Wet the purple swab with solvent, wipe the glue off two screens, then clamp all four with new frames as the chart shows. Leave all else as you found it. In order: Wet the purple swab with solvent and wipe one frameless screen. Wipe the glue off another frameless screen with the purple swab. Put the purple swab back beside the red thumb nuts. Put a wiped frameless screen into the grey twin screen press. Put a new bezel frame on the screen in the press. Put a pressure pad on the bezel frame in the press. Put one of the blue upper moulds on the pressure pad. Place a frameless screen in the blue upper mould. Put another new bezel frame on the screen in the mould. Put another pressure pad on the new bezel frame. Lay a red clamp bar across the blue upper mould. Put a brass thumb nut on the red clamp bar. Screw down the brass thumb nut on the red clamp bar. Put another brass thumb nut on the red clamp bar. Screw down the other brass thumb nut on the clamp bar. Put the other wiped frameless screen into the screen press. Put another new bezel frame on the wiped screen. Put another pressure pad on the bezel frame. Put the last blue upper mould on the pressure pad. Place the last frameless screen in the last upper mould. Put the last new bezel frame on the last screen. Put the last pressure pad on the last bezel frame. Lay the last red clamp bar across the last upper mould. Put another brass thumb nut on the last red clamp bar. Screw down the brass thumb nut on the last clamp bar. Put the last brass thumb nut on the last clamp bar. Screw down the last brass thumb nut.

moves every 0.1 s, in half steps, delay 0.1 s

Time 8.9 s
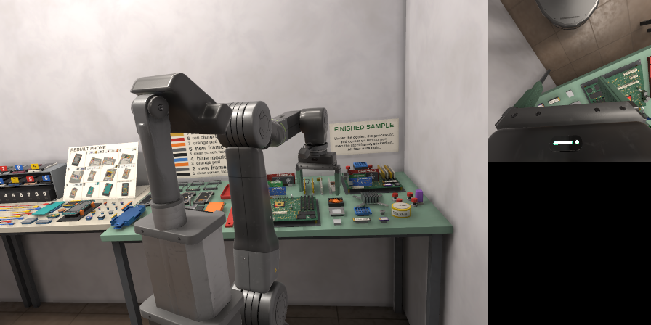C515 R551607508500600500414500551110e499534433

hold
B503500503
B513498510
B525497520
B537496529
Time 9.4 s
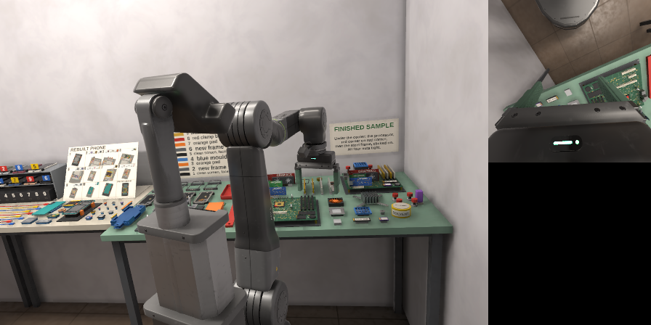C515 R551607511500600500413500549110e500534435

B547495537
B555494543
B560494548
B563494550
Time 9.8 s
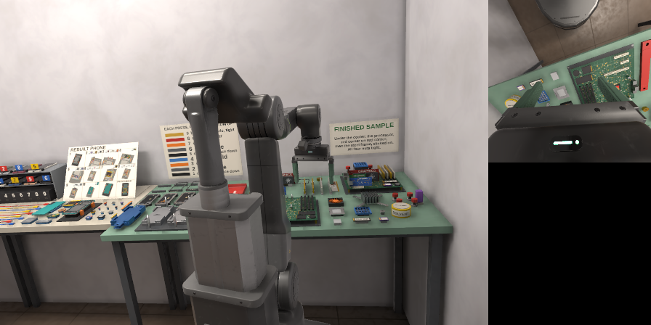C515 R551607536500600500408500539110e509534452

B563494550
B560494547
B554494543
B546495537
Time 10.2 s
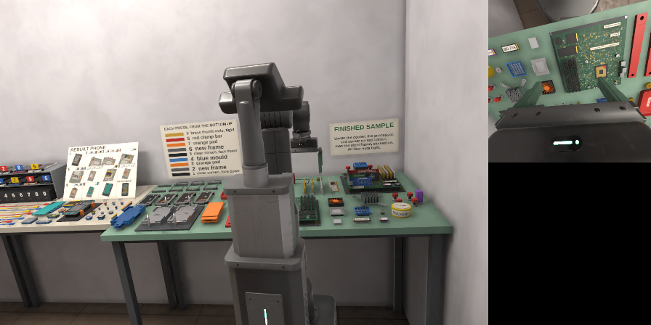C515 R548607567500600500403500524110e518534478

R499498496 B537496530
B526497521
B514498511
hold
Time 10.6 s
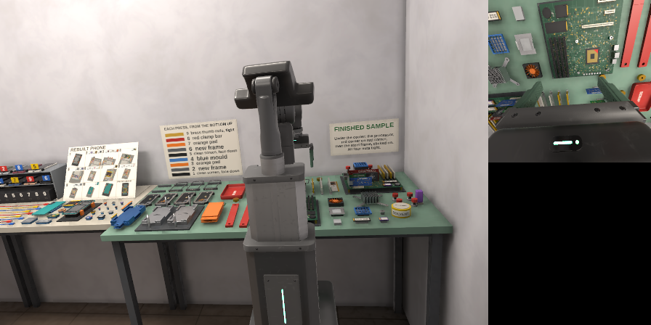C515 R544607584500600500401500516110e522534494

hold
hold
hold
hold
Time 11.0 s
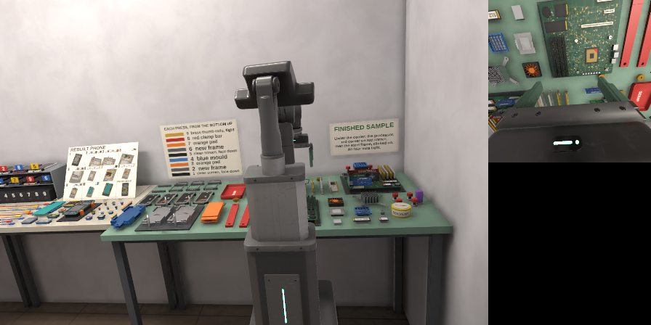C515 R543607583500600500401500516110e522534495

hold
R523502495500510500460
R551506490499520498460
R579508485499532496460
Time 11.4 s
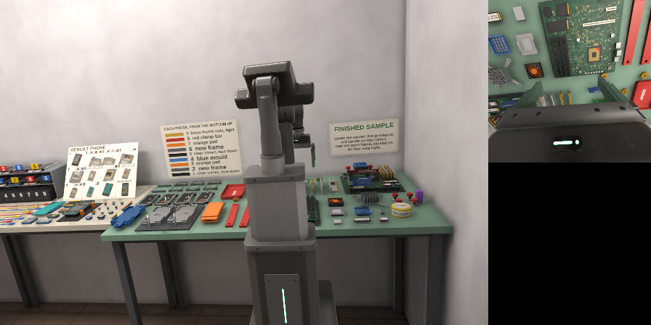C515 R547607583500600500402500521110e522534495

R597510482501540496500
R605512479501542496460
R607512478501542496470
R607510478500544494500
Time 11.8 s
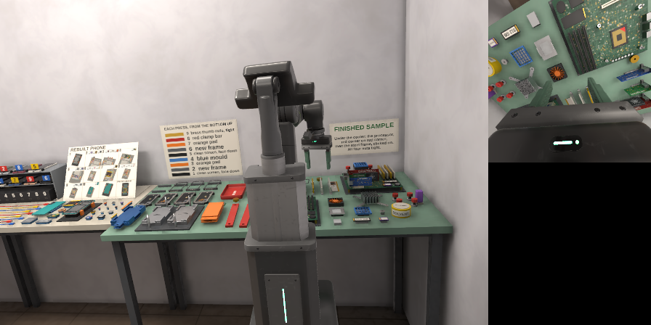C515 R568610579502600499413502549070e525534498

R607510478500544494500
R607510478503544495500
R607512480503544495500
R607512480502544493500
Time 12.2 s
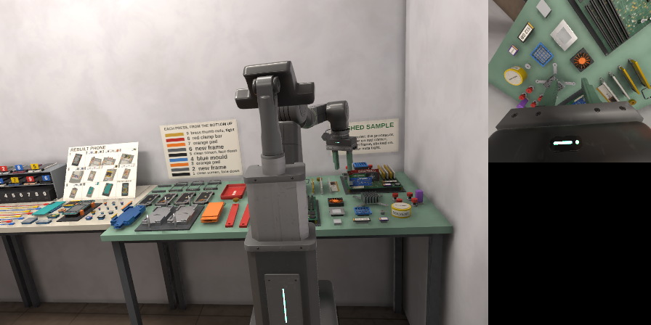C515 R592612574505600499434504575046e531535504

R607512478502542493500
R605510479503542495500
R605510481503544495500
R605512481502544493500
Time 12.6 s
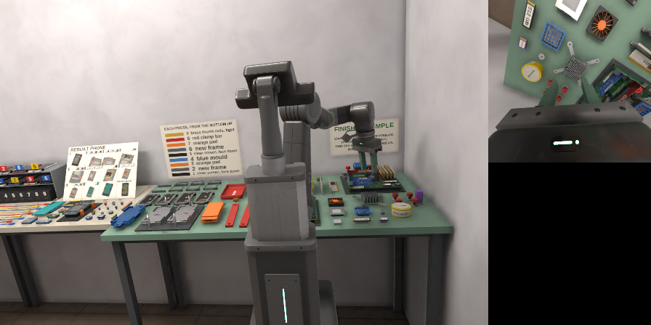C515 R616615570508600499462504592046e541538511

R605512479504542492500
R605510479504542494500
R603512480504542494500
R593522481504540494500
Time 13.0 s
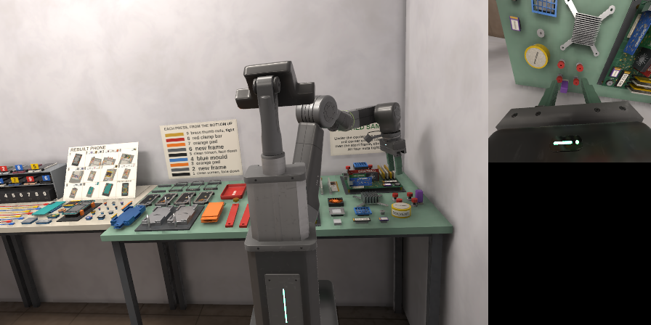C515 R642618565512599498499502600046e558545519

R579530483504536494500
R549538489503522495500
R522542495501508497500
R504530499
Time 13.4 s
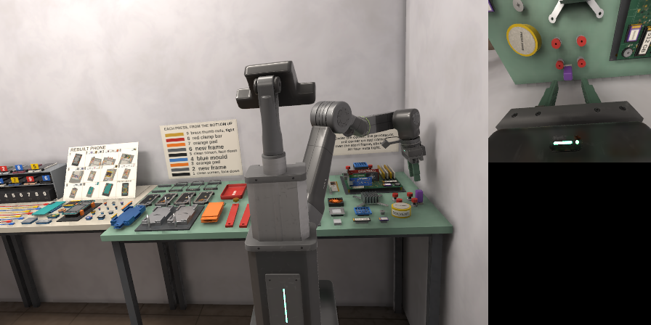C515 R654626563514599498516500599046e566549521

R499516498
R497506499
hold
hold
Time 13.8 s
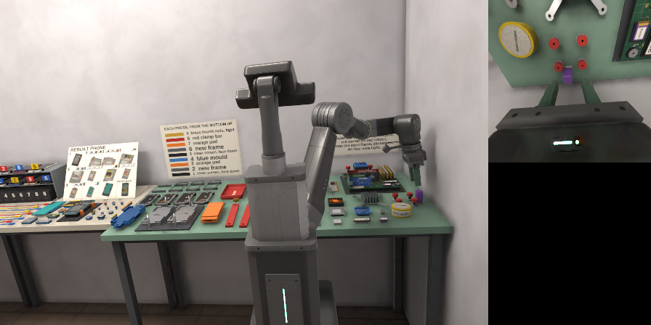C515 R655629563514599498516500599046e567550522

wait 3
R497496497
hold
R497496497
hold
R497498499
hold
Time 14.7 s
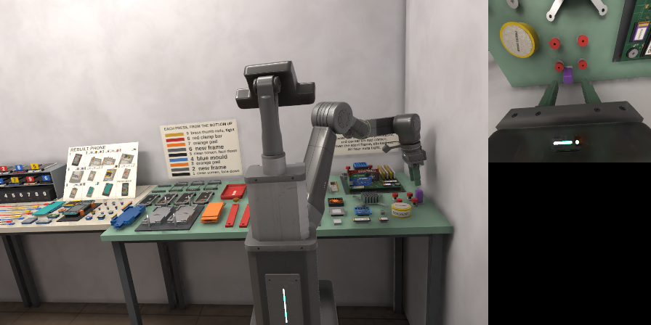C515 R654629563514599498516500599046e567550522

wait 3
R504518494501500502500
R510542491
R512560490501502502500
R508564493
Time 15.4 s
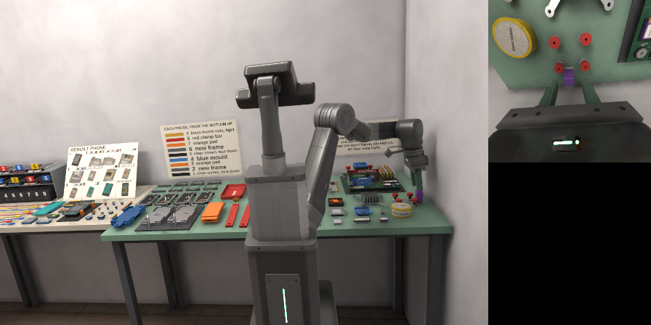C515 R656637561512599498517500599046e570552523

R505550496
R502528499
R499512498
hold
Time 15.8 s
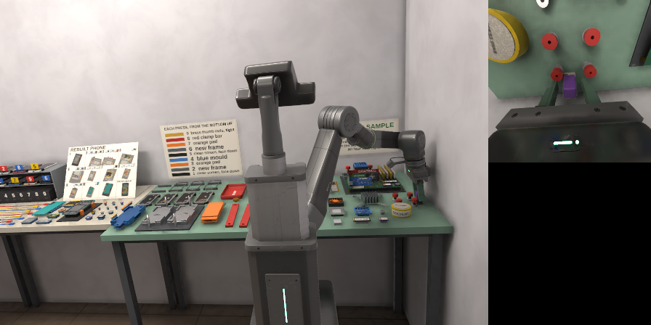C515 R657645561512599498517500599046e572554524

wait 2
R497498499500500500460
R497498499500500500460
R498498501500500500460
hold
R499498498
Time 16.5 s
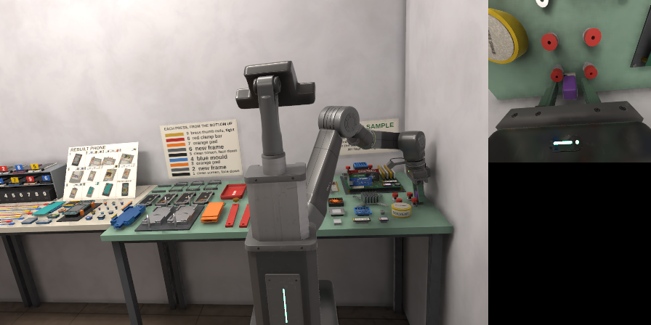C515 R657645561512599498517500599038e572554524

R499498498500500500473
hold
hold
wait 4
R497472499
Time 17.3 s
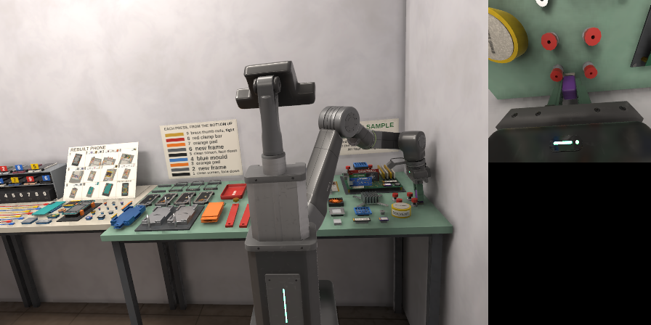C515 R658645561512599498517500599023e573554525

R495444497
R487422492
R475418481500496500500
R448438462500486500500
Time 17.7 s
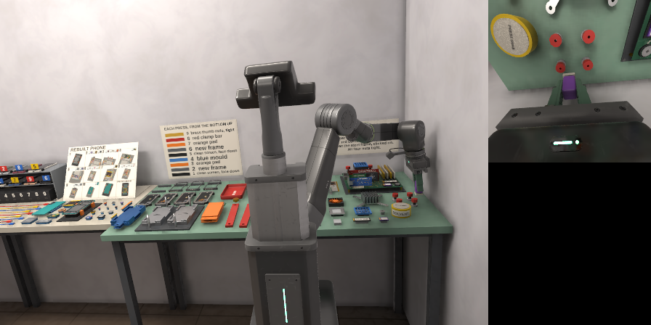C515 R656633560512599498517500599023e570551522

R426468446500476500500
R415488437500472500500
R415496439500474500500
R432500450498480501500
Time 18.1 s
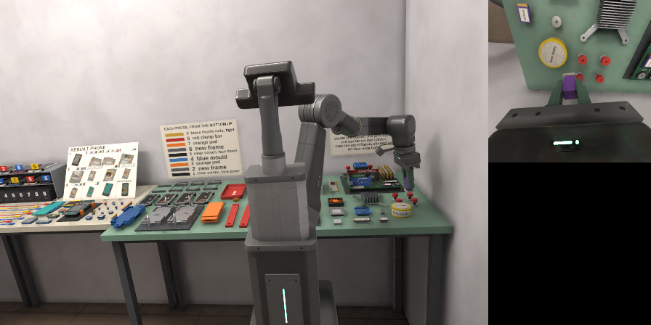C515 R640627548513599501499499600023e555542511

R451504465499486503500
R473508481501492502500
R489510493
hold
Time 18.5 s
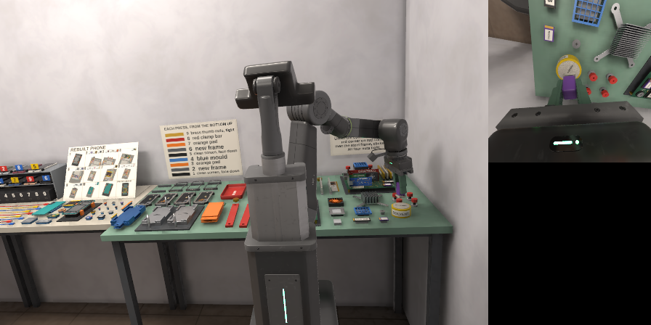C515 R631628542512599502490499599023e546538504

hold
hold
R495520497
R495538497
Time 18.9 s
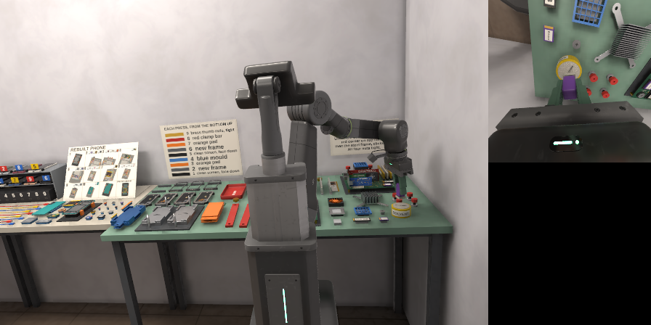C515 R631629542512599502490499599023e546538504

R497538499
R497528499
R497514499
hold
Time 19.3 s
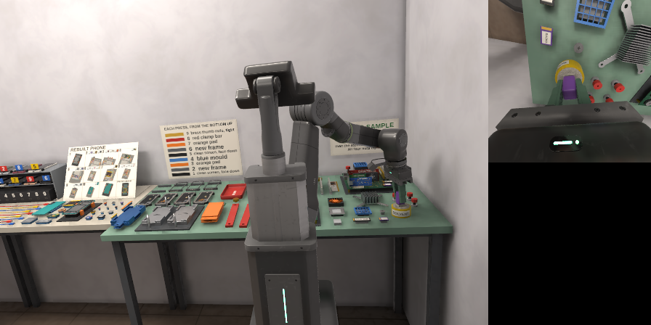C515 R631637542512599502490500599023e548538506

hold
R497478499
R498450501
R496418501
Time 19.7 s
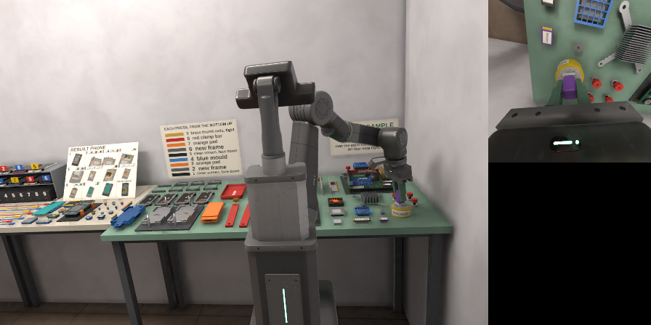C515 R631633542512599502490499599023e547538505

R489402504
R465414515498494501500
R438440530498488501500
R417470541500484500500
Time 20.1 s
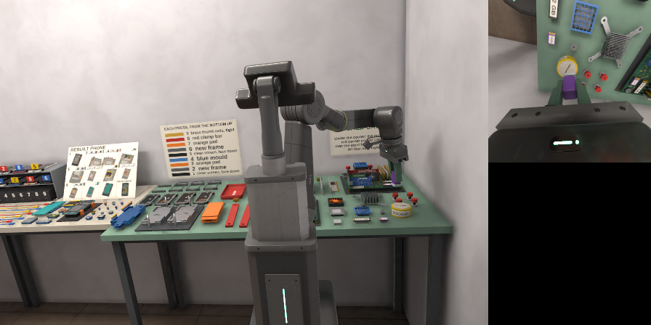C515 R624614545512599501485500599023e538535500

R403490546501482502500
R400500549499480503500
R398500549499480503500
R398500549501480502500
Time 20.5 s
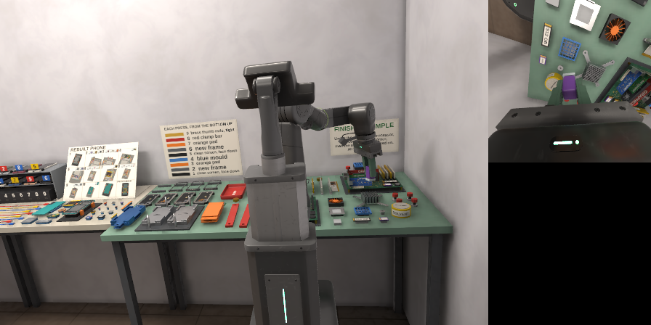C515 R605613554511599502473501596023e530534496

R398500549501480502500
R400500549501480502500
R401500551501480502500
R399500551501480502500
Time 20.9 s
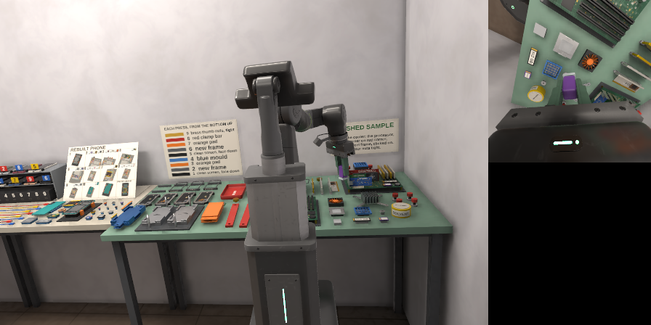C515 R580613567510599504457501590023e523533491

R399500551501482502500
R400500549501482502500
R401500551501480502500
R401500551501480502500
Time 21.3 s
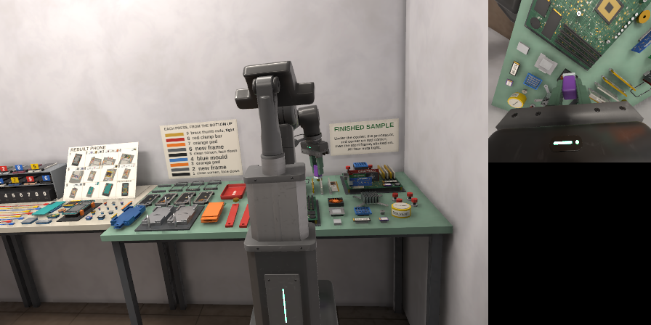C515 R561613576509599505446501584023e522533490

R399500551501480502500
R399500551501480502500
R401500551501480502500
R401500551501480502500
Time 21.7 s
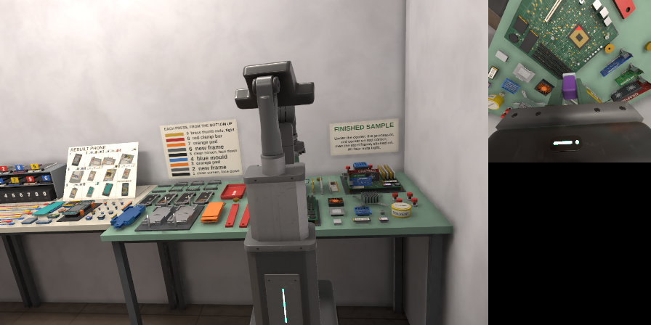C515 R539613587508600506434501575023e521534494

R399500551501482502500
R399500553503482501500
R401500553503480501500
R401500551501480502500
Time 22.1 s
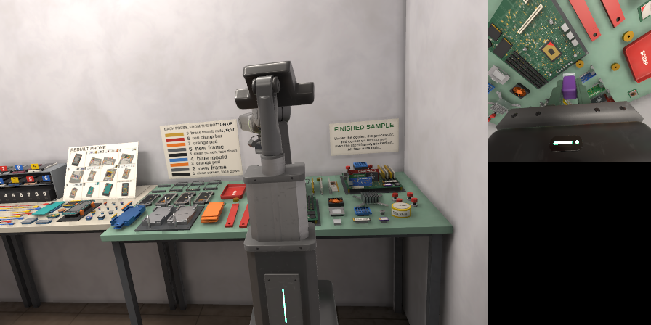C515 R517613598507599508424500565023e518535503

R401500551501480502500
R401500551501480502500
R401500551503480501500
R401500551502480499500
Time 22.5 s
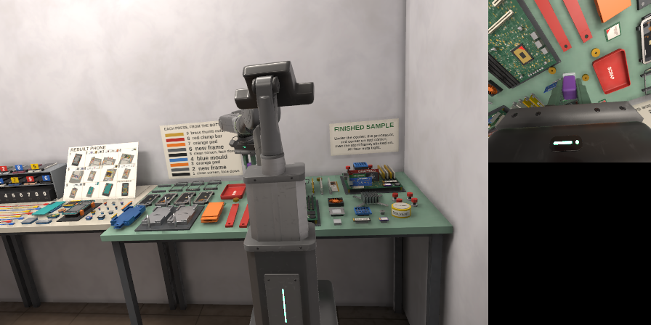C515 R495613609505600508415500553023e511537514

R402498548502482499500
R402500548501482502500
R402500548501480502500
R404500548502480499500
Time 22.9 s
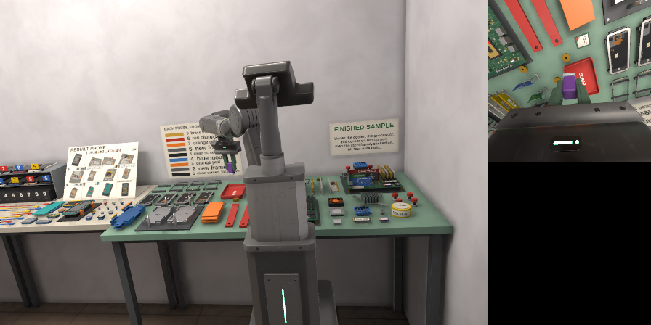C515 R473613621504599509408500540023e501543526

R404498548502482499500
R402498548503480501500
R404500548503480501500
R409506544503480501500
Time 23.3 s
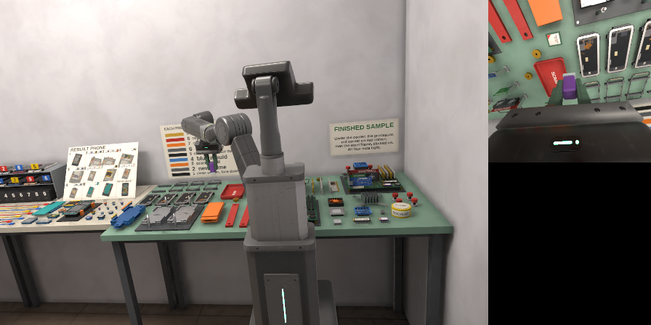C515 R451613632503599511403500525023e487553539

R418520539502482499500
R445552526500490500500
R475578512501496502500
R495572504
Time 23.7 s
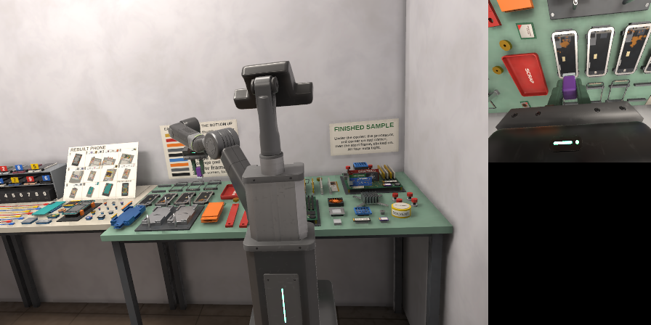C515 R435622639502599511401501515023e475567549

R499556498
R501536497
R501518497
hold
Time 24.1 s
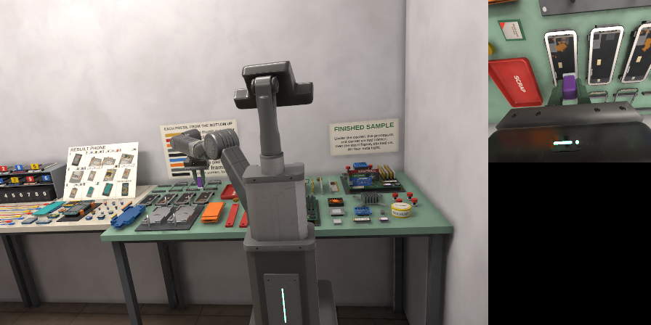C515 R435633640502599512401500515023e475567550

hold
R504498499
hold
R501498497
hold
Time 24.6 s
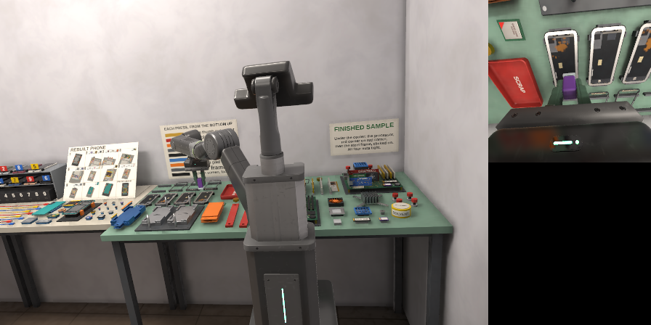C515 R435634640502599512401500515023e475567550

hold
R503498497
hold
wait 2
R502506480
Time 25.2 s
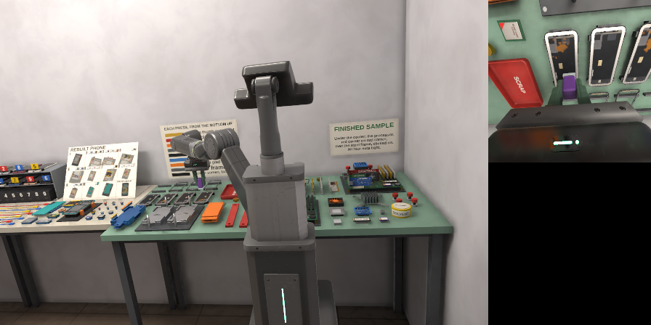C515 R435634639502599512401500515023e475567550

R500516462500502500500
R501522449
R500530448500502500500
R500530462
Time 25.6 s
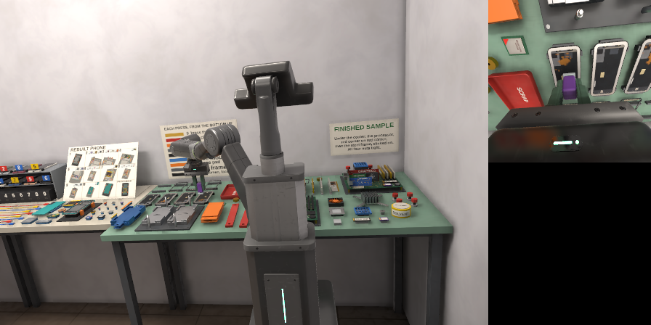C515 R435639630502599512401500516023e476561543

R500526481
R499514484
R496504476
R497504472
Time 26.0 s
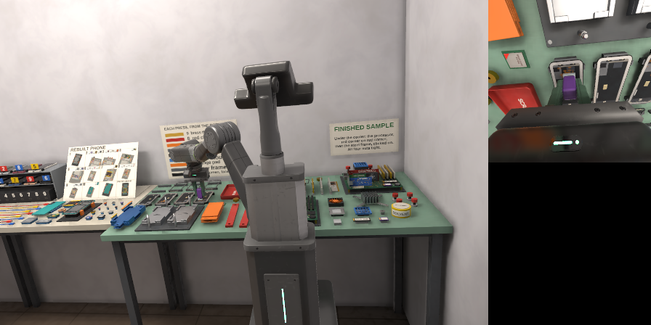C515 R435642626502599512401500516023e477559541

R500504473
R516504478
R532504488
R529504505
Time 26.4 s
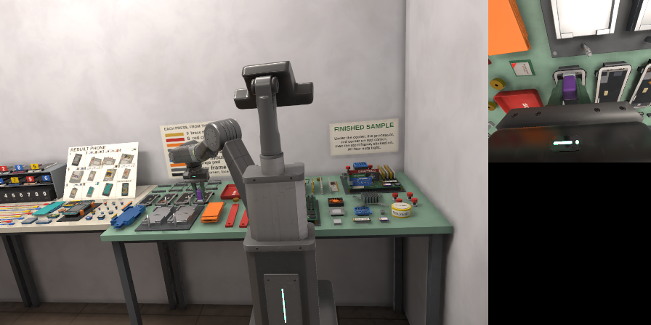C515 R437642622502599512401500516023e479556537

R517504520
R508504525
R504504524
R491504518
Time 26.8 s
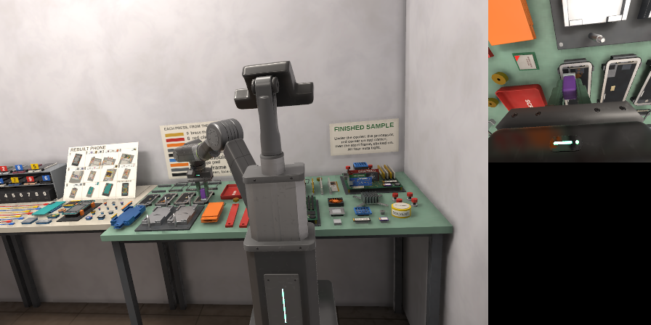C515 R439642626502599512401500516023e479557540

R480504509
R483504493
R493504479
R499504471
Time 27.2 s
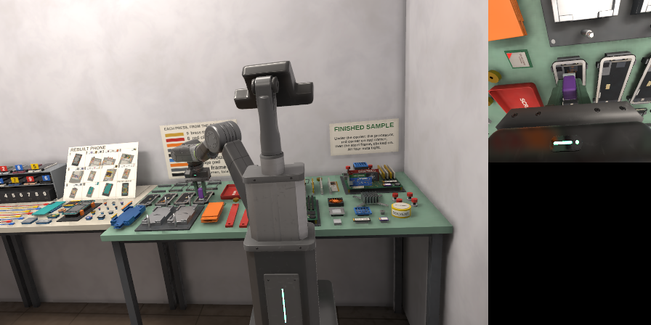C515 R436642626502599512401500516023e477559541

R503504472
R510504491
R512504511
R508504525
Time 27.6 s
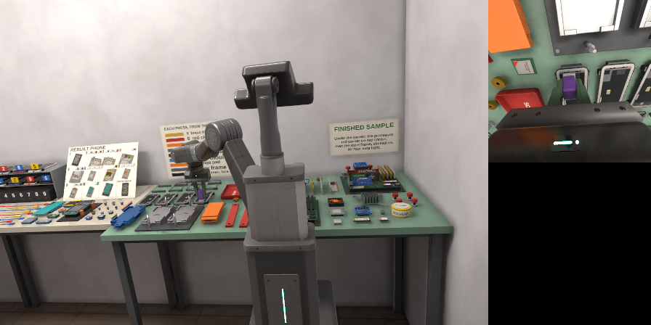C515 R437642624502599512401500516023e479557539

R500502527
R500490527
R503478528
R503474537
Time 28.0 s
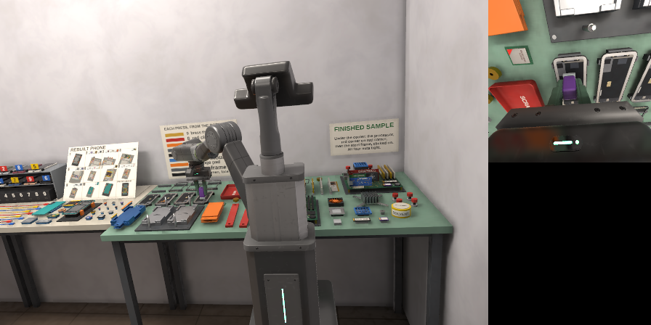C515 R437641629502599512401500516023e478560542

R501478542
R500486527
R502492508
hold
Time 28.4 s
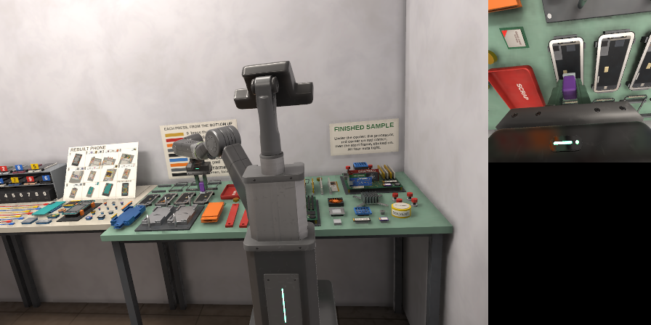C515 R437638636502599512401500516023e477564547

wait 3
R502498499
hold
R502500499
hold
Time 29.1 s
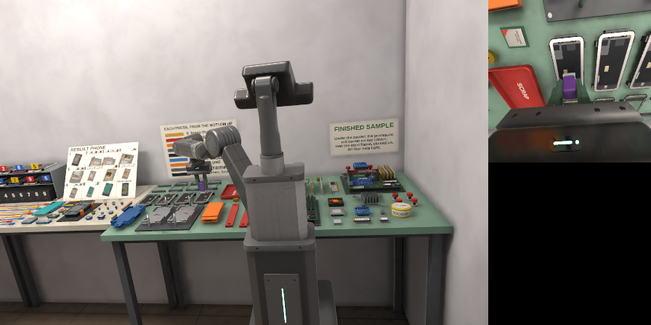C515 R437638636502599512401500516023e477564547

hold
hold
R501478497
R501458497
R501438497
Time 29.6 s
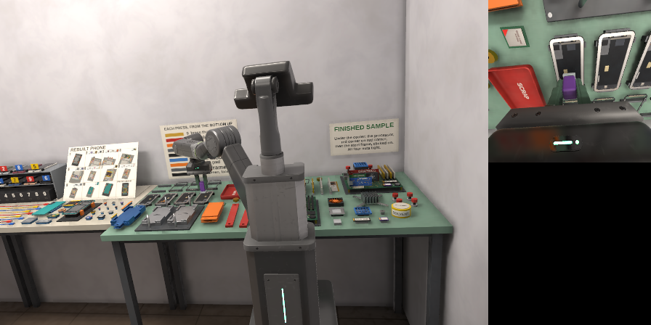C515 R437635637502599512401500516023e477564547

R501430497
R501442497
R502464499
R502482499
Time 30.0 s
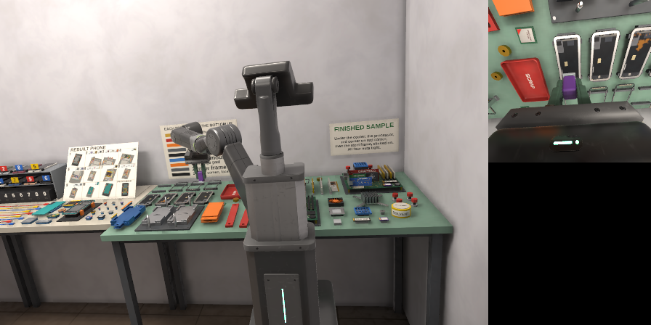C515 R437623636502599512401500516023e477563546

hold
hold
B500501500
B499509500
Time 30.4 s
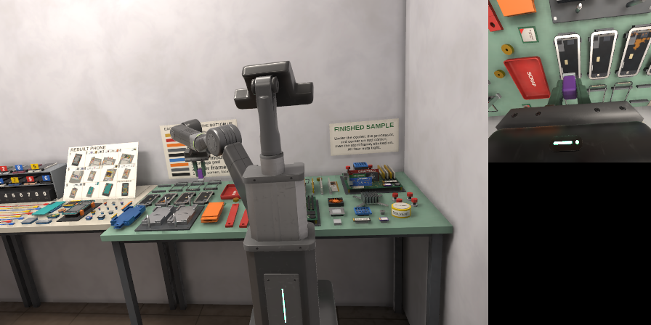C515 R438621637502599512401500516023e477563546

B498524500
B497539500
B497548501
B497551501
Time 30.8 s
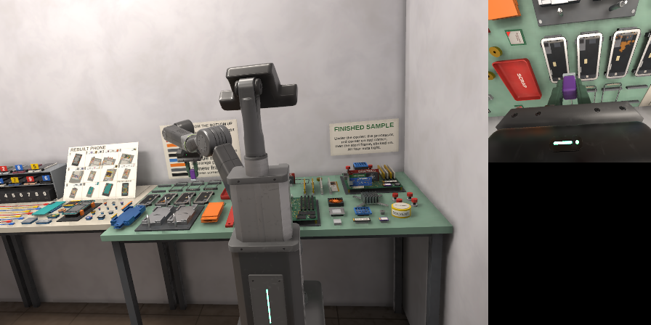C515 R422621638502599512401500516023e462563548

B497547500
B498536500
B499520500
hold
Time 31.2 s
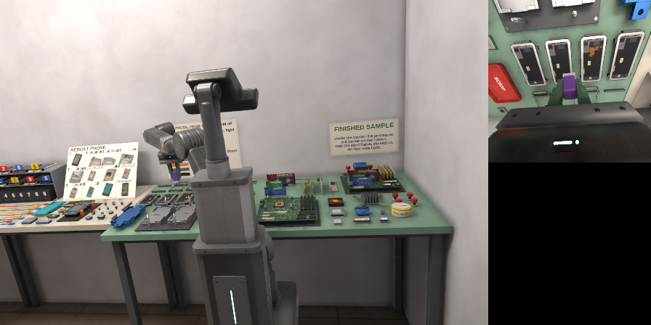C515 R406621639502599512401500516023e446563549

hold
hold
hold
hold
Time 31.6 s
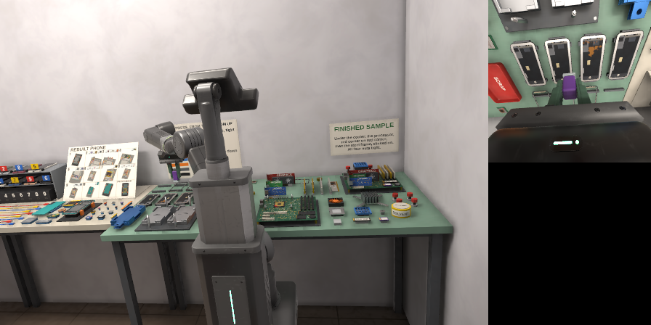C515 R407621639502599512401500516023e447563549

hold
hold
R485510507
R468522517
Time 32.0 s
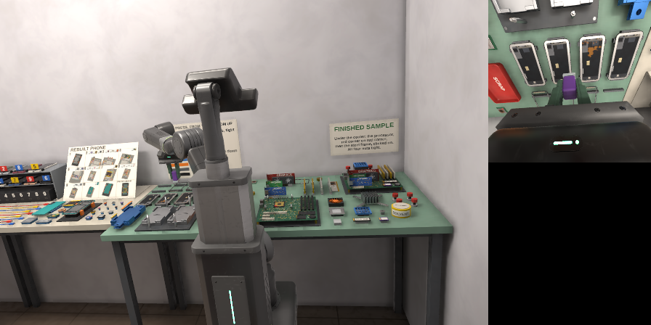C515 R405622640502599512401500516023e445564550

R450538527500498500500
R443542531
R449536525
R465524515
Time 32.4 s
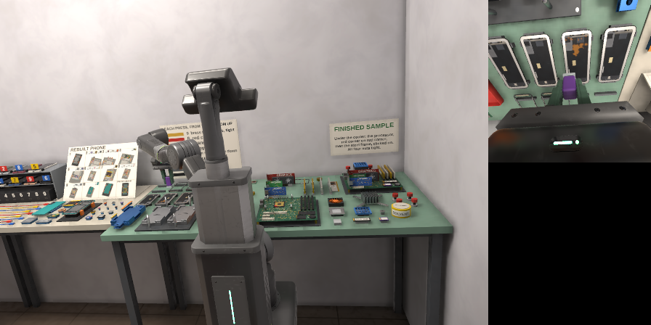C515 R394631646502599512401500515023e436578558

R482514508
R493508504
R500502500
hold
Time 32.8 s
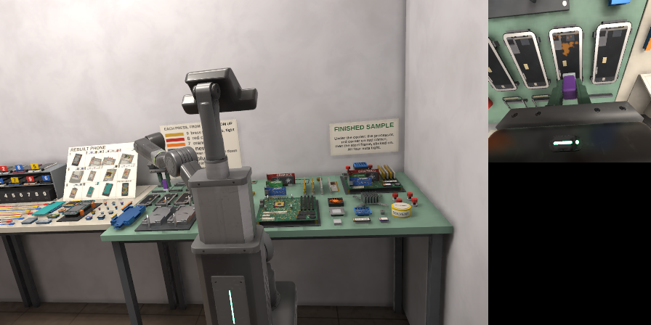C515 R391633648502599512401500515023e434582560

hold
R501498497
R501500496
R494506481
R484514463
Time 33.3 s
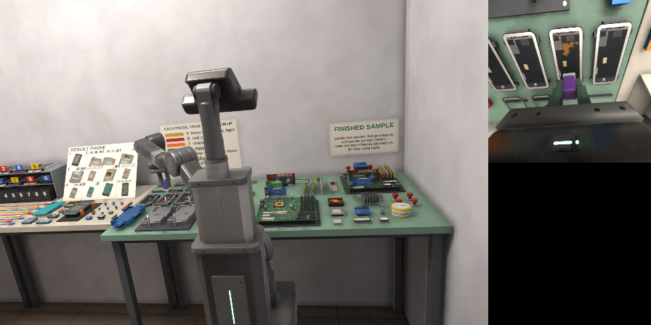C515 R391634647502599512401500515023e434580558

R477522448
R477530447500502500500
R484532463
R494528481
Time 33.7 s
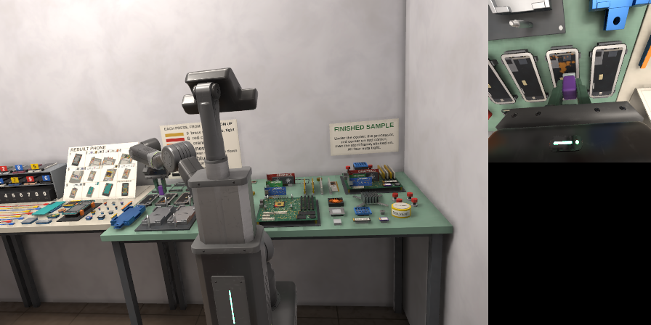C515 R386640637502599512401500516023e434574552

R498516482
R498504473
R495504470
R501504470
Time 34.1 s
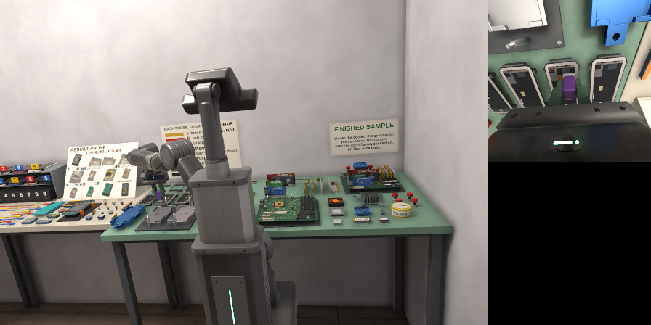C515 R385642634502599512401500516023e434572550

R528504476
R552504485
R545504502
R523504518
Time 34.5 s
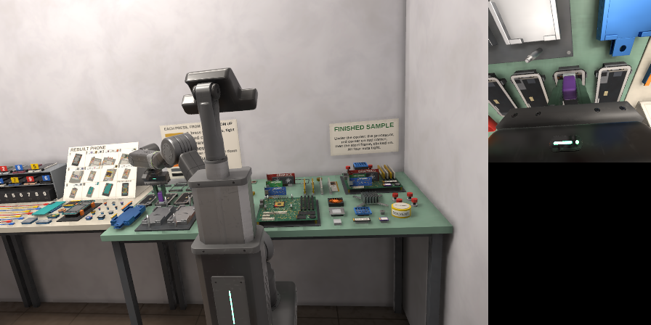C515 R391642629501599512401499516023e439565546

R509504527
R503504528
R486504521
R471504509
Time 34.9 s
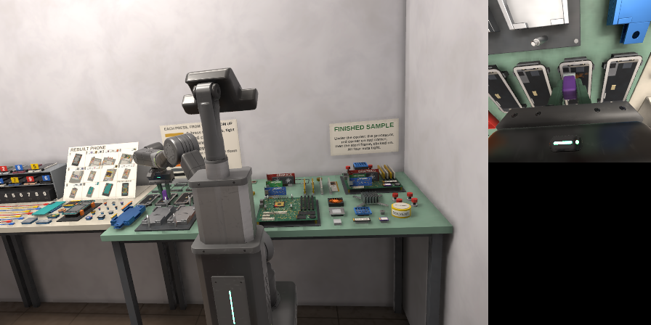C515 R393642634502599512401500516023e438568549

R474504491
R488504476
R499504469
R504504472
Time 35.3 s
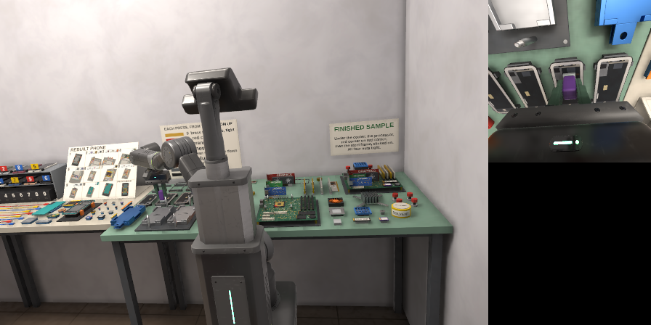C515 R388642634502599512401500516023e436570549

R510504491
R512504513
R509504527
R503502528
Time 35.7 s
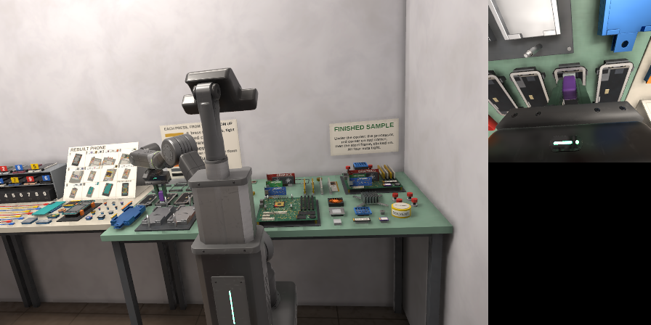C515 R389642632502599512401500516023e437568548

R504490526
R509478527
R507472536
R505478541
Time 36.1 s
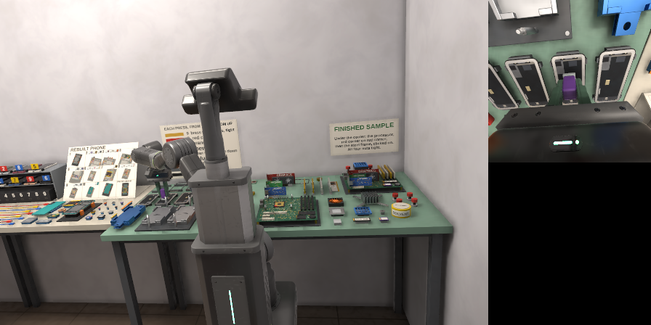C515 R390640638502599512401500516023e436572552

R505486528
hold
hold
hold
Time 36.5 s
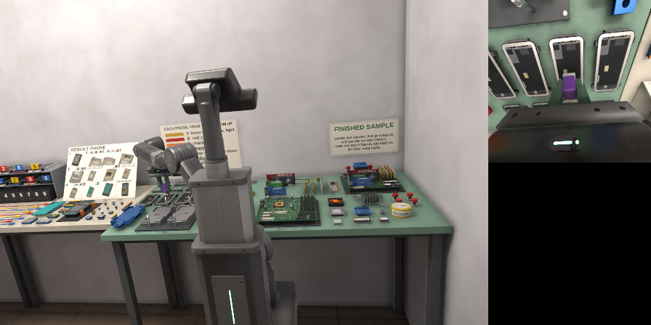C515 R391637644502599512401500516023e435577556

R501474497
R501444497
R503416497
R511404494
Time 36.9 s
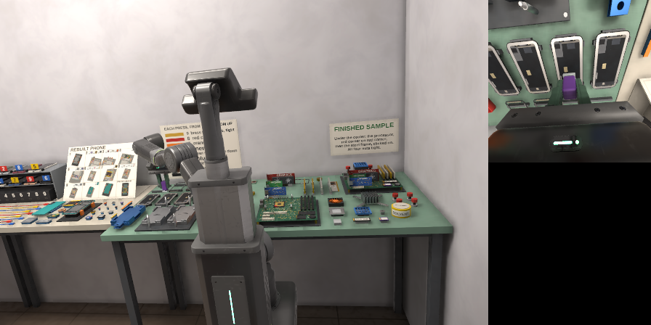C515 R391632644502599512401500516023e435577556

R538416488500506500500
R569442478500512500500
R591468471500516500500
R605488467498518501500
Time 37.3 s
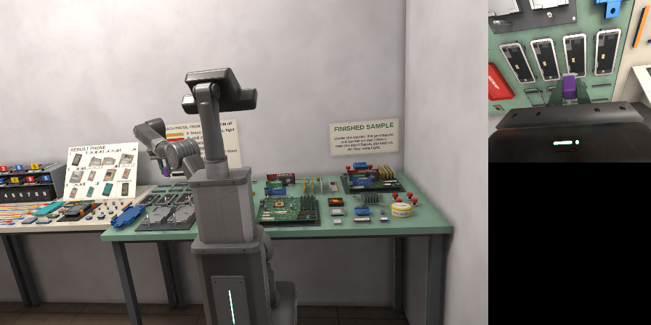C515 R398615642502599512402500520023e440571554

R609498465498518501500
R609498465498518501500
R607498466500518500500
R607498466500518500500
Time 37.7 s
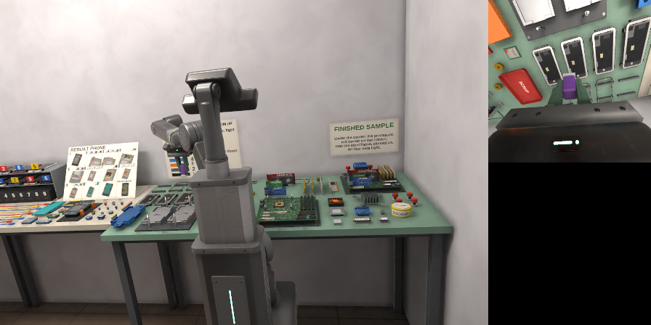C515 R424614634503599510406499535023e459552541

R609498465498518501500
R609498465498518501500
R607498466500518500500
R606496464500518500500
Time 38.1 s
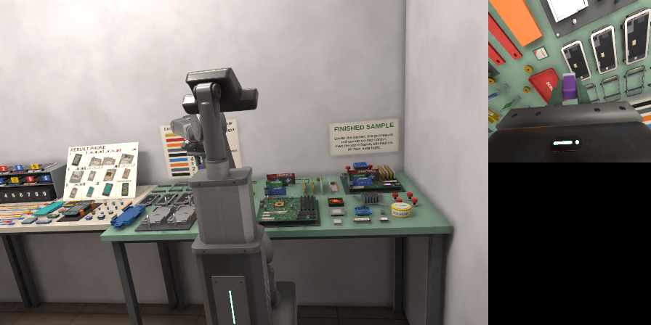C515 R445614628504600509411499546023e469545534

R609496465497518499500
R607498466497518499500
R607498466500518500500
R607498466500518500500
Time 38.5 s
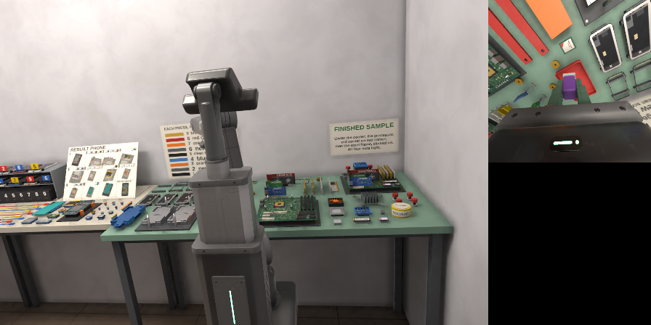C515 R472614619505600508420499560023e481539523

R607498466499518498500
R607498466499518498500
R607498466500518500500
R607498466498518501500
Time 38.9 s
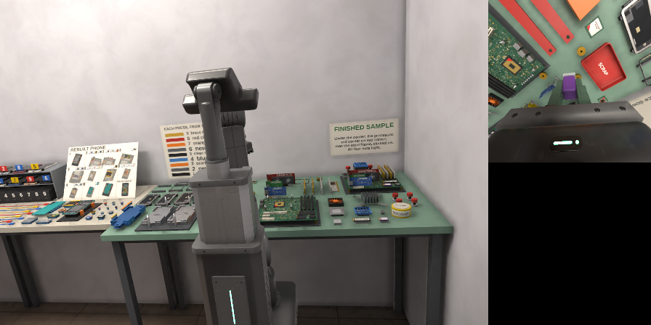C515 R495614612506600507429499570023e488537517

R607498466497518499500
R607498468499518498500
R607500466499518498500
R599500468499518498500
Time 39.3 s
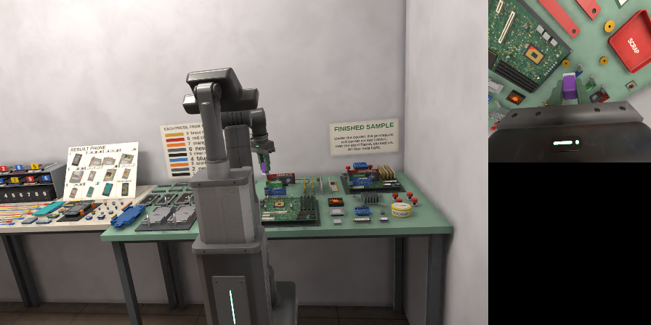C515 R516614606506600506438499578023e492536515

R559498481
R519498494
hold
hold
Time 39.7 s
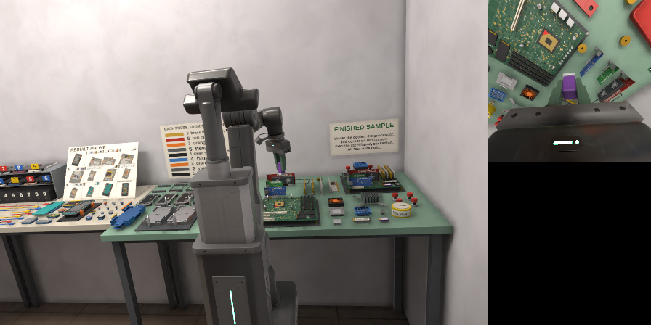C515 R530614602507600505444500583023e495536514

hold
hold
R498498501
hold
R497500499
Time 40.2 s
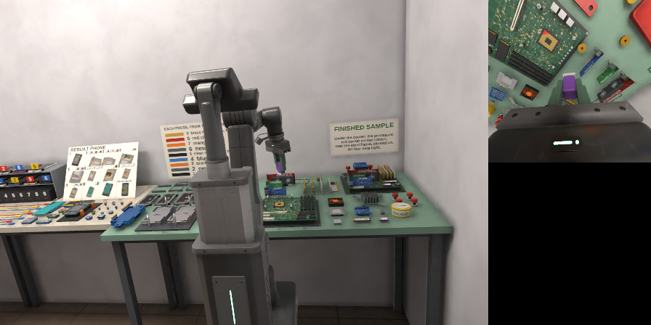C515 R530614602507600505444500583023e495536514

hold
hold
R546498485500508500500
R591498471500516500500
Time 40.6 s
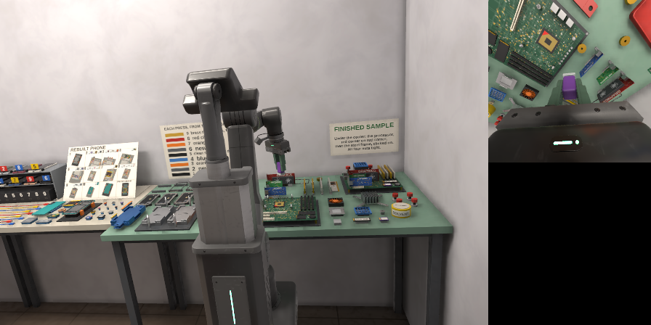C515 R533614601508600505446500584023e496536514

R609500465500520500500
R607500466499518498500
R607498466499518498500
R607498466499518498500
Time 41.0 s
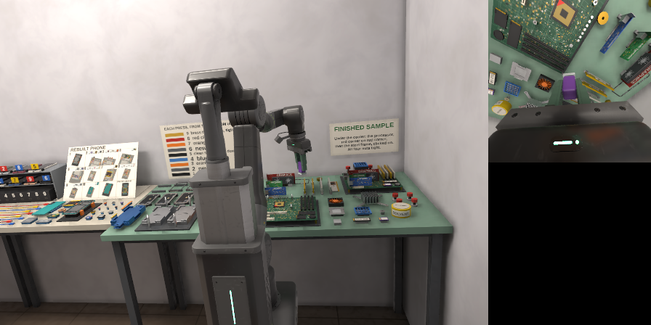C515 R557614594508600504458500591023e502537516

R607500466499518498500
R605500467499518498500
R605498467499520498500
R605498467499518498500
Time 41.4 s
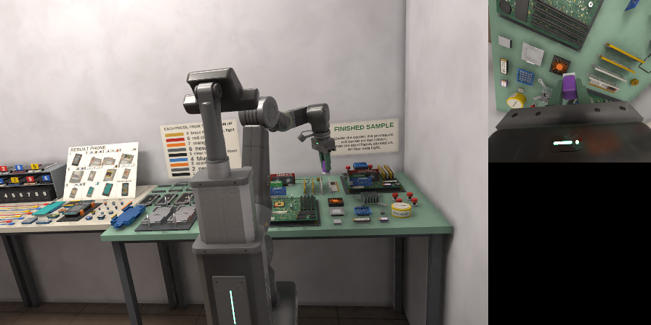C515 R578614588508600502470500595023e509539519

R605498467501518497500
R605498467501518497500
R605498467499518498500
R605500467499518498500
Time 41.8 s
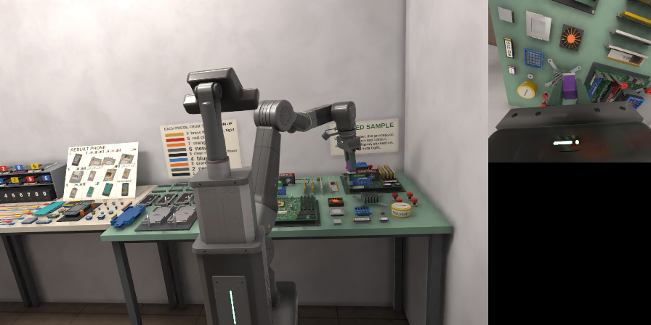C515 R601614580509600501484500599023e521543523

R605500467499518498500
R605498467501518497500
R603498467501518497500
R602498465499518498500
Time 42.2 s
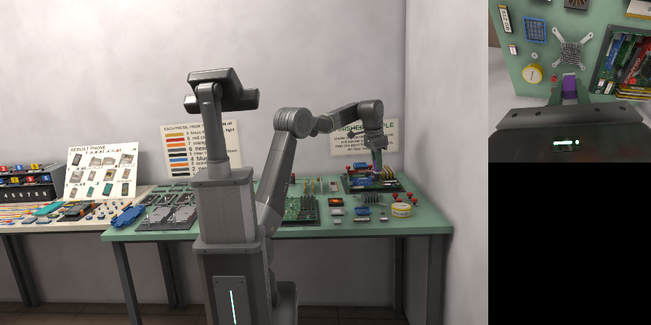C515 R625614573510600500497500600023e536551528

R603498467499518496500
R603500467501518496500
R595510470501516497500
R581528472501514497500
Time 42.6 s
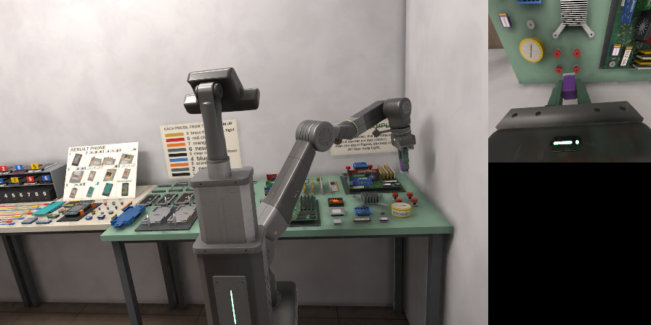C515 R651615565511599498513500599023e559569532

R551560484499510498500
R521582493
R503578497
R497556497
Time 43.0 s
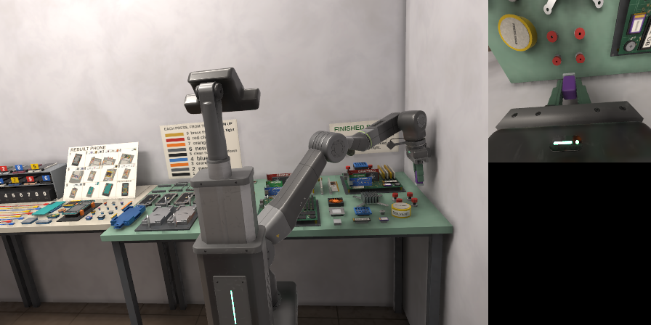C515 R658629563511599497517501599023e565576533

R497534499
R498518501
R497506499
hold
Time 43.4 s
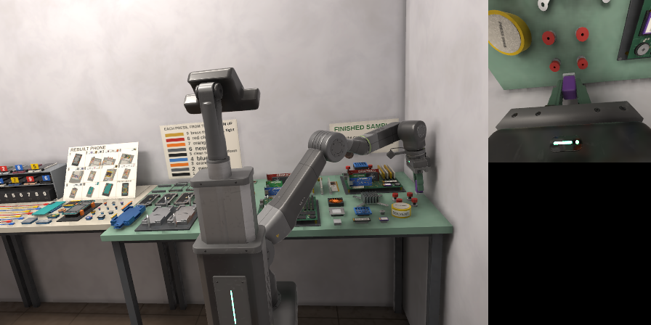C515 R658636563512599498517500599023e564575532

hold
hold
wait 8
R497512497
R496528495
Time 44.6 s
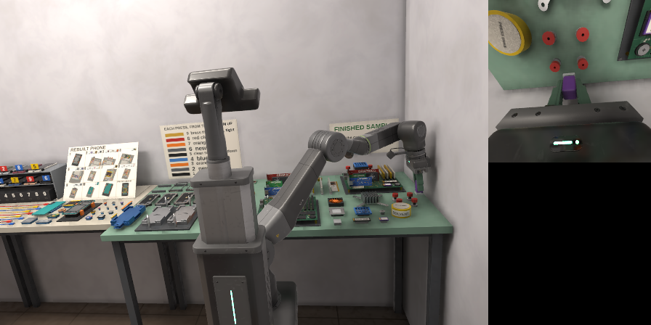C515 R658636563512599498517500599023e564575532

R496534495
R496532495
R497524497
R497514499
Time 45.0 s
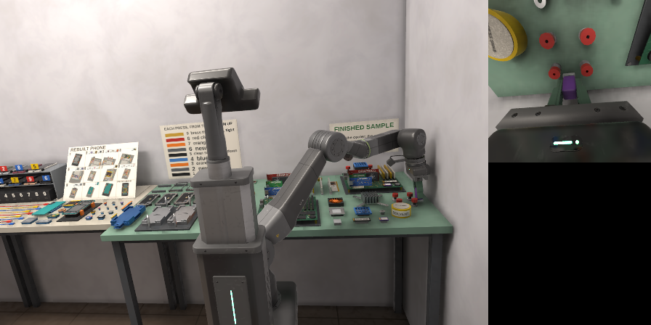C515 R658644562512599498517500599023e564575532

hold
hold
R497498499
hold
R497498499500500500521
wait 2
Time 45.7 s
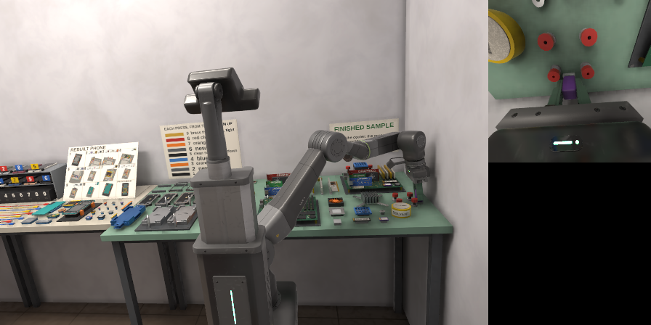C515 R658646562512599498517500599023e564575532

hold
hold
hold
R499472498502500499540
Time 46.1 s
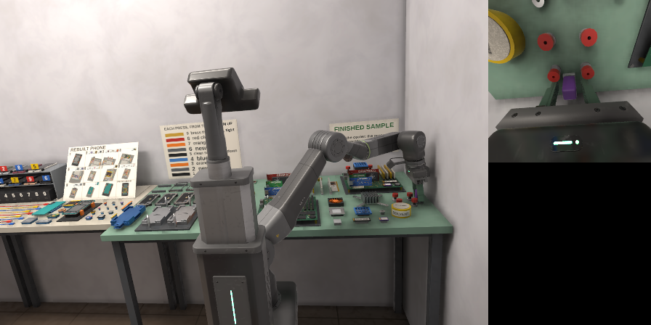C515 R658646562512599498517500599044e564575532

R499442498
R497414497
R494400500
R477402505
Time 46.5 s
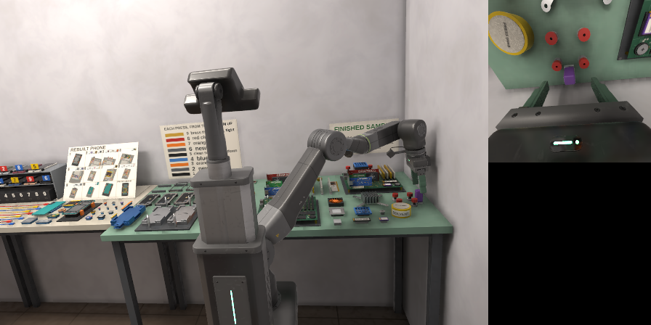C515 R658632562512599498517500599084e564574532

R452420513498496501500
R423450522498486501500
R402480529497476503500
R391494533497474503500
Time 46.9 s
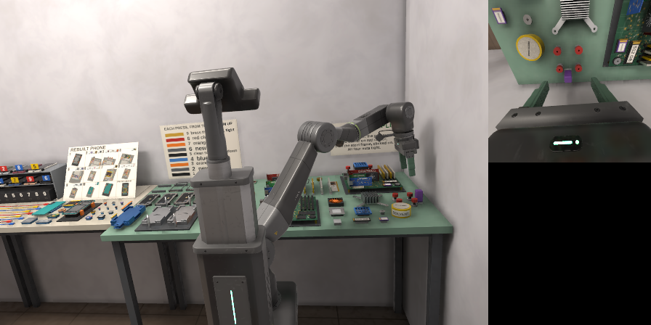C515 R642618567511599498507501600084e551562531

R391498535499476503500
R391498533499478503500
R391498533499478503500
R391498533499478503500
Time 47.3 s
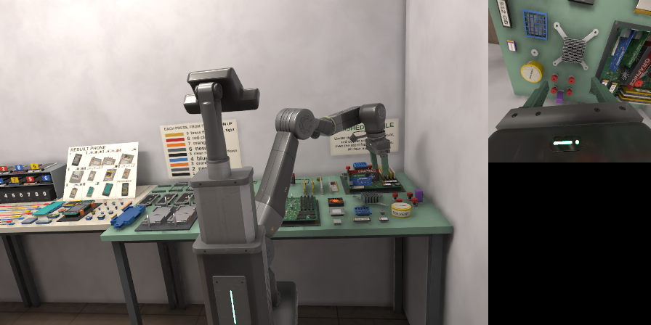C515 R621618574510599498491503600084e538552529

R391498533499478503500
R393498534499478503500
R393498534499478503500
R391498533499478503500
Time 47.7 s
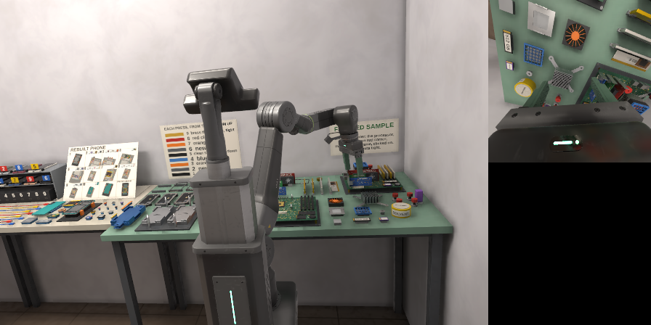C515 R598618582509600499474504597084e523545525

R391498533499478503500
R391498533499480503500
R391498535499480503500
R391498535499478504500
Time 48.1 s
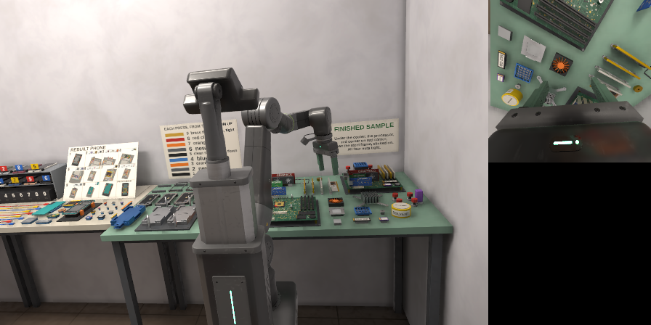C515 R571618590508600499457505590084e509540522

R393498532499478504500
R393498532499478503500
R393498534499478503500
R393498534499478503500
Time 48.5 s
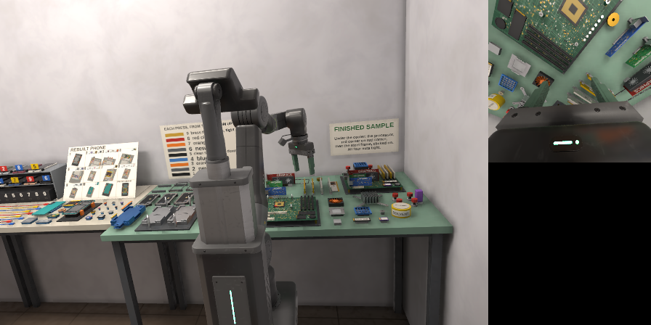C515 R550617597507600499444505583084e502538520

R391500533501478502500
R391500533501478504500
R393498534499478504500
R395498533499478503500
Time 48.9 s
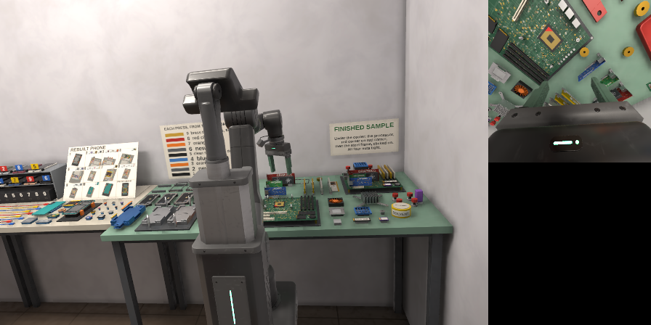C515 R527618605505600499431504572084e496538519

R393498534501478502500
R393498534501478504500
R393500534499478504500
R393500532499478503500
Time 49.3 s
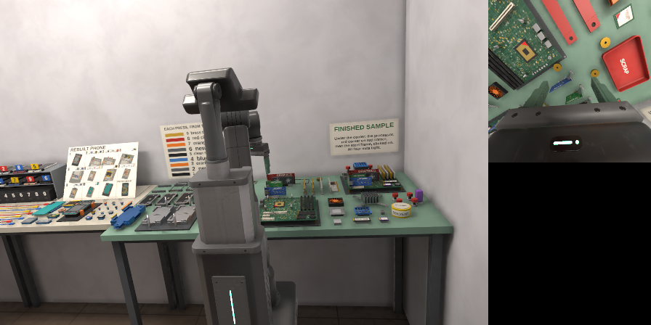C515 R503617613504600500419503559084e490539523

R393500532501480502500
R395500532501480504500
R395498533501478504500
R393498534501478502500
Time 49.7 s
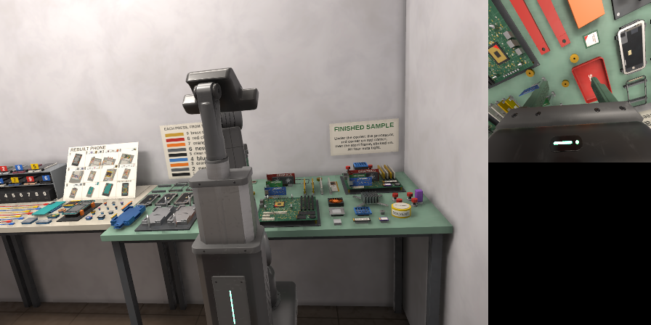C515 R479618620503600500411502545084e483541528

R393498534499478503500
R395500533499478503500
R395500533501478504500
R398504530501476504500
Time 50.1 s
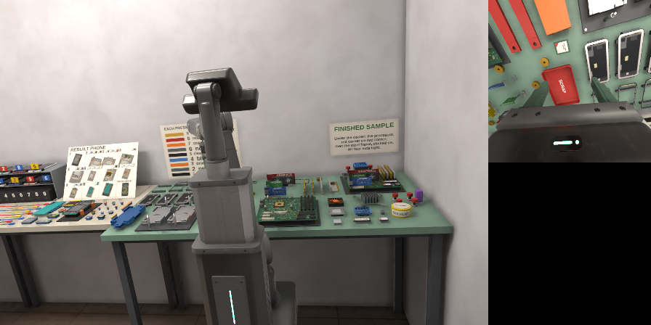C515 R455618628502600499405502530084e473546537

R406514528501476504500
R433544519501486502500
R464570512
R489572504
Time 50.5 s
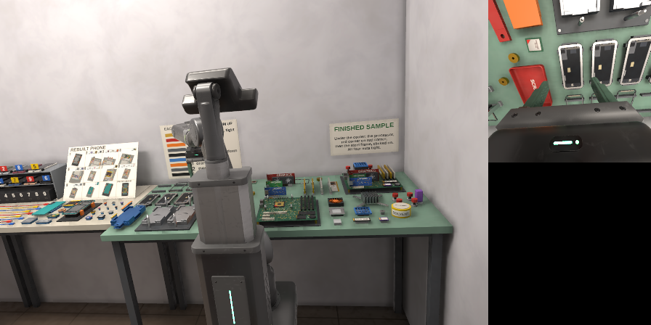C515 R438625634501600500401501517084e463553545

R497556499
R501534497
R501518497
R501508497
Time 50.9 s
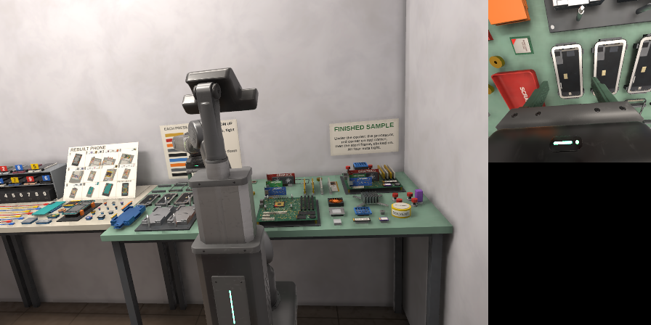C515 R437636634500600500401500517084e462555548

hold
hold
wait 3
R506498498
hold
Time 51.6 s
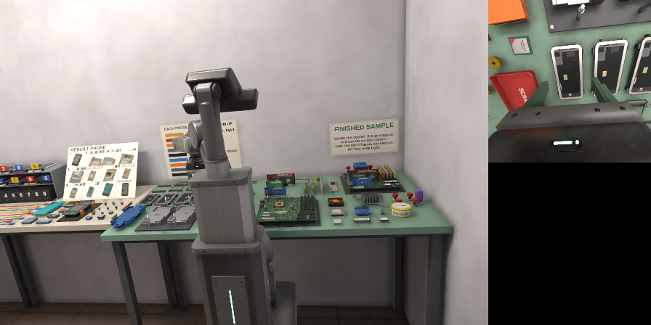C515 R437637634500600500401500517084e461555548

hold
hold
R503512497
R504530499
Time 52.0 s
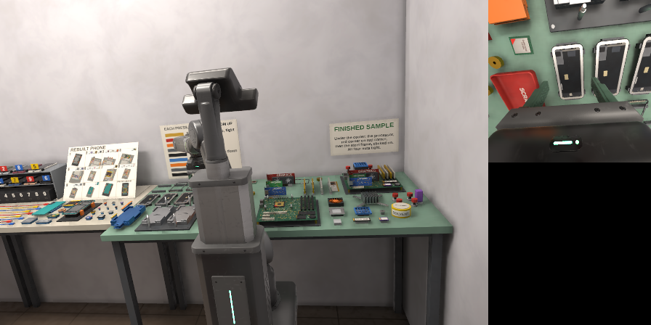C515 R437638634500600500401500517084e462555548

R504542499
R504542499
R503532497
R501518497
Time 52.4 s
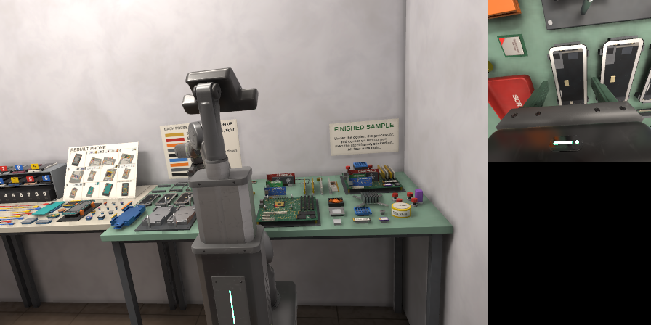C515 R438646634500600500401500517084e461557550

R501506497
hold
R502498499
hold
R501498497500500500479
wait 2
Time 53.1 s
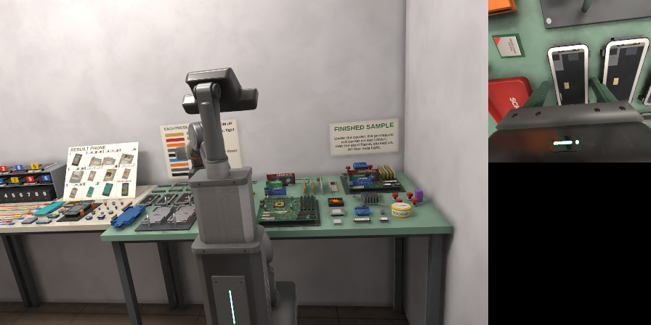C515 R438648634500600500401500517084e461557550

hold
hold
hold
R504498499500500500493
hold
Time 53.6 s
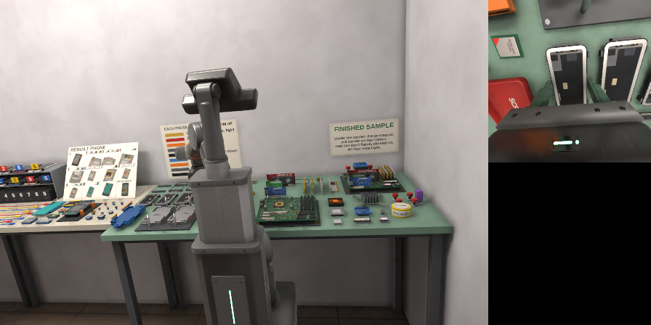C515 R437648634500600500401500517068e461557550

R506498498500500500504
hold
hold
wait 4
R506476498
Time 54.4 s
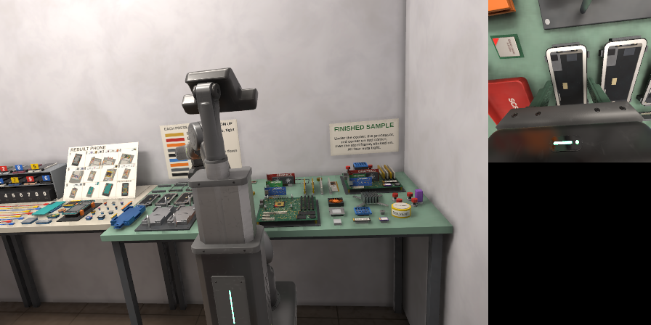C515 R437648634499600500401499517068e461557550

R506448498
R501418496
R492406488
R473422467
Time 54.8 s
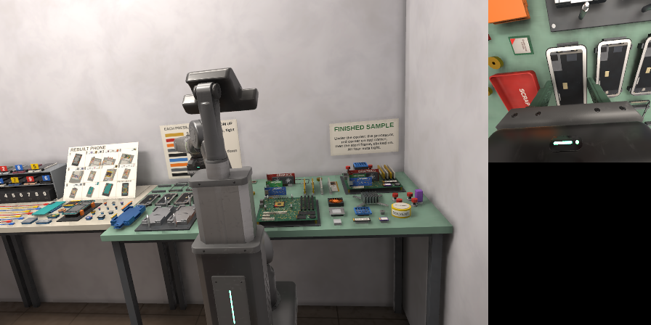C515 R437635634500600500401500517068e462555548

R451448446
R438474432
R431492423500498500500
R428498418
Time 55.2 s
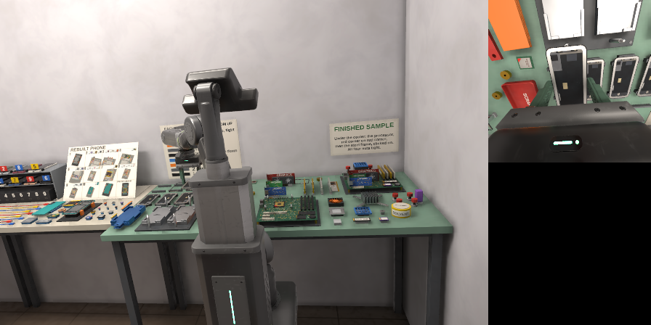C515 R426626622500600500401500517068e461550539

R428498418
R428498420
R428498420
R430500419
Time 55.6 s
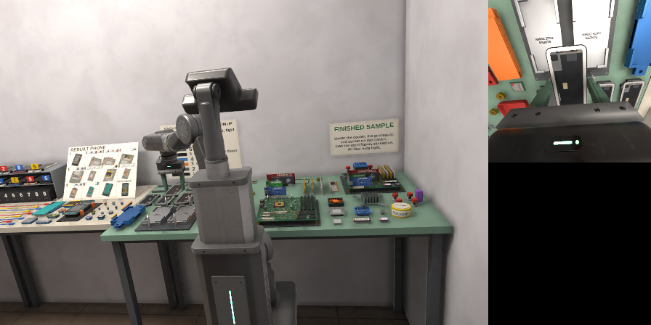C515 R410626604500600500401500516068e457546528

R431504421
R445526438500498500500
R463550457
R483556478
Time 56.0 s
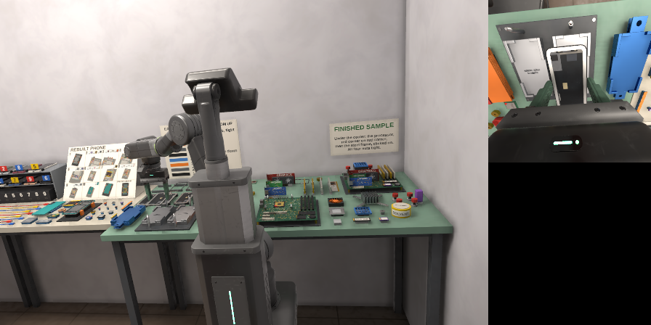C515 R396630589501600501401501515068e453545521

R495548491
R501532497
R502518499
hold
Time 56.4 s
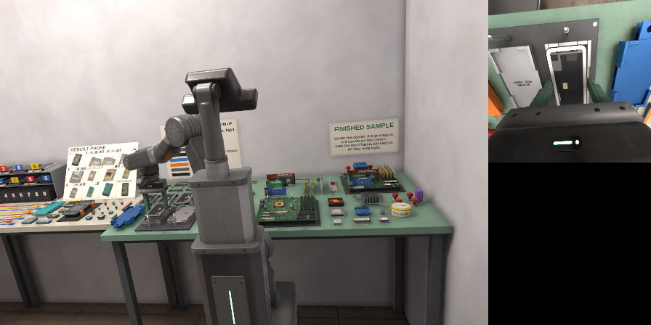C515 R394640587500600500401500515068e450547522

hold
R502498499
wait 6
R500508500500502500500
R497518503
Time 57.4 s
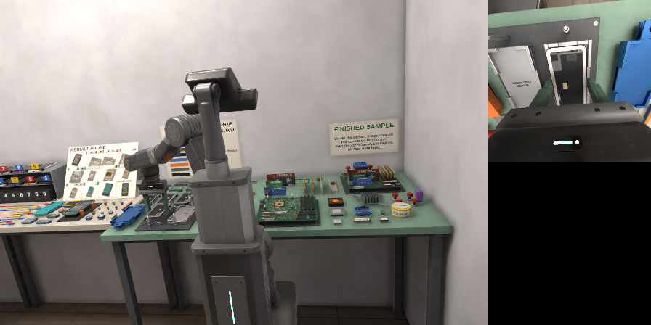C515 R394640587500600500401500515068e450547522

R499522503
R500518500
R501510497
hold
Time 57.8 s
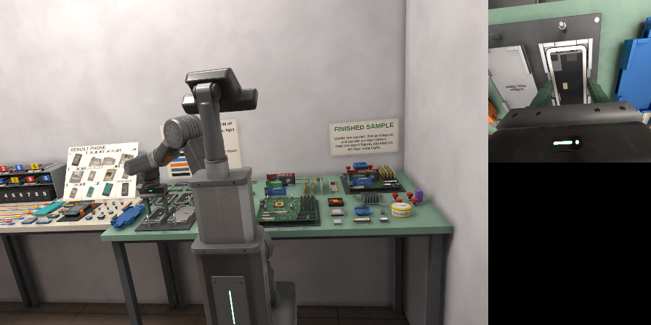C515 R394645588500600500401500516068e448548523

hold
R502500499500500500513
hold
hold
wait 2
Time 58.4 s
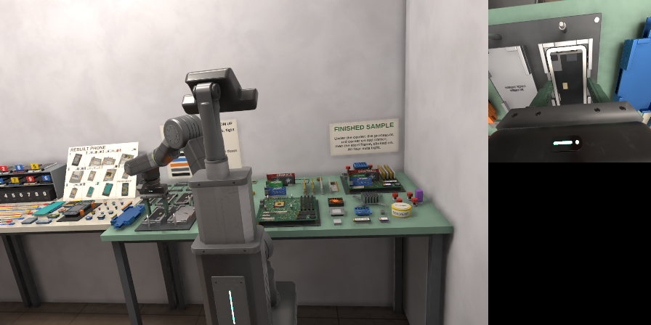C515 R394645588500600500401500516076e448548523

hold
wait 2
R500482500
R500460500
R501434497
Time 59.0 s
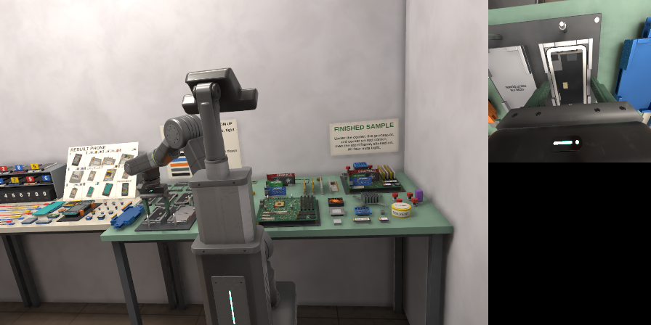C515 R394642588500600500401500516081e449547522

R503416497
R502412499
R502418499
R502438499
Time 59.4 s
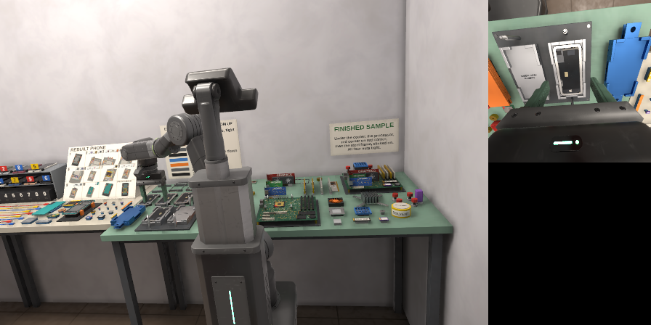C515 R394625588500600501401500516081e453544519

R502462499
R500482500
hold
hold
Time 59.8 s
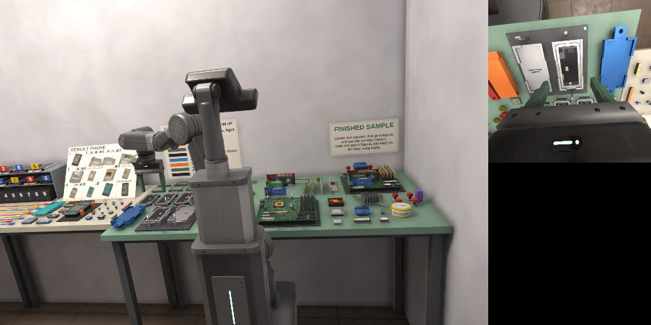C515 R394618588500600500401500516081e454544519

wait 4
R502500499
hold
hold
hold
B500502500
B500509500
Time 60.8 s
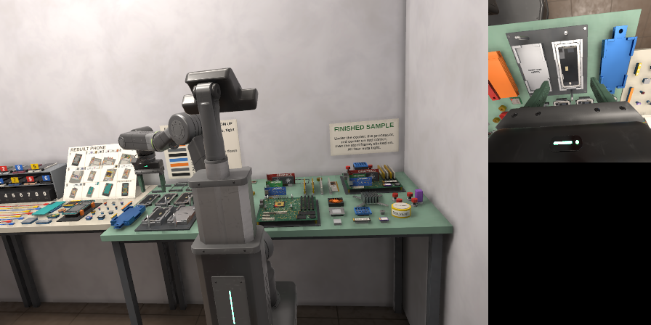C515 R394618588500600500401500516081e454544519

B500519500
B500530501
B500539501
B499547501
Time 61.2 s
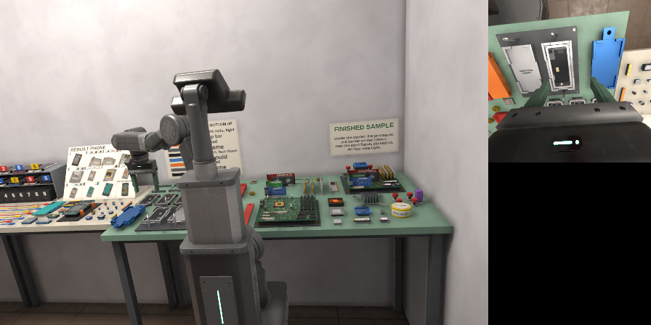C515 R384618589500600500401500516081e446544520

B499554500
B499559501
B500563501
B500566501
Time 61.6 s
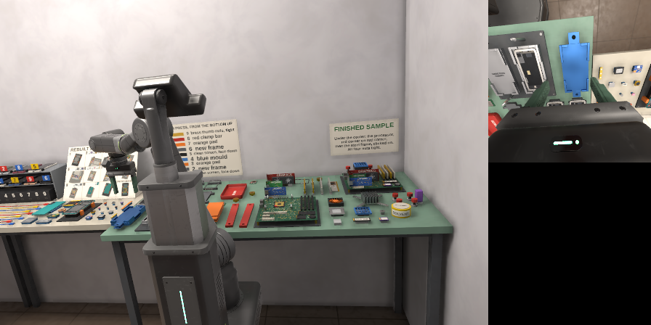C515 R356618593500600500401500516081e416544524

B499567501
B499566501
B499564501
B499560501
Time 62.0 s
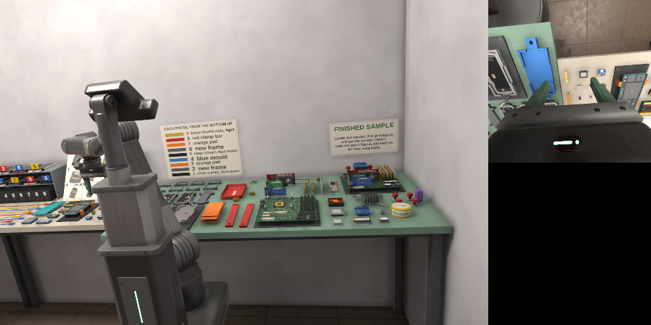C515 R330618597500600500401500515081e394544528

B499555501
B500549500
B500541500
B500533500
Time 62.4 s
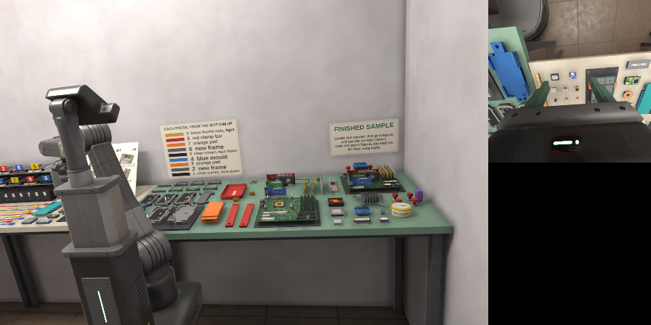C515 R304618600500600500401500515081e365544532

B500523501
B500513501
hold
hold
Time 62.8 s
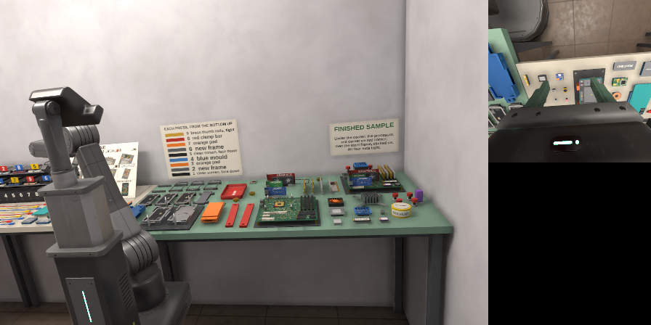C515 R298618601500600500401500515081e359544532

hold
hold
hold
hold
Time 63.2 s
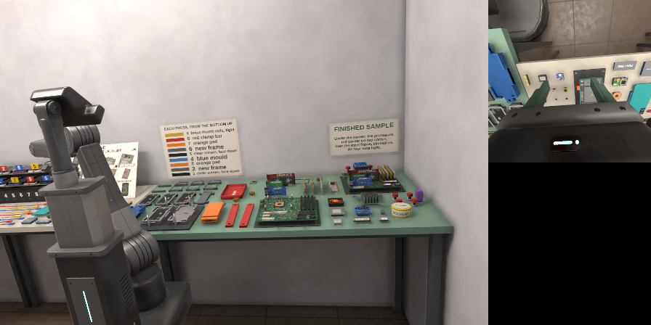C515 R298618601500600500401500515081e359544532

hold
R521498514
R542498533
R564498551
R578500562
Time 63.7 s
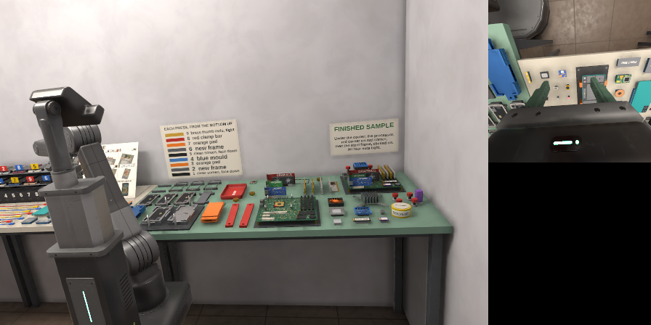C515 R304618606500600500401500515081e361544535

R586500568
R586498568
R586498568
R586498568
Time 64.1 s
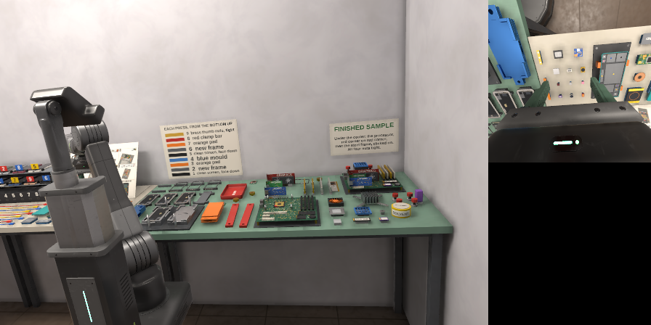C515 R322618621500600500401500515081e366545542

R586500568
R586500568
R586498568500502500500
R585498566
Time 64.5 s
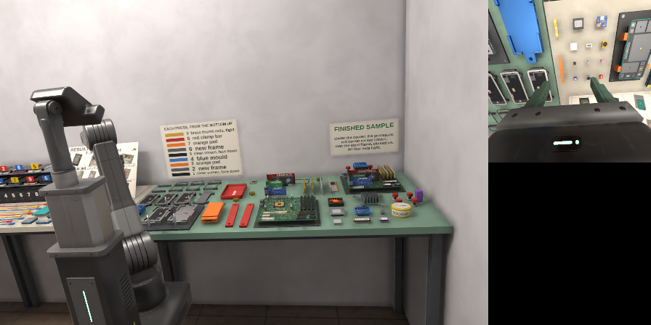C515 R341618637500600500401500515081e371548551

R586498568
R586498568
R586498568
R585498566
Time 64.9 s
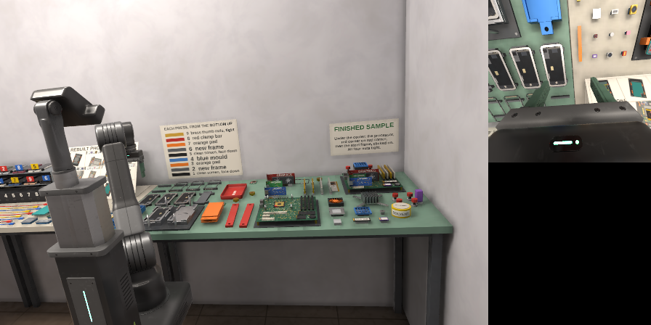C515 R359618652500600500401500516081e376553563

R583498566
R583498566
R586498568
R585500566
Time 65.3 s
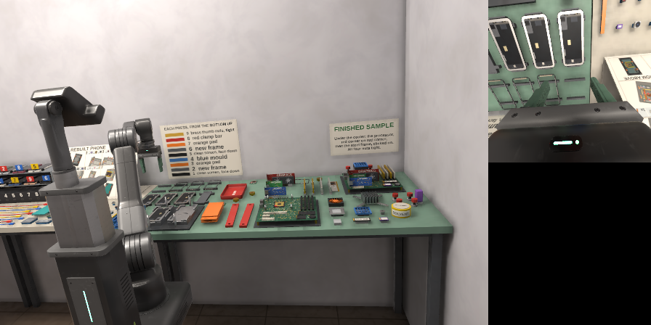C515 R375618665500600500401500516081e380560573

R583506565
R575516559
R552546540
R529570520
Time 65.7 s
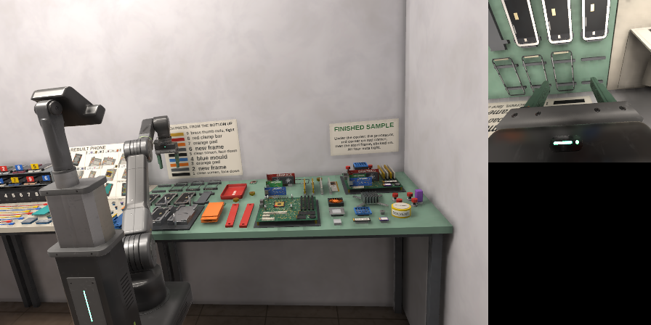C515 R393620680500600500401500516081e387576589

R511568507
R502554501
R499534498
R501516498
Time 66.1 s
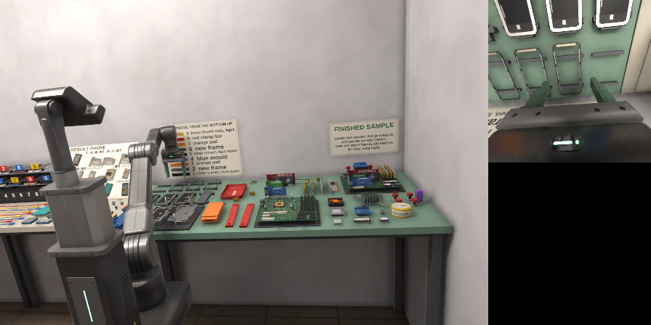C515 R397634683500600500401500516081e389578591

R501504498
hold
R499498498
hold
hold
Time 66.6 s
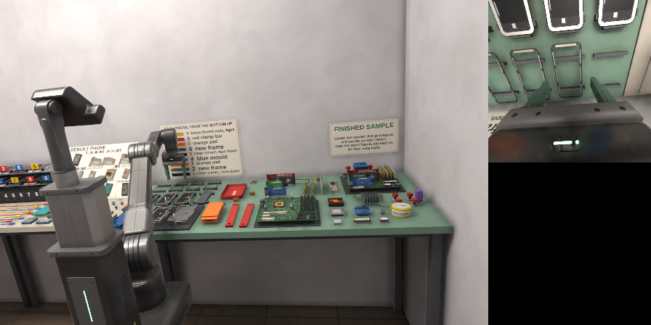C515 R397636683500600500401500516081e389578591

hold
hold
hold
R499498496
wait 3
R503514495
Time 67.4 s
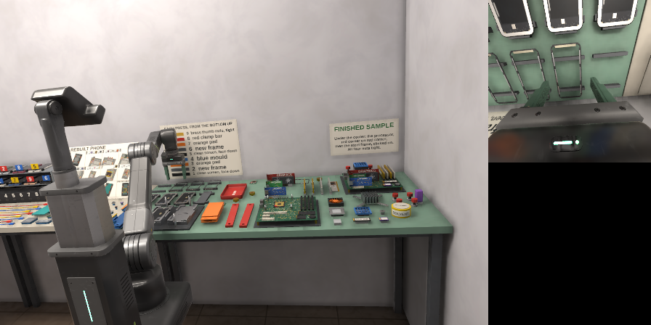C515 R397636683500600500401500516081e388578590

R504530493500502500500
R504540493
R501542496
R501534496
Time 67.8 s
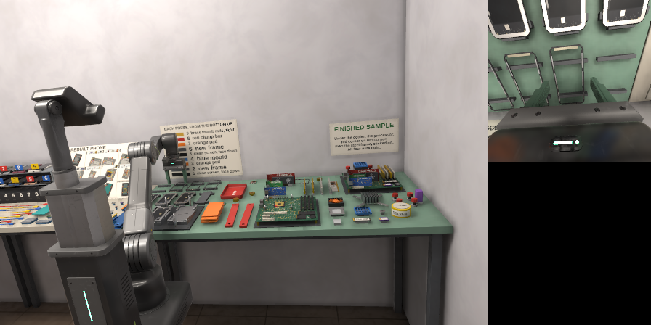C515 R397643682500600500401500517081e389577590

R501520498
R501506498
hold
R499498498
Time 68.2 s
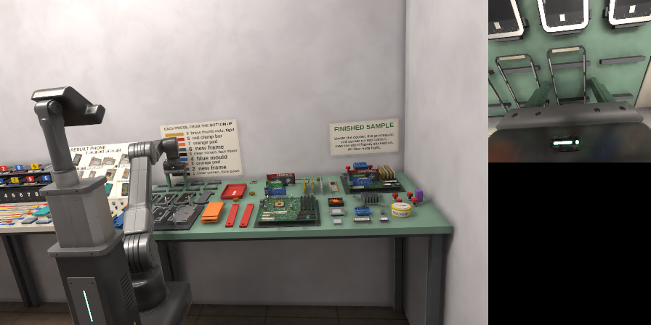C515 R397648682500600500401500517081e389577590

hold
R499498498500500500477
hold
hold
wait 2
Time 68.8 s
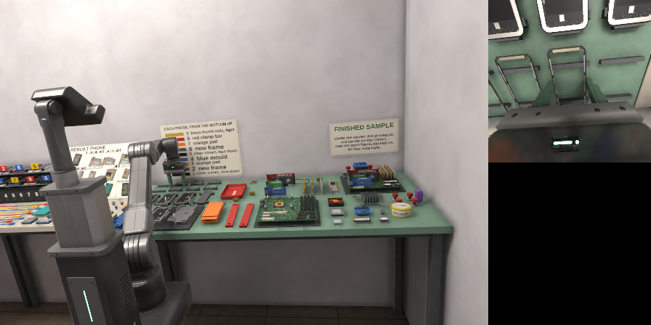C515 R397647682500600500401500517062e389577590

hold
R502476499500500500494
R501450498
R500424494
R500412487
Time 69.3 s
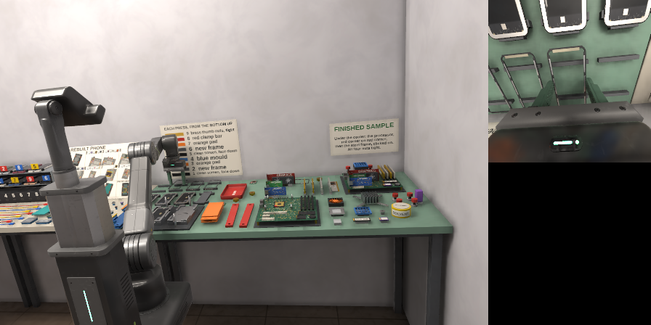C515 R397640682500600500401500517062e389576589

R499422463
R498446434
R498470411
R496490399
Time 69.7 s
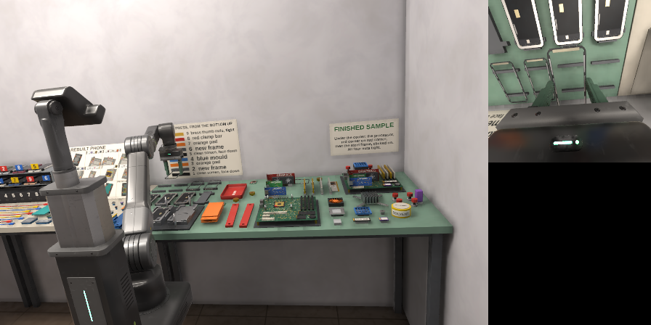C515 R397627674500600500401500517062e389567582

R497498394
R497498394
R497498394
R497498394
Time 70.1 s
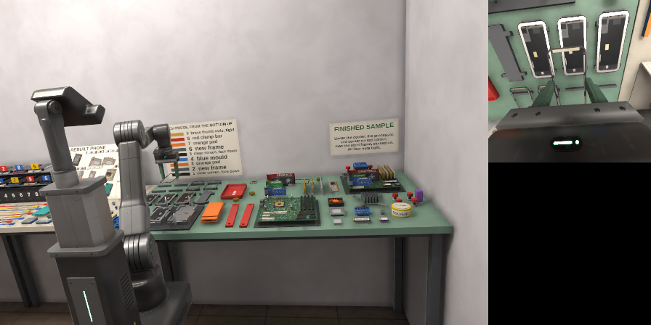C515 R396626649500600500401500517062e390547555

R497498394
R495498395
R495498397
R497498396
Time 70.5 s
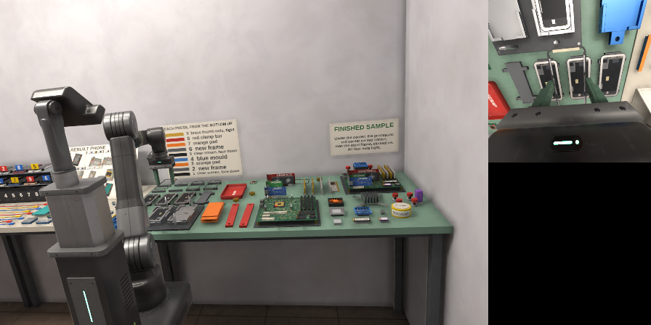C515 R395626629500600500401500517062e391540540

R497498394
R497498394
R495500397
R497506401
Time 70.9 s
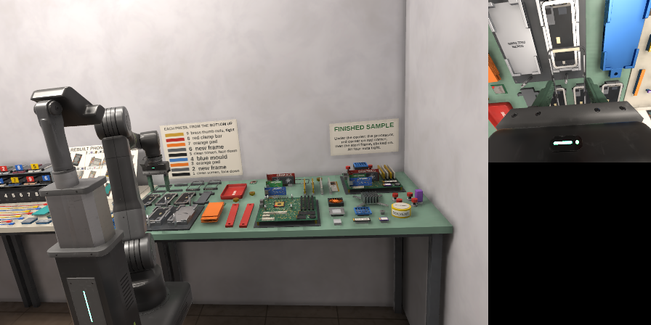C515 R394626603500600500401500517062e394534514

R497528421
R499550448
R499554475
R500544492500498500500
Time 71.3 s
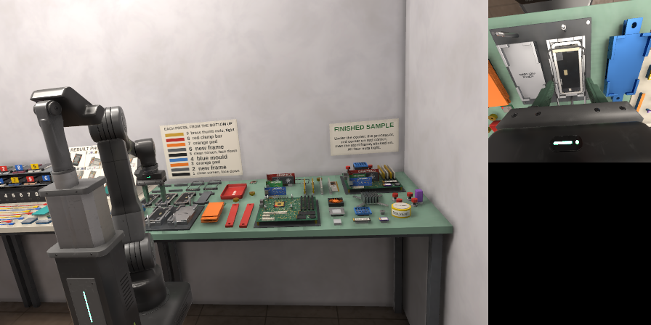C515 R394632588500600500401500517062e395533505

R500530500
R500518500
hold
hold
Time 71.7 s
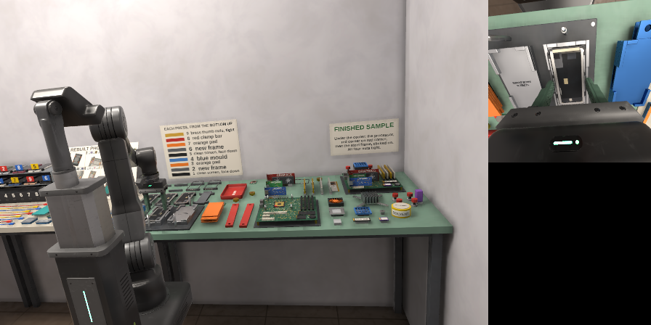C515 R394639587500600500401500516062e395533508

hold
hold
hold
R501500502
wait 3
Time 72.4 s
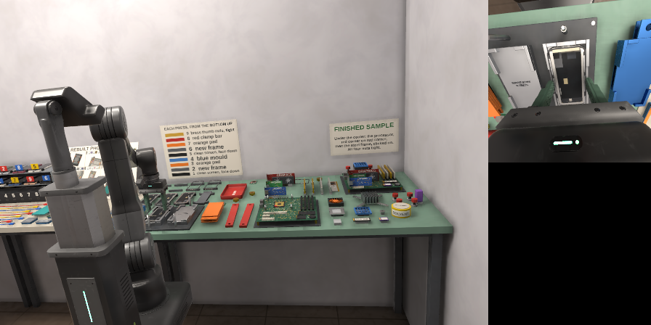C515 R394639588500600500401500516062e395533508

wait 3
R499512498
R499522498
R500522500
R500518500
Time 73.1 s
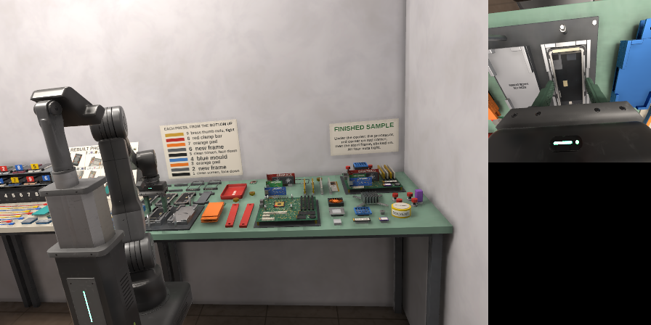C515 R394642588500600500401500516062e394533510

hold
R500502500
hold
hold
R502500499500500500521
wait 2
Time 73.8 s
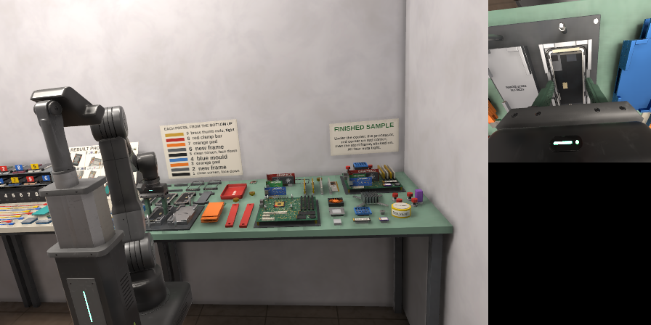C515 R394644588500600500401500516062e394534511

hold
hold
hold
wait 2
R500474500
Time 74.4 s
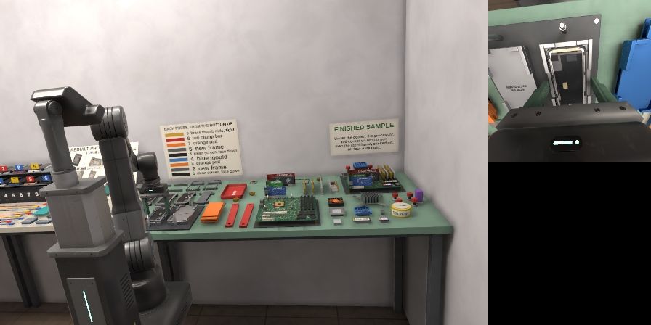C515 R394644588500600500401500516083e394534511

R502448499
R520432498
R545430497
R575452494
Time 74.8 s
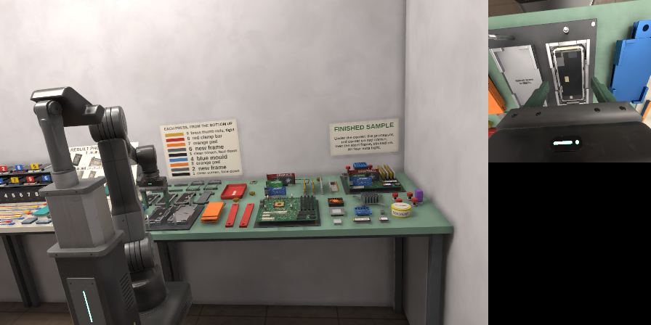C515 R395635588500600500401500516083e395533505

R600480492500498500500
R611496493
R613502493499498498500
R613502493499496498500
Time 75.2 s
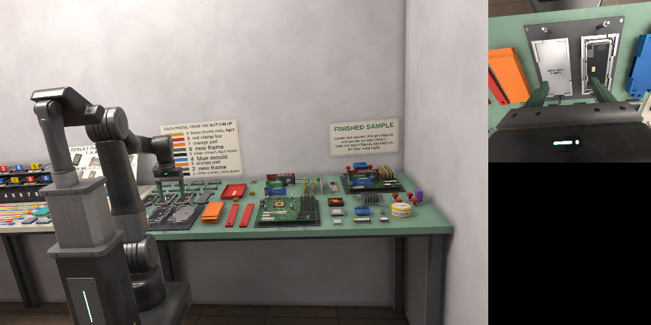C515 R415628586499600500401499515083e396533503

R613500493
R613502493499498498500
R607504494499498498500
R584512495499498498500
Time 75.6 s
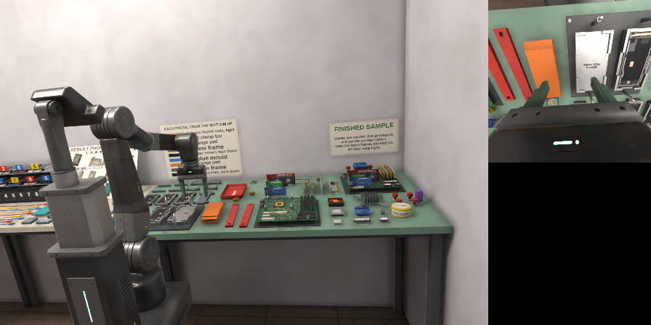C515 R440628585499600500401499513083e398534510

R555520496
R527520498
R508516500
hold
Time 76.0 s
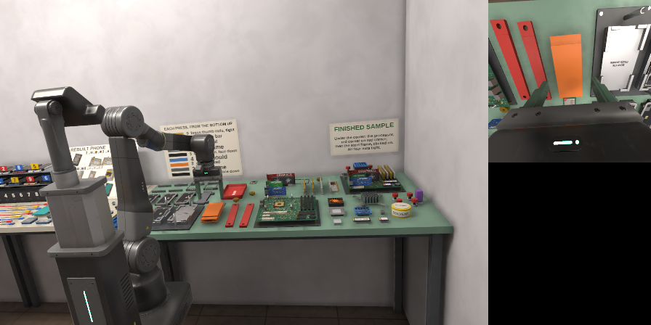C515 R453631584499600500401499512083e402534517

hold
hold
R499516498
R499532498500502500500
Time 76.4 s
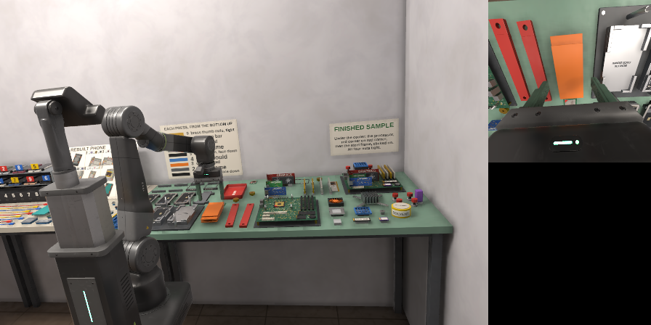C515 R453632584500600500401500512083e403534517

R499542498
R499544498
R500534500
R500520500
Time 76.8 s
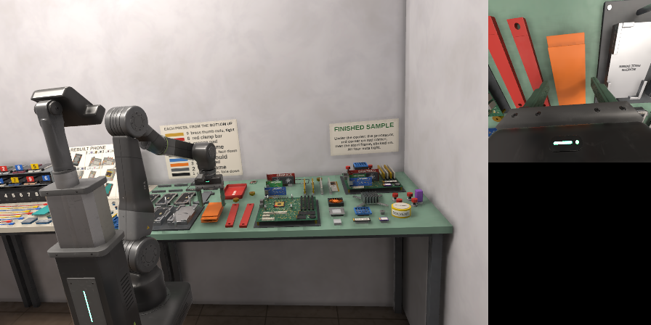C515 R453641584500600500401500513083e404535521

R500508500
hold
hold
R499498498500500500479
hold
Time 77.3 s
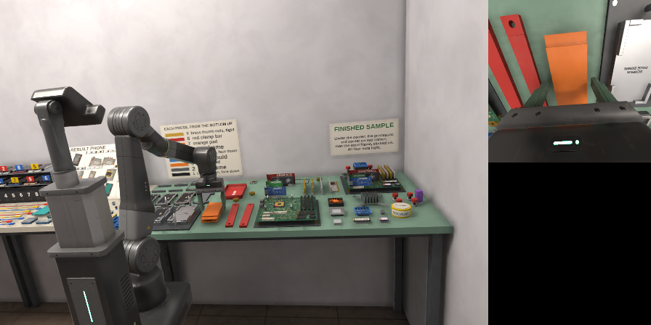C515 R454644584500600500401500513083e405535522

hold
hold
hold
hold
R498474501500500500494
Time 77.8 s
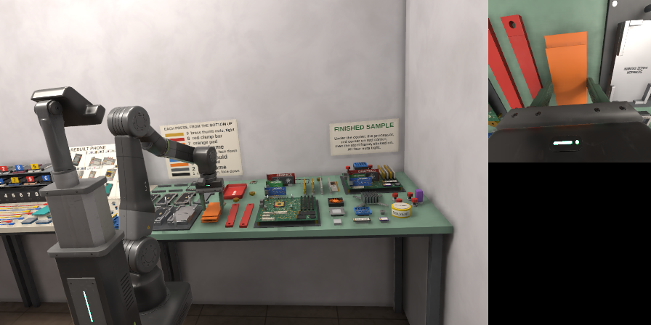C515 R454644584500600500401500513066e405535522

R496448499
R485426498
R469420501
R437442505
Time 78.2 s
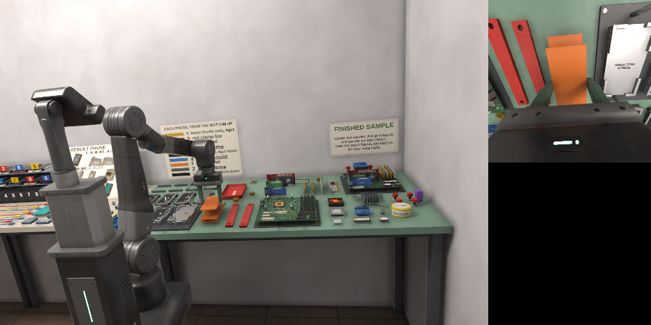C515 R451631584500600500401500513066e401534515

R408472505500502500500
R393490506
R390498509
R388502509501502502500
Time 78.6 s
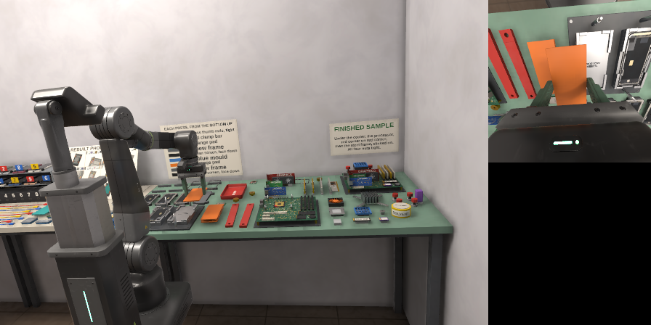C515 R434626585501600500401501514066e397533507

R389502507
R389500507501502502500
R392504508501502502500
R406522508501502502500
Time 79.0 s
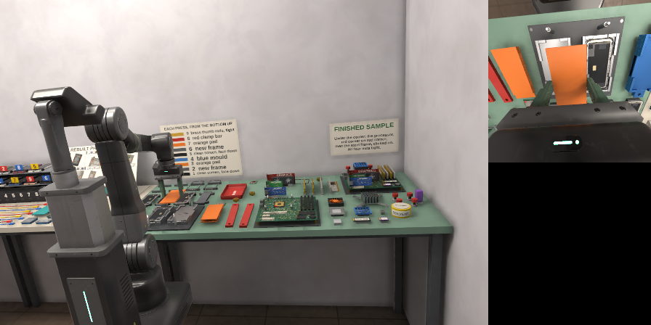C515 R410626587501600500401501515066e396533502

R425540506
R457550503
R484550501
R498536501
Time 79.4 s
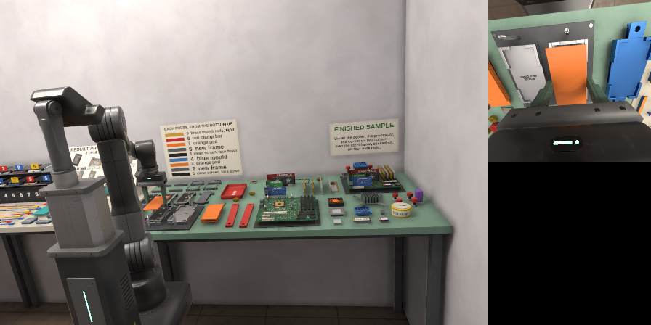C515 R394634588500600500401500516066e395533506

R500520500
hold
R500502500
hold
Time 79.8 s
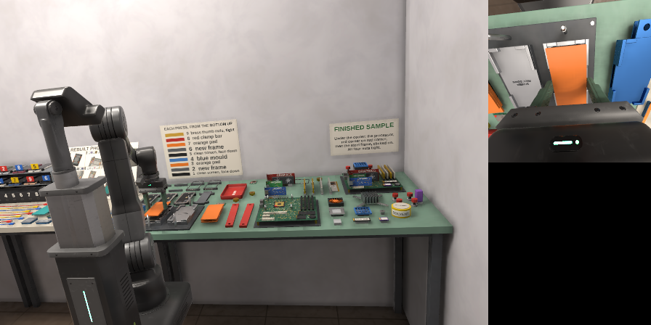C515 R394638588500600500401500516066e395533508

hold
R500510500
R500522500
R500524500
R501518498
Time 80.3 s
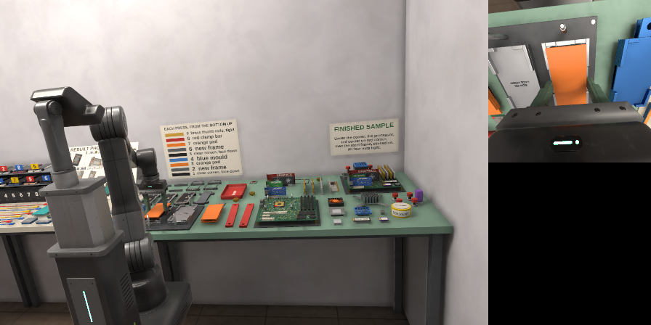C515 R394641588500600500401500516066e394533509

R501508498
hold
R500500500
hold
R500500500500500500522
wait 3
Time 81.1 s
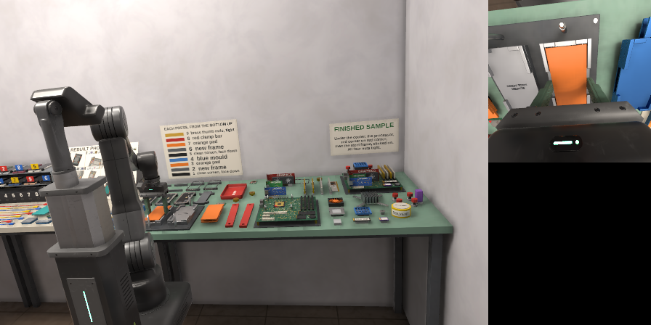C515 R394643588500600500401500516066e394534511

hold
hold
hold
hold
R500480500500500500510
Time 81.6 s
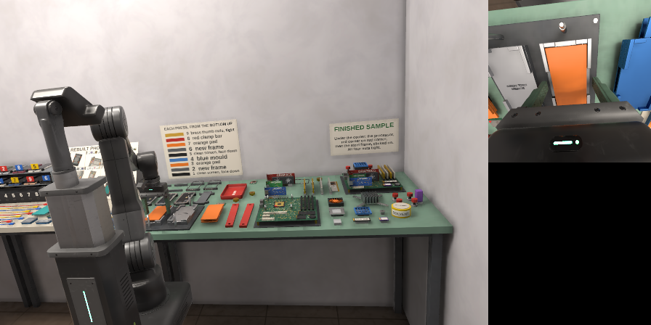C515 R394643588500600500401500516088e394534511

R498458501
R486440502
R470434505
R443450511
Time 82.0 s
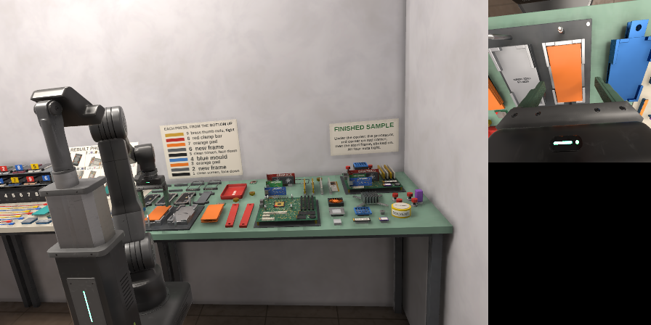C515 R390631589500600500401500516098e395533505

R420476518
R408492522500502500500
R406500522
R412506521
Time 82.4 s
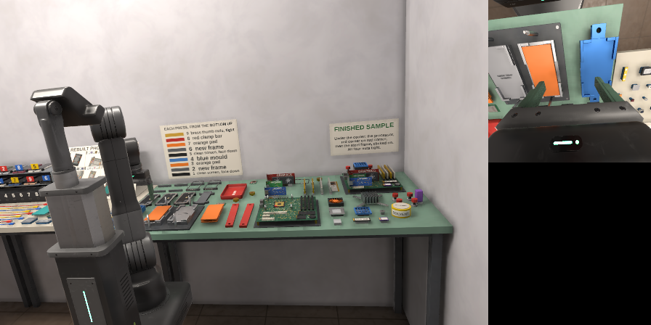C515 R374628592501600500401500517098e394533508

R424514517
R449524511
R475528506
R492522500
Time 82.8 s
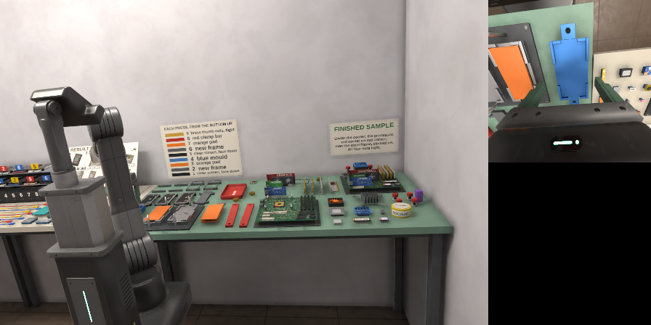C515 R360632596501600500401501517098e388534516

R498514499
R502508499
R502502499
hold
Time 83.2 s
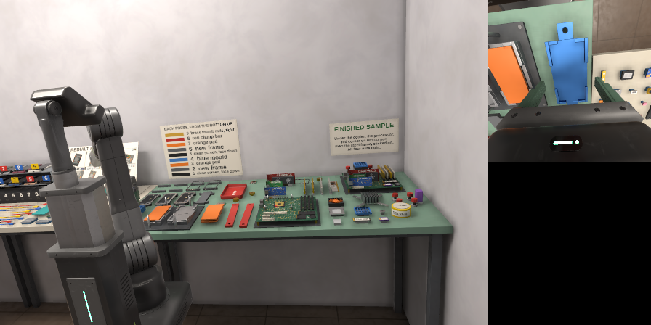C515 R359635596500600500401500517098e387535518

hold
R500514500
R499532498
R501542498
R501542498
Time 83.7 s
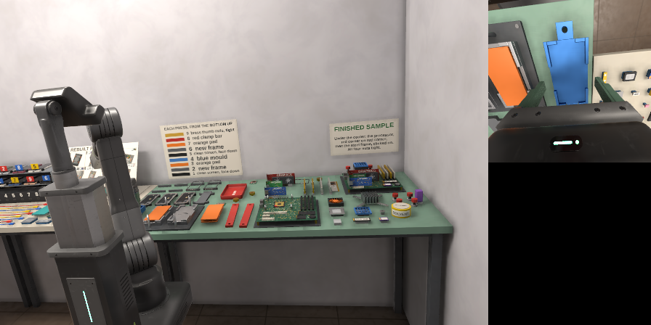C515 R359638596500600500401500517098e386535519

R502534499
R500520500
hold
R501502498
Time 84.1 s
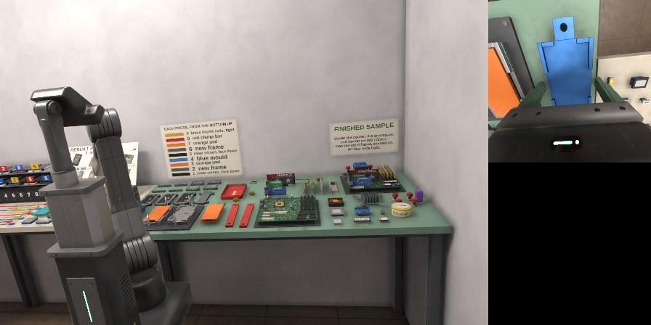C515 R359646596500600500401500517098e384536523

R502500499
hold
R500500500500500500460
R499500498500500500460
R502498499500500500460
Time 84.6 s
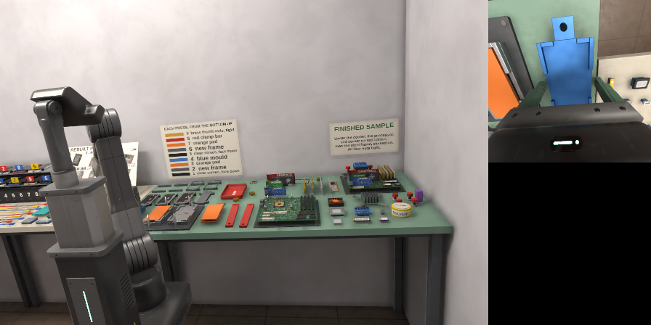C515 R359646596500600500401500517098e384536523

R502498499
R502500499500500500460
R499500498500500500490
R499500498500500500490
R502500499500500500490
R502500499
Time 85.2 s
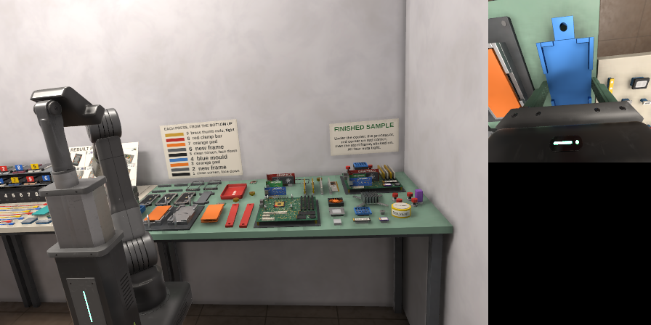C515 R359646596500600500401500517083e384536523

hold
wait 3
R500476500
R502450499
R508424498
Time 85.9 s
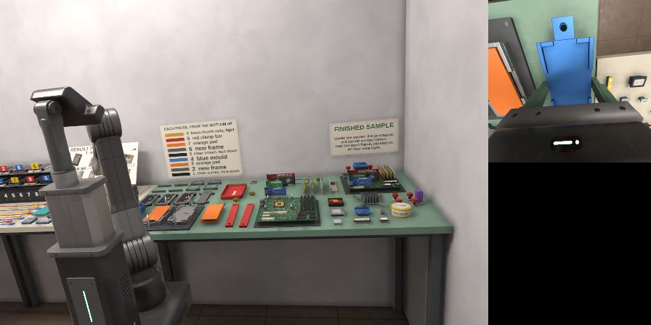C515 R359643596500600500401500517083e384536522

R519412494
R547428490
R576456483
R594480479
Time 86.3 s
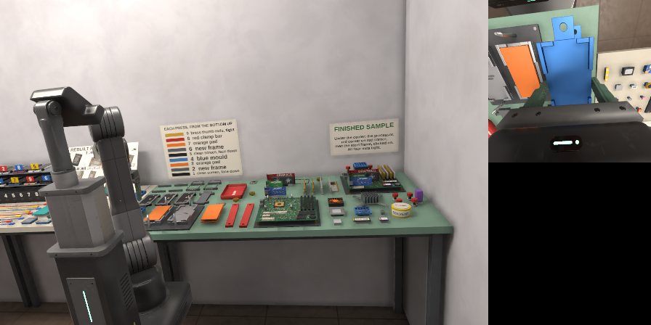C515 R366627594500600500401500517083e390534513

R602494479
R600502480499498498500
R588508481
R559520486
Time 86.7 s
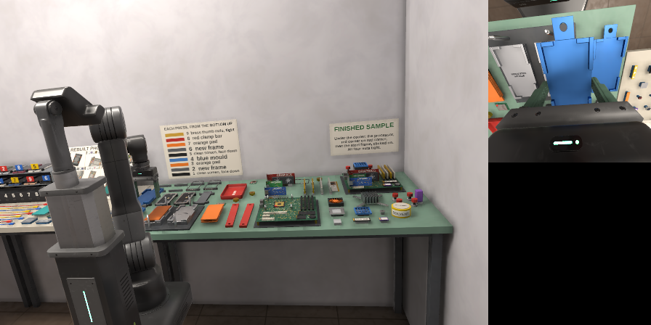C515 R388626590500600500401500516083e395533505

R529530493
R512528498
R504518499
hold
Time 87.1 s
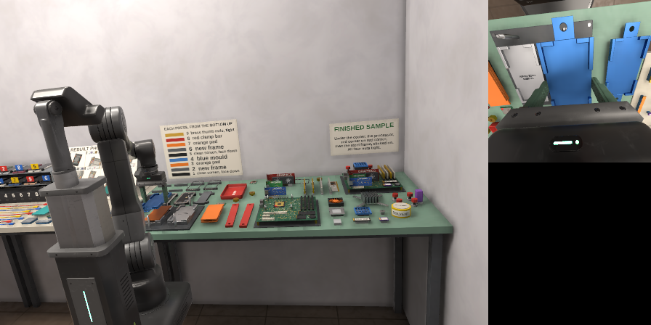C515 R394632588500600500401500516083e395533505

hold
R500500500
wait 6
R499510498
R499522498
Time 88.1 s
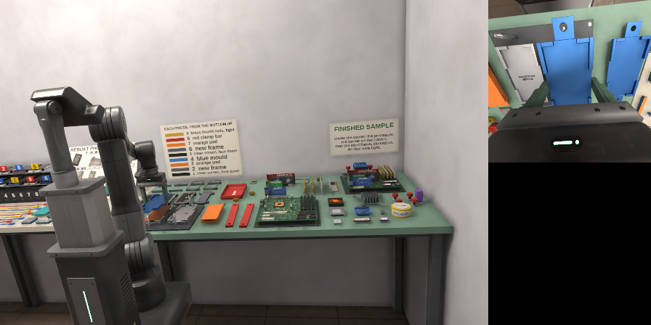C515 R394633588500600500401500516083e395533505

R500526500
R500526500
R500526500
R499526498
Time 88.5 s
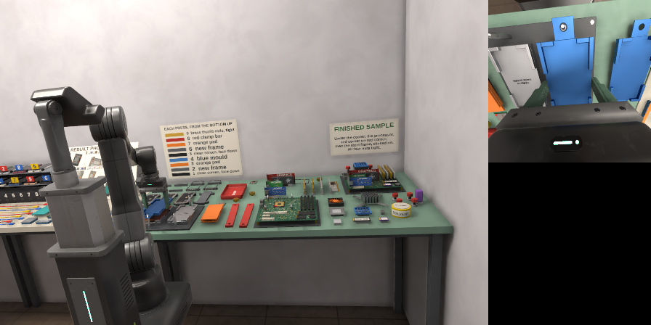C515 R394639588500600500401500516083e395533508

R500522500
R500518500
hold
hold
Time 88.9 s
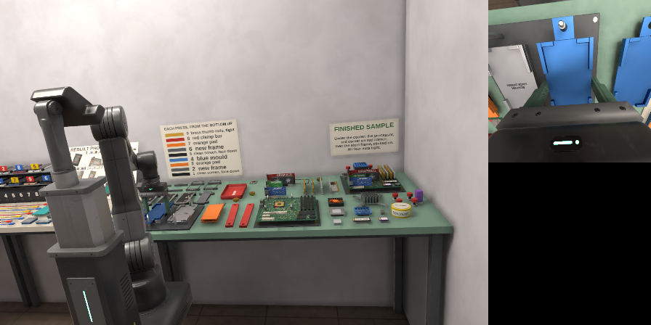C515 R394643588500600500401500516083e394534511

hold
R500500500500500500513
hold
hold
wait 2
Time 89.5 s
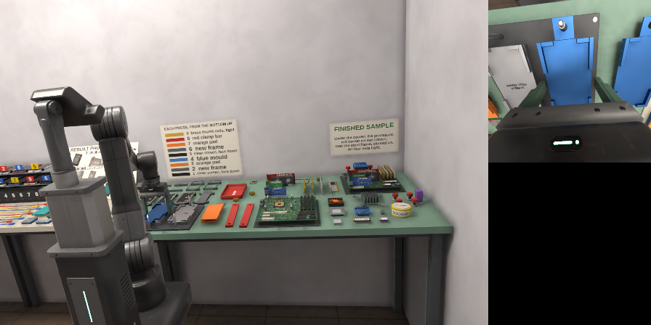C515 R394643588500600500401500516096e394534511

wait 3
R501476498
R501452502
R493436517
R482434537
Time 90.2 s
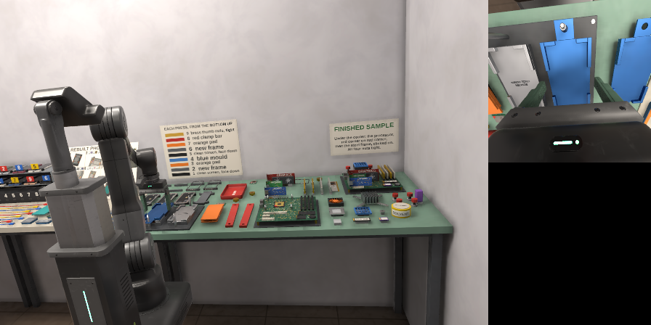C515 R394638588500600500401500516096e395533508

R471454561
R461482585
R456498595
R456500595
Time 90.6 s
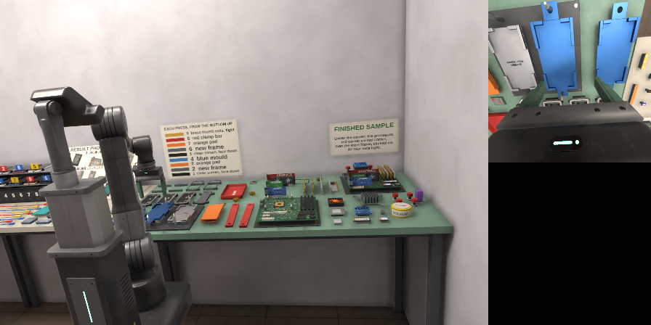C515 R386628604500600500401500516096e391535521

R458500595
R458500595
R456500595
R455500593502502501500
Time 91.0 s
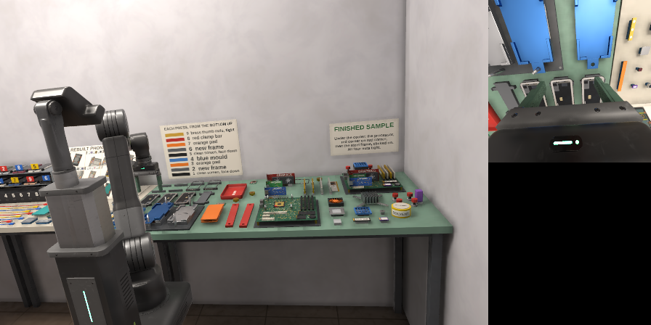C515 R377628625500600499401501516096e385541541

R460508588
R465518578
R476528551
R489534524
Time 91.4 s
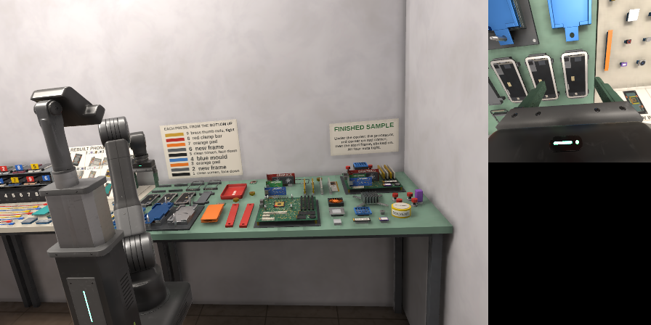C515 R369630642500600500402500517096e380547554

R498526507
R500516500
R501506498
R501502498
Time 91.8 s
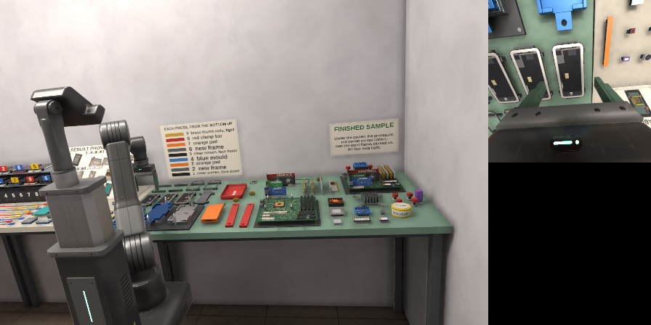C515 R367637646500600500402500517096e378550558

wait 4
R501498498
hold
hold
R501512496500500500488
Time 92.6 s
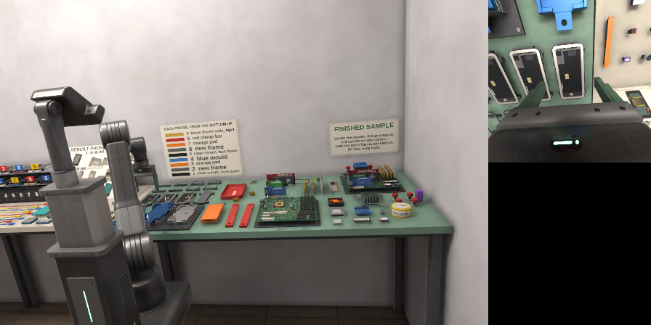C515 R367637646500600500401500517096e378550558

R499530496500498500500
R498542499
R498542499
R501532498
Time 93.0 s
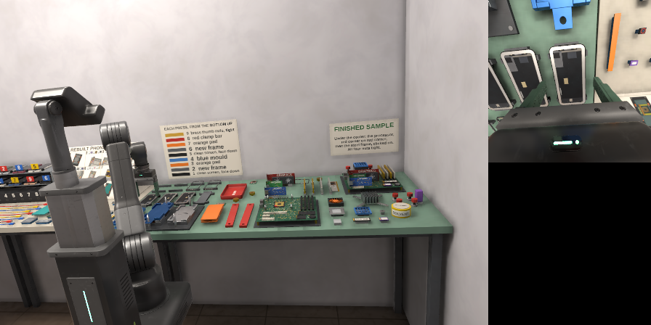C515 R367644646500600500401500516085e378551560

R501518498
R501508498
hold
hold
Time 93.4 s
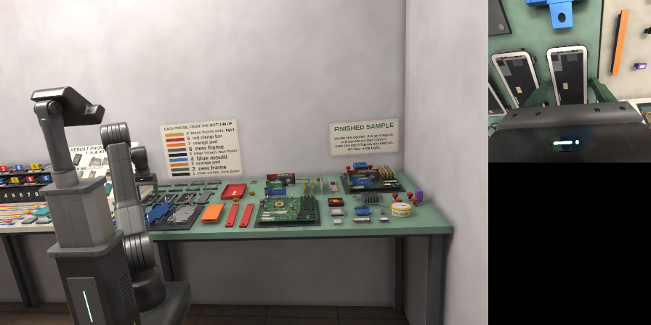C515 R367648645500600500401500516084e377552561

hold
R501498498500500500479
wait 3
R502498499
hold
R501498498500500500493
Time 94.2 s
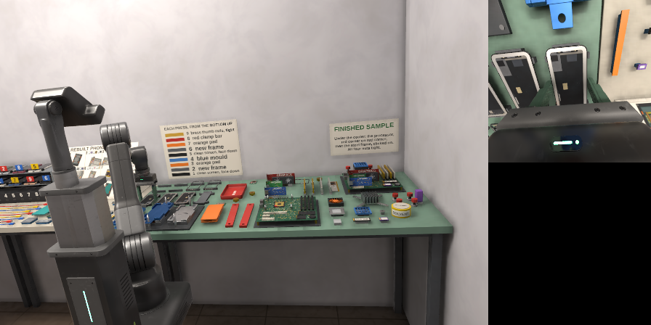C515 R367648645500600500401500516068e377552561

R501498498
R501498498500500500504
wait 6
R502476499
R501448498
R503422495
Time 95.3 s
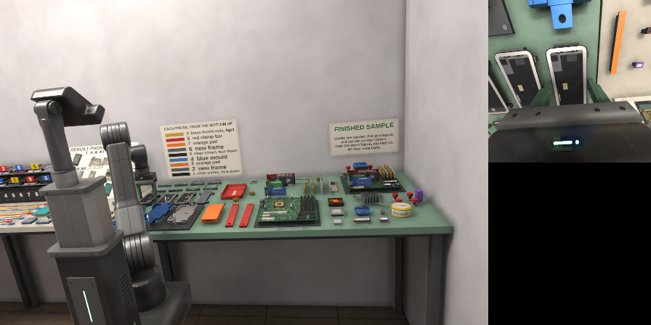C515 R367645646500600500401500516068e377552561

R505408488
R517420466
R528444441
R538472419
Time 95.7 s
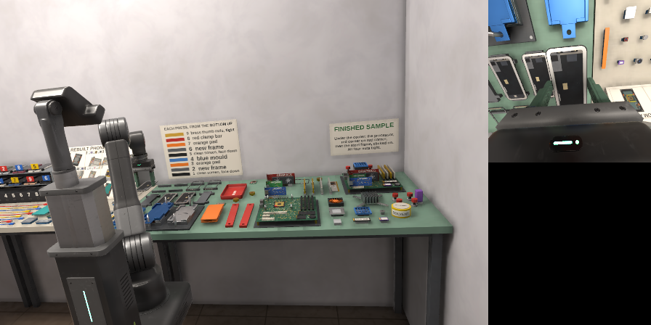C515 R369628640500600500401500516068e380547553

R543490407
R545498402
R545498402
R546498404
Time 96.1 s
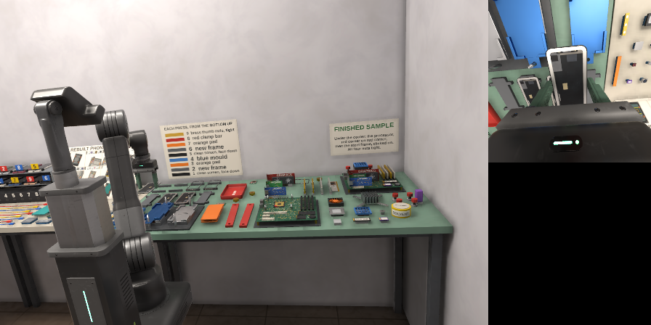C515 R378626620500600500401500516068e386539535

R546498404
R544500405
R542502405
R537518417
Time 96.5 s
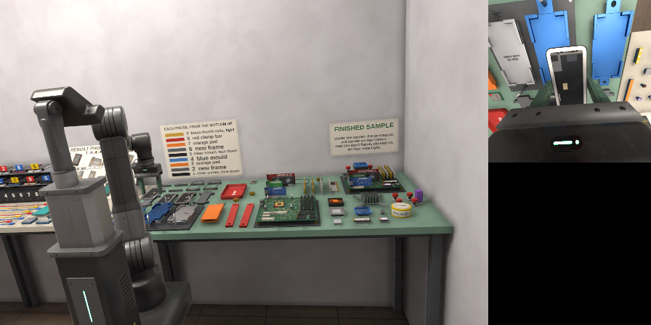C515 R388626599500600500401500516068e393534516

R530534434
R518542463
R506542486
R501532498
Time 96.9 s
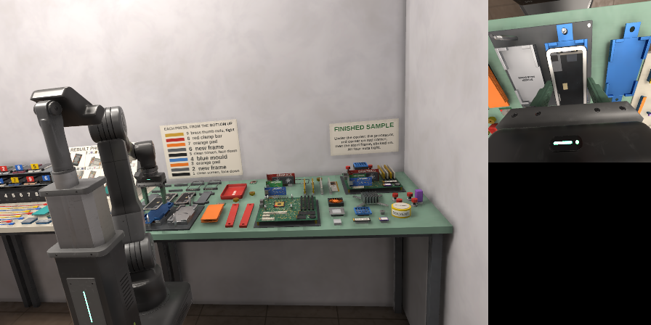C515 R394635588500600500401500516068e395533506

R500518500
hold
hold
hold
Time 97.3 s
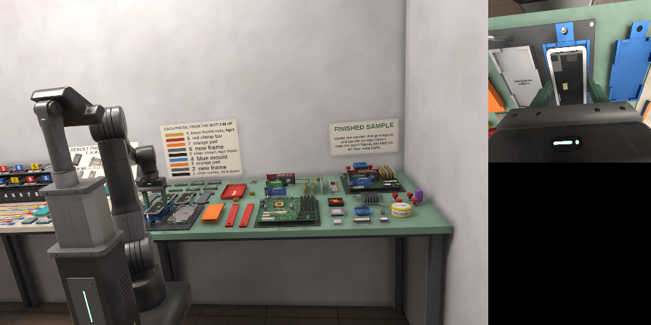C515 R394637588500600500401500516068e395533507

hold
hold
R500500500
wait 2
R500500500
hold
R500502500
R500510500
R499518498
R499520498
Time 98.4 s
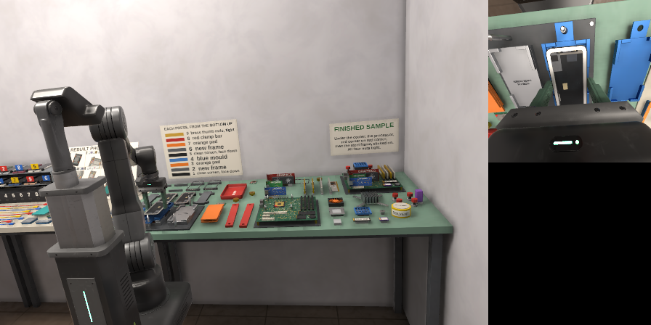C515 R394638588500600500401500516068e395533508

R500516500
R500510500
hold
hold
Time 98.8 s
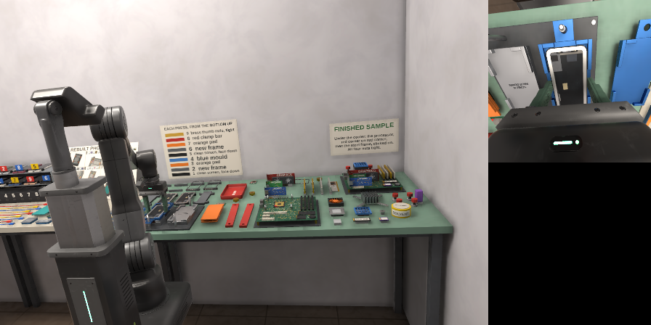C515 R393642588500600500401500516068e394533510

R500500500500500500513
hold
hold
hold
hold
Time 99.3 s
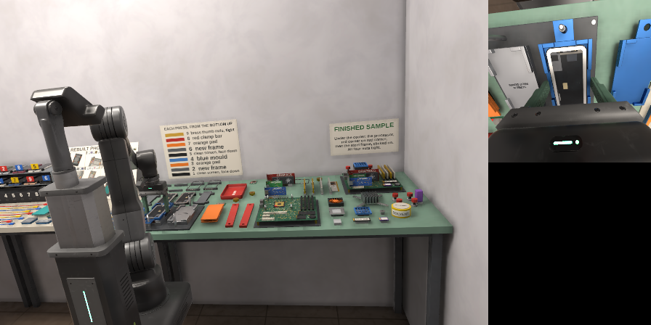C515 R393641588500600500401500516081e394533510

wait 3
R502476499
R502450506
R509438529
R517444555
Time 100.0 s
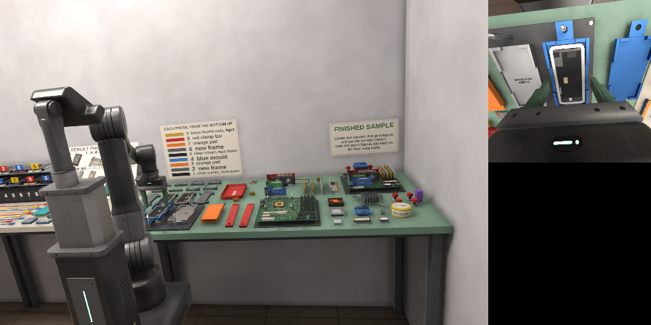C515 R394634589500600500401500516081e395533507

R525466582
R531488599
R530500606
R530500606
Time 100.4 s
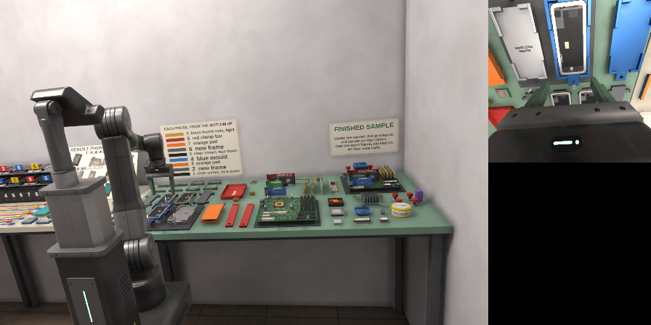C515 R399628608500600500401500516081e394535520

R532500605
R532500605
R532500605
R532500603
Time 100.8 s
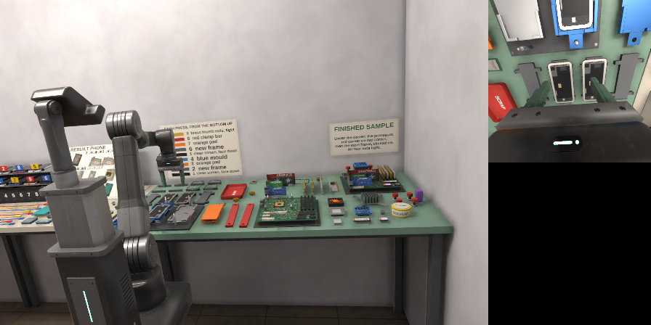C515 R407628635500600499401500516081e394543547

R532500603
R530498604
R530498604
R532500603
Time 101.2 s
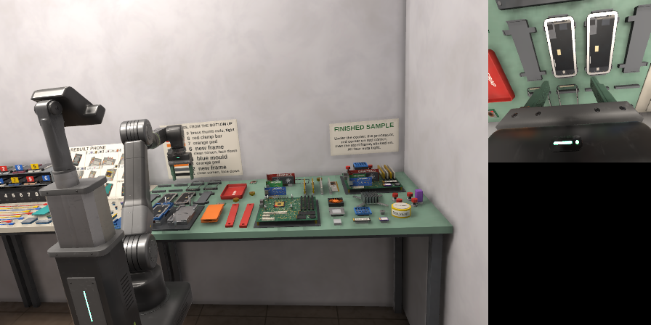C515 R413628655500600499401500516081e396551563

R531504601
R528510592
R518524566
R511536534
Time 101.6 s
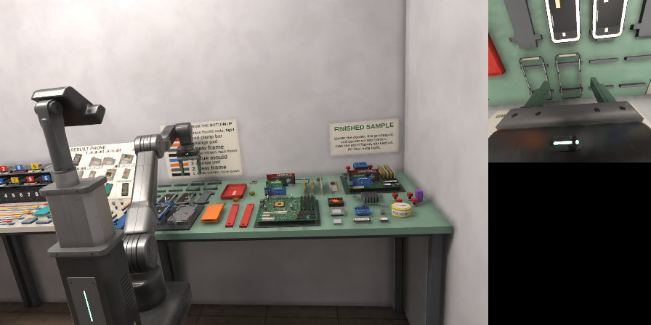C515 R420632678500600499401500516081e400573587

R504528511
R501516502
R500508500
hold
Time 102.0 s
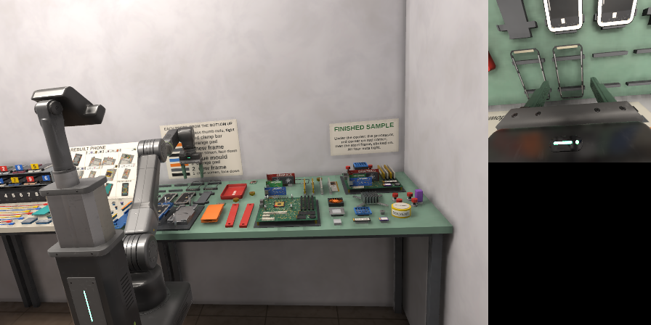C515 R420637679500600500401500516081e400576589

hold
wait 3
R501496496
hold
hold
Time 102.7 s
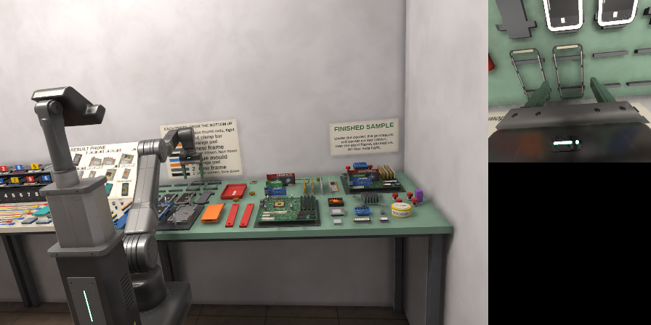C515 R420636679500600500401500516081e400575589

hold
R499514498
R499530498
R499542498
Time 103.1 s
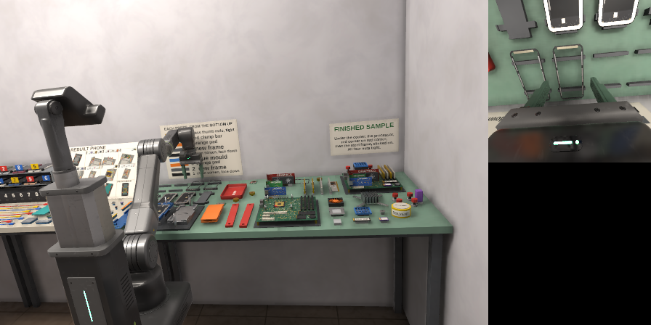C515 R421637679500600500401500516081e400575589

R499544498
R499534498
R499518498
R499506498
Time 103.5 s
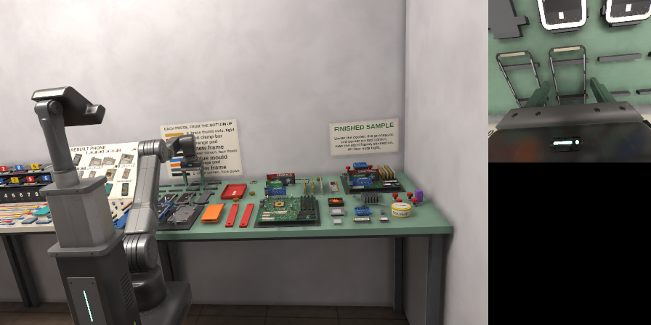C515 R420647679500600500401500516081e400576589

hold
hold
R499498498500500500477
hold
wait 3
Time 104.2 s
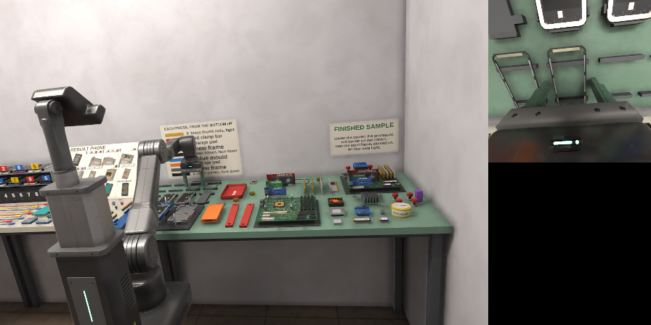C515 R420648679500600500401500516077e400576590

hold
hold
hold
R501474498500500500494
R501446498
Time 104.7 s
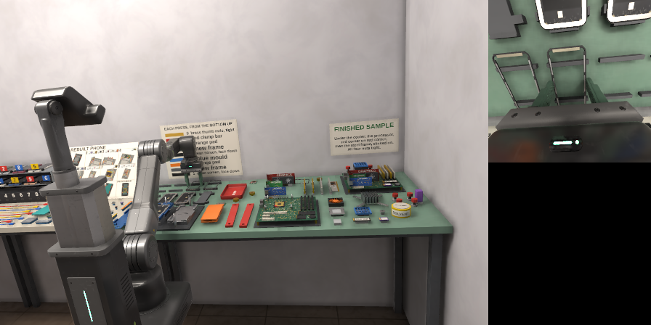C515 R420648679500600500401500516062e400576590

R498418492
R495408483
R488424454
R479452425
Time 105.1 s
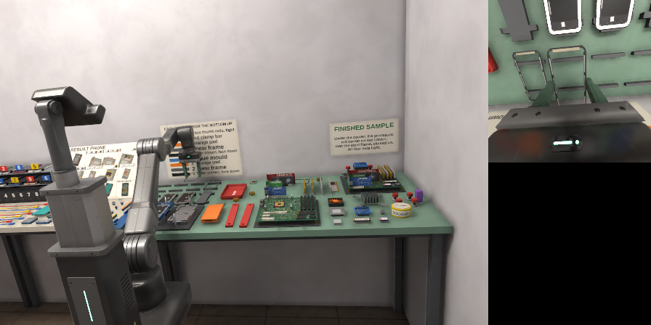C515 R420632678500600500401500516062e400573587

R471476404
R468492397
R469498392
R471498392
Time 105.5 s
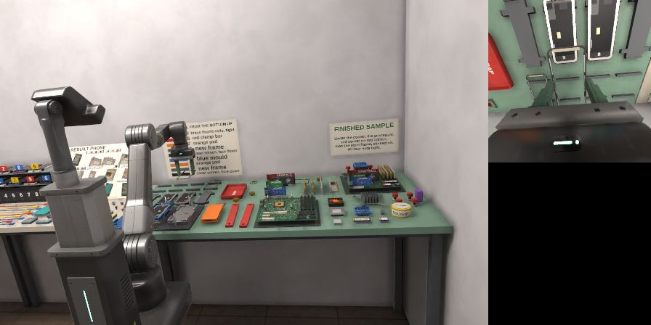C515 R413626656500600500401500516062e396551563

R469498392
R469500392
R469500392
R469498392
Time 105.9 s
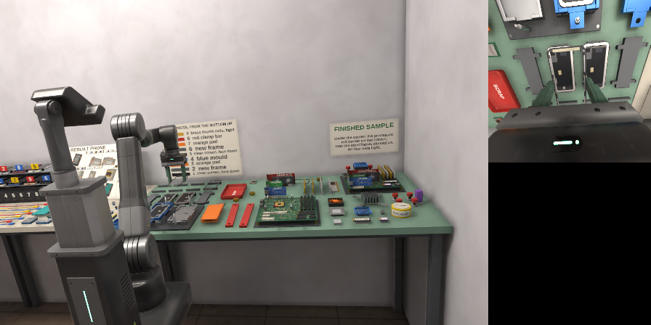C515 R407626635500600500401500516062e394542546

R469496392
R469498392
R469498392
R470500396
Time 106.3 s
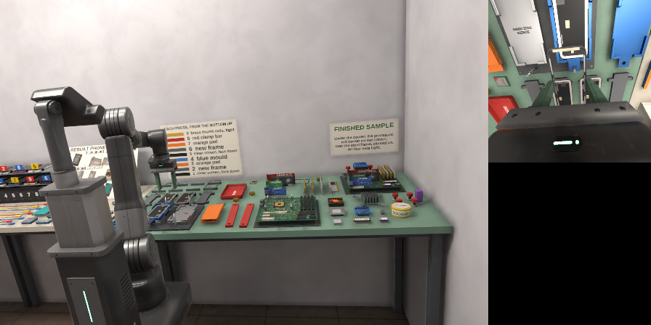C515 R400626611500600500401500516062e394535525

R473512404
R475526418
R484538448
R493544477
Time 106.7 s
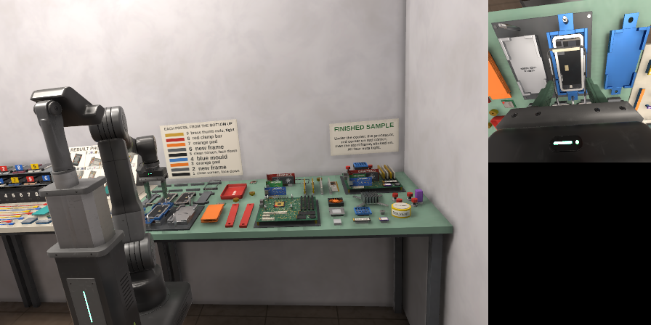C515 R394629590500600500401500516062e395533506

R498534494
R500520500
hold
R500502500
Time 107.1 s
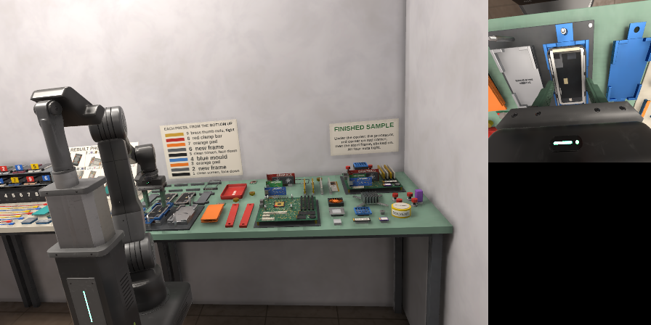C515 R393636588500600500401500516062e395533506

hold
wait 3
R502500501
hold
R500500500
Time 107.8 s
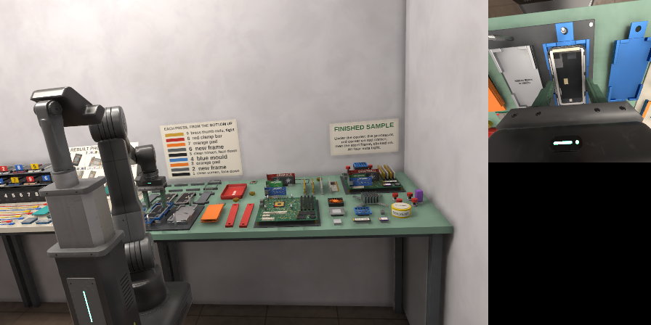C515 R394636588500600500401500516062e395533507

hold
hold
R500512500
R499522498
R499522498
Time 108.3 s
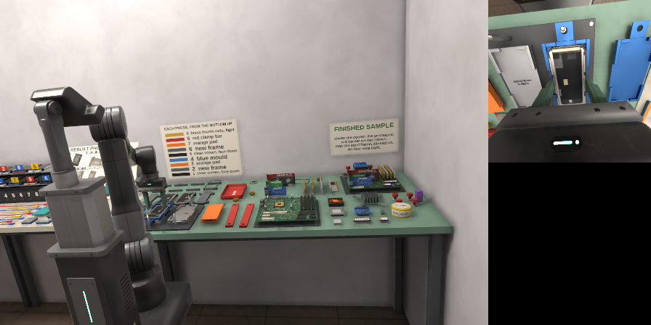C515 R393639588500600500401500516062e395533508

R500514500
R502508499
hold
hold
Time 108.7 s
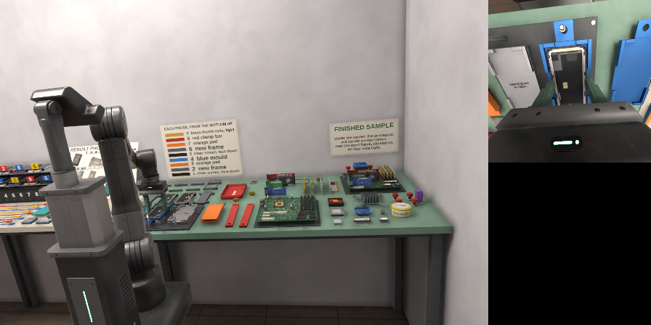C515 R394641588500600500401500516062e395533509

R500502500
R500502500500500500521
hold
hold
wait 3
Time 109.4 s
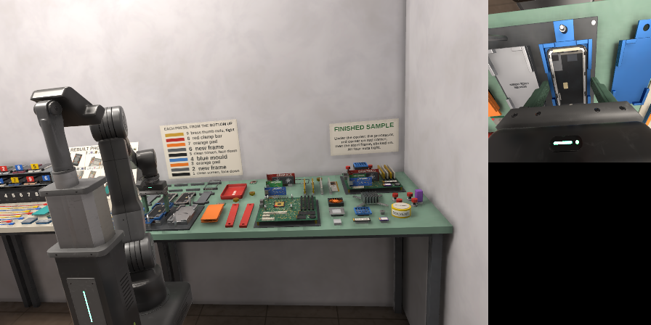C515 R394641588500600500401500516083e394533509

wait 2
R502474499
R506450498
R530440495
R558446491500498500500
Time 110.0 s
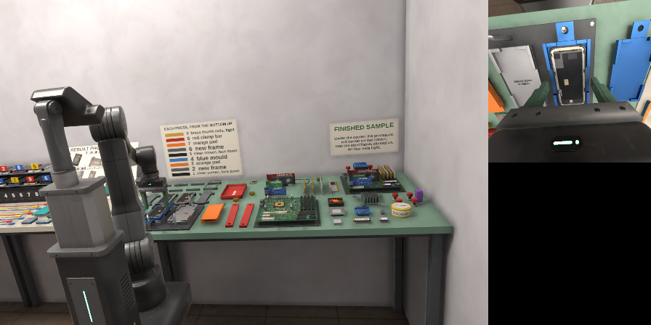C515 R395634587500600500401500516083e396533504

R586468486
R602490485500498500500
R609498485
R610500485499498498500
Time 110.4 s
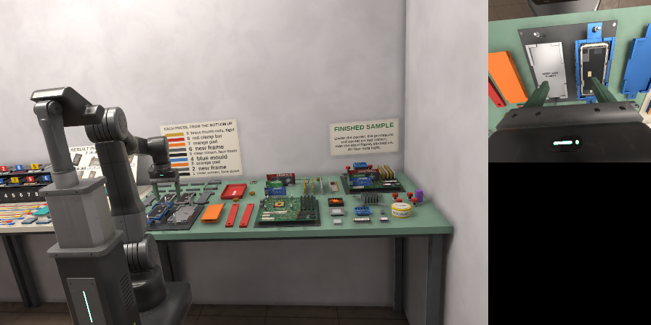C515 R414628585499600500401499515083e396533502

R612502484
R610502485499498498500
R608500484
R602504483499498498500
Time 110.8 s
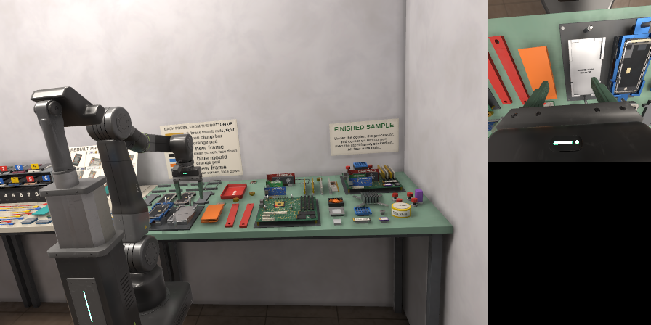C515 R435628582499600500401499514083e397533506

R576516489
R546528494
R522526497
R508518498
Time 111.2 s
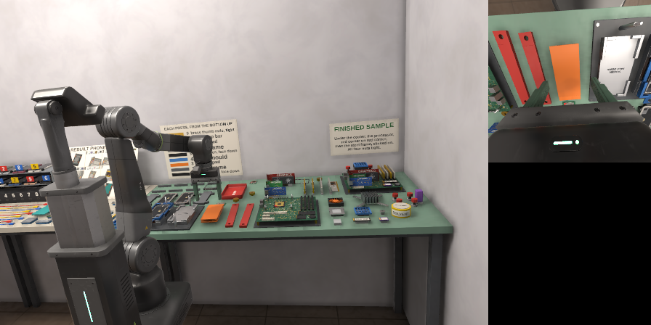C515 R453632579499600500401499513083e401534514

R500508500
hold
hold
hold
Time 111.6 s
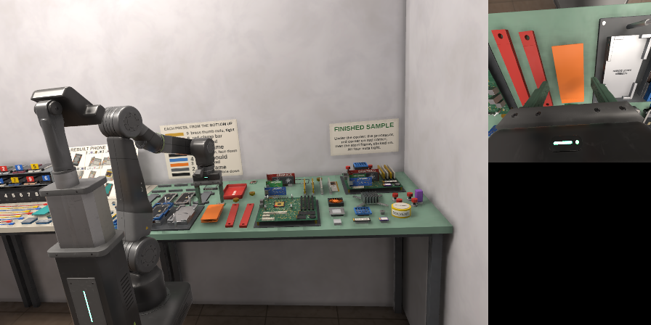C515 R453634579500600500401500513083e402534514

R498514501
R498532501
R498542501
R498542501
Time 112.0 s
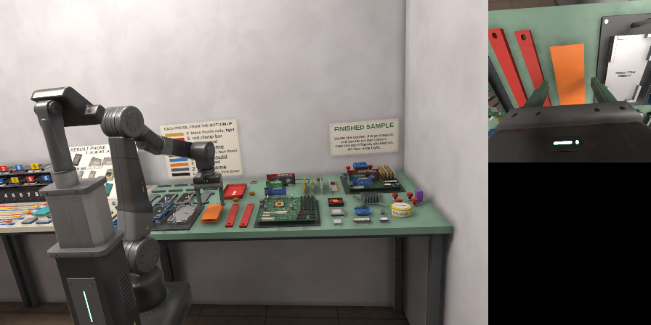C515 R453640579500600500401500513083e403534517

R499534498
R499520498
R499508498
hold
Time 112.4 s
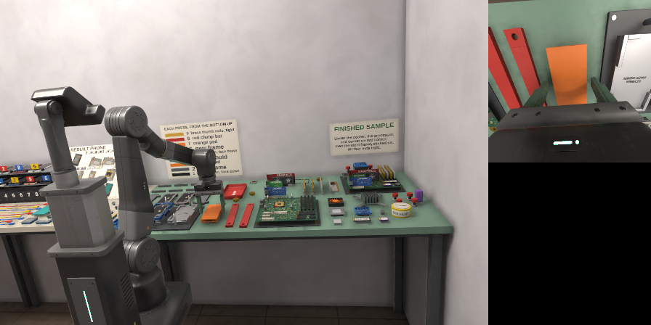C515 R453645579500600500401500513083e404535520

hold
R498498501500500500479
hold
hold
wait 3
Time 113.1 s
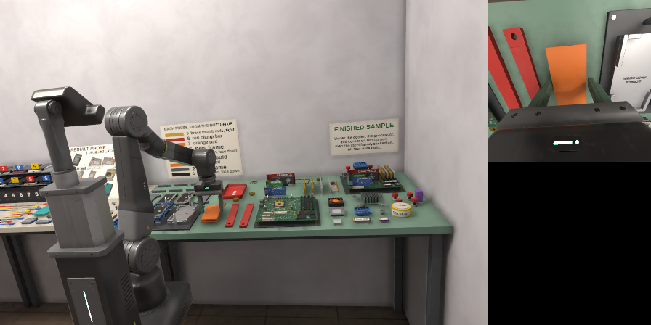C515 R453645579500600500401500513066e404535520

hold
R500500500500500500494
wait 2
R499476498
R498448499
R489426499
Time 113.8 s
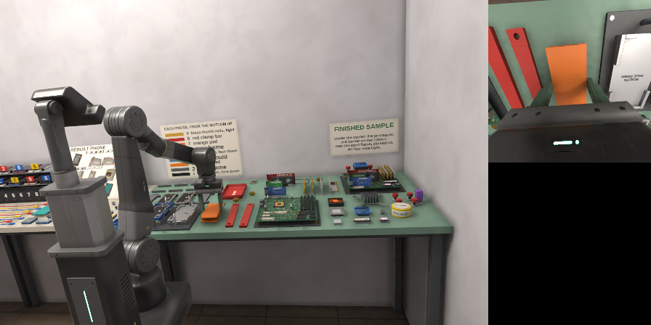C515 R453640579500600500401500513066e403534517

R476416503
R446436508
R416464513500502500500
R400486514
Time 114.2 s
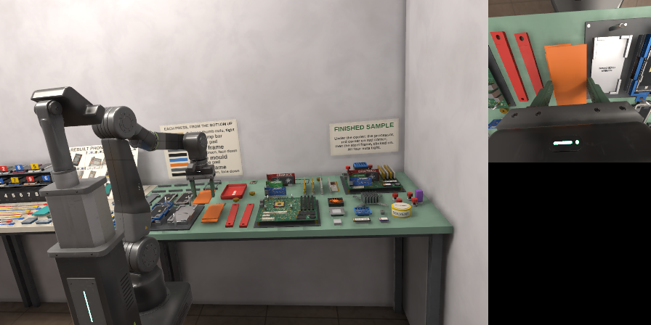C515 R444627581500600500401500513066e399534510

R394496516501502502500
R392502516501502502500
R392500516
R392500516501502502500
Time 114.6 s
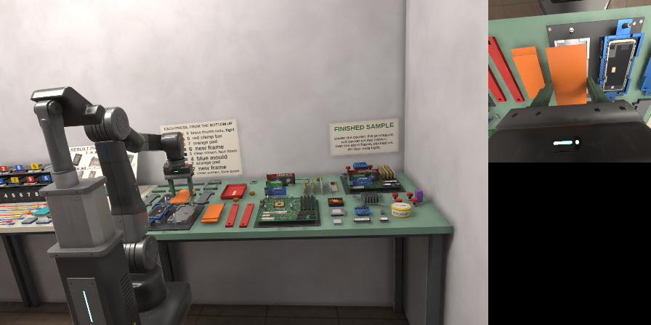C515 R418626585501600500401501514066e396533502

R394502516
R402512515501502502500
R414524514
R444536509
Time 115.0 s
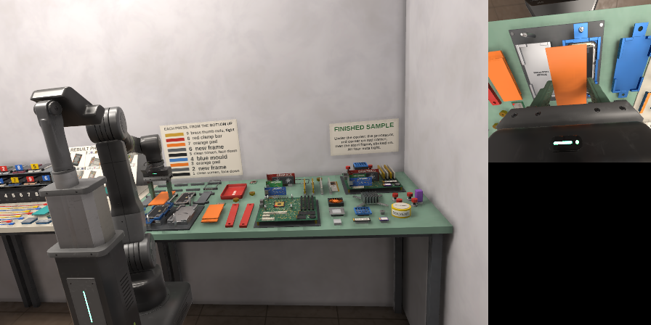C515 R399627587501600500401501516066e396533502

R474542504
R492534500
R498518501
R500508500
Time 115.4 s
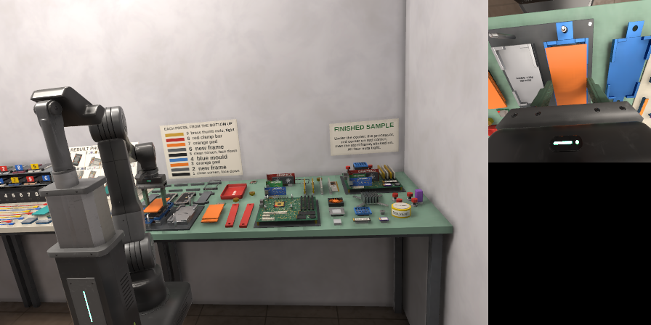C515 R393635588500600500401500516066e395533506

hold
hold
hold
R501510498
R501522496
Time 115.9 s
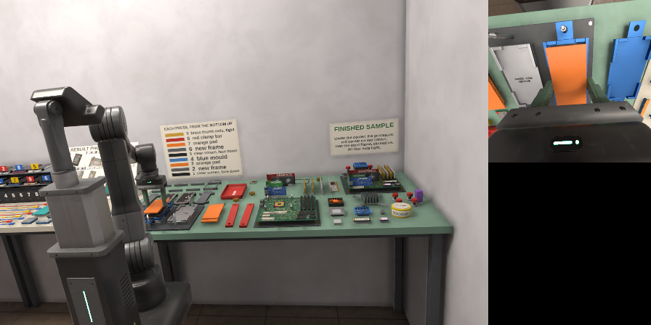C515 R393635588500600500401500516066e395533507

R499522498
R500516500
R500510500
hold
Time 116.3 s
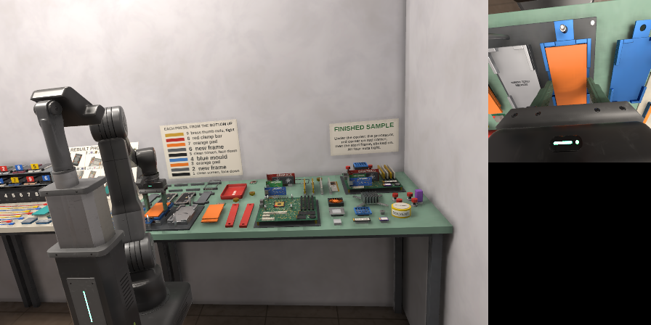C515 R393640588500600500401500516066e395533509

hold
R500500500500500500513
hold
hold
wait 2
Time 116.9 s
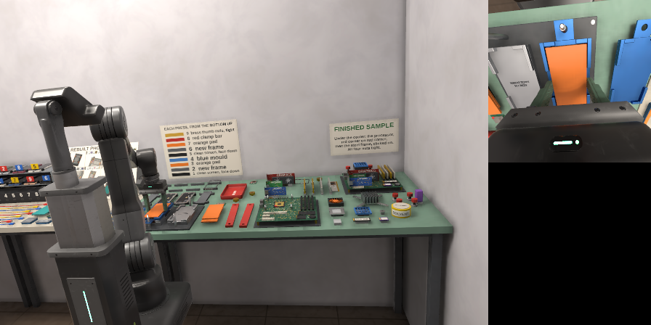C515 R393640588500600500401500516076e395533509

hold
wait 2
R502476499
R508452498
R530444495
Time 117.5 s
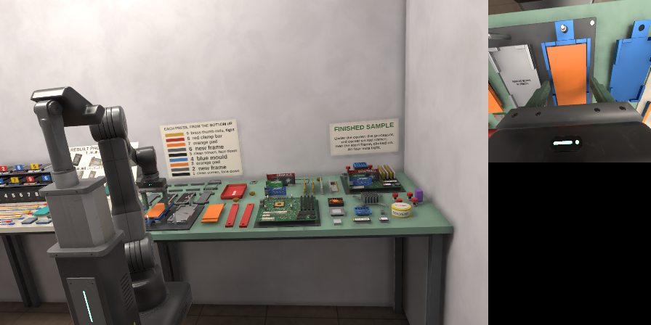C515 R394637588500600500401500516079e395533508

R554452492
R580472488
R598490486500498500500
R607498486
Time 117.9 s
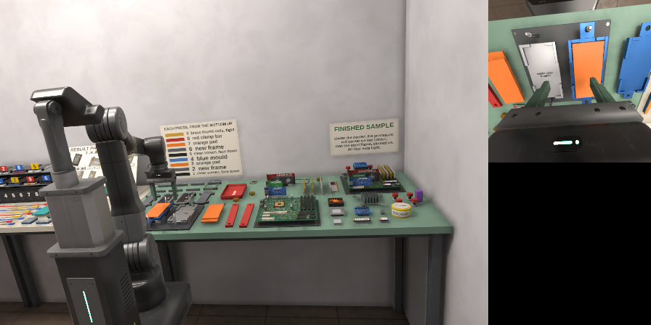C515 R410628586499600500401499515079e396533502

R609500485499498498500
R609502485
R609502485499498498500
R608500484
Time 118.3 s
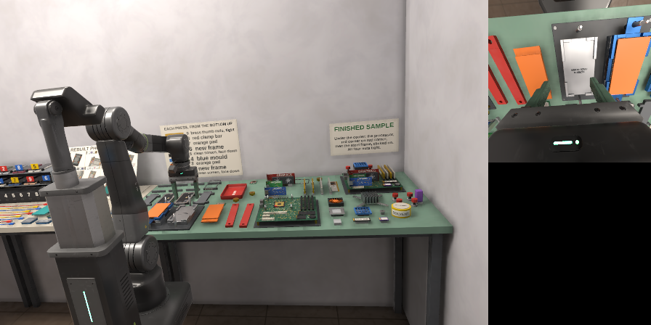C515 R434628582499600500401499514079e397533506

R608500484499498498500
R607500486
R607502486499498498500
R602508485499496498500
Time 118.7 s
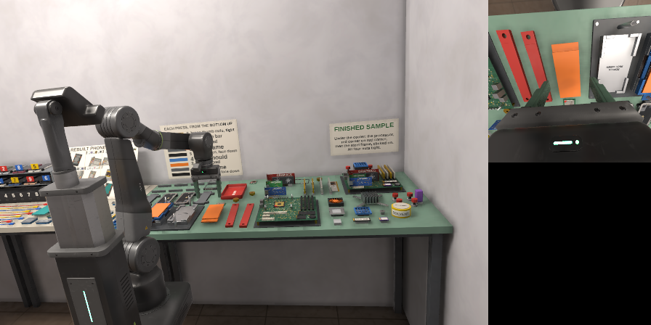C515 R458628579499600500401499512079e402534514

R592514486
R564526491
R534536496
R514530498
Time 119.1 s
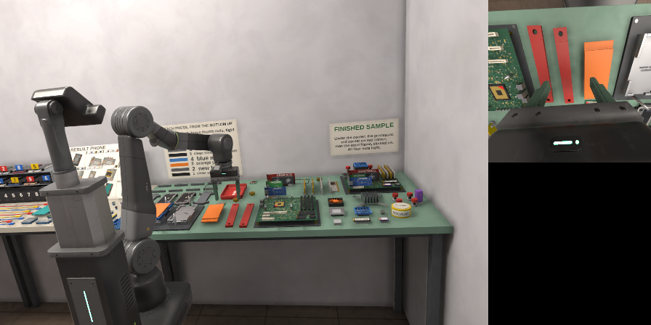C515 R472632577499600500401499511079e408535520

R504518499
R498508501
hold
hold
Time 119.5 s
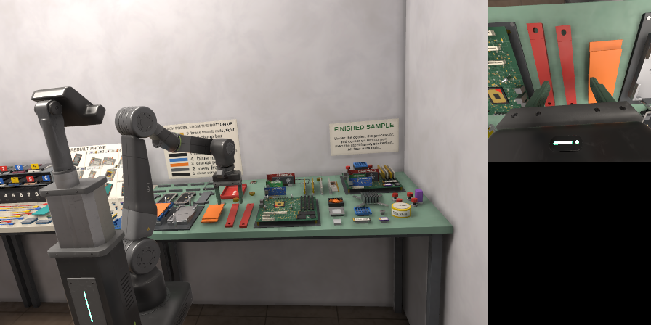C515 R473636577500600500401500511079e411536523

hold
hold
hold
R498498499
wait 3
R500500500500500500471
hold
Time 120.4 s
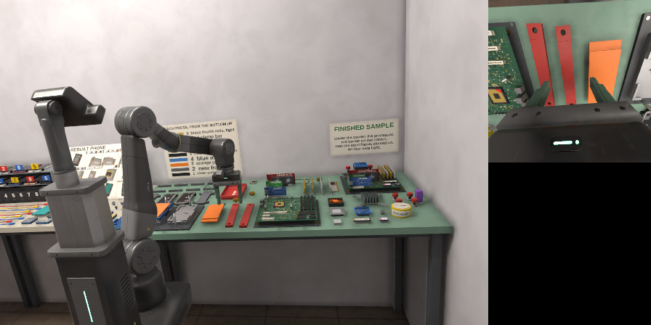C515 R473636577500600500401500511079e411536523

R498498499
R498498499
hold
hold
R500508500
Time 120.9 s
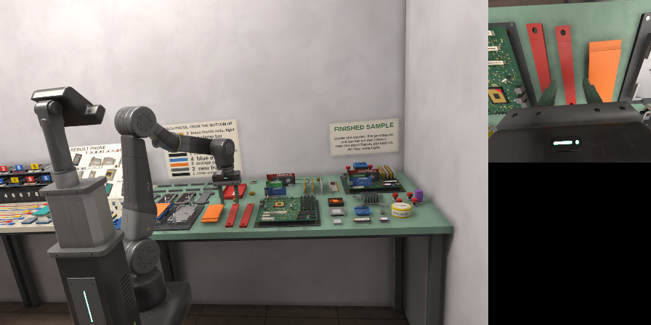C515 R473636577500600500401500511050e410536523

R502526499
R504544499
R502556499500498500500
R500550500
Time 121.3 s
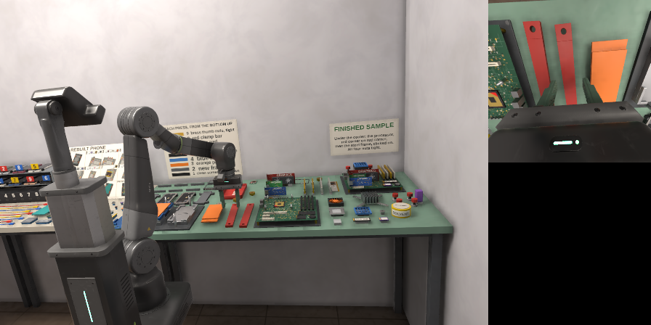C515 R473643577500600500401500511050e414537526

R499534498
R499516498
hold
R498500499
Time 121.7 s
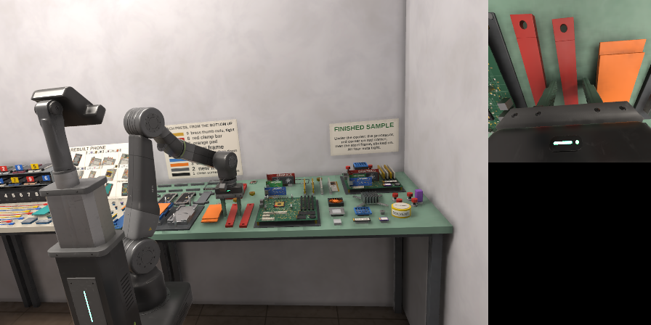C515 R474650577500600500401500510050e415538529

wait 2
R498498501502500499460
R500498500502500499460
R499498498500500500460
hold
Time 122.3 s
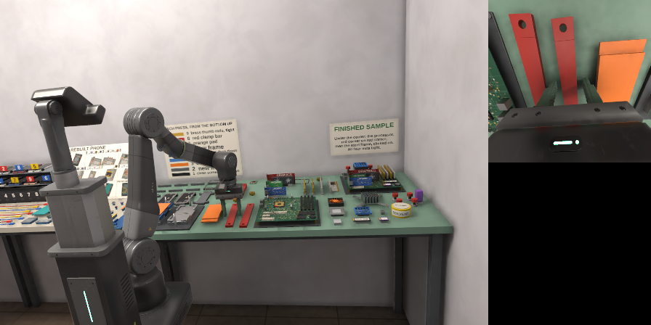C515 R473650577500600500401500510050e415538528

R498500499500500500467
hold
hold
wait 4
R500476500
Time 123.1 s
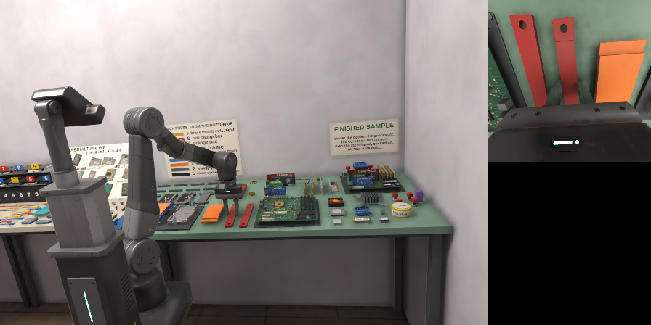C515 R473650577500600500401500510029e415538528

R500448500
R498420499
R490404501
R466412504
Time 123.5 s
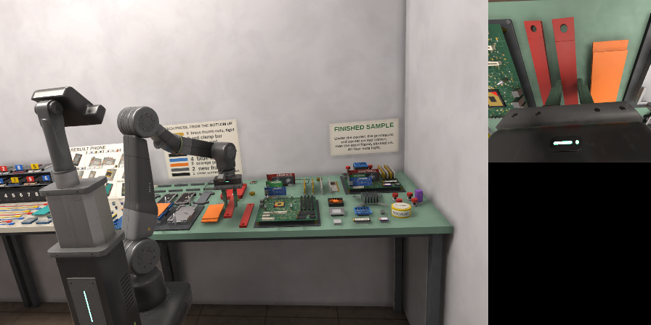C515 R473637577500600500401500510029e412537524

R440436508500502500500
R416466511
R399488512500502500500
R393498514500502500500
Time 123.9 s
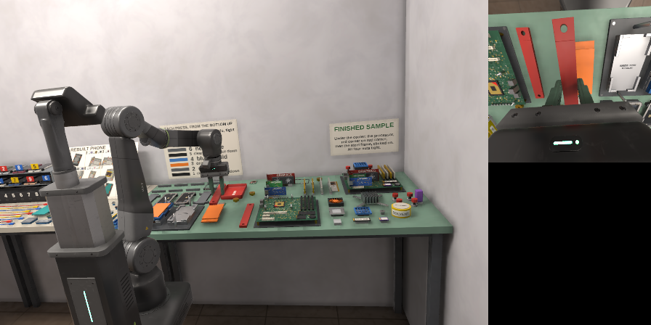C515 R459626579500600500401500511029e403534515

R393500514500502500500
R393500514501502502500
R393500514501502502500
R393500514501502502500
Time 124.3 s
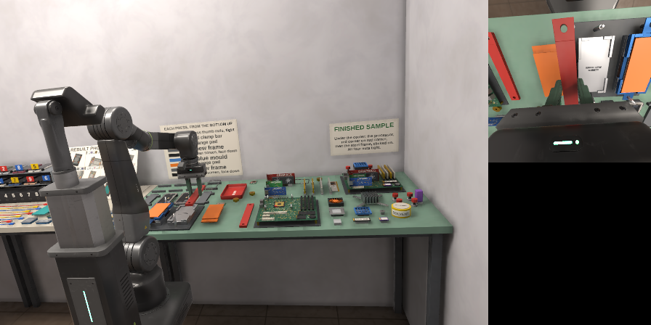C515 R435625582501600500401501513029e397533506

R391500515501502502500
R391500515501502502500
R393500514501502502500
R398500515501504502500
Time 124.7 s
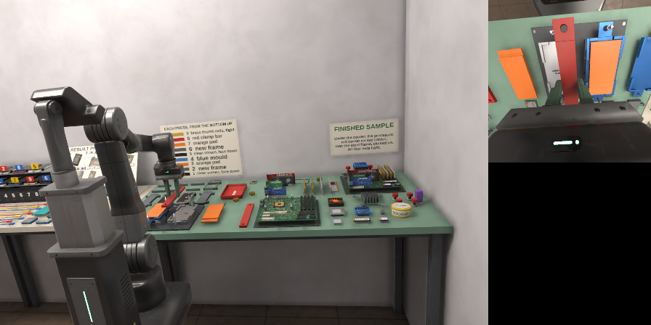C515 R412626585501600500401501515029e396533501

R408502514
R434514510
R462524505
R484522503
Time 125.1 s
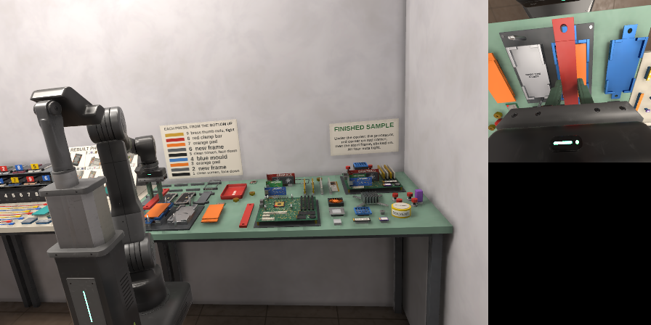C515 R395628587500600500401500516029e396533502

R496514501
R500508500
hold
hold
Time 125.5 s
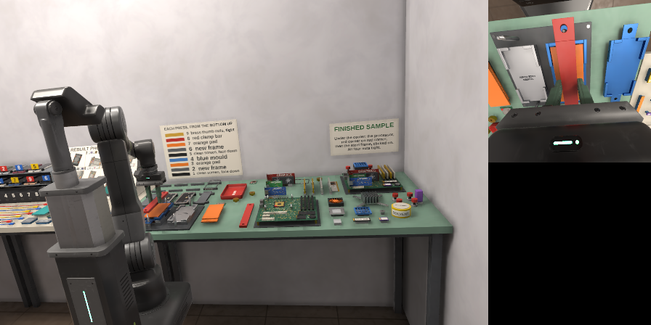C515 R393631588500600500401500516029e396533504

hold
hold
R502498499
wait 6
R501510502
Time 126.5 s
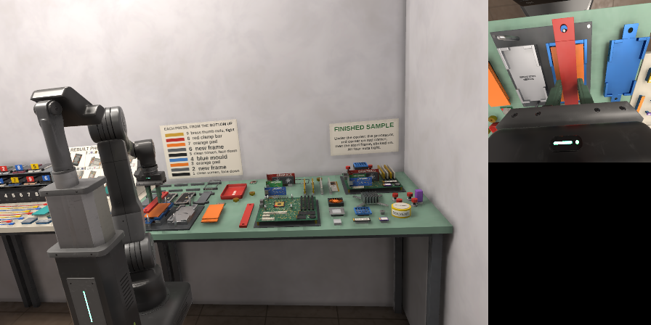C515 R394631588500600500401500516029e396533504

R501522502
R502526499
R501526498
R499522498
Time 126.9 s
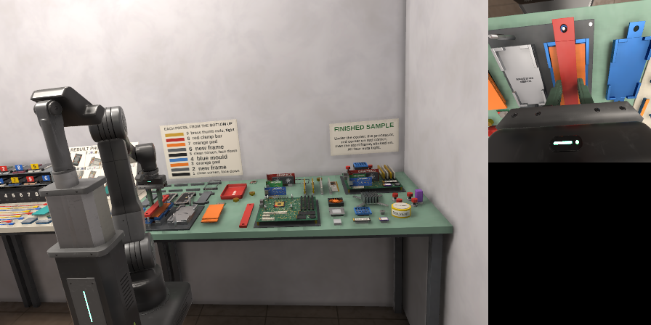C515 R394635588500600500401500516029e395533506

R500516500
R500508500
hold
hold
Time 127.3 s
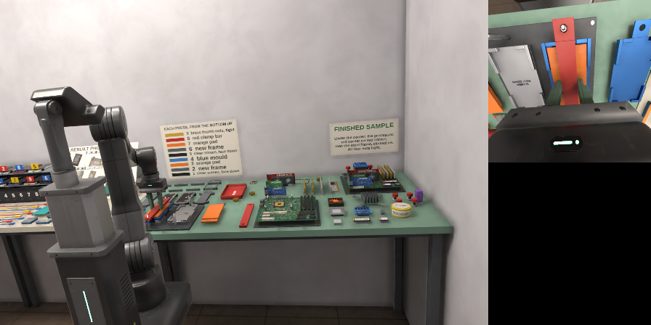C515 R394639588500600500401500516029e395533508

R500502500500500500517
hold
hold
hold
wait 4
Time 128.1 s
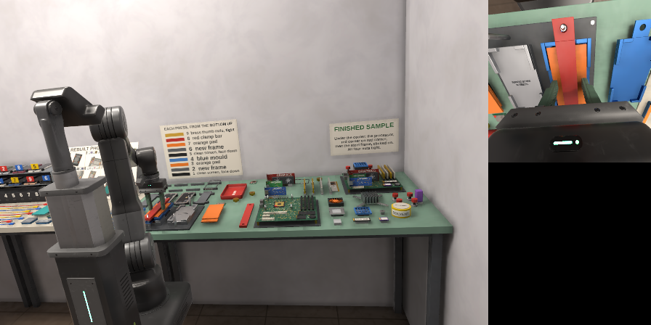C515 R394639588500600500401500516046e395533508

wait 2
R502476499
R506454500
R527450506
R551458516
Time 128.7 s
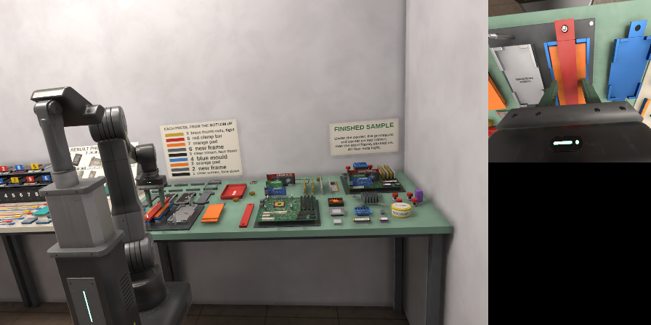C515 R394634588500600500401500516046e395533505

R575476525
R592494533
R599500535
R600500534
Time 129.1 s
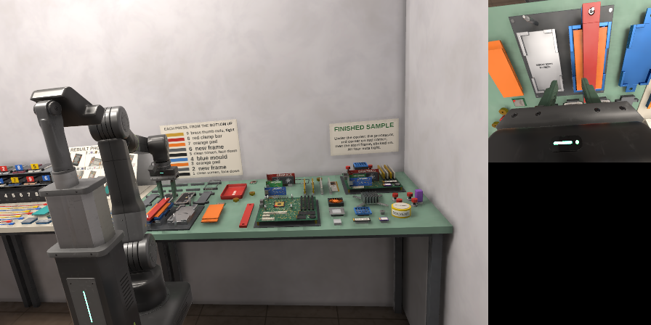C515 R409628593499600500401499516046e396533509

R600500532
R600502532
R600500534
R600500534
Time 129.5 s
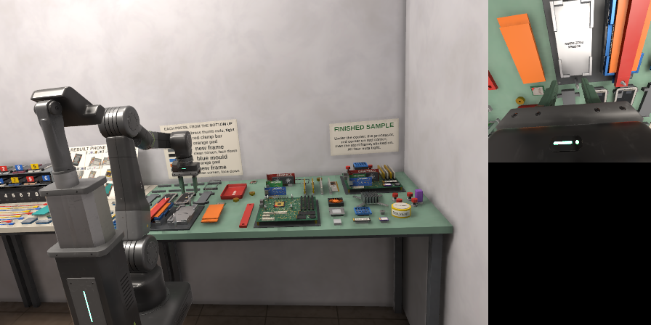C515 R431628601499600500401499516046e399535521

R599500535
R598500533
R598500533
R597502531
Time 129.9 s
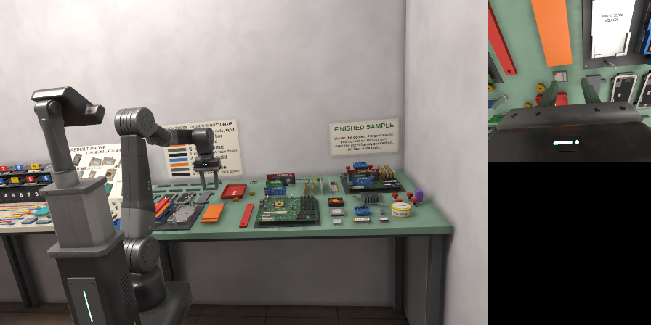C515 R453628608499600500401499516046e408538534

R586514528
R572528524
R545536516
R518538505
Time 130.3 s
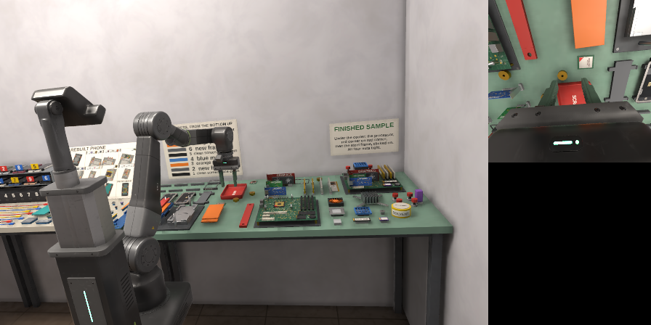C515 R473632615499600500401499516046e418545546

R502528499
R499516498
hold
R498500499
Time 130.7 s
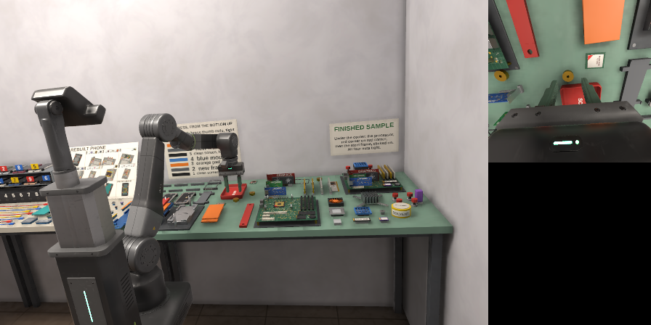C515 R475638616500600500401500516046e421546549

hold
hold
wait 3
R497498497
hold
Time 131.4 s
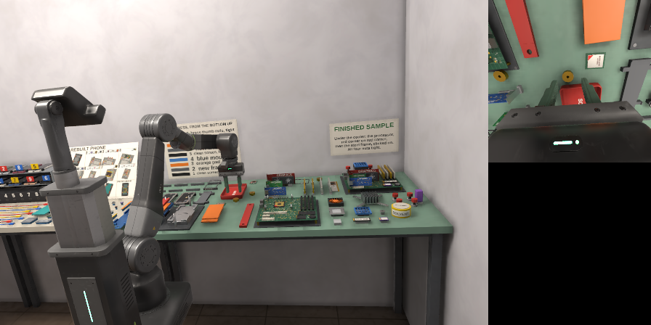C515 R475638616500600500401500516046e420546549

hold
hold
R501514498
R505530494
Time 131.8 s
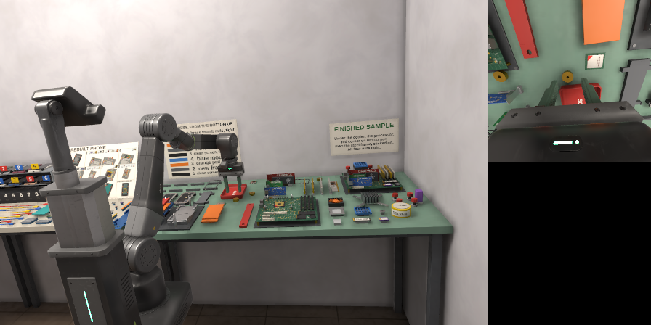C515 R475639616500600500401500516046e420546549

R505540494
R501542498
R499532498
R499520498
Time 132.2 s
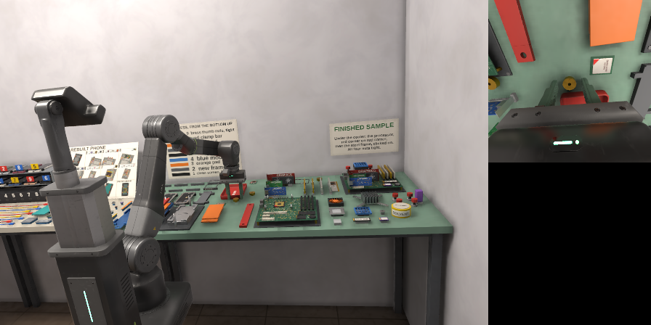C515 R476648615500600500401500516046e423548552

hold
R498500499
R498498499
hold
R499498498500500500460
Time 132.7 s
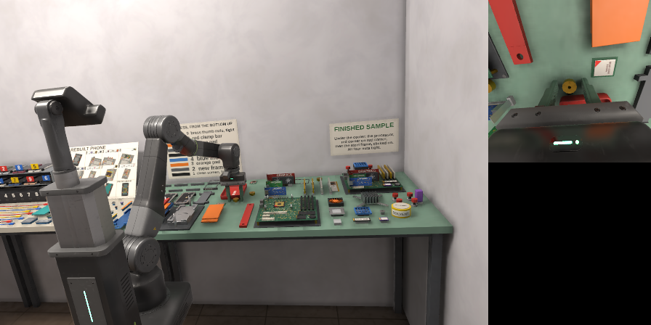C515 R476649615500600500401500516046e423549552

R499498498500500500460
R499498498500500500460
hold
R498498499500500500468
hold
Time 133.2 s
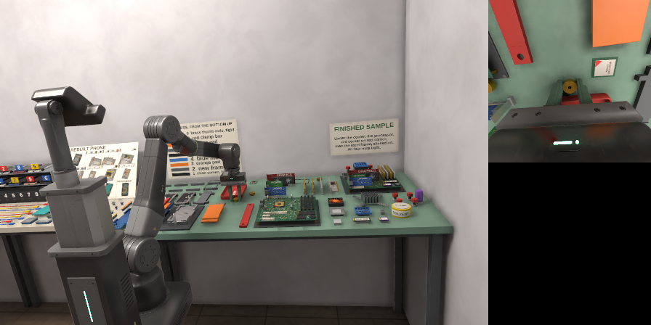C515 R476649615500600500401500516027e423549552

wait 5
R499474498
R499446498
R498418499
R493404496500498500500
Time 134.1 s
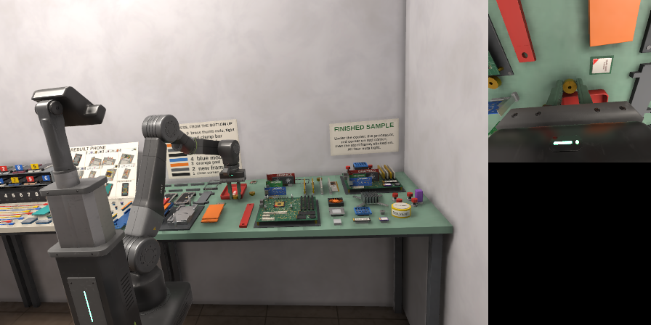C515 R476644615500600500401500516027e422547550

R477414486499486498500
R461440476500470500500
R444466469500442500500
R434486462500416500500
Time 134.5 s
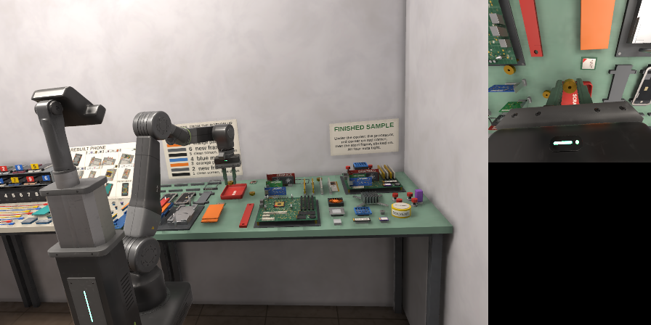C515 R472627612500600500400500505027e416543542

R423496455500404500500
R415498449500402500500
R413498447500402500500
R413498449498400501500
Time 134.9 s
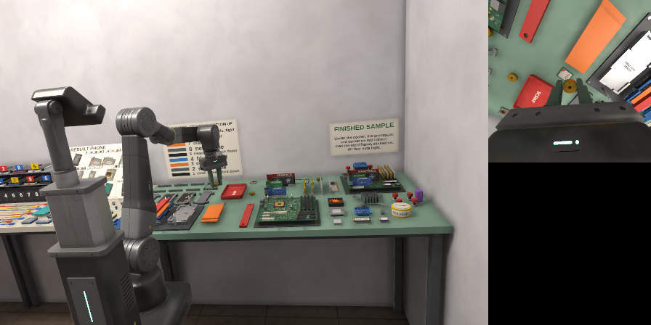C515 R455625603500600500420501440027e407537529

R413498449498400501500
R413498449500402500500
R413498449501402502500
R413498449499402502500
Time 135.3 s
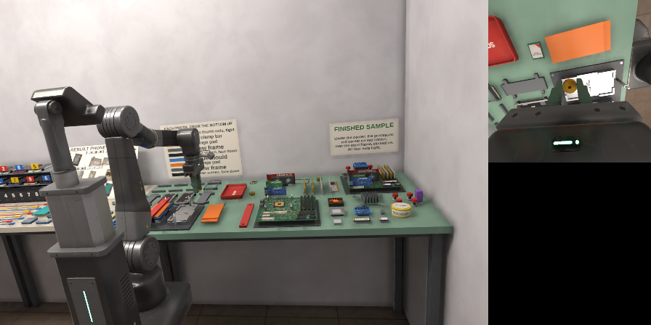C515 R434625591501600500492500400027e397533509

R413498449498402501500
R413500449500402500500
R413500449501402502500
R413498449499402502500
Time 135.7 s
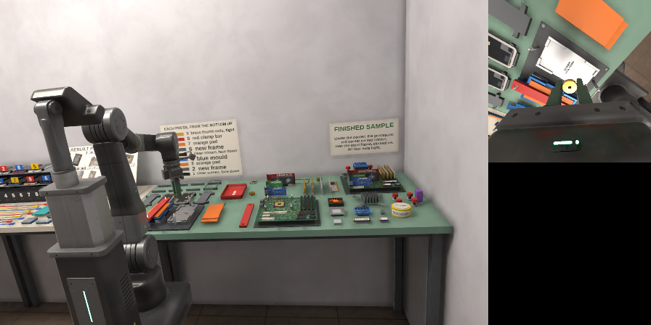C515 R417625581501600500555500417027e395533497

R414498451498402501500
R416500452498406501500
R431500460499422502500
R447498470501440502500
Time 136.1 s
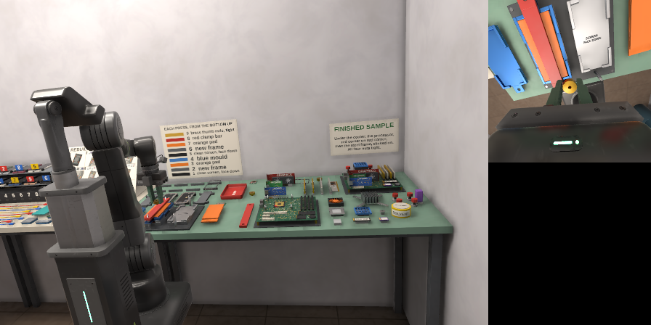C515 R398625570501600500597499476027e400535483

R465498481501462502500
R480500489499478502500
R491500497498490501500
hold
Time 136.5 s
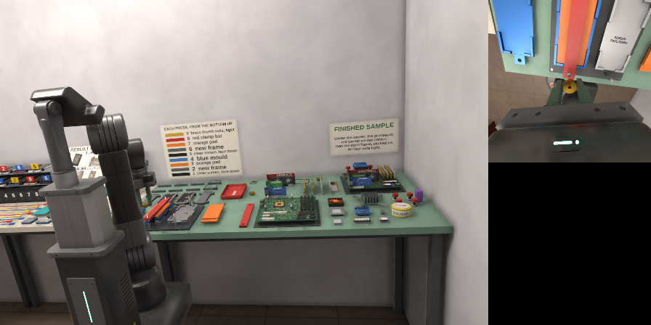C515 R390625565500600500600500508027e405537479

hold
hold
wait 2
R503500503
hold
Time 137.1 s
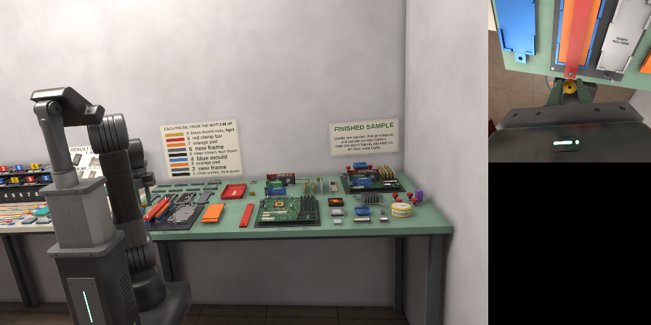C515 R390625565500600500600500510027e405536479

hold
hold
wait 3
R500520500
R501538502
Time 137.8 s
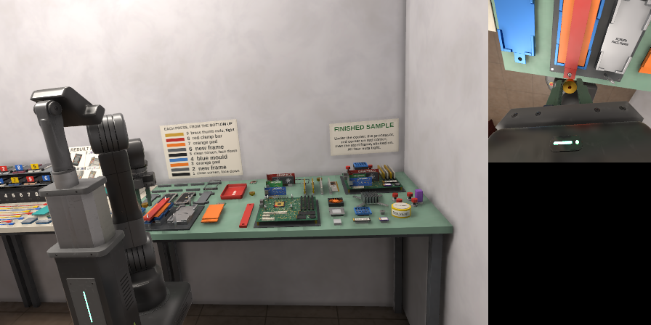C515 R390625565500600500600500509027e405536479

R499538502
R501532502
R501526502
R500520500
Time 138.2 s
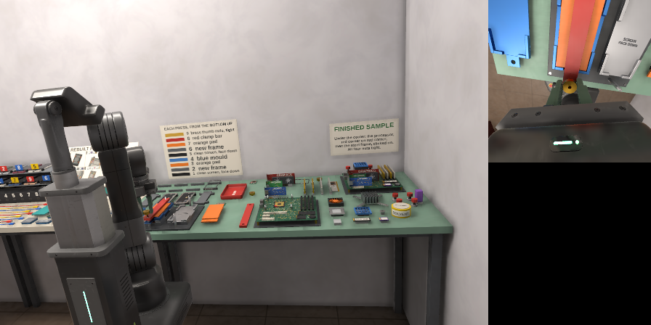C515 R390634565500600500600500509027e403535483

hold
R499502498
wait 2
R499502498500550500500
R500502500501598502500
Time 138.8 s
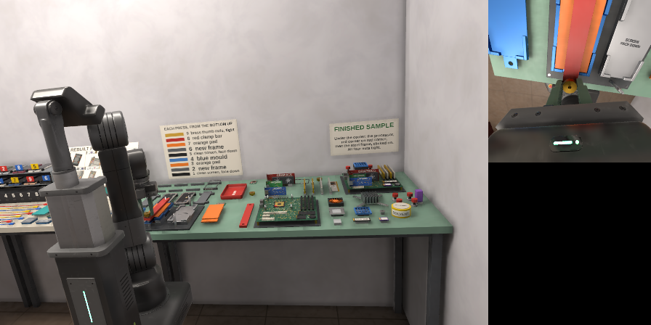C515 R390635566500600500600500509027e403535484

R500502500501616502500
R500502500500618500500
R499502498500618500500
R499502498500618500500
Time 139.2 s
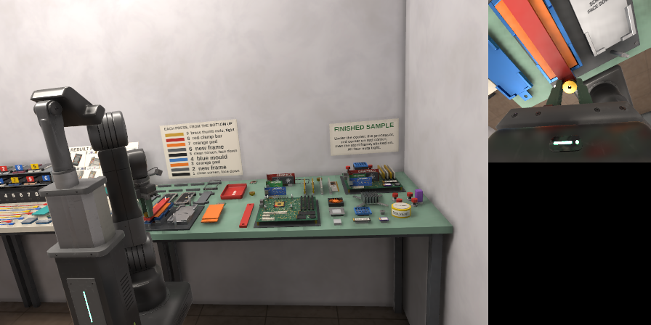C515 R391635565500600500568500427027e403535484

R498502499500618500500
R498502501500618500500
R498502501500618500500
R496502501502620499500
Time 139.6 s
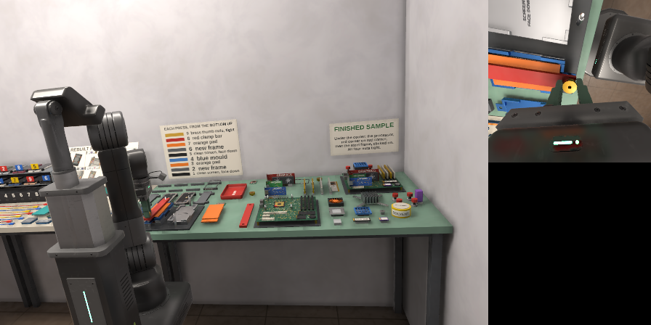C515 R391635565500600500498500400027e403535484

R496502501502620499500
R496502501500618500500
R497502503502618501500
R497502503502618499500
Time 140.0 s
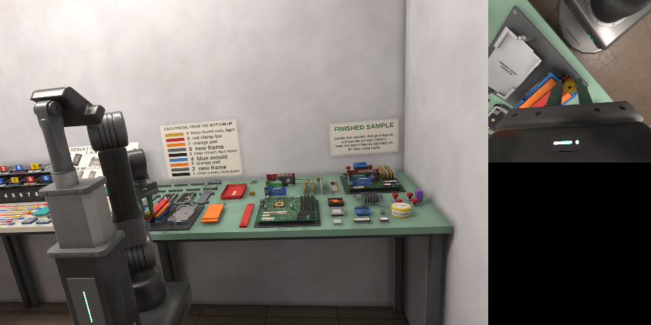C515 R390635564500600500420500439027e403535483

R497502503500618500500
R497502505500618500500
R497502505500618500500
R499502504502618499500
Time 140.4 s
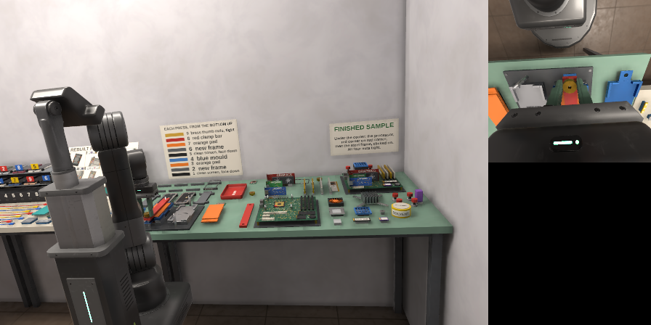C515 R390635564500600500406500534027e403535483

R499502504502618499500
R499502504500620500500
R499502504500620500500
R501502504500618500500
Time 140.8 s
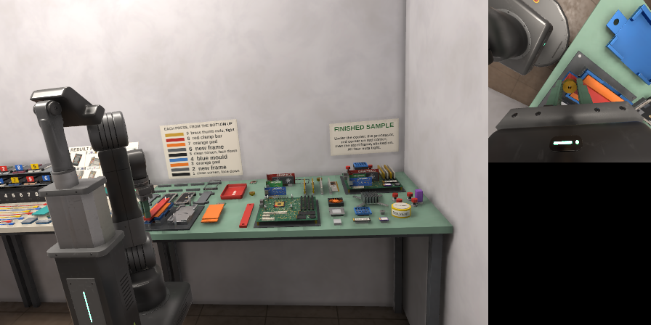C515 R390635565500600500457500590027e403535484

R501502504500618500500
R501502504500618500500
R503502503500618500500
R502502501500610500500
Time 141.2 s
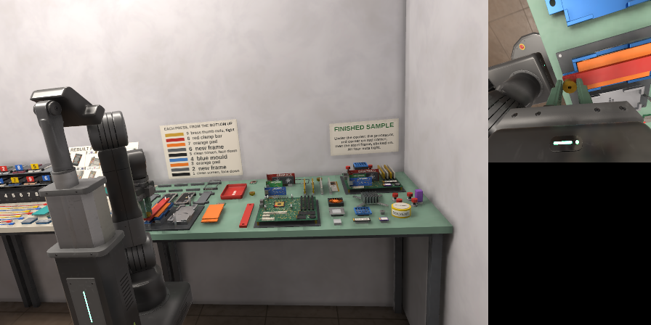C515 R390635565500600500553500585027e403535484

R502502501500570500500
hold
hold
hold
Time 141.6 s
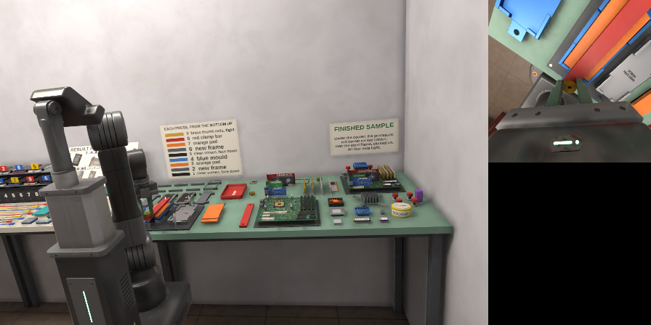C515 R390635565500600500583500556027e403535484

R500500500
hold
hold
hold
R500500500500500500510
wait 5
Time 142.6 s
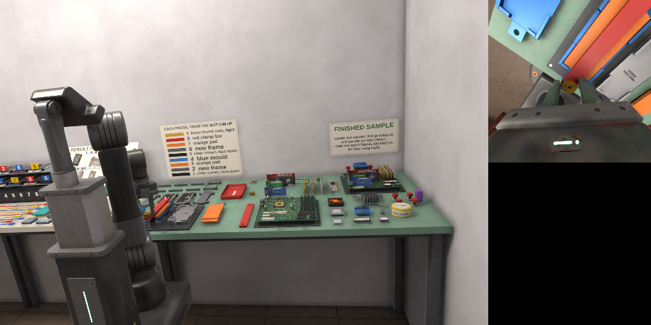C515 R390635565500600500583500556037e403535484

R502500499500482500500
R502502499500436500500
R502502499500398500500
R502502499500386500500
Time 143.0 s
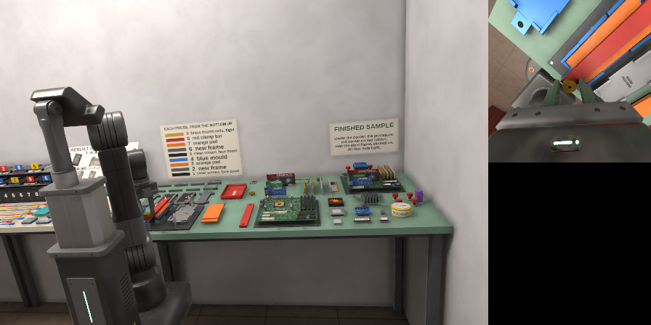C515 R390636565500600500561500580037e403535484

R500500500500384500500
R500500500500382500500
R500500500500382500500
R500500500500382500500
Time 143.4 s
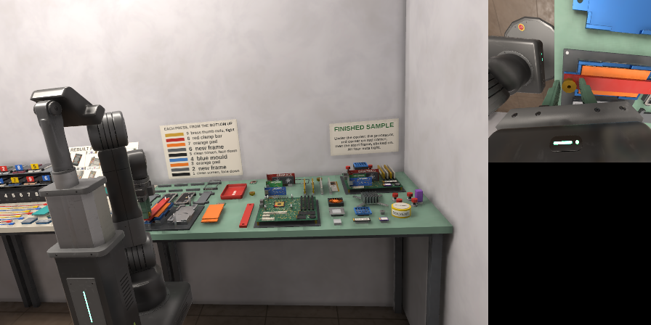C515 R390636565500600500487500599037e403535484

R500500500500382500500
R500500500500382500500
R500498500500382500500
R501498502500384500500
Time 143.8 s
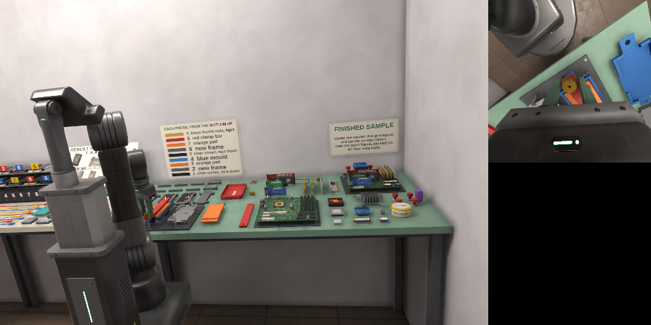C515 R390636565500600500409500542037e403535483

R501500502500384500500
R500500500500382500500
R500500500499382498500
R500500500499382498500
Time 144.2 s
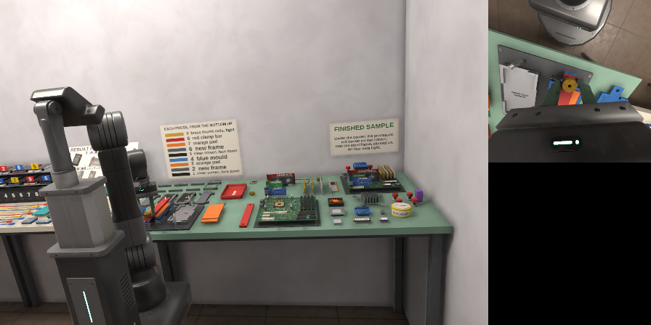C515 R390635565500600500410500456037e403535484

R500500500500382500500
R500500500500382500500
R500500500500382500500
R500500500500382500500
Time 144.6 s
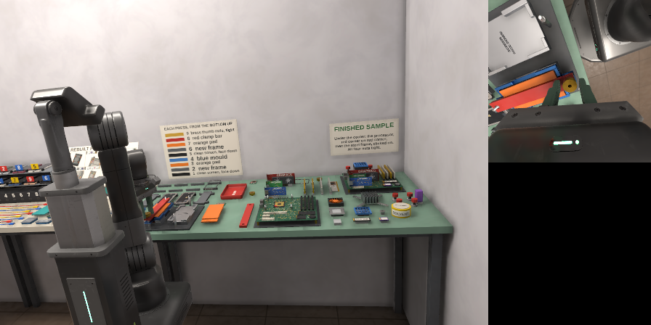C515 R390635565500600500468500405037e403535484

R500500500500384500500
R500500500500384500500
R501500502500382500500
R501500502500382500500
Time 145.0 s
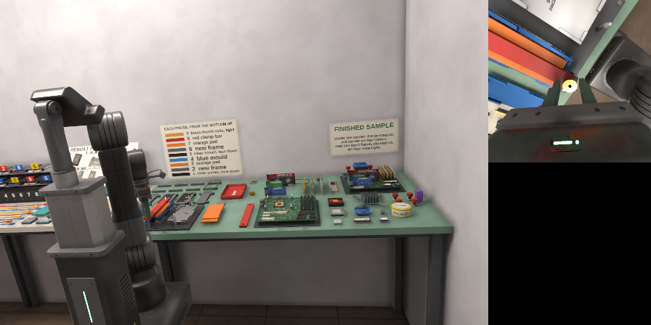C515 R390635565500600500562500422037e403535484

R500500500500382500500
R500500500500382500500
R502500499500402500500
R500500500500448500500
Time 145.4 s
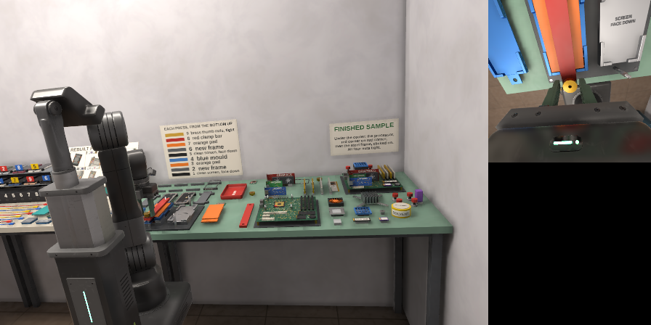C515 R390635565500600500599500489037e403535484

R500500500500484500500
hold
hold
R500500500500500500463
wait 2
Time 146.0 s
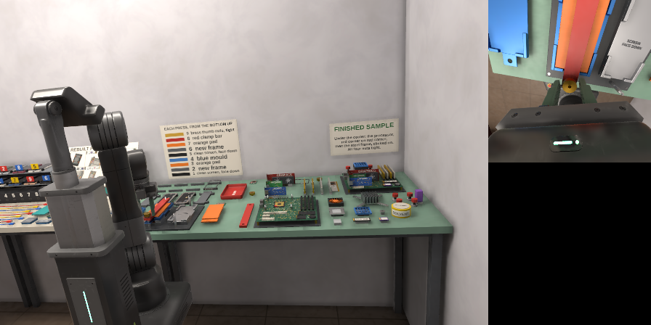C515 R390635565500600500599500513037e403535484

hold
hold
hold
R500498500500520500500
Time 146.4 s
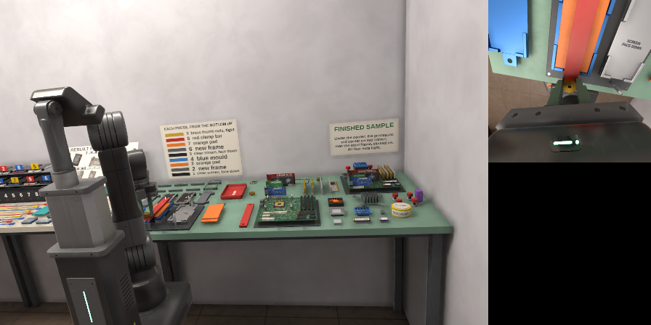C515 R390636565500600500599500513025e403535484

R500498500500566500500
R500500500500602500500
R500498500500614500500
R500498500500618500500
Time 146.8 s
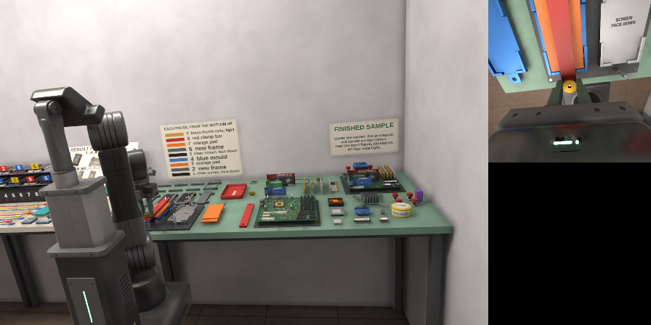C515 R390636565500600500591500459025e403535484

R500498500500618500500
R500498500500618500500
R499500502500618500500
R499500502500618500500
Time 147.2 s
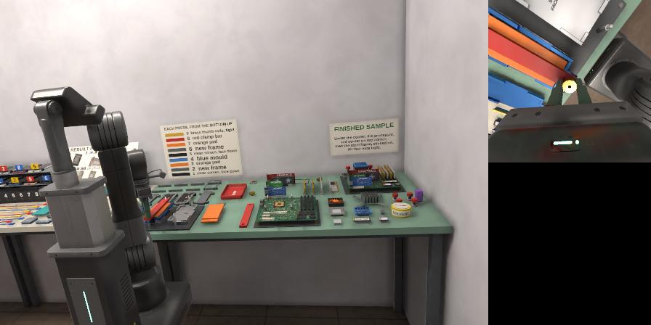C515 R390636565500600500536500407025e403535484

R499500502500618500500
R499500502500618500500
R499500502500618500500
R499498502500618500500
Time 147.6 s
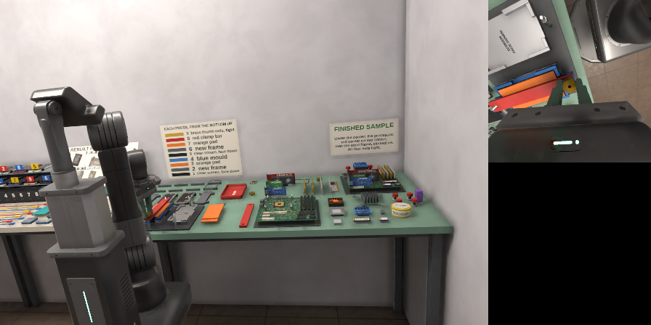C515 R390636565500600500440500420025e403535484

R499498502500616500500
R499500502500616500500
R499500502500618500500
R501500502500618500500
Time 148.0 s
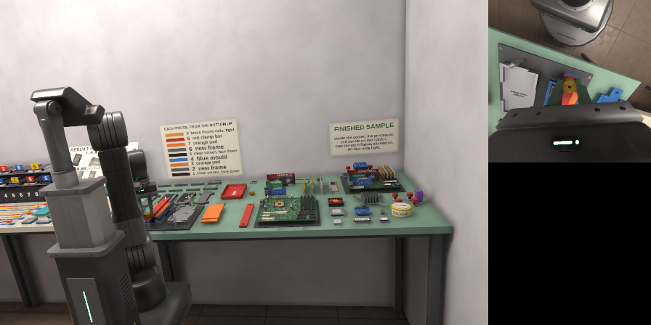C515 R390636565500600500401500485025e403535484

R501498502500618500500
R501498502500618500500
R501498502500618500500
R501498502500618500500
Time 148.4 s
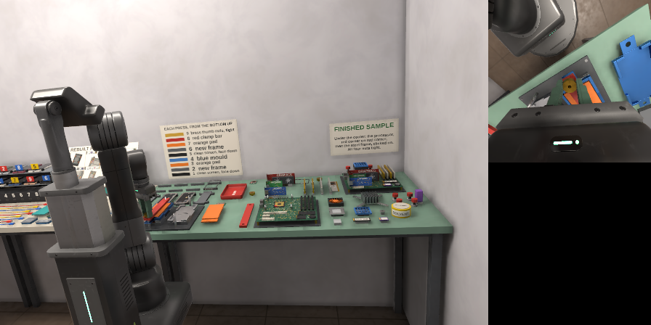C515 R390636565500600500427500568025e403535484

R501500502500618500500
R501500502500618500500
R501500502500618500500
R501500502500618500500
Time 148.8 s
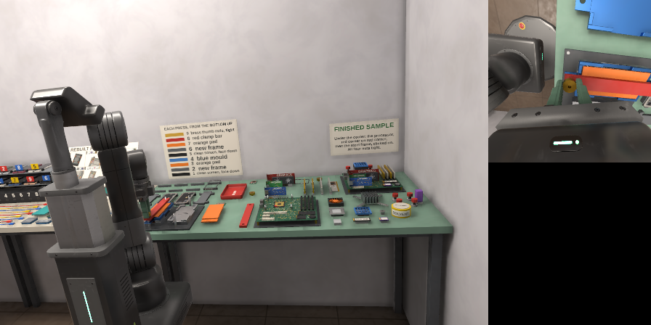C515 R390636565500600500519500598025e403535484

R501500502500618500500
R501498502500598500500
R501498502500554500500
hold
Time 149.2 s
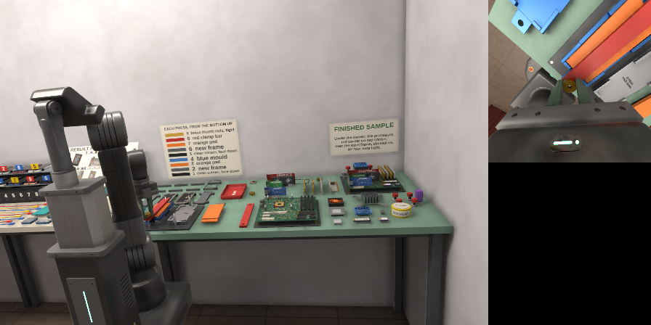C515 R390636565500600500582500558025e403535484

hold
R501498502500498500512
hold
hold
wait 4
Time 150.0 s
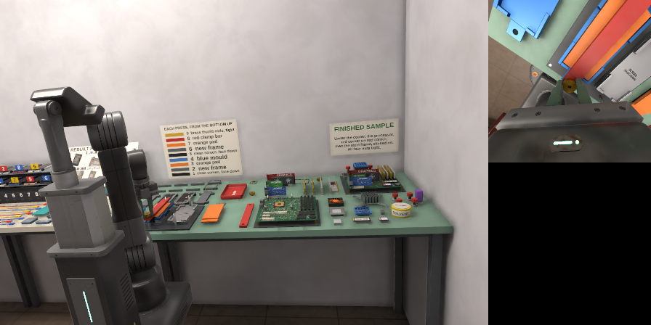C515 R390636565500600500583500555025e403535484

R500500500
R500500500500496500500
R500500500500460500500
R500500500500414500500
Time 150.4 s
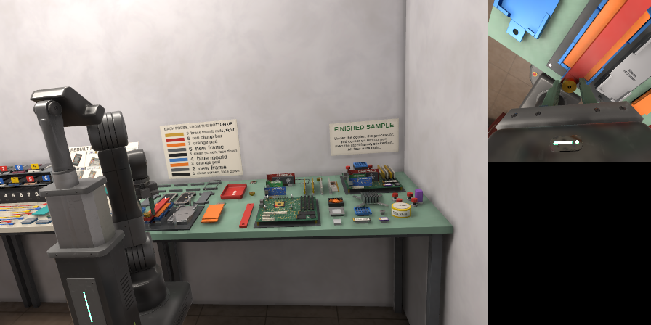C515 R390636565500600500583500556037e403535484

R500500500500388500500
R500500500500382500500
R500500500500382500500
R500500500500382500500
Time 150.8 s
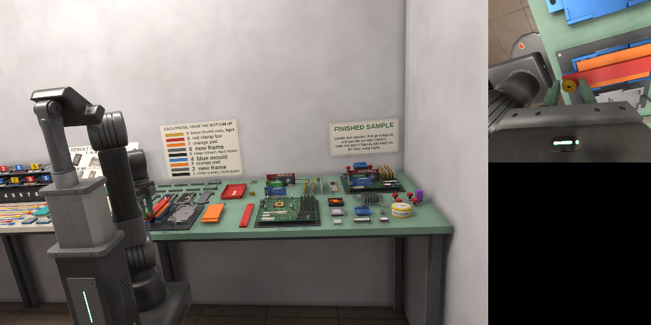C515 R390636565500600500521500598037e403535484

R500500500500382500500
R500500500500382500500
R500500500500384500500
R500500500500384500500
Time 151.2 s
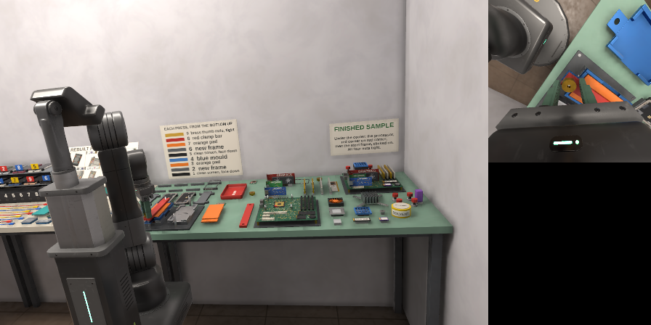C515 R390636565500600500437500577037e403535484

R500500500500382500500
R502500499500382500500
R502500499500382500500
R501500502500382500500
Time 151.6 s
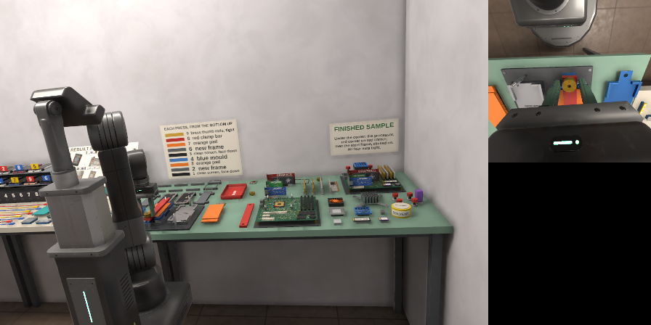C515 R390636565500600500400500499037e403535484

R501500502500382500500
R500500500500382500500
R500500500502382499500
R500500500502382499500
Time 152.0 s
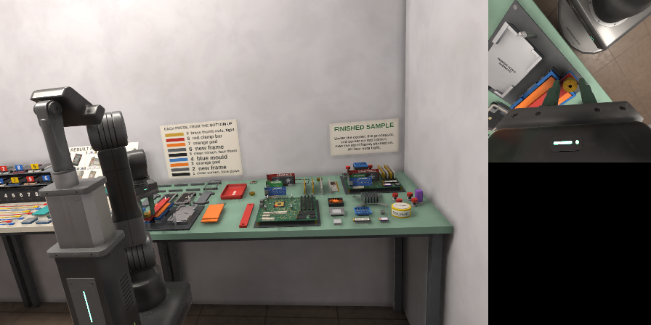C515 R390636565500600500438500421037e403535484

R500500500499382498500
R500500500499384498500
R500500500500384500500
R500500500500382500500
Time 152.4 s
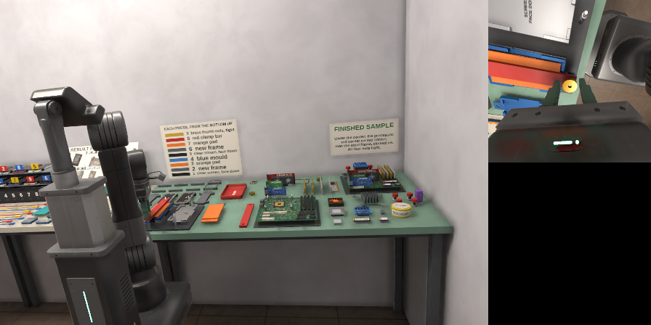C515 R390636565500600500523500403037e403535484

R501500502500382500500
R501500502500382500500
R500500500500382500500
R500500500500386500500
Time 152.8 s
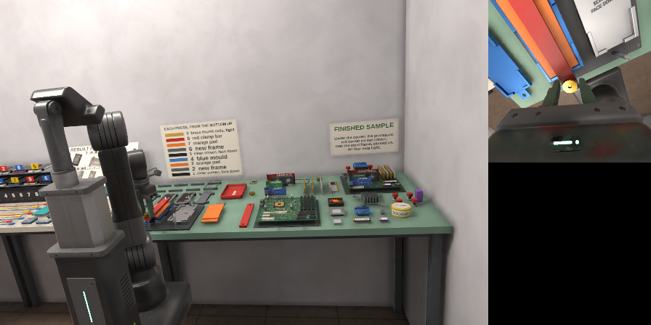C515 R390636565500600500590500457037e403535484

R500498500500422500500
R500498500500470500500
R500500500
hold
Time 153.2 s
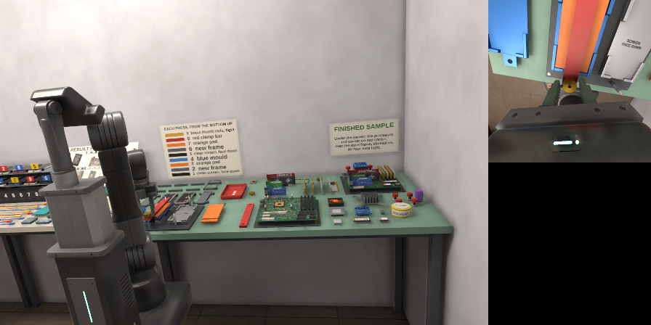C515 R390636565500600500599500513037e403535484

R500500500500500500463
hold
hold
hold
hold
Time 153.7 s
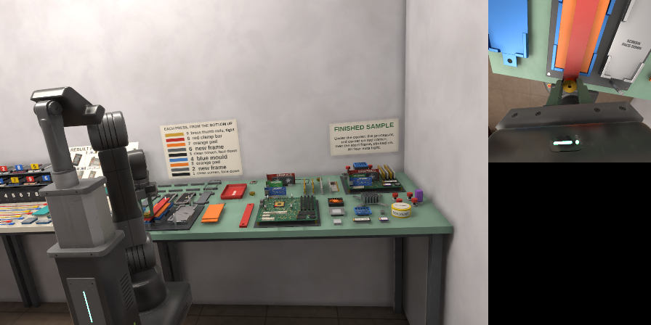C515 R390636565500600500599500513027e403535484

hold
R500500500500504500500
R500500500500540500500
R500500500500588500500
R500500500500612500500
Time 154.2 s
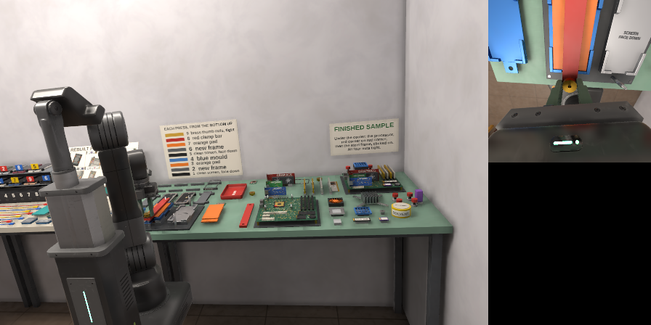C515 R390636565500600500600500491027e403535484

R500500500500616500500
R500500500500618500500
R500500500500618500500
R498500501501618502500
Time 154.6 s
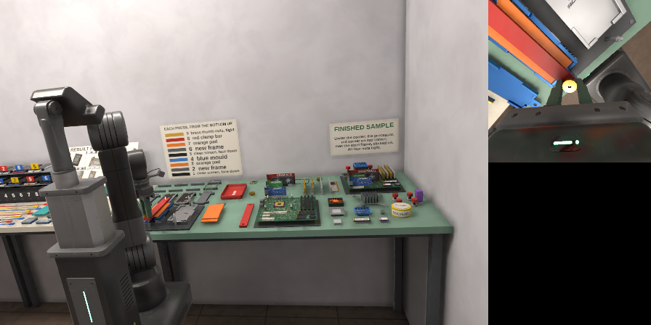C515 R390636565500600500546500411027e403535484

R499500502501618502500
R499500502500618500500
R499500502500618500500
R499500502502618499500
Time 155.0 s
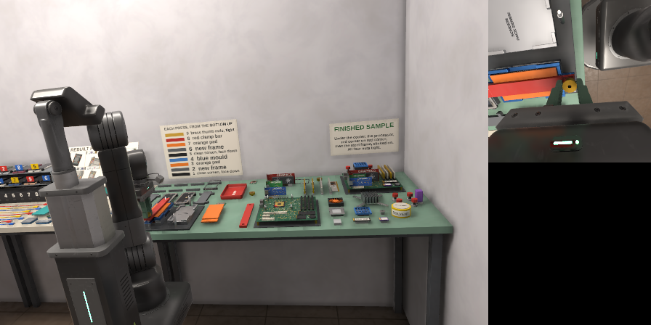C515 R390636565500600500470500405027e403535484

R499500502502618499500
R499500502502618499500
R499500502502618499500
R499500502502618499500
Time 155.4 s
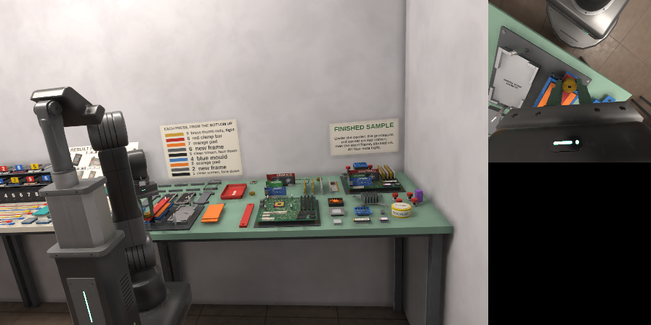C515 R390636565500600500403500475027e403535484

R501500502502618499500
R501500502502616499500
R501500502500616500500
R501500502500618500500
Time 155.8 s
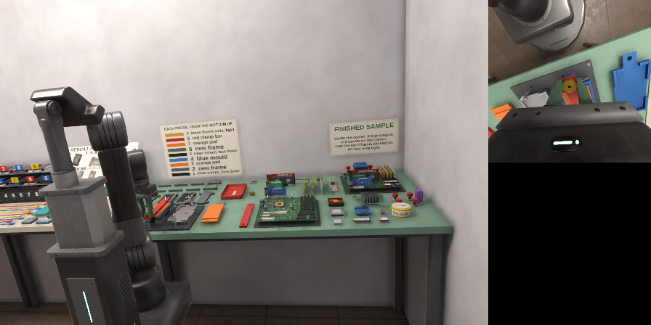C515 R390636565500600500413500550027e403535484

R501500502500618500500
R501500502500618500500
R501500502500618500500
R501500502500618500500
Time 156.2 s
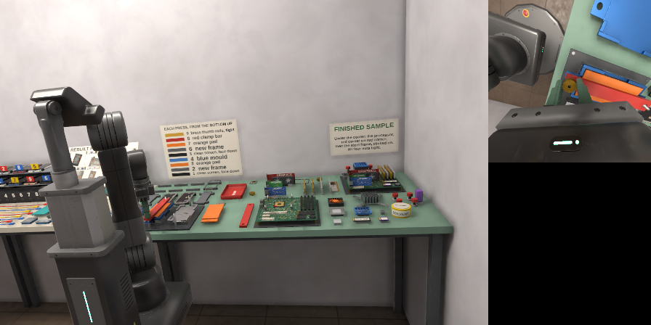C515 R390636565500600500496500600027e403535484

R501500502500618500500
R501500502500618500500
R501500502500614500500
R501500502500578500500
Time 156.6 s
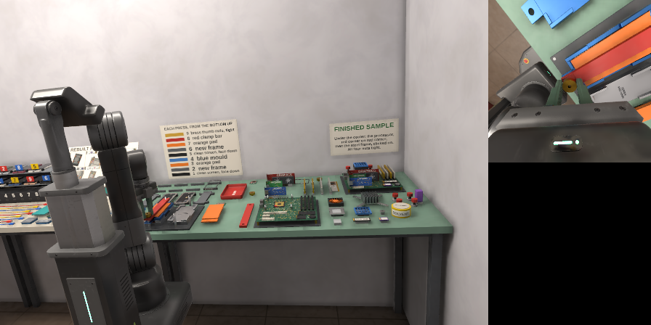C515 R390636565500600500568500574027e403535484

R501500502500532500500
hold
hold
R501500502500498500510
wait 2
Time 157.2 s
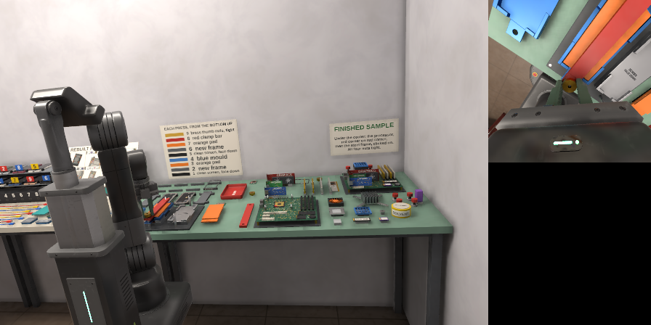C515 R390636565500600500583500555027e403535484

hold
hold
hold
R499500498500496500500
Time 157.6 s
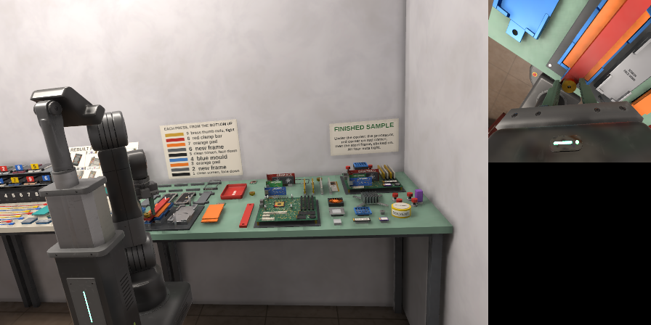C515 R390636565500600500583500555037e403535484

R500500500500460500500
R500500500500414500500
R500500500500388500500
R500500500500382500500
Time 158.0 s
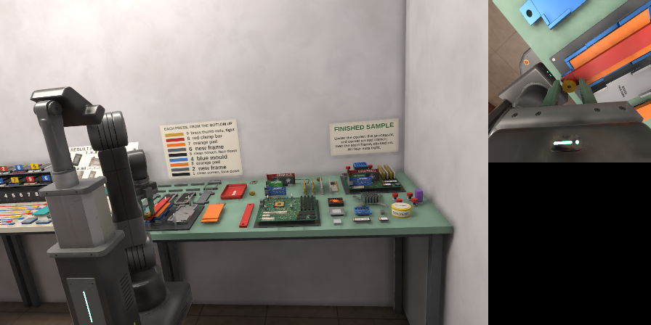C515 R390636565500600500552500585037e403535484

R500500500500382500500
R500500500500382500500
R500500500500382500500
R500500500500382500500
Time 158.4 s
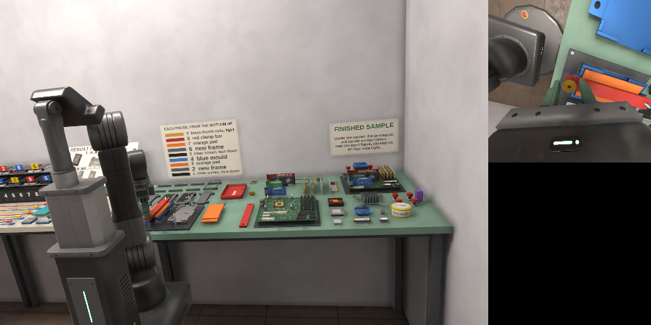C515 R390636565500600500466500594037e403535484

R500500500500382500500
R501500502499384498500
R501500502499384498500
R500500500500382500500
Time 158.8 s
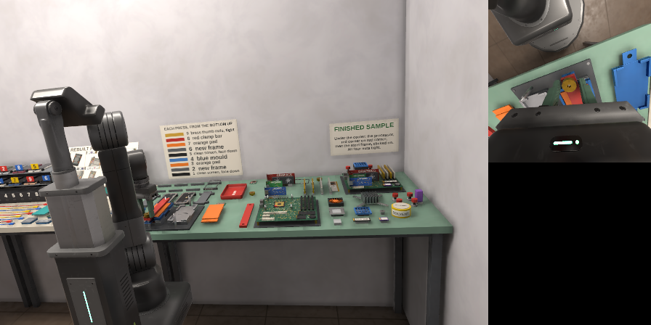C515 R390636565500600500402500522037e403535484

R502500499500382500500
R502500499500382500500
R500500500500382500500
R500500500500382500500
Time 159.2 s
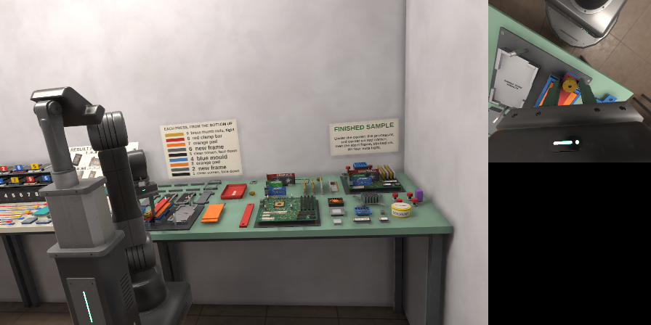C515 R390636565500600500416500446037e403535484

R500500500500382500500
R500500500500382500500
R500500500500382500500
R501500502499384498500
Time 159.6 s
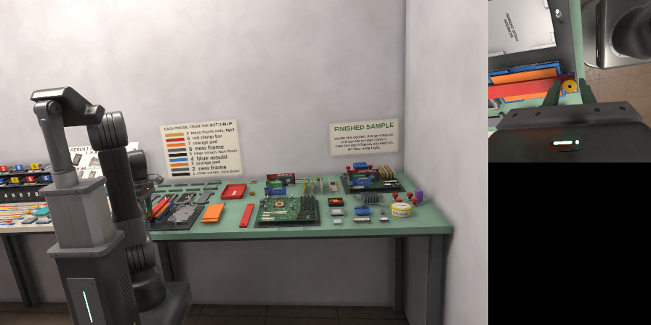C515 R390636565500600500490500401037e403535484

R501500502499384498500
R500500500500382500500
R500498500500382500500
R500500500500382500500
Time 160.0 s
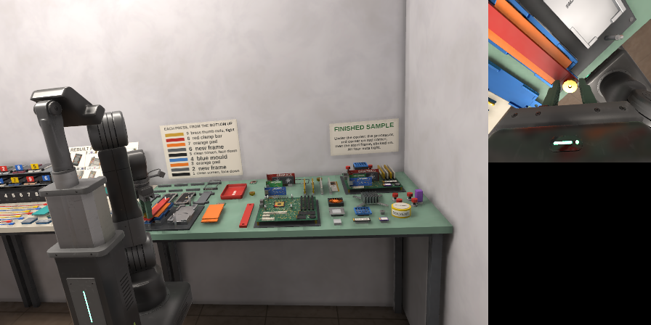C515 R390636565500600500578500438037e403535484

R500500500500382500500
R500500500500386500500
R500500500500422500500
R500500500500470500500
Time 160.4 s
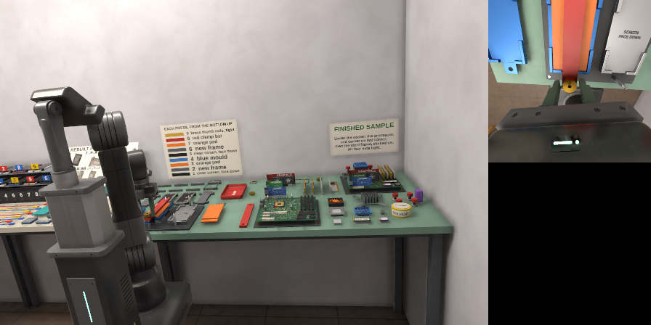C515 R390636565500600500599500510037e403535484

hold
hold
R501500502500500500463
hold
hold
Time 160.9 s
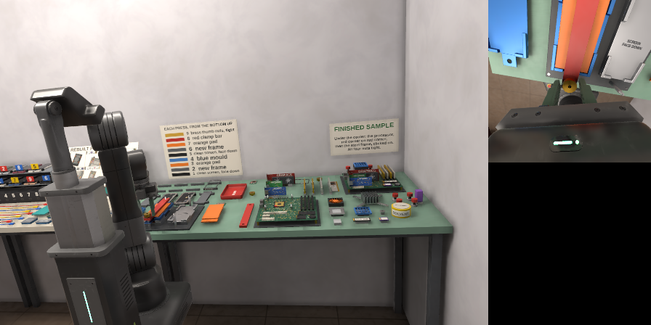C515 R390636565500600500599500513026e403535484

hold
R500500500500518500500
R500500500500560500500
R500500500500596500500
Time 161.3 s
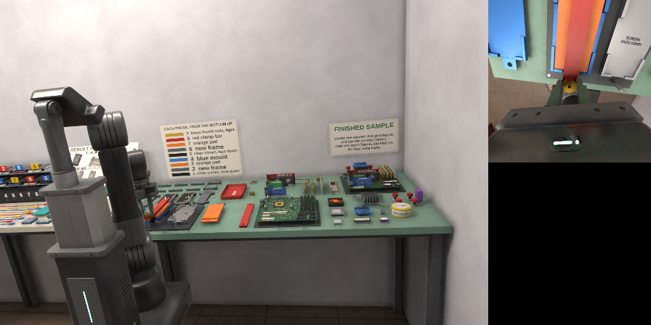C515 R390636565500600500600500501026e403535484

R500500500501608502500
R500500500501610502500
R500500500500612500500
R498500501500612500500
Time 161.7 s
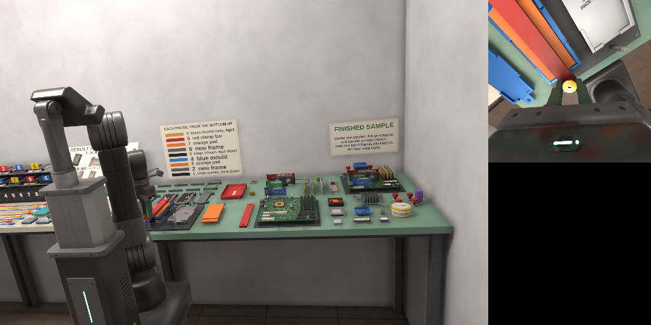C515 R390636565500600500561500421026e403535484

R498500501500610500500
R498500501500610500500
R498500501500610500500
R499500502500610500500
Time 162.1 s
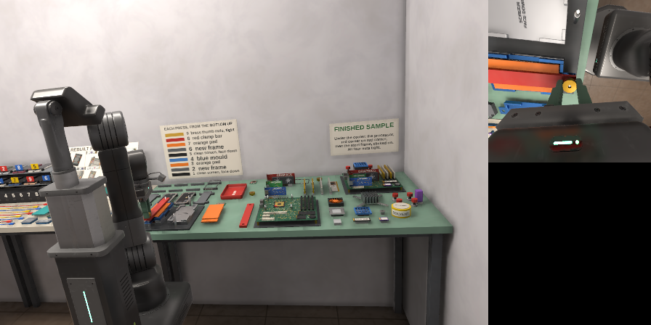C515 R390636565500600500492500400025e403535484

R499500502500612500500
R499500502500612500500
R499500502500610500500
R499500502500610500500
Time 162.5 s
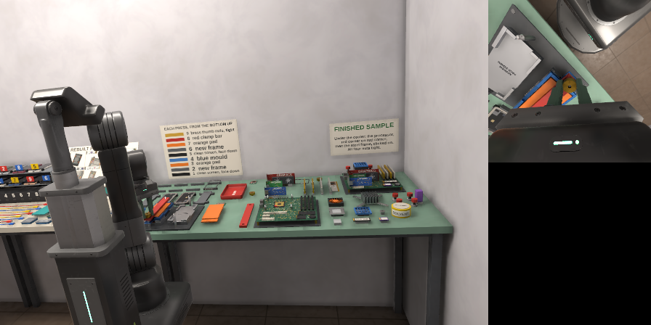C515 R390636565500600500415500448025e403535484

R499500502502610499500
R499500502502610499500
R499500502500612500500
R501500504500612500500
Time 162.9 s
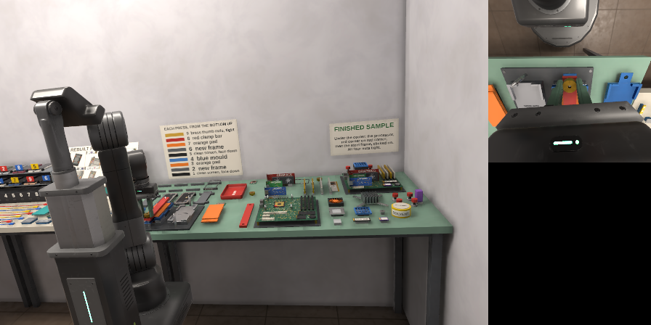C515 R390636565500600500402500519025e403535484

R501500504500610500500
R501500504500610500500
R501500502500610500500
R498500501500602500500
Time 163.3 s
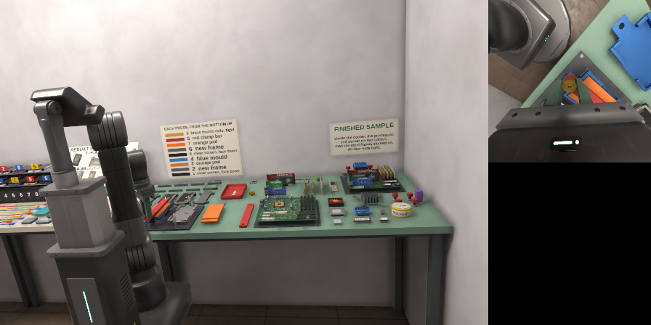C515 R390636565500600500447500585028e403535484

R498500501500574500500
R501500502500550500500
R501500502502540499500
R501500502502538499500
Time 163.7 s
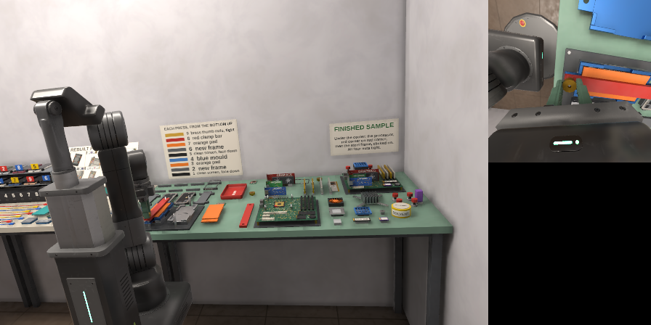C515 R390636565500600500499500600026e403535484

R500500500500490500500
R500500500498476501500
hold
hold
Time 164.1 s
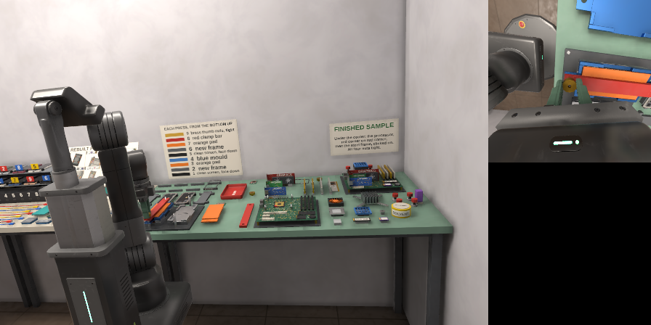C515 R390636565500600500495500600025e403535484

hold
R501500502500528500500
R501500502500550500500
R501500502500540500500
hold
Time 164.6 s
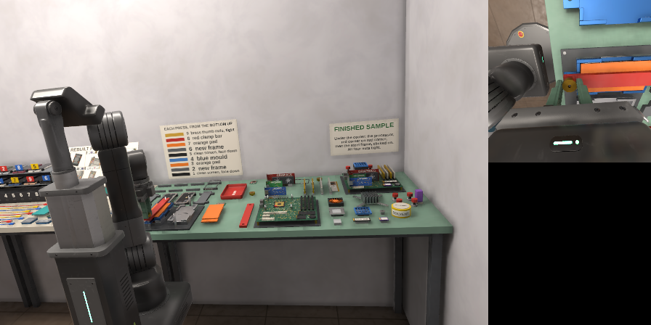C515 R390636565500600500517500599027e403535484

hold
R499500502500502500519
hold
hold
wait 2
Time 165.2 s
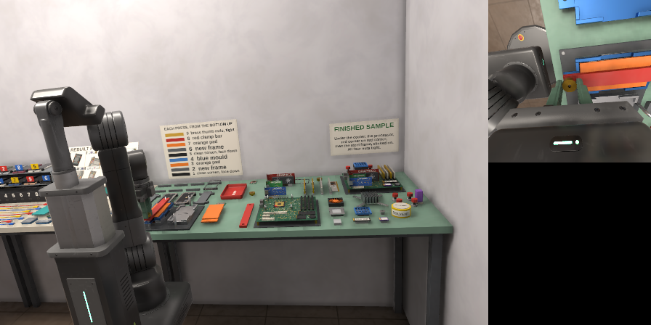C515 R390636565500600500518500598035e403535484

hold
hold
hold
R502476499
R505456503
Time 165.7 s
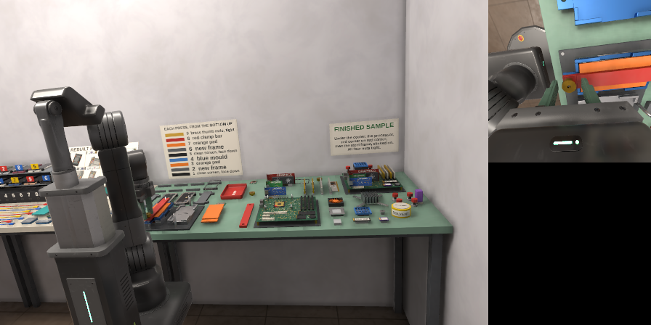C515 R390636565500600499519501598046e403535483

R518452511500490500500
R534462521500474500500
R555478535500452500500
R575492548500430500500
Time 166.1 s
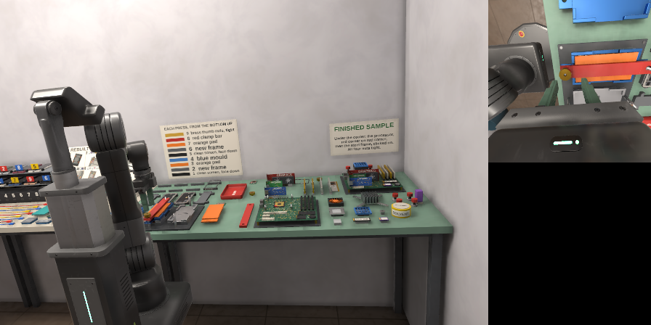C515 R394627568500600500510500600046e402536482

R586500555500422500500
R589502556500422500500
R589502556499422498500
R591500558499422498500
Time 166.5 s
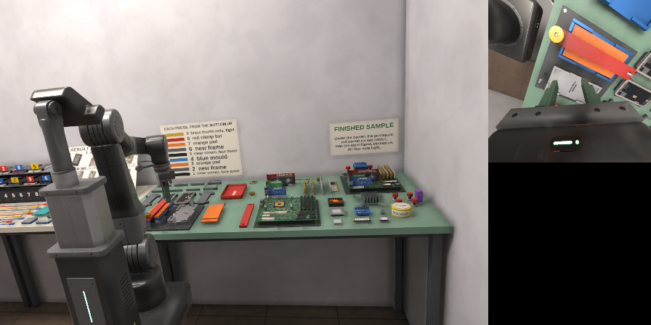C515 R414626580499600500449500586046e396533499

R591500558501422498500
R590502556502420499500
R589500556500420500500
R589500556499422498500
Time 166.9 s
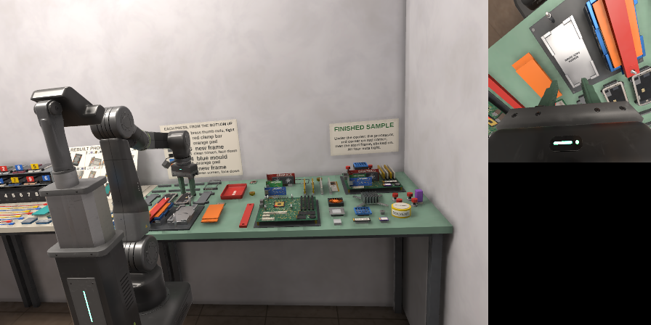C515 R431626591499600500413499549046e398534512

R589500556501422498500
R589500556502422499500
R588500555500422500500
R588500555499422498500
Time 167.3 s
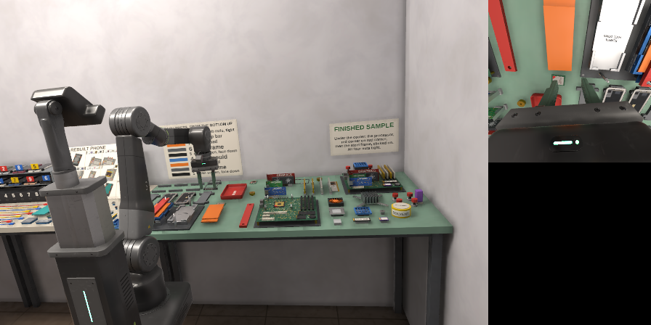C515 R451626604499600500400499492046e406537529

R588500555501422498500
R586500555502422499500
R586500555502422499500
R585500553502422499500
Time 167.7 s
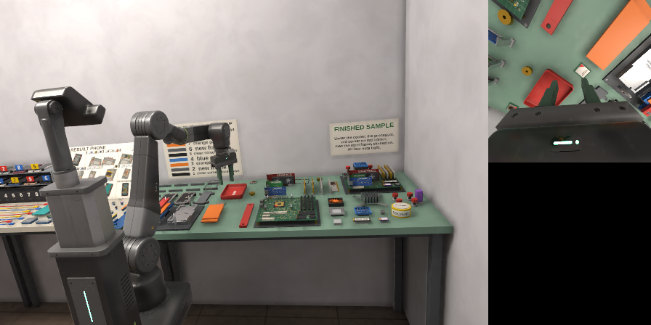C515 R473626618500600499427499432046e420546549

R580500549500420500500
R572504543500420500500
R557522535501444498500
R541540525501472498500
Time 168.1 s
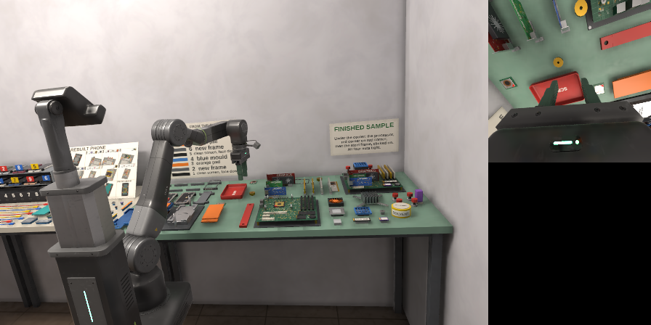C515 R490627628499600499476499403046e431557561

R523546514502490499500
R507542504
R498530499
R496516499
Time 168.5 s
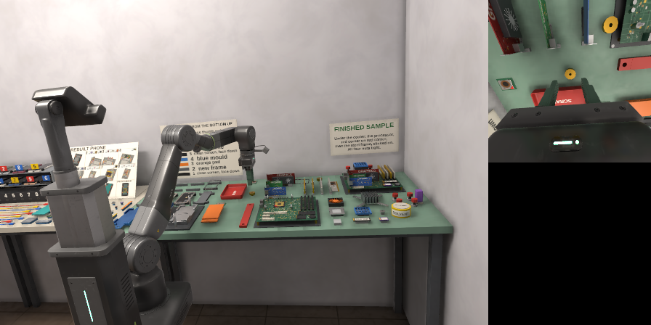C515 R495637631500600500484500401046e434560564

R498506499
hold
hold
hold
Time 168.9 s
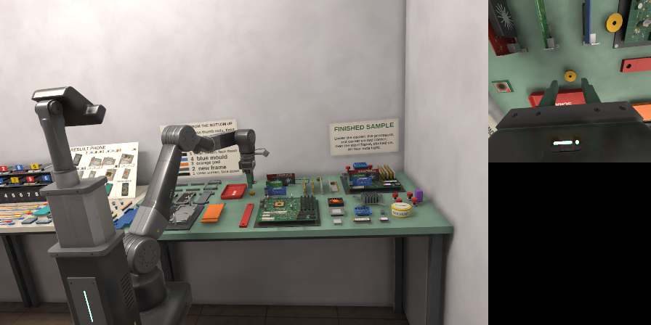C515 R495639631500600500483500401046e434561564

hold
hold
R495496497
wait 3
R499512498
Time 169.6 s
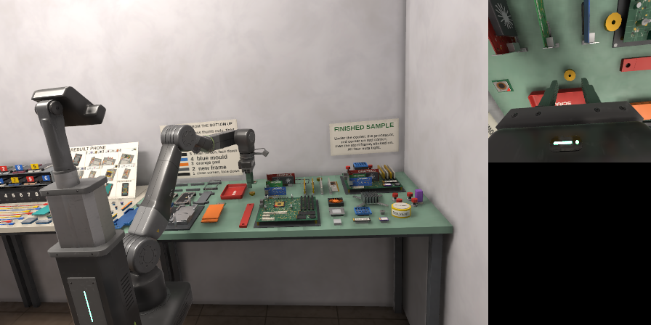C515 R495638631500600500483500401046e434560564

R501528496
R501542496
R499542496
R499532498
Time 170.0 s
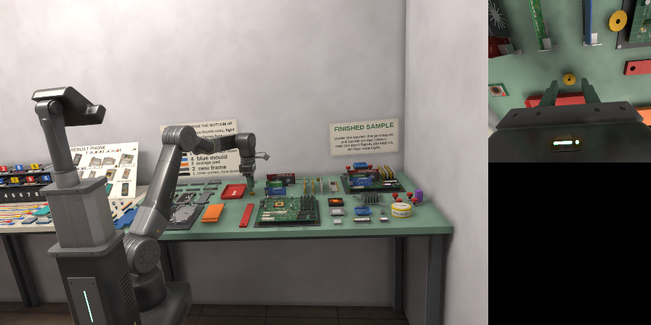C515 R495646631500600500483500401046e435562565

R499518498
R498508499
hold
hold
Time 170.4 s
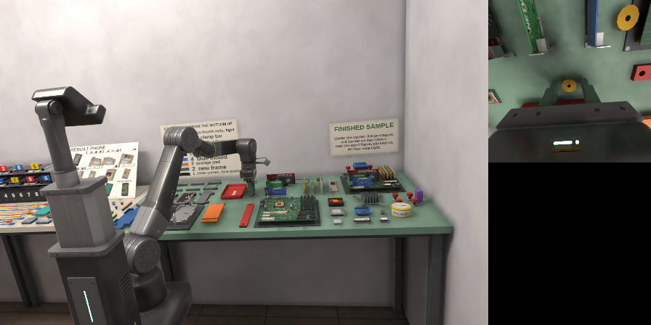C515 R495649631500600500483500401046e435562566

hold
R499498498500500500460
R499498498500500500460
R498498499500500500460
hold
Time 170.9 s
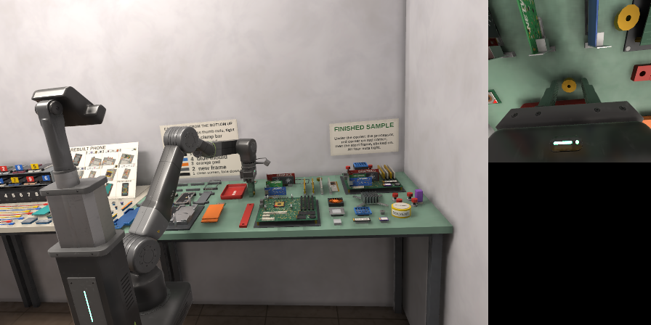C515 R495650630500600500483500401046e435562566

R498498499499500498460
R499498498499500498475
hold
hold
R498498499
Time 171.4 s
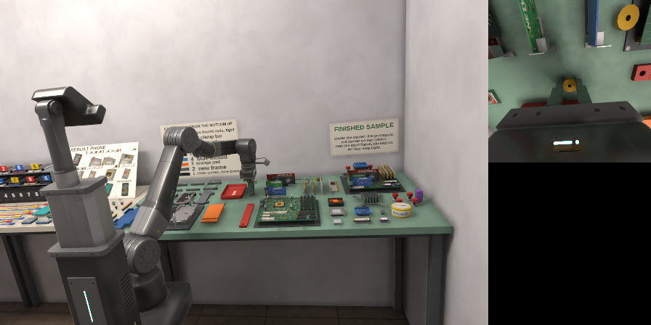C515 R495650631500600499483500401025e435562566

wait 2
R498474499
R498446499
R498418499
R491402499500498500500
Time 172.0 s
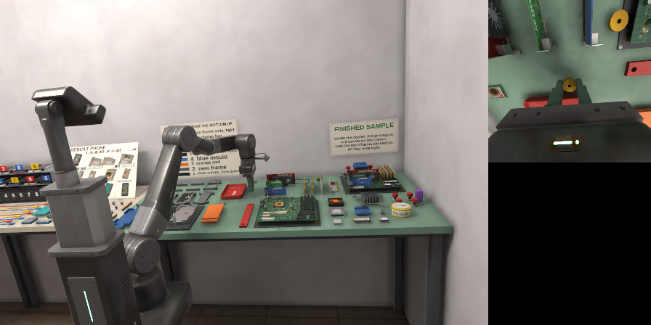C515 R495642631500600499483500401025e434561565

R469412493500486500500
R441436487500474500500
R417464482500462500500
R399486479500452500500
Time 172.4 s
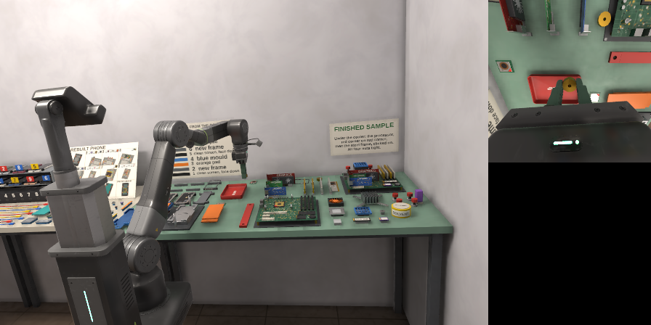C515 R486626629501600500497500400025e428555559

R393496478501448502500
R392498477499450502500
R392498477498450501500
R393498479500450500500
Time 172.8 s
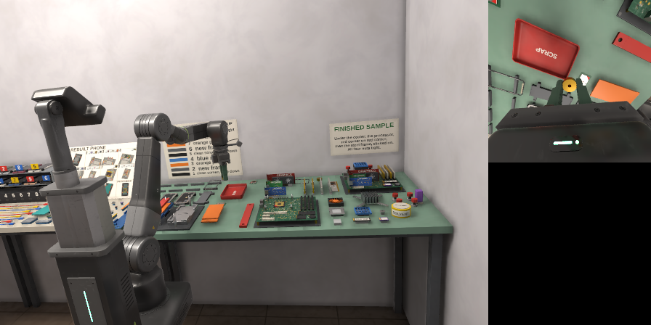C515 R463625624500600499535499406025e416546550

R393498479501450502500
R394498476501450502500
R394498476500450500500
R393498479500450500500
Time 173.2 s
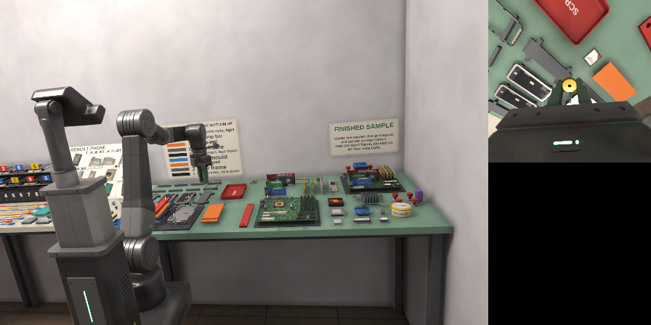C515 R440625620500600500568500427025e405540540

R393498479501450502500
R394498476501452502500
R394498476498452501500
R399500479498452501500
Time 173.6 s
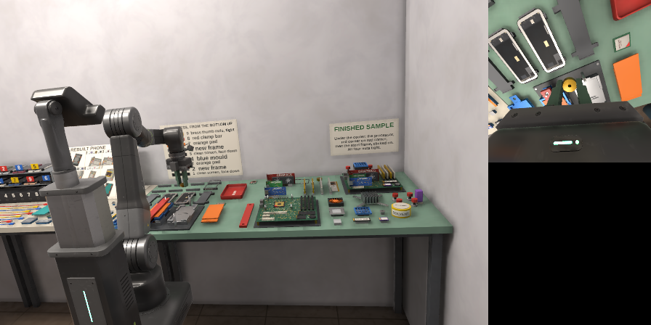C515 R416625615501600500591499457025e397537530

R418500484501460502500
R438498488501470502500
R462498491501482502500
R477498494500490500500
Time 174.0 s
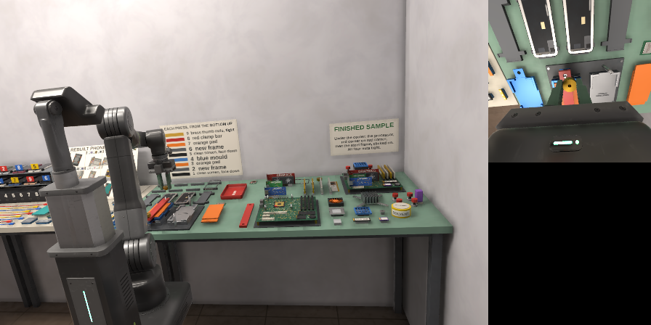C515 R399625612501600500599499484025e393535525

R491498497
hold
R502498499501500502500
hold
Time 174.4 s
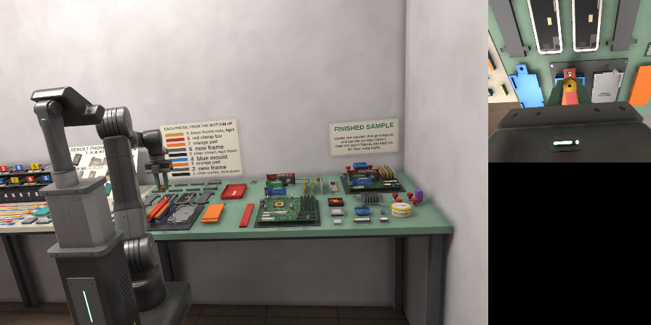C515 R397625611500600500599500487025e393535524

R500500500500500500500
R499500498
hold
hold
hold
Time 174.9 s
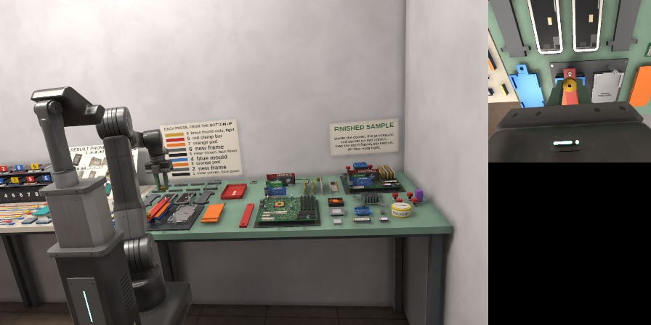C515 R397625611500600500599500487025e393535524

hold
hold
R502500499
hold
R502500499
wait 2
R500516500
R500534500
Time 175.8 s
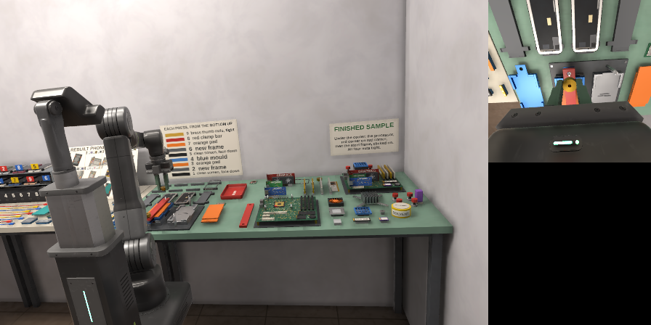C515 R398625611500600500599500487025e393535524

R500538500
R502532499
R501526498
R499518498
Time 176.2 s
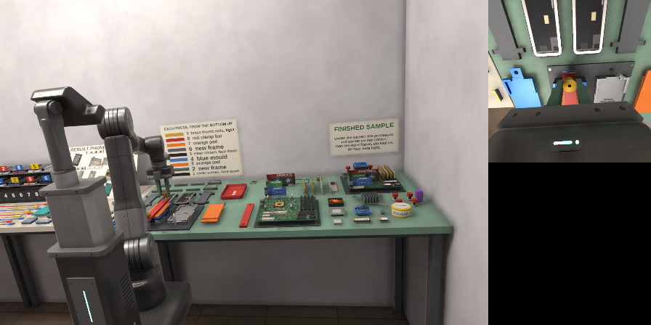C515 R398633612500600500599500487025e393536527

R499508498
hold
hold
R499502498500550500500
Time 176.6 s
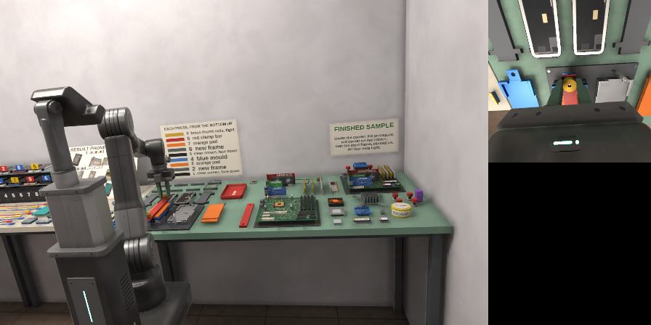C515 R398635612500600500599500487025e392536528

R499502498500598500500
R498502501500616500500
R498502501500618500500
R498502501500618500500
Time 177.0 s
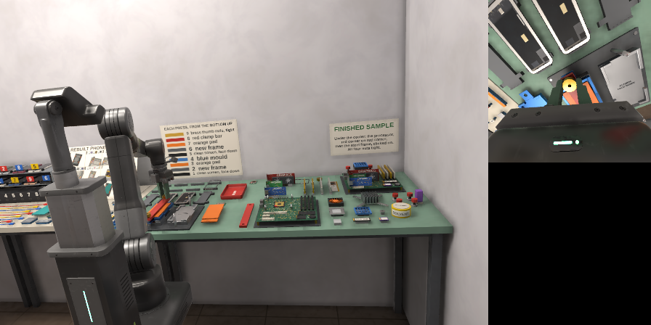C515 R397635612500600500576500435025e392536529

R498502501500618500500
R499502502500620500500
R499502502500620500500
R501502502500618500500
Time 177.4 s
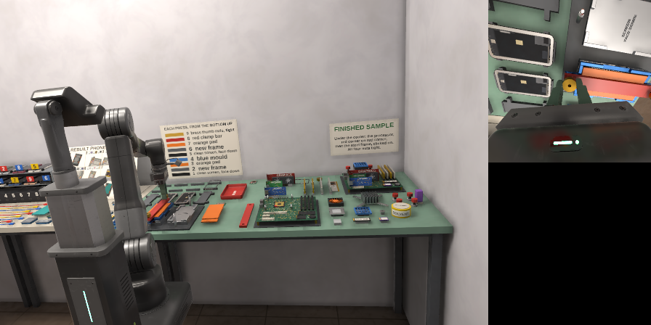C515 R397635612500600500497500400025e392536529

R501502502500618500500
R501502502500618500500
R501502502500618500500
R501502502500620500500
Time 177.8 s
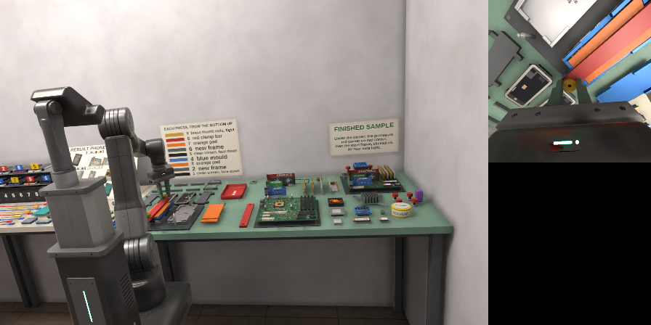C515 R397635612500600500421500439025e392536529

R502502501500620500500
R502502501500618500500
R502502501499618498500
R502502501499618498500
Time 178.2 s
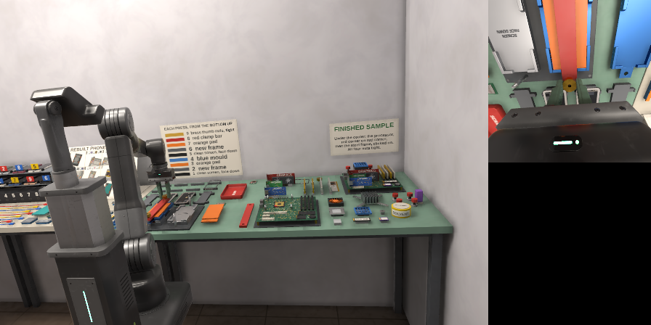C515 R398635612500600500403500524025e392536529

R502502501500618500500
R502502499500618500500
R502502499500620500500
R502502499500620500500
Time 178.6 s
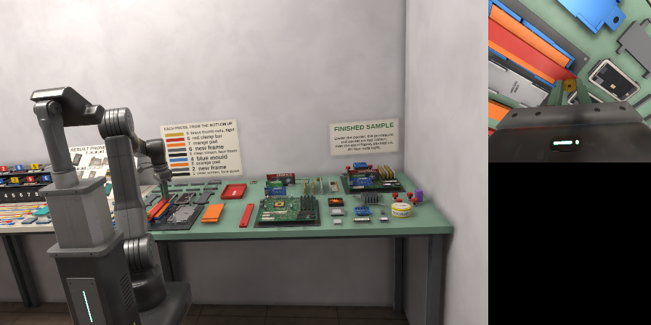C515 R398635612500600500457500590025e393536529

R502502499500618500500
R501502498500618500500
R501502498500618500500
R501502498500618500500
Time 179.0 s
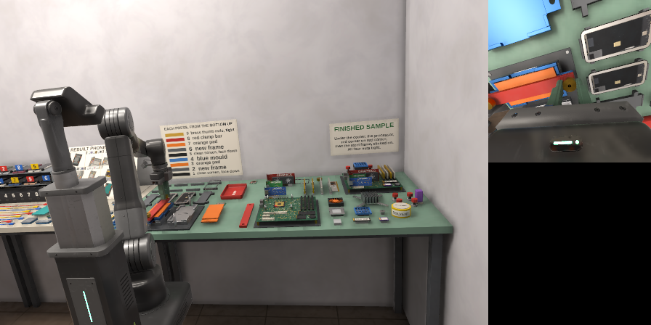C515 R398635612500600500553500585025e393536529

R501502498500610500500
R501502498500570500500
R501502498500526500500
hold
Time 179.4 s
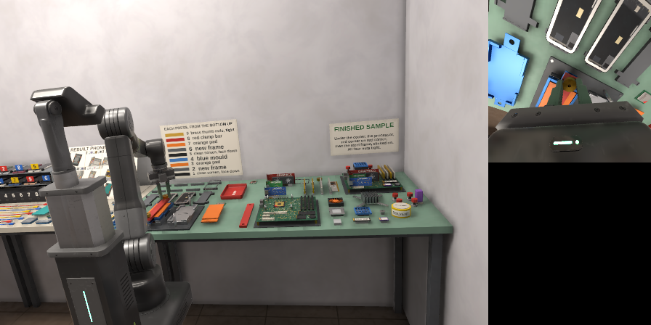C515 R398635612500600500593500536025e393536528

hold
R500498500
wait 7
R499498498500500500512
hold
hold
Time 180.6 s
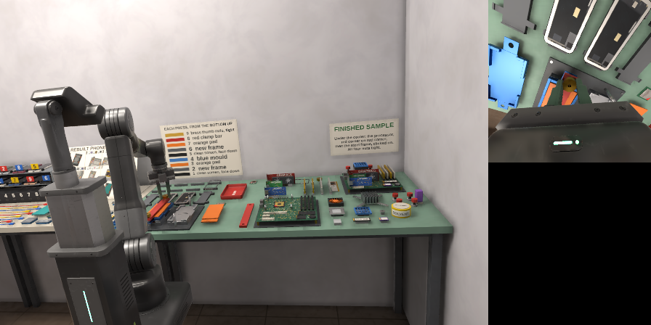C515 R398635612500600500593500536026e392536528

hold
R502500499
R500502500500470500500
R501502502500422500500
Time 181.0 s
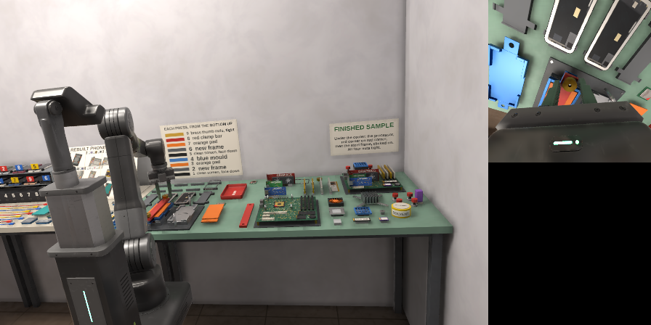C515 R398635612500600500593500536037e393536528

R501500502500392500500
R500500500500382500500
R499500498500382500500
R499500498500382500500
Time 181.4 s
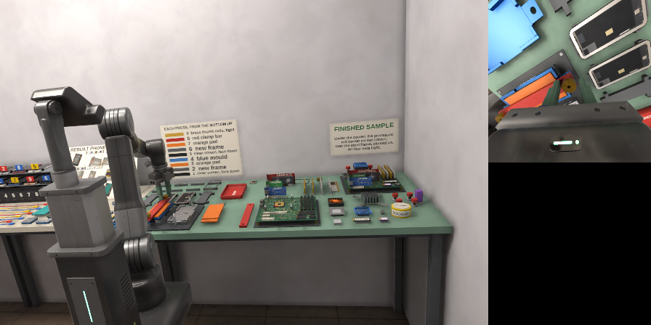C515 R398636612500600500546500589037e392536529

R501498498500382500500
R502498499500382500500
R500498500500382500500
R499500498500382500500
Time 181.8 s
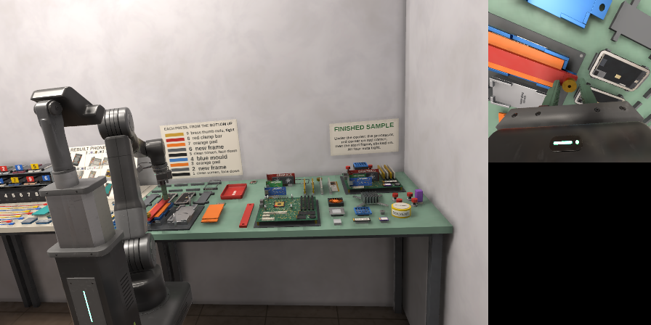C515 R398636612500600500450500586037e392536529

R499500498500382500500
R499498498500384500500
R500498500500384500500
R502498499500382500500
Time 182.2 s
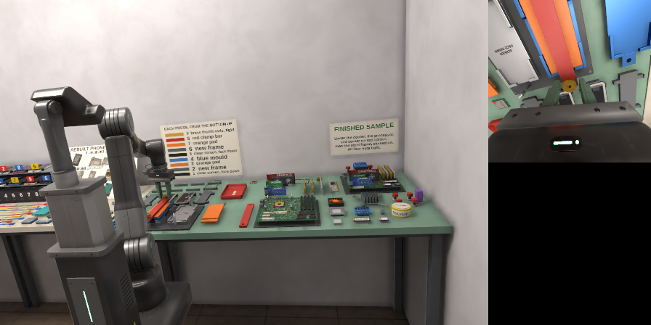C515 R398636612500600500403500526037e392536529

R501500498500382500500
R499500498500382500500
R499498498500382500500
R500498500500382500500
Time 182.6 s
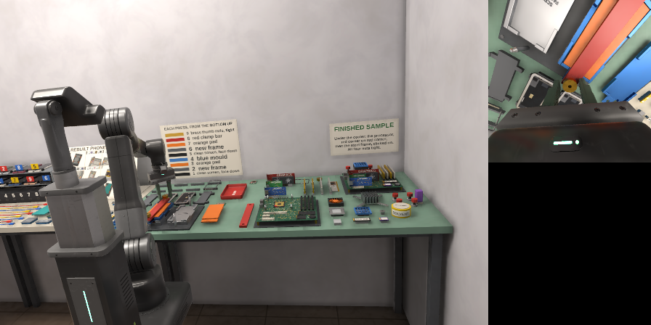C515 R398636612500600500419500441037e392536529

R500498500500382500500
R501500498500382500500
R501500498500382500500
R500498500500384500500
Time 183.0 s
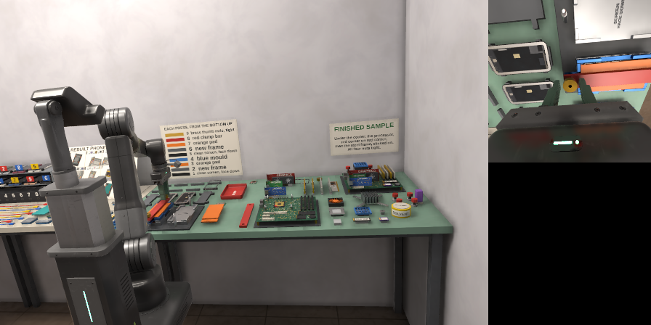C515 R398635612500600499496499400037e392536529

R500498500500384500500
R499500498500382500500
R499500498501382502500
R500498500501382502500
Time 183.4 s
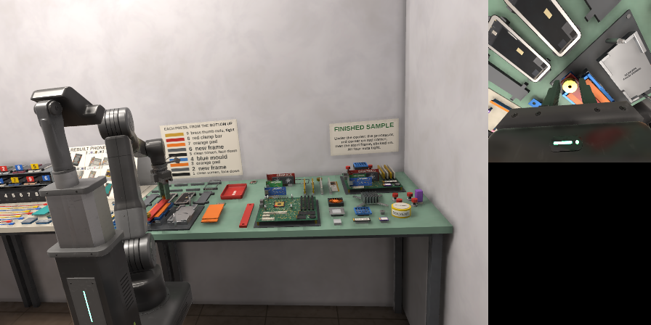C515 R398635612500600499575499434037e392537529

R502498499500414500500
R501500498500462500500
R499500498
hold
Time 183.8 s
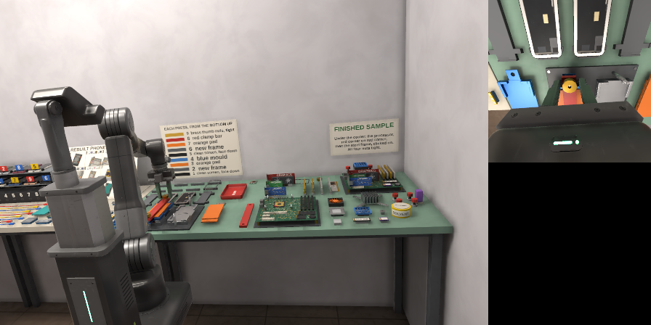C515 R398636612500600499600500490037e392536529

R499498498502500499463
hold
R501498498500500500500
R502500499
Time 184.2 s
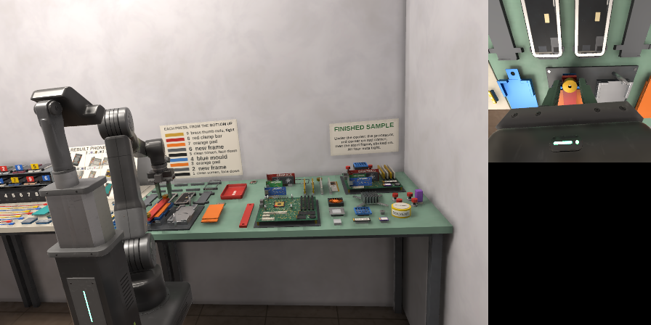C515 R398635612500600500600500490037e392536529

hold
hold
hold
R500500500500532500500
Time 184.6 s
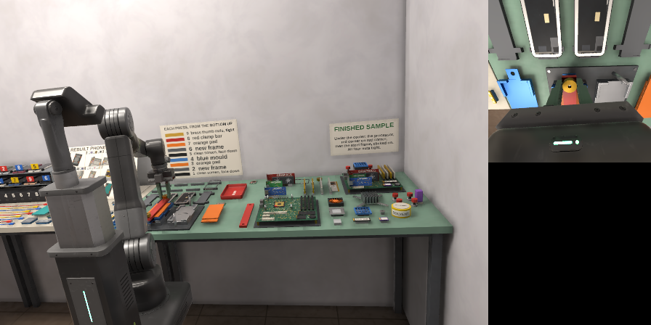C515 R398635612500600500600500490027e392536529

R500500500500580500500
R500500500500608500500
R500500500500616500500
R500500500500618500500
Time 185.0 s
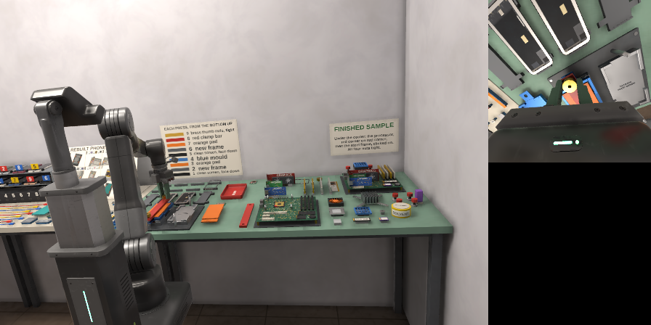C515 R398635612500600500576500435027e392536529

R500500500500618500500
R500500500500618500500
R500500500500618500500
R500500500500618500500
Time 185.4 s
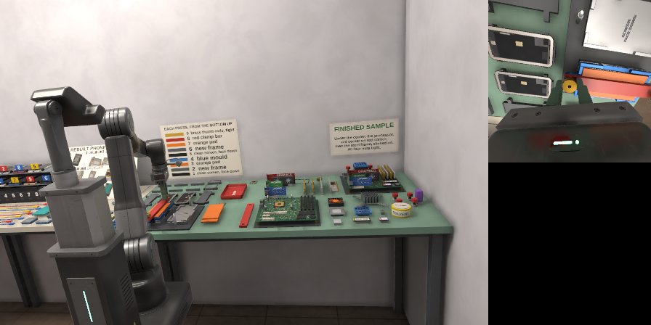C515 R398635612500600500496500400027e392536529

R500500500500618500500
R500500500500618500500
R500500500500618500500
R500500500500618500500
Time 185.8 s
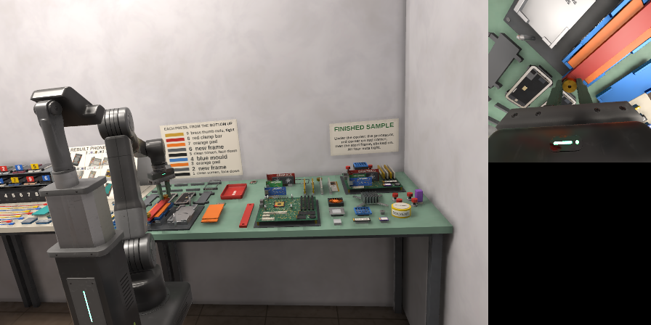C515 R398635612500600500420500441027e392536529

R501500502500616500500
R501500502500616500500
R501500502500618500500
R501500502500618500500
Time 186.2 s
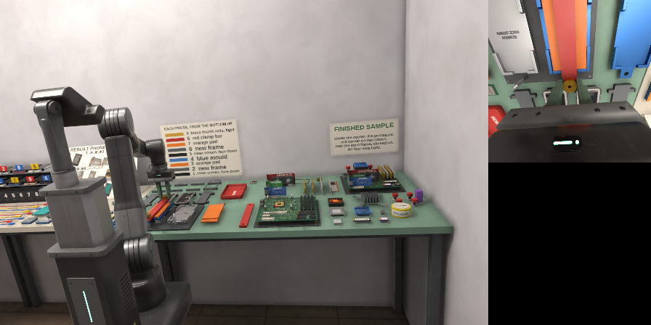C515 R398636612500600500407500536027e392536529

R501500502500618500500
R501500502500618500500
R501500502500618500500
R502500501500618500500
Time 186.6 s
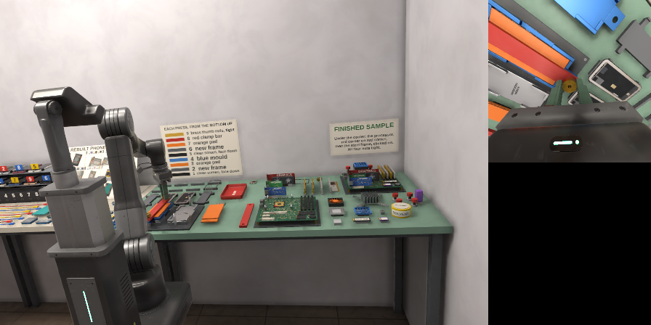C515 R398636612500600500470500595027e392536529

R502500499499618498500
R502500499499618498500
R502500499500618500500
R502500499500618500500
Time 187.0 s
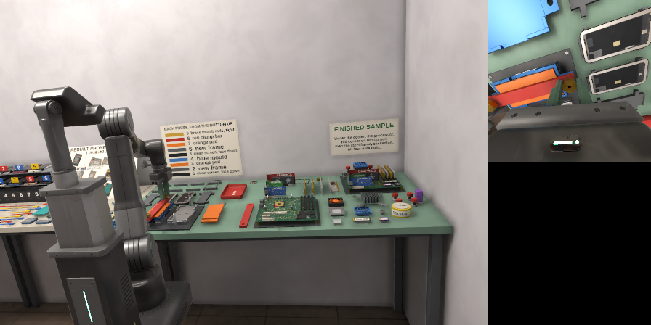C515 R398636612500600500546500589027e392536529

R502500499500618500500
R502500499500586500500
R500500500500538500500
hold
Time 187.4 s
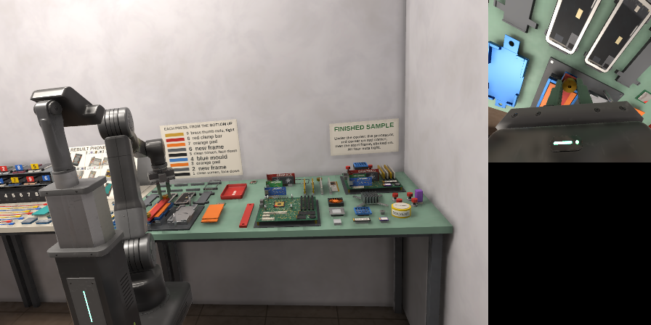C515 R398636612500600500593500537027e392536529

hold
R502500499500500500510
hold
hold
hold
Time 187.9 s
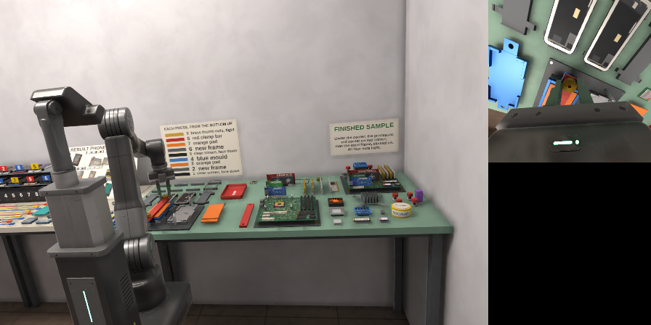C515 R398636612500600500593500536037e392536529

R499498498500488500500
R499498498500446500500
R499498498500404500500
R500500500500386500500
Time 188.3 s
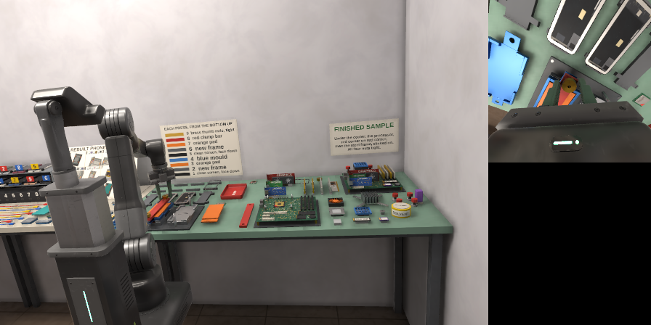C515 R398636612500600500580500560037e392536529

R500500500500382500500
R499500498500382500500
R501498498500382500500
R501498498500382500500
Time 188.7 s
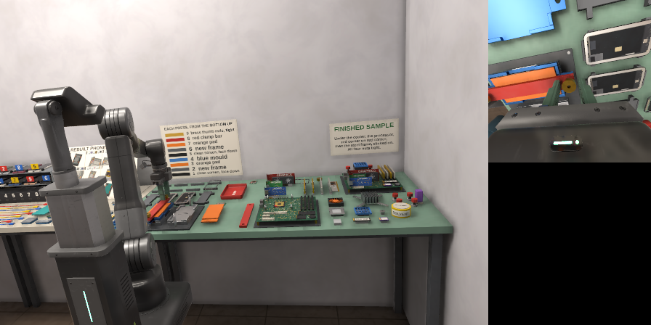C515 R398636612500600500515500599037e392536529

R500498500500382500500
R500500500500382500500
R499500498498382501500
R501500498498384501500
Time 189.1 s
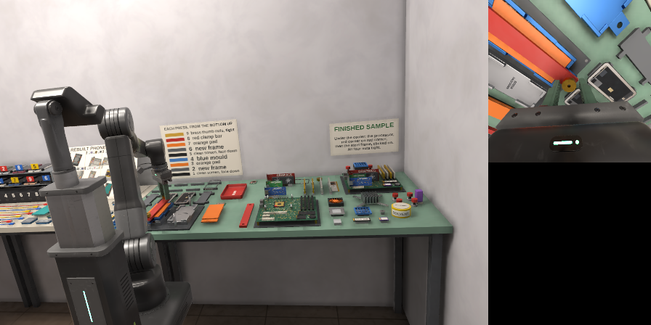C515 R398636612500600500424500565037e392536529

R500498500500384500500
R500498500500382500500
R499498498500382500500
R501500498500382500500
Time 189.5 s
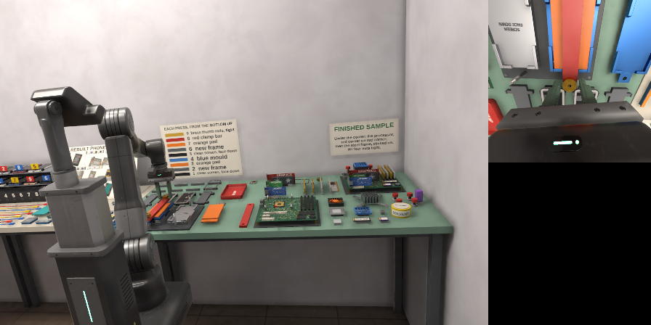C515 R398636612500600500400500493037e392536529

R501500498500382500500
R499500498500382500500
R499498498500382500500
R500498500500382500500
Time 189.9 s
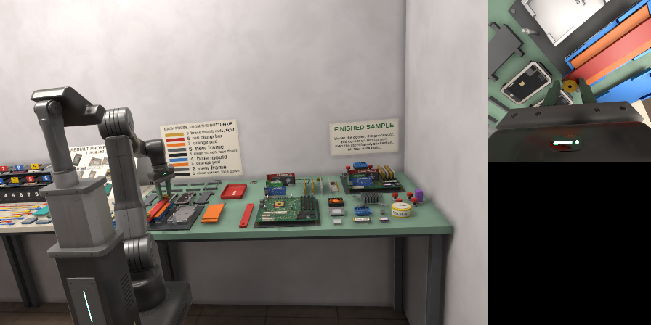C515 R398636612500600500444500417037e392536529

R500500500500382500500
R501500498500384500500
R501498498500384500500
R500498500500382500500
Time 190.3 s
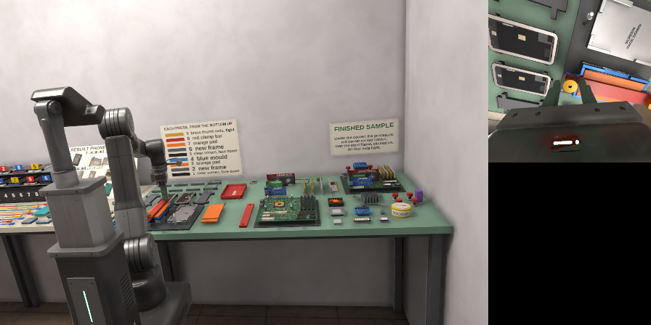C515 R398636612500600500539500408037e392536529

R500500500500382500500
R499500498500382500500
R501498498500394500500
R501498498500436500500
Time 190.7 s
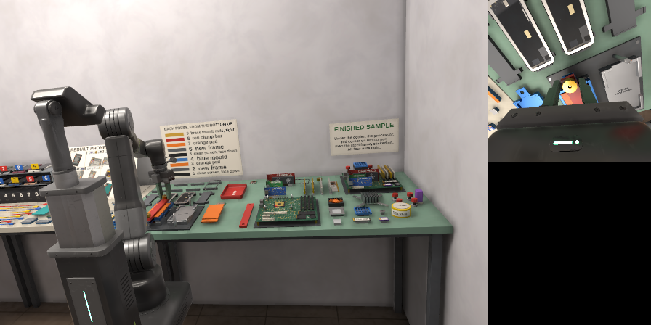C515 R398636612500600500593500463037e392536529

hold
R500500500
hold
R499500498500500500463
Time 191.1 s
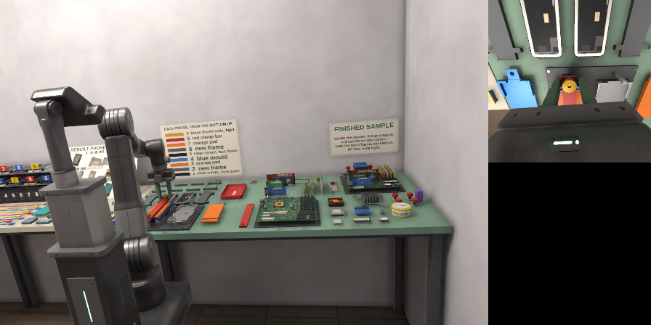C515 R398636612501600500600499490037e392536529

R499498498
hold
hold
hold
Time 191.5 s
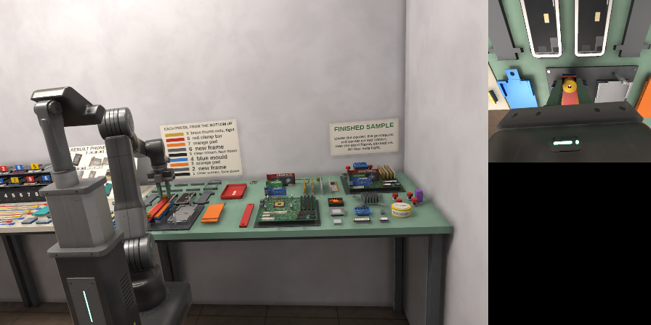C515 R398636612501600500600499490026e392536529

hold
R500500500501512502500
R500500500501554502500
R500500500500596500500
R499500498500614500500
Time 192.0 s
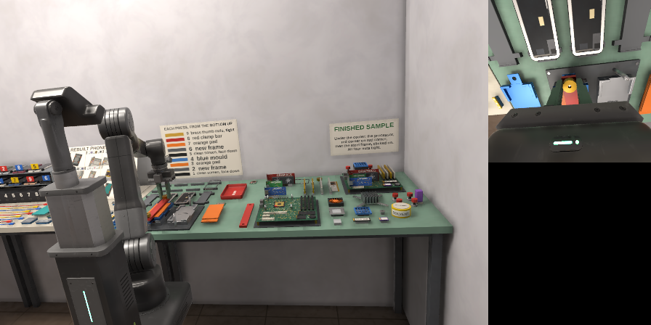C515 R398636612500600500596500473026e392536529

R499500498500618500500
R499500498500618500500
R500500500500618500500
R500500500500618500500
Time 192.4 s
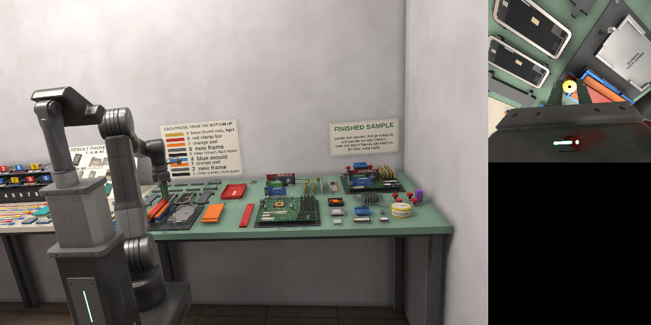C515 R398636612500600500530500404026e392536529

R500500500500618500500
R500500500500618500500
R498500501500618500500
R498500501500618500500
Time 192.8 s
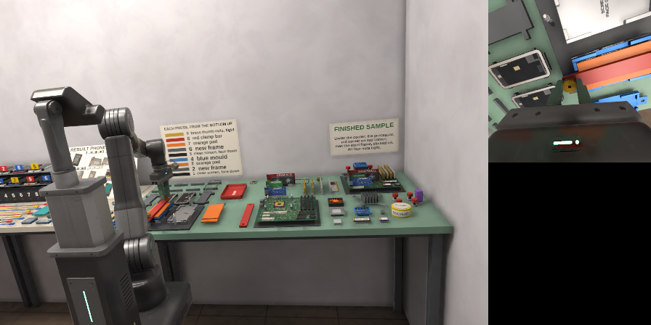C515 R398636612500600500453500412026e392536529

R500500500500618500500
R500500500500618500500
R500500500500618500500
R500500500500618500500
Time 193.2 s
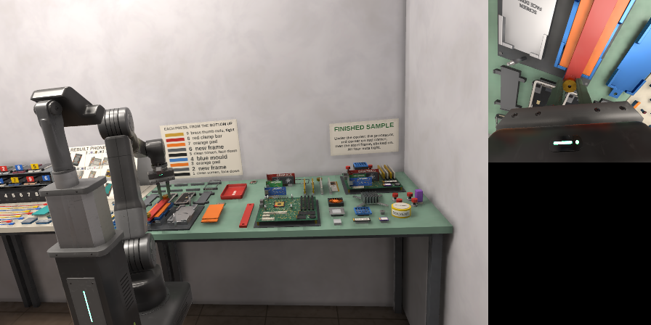C515 R398636612500600500402500481025e392536529

R500500500500618500500
R500500500500618500500
R500500500500618500500
R500500500500618500500
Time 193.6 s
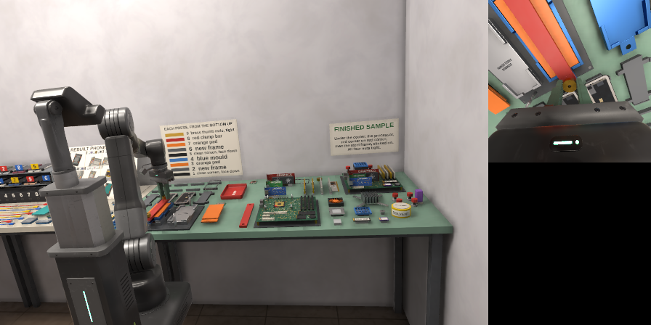C515 R398636612500600500424500565025e392536529

R500500500500616500500
R500500500500616500500
R500500500500618500500
R500500500500618500500
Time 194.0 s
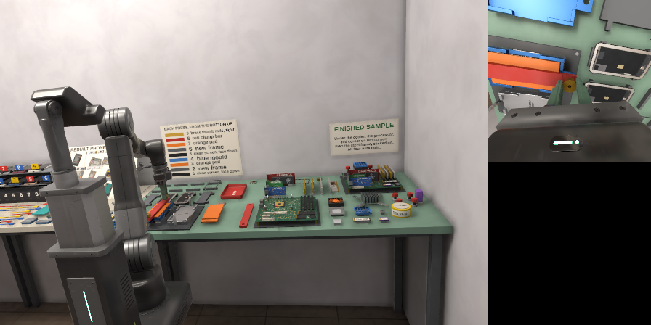C515 R398636612500600500514500599025e392536529

R500500500500618500500
R500500500500618500500
R500500500500608500500
R500500500500564500500
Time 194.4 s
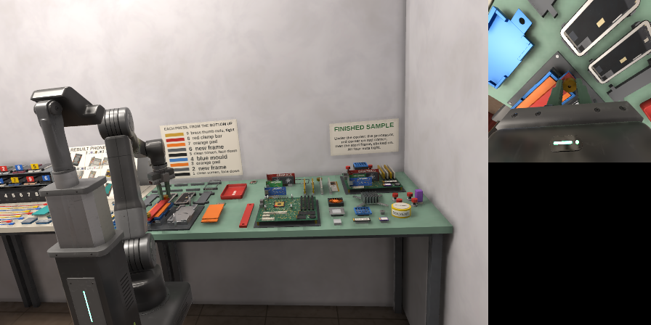C515 R398636612500600500585500552025e392536529

R500500500500522500500
hold
hold
R500500500500500500512
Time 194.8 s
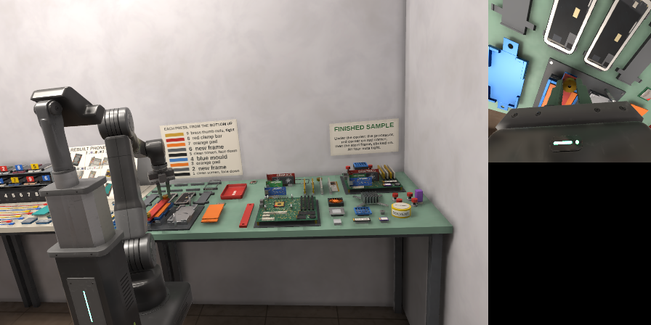C515 R398636612500600500594500535025e392536529

hold
hold
hold
R501498498500488500500
R501498498500448500500
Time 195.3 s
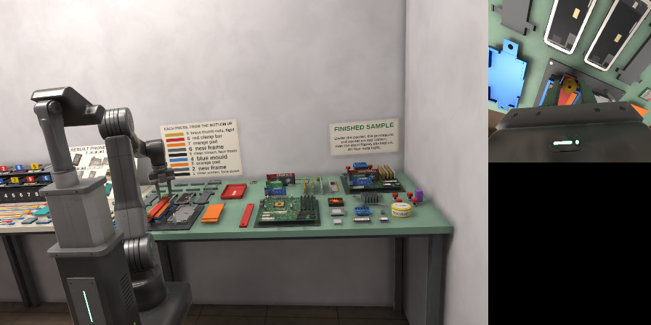C515 R398636612500600500594500535037e392536529

R500498500500410500500
R500500500500396500500
R499500498500392500500
R501500498500392500500
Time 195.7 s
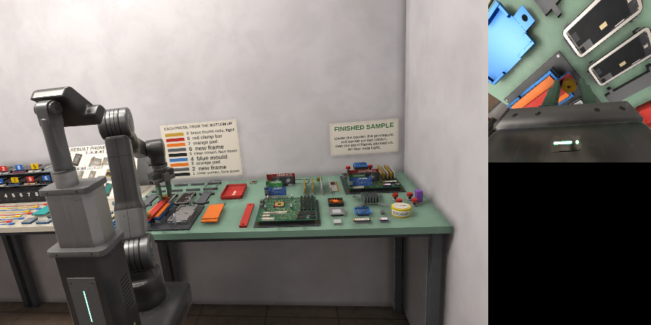C515 R398636612500600500560500580037e392536529

R501498498500392500500
R500498500500392500500
R500498500500392500500
R499500498500392500500
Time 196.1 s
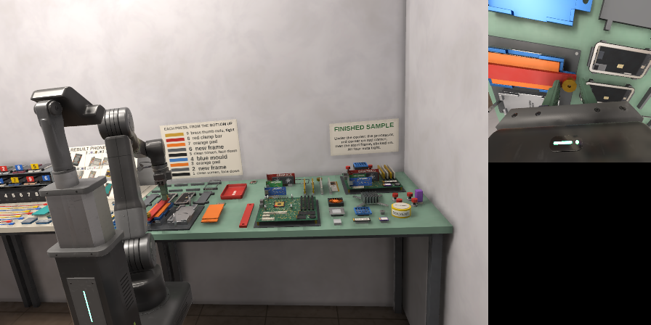C515 R398636612500600500482500598037e392536529

R501500498500392500500
R499500498500390500500
R500498500500390500500
R500498500500392500500
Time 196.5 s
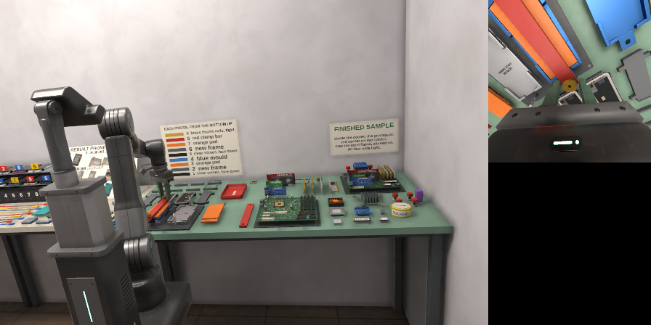C515 R398636612500600500410500544037e392536529

R501500498500392500500
R501500498500392500500
R499498498500392500500
R500498500500392500500
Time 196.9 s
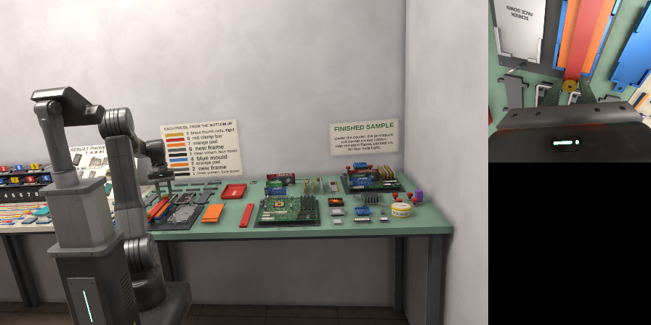C515 R398636612500600500407500464037e392536529

R500500500500392500500
R499500498500392500500
R499498498500402500500
R501498498500442500500
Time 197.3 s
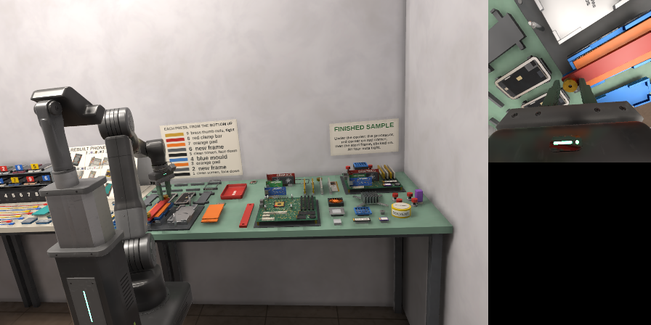C515 R398636612500600500462500408037e392536529

hold
R500500500500498500500
hold
R499500498500500500463
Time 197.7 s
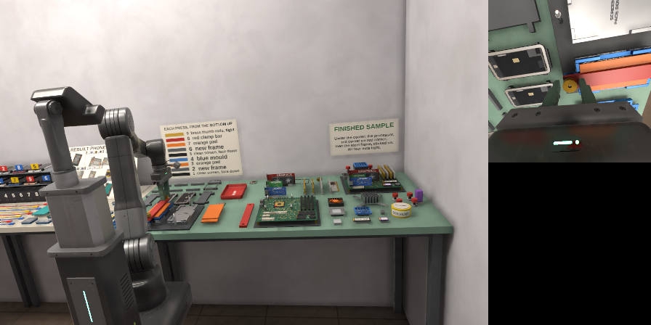C515 R398636612500600500478499402037e392537529

R501498498
hold
hold
hold
hold
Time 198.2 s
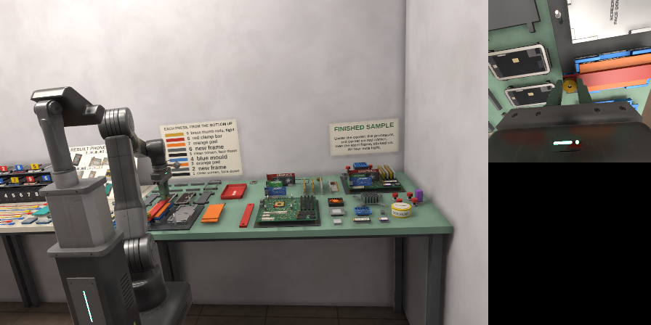C515 R398636612500600499478499402026e392537529

R500500500502504499500
R500500500502516499500
R500500500500530500500
R500500500500536500500
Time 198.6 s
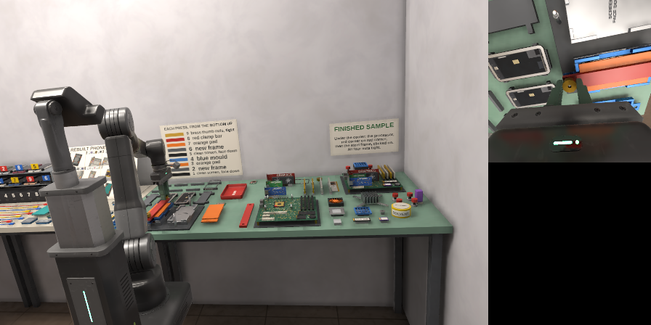C515 R398636612500600500473500404026e392536529

R500500500500536500500
R500500500500538500500
R500500500500546500500
R500500500500572500500
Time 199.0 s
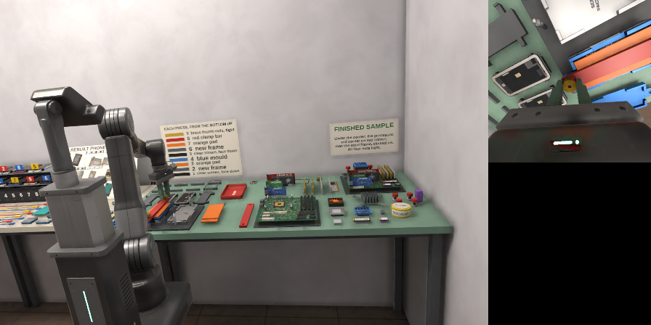C515 R398636612500600500448500415025e392536529

R500500500500590500500
R500500500500574500500
R500500500500550500500
R500500500500540500500
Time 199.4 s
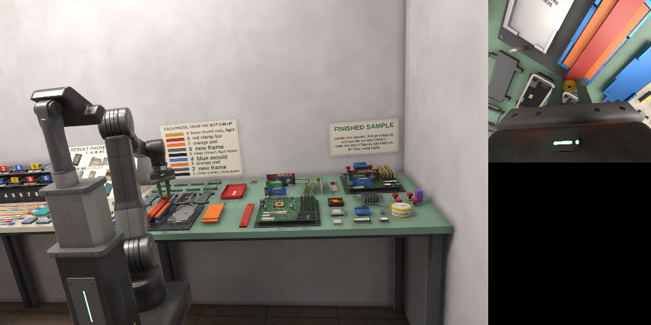C515 R398636612500600500409500458025e392536529

R500500500500538500500
R500500500500538500500
R500500500500544500500
R500500500500572500500
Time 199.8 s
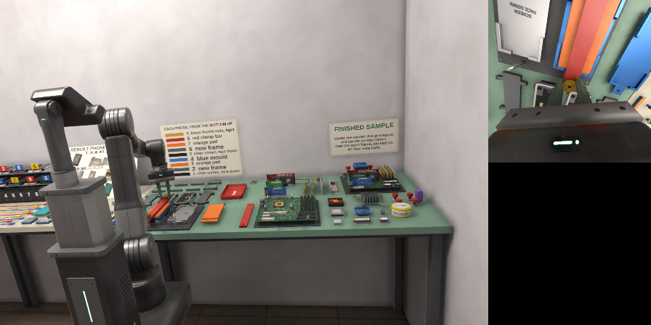C515 R398636612500600500401500486025e392536529

R500500500500592500500
R500500500500574500500
R500500500500550500500
R500500500500540500500
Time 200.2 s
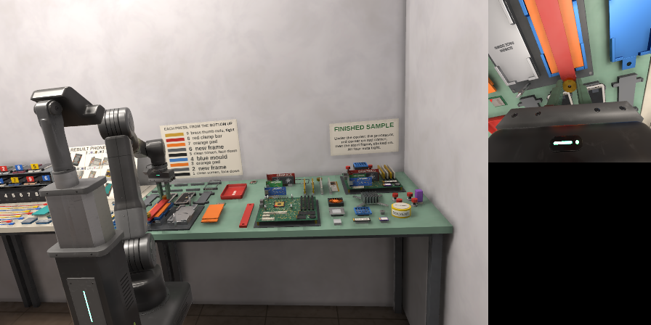C515 R398636612500600500407500536025e392536529

R500500500500540500500
R500500500500540500500
R500500500500538500500
R500500500500498500500
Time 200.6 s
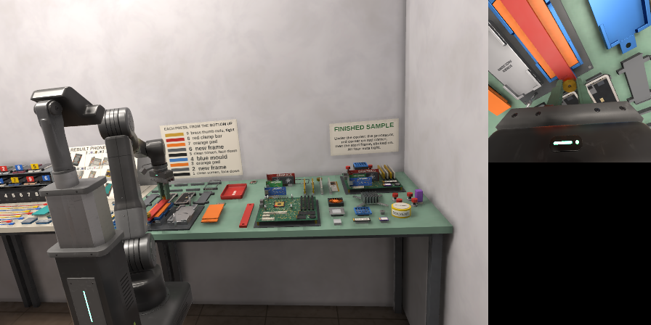C515 R398636612500600499423500563025e392537529

hold
hold
hold
hold
R499500498502524499500
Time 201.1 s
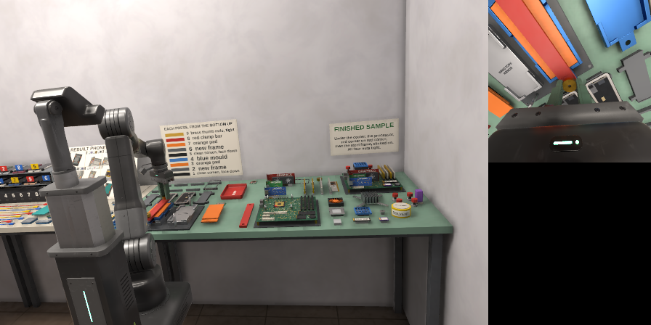C515 R398636612500600499421500561025e392537529

R499500498502548499500
R499500498500538500500
R500500500500516500500
hold
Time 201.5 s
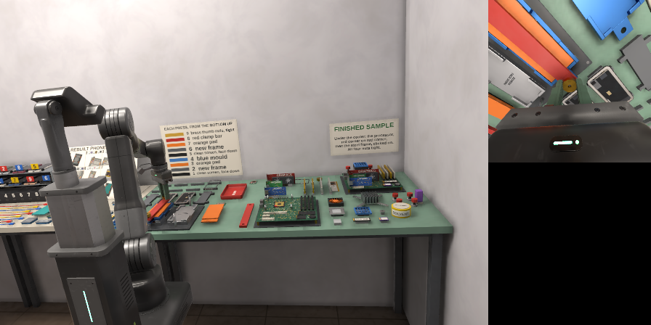C515 R398636612500600500435500576025e392536529

hold
R500500500500506500521
hold
hold
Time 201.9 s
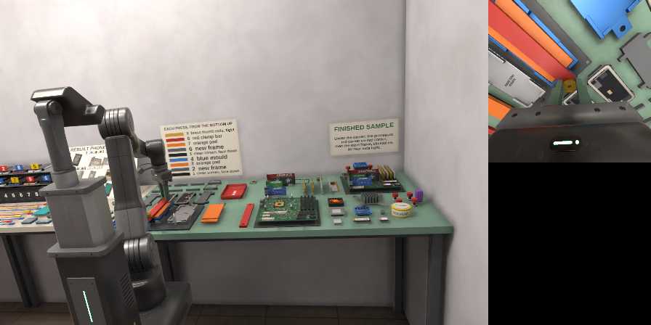C515 R398636612500600500436500577025e392536529

hold
R499498498
R499498498
hold
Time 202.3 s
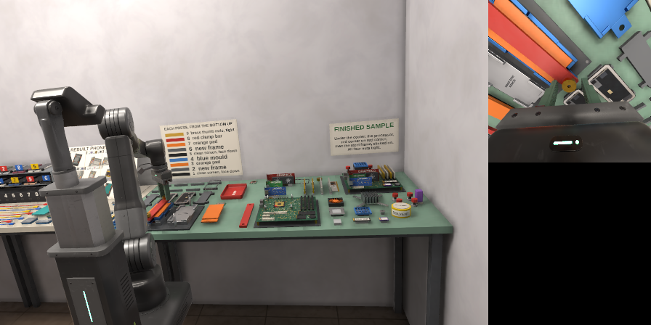C515 R398636612500600500437500578046e392536529

hold
R500480500500500500538
R499460502500498500500
R496452516500488500500
R492458534500476500500
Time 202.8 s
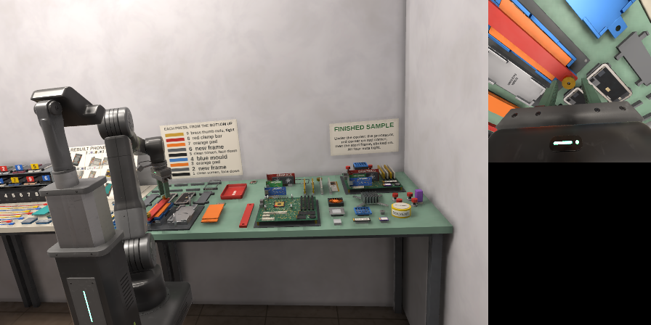C515 R397630613500600500436500577046e392536528

R485474559500456500500
R479490580500438500500
R476500591500430500500
R476506587501432502500
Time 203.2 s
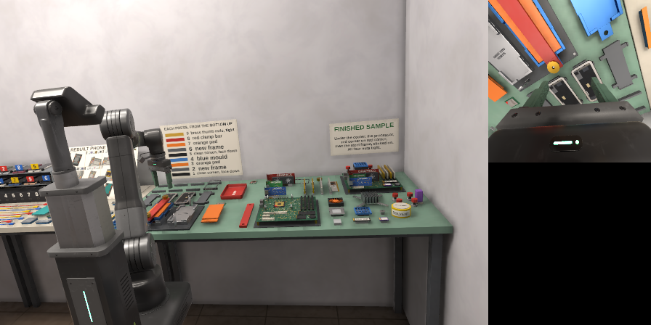C515 R394626625500600500416500554084e391539537

R481524569501448502500
R487538546502468499500
R494540523502486499500
R498534507
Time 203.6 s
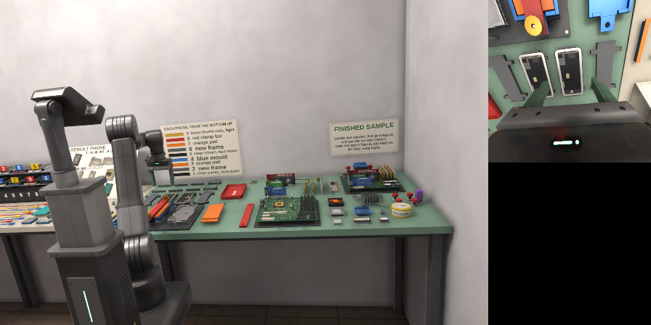C515 R390631641500600500401500517084e388545552

R500524500
R501514498
R501506498
hold
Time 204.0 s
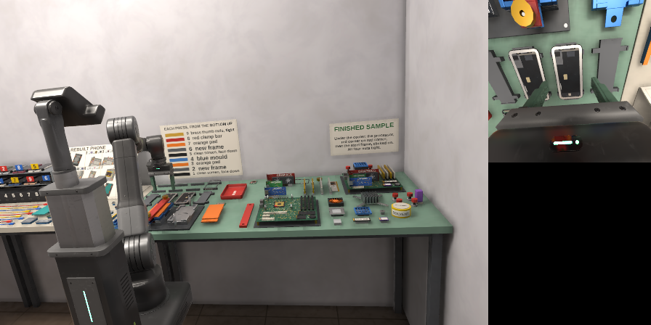C515 R390637642500600500401500516084e388546554

hold
hold
R502514499
R502530499
R502540499
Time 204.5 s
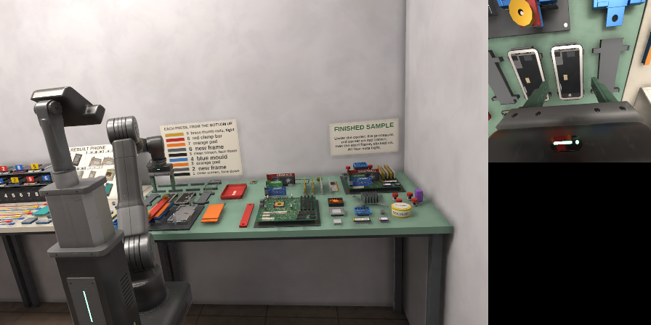C515 R390639642500600500401500516084e387547556

R502542499
R501534498
R501520498
hold
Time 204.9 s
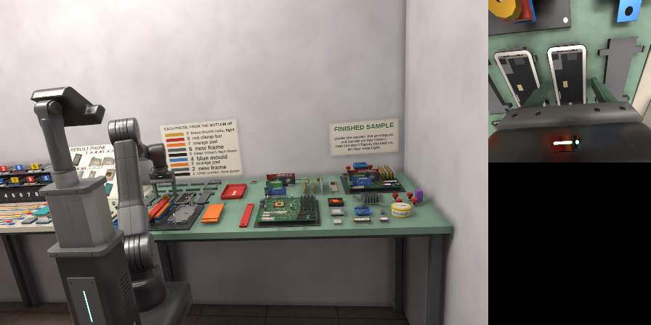C515 R390647642500600500401500516084e387549558

R499500498
hold
hold
R502498499500502500479
hold
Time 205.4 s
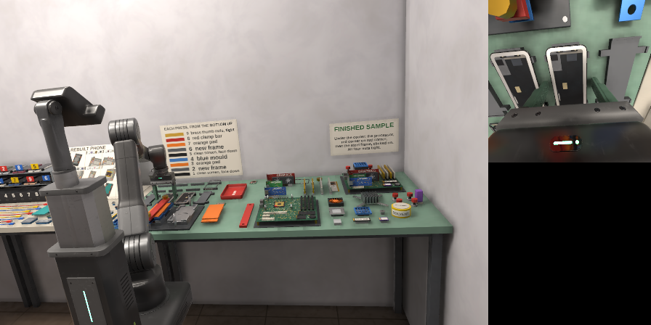C515 R390648642500600500401500516084e387549558

R501498498500500500500
hold
hold
hold
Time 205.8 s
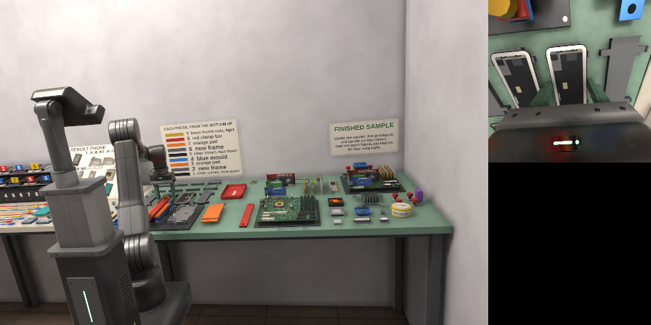C515 R390648642500600500401500516068e387549559

hold
R499498498500500500493
hold
R499500498500500500504
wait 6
R502474499
R501446498
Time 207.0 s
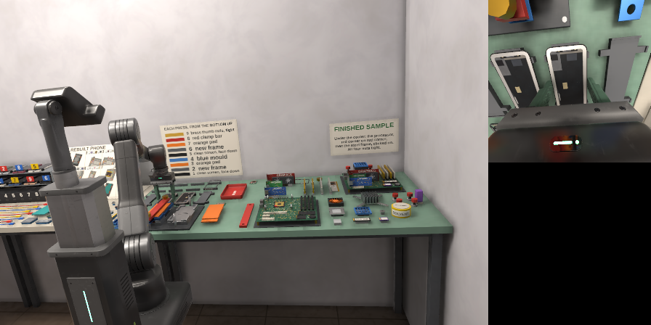C515 R390646642500600500401500516068e387549558

R502418493
R508406485
R521420460
R536450433
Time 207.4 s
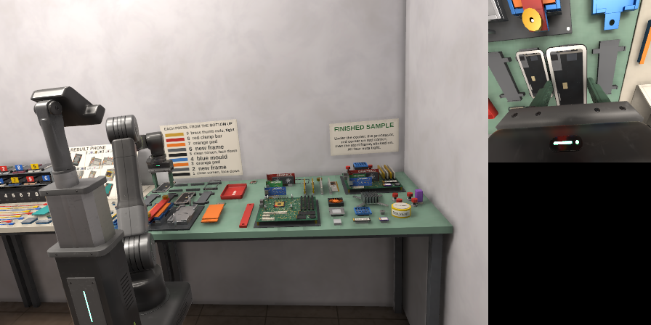C515 R391630640500600500401500516068e388545552

R546476413
R552492404
R554500402
R554500402
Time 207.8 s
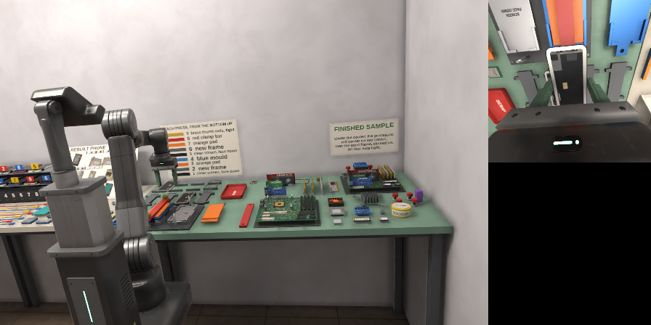C515 R403626618500600500401500516068e394537531

R553498400
R551498401
R551500401
R550504405
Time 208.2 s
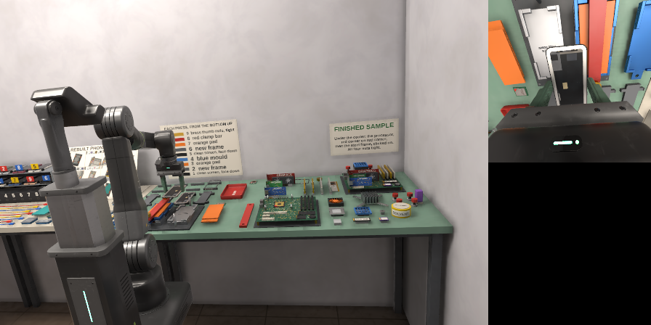C515 R415626596500600500401500516068e396534512

R541526423
R529550445
R516558472
R506550492
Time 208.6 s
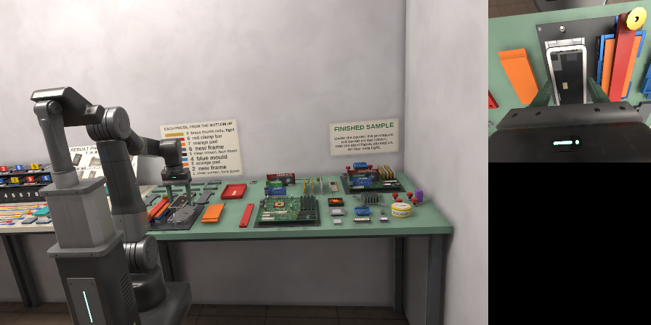C515 R421633584500600500401500516068e396533505

R500534500
R500520500
R500508500
hold
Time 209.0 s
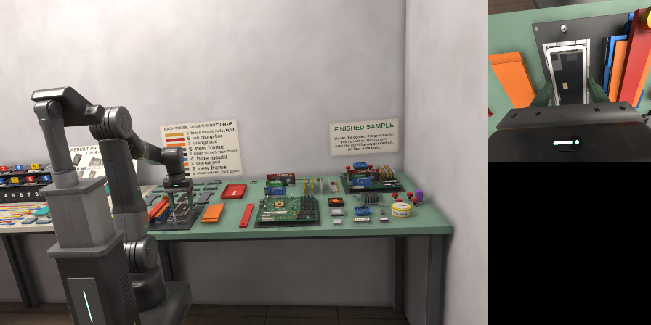C515 R422640583500600500401500516068e396533508

hold
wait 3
R500510500
R500520500
R498522501
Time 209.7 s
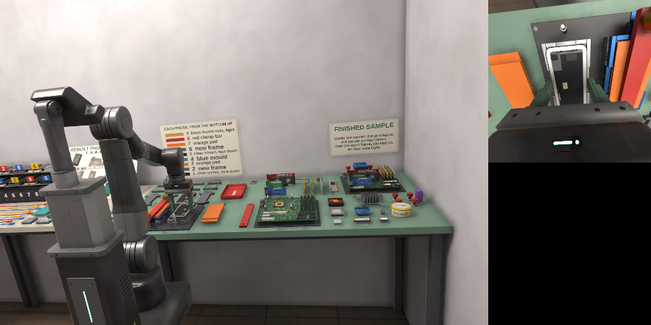C515 R422642583500600500401500516068e396533509

R498518501
R500510500
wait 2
R500502500500500500513
hold
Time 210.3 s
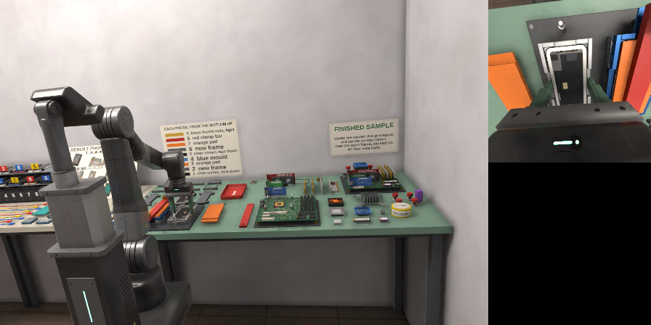C515 R421645584500600500401500516068e397534512

hold
R499502498
hold
hold
R499478498
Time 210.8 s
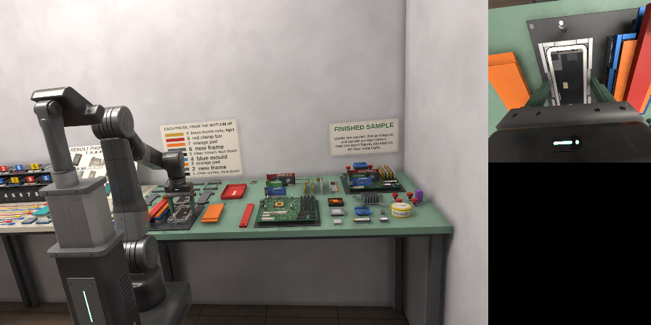C515 R421645584500600500401500516081e397534512

R500454500
R504432513
R507428529
R513446557
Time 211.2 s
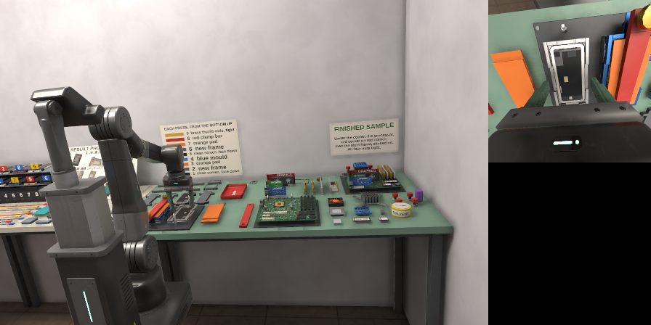C515 R422634586500600500401500516081e396533507

R520474584
R524492597
R524498599
R524500599
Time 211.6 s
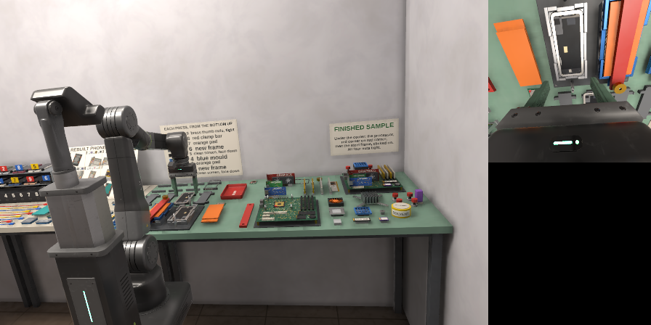C515 R426628601500600500401500516081e398535520

R525500601
R524500599
R524500599
R524500599
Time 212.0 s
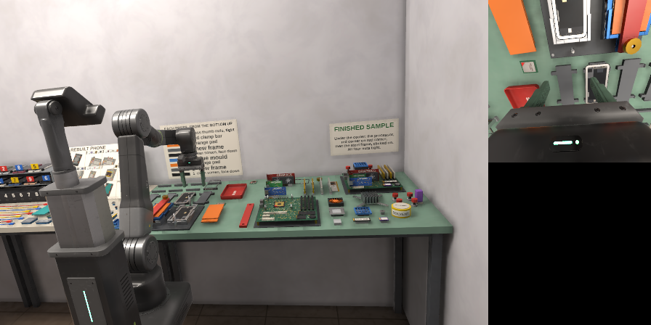C515 R432628626500600499401500516081e403542546

R524498597
R524498597
R524498597
R524500599
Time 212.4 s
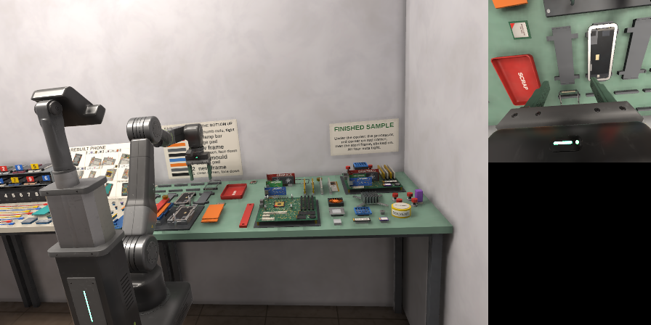C515 R437628648500600499401500516081e407554566

R524500597
R522506592
R521516581
R515528554
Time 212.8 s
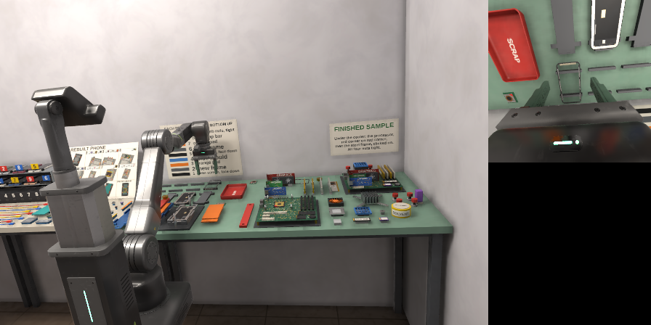C515 R442629667500600499401500516081e410567581

R506532525
R500522508
R499514502
R499508498
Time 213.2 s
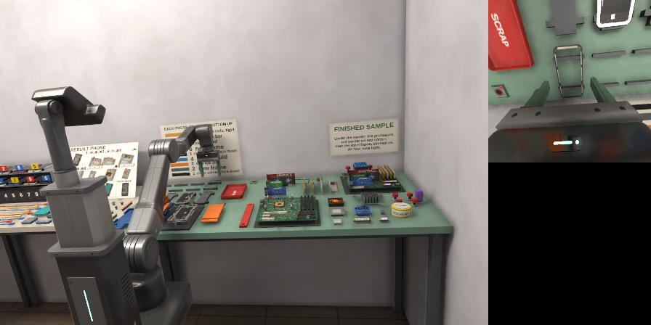C515 R444635675500600500401500516081e411577589

R499502498
hold
hold
hold
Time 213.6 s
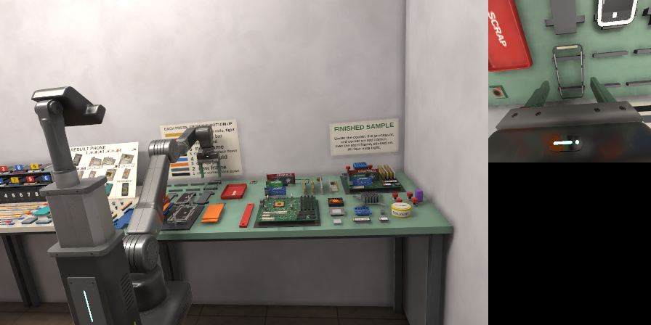C515 R444636675500600500401500516081e411577589

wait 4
R498512499
R498530499
R499542498
R499544498
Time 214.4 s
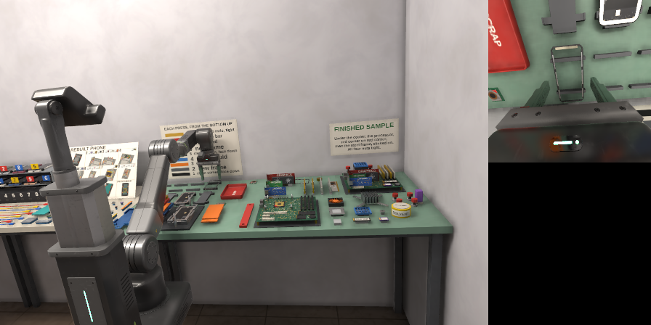C515 R444642676500600500401500516081e411577589

R499532498
R499518498
R499508498
hold
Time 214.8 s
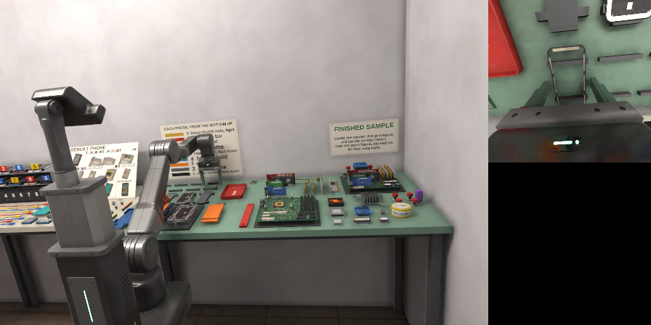C515 R444647676500600500401500516081e411577589

hold
hold
R499498498500500500477
hold
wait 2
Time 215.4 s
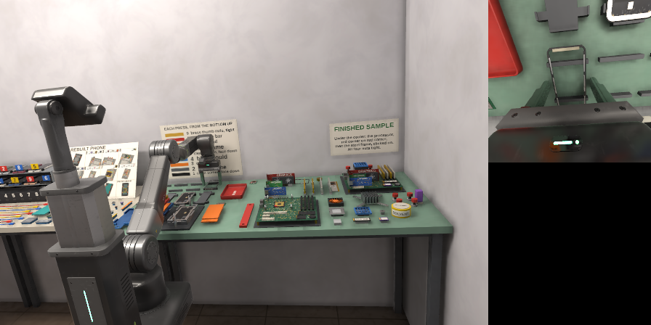C515 R444647676500600500401500516068e411578589

hold
hold
R499498498502500499494
hold
R499498498500500500500
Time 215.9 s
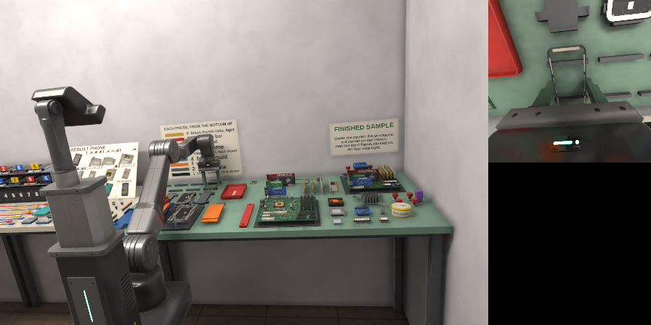C515 R444647675500600500401500516062e411577589

hold
hold
R499476498
R499450498
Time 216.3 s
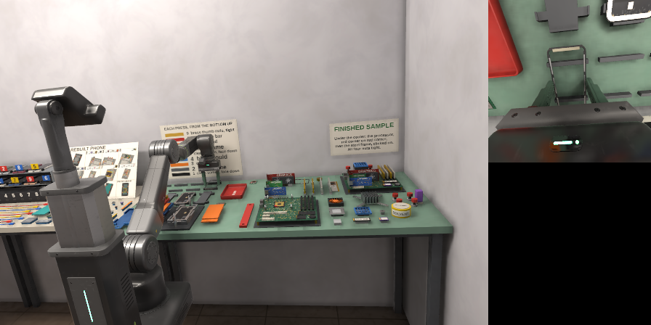C515 R444647675500600500401500516062e411577589

R498424494
R496412487
R490422461
R484446436
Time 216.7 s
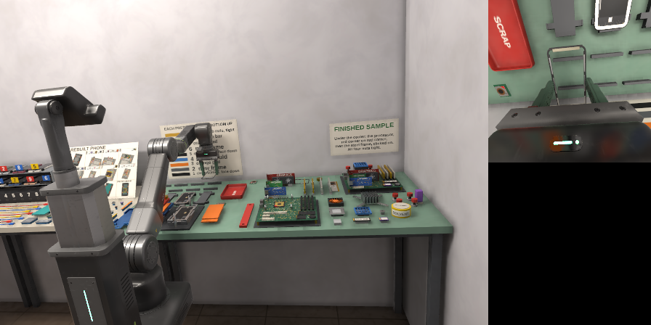C515 R443631674500600500401500516062e411575587

R480470414
R476490403
R475498397
R475498397
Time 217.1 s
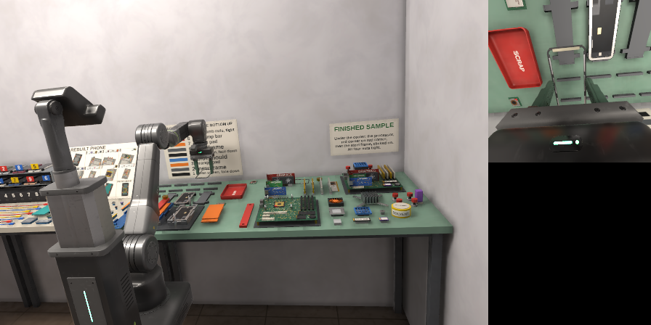C515 R438626654500600501401500516062e408557570

R475498397
R475500397
R475498397
R475498399
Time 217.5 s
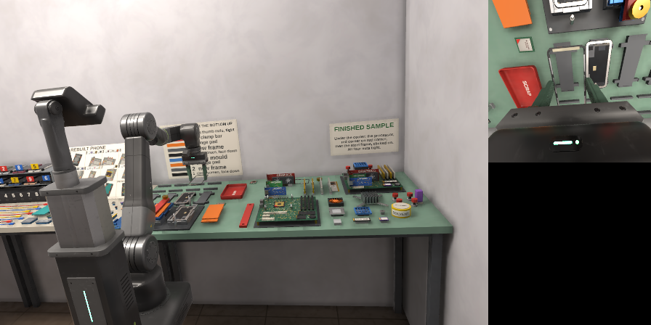C515 R433626632500600501401500516062e403544550

R475498399
R475498399
R475498397
R476500396
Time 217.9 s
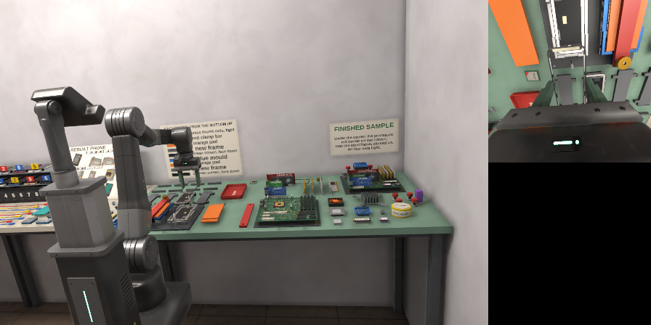C515 R428626610500600501401500516062e400537529

R477500398
R477506405
R481528424
R486548448
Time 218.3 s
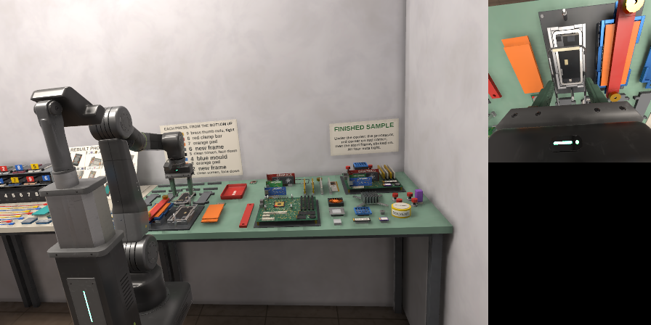C515 R422629587500600501401500516062e396533506

R492552473
R497544490
R500530500
R501518502
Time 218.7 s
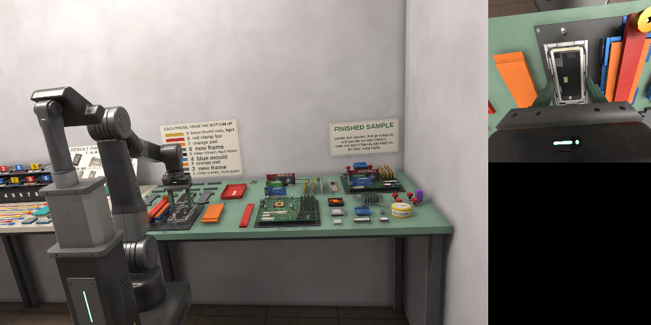C515 R421638583500600500401500516062e396533506

hold
R500502500
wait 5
R502500499
hold
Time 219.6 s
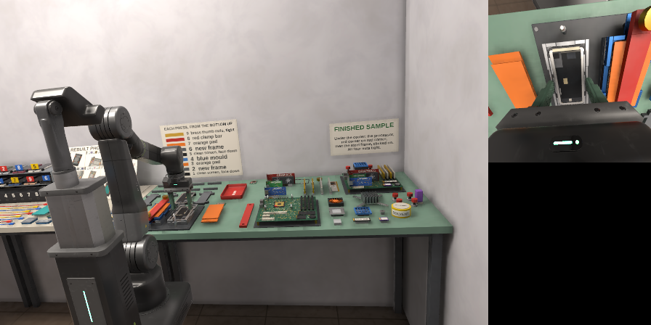C515 R421639583500600500401500516062e396533508

R500500500
hold
hold
R500510500
R500522500
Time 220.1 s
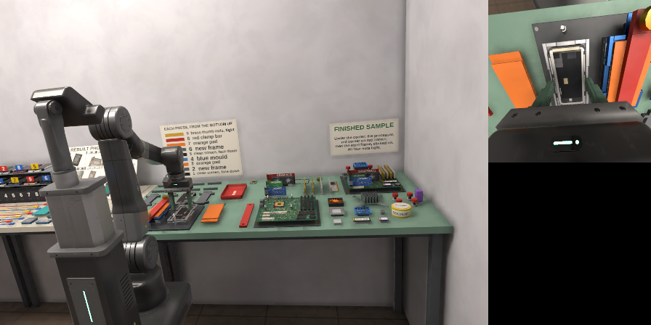C515 R421640583500600500401500516062e396533508

R500524500
R500518500
hold
R499502498
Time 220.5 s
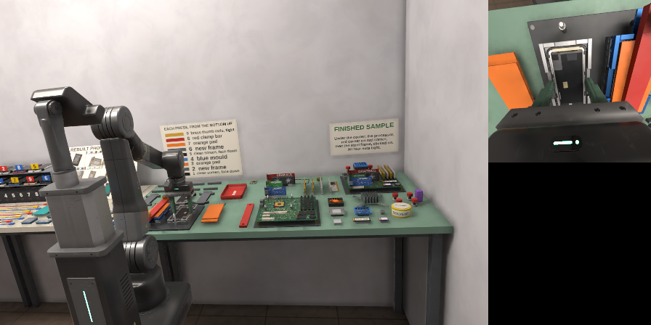C515 R421644583500600500401500516062e397534511

hold
hold
R500502500500500500521
hold
hold
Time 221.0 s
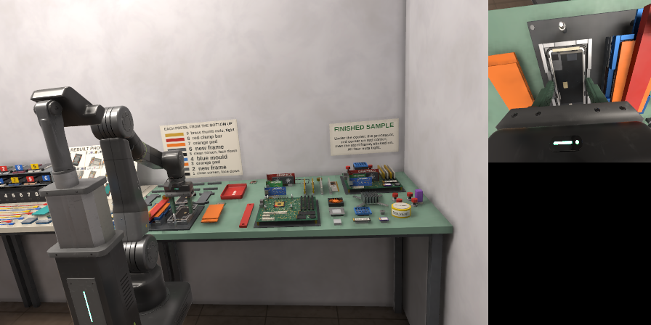C515 R421644583500600500401500516068e397534511

hold
hold
hold
R499474498
R502446499
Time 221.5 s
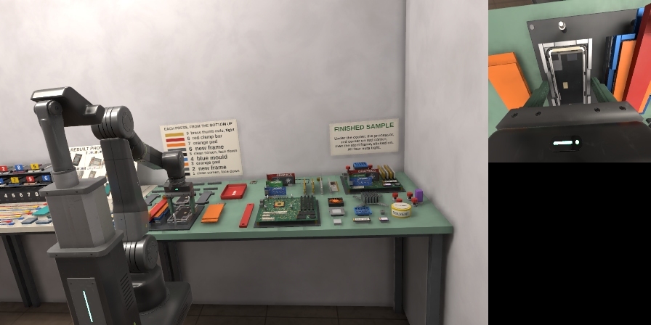C515 R421644583500600500401500516083e397533510

R519430500
R542430500
R573454500500498500500
R598480499500496500500
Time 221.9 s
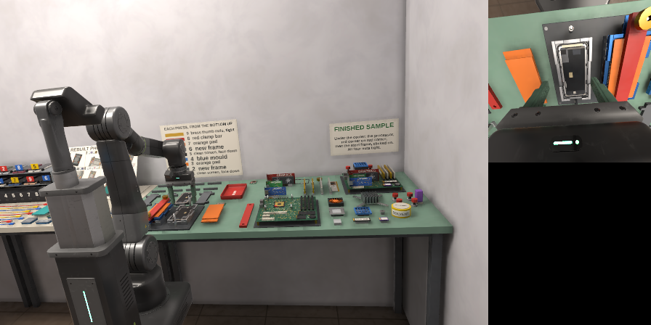C515 R428629583500600501401500516083e396533506

R607498501498496501500
R601506500499496498500
R573522500499496498500
R542534500
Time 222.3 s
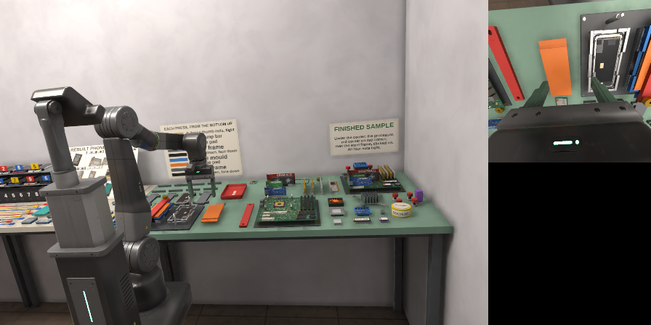C515 R448629584499600500401499514083e400534513

R519530500
R506518498
R499508498
hold
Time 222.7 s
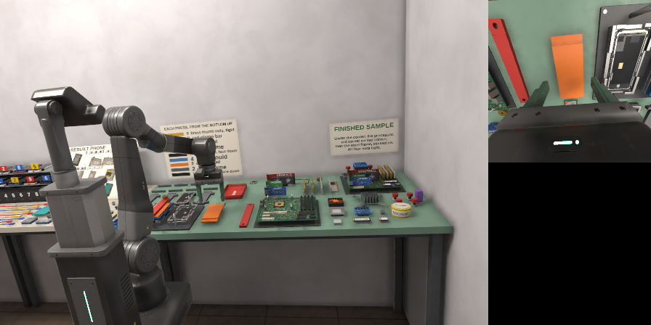C515 R454635583500600500401500513083e403535518

hold
R498516501
R498532501
R498542499
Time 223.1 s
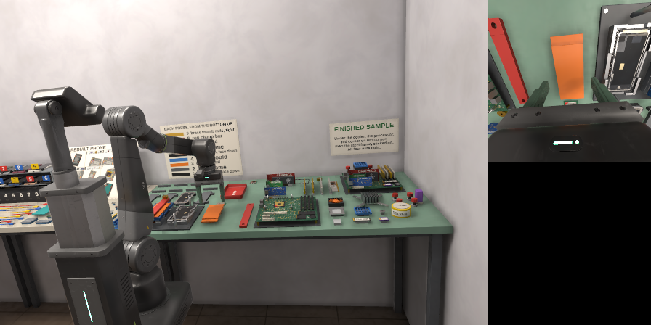C515 R453636584500600500401500513083e403535519

R498542499
R498534501
R500520500
R499508498
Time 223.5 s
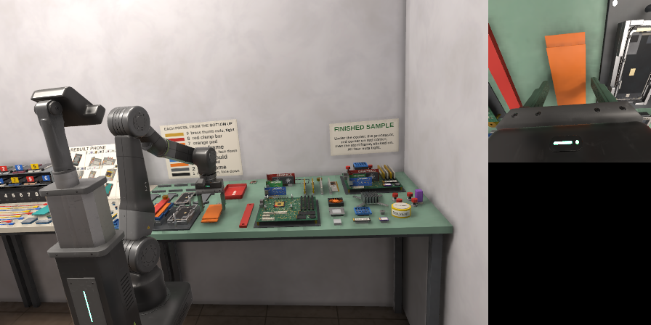C515 R453646584500600500401500513083e406536523

hold
hold
R500500500500500500479
hold
hold
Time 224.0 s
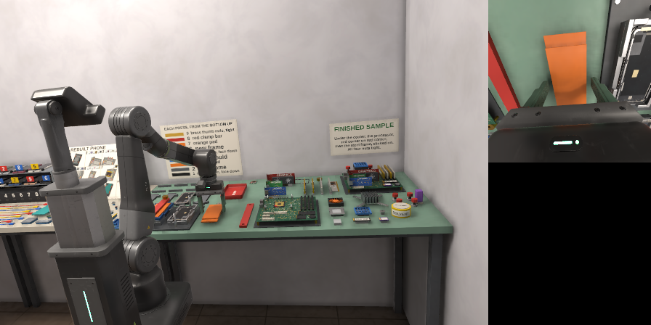C515 R453646584500600500401500513083e406536524

hold
hold
hold
R499498498500500500494
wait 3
R498474501
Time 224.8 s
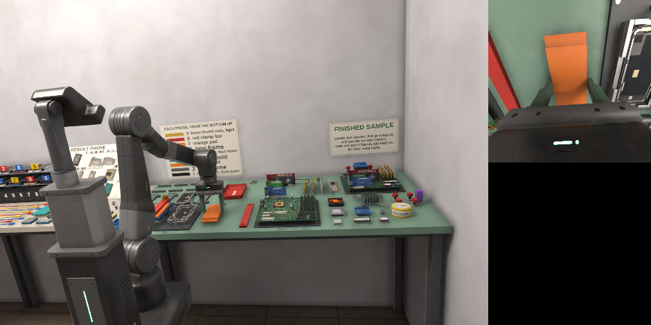C515 R453646583500600500401500513066e406536524

R498448501
R491424499
R479412498
R449430499500502500500
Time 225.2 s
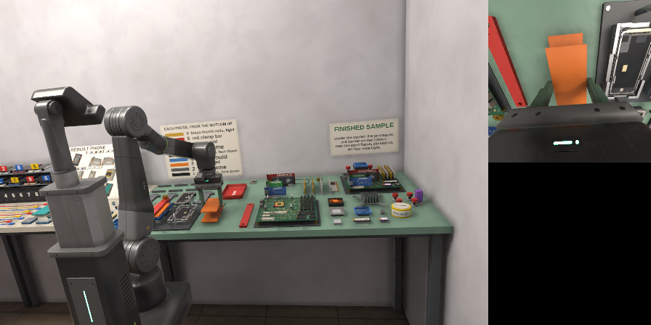C515 R453636584500600500401500513066e403535518

R420460499500504500500
R399482500
R395498499500502500500
R410522498501504502500
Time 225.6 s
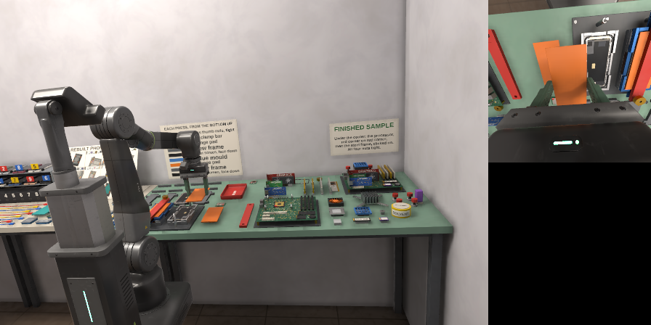C515 R437626584501600500401501515066e397533507

R429542501
R458550500
R485548500
R498536499
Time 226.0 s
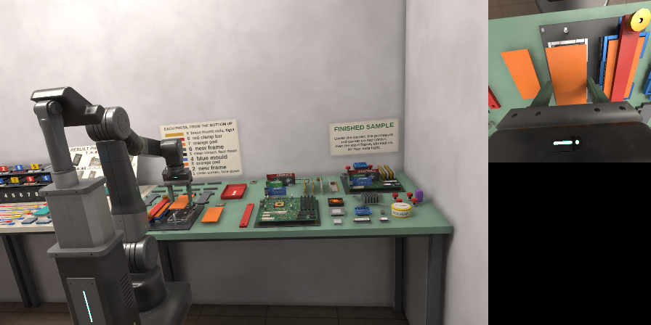C515 R422633584500600500401500516066e396533505

R500520500
hold
R500500500
hold
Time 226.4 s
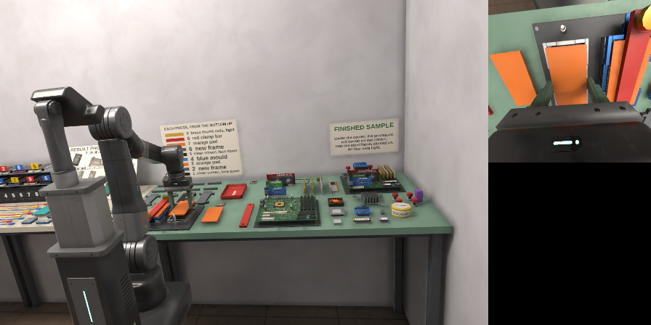C515 R421638584500600500401500516066e396533508

hold
R502512499
R501522498
R499522498
R500518500
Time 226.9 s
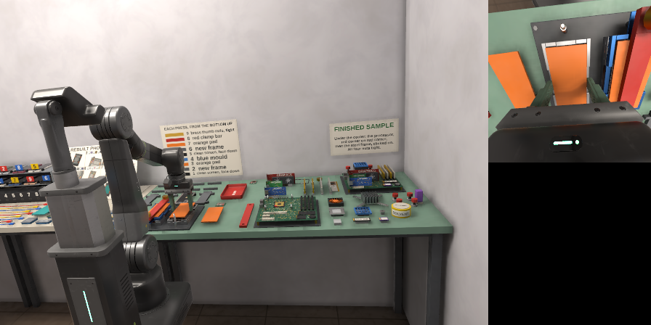C515 R421642583500600500401500516066e397533510

R500510500
hold
hold
R500500500500500500522
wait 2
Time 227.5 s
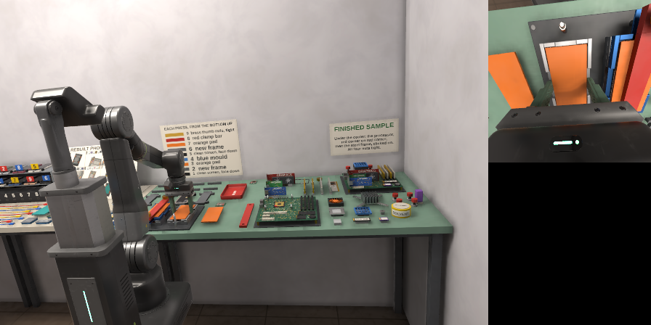C515 R421643583500600500401500516066e397534511

hold
hold
hold
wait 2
R500476500500500500510
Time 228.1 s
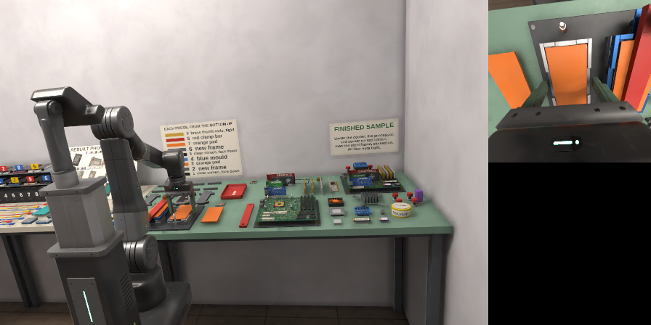C515 R421643584500600500401500516088e397534511

R496450499
R480436502
R459434509
R429454514
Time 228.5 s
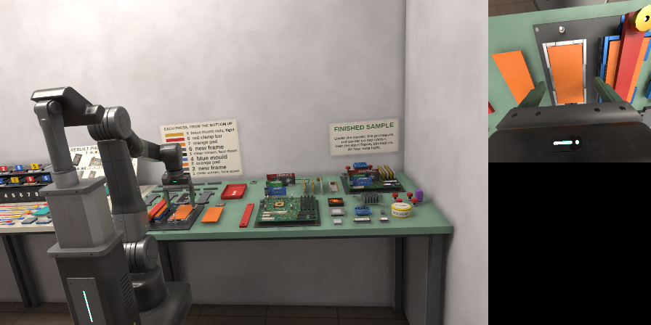C515 R420634584500600500401500516098e396533505

R407480516500500500500
R397496519
R395500520
R393502520
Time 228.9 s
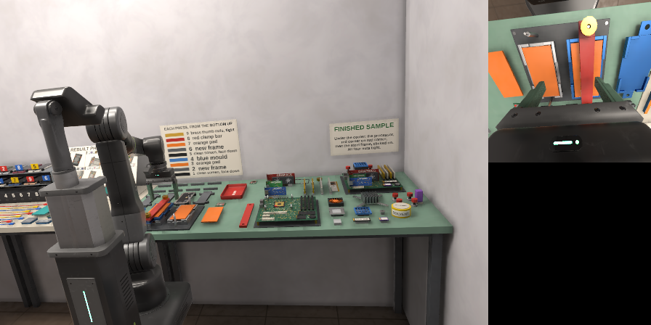C515 R401628587501600500401501516098e396533502

R393502520
R394502522
R396504522
R403512519
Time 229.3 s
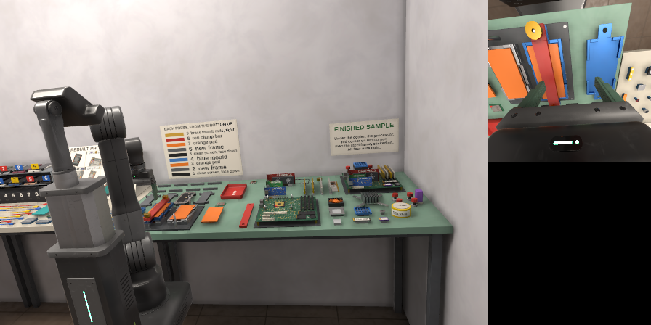C515 R378628592501600500401501516098e394533508

R415524516
R443536511
R473540506
R492530502
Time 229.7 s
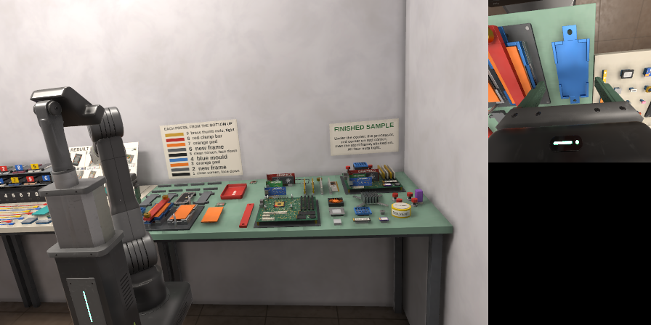C515 R360633595501600500401501516098e388534517

R500518500
R501508498
hold
hold
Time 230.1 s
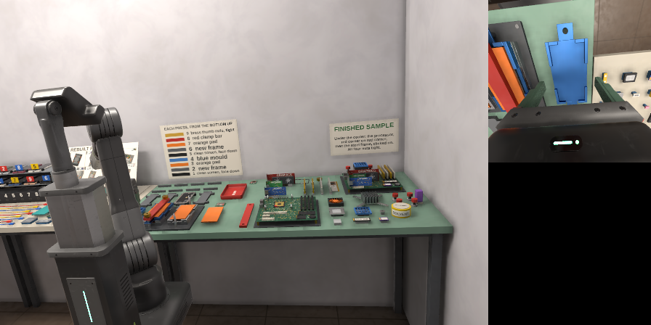C515 R359638595500600500401500516098e386535519

hold
R502514499
R500532500
R499542498
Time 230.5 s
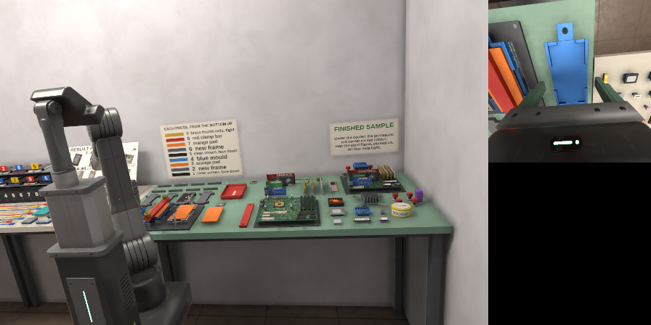C515 R359640596500600500401500516098e386535519

R501544498
R502532499
R502520499
R499508498
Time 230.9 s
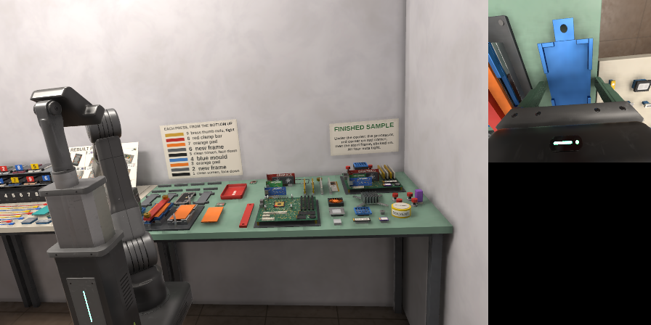C515 R359649595500600500401500516098e383536524

R499502498
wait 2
R502498499500502500460
R502498499500502500460
R502500499500500500460
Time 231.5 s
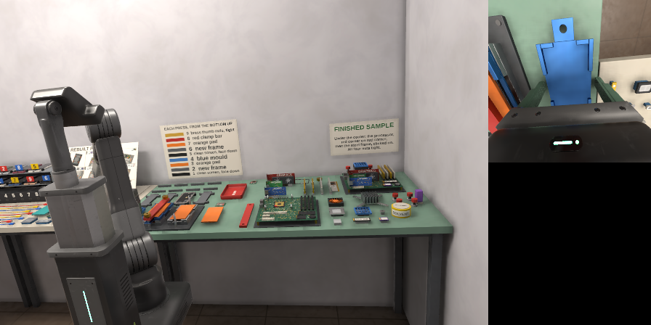C515 R359649595500600500401500517098e383536524

hold
R500500500500500500490
R500500500500500500490
R500500500500500500490
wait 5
R502478499
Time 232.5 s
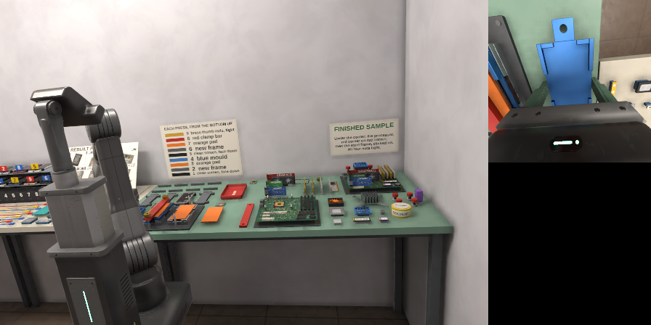C515 R359649595500600500401500517083e383536524

R502452499
R503424497
R508410498
R529418493
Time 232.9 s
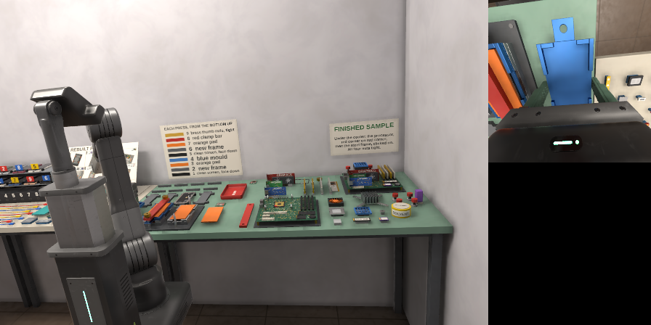C515 R359637595500600500401500517083e387535517

R557438489
R581466484
R595488481
R601498481
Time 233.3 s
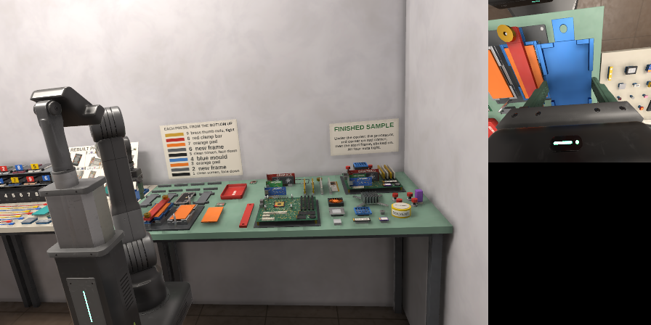C515 R370626593500600500401500517083e393534510

R603500481
R603500481
R601500481
R600500480
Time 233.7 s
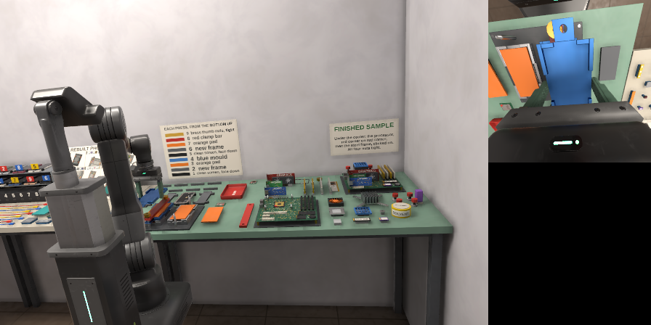C515 R392626589499600500401499517083e396533503

R600502480
R595504483
R581508485499498498500
R553520490
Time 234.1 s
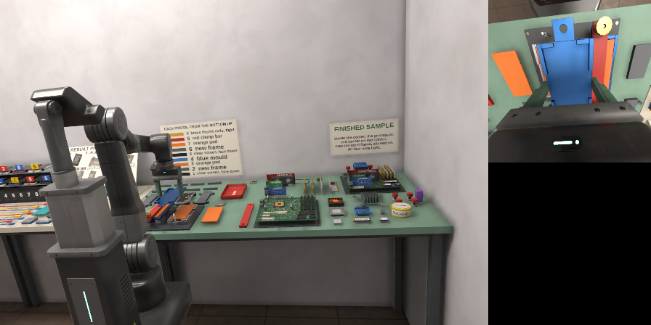C515 R414626585499600500401499517083e396533501

R526530496
R508528500
R502518499
hold
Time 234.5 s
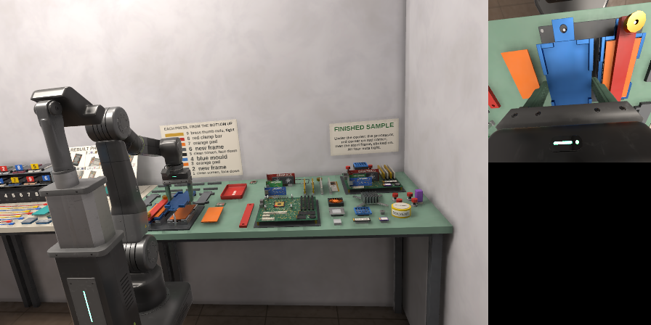C515 R421631584500600500401500516083e396533504

hold
hold
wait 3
R499510498
R499522498
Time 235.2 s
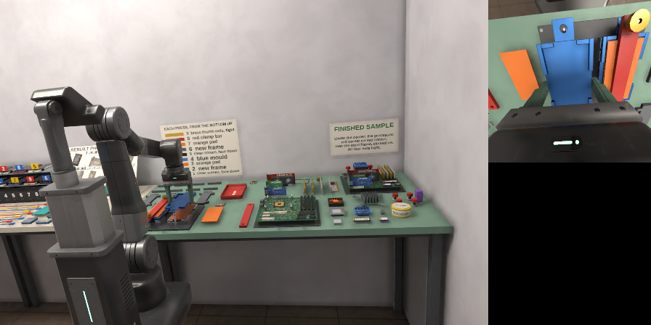C515 R421633583500600500401500516083e396533505

R500528500
R500526500
R499526498
R499526498
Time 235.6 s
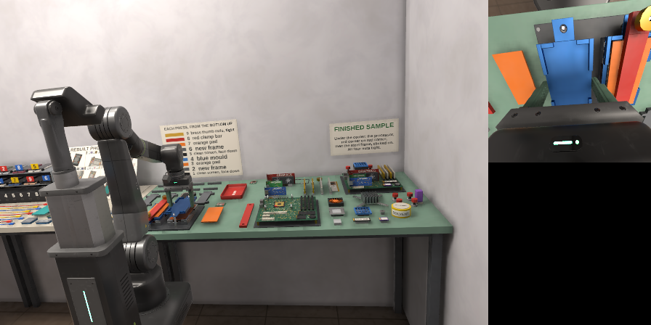C515 R421638583500600500401500516083e396533507

R500522500
R500518500
hold
hold
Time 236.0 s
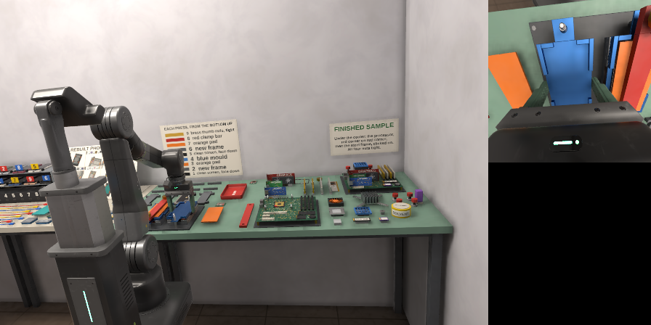C515 R421643583500600500401500516083e397534510

R500502500500500500513
hold
hold
hold
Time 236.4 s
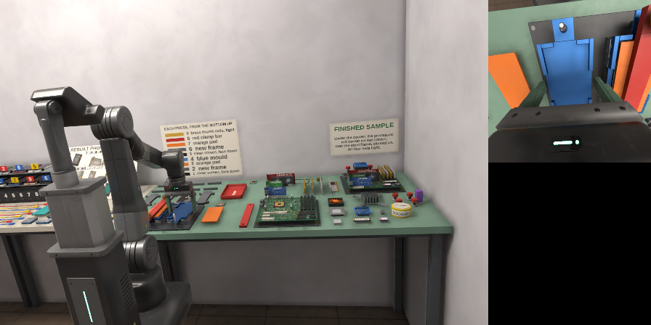C515 R421644583500600500401500516096e397534511

hold
hold
R500474500
R499448502
R498434520
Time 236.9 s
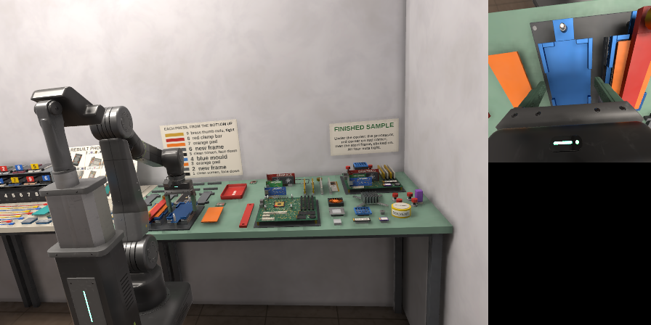C515 R421640584500600500401500516096e397533509

R495432544
R489454574500500500500
R486482596
R483498608
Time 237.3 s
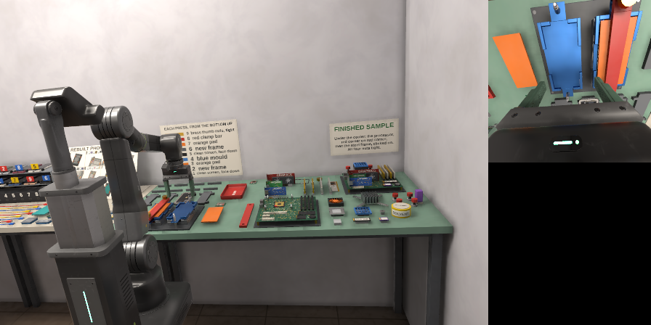C515 R419628599500600500401500516096e397534516

R483500608
R485500607
R487502607
R485508601
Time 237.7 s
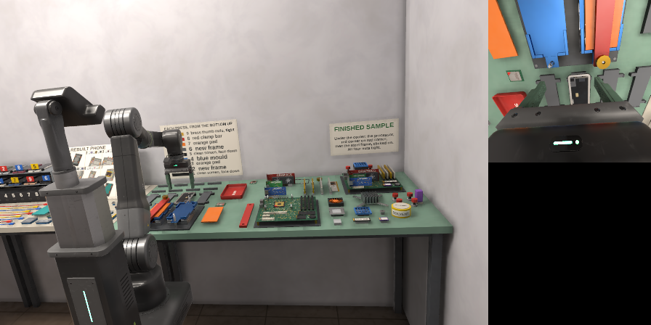C515 R416628620500600499401500516096e397537532

R486514590
R490528562
R495538533
R499530511
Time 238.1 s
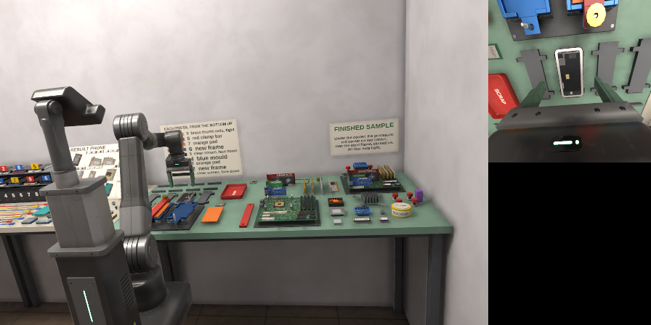C515 R414633637500600499401500516096e396544550

R500516500
R499506498
hold
R501500498
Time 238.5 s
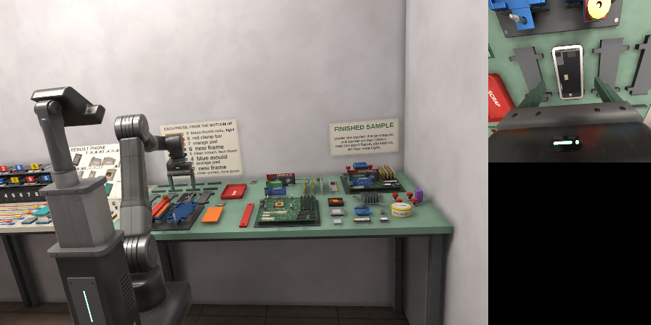C515 R413637638500600500401500516096e396545553

hold
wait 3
R499496498
hold
hold
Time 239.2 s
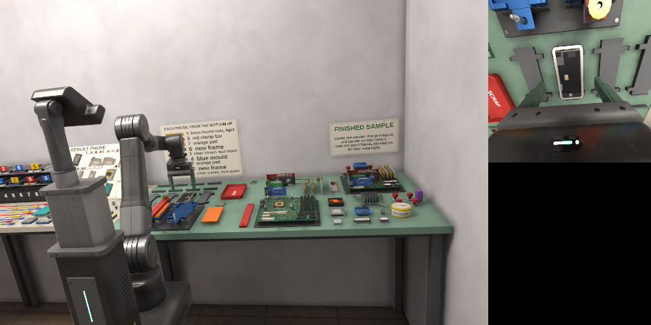C515 R414637638500600500401500516096e396545553

hold
R499516498500500500488
R500532500
R501542502
R500542500
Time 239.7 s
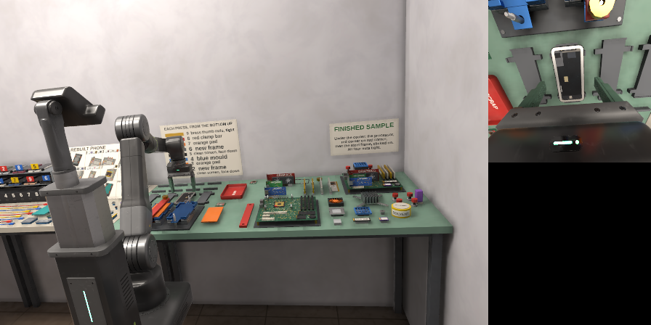C515 R414640638500600500401500516090e396546554

R499534498
R499520498
hold
hold
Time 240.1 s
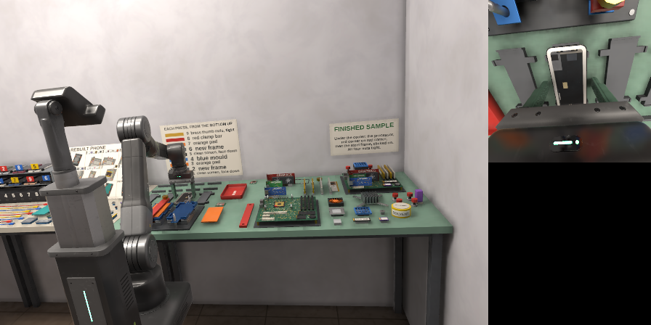C515 R414648638500600500401500516084e396548557

hold
R499498498500500500479
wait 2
R502500499
hold
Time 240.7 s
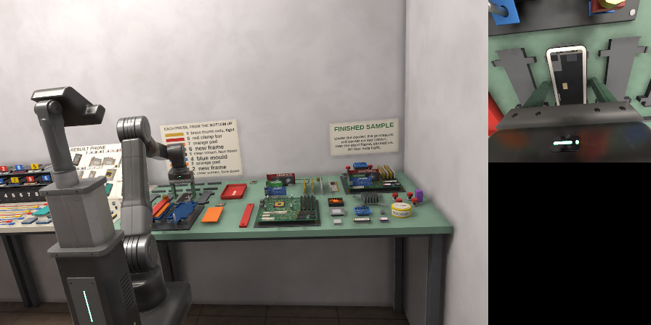C515 R413648638500600500401500516070e396548557

hold
hold
R499500498500500500493
hold
R499500498500500500504
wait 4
R499476498
R499448498
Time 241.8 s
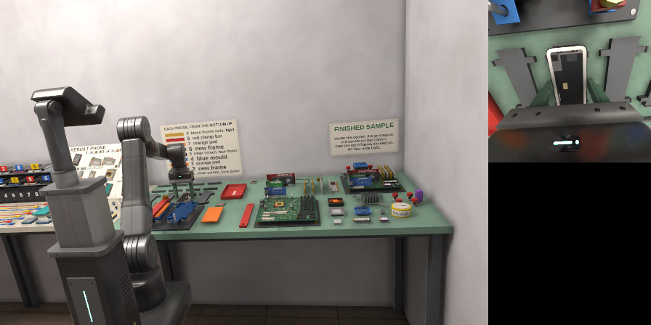C515 R414648638500600499401500516068e396547556

R500420494
R502406485
R506420458
R512448429
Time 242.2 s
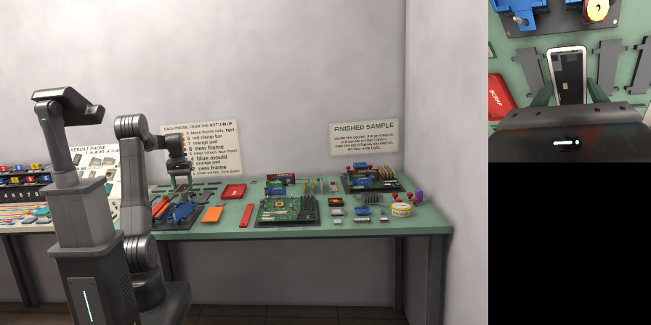C515 R414633637500600500401500516068e396544551

R514474408
R514492395500500500500
R515500391
R515500391
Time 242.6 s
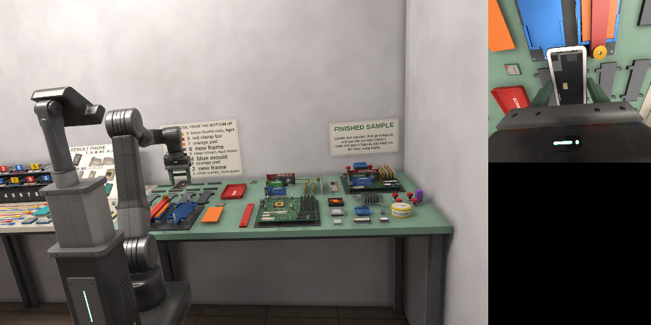C515 R416626618500600500401500516068e397537532

R515498393
R516500395
R515516405
R512532423
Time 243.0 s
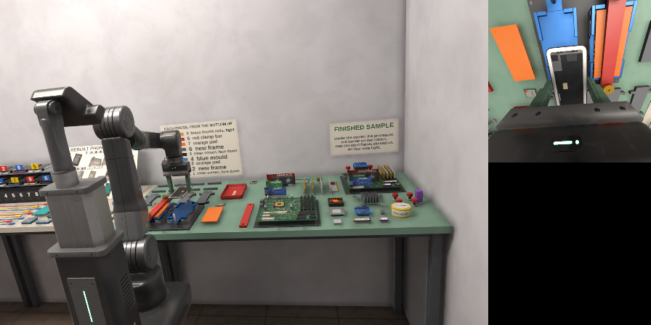C515 R420626595500600501401500516068e397534511

R507542454
R502542480
R501532496
R500518500
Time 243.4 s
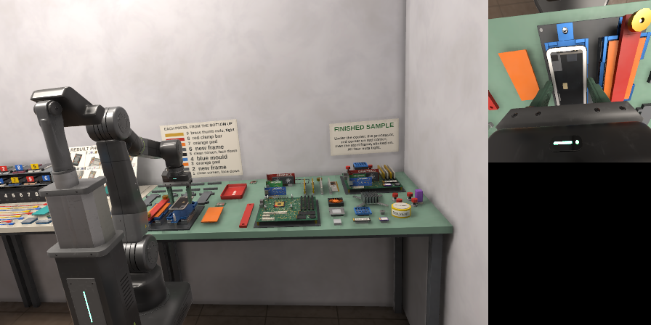C515 R422634583500600500401500516068e396533505

R500508500
hold
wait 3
R498500501
hold
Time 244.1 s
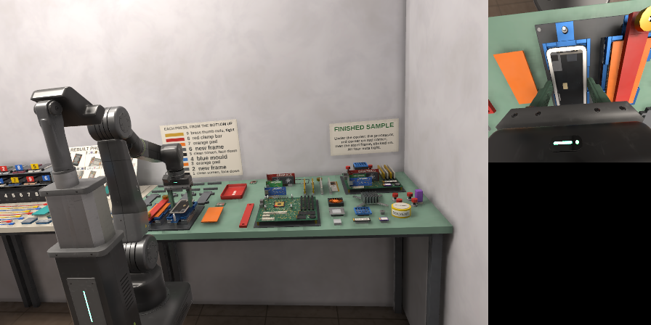C515 R422637583500600500401500516068e396533506

hold
hold
R500510500
R499522498
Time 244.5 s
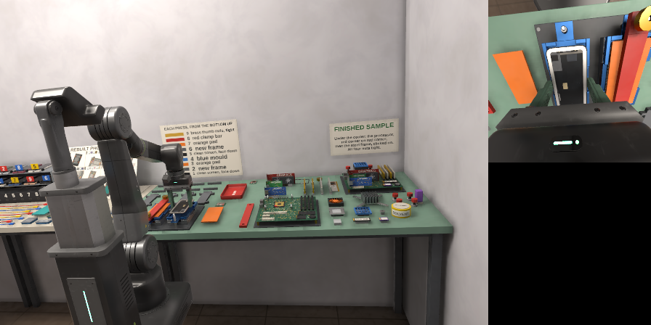C515 R421637583500600500401500516068e396533507

R499522498
R500516500
R500510500
hold
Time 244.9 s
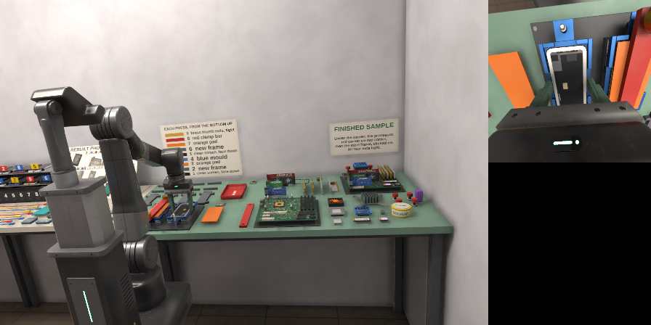C515 R421642583500600500401500516068e396533509

hold
R500500500
hold
hold
hold
R500500500500500500513
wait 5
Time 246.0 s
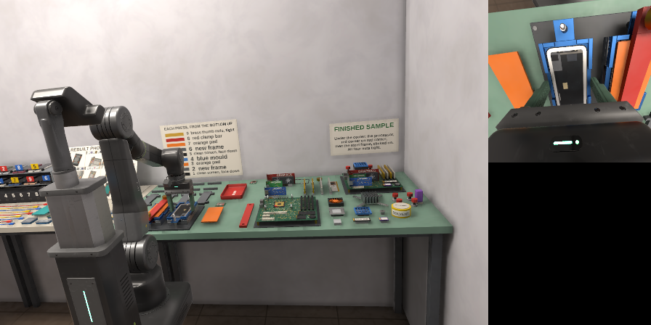C515 R421641583500600500401500516081e397533509

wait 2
R499484498
R499466498
R499444498
R500428500
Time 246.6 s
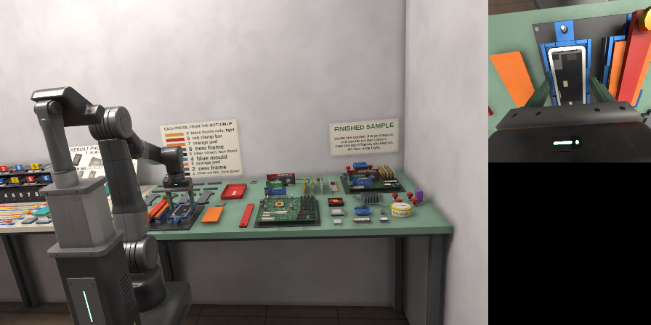C515 R421638583500600500401500516081e396533507

R500424500
R500428500
R500448500
R500468500
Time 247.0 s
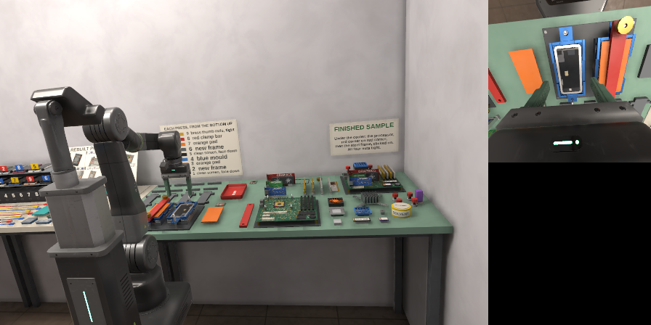C515 R421620583500600500401500516081e395533499

R500486500
hold
hold
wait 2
B500498500
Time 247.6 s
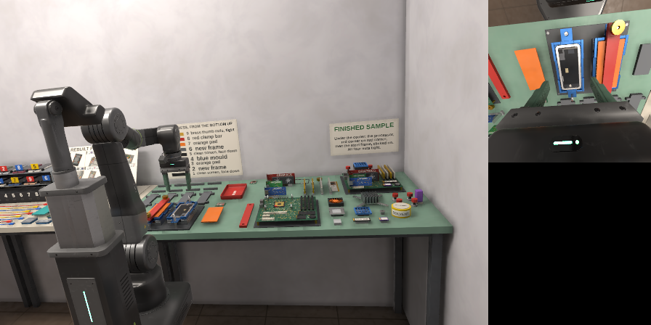C515 R421618583500600500401500516081e395533498

B500493500
B500485500
B500477500
B500470501
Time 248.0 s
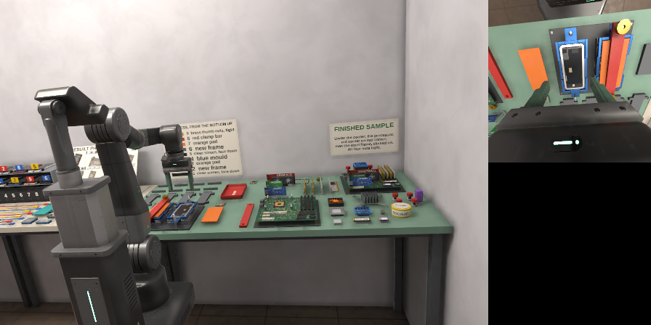C515 R425618583500600500401500516081e398533498

B500463501
B500456500
B500451500
B500446501
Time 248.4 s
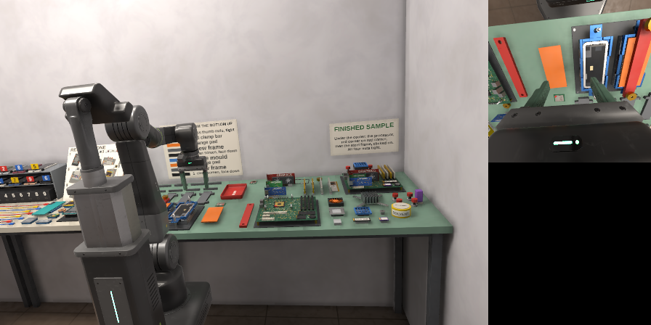C515 R445618580500600500401500516081e420533495

B501441501
B501437501
B500434501
B500431501
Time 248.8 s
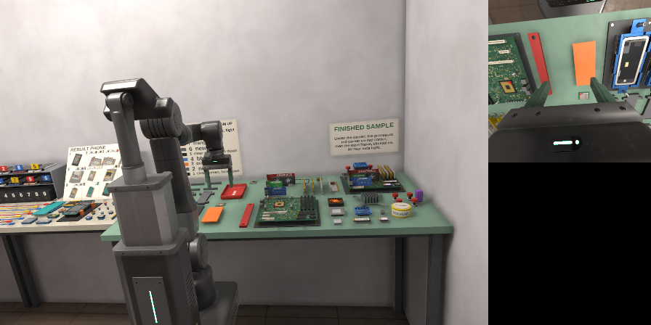C515 R472618576500600500401500516081e447533491

B500430501
B501430501
B500430500
B500431500
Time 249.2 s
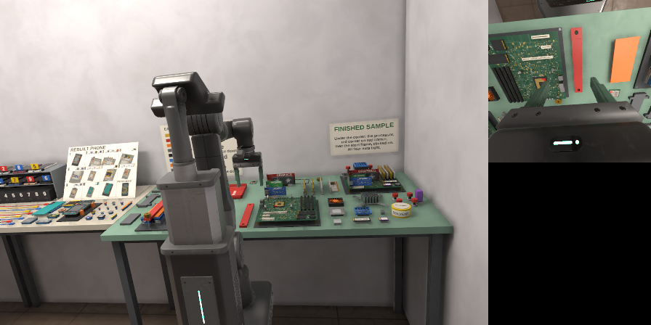C515 R503618572500600500401500515081e478533487

B500434501
B501437501
B500440501
B500445501
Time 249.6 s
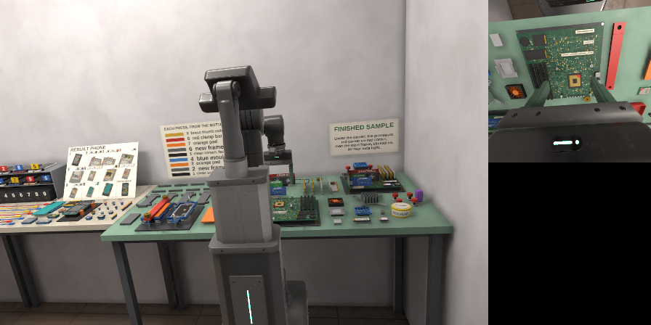C515 R528618568500600500401500515081e499533484

B500450501
B500456500
B500462500
B500469500
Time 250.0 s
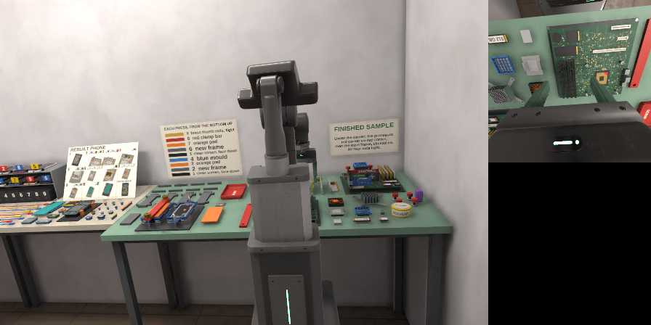C515 R549618565500600500401500515081e521533480

B500476501
B500484501
B501492500
hold
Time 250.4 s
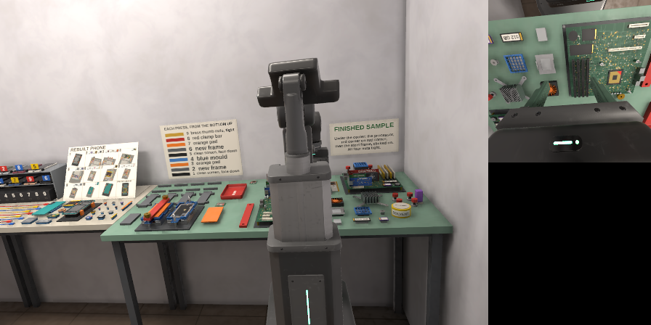C515 R558618564500600500401500515081e532533479

hold
hold
hold
hold
R499500523500512500497
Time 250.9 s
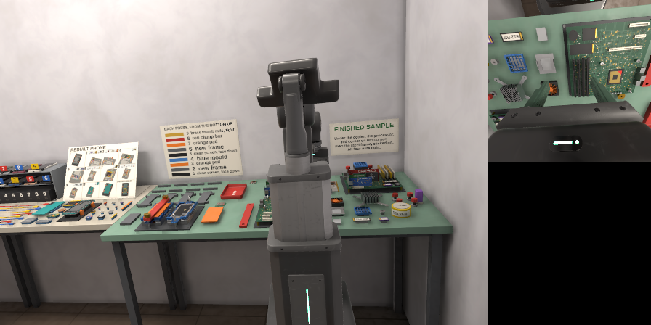C515 R558618564500600500401500515081e533533479

R498500551500526500500
R496500578500538500500
R495500597500548500500
R496500606500552500500
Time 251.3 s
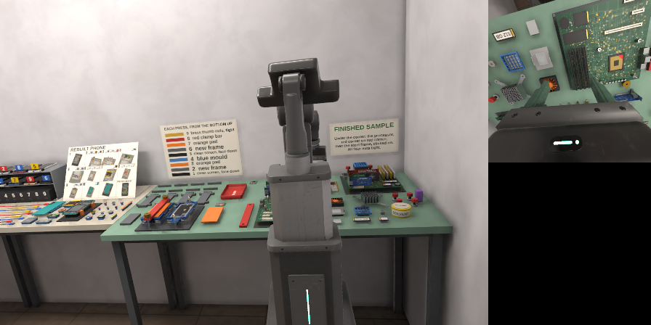C515 R557618574500600500405500532081e534533489

R496500607502552499500
R496500606502552499500
R496500606502552501500
R496500606502554501500
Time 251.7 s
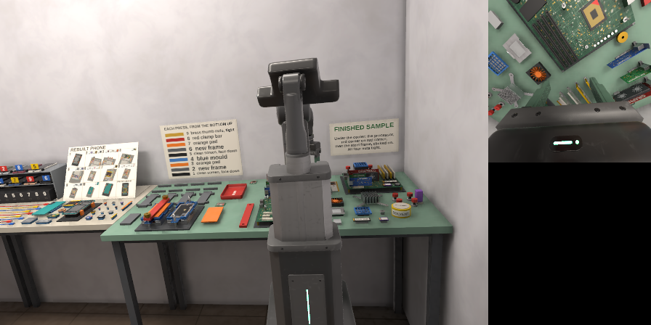C515 R557618598500600499426501567078e535537511

R494500606500554500500
R494498606500552500500
R496498606502552499500
R496498606502552499500
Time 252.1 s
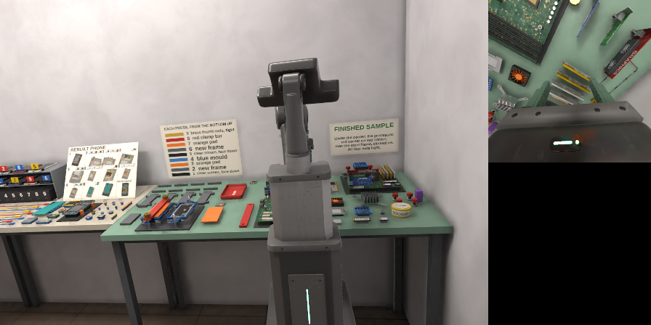C515 R555618625500600499463501593078e535548538

R496500606502554499500
R496500606502554499500
R496502601502552499500
R496516587502546499500
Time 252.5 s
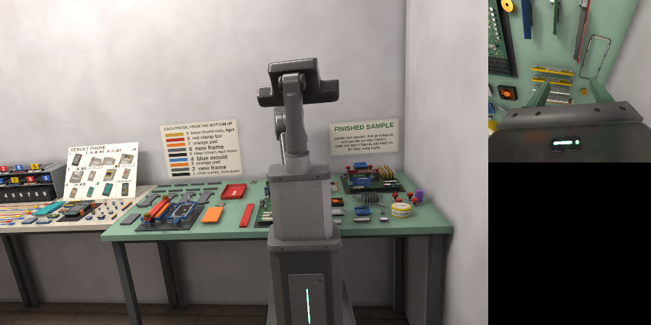C515 R554618649500600499503501600078e535566561

R497532568502536501500
R499540538502520501500
R500542515
R501528502
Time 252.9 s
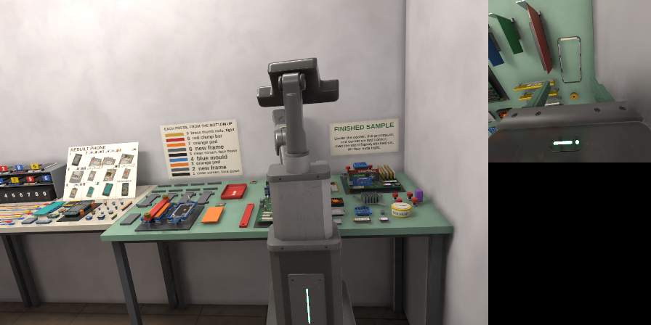C515 R554625661500600500525500597078e535577571

R500516500
R499506498500500500500
hold
hold
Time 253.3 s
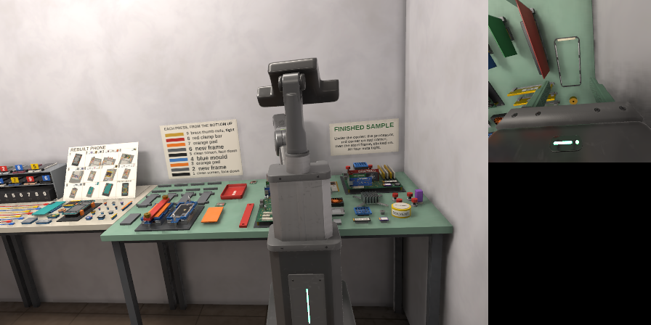C515 R554629661500600500525500597078e535577571

R501498498
hold
hold
R501498496
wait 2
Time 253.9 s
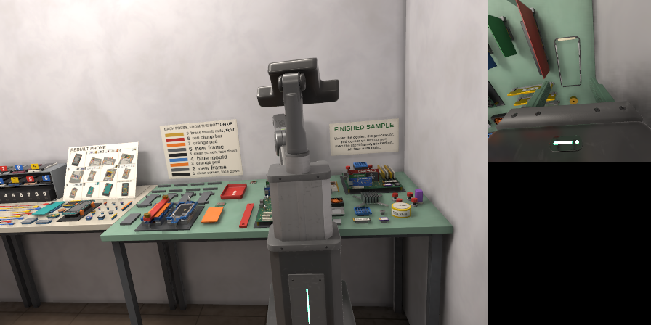C515 R554629661500600500525500597078e535577570

hold
R508506498503500512496
R513516496507500525500
R517532495509500531500
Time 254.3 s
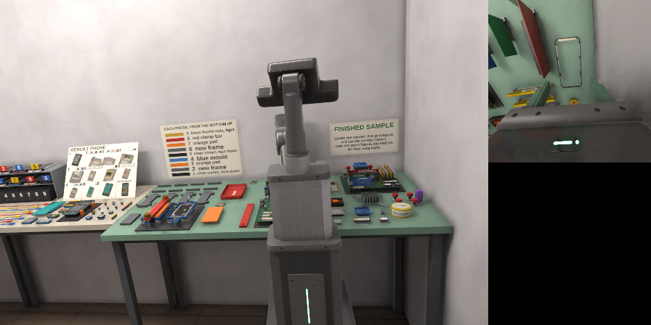C515 R555631661491600502525500597078e539575569

R509548495507498529500
R496568499504498520500
R486576502
R484560503
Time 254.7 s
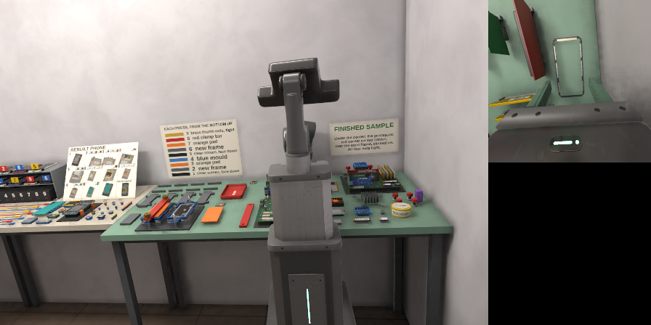C515 R556643661476597505524501597074e543575569

R490534501
R496514499
hold
hold
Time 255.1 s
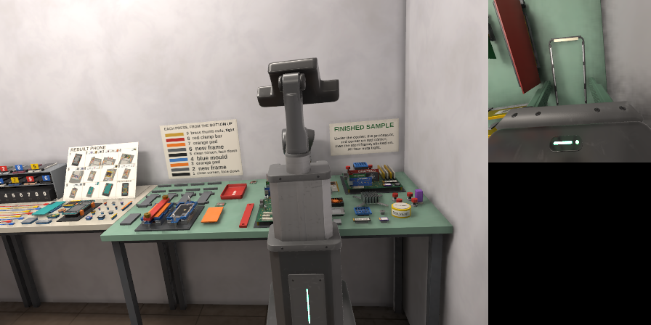C515 R554650661476597506524500597074e542576570

R499500498500500500484
hold
hold
hold
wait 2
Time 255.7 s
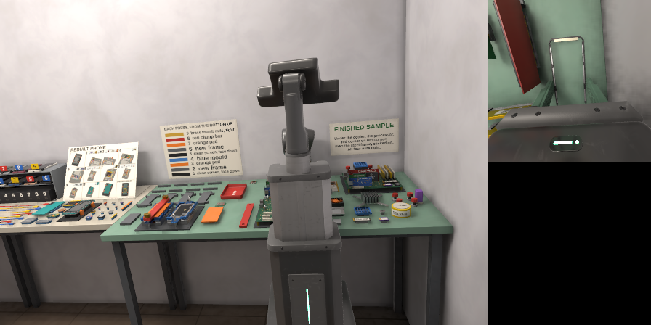C515 R554650661476597506524500597062e542576570

R499502498500500500494
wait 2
R499476498
R499446498
R499412498
R499396498
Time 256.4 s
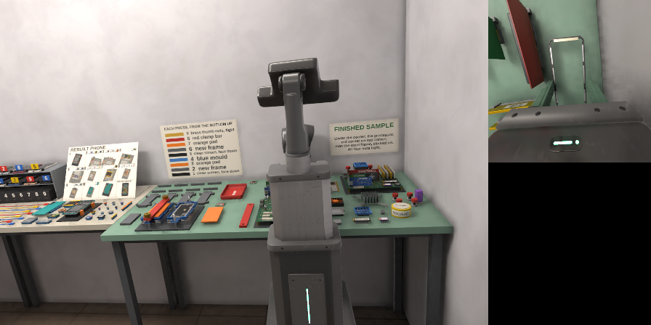C515 R554642661476597506524500597062e542575569

R492394494
R480404487500498500500
R452432472501486498500
R427462457501470496500
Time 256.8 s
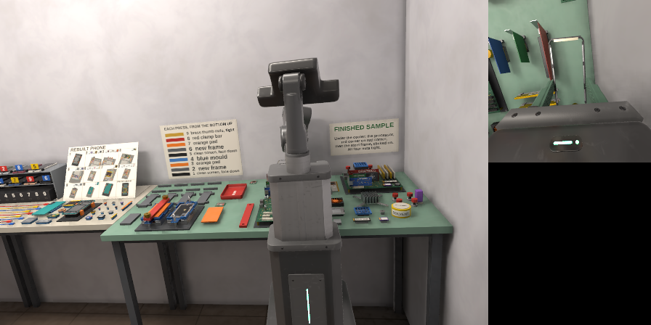C515 R551620660477597506522500597062e541573567

R409484447500464494500
R404496445500464494500
R404500443501464496500
R404500443501466498500
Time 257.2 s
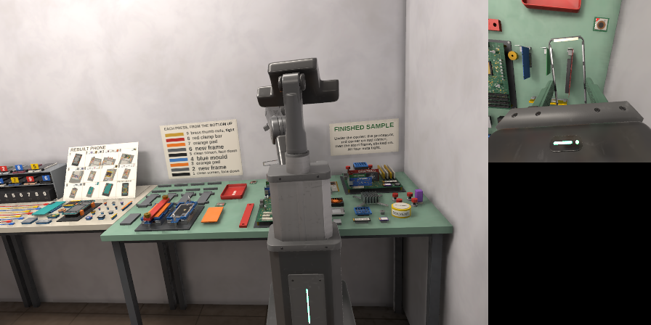C515 R531618648480598500496499600062e532562557

R404498443501466498500
R402498443499464496500
R403498445499464496500
R404498445499466498500
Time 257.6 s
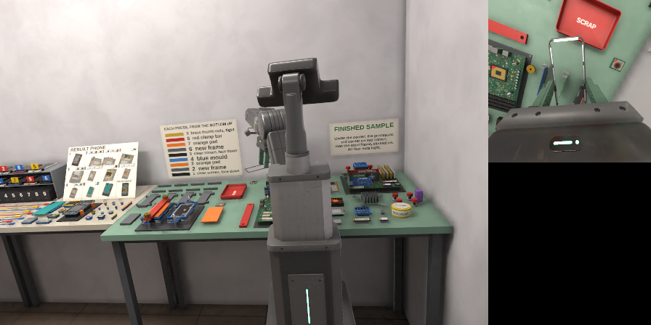C515 R509618636484599496469499595062e522554547

R404498443498466501500
R404498443498464501500
R404500445498464499500
R404498445498466499500
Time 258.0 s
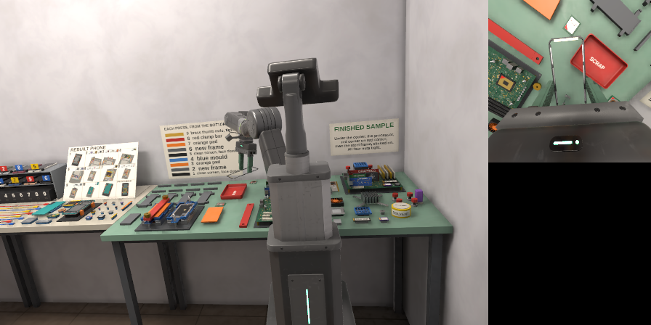C515 R488618624487599491444500583062e514551539

R404498443498466501500
R404498443499464502500
R404498445497464503500
R406498444496466501500
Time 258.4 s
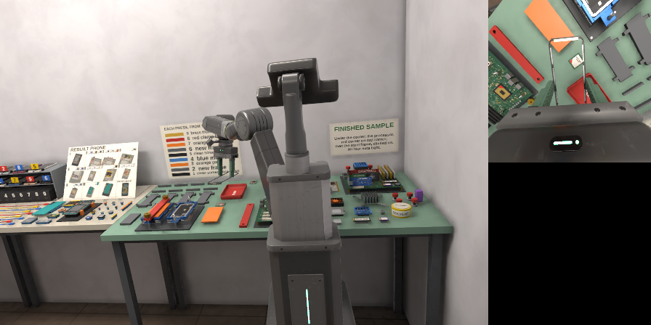C515 R466618612490599486424501565062e505550534

R406498442496466501500
R404496443497464503500
R404498445495464504500
R406500444495466504500
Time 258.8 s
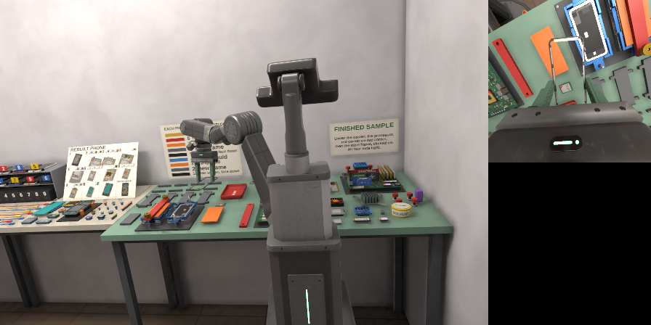C515 R444618600493598481409502542062e496551531

R411502447495464506500
R419510451495464506500
R441538463497476503500
R464566477
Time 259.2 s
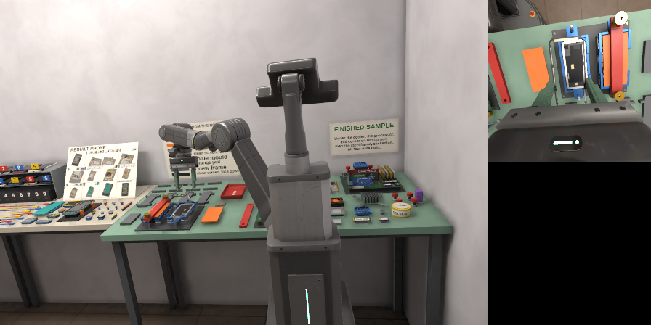C515 R425620589496597476401500517062e485556529

R485568490
R497556497
R502536499
R504518499
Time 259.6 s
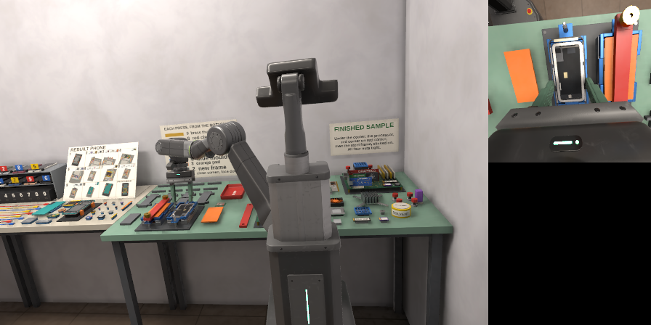C515 R422635587496597476401500516062e481559530

hold
R502500499
hold
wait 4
R502508499
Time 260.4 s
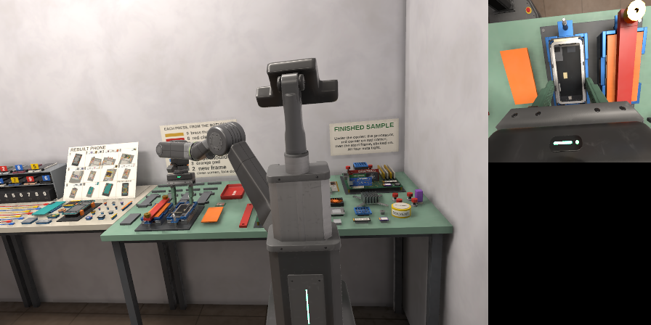C515 R422636587496597476401500516062e481559530

R502520499
R502522499
R502516499
hold
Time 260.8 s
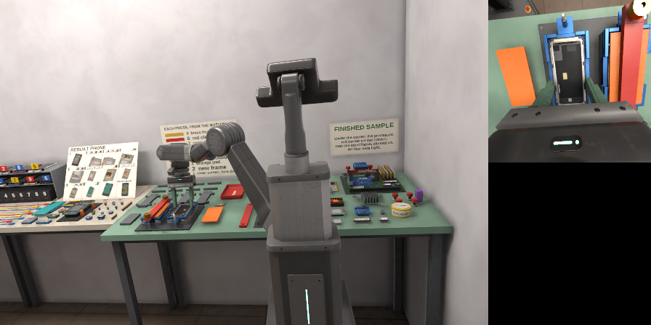C515 R422640588496597476401500516062e480560531

hold
hold
R501500498500500500521
hold
hold
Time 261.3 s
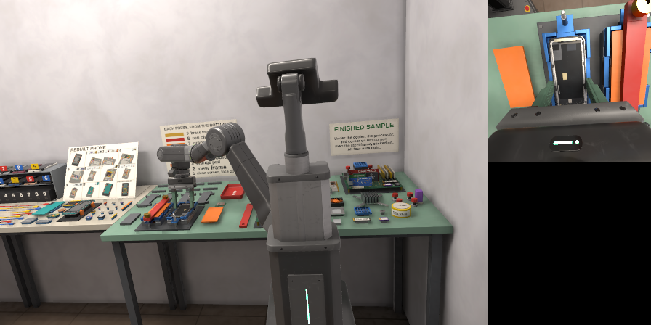C515 R422640588496597476401500516062e480560531

hold
hold
hold
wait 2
R502474499
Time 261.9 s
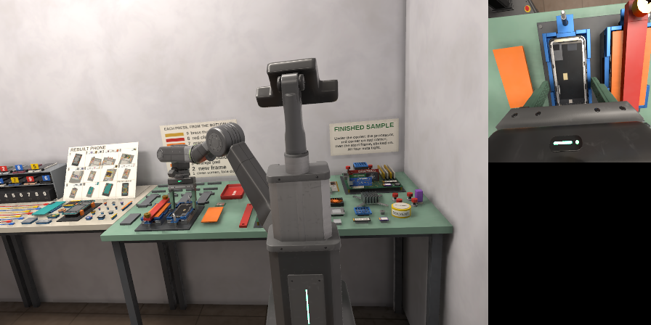C515 R422640588496597476401500516083e480560531

R508450498
R529440492506500500500
R554446484512498499500
R580466474518498497500
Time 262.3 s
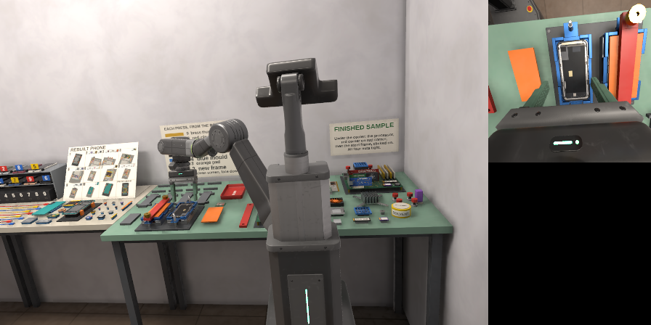C515 R428629586497598480401500515083e487553526

R596490472522498498500
R600504471524496497500
R590512473524496495500
R561524482515498495500
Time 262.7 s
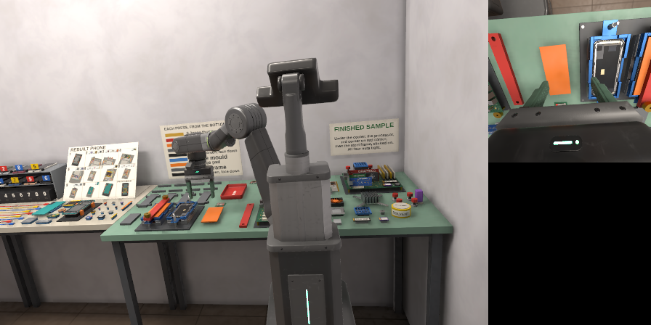C515 R447629581499600495401499513083e499544515

R532534488
R513530496
R506518498
R502508499
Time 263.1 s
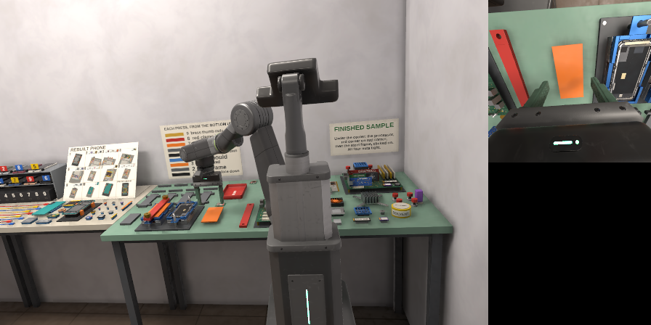C515 R453635579500600500401500513083e504541510

hold
hold
hold
R502514499
R500530500
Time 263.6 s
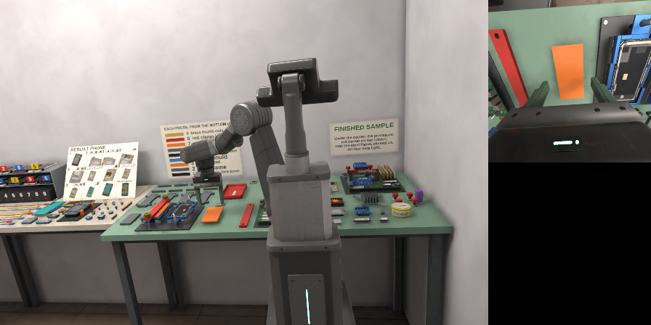C515 R453636579500600500401500513083e504541511

R500540500
R502542499
R501534498
R501520498
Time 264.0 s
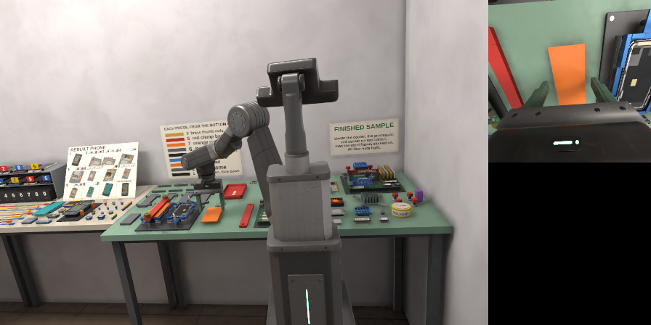C515 R453644579500600500401500513083e501542513

R502508499
hold
hold
hold
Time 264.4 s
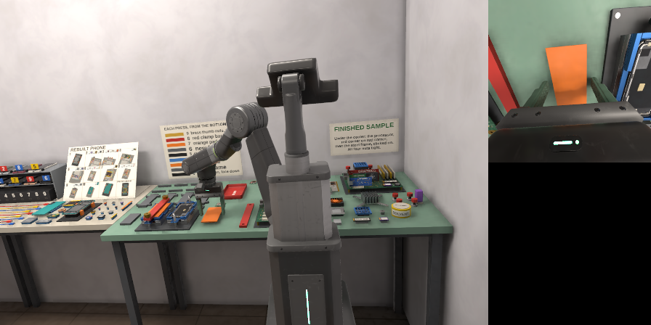C515 R453647579500600500401500513083e500543514

R499498498501500502479
hold
R502498499
hold
hold
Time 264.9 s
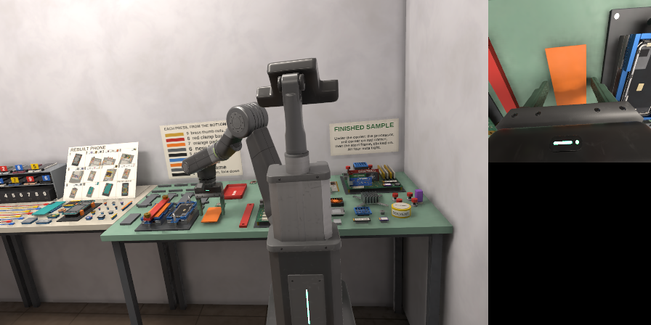C515 R453647579500600500401500513066e500543514

hold
hold
R502498499500500500494
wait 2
R501476498
R501450498
R498422499
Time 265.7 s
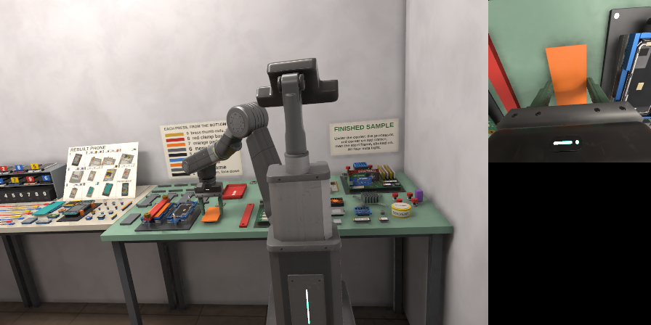C515 R453646579500600500401500513066e501543513

R488410501
R462424505
R433450507500502500500
R412476511500504500500
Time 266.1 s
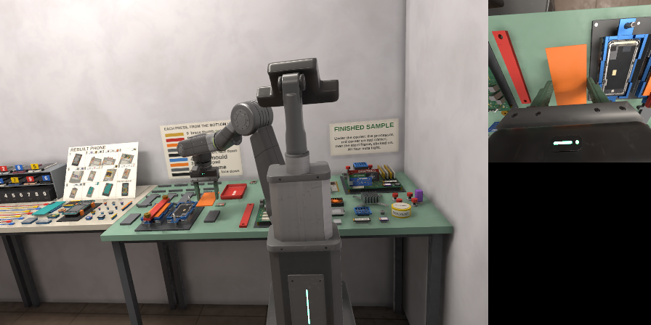C515 R447627580500600500401500513066e501542511

R401494512500504500500
R407510511
R421522509500502500500
R452532506501502502500
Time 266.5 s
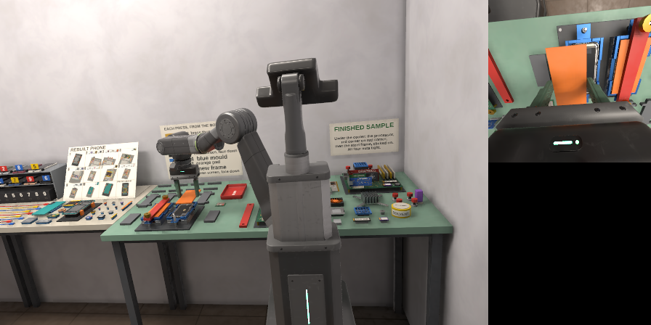C515 R426627582501600500401501515066e487550517

R480538502
R496528499
R500516500
R502506499
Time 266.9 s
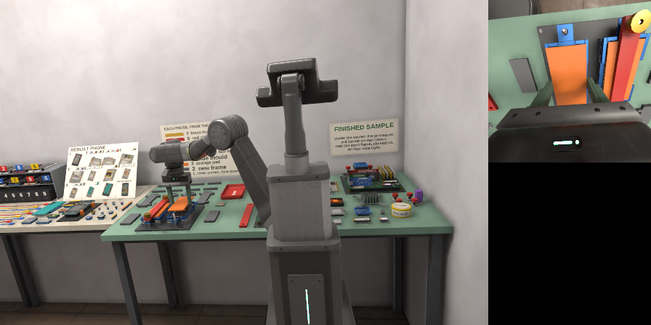C515 R421634583500600500401500516066e484552519

hold
hold
R502510499
R502522499
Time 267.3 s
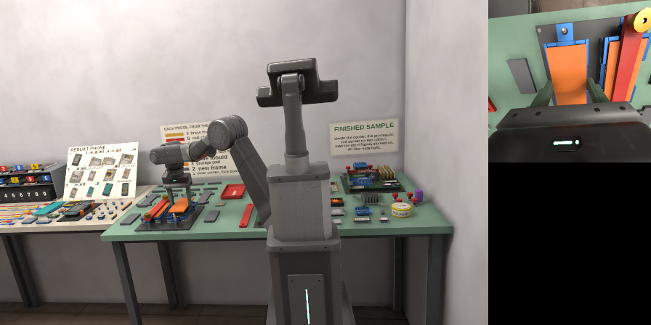C515 R421635583500600500401500516066e484552519

R502522499
R502516499
R502508499
hold
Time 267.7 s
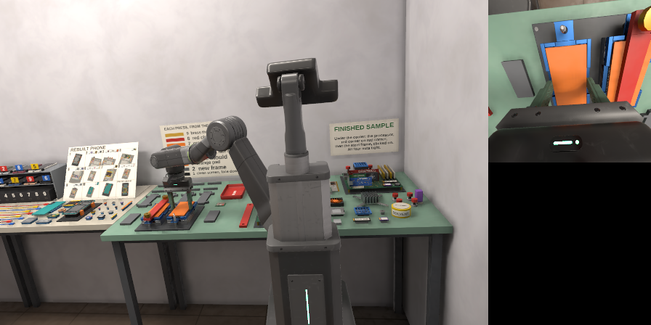C515 R421640583500600500401500516066e483553520

hold
hold
R502498499500500500513
hold
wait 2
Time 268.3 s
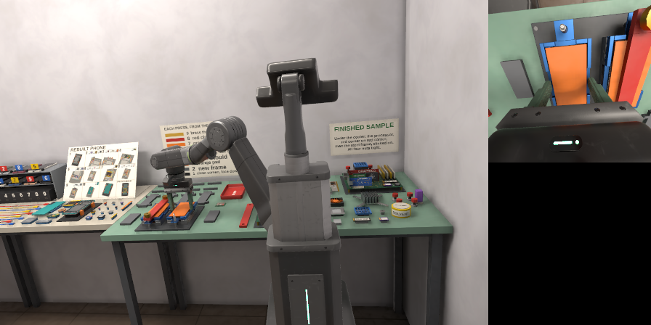C515 R421640583500600500401500516079e483553520

hold
hold
R501476498
R508452498
R531444493
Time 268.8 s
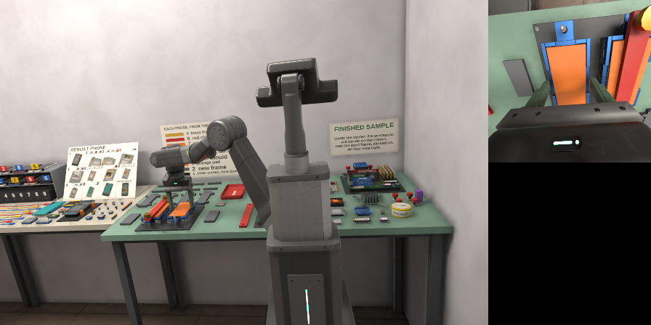C515 R421637583500600500401500516079e483553520

R555450490
R581468486
R600488485
R606498483
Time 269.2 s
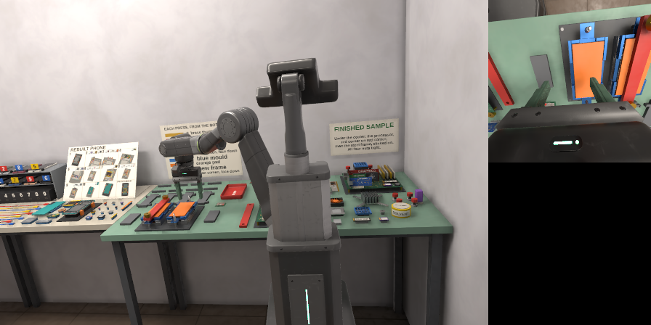C515 R435628581500600500401500516079e493546515

R608500483
R608500483
R608498483
R605498482
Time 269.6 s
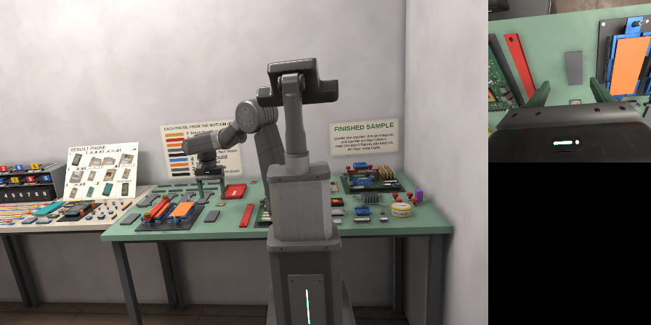C515 R459628578499600500401499516079e508539508

R605500482
R602504485
R592512486
R564524490499502498500
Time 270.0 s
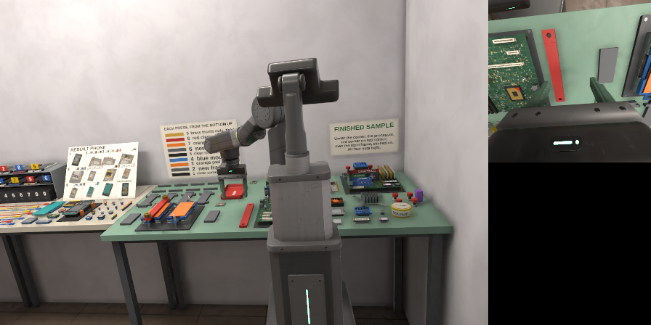C515 R481629574499600500401499516079e520535499

R534534494
R514530498
R504518499
hold
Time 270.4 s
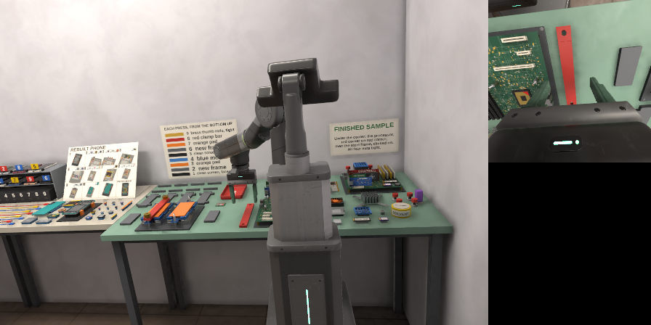C515 R488635573500600500401500517079e523535498

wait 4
R500500500
hold
hold
R502500499
hold
R502500499500500500469
hold
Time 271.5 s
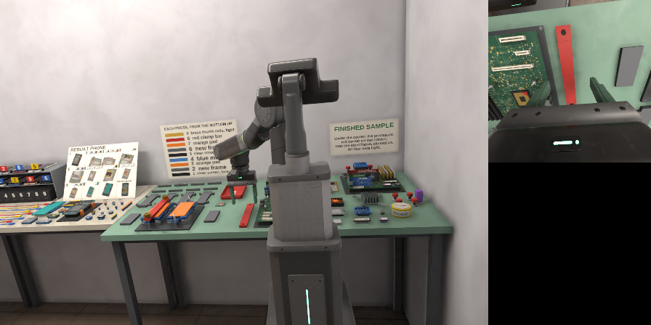C515 R488636573500600500401500517079e522535499

hold
hold
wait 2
R500502500
R504518499
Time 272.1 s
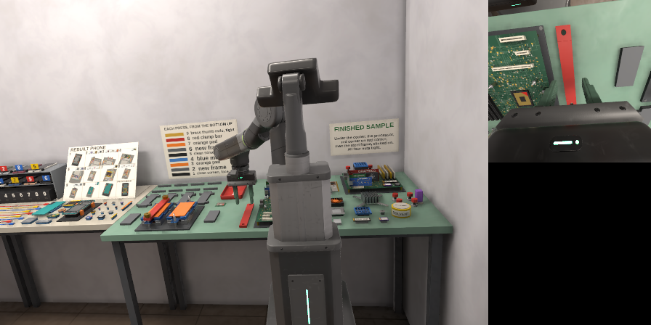C515 R488636573500600500401500517048e522535499

R506536500
R506550500
R504554499
R504542499
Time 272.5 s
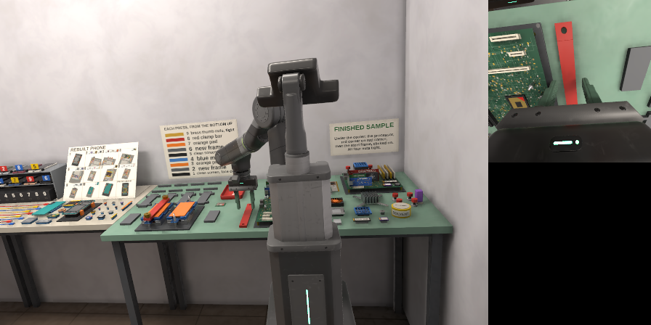C515 R489645573500600500401500517048e519536503

R502524499
R502510499
R500502500502498501500
hold
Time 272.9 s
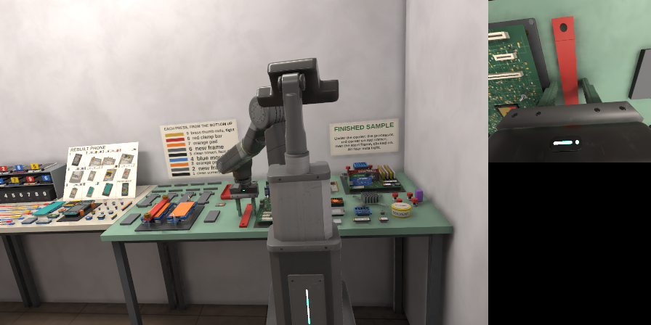C515 R489650573500600500401500517048e518536505

R501498498500500500500
R502500499500500500460
R502500499500500500460
R502500499500500500460
hold
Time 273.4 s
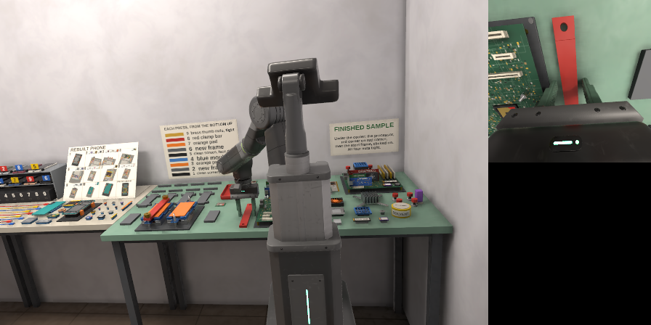C515 R489650573500600500401500516048e518536505

hold
R499498498500500500469
hold
hold
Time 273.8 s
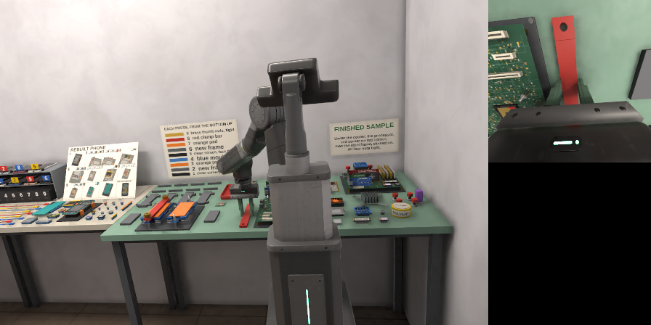C515 R489650573500600500401500516029e518536505

R502498499
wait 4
R502474499
R502448499
R500420500
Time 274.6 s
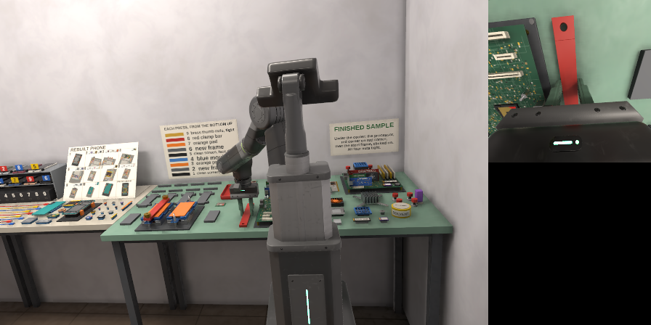C515 R489648573500600500401500516029e519536504

R494406500
R470414503
R442438509
R416468512
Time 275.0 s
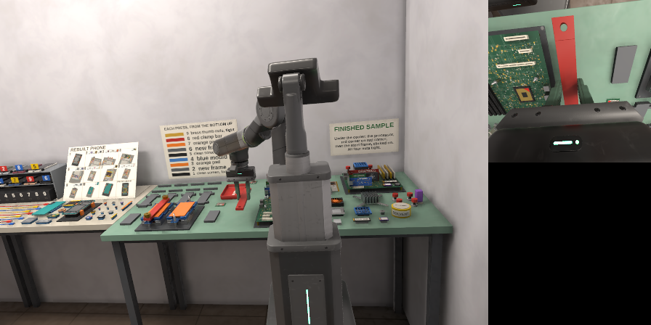C515 R486630574500600501401500516029e523535497

R402488514
R396498516
R396500516
R396498514
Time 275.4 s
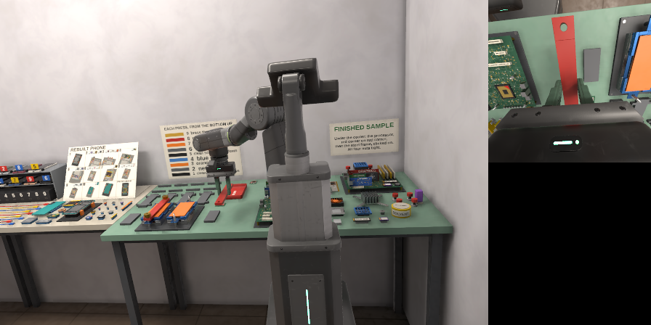C515 R462626577501600500401501516029e510538506

R396498514
R396498516
R398498515
R402498514
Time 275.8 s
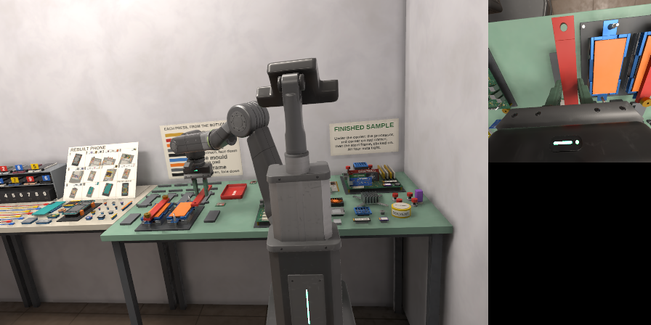C515 R439626581501600500401501516029e495545514

R412502513
R440514509
R468522503
R490520501
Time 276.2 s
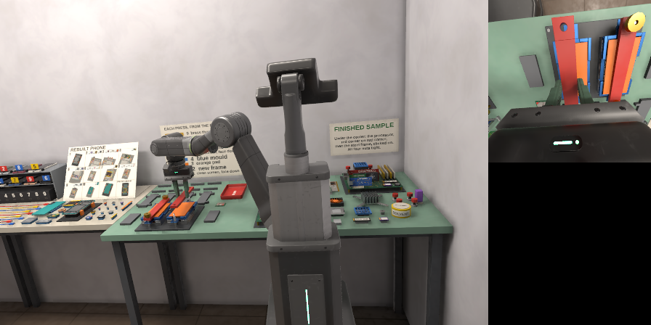C515 R423627583501600500401501516029e486550518

R499512498
R502506499
hold
hold
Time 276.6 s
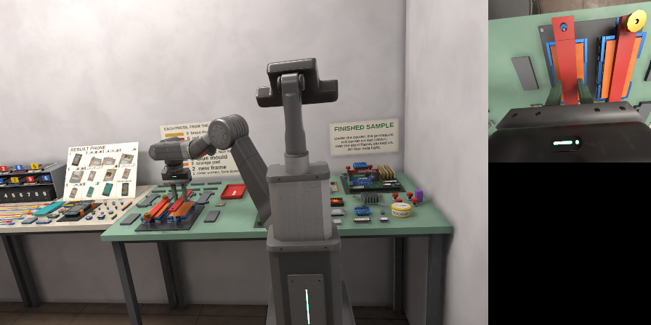C515 R421631584500600500401500516029e484551519

hold
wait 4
R502508499
R502520499
R502526499
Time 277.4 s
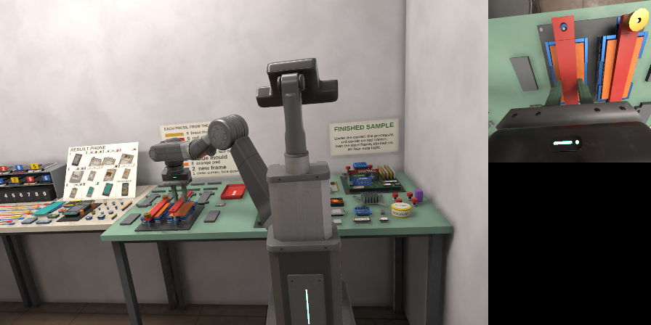C515 R421633584500600500401500516029e484552519

R502524499
R503520497
R501516498
hold
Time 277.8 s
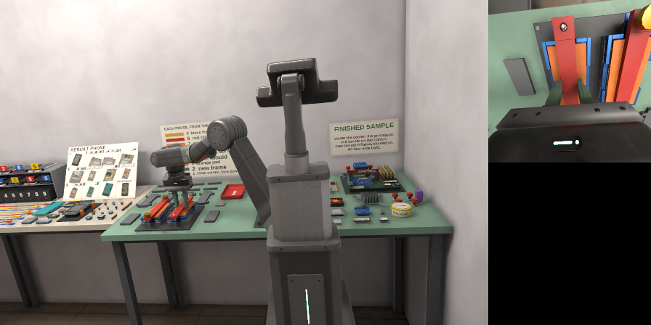C515 R421638584500600500401500516029e483552520

R502500499
hold
hold
R502500499500500500517
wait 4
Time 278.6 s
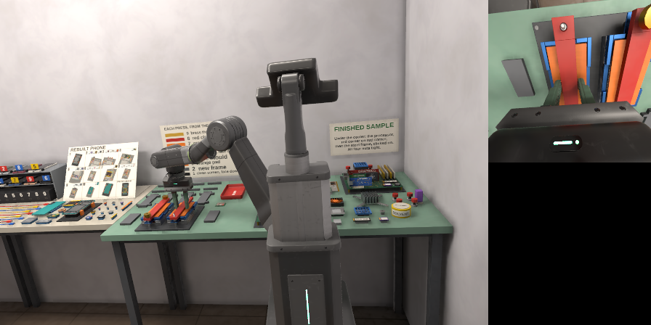C515 R421639584500600500401500516044e483553520

hold
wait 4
R501472498
R502444499
R508418500
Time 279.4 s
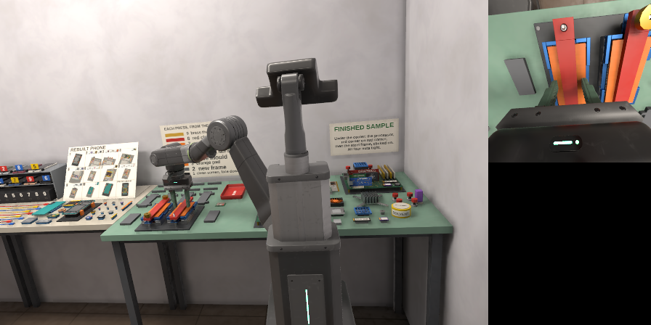C515 R421635584500600500401500516046e483552519

R518410503500496500500
R535428506500472500500
R553458511500444500500
R576482517500420500500
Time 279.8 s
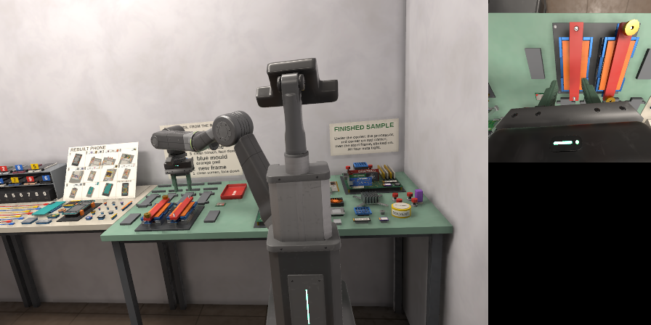C515 R427619585500600500400500501046e488549517

R595494520500406500500
R604498521499400498500
R604498521499398498500
R605500523500398500500
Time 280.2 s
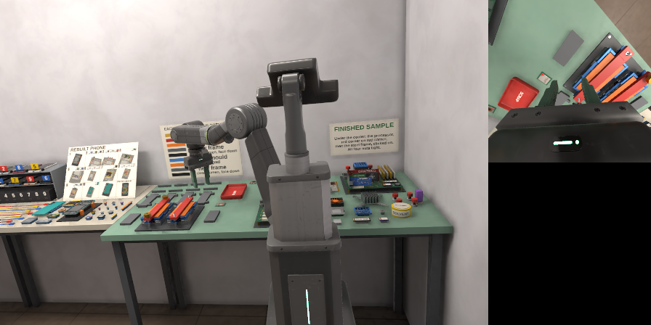C515 R447618590500600500423500436046e499544516

R607500523500398500500
R605498523502398499500
R604498521502398499500
R606498521501398498500
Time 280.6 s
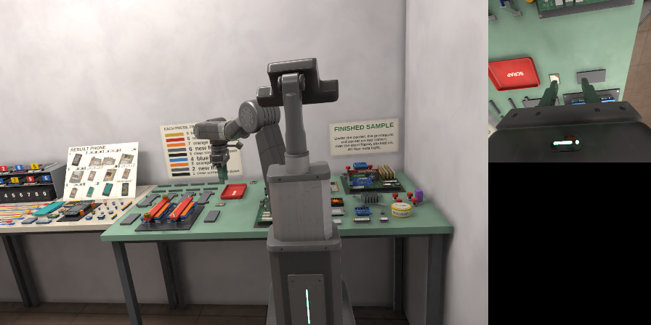C515 R473618596499600500500500400046e512540514

R607498523501398498500
R605500523500398500500
R603498524500398500500
R600498521502398499500
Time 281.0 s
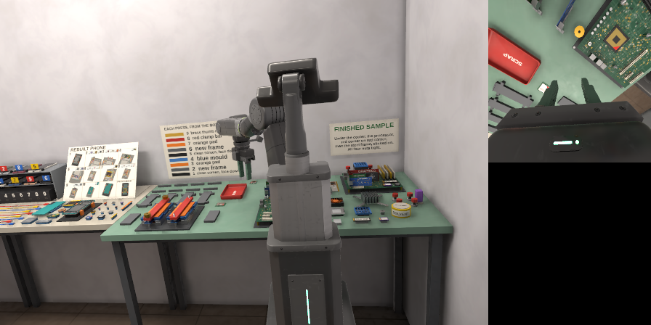C515 R496618601499600500570500428046e519538514

R593502518502402499500
R577514515501422498500
R556528513499444498500
R533540507500470500500
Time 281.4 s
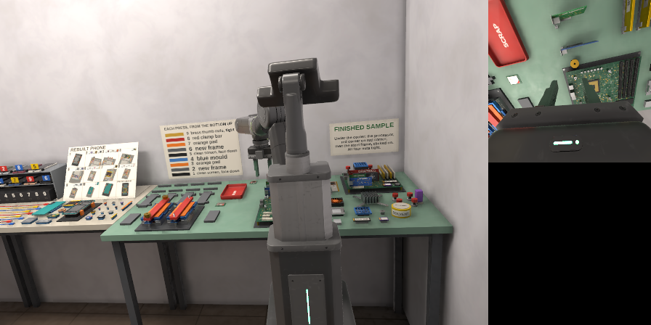C515 R512620604500600500597500476046e523538515

R515546502
R506534498
R501518498
R499506498
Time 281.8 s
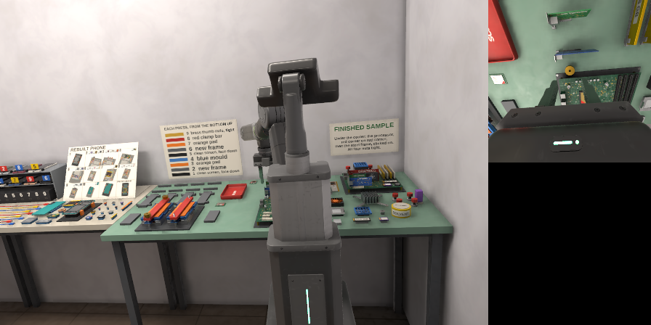C515 R515629605499600500599501484046e524539518

hold
hold
hold
R502516499
R501534502
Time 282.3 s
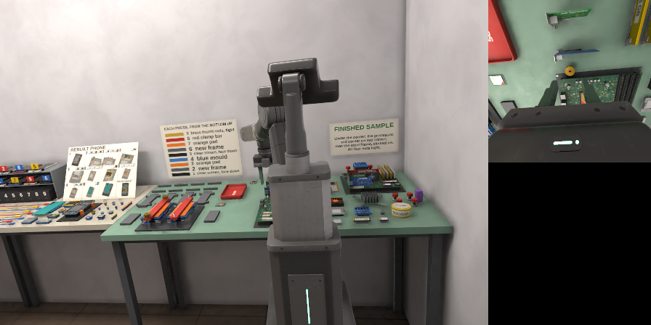C515 R515629605500600500599500484046e523539518

R501554504
R501566504
R500564500
R499552498
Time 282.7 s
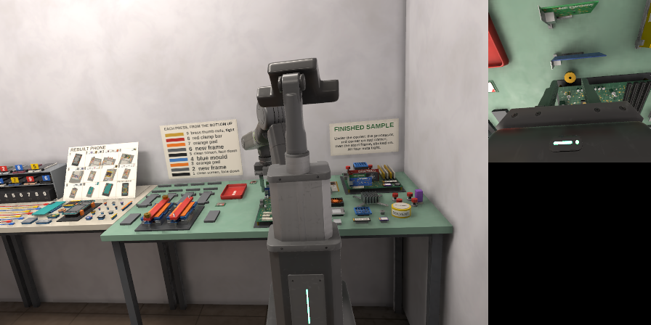C515 R515642606500600500599500484046e522542525

R501534498
R501520498
hold
hold
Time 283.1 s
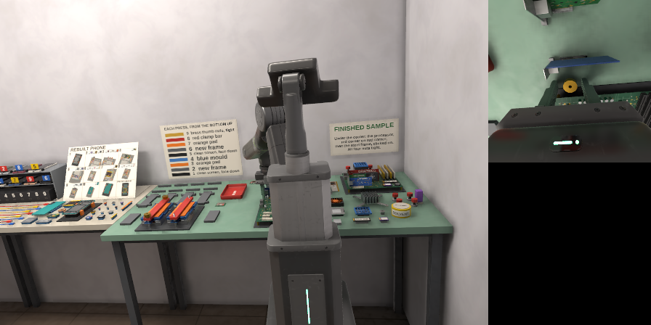C515 R515649606500600500599500483046e521543527

hold
R501500498
R502500499500500500460
R502498499500500500460
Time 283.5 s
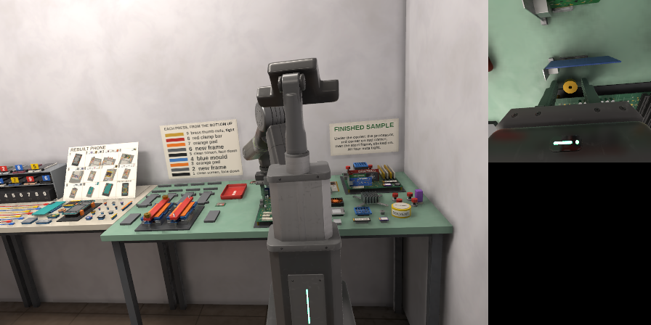C515 R515649606500600500599500484046e521543527

R499498498500500500460
hold
hold
R501498498500500500471
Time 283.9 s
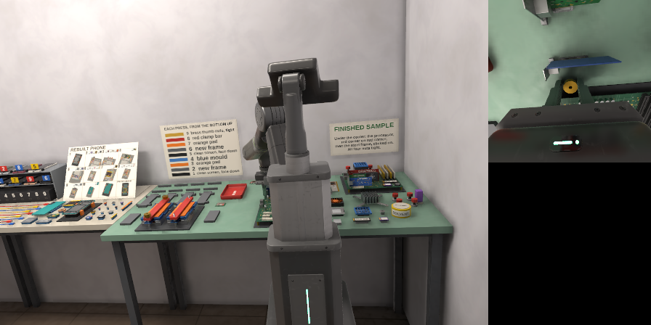C515 R515649606500600500599500484026e521543527

hold
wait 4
R500474500
R500448500
R501420498
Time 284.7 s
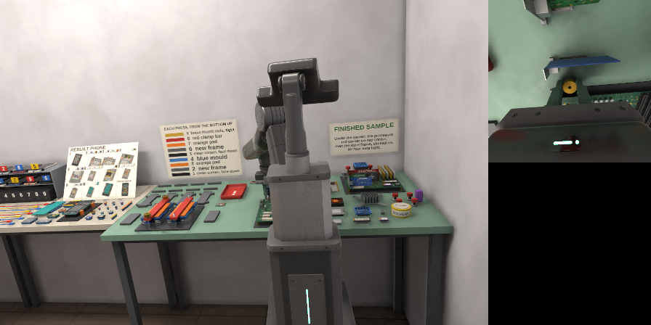C515 R515646606500600500599500484025e522542525

R501402496
R494396493
R480404489500498500500
R453432476500486500500
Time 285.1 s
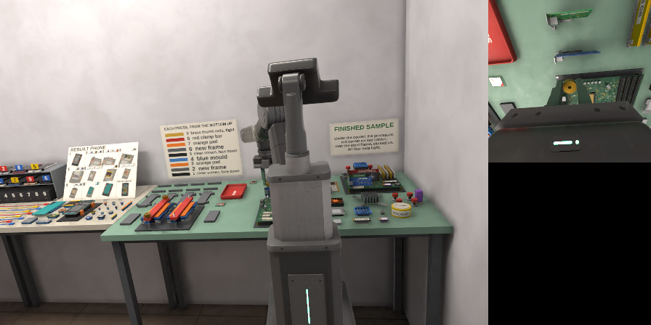C515 R515628606500600500599500483025e523539518

R427462463500474500500
R410486458500470500500
R403496455500472500500
R403498454500472500500
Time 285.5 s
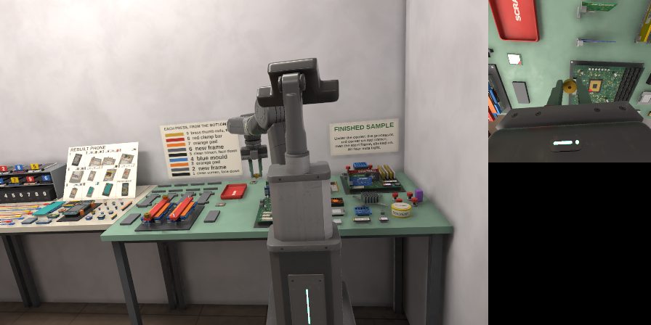C515 R500618599500600500600500499025e521538511

R403498454500470500500
R405500453499470502500
R405500453499472502500
R403500454501472502500
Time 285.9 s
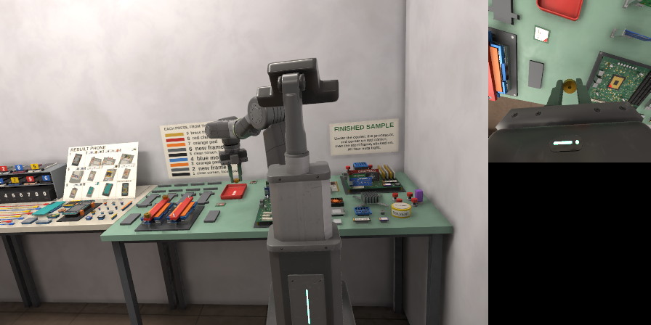C515 R478618589500600500598499522025e516537507

R403498454500472500500
R405498453498472501500
R405498453499472502500
R403498455501470502500
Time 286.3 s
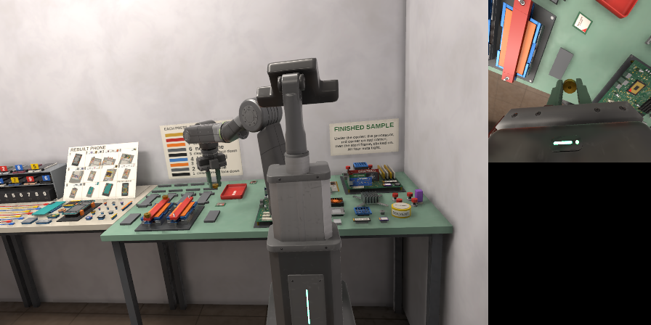C515 R457618579501600500591499542025e510538506

R405500455500470500500
R405500453500472500500
R405500455499472502500
R412502457499472502500
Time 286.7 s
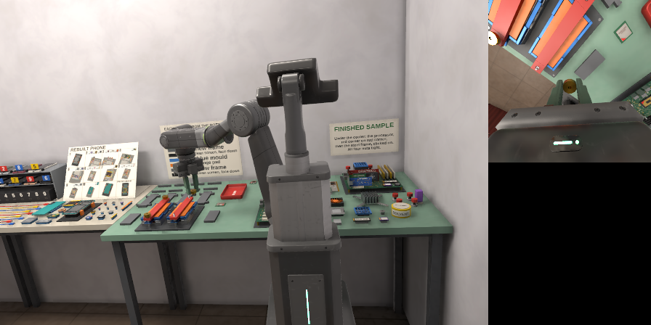C515 R435618569501600500579499561025e500541506

R422506462501476502500
R448520474501484502500
R475532486
R493528498
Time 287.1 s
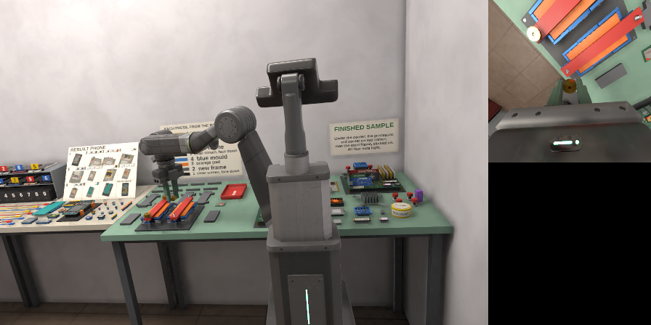C515 R418620561500600500567500574025e491544505

R500516500500500500500
R502506499
hold
hold
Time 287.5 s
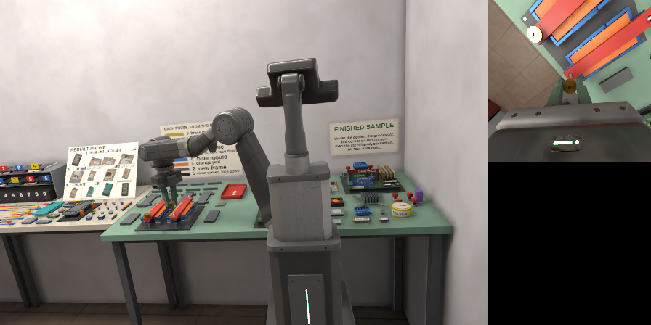C515 R417625560500600500567500575025e489545506

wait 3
R502518501
R503536503
R502538501
R502530499
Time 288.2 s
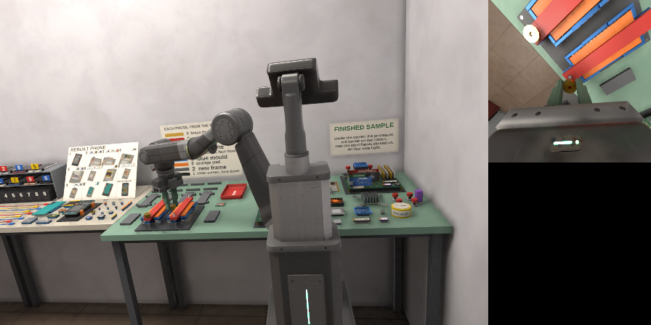C515 R417629561500600500567500575025e488546507

R502524499
R502518499
R502510499
R502502499
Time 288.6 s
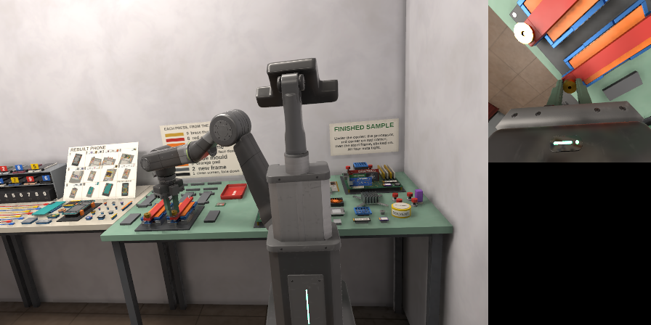C515 R417635561500600500567500575025e487546507

hold
hold
R502500499500548500500
R504502499500598500500
R504502499500616500500
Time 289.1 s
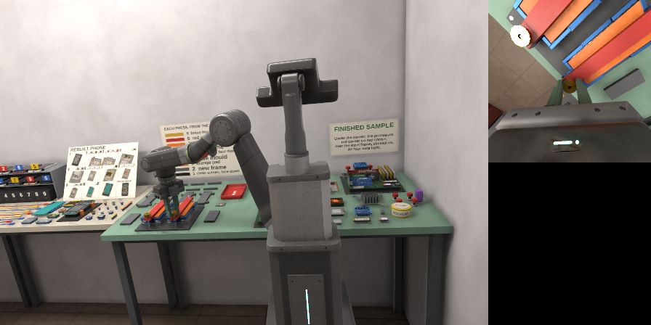C515 R417635561500600500583500555025e487547507

R504500499500618500500
R504500499500618500500
R503502497500618500500
R501502498500618500500
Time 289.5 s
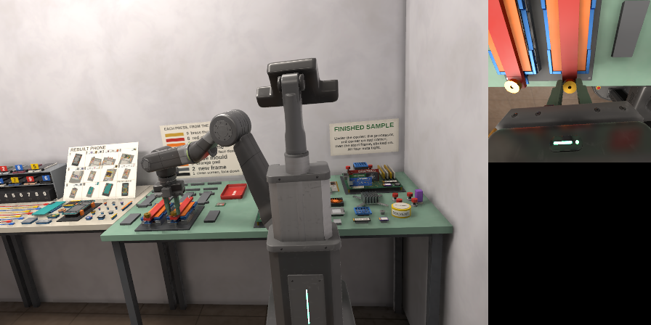C515 R418635561500600500598500481025e487546507

R501502498501616502500
R501502498501616502500
R501502498500618500500
R499502498500618500500
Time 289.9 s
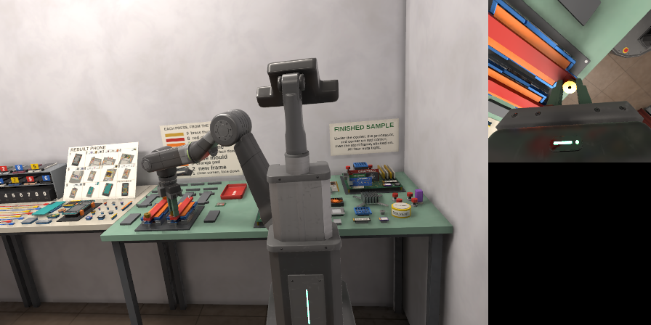C515 R418635561500600500547500412025e488546507

R499500498501616502500
R499500498501616502500
R498502499501618502500
R498502499500618500500
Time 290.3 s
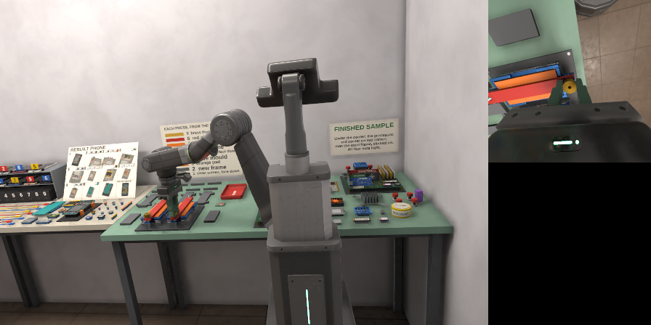C515 R418635560500600500461500408025e488546507

R498502499500618500500
R498500501500618500500
R498500501500616500500
R498500501502616499500
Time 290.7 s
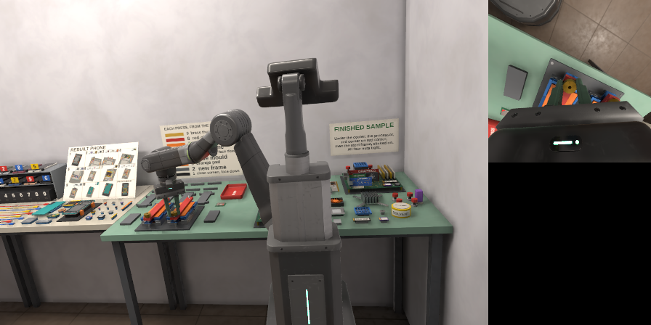C515 R418635560500600500404500473025e487546507

R499500502502618499500
R499500502500618500500
R499500502500618500500
R501502502500616500500
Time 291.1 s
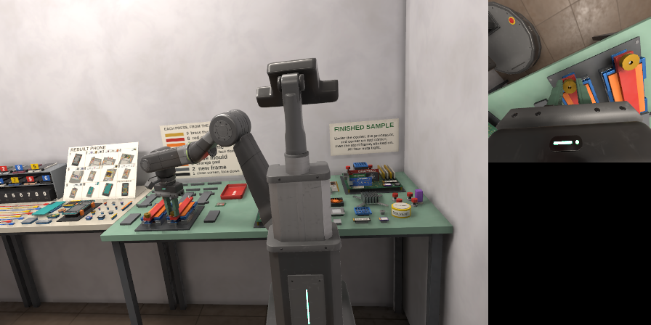C515 R417635560500600500425500567025e487547507

R501502502500616500500
R501500502500618500500
R502500501500610500500
R502500501500568500500
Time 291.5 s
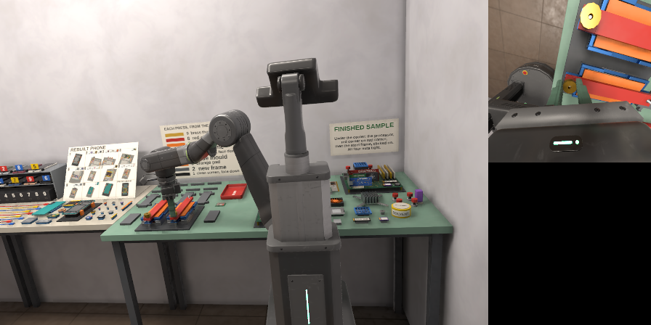C515 R417635560500600500494500600025e487547507

R502500501500524500500
hold
R502500499
R502500499502500499512
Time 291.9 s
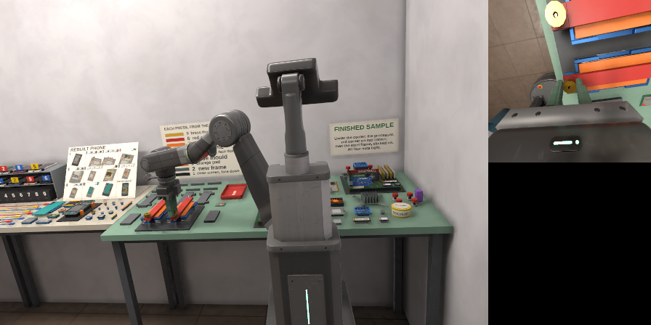C515 R417635561500600500524500597025e487547507

hold
hold
hold
R502500499
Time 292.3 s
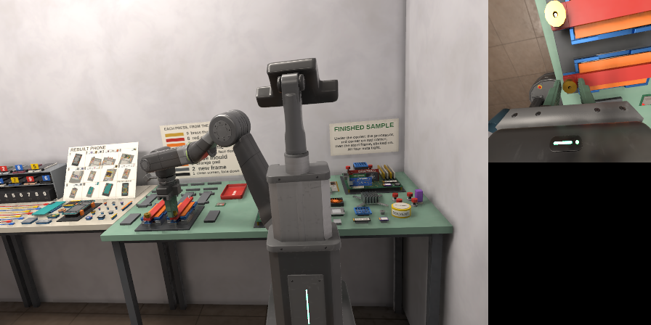C515 R417635561500600500524500597037e487547507

hold
R502498499500492500500
R504498499500450500500
R504498499500406500500
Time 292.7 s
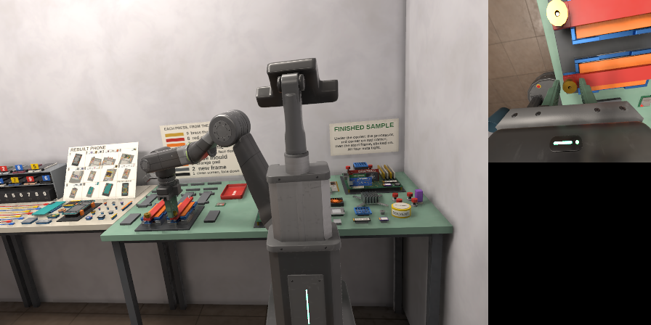C515 R417635561500600500508500600037e487547507

R504498499500386500500
R502500499498382501500
R502500499498382501500
R502500499500382500500
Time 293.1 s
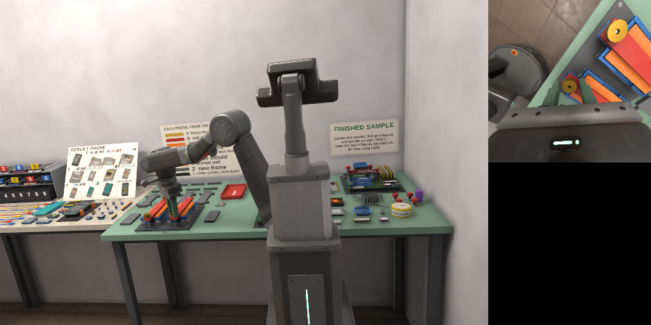C515 R418636560500600500428500570037e487547507

R502498499500382500500
R502498499500382500500
R502498499500384500500
R502498499500384500500
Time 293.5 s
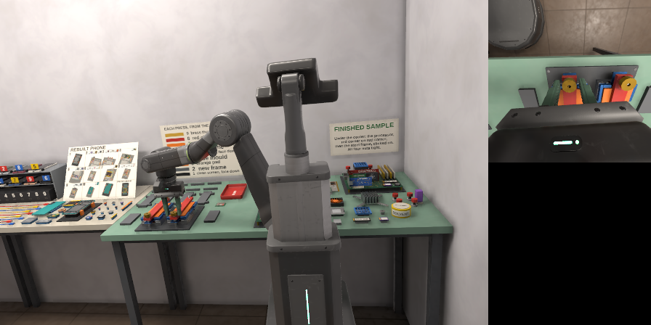C515 R418635560500600500400500499037e487546507

R502498499500382500500
R502498499500382500500
R502500499500382500500
R502500499500382500500
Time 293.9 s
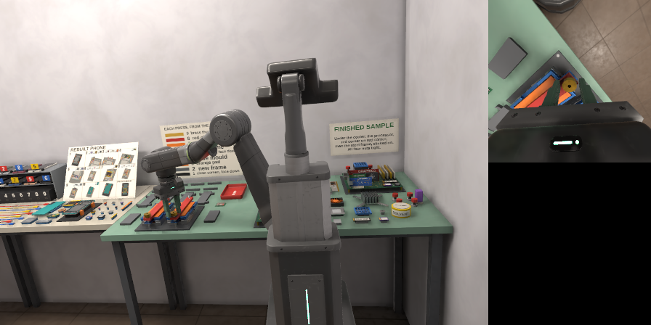C515 R418635560500600500448500415037e487546507

R502498499500382500500
R502498499500382500500
R500498500500382500500
R500498500500382500500
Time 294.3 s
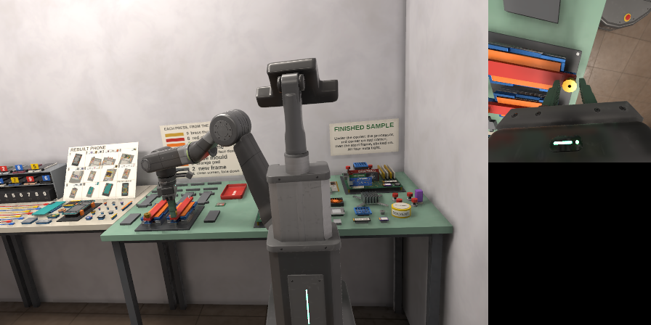C515 R418635560500600500534500406037e487546507

R502498499500382500500
R502500499500384500500
R502500499500384500500
R502498499500382500500
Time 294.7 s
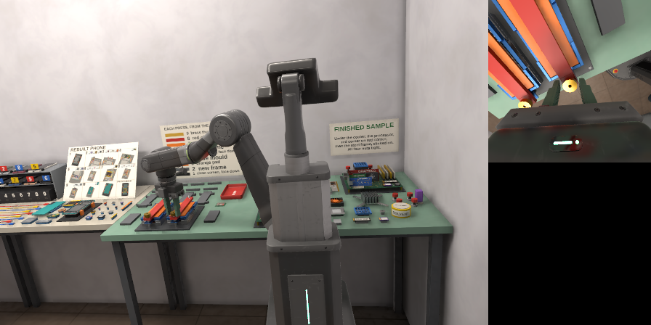C515 R417635560500600500590500457037e487546507

R502498499500382500500
R502498499501382502500
R502498499501382502500
R502498499500390500500
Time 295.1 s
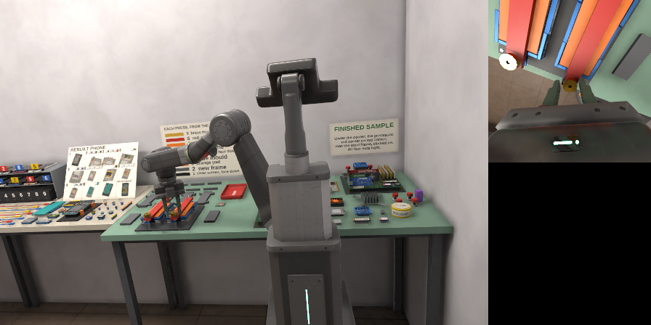C515 R418635560500600500590500544037e487546507

R502500499500432500500
R502500499500476500500
hold
hold
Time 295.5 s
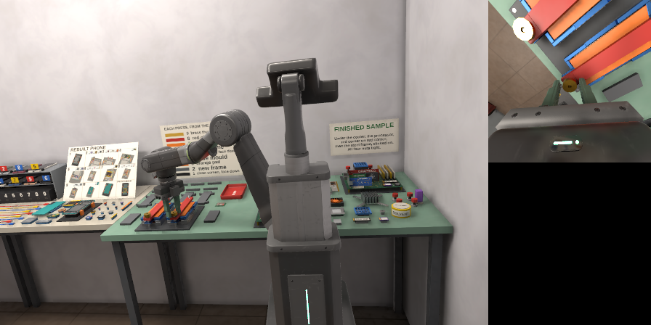C515 R418635560500600500564500577037e487546507

R502498499500502500463
hold
hold
hold
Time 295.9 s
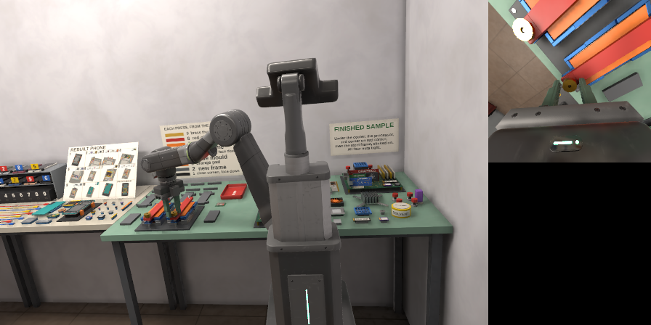C515 R418635560500600500565500576033e487546507

hold
hold
R500498500500508500500
R500500500500550500500
R500500500500594500500
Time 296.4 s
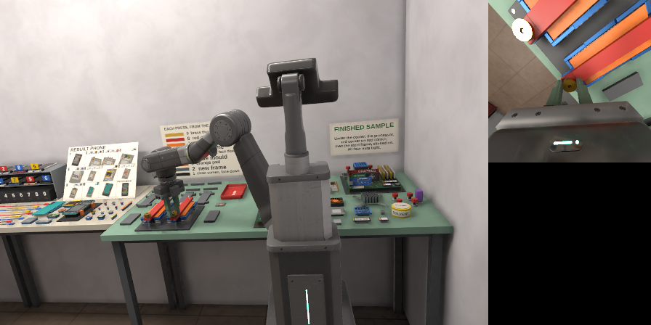C515 R418635560500600500566500575027e487546507

R500500500500614500500
R500500500500618500500
R500500500500618500500
R500500500500618500500
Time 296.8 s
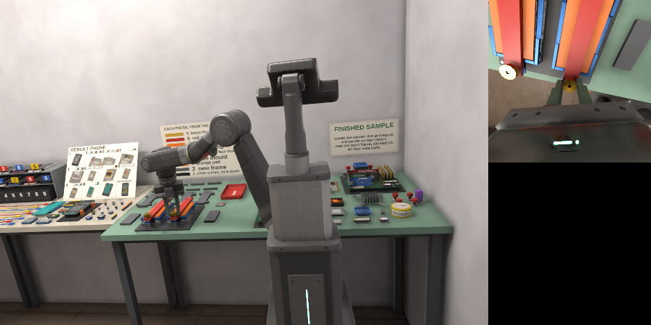C515 R418635560500600500600500506027e487546507

R500500500500620500500
R500500500500620500500
R500500500500620500500
R500500500500618500500
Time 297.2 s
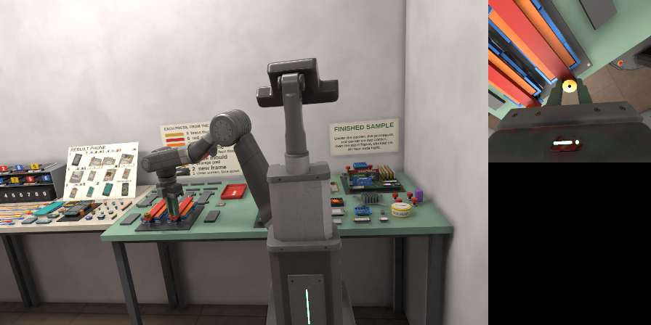C515 R418635560500600500567500426027e487546507

R500500500500618500500
R500500500500620500500
R500500500500620500500
R500500500500618500500
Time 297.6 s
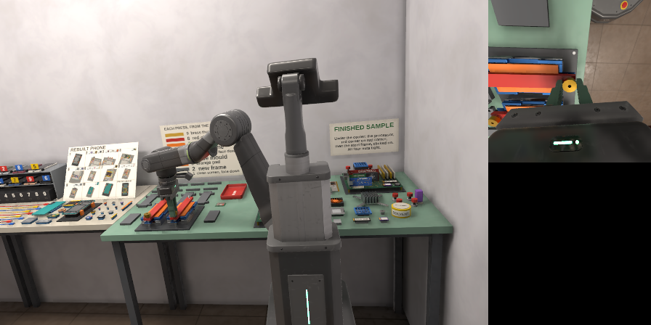C515 R418635560500600500473500404027e487546507

R500500500500618500500
R500500500500620500500
R500500500500620500500
R500500500500618500500
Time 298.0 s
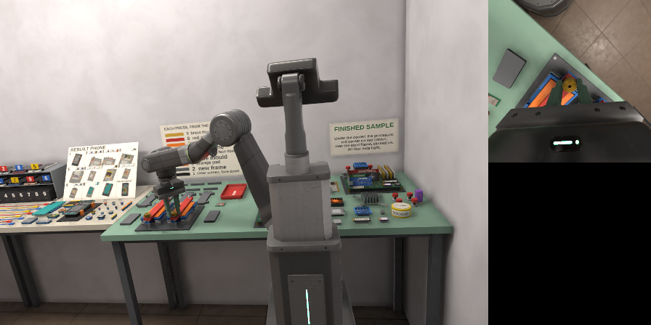C515 R418635560500600500408500461027e487546507

R500500500500618500500
R500500500500620500500
R500500500500620500500
R500500500500618500500
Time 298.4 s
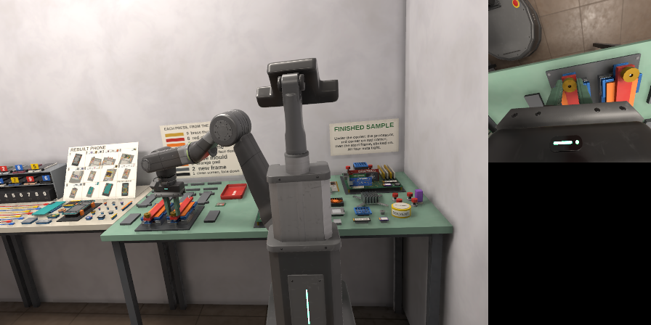C515 R418635560500600500407500537027e487546507

R500500500500618500500
R500500500500620500500
R500500500500620500500
R500500500500610500500
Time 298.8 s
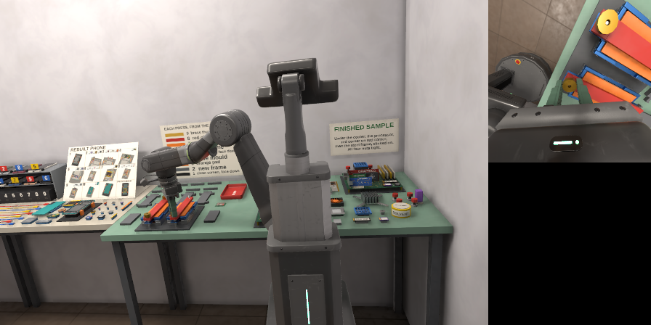C515 R418635560500600500471500596027e487546507

R500498500500570500500
hold
hold
hold
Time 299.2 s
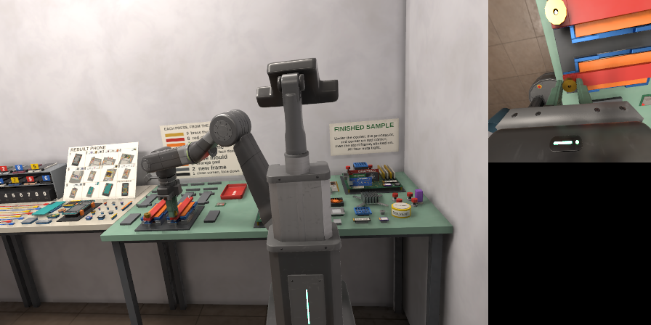C515 R418635560500600500523500597027e487546507

R500498500500502500510
hold
hold
hold
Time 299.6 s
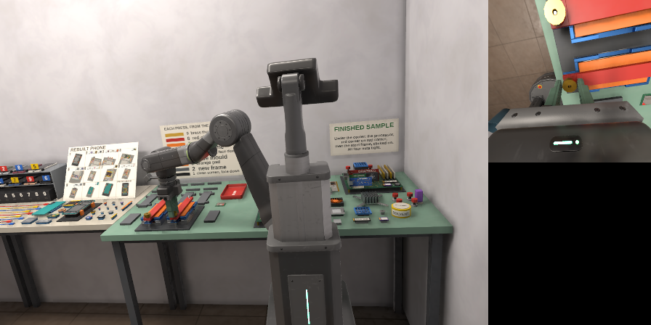C515 R417635561500600500524500597037e487547507

hold
hold
R502500499500472500500
R502500499500424500500
R502498499500394500500
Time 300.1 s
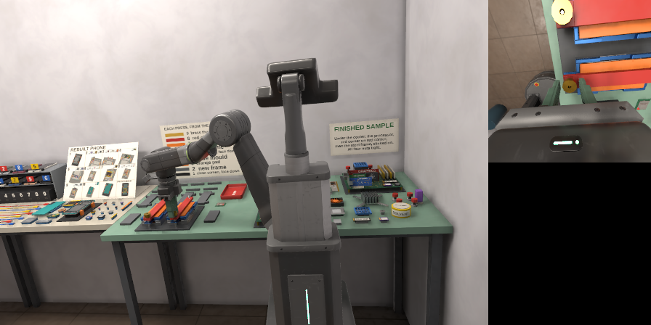C515 R417636561500600500508500600037e487547507

R502498499500384500500
R502498499500382500500
R502500499500382500500
R502500499500382500500
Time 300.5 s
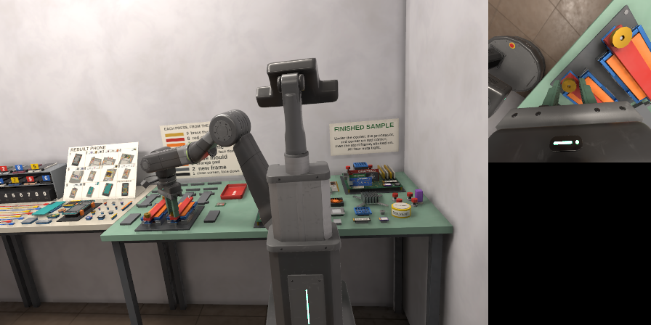C515 R417635561500600500428500570037e487547507

R502498499500382500500
R502498499500382500500
R502498499500384500500
R502500499500384500500
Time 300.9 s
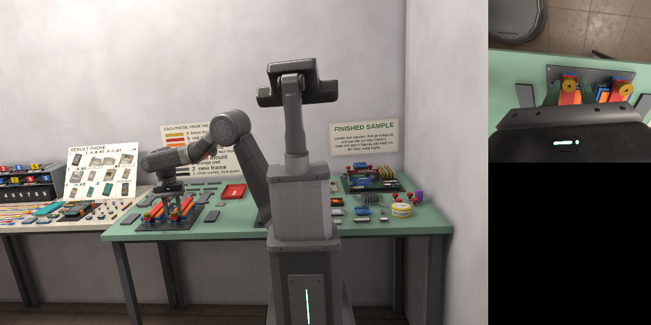C515 R418635561500600501401500487037e487546507

R502500499500382500500
R502498499500382500500
R502498499500382500500
R502498499500382500500
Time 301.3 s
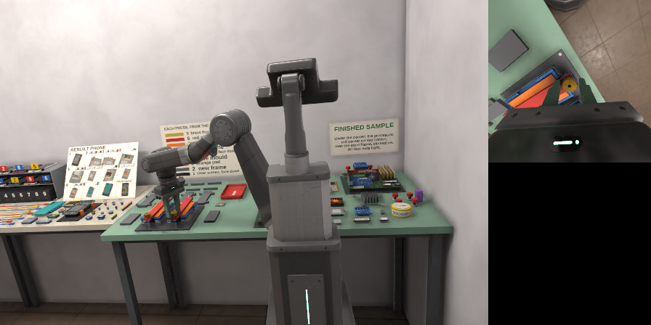C515 R418635560500600500448500415037e487546507

R502500499500382500500
R502500499500382500500
R502498499500382500500
R502498499500382500500
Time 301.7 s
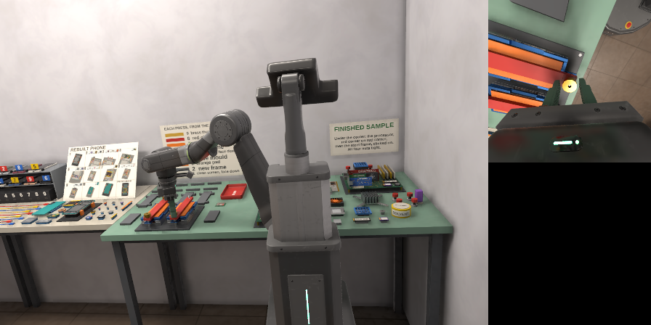C515 R418635560500600500544500410037e487546507

R502498499502384499500
R500498500502384499500
R502498499500382500500
R502500499500382500500
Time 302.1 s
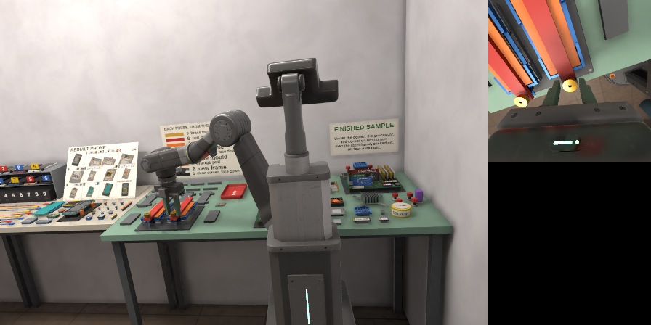C515 R418635560500600500598500478037e487546507

R502500499500382500500
R502498499500382500500
R502498499500382500500
R502498499500410500500
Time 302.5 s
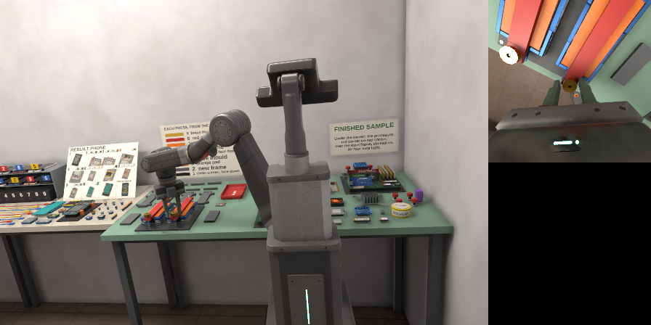C515 R418635561500600500584500554037e487546507

R502500499500456500500
hold
hold
hold
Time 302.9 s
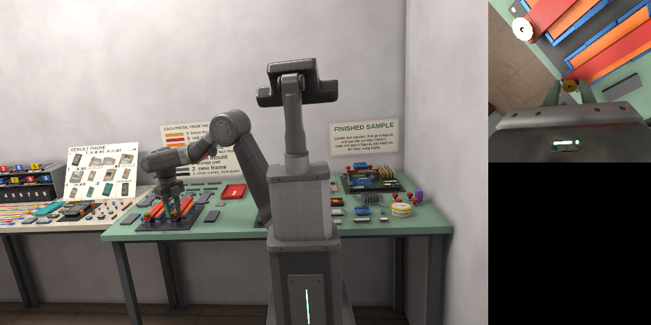C515 R418636561500600500564500577037e487546507

R502498499500502500463
hold
hold
hold
hold
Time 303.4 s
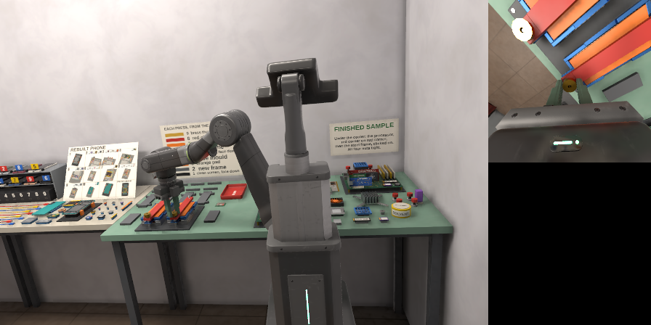C515 R418635560500600500565500576026e487546507

hold
R500498500500526500500
R500498500501574502500
R500498500501606502500
R500498500500616500500
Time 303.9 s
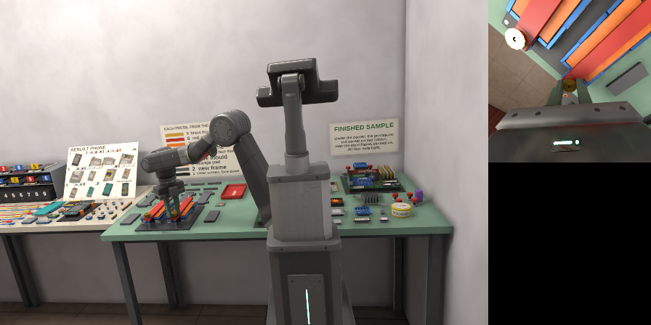C515 R418636561500600500582500557026e487546507

R500498500500618500500
R500498500501618502500
R500498500501618502500
R500498500500618500500
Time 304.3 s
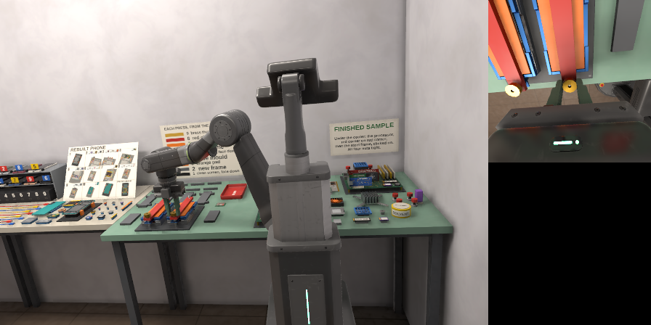C515 R418636561500600500596500472026e487546507

R500498500500618500500
R500498500501618502500
R500498500501618502500
R500498500500618500500
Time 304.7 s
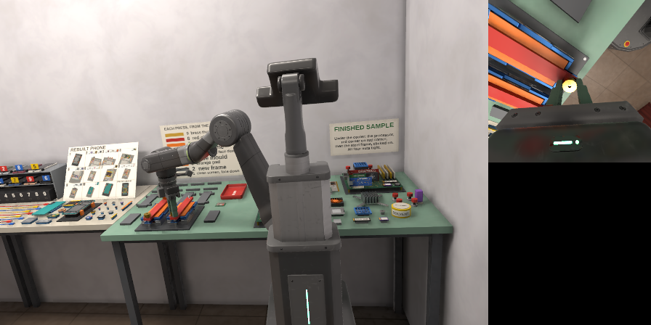C515 R418636560500600500538500408026e487546507

R500498500500618500500
R500498500500618500500
R500498500501618502500
R500498500502618501500
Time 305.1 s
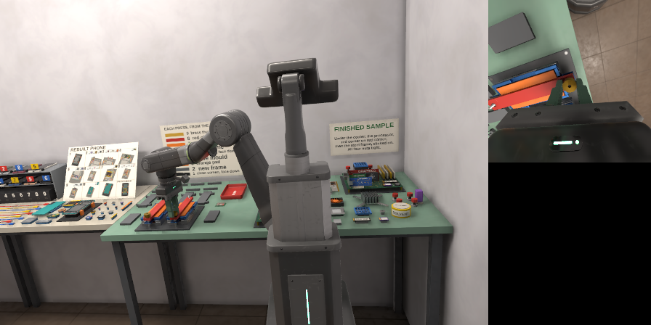C515 R418636560500600500452500412026e487547507

R500498500500618500500
R500498500500618500500
R500498500500616500500
R500498500500616500500
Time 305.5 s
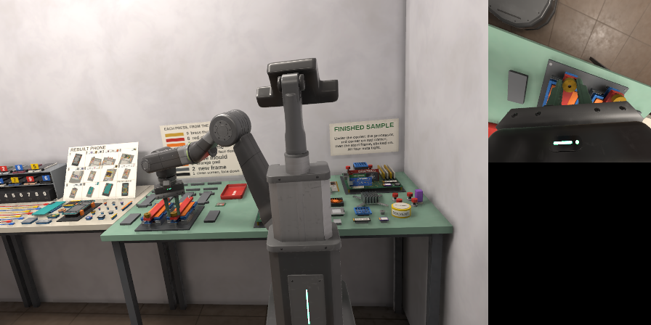C515 R418636560500600500401500483026e487546507

R500498500500618500500
R500498500500618500500
R500498500500618500500
R500498500500618500500
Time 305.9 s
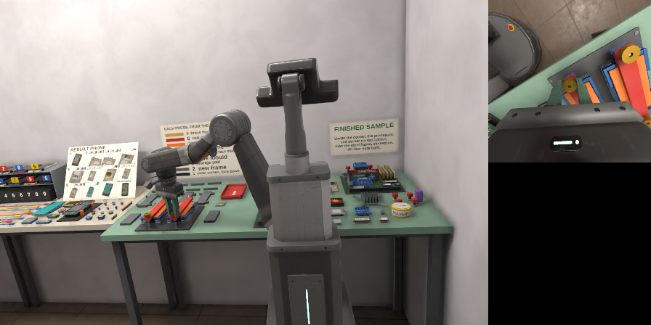C515 R418636560500600500433500574026e487547507

R500498500500618500500
R500498500501618502500
R500498500501592502500
R500498500500544500500
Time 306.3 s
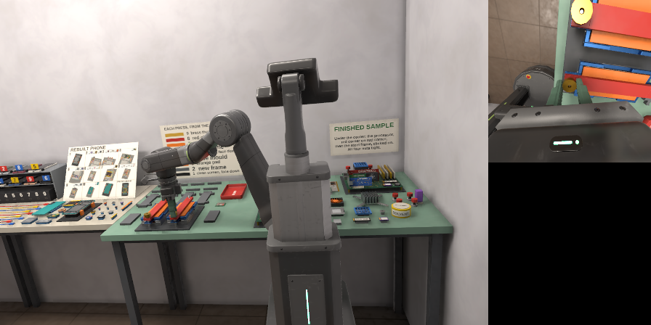C515 R418636560500600500513500599026e487546507

hold
hold
R502498499501500502511
hold
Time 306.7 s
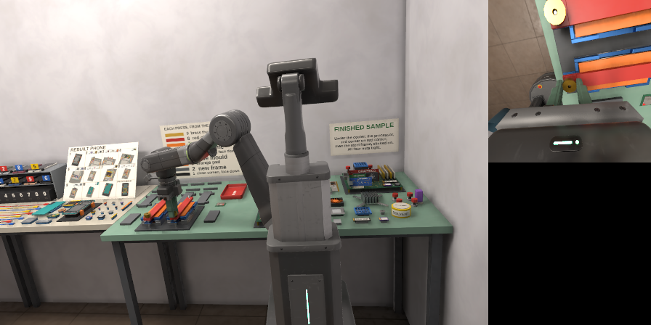C515 R418636561500600500524500597025e487547507

hold
hold
R502500499500492500500
R502500499500450500500
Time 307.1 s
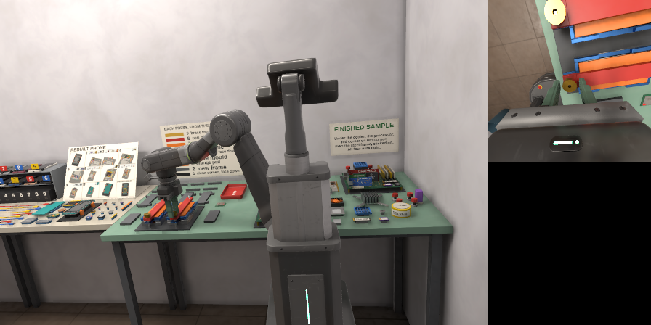C515 R418636560500600500524500597037e487546507

R502498499500406500500
R502498499500386500500
R500498500500382500500
R500500500500382500500
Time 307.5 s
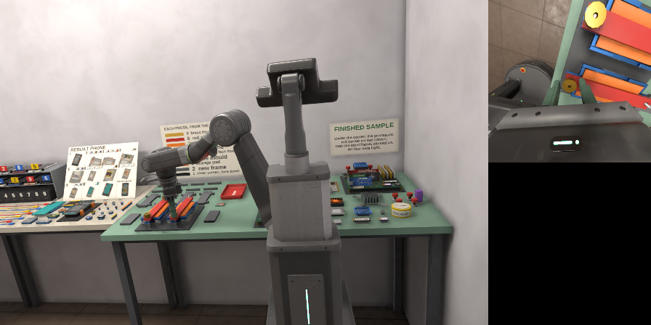C515 R418636560500600500466500594037e487546507

R502500499500382500500
R502498499500382500500
R502498499500382500500
R502498499500382500500
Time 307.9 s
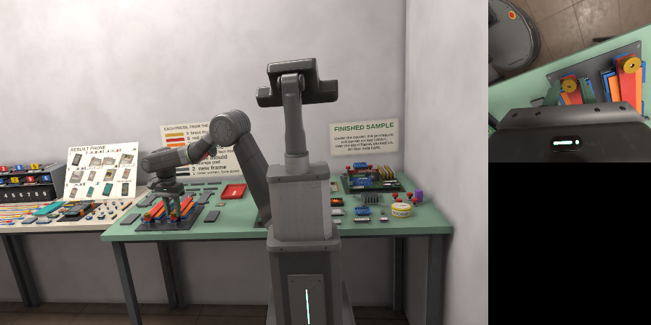C515 R418636561500600500405500532037e487547507

R502498499500382500500
R502498499500382500500
R502500499500384500500
R502500499500384500500
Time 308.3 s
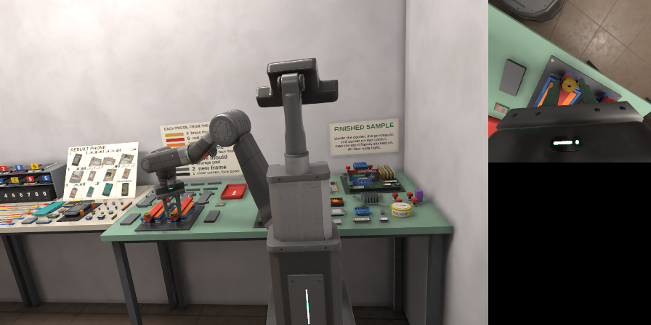C515 R418636561500600500423500437037e487546507

R502498499500382500500
R502498499500382500500
R502498499500382500500
R502500499500382500500
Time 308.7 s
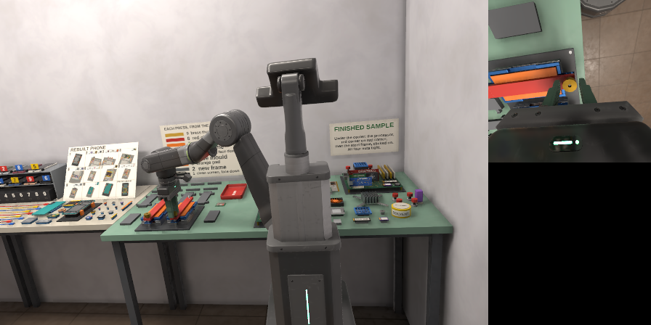C515 R418636561500600500501500400037e487546507

R502500499500382500500
R502498499500382500500
R502498499500382500500
R502498499500382500500
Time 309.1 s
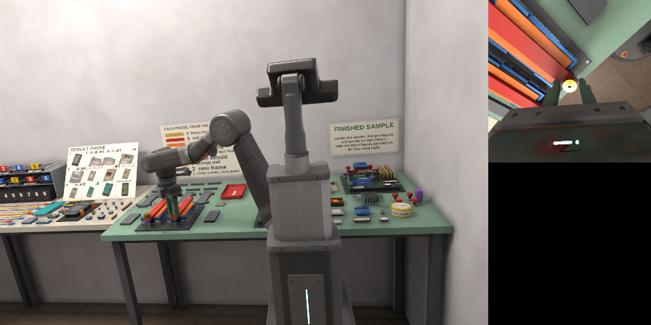C515 R418636561500600500571500430037e487546507

R502500499500384500500
R500500500500384500500
R500498500500382500500
R502498499500382500500
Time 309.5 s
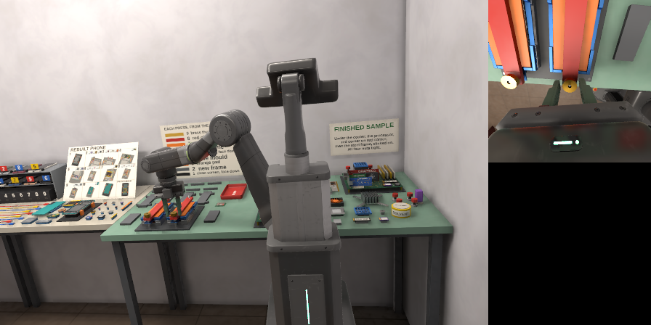C515 R418636561500600500599500511037e487547507

R502498499501390502500
R502498499501432502500
R502498499500476500500
hold
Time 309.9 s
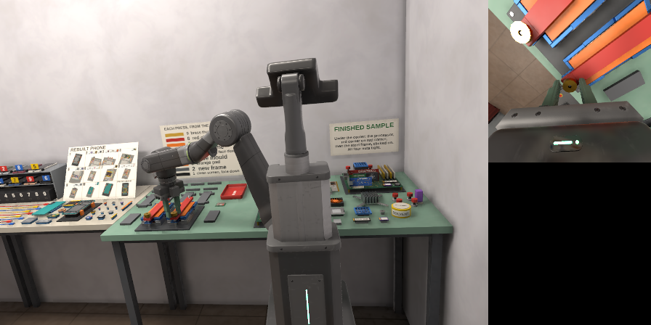C515 R418636561500600500566500575037e487546507

hold
R502500499500502500463
hold
R502498499
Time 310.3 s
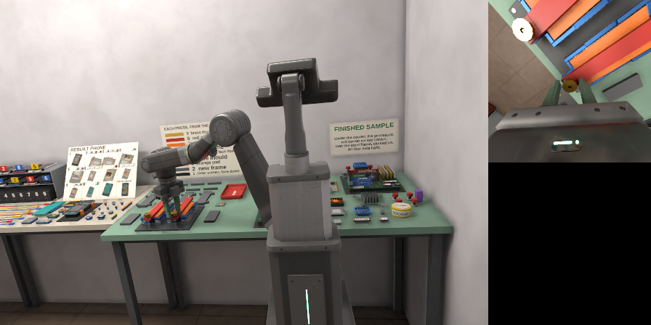C515 R418636561500600500565500576037e487547507

hold
hold
hold
R502498499500506500500
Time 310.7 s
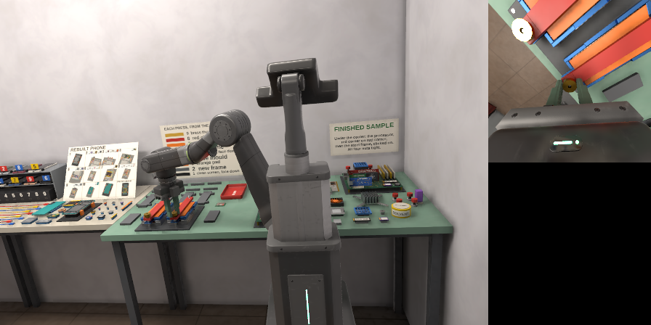C515 R418636561500600500565500576027e487547507

R502498499500546500500
R502498499500588500500
R502498499500608500500
R502498499500610500500
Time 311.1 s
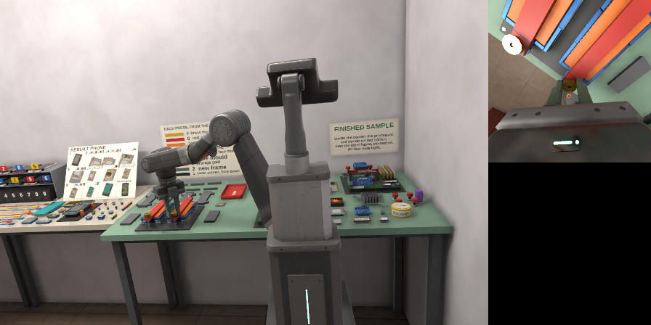C515 R418636561500600500591500541027e487547507

R501498498501610502500
R501498498500610500500
R499498498500612500500
R499500498500612500500
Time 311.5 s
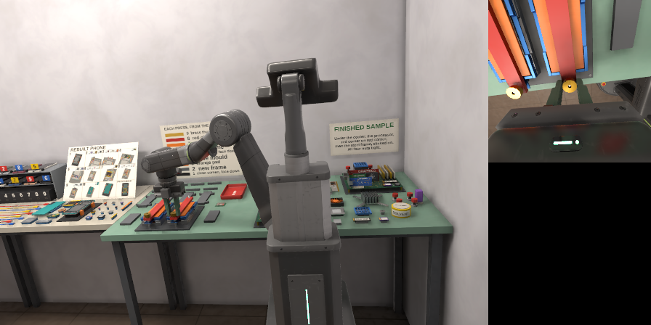C515 R418636561500600500595500469027e487546507

R499498498500610500500
R500498500500610500500
R500498500500610500500
R500498500501612502500
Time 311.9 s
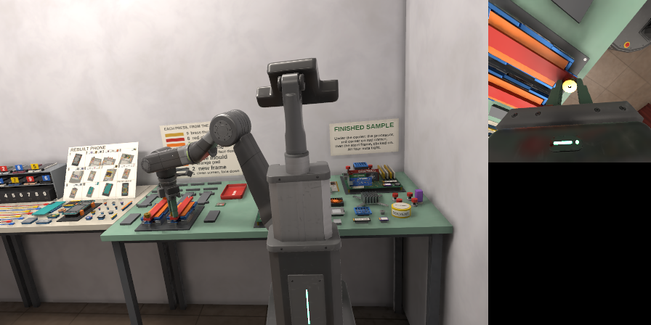C515 R418636561500600500530500405027e487547507

R500498500501612502500
R500500500500610500500
R500498500500610500500
R498498501500612500500
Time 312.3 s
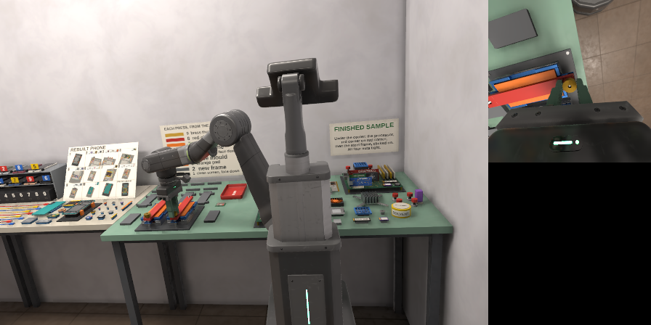C515 R418636560500600500458500409027e487547507

R500498500501612502500
R500498500502610501500
R501498502502610499500
R501498502500610500500
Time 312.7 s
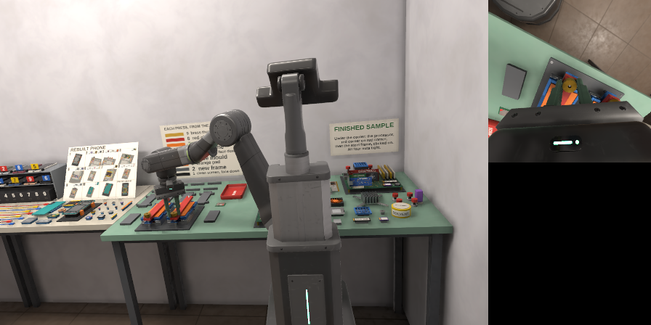C515 R418636560500600500402500481027e487546507

R501498502500612500500
R501498502500612500500
R500500500500610500500
R499500498500608500500
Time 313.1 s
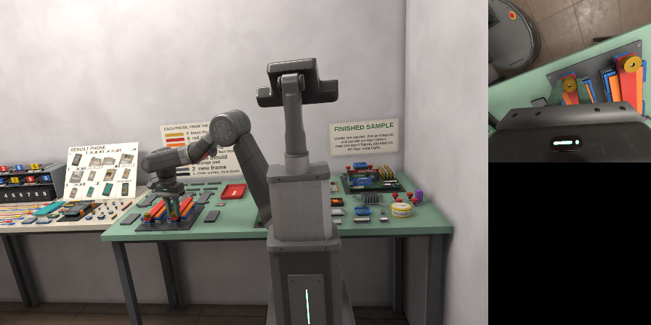C515 R418636561500600500414500551027e487547507

R502498499500462500500
hold
hold
hold
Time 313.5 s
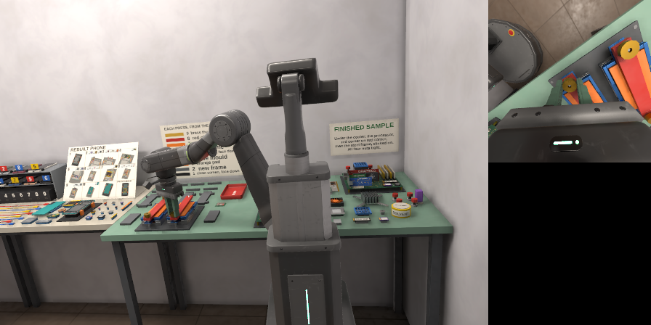C515 R418636560501600500417501555026e487547507

hold
hold
R502498501501528502500
R501498502501550502500
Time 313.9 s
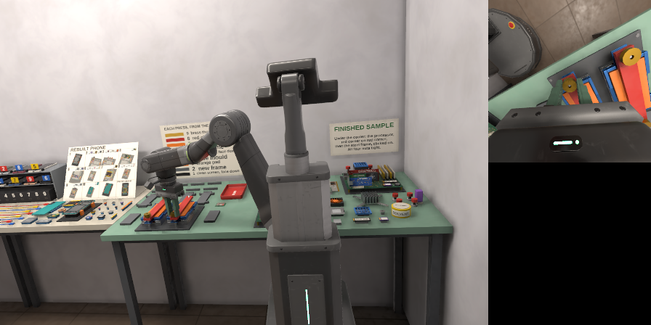C515 R418636560501600500417501556026e487547507

R501498502501536502500
hold
R502498501502504499500
hold
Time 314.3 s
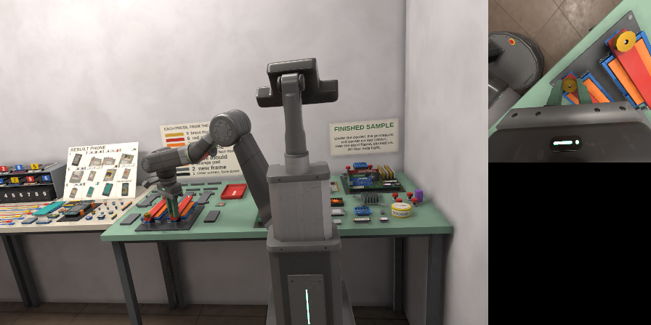C515 R418636560500600500431500573026e487547507

hold
R502498501501526502500
R502498501501550502500
R502498501500538500500
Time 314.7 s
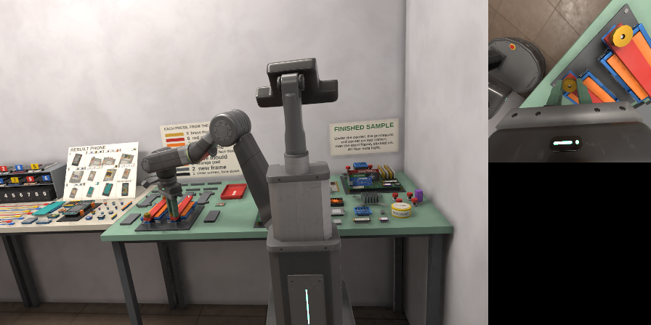C515 R418636560500600500442500581026e487546507

hold
hold
R500498500500528500500
R500498500500550500500
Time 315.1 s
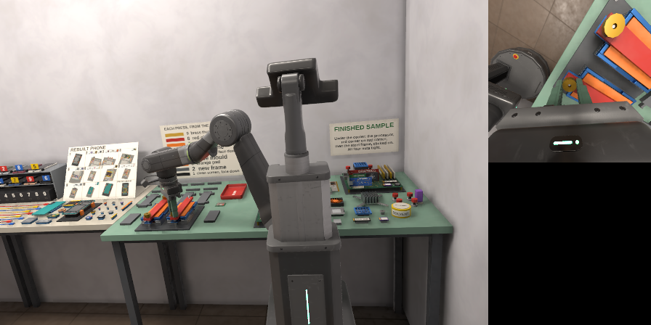C515 R418636561500600500459500591026e487546507

R501498502500536500500
hold
hold
R502498499500500500500
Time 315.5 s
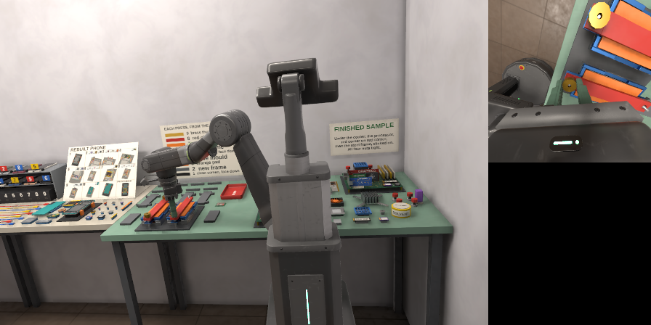C515 R418636560500600500472501596026e487547507

hold
hold
hold
R502498499500500500520
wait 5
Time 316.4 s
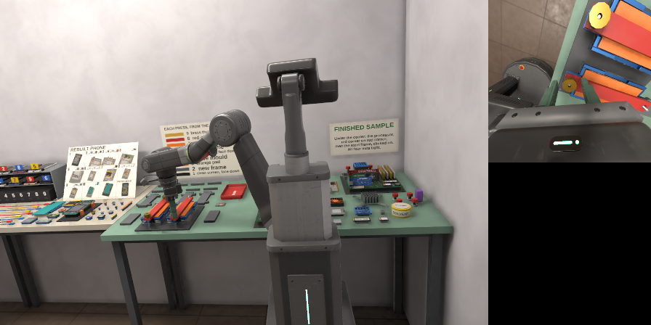C515 R418636561500600499472501596046e487546507

R502500499
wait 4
R500474500501504502500
R502448501501506502500
R512428507
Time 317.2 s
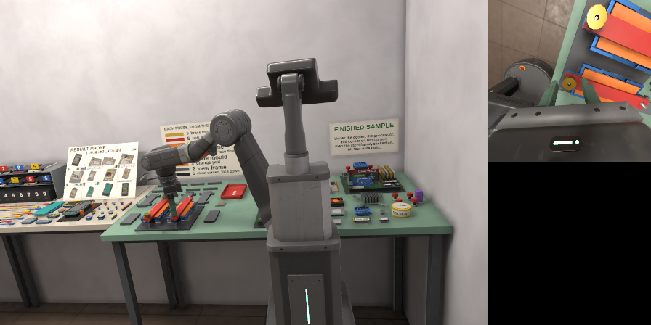C515 R418632561500600500474500596046e488546507

R525422515500498500500
R550440529500490500500
R575468543500482500500
R590488551500480500500
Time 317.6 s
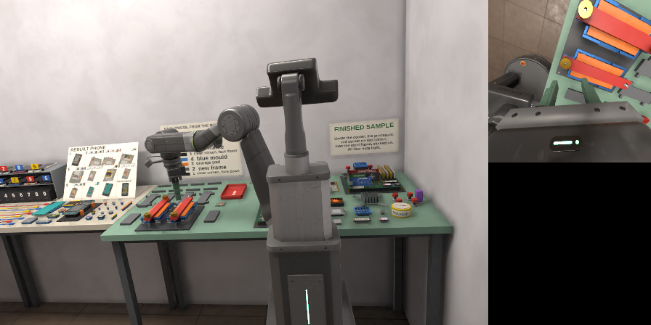C515 R426619565499600500469500595046e494543506

R593496554502480499500
R593500554502482499500
R593500554500482500500
R593498554499482498500
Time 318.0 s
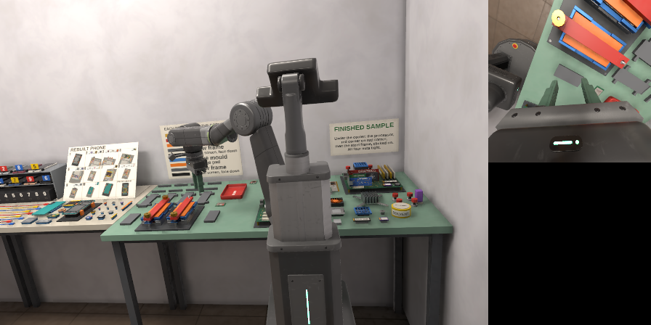C515 R448618579499600500454500589046e505540508

R593498554501482498500
R592500552502482499500
R592500552500480500500
R593498554500480500500
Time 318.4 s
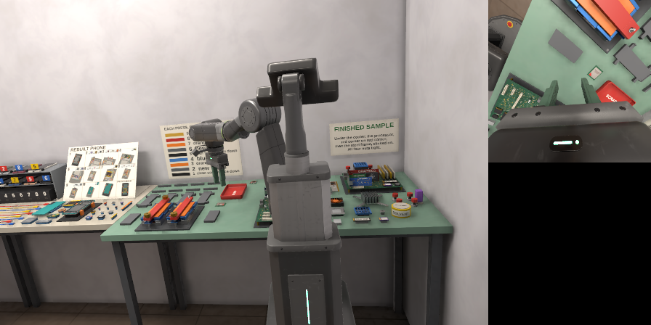C515 R469618591499600500441500581046e512539511

R593498554500482500500
R594498551502482499500
R594500551501482498500
R593500554499482498500
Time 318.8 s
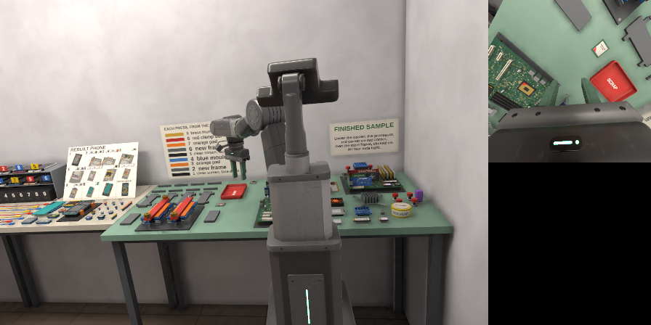C515 R487618601499600500432499573046e515539515

R591500554500482500500
R592498552502482499500
R594498551502480499500
R592498552502480499500
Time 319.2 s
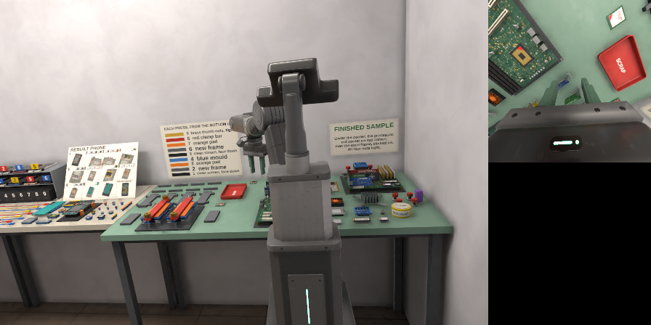C515 R507618614499600500422500563046e520541523

R592500552499482498500
R592498552499482498500
R592500552502482499500
R592498552502482499500
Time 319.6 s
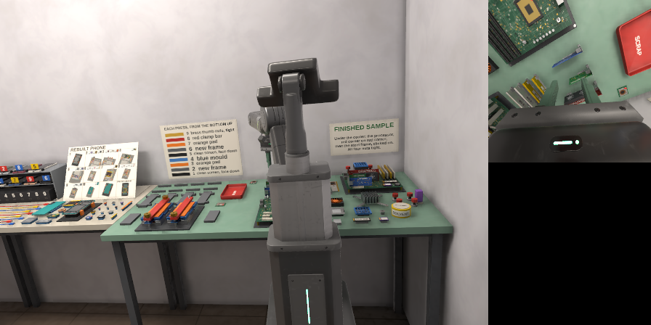C515 R530618627499600500413500549046e526547535

R592498552500482500500
R591500553500482500500
R591500553502482499500
R592498552501482498500
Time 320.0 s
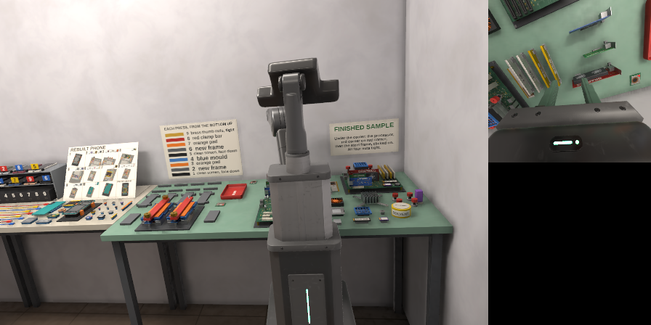C515 R548618638499600500408499538046e532552545

R592498552501482498500
R591500553500480500500
R590502551500482500500
R580518545502484499500
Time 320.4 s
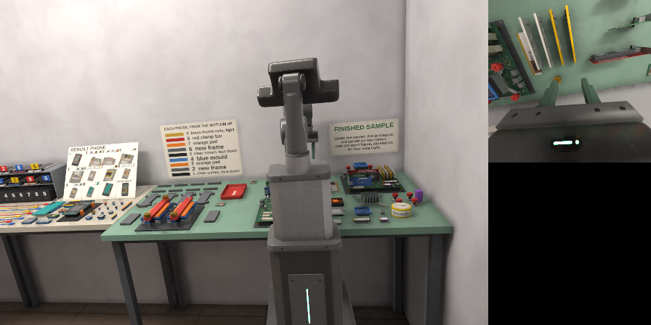C515 R568618650499600500403500524046e541564559

R563534536502486499500
R537542520
R514542506
R500528500
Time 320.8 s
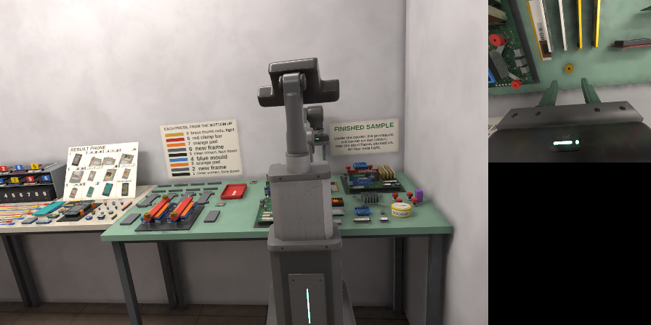C515 R580626657499600500401499517046e548578570

R498516499
R499508498
hold
R499498498
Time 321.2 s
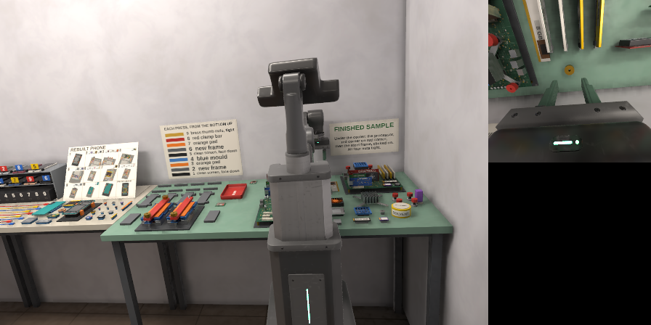C515 R580630657500600500401500517046e548577569

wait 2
R499498498500498500500
R499506498
R499522496
R498542494
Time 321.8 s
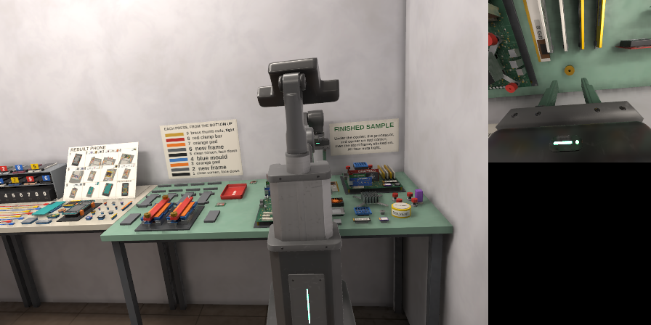C515 R580631657500600500401500516046e548577570

R500560492
R500566494
R499558496
R499544498
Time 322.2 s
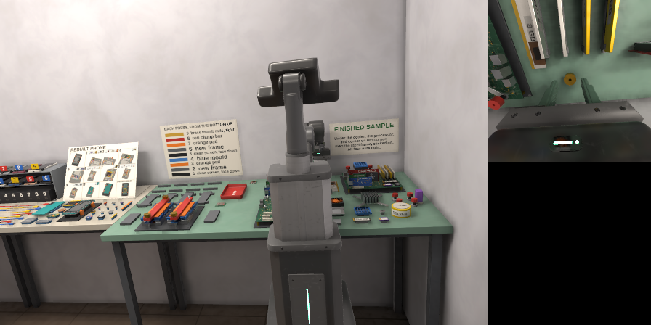C515 R580645656500600500401500516046e548576569

R499526498
R499512498
R499504498
hold
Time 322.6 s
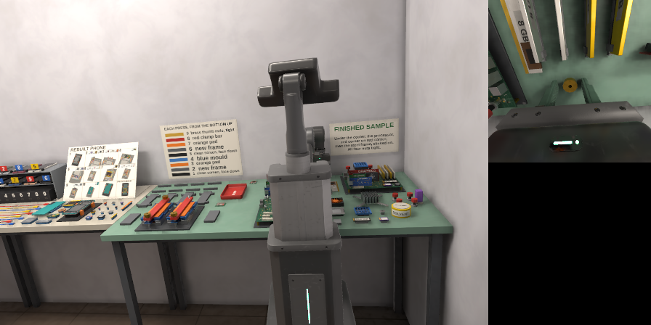C515 R580650656500600500401500516046e548577569

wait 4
R498496499
hold
hold
hold
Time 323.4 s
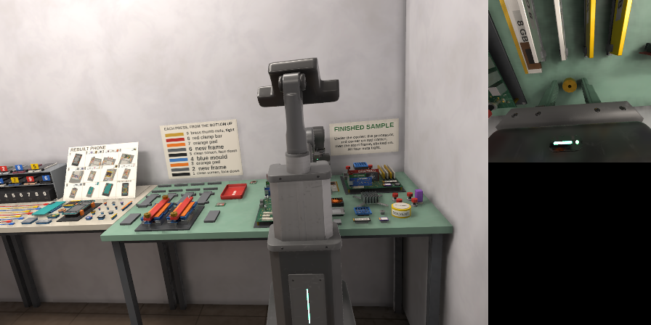C515 R580649656500600500401500516046e548577569

R499500498500500500460
R499500496500500500460
R499498498500500500460
R499496498500500500460
R499498498500500500473
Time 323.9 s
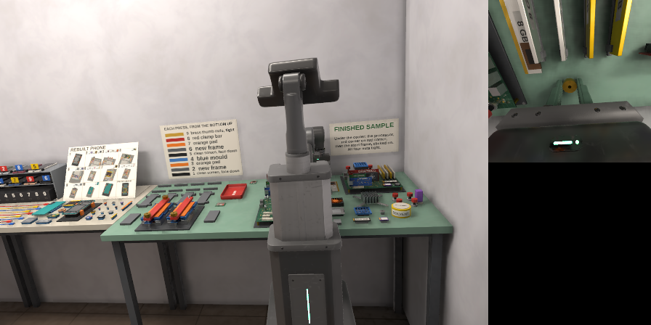C515 R580649655500600500401500516027e548577569

hold
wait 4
R499474498
R499448498
R499418498
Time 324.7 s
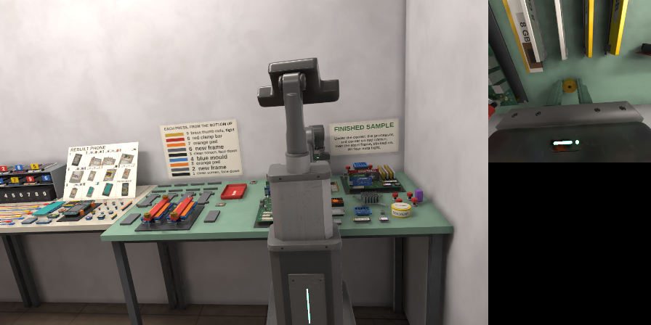C515 R580644655500600500401500516027e548576569

R499402498
R493396496
R481404493500496500500
R458430485499474498500
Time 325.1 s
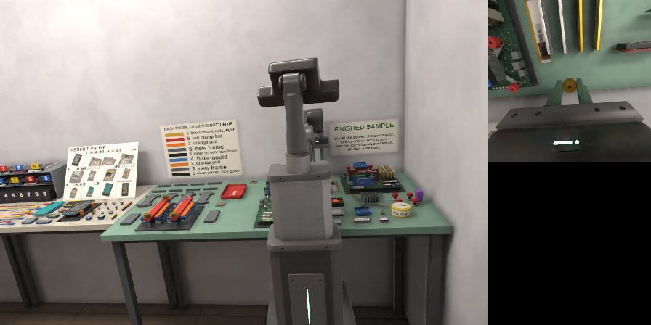C515 R578623655500600500401500515027e547575568

R437460479500450500500
R417482472500434500500
R403494468500428500500
R396498466500428500500
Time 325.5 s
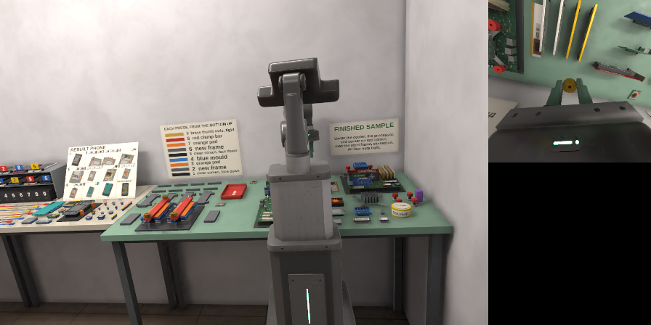C515 R561618650500600500405500469027e538564560

R398498465500428500500
R398498465500426500500
R399498467500426500500
R399498467500426500500
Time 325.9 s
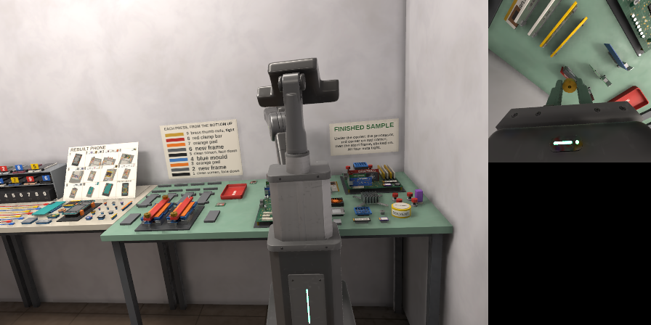C515 R538618642501600500436501423027e528556550

R399498467498426501500
R398498465498428501500
R398498465501428502500
R398498465501426502500
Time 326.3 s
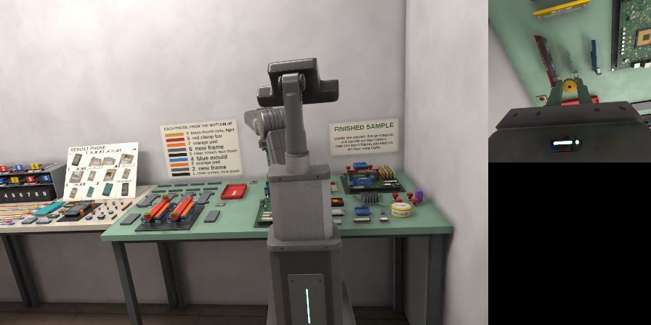C515 R515618635500600500487500401027e520552543

R399498467500426500500
R399500467500426500500
R401498467501426502500
R401496467501428502500
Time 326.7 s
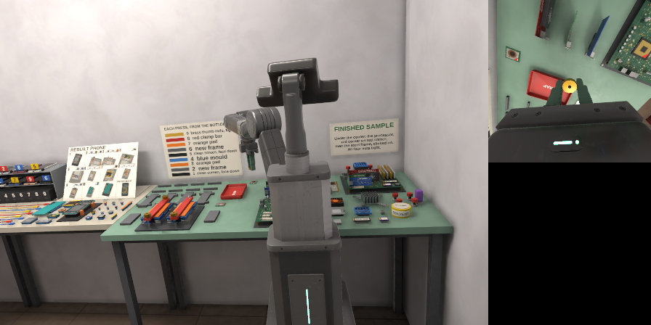C515 R493618628500600500543500410027e511550538

R398498465500428500500
R398498465498426501500
R401498467499426502500
R401498467501428502500
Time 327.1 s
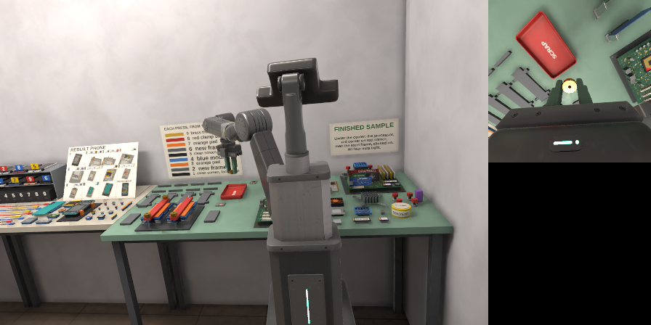C515 R473618622500600500581499441027e505551536

R401498467500428500500
R399498467500426500500
R399498467501426502500
R400498465501426502500
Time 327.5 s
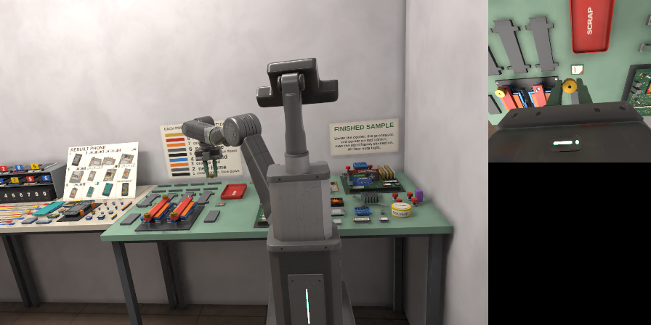C515 R450618615501600500600499493027e495554534

R404498466500428500500
R414502471500434500500
R432508476499444502500
R458522483499466502500
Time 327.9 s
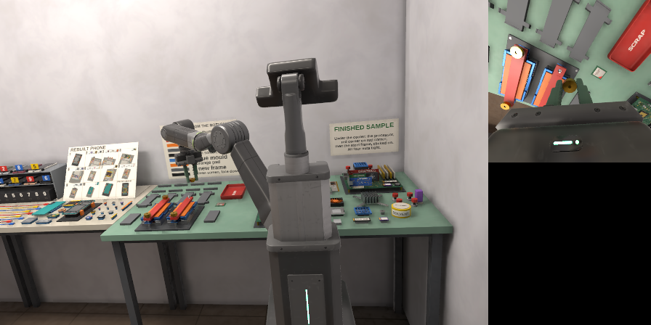C515 R428619608500600500588500548027e482560533

R479530492
R493526496500498500500
R499514498
R501506498
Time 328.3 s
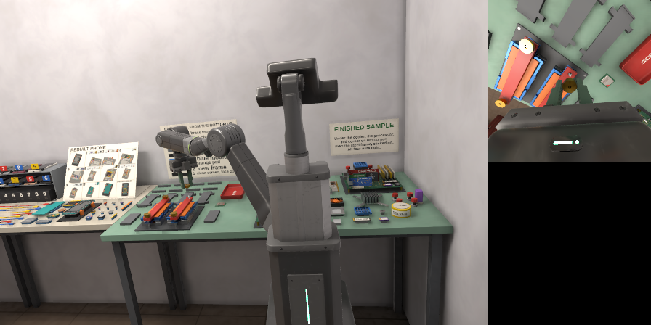C515 R425624607500600500585500553027e481561533

hold
hold
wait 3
R504496499
hold
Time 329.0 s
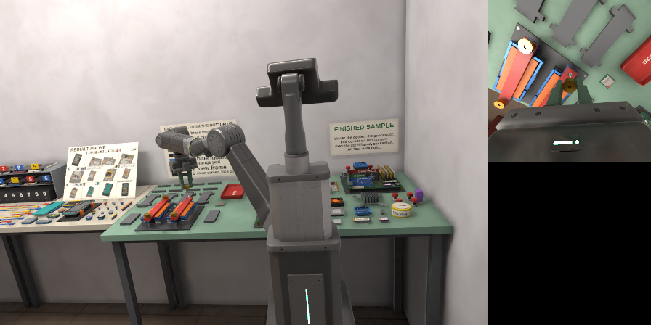C515 R425625607500600500585500553027e481561533

hold
R503498497
hold
hold
hold
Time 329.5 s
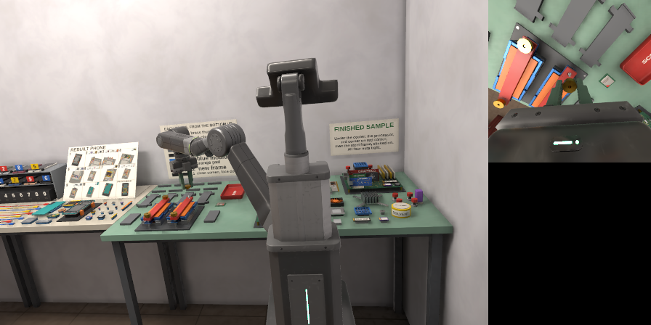C515 R425625607500600500585500553027e481561533

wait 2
R500518500
R500536500
R500538500
R502530499
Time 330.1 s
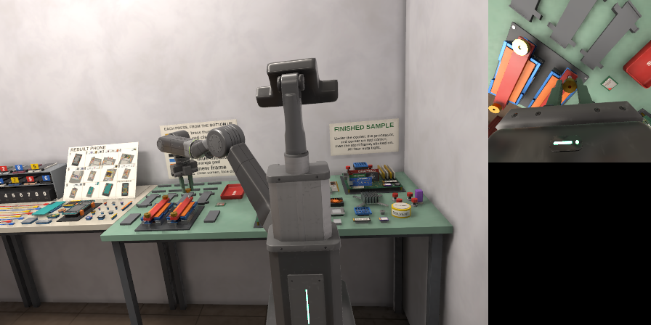C515 R425631607500600500585500553027e480562534

R502524499
R501518498
R501508498
hold
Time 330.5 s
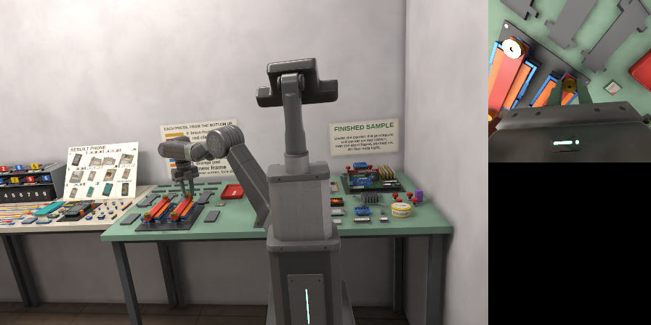C515 R425635608500600500585500553027e480562534

hold
R501500498500550500500
R501500498500600500500
R501500498500616500500
R501500498500616500500
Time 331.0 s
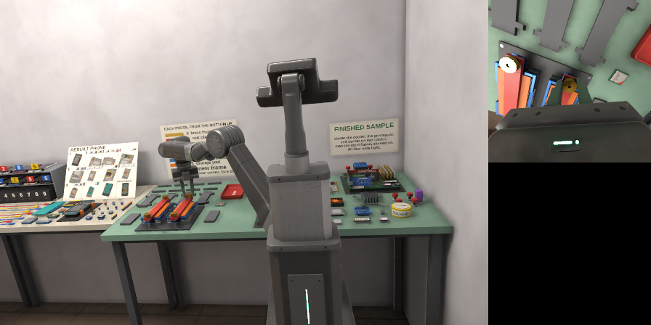C515 R425635608500600500600500508027e480562534

R501500498500616500500
R501500498500618500500
R501500498500618500500
R499500498500616500500
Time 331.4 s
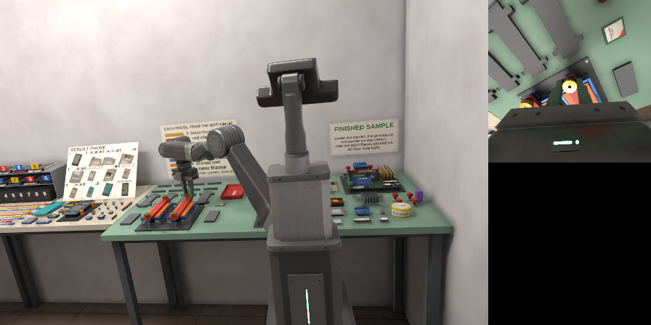C515 R425635608500600500576500436027e480562534

R499500498500616500500
R499500498500618500500
R499500498500618500500
R500500500500618500500
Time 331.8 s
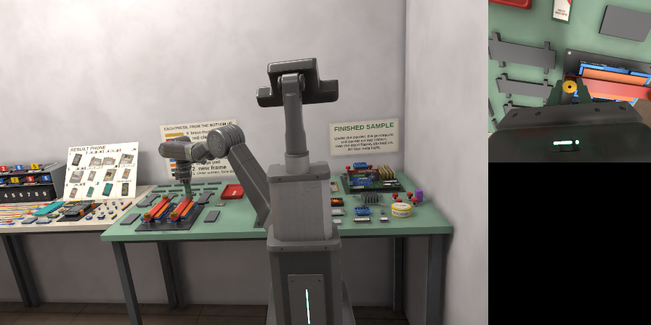C515 R426635607500600500487500401027e480562534

R500500500500618500500
R498500501500616500500
R498500501500616500500
R498500501500618500500
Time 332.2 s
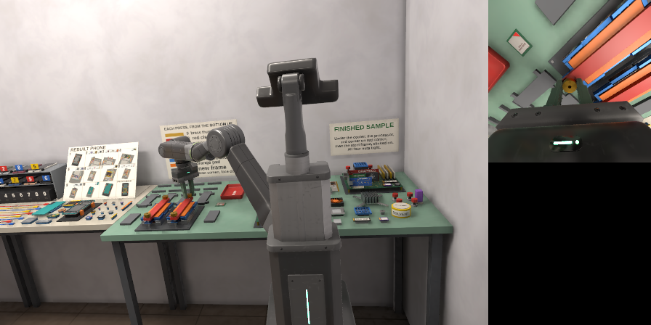C515 R425635607500600500421500439027e480562534

R500500500502618499500
R501500502502618499500
R501500502502618499500
R501500502502616499500
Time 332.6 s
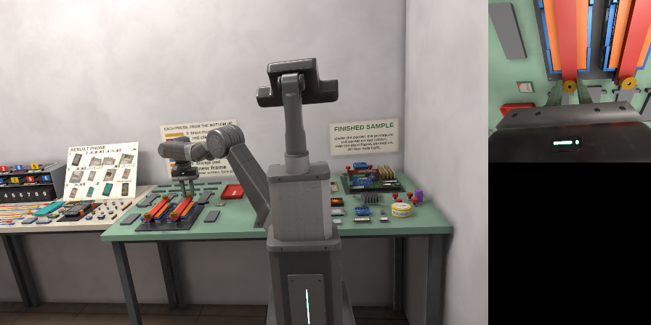C515 R425635607500600500406500534027e480562534

R501500502500616500500
R501500502500618500500
R502500501502618499500
R502500501502618499500
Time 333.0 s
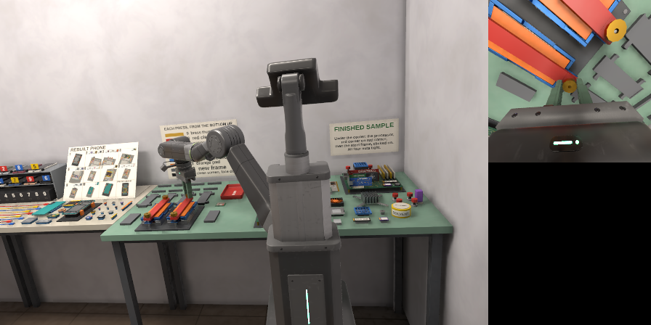C515 R425635607500600500457500590027e480562534

R502500499500618500500
R502500499500608500500
R502500499500568500500
hold
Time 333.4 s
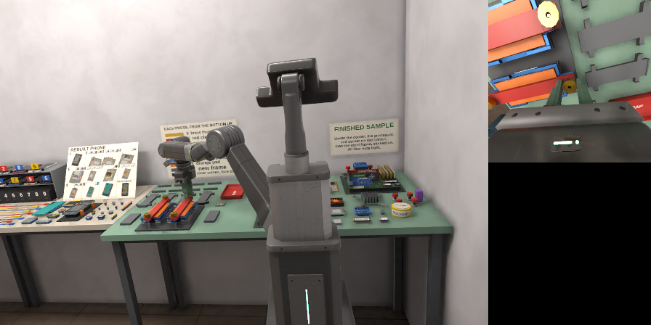C515 R425635607500600500541500591027e480562534

hold
hold
R502500499500500500510
hold
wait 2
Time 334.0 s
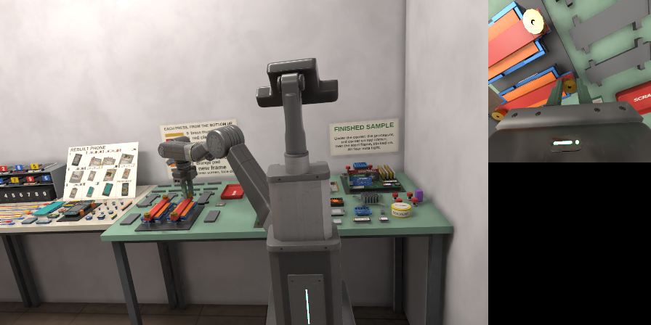C515 R425635607500600500550500586027e480562534

hold
hold
R501496498500474500500
R501496498500426500500
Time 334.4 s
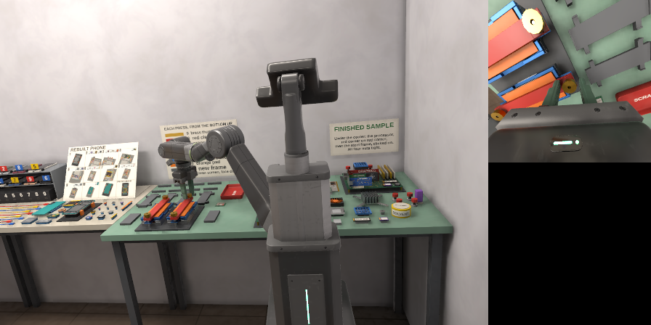C515 R425636608500600500548500588037e480562534

R501498498500392500500
R501498498500384500500
R501498498501382502500
R502498499501382502500
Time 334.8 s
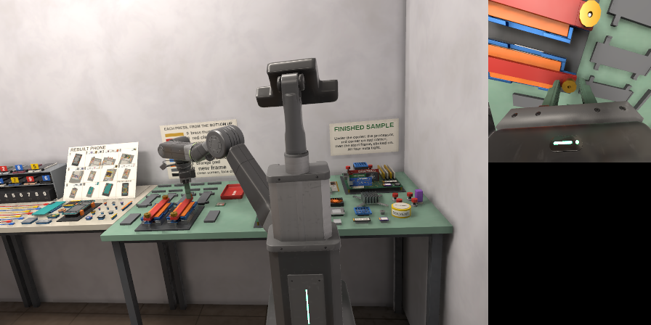C515 R425635607500600500472500596037e480562534

R504498499500382500500
R501498498500382500500
R501498498500382500500
R502498499500384500500
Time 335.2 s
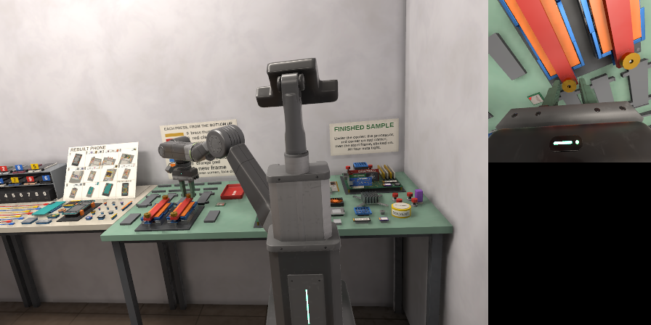C515 R425635607500600500407500537037e480562534

R502498499500384500500
R501498498500382500500
R501498498500382500500
R501498498500382500500
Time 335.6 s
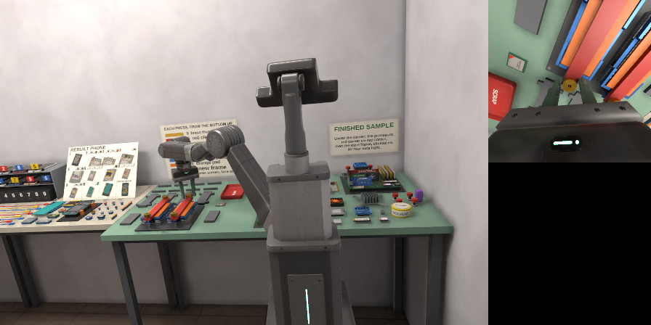C515 R425635608500600500419500442037e480562534

R501498498500382500500
R501498498500382500500
R502498499500382500500
R502498499500382500500
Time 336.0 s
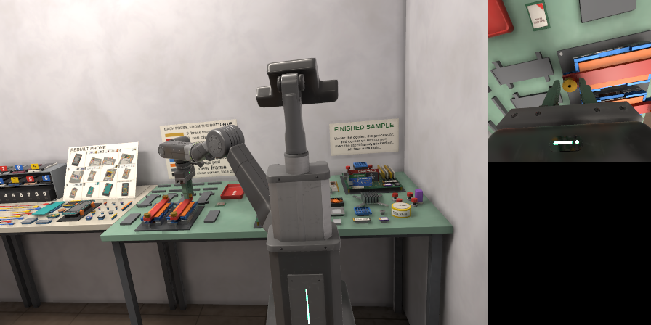C515 R425635607500600500484500401037e480562534

R501498498500382500500
R501496498501382502500
R501496498501384502500
R502498499500384500500
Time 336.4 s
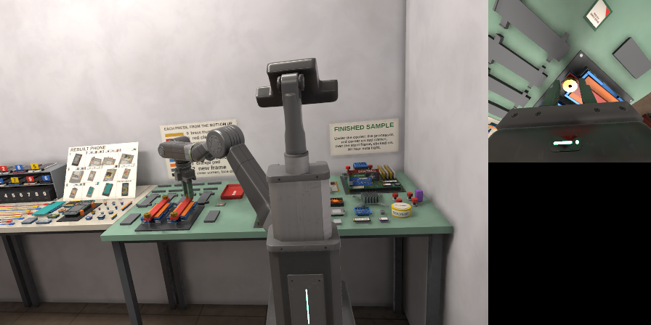C515 R425635607500600500574500433037e480562534

R502498499500382500500
R501498498500382500500
R501498498500382500500
R501498498500382500500
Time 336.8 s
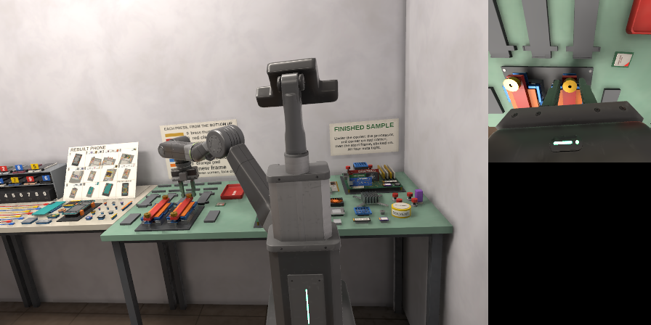C515 R425635607500600500599500517037e480562534

R502498499501410502500
R501498498501456502500
hold
hold
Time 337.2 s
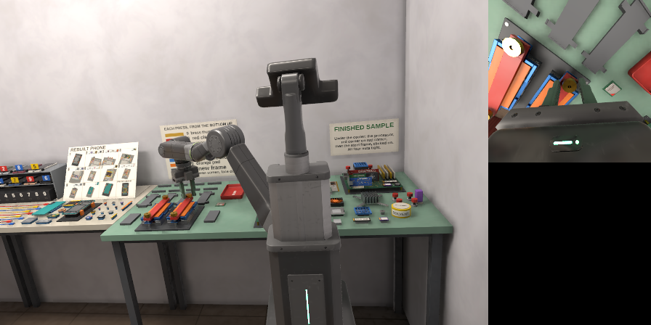C515 R425635607500600500583500555037e480562534

hold
R502498499500500500463
hold
hold
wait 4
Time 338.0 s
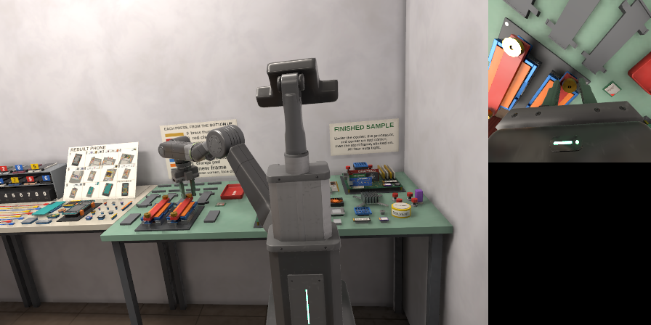C515 R425635608500600500583500555037e480562534

hold
hold
hold
R501498498502528499500
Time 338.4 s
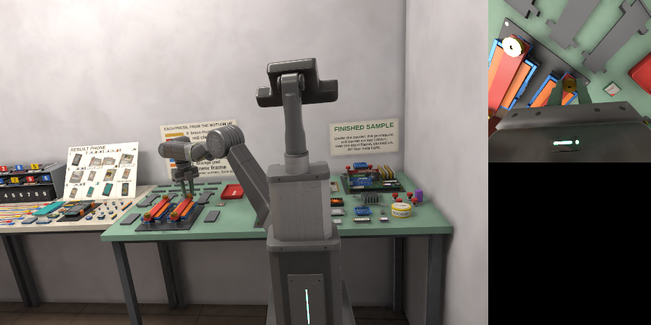C515 R425635608500600500583500555025e480562534

R501498498500576500500
R501498498500606500500
R501498498500616500500
R501498498500618500500
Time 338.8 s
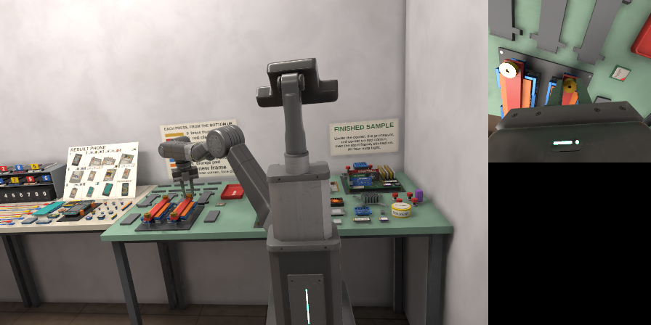C515 R425635608500600500600500499025e480562534

R501498498500618500500
R499498498500618500500
R499498498500618500500
R499498498500618500500
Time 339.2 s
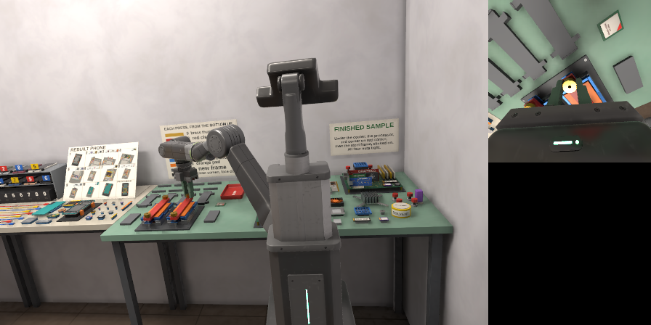C515 R425635608500600500570500429025e480562534

R499498498500618500500
R499498498500618500500
R500498500500616500500
R498498501500616500500
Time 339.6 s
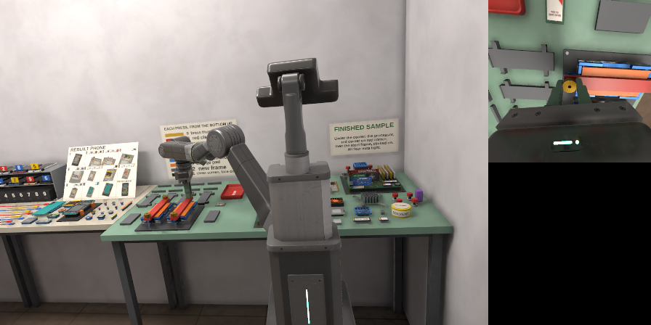C515 R426635607500600500488500401025e480562534

R498498501500618500500
R498498501500618500500
R498498501500618500500
R501498502502618499500
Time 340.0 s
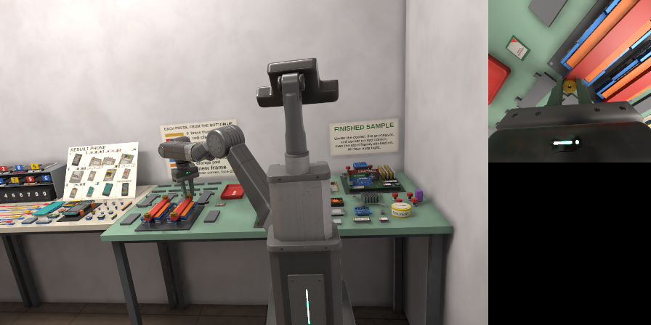C515 R425635607500600500415500447025e480562534

R501498502502618499500
R501498502502618499500
R501498502502618499500
R501498502502618499500
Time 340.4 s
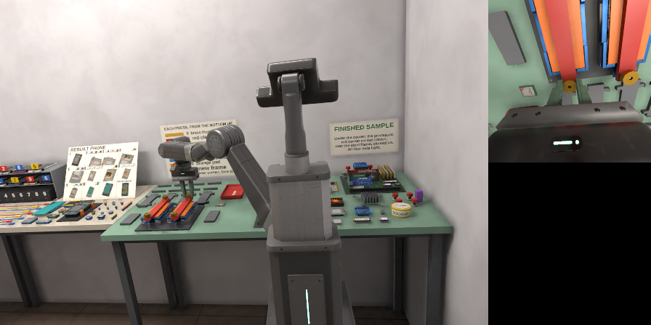C515 R425635607500600500406500533025e480562534

R502498501502618499500
R502498501502618499500
R502498501500618500500
R502498501500618500500
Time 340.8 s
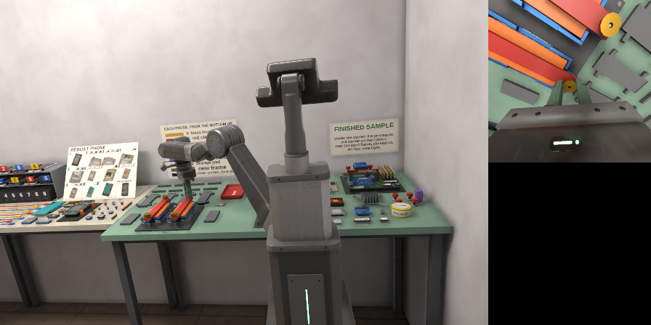C515 R425636607500600500467500594025e480562534

R502498499500618500500
R502498499500592500500
R502498499500544500500
hold
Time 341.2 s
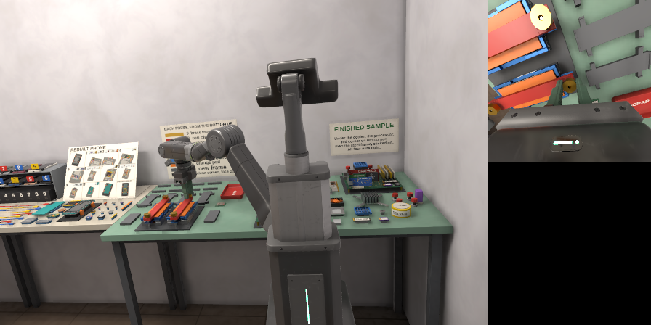C515 R425636607500600500549500587025e480562534

hold
R502498499500500500512
hold
hold
hold
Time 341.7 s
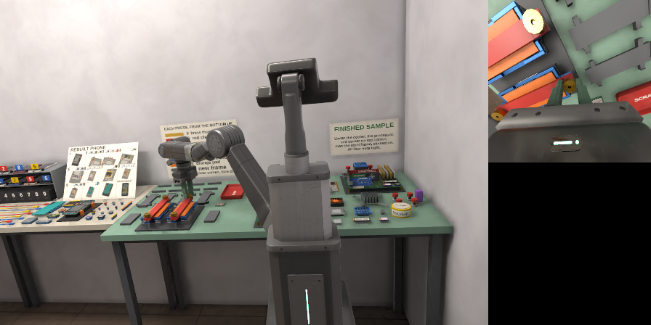C515 R425636607500600500550500586027e480562534

hold
hold
R501498498500492500500
R501498498500450500500
R501498498500406500500
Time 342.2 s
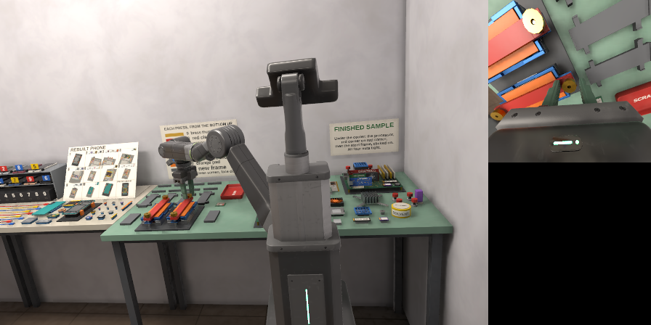C515 R425636608500600500548500588037e480562534

R501498498500386500500
R501498498500382500500
R501498498500382500500
R502498499500382500500
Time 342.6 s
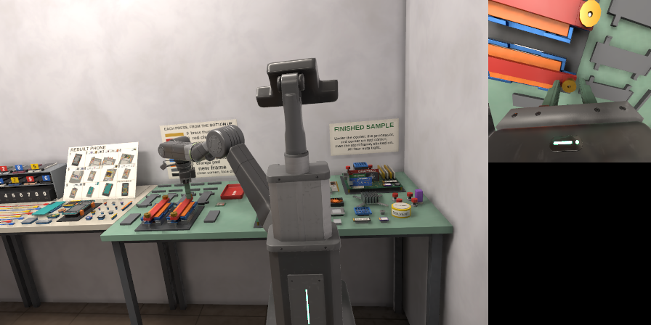C515 R425636608500600500461500592037e480562534

R502498499500382500500
R501498498500382500500
R501498498500382500500
R501498498500384500500
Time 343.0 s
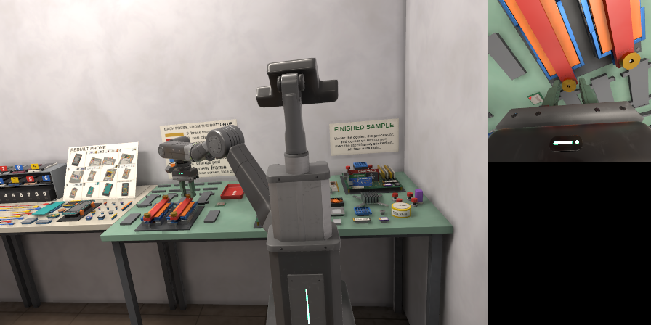C515 R425636608500600500404500527037e480562534

R502498499500384500500
R501498498500382500500
R501498498500382500500
R501498498500382500500
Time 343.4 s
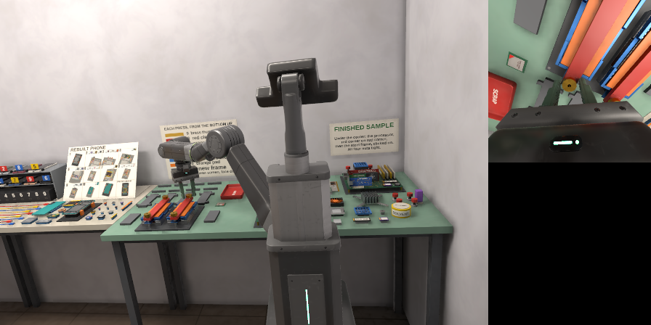C515 R425636608500600500413500451037e480562534

R502498499500382500500
R502498499500382500500
R501498498500382500500
R501498498500382500500
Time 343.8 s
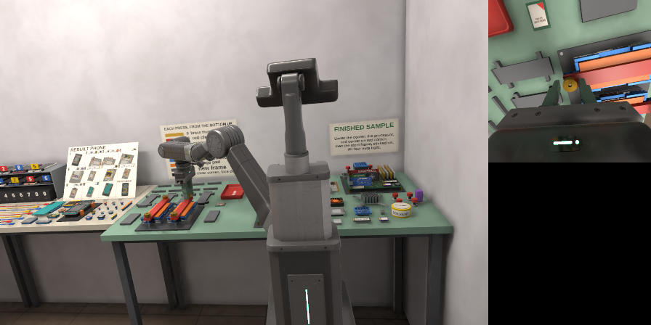C515 R425636608500600500484500401037e480562534

R501498498500384500500
R502498499500384500500
R502498499500382500500
R501498498500382500500
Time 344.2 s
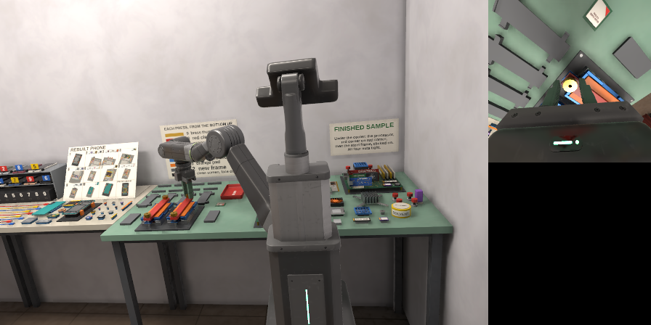C515 R425636608500600500566500425037e480562534

R501498498500382500500
R501498498500382500500
R502498499500382500500
R501498498500390500500
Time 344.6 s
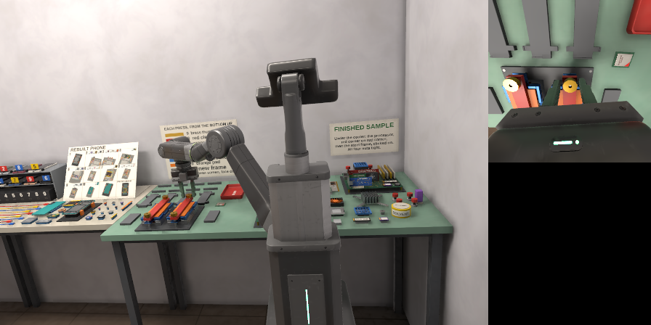C515 R425636608500600500600500505037e480562534

R501498498501432502500
hold
R504496499500496500500
hold
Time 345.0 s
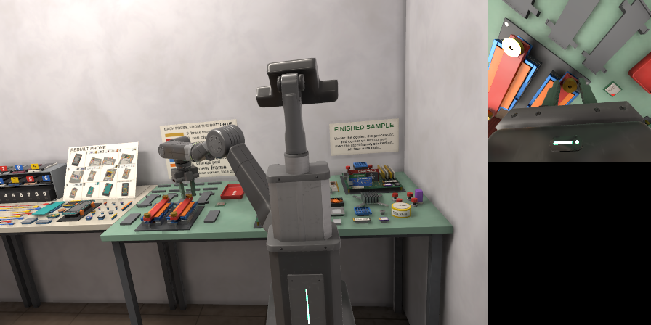C515 R425636607500600500584500555037e480562534

hold
R501498498500502500463
hold
hold
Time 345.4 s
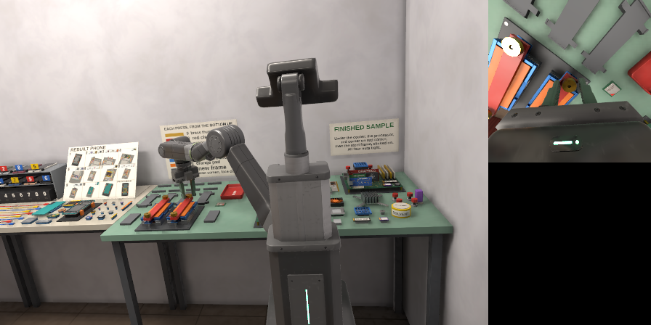C515 R425635607500600500584500555037e480562534

hold
hold
hold
R502498499500508500500
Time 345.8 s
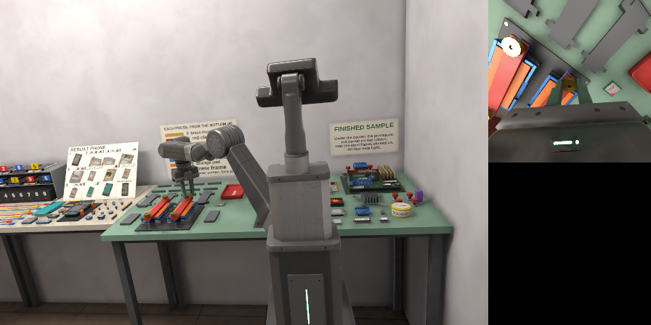C515 R425635607500600500584500555027e480562534

R502498499500550500500
R502500499500594500500
R502498499500612500500
R502498499500616500500
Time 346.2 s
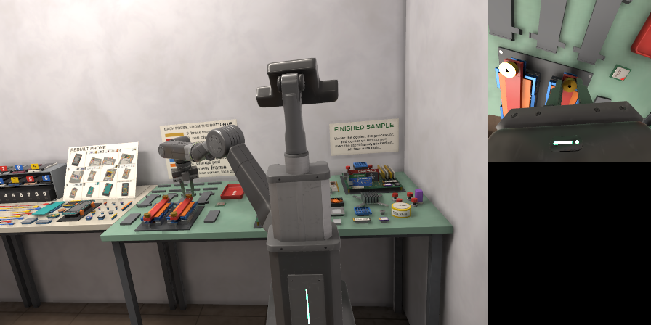C515 R425635607500600500599500510027e480562534

R500498500500618500500
R500498500500618500500
R500500500502618499500
R500500500502618499500
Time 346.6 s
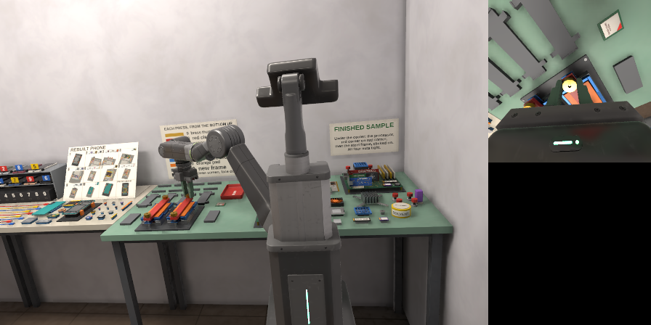C515 R425635607500600500570500429027e480562534

R500500500500618500500
R500500500500618500500
R500500500500618500500
R500498500500618500500
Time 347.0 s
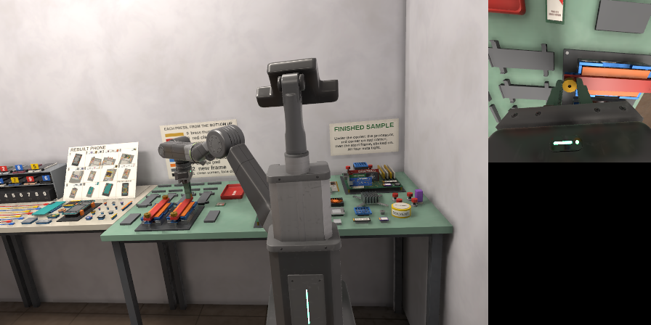C515 R425635607500600500477500403027e480562534

R500498500500618500500
R500500500502618501500
R500500500502618501500
R500500500500618500500
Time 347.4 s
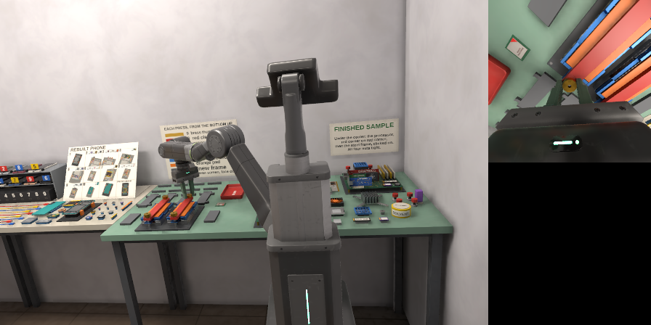C515 R425635607500600500410500457027e480562534

R500498500500618500500
R500498500500618500500
R500498500502618499500
R500498500502618499500
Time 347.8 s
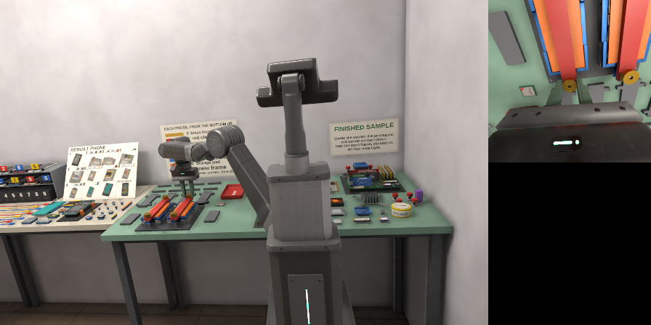C515 R425636607500600500410500544027e480562534

R500498500500618500500
R502500499500618500500
R502500499500616500500
R502500499500616500500
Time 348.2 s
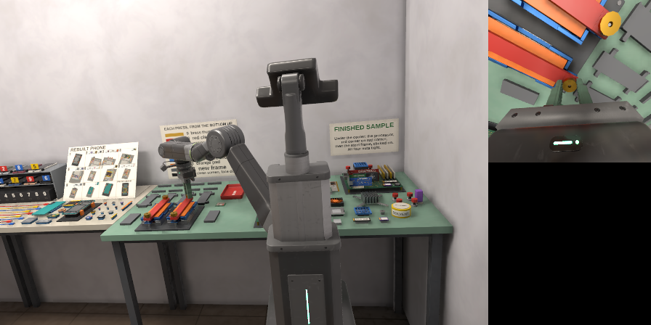C515 R425636607500600500477500597027e480562534

R502500499500618500500
R502498499500612500500
R502498499500570500500
hold
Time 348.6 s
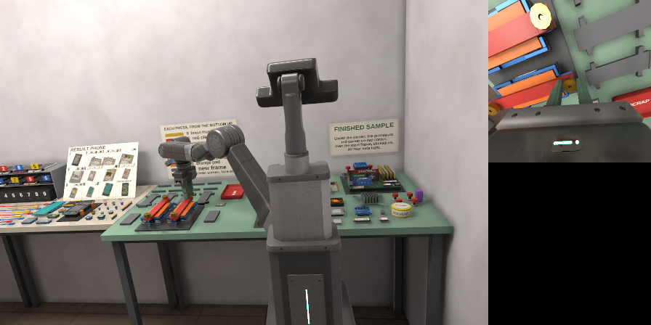C515 R425636607500600500549500587027e480562534

hold
hold
R502498499500500500510
hold
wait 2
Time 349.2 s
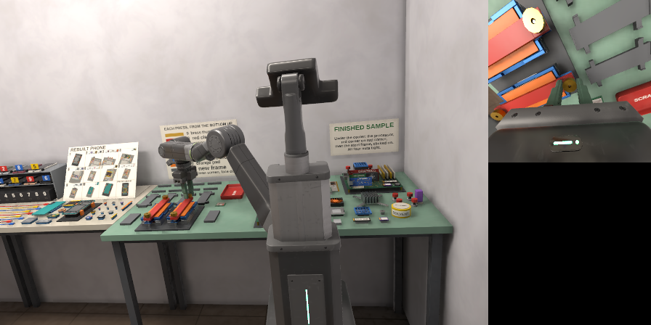C515 R425636607500600500550500587027e480562534

hold
hold
R501498498500476500500
R501498498500432500500
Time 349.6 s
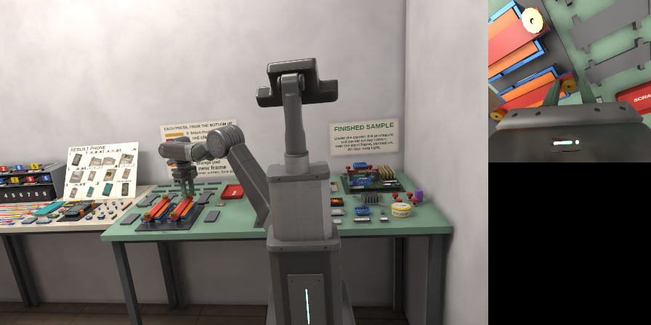C515 R425636608500600500548500588037e480562534

R501498498500402500500
R501498498500394500500
R501498498500392500500
R502500499500392500500
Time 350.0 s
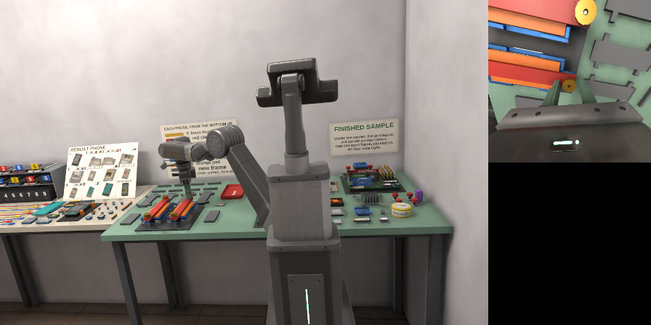C515 R425636607500600500478500598037e480562534

R502500499500392500500
R501498498500392500500
R501496498501392502500
R501498498501394502500
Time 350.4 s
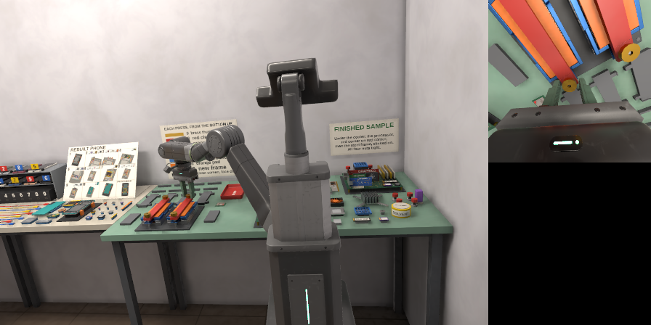C515 R425636607500600500413500550037e480562534

R502498499500394500500
R499498498500392500500
R501498498500392500500
R501498498500392500500
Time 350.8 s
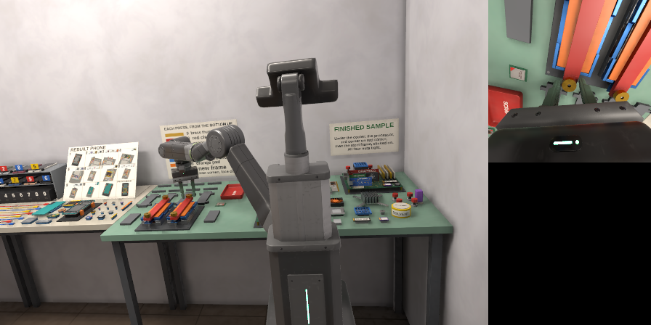C515 R425636607500600500408500462037e480562534

R502498499500392500500
R502498499502392499500
R501498498502392499500
R501498498500392500500
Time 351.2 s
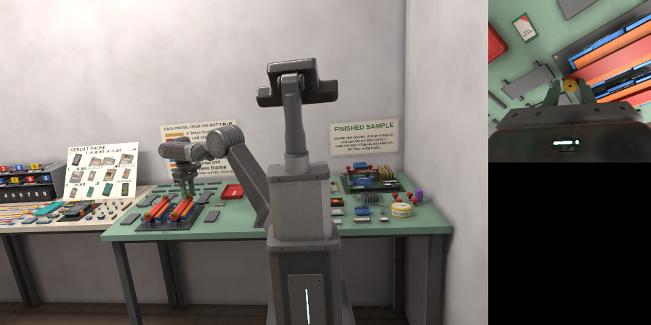C515 R425636608500600500456500410037e480562534

R502498499500392500500
R502498499500392500500
R501498498500418500500
R501498498500460500500
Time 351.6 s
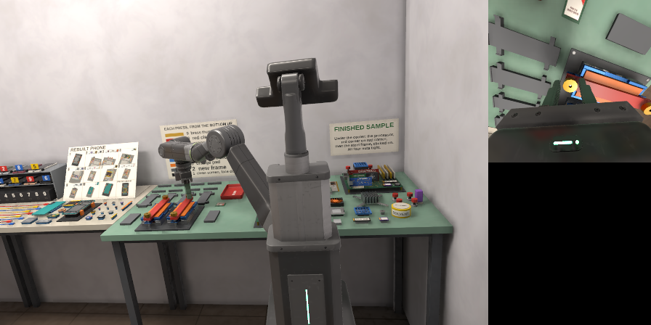C515 R425636608500600500538500408037e480562534

hold
hold
R501498498500502500463
hold
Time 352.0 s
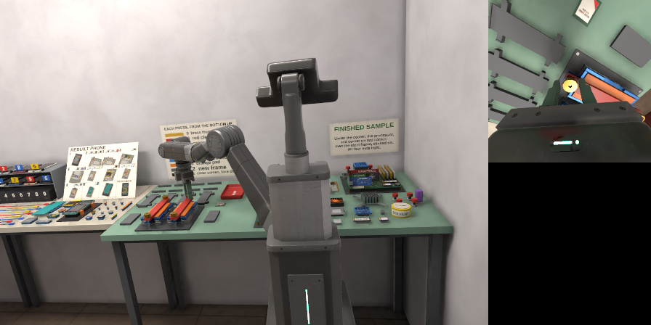C515 R425636608500600500543500410037e480562534

hold
hold
hold
hold
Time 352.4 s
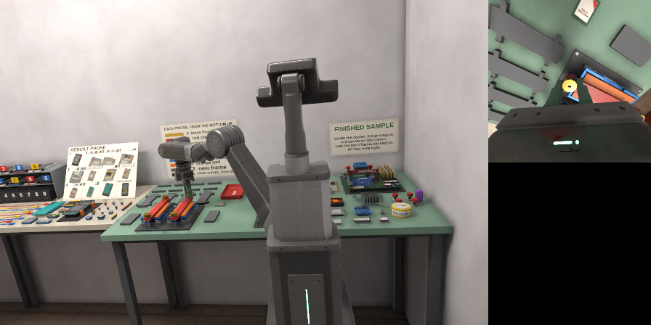C515 R425636607500600500542500409027e480562534

R502498499502508499500
R502498499502546499500
R502498499501588502500
R502498499501606502500
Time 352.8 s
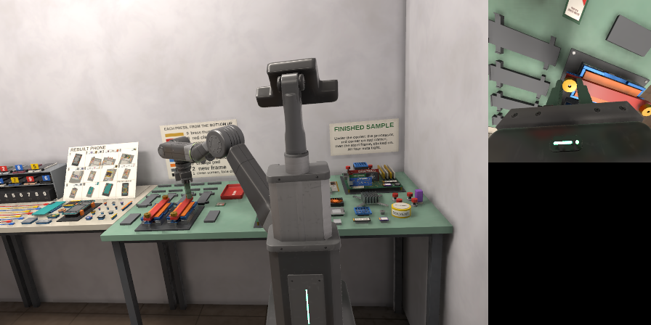C515 R425636607500600500509500400027e480562534

R502498499500610500500
R502498499500610500500
R502498499500610500500
R502498499500610500500
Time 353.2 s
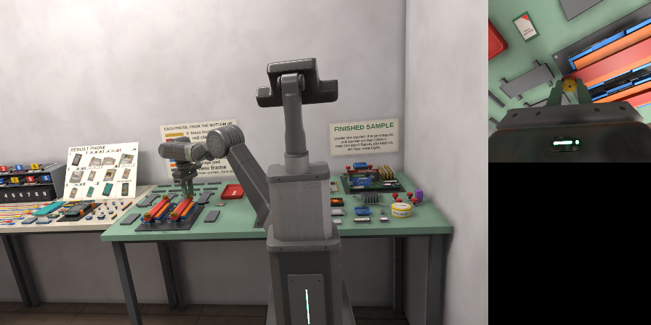C515 R425636607500600500433500426027e480562534

R502498499500612500500
R502498499500612500500
R502498499500606500500
R502498499500580500500
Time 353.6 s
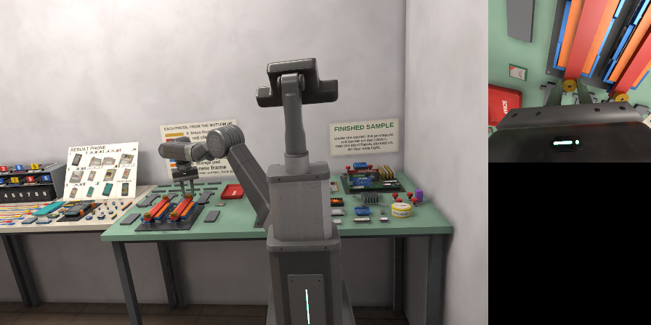C515 R425636608500600500400500498027e480562534

R501498498500554500500
R501498498500540500500
R501498498500536500500
R499498498500538500500
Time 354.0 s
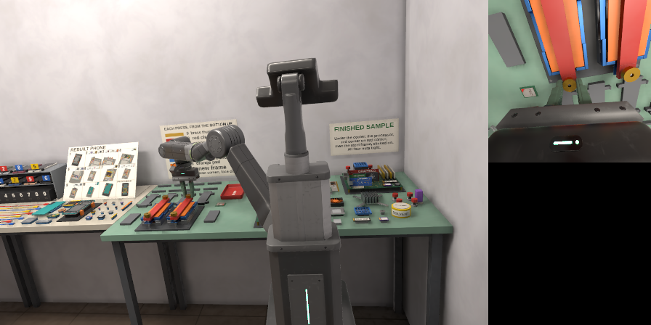C515 R425636608500600500404500529025e480562534

R501498498500498500500
hold
hold
hold
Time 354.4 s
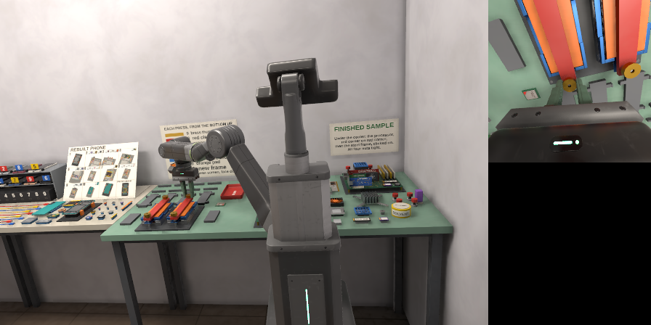C515 R425636608500600500405500533025e480562534

hold
R501498498500524500500
R499498498502548499500
R499498498502538499500
R499498498501516502500
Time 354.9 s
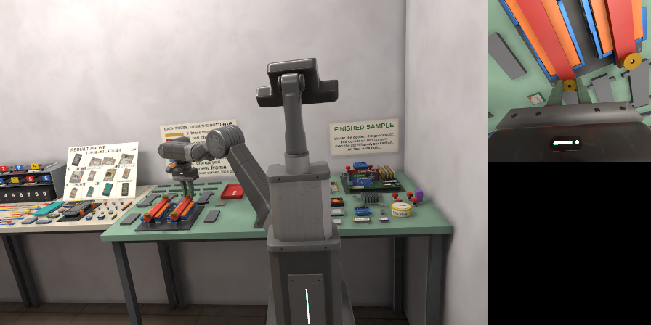C515 R425636607501600500413500550025e480562534

hold
hold
R499498498500504500521
hold
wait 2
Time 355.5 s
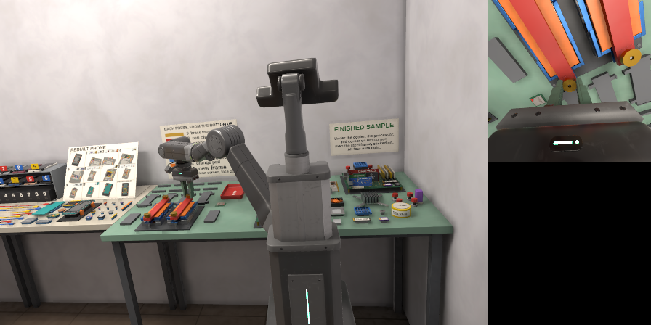C515 R425636607500600500415500552025e480562534

hold
hold
hold
hold
R502476499
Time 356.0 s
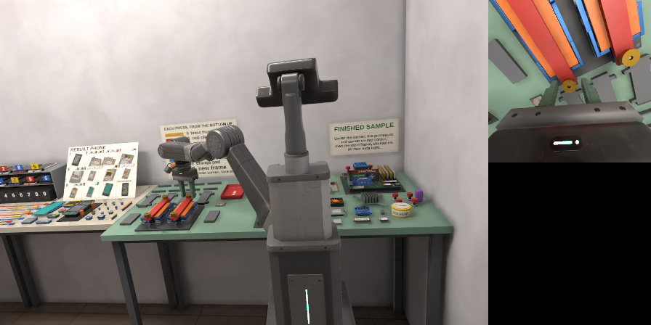C515 R425636607500600500415500553046e480562534

R501450498
R500426487
R499414475
R495414456
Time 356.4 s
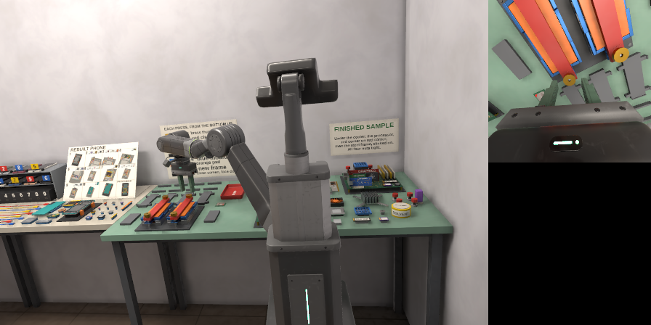C515 R425624606500600500415500553046e481559532

R493428442
R495448447
R497466461
R497480476
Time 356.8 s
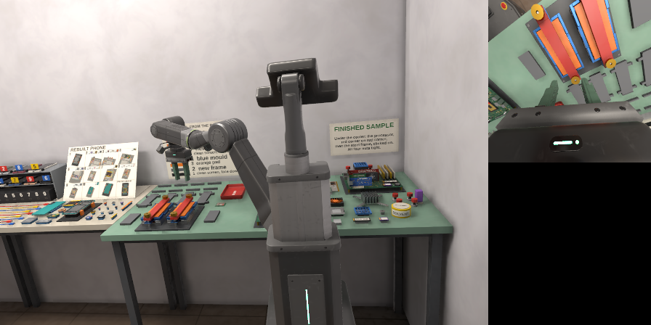C515 R424611596500600500415500553046e483555525

R500488485
hold
R501498498
hold
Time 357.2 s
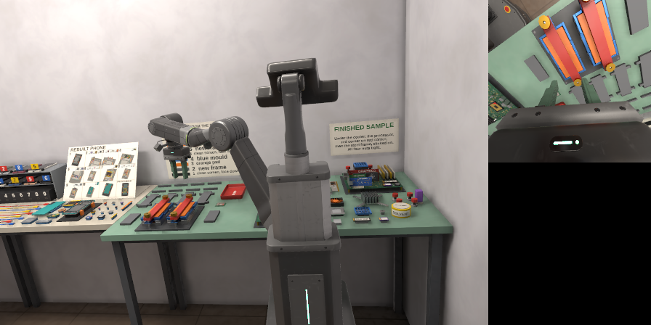C515 R423608593500600500415500553046e484554523

hold
hold
hold
hold
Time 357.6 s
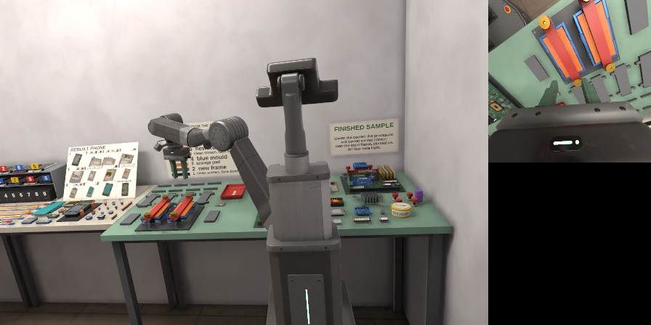C515 R423608593500600500415500553046e484554523

hold
hold
hold
hold
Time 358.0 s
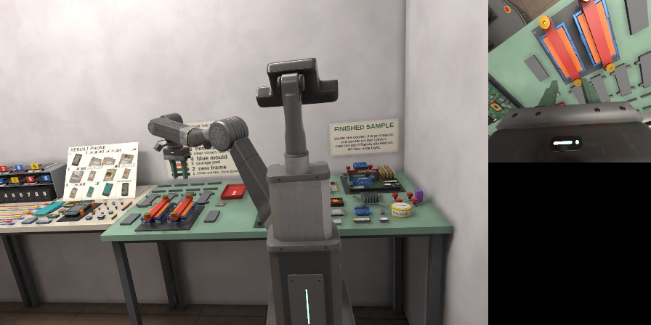C515 R423608593500600500415500553046e484554523

done
